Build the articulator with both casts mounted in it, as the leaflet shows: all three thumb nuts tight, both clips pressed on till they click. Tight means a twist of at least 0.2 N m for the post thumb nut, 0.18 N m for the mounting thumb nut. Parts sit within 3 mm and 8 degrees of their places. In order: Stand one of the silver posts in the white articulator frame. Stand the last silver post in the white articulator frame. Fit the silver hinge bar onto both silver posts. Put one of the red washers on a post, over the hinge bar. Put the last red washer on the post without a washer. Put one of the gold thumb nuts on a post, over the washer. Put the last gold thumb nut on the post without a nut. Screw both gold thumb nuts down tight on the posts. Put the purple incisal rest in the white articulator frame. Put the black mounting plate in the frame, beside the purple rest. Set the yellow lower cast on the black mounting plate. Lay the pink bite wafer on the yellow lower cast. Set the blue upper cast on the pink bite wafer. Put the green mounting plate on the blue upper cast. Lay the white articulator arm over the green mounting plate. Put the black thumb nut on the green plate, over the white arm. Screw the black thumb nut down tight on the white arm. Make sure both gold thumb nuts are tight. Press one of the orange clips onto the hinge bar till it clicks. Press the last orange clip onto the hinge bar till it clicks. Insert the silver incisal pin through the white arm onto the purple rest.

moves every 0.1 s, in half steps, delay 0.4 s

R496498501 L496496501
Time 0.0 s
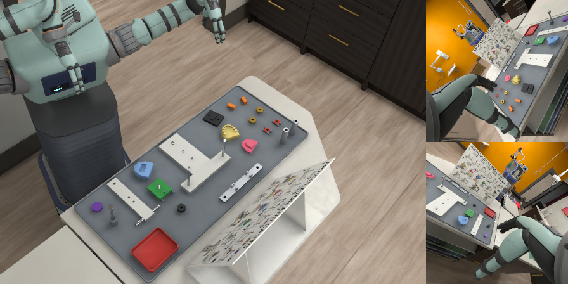C551 R415724485500600500550500414081t513490603i518589604m503589605e337699476 L511734558500600500450500586081t513510603i518411604m503410605e498748622

hold
R498498501 L496498501
Re501496496 Le498496507
Re499490496 Le497490511
R496498501e498486494 L496496501e496488514
Re498488494 Le496488514
Re498484494 L498498501e492486517
R498500499e498482494 Le493484519
Re498478494 Le492480521
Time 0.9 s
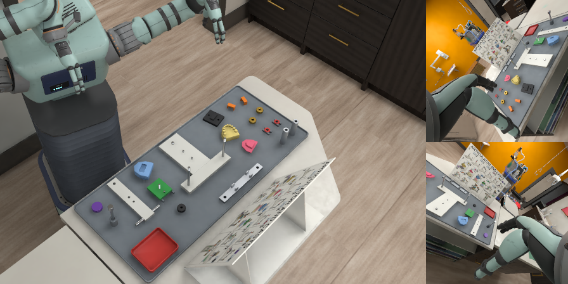C551 R415724485500600500550500414081t513490603i518589604m503589605e336698476 L511734558500600500450500586081t513510603i518411604m503410605e497747623

Re498478494 Le492478521
Re499476496 Le490476522
Re499474496 Le490476522
Re499472496 Le490474522
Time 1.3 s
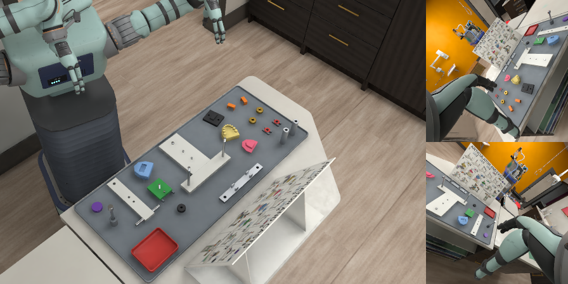C551 R415724485500600500550500414081t513490603i518589604m503589605e336694476 L511734558500600500450500586081t513510603i518411604m503410605e496744627

Re499472496 Le490472522
Re501472496 Le489474520
Re501472498 Le491472519
Re501472498 Le491472519
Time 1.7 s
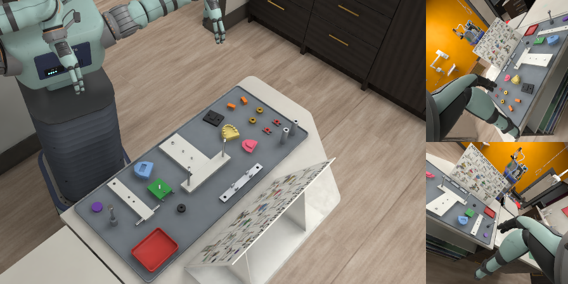C551 R415724485500600500550500414081t513490603i518589604m503589605e335688475 L511734558500600500450500586081t513510603i518411604m503410605e494739632

Re501472498 Le491472519
Re502472499 Le491470517
Re502474499 Le492472515
R496498501e504476499 Le492476515
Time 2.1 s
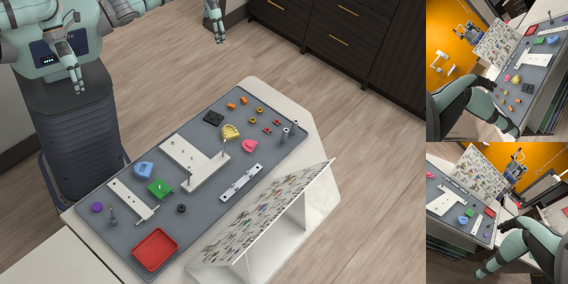C551 R415724485500600500550500414081t513490603i518589604m503589605e334681475 L511734558500600500450500587081t513510603i518411604m503410605e491733637

Re504476499 Le493474512
Re504476499 Le493474512
Re504476499 Le493474512
Re506478498 Le493474511
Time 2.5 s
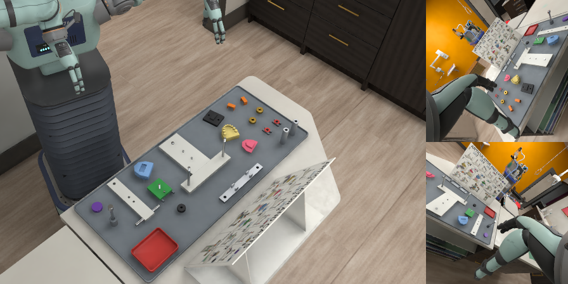C551 R415724485500600500550500414081t513490603i518589604m503589605e335675475 L511734558500600500450500586081t513510603i518411604m503410605e489727641

R496496501e506478498 Le495476510
Re506478498 L496494501e495476510
Re506478498 Le494476508
Re508478498 Le494476508
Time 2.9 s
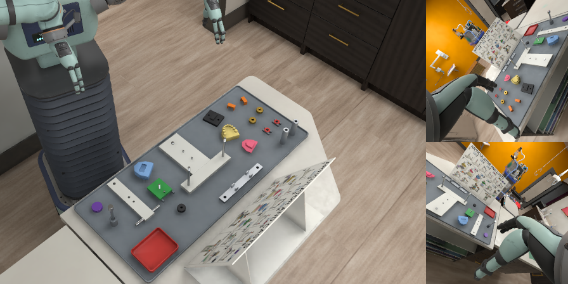C551 R415724485500600500550500414081t513490603i518589604m503589605e335669475 L511734558500600500450500587081t513510603i518411604m503410605e488721644

Re508480498 Le494478508
R496496501e506486498 Le495482506
Re504490499 Le497488503
Re504492499 Le499492502
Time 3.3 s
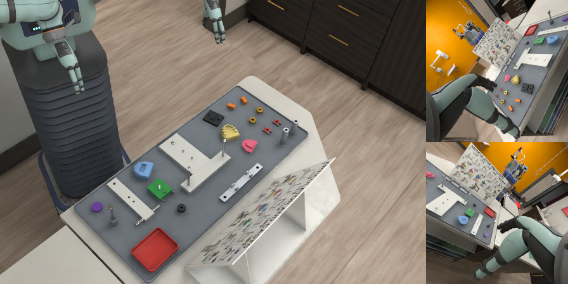C551 R415724485500600500550500414081t513490603i518589604m503589605e336664474 L511734558500600500450500586081t513510603i518411604m503410605e486716646

hold
R496496501e502494499 L496494501e499494502
hold
hold
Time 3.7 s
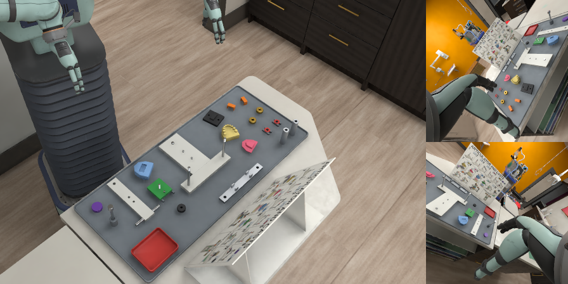C551 R415724486500600500550500414081t513490603i518589604m503589605e338661474 L511734558500600500450500587081t513510603i518411604m503410605e485711647

hold
hold
hold
hold
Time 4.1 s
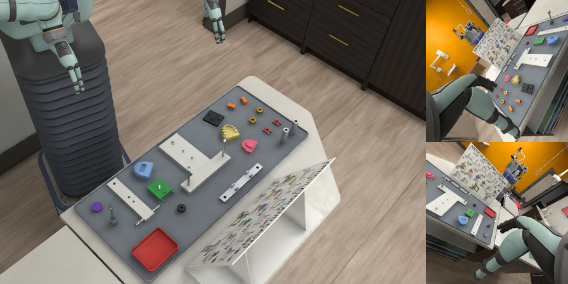C551 R415724485500600500550500414081t513490603i518589604m503589605e338659474 L511734558500600500450500586081t513510603i518411604m503410605e485710647

B505502503
B514505510
B526509518
B537514525
B545518531
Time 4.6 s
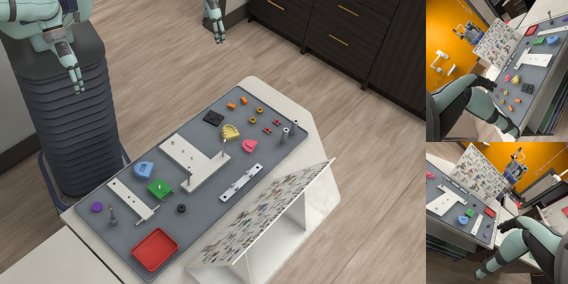C551 R415724485500600500550500414081t513490603i518589604m503589605e338660474 L511734558500600500450500586081t513510603i518411604m503410605e485710647

B552520536
B557522539
B558523540
B557522540
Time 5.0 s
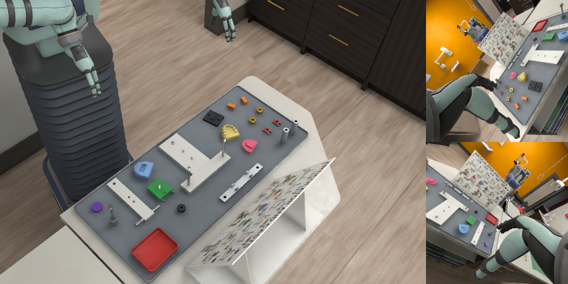C551 R430723480500600500556500417081t513490603i518589604m503589605e352660465 L522733559500600500444500583081t513510603i518411604m503410605e490710646

B554521538
B549519534
B542516528
B532512521
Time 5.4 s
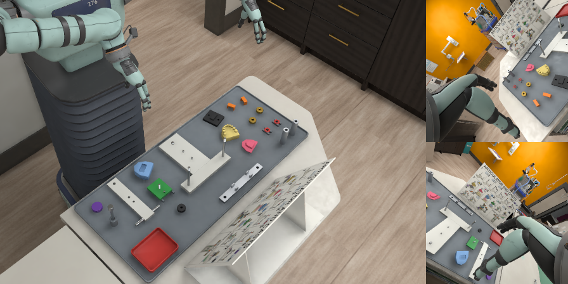C551 R465724471500600500565501424081t513490603i518589604m503589605e386660448 L546734560500600500435500576081t513510603i518411604m503410605e502710644

B521507514
B509503507
hold
L488492503
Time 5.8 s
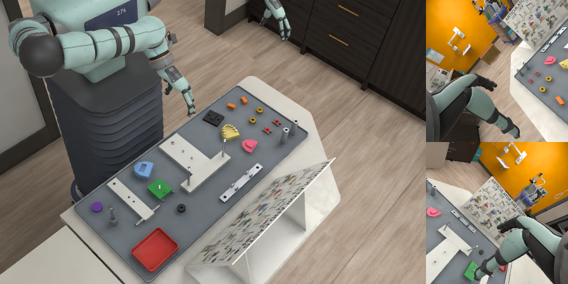C551 R492724468499600500572501431081t513490603i518589604m503589605e417659436 L564734564499600500428499569081t513510603i518411604m503410605e512710643

hold
hold
hold
hold
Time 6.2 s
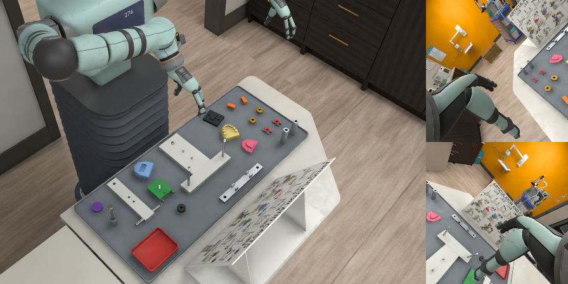C551 R495724468500600500574500432081t513490603i518589604m503589605e425659434 L566733565500600500427500568081t513510603i518411604m503410605e515711643

hold
hold
hold
hold
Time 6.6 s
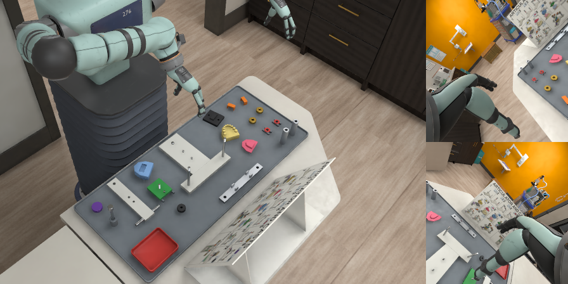C551 R496724468499600500573501432081t513490603i518589604m503589605e426660434 L567734565499600500427500568081t513510603i518411604m503410605e515710643

R498500501502500501500
R498504507507500502500
R494508514515500502500e498508494
R487510525524500503500e496510493
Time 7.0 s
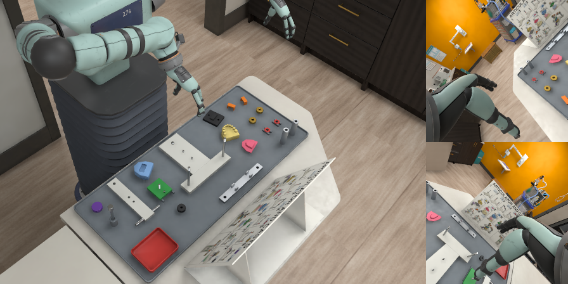C551 R495724468500600500573500432081t513490603i518589604m503589605e426659434 L566733565500600500427500568081t513510603i518411604m503410605e515710643

R484512536531500507500e497516488
R483512547542500508500e495522485
R483508555550502508500e490526480
R481500564559506508500e487528479
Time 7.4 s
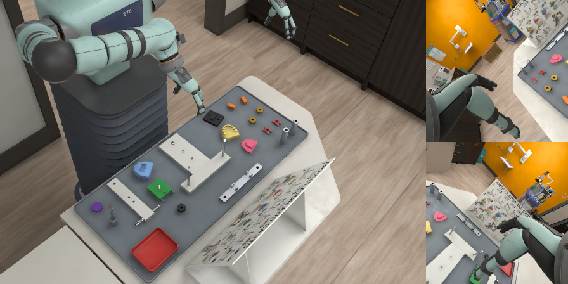C551 R495726470498600508573507432081t513490603i518589604m503589605e425661433 L567734565500600500427500568081t513510603i518411604m503410605e515710643

R483488570569510509500e485534477
R486472573578512508500e482538476
R490454572583518506500e477542473
R498432563590524507500e476544474
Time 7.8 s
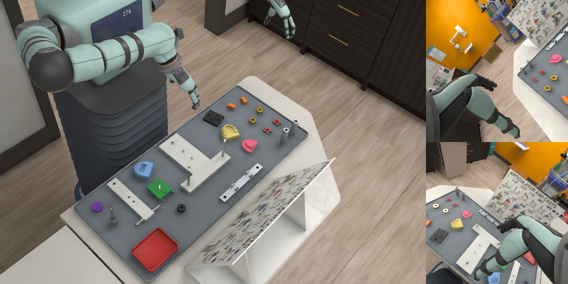C551 R492728483493591540571533438081t513490603i518589604m503590605e424665430 L566734565500600500427500568081t513510603i518411604m503410605e515710643

R508414548597530509500e474548474
R522398525601538510500e469550474
R534388494606546512500e468554476
R542386458606552514500e462556478
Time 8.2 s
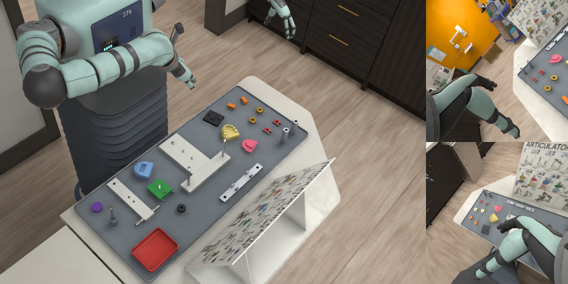C551 R490719500496553585562568461081t513490603i518589604m503590605e420672425 L567734565500600500427500568081t513510603i518411604m503410605e515710643

R549396419608558518500e460558478
R551416385609562524500e459554483
R547442357612566533500
R539474336618566544500
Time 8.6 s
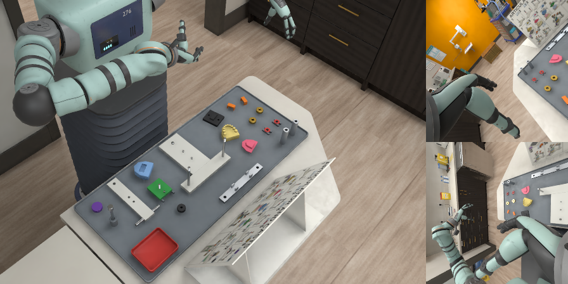C551 R497695503524481595550587504081t513490603i518589604m503590605e414681420 L567734565500600500427500568081t513510603i518411604m503410605e515710643

R523514331623562549500
R504550332626558552500e462566497
R485582346624556553500e456564499
R464606367618554554500e457556502
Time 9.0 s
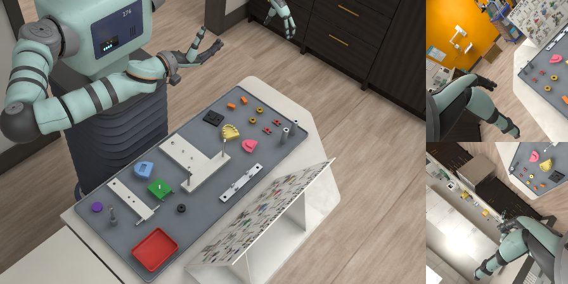C551 R510677475568435534545574551081t513490603i518589604m503590605e405692416 L567734565500600500427500568081t513510603i518411604m503410605e515710643

R446618395610550555500e456550505
R432626426603546553500e459546508
R421620453596542551500e457538511
R414610478588538551500e457532511
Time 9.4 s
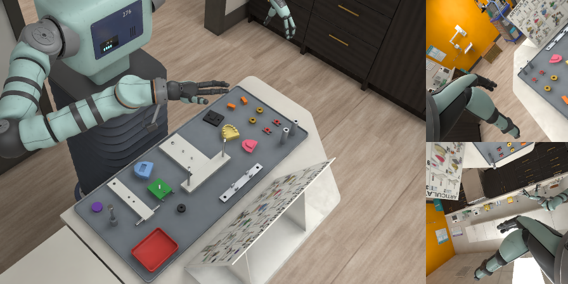C551 R511692437585478452553528580081t513490603i518589604m503590605e395705415 L566734565500600500427500568081t513510603i518411604m503410605e515710643

R412596497579532549500e464528511
R414580511572528545500e464524511
R416562521563522542500e470520511
R422548525555518538500e470516511
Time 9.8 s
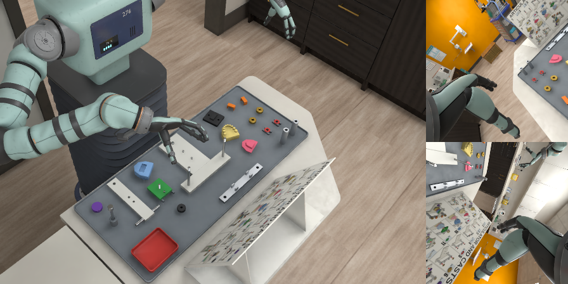C551 R495722422559553439574495567081t513490603i518589604m503590605e385714417 L566733565500600500427500568081t513510603i518411604m503410605e515710643

R430536525548514534500e474512510
R438524525538512530500e479508508
R451514523530508524500e481506506
R461508518524506518500e487504504
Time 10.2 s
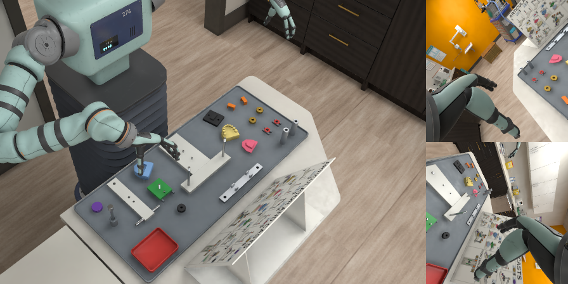C551 R476740426526591469587492548081t513490603i518589604m503590605e376720419 L566734565500600500427500568081t513510603i518411604m503410605e515710643

R472506512517504514500e490504503
R483500507509502508500e494500502
R490498503e501500502
R496498501502500501500
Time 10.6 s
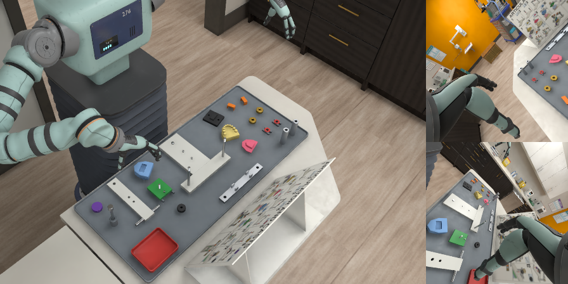C551 R463745432505600494592498540081t513490603i518589604m503590605e371722421 L566734565500600500427500568081t513510603i518411604m503410605e515710643

hold
hold
hold
hold
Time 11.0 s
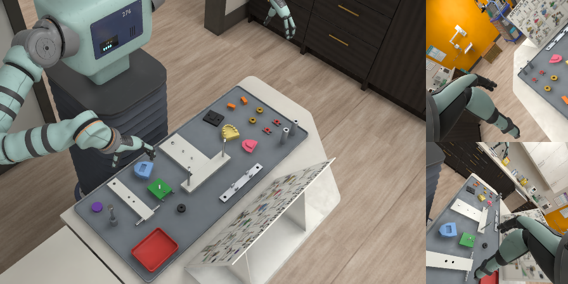C551 R460746433500600500592500538081t513490603i518589604m503590605e370723422 L566734565500600500427500568081t513510603i518411604m503410605e515710643

R496496501
R494494502
hold
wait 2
L502508479500508500500t500495501i500505501m500505500
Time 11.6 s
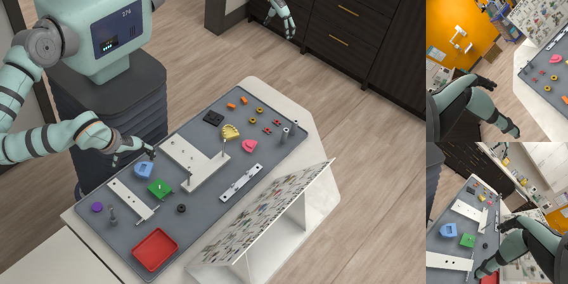C551 R460746433500600500592500538081t513490603i518589604m503590605e370723422 L566734565500600500427500568081t513510603i518411604m503410605e515710643

L505522453500516500500t500490501i500510501m500511500
L508532429500524500500t500489501i500512501m500512500
Re500502500 L510540414500530500500t500488500i500512500m500512500e553478453
Re500500500 L512544409498530499500t500489500i500511500m500512500e558500443
L514544406498530499500t500489500i500511500m500512500e558538435
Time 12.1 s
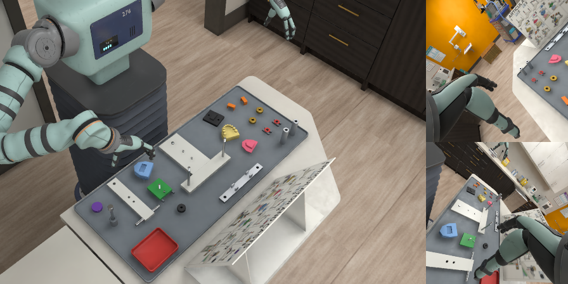C551 R459746433500600500592500538081t513490603i518589604m503590605e369723422 L567735563500600500428500570081t513509604i518412605m503412605e516709642

L511544405498532499500t500498500i500500499m500502500e554572423
L511544403496534499500t500490499i500505499m500502499e546584415
L511546403498534499500t500499500i500503500m500503500e536580410
L509550405498532499500t500496500i500505500m500505500
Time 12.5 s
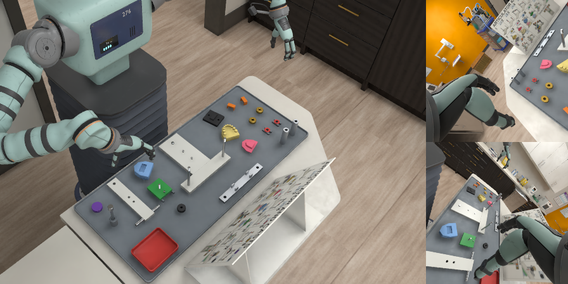C551 R460746433500600500592500538081t513490603i518589604m503590605e370723422 L569744546499600501444498583055t513495605i518428606m504427605e528705632

L508552408498532499500t500498500i500503500m500504500
L509558410499530496500t501488498i500507499
L507564419499526496500t500499500i500501500
L507566431498524499500t500495500i500504500m500503500
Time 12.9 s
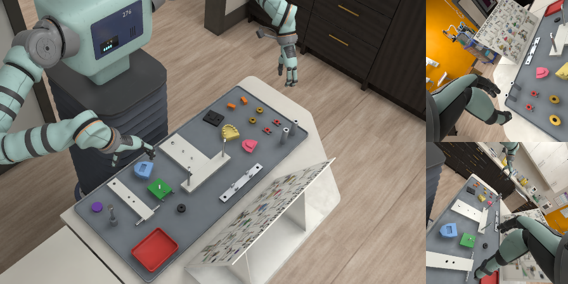C551 R460746433500600500592500538081t513490603i518589604m503590605e369723422 L573755525499600501466499594040t513486604i518434605m504433605e538721613

L503558455498516499500t499504501i500498501m500501501
L499546477499508498500
L498526492t500503500m500499500
hold
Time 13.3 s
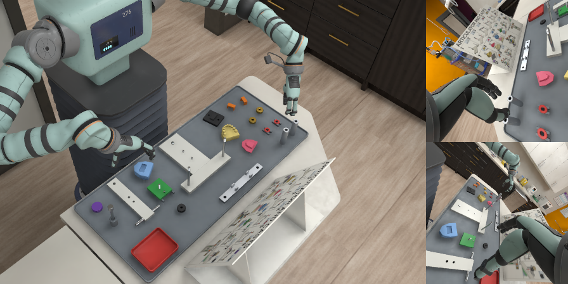C551 R460746433500600500592500538081t513490603i518589604m503590605e369722422 L575768505500600501488499599030t513480604i518440605m504437605e542733593

hold
hold
hold
hold
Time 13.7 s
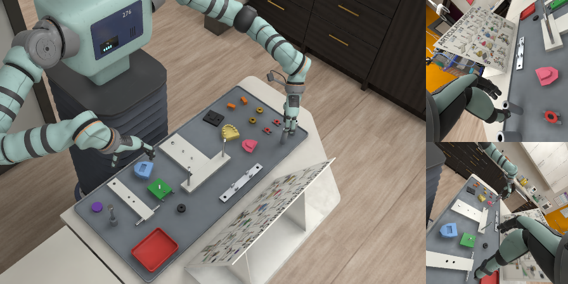C551 R460746433500600500592500538081t513490603i518589604m503590605e369722422 L576779499500600501496499600033t513484605i518438606m504438606e540738584

hold
L499494502
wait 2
R499498502
hold
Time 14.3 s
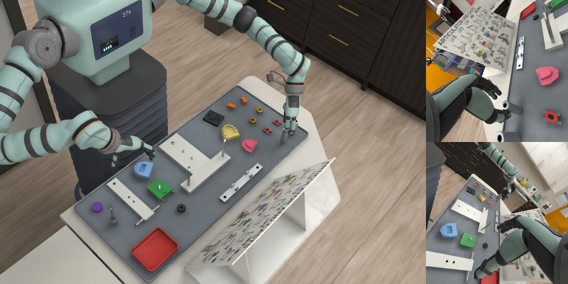C551 R460746433500600500592500538081t513490603i518589604m503590605e369722422 L576779498500600500496500600034t513484604i518438606m504437605e540738584

L498500501
L500514500
L502528499
L500530500
L498526501
L498516501
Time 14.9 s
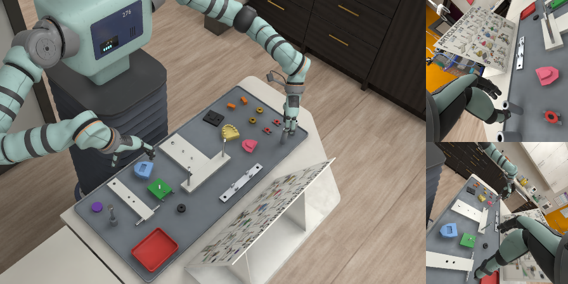C551 R460746433500600500592500538081t513490603i518589604m503590605e369723422 L576779498500600500496500600034t513484604i518438606m504437605e540738584

L499508502
L499502502
hold
hold
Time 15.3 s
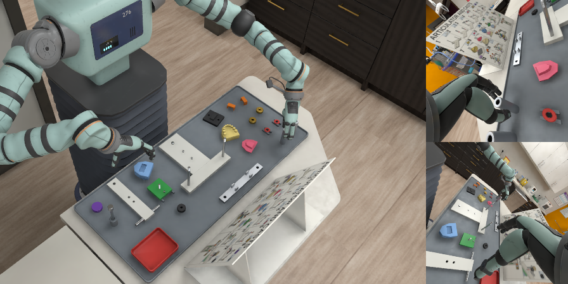C551 R460746433500600500592500538081t513490603i518589604m503590605e369723422 L576786498500600500496500600034t513484604i518438606m504437605e539741583

Lt500494500i500507500m500506500
Lt500489500i500511500m500511500
Lt500497500i500503500m500501500
Lt501491498i500506498m500503499
Lt500498500i500504500m500505500
Lt500498500i500504500m500505500
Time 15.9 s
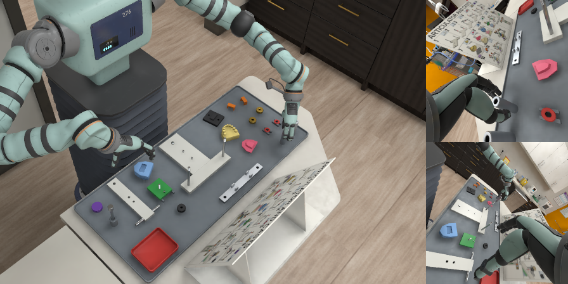C551 R460746433500600500592500538081t513490603i518589604m503590605e369723422 L576787498500600500496500600032t513483604i518439606m504438605e538742583

Lt499504501i500498500m500504500
Lt500495499i500502499m500499500
Lt501488497i500507498m500501499
Lt501490497i500507498
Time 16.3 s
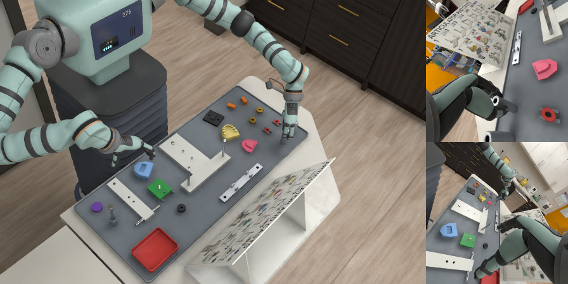C551 R460746433500600500592500538081t513490603i518589604m503590605e369723422 L576787498500600500496500600016t513475604i518447605m504445605e538742583

L499488502t500494498i499505498m500503498
L499468502t501493498i499506498
L493452496t501491497i499507497m500504498
L480444489t501490497i500507498m500503499
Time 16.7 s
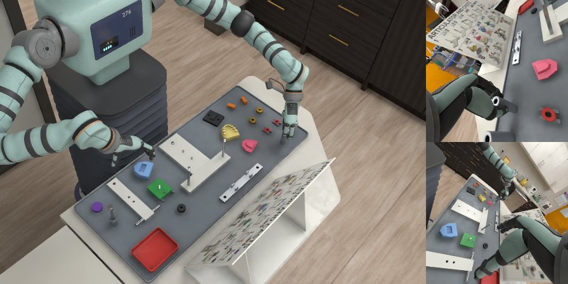C551 R460746433500600500592500538081t513490603i518589604m503590605e369723422 L576787498500600500496500600014t513474604i518448605m504447605e538742583

L460444478t501488497i500508498m500504499
L437452464t501487496i499509497
L424458454t502485495i499510496m501505498
L419464451t502484495i499511496m501506498e500502471
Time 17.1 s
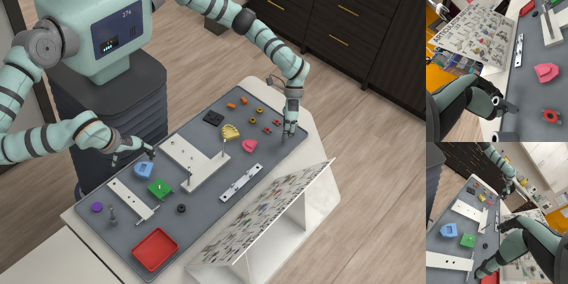C551 R460746433500600500592500538081t513490603i518589604m503590605e369723422 L576781498500600500496500600013t513474604i518449605m503447604e540739583

L414468450
L414470450
L414472450
L414474450
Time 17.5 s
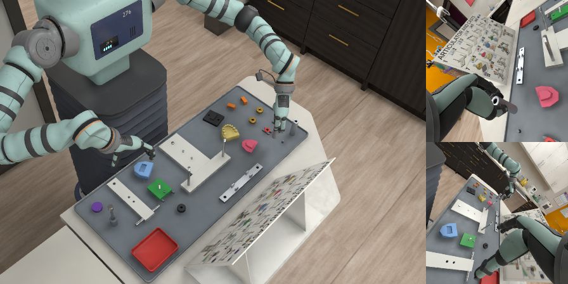C551 R460746433500600500592500538081t513490603i518589604m503590605e369723422 L564771490500600500495500600012t513473604i517450605m503448605e541736582

L414474450
L414472450498502501500
L414472450e484502434
L416474450
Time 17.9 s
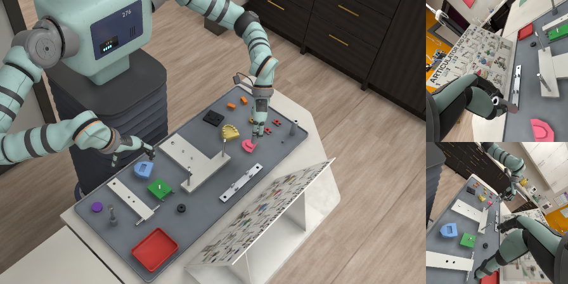C551 R460746433500600500592500538081t513490603i518589604m503590605e369723422 L545765479500600501495499600012t513473604i518450605m504448605e541737573

L414474450
L415474452
L417478454
L419484453
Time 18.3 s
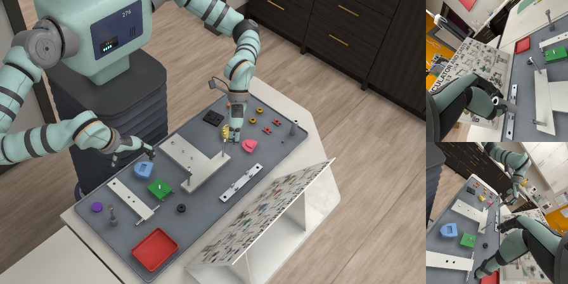C551 R459746433500600500592500538081t513490603i518589604m503590605e369723422 L526760467500600500496500600012t513473604i518450605m504448605e539736560

L434496461
L456510478
L476512490
hold
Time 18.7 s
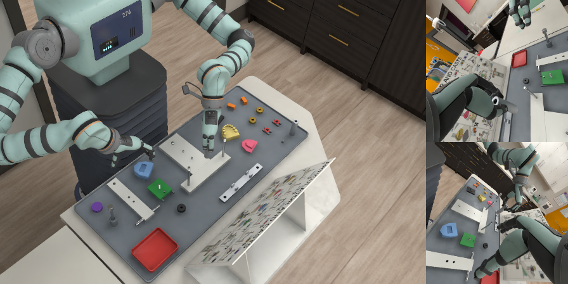C551 R459746433500600500592500538081t513490603i518589604m503590605e369723422 L508755456500600500496500600012t513473604i518450605m504448605e534733544

hold
L501498504
hold
hold
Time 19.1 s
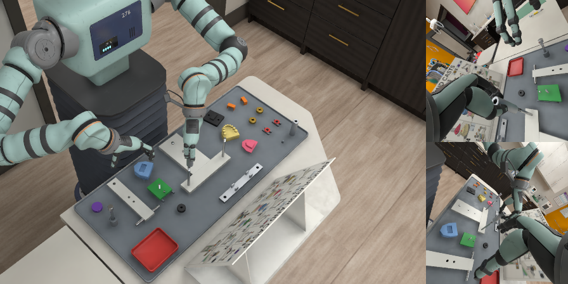C551 R459746433500600500592500538081t513490603i518589604m503590605e369723422 L497757449500600500496500600012t513473604i518450605m504448605e529733536

hold
hold
hold
hold
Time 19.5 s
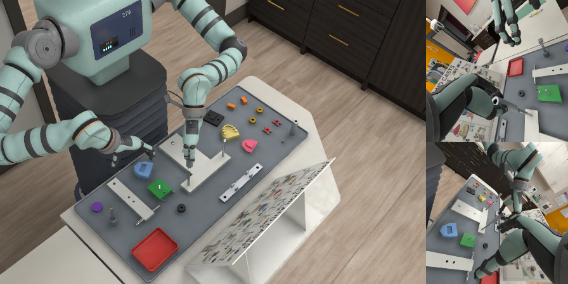C551 R459746433500600500592500538081t513490603i518589604m503590605e369723422 L497757449500600500496500600012t513473604i518450605m504448605e528734536

hold
L499496504
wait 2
L499504504
L497512505
L499512502
L501510502
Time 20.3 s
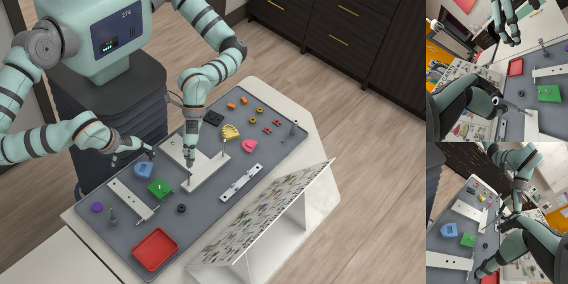C551 R459746433500600500592500538081t513490603i518589604m503590605e369723422 L497757449500600500496500600012t513473604i518450605m504448605e528734536

L499506504
hold
hold
hold
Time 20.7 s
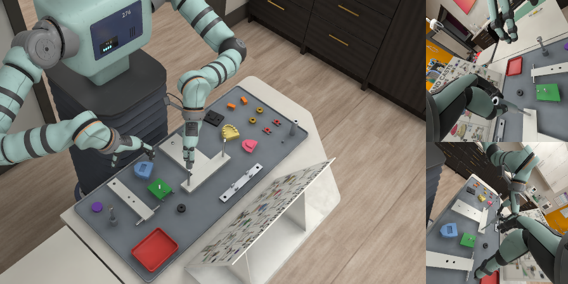C551 R459746433500600500592500538081t513490603i518589604m503590605e369723422 L497760449500600500496500600012t513473604i518450605m504448605e528735537

L501514502t502485495m500505498
L501532502
L499540502
L499544502
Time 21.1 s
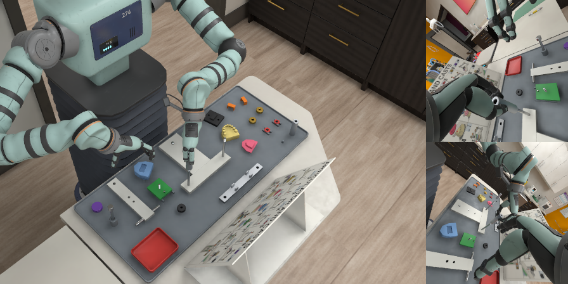C551 R459746433500600500592500538081t513490603i518589604m503590605e369723422 L497761449500600500496500600012t513473604i518450605m504448605e528736537

L499544502498500499500
L499544502
L501544504
L501542504
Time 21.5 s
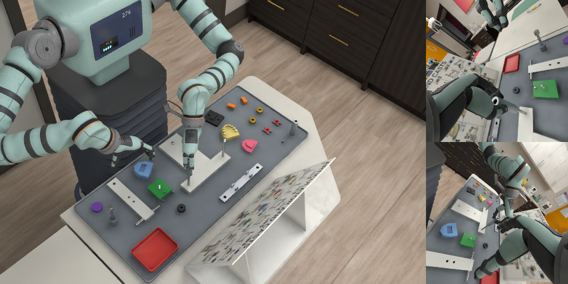C551 R459746433500600500592500538081t513490603i518589604m503590605e369723422 L497768449500600500496500600012t513473604i518450605m503448605e527739538

L499532502
L499520502
L501510502
L501504504
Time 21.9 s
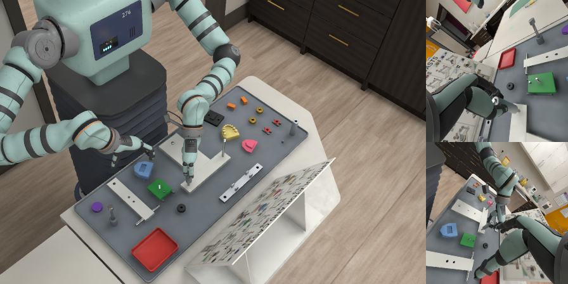C551 R459746433500600500592500538081t513490603i518589604m503590605e369723422 L497779449501600499496501600012t513473604i518450605m503448605e524744541

hold
L501500502
hold
hold
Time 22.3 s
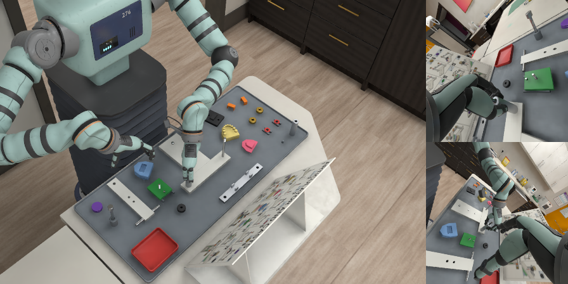C551 R459746433500600500592500538081t513490603i518589604m503590605e369723422 L497783449501600499496501600012t513473604i518450605m503448605e523747541

Lt501489496i500507497m500504498
Lt500496499i500503499m500501499
Lt500501500i500499500m500499500
Lt500501500i500498500m500498500
L499500504t500501500i500498500m500498500
Lt500502500i500498500m500497500
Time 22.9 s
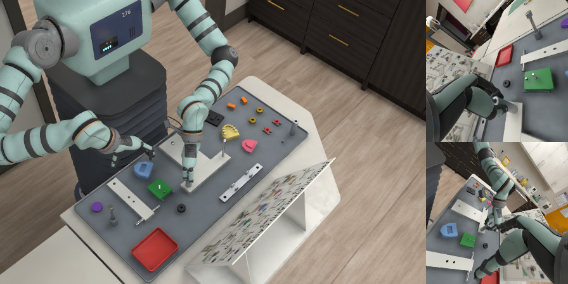C551 R459746433500600500592500538081t513490603i518589604m503590605e369723422 L497784449501600499496501600013t513474604i518450605m503448604e523747541

Lt500506500i500494500m500495500
Lt500508500i500491500m500493500
hold
hold
Li500498501m500498501
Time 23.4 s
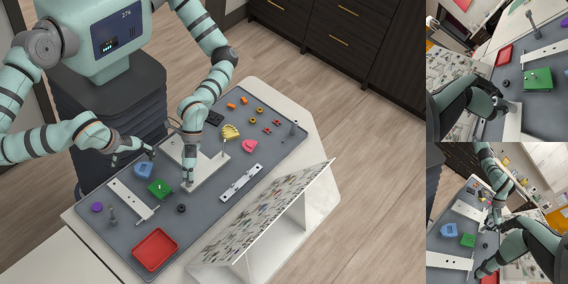C551 R459746433500600500592500538081t513490603i518589604m503590605e369723422 L497784449501600499496501600017t513476604i518447605m503445605e523747542

hold
L501494502
L501474502
L501450504
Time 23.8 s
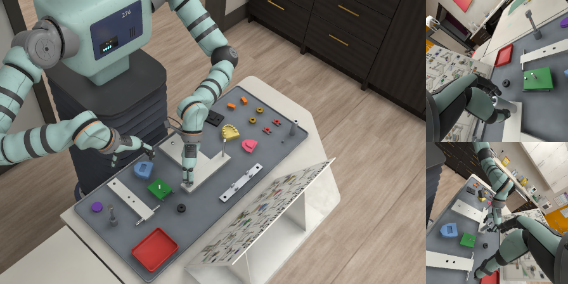C551 R459746433500600500592500538081t513490603i518589604m503590605e369723422 L497784449501600499496501600033t513483604i518438605m503438605e523747542

L504436505
L512432511
L535442525
L559458543
L577474554
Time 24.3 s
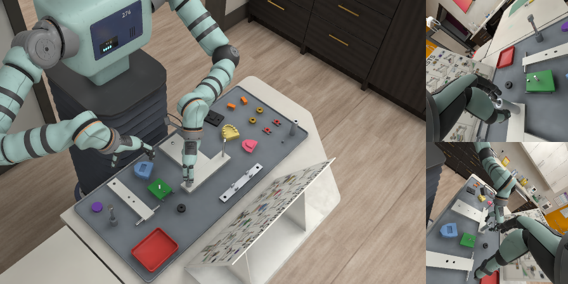C551 R459746433500600500592500538081t513490603i518589604m503590605e369723422 L497779449501600499496501600034t513484604i518438606m503437605e524745541

L587486560e536494566
L590494563e529496571
L587500562e527492571
L587502562e522492568
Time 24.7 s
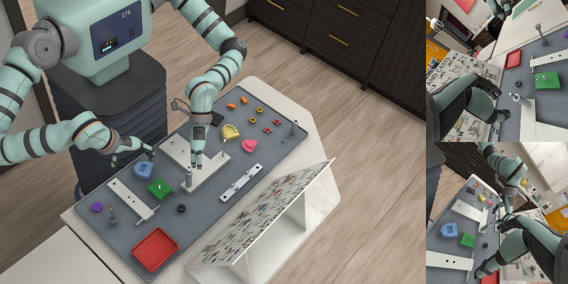C551 R459746433500600501592500538081t513490603i518589604m503590605e369723422 L504767454501600499496501600034t513484604i518438606m503437605e531740545

L589504561502498499500
L589506561
L589506561
L589506561
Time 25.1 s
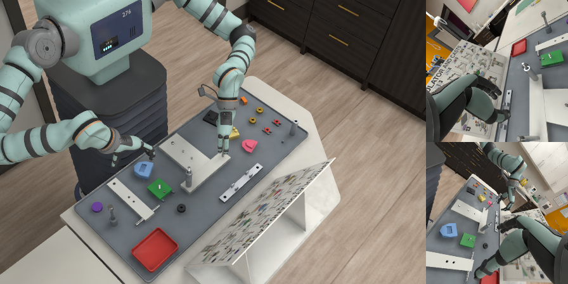C551 R459746433500600500592500538081t513490603i518589604m503590605e369722422 L523766467501600499496501600034t513484604i518438606m503437605e538738561

L587506562
L587506562501500502500
L589506561
L587508560e499498525
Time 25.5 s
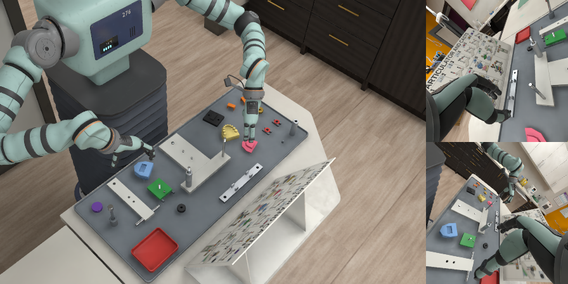C551 R459746433500600501592500538081t513490603i518589604m503590605e369723422 L543767480501600499496501600034t513484604i518438606m503437605e541736576

L587512560
L582522557
L576528552
L553532538
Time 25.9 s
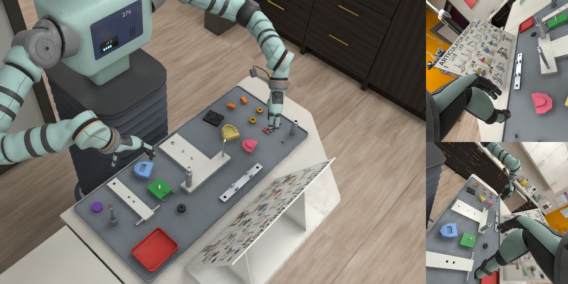C551 R460746433500600500592500538081t513490603i518589604m503590605e369723422 L563769494500600499496501600034t513484604i518438606m503437605e542733586

L527532521
L511520509
hold
hold
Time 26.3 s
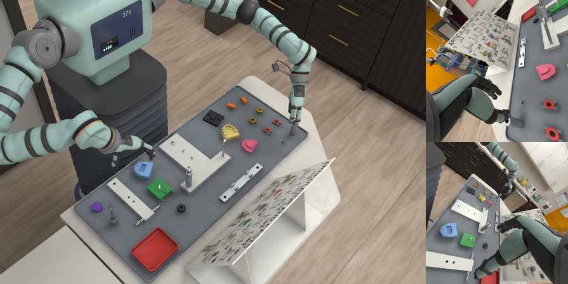C551 R460746433500600500592500538081t513490603i518589604m503590605e369723422 L582774506499600499496501600034t513484604i518438606m503437605e542733589

hold
hold
hold
hold
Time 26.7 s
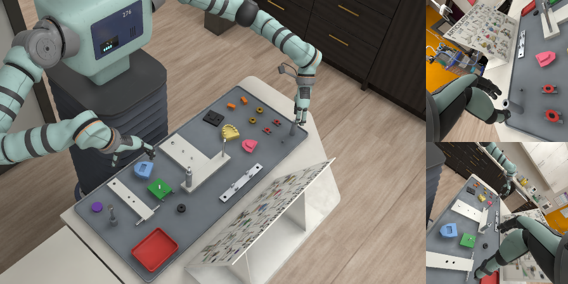C551 R460746433500600500592500538081t513490603i518589604m503590605e369723422 L586779509500600499496501600034t513484604i518438606m503437605e541735589

L496496499
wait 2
L498498501
hold
L498500501
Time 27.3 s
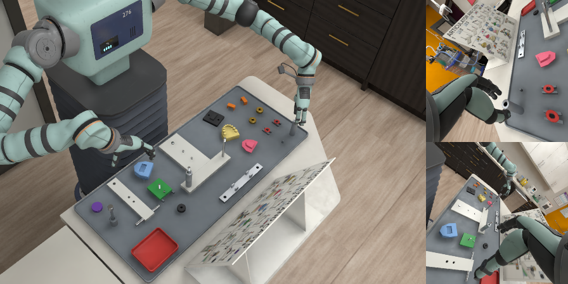C551 R460746433500600500592500538081t513490603i518589604m503590605e369723422 L586779509500600499496501600034t513484604i518438606m503437605e541735589

L498512501
L498526501
L498528501
L498524501
L499514502
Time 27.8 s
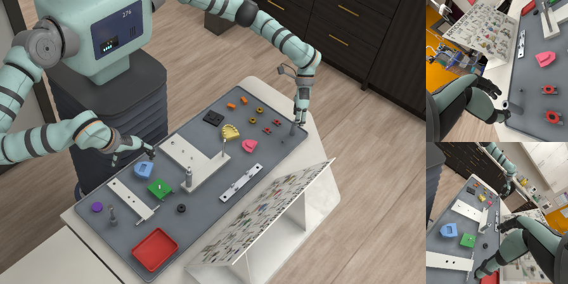C551 R460746433500600500592500538081t513490603i518589604m503590605e369723422 L586780508500600499496501600034t513484604i518438606m503437605e541735588

L499506502
L498502501
hold
hold
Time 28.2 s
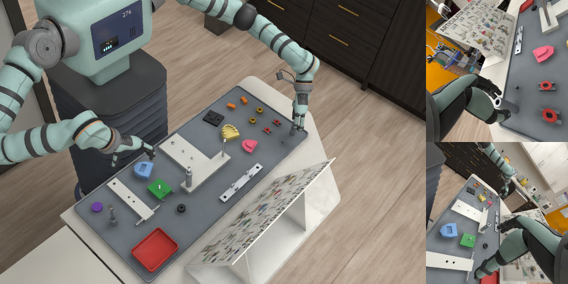C551 R460746433500600500592500538081t513490603i518589604m503590605e369723422 L586786508500600499496500600034t513484604i518438606m503437605e540738587

hold
Lt500495501i500507500m500506500
Lt500489501i500512500m500512500
Lt500496499i500503499m500502499
Lt501489498i499507498m500504499
Lt500496500i500503500m500504500
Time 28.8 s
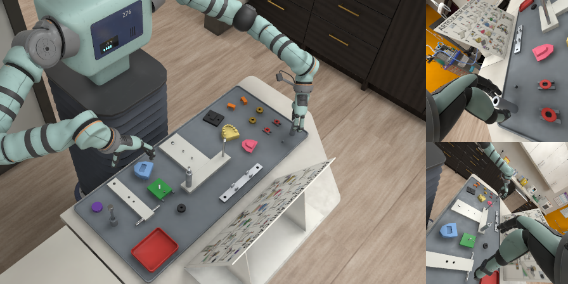C551 R460746433500600500592500538081t513490603i518589604m503590605e369723422 L586787508500600499496501600034t513484604i518438606m503437605e540739587

Lt500498500m500504500
Li500501500m501500500
Lt501492497i499504498m500500499
Lt502485495i499508497m500503499
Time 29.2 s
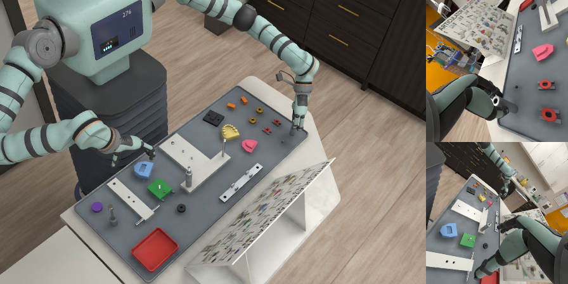C551 R460746433500600500592500538081t513490603i518589604m503590605e369723422 L586787508500600499496501600018t513476604i518446605m503444605e540739587

Lt502483494i499510496m500505498
L498486501i500511496
L498468501t501484495i500512496m500506498
L491452498
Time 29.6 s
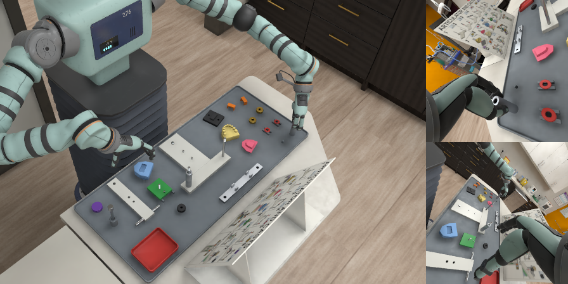C551 R460746433500600500592500538081t513490603i518589604m503590605e369723422 L586787508500600499496501600015t513474604i518448605m504446605e540739587

L479444494
L462444484
L440444472
L423450465
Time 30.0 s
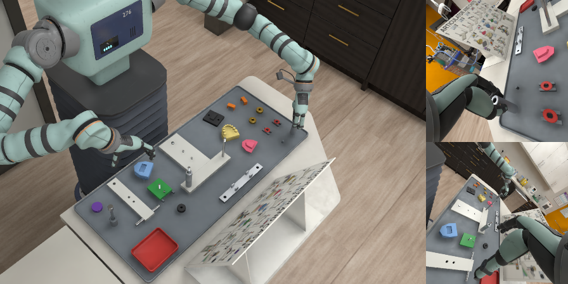C551 R460746433500600500592500538081t513490603i518589604m503590605e369723422 L586784508500600499496501600012t513472604i518448605m503447605e540737587

L415456461t502486495i498510496m501505498
L413462459
L413464459t502487495
L413464459
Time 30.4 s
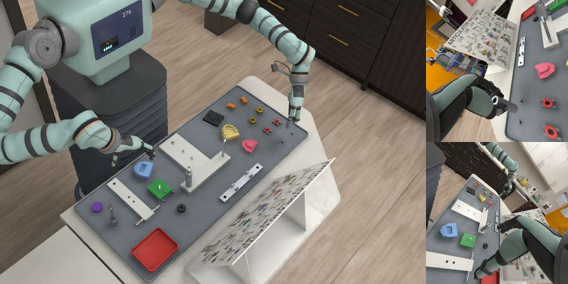C551 R460746434500600500592500538081t513490603i518589604m503590605e369723422 L578773504500600499496501600012t512472604i519449605m503447605e542733591

L413466459t503485495
L413468459t503484494i500511496
L411466460e502500451
L413470461t502483494e499504446
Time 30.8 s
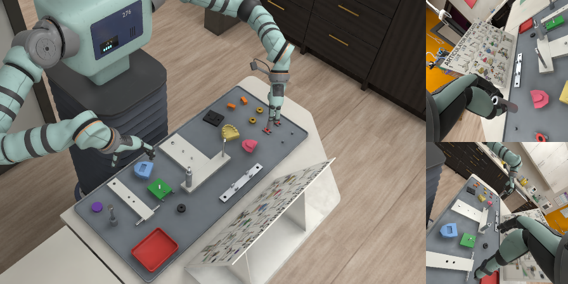C551 R460746433500600500592500538081t513490603i518589604m503590605e369723422 L559764495501600500495500600012t513472604i517449605m503447605e543731589

L418478462
L433492470
L455506482
L477510492500500500500
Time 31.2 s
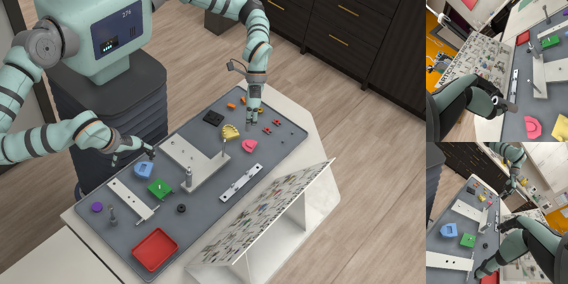C551 R460746433500600500592500538081t513490603i518589604m503590605e369723422 L540758486500600500496500600012t513472604i518449605m503447605e544730580

L491506498
hold
hold
L499496502
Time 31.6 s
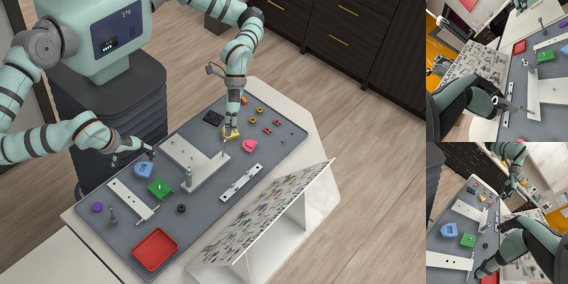C551 R459746433500600500592500538081t513490603i518589604m503590605e369723422 L525756479500600500495500600012t513472604i519449605m503447605e544731571

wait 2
L497506505498500499500
L496512507496500495500
L498514507
L499512504
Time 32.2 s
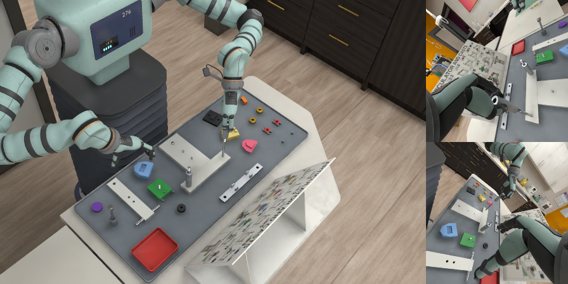C551 R459746433500600500592500538081t513490603i518589604m503590605e369723422 L524757478500600500495500600012t513472604i519449605m503447605e543731570

L499506502
hold
L501498502
hold
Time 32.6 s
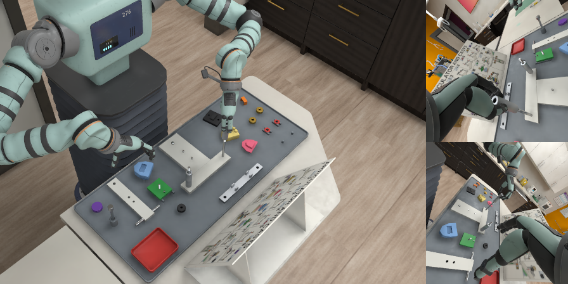C551 R459746433500600500592500538081t513490603i518589604m503590605e369723422 L524760479502600498495502600012t513472604i519449605m503447605e542733572

hold
hold
hold
hold
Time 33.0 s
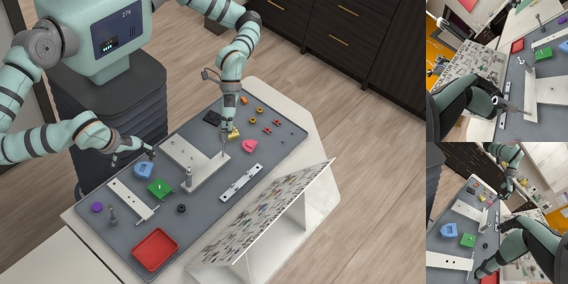C551 R459746433500600500592500538081t513490603i518589604m503590605e369723422 L524761479502600498496502600012t513472604i519449605m503447605e542734572

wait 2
L499520504
L499542504
L499552502
L499554502
L499556502498500499500
L499554502t503484494m500506498
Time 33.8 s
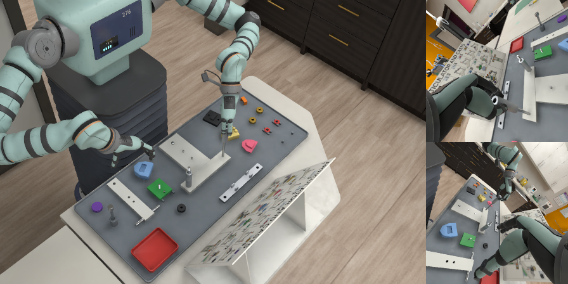C551 R459746433500600500592500538081t513490603i518589604m503590605e369723422 L524765479502600499495502600012t513472604i519449605m503447605e542735572

L499542502
L499528502
L499516502
L501508502
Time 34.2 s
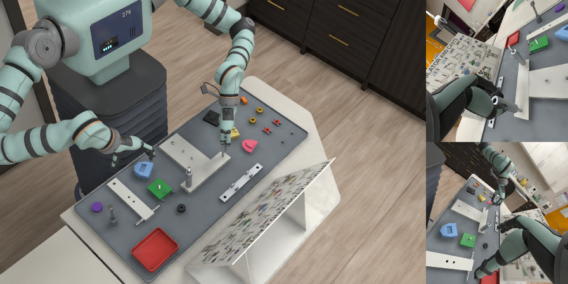C551 R459746433500600500592500538081t513490603i518589604m503590605e369723422 L524777479503600498496502600011t513472604i519449605m503447605e538742574

hold
hold
L499500502
hold
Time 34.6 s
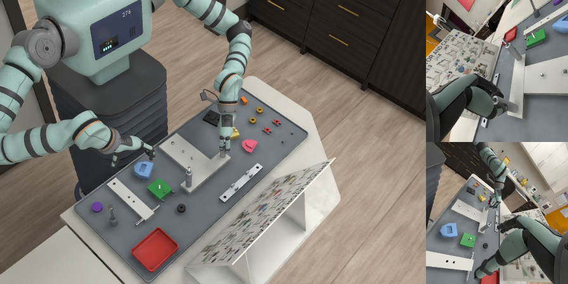C551 R459746433500600500592500538081t513490603i518589604m503590605e369723422 L524784479503600498496502600011t514472604i519449605m503448605e535746575

hold
R523506508500510500500t500502501i500498501m500497500 Lt501488496i499508497m501504498
R548518515500520500500t500508501i500492501m500492500 Lt500496499i499503499m500501499
R573526522498528501500t500511501i500489501m500488500 Lt500501500i500499500m500499500
R590532528498536499500t500513500i500488500m500488500 L501496502t500501500i500499500m500499500
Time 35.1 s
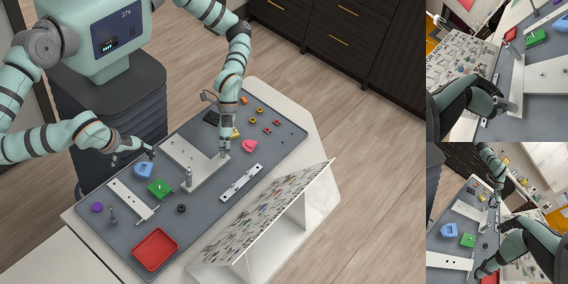C551 R459746433500600500592500538081t513490603i518589604m503590605e369723422 L524784479503600497496503600011t514472604i519449605m503448605e535746575

R596536530499540498500t500512500i500489500m500488500e593544504 L501478504t500501500i500498500m500498500
R599536531499540498500t500512500i500489500m500488500e598546513 L499454504t500502500i500498500m500497500
R598536529499540498500t500507500i500489500m500488500e600542520 L499434504t500506500i500494500m500494500
R596536530499542496500t500506500i500495500m500495500 L501424510500502500500t500507500i500493500m500494500
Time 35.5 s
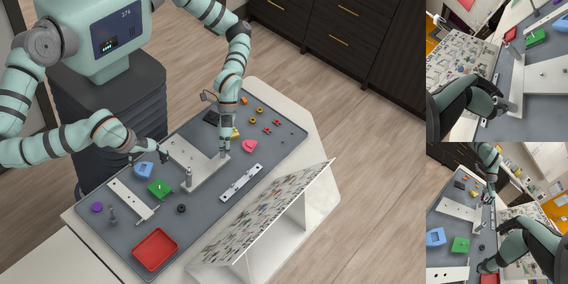C551 R472751436499600500598501522068t513499605i518579606m503580605e378726421 L524784479503600498496503600014t514474604i518448605m503447605e535746575

R597538532497542497500t500504500i500496500m500496500 L510426533502508499500t499506500
R597538532498540499500t500504500 L517430558502516501500i499497500e524452547
R596540530499540498500t500499500m500499500 L522438575501520502500m501499500e520452567
R595542530499540496500t500506499i500494499m500497499 L527444584501522502500e515446577
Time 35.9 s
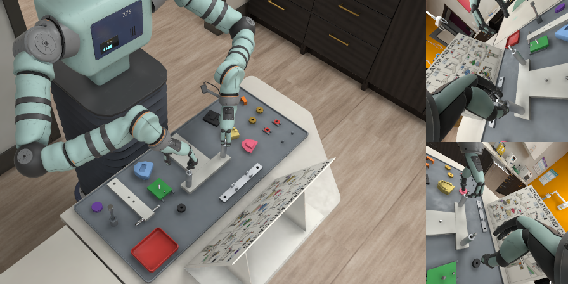C551 R493760442499600501600501492042t513511605i518566606m503565605e399734423 L524773479503600497496503600023t514478604i519443605m503442605e538742575

R592546529497538497500t500502500i500499500m500499500 L528448588503522503500e507446579
R590550528497538497500t500505500i500497500m500498500 L528452588503522503500e497450582
R582558524497536497500t500499500i500502500m500501500 L525462584503522503500e491452576
R573562520499530498500m500501500 L523472577503522503500e486460567
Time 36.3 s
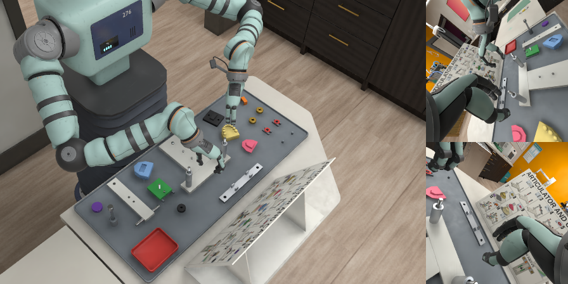C551 R515770448499600501592502462037t513514605i518563605m503563605e422740432 L528759492503600498508502600030t513482604i518439605m503439605e543732585

R548556515499520498500 L517490556502516501500e487480546
R523542508497512497500 L510504535502510501500
R507522502 L503506516
R500506500
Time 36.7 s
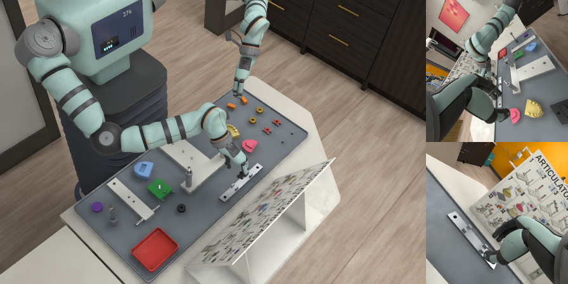C551 R534782453499600500579501438032t513517604i518561605m503562605e441742448 L535750511501600499524501597031t513482604i518439605m504439605e543720603

R496500499
hold
hold
hold
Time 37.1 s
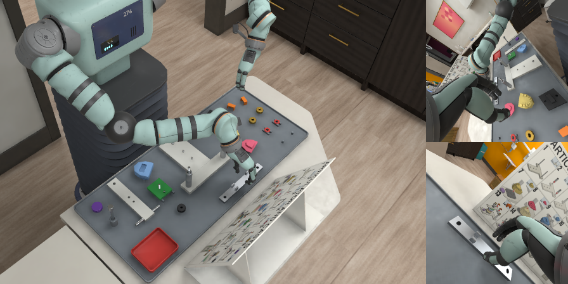C551 R540790455500600499574500432034t513516604i518562605m503563605e449741457 L537751518500600500530500595031t513482604i518439605m504439605e541718611

hold
hold
L495498497
hold
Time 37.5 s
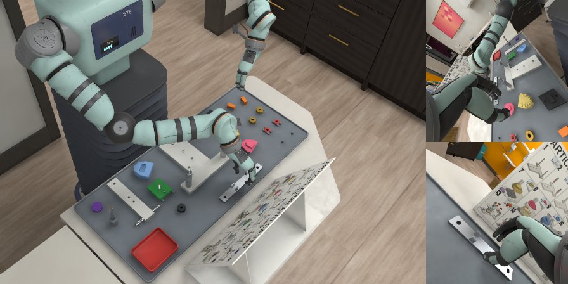C551 R540791455500600499574500432034t513516604i518562605m503563605e449741457 L537751518500600500530500595031t513482604i518439605m504439605e541718611

L496496499
hold
hold
R498512501
R498528499
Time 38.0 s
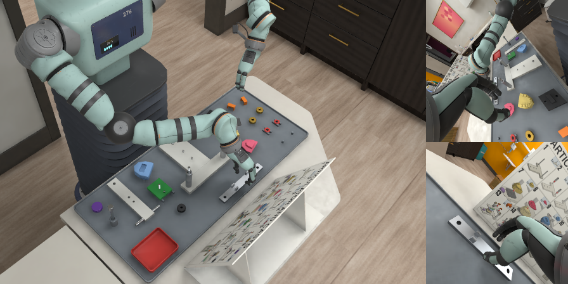C551 R540791455500600499574500432034t513516604i518562605m503563605e449741457 L537751517500600500530500595031t513482604i518439605m504439605e541718611

R496528499
R496522501502500499500
R496514501
R496506501
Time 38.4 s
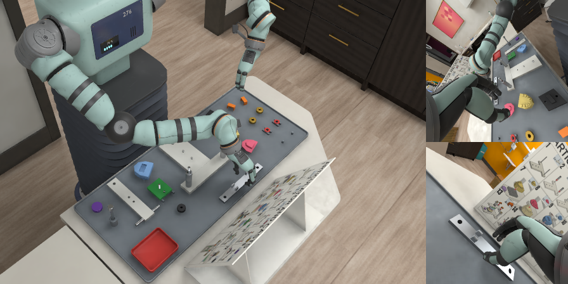C551 R540793455500600499574500432034t513516604i518562605m503563605e449741457 L537751518500600500530500595031t513482604i518439605m504439605e541718611

R498502499
hold
hold
hold
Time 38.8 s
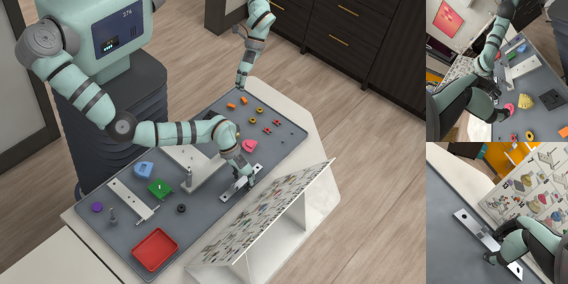C551 R540798455500600500574500432034t513516604i518562605m503563605e449743459 L537751517500600500530500595031t513482604i518439605m504439605e541718611

Rt500505500i500495500m500495500
Rt500511500i500490500m500489500
Rt500511500i500489500m500488500
R496496501t500501500i500499500m500499500
Rt501509497i500496498m500499498
Rt502518494i499490496m500496497
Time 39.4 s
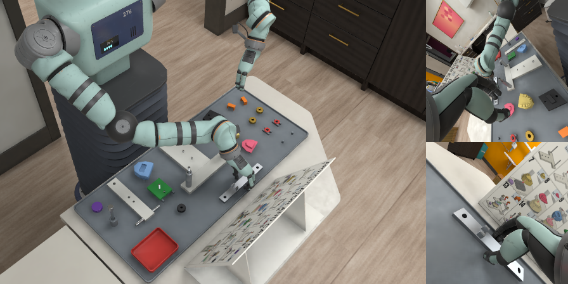C551 R540799455500600500574500432029t513518604i518560605m503560605e449743459 L537751518500600500530500595031t513482604i518439605m504439605e541718611

Rt502521492i499487495m500494497
hold
Rt502520493i500485495m500492497
hold
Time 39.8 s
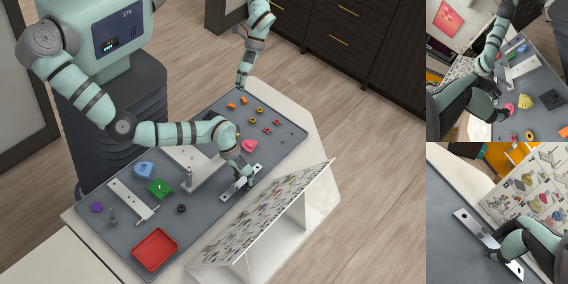C551 R540799455500600500574500432020t513523604i518556605m503556605e449743459 L537751517500600500530500595031t513482604i518439605m504439605e541718611

hold
hold
hold
hold
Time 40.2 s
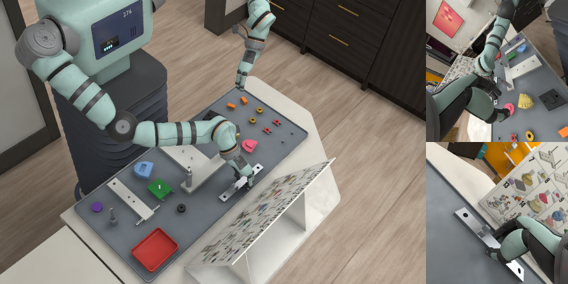C551 R540799455500600500574500432019t513524604i518555605m503556605e449743459 L537751518500600500530500595031t513482604i518439605m504439605e541718611

R496486501
R496466501
R490442501
R480422504
R464416511e480498468
R447420518
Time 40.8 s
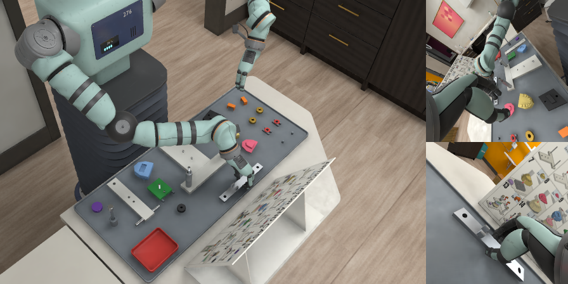C551 R540798455500600500574500432019t513524604i518555605m503555605e449743459 L537751517500600500530500595031t513482604i518439605m504439605e541718611

R432428522
R424438525
R421448523
R425460522
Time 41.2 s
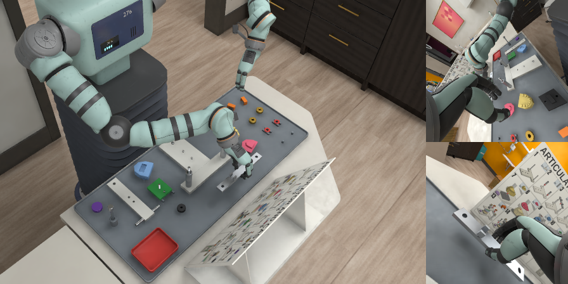C551 R536783456500600500574500432019t513524604i518555605m503555604e445742453 L537751517500600500530500595031t513482604i518439605m504439605e541718611

R439476520e475522501
R460498514
R477508507
hold
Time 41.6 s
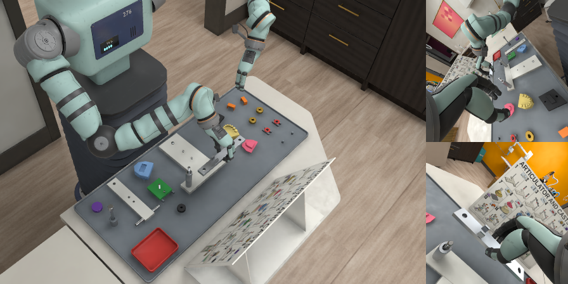C551 R520770461501600500574499432019t513524604i518555605m503555604e436749450 L537751518500600500530500595031t513482604i518439605m504439605e541718611

hold
hold
hold
hold
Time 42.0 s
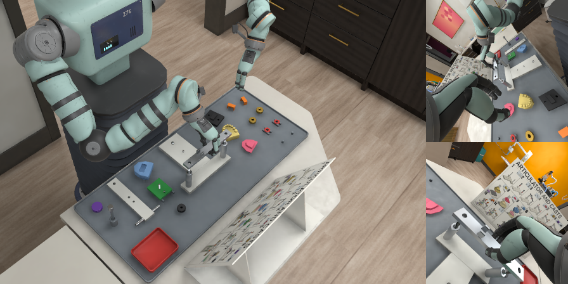C551 R511768464501600500574500432019t513524604i518555605m503555604e431753450 L537751518500600500530500595031t513482604i518439605m504439605e541718611

R496508501499500498500
R498516501497498497500
R498516499
R498514499499500498500
R496508501
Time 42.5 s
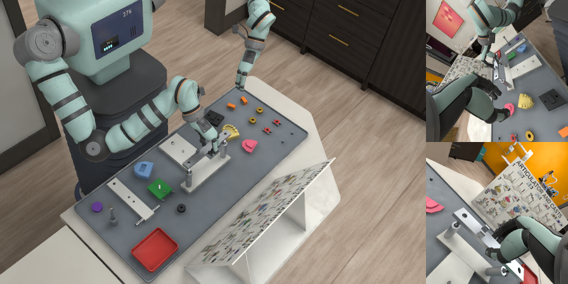C551 R511768464500600500574500432019t513524604i518555605m503555604e431753450 L537751517500600500530500595031t513482604i518439605m504439605e541718611

hold
hold
R498506499t501520493m501493498
R498518499
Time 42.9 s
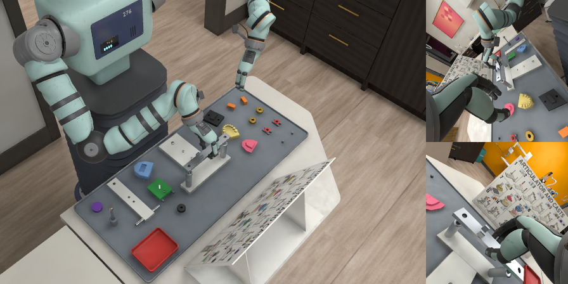C551 R511773464502600499574498433019t513524604i518555605m503555604e429754449 L537751517500600500530500595031t513482604i518439605m504439605e541718611

R498518499
R496512499
R496504501
R498500501
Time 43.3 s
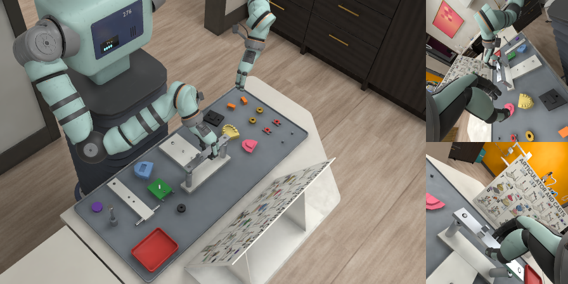C551 R511774464502600499574498433019t513524604i518555605m503555605e429754449 L537751518500600500530500595031t513482604i518439605m504439605e541718611

hold
hold
hold
Lt500504501i500496501m500504499
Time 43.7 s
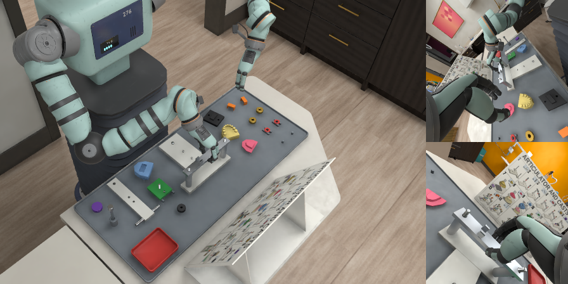C551 R511778464502600499574498433019t513524604i518555605m504555605e428755449 L537751517500600500530500595031t513482604i518439605m504439605e541718611

Lt499512502i498487502m500514490
Lt500521501i497478500m501524473
Lt500523498i496479498m501519465
Lt501517497i497485497m501509470
Lt500509498m501502487
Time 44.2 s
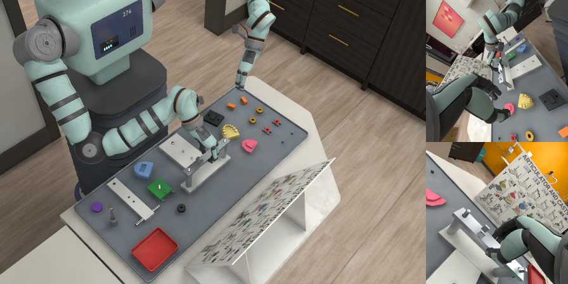C551 R511778464502600499574498433019t513524604i518555605m504555605e428755449 L537751518500600500530500595033t513484605i518436606m504441604e541718611

Lt500504499m500501495
Lm500500497
Rt501516495i499489497m500494498 L499500498t500498501i500502501
Rt500505499i500496499m500498499 L510514497500492500500t500492501i499508501
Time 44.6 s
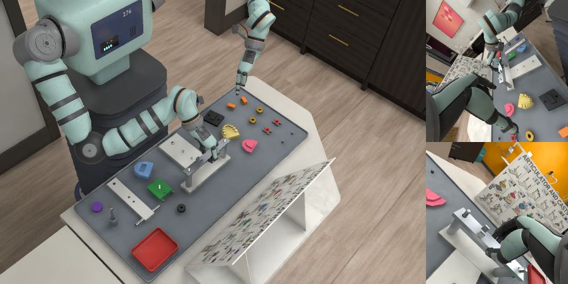C551 R511778464502600499574498433019t513524604i518555605m504555605e428755449 L537751518500600500530500595058t513508604i513412604m505463566e541718611

Rt500499500i500501500m500501500 L521532494500484500500t500490498i499511497
Rt500499500i500501500m500501500 L533550490499476498500t500489494i500511492
R496494499t500499500i500502500m500502500 L545564489499470498500i500512487
R496478499t500498500i500502500m500502500 L548572488500468500500i501510490
R491460497500496500500t500494500i500506500m500506500 L550574487499468498500t497502492i501510494
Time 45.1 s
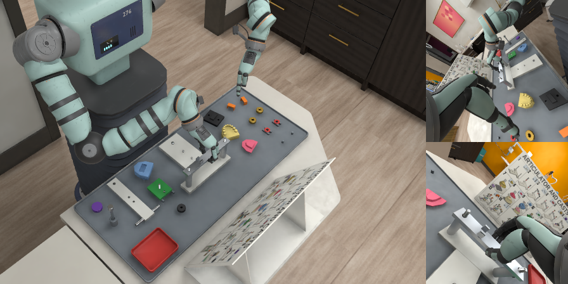C551 R511778464502600499574498433019t513523604i518555605m503556605e428755449 L538753517500600500528500596057t513508604i513414605m505463563e540719610

R473450485500484500500i500505500m500505500e485484469 L550574487499466498500i501509498
R452444473500472500500 L550574487499466498500t499500488i501505500
R435446463500462500500 L548572486501468496500t500493492i501505500
R424452456501454502500 L542566487501470496500t500489495
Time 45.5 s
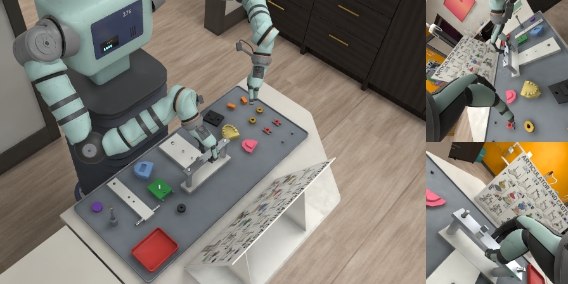C551 R511776464502600499574498433024t513521604i518558605m503558605e428755449 L548767515499600500507500600032t513492606i513432593m505463562e539726609

R419456453501450502500 L531552491499478498500t501489498
R420460455501450502500 L517536495499486498500t501495499i500501500e487532485
R420462455501450502500 L506518498t500499500
R419464453501450502500e406468472 L500504500t500499500
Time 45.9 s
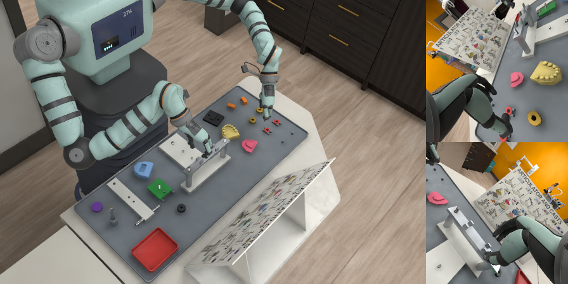C551 R502765459502600499585497448034t513516604i518563605m503563605e420751440 L559784512499600500483500599027t513491593i514440592m505463562e536737605

R417464452501448502500e409468481
R417466452501448504500e417468487 Lt500497499i500504499m500500499
R422474454501452504500 Lt500498500i499500500m501500500
R429484458501456502500 Lt500497499i500502499m500500499
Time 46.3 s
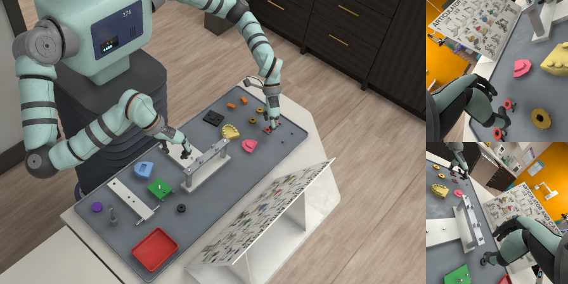C551 R485756448502600499599498484034t513516604i518563605m503563605e399744428 L564793510499600500472500596017t514482591i514442591m505463562e534743602

R449498469501468502500 Lt500499500i500498500m500500501
R470508482501480502500
R486508494 Li500499501
R494502500500498500500
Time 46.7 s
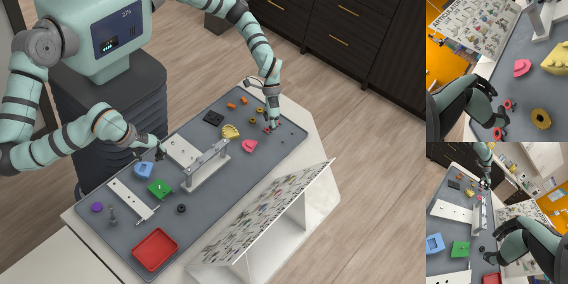C551 R468750438501600500598499522034t513516604i518563605m503563605e380738425 L564793510500600500472500596014t514480590i514444591m505463562e534743601

R498498501 L499498502
hold
hold
hold
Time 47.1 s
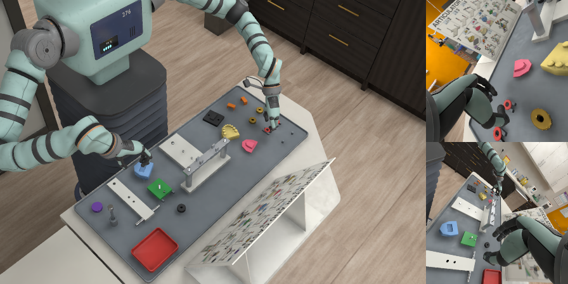C551 R460751433500600500593500538034t513516604i518563605m503563605e373737426 L564793510500600500471500596013t514479590i514442591m505464563e534743601

hold
L501496502
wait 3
L498514501
L498532501
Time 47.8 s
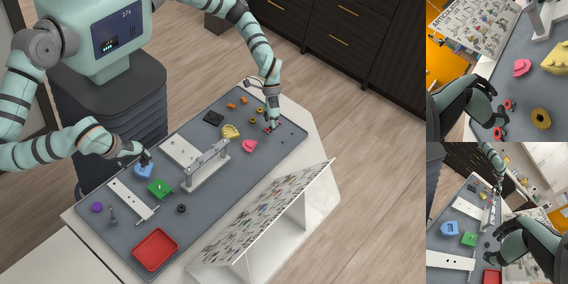C551 R460751433500600500592500538034t513516604i518563605m503563605e373737427 L564793510500600500472500596013t514479590i514442592m505464563e534743601

L498530501
L498518501
L498510501
L499504502
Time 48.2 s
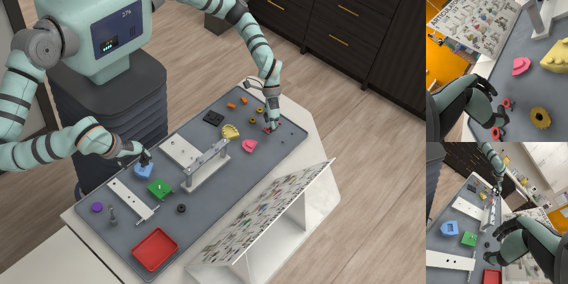C551 R460751433500600500592500538034t513516604i518563605m503563605e373737427 L564796510500600500471500596013t514479590i514442592m505464563e533743601

L499500502
L498500501
hold
hold
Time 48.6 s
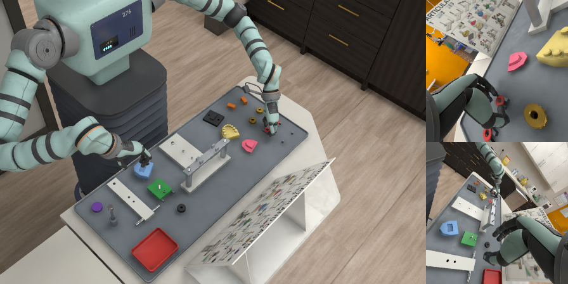C551 R460751433500600500592500538034t513516604i518563605m503563605e373737427 L564800510500600500472500596013t514479590i514442592m505464563e532746600

Lt501497500i500502500
Lt500495500i500505500
hold
L499498502t500497500i500504501
Lt500501500i500500501
Lt500501499i500502499m500500499
L499498502t501499498i501503498m500500497
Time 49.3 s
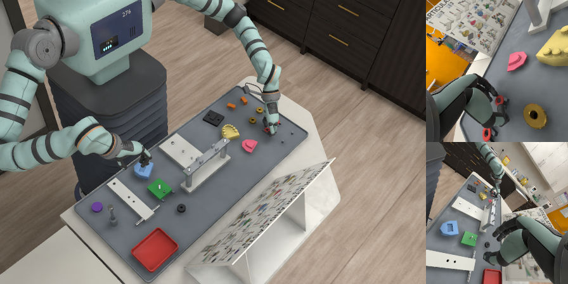C551 R460751433500600500592500538034t513516604i518563605m503563605e373737427 L564800510500600500471500596010t514477590i514445591m505464563e532746600

L499496502t501497499i501504499
Lm500500497
L498494501t500496499i500505499m500500497
L498492501t500494498i500506498
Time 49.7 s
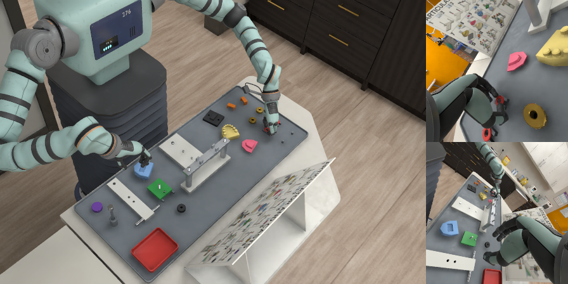C551 R460751433500600500592500538034t513516604i518563605m503563605e373737427 L564800510500600500471500596008t514476590i515447591m505464562e532746600

L500484500t500493497i501506497m500500497
L500474500i501507497
L498458501m500500497
L493446498
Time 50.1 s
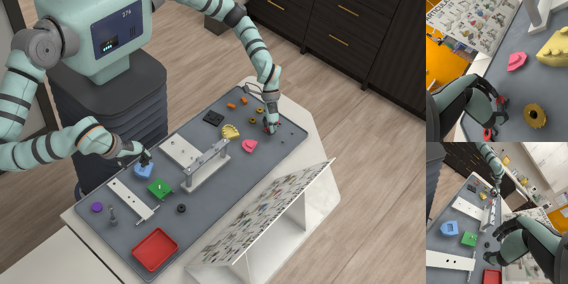C551 R460751433500600500592500538034t513516604i518563605m503563605e373737427 L564800510500600500471500596008t515476591i515448592m505463558e532746600

L476438482500502500500
L461436466500504500500m500499498
L446442451500506500500
L435450442500508500500
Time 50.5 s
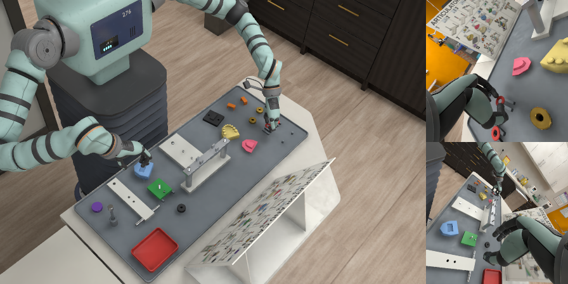C551 R460751433500600500592500538034t513516604i518563605m503563605e373737427 L564793510500600500471500596008t514476591i515448592m505463555e533743601

L429456438500508500500
L429460436501508502500
L429462436499508502500
L427464436498508501500e500508429
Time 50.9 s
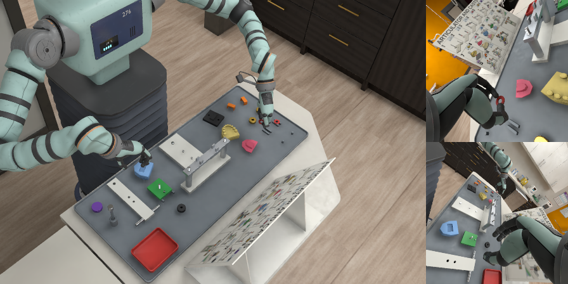C551 R460751433500600500592500538034t513516604i518563605m503563605e373737427 L555781502501600500475500597008t514476591i515448592m505462553e537740598

L427468438500508500500e496508424
L427468436500508500500
L429470436498506501500
L427472436498506501500t500500501i499497501m500501510
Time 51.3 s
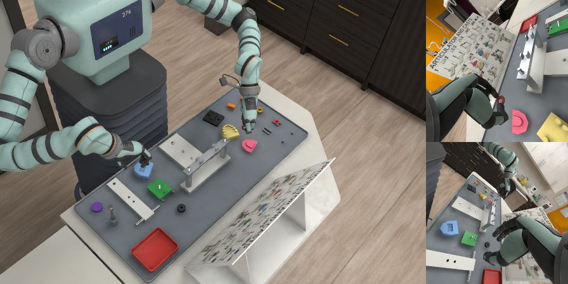C551 R460751433500600500592500538034t513516604i518563605m503563605e373737426 L539773487500600500481500598008t514475590i515448592m505462553e539740585

L426476434500508500500
L426480434500508500500
L424486435498508501500m500500502
L427494436498508501500
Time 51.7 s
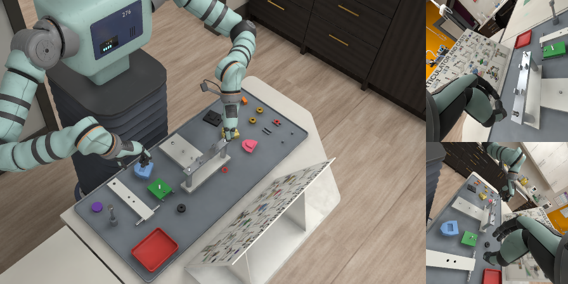C551 R460751433500600500592500538034t513516604i518563605m503563605e373737427 L523767472500600500486500599000t515470588i516454589m505463553e538740567

L438512447498508501500
L453528460498506501500
L470536478
L488536493
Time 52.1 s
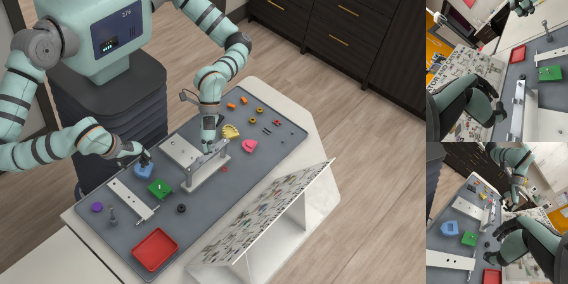C551 R460751433500600500592500538034t513516604i518563605m503563605e373737426 L507763457500600500492500600003t514472590i515449591m505464562e533739549

L498522501
hold
hold
hold
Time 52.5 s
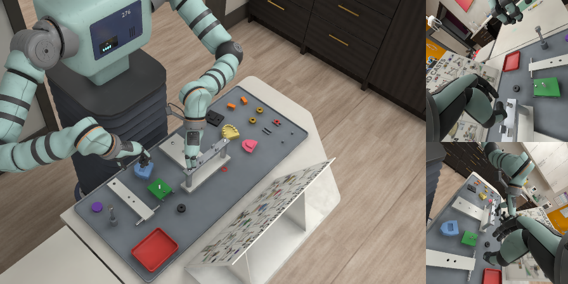C551 R460751433500600500592500538034t513516604i518563605m503563605e373737427 L498770449500600500495500600003t514472590i515449591m505464562e526740539

hold
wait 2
L502498506
hold
hold
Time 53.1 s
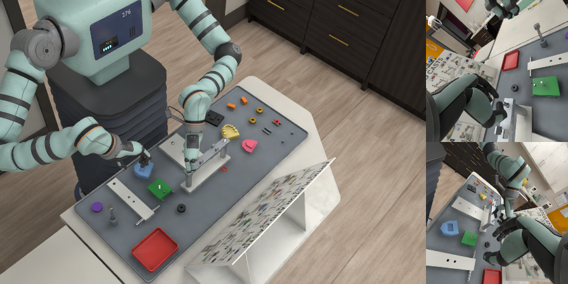C551 R460751433500600500592500538034t513516604i518563605m503563605e373737427 L498772448500600500495500600003t514472590i515449591m505464562e525742539

hold
L520492513501514502500t500506500i499494500
L542488523501530504500t500507501i499493500
L564484531502542506500e535482533
L580480537504550507500t500503500e535478533
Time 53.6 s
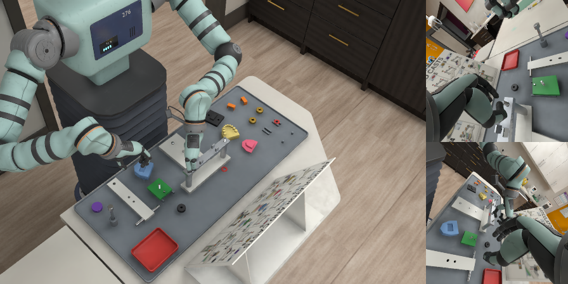C551 R460751433500600500592500538034t513516604i518563605m503563605e373737427 L498772449500600500495500600003t514472590i515449591m505464562e525742540

L587480541504556507500
L583486540502558508500
L570504538502552508500
L556528533502542508500
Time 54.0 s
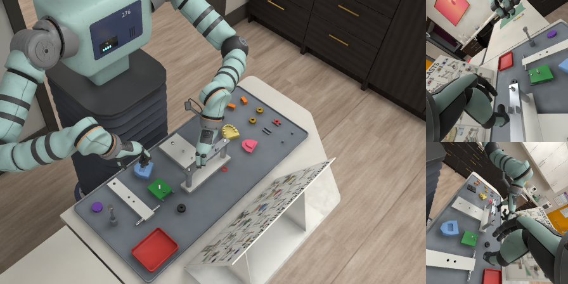C551 R460751433500600500592500538034t513516604i518563605m503563605e373737427 L508770454497600502520499598013t514478591i514442591m505464562e530740545

L533552528501530504500
L511570522501518502500
L499576517502508499500
L493576512501504498500
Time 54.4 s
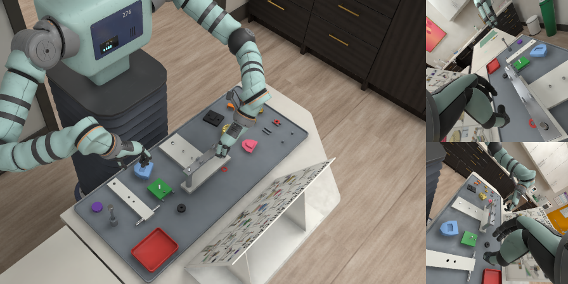C551 R460751433500600500592500538034t513516604i518563605m503563605e373737426 L525770462493600505557500582014t514479590i514442591m505464562e536735549

L492562509499502498500
L493542506
L497522505
hold
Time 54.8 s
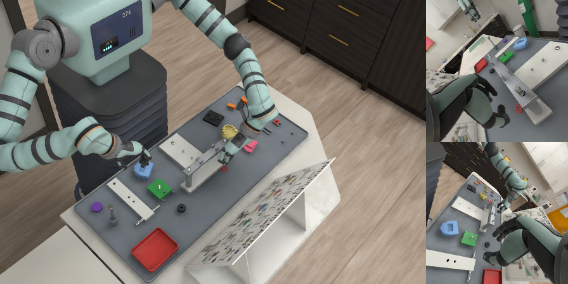C551 R460751433500600500592500538034t513516604i518563605m503563605e373737426 L528786466492599507567500574014t514479590i514442591m505464562e532740549

hold
hold
hold
hold
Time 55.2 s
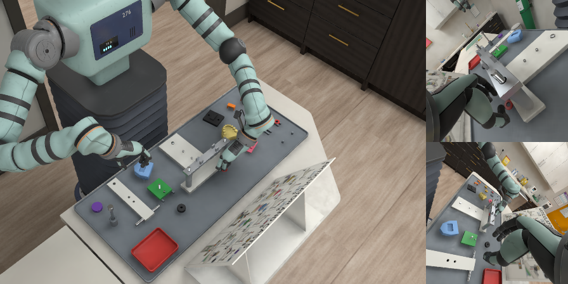C551 R460751433500600500592500538034t513516604i518563605m503563605e373737426 L527795467492599507567500574014t514479590i514442591m505464562e529745549

L495516506500502500500
L494534508
L497532505
L499522504
L499512502
L499504502
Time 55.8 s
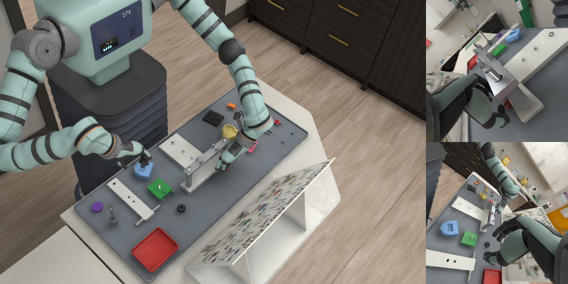C551 R460751433500600500592500538034t513516604i518563605m503563605e373737426 L526797467492599507568500573014t514479590i514442591m505464562e529745549

hold
L501500502
hold
Li500500501
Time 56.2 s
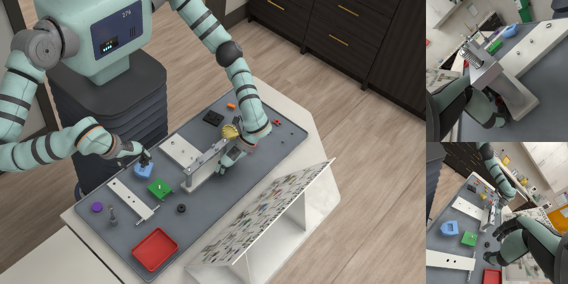C551 R460751433500600500592500538034t513516604i518563605m503563605e373737426 L526802467492599507568500573014t514479590i514442591m505464562e526747548

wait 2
Lt500495501i500504501
hold
Lt500496500i500505500
L501498504
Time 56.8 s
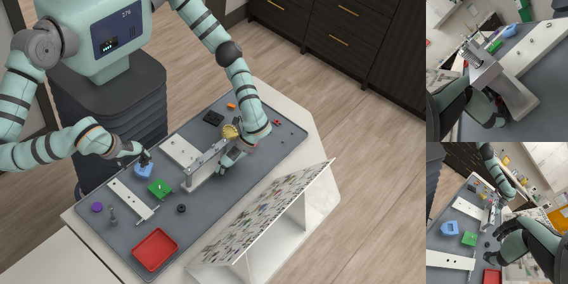C551 R460751433500600500592500538034t513516604i518563605m503563605e373737426 L526802467492599507568500573014t514479590i514443591m505464562e526747548

Lt500498500i500503500
L499496504t500502500i500501500
Lt500500499i501503499
L501496504t500499498m500500498
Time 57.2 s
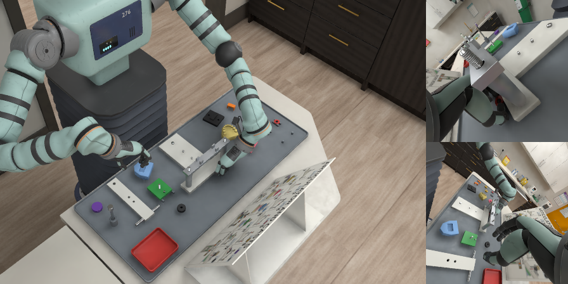C551 R460751433500600500592500538034t513516604i518563605m503563605e373737426 L526802467493599507568500573008t515475591i515446592m505464562e526747548

L501488502t500496498i500504498m500500497
L501476502i500505498
L501458502t501495499i501506498m500500497
L502436499
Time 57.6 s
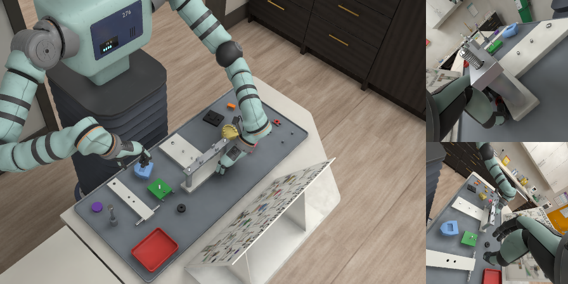C551 R460751433500600500592500538034t513516604i518563605m503563605e373737426 L526802467493599507568500573008t514476590i515448591m505464562e526747548

L505422496t500494498i501507497m500500497
L507414494
L505412494501498502500
L500410494501496502500i501506497m500500498
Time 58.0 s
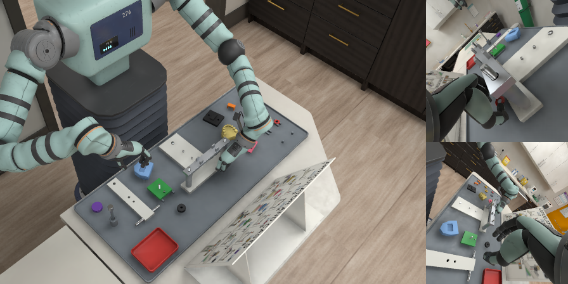C551 R460751433500600500592500538034t513516604i518563605m503563605e373737426 L526795467493599507568500574007t515476590i515448592m505464558e528746549

L486418489500486500500
L467434481500472500500
L448456474499458502500m500499498
L435480471498450501500
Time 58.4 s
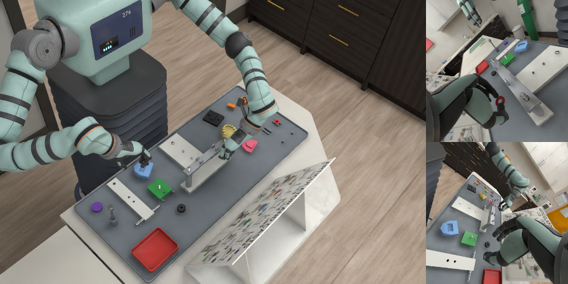C551 R460751433500600500592500538034t513516604i518563605m503563605e373737426 L528777465492599507567500574007t515476591i515448592m505464556e533739549

L429494471500446500500
L426500470500444500500e482514480
L430506469498448501500
L435512469498454501500
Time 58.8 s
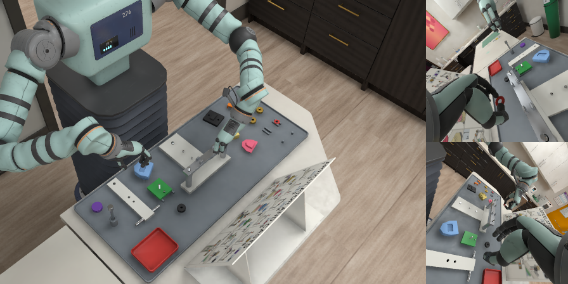C551 R460751433500600500592500538034t513516604i518563605m503563605e373737426 L519765460491599505546500589007t515476591i515448592m505463553e536734549

L449520476498466501500
L468528484498482501500
L485524492
L496512499
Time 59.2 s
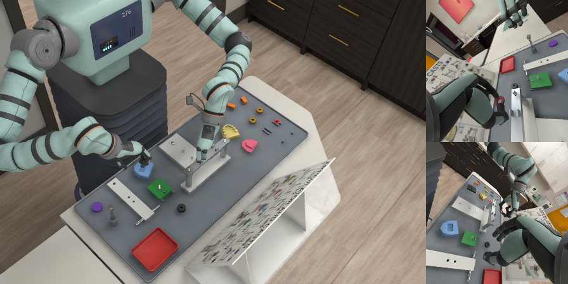C551 R460751433500600500592500538034t513516604i518563605m503563605e373737426 L504766453490599501508499600008t515476591i515448592m505463553e533736545

L499502502500500500500
hold
hold
hold
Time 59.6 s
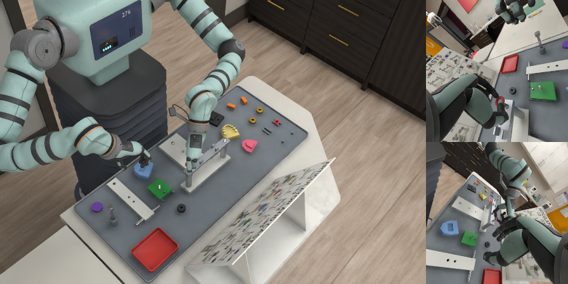C551 R460751433500600500592500538034t513516604i518563605m503563605e373737426 L497772449490599500496500600008t515476591i515448592m505463553e528740541

L501504504
L503512503498500501500
L503514503
L501512504
hold
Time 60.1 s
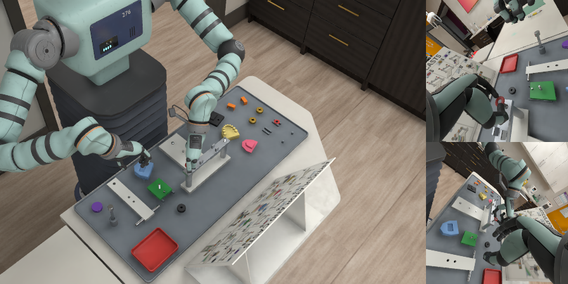C551 R460751433500600500592500538034t513516604i518563605m503563605e373737427 L497772449490599500496500600008t515476591i515448592m505463553e527740540

L499500502
hold
hold
hold
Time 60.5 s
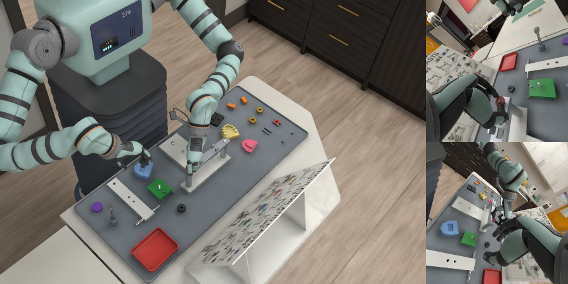C551 R460751433500600500592500538034t513516604i518563605m503563605e373737426 L498776449489599499496500600008t515476591i515448592m505463553e527742541

L501504502
L501510502498500501500
L501510504
L501508504498500501500
L501504502
hold
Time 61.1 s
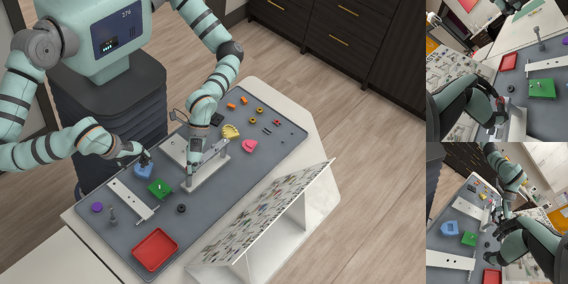C551 R460751433500600500592500538034t513516604i518563605m503563605e373737427 L498776448490599499496500600008t515476591i515448592m505463553e526742542

hold
Lt500497499i501503499
Lt500501500i500501500
Li500499500
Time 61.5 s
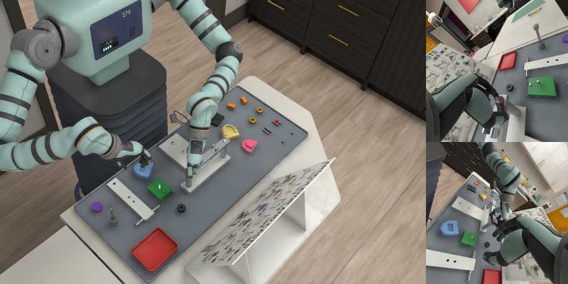C551 R460751433500600500592500538034t513516604i518563605m503563605e373737426 L498779448489599498496502600008t515476591i515448592m505463553e526744542

L499500504t500502500i500498500
Lt500503500i500497500
Lt499504501i499496500
L501498502t499505501i499495500
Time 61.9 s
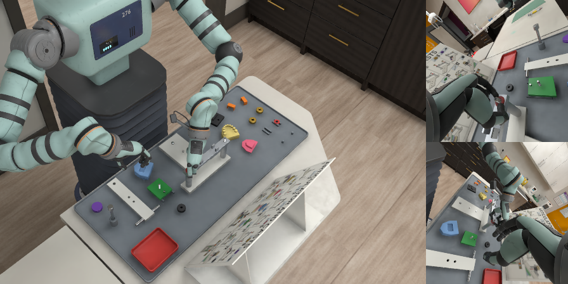C551 R460751433500600500592500538034t513516604i518563605m503563605e373737427 L498779448489599498496502600008t515476591i515448592m505463553e526744542

Lt499505501
hold
Lt500503501i500500501
L499486504t500503501i500501500
L499464504t500501500m500501510
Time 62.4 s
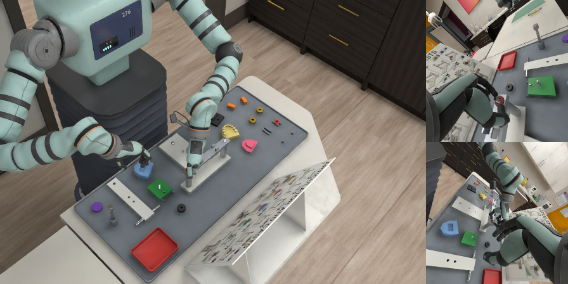C551 R460751433500600500592500538034t513516604i518563605m503563605e373737427 L498779448489599498496502600013t514479590i514444591m505463553e526744542

L504446507t500497500i500499500m500501509
L510440514i500499500
L527448527500498500500m500499503
L550464548499494498500
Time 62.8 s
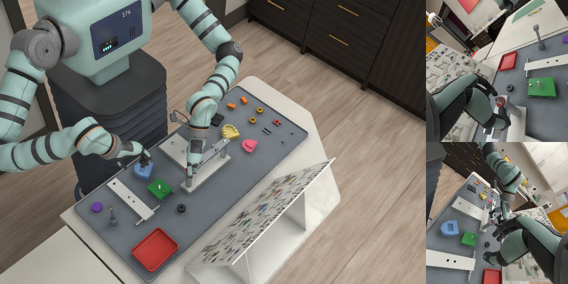C551 R460751433500600500592500538034t513516604i518563605m503563605e373737427 L498777449489599498496501600018t514483591i514443592m505463553e526743542

L566480566501494498500
L574496574501494498500
L577506575501492498500
L577514575503492497500
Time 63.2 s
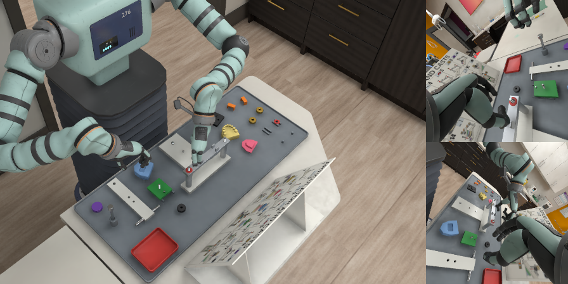C551 R460751433500600500592499538034t513516604i518563605m503563605e373737426 L502766453490599497495502600015t514480591i514442592m506464562e531738544

L576518573503494497500
L574520572501494498500e509504581
L574522572501492498500e503502579
L574524572501492498500e501496575
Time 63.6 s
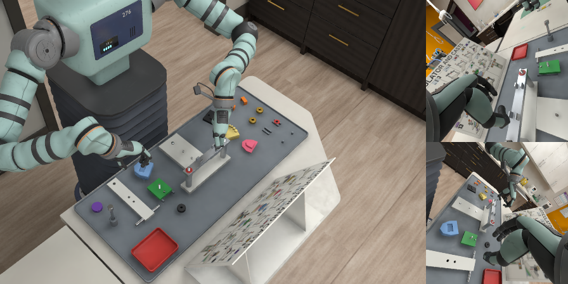C551 R460751433500600500592500538034t513516604i518563605m503563605e373737427 L519766468492600497489502599015t514480591i514442592m506463563e539737560

L574524574503492497500e498492571
L574524574503494495500
L573522570501494496500
L573526570501492498500
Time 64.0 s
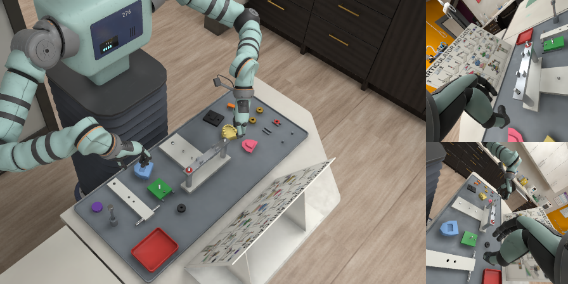C551 R460751433500600500592500538034t513516604i518563605m503563605e373737427 L535771484494600498484501599015t514480591i514442592m506463563e541737579

L571528571501492498500
L571530571501492496500
L568534567501494496500
L565542564503494497500
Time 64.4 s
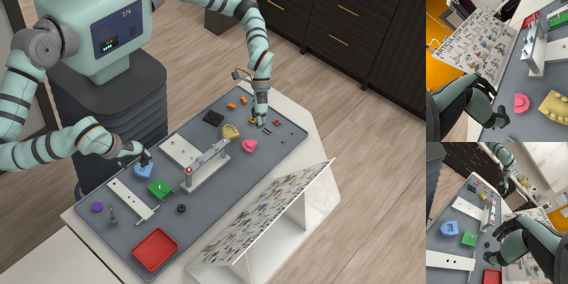C551 R460751433500600500592500538034t513516604i518563605m503563605e373737427 L552777500497600499479501598015t514480591i514442592m506463563e540734594

L550544550501494498500
L530542531
L513530515501498498500
L502512506
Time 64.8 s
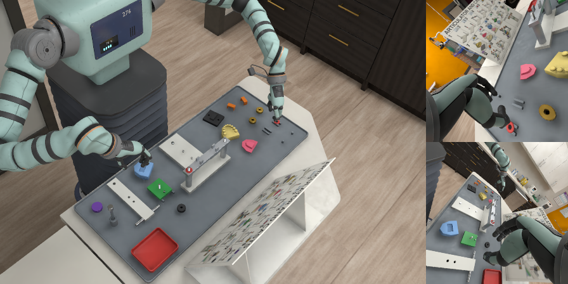C551 R460751433500600500592500538034t513516604i518563605m503563605e373737427 L568785515499600499474500597015t514480591i514442592m506463563e538732605

L498502501
hold
hold
hold
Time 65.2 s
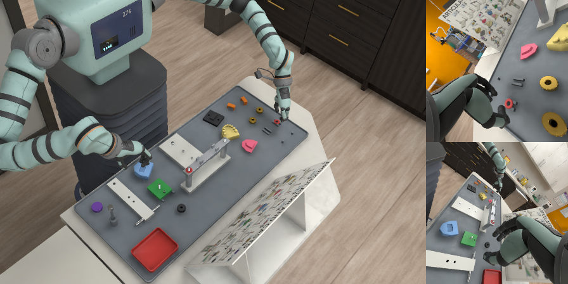C551 R460751433500600500592500538034t513516604i518563605m503563605e373737427 L574793521500600500472500596015t514480591i514442592m506463563e536735607

hold
hold
L496496499
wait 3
L495514497t500499500
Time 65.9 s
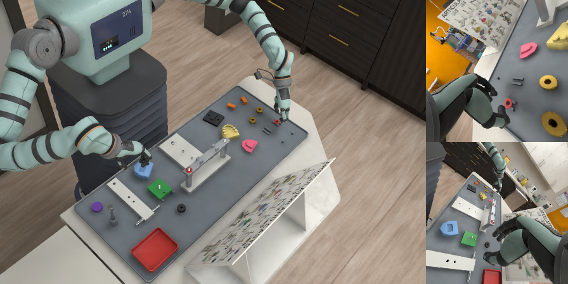C551 R460751433500600500592500538034t513516604i518563605m503563605e373737427 L574793521500600500472500596015t514480591i514442592m506463563e536735607

L494532495
L496530499
L496520501
L498510501
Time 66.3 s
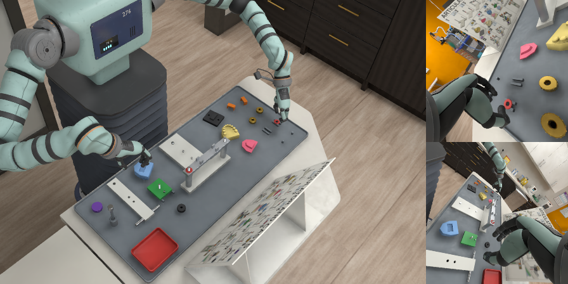C551 R460751433500600500592500538034t513516604i518563605m503563605e373737427 L574793520500600500471500596015t514480591i514442592m506463563e536735607

L498504501
hold
hold
hold
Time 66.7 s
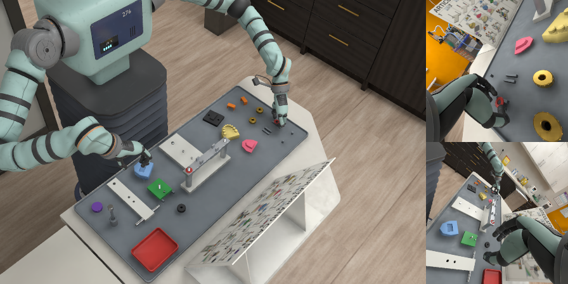C551 R460751433500600500592500538034t513516604i518563605m503563605e373737427 L573800520500600500471500596014t514479591i514442592m506463563e535739605

Lt501496500i501505500
hold
Li500505500
Lt500498500i500503500
Lt500502500i499500500
L501496502t500500499i500502499m500500499
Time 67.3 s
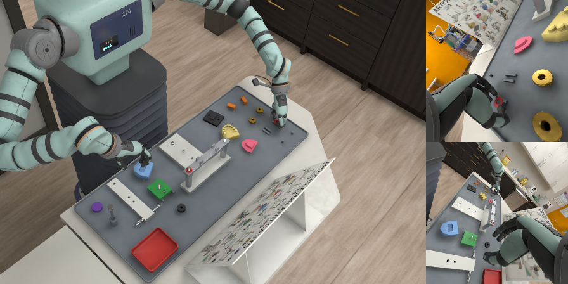C551 R460751433500600500592500538034t513516604i518563605m503563605e373737427 L573800520500600500472500596013t514478591i514443591m506463563e535739605

Lt500499499i501503499m500500497
Lt500497499i501504499
L498488501t501496499i501505499m500500497
L496478501t501495498i501506498m500500497
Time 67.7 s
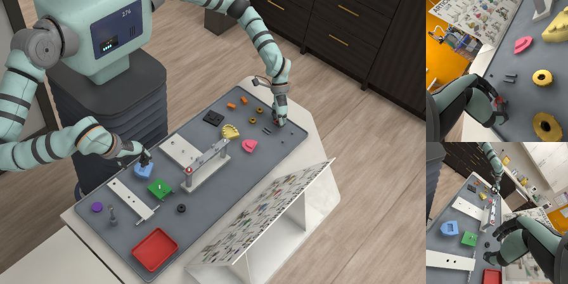C551 R460751433500600500592500538034t513516604i518563605m503563605e373737427 L573800520500600500472500596008t514476591i515447591m506463563e535739605

L496464499t501493497i501507497
L496450499t500493497m500500497
L484440488500502500500
L464438471500506500500m500500497
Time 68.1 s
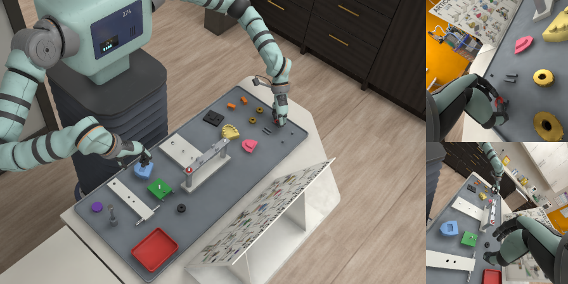C551 R460751433500600500592500538034t513516604i518563605m503563605e373737427 L573800520500600500471500596008t515476590i515448591m506463560e535739605

L445442454500508500500
L431448443500510500500
L425452437498512501500m500499498e511506461
L422456435499512502500e511510453
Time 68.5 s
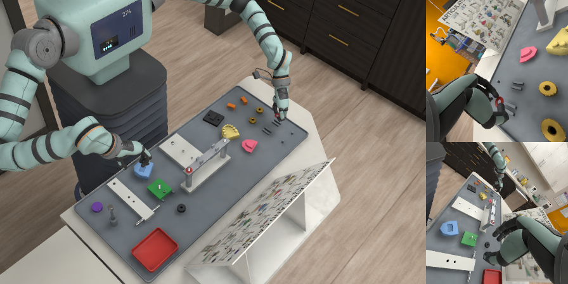C551 R460751433500600500592500538034t513516604i518563605m503563605e373737427 L572790519500600500472500596008t515476591i515448592m506463556e537734607

L422460435501512502500e513508444
L420462436500510500500
L420464434500510500500
L420466434500512500500
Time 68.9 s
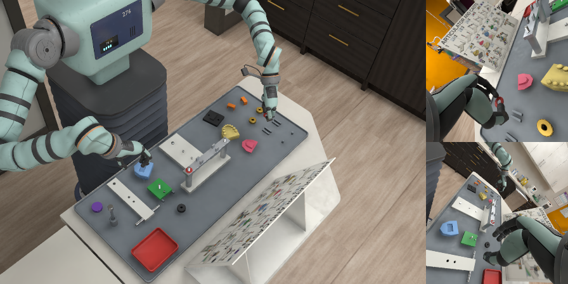C551 R460751433500600500592500538034t513516604i518563605m503563605e373737427 L558779507501600500479500598008t515476591i515448592m506463554e539732601

L423476437498512501500
L428488442499510502500
L445504456501508502500
L470520478
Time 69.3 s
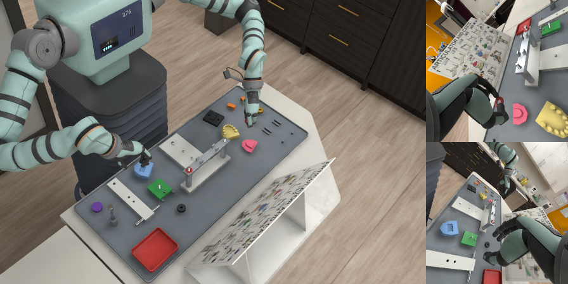C551 R460751433500600500592500538034t513516604i518563605m503563605e373737426 L541771492500600500487500599008t515476591i515448592m506462553e542734588

L488522493498502501500
L496510501
hold
hold
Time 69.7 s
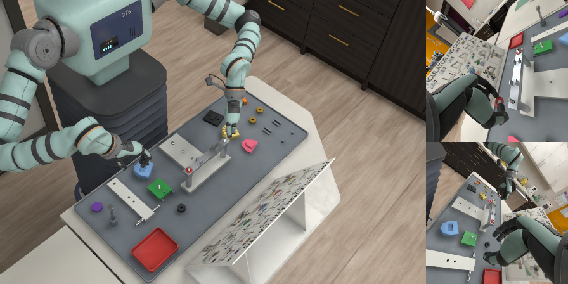C551 R460751433500600500592500538034t513516604i518563605m503563605e373737426 L526769479500600501495499600008t515476591i515448592m506462553e541736573

hold
hold
hold
hold
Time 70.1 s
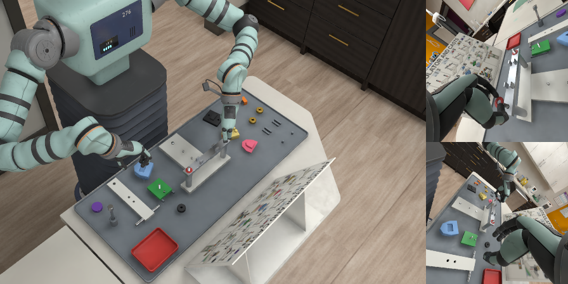C551 R460751433500600500592500538034t513516604i518563605m503563605e373737427 L524772478500600500495500600008t515476591i515448592m506462553e540738572

L501498504
hold
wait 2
L501506504499500504500
L501514504498500509500
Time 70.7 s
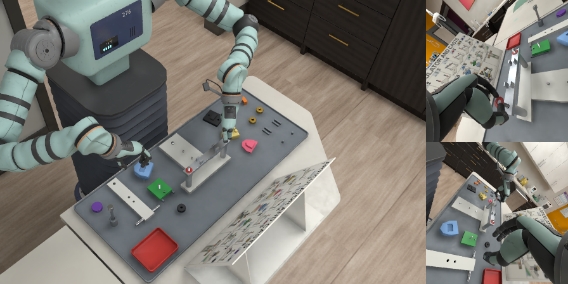C551 R460751433500600500592500538034t513516604i518563605m503563605e373737427 L525772478500600500495500600008t515476591i515448592m506462553e540738572

L501514504
L501512504
L499508502
L499506502
hold
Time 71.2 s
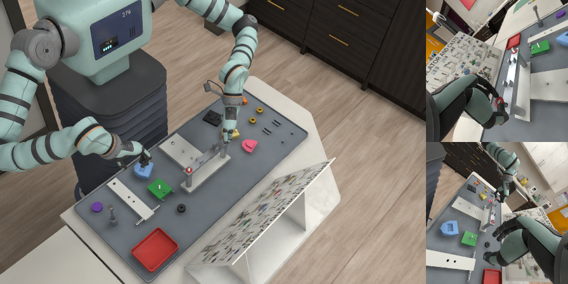C551 R460751433500600500592500538034t513516604i518563605m503563605e373737427 L525774478496600500495500600008t515476591i515448592m506462553e540739574

hold
hold
L501502502499500498500
L501506502500500494500
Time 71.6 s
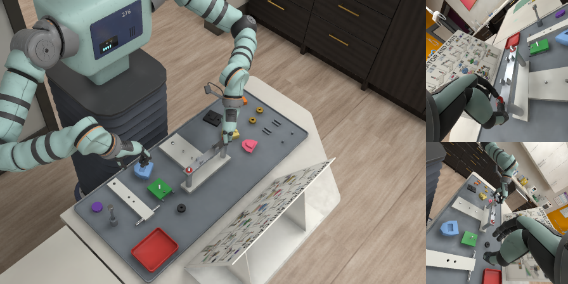C551 R460751433500600500592500538034t513516604i518563605m503563605e373737427 L525776478496600499495500600008t515476591i515448592m506462553e539740574

L501508502500500492500
L501510502498500494500
hold
hold
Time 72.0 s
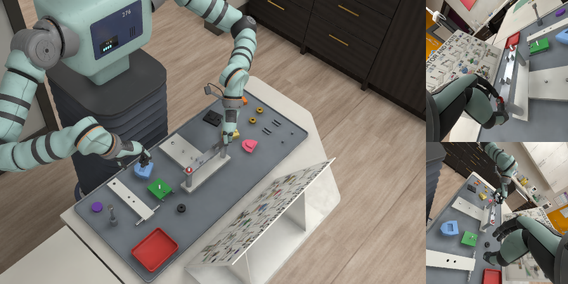C551 R460751433500600500592500538034t513516604i518563605m503563605e373737427 L525777478497600499495501600008t515476591i515448592m506462553e539741574

L499500502
hold
hold
Rt500499500i500502500
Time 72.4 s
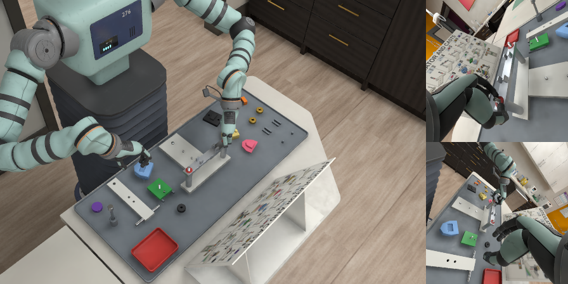C551 R460751433500600500592500538034t513516604i518563605m503563605e373737427 L525779478500600499495501600008t515476591i515448591m506462553e538742574

Rt500493502i500508502m500505501
Rt500484501i501517501m501513501
Rt500479500i501519500m501521501
Rt500481497i501517497m502521499
Rt500488498
Rm501507499
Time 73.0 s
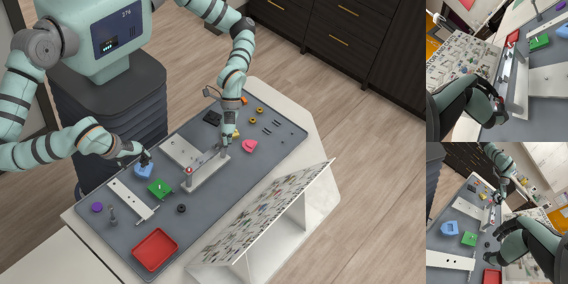C551 R460751433500600500592500538038t512514605i518566606m503564605e373737427 L525779478500600499495501600008t515476591i515448591m506462553e538742574

hold
Ri501504499
Rt500506501i501497500m500494500 Lt500497499i500504499
R499498502t500512501i501491500m500488500 Lt499500500i500501500
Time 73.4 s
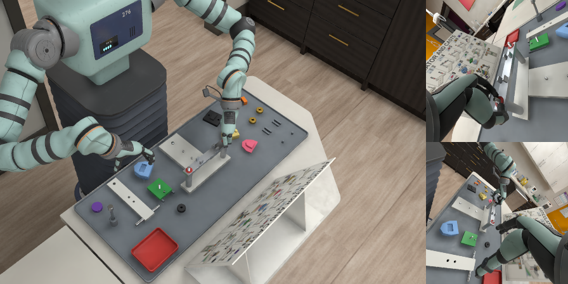C551 R460751433500600500592500538081t512491604i519586605m505587606e373737427 L525779478500600499495501600008t515476591i515448591m506462553e538742574

Rt500515501i500490500m500489500 Lt500501500i500499500
Rt500512500i500494499m500489500 Lt500502500i500498500
Rt500511500i500493499m500488500 Lt500503500i500497500
Rt500511500i500490500m500488500 Lt500504500i500496500
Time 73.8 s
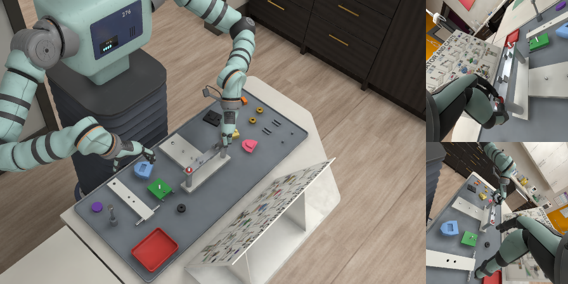C551 R460751433500600500592500538081t512491604i520586606m505588605e373737427 L525779478500600499495501600008t515476591i515448592m506462553e538742574

Rt500505500i500489500m500493500 Lt500505501i500495501
Rt500504500i500496500m500495500
Rt500499500m500499500 Lt499503501i499496501
Rt501508499i500496499m500495499
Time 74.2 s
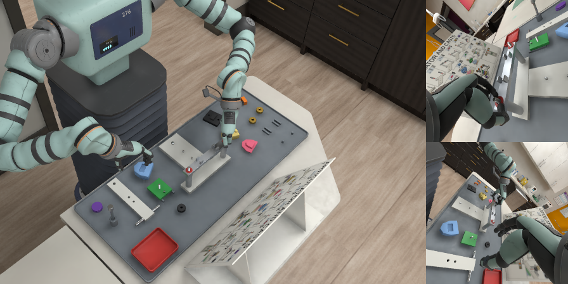C551 R460751433500600500592500538054t513507605i520574606m505573606e373737427 L525779478500600499495501600010t515477590i515447591m506462553e538742574

Rt500501500i500497500m500498500
Rt500505499i500496499m500496499
Rt500499500i500501500m500501500 L501488502t500499500m500501510
Rt500499500i500501500m500501500 L501468502t500498500i500502500m500501509
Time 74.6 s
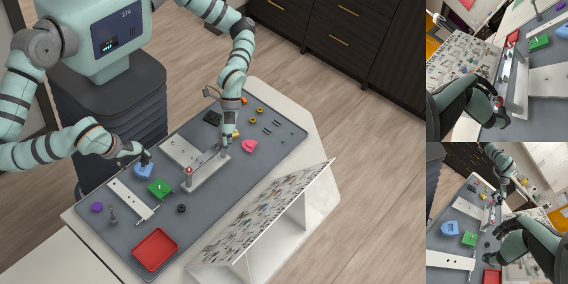C551 R460751433500600500592500538040t513513605i520566606m505565606e373737427 L525779478500600499495501600017t514481591i515443591m506462553e538742574

L502452506499500498500t500495498i500505498m500501505
L503444512t500499500i500500499m500500503
L514452525i500498500e513476517
L528472546e509484543
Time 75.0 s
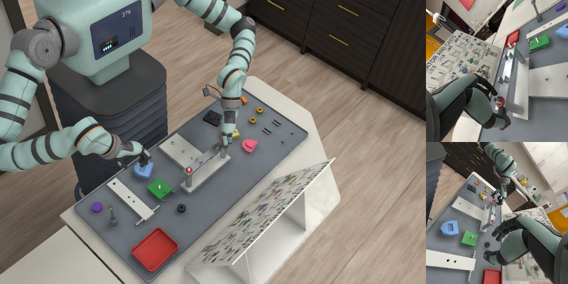C551 R460751433500600500592500538033t513517604i520562605m505562605e373737427 L525777478500600499495501600017t514481591i514441592m506463558e538741574

L540496565
L546514578502500501500
L549526581
L551532579
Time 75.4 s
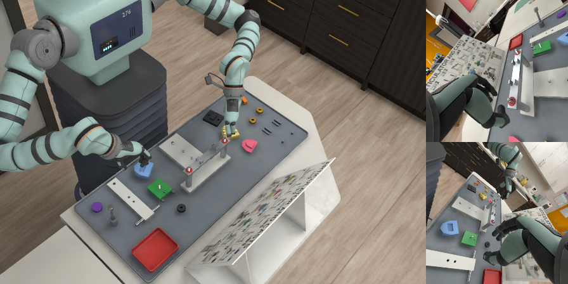C551 R460751433500600500592500538035t513516604i520563605m505563605e373737427 L527767482501600499495501600014t514479591i514442591m506464562e542736576

L548536577
L546542576
L544546570e478500559
L540550565500502500500e476506547
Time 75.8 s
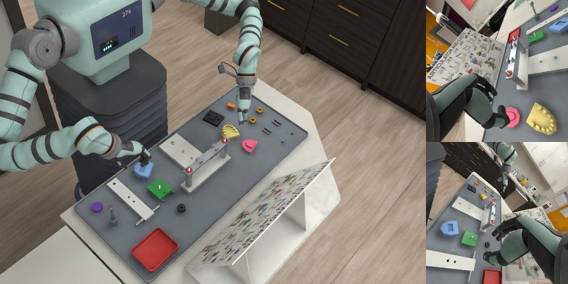C551 R460751433500600500592500538035t513516604i520563605m505563605e373737427 L538771499501600499495501600015t514480591i514442591m506464563e541733593

L530550552
L517544530
L506530515
L501512504
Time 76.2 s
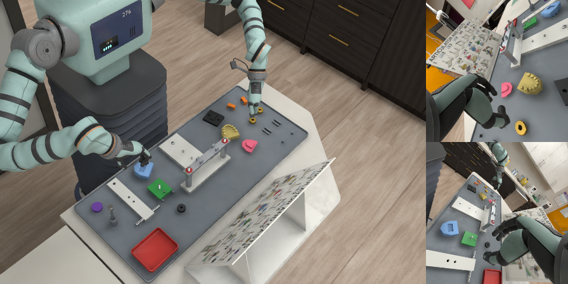C551 R460751433500600500592500538035t513516604i520563605m505563605e373737427 L548781515500600499496501600015t514480591i514442591m506464563e537731608

L498500501
hold
hold
hold
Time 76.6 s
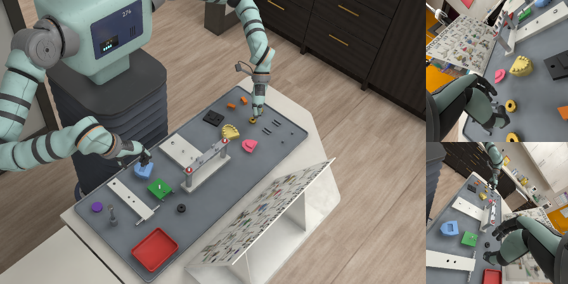C551 R460751433500600500592500538035t513516604i520563605m505563605e373737427 L552790521500600499496501600015t514480591i514442591m506464563e534733613

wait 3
Lt500500501i500499502
Lt500505507i500493509m499499509
Lt500516513i501481514m498488529
Lt502524512i503474510m499469539
Lt499525505i504481504m501452531
Li505492500m501463514
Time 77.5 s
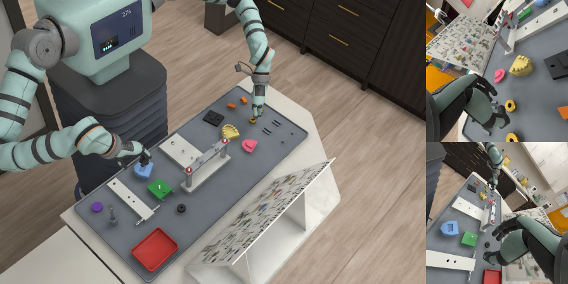C551 R460751433500600500592500538035t513516604i520563605m505563605e373737427 L552790520500600499496501600016t514480591i514441593m506464563e534734613

Li503496499m501477501
Lm501489499
hold
Lm500497500
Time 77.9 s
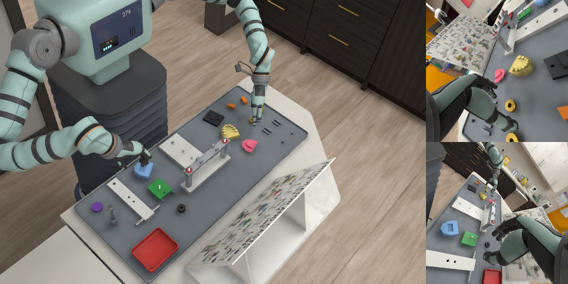C551 R460751433500600500592500538035t513516604i520563605m505563605e373737427 L552790520500600499496501600073t514506604i517414605m505427606e534734613

Lt500493501i501503501m500504500
L498498501t500487501i500509501m500511500
Lt500485501i500513501m500512500
Lt499488500i500511500m500512500
Lt499489500i500510500m500512500
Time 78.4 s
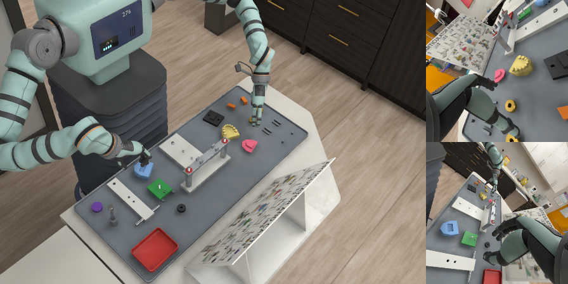C551 R460751433500600500592500538035t513516604i520563605m505563605e373737427 L552790520500600499496501600081t513510603i519411604m506411605e534734613

Lt500494500i500510500m500507500
Lt500496500i500504500m500505500
Lt500498500i500504500m500503500
Lt500496500i500500499
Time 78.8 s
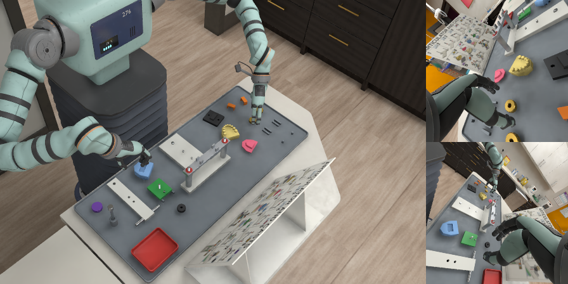C551 R460751433500600500592500538035t513516604i520563605m505563605e373737427 L552790520500600499496501600059t513495605i520424606m505424605e534734613

Lt501489498i500504499m500505499
Lt500498500i500502500m500502500
Lt500503500i500500501m500499500
L498500501
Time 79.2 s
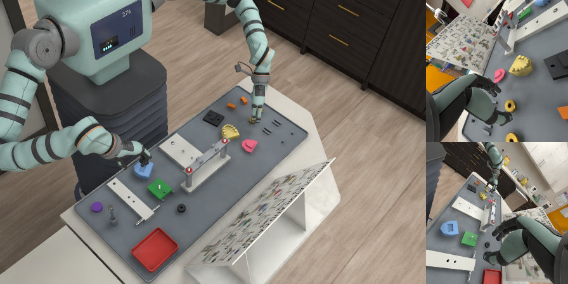C551 R460751433500600500592500538035t513516604i520563605m505563605e373737427 L552790520500600499496501600044t513489605i520432606m505432605e534734613

L496514501i500499500m500499500
L494526502
L494528502
L496522501500500500500
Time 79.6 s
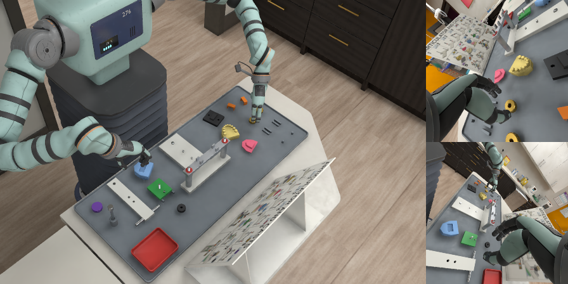C551 R460751433500600500592500538035t513516604i520563605m505563605e373737427 L552790520500600499496501600039t513486604i520434606m505434605e534734613

L498512501
L498506501
hold
hold
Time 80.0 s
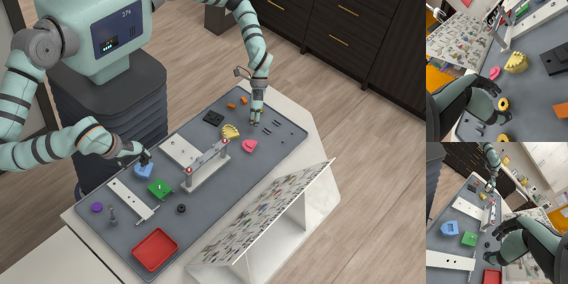C551 R460751433500600500592500538035t513516604i520563605m505563605e373737427 L551796520500600500496500600042t513488604i520433605m505433605e532737613

hold
Lt500496500i500503500m500503500
Lt500491500i500509500m500509500
L500498500t500488500i500512500m500512500
Lt500496500i500502500m500501500
Lt501486497i499507498m500506498
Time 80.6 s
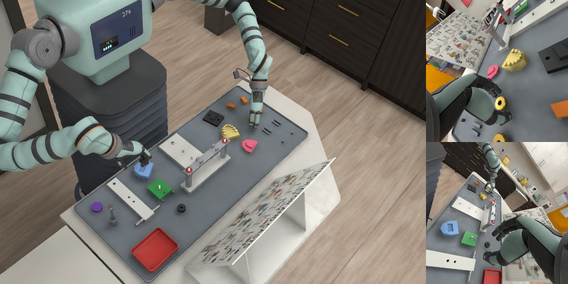C551 R460751433500600500592500538035t513516604i520563605m505563605e373737427 L551798520500600500496500600042t513488604i520433605m505433605e532738612

Lt502477492i499511497m499510496
L498492501t503471487i499515495m499515494
L498470501t503474488
L495446497t503474488i498515495m500515494
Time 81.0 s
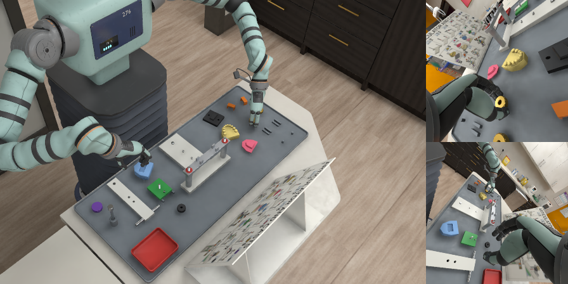C551 R460751433500600500592500538035t513516604i520563605m505563605e373737427 L551798520500600500496500600025t513479604i520442606m505441605e532738612

L484430482t502475489
L471424465t502476490m500514495
L456428444t502478491i497513496m500513495
L443438429t502480492i498511497m500511496
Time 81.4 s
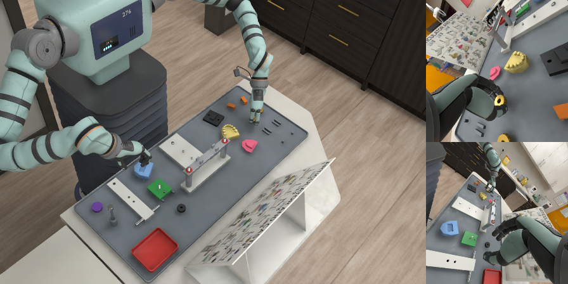C551 R460751433500600500592500538035t513516604i520563605m505563605e373737427 L551794520500600500496500600017t513473603i521444605m505443604e533737612

L437450423t502482493i498510497m500510496
L436456419501500502500t501484494i498509497
L436460417t501485495m499509497e514518406
L434464417t501485495i499508498e506518400
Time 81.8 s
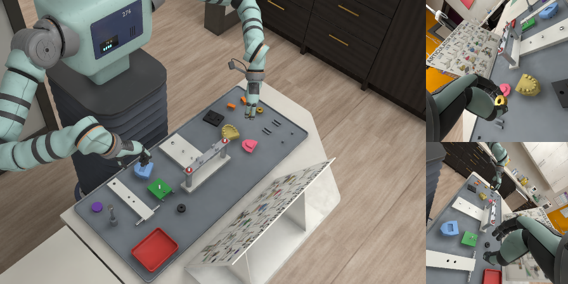C551 R460751433500600500592500538035t513516604i520563605m505563605e373737427 L544779510500600500496500600018t513474604i520444605m505443605e537732608

L434466417t502484495
L434470417t502482494i499509498
L433474416i498510497m500509496
L433474416t501481493i498511497m500511496
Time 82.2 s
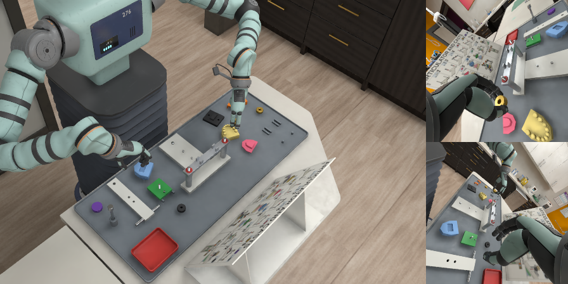C551 R460751433500600500592500538035t513516604i520563605m505563605e373737427 L530770492500600501496499600018t513475604i520445605m505444605e541734590

L433478416
L433484416t501481494m500510497
L436496419
L443508429
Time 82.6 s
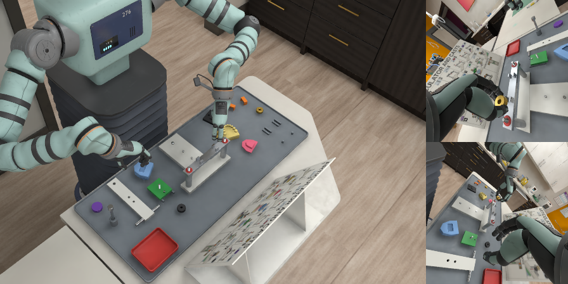C551 R460751433500600500592500538035t513516604i520563605m505563605e373737427 L515764473500600501496499600018t513475604i520445605m505444605e541735567

L461520453t501483494i499509497m500509496
L481526477t501485495i499507498m500508497
L494518493t501487496m501507497
Li499506498
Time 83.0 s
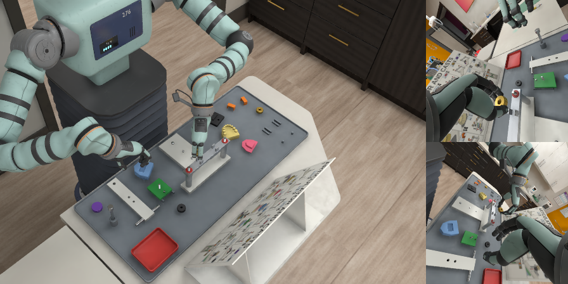C551 R460751433500600500592500538035t513516604i520563605m505563605e373737427 L501763454500600501496499600018t513475604i520445605m505444605e534734544

Lt501487496
hold
L499498502
Lt501485495i498507498
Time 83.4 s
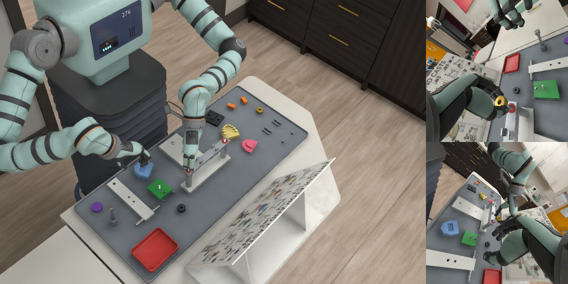C551 R460751433500600500592500538035t513516604i520563605m505563605e373737427 L497767448500600501496499600018t513475604i520445605m505444605e528736538

Lm499508497
Lt502484495i498508498
hold
Lt502483495m500509497
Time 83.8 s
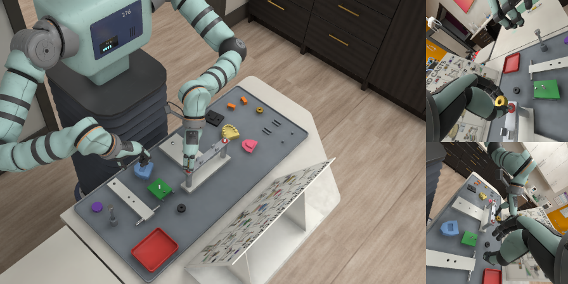C551 R460751433500600500592500538035t513516604i520563605m505563605e373737427 L497768448500600500496500600019t513475604i520445605m506444605e528736538

L501496504
L502496506
hold
Lt501485495m500508497
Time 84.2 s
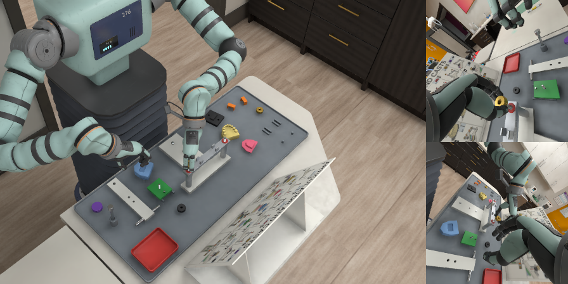C551 R460751433500600500592500538035t513516604i520563605m505563605e373737427 L497768448500600500496500600018t513475604i519445605m505444605e528736538

Lt501486496i499508498
Lt501487496i499507498m500507497
L499502504499500496500
L497508505498500492500
L497510505
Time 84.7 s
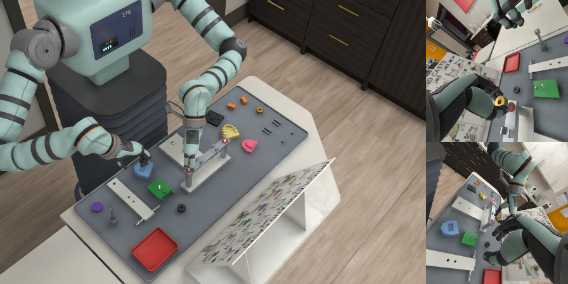C551 R460751433500600500592500538035t513516604i520563605m505563605e373737427 L497767449500600500496500600018t513475604i519445605m505444605e528736538

L499510504
L499512504499500498500
L499512504
L501506502
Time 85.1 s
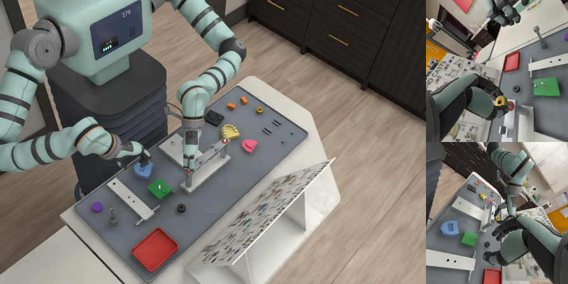C551 R460751433500600500592500538035t513516604i520563605m505563605e373737427 L497769449503600499496501600019t513475604i520445605m505444605e528737538

L501500502
Lt500485495
Lt500484495i499507498
Lm500507498
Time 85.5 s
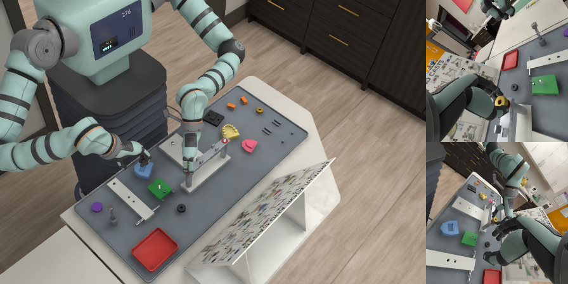C551 R460751433500600500592500538035t513516604i520563605m505563605e373737427 L497772449504600499496501600019t513476604i520445605m505444605e527738539

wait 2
Lt500492498i500503499m500503499
Lt500501500i500499500m500500499
Lm500499500
Lt500501500i500498500m500498500
Lt500502500i500498500m500498500
Lt500503500i500497500m500496500
Lt500510500i500491500m500491500
Lm500493500
Lm500495500
hold
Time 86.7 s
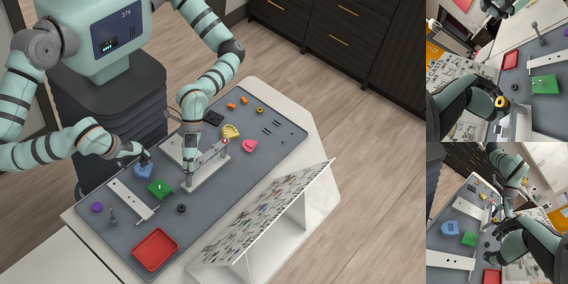C551 R460751433500600500592500538035t513516604i520563605m505563605e373737427 L497772449504600499496501600024t513479605i520442605m505442605e527739539

hold
hold
L502484506
L502464508
L513454523
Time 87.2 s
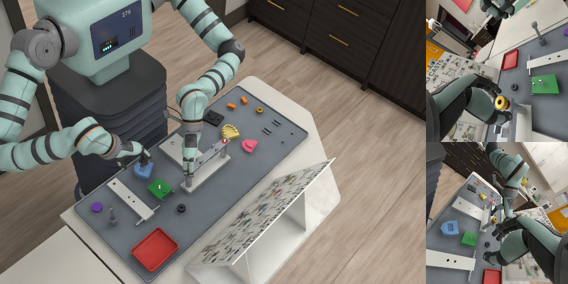C551 R460751433500600500592500538035t513516604i520563605m505563605e373737427 L497772449504600499496501600042t513488605i520434605m505434605e527739539

L530458545e529490535
L547470565
L558486581501500502500
L564500589
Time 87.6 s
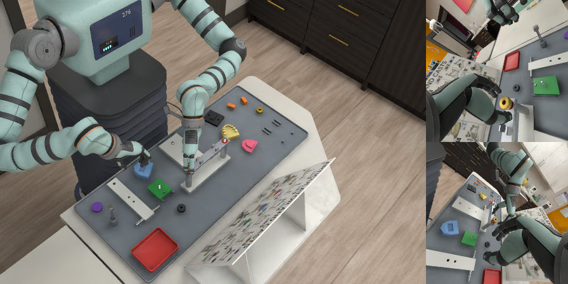C551 R460751433500600500592500538035t513516604i520563605m505563605e373737427 L498768450504600499496501600042t513488605i520434605m505434605e528737539

L565510591
L564516589502500501500
L564518589
L564520589501500502500
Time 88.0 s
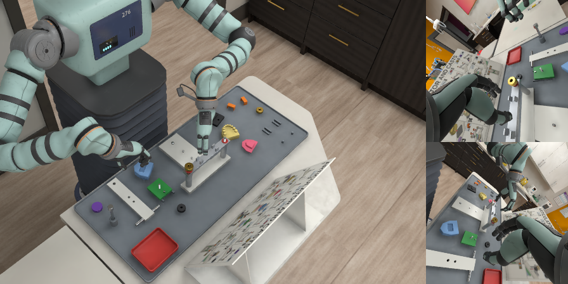C551 R460751433500600500592499538035t513516604i520563605m505563605e373737427 L509763465503600499496502600042t513488605i520434605m505434605e536736552

L562524590e498496605
L562526588502500501500
L563526586
L563524586
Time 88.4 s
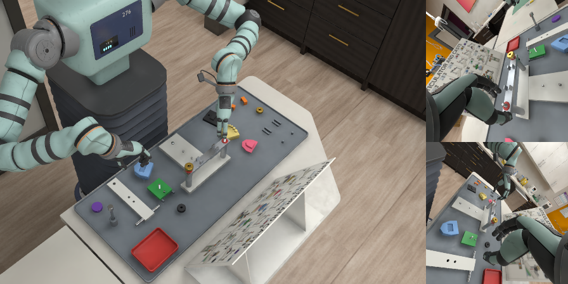C551 R460751433500600500592499538035t513516604i520563605m505563605e373737427 L523767484503600499496501600042t513488605i520434605m505434605e542735575

L561524586501498502500
L559526585
L561530584
L558536583e476484553
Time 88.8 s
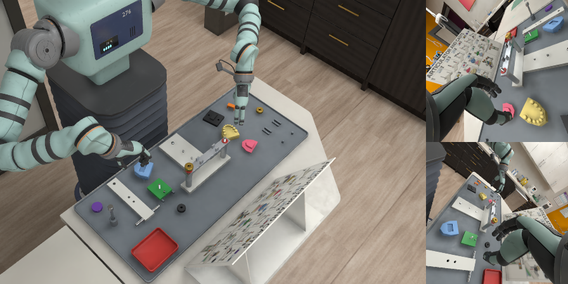C551 R460751433500600500592500538035t513516604i520563605m505563605e373737427 L537773503501600499496501600042t513488605i520434605m505434605e541732597

L554542578
L543544560502500499500
L525542536
L511528517
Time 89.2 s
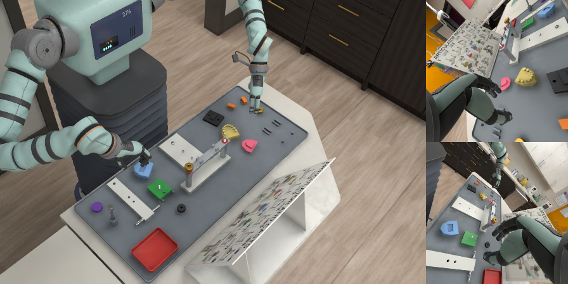C551 R460751433500600500592500538035t513516604i520563605m505563605e373737427 L550779522501600499495501600042t513488605i520434605m505434605e536725615

L502510506
L498500501500500500500
hold
hold
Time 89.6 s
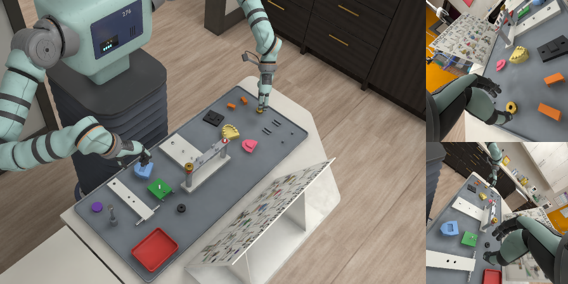C551 R460751433500600500592500538035t513516604i520563605m505563605e373737427 L559789533500600500495500600042t513488605i520434605m505434605e532726621

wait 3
L496498499
hold
hold
L498498501
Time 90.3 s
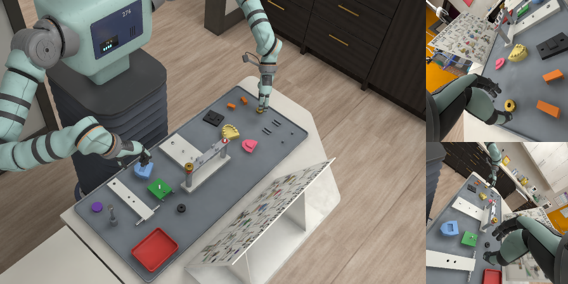C551 R460751433500600500592500538035t513516604i520563605m505563605e373737427 L559790533500600500495500600042t513488605i520434605m505434605e532727621

L498512501
L496526499
L496528499
L496522501
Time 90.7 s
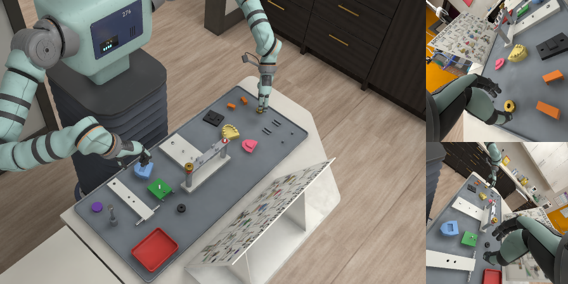C551 R460751433500600500592500538035t513516604i520563605m505563605e373737427 L558790533500600500495500600042t513488605i520434605m505434605e532727621

L498514501
L498506501
hold
L498498501
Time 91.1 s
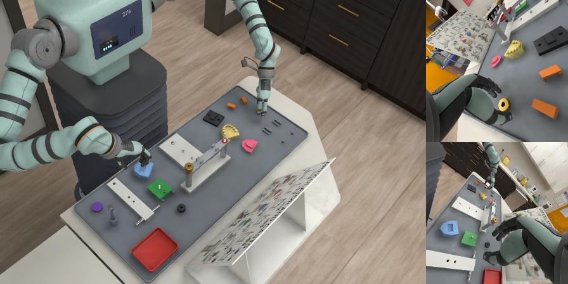C551 R460751433500600500592500538035t513516604i520563605m505563605e373737427 L558796533500600500495500600042t513488605i520434605m505434605e531730620

hold
hold
Lt500496500i500503500m500502500
Lt500491500i500508500m500508500
Lt500488500i500512500m500511500
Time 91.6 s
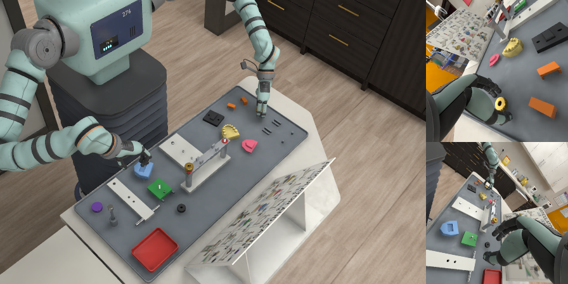C551 R460751433500600500592500538035t513516604i520563605m505563605e373737427 L558798533500600500495500600042t513488605i520434605m505434605e531732620

Lt500497500i500503500m500503500
Lt500491498i499504499m500503499
Lt501480494i499509498m500508497
Lt503471488i498515496m500514495
Lt503473488i498514495m500515494
R501498502500496500500 L498494501t503473488i498514495m499516494
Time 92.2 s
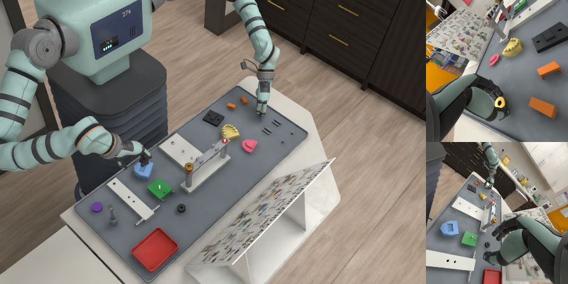C551 R460751433500600500592500538035t513516604i520563605m505563605e373737427 L558798533500600500495500600024t513479605i520443605m505442605e531732620

R512500507500482500500 L498474501
R524504512500466500500e546510493 L498452499500498500500t501480493i499511497m499512496
R539508518500450500500e571510492 L487442483500490500500t500485495i500508498m500509497
R551510523500436500500e589504490 L475438464501478502500
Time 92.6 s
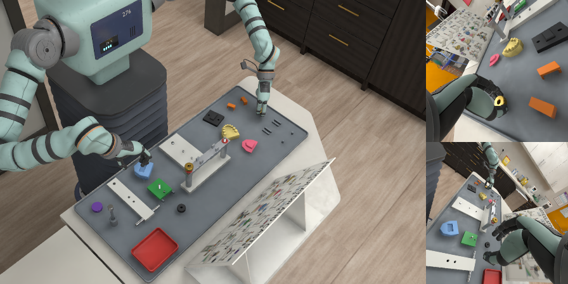C551 R460751433500600500592500538035t513516604i520563605m505563605e373737427 L558798533500600500495500600018t514474603i519445605m506442604e531732620

R555512523500430500500e598496494 L462440442501464502500
R555512523500428500500e601490497 L451448427500456500500
R556510525499428498500e603484503 L446452418500450500500
R556512525498428499500e605480508 L446456416498446501500e515560410
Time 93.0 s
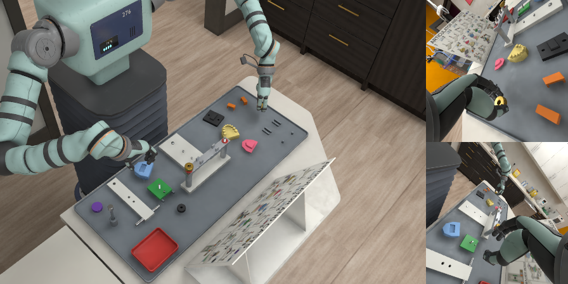C551 R465753436500600500580500560035t513516604i520563605m505563605e383738425 L557789531500600500492500600018t514475604i520445605m505443605e532727621

R556514525498430499500e605476517 L445458414498446501500
R556516525499430498500e603472524 L443458415500446500500
R553518524499430498500e601470532 L443460415500446500500
R549522523498436499500e594466537 L441462415500446500500
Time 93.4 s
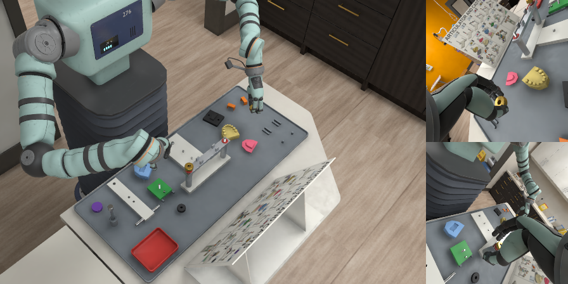C551 R478756441500600501537499593035t513516604i520563605m505563605e405736425 L548778516500600501461499592018t513475604i521446605m505443605e536731611

R535522519498452499500e570470531 L442468417500446500500
R520518513498470499500e544478520 L446478422500450500500
R508512506499486498500e522488510 L457494440500464500500
R501508502499496498500e510496505 L472508462502478499500
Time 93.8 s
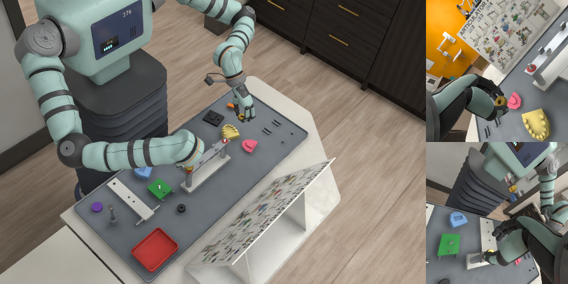C551 R491760446500600501482499598035t513516604i520563605m505563605e428730430 L536770497500600500427500569018t513475604i521446605m505443605e538741584

R499502502 L485508486
R499500504
L499498504498500501500
hold
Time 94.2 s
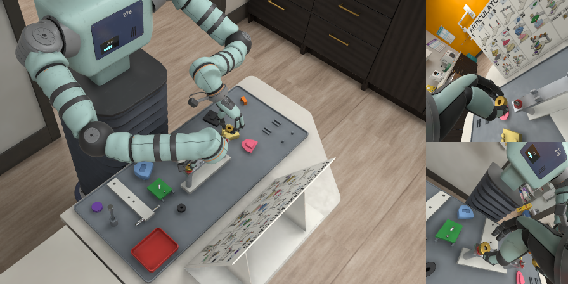C551 R497765449500600501457499590035t513516604i520563605m505563605e438725434 L526766480500600500408500539018t513475604i521446605m505443605e533744556

L499498502
hold
hold
hold
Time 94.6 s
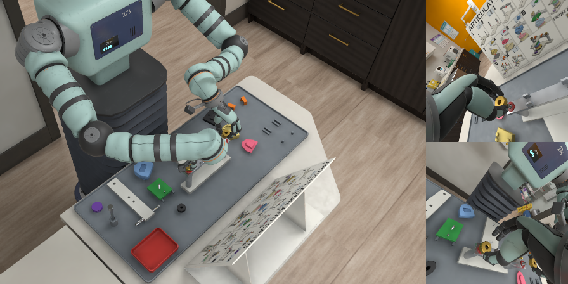C551 R497766449500600500457500590035t513516604i520563605m505563605e438725435 L524767478500600500406500535018t513475604i521446605m505443605e531744553

hold
hold
hold
hold
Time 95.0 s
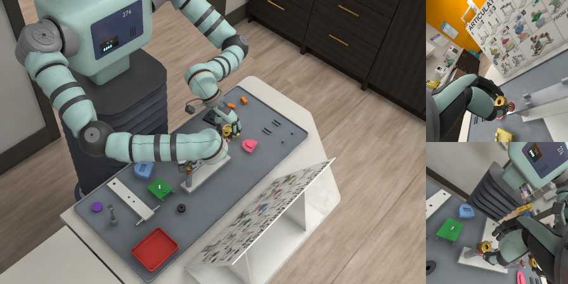C551 R497766449500600500457500590035t513516604i520563605m505563605e438725435 L524767478500600500406500535018t513475604i521446605m505443605e531744553

L497496503
hold
L499496502
hold
R496500501500490500500 L496500501
R496504499500476500500 L496508501498500499500
R496510499500466500500e524480510 L496512501
R498516501498462501500e527476513 L496512501
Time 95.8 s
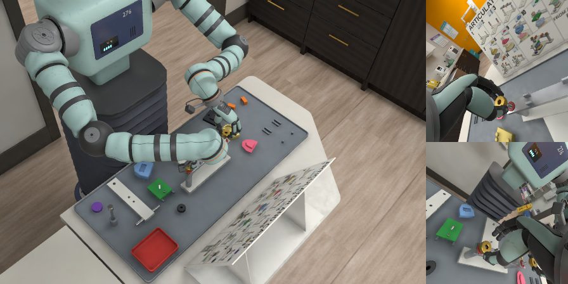C551 R497766449500600500457500590035t513516604i520563605m505563605e438725435 L524767479500600500406500535018t513475604i521446605m505443605e531745553

R499518502498462501500e528478517 L499512502
R499514502500464500500e526482517 L499510502
R499508502500464500500e524484516 L499506502
R499504502500462500500e524478516 L499504502t502484495i498508497
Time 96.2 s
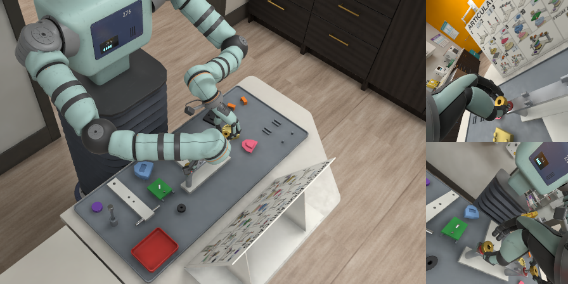C551 R497768448500600500443500582035t513516604i520563605m505563605e441723436 L524769478500600499406500535018t513475604i521446605m505443605e531746554

R498498501500472500500
R498496501498488501500
Lt501482494i498509497
Lt501481493
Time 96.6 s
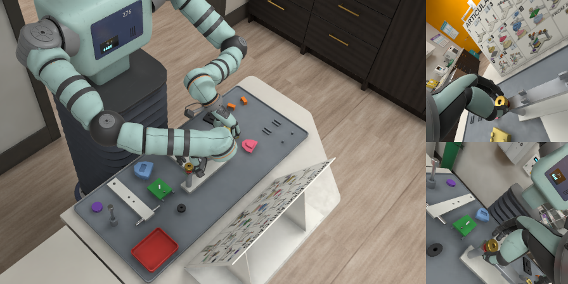C551 R497772448500600500422500563035t513516604i520563605m505563605e446719439 L524772478500600499406501535018t513475604i521446605m505444605e530747554

hold
Rt500505500i500495500m500495500
Lt501480493i498510497m501509497
Ri500495500m500495500
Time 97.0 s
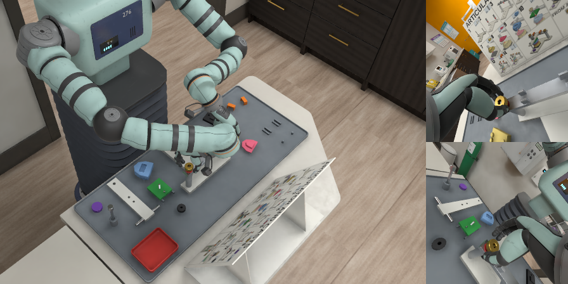C551 R497772448499600500415500552035t513516604i520563605m505563605e448717440 L524772478500600499406501535018t514475604i520446604m505444604e530746554

Rt500504500i500495500m500495500
Ri500495500m500495500
Rt500499500i500498500m500499500 Lt500481493i498509497m500508497
Rt501511497i499496499m500495498
Rt502522493i499492497m500490496
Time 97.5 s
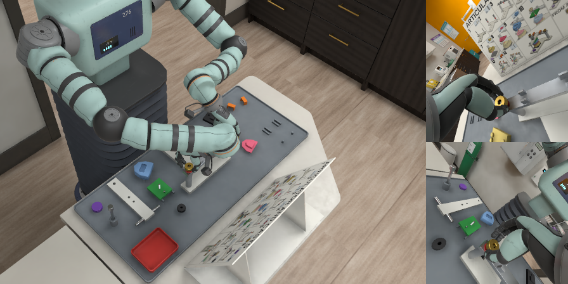C551 R497772448499600500415500553026t513520604i520558605m505558605e448717440 L524772478500600499406501535018t514475604i520446605m506444604e530746554

R499498502499516498500t503528489i498489496m499487494 L499498502500516500500
R499498502499548498500t501519494i499494498m499490496 L499498502502548499500
R499496502500578500500t500516495i499494498 L501498504504580501500
R499498504500602500500t500515495 L501498504502602501500
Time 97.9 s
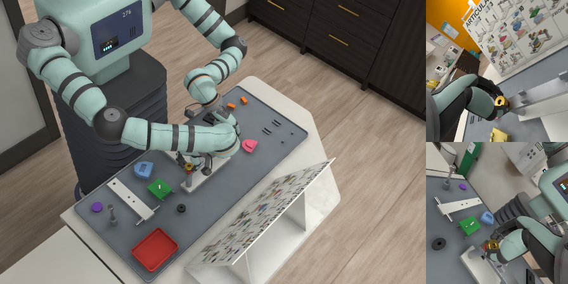C551 R497772448499600500415500553020t513523604i520553605m505556605e448717440 L524772478500600499406501535018t514475604i520446605m506444604e530746554

R501498502502614499500t500516495i499493498m500489496 L503496503500614500500
R500498500502616499500t500517494 L503496503498618501500
R500498500499616498500t499518494i499492498 L503498503499620502500
R501498498499618498500t499516495e403508460 L502498501499618502500
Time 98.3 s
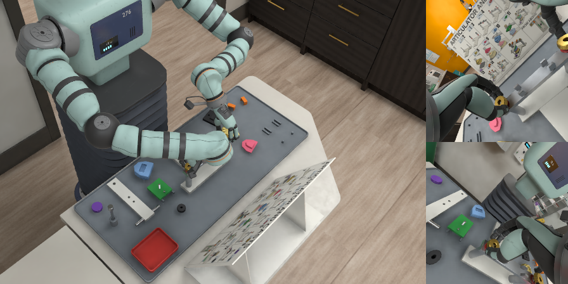C551 R497772448500600499446501584017t514525604i520553604m505556605e443718436 L524772478500600501430499572018t514475604i519446604m506444604e536742561

R501498498501618498500t499515495i498492498 L504498501499616502500e506484477
R501500496501616498500 L504498499499618502500t500480493i499510497m499510497
R501500496499614498500t498513496i498493498m500490496 L502498499501618502500
R501500496500612500500t497512496 L501498498501614502500
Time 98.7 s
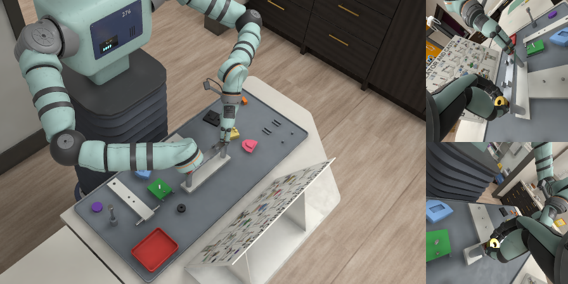C551 R497772449499600499531501595017t514525604i521553605m505556605e423724425 L524772479501600502512498599018t514475604i519445604m506443604e542733572

R499500496500612500500t497511497m500491497e490512503 L499498498501614502500t500481493
R498500494499616498500i499494498 L498498499500616500500
R498500492498618499500 L497498497500618500500
R496500493498618499500 L497496497501618498500
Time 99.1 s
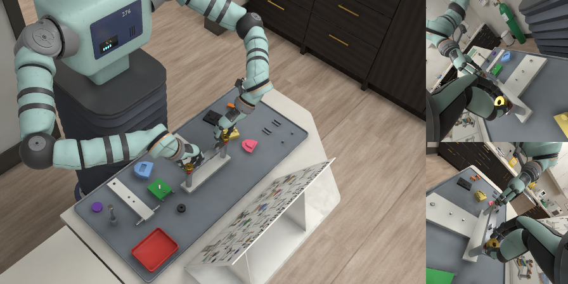C551 R497772449499600500593501536018t515525604i520554605m505556605e408721419 L525772479501600500584499554018t514475604i520445605m506443605e543730563

R496500495496612499500 L495496497501610498500t499482494i499509498m500509497
R494498495496594501500 L495498497501596498500
R494498495496566501500 L496498499501570498500t499483494i499508498e475470459
R494498495496532501500 L494496500501534498500m499508497
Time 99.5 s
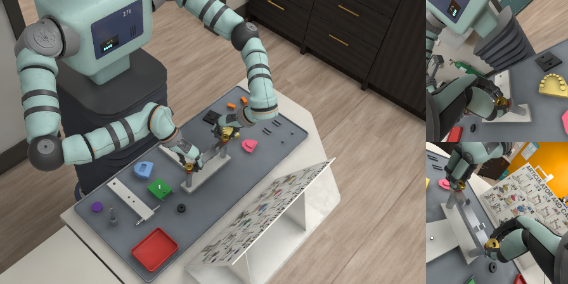C551 R498772449499600502588501452018t514524604i521553605m506556605e410725421 L525772479499600500595501469018t514475604i520446604m505444605e537725542

Rt497513496i499496499m500494498 Lt499484495i499506498
L494496500500500500500t499487496i499505498m500506498
Rt497513496 Lt499485495i499506498m500507497
R493498496499502502500t498507498i499498499m500497499 L494498500500502500500t499492498i499503499m500504499
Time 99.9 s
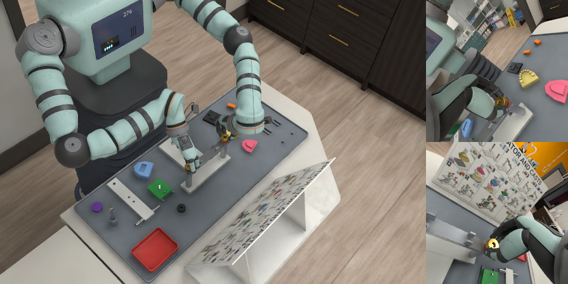C551 R498772449501600501544500410018t514523604i520553605m505555605e424729427 L525772479500600500560500420018t514475604i520446605m506444605e530718529

R493498496499506502500t500501500i500499500m500499500 L494498500500508500500t500499500i500501500m500501500
R493500496499490502500t500499500i500501500m500501500 L494496500500492500500t500501500i500499500m500499500e501494496
R493500498499452502500t500499500i500502500m500502500e463498482 L496498499500452500500t500501500i500498500m500498500
R493500498501416502500t499499500i500502500m500503500 L496498499500418500500t499501500i500498500m500497500
R496498499500394500500t499498500i500502500m500503500 L496498501500396500500t500502500i500497500m500497500
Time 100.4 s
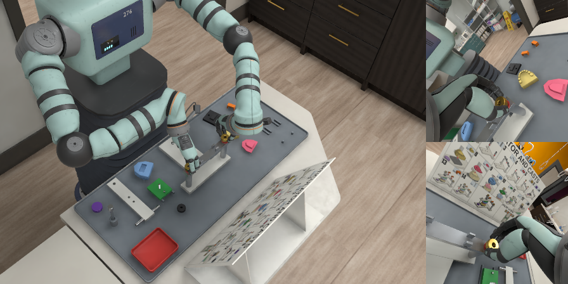C551 R498772449501600501542500409019t514523604i520553605m506555605e425729428 L525772479500600500559500419019t514476604i520446605m505444605e529717528

R496498501500384500500t499495500i500506500m500505500 L499496502500386500500t499505499i500495500m500496500
R499498502500380500500t499496500i499507500 L501496504498382501500t499505499
R499496502499382498500i499506500 L502498506498384501500t499503500
R500494500501384498500i499502500 L502498506498386501500
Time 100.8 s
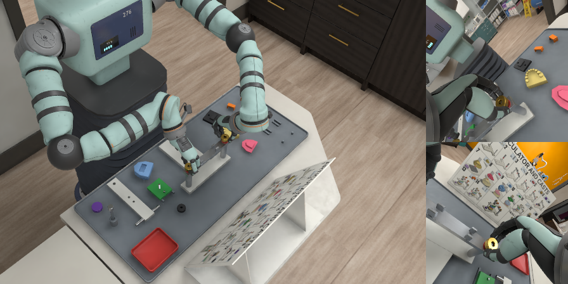C551 R497772448500600501568501427024t514520605i521556605m506557605e418728424 L524772478500600500581500442024t514479605i520443605m505442605e533717533

R499496498501386498500t499500500i500499500 L501496504498386501500
R501496498501386498500 L499496502498386501500
R500496500502384499500m499500500 L498498501496386501500
R501496502502386499500 L496496501496390501500
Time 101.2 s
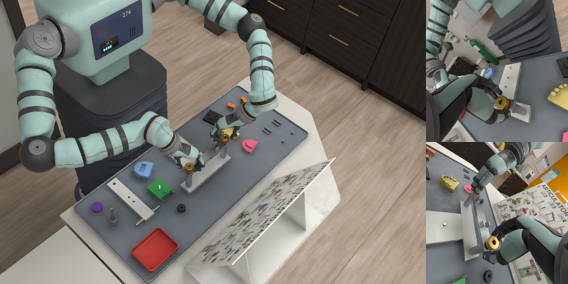C551 R497773449499600500600501506033t513516605i520563605m506562605e406722419 L524772478501600501597499525033t513483604i520439605m505438605e543722553

R501496504502388499500 L495496504498392501500
R499496504500386500500 L496496501498388499500
R499496502500382500500 L498496501498384499500
R499496502500380500500 L498494501498382499500
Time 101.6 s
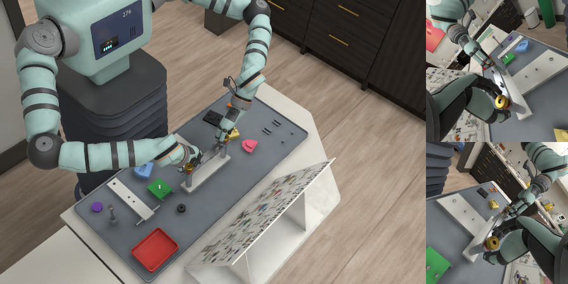C551 R497772448499600499560501580033t513516605i520562605m506562605e413721421 L525773478501600502542498591033t513484604i520438605m505438605e547719570

R499496502498384501500 L498496501499384496500
R499496502498398501500 L498494499501400496500
R499496502498420501500 L498494499501424496500
R498496501498456501500 L496494499501458496500
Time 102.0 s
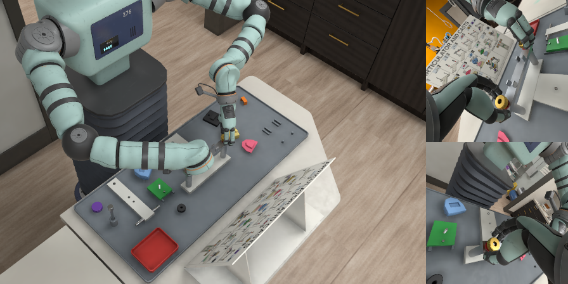C551 R497772448500600500479500598033t513516605i520562605m505562605e433720429 L524773479499600501460498592033t513484604i520438605m505438605e546722568

R498496501500484500500 L496494499501486496500
hold
hold
Rt500504500i500497500m500496500 Lt500496500i500502500m500503500
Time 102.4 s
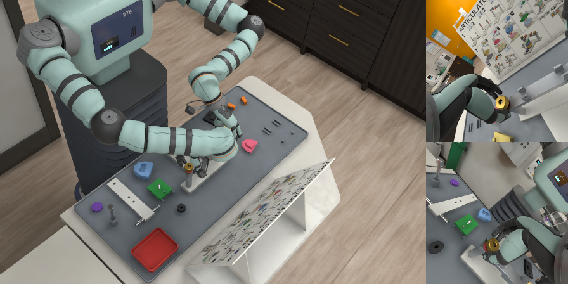C551 R497772448500600500418500558033t513516605i520562605m505562605e447717439 L525773479499600500409499541033t513484604i520438605m505438605e541726553

Rt500506500i500496500m500495500 Lt500494500i500504500m500504500
Ri500496500m500495500 Lm500504500
Rt500505500i500496500m500495500 Lt500495500i500504500m500504500
Rt500504500i500496500m500499500 Lt500501500i500504500m500504500
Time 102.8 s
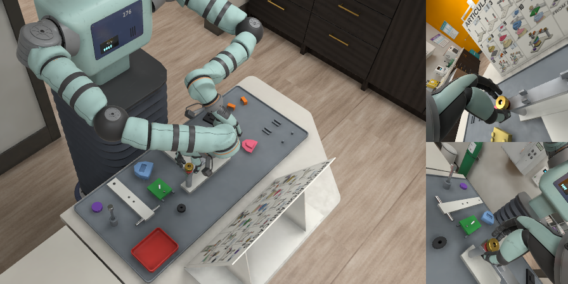C551 R497772448500600500415500552033t513516605i520562605m505562605e448716440 L525772478500600500406500535033t513483604i520438605m505438605e541725551

Rt500505499i500498500m500497499 Li500504500m500504500
Rt501513496i499496499m500493497 Lt501493498i499501499m500502499
Rt501514495i499495498 Lt502480494i499507498m500507497
Rm500492497 Lt503470488i498512496m499512494
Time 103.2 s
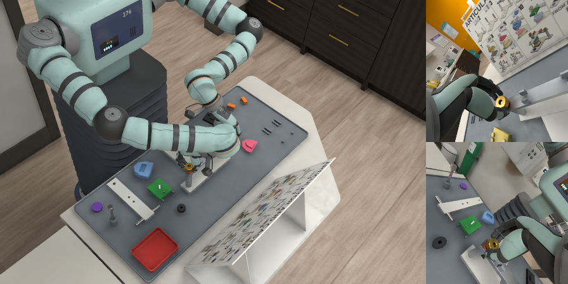C551 R497772448500600500415500552022t513522605i520557605m505557606e448716440 L524772478500600500406500535023t513478605i520443605m505443605e541725551

R497496503t501514496i499494499m500490497 Lt503470488i498513496m499513495
R497496503500508500500t501515496i499494499 L501496502500508500500i498513495m499513494
R497496503500536500500 L501498502500536500500t503473489i498513496m500513495
R499496502500568500500t500515495 L501498502501566502500t502474490i499511497m501511496
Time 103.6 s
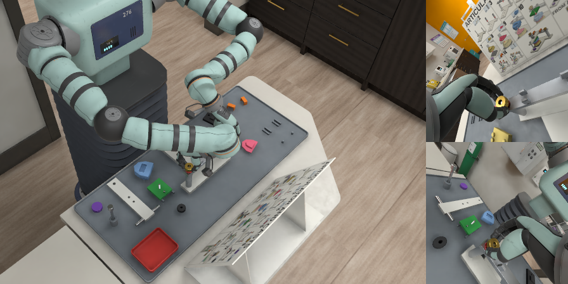C551 R497772448500600500415500552019t513525604i520555605m505557605e448716440 L524772478500600500406500535019t513477604i520445604m505445604e541725551

R499496502500594500500t500514496i499496499m500492497 L501498502501594502500t502477491i499510497m501509496e526488572
R499496502500610500500t500512497i499497499 L499498502500612500500t501480493i499508498m500508497
R499498502499616498500t499511497m500493497 L499498502498618501500t501483494i499506498m500507497
R501498502499616498500 L499498502499618502500t501485496m500506498
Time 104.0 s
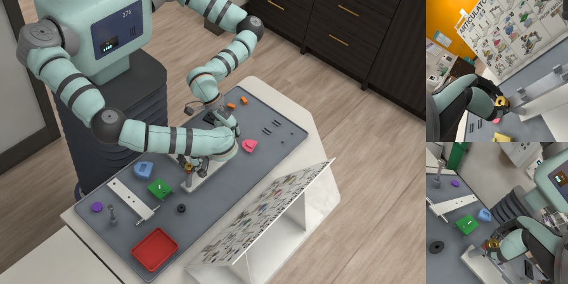C551 R497772448500600500426500567018t513524604i520554605m505556606e447717439 L524772478500600501415500552018t513476604i519446605m504446604e541726554

R500496500501612498500t499512497i500496499e409508460 L501498502499612502500t501487496i499506498
R500496500501608498500 L500498500498608501500
R502498499501610498500t499513496i499495498m499492497 L500498500498610501500t502486496m500508497
R502498499501614498500 L500498500501614502500t502484495i499508498
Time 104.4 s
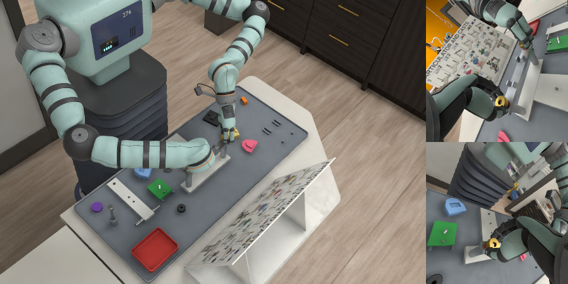C551 R497772449499600498501502600019t514524604i520555605m506556605e431721428 L524772479500600502481498598018t512476604i520445605m505445605e546722569

R500498500499612498500t498512496 L500496500501614504500t502482494i499509497m500510496
R500498500499606498500t498514495m500491497 L500496500501610502500t502481494
R500498500499608498500t498516495i499493499 L498498501500610500500
R500498500499614498500t499518494i499493498m500490496 L496496501500614500500t502482494
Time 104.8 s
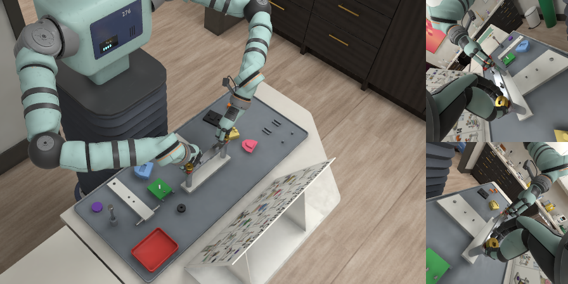C551 R497772449499600499576502565019t514524604i521555605m505556605e412721420 L525772479502600501561498579019t512476604i520445605m505444605e547717568

R499498498499618498500t499519494i499492498 L496496501502616499500
R499498498499618498500t500518494i499494498 L496496501501616498500
R499498498498606499500t499517495m499491497 L496496501501606498500
R500496500498588501500t499517495i498495499 L496496501501588498500i498507498m499508497
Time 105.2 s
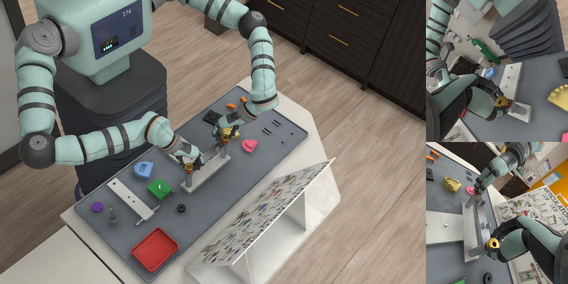C551 R497773449499600500599501488018t513524604i520554605m506556605e408719419 L525772479500600500600500506018t512476604i520446604m505445605e542720551

R498496501498556501500t499516495i498496499m499492497 L498496501501556498500
R498498501498524501500t500515495 L498496501501524498500
Rt500514496i499497499m500493498
R496498499
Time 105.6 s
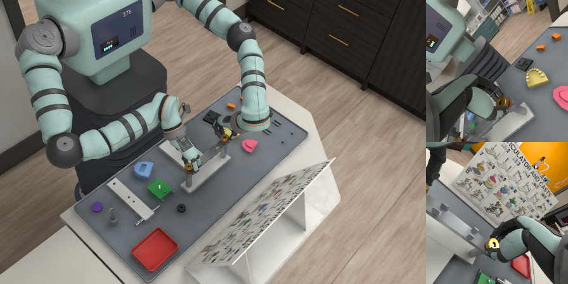C551 R498772449501600501558500419018t513524604i521553604m506555605e420725424 L525772478499600499572500431018t513476604i520446604m505445605e532717532

Rt500512497m500494498 Lt500484495m500507497
R496498499501502502500t500506499i500499500m500497499 L497496503499502498500t500493498i500503499m500503499
R496498499501506502500t500499500i500499500m499500500 L496496501499506498500t500501500i500499500m500499500
R496498499501480502500i500501500m500501500 L496496501500480500500t500501500
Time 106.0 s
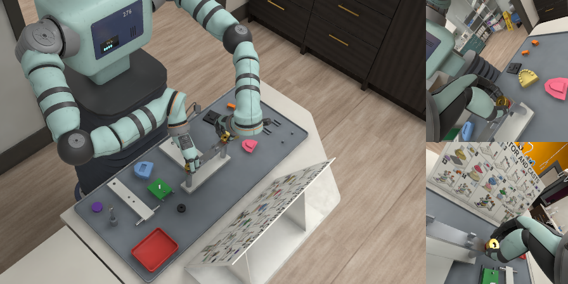C551 R498772449501600500542499409019t512523604i520554605m505555605e426726427 L525772478499600500559500419018t514476604i519445605m504445605e529716528

R496498501501440502500t500499500i500502500m500502500 L497496503500440500500t500501500i500498500m500498500
R496500501501408502500t499499500i500503500m500503500 L497498503500410500500t500502500i500498500m500498500
R496498501502390499500t499497500i500504500m500504500 L499498502500392500500t500503500i500496500m500496500
R497498503502382499500t500495499i500505500m500505499 L501498502500384500500t500505500i500496500m500496500
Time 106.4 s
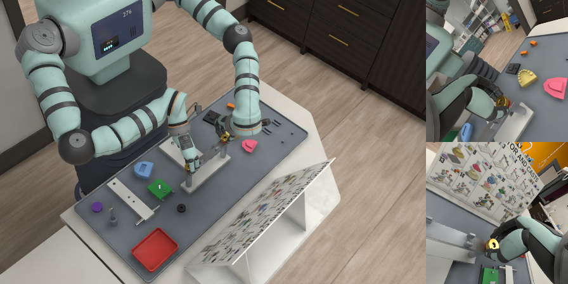C551 R498772449500600500542500409021t512521605i520554605m505556606e427726427 L525772478500600500559500419021t514477604i520444605m504444605e529716528

R497496503502380499500i500504500 L501498504498382501500m501496500
R498496501502384499500t500498500i500503500m500502500 L501498504498386501500t500502500e540510599
R500494500503390497500 L501496504498390501500
R501494498503390497500 L501498502496390501500
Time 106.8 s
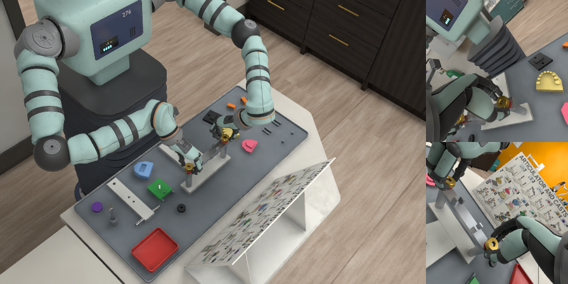C551 R497773449499600500591501458027t512519605i520558605m505560606e414725422 L524772478501600501597499477027t513481604i520441605m504441605e536718538

R501494498504386499500 L501498502496386501500
R502494501504386499500 L499498502496386501500
R501494504504390499500 L495496504498390501500e505490532
R501496504502390499500 L495496504498392501500e495526512
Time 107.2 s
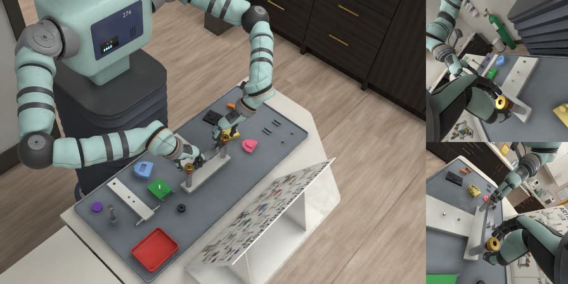C551 R497773449498600498591502542034t512516605i520562605m505562605e407719418 L525772478502600502581498559033t513483604i520439605m505438605e545720559

R501496502502386499500 L498496501496388499500
R499496502502384499500 L498498499498382499500
R499494502500382500500 L498496499498380499500
R499496502500388500500 L498496499499388496500
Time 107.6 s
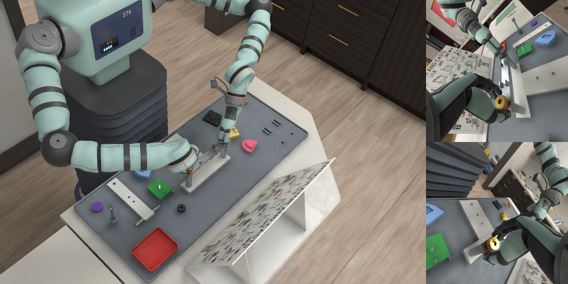C551 R497773448499600499528501596034t512516605i520562605m505562605e419721422 L525773479500600502509498600033t513483604i520439605m505438605e548716570

R501496502500404500500 L498494499499404496500
R499494502500428500500 L498494499501430496500
R497494505498464501500 L496496501501466496500
R499496504 L496496501
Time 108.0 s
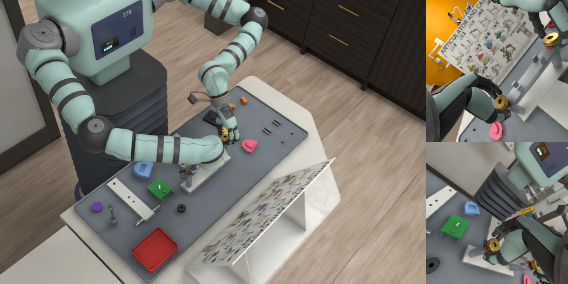C551 R497773448500600500444500583034t512516605i520562605m505562605e439719433 L525773479498600501429498571033t513483604i520439605m505438605e545724563

L498496501501498498500
hold
L498496501500500500500
Rt500506500i500496500m500495500 Lt500495500i500503500m500504500
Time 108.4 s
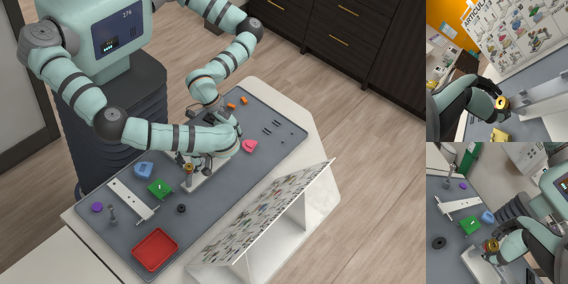C551 R497772448500600500415500552034t512516605i520562605m505562605e448716440 L525773478500600500407500536033t513483604i520439605m505438605e541726552

hold
Rt500506500i500496500m500495500 Lt500495500i500503500m500504500
Rt500505500i500496500m500495500 Lt500495500i500503500m500504500
Ri500496500 Lt499501500i500503501m500504501
Rt500504499i500499500m500498499 Li500503501
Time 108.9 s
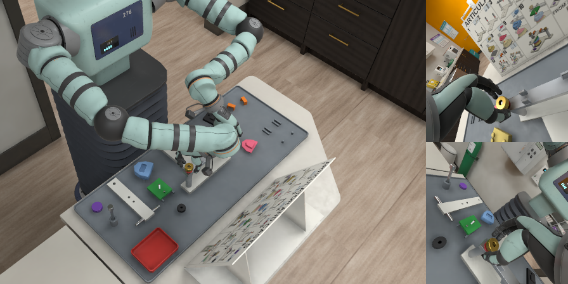C551 R497772448500600499415500553031t512517605i520561605m505561605e448716440 L525772478500600500406500535031t513483604i520439605m505439605e541726551

Rt501515495i499495499m500493497 L498498501t500497499i501500500m500501500
Rt503525491i498491497m499489495 Lt501484496i499505498m500505497
Rt502521492 Lt502480494i499507497m500507496
Rt501516495i499493498m500490497 Lt501486497i499504499m500505498
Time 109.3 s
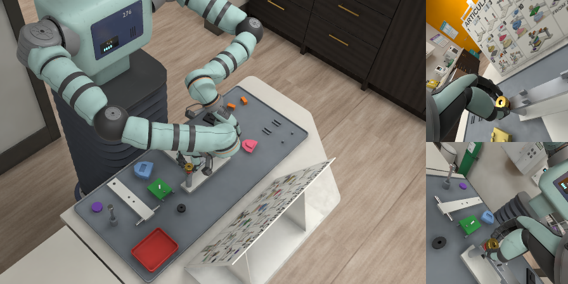C551 R497772449500600500415500553022t513522605i520556605m505556606e448716440 L525772478500600500406500535023t513479605i520443605m505444605e541726551

R497496503500512500500 L499496502500512500500t501485496i499504499m500506498
R497496503500542500500t500515495m500491497 L499496502500542500500t501482494i499506498m500508497
R499498502502572499500t500513496i500496499m500493497 L499498502500572500500
R499498502501596498500t500512496 L499496502500598500500t501481494i499507498
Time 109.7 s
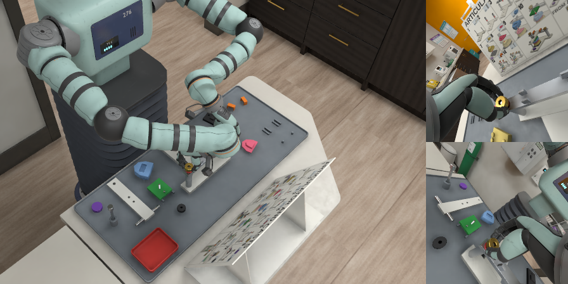C551 R497773448500600500415500553018t513525604i519555605m505556605e448716440 L525773478500600500406500535019t513477604i520446605m505446605e541726551

R499498502499612498500t500512497 L499496502500614500500t501480493i499508498m499510496
R499498502500616500500e411516447 L499498502498618501500t501480493
R500498500502616499500t500514496i498495499m499492498 L499498502499616502500i499509497
R500498500501610498500t500517495i498494498m499491497 L499496502499612502500
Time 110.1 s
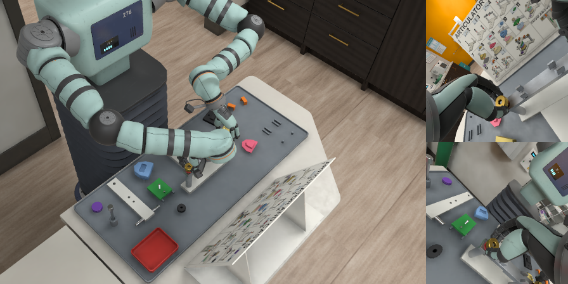C551 R497773448500600500435500576019t513524604i520555605m505556605e444717436 L524773478500600501421500561019t513476604i519445605m505445605e543726558

R500498500501608498500i498493498 L500496500499610502500t501482494
R502498499501612498500t499516495i499493498 L502496499499612502500
R502500499499614498500 L500496500499614502500
R500500500499610498500 L498496501501612502500
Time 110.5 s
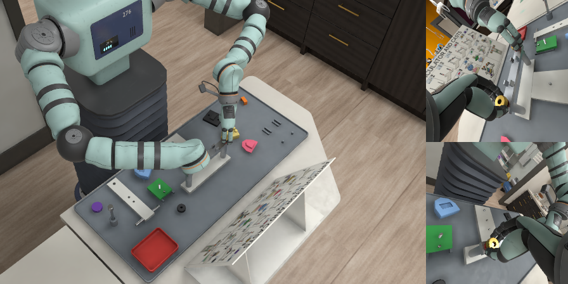C551 R497773449499600499516501599019t514524604i521555605m506556605e425721425 L524773479501600502496498600018t513475604i520445605m504445605e547720571

R501500502502606499500e483512499 L498496501500610500500t501483494i499508498m501509496
R501500502500610500500 L498496501500610500500i499507498
R500498500498616499500t499515496i499495499m500493498e529544519 L498496501502614499500
R500500500498618499500 L496496501501618498500
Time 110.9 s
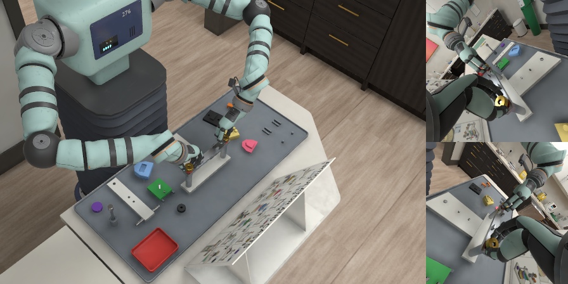C551 R497773449499600499585501553019t514524604i520555605m505555605e409718419 L525773479500600500572499569018t512475604i520445604m504445605e546720565

R500500500498616499500 L496496501501616498500
R500498500496602501500t501515496i499496499 L498496501501602498500
R500498500496582501500t501514496i499497499m500494498 L499496502501584498500
R500498500496550501500t502513496i500498499 L497494503501550498500t501481494i499507498
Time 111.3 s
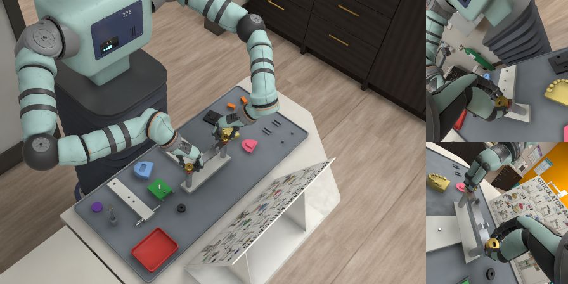C551 R498773449499600501596501472019t512523605i520554605m505555605e410723420 L525773479499600500600501491018t512476604i520445604m505445605e540719545

Rt502512497 L496496501501518496500
L499496502
Rt503515496
R498498501499500502500t502512497 Lt500484495i499506498m500507498
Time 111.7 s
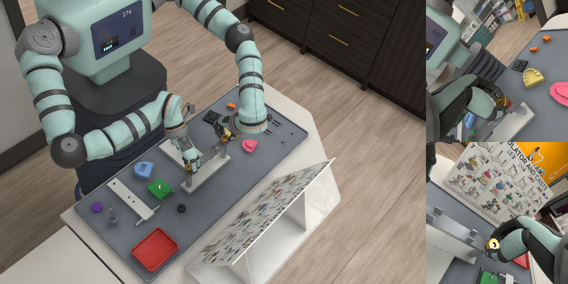C551 R498773449501600501550501413019t511523605i520554605m505555605e424728427 L525773478499600500565501424019t513476604i520445604m505446604e530716529

R498498501499504502500t501505499i500499500m500498499 L499496502499504498500t500494498i500502499m500503499
Rt500499500i500501500m500501500 Lt500501500i500499500m500499500
R498498501500472500500t500499500m500501500 L499496502501472498500t500501500i500499500
R496500501500434500500t500498500i500502500m500502500e449498476 L499496502502432499500t500502500i500498500m500498500
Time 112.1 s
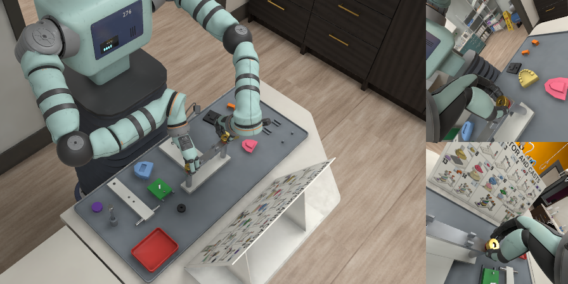C551 R498773449501600500543500410019t511523605i520554604m506555605e426728428 L524773478499600500559500419019t513476604i520445604m505446604e529716528

R496500501500406500500t500498500i500503500m500503500 L499496502500404500500t500502500i500498500m500498500
R496498501500388500500t500495500i500506500m500505500 L499498504500390500500t500505500i500495500m500495500
R499496502500380500500 L499498504500384500500
R499496502500380500500t501497500i500503501 L501498504498382501500i500497501m500496500
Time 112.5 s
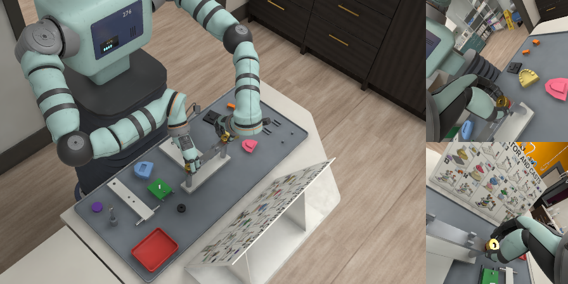C551 R498773449500600500549500413022t511521605i520555605m506557605e424728427 L524773478500600500565500424022t513478604i520444605m505444605e530716529

R498494501501386498500i500502501 L501498504498386501500
R499494498503392497500t501500500 L501498504498390501500e529498591
R499494496502390499500 L501498502498390501500
R499496498502386499500 L501498502498386501500
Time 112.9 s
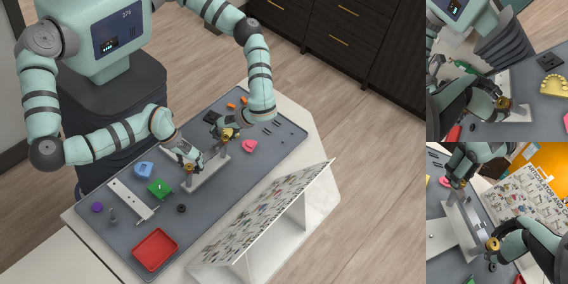C551 R498773449498600500596502474031t511517605i520560605m506561605e410724420 L524772478501600501600499492030t513482604i520439605m505440605e540720545

R501496502504386499500 L499498502498386501500
R499496502504388499500 L495496504498392501500e502504529
R499494502502388499500 L494496502498392499500e492540509
R499494504500386500500 L498496501498386499500
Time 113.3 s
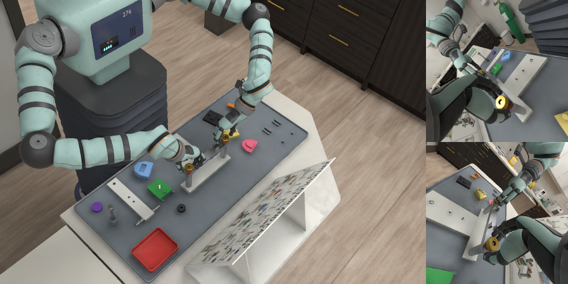C551 R497773449499600499584502555033t512516605i520562606m506562605e409718419 L525773478501600501571498570033t513484604i520438606m505438605e546719564

R499496502498384501500 L498496501497382497500
R499496502498382501500 L498496501497382497500
R499496502499390502500 L498494499497390497500
R498496501498406501500 L498494499499406496500
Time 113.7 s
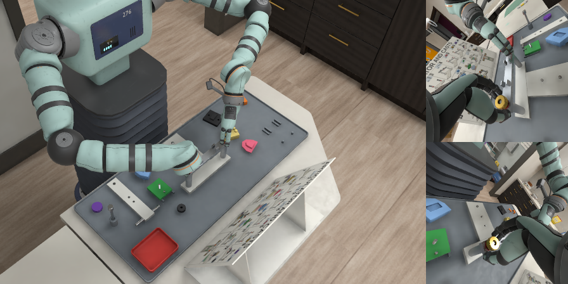C551 R497773448500600500514500599033t512516605i520562606m506562605e425721425 L524773479499600502495498600033t513484604i520438606m505438605e547720571

R496496501498434501500 L498494499501436496500
R496496501498470501500 L496496499501472496500
hold
R499496502500498500500
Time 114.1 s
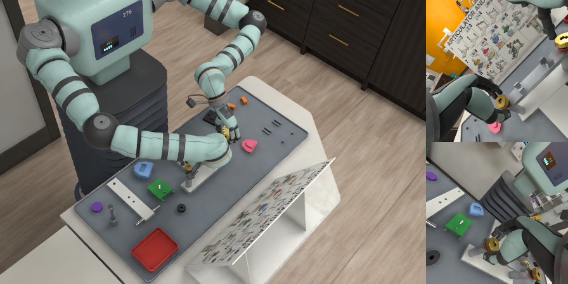C551 R498773448500600501434500575033t512516605i520562606m506562605e444717436 L525773479498600500420498560033t513484604i520438606m505438605e543726559

L498496501
R497498503
hold
hold
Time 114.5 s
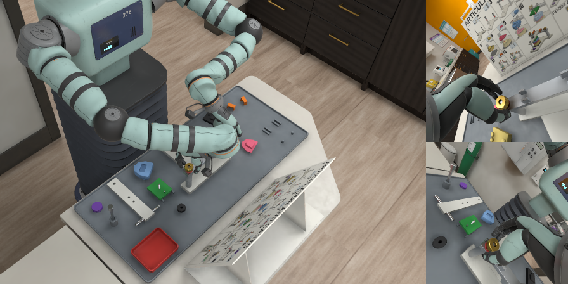C551 R497773448500600500415500553033t512516605i520562606m506562605e448716440 L525773479500600500406500535033t513484604i520438606m505438605e540727552

hold
Rt500504500i500496500m500497500 Lt500497500i500503500m500502500
Rt500506500i500494500m500494500 Lt500495500i500506500m500504500
Rt500506500i500494500 Lm500504500
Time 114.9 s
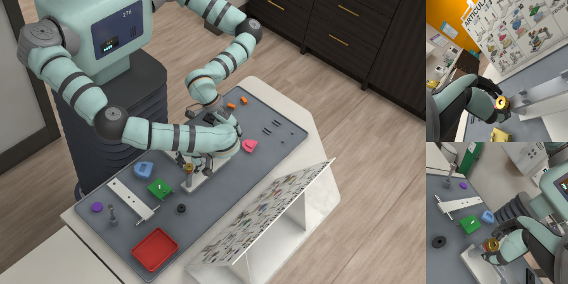C551 R497773448500600500415500552033t512516605i520562606m506562605e448716440 L525773479500600500406500535033t513484604i520438606m505438605e540727552

Rt500506500i500495500m500495500 Lt500496500i500505500m500504500
Rt500504499i499498499m500498499 Lt500496500m500504500
Rt501513496i499494498m499494497 Li500501500m500504500
Rt502521492i498490496m499490495 Lt500496499i499504499m500501500
Lt501486496i499509497m500505498
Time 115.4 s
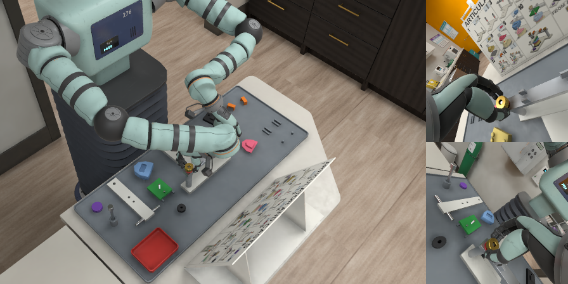C551 R497773448500600500415500552024t513521605i520557606m506557606e448716440 L525773479500600500407500535025t513480604i520443606m505441605e540727552

R499496502500506500500t502521493i499489497m500489496 L498496501500504500500t501482494i498511497m500507497
R499496502500532500500t502521492m500488496 L498496501500532500500t501484495i499509497m500506497
R497496503500564500500i498489497 L498496501500564500500i499510498m500506498
R497496505500592500500t501517494i498491497m499490496 L499498502500592500500t502484495i499510497
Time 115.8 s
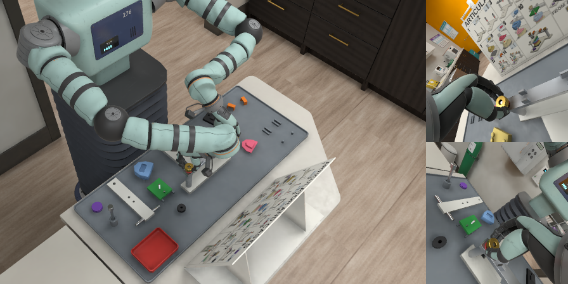C551 R497773448500600500415500552018t513525604i520554605m505556605e448716440 L525773478500600500407500535021t513478604i520445606m505444605e540727552

R497498505500610500500t500512497i498494499m499493498 L496498501500610500500t502483495m500507498
R499498502500616500500t500511497i499495499m499494498 L496496501500616500500
R498496501501616498500t500511497m500495498 L497496503499618502500
R500498500501614498500e406508457 L499498502499616502500t503485496i498508498m499506498
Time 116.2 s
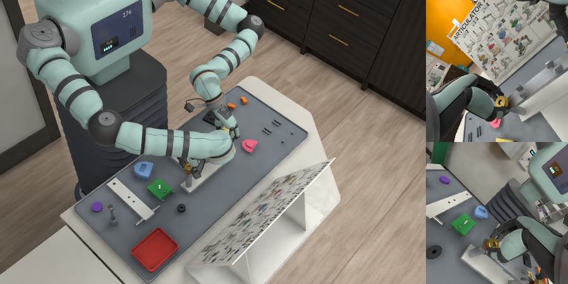C551 R497773449500600500438500578018t513524604i520554605m506556605e445717437 L524773478500600501423499564018t513477604i521446606m505445604e542727557

R500498500501612498500t500513496m500494498 L501496502499612502500t503487497i498508498
R498498499499612498500i499494498m499493498 L500496500499612502500t503488497
R498498499499614498500t500514496i499493498 L500498500501614502500t502489497m500505498
R500498500501612498500 L498496501501614502500t501490497i499507497m501504498
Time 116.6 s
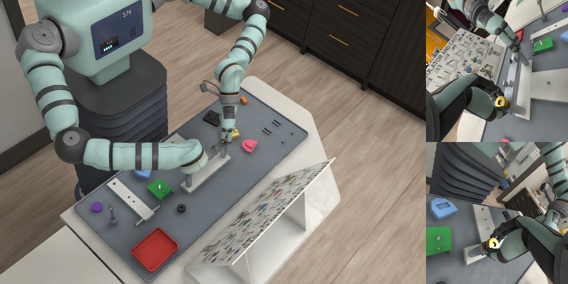C551 R497773449499600499521501598019t513523604i520554605m506556605e426722425 L524773479501600502501498600018t512476604i521447605m505445605e547722571

R498500501501608498500m500492497e477512499 L498496501501610502500t500492498i499507498m501503499
R498500501500610500500i498493498e495544510 L498498501501610502500
R498498501500614500500 L496496501502614499500t501489497m500504499
R498498501498618499500 L496496501502618499500i498508498m500505498
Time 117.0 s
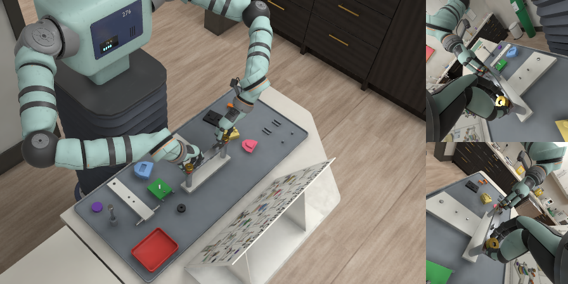C551 R497773449499600499588502548019t512524604i521555605m505556605e410718419 L525773479501600500576499565019t514476604i520446606m504445605e546720565

R498498499498618499500 L496496501502618499500
R498498499498606501500 L496496501501606498500t500489497m500504499
R498498501496588501500 L498496501501588498500i499507498
R498498501496556501500 L498496501501556498500
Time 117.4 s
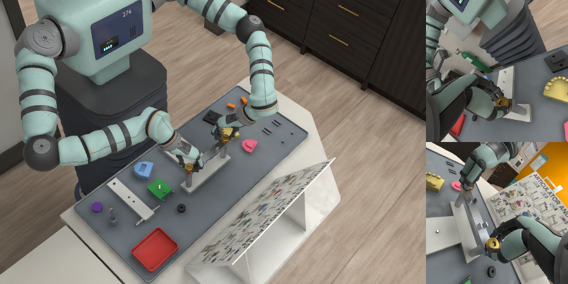C551 R497773449499600501594501466018t512524604i521554605m505556605e409723420 L524773478500600499599500484019t514477604i520446606m505445605e540720546

L496496501501522498500t499490497
R498498499499504502500 Lt499492498i499506498m500502499
Rm500494498 Lt499494498i499505498m500501499
hold
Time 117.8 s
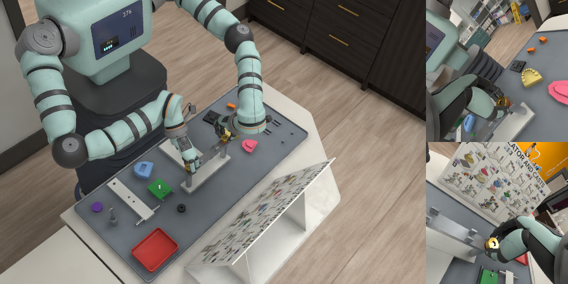C551 R497773449501600501547500412018t512524604i521554605m505555605e423728426 L525773478499600499563500422019t514477604i520446606m505445605e531717530

Lt499492498m500502499
Lt499489497i499507498m500503499
Lt499486496i499508498m500505498
L496494499
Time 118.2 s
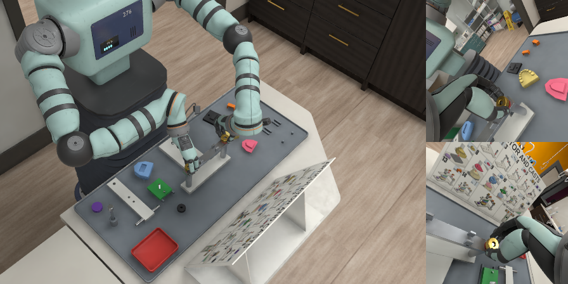C551 R498773449500600500543500410018t512523604i521554605m505555605e425728428 L524773479500600500560500420020t514478604i520446605m505445605e529716528

Rt501513496m500495498
Lt500485496i498509497m500505498
Lt500484495i498510497m500506498
Lt500483495i498511497m500507498
R496498501500502500500t501509498i499496499m500497499 L496496499499502498500t500489497i499507498m500504499
R496498501500506500500t500502500i500499500m500499500 L496496499500508500500t500497500i500502500m500501500
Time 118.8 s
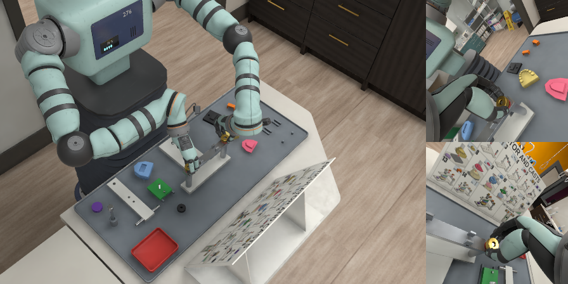C551 R498773449500600500543500410019t512523604i520554605m505555605e425728428 L524773478500600500560500420019t514477604i520446606m505445604e529716528

R496498499500496500500t500499500i500501500m500501500 L496494499500498500500t500501500i500499500m500499500
R498498499500460500500t500498500i500501500m500501500 L496496499500460500500t500502500i500499500m500498500
R496498501502424499500t500498500i500502500m500502500 L496498501500424500500i499498499m500498499
R496498501502400499500t500498500i500503500m500503500 L499496502500400500500t500502500m500497500
R499498502500386500500t500496500i500506500m500505500e427472465 L499496502500386500500t499505500i500494500m500495500
R499496504499380498500i499506500 L499498504498382501500t499505500
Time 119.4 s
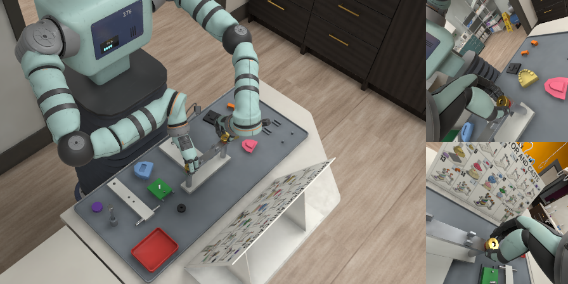C551 R498773449500600500543500409021t512522604i521555605m505556605e426728428 L524772478500600500559500419021t514478604i521444606m505444605e529716528

R499494502501380498500i499504500m500503500 L502498506498384501500i500496500
R500492500503384497500 L501498504498386501500t500501500e534506599
R501494498503388497500e510484499 L501498502498386501500m500499500
R501494498501386498500i500499500 L501498502498386501500t500499500
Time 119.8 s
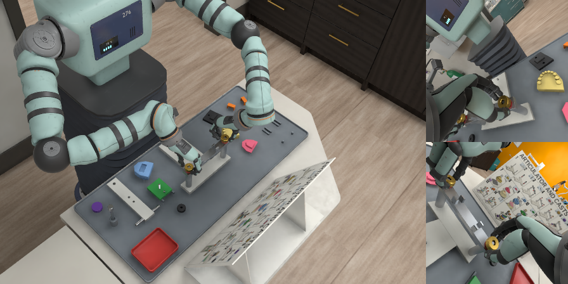C551 R497774449498600500591501458027t512519604i521559605m505559605e412726421 L524772478501600501597499477027t514481604i520442605m505441605e538719540

R501494502502384499500 L499498502496386501500
R501494504504388499500 L497498503496388501500
R501494504502390499500 L495498504498392501500e498520521
R501496502500388500500 L495498504498390501500
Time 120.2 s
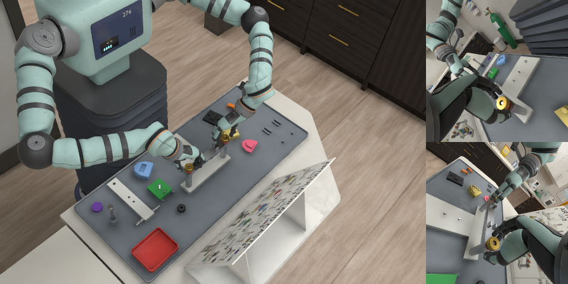C551 R497773449499600499590502543033t512517604i520563606m505562605e407719419 L524772478501600501580498561034t513484604i520438605m505438605e545720561

R501496502500384500500 L498496501498384499500
R499494504500382500500 L498496501497382497500
R499494502500384500500 L498496501499384496500
R499496502498398501500 L498496499499398496500
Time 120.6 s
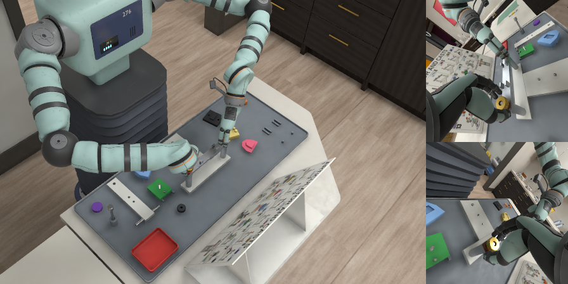C551 R497773449500600500526500596033t512516604i520562606m505562605e422721424 L524773478500600502507498600033t513484604i520438605m505438605e547718571

R499496502498416501500 L496496499501416496500
R498496501498448501500 L496494501501450496500
hold
hold
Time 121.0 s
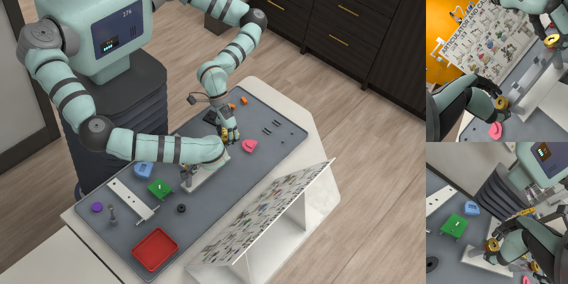C551 R497773449501600501443500582033t512516604i520562606m505562605e442718435 L524773478498600500428499569033t513483604i520438605m505438605e544726561

hold
hold
hold
L498498501500498500500
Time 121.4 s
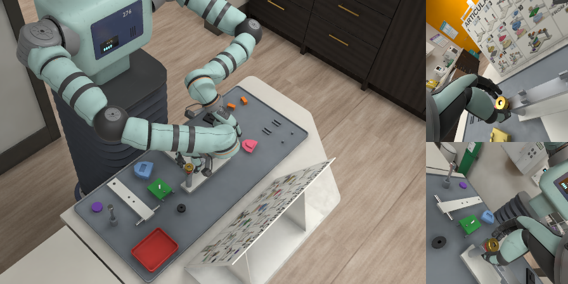C551 R497773448500600500415500553033t512516604i520562606m505562605e448716440 L524772478500600500406500535033t513483604i520438605m505438605e540727552

hold
hold
Rt501502500i500497500m500498500 Lt500498500i500502500m500502500
Rt501505500i500494500m500495500 Lt500495500i500505500m500504500
Li500505500m500504500
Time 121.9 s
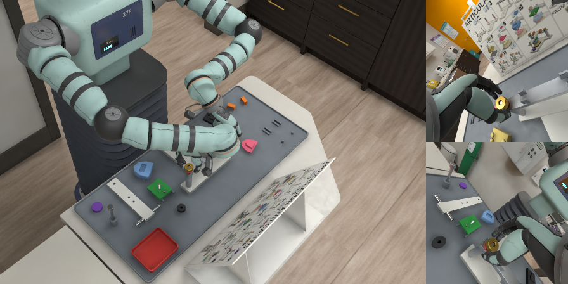C551 R497773449500600500415500553033t512516604i520562606m505562605e448716440 L524773478500600500406500535033t513483604i520438605m505438605e540727551

Rt500505500i500495500m500495500 Lt499496500i500505500m500504500
Rt500504500m500496500 Lt499496500i500505500m500504500
Rt499500500i500499500m500499500 Lt500498500i500502500m500502500
Rt500509497i499495498m500496498 Lt501490498i499505499m500504499
Rt502519494i499490497m500491496 Lt502479492i499510496m500509496
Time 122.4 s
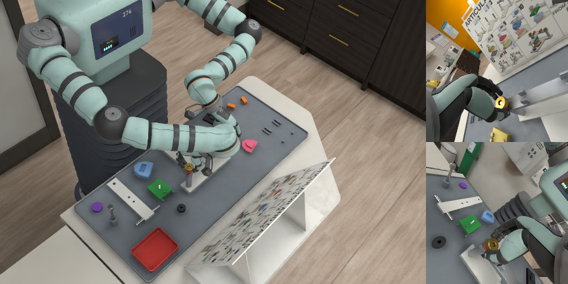C551 R497773449500600500415500553025t513520604i520557606m505558605e448716440 L524773478500600500406500535026t513480604i520442605m505441605e540727551

R499498502500502500500t502523492i498488496m499489495 L498498501500504500500t503474489i498513495m499512494
R499496502500528500500 L499498502500530500500t502477491i498511496m499510496
R497496503500562500500i498488496m500489496 L499498502500562500500t502477491i498511496m500511496
R497496503500590500500t502520493 L499500502501590502500t502478492
R499496502500608500500t502519493i499489497m500491497 L499500502501608502500i499511497m500510497
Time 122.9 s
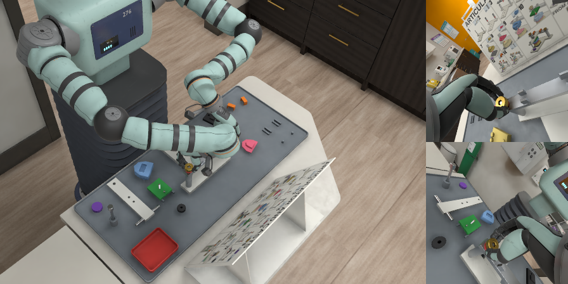C551 R497773449500600500415500553019t513523604i520554605m505556605e448716440 L524773478500600500406500535019t513476604i520446605m505444605e540727551

R498498501500614500500t502518494i499491497m499492497 L499500502500616500500t501479493i499510497
R498498501501614498500t501516495m499493498 L499500502498618501500t501481493m500509497
R498496501501612498500t501514496i498493498m500494498e405510455 L499500502499614502500t501482494i499509497m500508497
R498498499501610498500t501513496m500495498 L501500502499610502500t501484495i499507498m500507497
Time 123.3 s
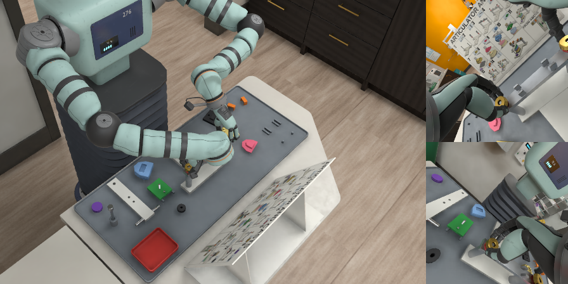C551 R497773449500600499444500583018t513524604i520554605m506555605e442718435 L524773478499600501429499570018t513476604i520446605m505445604e543727561

R498498499501610498500t501512497i498494498 L502500499499610502500t502485495
R498498499499614498500m500495498 L500500500499614502500t501485496
R500498500500612500500t502512497i498492498m500494498 L500498500499614502500t501484495i498508498
R498498501502608499500t502513496 L499498498501610502500t501482494i498509497m501508497
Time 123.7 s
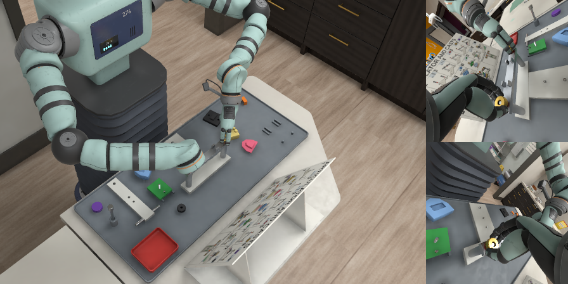C551 R497773449499600499528501596018t513523604i521554605m505555605e422722424 L524773479500600502509498600018t512476604i520446605m505444605e547720571

R498498501499608498500 L498500499500610500500
R498500501499612498500 L496498499500614500500
R498498501499616498500 L496498499500618500500t500482494
R498498499498620501500 L496498499502620499500i499510497
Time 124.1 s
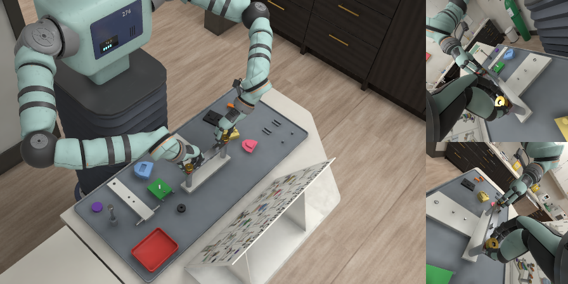C551 R497773449499600499591502542019t513523604i520554605m505555605e408718418 L524773479500600500580500559018t513476604i520446605m504445604e545721562

R498498501496610501500t501512496m500495498 L496498501501610498500
R498498501496592501500 L496498501499592498500
R498498501496562501500 L496498501502564499500
R498498501496528501500 L496498501502530499500
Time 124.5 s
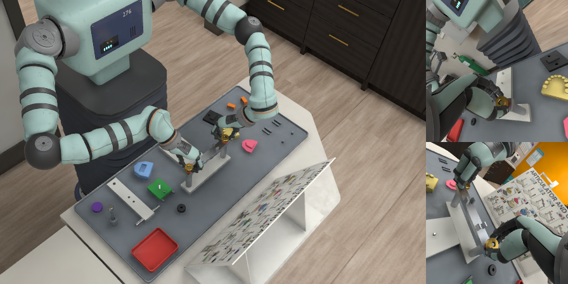C551 R497773449500600501592501460019t513524604i520554606m505555605e411722420 L525773478499600499598500478018t514476604i520446605m506445604e538720542

Rt502515496m500495498
Ri499492497 Li498508498m499508498
Rt502516495
R498498501501502502500t501508498i499496499m500497499 L496498501499504498500t500491498i499504499m500504499
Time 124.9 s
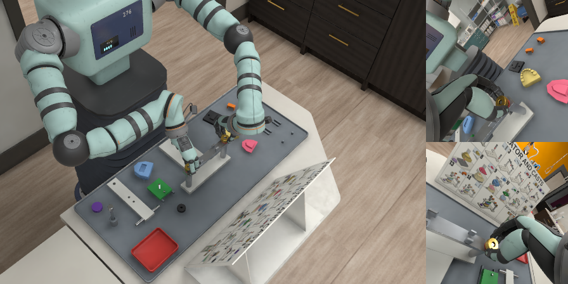C551 R498773449501600501546500411019t513523604i520554606m505554605e425725426 L525773478499600500562500422018t514476604i521446605m506445604e530717528

R498498501501506502500t499500500i500500501m500500501 L494498502500508500500t500501500i500501500m501500500
R496496501498488501500t500499500i500501500m500501500 L496498501500488500500i500499500m501499500
R496498501500448500500t500498500i500502500m500502500 L496498501500448500500t499501500i500498500m500498500
R498500501502414499500t500498500i499502500m500502500 L496498501500414500500t499501500i500498500m500498500
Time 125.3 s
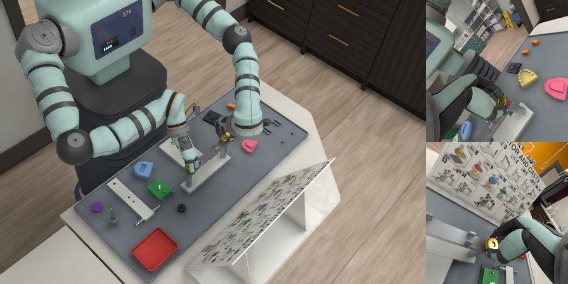C551 R498773449501600500542500409019t513523604i520553605m505554604e426725427 L525773478500600500559500419018t514476604i521446605m505445605e529716528

R498498501500394500500t500497500i499503500m500503500 L499498502500394500500t500502500i500498500m500497500
R497496503500384500500t500495500i500507500m500505500 L499498504500386500500t500505500i500495500m500496500
R497494503502382499500t500497500i500506499 L500498506498384501500i499495500m500496500
R499496502501384498500i500503499 L501498504498384501500t500503500e540512601
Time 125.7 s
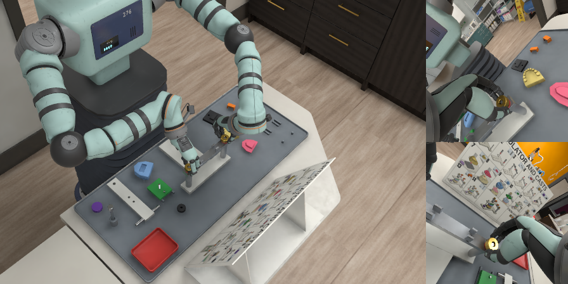C551 R497773449499600501563501422023t513520604i520556606m505556605e423725425 L524773478500600500577500436023t513479604i521444605m506443605e531717530

R500496500501388498500i500501500 L501498504498388501500t500501500
R501494498501390498500m500501500 L501498502498390501500
R501494498503388497500 L501498502498388501500
R500496500504386499500 L499498502496386501500
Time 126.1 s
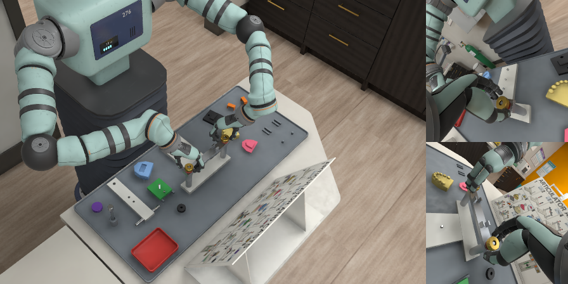C551 R497773449498600500600502497032t513517604i520562605m505561605e408721419 L524773478501600501599499517032t513483604i521439605m506439605e541721548

R501496502502388499500 L497496503496390501500
R501494504502390499500 L495496504498394501500e496524516
R499494504501388502500 L496496501498390501500
R499496504501384502500 L500496500498382499500
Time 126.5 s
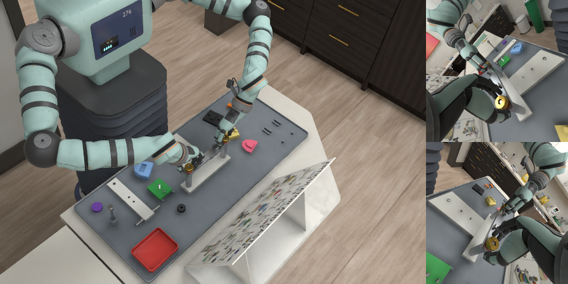C551 R497773448499600499568501573033t513516604i520563606m505562605e411718419 L525774478501600502552498586033t513484604i520438605m506438605e547719566

R501496502500382500500 L500496500499382496500
R499496502500386500500 L498496501499386496500
R499496502498400501500 L498494499499400496500
R498496501498422501500 L496494499501422496500
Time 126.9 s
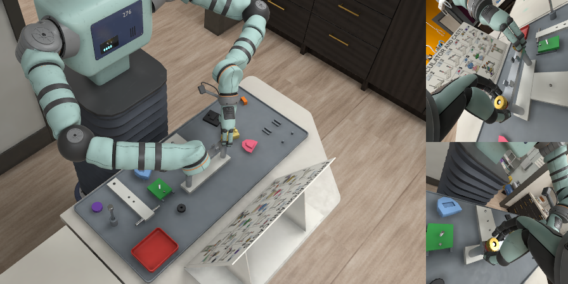C551 R497773449500600500490500599034t513516604i520563606m505562605e428720426 L524774479498600501471498596033t513484604i520438605m506438605e547722570

R496496501498456501500 L496496499501458496500
hold
L498498501501498498500
hold
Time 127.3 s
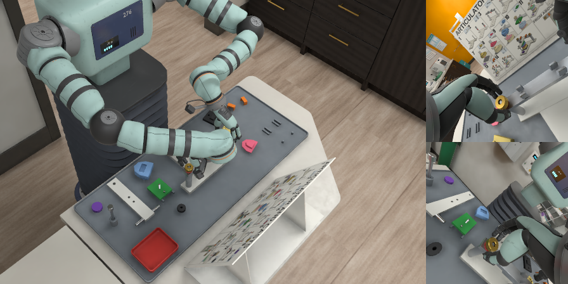C551 R498773449500600501422500562034t513516604i520563606m505562605e446717438 L524773478498600499411499546033t513484604i520438605m506438605e542728557

L499496502
Rt500503500i500496500m500497500 Lt500496500i500504500m500503500
Rt500505500i500494500m500495500 Lt500495500i500505500m500505500
Ri500494500 Lt500495500i500505500
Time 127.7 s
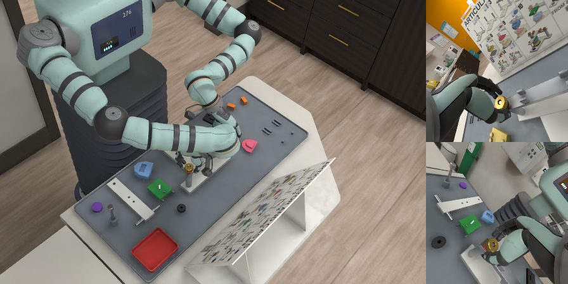C551 R497773449500600500415500552034t513516604i520563606m505562605e448716440 L524773478500600500406500535033t513484604i520438605m506438605e540728552

Rt500504500i500494500m500495500 Lt500495500i500505500m500505500
Rt500503500m500496500 Lt500496500i500504500m500504500
Rt500503500i500499500 Lt500494498i499503499m499503499
Rt500505499i500496499m500497499 Lt501483494i499508497m499507496
Rt501516495i499490497m500492497 Lt502474489i498513495m499512494
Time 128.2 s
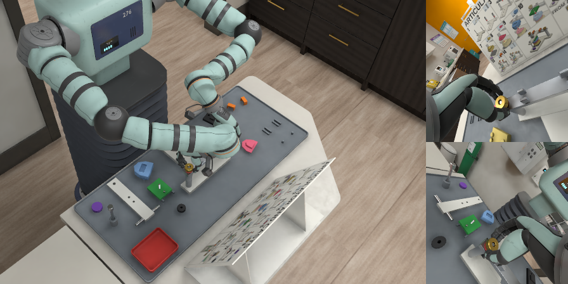C551 R497773449500600500415500553025t513520604i520557606m505558605e448716440 L524773478500600500406500535025t513480604i520443605m506442605e540728552

R499498502500506500500t503525491i498485495m500488495 L498496501500508500500t502476491i498512496m500510496
R499498502500534500500t502522492i498487496m500489495 L499496502500536500500t503476491i498513496m500511496
R498496501500568500500t502521493 L499496502501566502500
R498496501499594498500t502519494i498489497m500490497 L501496502501592502500t502477491i498512496
R498496501499610498500t502516495i498490497m500491497 L499496502500610500500t501479493i498511497m500509497
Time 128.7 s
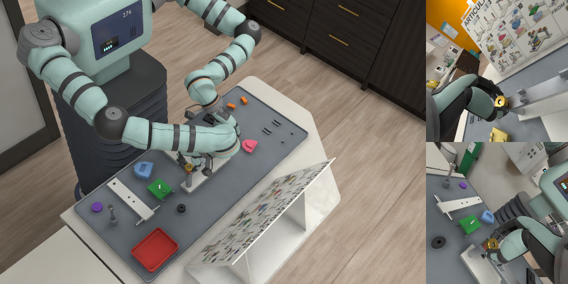C551 R497773449500600500415500553019t513523604i520554606m505555605e448716440 L524773478500600500406500535018t513476604i520446605m505445604e540728552

R498498501500616500500t502514496i498491497m499493497e413514445 L499496502498618501500t501481494i499510497m500508497
R498498501502616499500t502511497i498492498m499494498 L499496502499618502500t500483494i499509497m500508497
R498498499501614498500t501509498i498493498m499495498 L499496502498616501500t501485495m500507497
R498498499501614498500t501508498i499494498m500496499 L501496502498614501500t501488497i498507498m500507498
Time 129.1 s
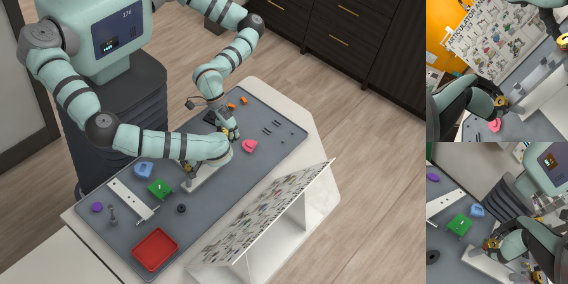C551 R497773449500600499447500585018t512524604i521554606m506555605e441718434 L524773478499600501432499573018t514476604i520446605m505446604e543728562

R498498499499616498500 L500496500499614502500t501489497
R498498499499616498500 L500496500499614502500t501487496i499509497
R498498499501610498500i498493498 L498496501499612502500i499509498
R496498501501604498500t501510498i498492498m500495498e479506498 L498496501501606502500m499508497
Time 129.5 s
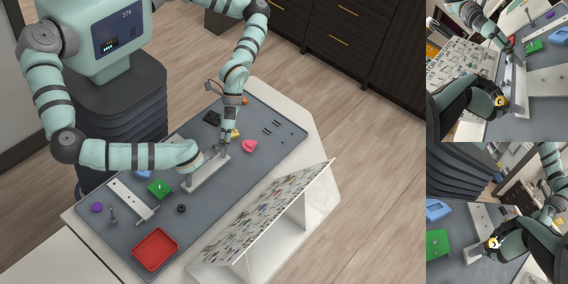C551 R497773449499600499532501595019t513523604i520554606m505554605e421720423 L524773479501600501514498599018t513475604i520445605m505444605e547720571

R497498503499606498500e494540508 L498496501500608500500
R498498501499614498500t501510497 L496496501502612499500
R498498501499618498500 L496496501501614498500
R498498501498618499500 L496496501499616498500
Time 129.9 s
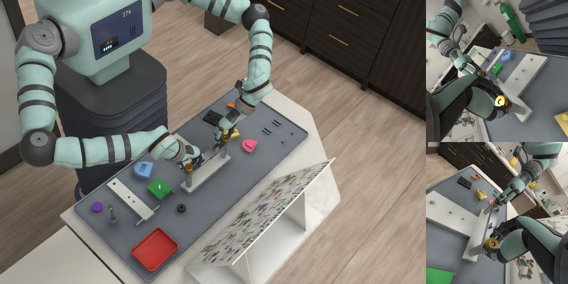C551 R497773449499600499593501537019t513523604i521554606m505555605e408715418 L525773479500600500584500554019t513476604i520445605m506444605e545722561

R498498501496606499500 L498496501501606498500
R499496502496588501500t501512497 L498496501501588498500t501487496i499506498m501505498
R499496502496556501500t501513497i498492498 L497496503501556498500
L497496503501522498500
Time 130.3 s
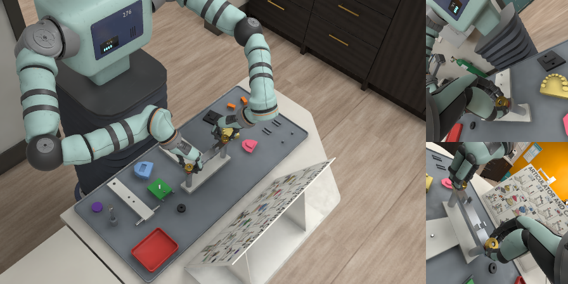C551 R497773449499600502589501455019t513523604i521554606m505554605e412723421 L525773479499600500596501473018t513476604i520446605m504445605e537720541

Rt502513497i498493498 Lt500487496
Rt502512497 Lt500486496
Rt502510498i499494498m500497499 L499496502499500498500t500487496
R496498501500504500500t501505499i500497499m500498499 L499496502499504498500t500494498i500503499m500502499
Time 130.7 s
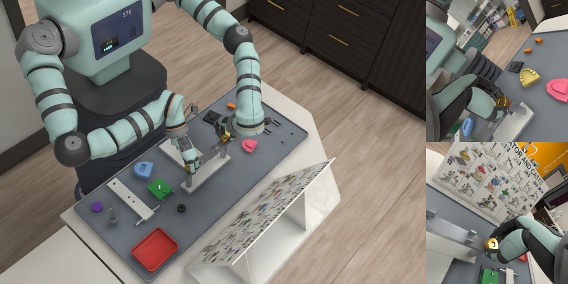C551 R498773449501600501544500410019t512522604i521553606m505554605e425727427 L525773478499600500561501421019t513477604i520446605m505446605e530717529

R498498501500508500500t499500500i501500500m500501500 L499496502500508500500t500501500i500499500m500499500
R498498501500482500500t500499500i500501500 L499496502500482500500t500501500
R498498501500442500500t500498500i499502500m500502500 L499496502499442498500t500502500i500498500m500498500
R497498503501410502500t500498500i499502500m500503500e435490469 L499496502500410500500t500502500i500498500m500498500
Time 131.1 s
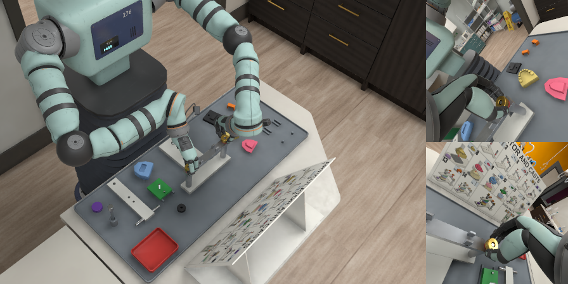C551 R498773449500600500543500410019t513522604i520553606m505554605e426727427 L525773478500600500559500419019t513477604i520446605m505445605e529717528

R497496503500392500500t500496500i499504500m500504500 L497498503500392500500t500504500i500496500m500496500
R499496502501384498500t500496500i500508499m500505500 L499498502500384500500t500504500i500495500m500495500
R499496502501382498500t500498500i500507499m500504500 L499498504498382501500
R498496501502384499500i500504500m500503500 L501498504498386501500
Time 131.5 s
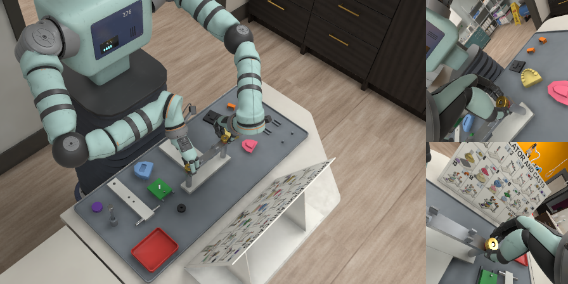C551 R497773449500600500558500419023t513520605i521555606m505555605e422727425 L525773478500600500572500431023t513479604i520444605m505443605e531717531

R500494500501388498500i500500501 L501496504499390502500e529504591
R502492499501390498500i500499500 L501498502498390501500
R501494498502388499500 L499500502498386501500
R502496501504386499500 L499496502496386501500
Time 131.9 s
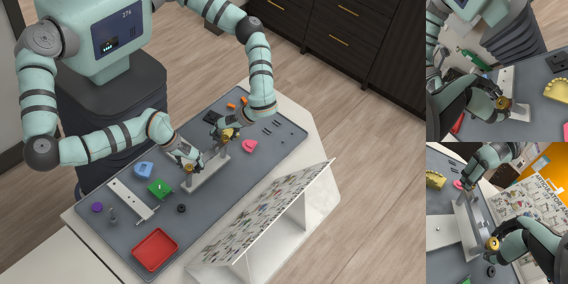C551 R497774449498600500599501490032t513517604i520562605m505561605e408721419 L524773478501600501600499509032t513483604i520439605m505439605e541721549

R501494504504388499500 L497496503496390501500e506492534
R499494502502390499500 L494498502498392501500e494532514
R499496502500386500500 L494496502498388499500
R501496504500382500500 L498496501498382499500
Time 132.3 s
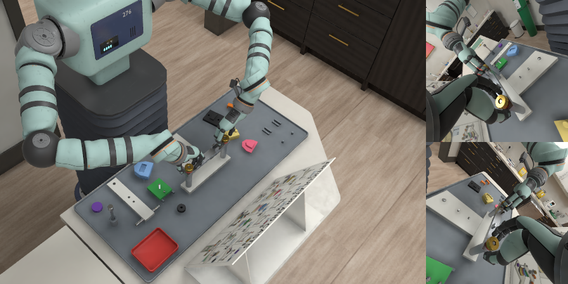C551 R497774448499600498573502568033t513517604i520562605m505562605e411718419 L525773479501600502558498581033t513484604i520438605m505438605e547720567

R501494504500382500500 L498496501498382499500
R499496502498388501500 L498496499499388496500
R498496501498404501500 L498496499501406496500
R498496501498430501500 L496494499501432496500
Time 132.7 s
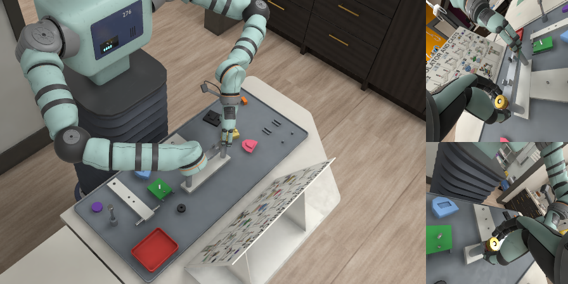C551 R497774448500600500497500600033t513517604i520563605m505562605e429720426 L524773479499600502479498598033t513484604i520438605m505438605e546723570

R497496503498466501500 L496494499501466496500
R497496503498490501500 L496496501
hold
hold
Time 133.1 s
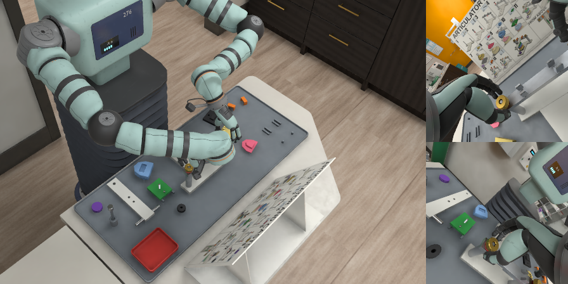C551 R498773449500600501425500566033t513517604i520563605m505562605e446717438 L525773479498600500414499551033t513484604i520438605m505438605e541729557

Rt500505500i500496500m500496500 Lt500496500i500505500m500504500
Ri500495500 Lt500495500
Rt500505500i500495500m500496500 Li500505500m500505500
Rt500504500i500495500m500496500 Lt500496500i500504500m500505500
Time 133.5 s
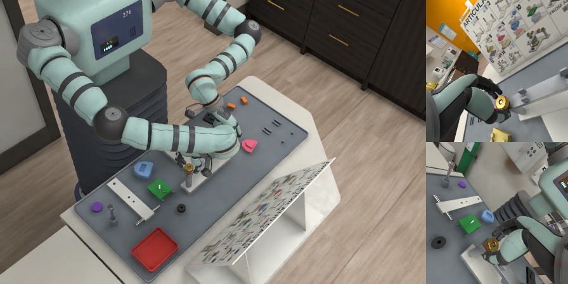C551 R497773449500600500416500554033t513517604i520563605m505562605e448716440 L525773479500600500407500537033t513484604i520438605m505438605e540729553

Rt500504500i500496500m500496500
Rt500506498m500498499 Lt500501500i500501500m500501500
Rt502517494i499493497m500493497 Lt500492498i499505498m500503498
Rt503527489i498488496m500488495 Lt501480493i498511496m499508496
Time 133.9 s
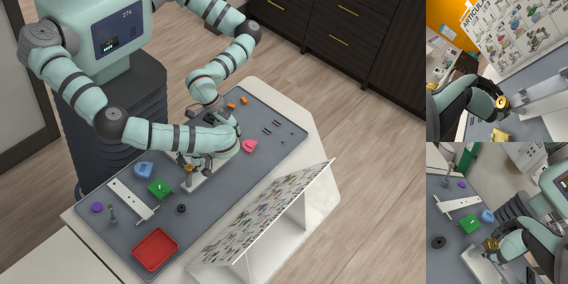C551 R498773449500600500416500554025t513521604i520558605m505558605e448716440 L525773479500600500407500538025t513480604i520443605m505442605e540729553

Rt503524490m500489495 Lt503472489i498515495m499512495
Rt502524490i498488496m499488495
R497496503500512500500t502523491 L498496501500510500500m500511496
R497496503500540500500t502522492i498489497m500489496 L498496501500540500500t503476491i497513496m500510496
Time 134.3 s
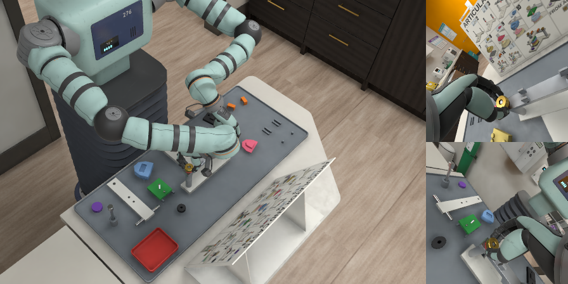C551 R498773449500600500416500554019t513524604i520555605m505556605e448716440 L525773479500600500407500538020t513478604i520445605m505445604e540729553

R497496503500572500500t502521493i498490497m500491497 L498498501500570500500t502479493i497511497m500508497
R497496503500596500500t502519493i499491497m500492497 L498498501501596502500t502481494i497510497m500507497
R496496501499610498500t501517494i499492497m500493497 L496498501501612502500t502484495i498508497m500506498
R496496501499616498500t501516495i499493498m500494498 L497498503498618501500t502486496m501505498
R496496501501616498500t501515495e404510449 L497498503499618502500t502487497i499507498
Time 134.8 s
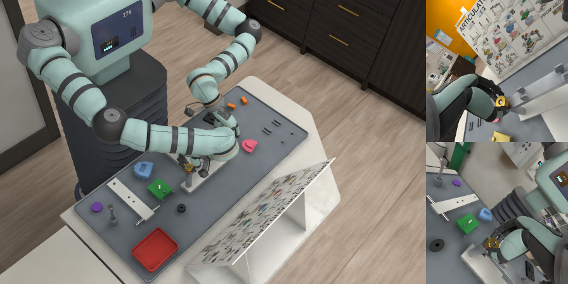C551 R498773449500600500424500565018t513525604i520554605m505555604e447717439 L525773479500600501413500550017t513476604i521447605m505447604e541729556

R498496501501614498500 L499498502499614502500t502487496i499508498
R498496501501614498500 L499498502499612502500t502485496i499509498m500507498
R498496501501614498500t501516495i498492498 L499498502499614502500
R498498501501614498500t502517494m500492497 L498496501499614502500
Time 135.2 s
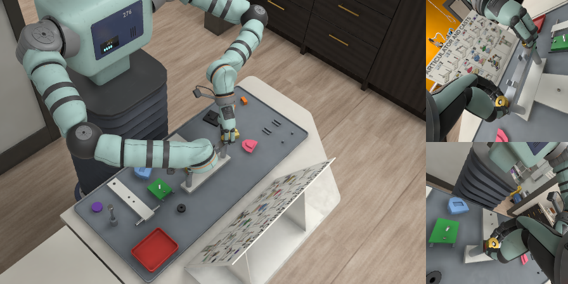C551 R497773449499600499494501600018t513524604i521555605m505555604e430720427 L524773478500600502476499597018t513476604i520446605m505446604e546724570

R498498501499608498500e467482489 L498496501499610502500t502487496
R499498502500602500500e486522502 L498498501500606500500t502487496
R499498502500608500500 L498498501500608500500t502488497i499508498m500506498
R498498501499616498500 L499496502502614499500t502489497i499507498m500505498
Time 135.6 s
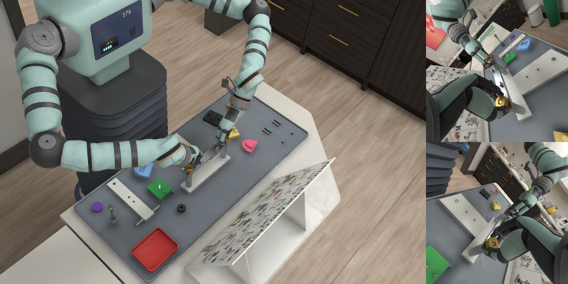C551 R497773449499600499573501568018t513525604i521555605m505555605e412718419 L525773479501600501558499581018t512476604i520445605m505445605e547720568

R500498500499618498500 L499496502501616498500t501489497
R500498500498616499500 L499498502501616498500i498506498m500504498
R500498500496600501500 L499498502501602498500t500490497
R500498500496580501500 L499496502501580496500i499506498
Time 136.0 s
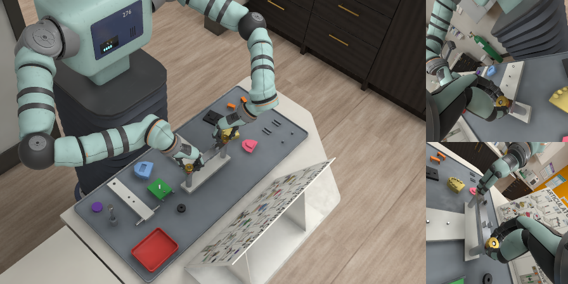C551 R497773449498600500600502493018t513525604i520555605m505555605e408720419 L525773478499600500599501512019t513477604i520446606m505446605e542722550

R500496500497548503500 L499496502501548496500t500488497i499507498
R500496500497518503500t501517495m500494498 Lt500485495i499508497m500505498
Lt499484495i499509497
L501496502500500500500
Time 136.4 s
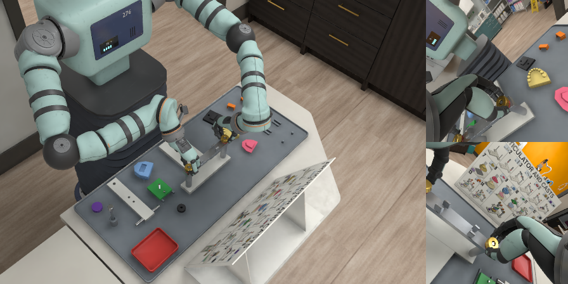C551 R497773449501600501561501421018t513524604i520555605m505554604e421726425 L524773478499600500575501434019t514477604i520446605m505446605e531718531

Lt499483495m500506498
L499496502
Rt501513496i499495498m500496498 Lt499487496i499508498m500505498
R498498501499504502500t501505499i500498499m500498499 L499496502500504500500t500495499i499503499m500502499
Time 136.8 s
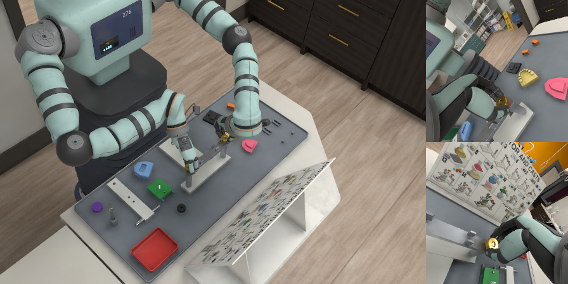C551 R497773449501600500542500409019t512523604i520554605m505554605e426727427 L524773478500600500559500419019t515477604i520446605m505446604e529717528

Rt500499500i500501500m500501500 Lt500501500i500499500m500499500
R498496501501466502500t500499500i500501500m500501500 L499494502499468498500t500501500i500499500m500499500
R498494501500420500500t500499500i500502500m500502500 L499492502499422498500t500502500i500499500m500498500
R499492502500404500500t500498500i500503500m500502500 L499492502500406500500t500502500i500498500m500498500
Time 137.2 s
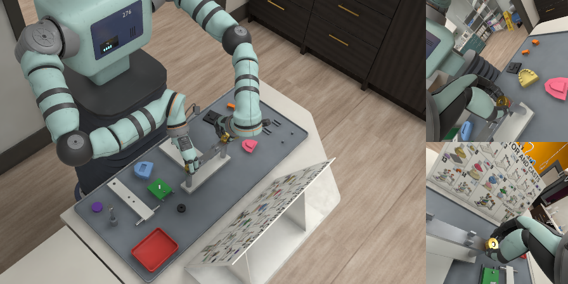C551 R498773449501600500542500409019t512523604i520554605m505554605e426727427 L524773478500600500559500419019t514477604i520446605m505446605e529717528

R499490502500410500500t500496500i500505500m500505500 L500492500500412500500t500505500i500494500m500495500
R499492502499444498500t500496500i500505500 L500494500498444501500t499504500m500495500
R498496501499478498500 L501496502499478502500
Rm500502500 Lt499501500
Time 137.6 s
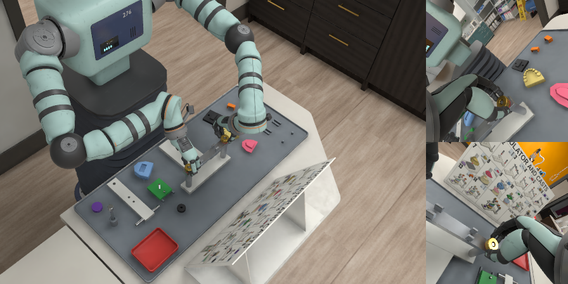C551 R498773449500600500565500424023t512521604i520556605m505556605e420727425 L524773478501600500578500438023t514479604i520444606m505444605e532718532

L499498502
Rt500503500i500499500m500499500 Lt499497500i499503500m500502500
Rt500505500i500493500m500492500 Lt499492500i499506500m500507500
Ri500490500m500490500 Lt499490500i500506500m500509500
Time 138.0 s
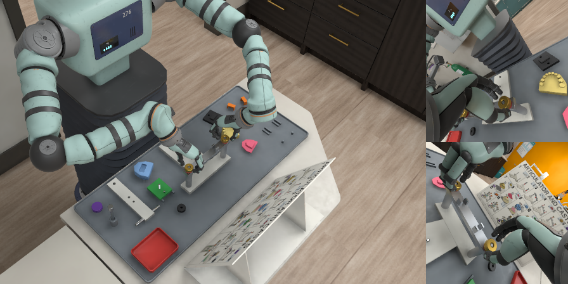C551 R498772449500600500591500458032t512517604i520561605m505561605e411725421 L524772478500600500597500476032t514483604i520438606m505439605e537719540

Rt500505500i500496500m500496500 Lt500496500i500506500m500504500
Rt500504500i500496500m500498500 Lt500501500i500506500m500504500
Rt501504499i499498499m500498499 Lt501494498i499504499m500502499
Rt502515496i498492498m500492497 Li499503499
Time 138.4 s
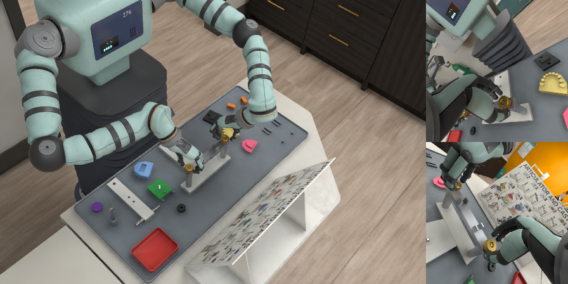C551 R498772449500600500591500458028t512519604i520560605m505560605e411725421 L525772478500600500597500476027t513480604i520440606m505441605e537720540

Rt503526490i498487495m499486494 Lt501492498i500503498m500502499
Rt502522492i498488496m499488495 Li500504499
R499506502t501516495i499491498m500490497 L499504502t500494499
R499514502500504500500 L499510502500504500500m500503499
R499516502501536502500t502514495i499493498 L499510502500534500500
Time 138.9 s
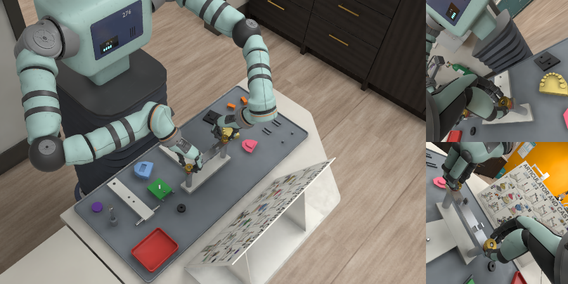C551 R497772449500600500591500458019t513523604i520554605m505554605e411725421 L524772478500600500597500476018t513476604i520445606m505447605e537720540

R498516501501572502500t502516494m499490495e548520521 L499510502500570500500t501493499m500502500
R498516501501588502500i498493497m499489495e563520529 L500510500502588499500m500501500
R498516501501588502500e564518533 L500508500502588499500t499490498
R498514501500556500500t504513495i499494498m499490496 L500504500500558500500t498489497m500502499
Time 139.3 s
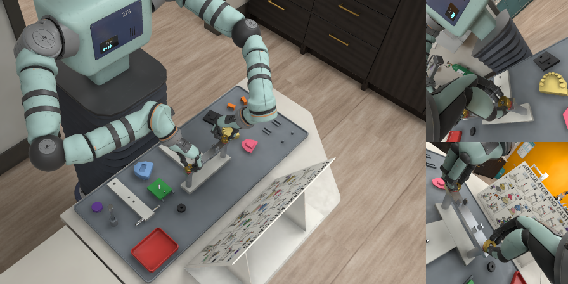C551 R498772449501600499590499457011t512528603i520550604m505553605e412725421 L524772478500600500597500475017t512476604i520445605m505447604e537720540

R498514501498520501500 L500500500499522498500t498488497i499505499m500504499
R496514501t505513496 L498500501501506498500
R496514501501502502500m500491496 Lt498488496i499506498m500505498
Lt498486496i499507498m500505498
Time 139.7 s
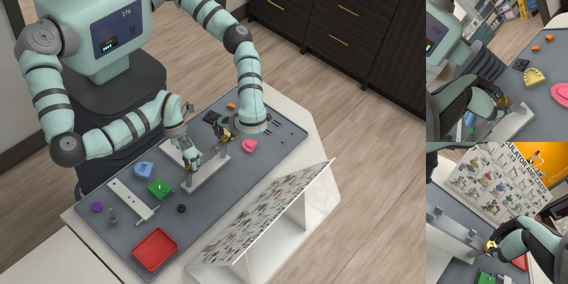C551 R498772449500600500551500414011t510528603i520550604m505554605e424727427 L524773478499600500567500426020t514478605i520445606m505446605e529718529

hold
Rt505512496 Lt498488497i499506499
R496508501t505508498i499499499m500494497 L498494501t499495499i500502500m500502500
R496502501500496500500t504498501i499506501m500502500 L499488502500496500500t500501500i500499500m500499500
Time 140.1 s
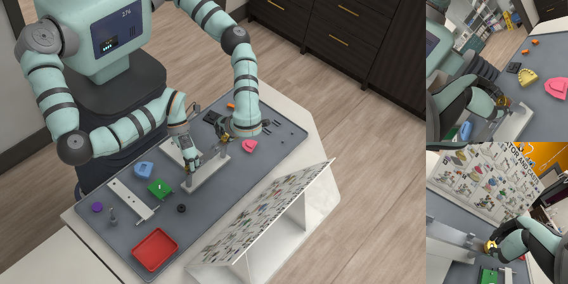C551 R498772449500600499543499410011t509528602i520549604m505553605e426727428 L524773478500600500559500419019t515477604i520445606m505446605e528717527

R496500501500462500500t504489502i500512501m500508500 L499488502500462500500t500501500i500499500m500499500
R496500501502424501500t503488502i501512502m500509501 L499490502500422500500t500502500i500498500m500498500
R497500503500410500500t502487502i500508501 L499494502498410501500t500502500i500498500m500498500
R497500503499416498500t501488501 L499496502498418501500t500505500i500495500m500495500
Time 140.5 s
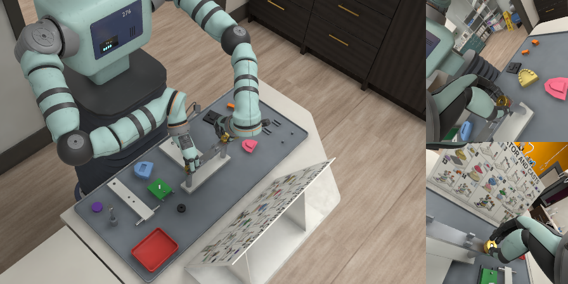C551 R498772449500600500543500410011t509528602i520550604m505554605e426727428 L524773478500600500559500420020t515477605i520444606m505446605e529717527

R497496503499448498500t500496500 L499496504500448500500t499504500m500495500
Rt500501500 L499498504501480502500
R498498501502496499500 Lt499501500m501498500
hold
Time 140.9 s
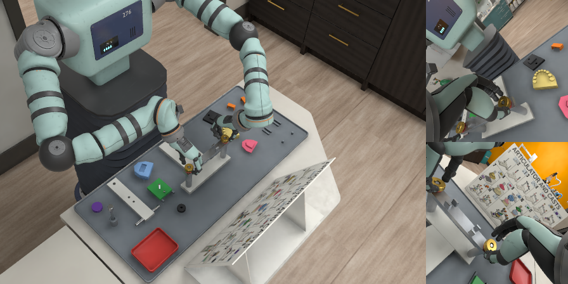C551 R498772449499600500583501444033t513517605i520562606m505562606e416727423 L524772478501600500592500461025t514480605i520442606m505443605e535718536

hold
Lm500499500
L499496502
hold
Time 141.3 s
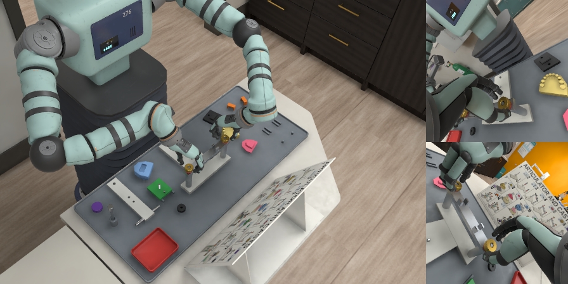C551 R498772449500600500591500458034t513516605i520562606m505562606e411726421 L524772478500600501597500476032t514483605i520438606m505439605e538720541

R499498504 Lt499500500
hold
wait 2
Rt500505500i500494500m500494500 L499496504t500494500i500508499m500505500
Rt500511500i500489500m500489500 Lt500489500m500511500
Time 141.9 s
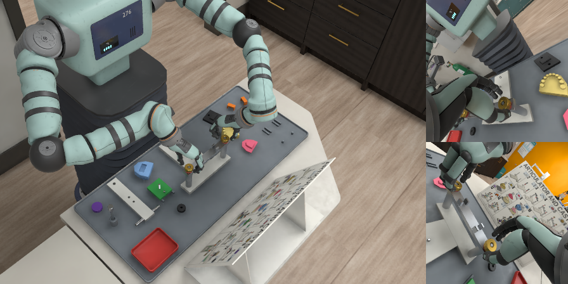C551 R498772449500600500591500458034t513516605i520562606m505562606e411726421 L524772478500600500597500476033t513483605i520438606m505438605e538720541

Rt500507499i500496499m500496499 L499498502t500495500
Rt499501500i500497500m500499500 Lt500495500i499505500m500505500
Rt500505498i500495499m500495498 Lt501495499i499502500m500501499
Rt500509498i499493499m500493498 Lt501493498m500502499
R499500502 L499502502t501491497i500503499m500504498
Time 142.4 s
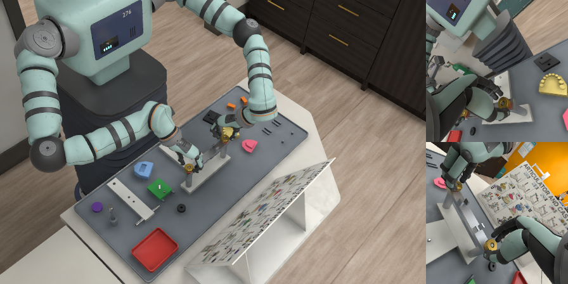C551 R498772449500600500591500458024t513521605i520557606m505557606e411726421 L524772478500600500597500476023t513478605i521444605m505442605e538720541

R499508502t500505499i499496499m500496499 L499508502t500492498i500504499
R498512501500518500500i500497499 L497510503499518498500
R498510501500554500500 L499510502499554498500
R498508501501582502500t501506499 L499510502500580500500t501491498m500503500
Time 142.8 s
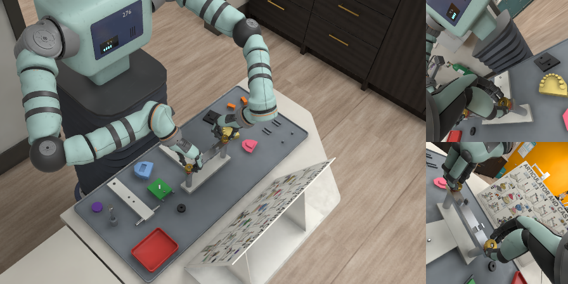C551 R498772449500600500591500458018t513524604i520553605m505555605e411726421 L525772478500600500597500476017t513476605i520446605m505446605e538720541

R500506500501592502500t503507499i499495499m500494498e568516532 L499508502502590499500
R500504500498574501500t504509498m499493497 L498508501502576499500
R498500501496538499500 L499506502502540499500t495490498
Rt504512497i499495498m499492498
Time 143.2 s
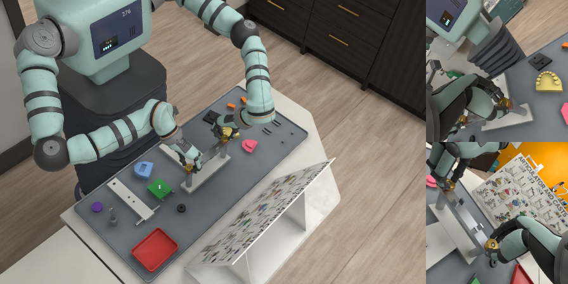C551 R498773449500600500581500442019t511524604i520554605m506556606e415728423 L524772479500600500591500459017t513477605i520447605m505447605e535719537

Rt504513497i498493498m500493498 Lt493488497i499506499m500504499
Lt494486496
R498496501t502508498i499496499m500496498 L498500501t497492498i499503499m500503499
R498490501t500501500i500499500m500499500 L496494501t500499500i500500499m500501500
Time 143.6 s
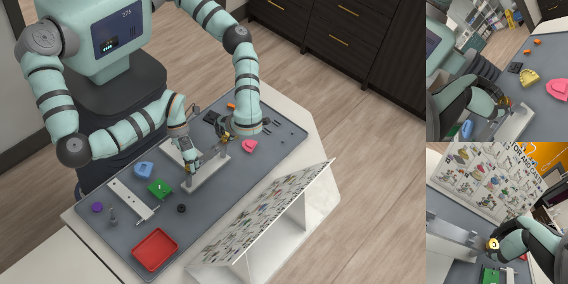C551 R498773449501600500543500410019t511523604i521553606m505555605e425730428 L524773478500600500560500420019t517477605i521446606m505447605e529717528

R498488501501482502500t500499500i500501500m500501500 L497490503500482500500t501501500i500499500m500499500
R498490501501442502500t500498500i500502500m500501500 L499492502498442501500t500502500i500498500
R496494501500414500500t500498500i500502500m500502500 L499496502498414501500t500502500i500498500m500498500
R496498501499410498500t500498500i500503500m500503500 L501498504500412500500t500503500i500497500m500498500
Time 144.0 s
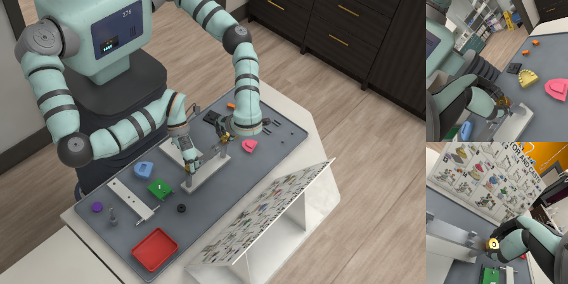C551 R498773449500600500543500410019t511523604i521554606m505556605e425730428 L525773479500600500559500420019t516477605i520446606m505446606e529717528

R498498501501430498500t501495500i500507500m500505500 L501500504500432500500t499506500i500494500m500493500e528508546
R498498501501466498500t501497500 L501500502498466501500t498504500
Rt501498500i499504500 L501498502499490502500t497502500
L499496502501498502500
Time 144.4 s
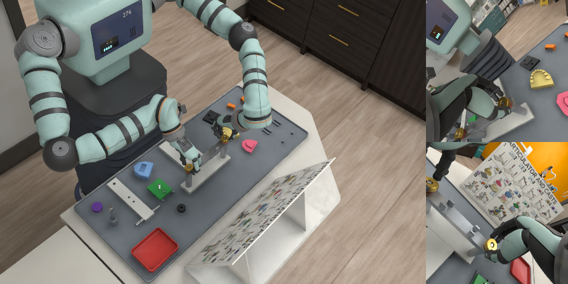C551 R498772449499600500579501438024t511520605i521556606m505558606e418729425 L524772478500600500589500454024t516480605i521443605m505444606e534718535

R498498501500500500500
hold
Rt500506500i500493500m500494500 L499498502t499492500i499506500m500506500
hold
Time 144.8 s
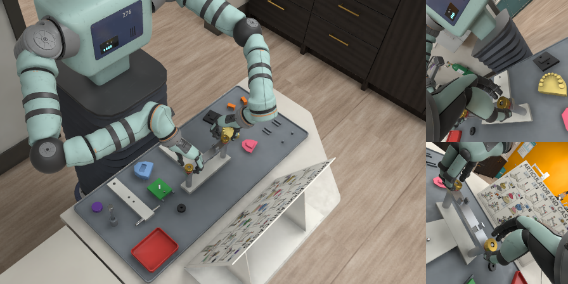C551 R498773449500600500591500458033t512517605i520562606m505562606e411728422 L525772479500600500597500476034t514484605i521438606m505438606e538719541

Rt500506500i500493500m500494500 Lt500492499i500506499m500506499
Rt500505500i500495500m500495500 Lt500498499i500501500m500502499
Rt501510497i499494498m500495498 Lt501490497i500504499m500505498
Rt502521493i499489496m500490495 Lt502480493i499509497m500510496
Rt503525490i498488495m500489494 Lt503471488i498514495m500514494
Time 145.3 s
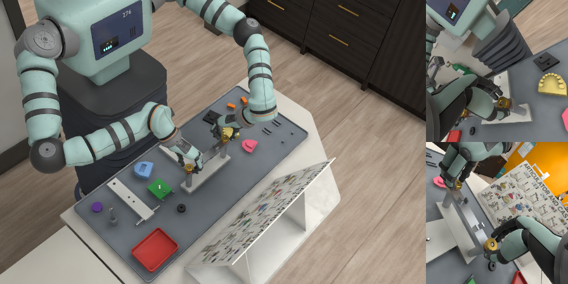C551 R497773449500600500591500458024t512521605i520557606m505558606e411728422 L525772479500600500597500476024t513479605i520442606m505442606e538719541

Rt502523492i498489496m499491496
R501498502t502521492m499491496 L499504502t502480492i499508498m499511496
R501506502 L499510502t502479490i499509497m499511495
R500510500500518500500 L499514502500518500500t502479491i499508497
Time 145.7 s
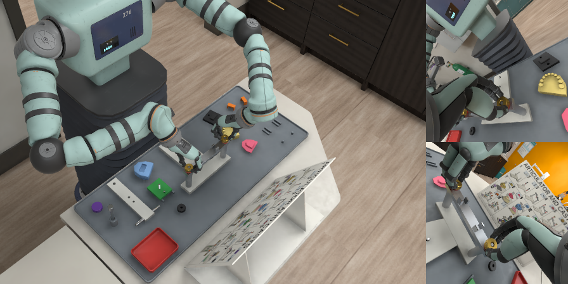C551 R497773449500600500591500458018t513523604i520554605m505554605e411728422 L525772479500600500597500476016t513474604i520446604m505445605e538719541

R500508500501554502500e534514515 L499516502500554500500t502482493i499506498m500509496
R500506500501580502500e556518525 L499514502500582500500t501484494i499505499m500508497
R499506498500590500500t505522492i498488496m500490496 L499514502502592499500t500486495i499504499m500507498
R499506498498574501500 L499514502502574499500t499487496i499503499m500506498
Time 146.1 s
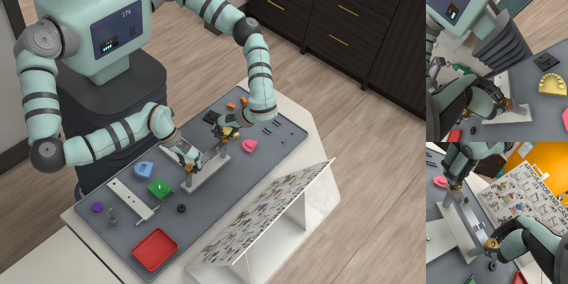C551 R497773449500600500590500456018t512524604i520554605m505554605e411728422 L525772479500600500597500475012t513471603i520449604m505446604e538719541

R500504500498538501500 L499514502502538501500t498488496m500505498
R500504500498512501500
R498504499t510522492m500489496
L499514504t496485495i500505499m501506498
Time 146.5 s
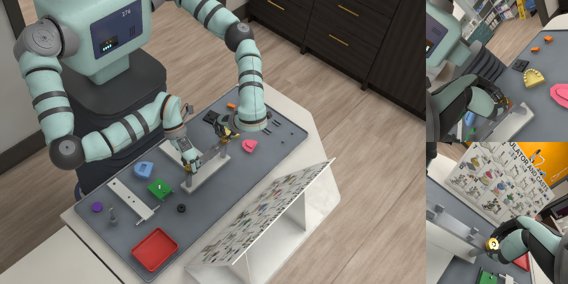C551 R498773449501600501552500415017t508524603i520554605m505555605e421732427 L524772478500600499567499426012t518472603i520449604m505447604e531716531

R498502499t506512497i499494498m500494498 L499510504t496487496i500504499m500505498
R498494499501502502500t500501500i500499500m499499500 L499504504t495496499i500499500m501500499
R498492499501482502500t500499500i500501500m499501500 L499502504500482500500t494507501i500492501m501494500
R498492501500442500500t500499500i499502500m500502500 L499500502500442500500t494512501i500490501m501491501
R497492503500416500500t500499500i499502500m500503500 L496500501501416502500t494514501i501490501m500492501
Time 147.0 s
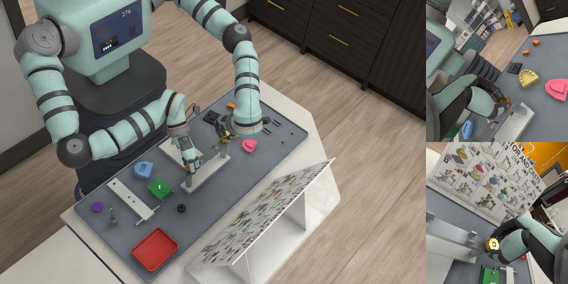C551 R498773449501600499543499410017t507525603i520553605m506555605e425733429 L524772478500600499560499420012t519472603i519448604m504447604e530716528

R496494501500412500500t500499500i500503500m500503500 L496500501501412502500t495513501i500495501m500496501
R498494501499430498500t502495500i500506500m500504500 L498496501500432500500t498504500i500499500
R499494502501464498500t504495500 L498496501498466501500t500500501
R499496502m500503500 L501498502t501498500
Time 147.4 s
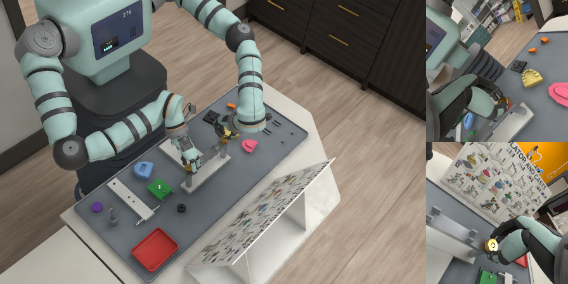C551 R498773449500600500560500420022t507521604i520555605m505556605e421732427 L525772478501600500575499434020t516475603i520442605m505442604e532716531

Rt503499500
L499498502
Rt502505500i500496500m500495500 Lt500495500i500504500m500505500
Rt501511500i500490500m500489500 Lt500489500i500510500m500511500
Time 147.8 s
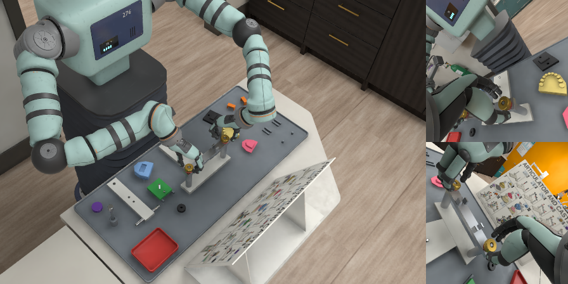C551 R498772449500600499591500458030t509518604i520560605m505561605e411729423 L524772478501600500597499476035t512485604i520438605m505437605e538719541

Rt501506500i500498500m500498500 Lt500497500i500501500m500502499
Rt500499500i500500501m500499500 Lt501487497i499506499m500506498
Rt500497500i500496500m501500500 Lt501491497i500503499m500503498
Ri500495500m501500500 Lt501495499i500502500m500502500
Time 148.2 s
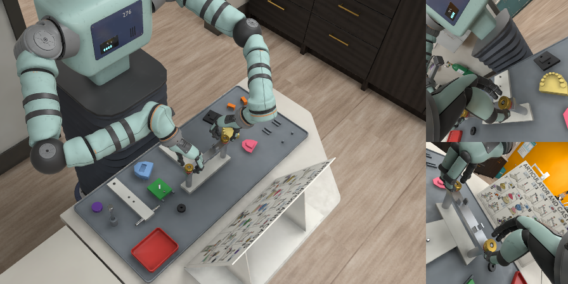C551 R498772449500600500591500458028t512519604i520559605m505559605e411729422 L524772478500600500597500476029t512481604i520440605m505440606e538719541

Rt501505499i499497499m500497499 Li500502499m500501500
Rt502518495i499493497m499492497
Rt502521494i498491497m499491497 Lt500496500i500503500
Rt501510498i499495499m500496499 Lt500495499i500502500
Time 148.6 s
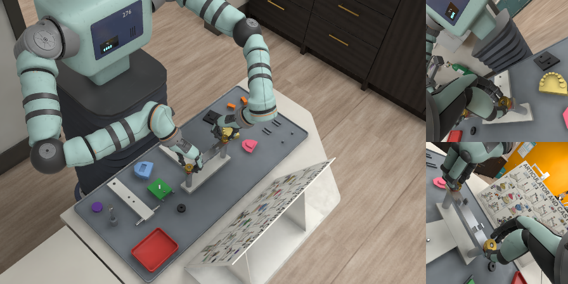C551 R498772449500600500591500458023t512520604i520555606m506556605e411729422 L524772478500600500597500476017t513475603i520445605m505446604e538719541

R498504501t501503500i500499500m500497499 L499502502m500501500
R498510501t501504499 L499510502t501494499m500502500
R498514501500516500500t501505498i500498499 L498512501500516500500
R500516500501554502500t501506498i499497499m500496498e536516516 L498510501502552499500
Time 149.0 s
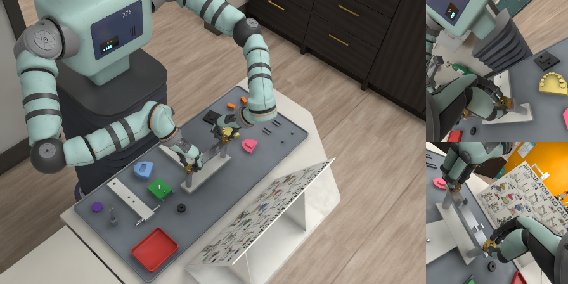C551 R498772449500600500591500458012t513528603i519551604m505554605e411729422 L524772478500600500597500476017t512476604i520446605m505447604e538719541

R500514500501582502500t502507498m500495498 L499510502502582499500t501493498m500501500
R499514498501592502500t503508498i499496499m500494498 L498510501502592499500
R500514500498574501500t505509498 L498508501502574499500
R498512501498538501500t507510498i499496499m499493498 L498504499500538500500t495490498
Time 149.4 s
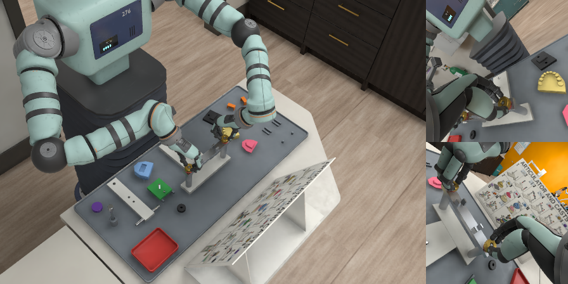C551 R497772449500600500586500449012t511529602i520551604m505555605e411730423 L524772478500600499594499466018t513477604i520446605m505447604e537719539

L498502501500512500500
Rt509511497i499495498m499493497 Lt495489497i499504499m500503499
Rt509512496m500492497 Lt495488497m500504499
R498510501t509511497i499496498m500493497 L498498501t497493498i500502499m500502499
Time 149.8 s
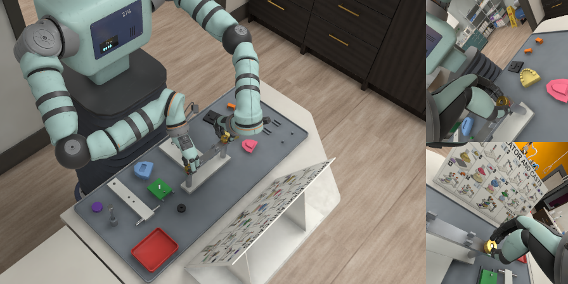C551 R498772449500600500545500411010t505529601i520550604m506554604e424733429 L524773478500600500561500421019t516478604i520445605m505446605e530717529

R498504501t508503500i499502500m500499499 L498490501t500499500i501500500m500501500
R496500501500482500500t507492502i500509501m500506500 L498488501500482500500t501501500i500499500m500499500
R496500501500442500500t506488503i501512502m500509501 L498490501500442500500t500502500i500498500m500498500
R497502503500416500500t507486503i501511502 L499494502500414500500t500502500i500498500m500498500
R497504505499412498500t506486503i500505501 L501498504501410502500t500503500i500497500m500497500
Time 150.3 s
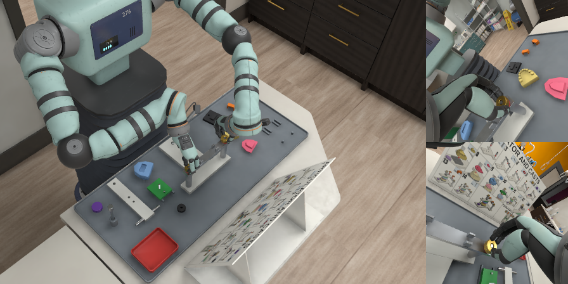C551 R498772449500600500543500410010t505529602i520550604m505553604e425733430 L524773478500600500559500420020t515478605i520445605m505446605e529717528

R497504505499430498500t505485502 L501498504499430502500t499504500i500496500m500494500
R499498502499464498500t501495500 L501498504498466501500t498503500
Rt499501500 Li500498500
Rt498504500 Lt498501500
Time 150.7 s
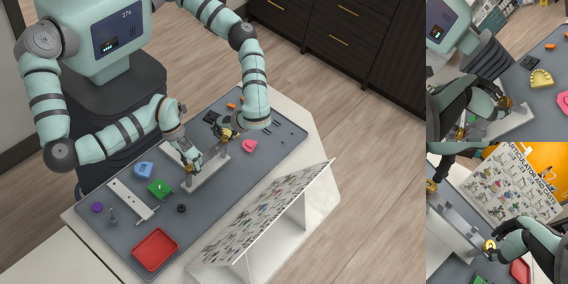C551 R498772449499600500578501438028t512522604i520562606m505562605e417732426 L524772478501600500589499455024t516480605i520443605m505444605e534718534

hold
hold
hold
L497498503
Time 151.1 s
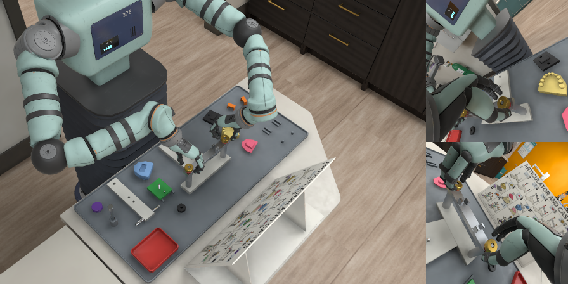C551 R498772449500600499591500458036t514514605i520562606m505562605e411731423 L525772478500600500597500476032t514483605i520439605m505439605e538720541

hold
hold
Rt500503500i500497500m500498500 Lt499497500i500501501m500502501
Rt500506500i500494500m500492500 Lt499494500i500507501m500507501
Ri500494500 Lt500494500i500505500m500505500
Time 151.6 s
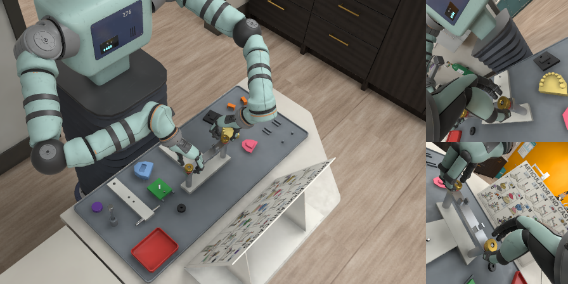C551 R498772449500600500591500458033t513516605i520562606m505562605e411731423 L524772478500600500597500476032t513483605i520439605m505438605e538720541

Rt500506500i500494500m500495500 Lt500494500i500507500m500506500
Rt500501500i500498500m501500500 Lt500499499i500502499m500501499
Rt500510497i499496498m500496498 Lt501489497i499507498m500506498
Rt501518494i499492497m500492497 Lt502477492i498512496m500510495
Rt502522492i499490497m499490496 Lt504470487i497515495m500514494
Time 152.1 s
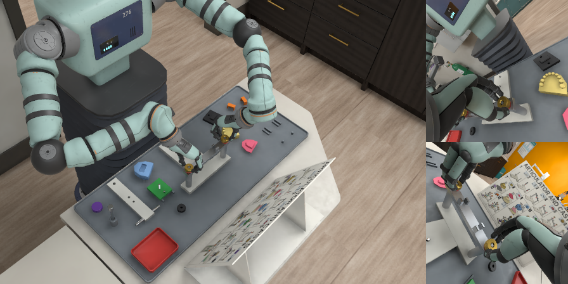C551 R498772449500600500591500458023t513521605i520557606m505556605e411731423 L524772478500600500597500476023t513479605i520444606m505444606e538720541

L499500502
R500504500t503524491i498489496m499489495 L499508502t503479491m499511495
R500512500500504500500t503519493i498490497m500490496 L501514502500504500500t503478491m499512495
R500516500501534502500t502514495i499494498m500492497 L501516502500534500500t502481493i499509497m499510496
R500516500501570502500t503515495i499493498 L501516502502570501500t502485495i499507498m500508497
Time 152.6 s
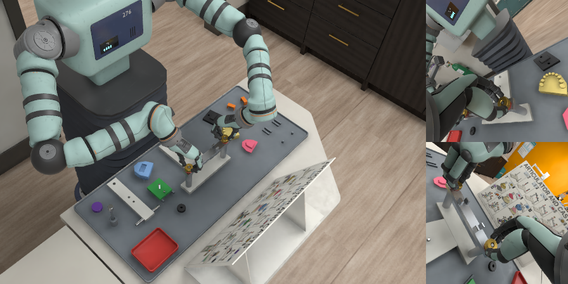C551 R497772449500600500591500458018t513524604i520554605m505555605e410731423 L524772478500600500597500476011t513472603i520448605m505447604e538719541

R499516498500588500500t504515494m500491496e560526532 L501518502502588501500t501488496i500505499m501505498
R499516498500588500500t505516494m500490496 L501518502502588499500t499491497i500504499m501504498
R500516500501558502500i498493498 L501518504502560499500t497493498i500503499m501503499
R500514500499522502500t507515495i498493498 Lm500502499
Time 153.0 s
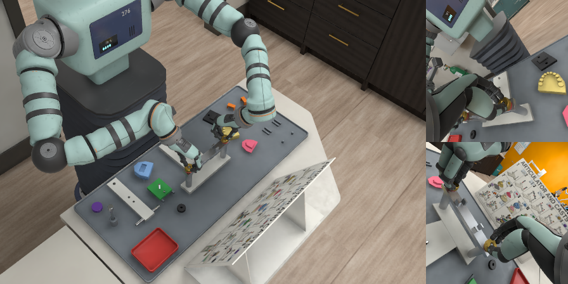C551 R497772449500600500586500449011t511530602i520552604m505555605e412731424 L524772478501600499594499466011t513472603i519450604m504448605e536719538

R500514500t508513496i498494498m499491497 Lt495491498i500503500m500503499
Rt508512496i498495498m499492497 Lt495487496i499505499m500505498
Rt508511496 L502516501t496486496
R500508500t508506498i499499499m499496498 L502512501t495491497i500502499m500502498
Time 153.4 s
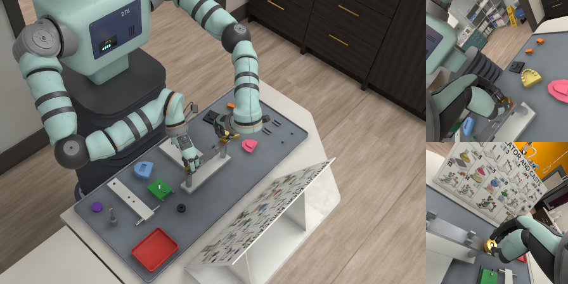C551 R498772449501600500545500411010t506531602i520551604m506555604e424735430 L524772478501600499561499421011t520473603i519450604m505449604e529716528

R498502501t507493502i500508501m500505500 L502506501t494501500i501494501m500494500
Rt505484503i501514502m500511501 L502504501t494510501i501488501m500489501
R498500501t505481503i501515502m500513502 L501504502501498502500t494513501i501488501m500489501
R494486502502498499500t507480503i500509501m500508501 L497500503501472502500t494515502i500490501
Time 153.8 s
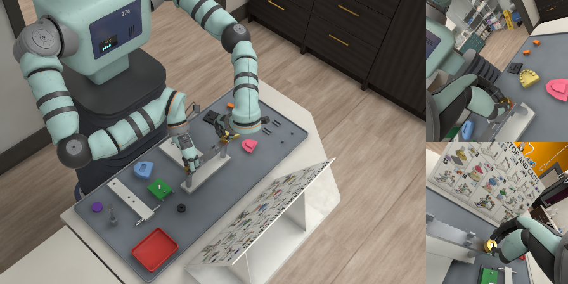C551 R498772449500600499543499410010t506530602i520551604m506555604e425735430 L524772479501600499560499420011t519473603i519450604m505449604e529716528

R485470500500494500500t507481502 L497496503500440500500t495511501i500497500
R458470492500480500500t503495500 L497488505500420500500t499503500
R426484484500464500500t500501500 L500482506498414501500t500499500
R405502474500452500500t499504500 L499470511498436501500e537492556
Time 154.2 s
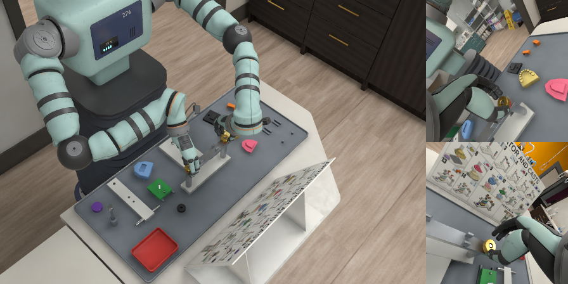C551 R497772448500600500543500410034t510519604i521565606m505565606e424735430 L524772478500600500563500422030t514481604i520438605m505438605e530716528

R397516468500446500500t499503500 L502456520500460500500t501498500
R394522467500446500500 L509450537501454502500
R395526469501446502500 L516450554499438502500
R398528472501446502500 L521456565499432502500
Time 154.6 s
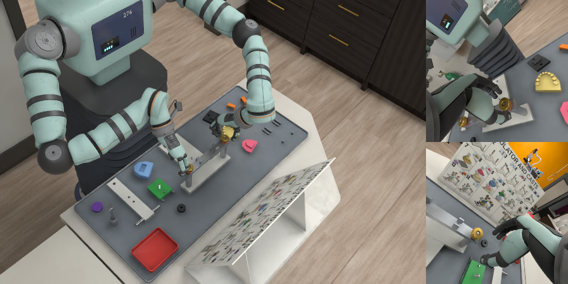C551 R486768445500600500560500420045t514510605i520567606m505567606e413733425 L525770479501600500595499469037t512486604i520437605m505437605e537718538

R400528473500444500500 L522462568501428502500
R400530471502444499500 L522466568501428502500
R399534470502446499500 L522468567499428502500
R405538470502452499500 L518472561501430502500
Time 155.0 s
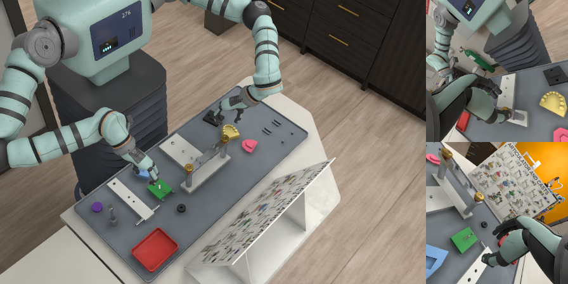C551 R463773438500600500587500451043t513512605i520567606m505567606e378727421 L527760487501600500600499508036t513485604i520437605m505437605e546713556

R414542471502456499500 L518478559501434502500
R434542476500468500500 L520482559501434502500
R459540483498482501500 L517486558501436502500
R479528494498490501500 L514496548498448501500
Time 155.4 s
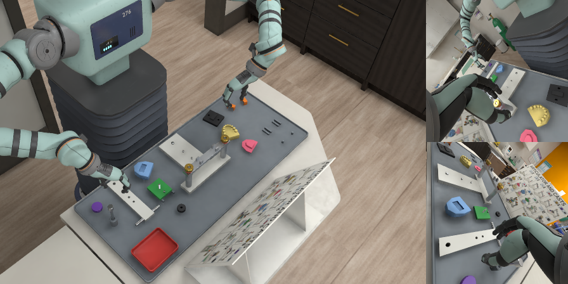C551 R442781432500600500600500491043t513512605i520567606m505567606e354707427 L532752502501600500580500560035t513485604i520437605m505437605e549708583

R491512498500496500500 L508508535500464500500
R498502501 L504510520501480502500
hold
hold
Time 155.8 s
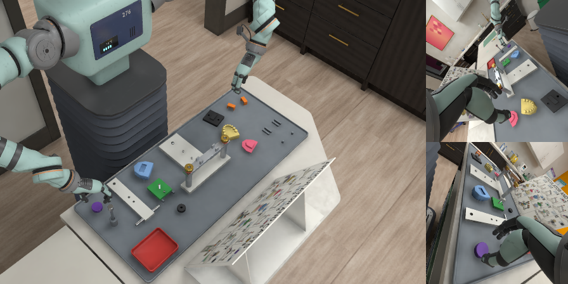C551 R430790427500600500599500512043t513512605i520567606m505567606e350700429 L536749514500600500542500591035t513485604i520437605m505437605e545699605

hold
hold
hold
R499512502t500497500i500503500m500503500
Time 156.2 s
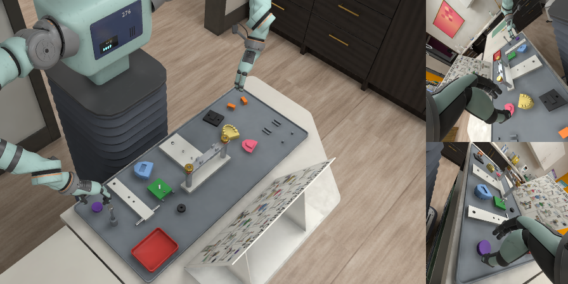C551 R429791427500600500599500513043t513512605i520567606m505567606e350701428 L537751517500600500530500595035t513485604i520437605m505437605e542696611

R501528502
R500530500
R498522501
R499514502
R499506502
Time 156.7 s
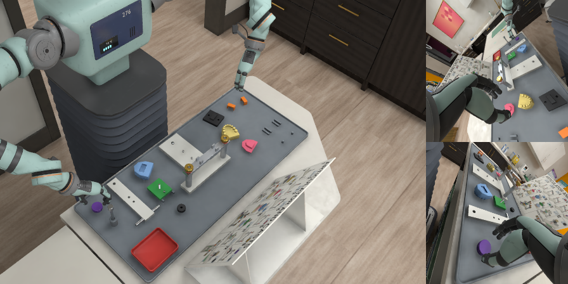C551 R429792427500600500599500513044t513511605i520567606m506567606e351702428 L537751517500600500530500595035t513485604i520437605m505437605e542696611

R498502501
hold
hold
R501498502
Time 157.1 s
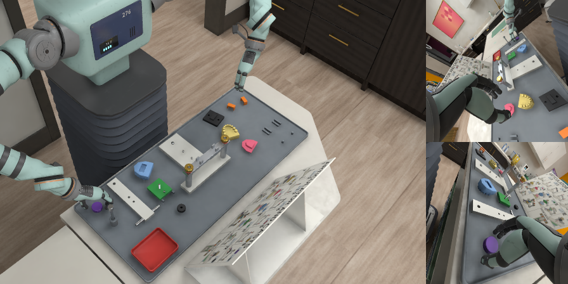C551 R429798427500600500599500513048t513509605i520570606m506570606e351707428 L537751517500600500530500595035t513485604i520437605m505437605e542696611

hold
hold
Rt500503500i500498500m500497500
Rt500509500i500493500m500491500
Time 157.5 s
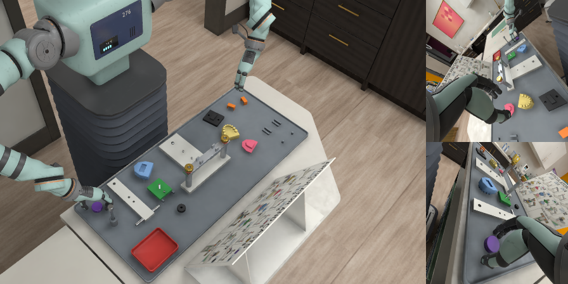C551 R429798427500600500599500513048t513509605i520570606m506570606e352707428 L537751517500600500530500595035t513485604i520437605m505437605e542696611

Rt500504500i500495500m500495500
Rt500509499i500496499m500496499
Rt501521495i499490498m500491497
Rt502531490i498485496m499485495
Rt500497501i500500501m500501501
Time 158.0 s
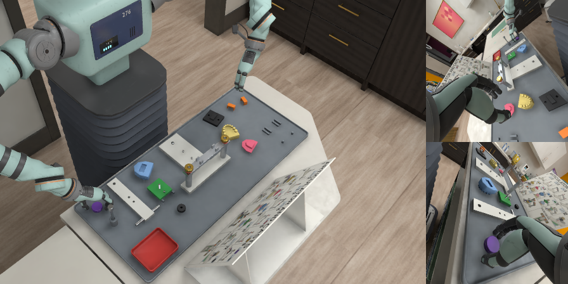C551 R429798427500600500599500513042t513512605i520567606m506566606e352707428 L537751517500600500530500595035t513485604i520437605m505437605e542696611

Rt500505499i500496499m500496499
Rt501516495i499491498m500492497
Rt501519494i499490498m500490497
Rt501518495
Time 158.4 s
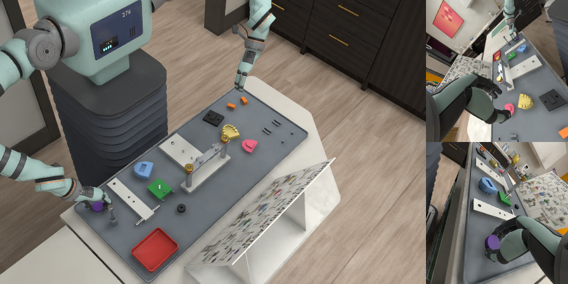C551 R429798427500600500599500513025t513523603i520561605m505560604e352707428 L537751517500600500530500595035t513485604i520437605m505437605e542696611

Rt501516496m500492499
Rt501514496i499493498m500493498
Rt501511497i499494499m500494499
R498494501t500508498i500496499m500496499
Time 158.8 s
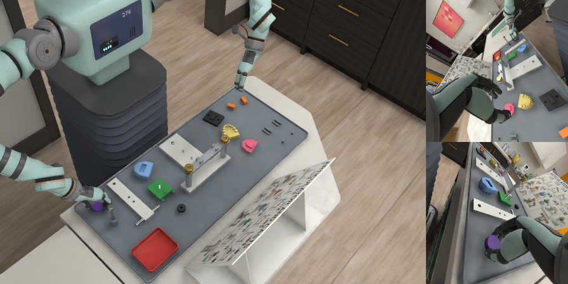C551 R429798427500600500599500513025t513522604i520560605m505559604e352707428 L537751517500600500530500595035t513485604i520437605m505437605e542696611

R499476502t500506499i500497500m500497499
R501458504t500505499
R508452512t500504499i499498500m500498499
R521454527t500504499
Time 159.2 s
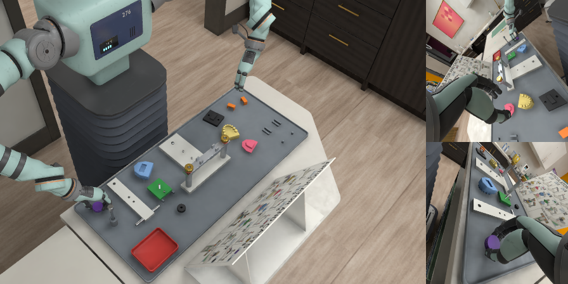C551 R429798427500600500599500513025t513522604i520560605m505559605e352707428 L537751517500600500530500595035t513485604i520437605m505437605e542696611

R538462549t500503500
R553470566t501505499
R562480573t501507498i500497499m500497499
R563486577
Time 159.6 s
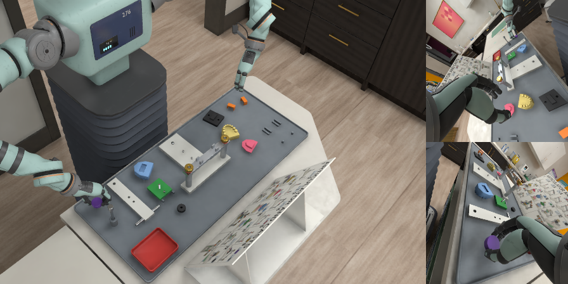C551 R430791428500600500599500513026t513521604i520560605m505560605e351702428 L537751517500600500530500595035t513485604i520437605m505437605e542696611

R563488577t500507499
R563490577t500510498i499495499m500495499e563578487
R563492579t501513497i499493499m500494499
R563494579t501512497
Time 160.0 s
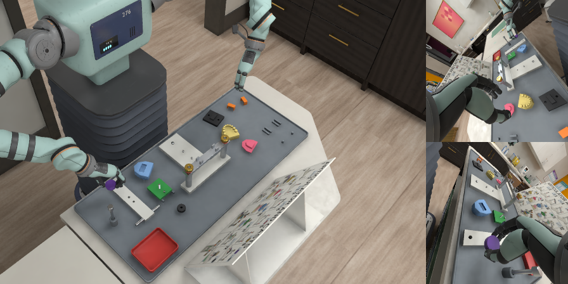C551 R441785441500600500599500513026t513521604i520560605m505560605e354708426 L537751517500600500530500595035t513485604i520437605m505437605e542696611

R563494579t501510497i500494499
R563494577t501509498i500496499m500496499
R563496577t500507498m500497499
R561500578t500506499i499497500
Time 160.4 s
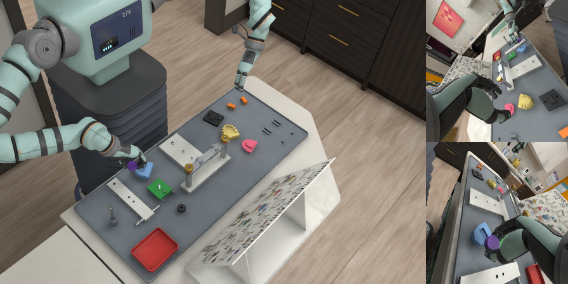C551 R455784458500600500599500513025t513522604i520560605m505559605e367726424 L537751517500600500530500595035t513485604i520437605m505437605e542696611

R558510575t500505499
R553518566
R537524547i500497499m500498499
R518526526t501505499i500498499
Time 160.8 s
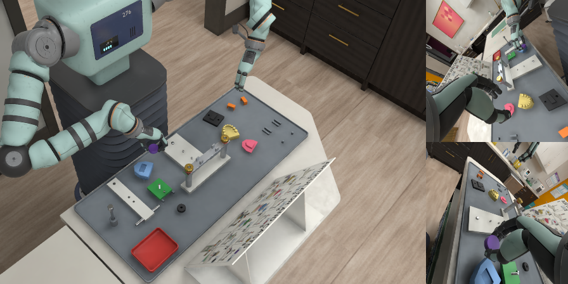C551 R470783475500600500599500513026t513521604i520560605m506559605e388742427 L537751517500600500530500595035t513485604i520437605m505437605e542696611

R505516511t500504500m500498500
Rt501506499
R496498499t501508498i499496499m500496499
Rt501507499i499497500m500497499
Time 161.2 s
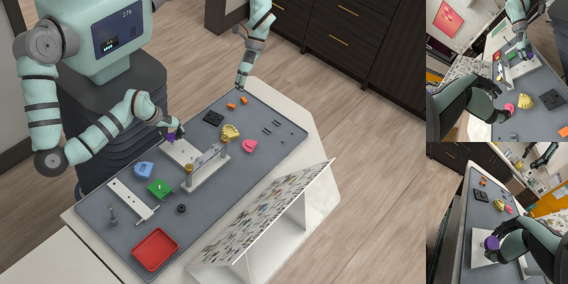C551 R482787489500600500599500513026t513521604i520560606m506559605e405752435 L537751518499600500530500595035t513485604i520437605m505437605e542696611

Rt500505499
hold
Rm500498499
Rt500504499i500498499
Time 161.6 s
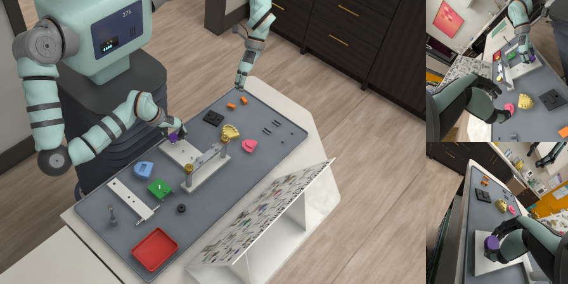C551 R482790491500600500599500513026t513521604i520560605m506560605e405754437 L537751517500600500530500595035t513485604i520437605m505437605e542696611

Rt500503500m500499500
Ri500499500
R498498499t500506499i500498500m500498500
R497498497
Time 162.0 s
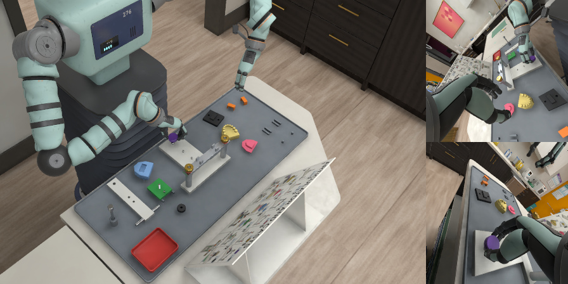C551 R483790491500600500599500513026t513521604i520560606m506559605e405754437 L537751518499600500530500595035t513485604i520437605m505437605e542696611

Rt500504499
Rt500502499
Ri499499500
Rt500502500m500499500
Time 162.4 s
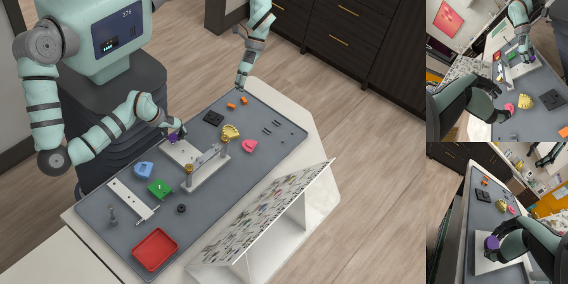C551 R482790490500600500599500513027t513521605i520560605m506560605e405754437 L537751518499600500530500595035t513485604i520437605m505437605e542696611

R498502499498500501500t500504499i499498499m500498499
R498508499494500502500t500506499
R498512499494500502500i500498500
R496514499496500501500t500508498i500497500m500497499
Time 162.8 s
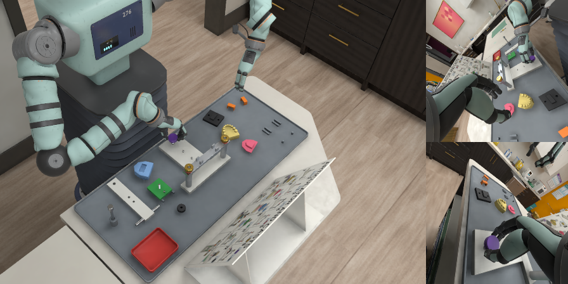C551 R482790490500600500599500513027t513520604i520560605m506560605e405754437 L537751517499600500530500595035t513485604i520437605m505437605e542696611

R496514499t501509498i500495500m500496499
R498512499
R498508499t500507499i499496499
Rt500505499i499497499m500497499
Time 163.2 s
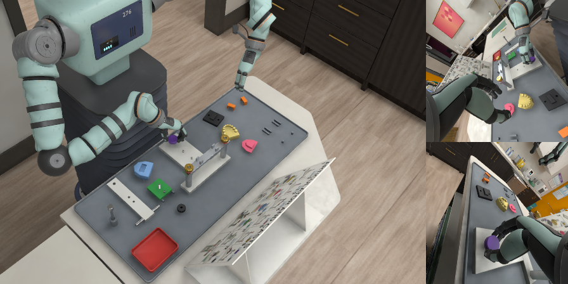C551 R482792490499600497599501513027t513521604i520560605m506560605e405754437 L537751517499600500530500595035t513485604i520437605m505437605e542696611

Rt500504499i500498499m500498499
Ri500499500m500499500
hold
Rt500508499i499497500m500497500
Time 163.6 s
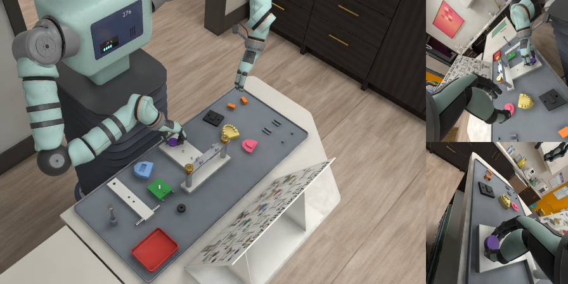C551 R482795490499600496599502513026t513521604i520560606m506559605e405755438 L537751518500600500530500595035t513485604i520437605m505437605e542696611

R498500501m500496499
Rt500504499i500498499m500498499 L492508502t500506500i500494500m500494500
Rt500499500i501500500m500501500 L483528505499504498500t500512500i500489500m500489500e501508496
Ri500501500 L469552507500510500500t500516500i500485500m500485500e503520495
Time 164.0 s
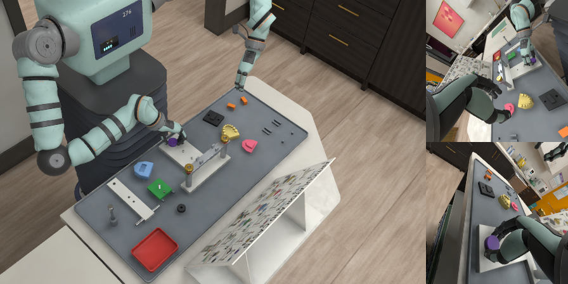C551 R482795489499600497599502513027t513521604i520560605m506560605e404755438 L537751518499600500530500595035t513485604i520437605m505437605e542696611

Rt500498500i500502500m500502500 L457570509500514500500e504536493
R496488499t500498500i500503500m500503500 L451584510500514500500t500506500e504546493
R495464497t500497500i500505500m500504500 L450586513500514500500
R491440484500498500500t500494500i500505500m500505500 L450586513500516500500
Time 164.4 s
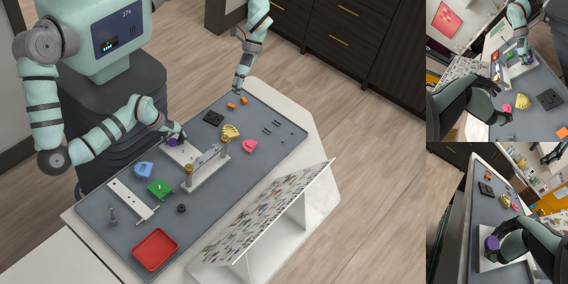C551 R482795489499600496599502513028t513520604i520560605m506560605e405755438 L535756518500600500532500595051t513492605i520429605m505429605e542697611

R482424461500494500500 L452584512499516498500
R474420441500492500500 L459572508499512498500
R471424429502490499500 L470554505500508500500
R466430420502490501500t500499500 L482534503
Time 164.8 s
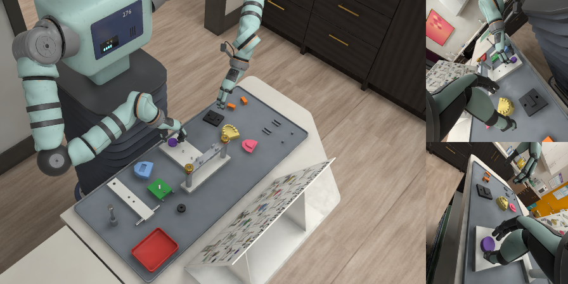C551 R482790489499600496599502513034t513517604i520564605m506564605e405754437 L524775521499600500543500590068t513501605i520421605m505421605e543706609

R465434417502490501500 L492512502
R464438415502488499500
R464440415502488499500
R464442413502488499500
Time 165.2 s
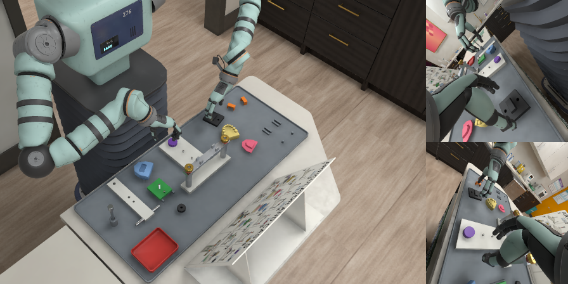C551 R477774475500600497598501519041t513513604i520566605m506566605e399741426 L517790522499600500550501587068t513501605i520421605m505420605e542718608

R463442411502488501500
R464446413502490501500
R467454416502490499500
R471472429500490500500
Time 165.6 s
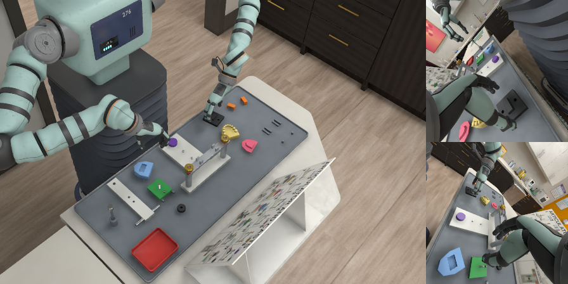C551 R469761457500600498596501528041t513512604i520566605m506566605e383722419 L517791522500600500550500587068t513501605i520421605m505420605e542719608

R479494452500494500500
R488506474
hold
L498498501500502500500
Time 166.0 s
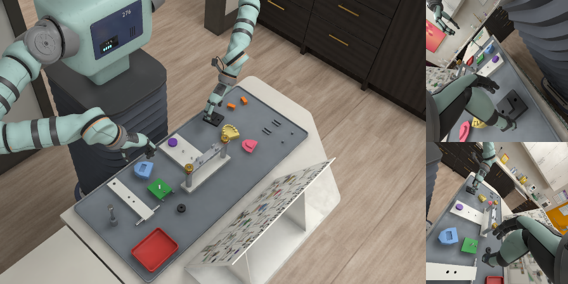C551 R462750438500600500593500536041t513512604i520566605m506566605e369707419 L517791522500600500550500587068t513501605i520421605m505420605e542719608

R499498502500498500500
hold
hold
hold
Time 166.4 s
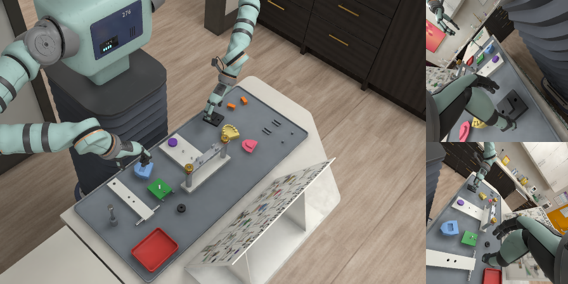C551 R460751433500600500593500538041t513512604i520566605m506566605e366706420 L517791522500600500550500586068t513501605i520421605m505420605e542719607

hold
hold
R501496502
hold
R499498502
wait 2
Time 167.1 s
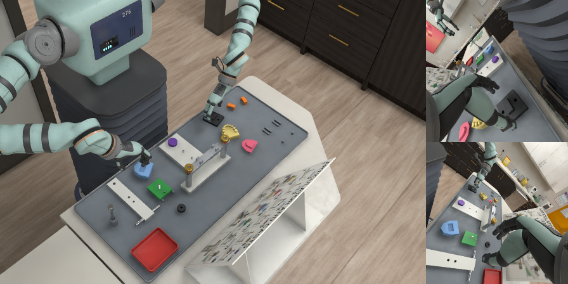C551 R460751433500600500592500539041t513512604i520566605m506566605e366706420 L517791522500600500551500586068t513501605i520421605m505420605e542719607

L499512502
L501526502
L500528500
L498522501
L499514502
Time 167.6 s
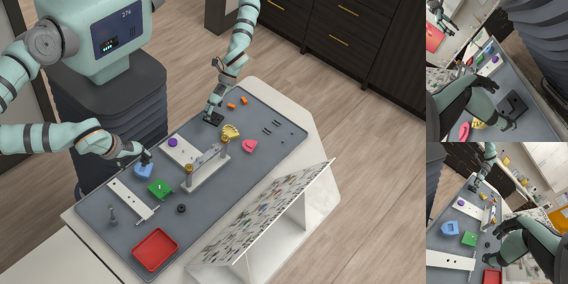C551 R460751433500600500592500539041t513512604i520566605m506566605e366706420 L517791522500600500551500586068t513501605i520421605m505420605e542719607

L499506502
hold
L500500500
hold
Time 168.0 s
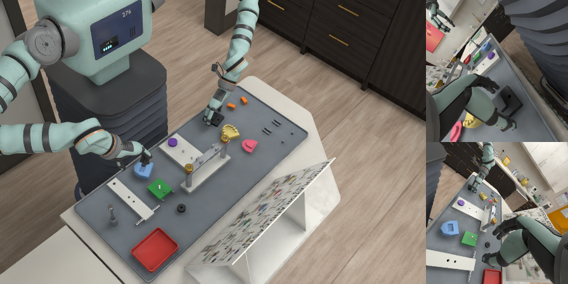C551 R460751433500600500592500539041t513512604i520566605m506566605e366706420 L517798522499600500551500586068t513501605i520421605m505420605e541723606

hold
L499496502
hold
Lt500498500i500503500m500503500
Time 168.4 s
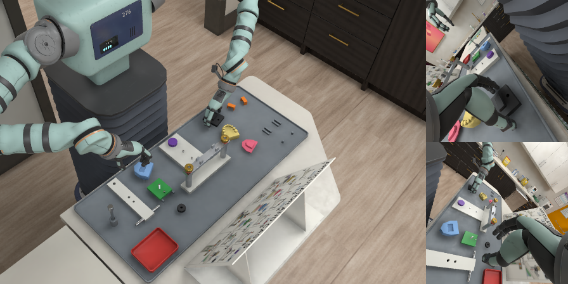C551 R460751433500600500592500539041t513512604i520566605m506566605e366706420 L517799522500600500551500586068t513501605i520421605m505420605e541724606

Lt500493500i500509500m500509500
Lt500489500i500511500m500511500
Li500505500m500505500
Lt500497500i500504500m500504500
Lt500497500i500503500
Lt501484498i499510499m500509498
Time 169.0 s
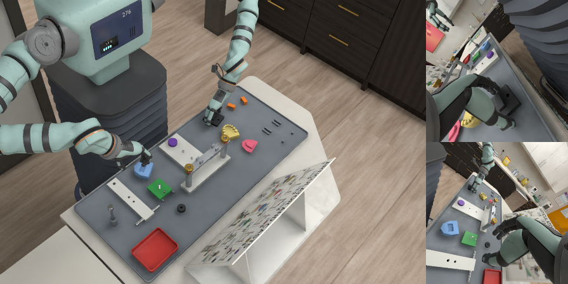C551 R460751433500600500592500539041t513512604i520566605m506566605e366706420 L517798522500600500551500586058t513497605i520427605m505426605e541724606

Lt502471494i499515498m500514497
Lt502469493i499515498m500514496
Lt502472494i499516498m500515497
Lt501478496i499513499m500513498
Lt501483498i499511499m500510499
L498494501t501487499i499508499m500507499
L498478501t500490499i499506499m500505499
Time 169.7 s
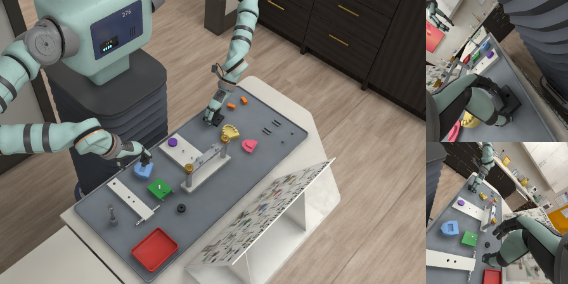C551 R460751433500600500592500539041t513512604i520566605m506566605e366706420 L517798522500600500551500586046t513490605i520432605m505431605e541724606

L498458499t500493499i499504499m500504499
L491450490500502500500i500504500
L484454474500504500500t501490499
L474464447500508500500t501486499i500506500m499506499
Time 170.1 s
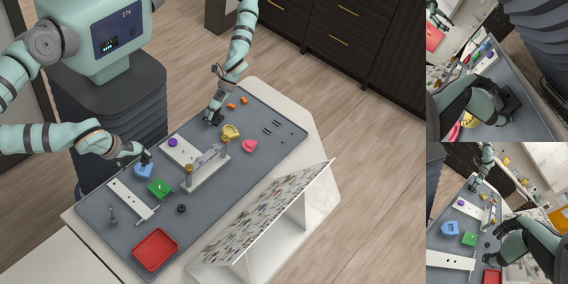C551 R460751433500600500592500539041t513512604i520566605m506566605e366706420 L517798522500600500551500586047t513492605i520432605m506432605e541724606

L463472425500510500500
L458482416500510500500
L455488413500512500500t501488499m500506499
L455492411500512500500
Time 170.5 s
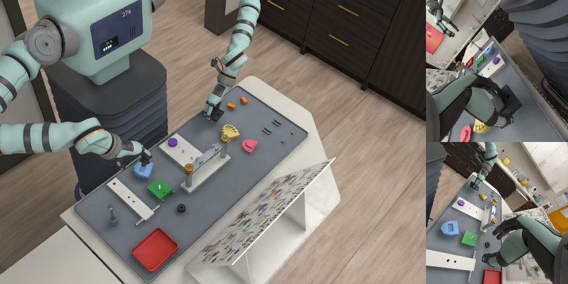C551 R460751433500600500592500539041t513512604i520566605m506566605e366706420 L515789519500600500552500585048t513493604i520432605m506432605e543720605

L455496413499512498500
L456504417498512499500
L459510425498510501500t501489499
L471518446498506501500
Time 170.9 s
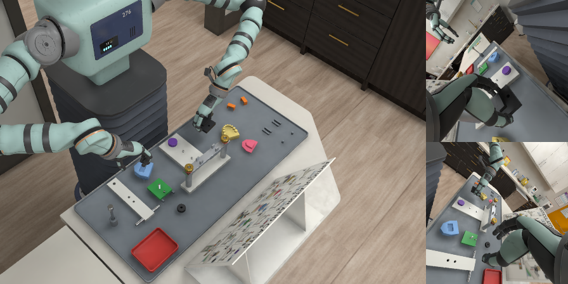C551 R460751433500600500592500539041t513512604i520566605m506566605e366706420 L507785501500600501559500581048t513492604i521432605m505432605e546725585

L483522470498504499500m500505499
L492514488
hold
hold
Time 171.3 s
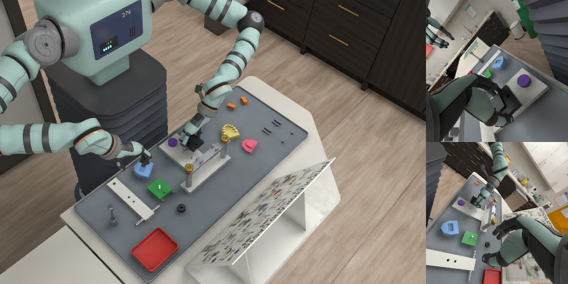C551 R460751433500600500592500539041t513512604i520566605m506566605e366706420 L497787482500600501566499575048t513492604i521432605m505432605e543730564

hold
hold
hold
Lt500490500
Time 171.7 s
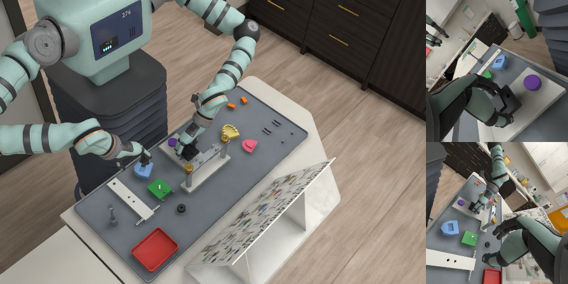C551 R460751433500600500592500539041t513512604i520566605m506566605e366706420 L495790477501600500568499574048t513492604i521432605m505432605e540733559

hold
L501496504i499505499
Lt501487499i499506499m500505499
Lt501485499i499507499m500506499
Lt501483498i499508499m500507498
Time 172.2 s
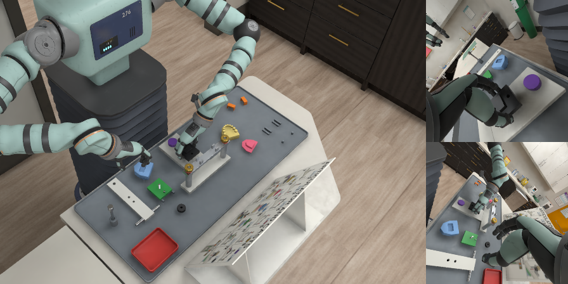C551 R460751433500600500592500539041t513512604i520566605m506566605e366706420 L495790477501600500567500574048t513493604i521432605m505432605e540733559

hold
L499502502501500502500t501485499m500507499
L499510502499500504500
L499512504
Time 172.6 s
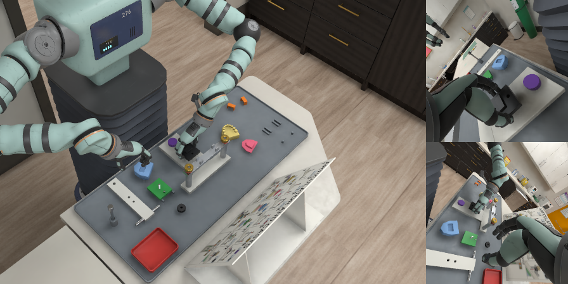C551 R460751433500600500592500539041t513512604i520566605m506566605e366706420 L495790478501600500567500574047t513492605i520432605m505432605e540733559

L499512504
L499512502
L501510502
L501506502
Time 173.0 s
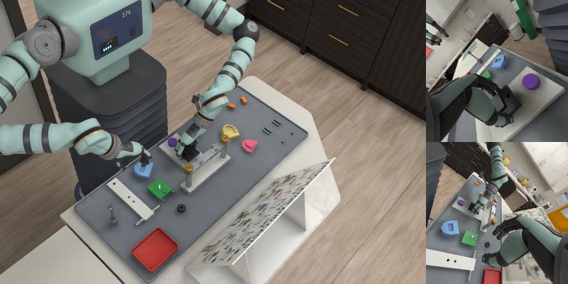C551 R460751433500600500592500539041t513512604i520566605m506566605e366706420 L495792478499600500567501574047t513492605i520433605m505432605e540734560

L499502502
hold
hold
Lt500493500i500503500m500503500
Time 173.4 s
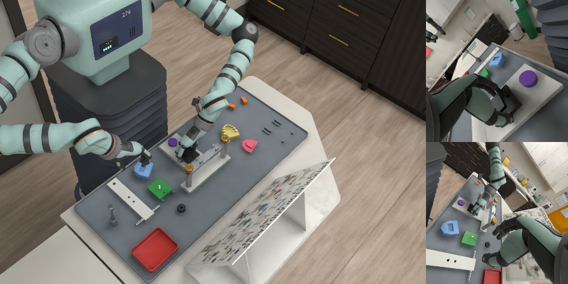C551 R460751433500600500592500539041t513512604i520566605m506566605e366706420 L495795478498600500567501574047t513492605i520433605m506432605e539736560

Lt501500500i500501500m500501500
Lt500501500i500499500m500499500
Lt500501500i500498500m500498500
Lt500502500i500498500m500498500
Lt500502500i500497500m500497500
Lt500509500i500491500m500489500
Lt500512499i500489500m500484499
Lm500485499
L501498502t500502500m500492499
L501488504t500498500m500501500
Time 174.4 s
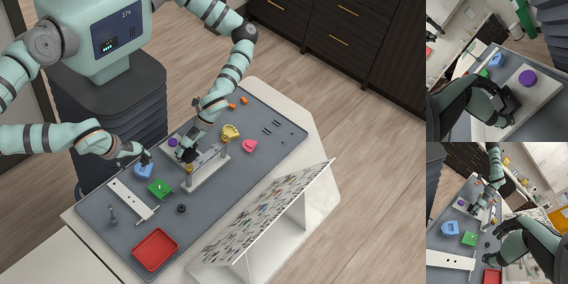C551 R460751433500600500592500539041t513512604i520566605m506566605e366706420 L495795478499600500567501574053t513495605i520430605m506430605e539736560

L502468506m500504500
L516458512500506500500m500504501
L537458527500514500500
L558466541500520500500
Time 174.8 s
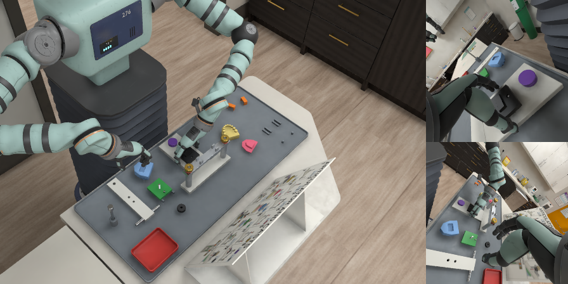C551 R460751433500600500592500539041t513512604i520566605m506566605e366706420 L495795478499600500567501574077t513506604i520419605m506414605e539736560

L572478554500524500500
L580488560500528500500
L584494558502530499500
L582500557501528498500
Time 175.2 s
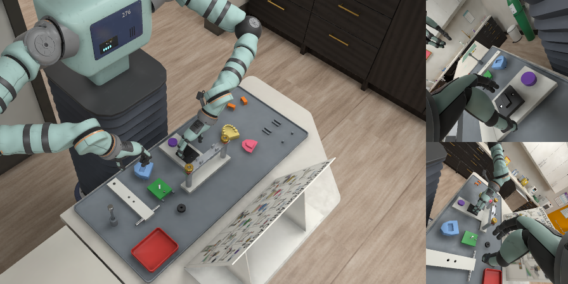C551 R460751433500600500592500539041t513512604i520566605m506566605e366706420 L499788480499600500571501570072t513503604i520419605m506418605e542731563

L577506556501528498500
L564514546502524499500
L543522531500514500500
L522520518500508500500
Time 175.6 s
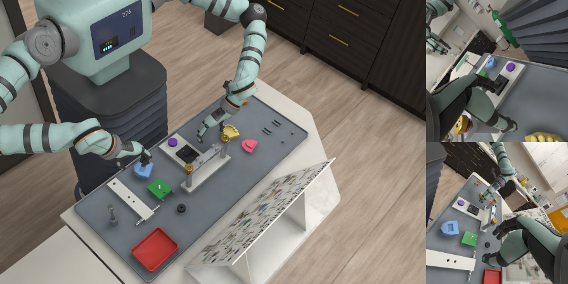C551 R460751433500600500592500539041t513512604i520566605m506566605e366706420 L516785492499600500584501555072t513503604i520419605m506418605e545726573

L509510508
hold
hold
hold
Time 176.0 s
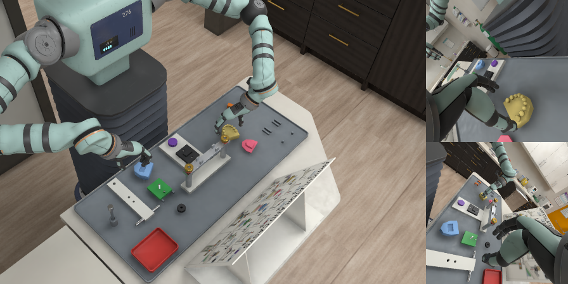C551 R460751433500600500592500539041t513512604i520566605m506566605e366706420 L530788502500600499591501540072t513503604i520419605m506418605e546726578

hold
L496512501500502500500
L496526501
L496528501499502498500
L497524503
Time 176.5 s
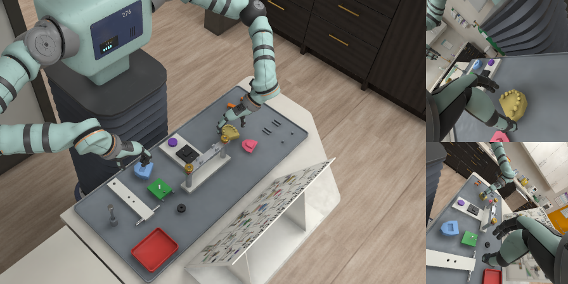C551 R460751433500600500592500539041t513512604i520566605m506566605e366706420 L531790502500600500592500539072t513503604i520419605m506418605e545727578

L499514502
L499506502
L499502502
hold
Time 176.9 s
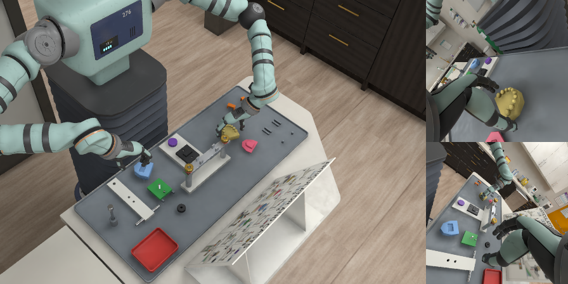C551 R460751433500600500592500539041t513512604i520566605m506566605e366706420 L531795502500600500593500538072t513503604i520419605m506418605e544730577

hold
Lt500496500i500503500m500502500
Lt500490500i500509500m500508500
Lt500492500i500511500m500511500
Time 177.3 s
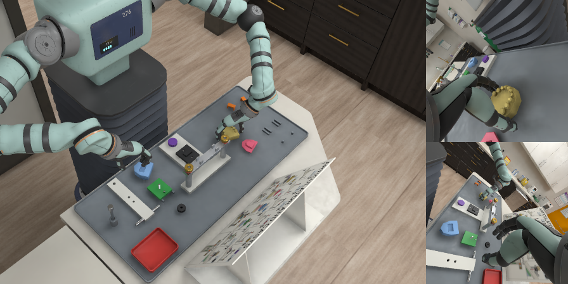C551 R460751433500600500592500539041t513512604i520566605m506566605e366706420 L531797502500600500593500537072t513503604i520419605m506418605e544731577

Lt500494500i500505500m500506500
Lt500495500i500504500m500505500
Lt500488500i499505500m500504499
Lt501477497i499511499m500510498
Lt502471495i499514499m500512497
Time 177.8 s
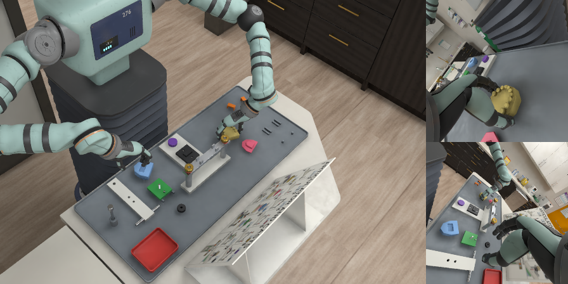C551 R460751433500600500592500539041t513512604i520566605m506566605e366706420 L531797502500600500593500537055t513495604i520428605m506427606e544731577

L498494501t502475496i499513499m499511498
L498476501t501478497
L496454501500498500500t501482498i499510499m500509499
L485446490500494500500t501486499i500508500m500507499
L465448475501488502500t501489499i500507499m500505499
L444458458501480502500t500491500i500506500m500504500
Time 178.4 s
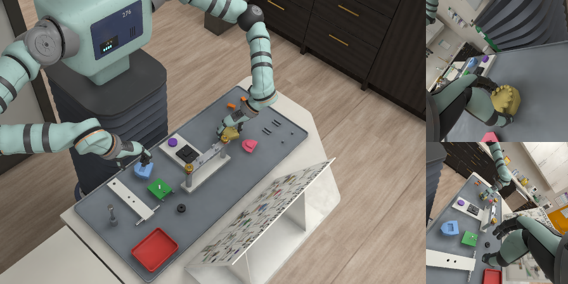C551 R460751433500600500592500539041t513512604i520566605m506566605e366706420 L531797502500600500593500537051t513492604i520429605m506429605e544731577

L425468445500472500500t500490500
L417478439500470500500t501488499i499507500m500505499
L415486438498468501500t501484499i499509500m500507499
L417496439498470501500t502481497i499510499m499509498e490502445
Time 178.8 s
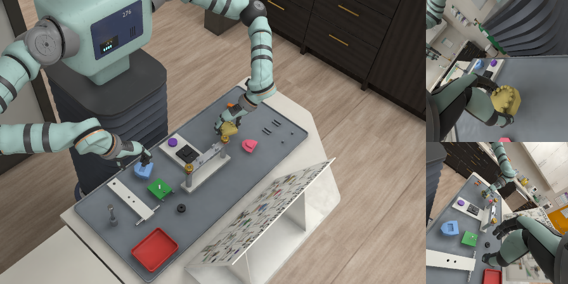C551 R460751433500600500592500539041t513512604i520566605m506566605e366706420 L527787499500600500591500542051t513493605i520429605m505429605e546727577

L423502444498472501500t501481498e487506441
L442512461498478501500
L464520477498486501500t501483498m500507499
L483514491t501484498i500508499m500506499
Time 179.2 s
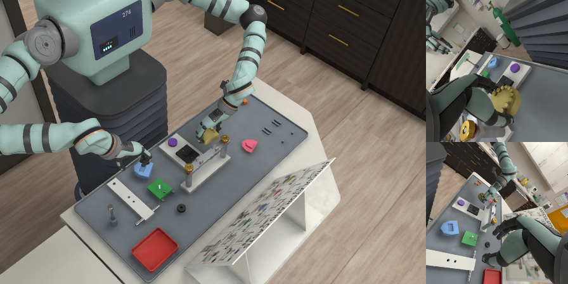C551 R460751433500600500592500539041t513512604i520566605m506566605e366706420 L510783486500600501579499561052t513493605i520429605m506429605e545726568

Lt501485499i500508500
Lt501486499i500507500m500505500
Lt501487499
hold
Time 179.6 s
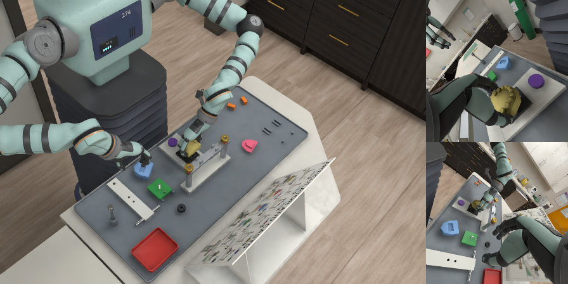C551 R460751433500600500592500539041t513512604i520566605m506566605e366706420 L497786476500600501568499573051t513493605i520429605m505429605e542729558

Lm500506499
hold
hold
L501508504501500502500
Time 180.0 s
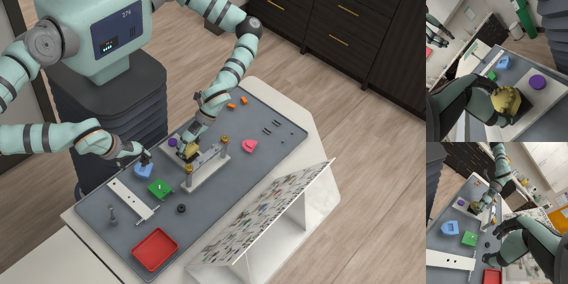C551 R460751433500600500592500539041t513512604i520566605m506566605e366706420 L497786476500600500568500574052t513493604i520429605m505429605e542730558

L504518505501500504500
L501520504
L499516502
L501508502500500500500
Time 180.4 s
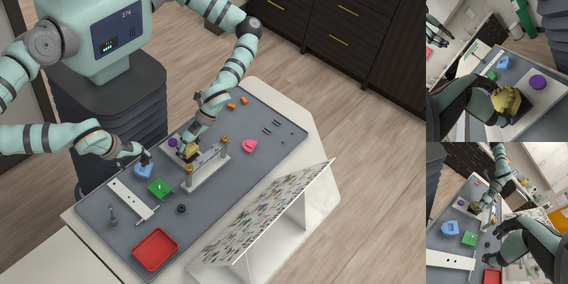C551 R460751433500600500592500539041t513512604i520566605m506566605e366706420 L497786476500600500568500574051t513493604i520429605m505429605e542730558

hold
hold
hold
Lt500494500i499504500m500503500
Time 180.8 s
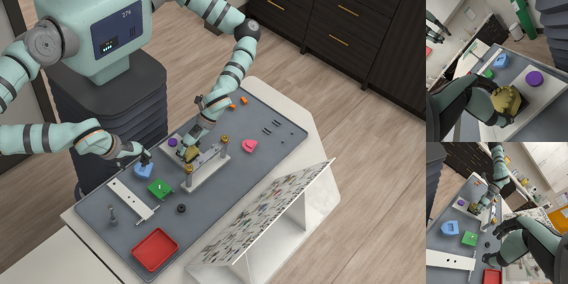C551 R460751433500600500592500539041t513512604i520566605m506566605e366706420 L497791476498600501568501574051t513493604i520429605m505429605e540732558

Lt499500500i500501500m500501500
Lt500501500i500499500m500499500
Lt500501500i500498500m500498500
Lt500501500i500497500m500497500
Lt500502500i500497500m500497500
L499498502t500508500i500493500m500492500
Lt500507500
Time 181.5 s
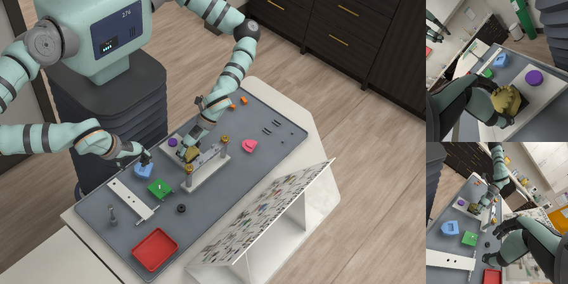C551 R460751433500600500592500539041t513512604i520566605m506566605e366706420 L497791476498600501568500574055t513495604i520428605m506428605e540733558

Lm500496500
Lt500501500
L499486502
L499466502
L508442506
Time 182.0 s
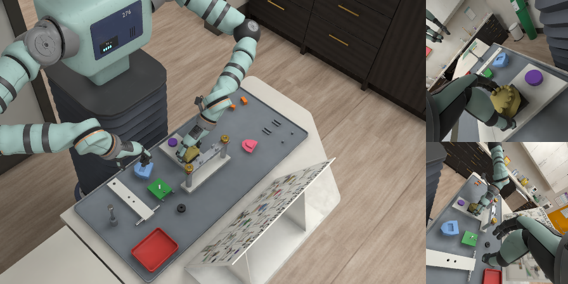C551 R460751433500600500592500539041t513512604i520566605m506566605e366706420 L497792476498600501568501574068t513501605i520421606m506421606e540733558

L522426510500498500500
L542424515500494500500
L565430520500490500500
L580442524500488500500
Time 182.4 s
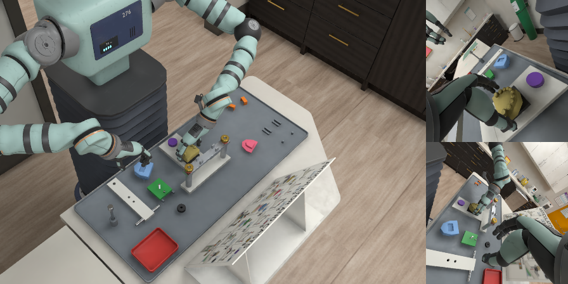C551 R460751433500600500592500539041t513512604i520566605m506566605e366706420 L497788476498600501568501573070t513502604i520420605m506420606e541731558

L587454526500488500500
L592464529502488499500
L593472531501486498500
L593486531499486498500
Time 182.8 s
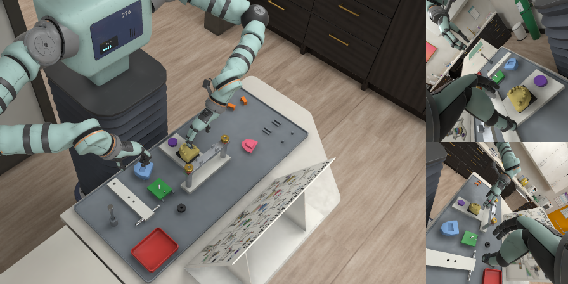C551 R460751433500600500592500539041t513512604i520566605m506566605e366706420 L506773479499600500564501577070t513502604i520420605m506420606e546720564

L594504528499486498500
L585530527499488498500
L569556523499490498500
L551576516499492498500
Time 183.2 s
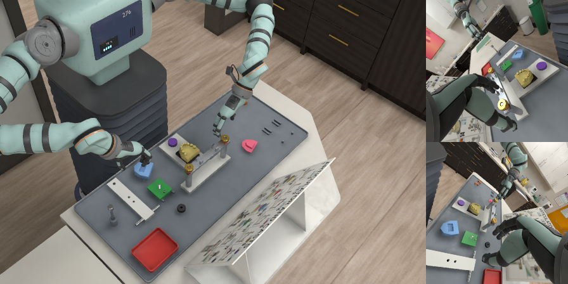C551 R460751433500600500592500539041t513512604i520566605m506566605e366706420 L526765485499600501556500583070t513502604i520420605m506420606e549714575

L530586510
L514580506
L503562503502498499500
L499536502
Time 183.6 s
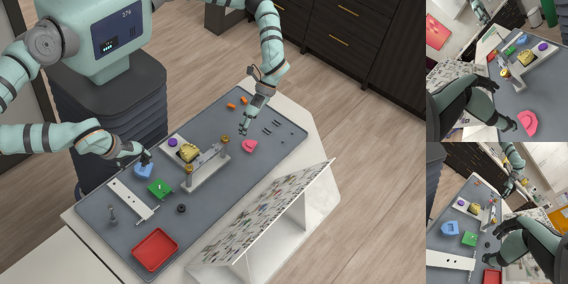C551 R460751433500600500592500539041t513512604i520566605m506566605e366706420 L545771490499600500549500587070t513502604i520420605m506420606e548717581

L498514501499500498500
hold
hold
L499496502
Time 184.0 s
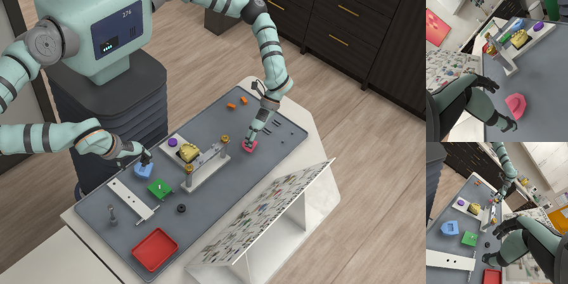C551 R460751433500600500592500539041t513512604i520566605m506566605e366706420 L550788492499600501547500588070t513502604i520420605m506420606e546727579

hold
hold
L496512501
L496528499
L498528499
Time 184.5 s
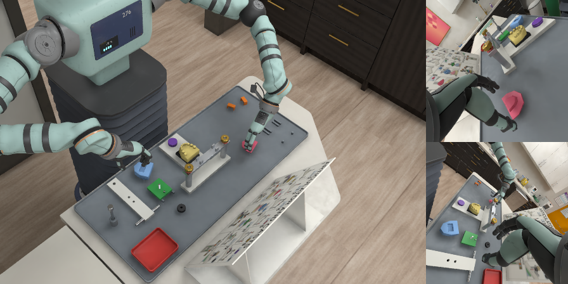C551 R460751433500600500592500539041t513512604i520566605m506566605e366706420 L550791492500600500547500588070t513502604i520420605m506420606e545728579

L498522499
L498514501
L499506502
L499502502
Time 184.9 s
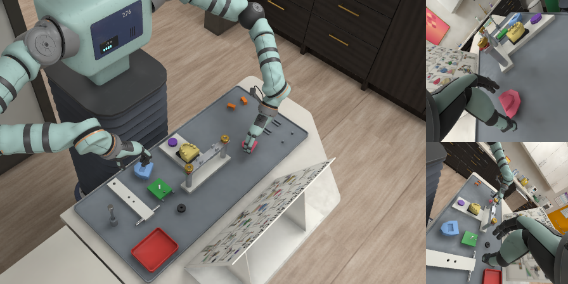C551 R460751433500600500592500539041t513512604i520566605m506566605e366706420 L550795491500600500547500588070t513502604i520420605m506420606e544730578

hold
hold
hold
hold
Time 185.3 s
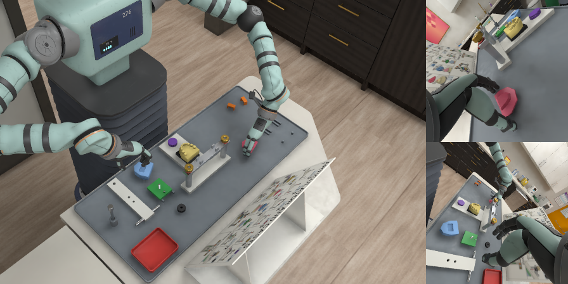C551 R460751433500600500592500539041t513512604i520566605m506566605e366706420 L550798491500600500547500588070t513502604i520420605m506420606e543732577

hold
L498496501
Le501494498
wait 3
Lt500494500i500505500m500505500
Lt500489500i500511500m500511500
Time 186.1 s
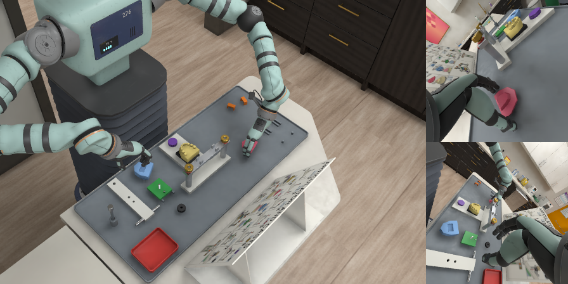C551 R460751433500600500592500539041t513512604i520566605m506566605e366706420 L549798491500600500547500588070t513502604i520420605m506420606e544732577

Lt500496501i500501500m500502500
Lt500485500i499506500m500506499
Lt500497500i500503500m500504500
Lt500500499i500503500
Lt500495500i500503500m500504500
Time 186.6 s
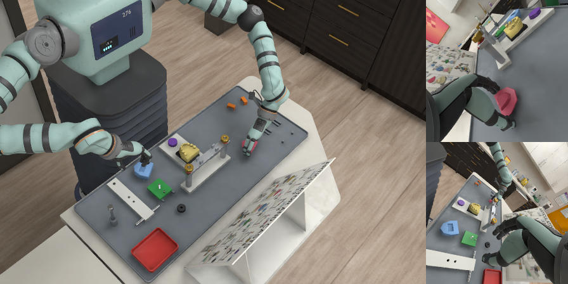C551 R460751433500600500592500539041t513512604i520566605m506566605e366706420 L549798491500600500547500588060t513497605i520425606m506425606e544731577

Lt501480498i499508500m499509498
Lt502467494i499513499m499514497
Li499514499
Lt502469493i499516498m500517496
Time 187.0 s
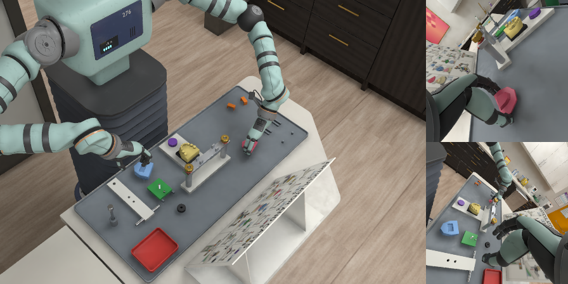C551 R460751433500600500592500539041t513512604i520566605m506566605e366706420 L549798491500600500547500588053t513494605i520428606m506428606e544731577

Lt502472494i499515498m500516497
Lt501475495i499514498m500514497
Lt501479496i499511499m500512498
L499484502t500483497i500508499m500510498
L499460502t500486499i500506500m500508499
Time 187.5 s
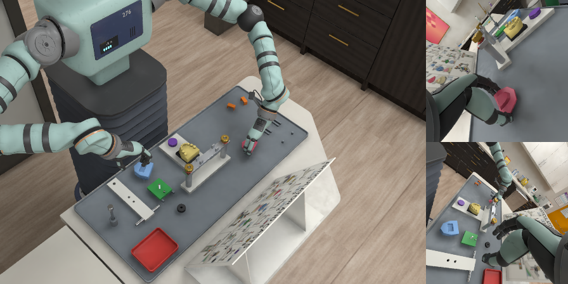C551 R460751433500600500592500539041t513512604i520566605m506566605e366706420 L549798491500600500547500588049t513491605i520429606m505429605e544731577

L496434501t500489499i500505500m500506499
L491410498t500491499i500504500m500505499
L478398496500502500500t500488499m500506499
L462398492500506500500t501485499i499506500m500507499
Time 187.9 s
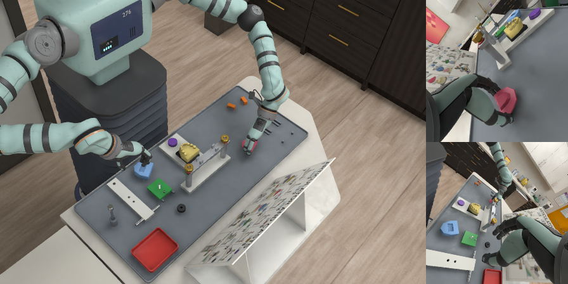C551 R460751433500600500592500539041t513512604i520566605m506566605e366706420 L549797491500600500547500588050t513492605i520430605m506430605e544731577

L442414486501508502500t501484499m500508499
L418438478501512502500e506466479
L405468474501514502500i500507499
L396496475501514502500t501484498i500508499m499509498
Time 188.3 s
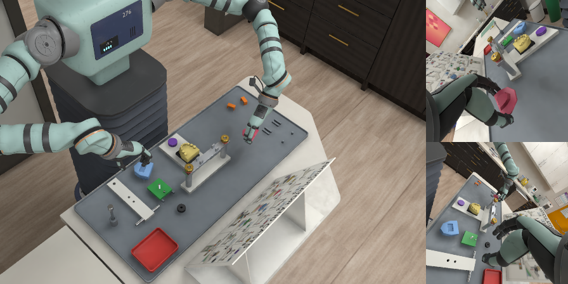C551 R460751433500600500592500539041t513512604i520566605m506566605e366706420 L547779490501600500547500588051t513493604i520429605m506430605e547721580

L394516475500514500500t501483498
L398524474498516501500t501484498
L401532475499514502500t501485499i499507500
L405540476501512502500i499506500m500508499
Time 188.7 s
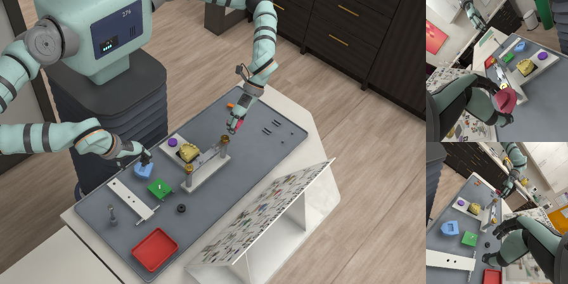C551 R460751433500600500592500539041t513512604i520566605m506566605e366706420 L531766486501600500554499584050t513492605i520429606m506429605e549714576

L426542482500512500500t500486499m500507499
L453542491498508501500t500484499
L476530497t500483498i500507499m500508498
L492512502
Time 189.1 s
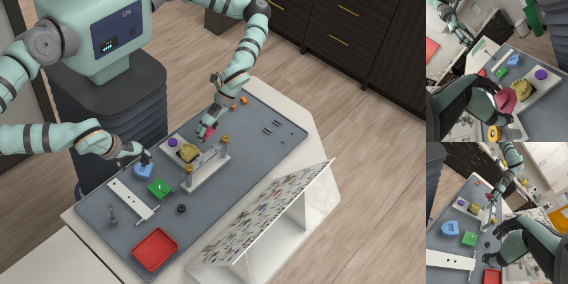C551 R460751433500600500592500539041t513512604i520566605m506566605e366706420 L508772480500600500563500578050t513492605i520430605m505430605e546719565

Lt501482498i500508500m500509499
Lt501484498m500509499
Li499507500
hold
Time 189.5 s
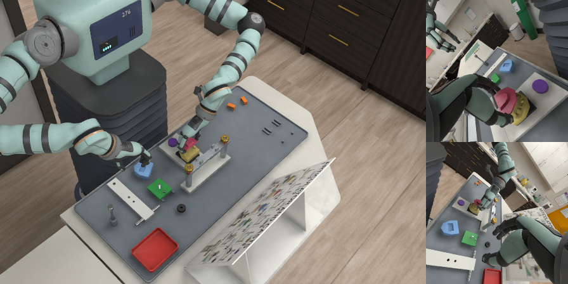C551 R460751433500600500592500539041t513512604i520566605m506566605e366706420 L497781476500600500568500574050t513492605i520429605m505430605e543726558

hold
L501506502
L501514504
L501516504
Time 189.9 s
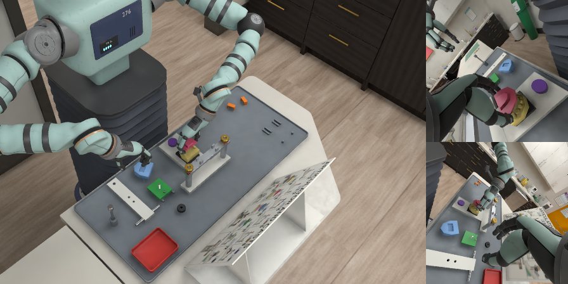C551 R460751433500600500592500539041t513512604i520566605m506566605e366706420 L497781477500600500568500574050t513492605i520429606m506429605e543727558

L501514504t501485499m500508499
L501512502
L501510502
L499504502
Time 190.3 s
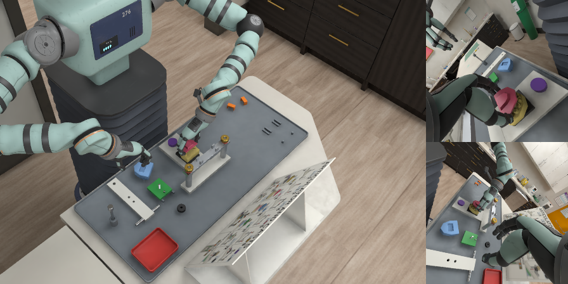C551 R460751433500600500592500539041t513512604i520566605m506566605e366706420 L497784477500600500568500574050t513492605i520429605m506429605e542728558

L499500502t501483498m500509498
hold
hold
R502514520500484500500t500497500i500503500m500503500 Lt501487499i500505500m499506499
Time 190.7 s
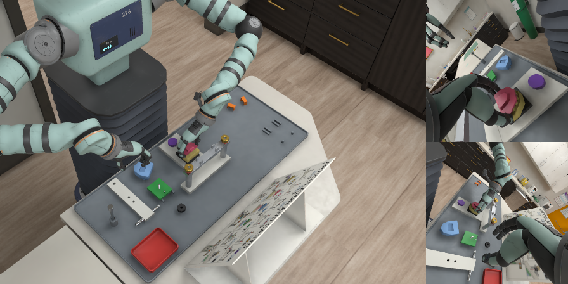C551 R460751433500600500592500539041t513512604i520566605m506566605e366706420 L497787477500600500568500574050t513492605i520430605m506430605e541730559

R504534541498464501500t500492500i500508500m500508500 Lt500496500i500502500m500502500
R506554557498446501500t500487500i500513500m500513500 Lt500501500i500499500m500499500
R510568568500432500500t500488500i500512500m500512500 L501494504t500501500i500499500
R510572574500428500500t500492500 L501478504t500502500i500498500m500498500
R510574574500430500500 L505458509t500502500i500497500m500498500
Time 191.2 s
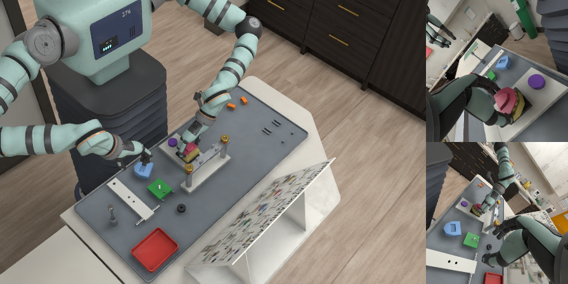C551 R460754436500600500588500547044t513511605i520568605m506568605e367707420 L497787477500600500568500574050t513492605i520429605m505430605e541730559

R508578569500436500500 L520442525500494500500t500505500i500494500m500494500
R505578559500446500500 L537436541500488500500t500505500
R504564541500464500500 L547436553500484500500
R502546522498482501500 L555440559500482500500
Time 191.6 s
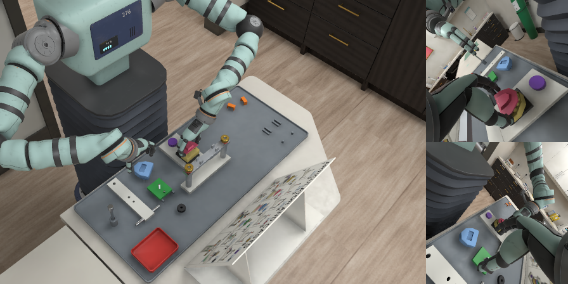C551 R462770450500600500554500584070t512498605i520581605m506581605e378721419 L497784477500600500568500574055t513495605i520428605m506428605e542729559

R498524509498492501500 L558444560501482502500
L558446562501482502500
R498498501 L559448564502482499500
L559450564502480499500
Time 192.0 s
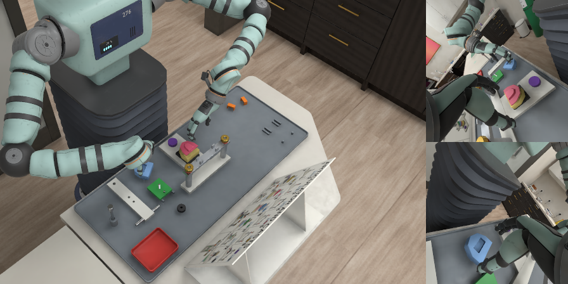C551 R463786461500600501522499597072t512497605i520581605m506581605e390734422 L506771486500600499560500580065t513499605i520422606m506422605e547719569

L561450563500480500500
L561454563500482500500
L558460562502482501500
L554470555502482501500
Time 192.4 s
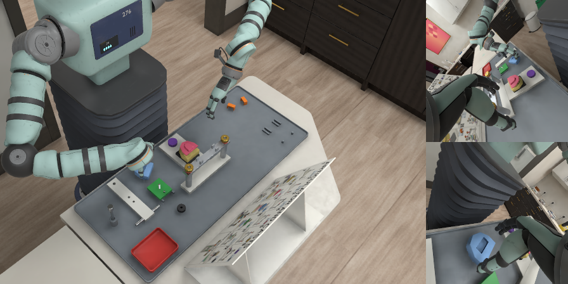C551 R463788461500600500520500598072t512497605i520581605m506581605e391736423 L519759499500600499548500588065t513500605i520422605m506422605e549708587

L539488539502488499500
L522506525502492499500
L510506512
hold
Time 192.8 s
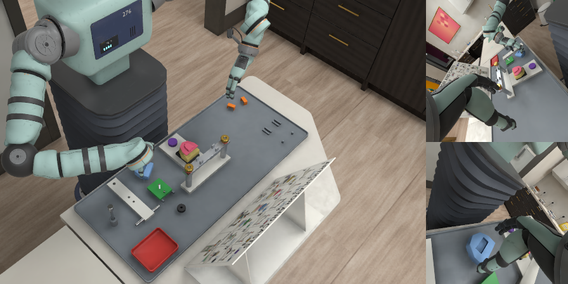C551 R463788461500600500520500598072t512497605i520581605m506581605e391736423 L532750513500600500535501594065t513500605i520422605m506422605e545698605

L498498501
hold
hold
hold
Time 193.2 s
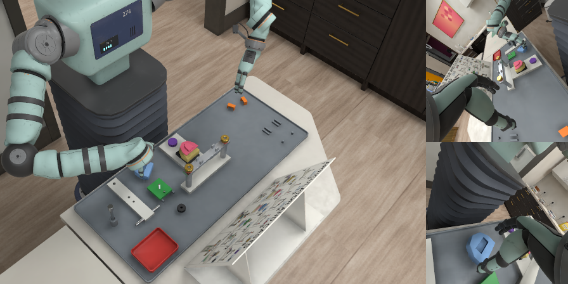C551 R463788461500600500520500598072t512497605i520581605m506581605e391736423 L537751518500600500530500595065t513500605i520422605m506422605e542695611

hold
L496498499
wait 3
R498514499500502500500
R496528495
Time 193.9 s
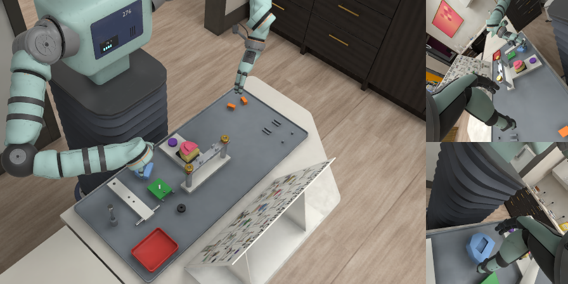C551 R463788461500600500520500598072t512497605i520581605m506581605e391736423 L537751517500600500530500595065t513500605i520422605m506422605e542695610

R497530497
R498524501
R498514501
R498506501
R498502501
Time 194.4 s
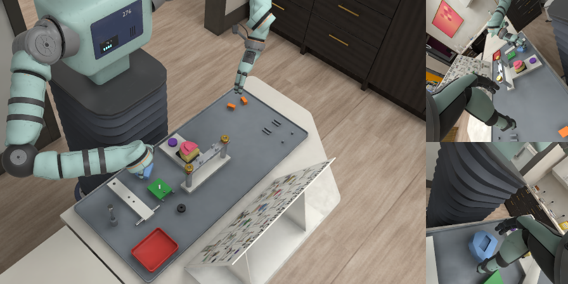C551 R463791460499600500521500598072t512497605i520581605m506581605e391738424 L537751517500600500530500595065t513500605i520422605m506422605e542695610

R498500501
hold
hold
Rt500502500i500496500m500497500
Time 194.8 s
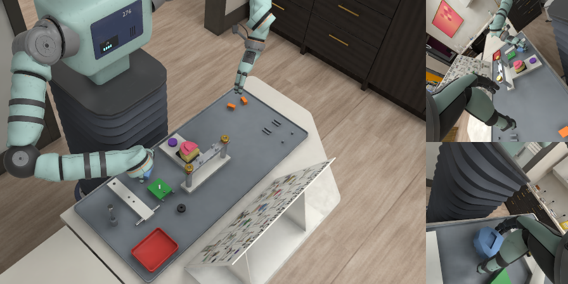C551 R463795460499600500521500598072t512497605i520581605m506581605e391740425 L537751517500600500530500595065t513500605i520422605m506422605e542695610

Rt500508500i500491500m500492500
Rt500511500i500489500m500489500
Ri500494500m500495500
Rt500503500i499500500m500495500
Rt500504500i500497500
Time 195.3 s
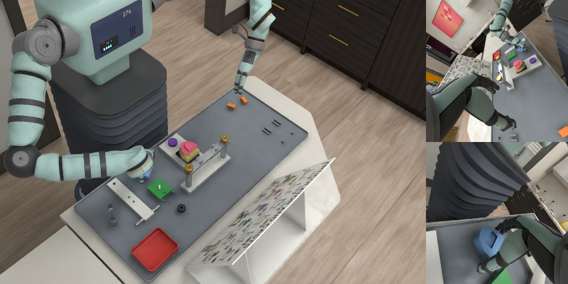C551 R463796460500600500521500598068t513498605i520579605m506580605e391740426 L537751517500600500530500595065t513500605i520422605m506422605e542695610

Rt501517499i499490500m500491499
Rt502529495i499484499m499486497
R498494501t502531494i499484498m499485496
R498476501t502529494
R501456502500502500500t501525496i499486499m500488498
R513444509500508500500t501521497i499489499m500490498
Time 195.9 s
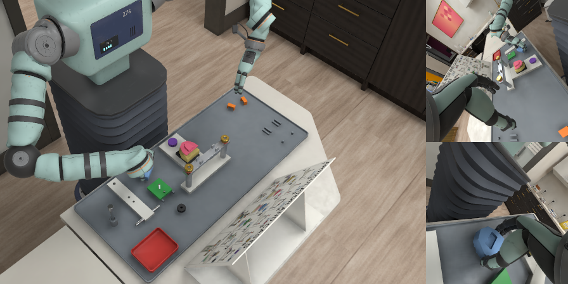C551 R463796460500600500521500598051t513507605i520571605m506571605e391740426 L537751517500600500530500595065t513500605i520422605m506422605e542695610

R530438516500514500500t501517498i499491499m500492499
R552442526500524500500t501514499i500492500m500493499
R571450535502532499500t501513499i500493500m500494499e552500501
R581460541501536498500t500512499
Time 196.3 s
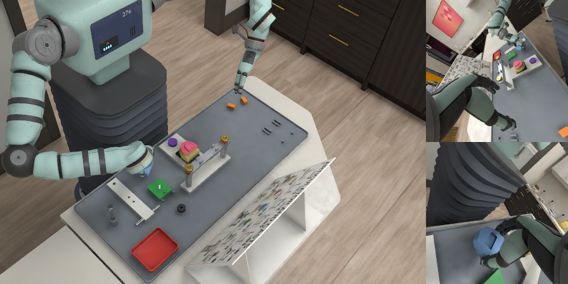C551 R464789460500600500523500597050t513507605i520570605m505570605e391737424 L537751517500600500530500595065t513500605i520422605m506422605e542695610

R583466542499538498500
R581474541499538498500t501514499
R575484536499536498500
R554500528501526498500
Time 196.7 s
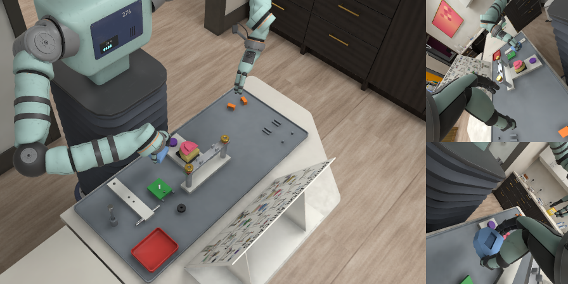C551 R477778467499600500541500591051t513507605i520571606m506570605e399734423 L537751517500600500530500595065t513500605i520422605m506422605e542695610

R530512518501516498500
R512510507
hold
hold
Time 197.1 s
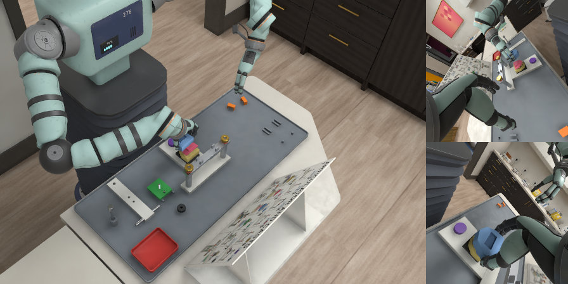C551 R494774475499600500564501577051t513507605i520570606m506570605e414734426 L537751517500600500530500595065t513500605i520422605m506422605e542695610

hold
hold
hold
hold
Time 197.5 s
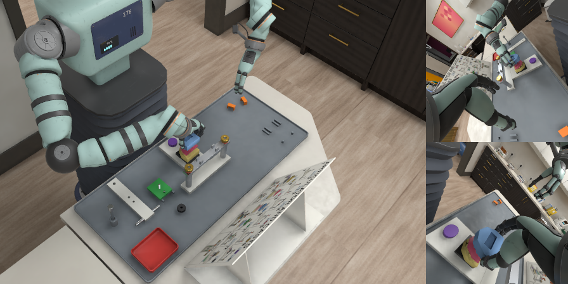C551 R497776477500600500568500574051t513507605i520570606m506570605e417736428 L537751517500600500530500595065t513500605i520422605m506422605e542695610

hold
R495498497
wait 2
R498496501
hold
R498500501501500502500
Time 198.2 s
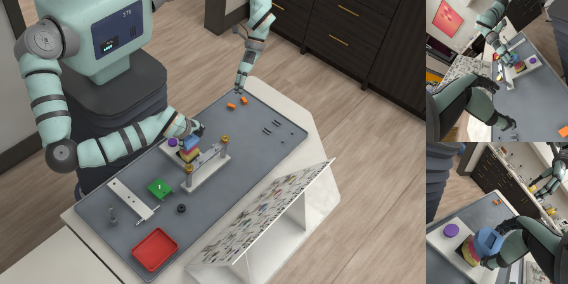C551 R497777476500600500568500574051t513507605i520570606m506570605e417736428 L537751517500600500530500595065t513500605i520422605m506422605e542695610

R499508502504500505500
R501514502506500505500
R501514502505500503500
R498512501
R496510501
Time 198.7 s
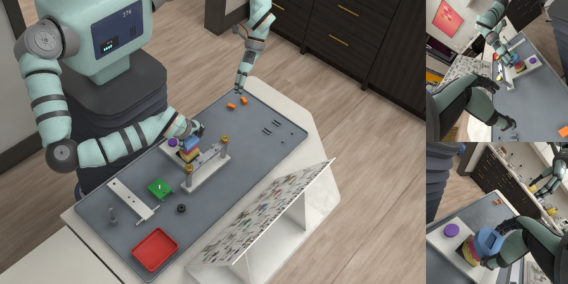C551 R497777476499600501568500574051t513507605i520570606m506570605e417736428 L537751517500600500530500595065t513500605i520422605m506422605e542695610

R496506501
R498502501
hold
hold
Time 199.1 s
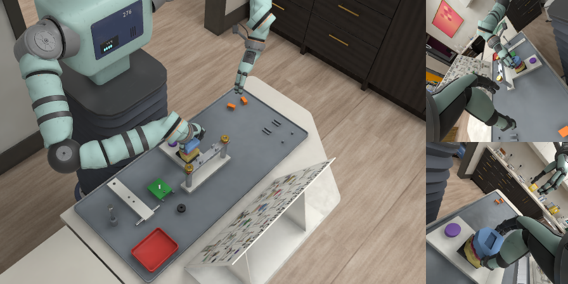C551 R498781477497600504568499574051t513507605i520570606m506570605e417738429 L537751517500600500530500595065t513500605i520422605m506422605e542695610

Rt501511499i499494499m500495499
Rt500504500i500498500m500498500
Rt500499500i500501500m500501500
Rt500499500i500502500
Rt500498500i500502500m500502500
Rt500498500i500502500m500503500
Rt500495500i500505500m500506500
Rt500495500i500506500m500507500
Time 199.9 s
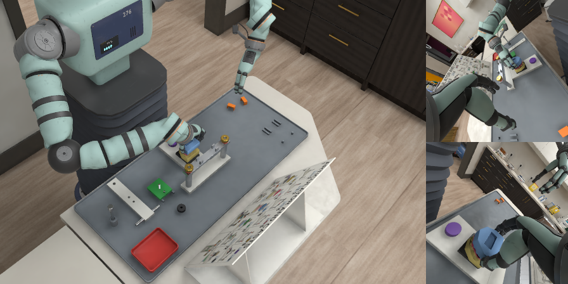C551 R498782477497600504568499574054t513505604i520572606m506571605e417739429 L537751517500600500530500595065t513500605i520422605m506422605e542695610

Ri500505500
hold
R496494501
R496476499
R494458495
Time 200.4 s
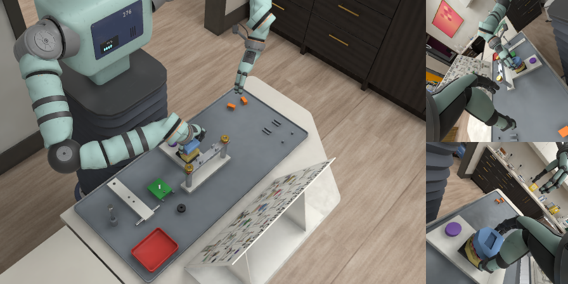C551 R498782477497600504568499574066t513500604i520578606m506578605e417739429 L537751517500600500530500595065t513500605i520422605m506422605e542695610

R487458483
R473466464
R456482442498498499500
R442500425e430496481
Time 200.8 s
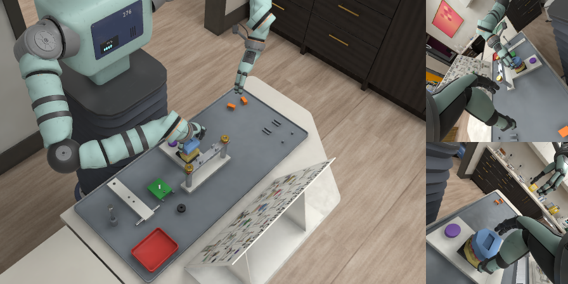C551 R497778476497600503568499574068t512499604i520579606m506580605e417738429 L537751517500600500530500595065t513500605i520422605m506422605e542695610

R439512420498500499500
R441522420497500497500
R444534423
R451542433498500499500
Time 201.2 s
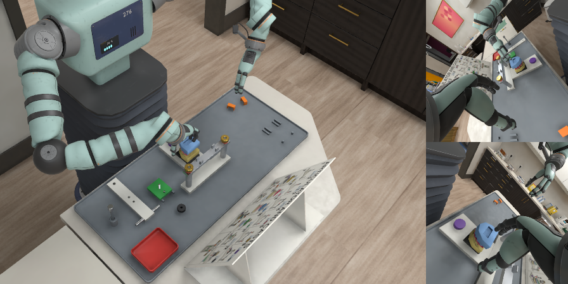C551 R491773467498600502567500574068t512499604i520579606m506580605e411733424 L537751517500600500530500595065t513500605i520422605m506422605e542695610

R467542458
R483536478
R493520492
R498506499
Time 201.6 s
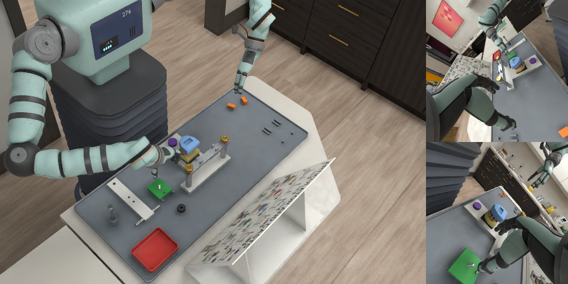C551 R478780449500600501567499574068t512499604i520579606m506580605e394733422 L537751517500600500530500595065t513500605i520422605m506422605e542695610

hold
hold
hold
hold
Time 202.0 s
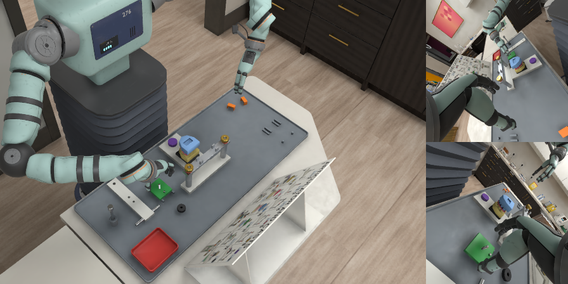C551 R475786444500600501567500574068t512499604i520579606m506580605e389736423 L537751517500600500530500595065t513500605i520422605m506422605e542695610

hold
hold
R499496502
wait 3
R498512501
R498526501
R500532500
R498532501
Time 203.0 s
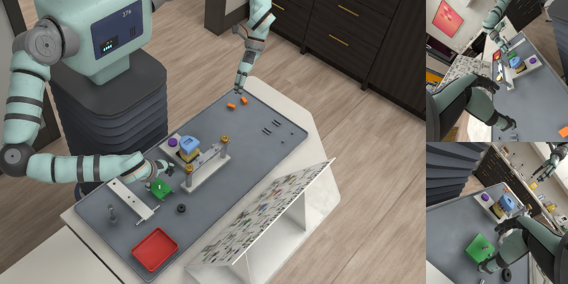C551 R475786445500600500567500574068t512499604i520579606m506580605e389736423 L537751517500600500530500595065t513500605i520422605m506422605e542695610

R498526501
R498520501
R498512501
R499506502
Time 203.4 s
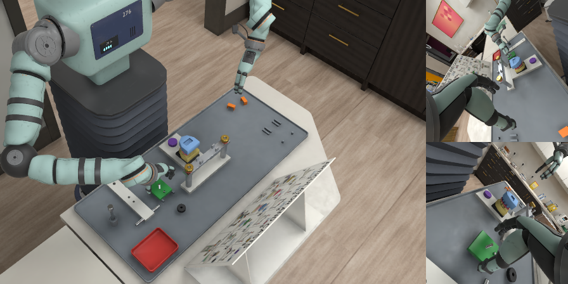C551 R475791444500600500567500574068t512499604i520579606m506580605e390738425 L537751517500600500530500595065t513500605i520422605m506422605e542695610

hold
hold
hold
Rt500506500i500495500m500494500
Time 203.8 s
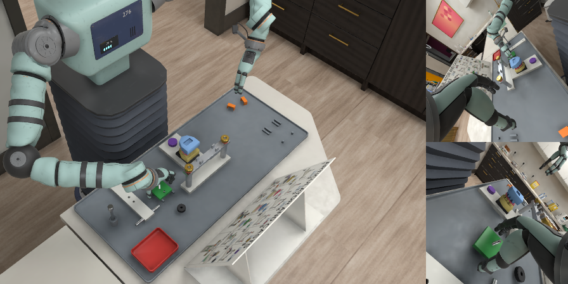C551 R475797444500600500567500574068t512499604i520579606m506580605e390741426 L537751517500600500530500595065t513500605i520422605m506422605e542695610

R498498501t500511500i500490500m500489500
Rt500508500i500494500m500492500
Rt500509500i499497500
Rt501514499i499494500m499494499
Rt501512499i499495500m499495499
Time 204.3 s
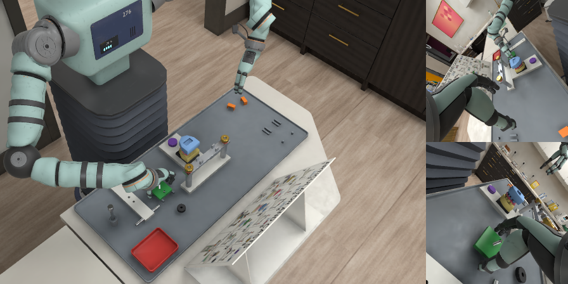C551 R475797445500600500567500574062t513502604i520576606m506577605e390741426 L537751517500600500530500595065t513500605i520422605m506422605e542695610

R498486501t501512499i500492500m500492499
R498464501t500513498i500491499m500491498
R503442512t500515498i500491499
R514428527t500517498m500491499
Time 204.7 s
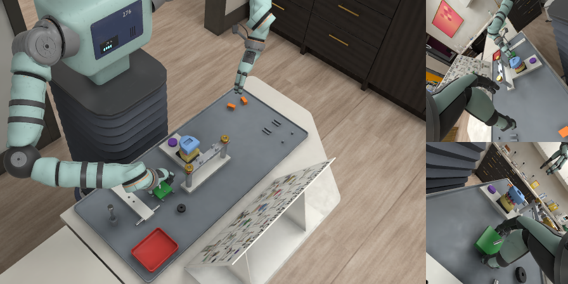C551 R475797445500600500567500574048t513510604i520571606m505571605e390741426 L537751517500600500530500595065t513500605i520422605m506422605e542695610

R527428548t501519497i499492499m500491499
R536436564t501520497i499491499
R544446577
R547454582t501517498i500492500
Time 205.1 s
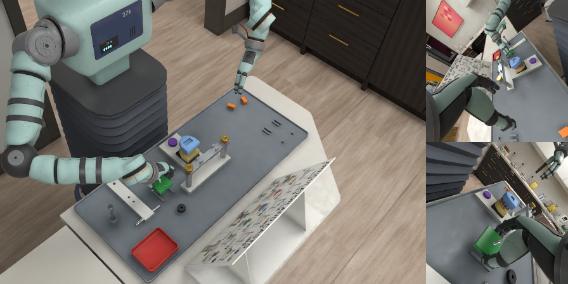C551 R476788446500600500567500574047t512510604i520569605m505569605e390738424 L537751517500600500530500595065t513500605i520422605m506422605e542695610

R547464580t501515498i500493499m499492498
R546472578t501514499i500494500m499493499
R536486566t501513499
R521502544t501512499m500494499e537518520
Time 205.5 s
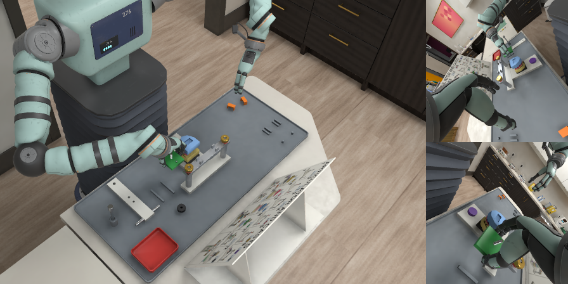C551 R485776461500600500567500574047t512510604i520570605m506570605e399733422 L537751517500600500530500595065t513500605i520422605m506422605e542695610

R511510522
Rt501514499m500493499
R496500501
hold
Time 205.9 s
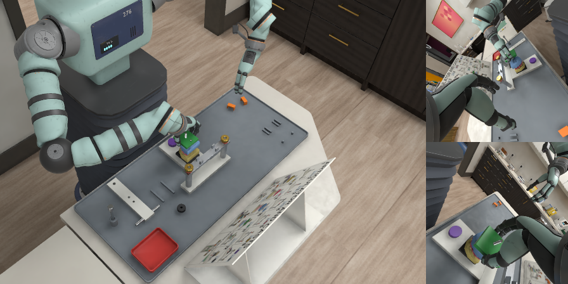C551 R495772476500600500567500574047t512510605i520570605m505570605e414733425 L537751517500600500530500595065t513500605i520422605m506422605e542695610

hold
R498496501t501515498i499493500m500492499
hold
Ri499492499
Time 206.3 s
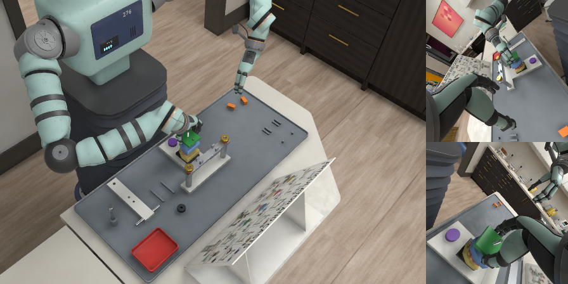C551 R495773478500600500567500574047t512510605i520570606m505570605e417735427 L537751517500600500530500595065t513500605i520422605m506422605e542695610

hold
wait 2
R496498499t501514498i500494500m500493499
hold
hold
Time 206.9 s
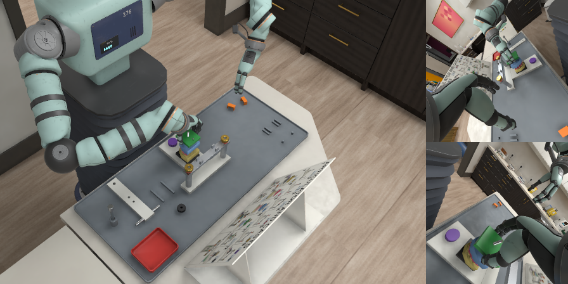C551 R496773478500600500567500574047t512510605i520569605m506569605e417735427 L537751517500600500530500595065t513500605i520422605m506422605e542695610

Rt501513498
hold
hold
R498506501495500497500
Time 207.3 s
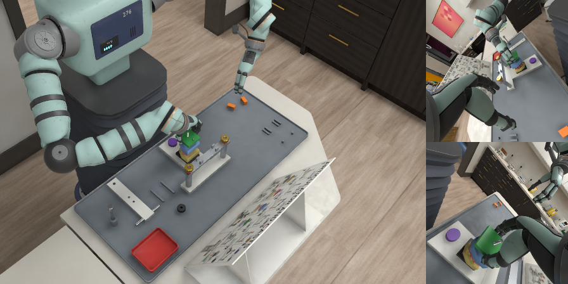C551 R495773478500600500567500574047t513510605i520570606m506570606e416735427 L537751517500600500530500595065t513500605i520422605m506422605e542695610

R497516503492500494500
R497518503t501512499m499494499
R498516501i499494499
R498508499
R498502499
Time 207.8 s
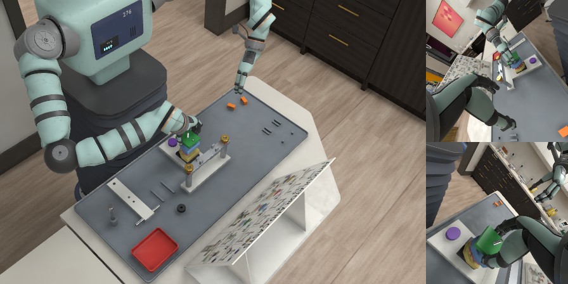C551 R496775478501600498567501574047t513510604i520570606m506570606e416736427 L537751517500600500530500595065t513500605i520422605m506422605e542695610

hold
hold
Rt500509499i500496500m500496499
Rt500503500i500499500m500499500
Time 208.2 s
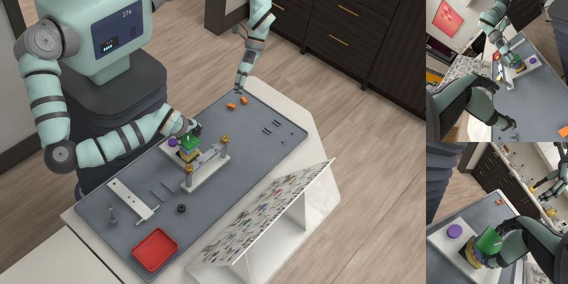C551 R496778478503600497567501574048t513510604i520570605m505570605e415738428 L537751517500600500530500595065t513500605i520422605m506422605e542695610

Rt500499500i500501500m500501500
Rt500499500i500501500m500501500
R496498501t500498500i500502500m500502500
Rt500498500i500503500m500503500
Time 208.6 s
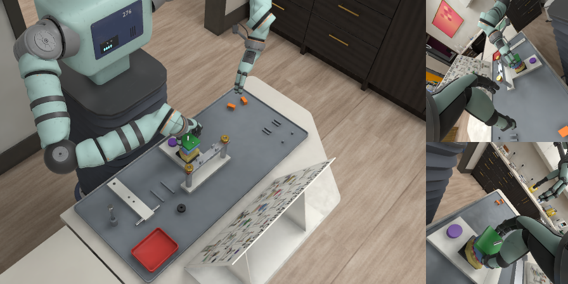C551 R496778478503600497567501574048t513509604i520570605m505570605e415738428 L537751517500600500530500595065t513500605i520422605m506422605e542695610

Rt500494500i500505500m500506500
Ri500505500
hold
hold
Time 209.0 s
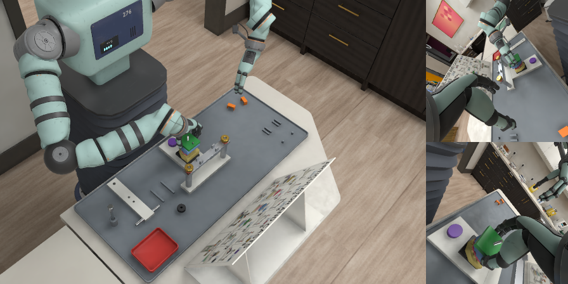C551 R495778478503600497567501574052t513507604i520572605m505572605e415738428 L537751517500600500530500595065t513500605i520422605m506422605e542695610

R498494501
R498474499
R493454496
R481448485
R468452470
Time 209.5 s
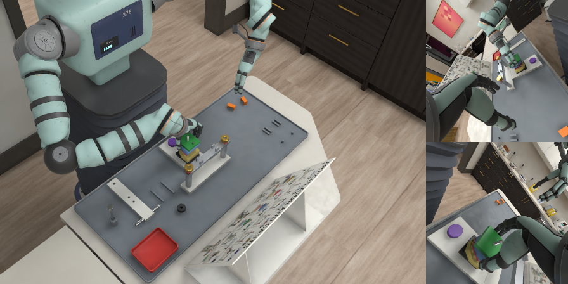C551 R495778478502600497567501574063t513502604i520577605m505577605e415738428 L537751517500600500530500595065t513500605i520422605m506422605e542695610

R449470448
R434490432502500501500
R426508426
R425520424503500503500
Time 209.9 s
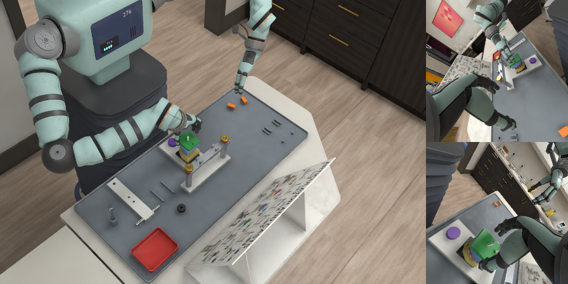C551 R494771476503600496567501574063t513502604i520577605m505577605e414733425 L537751517500600500530500595065t513500605i520422605m506422605e542695610

R428526426e413498501
R430532427
R431538429501500502500
R433544430
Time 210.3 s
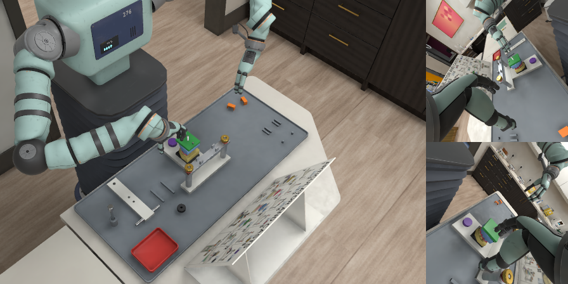C551 R481768463503600497567500574063t513502604i520577605m505577605e398729420 L537751517500600500530500595065t513500605i520422605m506422605e542695610

R439552437501500502500
R447558447501500504500
R464554465
R483542484
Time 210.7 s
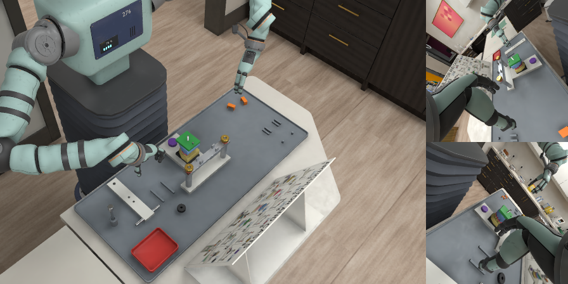C551 R466775447502600499567500574063t513502604i520577605m505577605e379728421 L537751517500600500530500595065t513500605i520422605m506422605e542695610

R494524495
hold
hold
hold
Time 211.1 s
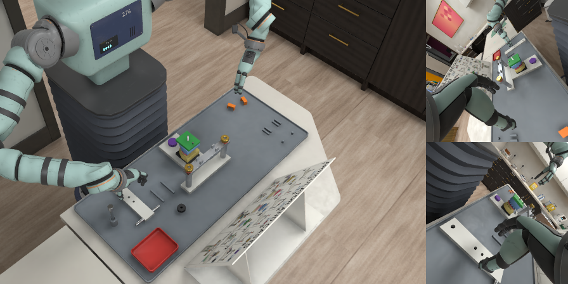C551 R455787435500600500567500574063t513502604i520577605m505577605e371730424 L537751517500600500530500595065t513500605i520422605m506422605e542695610

hold
hold
hold
hold
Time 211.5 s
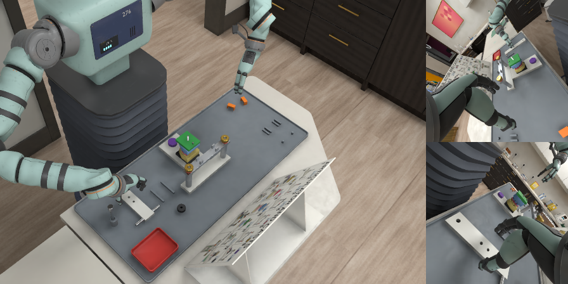C551 R454791434500600500568500574063t513502604i520577605m505577605e370731425 L537751517500600500530500595065t513500605i520422605m506422605e542695610

hold
R501514504t500505500i500494500m500495500
R501528504
R499528502t500504500i500498500m500499500
R499524502t501513499i500494500m500494499
R499516502t500503500i500498500m500498500
R499508502t500499500i501500500
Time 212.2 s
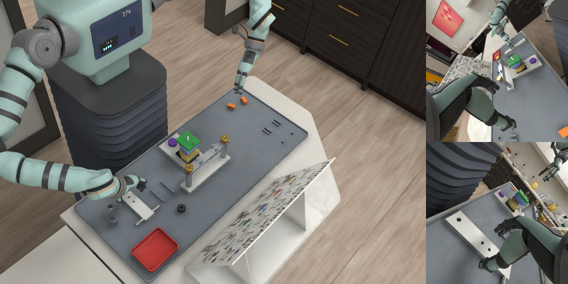C551 R455793434500600500567500574058t513504604i520574605m505575605e371732425 L537751517500600500530500595065t513500605i520422605m506422605e542695610

Ri500502500
R498498501m500501500
hold
Rt500499500
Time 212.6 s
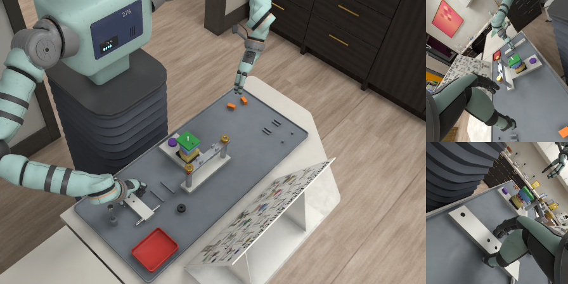C551 R455798435500600500568500574046t513511604i520570605m505570605e372736426 L537751517500600500530500595065t513500605i520422605m506422605e542695610

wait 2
Rt500506500i500494500m500495500
Rt500512500i500489500m500489500
Rt500512500i500489500m500488500
Rt500504500i500498500m500499500
Rt501515497i499494499m500495499
Rt502526492i499488497m500489496
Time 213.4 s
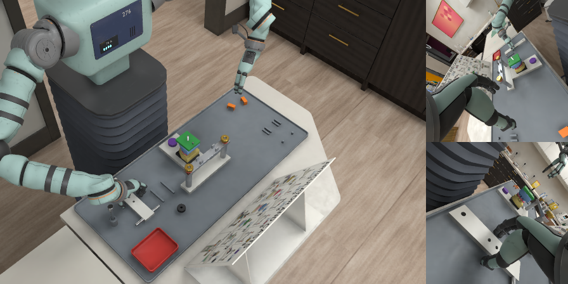C551 R455799435500600500568500574050t513508604i520570605m505571605e372736427 L537751517500600500530500595065t513500605i520422605m506422605e542695610

Rt503530489i499484496m499486495
Rt503530489i498482496m499484495
Rt503529490
Rt503527491i498483496m500485496
Rt502524492i499486497m500488496
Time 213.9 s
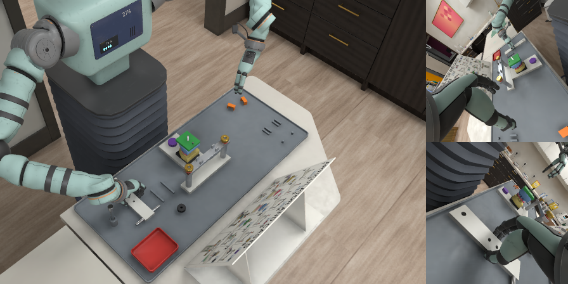C551 R454799434500600500568500574031t513519604i520562605m506563605e372736427 L537751517500600500530500595065t513500605i520422605m506422605e542695610

Rt502520494i499489497m500490497
R498486501t501516496i500491498m500492498
R498464501t501513497i500493498m500494498
R504436505t501512497
R513412515
R528406529t501515497i499492499m499493498
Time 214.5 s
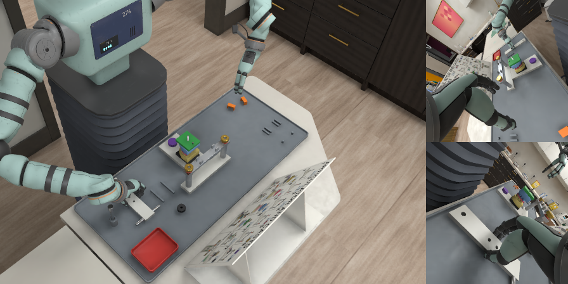C551 R455798435500600500568500574031t513518604i520561605m506562605e372736427 L537751517500600500530500595065t513500605i520422605m506422605e542695610

R542414544t502520494i498490498m499491497
R556428554t502523494i498488498m499490497
R565442564
R569454569
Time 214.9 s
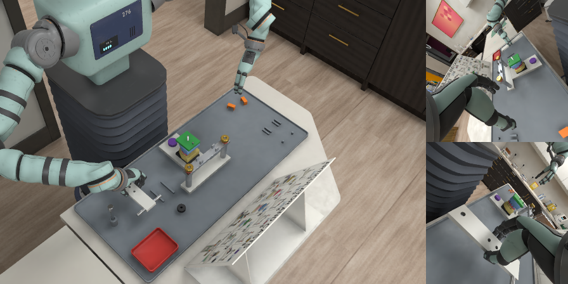C551 R457784436500600499568501574031t513518604i520561605m506562605e371729424 L537751517500600500530500595065t513500605i520422605m506422605e542695610

R571464571t502521494
R572470574t502520494i499489497m500491497
R573472576t502518495
R572480573i499490498m500492498
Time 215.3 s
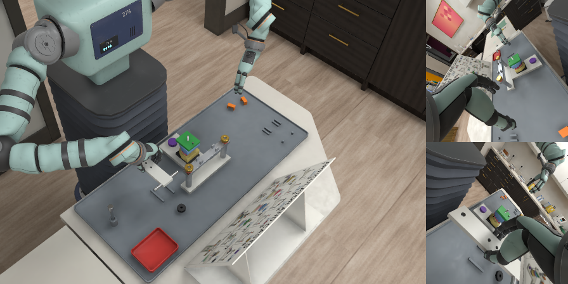C551 R470770449499600499568501574031t513518604i520561606m505562605e382725420 L537751517500600500530500595065t513500605i520422605m506422605e542695610

R571490569
R559504558
R536518537
R516518518e517528516
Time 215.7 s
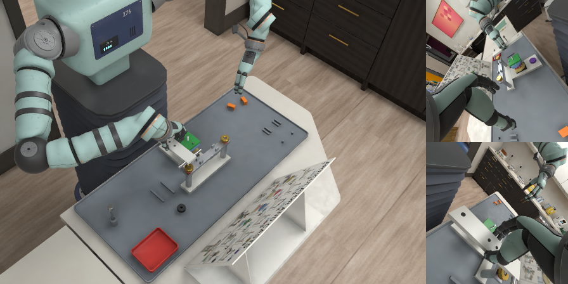C551 R486764465499600499567501574031t513518604i520561605m505561605e403726420 L537751517500600501530500595065t513500605i520422605m506422605e542695610

R502508506e503520510
Re499506502
hold
Rt501517496
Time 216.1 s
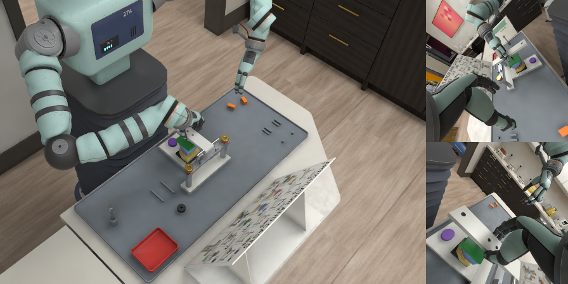C551 R498766476499600500567501574031t513518604i520562606m505562605e418728425 L537751518500600500530500595065t513500605i520422605m506422605e542695610

hold
hold
hold
Ri500491498
hold
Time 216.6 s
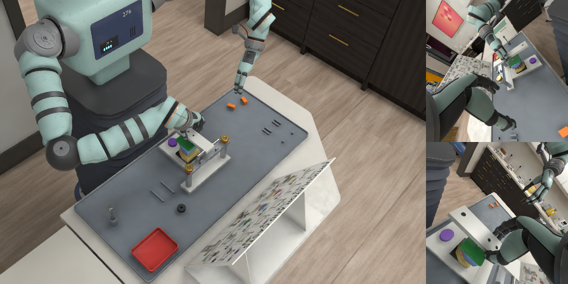C551 R498767476500600500568500574031t513518604i520562606m505562605e419730426 L537751517500600500530500595065t513500605i520422605m506422605e542695610

hold
R496496499
hold
hold
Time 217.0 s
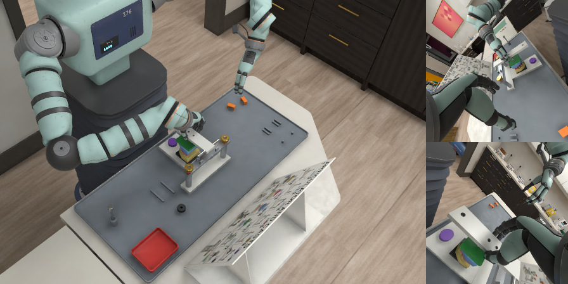C551 R498767476500600500568500574031t513518604i520561605m505562605e419730426 L537751517500600500530500595065t513500605i520422605m506422605e542695610

hold
R498504499502502499500
R496512499502504499500
R496512499
R496510501
R498506501
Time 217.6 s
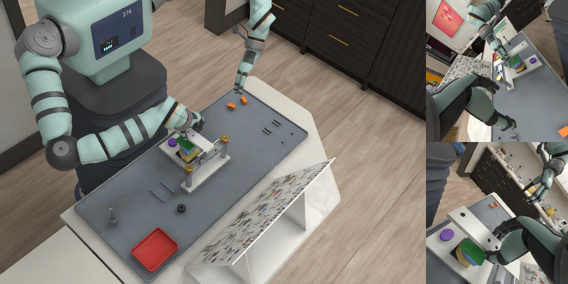C551 R498767476500600500568500574031t513518604i520561605m505562605e419730426 L537751517500600500530500595065t513500605i520422605m506422605e542695610

hold
hold
hold
R496506501
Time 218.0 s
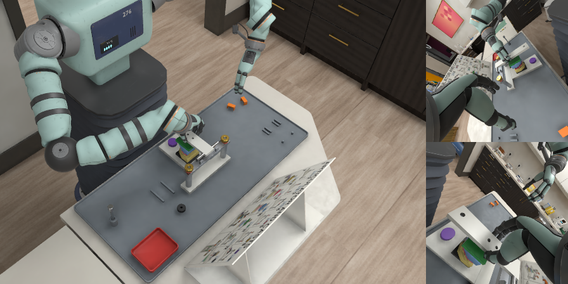C551 R497771476500600501569500573031t513518604i520561605m505562605e418733426 L537751517500600500530500595065t513500605i520422605m506422605e542695610

R496514501
R498514501
R498510501
R498504501
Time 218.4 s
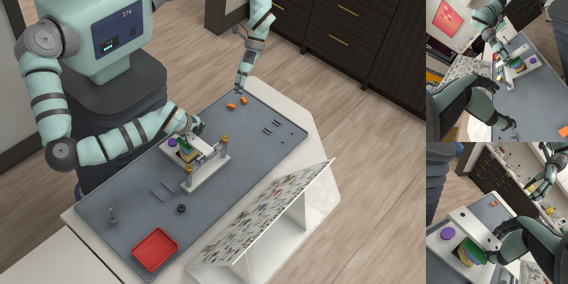C551 R498771476500600501569500573031t513518604i520561605m505562605e418733426 L537751517500600500530500595065t513500605i520422605m506422605e542695610

hold
Rt502517496m500493498
hold
hold
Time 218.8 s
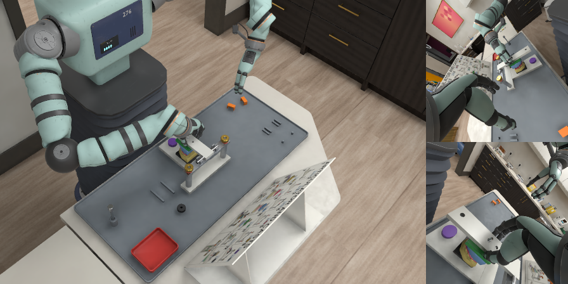C551 R498775476500600501569500573031t513518604i520561605m505562605e417735427 L537751517500600500530500595065t513500605i520422605m506422605e542695610

hold
hold
R496498501t501509498i499496499m500496499
Rt499500500i500499500m500499500
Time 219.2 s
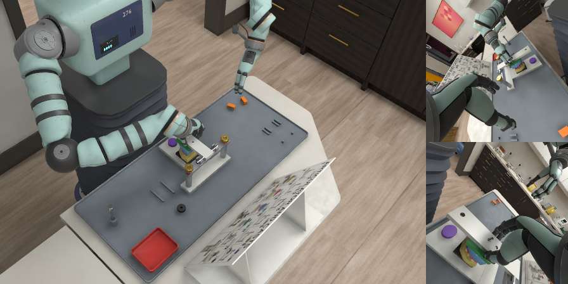C551 R498775476500600501569500573031t513518604i520561605m506562605e417735427 L537751517500600500530500595065t513500605i520422605m506422605e542695610

R498498499t500499500i500501500m500501500
Rt500499500i500502500m500502500
Rt500498500i500502500m500502500
Rt500498500i500503500m500503500
Rt500493500i500506500m500507500
Rt500494500m499508500
Rt500496500m499507500
Rm500501500
R496488501m500498500
R498470499500498500500
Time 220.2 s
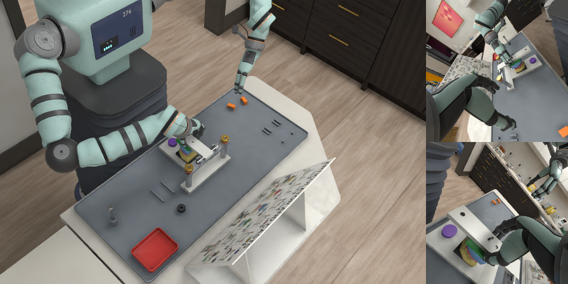C551 R498775476500600501569500573040t512513605i520566606m506566605e417735427 L537751517500600500530500595065t513500605i520422605m506422605e542695610

R495460483500492500500
R491462457500486500500
R490468432500478500500
R489474415500472500500
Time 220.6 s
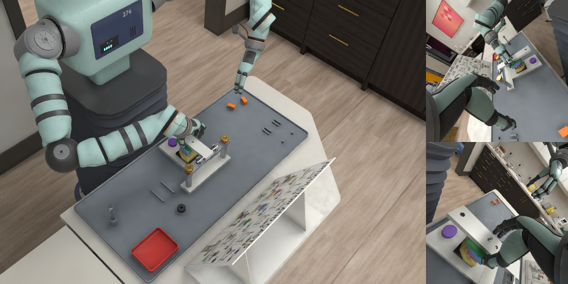C551 R498774476500600501569500573048t512509605i520569605m505571605e417735427 L537751517500600500530500595065t513500605i520422605m506422605e542695610

R487480406500470500500
R485484402500468500500
R488496405500468500500
R489510407498470501500
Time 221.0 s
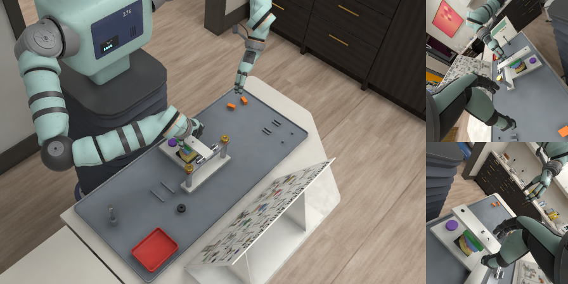C551 R497767467500600500561500579048t512509605i520569605m505570605e416729424 L537751517500600500530500595065t513500605i520422605m506422605e542695610

R488532418498472501500
R491558434498478501500
R493576454496484501500
R494584475
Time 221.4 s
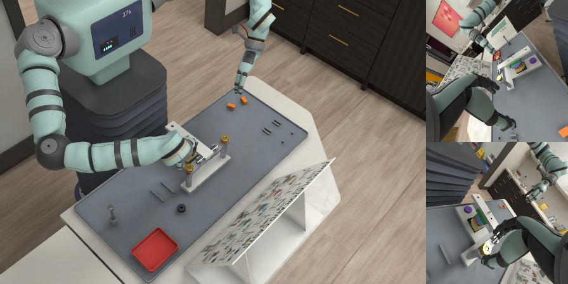C551 R494764446500600501540499592048t512509605i520569605m505570605e415724422 L537751517500600500530500595065t513500605i520422605m506422605e542695610

R497578488498496499500
R497558497498498499500
R496536501
R497514503
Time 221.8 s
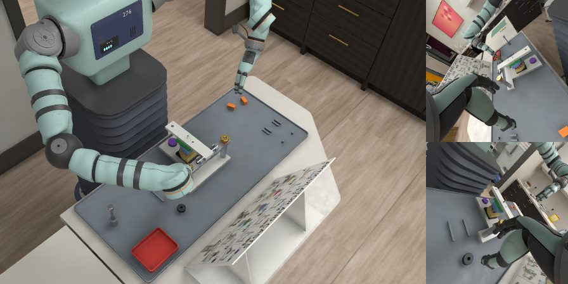C551 R493776431500600501523499597048t512509605i520569605m505569605e420727425 L537751517500600500530500595065t513500605i520422605m506422605e542695611

hold
R498498501
hold
hold
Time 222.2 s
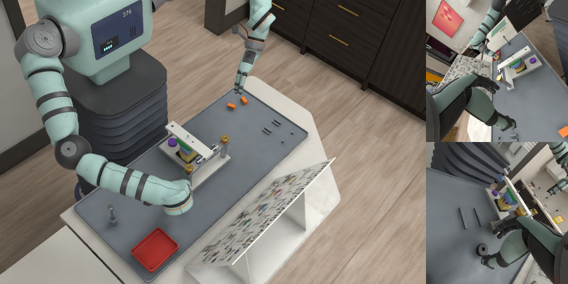C551 R493789429500600501521499598048t512509605i520569605m505569605e423733429 L537751517500600500530500595065t513500605i520422605m506422605e542695611

R498512499t500503500i500497500m500497500
R496528495t501506500i499497500
R497530497t500502500m500498500
R498522499t500507499i500496499m500496499
R498514501t500499500i501500500m500499500
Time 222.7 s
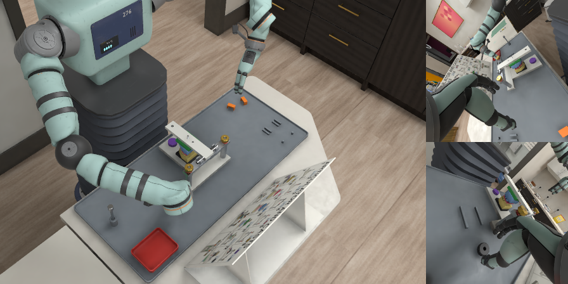C551 R493790429500600500522500598048t512509605i520569605m505569605e423734429 L537751517500600500530500595065t513500605i520422605m506422605e542695611

R496508501i500501500
R496502501m500502500
Rm500501500
hold
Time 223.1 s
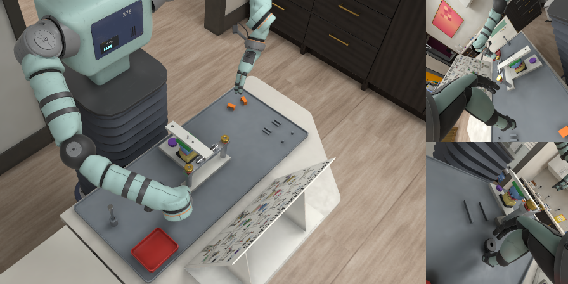C551 R493796428500600500522500598040t513514604i520566605m505566605e425736431 L537751517500600500530500595065t513500605i520422605m506422605e542695610

hold
Rt500506500i500495500m500495500
Rt500512500i500489500m500489500
Rt500512500i500488500m500488500
Rt500507498i500497499m500497499
Rt500499500i500499500m500499500
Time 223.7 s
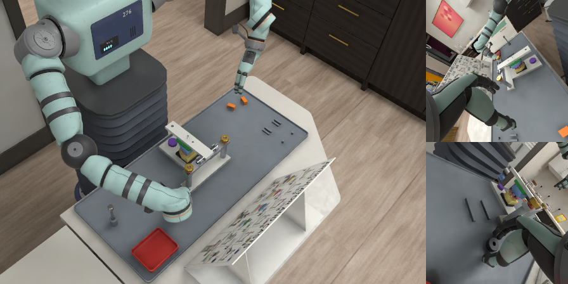C551 R493798428500600500522500598042t513512605i520567605m505567605e426737432 L537751517500600500530500595065t513500605i520422605m506422605e542695611

Rt501510498i499495499m500495499
Rt502521493i499488497m500489496
Rt503531487i498484495m499485494
R498486501t503528488i498485495m499487494
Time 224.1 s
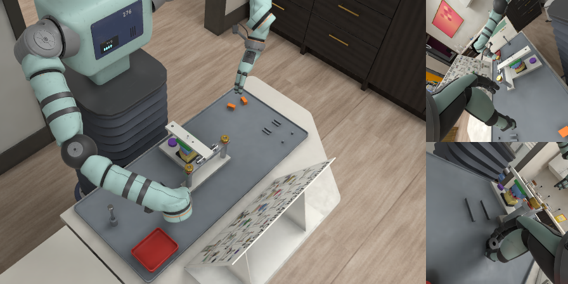C551 R493798428500600500522500598022t513522605i520557605m505557605e426737432 L537751517500600500530500595065t513500605i520422605m506422605e542695611

R498466501t503525490
R497440503500498500500t502518494i499488497m500491497
R497418509500496500500t501514496i499490498m500493498
R497408520501488502500
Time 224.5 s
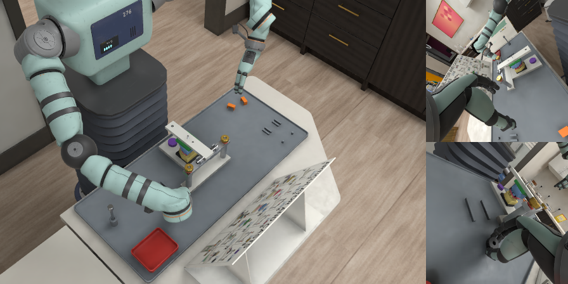C551 R493798428500600500522500598018t513525604i520556605m505555605e426737432 L537751517500600500530500595065t513500605i520422605m506422605e542695611

R500406535501476502500i498491497
R501416554502464499500t502514496m501494498
R502428570502452499500t502512497i499493498m501495498
R502444583501442502500t502511497i499494498m500496498
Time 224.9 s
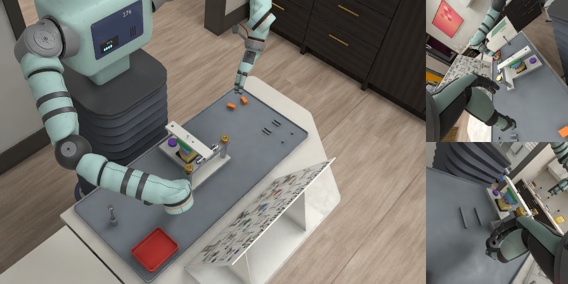C551 R493786429501600499520501598018t513524604i521556606m505555605e423732428 L537751517500600500530500595065t513500605i520422605m506422605e542695611

R503458593501436502500
R502470599501432502500t501512497
R504480603501432502500t501514496i499493498m500495498
R504490599502434501500t501516495i499491498m500493498
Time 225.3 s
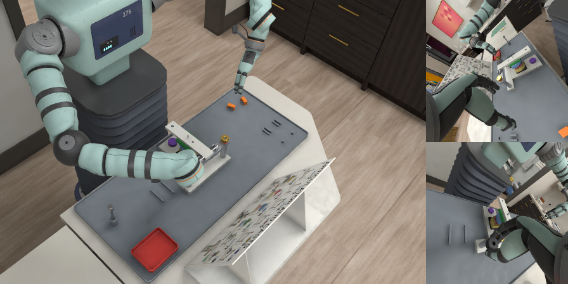C551 R493768440501600499494501600019t513523604i520555605m505555605e426724426 L537751517500600500530500595065t513500605i520422605m506422605e542695611

R503500593502436501500t501517495
R499512575500448500500i498490497
R499522546500468500500
R497520520502486499500t502515495i498491497 L496496499
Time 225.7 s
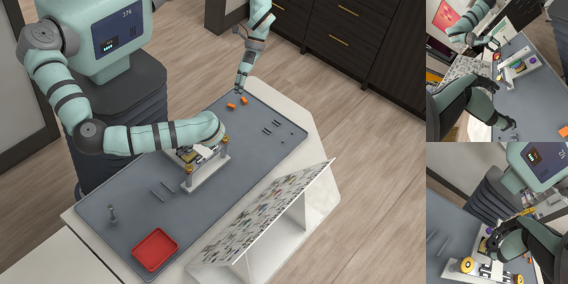C551 R495762461500600499447501585019t513523604i520556605m505555605e438719432 L537751517500600500530500595065t513500605i520422605m506422605e542695610

R495510506t502512497i499493498m500495498
Rt501509498i499494499m500496499
R498498499500500500500
hold
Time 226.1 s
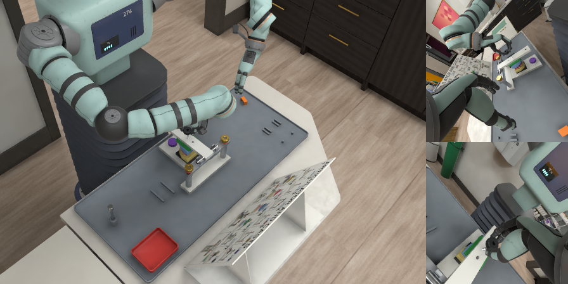C551 R496764477500600499419500558019t512524604i520555605m505555605e449719442 L537751518500600500530500595065t513500605i520422605m506422605e542695610

hold
Rt501509498
Ri499495499m500497499
Rt501508498
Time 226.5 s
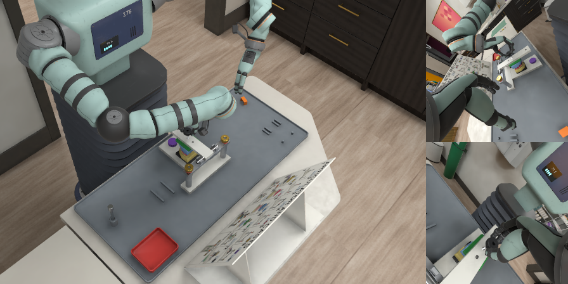C551 R495766478500600500418500557020t513523605i520556606m505555605e449720442 L537751517500600500530500595065t513500605i520422605m506422605e542695610

R496504501498500499500
R497514503t500507498
R499518502498500501500m500498499
R498516501
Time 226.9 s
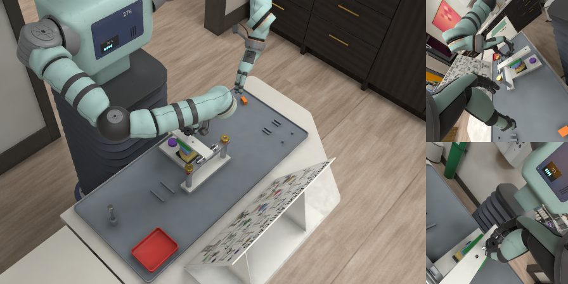C551 R496766478500600500418500557020t513523605i520555606m505555605e449720443 L537751518500600500530500595065t513500605i520422605m506422605e542695611

R496512501
Rt501509498i500495498m500496499
Rt501510498
R498498499i499494498
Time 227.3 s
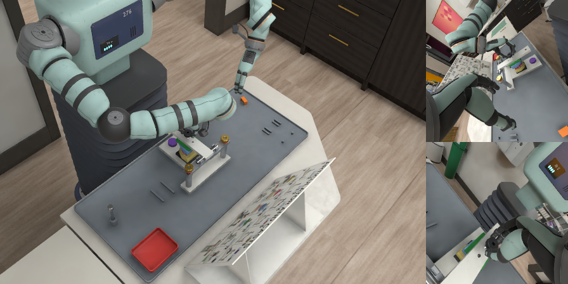C551 R496769478500600499418501557020t513523604i520555606m505555605e449722443 L537751517500600500530500595065t513500605i520422605m506422605e542695611

Rt501511497
Rm500496498
hold
hold
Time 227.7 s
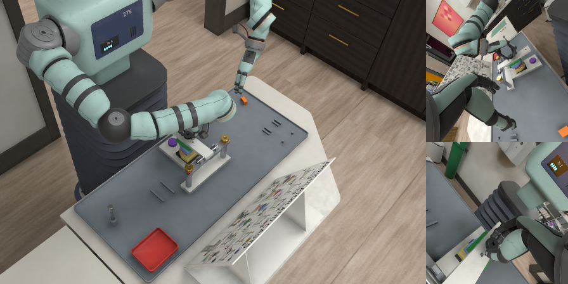C551 R496771478500600499418501557020t512523604i520555605m505555605e449723444 L537751517500600500530500595065t513500605i520422605m506422605e542695610

Rt501512497i499493498m500495498
R496498499500510500500
R496496499502528499500
R496496499503556497500t502513497
R495496497501590498500
R495496497500612500500t503514496i499492498m500494498
R495496497502618499500t503516496i499491498m500493498
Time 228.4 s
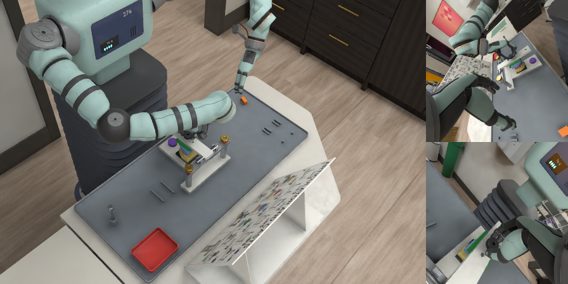C551 R496771478499600499421500562019t512523604i520555605m505555605e449724444 L537751518500600500530500595065t513500605i520422605m506422605e542695610

R498496499501618498500t503517495e413544467
R498496501501616498500t503516495
R498498501501616498500t503513496i498492497m500494498e425530481
R496498501501618498500t503512497i498493498m500495498
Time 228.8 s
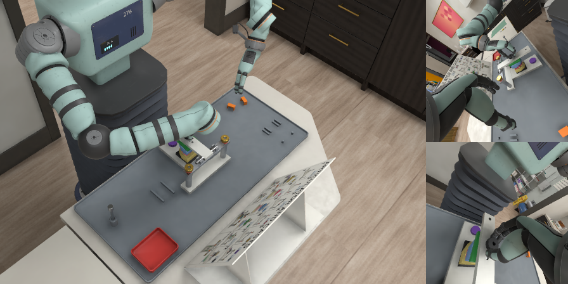C551 R495771478499600499480501598019t512523604i520555605m505555605e437730436 L537751517500600500530500595065t513500605i520422605m506422605e542695610

R496498501501618498500t503510497m500496498e458526500
R499498502501618498500i499494498
R499498502501618498500t503511497e510536528
R499498502499618498500t503514496i499493498m500495499
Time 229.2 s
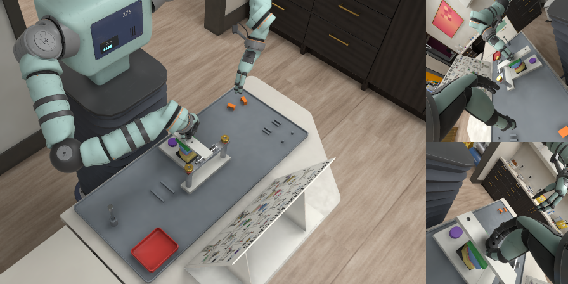C551 R495771478499600499564501577019t512523604i520555605m505554605e419738429 L537751517500600500530500595065t513500605i520422605m506422605e542695611

R499498502499618498500t504517495i499491498m500494498
R499498504499618498500t504519495e560558589
R501496504498602499500t504518495
R501496504498572499500t503516495i498491497e535556598
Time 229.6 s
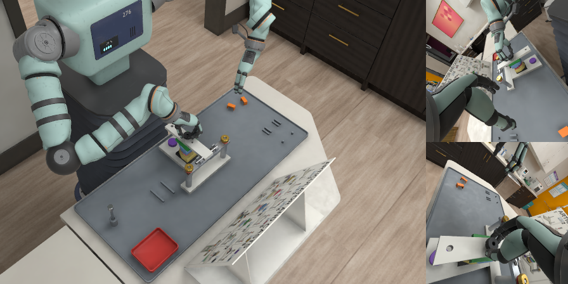C551 R495771478499600500600501499019t512523604i520555605m505554604e415744432 L537751517500600500530500595065t513500605i520422605m506422605e542695610

R501498502498542499500t503514496i498491497m500495498e519534565
Rt503512497i498492498m500496499
Ri499493498m500497499
R498496499498500501500t504512497
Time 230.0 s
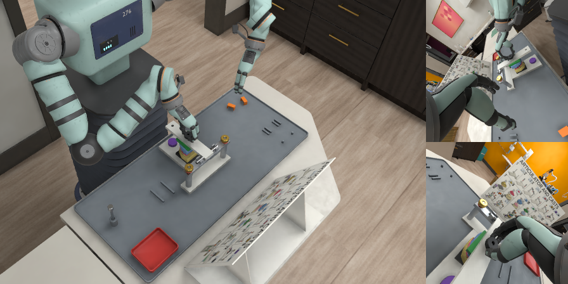C551 R495771478500600501569501427018t512523604i520555605m505554605e425756449 L537751518500600500530500595065t513500605i520422605m506422605e542695610

Rt503511497i499494498
Rt503509498i499495498m500498499
Rt503510497i499494498
R501496504499502498500t501505499i499497500m500499500e498516528
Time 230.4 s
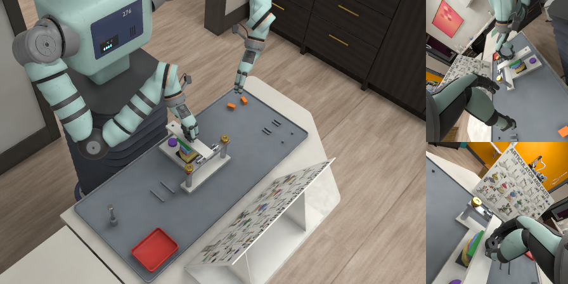C551 R496771478501600500559500420019t512523605i520555605m506554605e427760457 L537751517500600500530500595065t513500605i520422605m506422605e542695610

R501496504499508498500t500501500i500500501m500499500e490546584
R496498499500490500500t500499500i500501500m500501500e483530542
R493498498499450502500t501499500i500502500m500502500e480470418
R496498499500414500500t500498500i500502500m500503500
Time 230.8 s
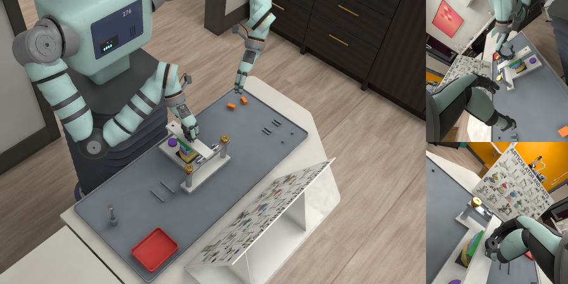C551 R496771478500600500559499419020t513522604i520554605m506554605e428760457 L537751518500600500530500595065t513500605i520422605m506422605e542695610

R495500497502394501500t500497500i500503500m500503500
R493498498502384501500t500495500i500506500m500507500
R494494502502380499500e453452433
R497492503502380499500
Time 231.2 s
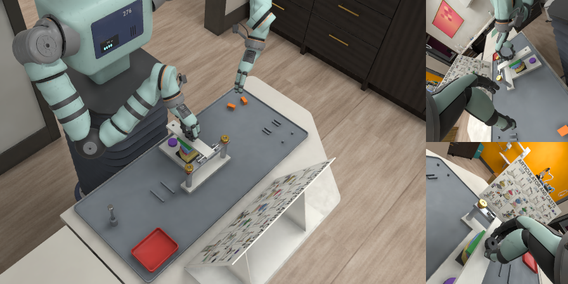C551 R496771479500600499576500435023t513520605i520557606m506555605e424763459 L537751518500600500530500595065t513500605i520422605m506422605e542695610

R498494501502382499500
R498496501504384499500e516466483
R498496501504384501500e539476499
R498496501502382501500
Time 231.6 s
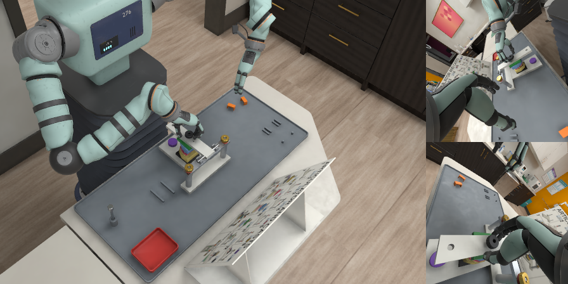C551 R495771478499600498598501518034t513516605i520563606m506562605e415748435 L537751517500600500530500595065t513500605i520422605m506422605e542695610

R498494501502382501500
R499494502502382501500e586464529
R497494503501382502500
R495496504501382502500
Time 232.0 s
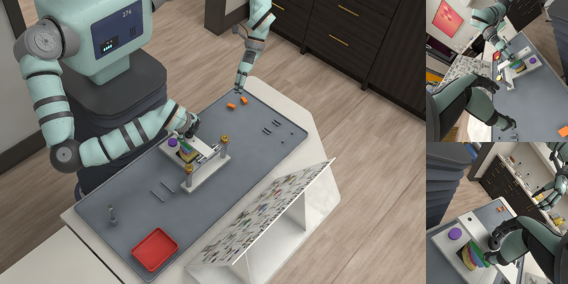C551 R495771478500600498548501587035t513515605i520563606m506563605e418740431 L537751517500600500530500595065t513500605i520422605m506422605e542695610

R497496503500382500500
R498496501498392501500
R496496501498408501500e556450540
R496496501498434501500
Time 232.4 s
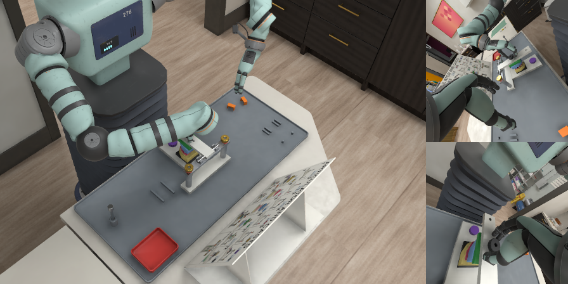C551 R495771478500600500462500593035t513515605i520563606m506563605e435732436 L537751517500600500530500595065t513500605i520422605m506422605e542695611

R496496499498470501500e519476513
hold
hold
R498496501
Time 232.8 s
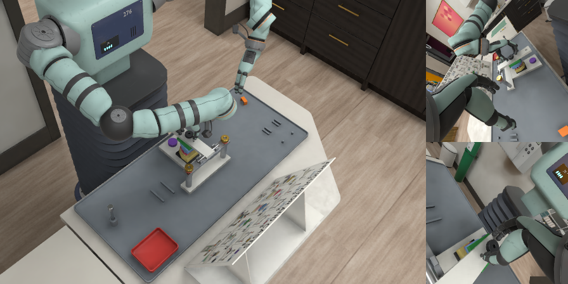C551 R495771479500600500409500542035t513515605i520563606m506563605e450722445 L537751518500600500530500595065t513500605i520422605m506422605e542695610

hold
hold
hold
R498496501
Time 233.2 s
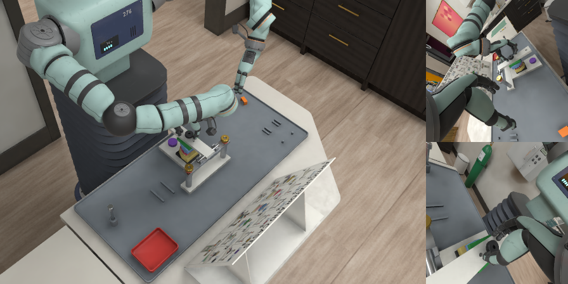C551 R495771478500600500406500535035t513515605i520563606m506563605e452719446 L537751517500600500530500595065t513500605i520422605m506422605e542695610

hold
R496498501
R496498501
Rt500504500i500495500m500497500
Rt500507500i500493500m500495500
Ri500493500
Rt500501499i500494499m500495500
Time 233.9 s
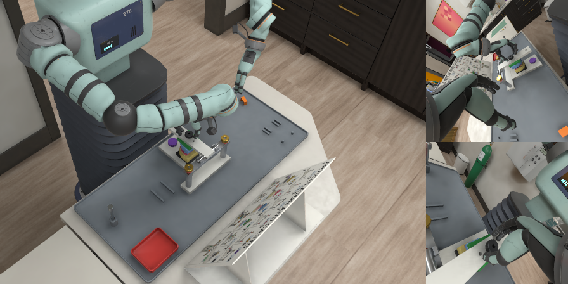C551 R495771479500600500406500535035t513515605i520563606m506563605e452719446 L537751517500600500530500595065t513500605i520422605m506422605e542695610

Rm500495500
Rt500505499i500497499m500499499
Rt501515497i499494498m500496498
Rt502520495i499492498m500495498
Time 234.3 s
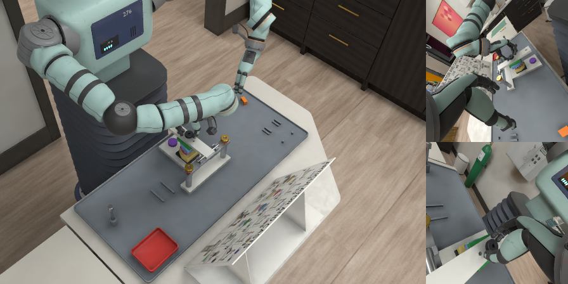C551 R496771479500600500406500535026t513519605i520557606m505559605e453719446 L537751517500600500530500595065t513500605i520422605m506422605e542695610

R496496501500504500500t501516496
R498496501500532500500t501518495i498492498m499494498
R498496501500566500500t501519494i498491497m499493497
R498496499502592499500t502520494i498489497m499491497
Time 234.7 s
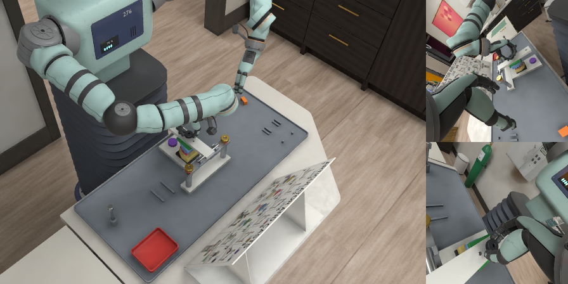C551 R495771479500600500406500535021t513521604i520553605m505555604e452719446 L537751517500600500530500595065t513500605i520422605m506422605e542695610

R498498499501608498500t502519494i499490497m500492497
R498498499499616498500
R498498499500618500500
R497498497502616499500t503515496i498492498m500493498
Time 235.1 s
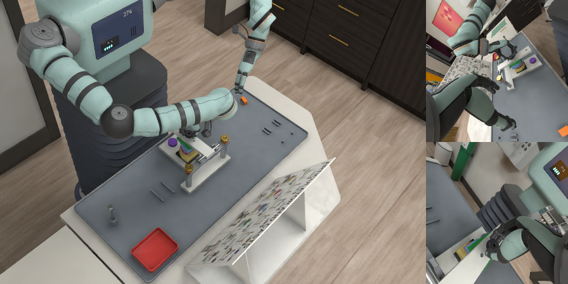C551 R496771479500600499418500558018t512523604i520553605m505555604e449720443 L537751518500600500530500595065t513500605i520422605m506422605e542695611

R497498497501616498500t503513496m500494498e414528465
R497498497501618498500t503512497i498493498m500495498
R497498497501618498500t502510498i498494498e440512480
R495500497501616498500t501508498m500496499
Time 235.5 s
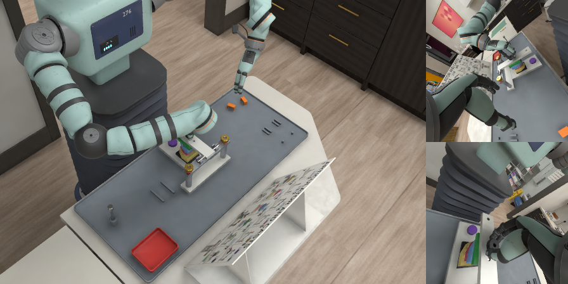C551 R496771479499600499490501599018t512524604i521552605m505556605e433727432 L537751517500600500530500595065t513500605i520422605m506422605e542695611

R495500497499616498500i499494498m500495498e485526506
R498498499500618500500m500495499
R498498499500618500500
R498498499499618498500t502510497e554540549
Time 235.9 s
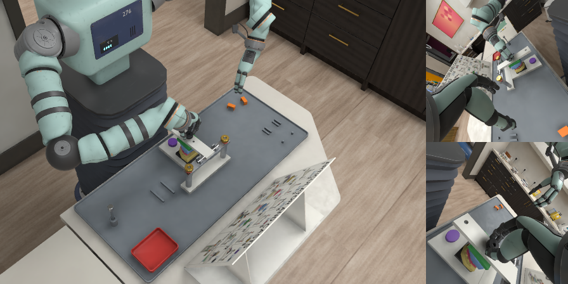C551 R496771479499600499571501570018t513523604i520553606m506556605e418731426 L537751518500600500530500595065t513500605i520422605m506422605e542695611

R496498499498616499500m499495498
R496498499496600499500t502510498
R498498501496580499500i498494498e563492537
R498498501496546499500t501511497m500494498
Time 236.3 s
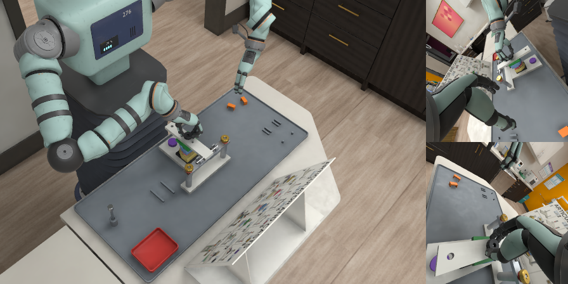C551 R496771478499600501599501489019t513523604i521552605m506556605e419737429 L537751517500600500530500595065t513500605i520422605m506422605e542695610

Ri498493498
hold
hold
R496498501501504502500t501506499i500497499m500497499e510484497
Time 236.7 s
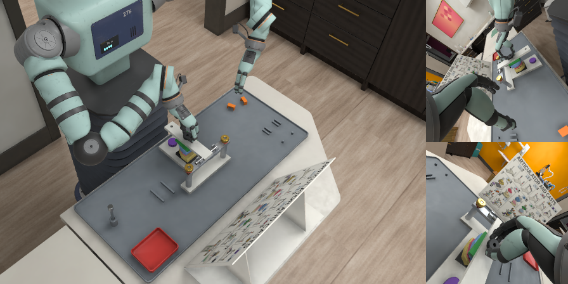C551 R496771478501600501564500423018t513523604i520552605m505556605e432742440 L537751518500600500530500595065t513500605i520422605m506422605e542695610

Rt500500501i500500499m500499500e509482495
R496498501501470502500t500499500i500501500m500501500e476512488
R496498499500430500500t500498500i500502500m500502500
R493498498501402498500t500498499i500502500m500502500
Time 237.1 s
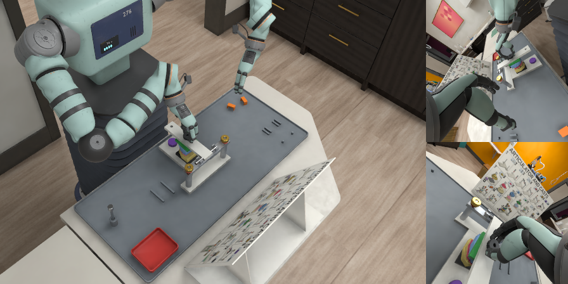C551 R496771478501600500559499419018t512523604i520552605m505556605e434740440 L537751517500600500530500595065t513500605i520422605m506422605e542695610

R494496500501386498500t500498500i500503500m500503500
R496496499499382498500t500495500i500509500m500506500
R498496499499382498500m500504500
R499496498502380499500i500505500
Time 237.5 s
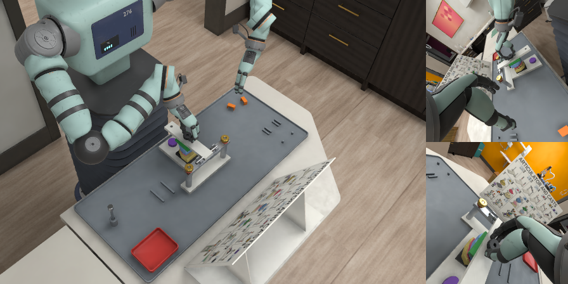C551 R496771478499600500576501435022t513521605i520554605m505557605e430740437 L537751518500600500530500595065t513500605i520422605m506422605e542695610

R499494496504382499500
R499494496504384499500e520478498
R499494498502382499500
R500494500502382499500
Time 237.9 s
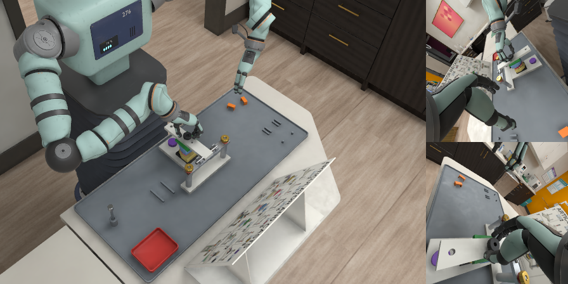C551 R495771478499600499599501517032t513517605i520562605m505562605e417733426 L537751517500600500530500595065t513500605i520422605m506422605e542695611

R498494501502382499500
R499496502502380499500
R499496502501382502500
R496496501499382502500
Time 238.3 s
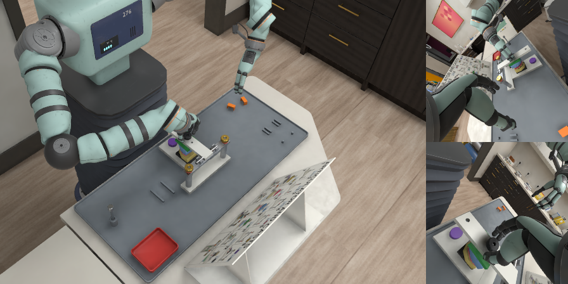C551 R495771477499600499549502587034t513516604i520563605m505563605e421727425 L537751517500600500530500595065t513500605i520422605m506422605e542695611

R496496501500384500500
R498496501500398500500
R496496499498418501500
R496496499498454501500
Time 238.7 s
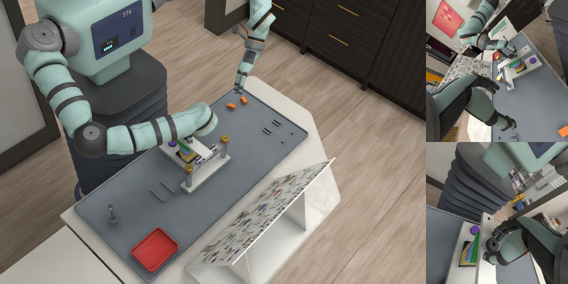C551 R495771478500600500462500593034t513516604i520563605m505563605e438723434 L537751517500600500530500595065t513500605i520422605m506422605e542695611

R498496499498484501500
hold
R496498499499500498500
hold
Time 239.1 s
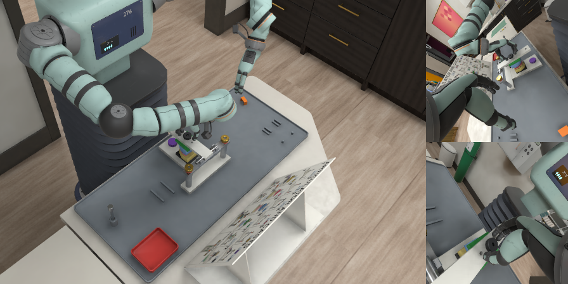C551 R495771478500600500409500541034t513516604i520563605m505563605e451717444 L537751518500600500530500595065t513500605i520422605m506422605e542695610

R498496501
Rt500504500i500497500m500498500
Rt500506500i500495500m500495500
Ri500495500
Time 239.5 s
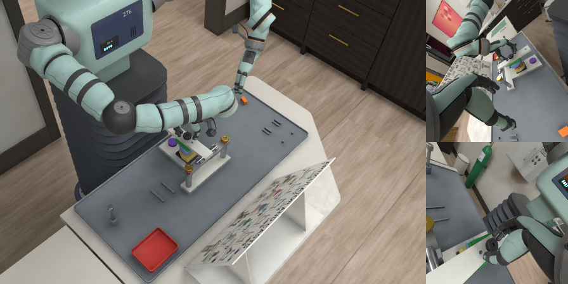C551 R495771477500600500406500535034t513516604i520563605m505563605e452717445 L537751517500600500530500595065t513500605i520422605m506422605e542695610

Rt500505500i500495500m500495500
Rt500504500i500495500m500495500
Ri500499500m500499500
Rt501514496i499495498m500495498
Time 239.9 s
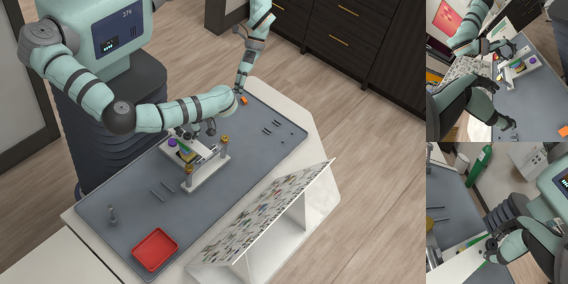C551 R495771478500600500406500535029t513519605i520561605m505561605e452716445 L537751518500600500530500595065t513500605i520422605m506422605e542695611

Rt503525490i498490496m500490495
R496498501500506500500t503525490i498489496m500489495
R496498501500532500500t502521492i499489497
R496498501500564500500t501516495i499491498m499491497
R496498501500592500500t501515495i499492498
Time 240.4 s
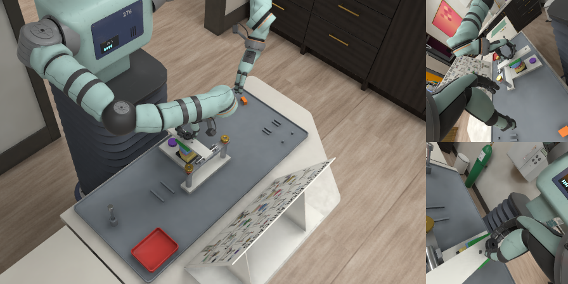C551 R495771477500600500406500535021t513523605i520556605m505556605e452716445 L537751517500600500530500595065t513500605i520422605m506422605e542695610

R496498499502608499500t501516495
R498498499502616499500t501517494i499492498e423524444
R498500501501618498500t502518494i499491498
R498500501499616498500m500490497
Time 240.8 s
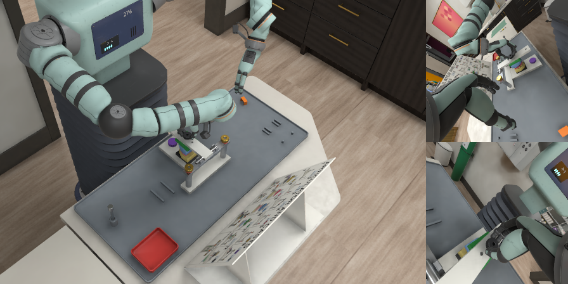C551 R495771478500600499418500557019t513524604i520555605m506556605e449718442 L537751518500600500530500595065t513500605i520422605m506422605e542695610

R498500501502616499500
R500500500501618498500
R498500501499616498500t502517495i498492498m500492497e448498478
R498500501502616499500t501516495i498493498
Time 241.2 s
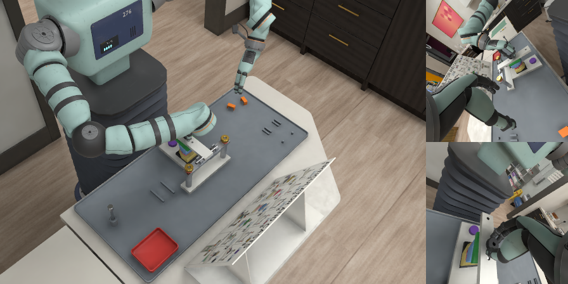C551 R495771478500600499490501600018t512525604i521555605m505556605e433723430 L537751517500600500530500595065t513500605i520422605m506422605e542695611

R498502501501616498500t502515496m500493497
R499502502499618498500t502514496i498494498
R499500502499618498500
R501500502498618499500
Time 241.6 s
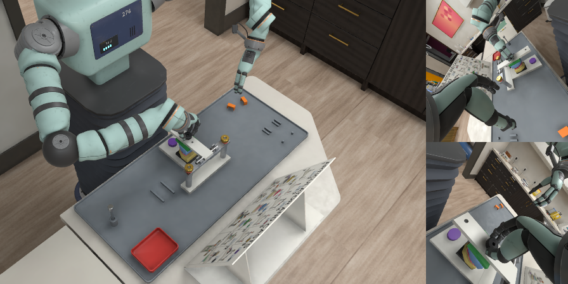C551 R495771478499600499571502570018t513524604i521555605m505555605e418723423 L537751518500600500530500595065t513500605i520422605m506422605e542695611

R500500500498616501500t503515495
R500500500498602499500
R501500502496580499500t503517495i499493498
R498498501496546499500t503519494i499492498m500492497
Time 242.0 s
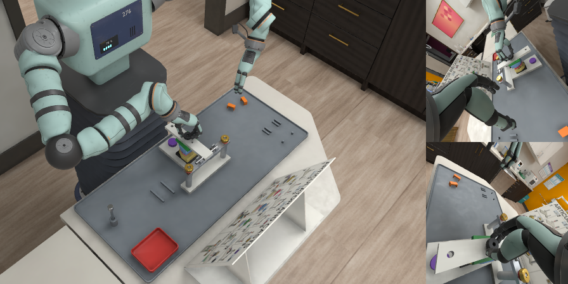C551 R495771478499600501599501489019t512524604i520554605m505555605e421729426 L537751517500600500530500595065t513500605i520422605m506422605e542695610

R498498501t503520494m500491497
hold
Rt504519494
Rt503514496i499494498m500493498
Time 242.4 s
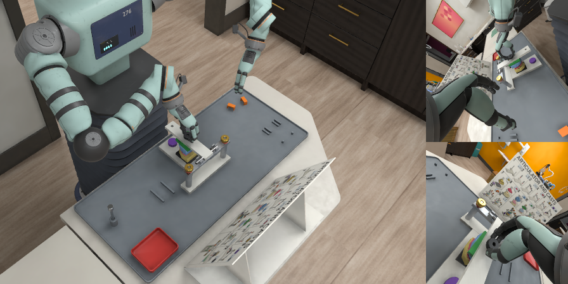C551 R496771478500600501564501423019t512524604i520554605m505555604e435733436 L537751518500600500530500595065t513500605i520422605m506422605e542695610

R498500501499504502500t501505499i500498499m500497499
Rt500499500i500501500m500501500
R498500501500468500500t500499500i500501500m500501500
R498500501500428500500t500499500i500502500m500502500
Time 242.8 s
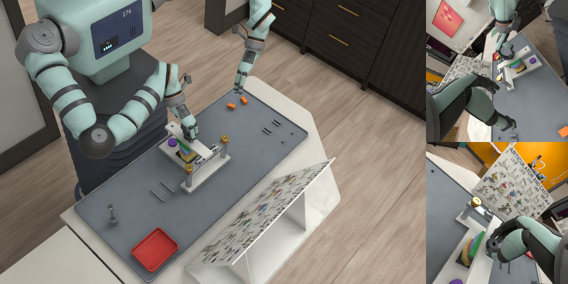C551 R496771478501600500559500419018t512524604i520554605m505556605e437732437 L537751517500600500530500595065t513500605i520422605m506422605e542695610

R495500497500402500500t500498500i500503500m500502500
R493498498499388498500t500494500i500506500m500506500
R496496499499380498500t501494500i500506500
R498496499499380498500m500503500
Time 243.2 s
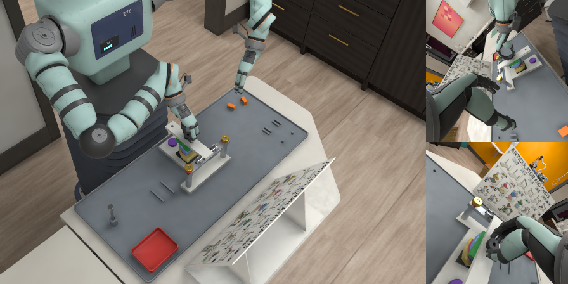C551 R496771478500600501565501424022t511522604i520555605m505557605e435734436 L537751518500600500530500595065t513500605i520422605m506422605e542695610

R498494499501380498500
R499494498502382499500
R501496498502382499500
R499496498502382499500e542498515
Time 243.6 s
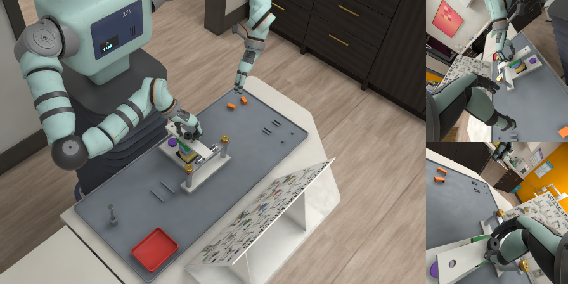C551 R495772478499600499600501494031t512518604i520561605m505562605e420731427 L537751517500600500530500595065t513500605i520422605m506422605e542695610

R498494501502382499500
R498494501502380501500
R498496501502380501500
R497496503502380499500
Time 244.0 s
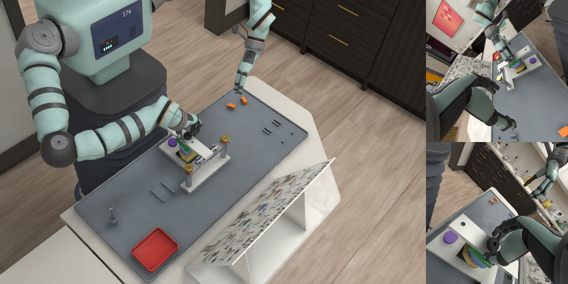C551 R495772478499600498567502574035t512516604i520563605m505563605e419722423 L537751517500600500530500595065t513500605i520422605m506422605e542695611

R497496503500380500500
R498496501498384501500
R498496501498398501500
R496496501498418501500
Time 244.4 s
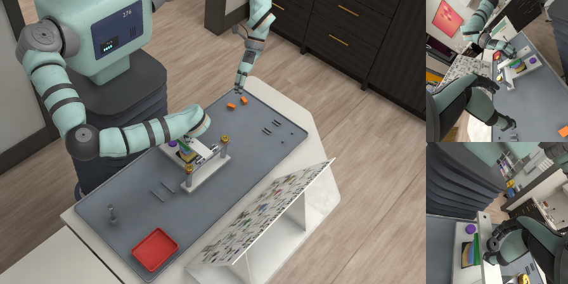C551 R495771477500600500484500599035t512515604i520563605m505563605e434722430 L537751517500600500530500595065t513500605i520422605m506422605e542695611

R496496499498452501500
R498496499500482500500
hold
hold
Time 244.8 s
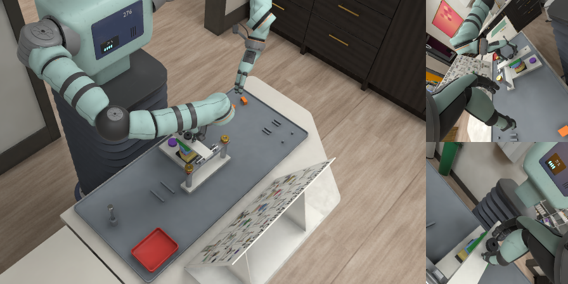C551 R495771478500600501416500554035t512515604i520563605m505563605e450717442 L537751518500600500530500595065t513500605i520422605m506422605e542695611

hold
hold
Rt500506500i500496500m500495500
hold
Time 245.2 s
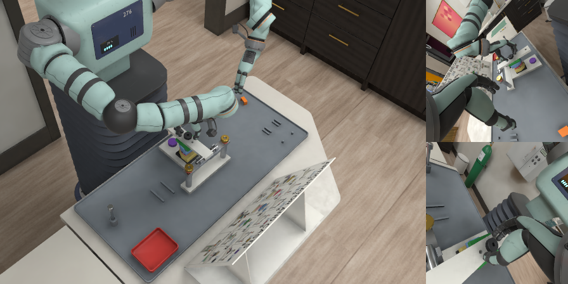C551 R495771478500600500406500535035t512515604i520563605m505563605e453716445 L537751517500600500530500595065t513500605i520422605m506422605e542695610

Ri500496500m500495500
R496498499t500504500i500496500m500495500
Rt500504500i500496500m500496500
Rt500499500i500496500
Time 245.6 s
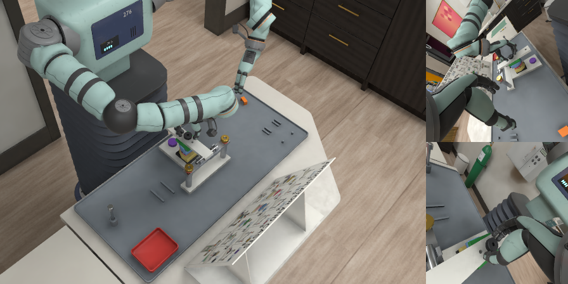C551 R495771478500600500406500535030t513518604i520561605m505560605e453716445 L537751518500600500530500595065t513500605i520422605m506422605e542695611

Rt501506499i499499500m500498499
Rt502518494i499494498m500492496
Rt503528489i498490496m500488494
Ri498489496
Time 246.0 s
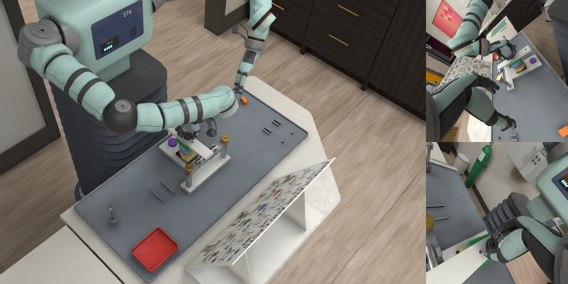C551 R495771478500600500406500535022t512521605i520556605m505556605e453716445 L537751517500600500530500595065t513500605i520422605m506422605e542695610

R496496501499518498500t502524490m500487495
R496496501499548498500t502523491
R496496499500578500500i499489497m499488496
R496498499500602500500t502521492i499490497
R498498499500614500500t502519493i499491498m499489496
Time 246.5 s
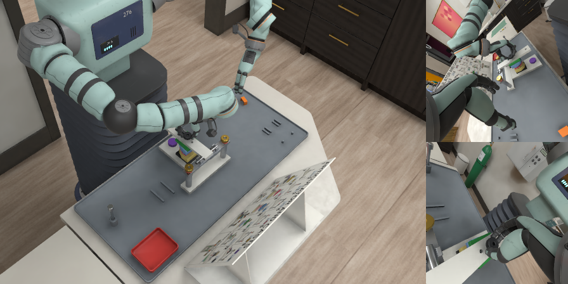C551 R495771478500600500406500535018t513525604i520555604m505555605e453716445 L537751517500600500530500595065t513500605i520422605m506422605e542695610

R498496499502618499500t502517494i498493498m500491496
R498498501501618498500t502515495m500491497
R498498501499618498500t501514496i499494498m500492497
R498498501501616498500t501513496m500493497
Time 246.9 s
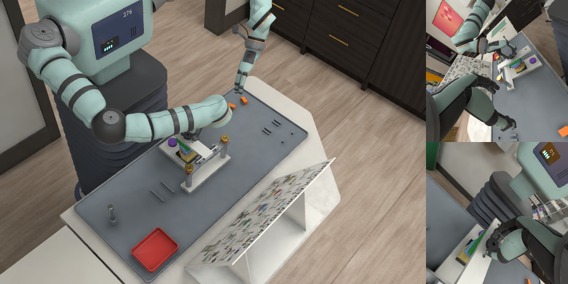C551 R495771478500600499438501579018t512524604i520554605m505555605e444719437 L537751517500600500530500595065t513500605i520422605m506422605e542695611

R498498501501616498500t501514496
R498498501502618499500t501515495m500492497e458496483
R498498501501616498500t502518495i498493498m500491497
R499498502501616498500t502519494
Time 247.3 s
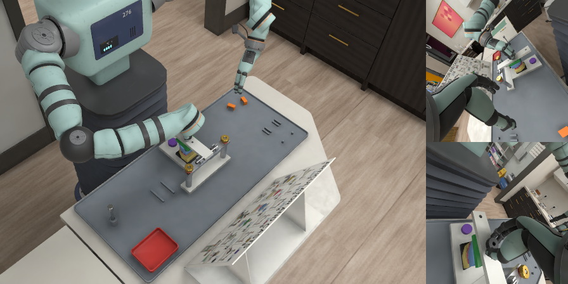C551 R495771478499600498524502597018t513524604i520555605m505555605e427723426 L537751517500600500530500595065t513500605i520422605m506422605e542695611

R499498502499618498500i498492498m499490496
R499498502499620498500
R501498502499620498500
R501498502498610499500
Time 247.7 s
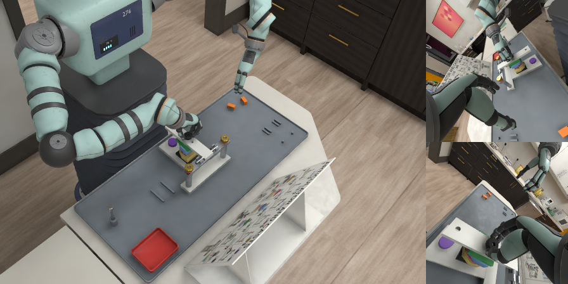C551 R495771478499600499590502543018t512524604i520554605m505555605e417723422 L537751517500600500530500595065t513500605i520422605m506422605e542695610

R500498500496592499500t503518494i499493498m500491497
R500498500496562499500
R500498500496528499500t503517495m500492497
hold
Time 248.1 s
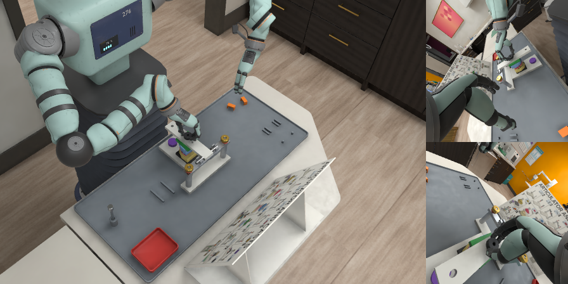C551 R495771478499600502590501456018t511524604i520554605m504555605e427730430 L537751517500600500530500595065t513500605i520422605m506422605e542695610

hold
R498498501t504516495i499494498
hold
Rt504515495
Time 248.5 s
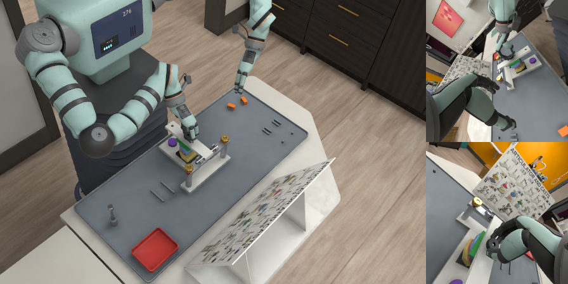C551 R496771478501600500559500419018t511524604i520554605m504555605e437730436 L537751518500600500530500595065t513500605i520422605m506422605e542695610

R498498501500502500500t501508498i500497499m500496499
R498498501500508500500t499500500i500500501m500500501
R498498501500488500500t500499500i500501500m500501500
R498498501500448500500t500499500i500502500m500502500
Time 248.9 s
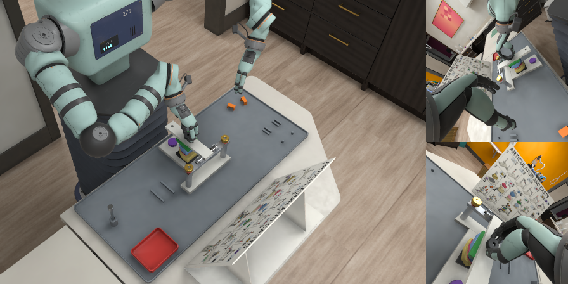C551 R496771478500600500559499419018t512524604i520554605m504555605e438730437 L537751517500600500530500595065t513500605i520422605m506422605e542695610

R496498499501414502500t501499500i500502500
R493498498500394500500t500498500i500503500m500503500
R495498497501384498500t500494500i500506500m500506500
R495496497501380498500t501494500i500506500m501505500
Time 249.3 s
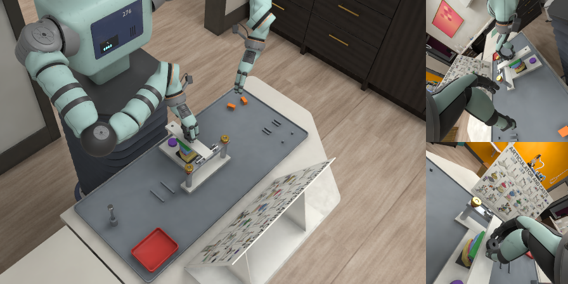C551 R496771478500600500561500420021t511522604i520555605m504556606e438730437 L537751518500600500530500595065t513500605i520422605m506422605e542695610

R498496499502380499500t501496500m501504500
R499496498502380499500i500501500
R501494498503382497500
R501494498504384499500e529492508
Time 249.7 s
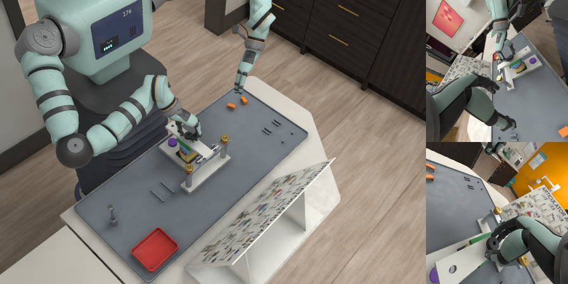C551 R495772478499600499598501483027t512519604i520559605m504559605e422731427 L537751517500600500530500595065t513500605i520422605m506422605e542695610

R499494498502382499500
R498496501502382499500
R499496502502382499500
R496496501502380501500
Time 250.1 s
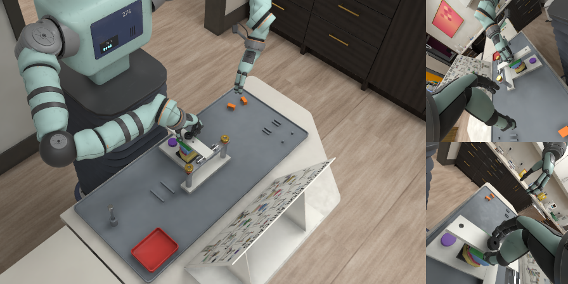C551 R495772478499600498575502567035t512515604i520563605m505563605e419721422 L537751517500600500530500595065t513500605i520422605m506422605e542695611

R496494501501380502500
R498496501498382501500
R498496501498392501500
R496496501500406500500
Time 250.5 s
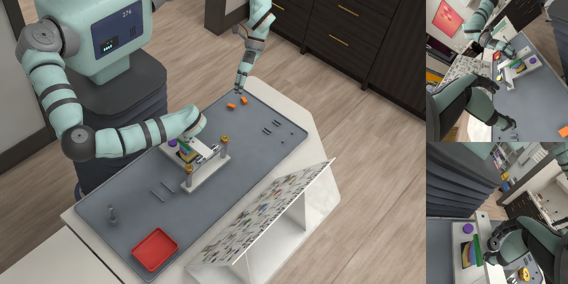C551 R495772478500600499495501600035t512515604i520563605m505563605e432722429 L537751517500600500530500595065t513500605i520422605m506422605e542695611

R496496499500434500500
R498498499498470501500
hold
hold
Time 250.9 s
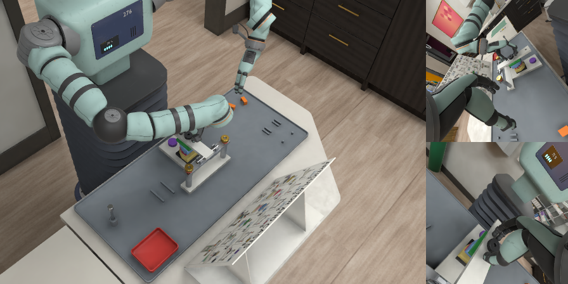C551 R495771478500600500421500561035t512515604i520563605m505563605e449717441 L537751518500600500530500595065t513500605i520422605m506422605e542695611

hold
hold
hold
R496498499
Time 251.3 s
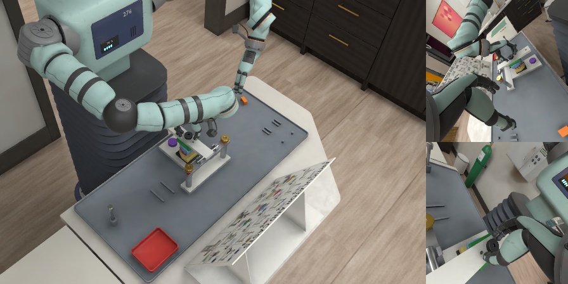C551 R495771478500600500406500535035t512515604i520563605m505563605e453715446 L537751518500600500530500595065t513500605i520422605m506422605e542695610

hold
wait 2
Rt500505500i500496500m500495500
hold
Rt500505500i500496500m500495500
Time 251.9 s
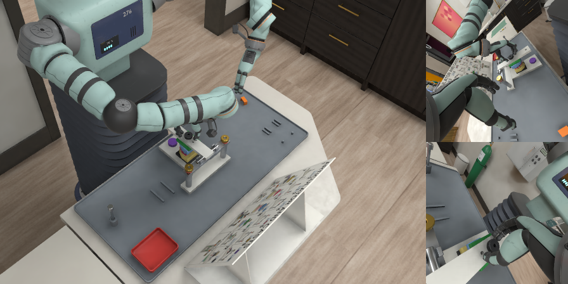C551 R495771478500600500406500535035t512515604i520563605m505563605e453715445 L537751518500600500530500595065t513500605i520422605m506422605e542695611

Rt500504500i500496500m500495500
Rt500504500i500496500m500495500
Rt500499500i500496500
Rt501510498i499497499m500495498
Rt502522492i499492497m500490495
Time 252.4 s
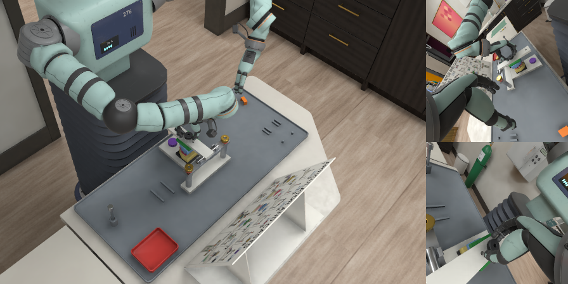C551 R495771478500600500406500535026t513520604i520559605m505559605e453715445 L537751517500600500530500595065t513500605i520422605m506422605e542695610

R498496499499518498500t503529489i498489496m499487494
R496496501499548498500t502525490i499491497m499487494
R496494501502578499500i499490497m499485494
R498494501502602499500t502520493i499492498m500487495
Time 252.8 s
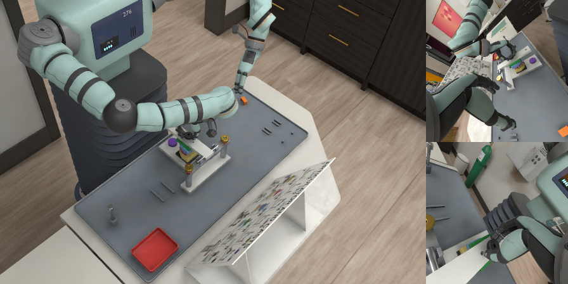C551 R495771478500600500406500535021t513521604i520554605m505556606e453715445 L537751518500600500530500595065t513500605i520422605m506422605e542695610

R498494501500614500500
R498496501500616500500t501518494
R498496501501618498500t500516495i499494498m500489496
R499496498501618498500t500514496i499494498m500490496
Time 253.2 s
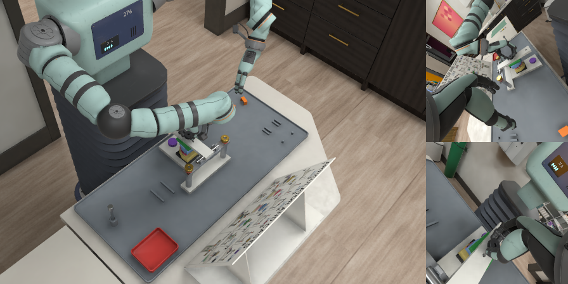C551 R495771478500600500423500564017t513525604i520553604m505556605e448717440 L537751517500600500530500595065t513500605i520422605m506422605e542695610

R499496498501618498500t500513496i499495498
R499498496501618498500t500511497m499491497
R499498496501616498500i499495499m499490496
R498496499501612498500t499513496i499493498m499489496
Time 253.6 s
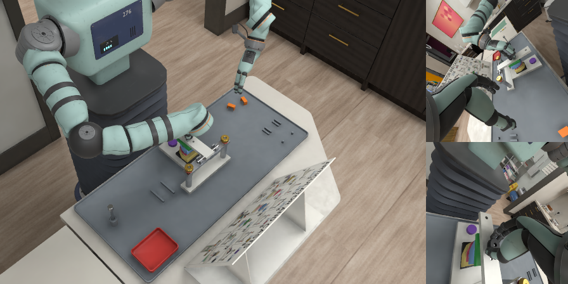C551 R495771478499600499501501600018t513525604i520553605m505556606e431722428 L537751518500600500530500595065t513500605i520422605m506422605e542695611

R498496501501614498500t499515495m500489495e499534511
R500498500499616498500m500489496
R500496500499618498500
R500496500499618498500
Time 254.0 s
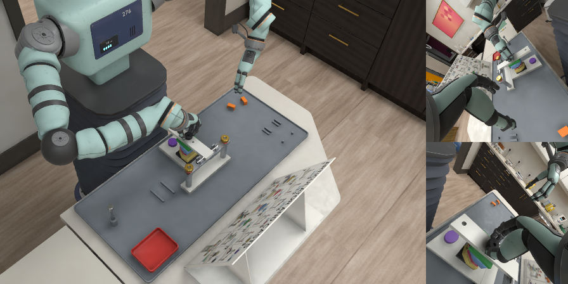C551 R495771478499600499578501562019t514524604i520554605m505556606e419720422 L537751518500600500530500595065t513500605i520422605m506422605e542695610

R498496501498610499500
R498496501496594499500e574500547
R499496502496566501500
R498496501498530501500
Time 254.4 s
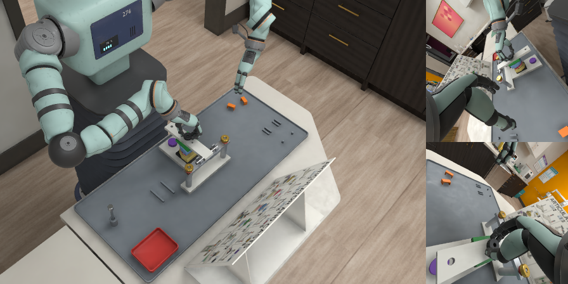C551 R495771478499600501598501479018t513523604i520553604m506556605e423727426 L537751517500600500530500595065t513500605i520422605m506422605e542695610

R496496501498508501500
Rt502516495i499496499m499490496
hold
R498496501500502500500t501509498i499498500m499494498
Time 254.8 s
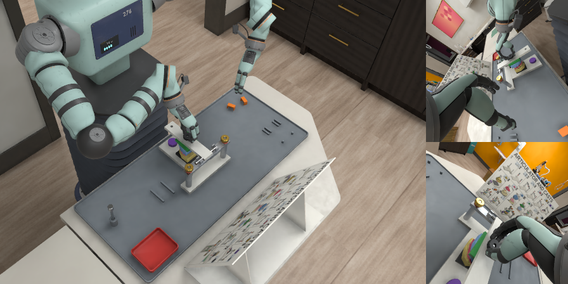C551 R496771478501600500562500421018t512523604i520552604m506556605e437729435 L537751518500600500530500595065t513500605i520422605m506422605e542695610

R498496501500506500500t500501500i500499500m500499500
R496496501500490500500t500499500i500501500m500501500
R496498499501452502500t500499500m501501500
R495498497501418502500t500498500i500502500m500502500
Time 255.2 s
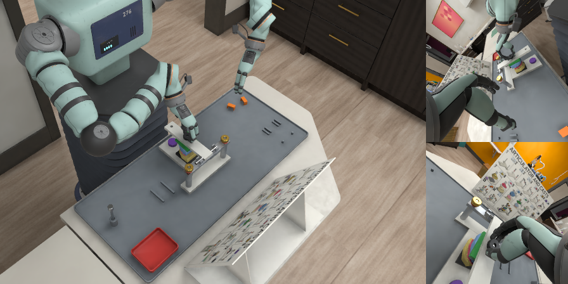C551 R496771478501600500559499419018t512524604i520553604m506556606e439728436 L537751517500600500530500595065t513500605i520422605m506422605e542695610

R493498498502396499500t499498500i500503500m500503500
R495498497501384498500t499494499i500507500m500506499
R496496499501380498500t500494499
R498496499501382498500t501496500i500505500
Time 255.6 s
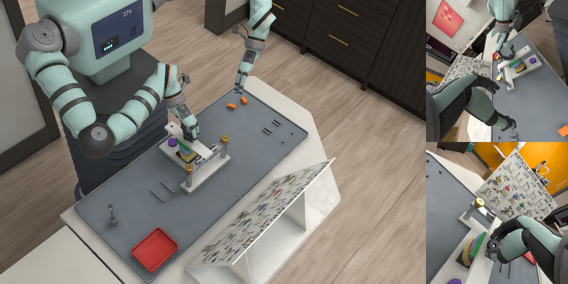C551 R496771478499600500569500428022t513522604i520554605m506557606e435730435 L537751518500600500530500595065t513500605i520422605m506422605e542695610

R498496499501386498500m499501500
R499496498502388499500i500502501
R499494498502386501500
R499494498502384501500
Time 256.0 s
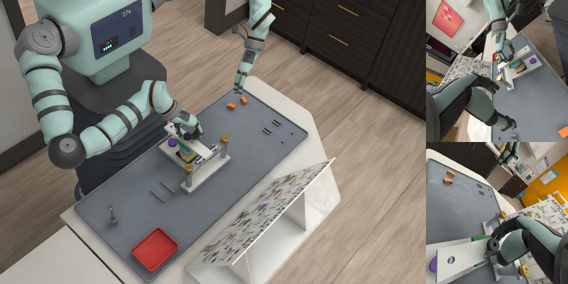C551 R495772478499600499600501504032t512517604i520560605m506563605e420727425 L537751517500600500530500595065t513500605i520422605m506422605e542695610

R498494501504382499500
R496496501504382501500
R498496501501382502500
R496496501500380500500
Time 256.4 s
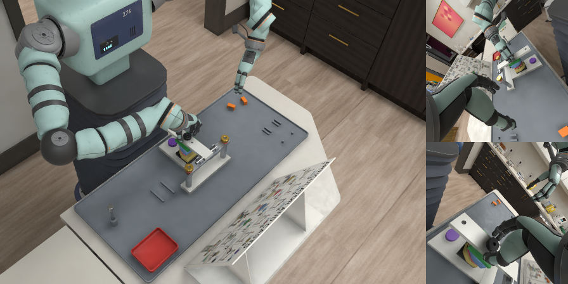C551 R495772477499600498562502578036t513515604i520563605m505564605e420719422 L537751517500600500530500595065t513500605i520422605m506422605e542695610

R496496501500382500500
R496496501498388501500
R496496501498402501500
R496496499498430501500
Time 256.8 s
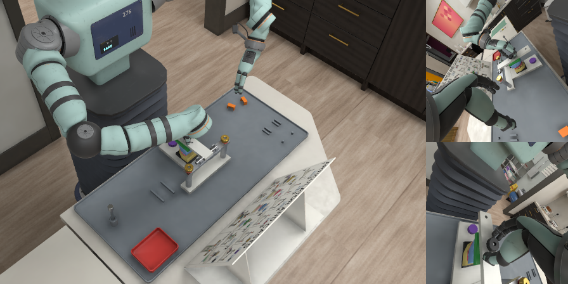C551 R495772477500600500477500597036t513515604i520563606m505564605e435720430 L537751517500600500530500595065t513500605i520422605m506422605e542695611

R498496499498464501500
hold
hold
hold
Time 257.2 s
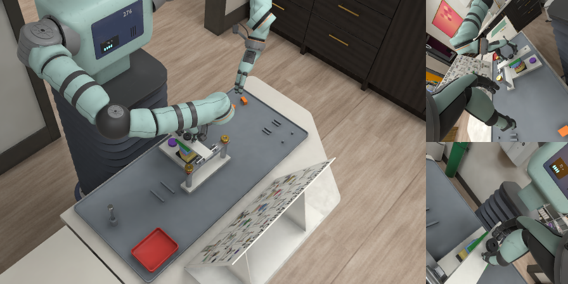C551 R495771477501600501413500549036t513515604i520563606m505564605e450716442 L537751518500600500530500595065t513500605i520422605m506422605e542695611

Rt500504500i500494500m500496500
Rt500505500m500490500
Ri500494499m500495500
Rt500504500i500495500m500495500
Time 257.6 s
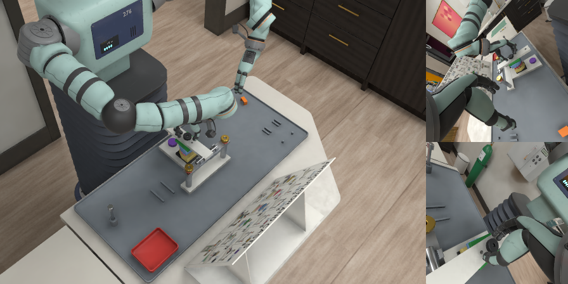C551 R495771477500600500406500535036t513515604i520563606m505564605e452714444 L537751517500600500530500595065t513500605i520422605m506422605e542695610

R496498499t500504500i500496500m500499500
hold
Rt500501500m500498500
Rt501513497i499493498m500493498
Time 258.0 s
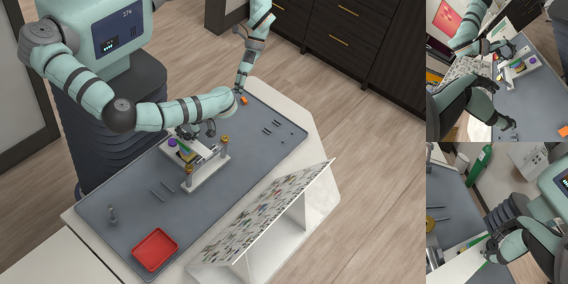C551 R495771477500600500406500535026t513519604i520557605m505557605e452714445 L537751518500600500530500595065t513500605i520422605m506422605e542695611

Rt502523492i498488496m500488495
Rt502524492i498488496m500488495
R498496501500512500500t502521492
R498496501500542500500t501519494i498490497m499489496
R498498501500574500500t501516495i499491497m499491497
R498498501500598500500t501514496i499492498m499492497
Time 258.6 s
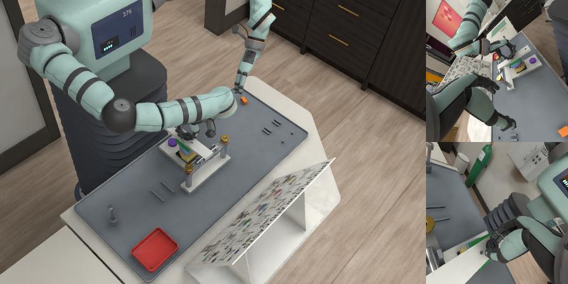C551 R495771477500600500406500535019t513523604i520553605m505555605e452714444 L537751518500600500530500595065t513500605i520422605m506422605e542695610

R498498501500612500500t502512497i499493498m500493498
R498498501500618500500t502510498i498494499m500494498
R500498500501618498500t502509498
R500498500501618498500t502508498i499495498m500495498
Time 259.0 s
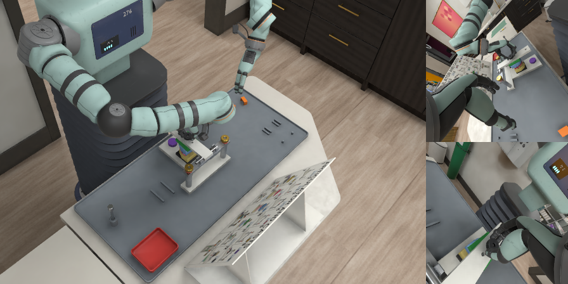C551 R495771477500600500421500562018t512523604i520553605m505555605e449716441 L537751518500600500530500595065t513500605i520422605m506422605e542695610

R499498498501618498500t501506498i499495498
R499498498501618498500t500506499m500496499
R498498501501616498500t500508499m500495499
R499500502502614499500t500511497i499493498m500494498e477506492
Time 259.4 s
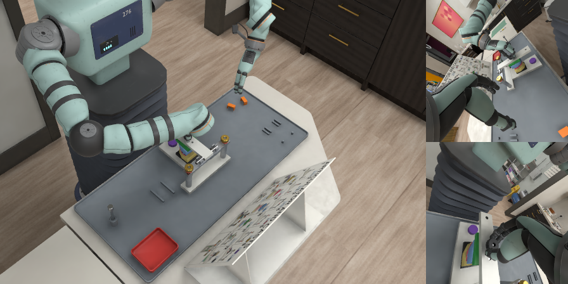C551 R495771478500600499496501600019t513523604i520553606m505555605e432720429 L537751517500600500530500595065t513500605i520422605m506422605e542695611

R499500502501612498500
R499498502499614498500t501510497i499495499
R501498502499618498500m500495498
R501498502499620498500t502510498
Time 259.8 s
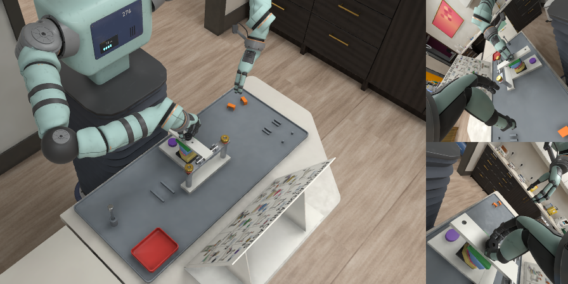C551 R495771478499600499576502565019t513522605i520553605m505555605e419717421 L537751518500600500530500595065t513500605i520422605m506422605e542695610

R499498502498614499500
R499498504496598499500t503511498
R501498504496574499500
R499496502496538499500
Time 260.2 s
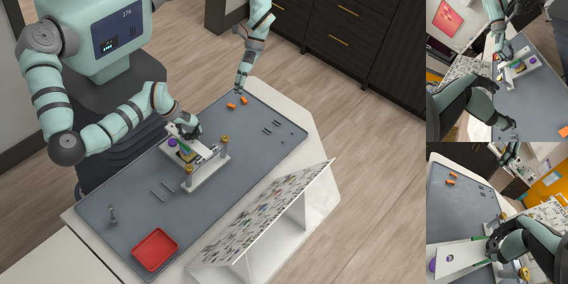C551 R496772478499600501599502484019t512522604i520552605m506554605e423725425 L537751517500600500530500595065t513500605i520422605m506422605e542695610

R496496501498512499500t504509498i499496499
hold
Rt503508498m499495499
R498498501t501505499i499497499m500497499
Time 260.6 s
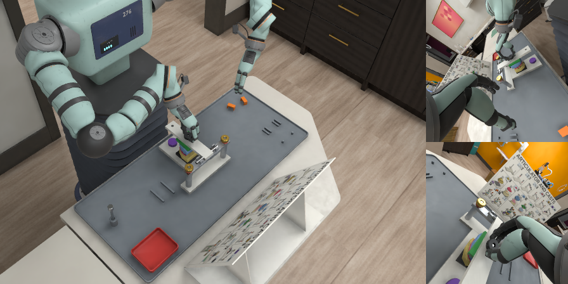C551 R496771478500600501563501422019t512522604i520552605m506555605e438727435 L537751517500600500530500595065t513500605i520422605m506422605e542695610

R498498501500506500500t500501500i500499500m500499500
R498498501500498500500t499500500i500501500m501501500
R496498501500462500500t500499500i500501500m500502500
R496498499501424502500t500498500i500502500m500502500
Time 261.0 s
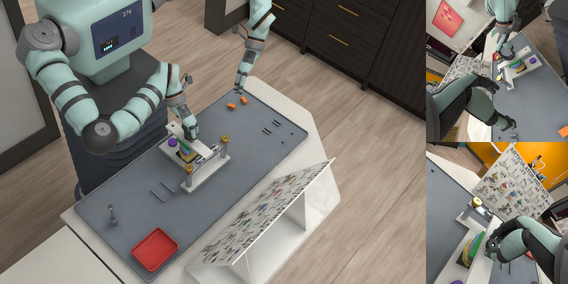C551 R496771478501600500559500419019t513522605i520553606m505555605e440726436 L537751517500600500530500595065t513500605i520422605m506422605e542695610

R495498497500398500500t500497500i500503500m500503500
R495498497501386498500t500493500i500509500m500506500
R496496499501382498500t500495500i500509500
R496496499500382500500t500498500i500506500
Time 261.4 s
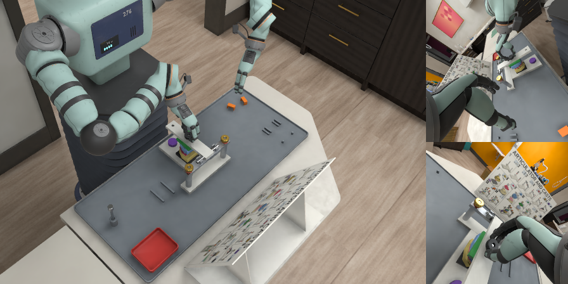C551 R496771479500600500567500426022t513521605i520554606m506556606e437727435 L537751518500600500530500595065t513500605i520422605m506422605e542695610

R498496499502384499500i500501500
R499494498504386499500
R501494498504388499500
R501494498502390499500
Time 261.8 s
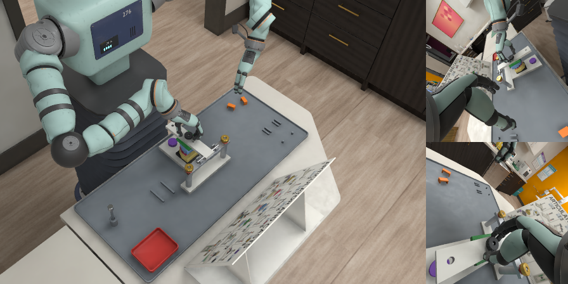C551 R496772478499600499600501498034t513515605i520562606m506562606e421726425 L537751517500600500530500595065t513500605i520422605m506422605e542695610

R498494501502386499500
R496496501502382501500
R499494502502382501500
R499494502501382502500
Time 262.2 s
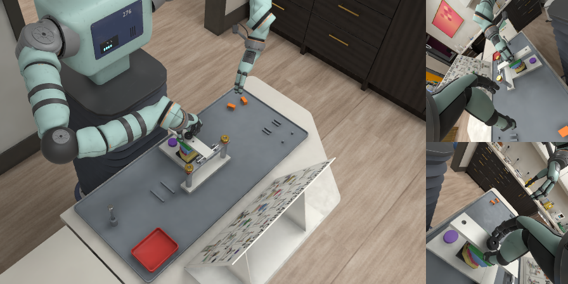C551 R496772478499600498566502575035t513515605i520563606m506563606e421717422 L537751517500600500530500595065t513500605i520422605m506422605e542695611

R496496501500382500500
R496496501500384500500
R496496501498398501500
R496496499496418501500
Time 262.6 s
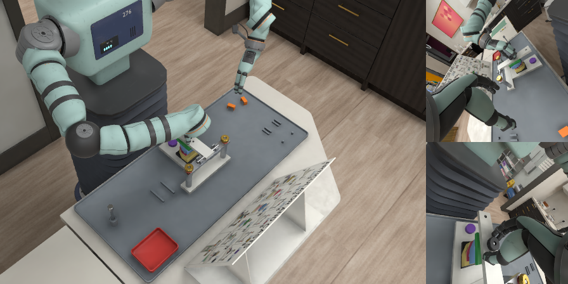C551 R496771478500600500484500599035t513515605i520563606m506563606e435719430 L537751517500600500530500595065t513500605i520422605m506422605e542695611

R496496499498454501500
R498496499498484501500
hold
hold
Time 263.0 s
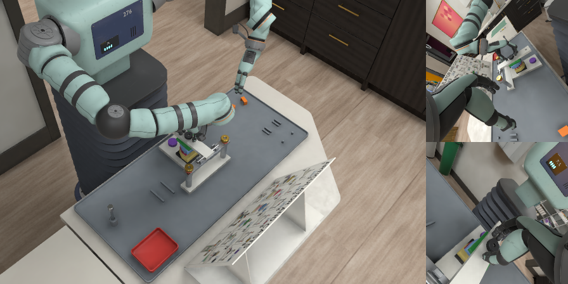C551 R496771478501600501416500554035t513515605i520563606m506563606e450715442 L537751518500600500530500595065t513500605i520422605m506422605e542695611

Rt500504500i500495500m500496500
R496498501t500506500i500493500m500494500
Rt500506500i500492500m500494500
Rt500505500m500494500
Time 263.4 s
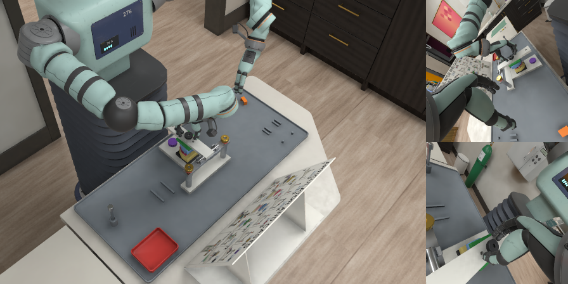C551 R496771478500600500406500535035t513515605i520563606m506563606e453714445 L537751517500600500530500595065t513500605i520422605m506422605e542695610

Rt500501499i499497499m500499499
Rt501510497i499494498m500495498
R498498499500506500500t502519494i499491497m499492496
R498498501500532500500t502522492i499490496m499489495
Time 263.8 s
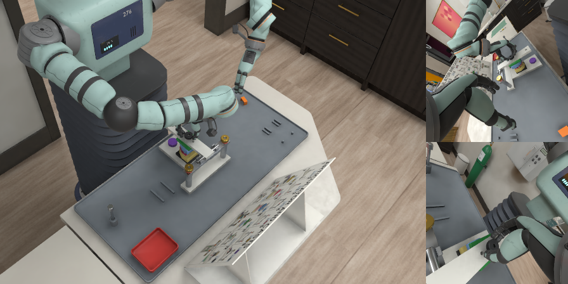C551 R495771478500600500406500535024t513520605i520557606m506558606e453714445 L537751518500600500530500595065t513500605i520422605m506422605e542695611

R497496503500564500500t502521493
R497496505501592498500t501515496i498493498m500491497
R499498502501610498500
R498498501502616499500t501516495
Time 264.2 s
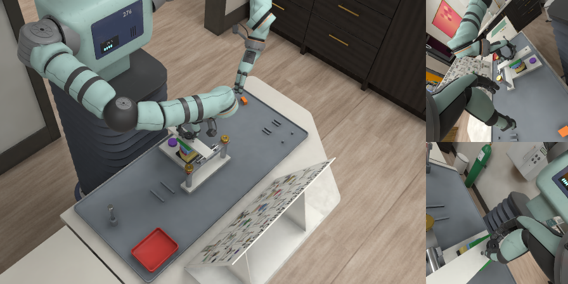C551 R496771478500600499407500537019t513523604i520552605m505556605e453714445 L537751517500600500530500595065t513500605i520422605m506422605e542695610

R498498501502618499500t501516495i499492498
R499498498499618498500t501515495
R499498498499616498500t501514496
R499498498501614498500t500513496i498493497m500492497
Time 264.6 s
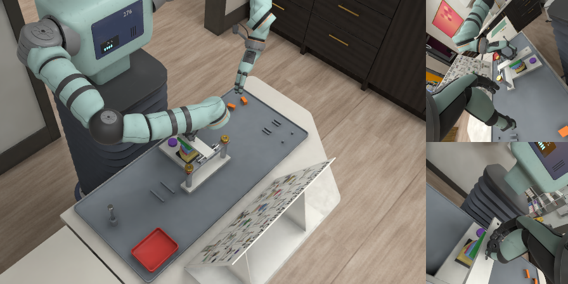C551 R496771478500600499448501585018t513524604i520552605m505556605e443718436 L537751517500600500530500595065t513500605i520422605m506422605e542695610

R499500496501614498500t500511497i498494498
R499500496501610498500t500510497e469498486
R497500497501606498500t499511497i498493498
R499498496501610498500
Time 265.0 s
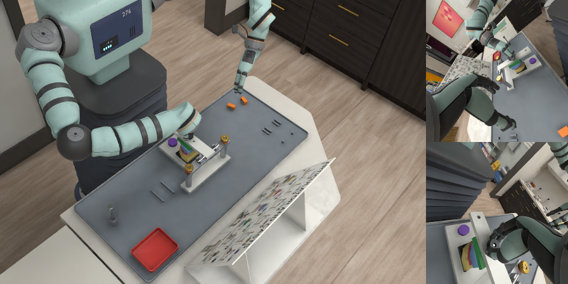C551 R496771479499600498534502594017t514524604i521552605m505556605e426719425 L537751518500600500530500595065t513500605i520422605m506422605e542695611

R499498498499616498500
R500498500499620498500e556544542
R500498500498618499500
R500498500498606499500
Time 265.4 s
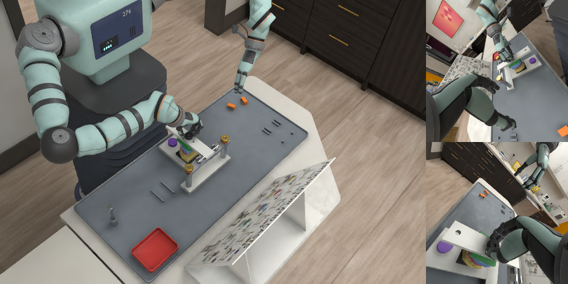C551 R496772479499600499592501538018t514524604i520552605m506556605e419719422 L537751518500600500530500595065t513500605i520422605m506422605e542695610

R498498501496588499500
R496498501496556499500
R496498501498522499500
Rt503512497
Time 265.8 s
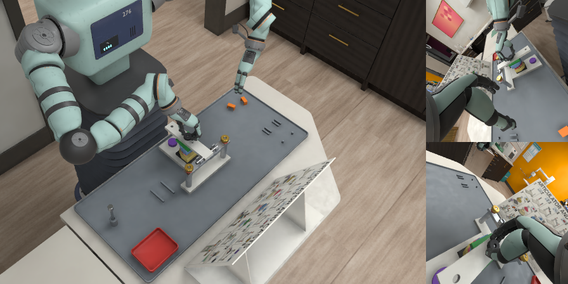C551 R496772479499600501588501452018t512523604i520552605m506556605e430727430 L537751517500600500530500595065t513500605i520422605m506422605e542695610

hold
R496498501498500501500t502511497i500496499m499493498
R496498501498504501500t500505499i500498499m500497499
R496498501500508500500t499500500i499500500m501500500
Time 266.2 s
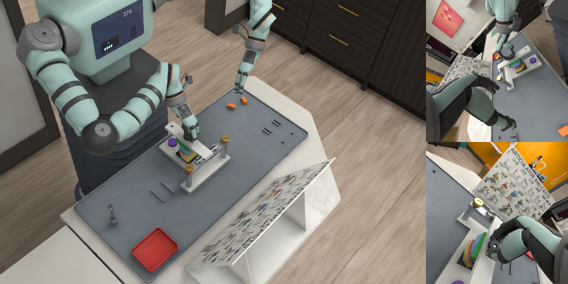C551 R496772479501600500559500419018t511523604i519551605m506556605e439726436 L537751518500600500530500595065t513500605i520422605m506422605e542695610

R496496499501476502500t499499500i499501500m500501500
R493494498501428502500t500498500i500501500m500501500
R490492495502406499500t500498500i500502500m500502500e421512451
R491492492501406498500t500496500i500503500m500504500e425490451
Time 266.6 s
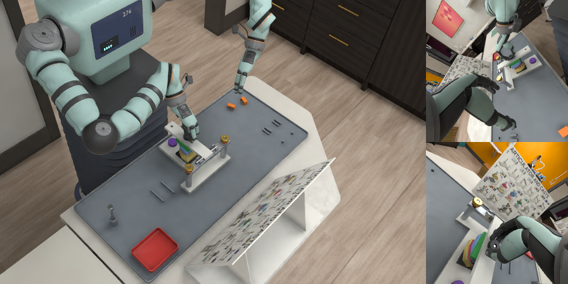C551 R496772479500600499558499419018t512524604i520551605m505557605e440726436 L537751517500600500530500595065t513500605i520422605m506422605e542695610

R494492495499436496500t500493500i500509500m500505500
R498492499499474496500t501495500i500510500
hold
Ri500502500
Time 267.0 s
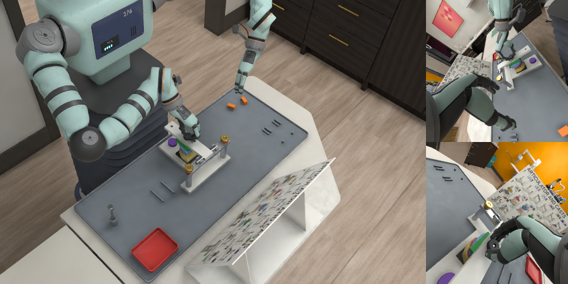C551 R496771478499600500586501449023t512521604i520554605m506559605e430729430 L537751518500600500530500595065t513500605i520422605m506422605e542695610

Rt500502500i500499500m500498500
R498498499t500508500i500493500m500493500
Rt500511500i500488500m500489500
Rt500501500i500497500m500499500
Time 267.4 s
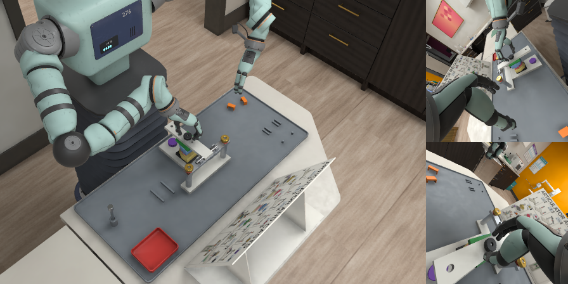C551 R495770478500600499597500475036t512516604i520564605m506563605e424727426 L537751517500600500530500595065t513500605i520422605m506422605e542695611

Rt501509498i500497499m499496498
Rt502520493i499493497m499491495
Rt503529488i498487496m499486494
R498502499t502524490i499489496m500489495
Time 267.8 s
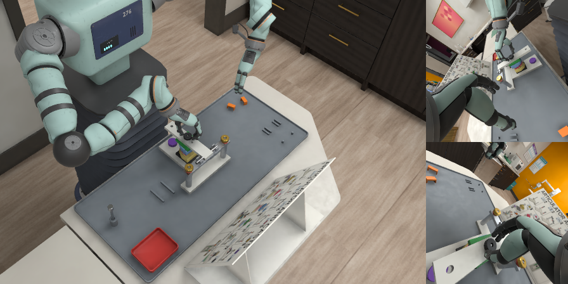C551 R495770478500600499597500475024t513521604i520558606m506557606e424727426 L537751517500600500530500595065t513500605i520422605m506422605e542695610

R498512499t502518493i499491497m500489496
R498514501501526502500t502518493
R498514501502564501500t502519492i499492498
R501514502500586500500t503520491i499491497m499487495
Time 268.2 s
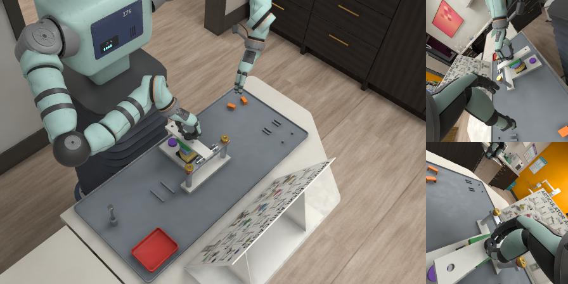C551 R495770478500600499597499475013t513529602i519554604m505555604e424727426 L537751518500600500530500595065t513500605i520422605m506422605e542695610

R501514502498592501500e569510550
R501514502498564501500t505522490i498491497e553498537
R498514501498526501500
hold
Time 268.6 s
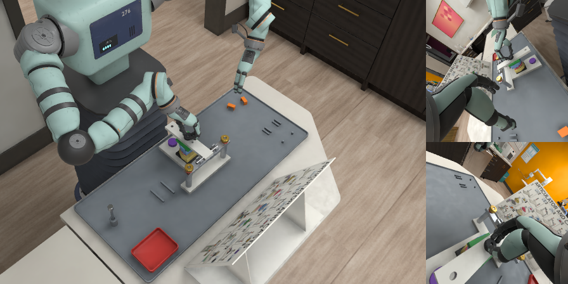C551 R495770478500600500589500454012t512530602i520553604m506555604e428729429 L537751518500600500530500595065t513500605i520422605m506422605e542695610

hold
R496506499t507521491
R496500499502494501500t507516494i499495499m499490496
R496500499502460501500t505502500i500503501m500498499
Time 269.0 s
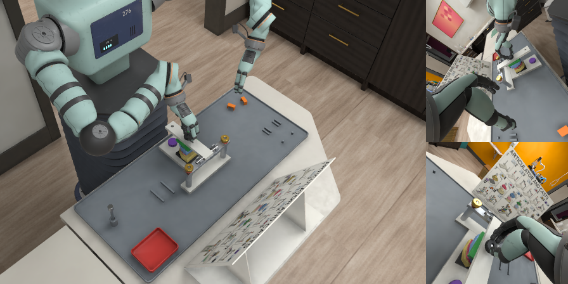C551 R496770478501600499559499420011t508530602i520551604m505555605e438729436 L537751518500600500530500595065t513500605i520422605m506422605e542695610

R495500497500422500500t504489502i500510501m500506500
R495500497500410500500t503486502i501512501m500509501
R497500497499418498500t501484502i501510501m500509501
R498500499501450498500t500485501i500504500m500504500
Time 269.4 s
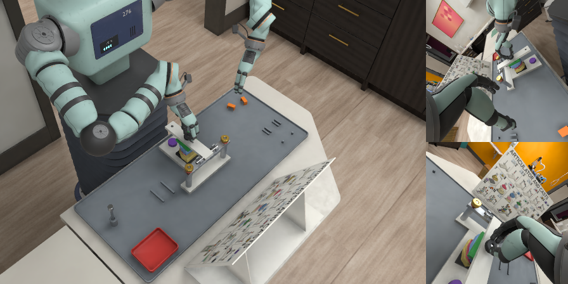C551 R496770478500600500561500421011t508530602i520551604m505555605e438729436 L537751518500600500530500595065t513500605i520422605m506422605e542695610

R500496500501482498500t500495500m500501500
Rt500501500i500499500
hold
R496498501t500504500i500498500m500498500
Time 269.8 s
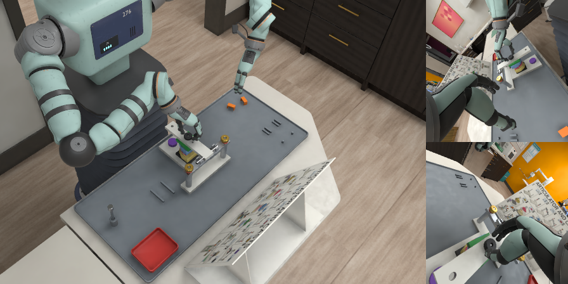C551 R496770478499600499595501468032t513518604i520563605m505563605e425731429 L537751517500600500530500595065t513500605i520422605m506422605e542695610

Rt500509500i500493500m500492500
Rt500512500i500488500m500488500
Rt500504500i500498500m500499500
Rt501511497i499495499m500496498
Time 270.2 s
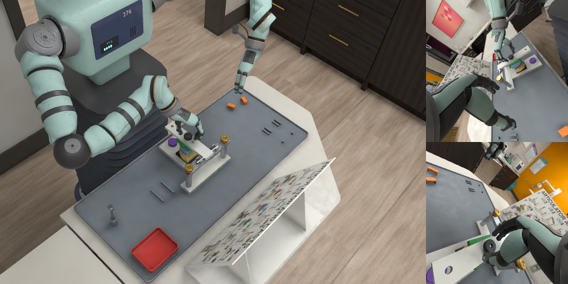C551 R496770478500600500597500476037t513514604i520563605m505564605e423731428 L537751518500600500530500595065t513500605i520422605m506422605e542695611

Rt500505498i499500499m500500499
Rt500506498i500497499m500497499
R498504499t500505499
R498510499500506500500
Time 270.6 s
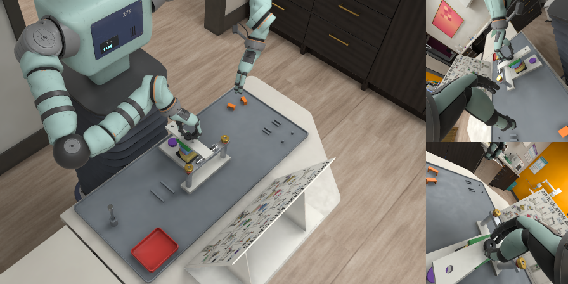C551 R496770478500600500597500476020t513522605i520555605m505555605e423731428 L537751517500600500530500595065t513500605i520422605m506422605e542695610

R498510501500538500500m500499500
R501510502501574502500e553518537
R501508502501590502500t502505499e566514547
R501506502498586501500i499499500e564506548
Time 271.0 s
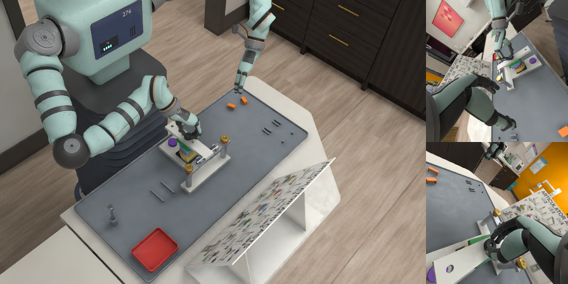C551 R496770478500600500597500476017t513525604i520554604m505554604e423731428 L537751518500600500530500595065t513500605i520422605m506422605e542695610

R501506502498552499500t505507499i499498500m500497499
hold
Rt507510498i499497500m500495499
R498502501t507512497
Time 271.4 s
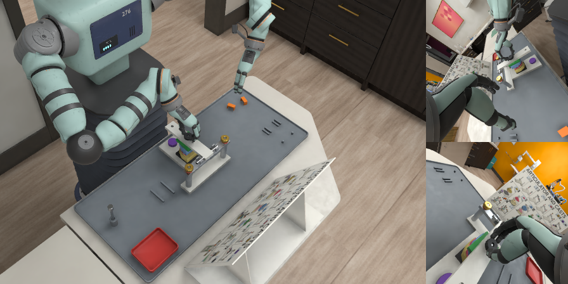C551 R496771478500600501576501435019t510524604i521555604m505556604e432734434 L537751518500600500530500595065t513500605i520422605m506422605e542695610

Rt504510498m500496499
R498496501500502500500t500503500i500499500m500499500
R496490501500496500500t498499500i500501500m500501500
R496492499501458502500t498499500i500502500m500502500
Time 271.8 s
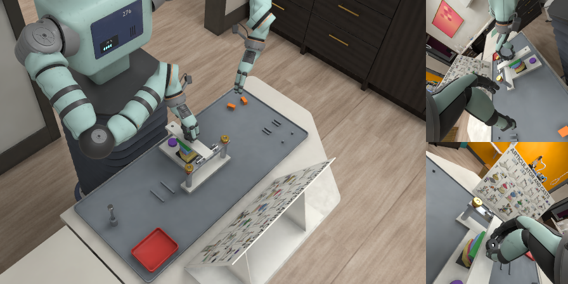C551 R496771478501600500560500420020t511523604i520554605m505556604e437733437 L537751517500600500530500595065t513500605i520422605m506422605e542695610

R494498500501420502500t499498500i500502500m500502500
R491500498499410498500t499497500i500503500m500503500
R493500498501418496500t500495500i500506500m500505500
R497498497501450498500t501495500
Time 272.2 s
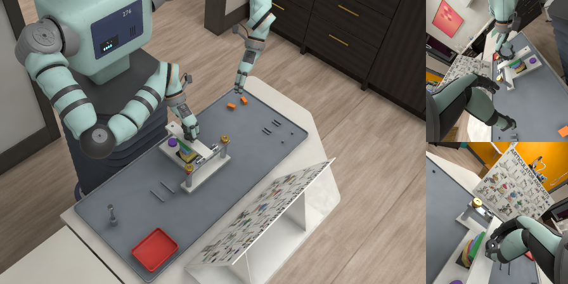C551 R496771478500600500561500420021t512522605i520555605m505556605e437733437 L537751518500600500530500595065t513500605i520422605m506422605e542695610

Ri500504500
Rt502498500
hold
Rt501504500i500497500m500498501
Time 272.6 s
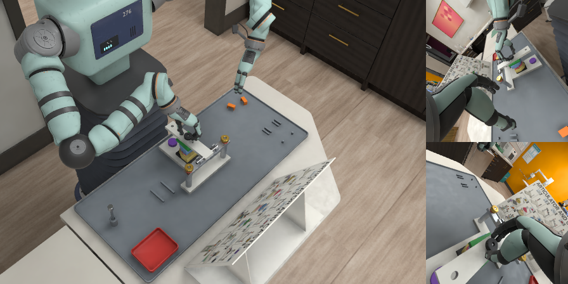C551 R495771478500600500595500469028t511519605i520559605m505560605e423735430 L537751517500600500530500595065t513500605i520422605m506422605e542695610

Rt500506500i500495500m500493501
Ri500495500m500490500
Rt500505500i500495500m500494500
Rt500504500i500495500m500496500
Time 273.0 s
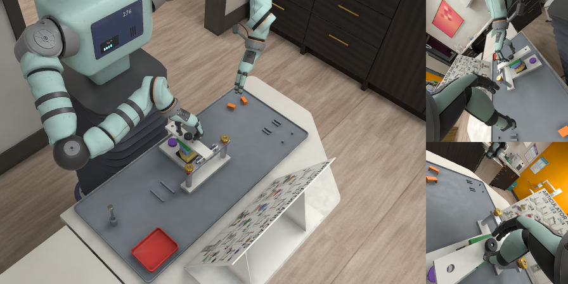C551 R496771478500600500597500476035t512515604i520562605m505563605e422734429 L537751518500600500530500595065t513500605i520422605m506422605e542695610

Rt500501500i500499500m500499500
Rt501512497i499495498m500493497
R496498501t503523491i499490496m499488494
Rt503527489i498488496m499486493
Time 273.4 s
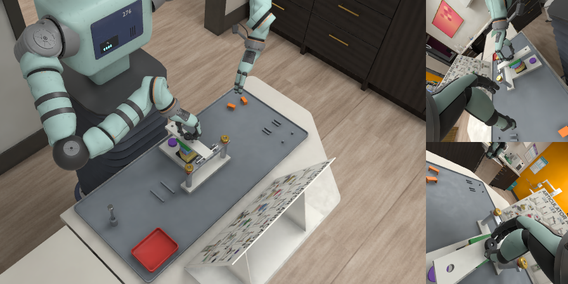C551 R496771478500600500597500476023t513521605i520557605m506555606e422734429 L537751517500600500530500595065t513500605i520422605m506422605e542695610

R496504501m499487494
R498510501500506500500t503526490i498487496m499485494
R498510501500538500500
R499508502501574502500t504525490i499488496m500486494e547524538
R499508502501590502500t505524491i498489497e561526551
R497508503499586502500t506522492i498491497m500487495e559518551
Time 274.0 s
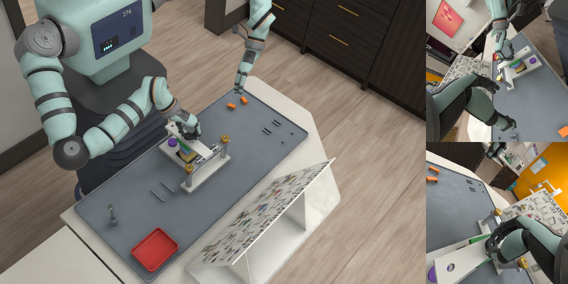C551 R496771478500600500597500476018t512524604i520555605m505554605e422734429 L537751517500600500530500595065t513500605i520422605m506422605e542695610

R497506505498554501500t508521493i498492498m500487495e539510534
Rt510519494
Rt512518494i498493498
Rt512517495m499488496
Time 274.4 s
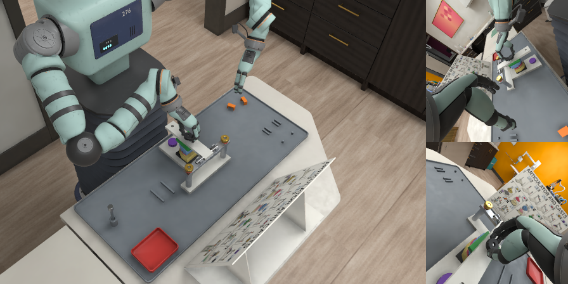C551 R496772478500600501576500436017t508524604i521553604m505555605e430738436 L537751518500600500530500595065t513500605i520422605m506422605e542695610

R497504503t508513497i498495499m499491497
R497498503t500505499i500498500m500497499e505490496
R497492503500494500500t497500500i500501500m501500500e502486491
R494492502502458501500t498499500i500501500m500501500e469504480
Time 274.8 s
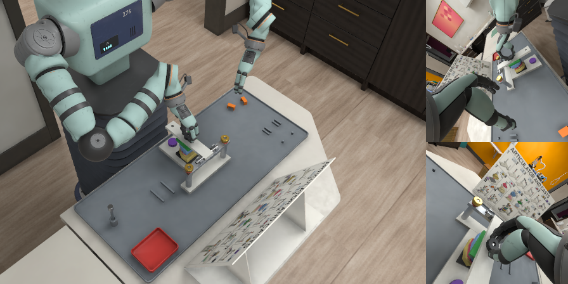C551 R496772478500600500559500420017t508524603i521553605m506555605e435739440 L537751517500600500530500595065t513500605i520422605m506422605e542695610

R494492500502422501500t499499500i500502500m500501500e439506462
R495492497499410498500t499498499i500502499m500502499e434490453
R494492495499418496500t500495499i500505499m500505499
R497494497501450498500t503494500i500508500m500506499
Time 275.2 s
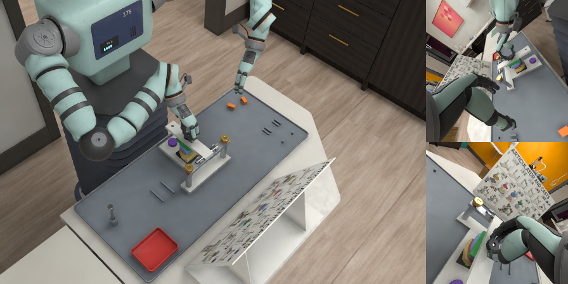C551 R496771479500600500561500421020t508523604i521554605m506557606e436737439 L537751517500600500530500595065t513500605i520422605m506422605e542695610

Rt504495501i499507501m500504500
Rt504497501i499503501
R498496501500500500500
Rt502504500i500497500m499497500
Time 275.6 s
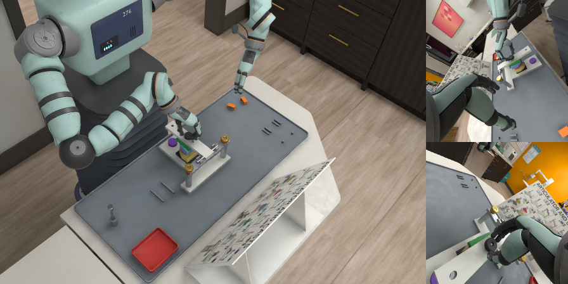C551 R495770478500600500595500469026t507520603i521558604m506559605e423735430 L537751517500600500530500595065t513500605i520422605m506422605e542695611

Rt501510500i500492500m499492500
Rt501511500i500488500m500488500
Rt501507499i500496499m500497499
R498498501t502514496i499494498m500494497
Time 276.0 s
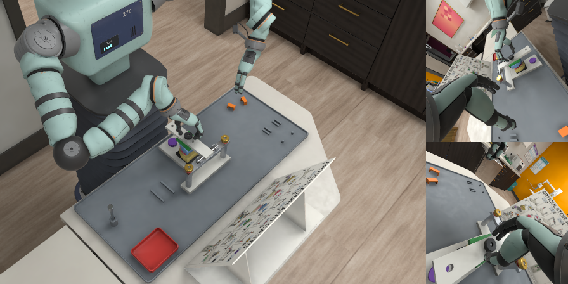C551 R496770478500600500597500476036t511515604i520564605m506563605e422735429 L537751518500600500530500595065t513500605i520422605m506422605e542695610

Rt501507498i499497499m500498499
R498500501t500504499
R498506501
R496512501500506500500
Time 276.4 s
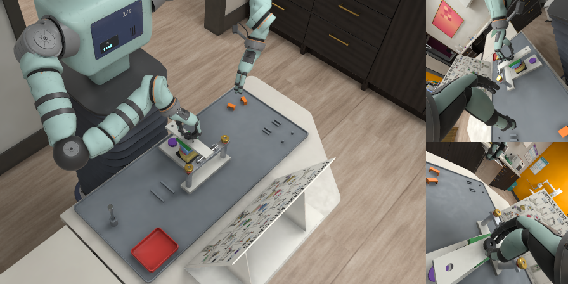C551 R496770478500600500597500476019t513524604i520556605m505555605e422735429 L537751517500600500530500595065t513500605i520422605m506422605e542695610

R496510501500538500500t501505499
R499508502501574502500
R499508504501590502500t502507498
R499504504498586501500t503509498i499496499m499496499e564508548
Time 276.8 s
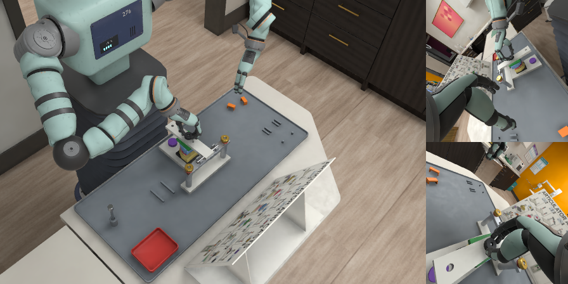C551 R496771478500600500597500476019t512524604i520556605m505555605e422735429 L537751518500600500530500595065t513500605i520422605m506422605e542695610

R499500504498554499500
Rt506510498i499494499m500494498
Rt507511497m500493497
Rt507513497i499494498m500492497
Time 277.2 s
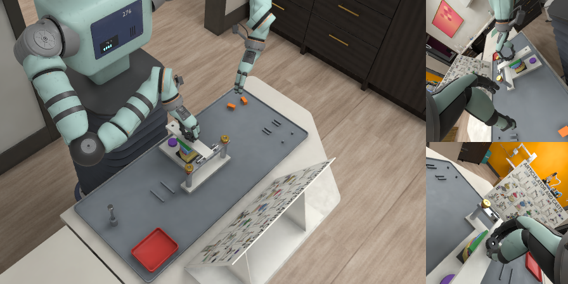C551 R496772479499600501571501430019t509524604i520556605m506556605e430740437 L537751517500600500530500595065t513500605i520422605m506422605e542695610

R498498501t505510498i499495499m500494498
R498492501t501503500i500498500m500498500e507486496
R498486501500494500500t499499500i500501500m500501500e503480491
R498488501500458500500t500499500i500501500m500501500e471502479
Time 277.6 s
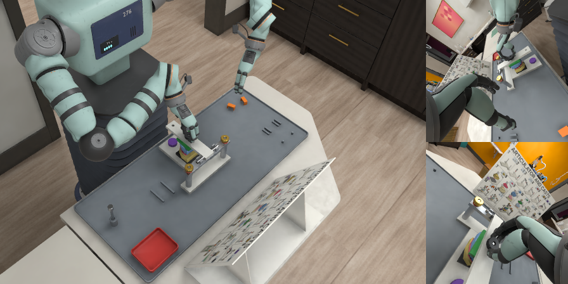C551 R496772479500600500560500420019t510525604i520556605m505556605e435739440 L537751517500600500530500595065t513500605i520422605m506422605e542695610

R498494499500422500500t500498500i499502500m500502500
R497496497500410500500t500498500i500503500m500503500
R497496497499418498500t500494500i500506500m500506500
R498496499501450498500t502494500m500504500
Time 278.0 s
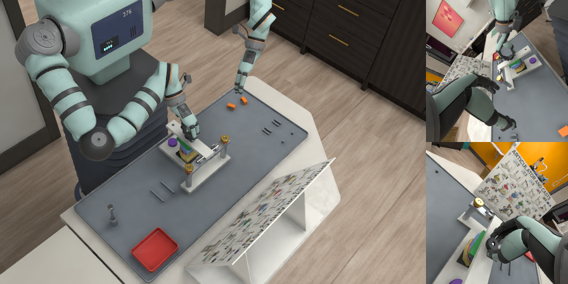C551 R496771479500600500565500424022t509523604i520557606m505557606e436737439 L537751518500600500530500595065t513500605i520422605m506422605e542695610

hold
Rt503498500
hold
Rt501503500i500496499m500496499
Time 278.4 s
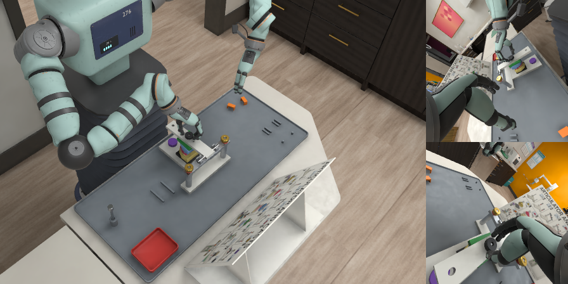C551 R496771478500600499596500473030t509519604i520561606m505562606e424736431 L537751517500600500530500595065t513500605i520422605m506422605e542695610

Rt501509500i500490499m500494499
Rt500510500i500490500
Rt500504500i500496500m500495500
Rt500498500i500501500m500496500
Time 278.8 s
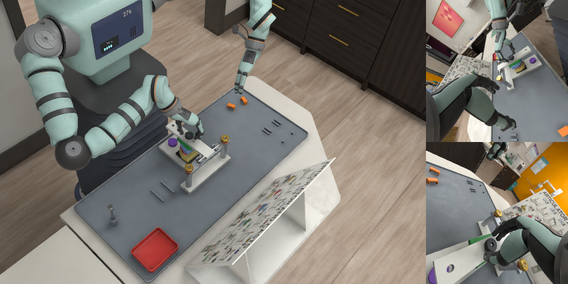C551 R496771479500600500597500477034t512516604i520563606m505563606e422736430 L537751518500600500530500595065t513500605i520422605m506422605e542695611

Rm500496500
Rt501507498i499495499m500499499
Rt501517495i499490497m500494497
Rt501515496i499492498
R498504499t501515496i499492498m499494498
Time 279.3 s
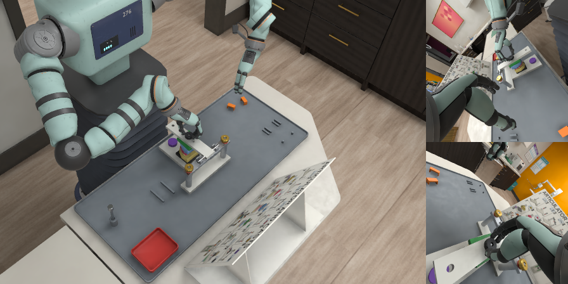C551 R496770479500600500597500476022t513521604i520557605m505556605e422736430 L537751517500600500530500595065t513500605i520422605m506422605e542695610

R498512501500506500500t501508498i499495499m499496499
R498512501500538500500t500504500i499497500m500499500
R498510499500574500500i499496499
R496506501500590500500t502507499m500498499
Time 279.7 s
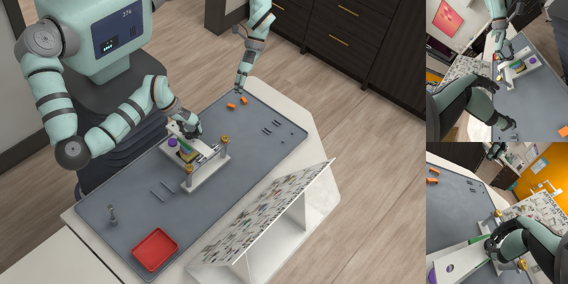C551 R496770479500600500597500476017t513525604i520554605m506555604e422735430 L537751518500600500530500595065t513500605i520422605m506422605e542695610

R497502503498586501500t503509498i499495499m500497499e557520552
R497500503498552501500t505510498m500495499
R498498501498518499500t505510497i499494498
Rt505511497m500494498
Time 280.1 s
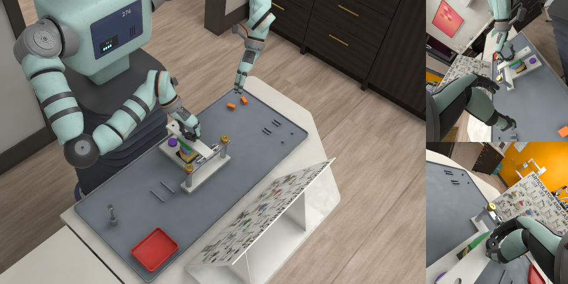C551 R496772479500600501582501442020t510523604i521555605m505556605e427739434 L537751518500600500530500595065t513500605i520422605m506422605e542695610

Rt506513496i498494498m499493497
Rt504510498i498495499m499495498
R498492501t501503500i499498500m500498500
R496486499500494500500t500499500i501500500m501501500e503480491
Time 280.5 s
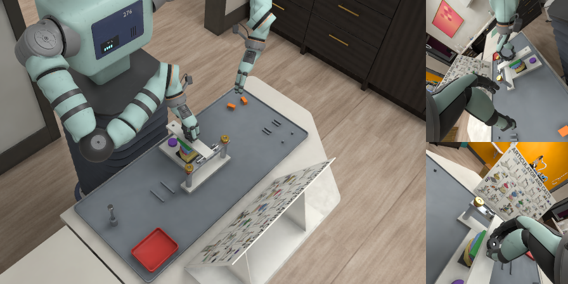C551 R496772479500600500560500420019t510524604i521554605m506556605e435741441 L537751518500600500530500595065t513500605i520422605m506422605e542695610

R496488499500458500500t500499500i501501500m501501500e477484471
R496492499500422500500t500498500i500502500m500502500
R497494497500410500500t500498500i500503500m500503500
R499492496501418498500t500494500i500506500m500506500
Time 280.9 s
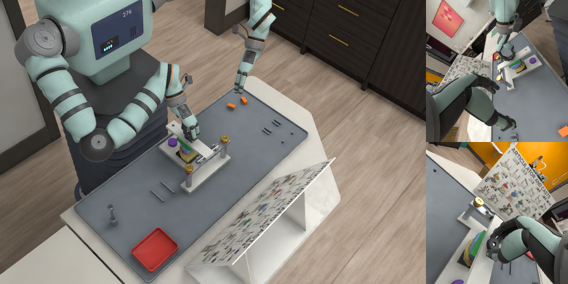C551 R496772479500600500560500420020t510523604i520555605m505556605e435741441 L537751518500600500530500595065t513500605i520422605m506422605e542695610

R498494499501450498500t501495500i499506500
Rt502496500m500503500
hold
Rt502499500
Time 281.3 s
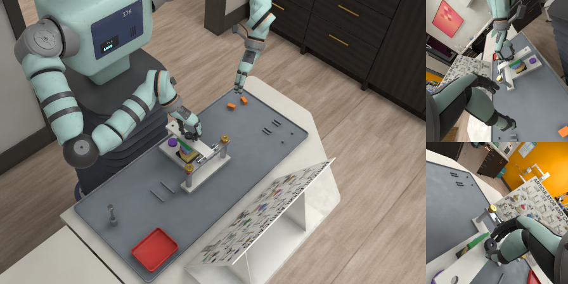C551 R496771478499600500593501463025t510520604i521557605m506559605e427738433 L537751517500600500530500595065t513500605i520422605m506422605e542695610

R498498501t501504500i500497500m500497500
Rt501508500i500491500m500491500
Rt501503500i500497500m500497500
Rt501513497i499494498m499494498
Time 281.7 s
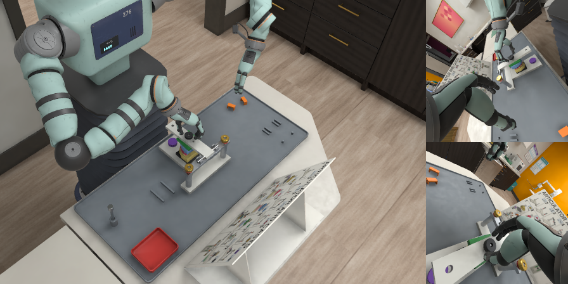C551 R496770478500600500597500476035t512516604i520563605m506563605e422736430 L537751518500600500530500595065t513500605i520422605m506422605e542695611

Rt500499500i500496500m500496500
Rm500496500
R498498501t500499500i500501500m500501500
R496506501t500507499i499499499m500499499
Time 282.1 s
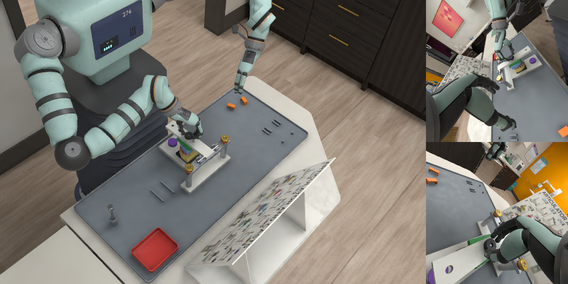C551 R496770478500600500597500476024t513521604i520557605m506558605e422736430 L537751517500600500530500595065t513500605i520422605m506422605e542695610

R496510499500506500500t500508498i499498499m500498499
R496506499500538500500i500497499m500497499
R496504501500572500500t500508498i500496499m500496499
R498504501500590500500t501508499i499495499m500495499
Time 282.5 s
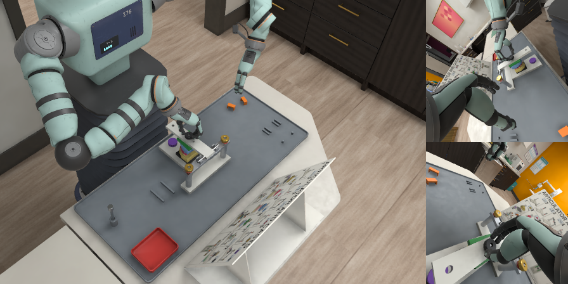C551 R496771478500600500597500476022t513521604i520555605m505555605e422736430 L537751517500600500530500595065t513500605i520422605m506422605e542695610

R498502501498586501500t504509498e560508549
R499500502498552501500t506510498i499495499m499494498
R498498501498518499500t508511498i499494499m499493498
Rt509513497m499493497
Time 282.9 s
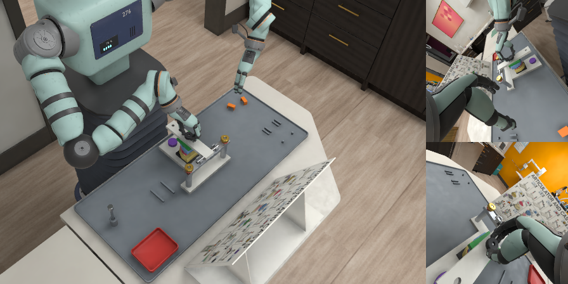C551 R496772479500600501582501443019t510524603i521555605m506556605e427740434 L537751518500600500530500595065t513500605i520422605m506422605e542695610

R498498501500502500500t509514497i499493498m500493497
R498500501t509515496m500493497
R498498501t507512497i498494498m500494498
R498492501t502504499i499498499m500498499e507488496
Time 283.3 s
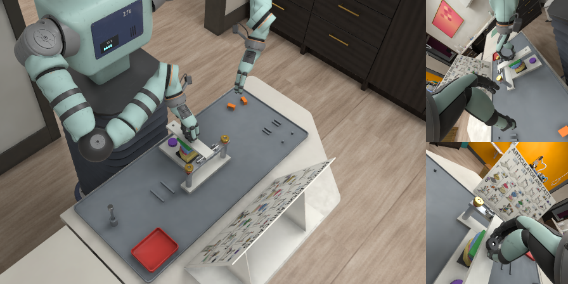C551 R496772479500600500560500420018t508524604i520555605m505555605e434740440 L537751518500600500530500595065t513500605i520422605m506422605e542695610

R498488501500496500500t500499500i500501500m500501500e505482490
R498490499500476500500t500499500i500501500e484500488
R498496499499456498500t500498500i500502500m500502500e465512481
R496502499499454498500t500498500i500503500m500503500
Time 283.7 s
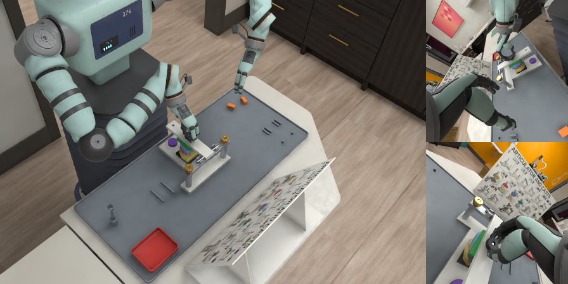C551 R496772479500600500560500420019t509524604i521555605m505555605e435740441 L537751517500600500530500595065t513500605i520422605m506422605e542695610

R496502499500460500500t501495500i500506500m500506500
R498500499500476500500t502495500i500506500m500506500
Rt503496500
Rt503498500i499502500
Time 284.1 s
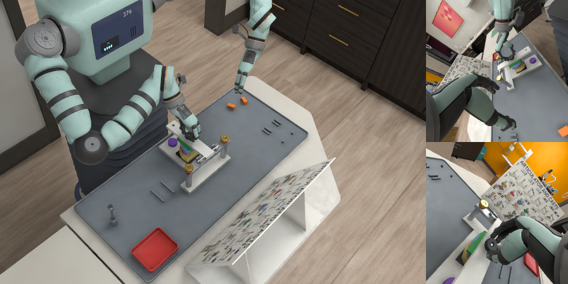C551 R496771479500600500576500435023t508521604i521557605m505557605e432739438 L537751518500600500530500595065t513500605i520422605m506422605e542695610

hold
Rt502503500i500497500m500497500
Rt501505500i500496500m500495500
Ri500496500
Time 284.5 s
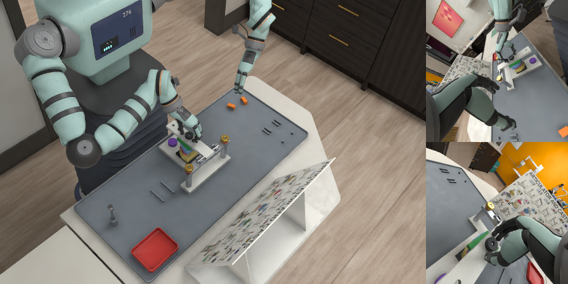C551 R496772478500600500585500447034t511516604i521563605m505563605e428739435 L537751517500600500530500595065t513500605i520422605m506422605e542695611

Rt500504500i500496500m500495500
Ri500496500m500495500
Rt500503500i500496500
Rt500501500i500499500m500499500
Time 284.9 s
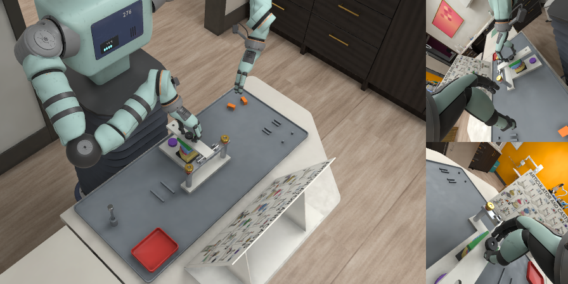C551 R496772478500600500584500446028t513519604i520560605m505560605e428739435 L537751518500600500530500595065t513500605i520422605m506422605e542695610

Rt501511498i499496499m500496498
Rt502519494i499492497m500492496
Rt502521493i499491497m499491496
Rt502521493i499489497m499490496
R495496497
R494496495m500491497
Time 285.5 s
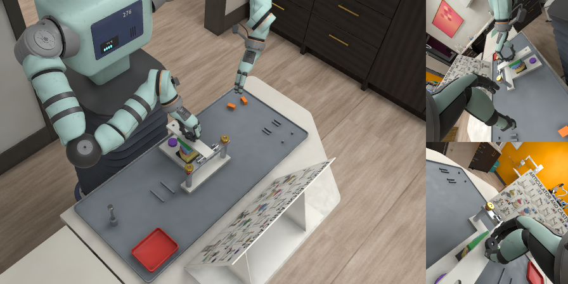C551 R496772478500600500584500446020t513523604i520556605m505554605e428739435 L537751517500600500530500595065t513500605i520422605m506422605e542695610

Rt502519494m500492497
R495496497t502517494i498490497m500493497
Rt502516495i498491498m500494498
Rt502514496i498492498m500495498
hold
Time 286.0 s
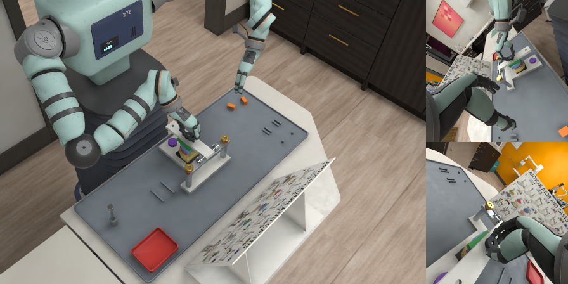C551 R496772478500600500584500446017t512524604i521555605m505553604e427739434 L537751518500600500530500595065t513500605i520422605m506422605e542695610

Rt501512497i498492498m500496499
Ri499493498
R496498499t501512497
R493498498t501511497m500496498
Ri499494498
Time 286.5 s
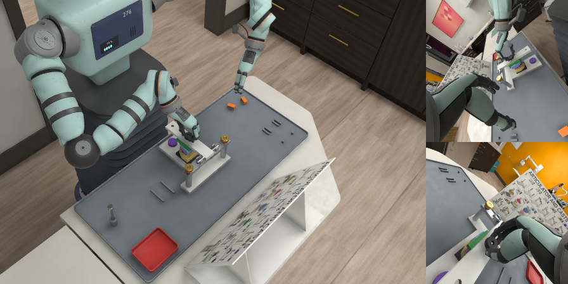C551 R496772478500600500584500446018t513523604i520555605m505553605e427739434 L537751518500600500530500595065t513500605i520422605m506422605e542695610

R495498497t501510497m500497499
hold
Rt501513496i498493498m500496498
Rt501514496i498492498m500495498
Rt501515496i498490498m500494498
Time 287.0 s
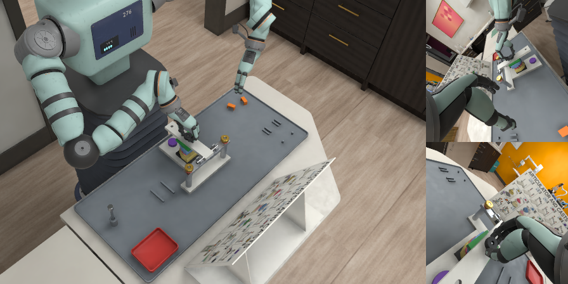C551 R495772477500600500584500446018t513523604i521556605m505553605e426739434 L537751517500600500530500595065t513500605i520422605m506422605e542695610

Rt502516495i499490497m500493498
hold
R495498497t502515495m500494498
R496498501t501514496i498491498m500495498
R499496502i498492498m500496498
R499496502t501513497
R499498502t501512497m500496499
hold
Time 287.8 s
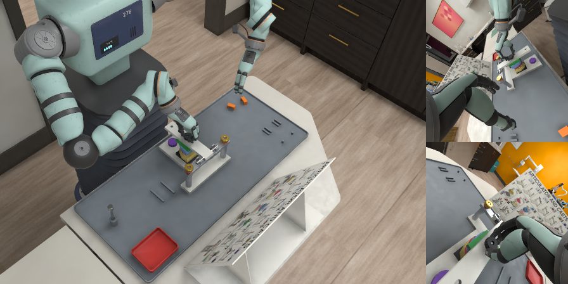C551 R495772477500600500584500446018t513524604i521555605m505552605e426739433 L537751517500600500530500595065t513500605i520422605m506422605e542695610

Ri499492498
Rt501511497i499493498
hold
Rt501508498i499495499m500498499
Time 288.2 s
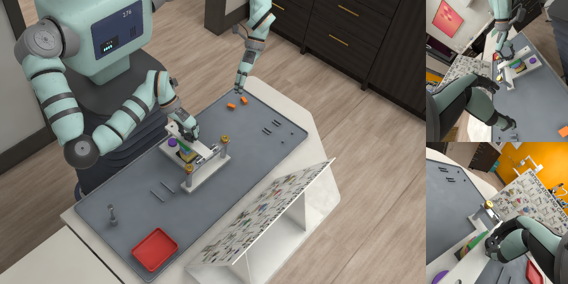C551 R495772477500600500584500446018t512523604i520555605m505553605e427739434 L537751517500600500530500595065t513500605i520422605m506422605e542695610

Rt500503500i500498500m500499500
R498496501t500499500i500501500m500501500
Rt500499500i500501500m500501500
Rt500498500i500502500m500502500
Rt500498500i500503500m500503500
Rt500495500i500505500m500508500
hold
Rt501497500
hold
R496496501500498500500
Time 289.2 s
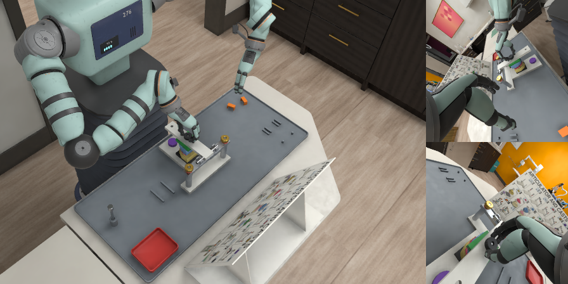C551 R495772477500600500584500446024t512520605i520558606m505556605e427739434 L537751517500600500530500595065t513500605i520422605m506422605e542695610

R496494501500484500500
R498492501500468500500
R498488501502456499500m501500500
R496486501502450499500
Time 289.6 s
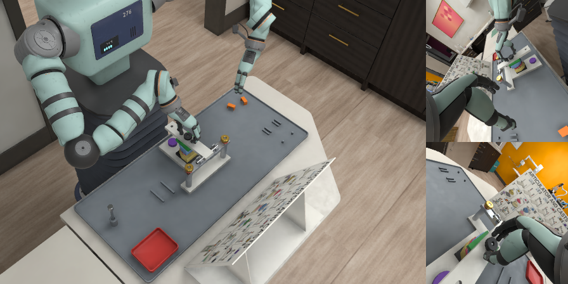C551 R495772477500600500584500446033t513517605i520562606m505562605e427739434 L537751518500600500530500595065t513500605i520422605m506422605e542695610

R496488501499452498500
R498490501499460498500
R498492501502478499500
hold
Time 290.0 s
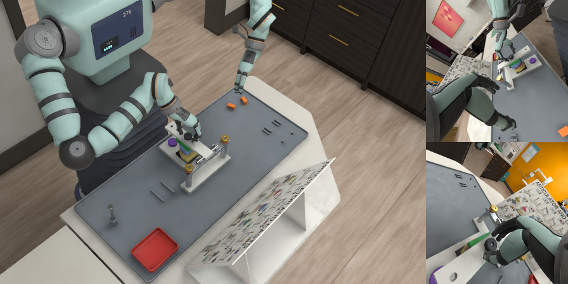C551 R495770478500600500594500466033t513517605i520562606m505562605e423737431 L537751518500600500530500595065t513500605i520422605m506422605e542695610

hold
R498498501500500500500
Rt500503500i500496500m500497500
Rt500509500i500494500m500491500
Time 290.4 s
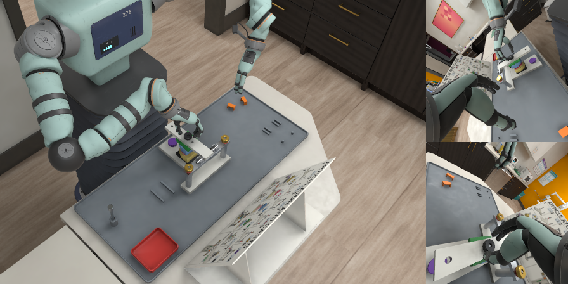C551 R495769478500600500600500493033t513516605i520562606m506562605e419734427 L537751517500600500530500595065t513500605i520422605m506422605e542695611

Rt500511500i500494500m500489500
Rt500505500i500493500m500494500
Rt500504500i500494500m500496500
Rt500503499i499497499m499498499
Rt501511497i499494498m499494498
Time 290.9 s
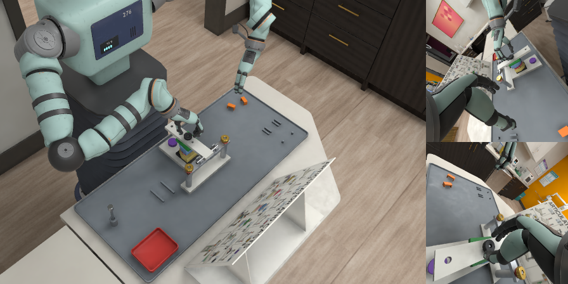C551 R496769478500600500600500494027t513519605i520559606m506559606e419734427 L537751517500600500530500595065t513500605i520422605m506422605e542695611

Rt500501499i500498499m500499499
R496498501t500505498i500496499m500497499
R496506501t500509497i499495498m500496498
R496514499t501510497i499494499m500495498
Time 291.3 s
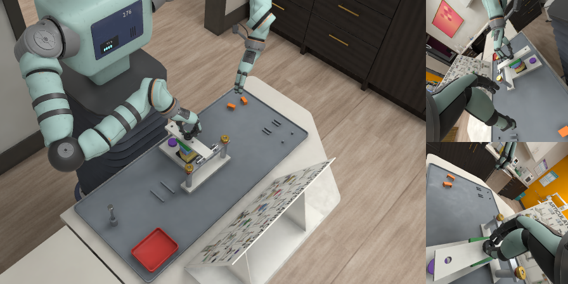C551 R496769478500600500600500494013t513527605i520552606m506551605e419734427 L537751517500600500530500595065t513500605i520422605m506422605e542695611

R496516499i499497499
R496520499501504502500t499491503i501505502m500505502
R494522500501534502500i501507503m500506503
R493522498501564502500t499489504i502508504
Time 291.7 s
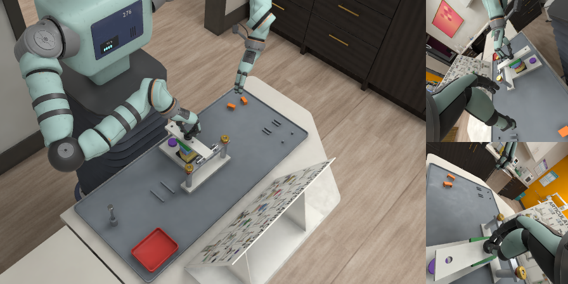C551 R495769478500600500600500494001t513534602i519547604m505547604e419734427 L537751517500600500530500595065t513500605i520422605m506422605e542695611

R496522499501578504500t500488504i502509504m500505503
R496522499499580504500t500487504i502511504m500505503
R495524497499576504500t501486504i502513504
R495524497501568504500t503485504i502514504m500503503e539524547
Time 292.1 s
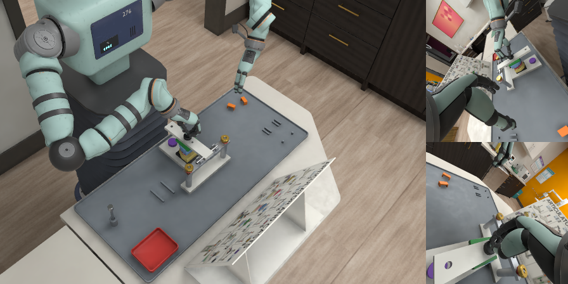C551 R496770478501600500599499483000t513537601i519545603m505547603e420736429 L537751518500600500530500595065t513500605i520422605m506422605e542695610

R495524497501542502500t504484504i502515504e523512529
Rt505484503i503516503
R494524500t505483503i503516503m500503503
Rt506483503i503516503
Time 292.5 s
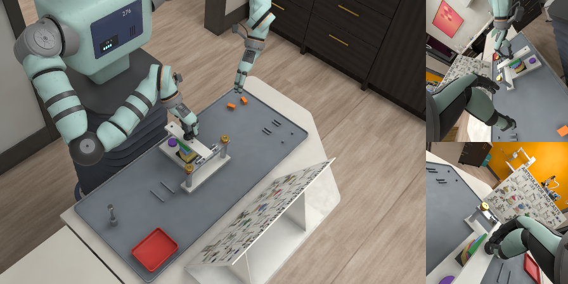C551 R496769479501600500573499432001t510534603i519545604m505550604e430742439 L537751518500600500530500595065t513500605i520422605m506422605e542695610

R494522502t506480503i501510501m500507503
R494510502t506479503i499496498m500509503e505488494
R493498504501496502500t507479503i498493498m500510503e508472485
R492496502501472502500t504487502i499493499e481500487
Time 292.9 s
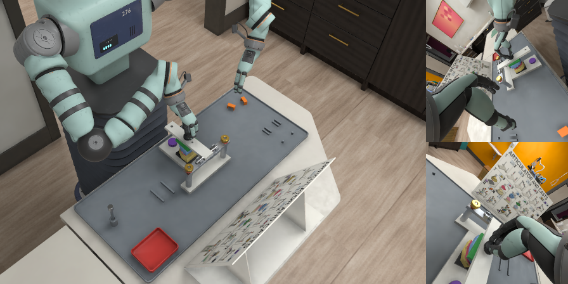C551 R496769478502600500560499420007t511532603i520552606m505550604e434742441 L537751518500600500530500595065t513500605i520422605m506422605e542695610

R493498498500446500500t498507499m500509503e453520481
R495498497499424498500t496512499
R495500497499414498500t496511499m500502501
R495498497501418498500t498506499m500496499
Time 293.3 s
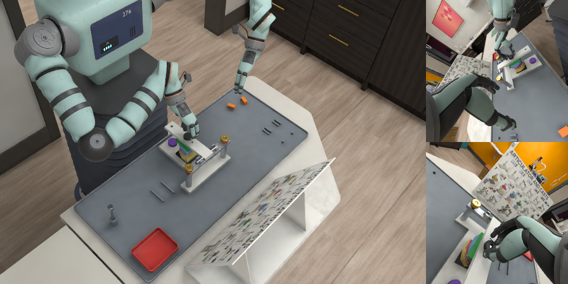C551 R496769478500600500561500421027t516515606i521557606m505552605e435739439 L537751517500600500530500595065t513500605i520422605m506422605e542695610

R497498497502430499500m500494498
R498504499502458499500
R498512501501484498500
R496518501i499500499
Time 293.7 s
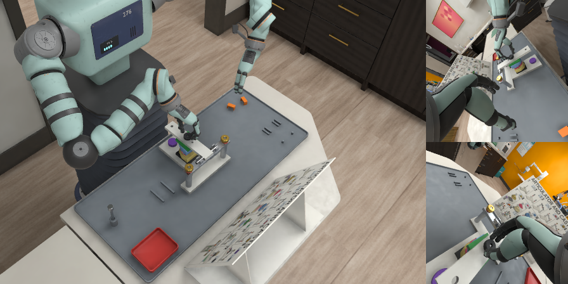C551 R495769478499600499592500461021t513522605i520553606m505559607e424740433 L537751517500600500530500595065t513500605i520422605m506422605e542695610

R496522501500506500500
R496520501501534502500
R498512501501564502500i500499499m500498499
R499504502501578502500t502507498i500497499m500496498
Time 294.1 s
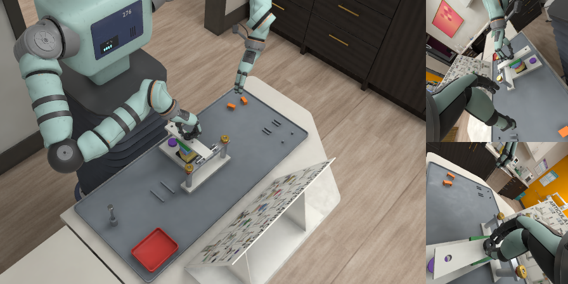C551 R495770478500600500600500494017t512524605i520554606m505554605e418737429 L537751517500600500530500595065t513500605i520422605m506422605e542695611

R499504502500580500500t503512497i499495499m500494498
R497502503498576501500t505516496i499493499m500493498
R497502503498568501500t507519495i498491498m499491497
R499502502498542499500t509517495
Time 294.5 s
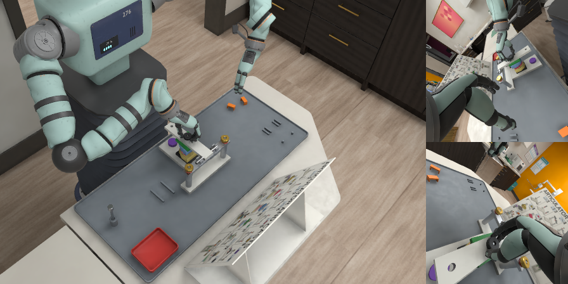C551 R495773478500600500595500470021t511522605i520556605m505555606e420742432 L537751517500600500530500595065t513500605i520422605m506422605e542695610

R499502502t510511498i498495499m500494498
Rt512509498
Rt510504499i499498499m500497499
Rt507503500i499498500
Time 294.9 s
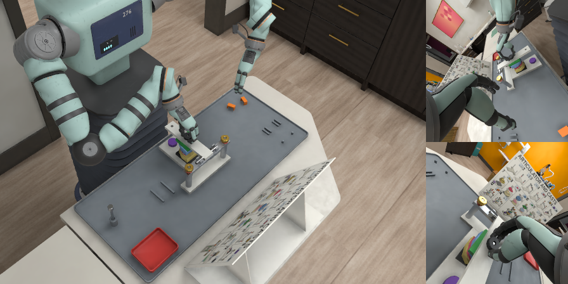C551 R495773478500600501565501424017t506525604i521555605m505555605e429750445 L537751518500600500530500595065t513500605i520422605m506422605e542695610

R499502502500506500500t502502500i500499500m500499500
R497498503t499500500i500501500m500501500e504494499
R494488500499480498500i500502500e491484478
R493476498496448495500t501499500i500502500m500502500e473472452
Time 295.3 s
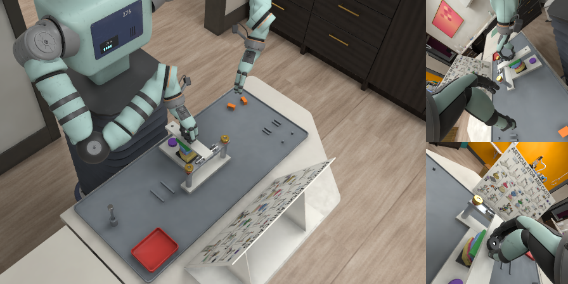C551 R495773478500600500560500420017t506525604i520554605m506555605e430751446 L537751517500600500530500595065t513500605i520422605m506422605e542695610

R495478497496432493500t501498500i500502500m500502500e461460439
R495486497496428493500t502494500i500505500m500505500
R495492497498434494500t504493501
R496494499499448496500t505495501
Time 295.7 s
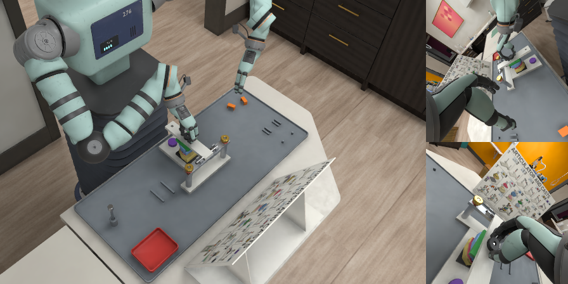C551 R495772478501600499563499423020t505524604i521556605m505557605e430749445 L537751518500600500530500595065t513500605i520422605m506422605e542695610

R498494501499470498500t505498501
Rt503499500
Rt502500500
hold
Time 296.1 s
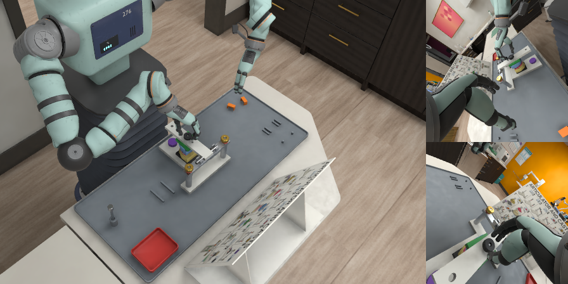C551 R495769477506600498593494464029t507519604i521560605m505561605e421741433 L537751517500600500530500595065t513500605i520422605m506422605e542695610

hold
Rt501504500i499497500m500497500
Rt501506500i499494500m500495500
Rt500506500m500495500
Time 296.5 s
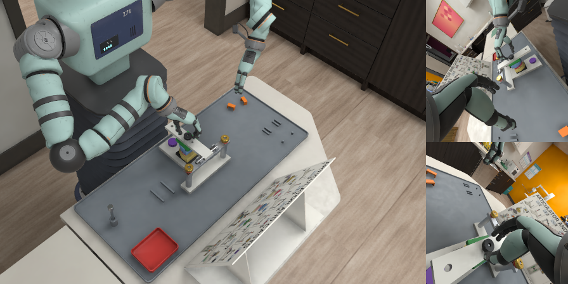C551 R495769478507600498597493477033t512517605i521562605m505562605e418739430 L537751517500600500530500595065t513500605i520422605m506422605e542695610

Rt500505500i500494500m500494500
Rt500504499i500498499m500498499
Rt501513496i499493498m500494497
Rt500502500i500498500m500498500
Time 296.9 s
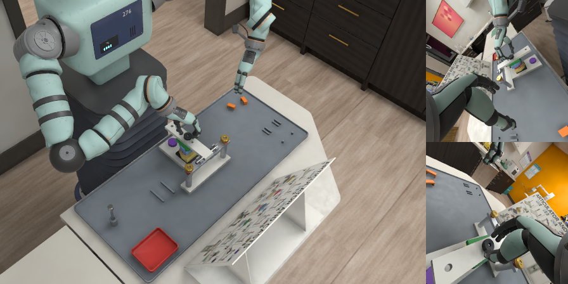C551 R495769478507600498597493476025t513521605i520558606m505559605e418739430 L537751517500600500530500595065t513500605i520422605m506422605e542695610

R498504499t501508498i500495499m500495499
R498510499t501513495i499493498m499493498
R496514499t499495502i500502501m500501501
R499518498
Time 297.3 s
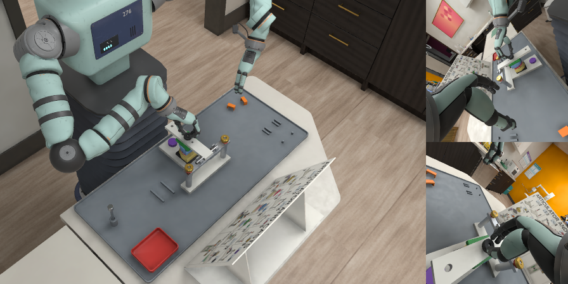C551 R495769478507600498597493476010t513530603i519552604m505553604e418739430 L537751517500600500530500595065t513500605i520422605m506422605e542695610

R503520497t500489503i501506502
R503524497t500490502i501506501m500503501
Rt500490502i502508502m500505502
Rt500490503i502510503
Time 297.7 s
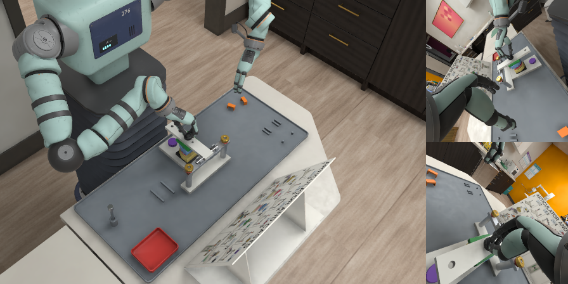C551 R494769478507600498597493477003t513533602i519548604m505550604e418740430 L536751518500600500530500595065t513500605i520422605m506422605e542695610

Rt500489503i502511504m501507503
Ri502513504
Rt500497500i503517504m501511504
R501514498502500506500t500502499i503518504m500512504
R503506497502500508500t500504499i503520504m500513504
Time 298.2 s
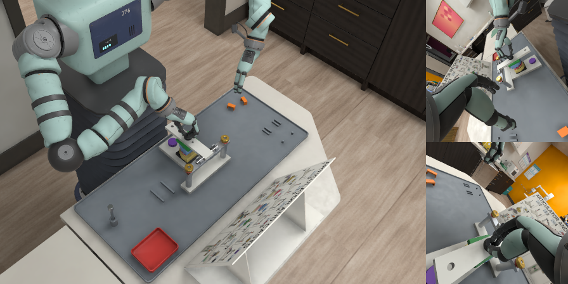C551 R495770478508600498597492477008t513528604i519547603m505549603e418740430 L536751518500600500530500595065t513500605i520422605m506422605e542695610

R505500496502500506500i503520504m500513504
R506498498500500506500i502518502
R502494499i499498500m500499500
Ri498490499m500494499
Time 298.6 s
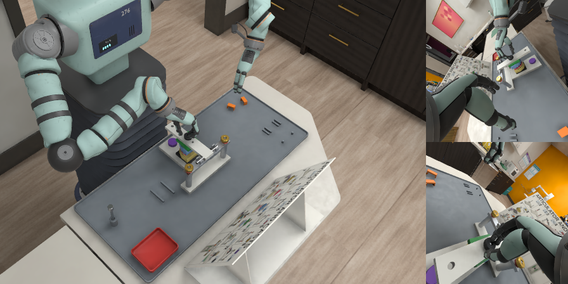C551 R494770478507600499597493477017t512520605i519548603m505551603e418740430 L536751518500600500530500595065t513500605i520422605m506422605e542695610

R494500502i498489499m500493498
R494508502t501502499
R498510499i500497499
R499510498
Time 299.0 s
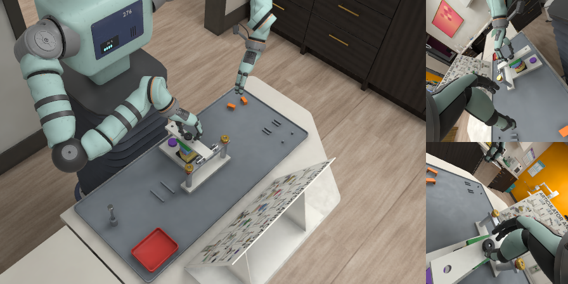C551 R496770477503600499597497477031t512521605i522567607m505562607e420739430 L537751517500600500530500595065t513500605i520422605m506422605e542695610

R498510501
R498508501t500503499i500497499m500498499
Rt500507498i499495499m500497499
Rt501512497i499494499m500495498
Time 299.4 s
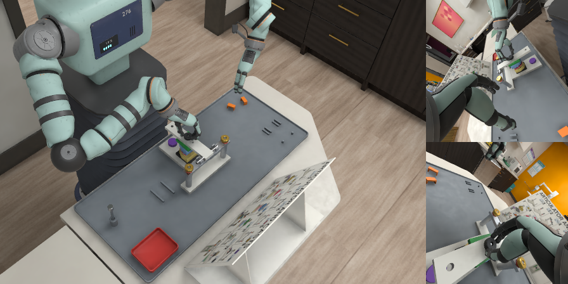C551 R495771477503600499597497477022t513522604i520557606m505556605e419739431 L537751518500600500530500595065t513500605i520422605m506422605e542695610

Rt501514496i499493498m500494498
Rt501513497
Rt501515496i499492498m500494498
Rt502525491i498487496m499489496
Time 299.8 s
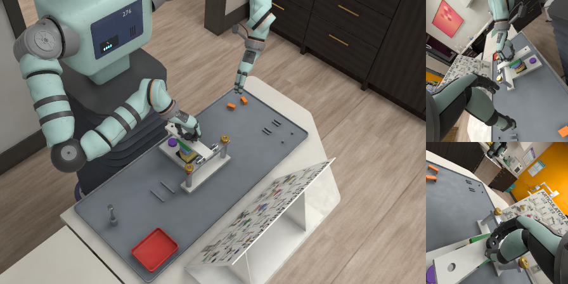C551 R495773478503600499597497477021t513522604i520556605m505555605e419740431 L537751518500600500530500595065t513500605i520422605m506422605e542695610

R498500499500504500500t503529488i497485495m499487495
R498500501500526500500t503530487i497484494m499487494
R498500501500552500500m500487494
R498500501499562498500
R498500501499564498500t507530487i498485495m500486494
R498500501500562500500
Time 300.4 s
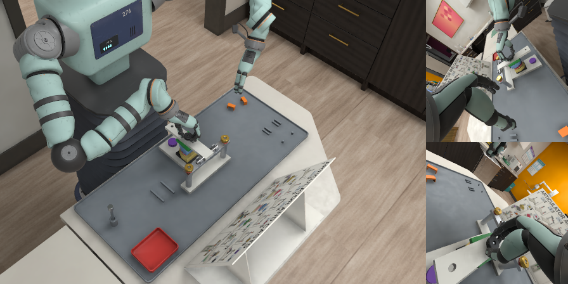C551 R495773478503600499596497473017t513524604i520555605m505553605e419740431 L537751518500600500530500595065t513500605i520422605m506422605e542695610

R498500501498556501500t513530487m499484493e527548569
R498500501498534501500t515529488i497489496
Rt516528488m498485493
Rt517527489i497490496
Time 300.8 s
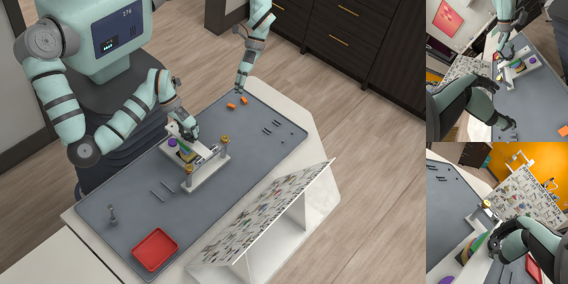C551 R496773478503600499574497433016t505525603i521552604m506555605e425748440 L537751518500600500530500595065t513500605i520422605m506422605e542695610

Rt517526490i497490497m498486494
Rt512520494i498492498m499489496
Rt504507499i499497499m500496499
Rt499500500i500500499m501500500
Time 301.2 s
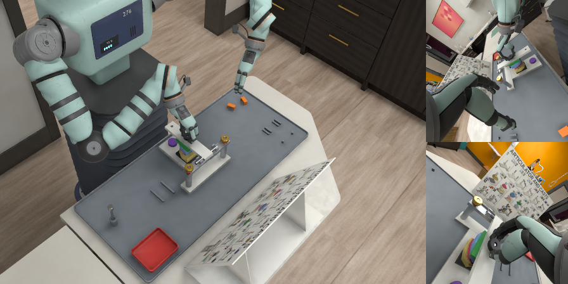C551 R496773478502600497560497420016t505525603i521552605m506555605e429755450 L537751517500600500530500595065t513500605i520422605m506422605e542695610

Rt500499500i500501500m501501500
Rt501499500i500502500m500502500
Rt502498500i500503500m500502500
Rt503493500i500506500m500506500
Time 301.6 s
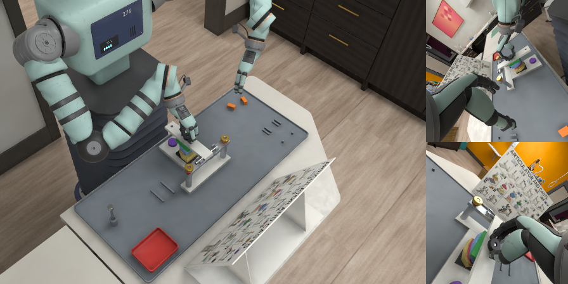C551 R496773478502600497560497420018t504524603i520552605m505556605e429755450 L537751518500600500530500595065t513500605i520422605m506422605e542695610

Rt507489501i500510500m499509500
Rt509489501i500507500m499510499
Rt510491501
Rt510493501m500499500
Rt509493502i499501501
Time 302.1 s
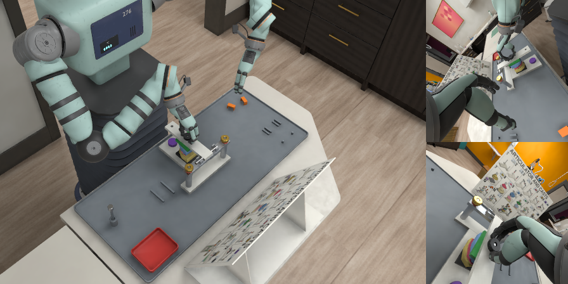C551 R496773478502600497560497420023t504522603i521556605m506559605e429755450 L537751518500600500530500595065t513500605i520422605m506422605e542695610

Rt508494502m500496501
Rt504497501i499500500m500501500
Rt501504500i500497500m500499500
Rt500509499i500495499m500497499
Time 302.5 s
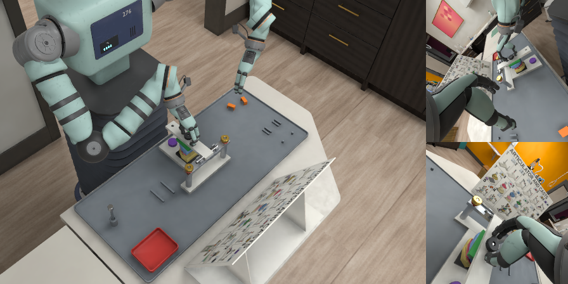C551 R496773478502600497560497420037t511516603i521563605m505567605e429755450 L537751517500600500530500595065t513500605i520422605m506422605e542695610

Rt500507499i500497499m500497499
R498498501t501498500i500502500m500500501
R498496499499498498500t501496501m500501501
R500494500502488499500t502494501
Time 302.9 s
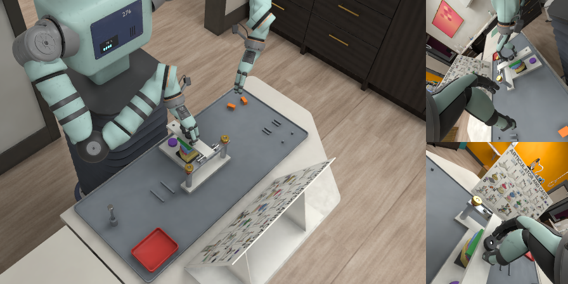C551 R496772478502600498560497420036t514516604i520563605m505565605e429755450 L537751517500600500530500595065t513500605i520422605m506422605e542695610

R499492502503478503500
R499494502503476503500
R499494502502480501500t500501500
R496494501502488499500
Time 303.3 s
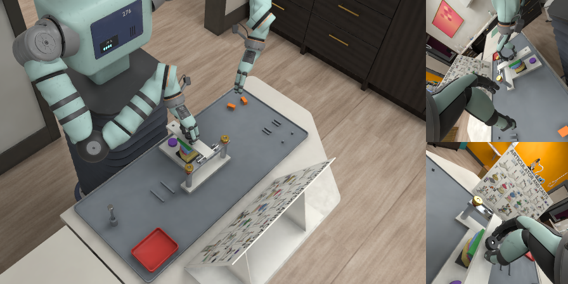C551 R496772478502600498560497420033t512518604i520562605m505563605e429755450 L537751518500600500530500595065t513500605i520422605m506422605e542695610

hold
R498498501
hold
Rt499504500i500498500m500497500
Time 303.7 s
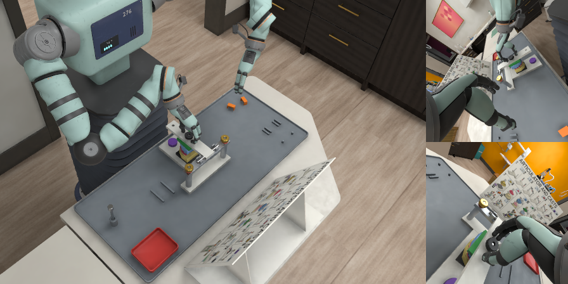C551 R496772479500600500572500431037t513514605i520563605m505563605e428750444 L537751517500600500530500595065t513500605i520422605m506422605e542695610

Rt499506500i500495500m500495500
Rm500495500
Rt500505500i500495500m500495500
Rt500505500i500495500m500495500
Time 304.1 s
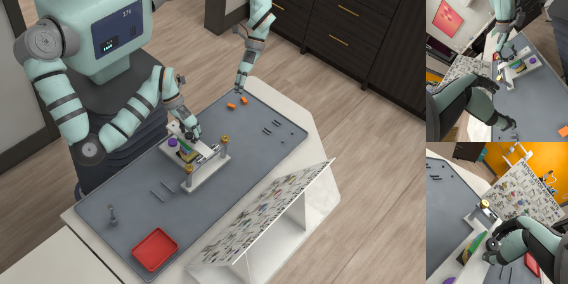C551 R496772479500600500574500432036t513515605i520563605m505563605e428750444 L537751518500600500530500595065t513500605i520422605m506422605e542695610

Rt500501500i500499500m500499500
Rt501509497i500497499m500497498
Rt502519494i499493498m500493497
Rt502523492i499490497m500490496
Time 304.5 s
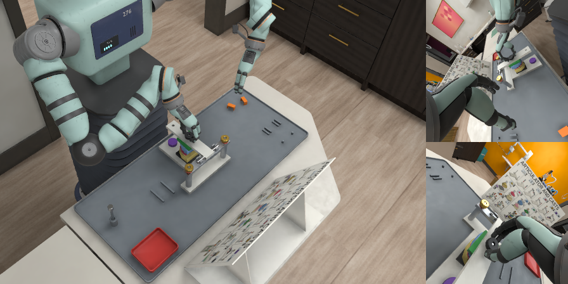C551 R496772479500600500573500432023t513521605i520557605m505557605e428750444 L537751517500600500530500595065t513500605i520422605m506422605e542695610

R495496497t503523492i498490497
R494496495i498488497m499489496
R494496495
R494496495t503521492i499489497m499490496
Rt503519493i499491497m500492497
Rt502517494i499492497m500493497
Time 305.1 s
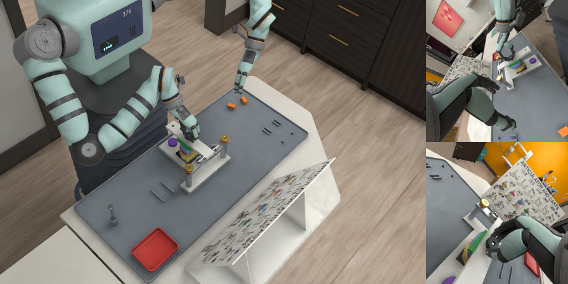C551 R496772478500600500574500432019t512524604i520556605m506555605e428750444 L537751518500600500530500595065t513500605i520422605m506422605e542695610

Rt502515496i499493498m500494498
hold
hold
Rt501508498i499496499m500497499 Lt500495500i500505500m500506500
Rt500500499i500500499m500499500 Lt500490500i500510500m500511500
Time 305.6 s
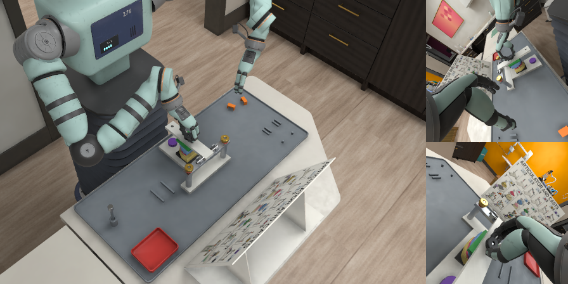C551 R495772478500600500574500432019t512524605i520556605m505555605e427750443 L537751518500600500530500595065t513500605i520422605m506422605e542695610

Rt500499500i500501500m500501500 Lt500489500i500511500m500511500
R496498499t500499500i500502500m500502500 Lt500497500i500504500m500505500
Rt500499500i500502500m500502500 Lt500497500i500503500m500502500
Rt500498500i500503500m500503500 Lm500501500
Rt500492500i500508500m500508500 Lt500489499i500506499m500506499
Rt500492500m500508500 Lt500498500i500501500m500501500
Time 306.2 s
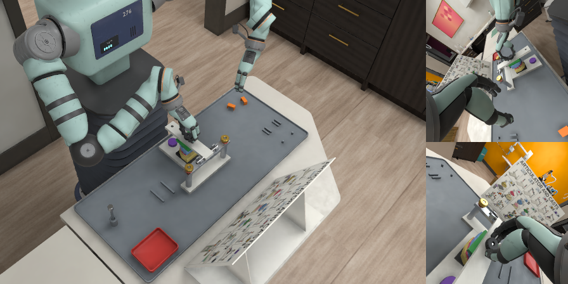C551 R495772478500600500574500432022t512521605i520557605m505556605e427750443 L537751517500600500530500595046t513491605i520432606m506432605e542695610

hold
Lt500503500
Rm500501500
hold
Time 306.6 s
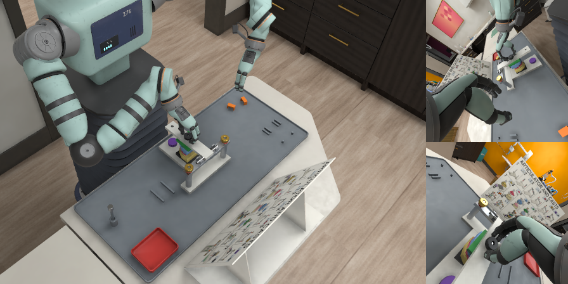C551 R495772478500600500573500432033t512517605i520563605m505562605e427750443 L537751517500600500530500595037t513485604i520436605m506436605e542695610

L495500489500492500500
L487506470498478499500
R497488497500498500500 L480512447498464499500
R498470492500494500500 L472518427500450500500
R500464471500480500500 L469522415498440499500
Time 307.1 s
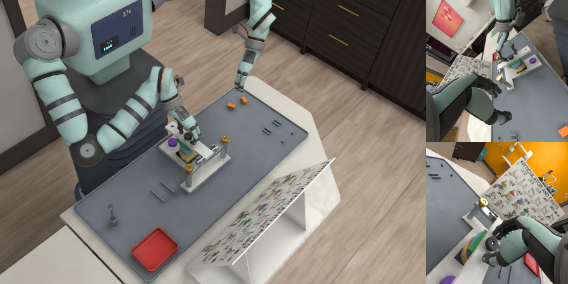C551 R495772478500600500573500432040t512513604i520566605m505566605e427750443 L537751517500600500530500595041t513487604i520434606m506434605e542695610

R501470441500460500500 L469522409495436497500
R502482416499444498500 L466524408495436497500
R504494401501432496500 L466530408495438497500
R503506405500434494500 L470538421495444497500
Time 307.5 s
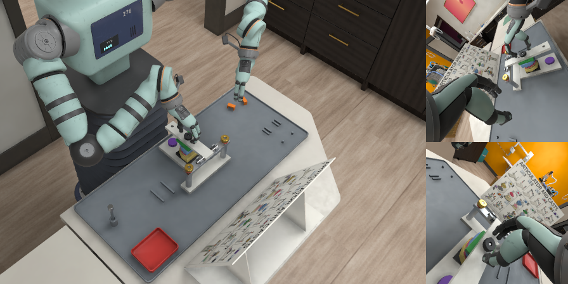C551 R495769477500600500575500434040t512513604i520566605m505566605e427749442 L534755507500600501505499600041t513488604i520434606m506434605e546699601

R504518422498446494500 L476548440497456497500
R502530449499464496500 L485550465497472497500
R502536479501484498500 L494546487
R500530500499496498500 L498532501e494518493
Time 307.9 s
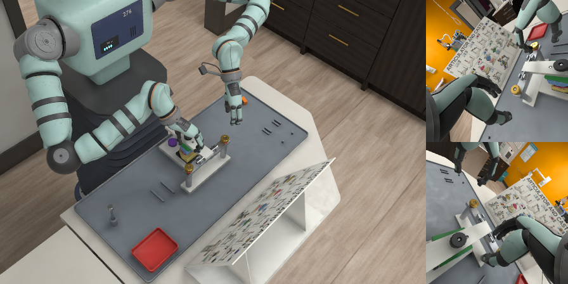C551 R497766460500600500595500468040t512513605i520566605m505566605e413741429 L528761487500600499458502591041t513488604i520434606m506434605e549711577

R499514504 L499514504
hold
hold
R498498501
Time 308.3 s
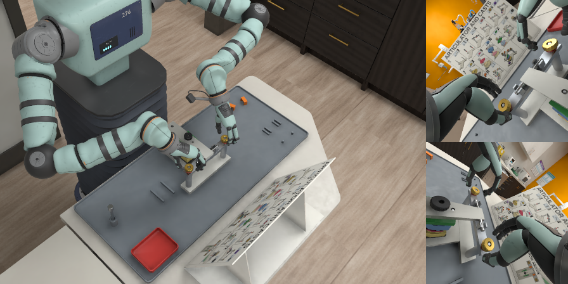C551 R497772448503600500600497496040t512513605i520566605m505566605e403740426 L524772478502600497439503579041t513488604i520434606m506434605e546721563

hold
hold
hold
hold
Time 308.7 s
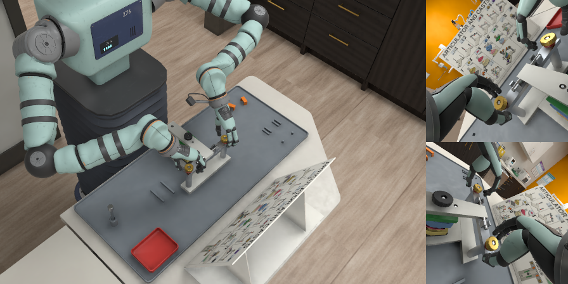C551 R497774448503600500600497496040t512513605i520566605m505566605e403741427 L524774478502600497439504579041t513488604i520434606m506434605e545722563

hold
R501496502 L501496502
hold
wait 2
R499496504t501506500i500495500m500494500 Lt500494500i500506500m500506500
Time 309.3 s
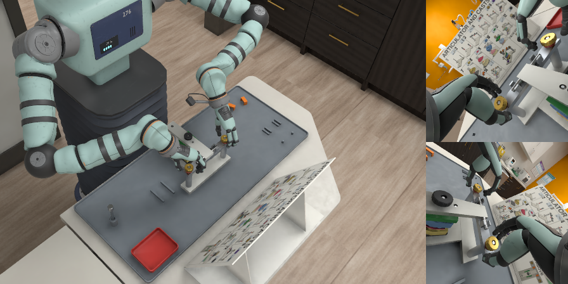C551 R497774448503600500600496496040t512513605i520566605m505566605e403741427 L524774478502600497439504579041t513488604i520434606m506434605e545722563

Rt501512500i500489500m500489500 L497496503t500488500i500512500m500511500
R499496504t500512500i500489500m500488500 Lt500488500i500513500m500512500
Rt500508500i500492500m500495500 Lt500489500i500506500m500505500
Rt501506498i499500500m500499499 Lt500501500i500505500m500503500
R499498502502504499500t502517494i499496498m500495497 L501498502500504500500t501490497i499506498m499506498
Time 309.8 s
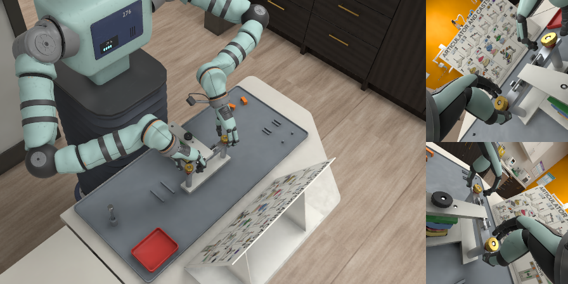C551 R498774449503600500600497496035t513516605i520563605m505563605e403741427 L525774478502600497439504579035t513485605i520437606m506437605e545722563

R501498502500526500500t503527489i498490496m499489495 L501498502500526500500t502478492i498512496m499512495
R501496504500550500500t504528488i498488495m499489494 L501498504500550500500t503469486i498515493m499515492
R504496507500564500500t505530487i498486495m499486494 L504498505501564502500m500514493
R504496507500572500500t507529488 L504498505501570502500t501469486i497517493m500515493
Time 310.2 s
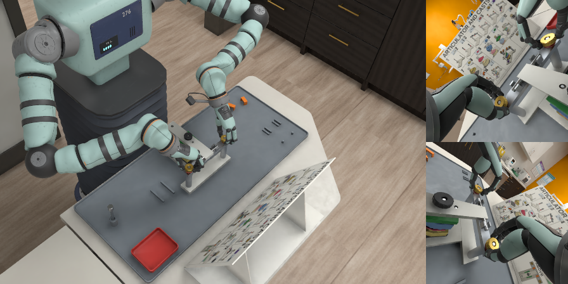C551 R498774449503600500600497496021t512521605i520556605m505555605e403741427 L524774478502600497439504579021t513479605i520446606m506444606e546722563

R504496505498574501500t510529488i498487496 L505496503500572500500i496516494
R504496505498568501500t513529488 L505496503498568501500t496471487i497517494
R502494506498542499500 L505496503498542501500t494472488
R502494506498516499500 L503496503t491473488m499513494
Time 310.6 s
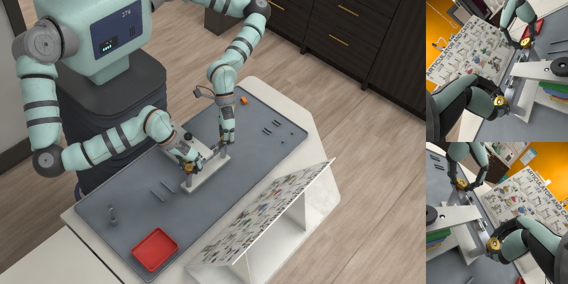C551 R498774449503600499591497459016t506524603i520553604m504554604e406745430 L524774478501600497474503596016t518475604i521447605m505446605e547718569

Rt514530487 Lt489474489i497516494m499512495
R501496504 Lt488475490i496515495m499511496
R501496504500500500500t511523492i498491497m500489495 Lt487477490i497514495m499510496
R501496504500494500500t503508498i499497499m500496499 Lt486477491i497513495m499509496
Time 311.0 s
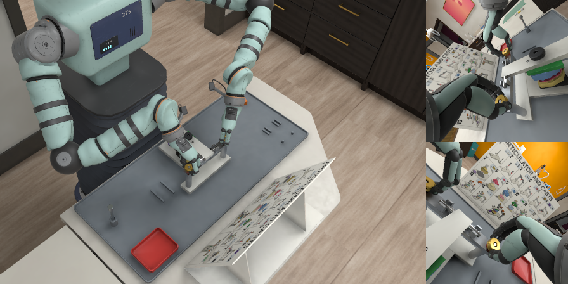C551 R498774449503600498568496427017t506524604i520552604m504554605e415751438 L525774478500600497512503599015t523475604i521447605m506448604e549712571

R501496504500480500500t499499500i500501500m500501500 L503496503t486479492
R501498502501448502500t499499500i500501500 Lt485479492i497512496
R498498499501416502500t500498500i500501500m500501500 Lt486479492m500509496
R495498497500408500500t500499500i500502500m500502500 Li498512496
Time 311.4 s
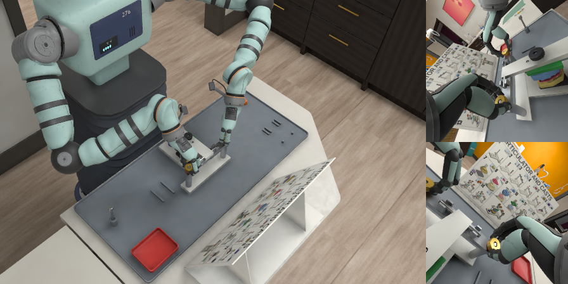C551 R498774449503600498569496427017t507524604i520553604m504555605e415752438 L525774478499600497512503599015t521475604i521447606m506448605e549712571

R497496497501418498500t501494500i500506500m500505500
R499496498501450498500t503494500i500508500m501506500
Rt505495500i500508500m501504500
Rt504498500i500502500
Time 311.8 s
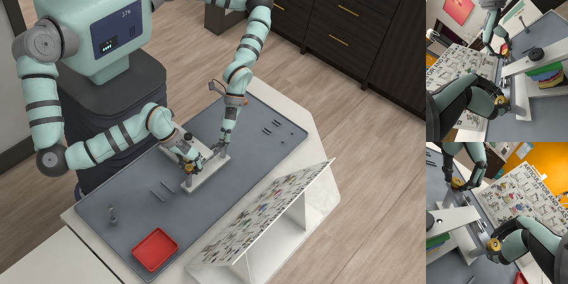C551 R498774449502600498594497466022t506521604i520555605m504557605e409745431 L525774478499600497512503599016t519476604i520447606m505447605e549712571

Rt503500500
Lt487478491
hold
R501498502500498500500
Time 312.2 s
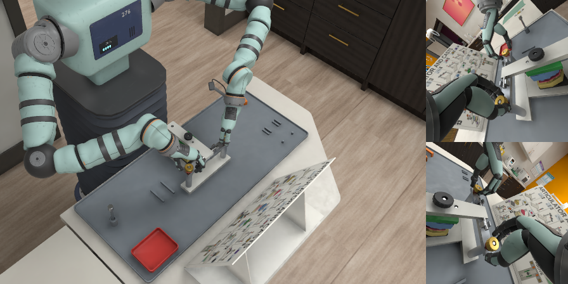C551 R497774449504600500600496495035t510516604i520564605m505562605e403740426 L525774478499600497512503599016t519476604i520447606m505447605e549712571

R501500504
hold
hold
hold
R502498501t501505500i500496500m500495500
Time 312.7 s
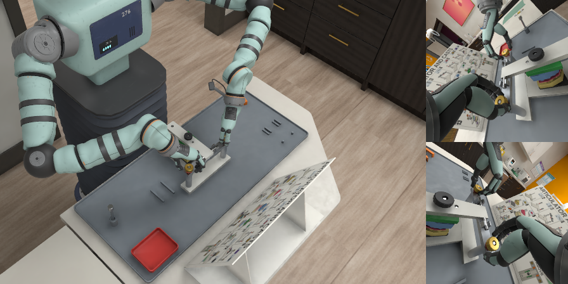C551 R497774449504600500600496496034t512516604i520562605m505562605e403740426 L525774478499600497512503599016t519476604i520447606m505447605e549712571

Rt501510501i500490501m500489500
Rt501511501i500490501m500489500
R501496502500504500500t500503500i500499500m500498500
R501498504500526500500t501512496i499497498m500497497
R502498506501550502500t502523491i498491496m500491495
R504496505500564500500t504528488i498488496m500488494
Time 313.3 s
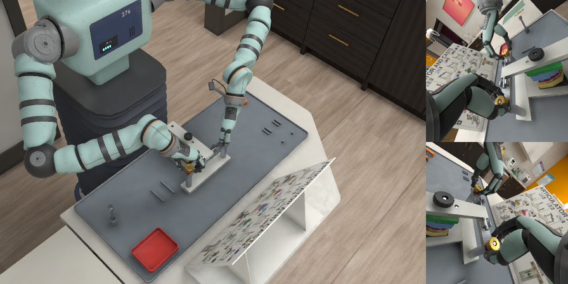C551 R498775449504600500600496496025t512520604i520558605m505558605e403740427 L525774478499600497512503599016t519476604i520447606m505447605e549712571

R504496505498572501500
R504496505498574501500t508529487i498486495m499484493
R503496503498568501500t511529488
R503494503498542501500t514528488
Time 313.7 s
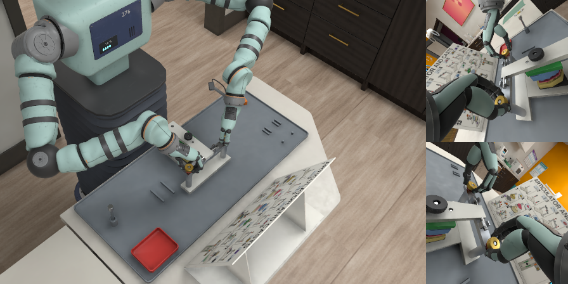C551 R497775449503600500597497477019t511524604i520555605m505555605e405742428 L525774478499600497512503599017t519476604i520447606m505447605e549712571

R504494505498516501500
Rt517528488
hold
Rt513521493i498491497m499488495 Lt494483494i499509497m500508497
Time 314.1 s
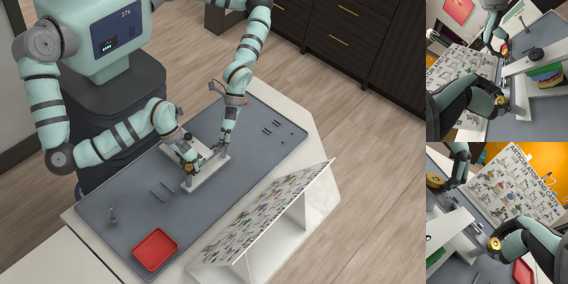C551 R498775449502600498572497431015t504526603i520553604m505554604e414749436 L525774478499600497512503599017t519476604i520447606m505447605e549712571

Rt505508499i499497499m500496499 Lt496494498i500503499m500503499
Rt500499500i500501500m500501500 Lt500501500i500499500m500499500
Lt499501500i499499500m500498500
Rt501499500i500502500m500502500 Lt498502500i499499500m500498500
Rt502499500i500503500m500502500 Lt498502500i499498500m500497500
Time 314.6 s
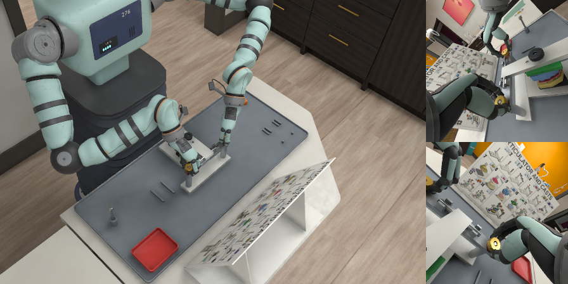C551 R498775449502600498568497427015t503526603i520553604m505554605e415751437 L525774478499600497512503599017t519476604i520447606m505447605e549712571

Rt504494500i500506500m500505499 Lt497505500i500495500m500494500
Rt508491501i500507501m500508500 Lt496510500i500489499m500489500
R498498501t509492501m500506500 Lt495508500i500490499
Rt506497501m500502501 Lt496505500i500494499
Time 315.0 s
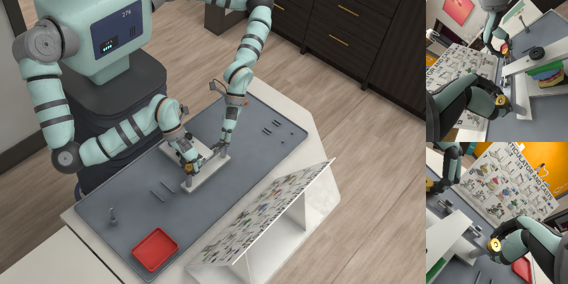C551 R498775449502600497568497426020t501523603i520554604m505556605e416751437 L525774478499600497512503599022t520478604i521444606m505445605e549712571

Ri500502500 Lt497502500i500499500
Rt502501500
Rt501501500
hold
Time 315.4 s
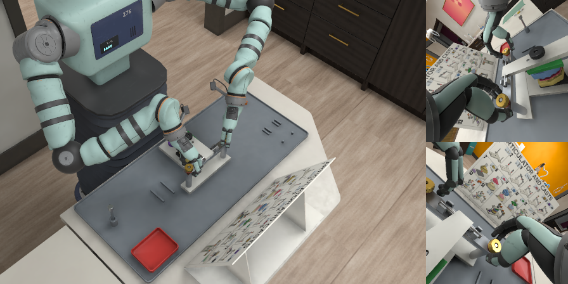C551 R498774450502600497568497426035t509515604i520561605m505564605e416751438 L526774479499600497512503599039t516486604i520434605m505435605e549712571

R498492501 L498494501
R496474501 L497480503
R491452498500494500500 L498464509500496500500
R469436488500472500500 L500466529500482500500
R443432477500450500500 L503476553500466500500
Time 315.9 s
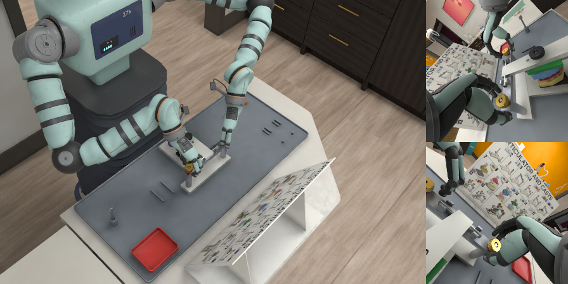C551 R498774450502600497567497426035t512515604i520563605m505563606e416751438 L526774479499600497512503599042t513488604i520433605m505433605e549712571

R424438470501434502500e399458447 L506492575502452499500
R414446465501424504500e383460458 L508504591502442501500
R412454464503422503500e383460470 L510512597502438501500
R414458463503422503500e393460484 L510518597502438501500
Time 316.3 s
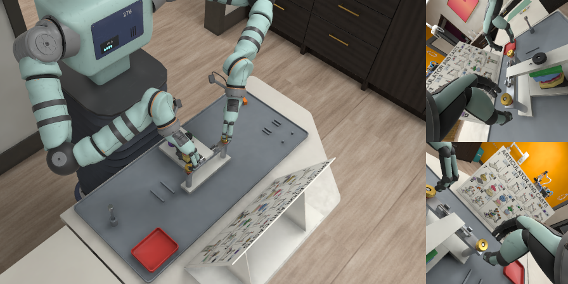C551 R494764448502600498577497437035t512516604i520563605m505563606e413747434 L526768483500600497503503600042t513488604i520433605m505433605e549709575

R418466464501424504500e411464495 L512524595502438501500
R423476467501428502500e430474502 L512528597504438501500
R442492473502446501500 L512532595504440499500
R462508484502466501500 L510538591504442499500
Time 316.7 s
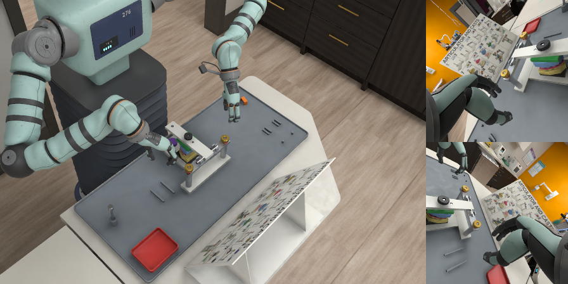C551 R476753440501600499599499488035t512516604i520563605m505563606e389738425 L528770503500600497460502592042t513488604i520433605m505433605e548709590

R481508493501482502500 L510548583502448501500
L509554572502456501500
L504550549504470499500
L501542523504486499500e497524497
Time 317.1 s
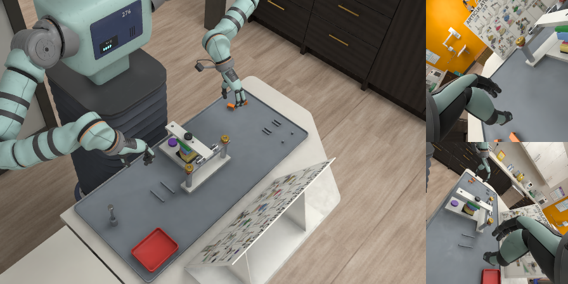C551 R461750434501600500594499534035t512516604i520563605m505563606e374733425 L531776523500600498423501564042t513488604i520433605m505433605e545711603

R498498501 L498524509502494499500
hold
hold
hold
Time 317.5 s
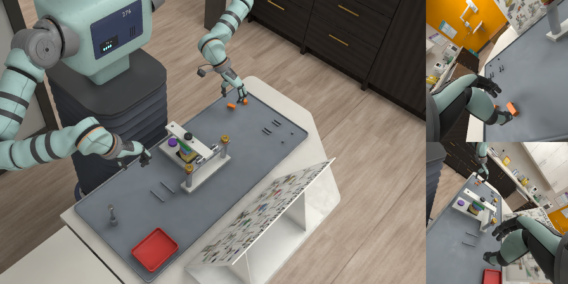C551 R460751433500600500592500539035t512516604i520563605m505563606e372733425 L532788536500600500408500540042t513488604i520433605m505433605e541717609

hold
hold
R498496501
hold
hold
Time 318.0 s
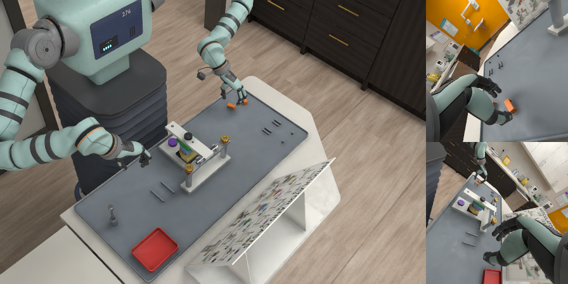C551 R460751433500600500592500539035t512516604i520563605m505563606e372733425 L532790537500600500408500539042t513488604i520433605m505433605e541719608

hold
Li499499500m500501500
Lt499505501i498493501m499509496
Lt500513501i496486501m499522483
Lt500519499i496482499m500527468
Lt500517498i495485498m501519464
Li496492498
Lm500501490
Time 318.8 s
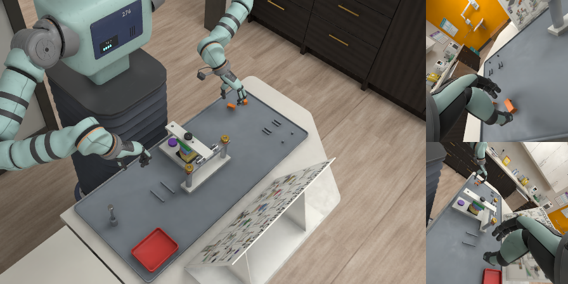C551 R460751433500600500592500539035t512516604i520563605m505563606e372733425 L532790537500600500408500539045t513491605i519429606m505439603e541719608

Lm500500496
hold
Lt500495501i500505501
Lt500489501i500510501
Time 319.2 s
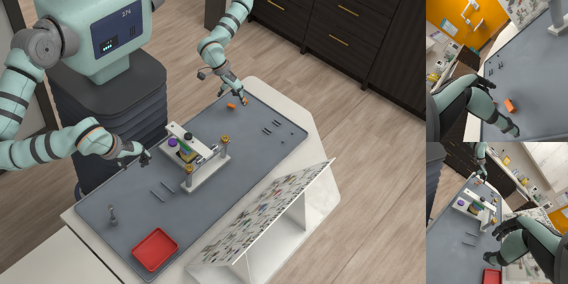C551 R460751433500600500592500539035t512516604i520563605m505563606e372733425 L532790537500600500408500539060t513510603i513412604m505463565e541719608

Lt500485501i500512501
Lt500488500i500513500
Lt500489500i500512500
Lt500496500i500505500
Lt501485499i501514499m500500498
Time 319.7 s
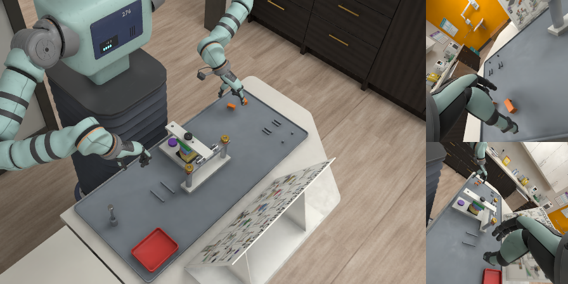C551 R460751433500600500592500539035t512516604i520563605m505563606e372733425 L532790537500600500408500539049t513503605i513419605m505463562e541719608

Lt500496500i500502500m500501500
Lt500490499i500510499m500500499
Lt499503500i499496500m500500501
hold
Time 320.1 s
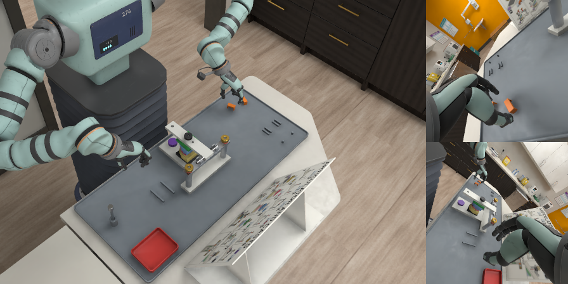C551 R460751433500600500592500539035t512516604i520563605m505563606e372733425 L532790537500600500408500539031t513491605i513431605m505463562e541719608

L501498502
L501506502
L500520500500498500500t500501500
L500528500
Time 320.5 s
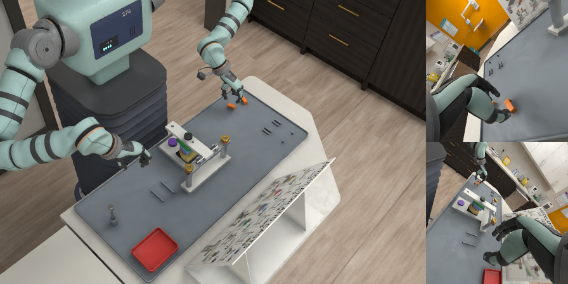C551 R460751433500600500592500539035t512516604i520563605m505563606e372733425 L532790537500600500408500539022t513484604i513437605m505463562e541719608

L500526500
L498518501
L499510502
L498504501
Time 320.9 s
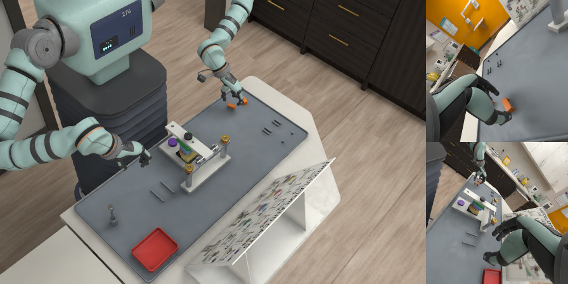C551 R460751433500600500592500539035t512516604i520563605m505563606e372733425 L533793537500600500407500538026t512487604i513434605m505463562e541720608

hold
hold
hold
Lt500494500i500505500
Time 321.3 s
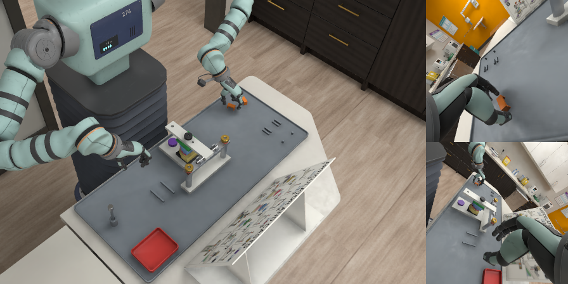C551 R460751433500600500592500539035t512516604i520563605m505563606e372733425 L533797536500600500407500538026t512487604i513434605m505463562e540723608

Lt500489500i500511500
Lt500488500i500512500
Lt501493499i501507499m500500499
Lt502483495i503517495m500500497
Lt503472489i504527489
L499486502t503471488i504528488m500500497
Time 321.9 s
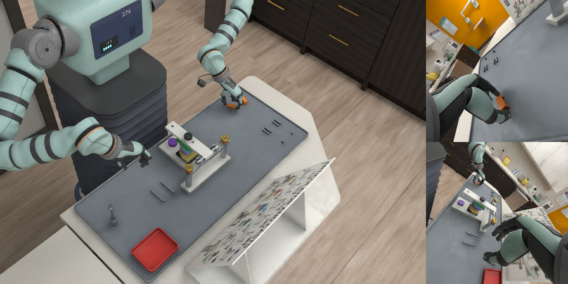C551 R460751433500600500592500539035t512516604i520563605m505563606e372733425 L533797536500600500407500538019t512483604i513438605m505463562e540724607

L499466502t504470487i503530486m500500497
L495450491t506471488
L490442472500504500500i503530486m500500497
L481444449500506500500t506471488i505528488e520494454
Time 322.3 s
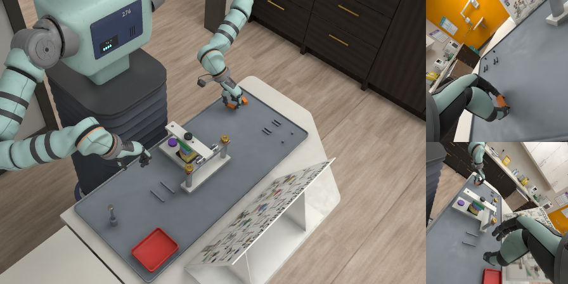C551 R460751433500600500592500539035t512516604i520563605m505563606e372733425 L533797536500600500407500538012t513477604i515443605m505463560e540724607

L474450428500508500500t504473489i505526489m500500498
L470456413500512500500t503475490i504525490m500500498
L466462408500512500500t502476491i504524491
L464464408500512500500t502477491i503523491m500499498
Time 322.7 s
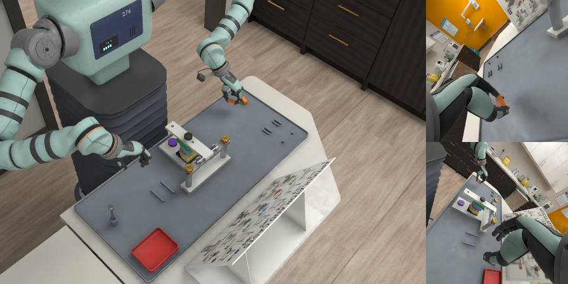C551 R460751433500600500592500539035t512516604i520563605m505563606e372733425 L532788534500600500408500539012t513477604i512443605m505463557e542720606

L464466408498512501500t503475490i502526489e503506399
L466466408498512501500i504525491
L466468408500512500500t502476491
L466468408498512501500
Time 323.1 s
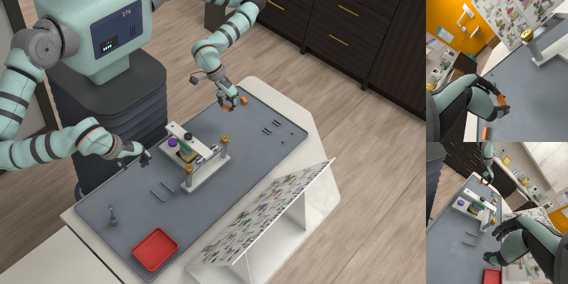C551 R460751433500600500592500539035t512516604i520563605m505563606e372733425 L526778515500600500411500546012t513477604i515443605m505463554e546724588

L467468410498512501500t507472488i493527486
L467470410498512501500t512472488i491526486
L466474408498514501500t515472488i494528485
L467480410498514499500t514472488i500529486
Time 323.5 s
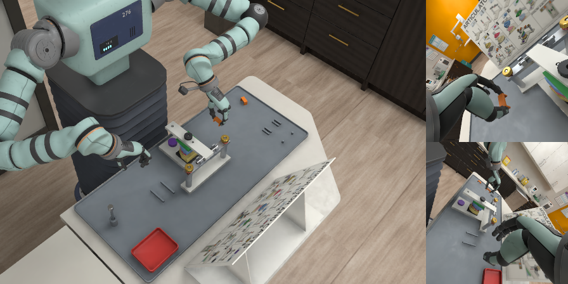C551 R460751433500600500592500539035t512516604i520563605m505563606e372733425 L518772494500600501416499554010t511476604i525445605m505462553e545724565

L468488414498512499500t509473489i503525490
L475502430498510501500t501476491i503520492
L485516456t497479493i502519493
L494518481t496480494i502518494
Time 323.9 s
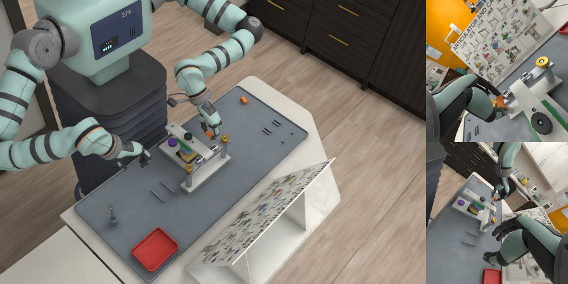C551 R460751433500600500592500539035t512516604i520563605m505563606e372733425 L511766473500600501421499562012t512478604i514444605m505462553e540722546

L499510498496502499500t496481494
Lt497480493i503519493
hold
Lt499478493i504521493
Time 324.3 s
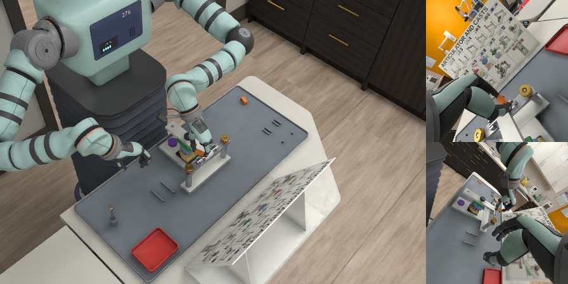C551 R460751432500600501592500539035t512516604i520563605m505563606e372733425 L505766457500600501426499567012t520477604i512444605m505462553e532723534

Lt499478492i504522492
Lt498477492i504523491
hold
Lt499476491i504524490
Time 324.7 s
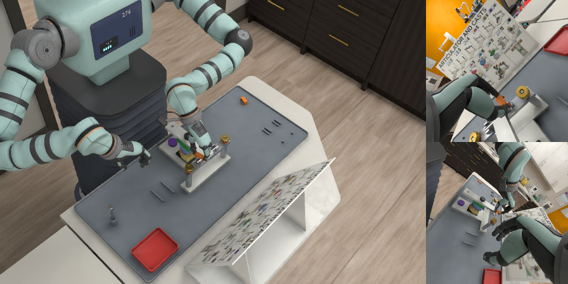C551 R460751433500600500592500539035t512516604i520563605m505563606e372733425 L505768457500600500426500568012t517477604i512443605m505462553e531724534

Li504524491
hold
hold
L501496504
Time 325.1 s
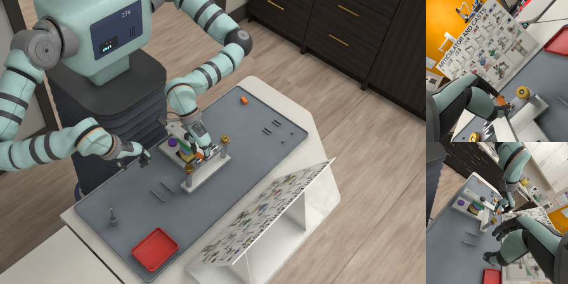C551 R460751433500600501592500539035t512516604i520563605m505563606e372733425 L505768456500600500426500567012t515477604i512443605m505462553e532724534

hold
hold
hold
L499502504502504499500t500477492
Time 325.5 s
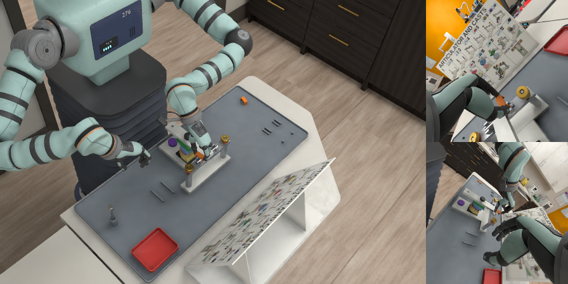C551 R460751433500600501592500539035t512516604i520563605m505563606e372733425 L505768457500600500426500567012t514477604i512443605m505462553e532724534

L498506507504508501500
L498508507504508501500
L498510507502506499500
L499512504
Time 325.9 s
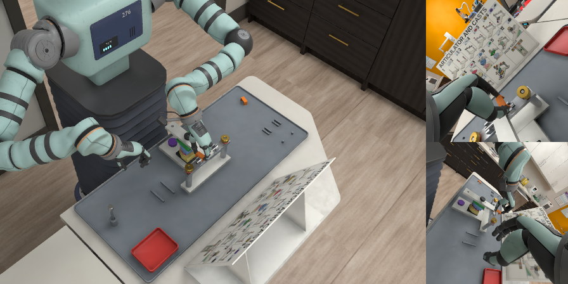C551 R460751433500600501592500539035t512516604i520563605m505563606e372733425 L505768457500600500427500568012t514477604i512443605m505462553e532724534

L501514502
L499514502t502478492i504522491
L499512504
hold
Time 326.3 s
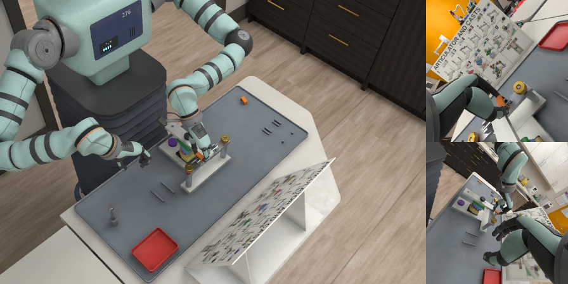C551 R460751433500600501592500539035t512516604i520563605m505563606e372733425 L505771458500600502430499571012t512477604i513443605m505462553e532725535

L501504504t502474490i503526489
Lt502471488i503529487
Lt503471488
hold
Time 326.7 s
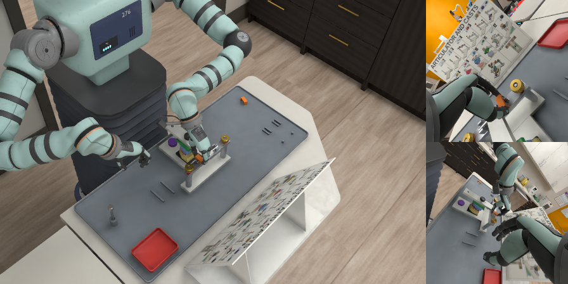C551 R460751433500600501592500539035t512516604i520563605m505563606e372733425 L505773457501600502430499571012t513478604i514443605m505462553e531727536

Lt503470487i504529487
Lt502477492i502523492
L501502504t501492498i501508498
L501500504t500501500i501500500
Lt500501500i501499500
L502496506t500501500i501498500
L502478506t500502500i501498500
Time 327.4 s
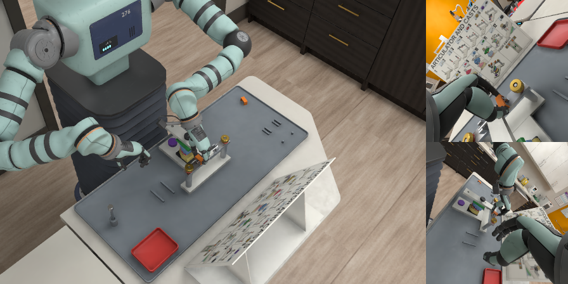C551 R460751433500600501592500539035t512516604i520563605m505563606e372733425 L505773457500600502430499572012t512477604i512443605m505462553e531727535

L503458510t500507500i501495500m500500501
L510456528500504500500t500510500i499492501m500501505
L520464553500506500500t500507500i499495500m500502506
L531478574500506500500t500503500m500501506
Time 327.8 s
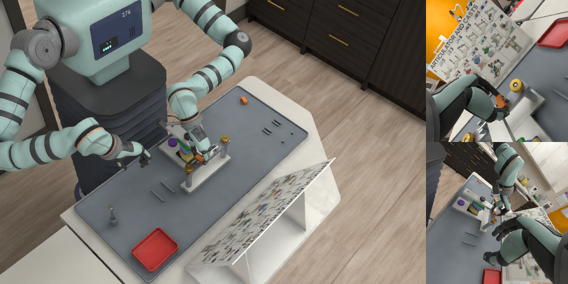C551 R460751433500600501592500539035t512516604i520563605m505563606e372733425 L505774458500600502430499572016t512480604i513441605m505462553e531727536

L541492590500508500500m500500505
L543502596501510502500i500499500
L542508598501510502500
L543512596500510500500
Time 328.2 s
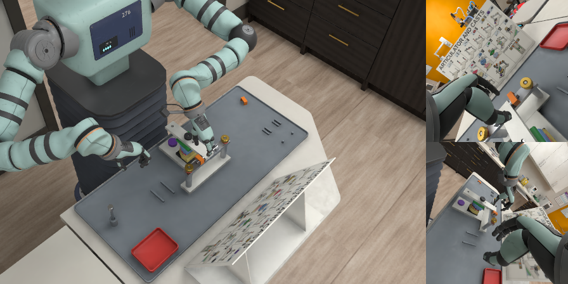C551 R460751432500600501592500539035t512516604i520563605m505563606e372733425 L508766463501600502432499573027t512488604i513434606m505464557e536723541

L543516596502510499500m500500501
L541518596502510499500
L541516594500508500500
L541518594501508502500
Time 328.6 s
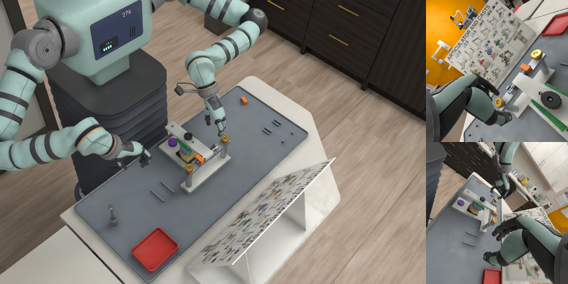C551 R460751433500600501592500539035t512516604i520563605m505563606e372733425 L517766483500600501437499578027t512488604i513434605m505464562e545723563

L541520594501510502500
L541522594500510500500e473444606
L540522592500508500500
L539526589500508500500
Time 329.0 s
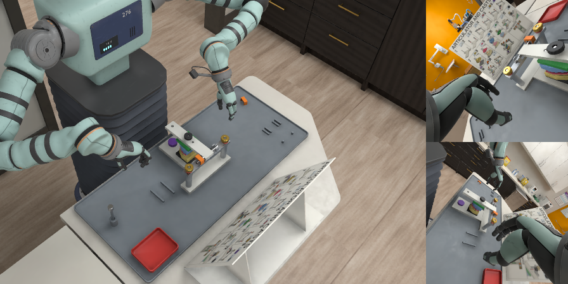C551 R460751433500600501592500539035t512516604i520563605m505563606e372733425 L526770504501600501443500582027t512488604i513433605m505464562e547720590

L538532587500508500500
R498498501 L535540581501508502500
L530546572501508502500
L521546550
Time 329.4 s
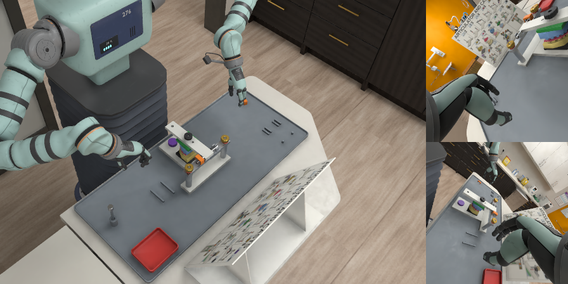C551 R460751433500600501592500539035t512516604i520563605m505563606e372733425 L535775524500600500449500586028t512488604i513433605m505464563e541708613

L510538526500502500500
L503520510
hold
hold
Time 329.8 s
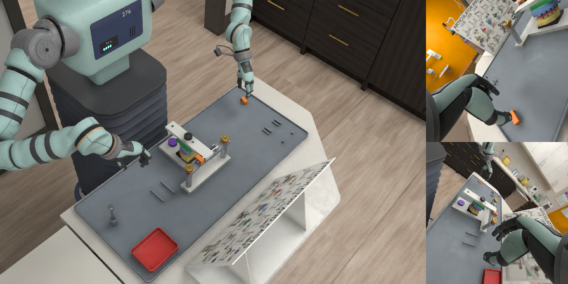C551 R460751433500600500592500539035t512516604i520563605m505563606e372733425 L543784542500600501455499589028t512488604i513433605m505464563e534700625

hold
L498498501
hold
hold
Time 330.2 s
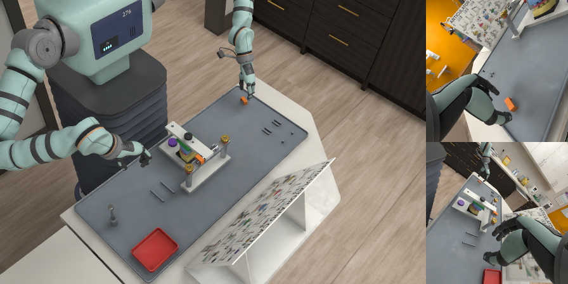C551 R460751433500600500592500539035t512516604i520563605m505563606e372733425 L545790546500600501456499590028t512488604i513433605m505464563e533702626

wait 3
L496496499
L495496497
L498498499
hold
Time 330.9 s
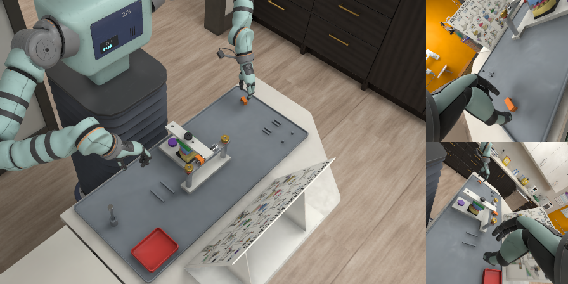C551 R460751433500600500592500539035t512516604i520563605m505563606e372733425 L545790546500600501456499590028t512488604i513433605m505464563e533702626

hold
L498512499498498501500
L497526497498496499500
L498528499499496498500
L498522501
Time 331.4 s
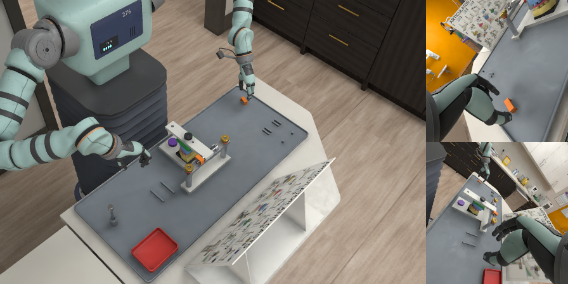C551 R460751433500600500592500539035t512516604i520563605m505563606e372733425 L545790545500600501456499590028t512488604i513433605m505464563e533702625

L498514501
L500508500
hold
hold
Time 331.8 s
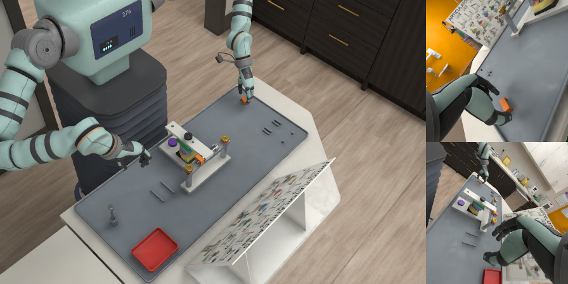C551 R460751433500600500592500539035t512516604i520563605m505563606e372733425 L544795544500600500454500589028t512488604i513433605m505464563e533707625

hold
Lt500494500i499505500
Lt500489500i499511500
Lt500488500i500512500
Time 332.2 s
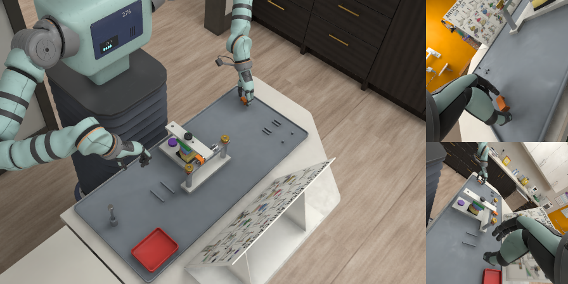C551 R460751433500600500592500539035t512516604i520563605m505563606e372733425 L545797544500600500453500589028t512488604i513433605m505464563e533710625

Lt501496500i501504500
Lt501487497i502513497m500500498
Lt503476491i504523491m500500497
Lt503470488i504529487
Li504528487m500500497
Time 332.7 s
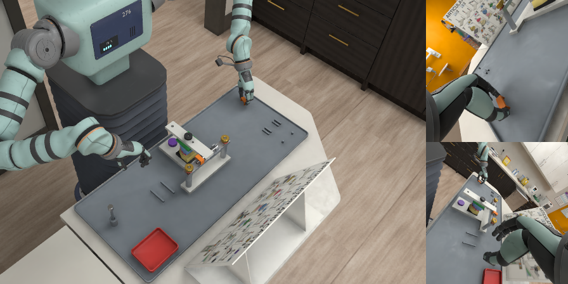C551 R460751433500600500592500539035t512516604i520563605m505563606e372733425 L545797544500600500453500589014t512480605i512442606m505464563e533710625

L498486501t504470488i503530486m500500497
L496462501
L493444490500498500500i504529487m500500497
L486438467500496500500t504472488i504527488
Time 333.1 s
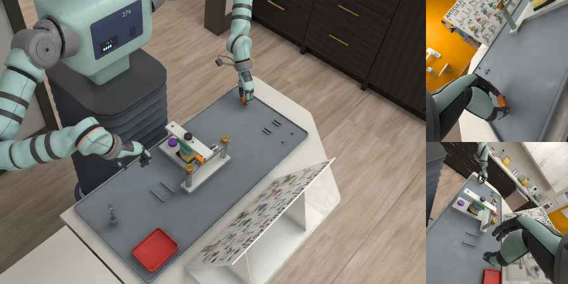C551 R460751433500600500592500539035t512516604i520563605m505563606e372733425 L545797544500600500453500589011t512477604i515443605m505464560e533710625

L477440442500494500500t504473490i504525490m500500497
L468446420500490500500t504475491i504524491e530528454
L464454406500488500500m500499498e538546432
L463458403500488500500t503477491i502523491e538556418
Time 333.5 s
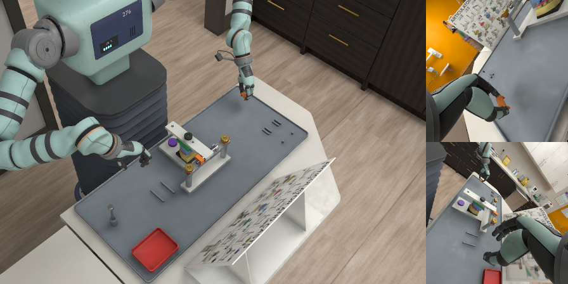C551 R460751433500600500592500539035t512516604i520563605m505563606e372733425 L544789542500600500452500588012t512478604i513444605m505464556e533705625

L461462403500486500500t504475491i499525490m500499499e535556402
L460464401500486500500t506473489i500527488
L460464401500488500500i504526489
L461464403499488498500t503475490i504524490
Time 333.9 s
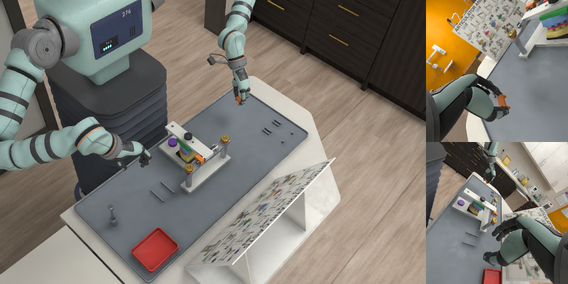C551 R460751433500600500592500539035t512516604i520563605m505563606e372733425 L537778524500600500446500584012t512477604i518444605m505463553e539709615

L461464403499486498500t502476491i504523491
L460468401499486498500t501477492
L463474403498488499500t504473489i499528487
L464484406498488501500i505527489
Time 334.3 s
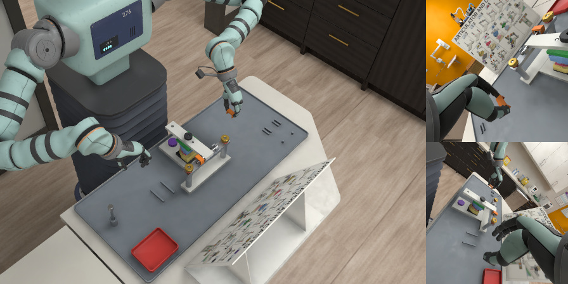C551 R460751433500600500592500539035t512516604i520563605m505563606e372733425 L529771502499600500438499578012t515478604i512444605m505462553e546720591

L469498424500490500500t502474490i504525490
L479514452499492498500t501475491i504524491
L489518478t501476491
L496508495t505473489i496528487
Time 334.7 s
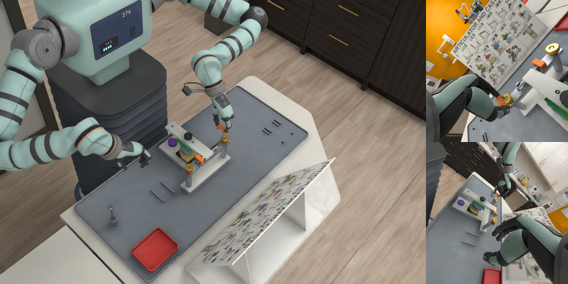C551 R460751433500600500592500539035t512516604i520563605m505563606e372733425 L521765480500600500430500571012t515478604i513444605m505462553e545724563

Lt508471488i497530485
L501498504498500501500t509471487
Lt509471488i502529487
Lt506473489i503527489
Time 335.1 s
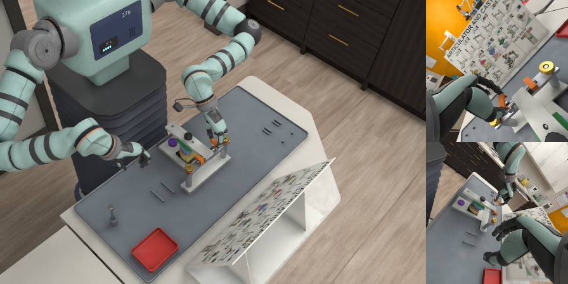C551 R460751432500600501592500539035t512516604i520563605m505563606e372733425 L516768470500600501427500568011t510477604i520444606m505462553e540726549

Lt503474490i504525490
Lt499476491i504523491
L501498504t498478492i504521492
L502502506t497479493i504520493
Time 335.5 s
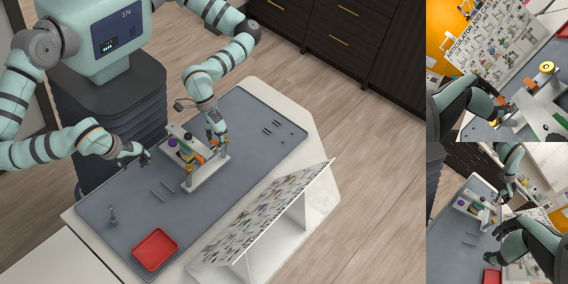C551 R460751433500600501592500539035t512516604i520563605m505563606e372733425 L516768470500600500427500568012t517477604i512444605m505462553e540726549

L502508508501502502500
L502512508t497479493i503521492
L504512505i502522492
L501512504t500477492i503523491
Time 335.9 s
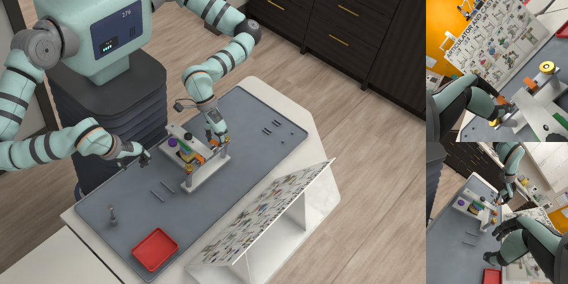C551 R460751433500600501592500539035t512516604i520563605m505563606e372733425 L517768470500600500427500568012t519477604i512444605m505462553e540726549

L499512502
L499510502i504522492
L499510502
L499508504
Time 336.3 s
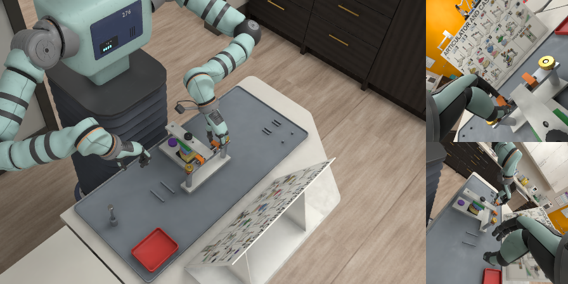C551 R460751433500600501592500539035t512516604i520563605m505563606e372733425 L517771470499600501427499568013t515478604i512444605m505462553e540728551

L501506504
hold
Lt500476492i504523491
hold
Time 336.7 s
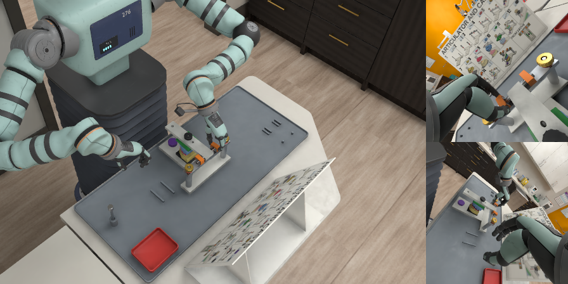C551 R460751433500600500592500539035t512516604i520563605m505563606e372733425 L517773470499600500427499568012t515478604i513444605m505462553e539729551

L499506502t499476491i502524490
Lt499471488i499528487
R491504492t501502500i500499500m500498499 L496504499502502501500t498484496i496517494
R477514478500496500500t501509499i499495500m500495499 L496502499t499500500i501500500
R463524461500494500500t501502500i500499500m500498500 L498500501t500501500i502499500
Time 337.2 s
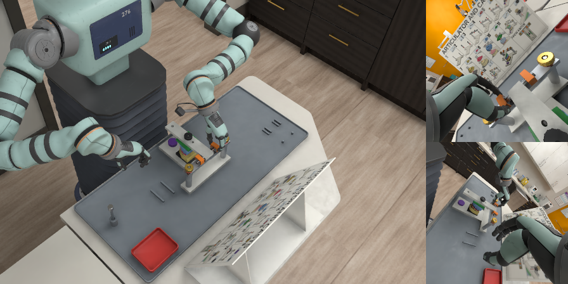C551 R460751433500600500592500539035t512516604i520563605m505563606e372733425 L518773471500600500427500568013t516478604i519444605m505462553e539729551

R454534449500494500500t501509498i499495499m500495499 Lt501501500i502498500
R448544445498492501500t500497501i500501500m500501500 L499488504t501502500i501498500
R448550445498492501500e476522524 L499468504500502500500
R460548456498494501500i500502501e487526520 L505450517500510500500t499507500i500493501m500501504
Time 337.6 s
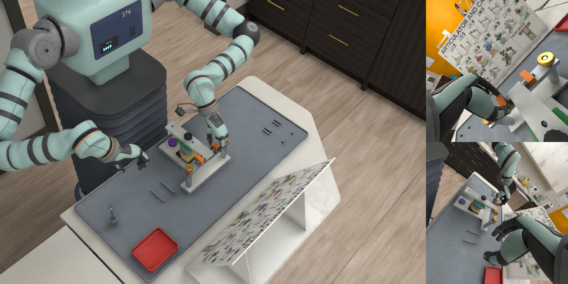C551 R458753431500600501592500540031t513518604i520562605m505561605e370734426 L517773470499600501427499568014t516479605i516444605m505462553e539729551

R476542476 L514442540498526499500t497506500i497494500m500500505
R489528493 L525444563498540501500t497504500i497496500m500500505
R496510501 L535450581500550500500i496499500m500500505
L539456589500556500500t498500500i497500500m500501504
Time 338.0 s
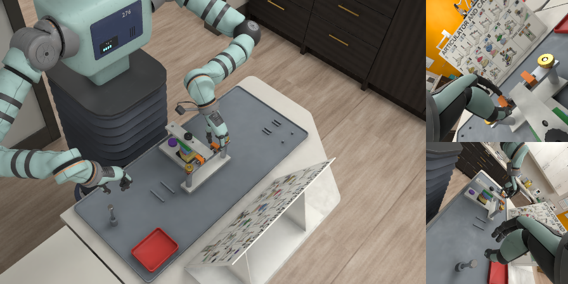C551 R447763418500600501589499545028t513520604i520560605m505560605e362737431 L517771470499600501428498569018t517481605i518440605m505462553e540728551

L538460591501560502500m500501503
L538464591501562502500m500500502
L538466591500562500500
L537470589500560500500
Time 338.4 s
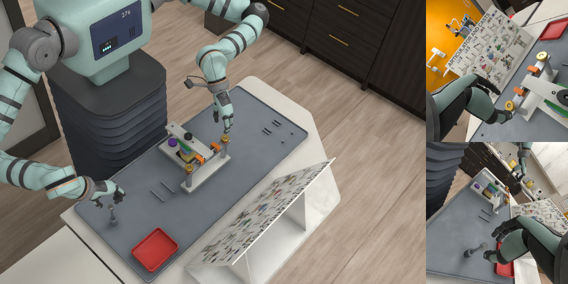C551 R443770414500600500589500546030t513518605i520561606m505561605e361740433 L522759482500600500449500586026t514487605i515435606m505463559e547720568

L538478585500556500500
L531490570500546500500
L521506548501532502500
L512512528501518502500
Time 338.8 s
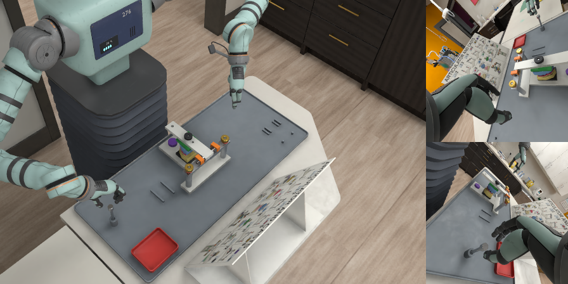C551 R444770414500600500589500546030t513518605i520561606m505561605e361740433 L531752502500600500493500600025t513487605i513435606m505463562e547710597

R500498500 L505506511500508500500
hold
hold
hold
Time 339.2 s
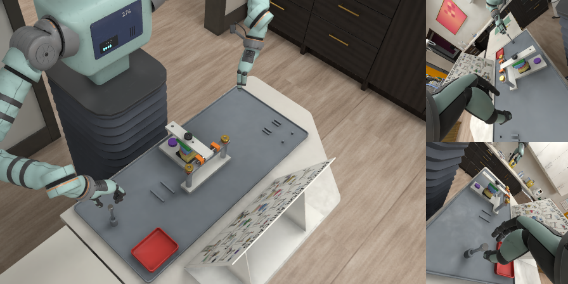C551 R443769415500600500589500546030t513518605i520561606m505561605e361740433 L537750517500600500527500596025t513487605i513435606m505463562e542703611

hold
hold
L499498504
hold
hold
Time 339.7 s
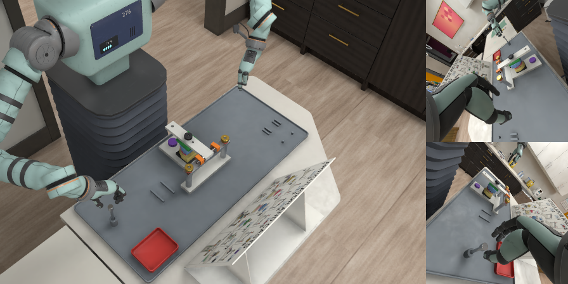C551 R444770414500600500589500546030t513518605i520561606m505561605e361740433 L538751518500600500531500595025t513487605i513435606m505463562e541703612

hold
R499512504
R499528504500498500500
R499530504
R499524502
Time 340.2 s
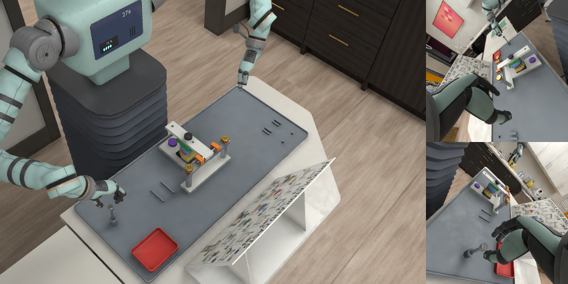C551 R444770414500600500589500546030t513518605i520561606m505561605e361740433 L538751518500600500531500595025t513487605i513435606m505463562e541703613

R498514501
R498506501
R499502502
hold
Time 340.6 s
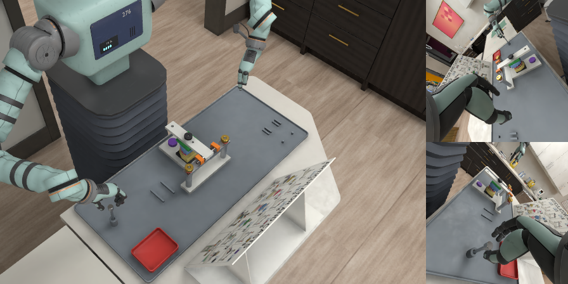C551 R444775415500600500588500547030t513518605i520561606m505561605e362743435 L538751518500600500531500595025t513487605i513435606m505463562e541703612

hold
Rt500504500i500495500m500498501
Rt500507500i500493500m500493501
Ri500493499m500490500
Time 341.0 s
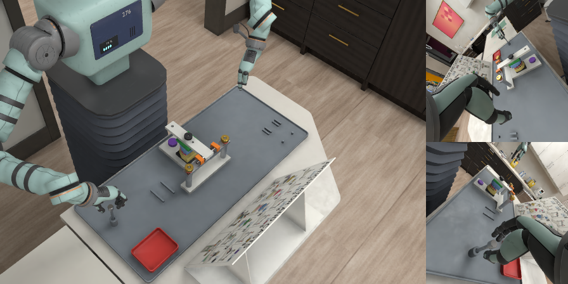C551 R444777415500600500588500547030t513518605i520561606m505561605e362744436 L538751518500600500531500595025t513487605i513435606m505463562e541703612

Rt500506500i500493500m500494500
Rt500505500i500495500m500495500
Rt500508498i500496499m500496499
R498494501t500502500i500499500m500498500
R498478501t500504499i500497499m500498499
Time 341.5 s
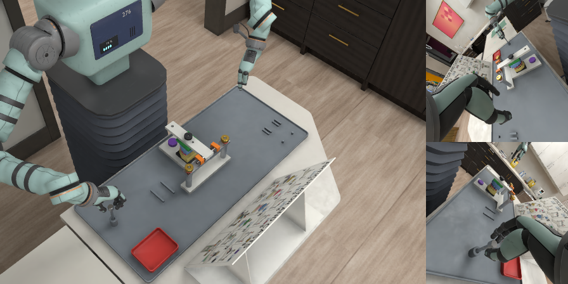C551 R444777415500600500588500547019t513523605i520555606m505555606e362744436 L538751518500600500531500595025t513487605i513435606m505463562e541703612

R501460502t500508498i499494499m500496498
R501450504
R503446512t500506498i500497499m500497499e500478485
R517444537t501504499i500498499m500498499e504482486
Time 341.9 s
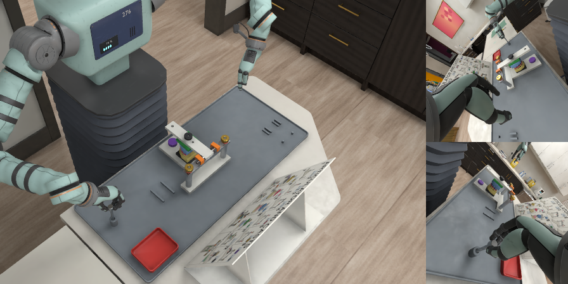C551 R444777415500600500588500547011t513527605i520551605m505551606e362744436 L538751518500600500531500595025t513487605i513435606m505463562e541703612

R529446562t501503499i500499499m500499499e512484486
R539454582t501502499
R546462593
R548468598t501504499
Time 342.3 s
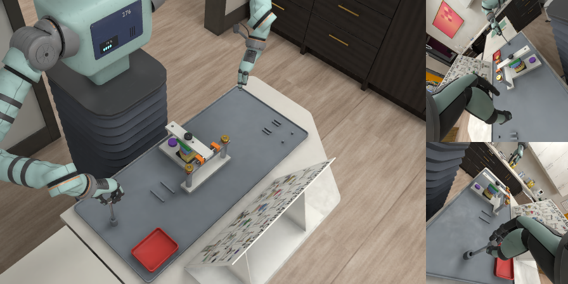C551 R444767416500600500588500547010t513528605i520549606m505550605e361739432 L538751518500600500531500595025t513487605i513435606m505463562e541703612

R548470598t501508498i499496499m500497499e553504482
R548472598t501511497i499495499m500495499e566508483
R548474598m500495498e576504483
R550474598t501509497e587502484
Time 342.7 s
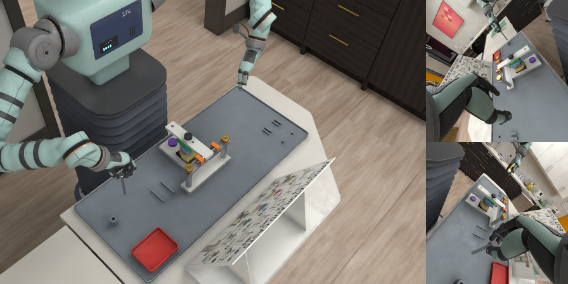C551 R453758432499600499588501547011t513527604i520550605m505551605e366736429 L538751518500600500531500595025t513487605i513435606m505463562e541703612

R551472600t500507498m500496498e597500488
R549472600t500505499i499497499m500497499e605496496
R548474598t500504499m500498499e609492503
R548480598e612494512
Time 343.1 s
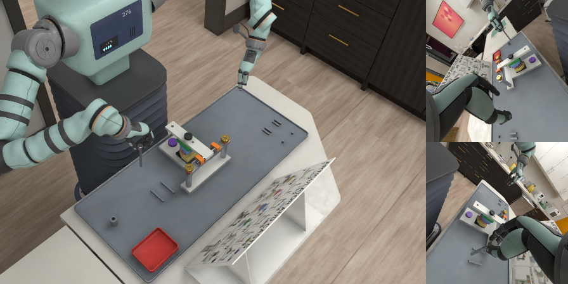C551 R464752453499600499589501546009t513529604i520550606m505550605e380736425 L538751518500600500531500595025t513487605i513435606m505463562e541703612

R544488591t500503499i500498499e604498521
R531502568i500499499m500499499 L498496501
R519514544m500499500
R506510521t501505499i499498500m500498500
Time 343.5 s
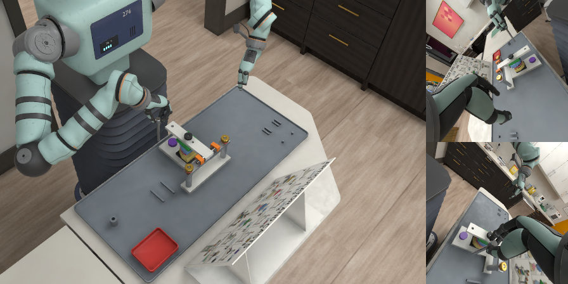C551 R475747475499600499589501547010t513528604i520549605m505550605e403734423 L538751519500600500531500595025t513487605i513435606m505463562e541703612

R498502507t501508498i499496499m500496499
Rt501508498i499495499
Rt501507498
Rt500505499i499497499m500497499
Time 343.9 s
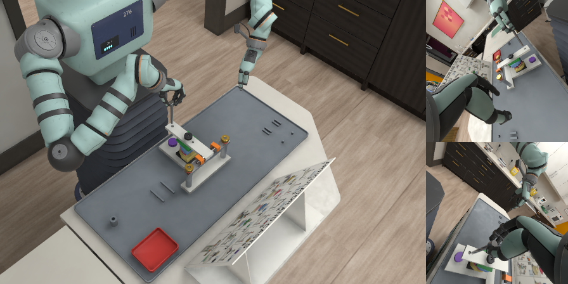C551 R483748490499600499588501547010t513527604i520550605m505551605e419735428 L538751519500600500531500595025t513487605i513435606m505463562e541703613

Rt500503499i500498499m500498499
hold
Rt500502499i500499499m500499499
hold
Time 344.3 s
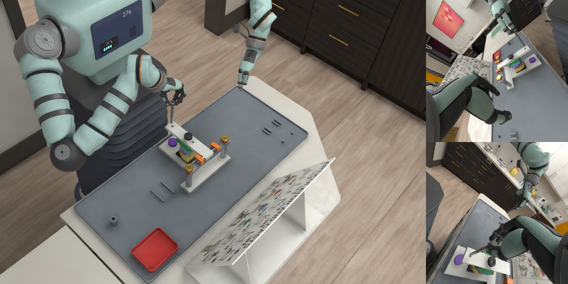C551 R483748491500600500588500547009t513528604i520549606m505551606e420735428 L538751519500600500531500595025t513487605i513435606m505463562e541703613

Rt501505499i499498500m500498499
R498498499t501508498i499496499m500496499
R495498497t501512497i499494499m500494498
Rt501510497i499495498m500495498
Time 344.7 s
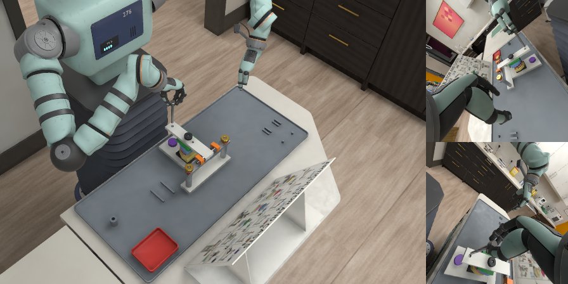C551 R483748491500600500588500547010t513527604i520549605m505551605e420736428 L538751519500600500531500595025t513487605i513435606m505463562e541703613

Rt501508497m500496498
Rt501506499i499497499m500497499
R498496501t500504499i499498499m500498499
R498502499501500498500
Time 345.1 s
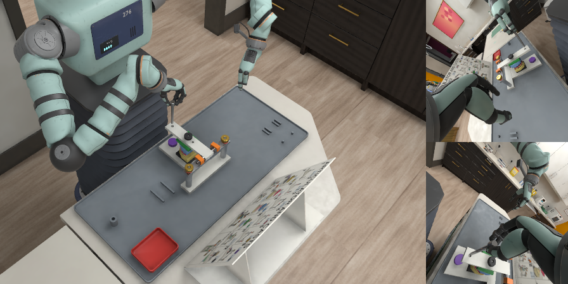C551 R483749490500600500588500547009t514528604i520549605m505550605e419736428 L538751519500600500531500595025t513487605i513435606m505463562e541703613

R495512497501500496500t500504499
R494516495501500496500i500498500
R495516497
R496512499
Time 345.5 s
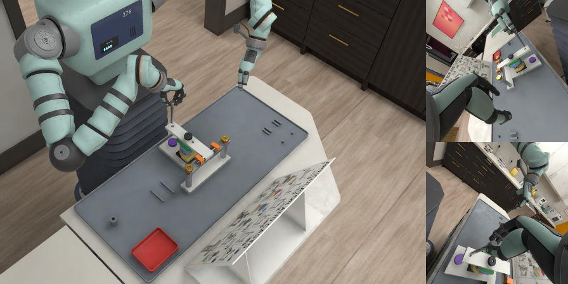C551 R483748490500600500588500547010t514528605i520549605m506550605e419736428 L538751519500600500531500595025t513487605i513435606m505463562e541703613

R498504501
R498500501t500503499i500499499m500499499
Rt500502499
Rm500499500
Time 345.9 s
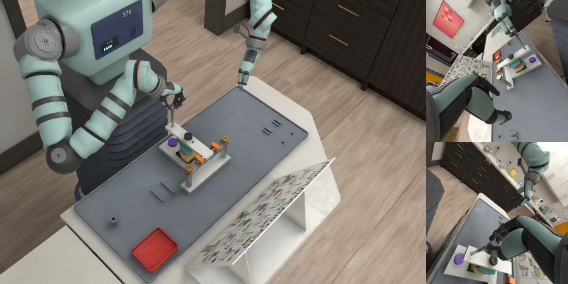C551 R482752490502600501588498547010t514527605i520550606m506551605e416740429 L538751519500600500531500595025t513487605i513435606m505463562e541703613

Rt500504499i499498500m499497500
Rt501508498i499496499m499495499
Rt501511497i499495499m499494498
R498498501t501509498m500496498
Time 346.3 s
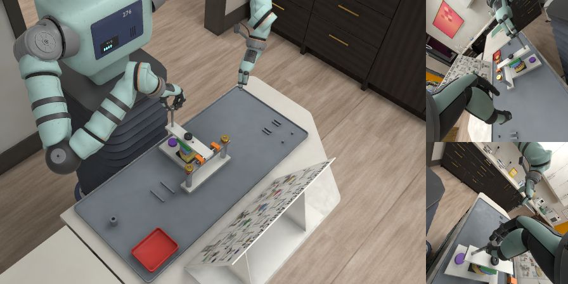C551 R483753490502600501588498547011t514527604i520550605m506551605e415741430 L538751519500600500531500595025t513487605i513435606m505463562e541703613

R498512501t500507498i499497499m500497498
R496530501t500504499m500498499e482532516
R496540499t500503499i500498499e477540521
R496542499t500502499m500499499
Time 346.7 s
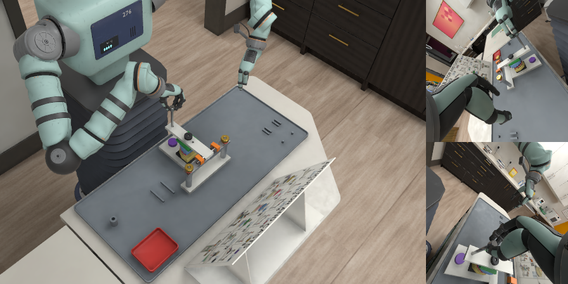C551 R482753490502600501588498547009t514528604i520549605m505550606e415741430 L538751519500600500531500595025t513487605i513435606m505463562e541703613

R496544501i500499499
R496542501t500504499m500498499
R496534501t500507498i499497499m500497499
R498522501t501511497i499495499m500495498
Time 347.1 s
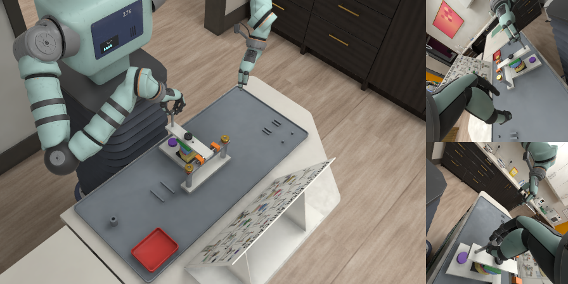C551 R483759490502600501588498547010t514528604i520549605m505551605e412746433 L538751519500600500531500595025t513487605i513435606m505463562e541703613

R498510501t501512496i499494498m500494497
R498504499m500494498
Rt500509497i499495498
Rt500507498i499496499m500496498
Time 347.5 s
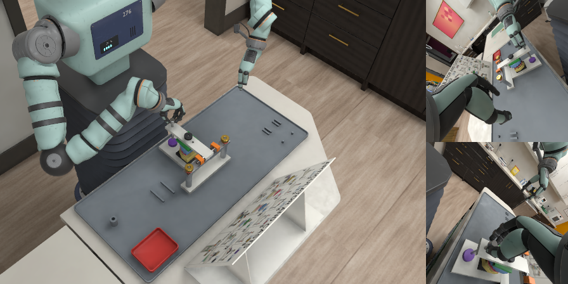C551 R482769490502600501588498547010t514528604i520550605m505551605e407752436 L538751519500600500531500595025t513487605i513435606m505463562e541703613

R496498501t500505499i499497500m500496499
Rm500497499
Rt500505499
Rt500504499i500498499m500498499
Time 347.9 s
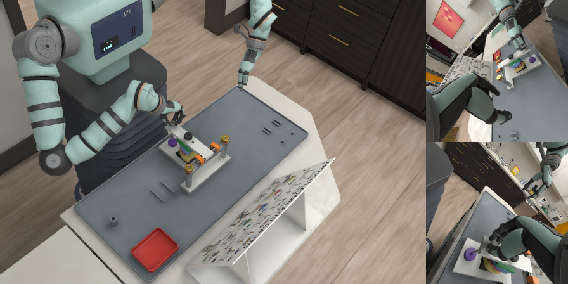C551 R482771490502600501588498547008t514529604i520549605m505550605e406753437 L538751519500600500531500595025t513487605i513435606m505463562e541703612

Rt500503499i500499499m500499499
Rt500501500m500499500
Rt500499500i500500501m500501500
Rt500499500i500501500m500501500
Rt500498500i500502500m500502500
Rt500498500i499503500m500503500
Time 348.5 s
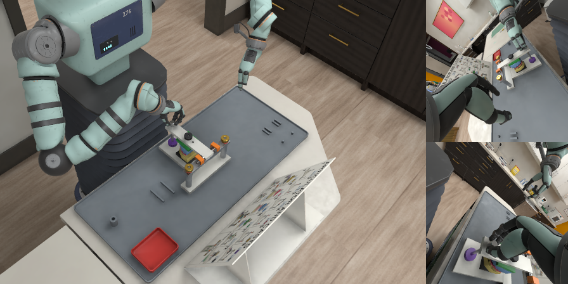C551 R482771490502600501588498547010t513528604i520549605m505551605e406753437 L538751519500600500531500595025t513487605i513435606m505463562e541703612

Rt500495500i499506500m500505500
Rt500490500i500511500m500510500
Rt500489500i500513500m500511500
hold
Rt499496500
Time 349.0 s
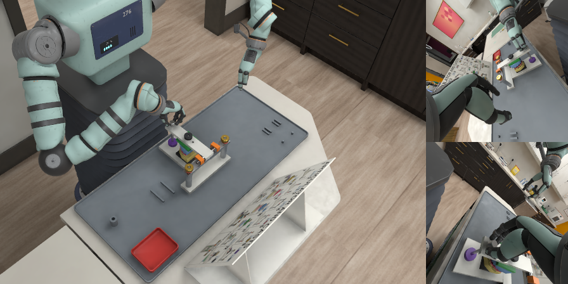C551 R482771490502600501588498547015t513525605i520552606m505553605e406754437 L538751519500600500531500595025t513487605i513435606m505463562e541703612

hold
hold
hold
hold
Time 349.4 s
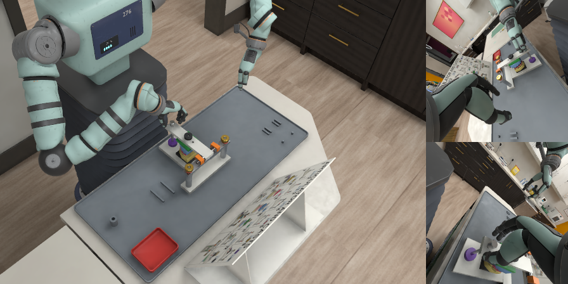C551 R482771490502600501588498547038t513514605i520565606m505565605e406754437 L538751519500600500531500595025t513487605i513435606m505463562e541703612

hold
R498496499
R496478495
R492458488
R482448461500502500500e488466468
R470448436500504500500e461458461
R463452417500504500500e439452458
R457458406501504502500e427452463
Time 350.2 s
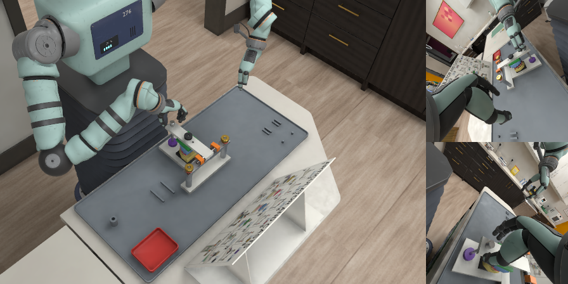C551 R482768489502600501588498547040t512513605i520566606m505565605e407752436 L538751519500600500531500595025t513487605i513435606m505463562e541703612

R456466402499506502500e422456471
R456470402499506502500e423458479
R458472402499504502500e425458487
R458472402501504502500e429460494
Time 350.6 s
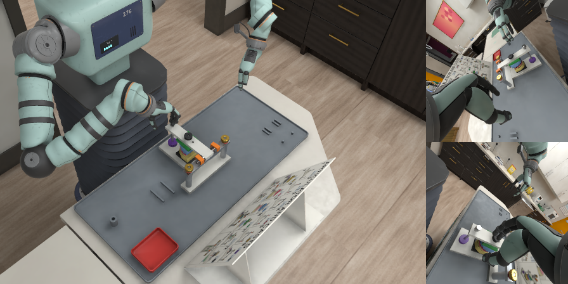C551 R476757474502600501590498544040t512513605i520566606m505565605e399743428 L538751519500600500531500595025t513487605i513435606m505463562e541703613

R458478402501506502500e437466500
R460486408499506502500e449474503
R469496432
R481506458498502501500
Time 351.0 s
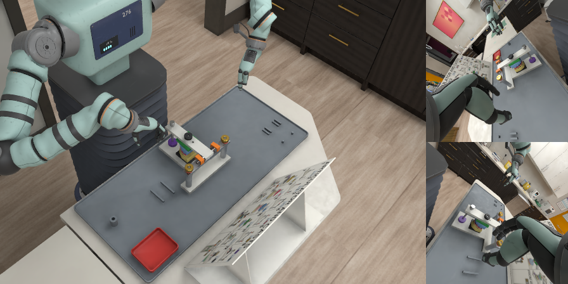C551 R467751452501600501591499541040t512513605i520566606m505565605e382734423 L538751518500600500531500595025t513487605i513435606m505463562e541703613

R489510478
R496508493
R498504501
hold
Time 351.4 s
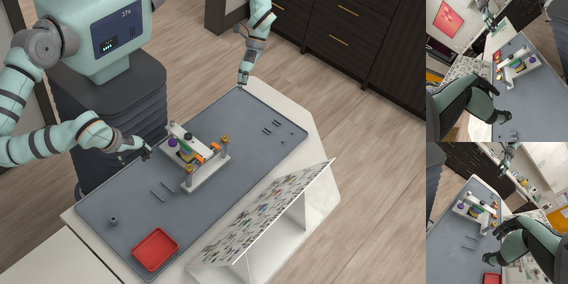C551 R460749435500600501592499538040t512513605i520566606m505565605e371728424 L538751518500600500531500595025t513487605i513435606m505463562e541703613

R498498501
hold
hold
hold
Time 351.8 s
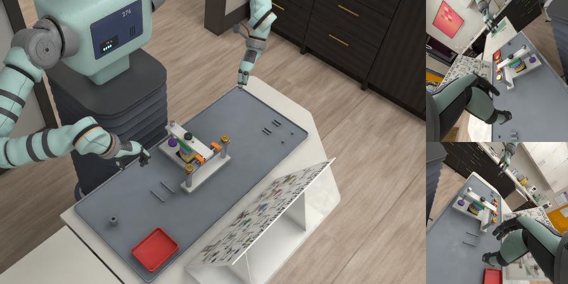C551 R459751433500600500593500538040t512513605i520566606m505565605e369729424 L538751518500600500531500595025t513487605i513435606m505463562e541703612

hold
R499498502
hold
R499498502
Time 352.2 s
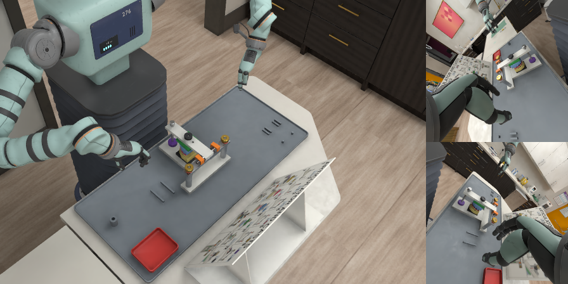C551 R459751433500600500593500538040t512513605i520566606m505565605e369729424 L538751518500600500531500595025t513487605i513435606m505463562e541703612

hold
hold
hold
hold
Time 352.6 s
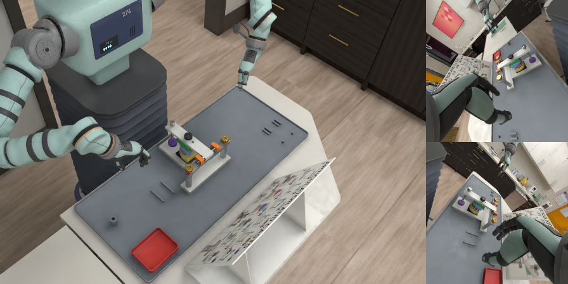C551 R459751433500600500593500538040t512513605i520566606m505565605e369729424 L538751518500600500531500595025t513487605i513435606m505463562e541703612

done
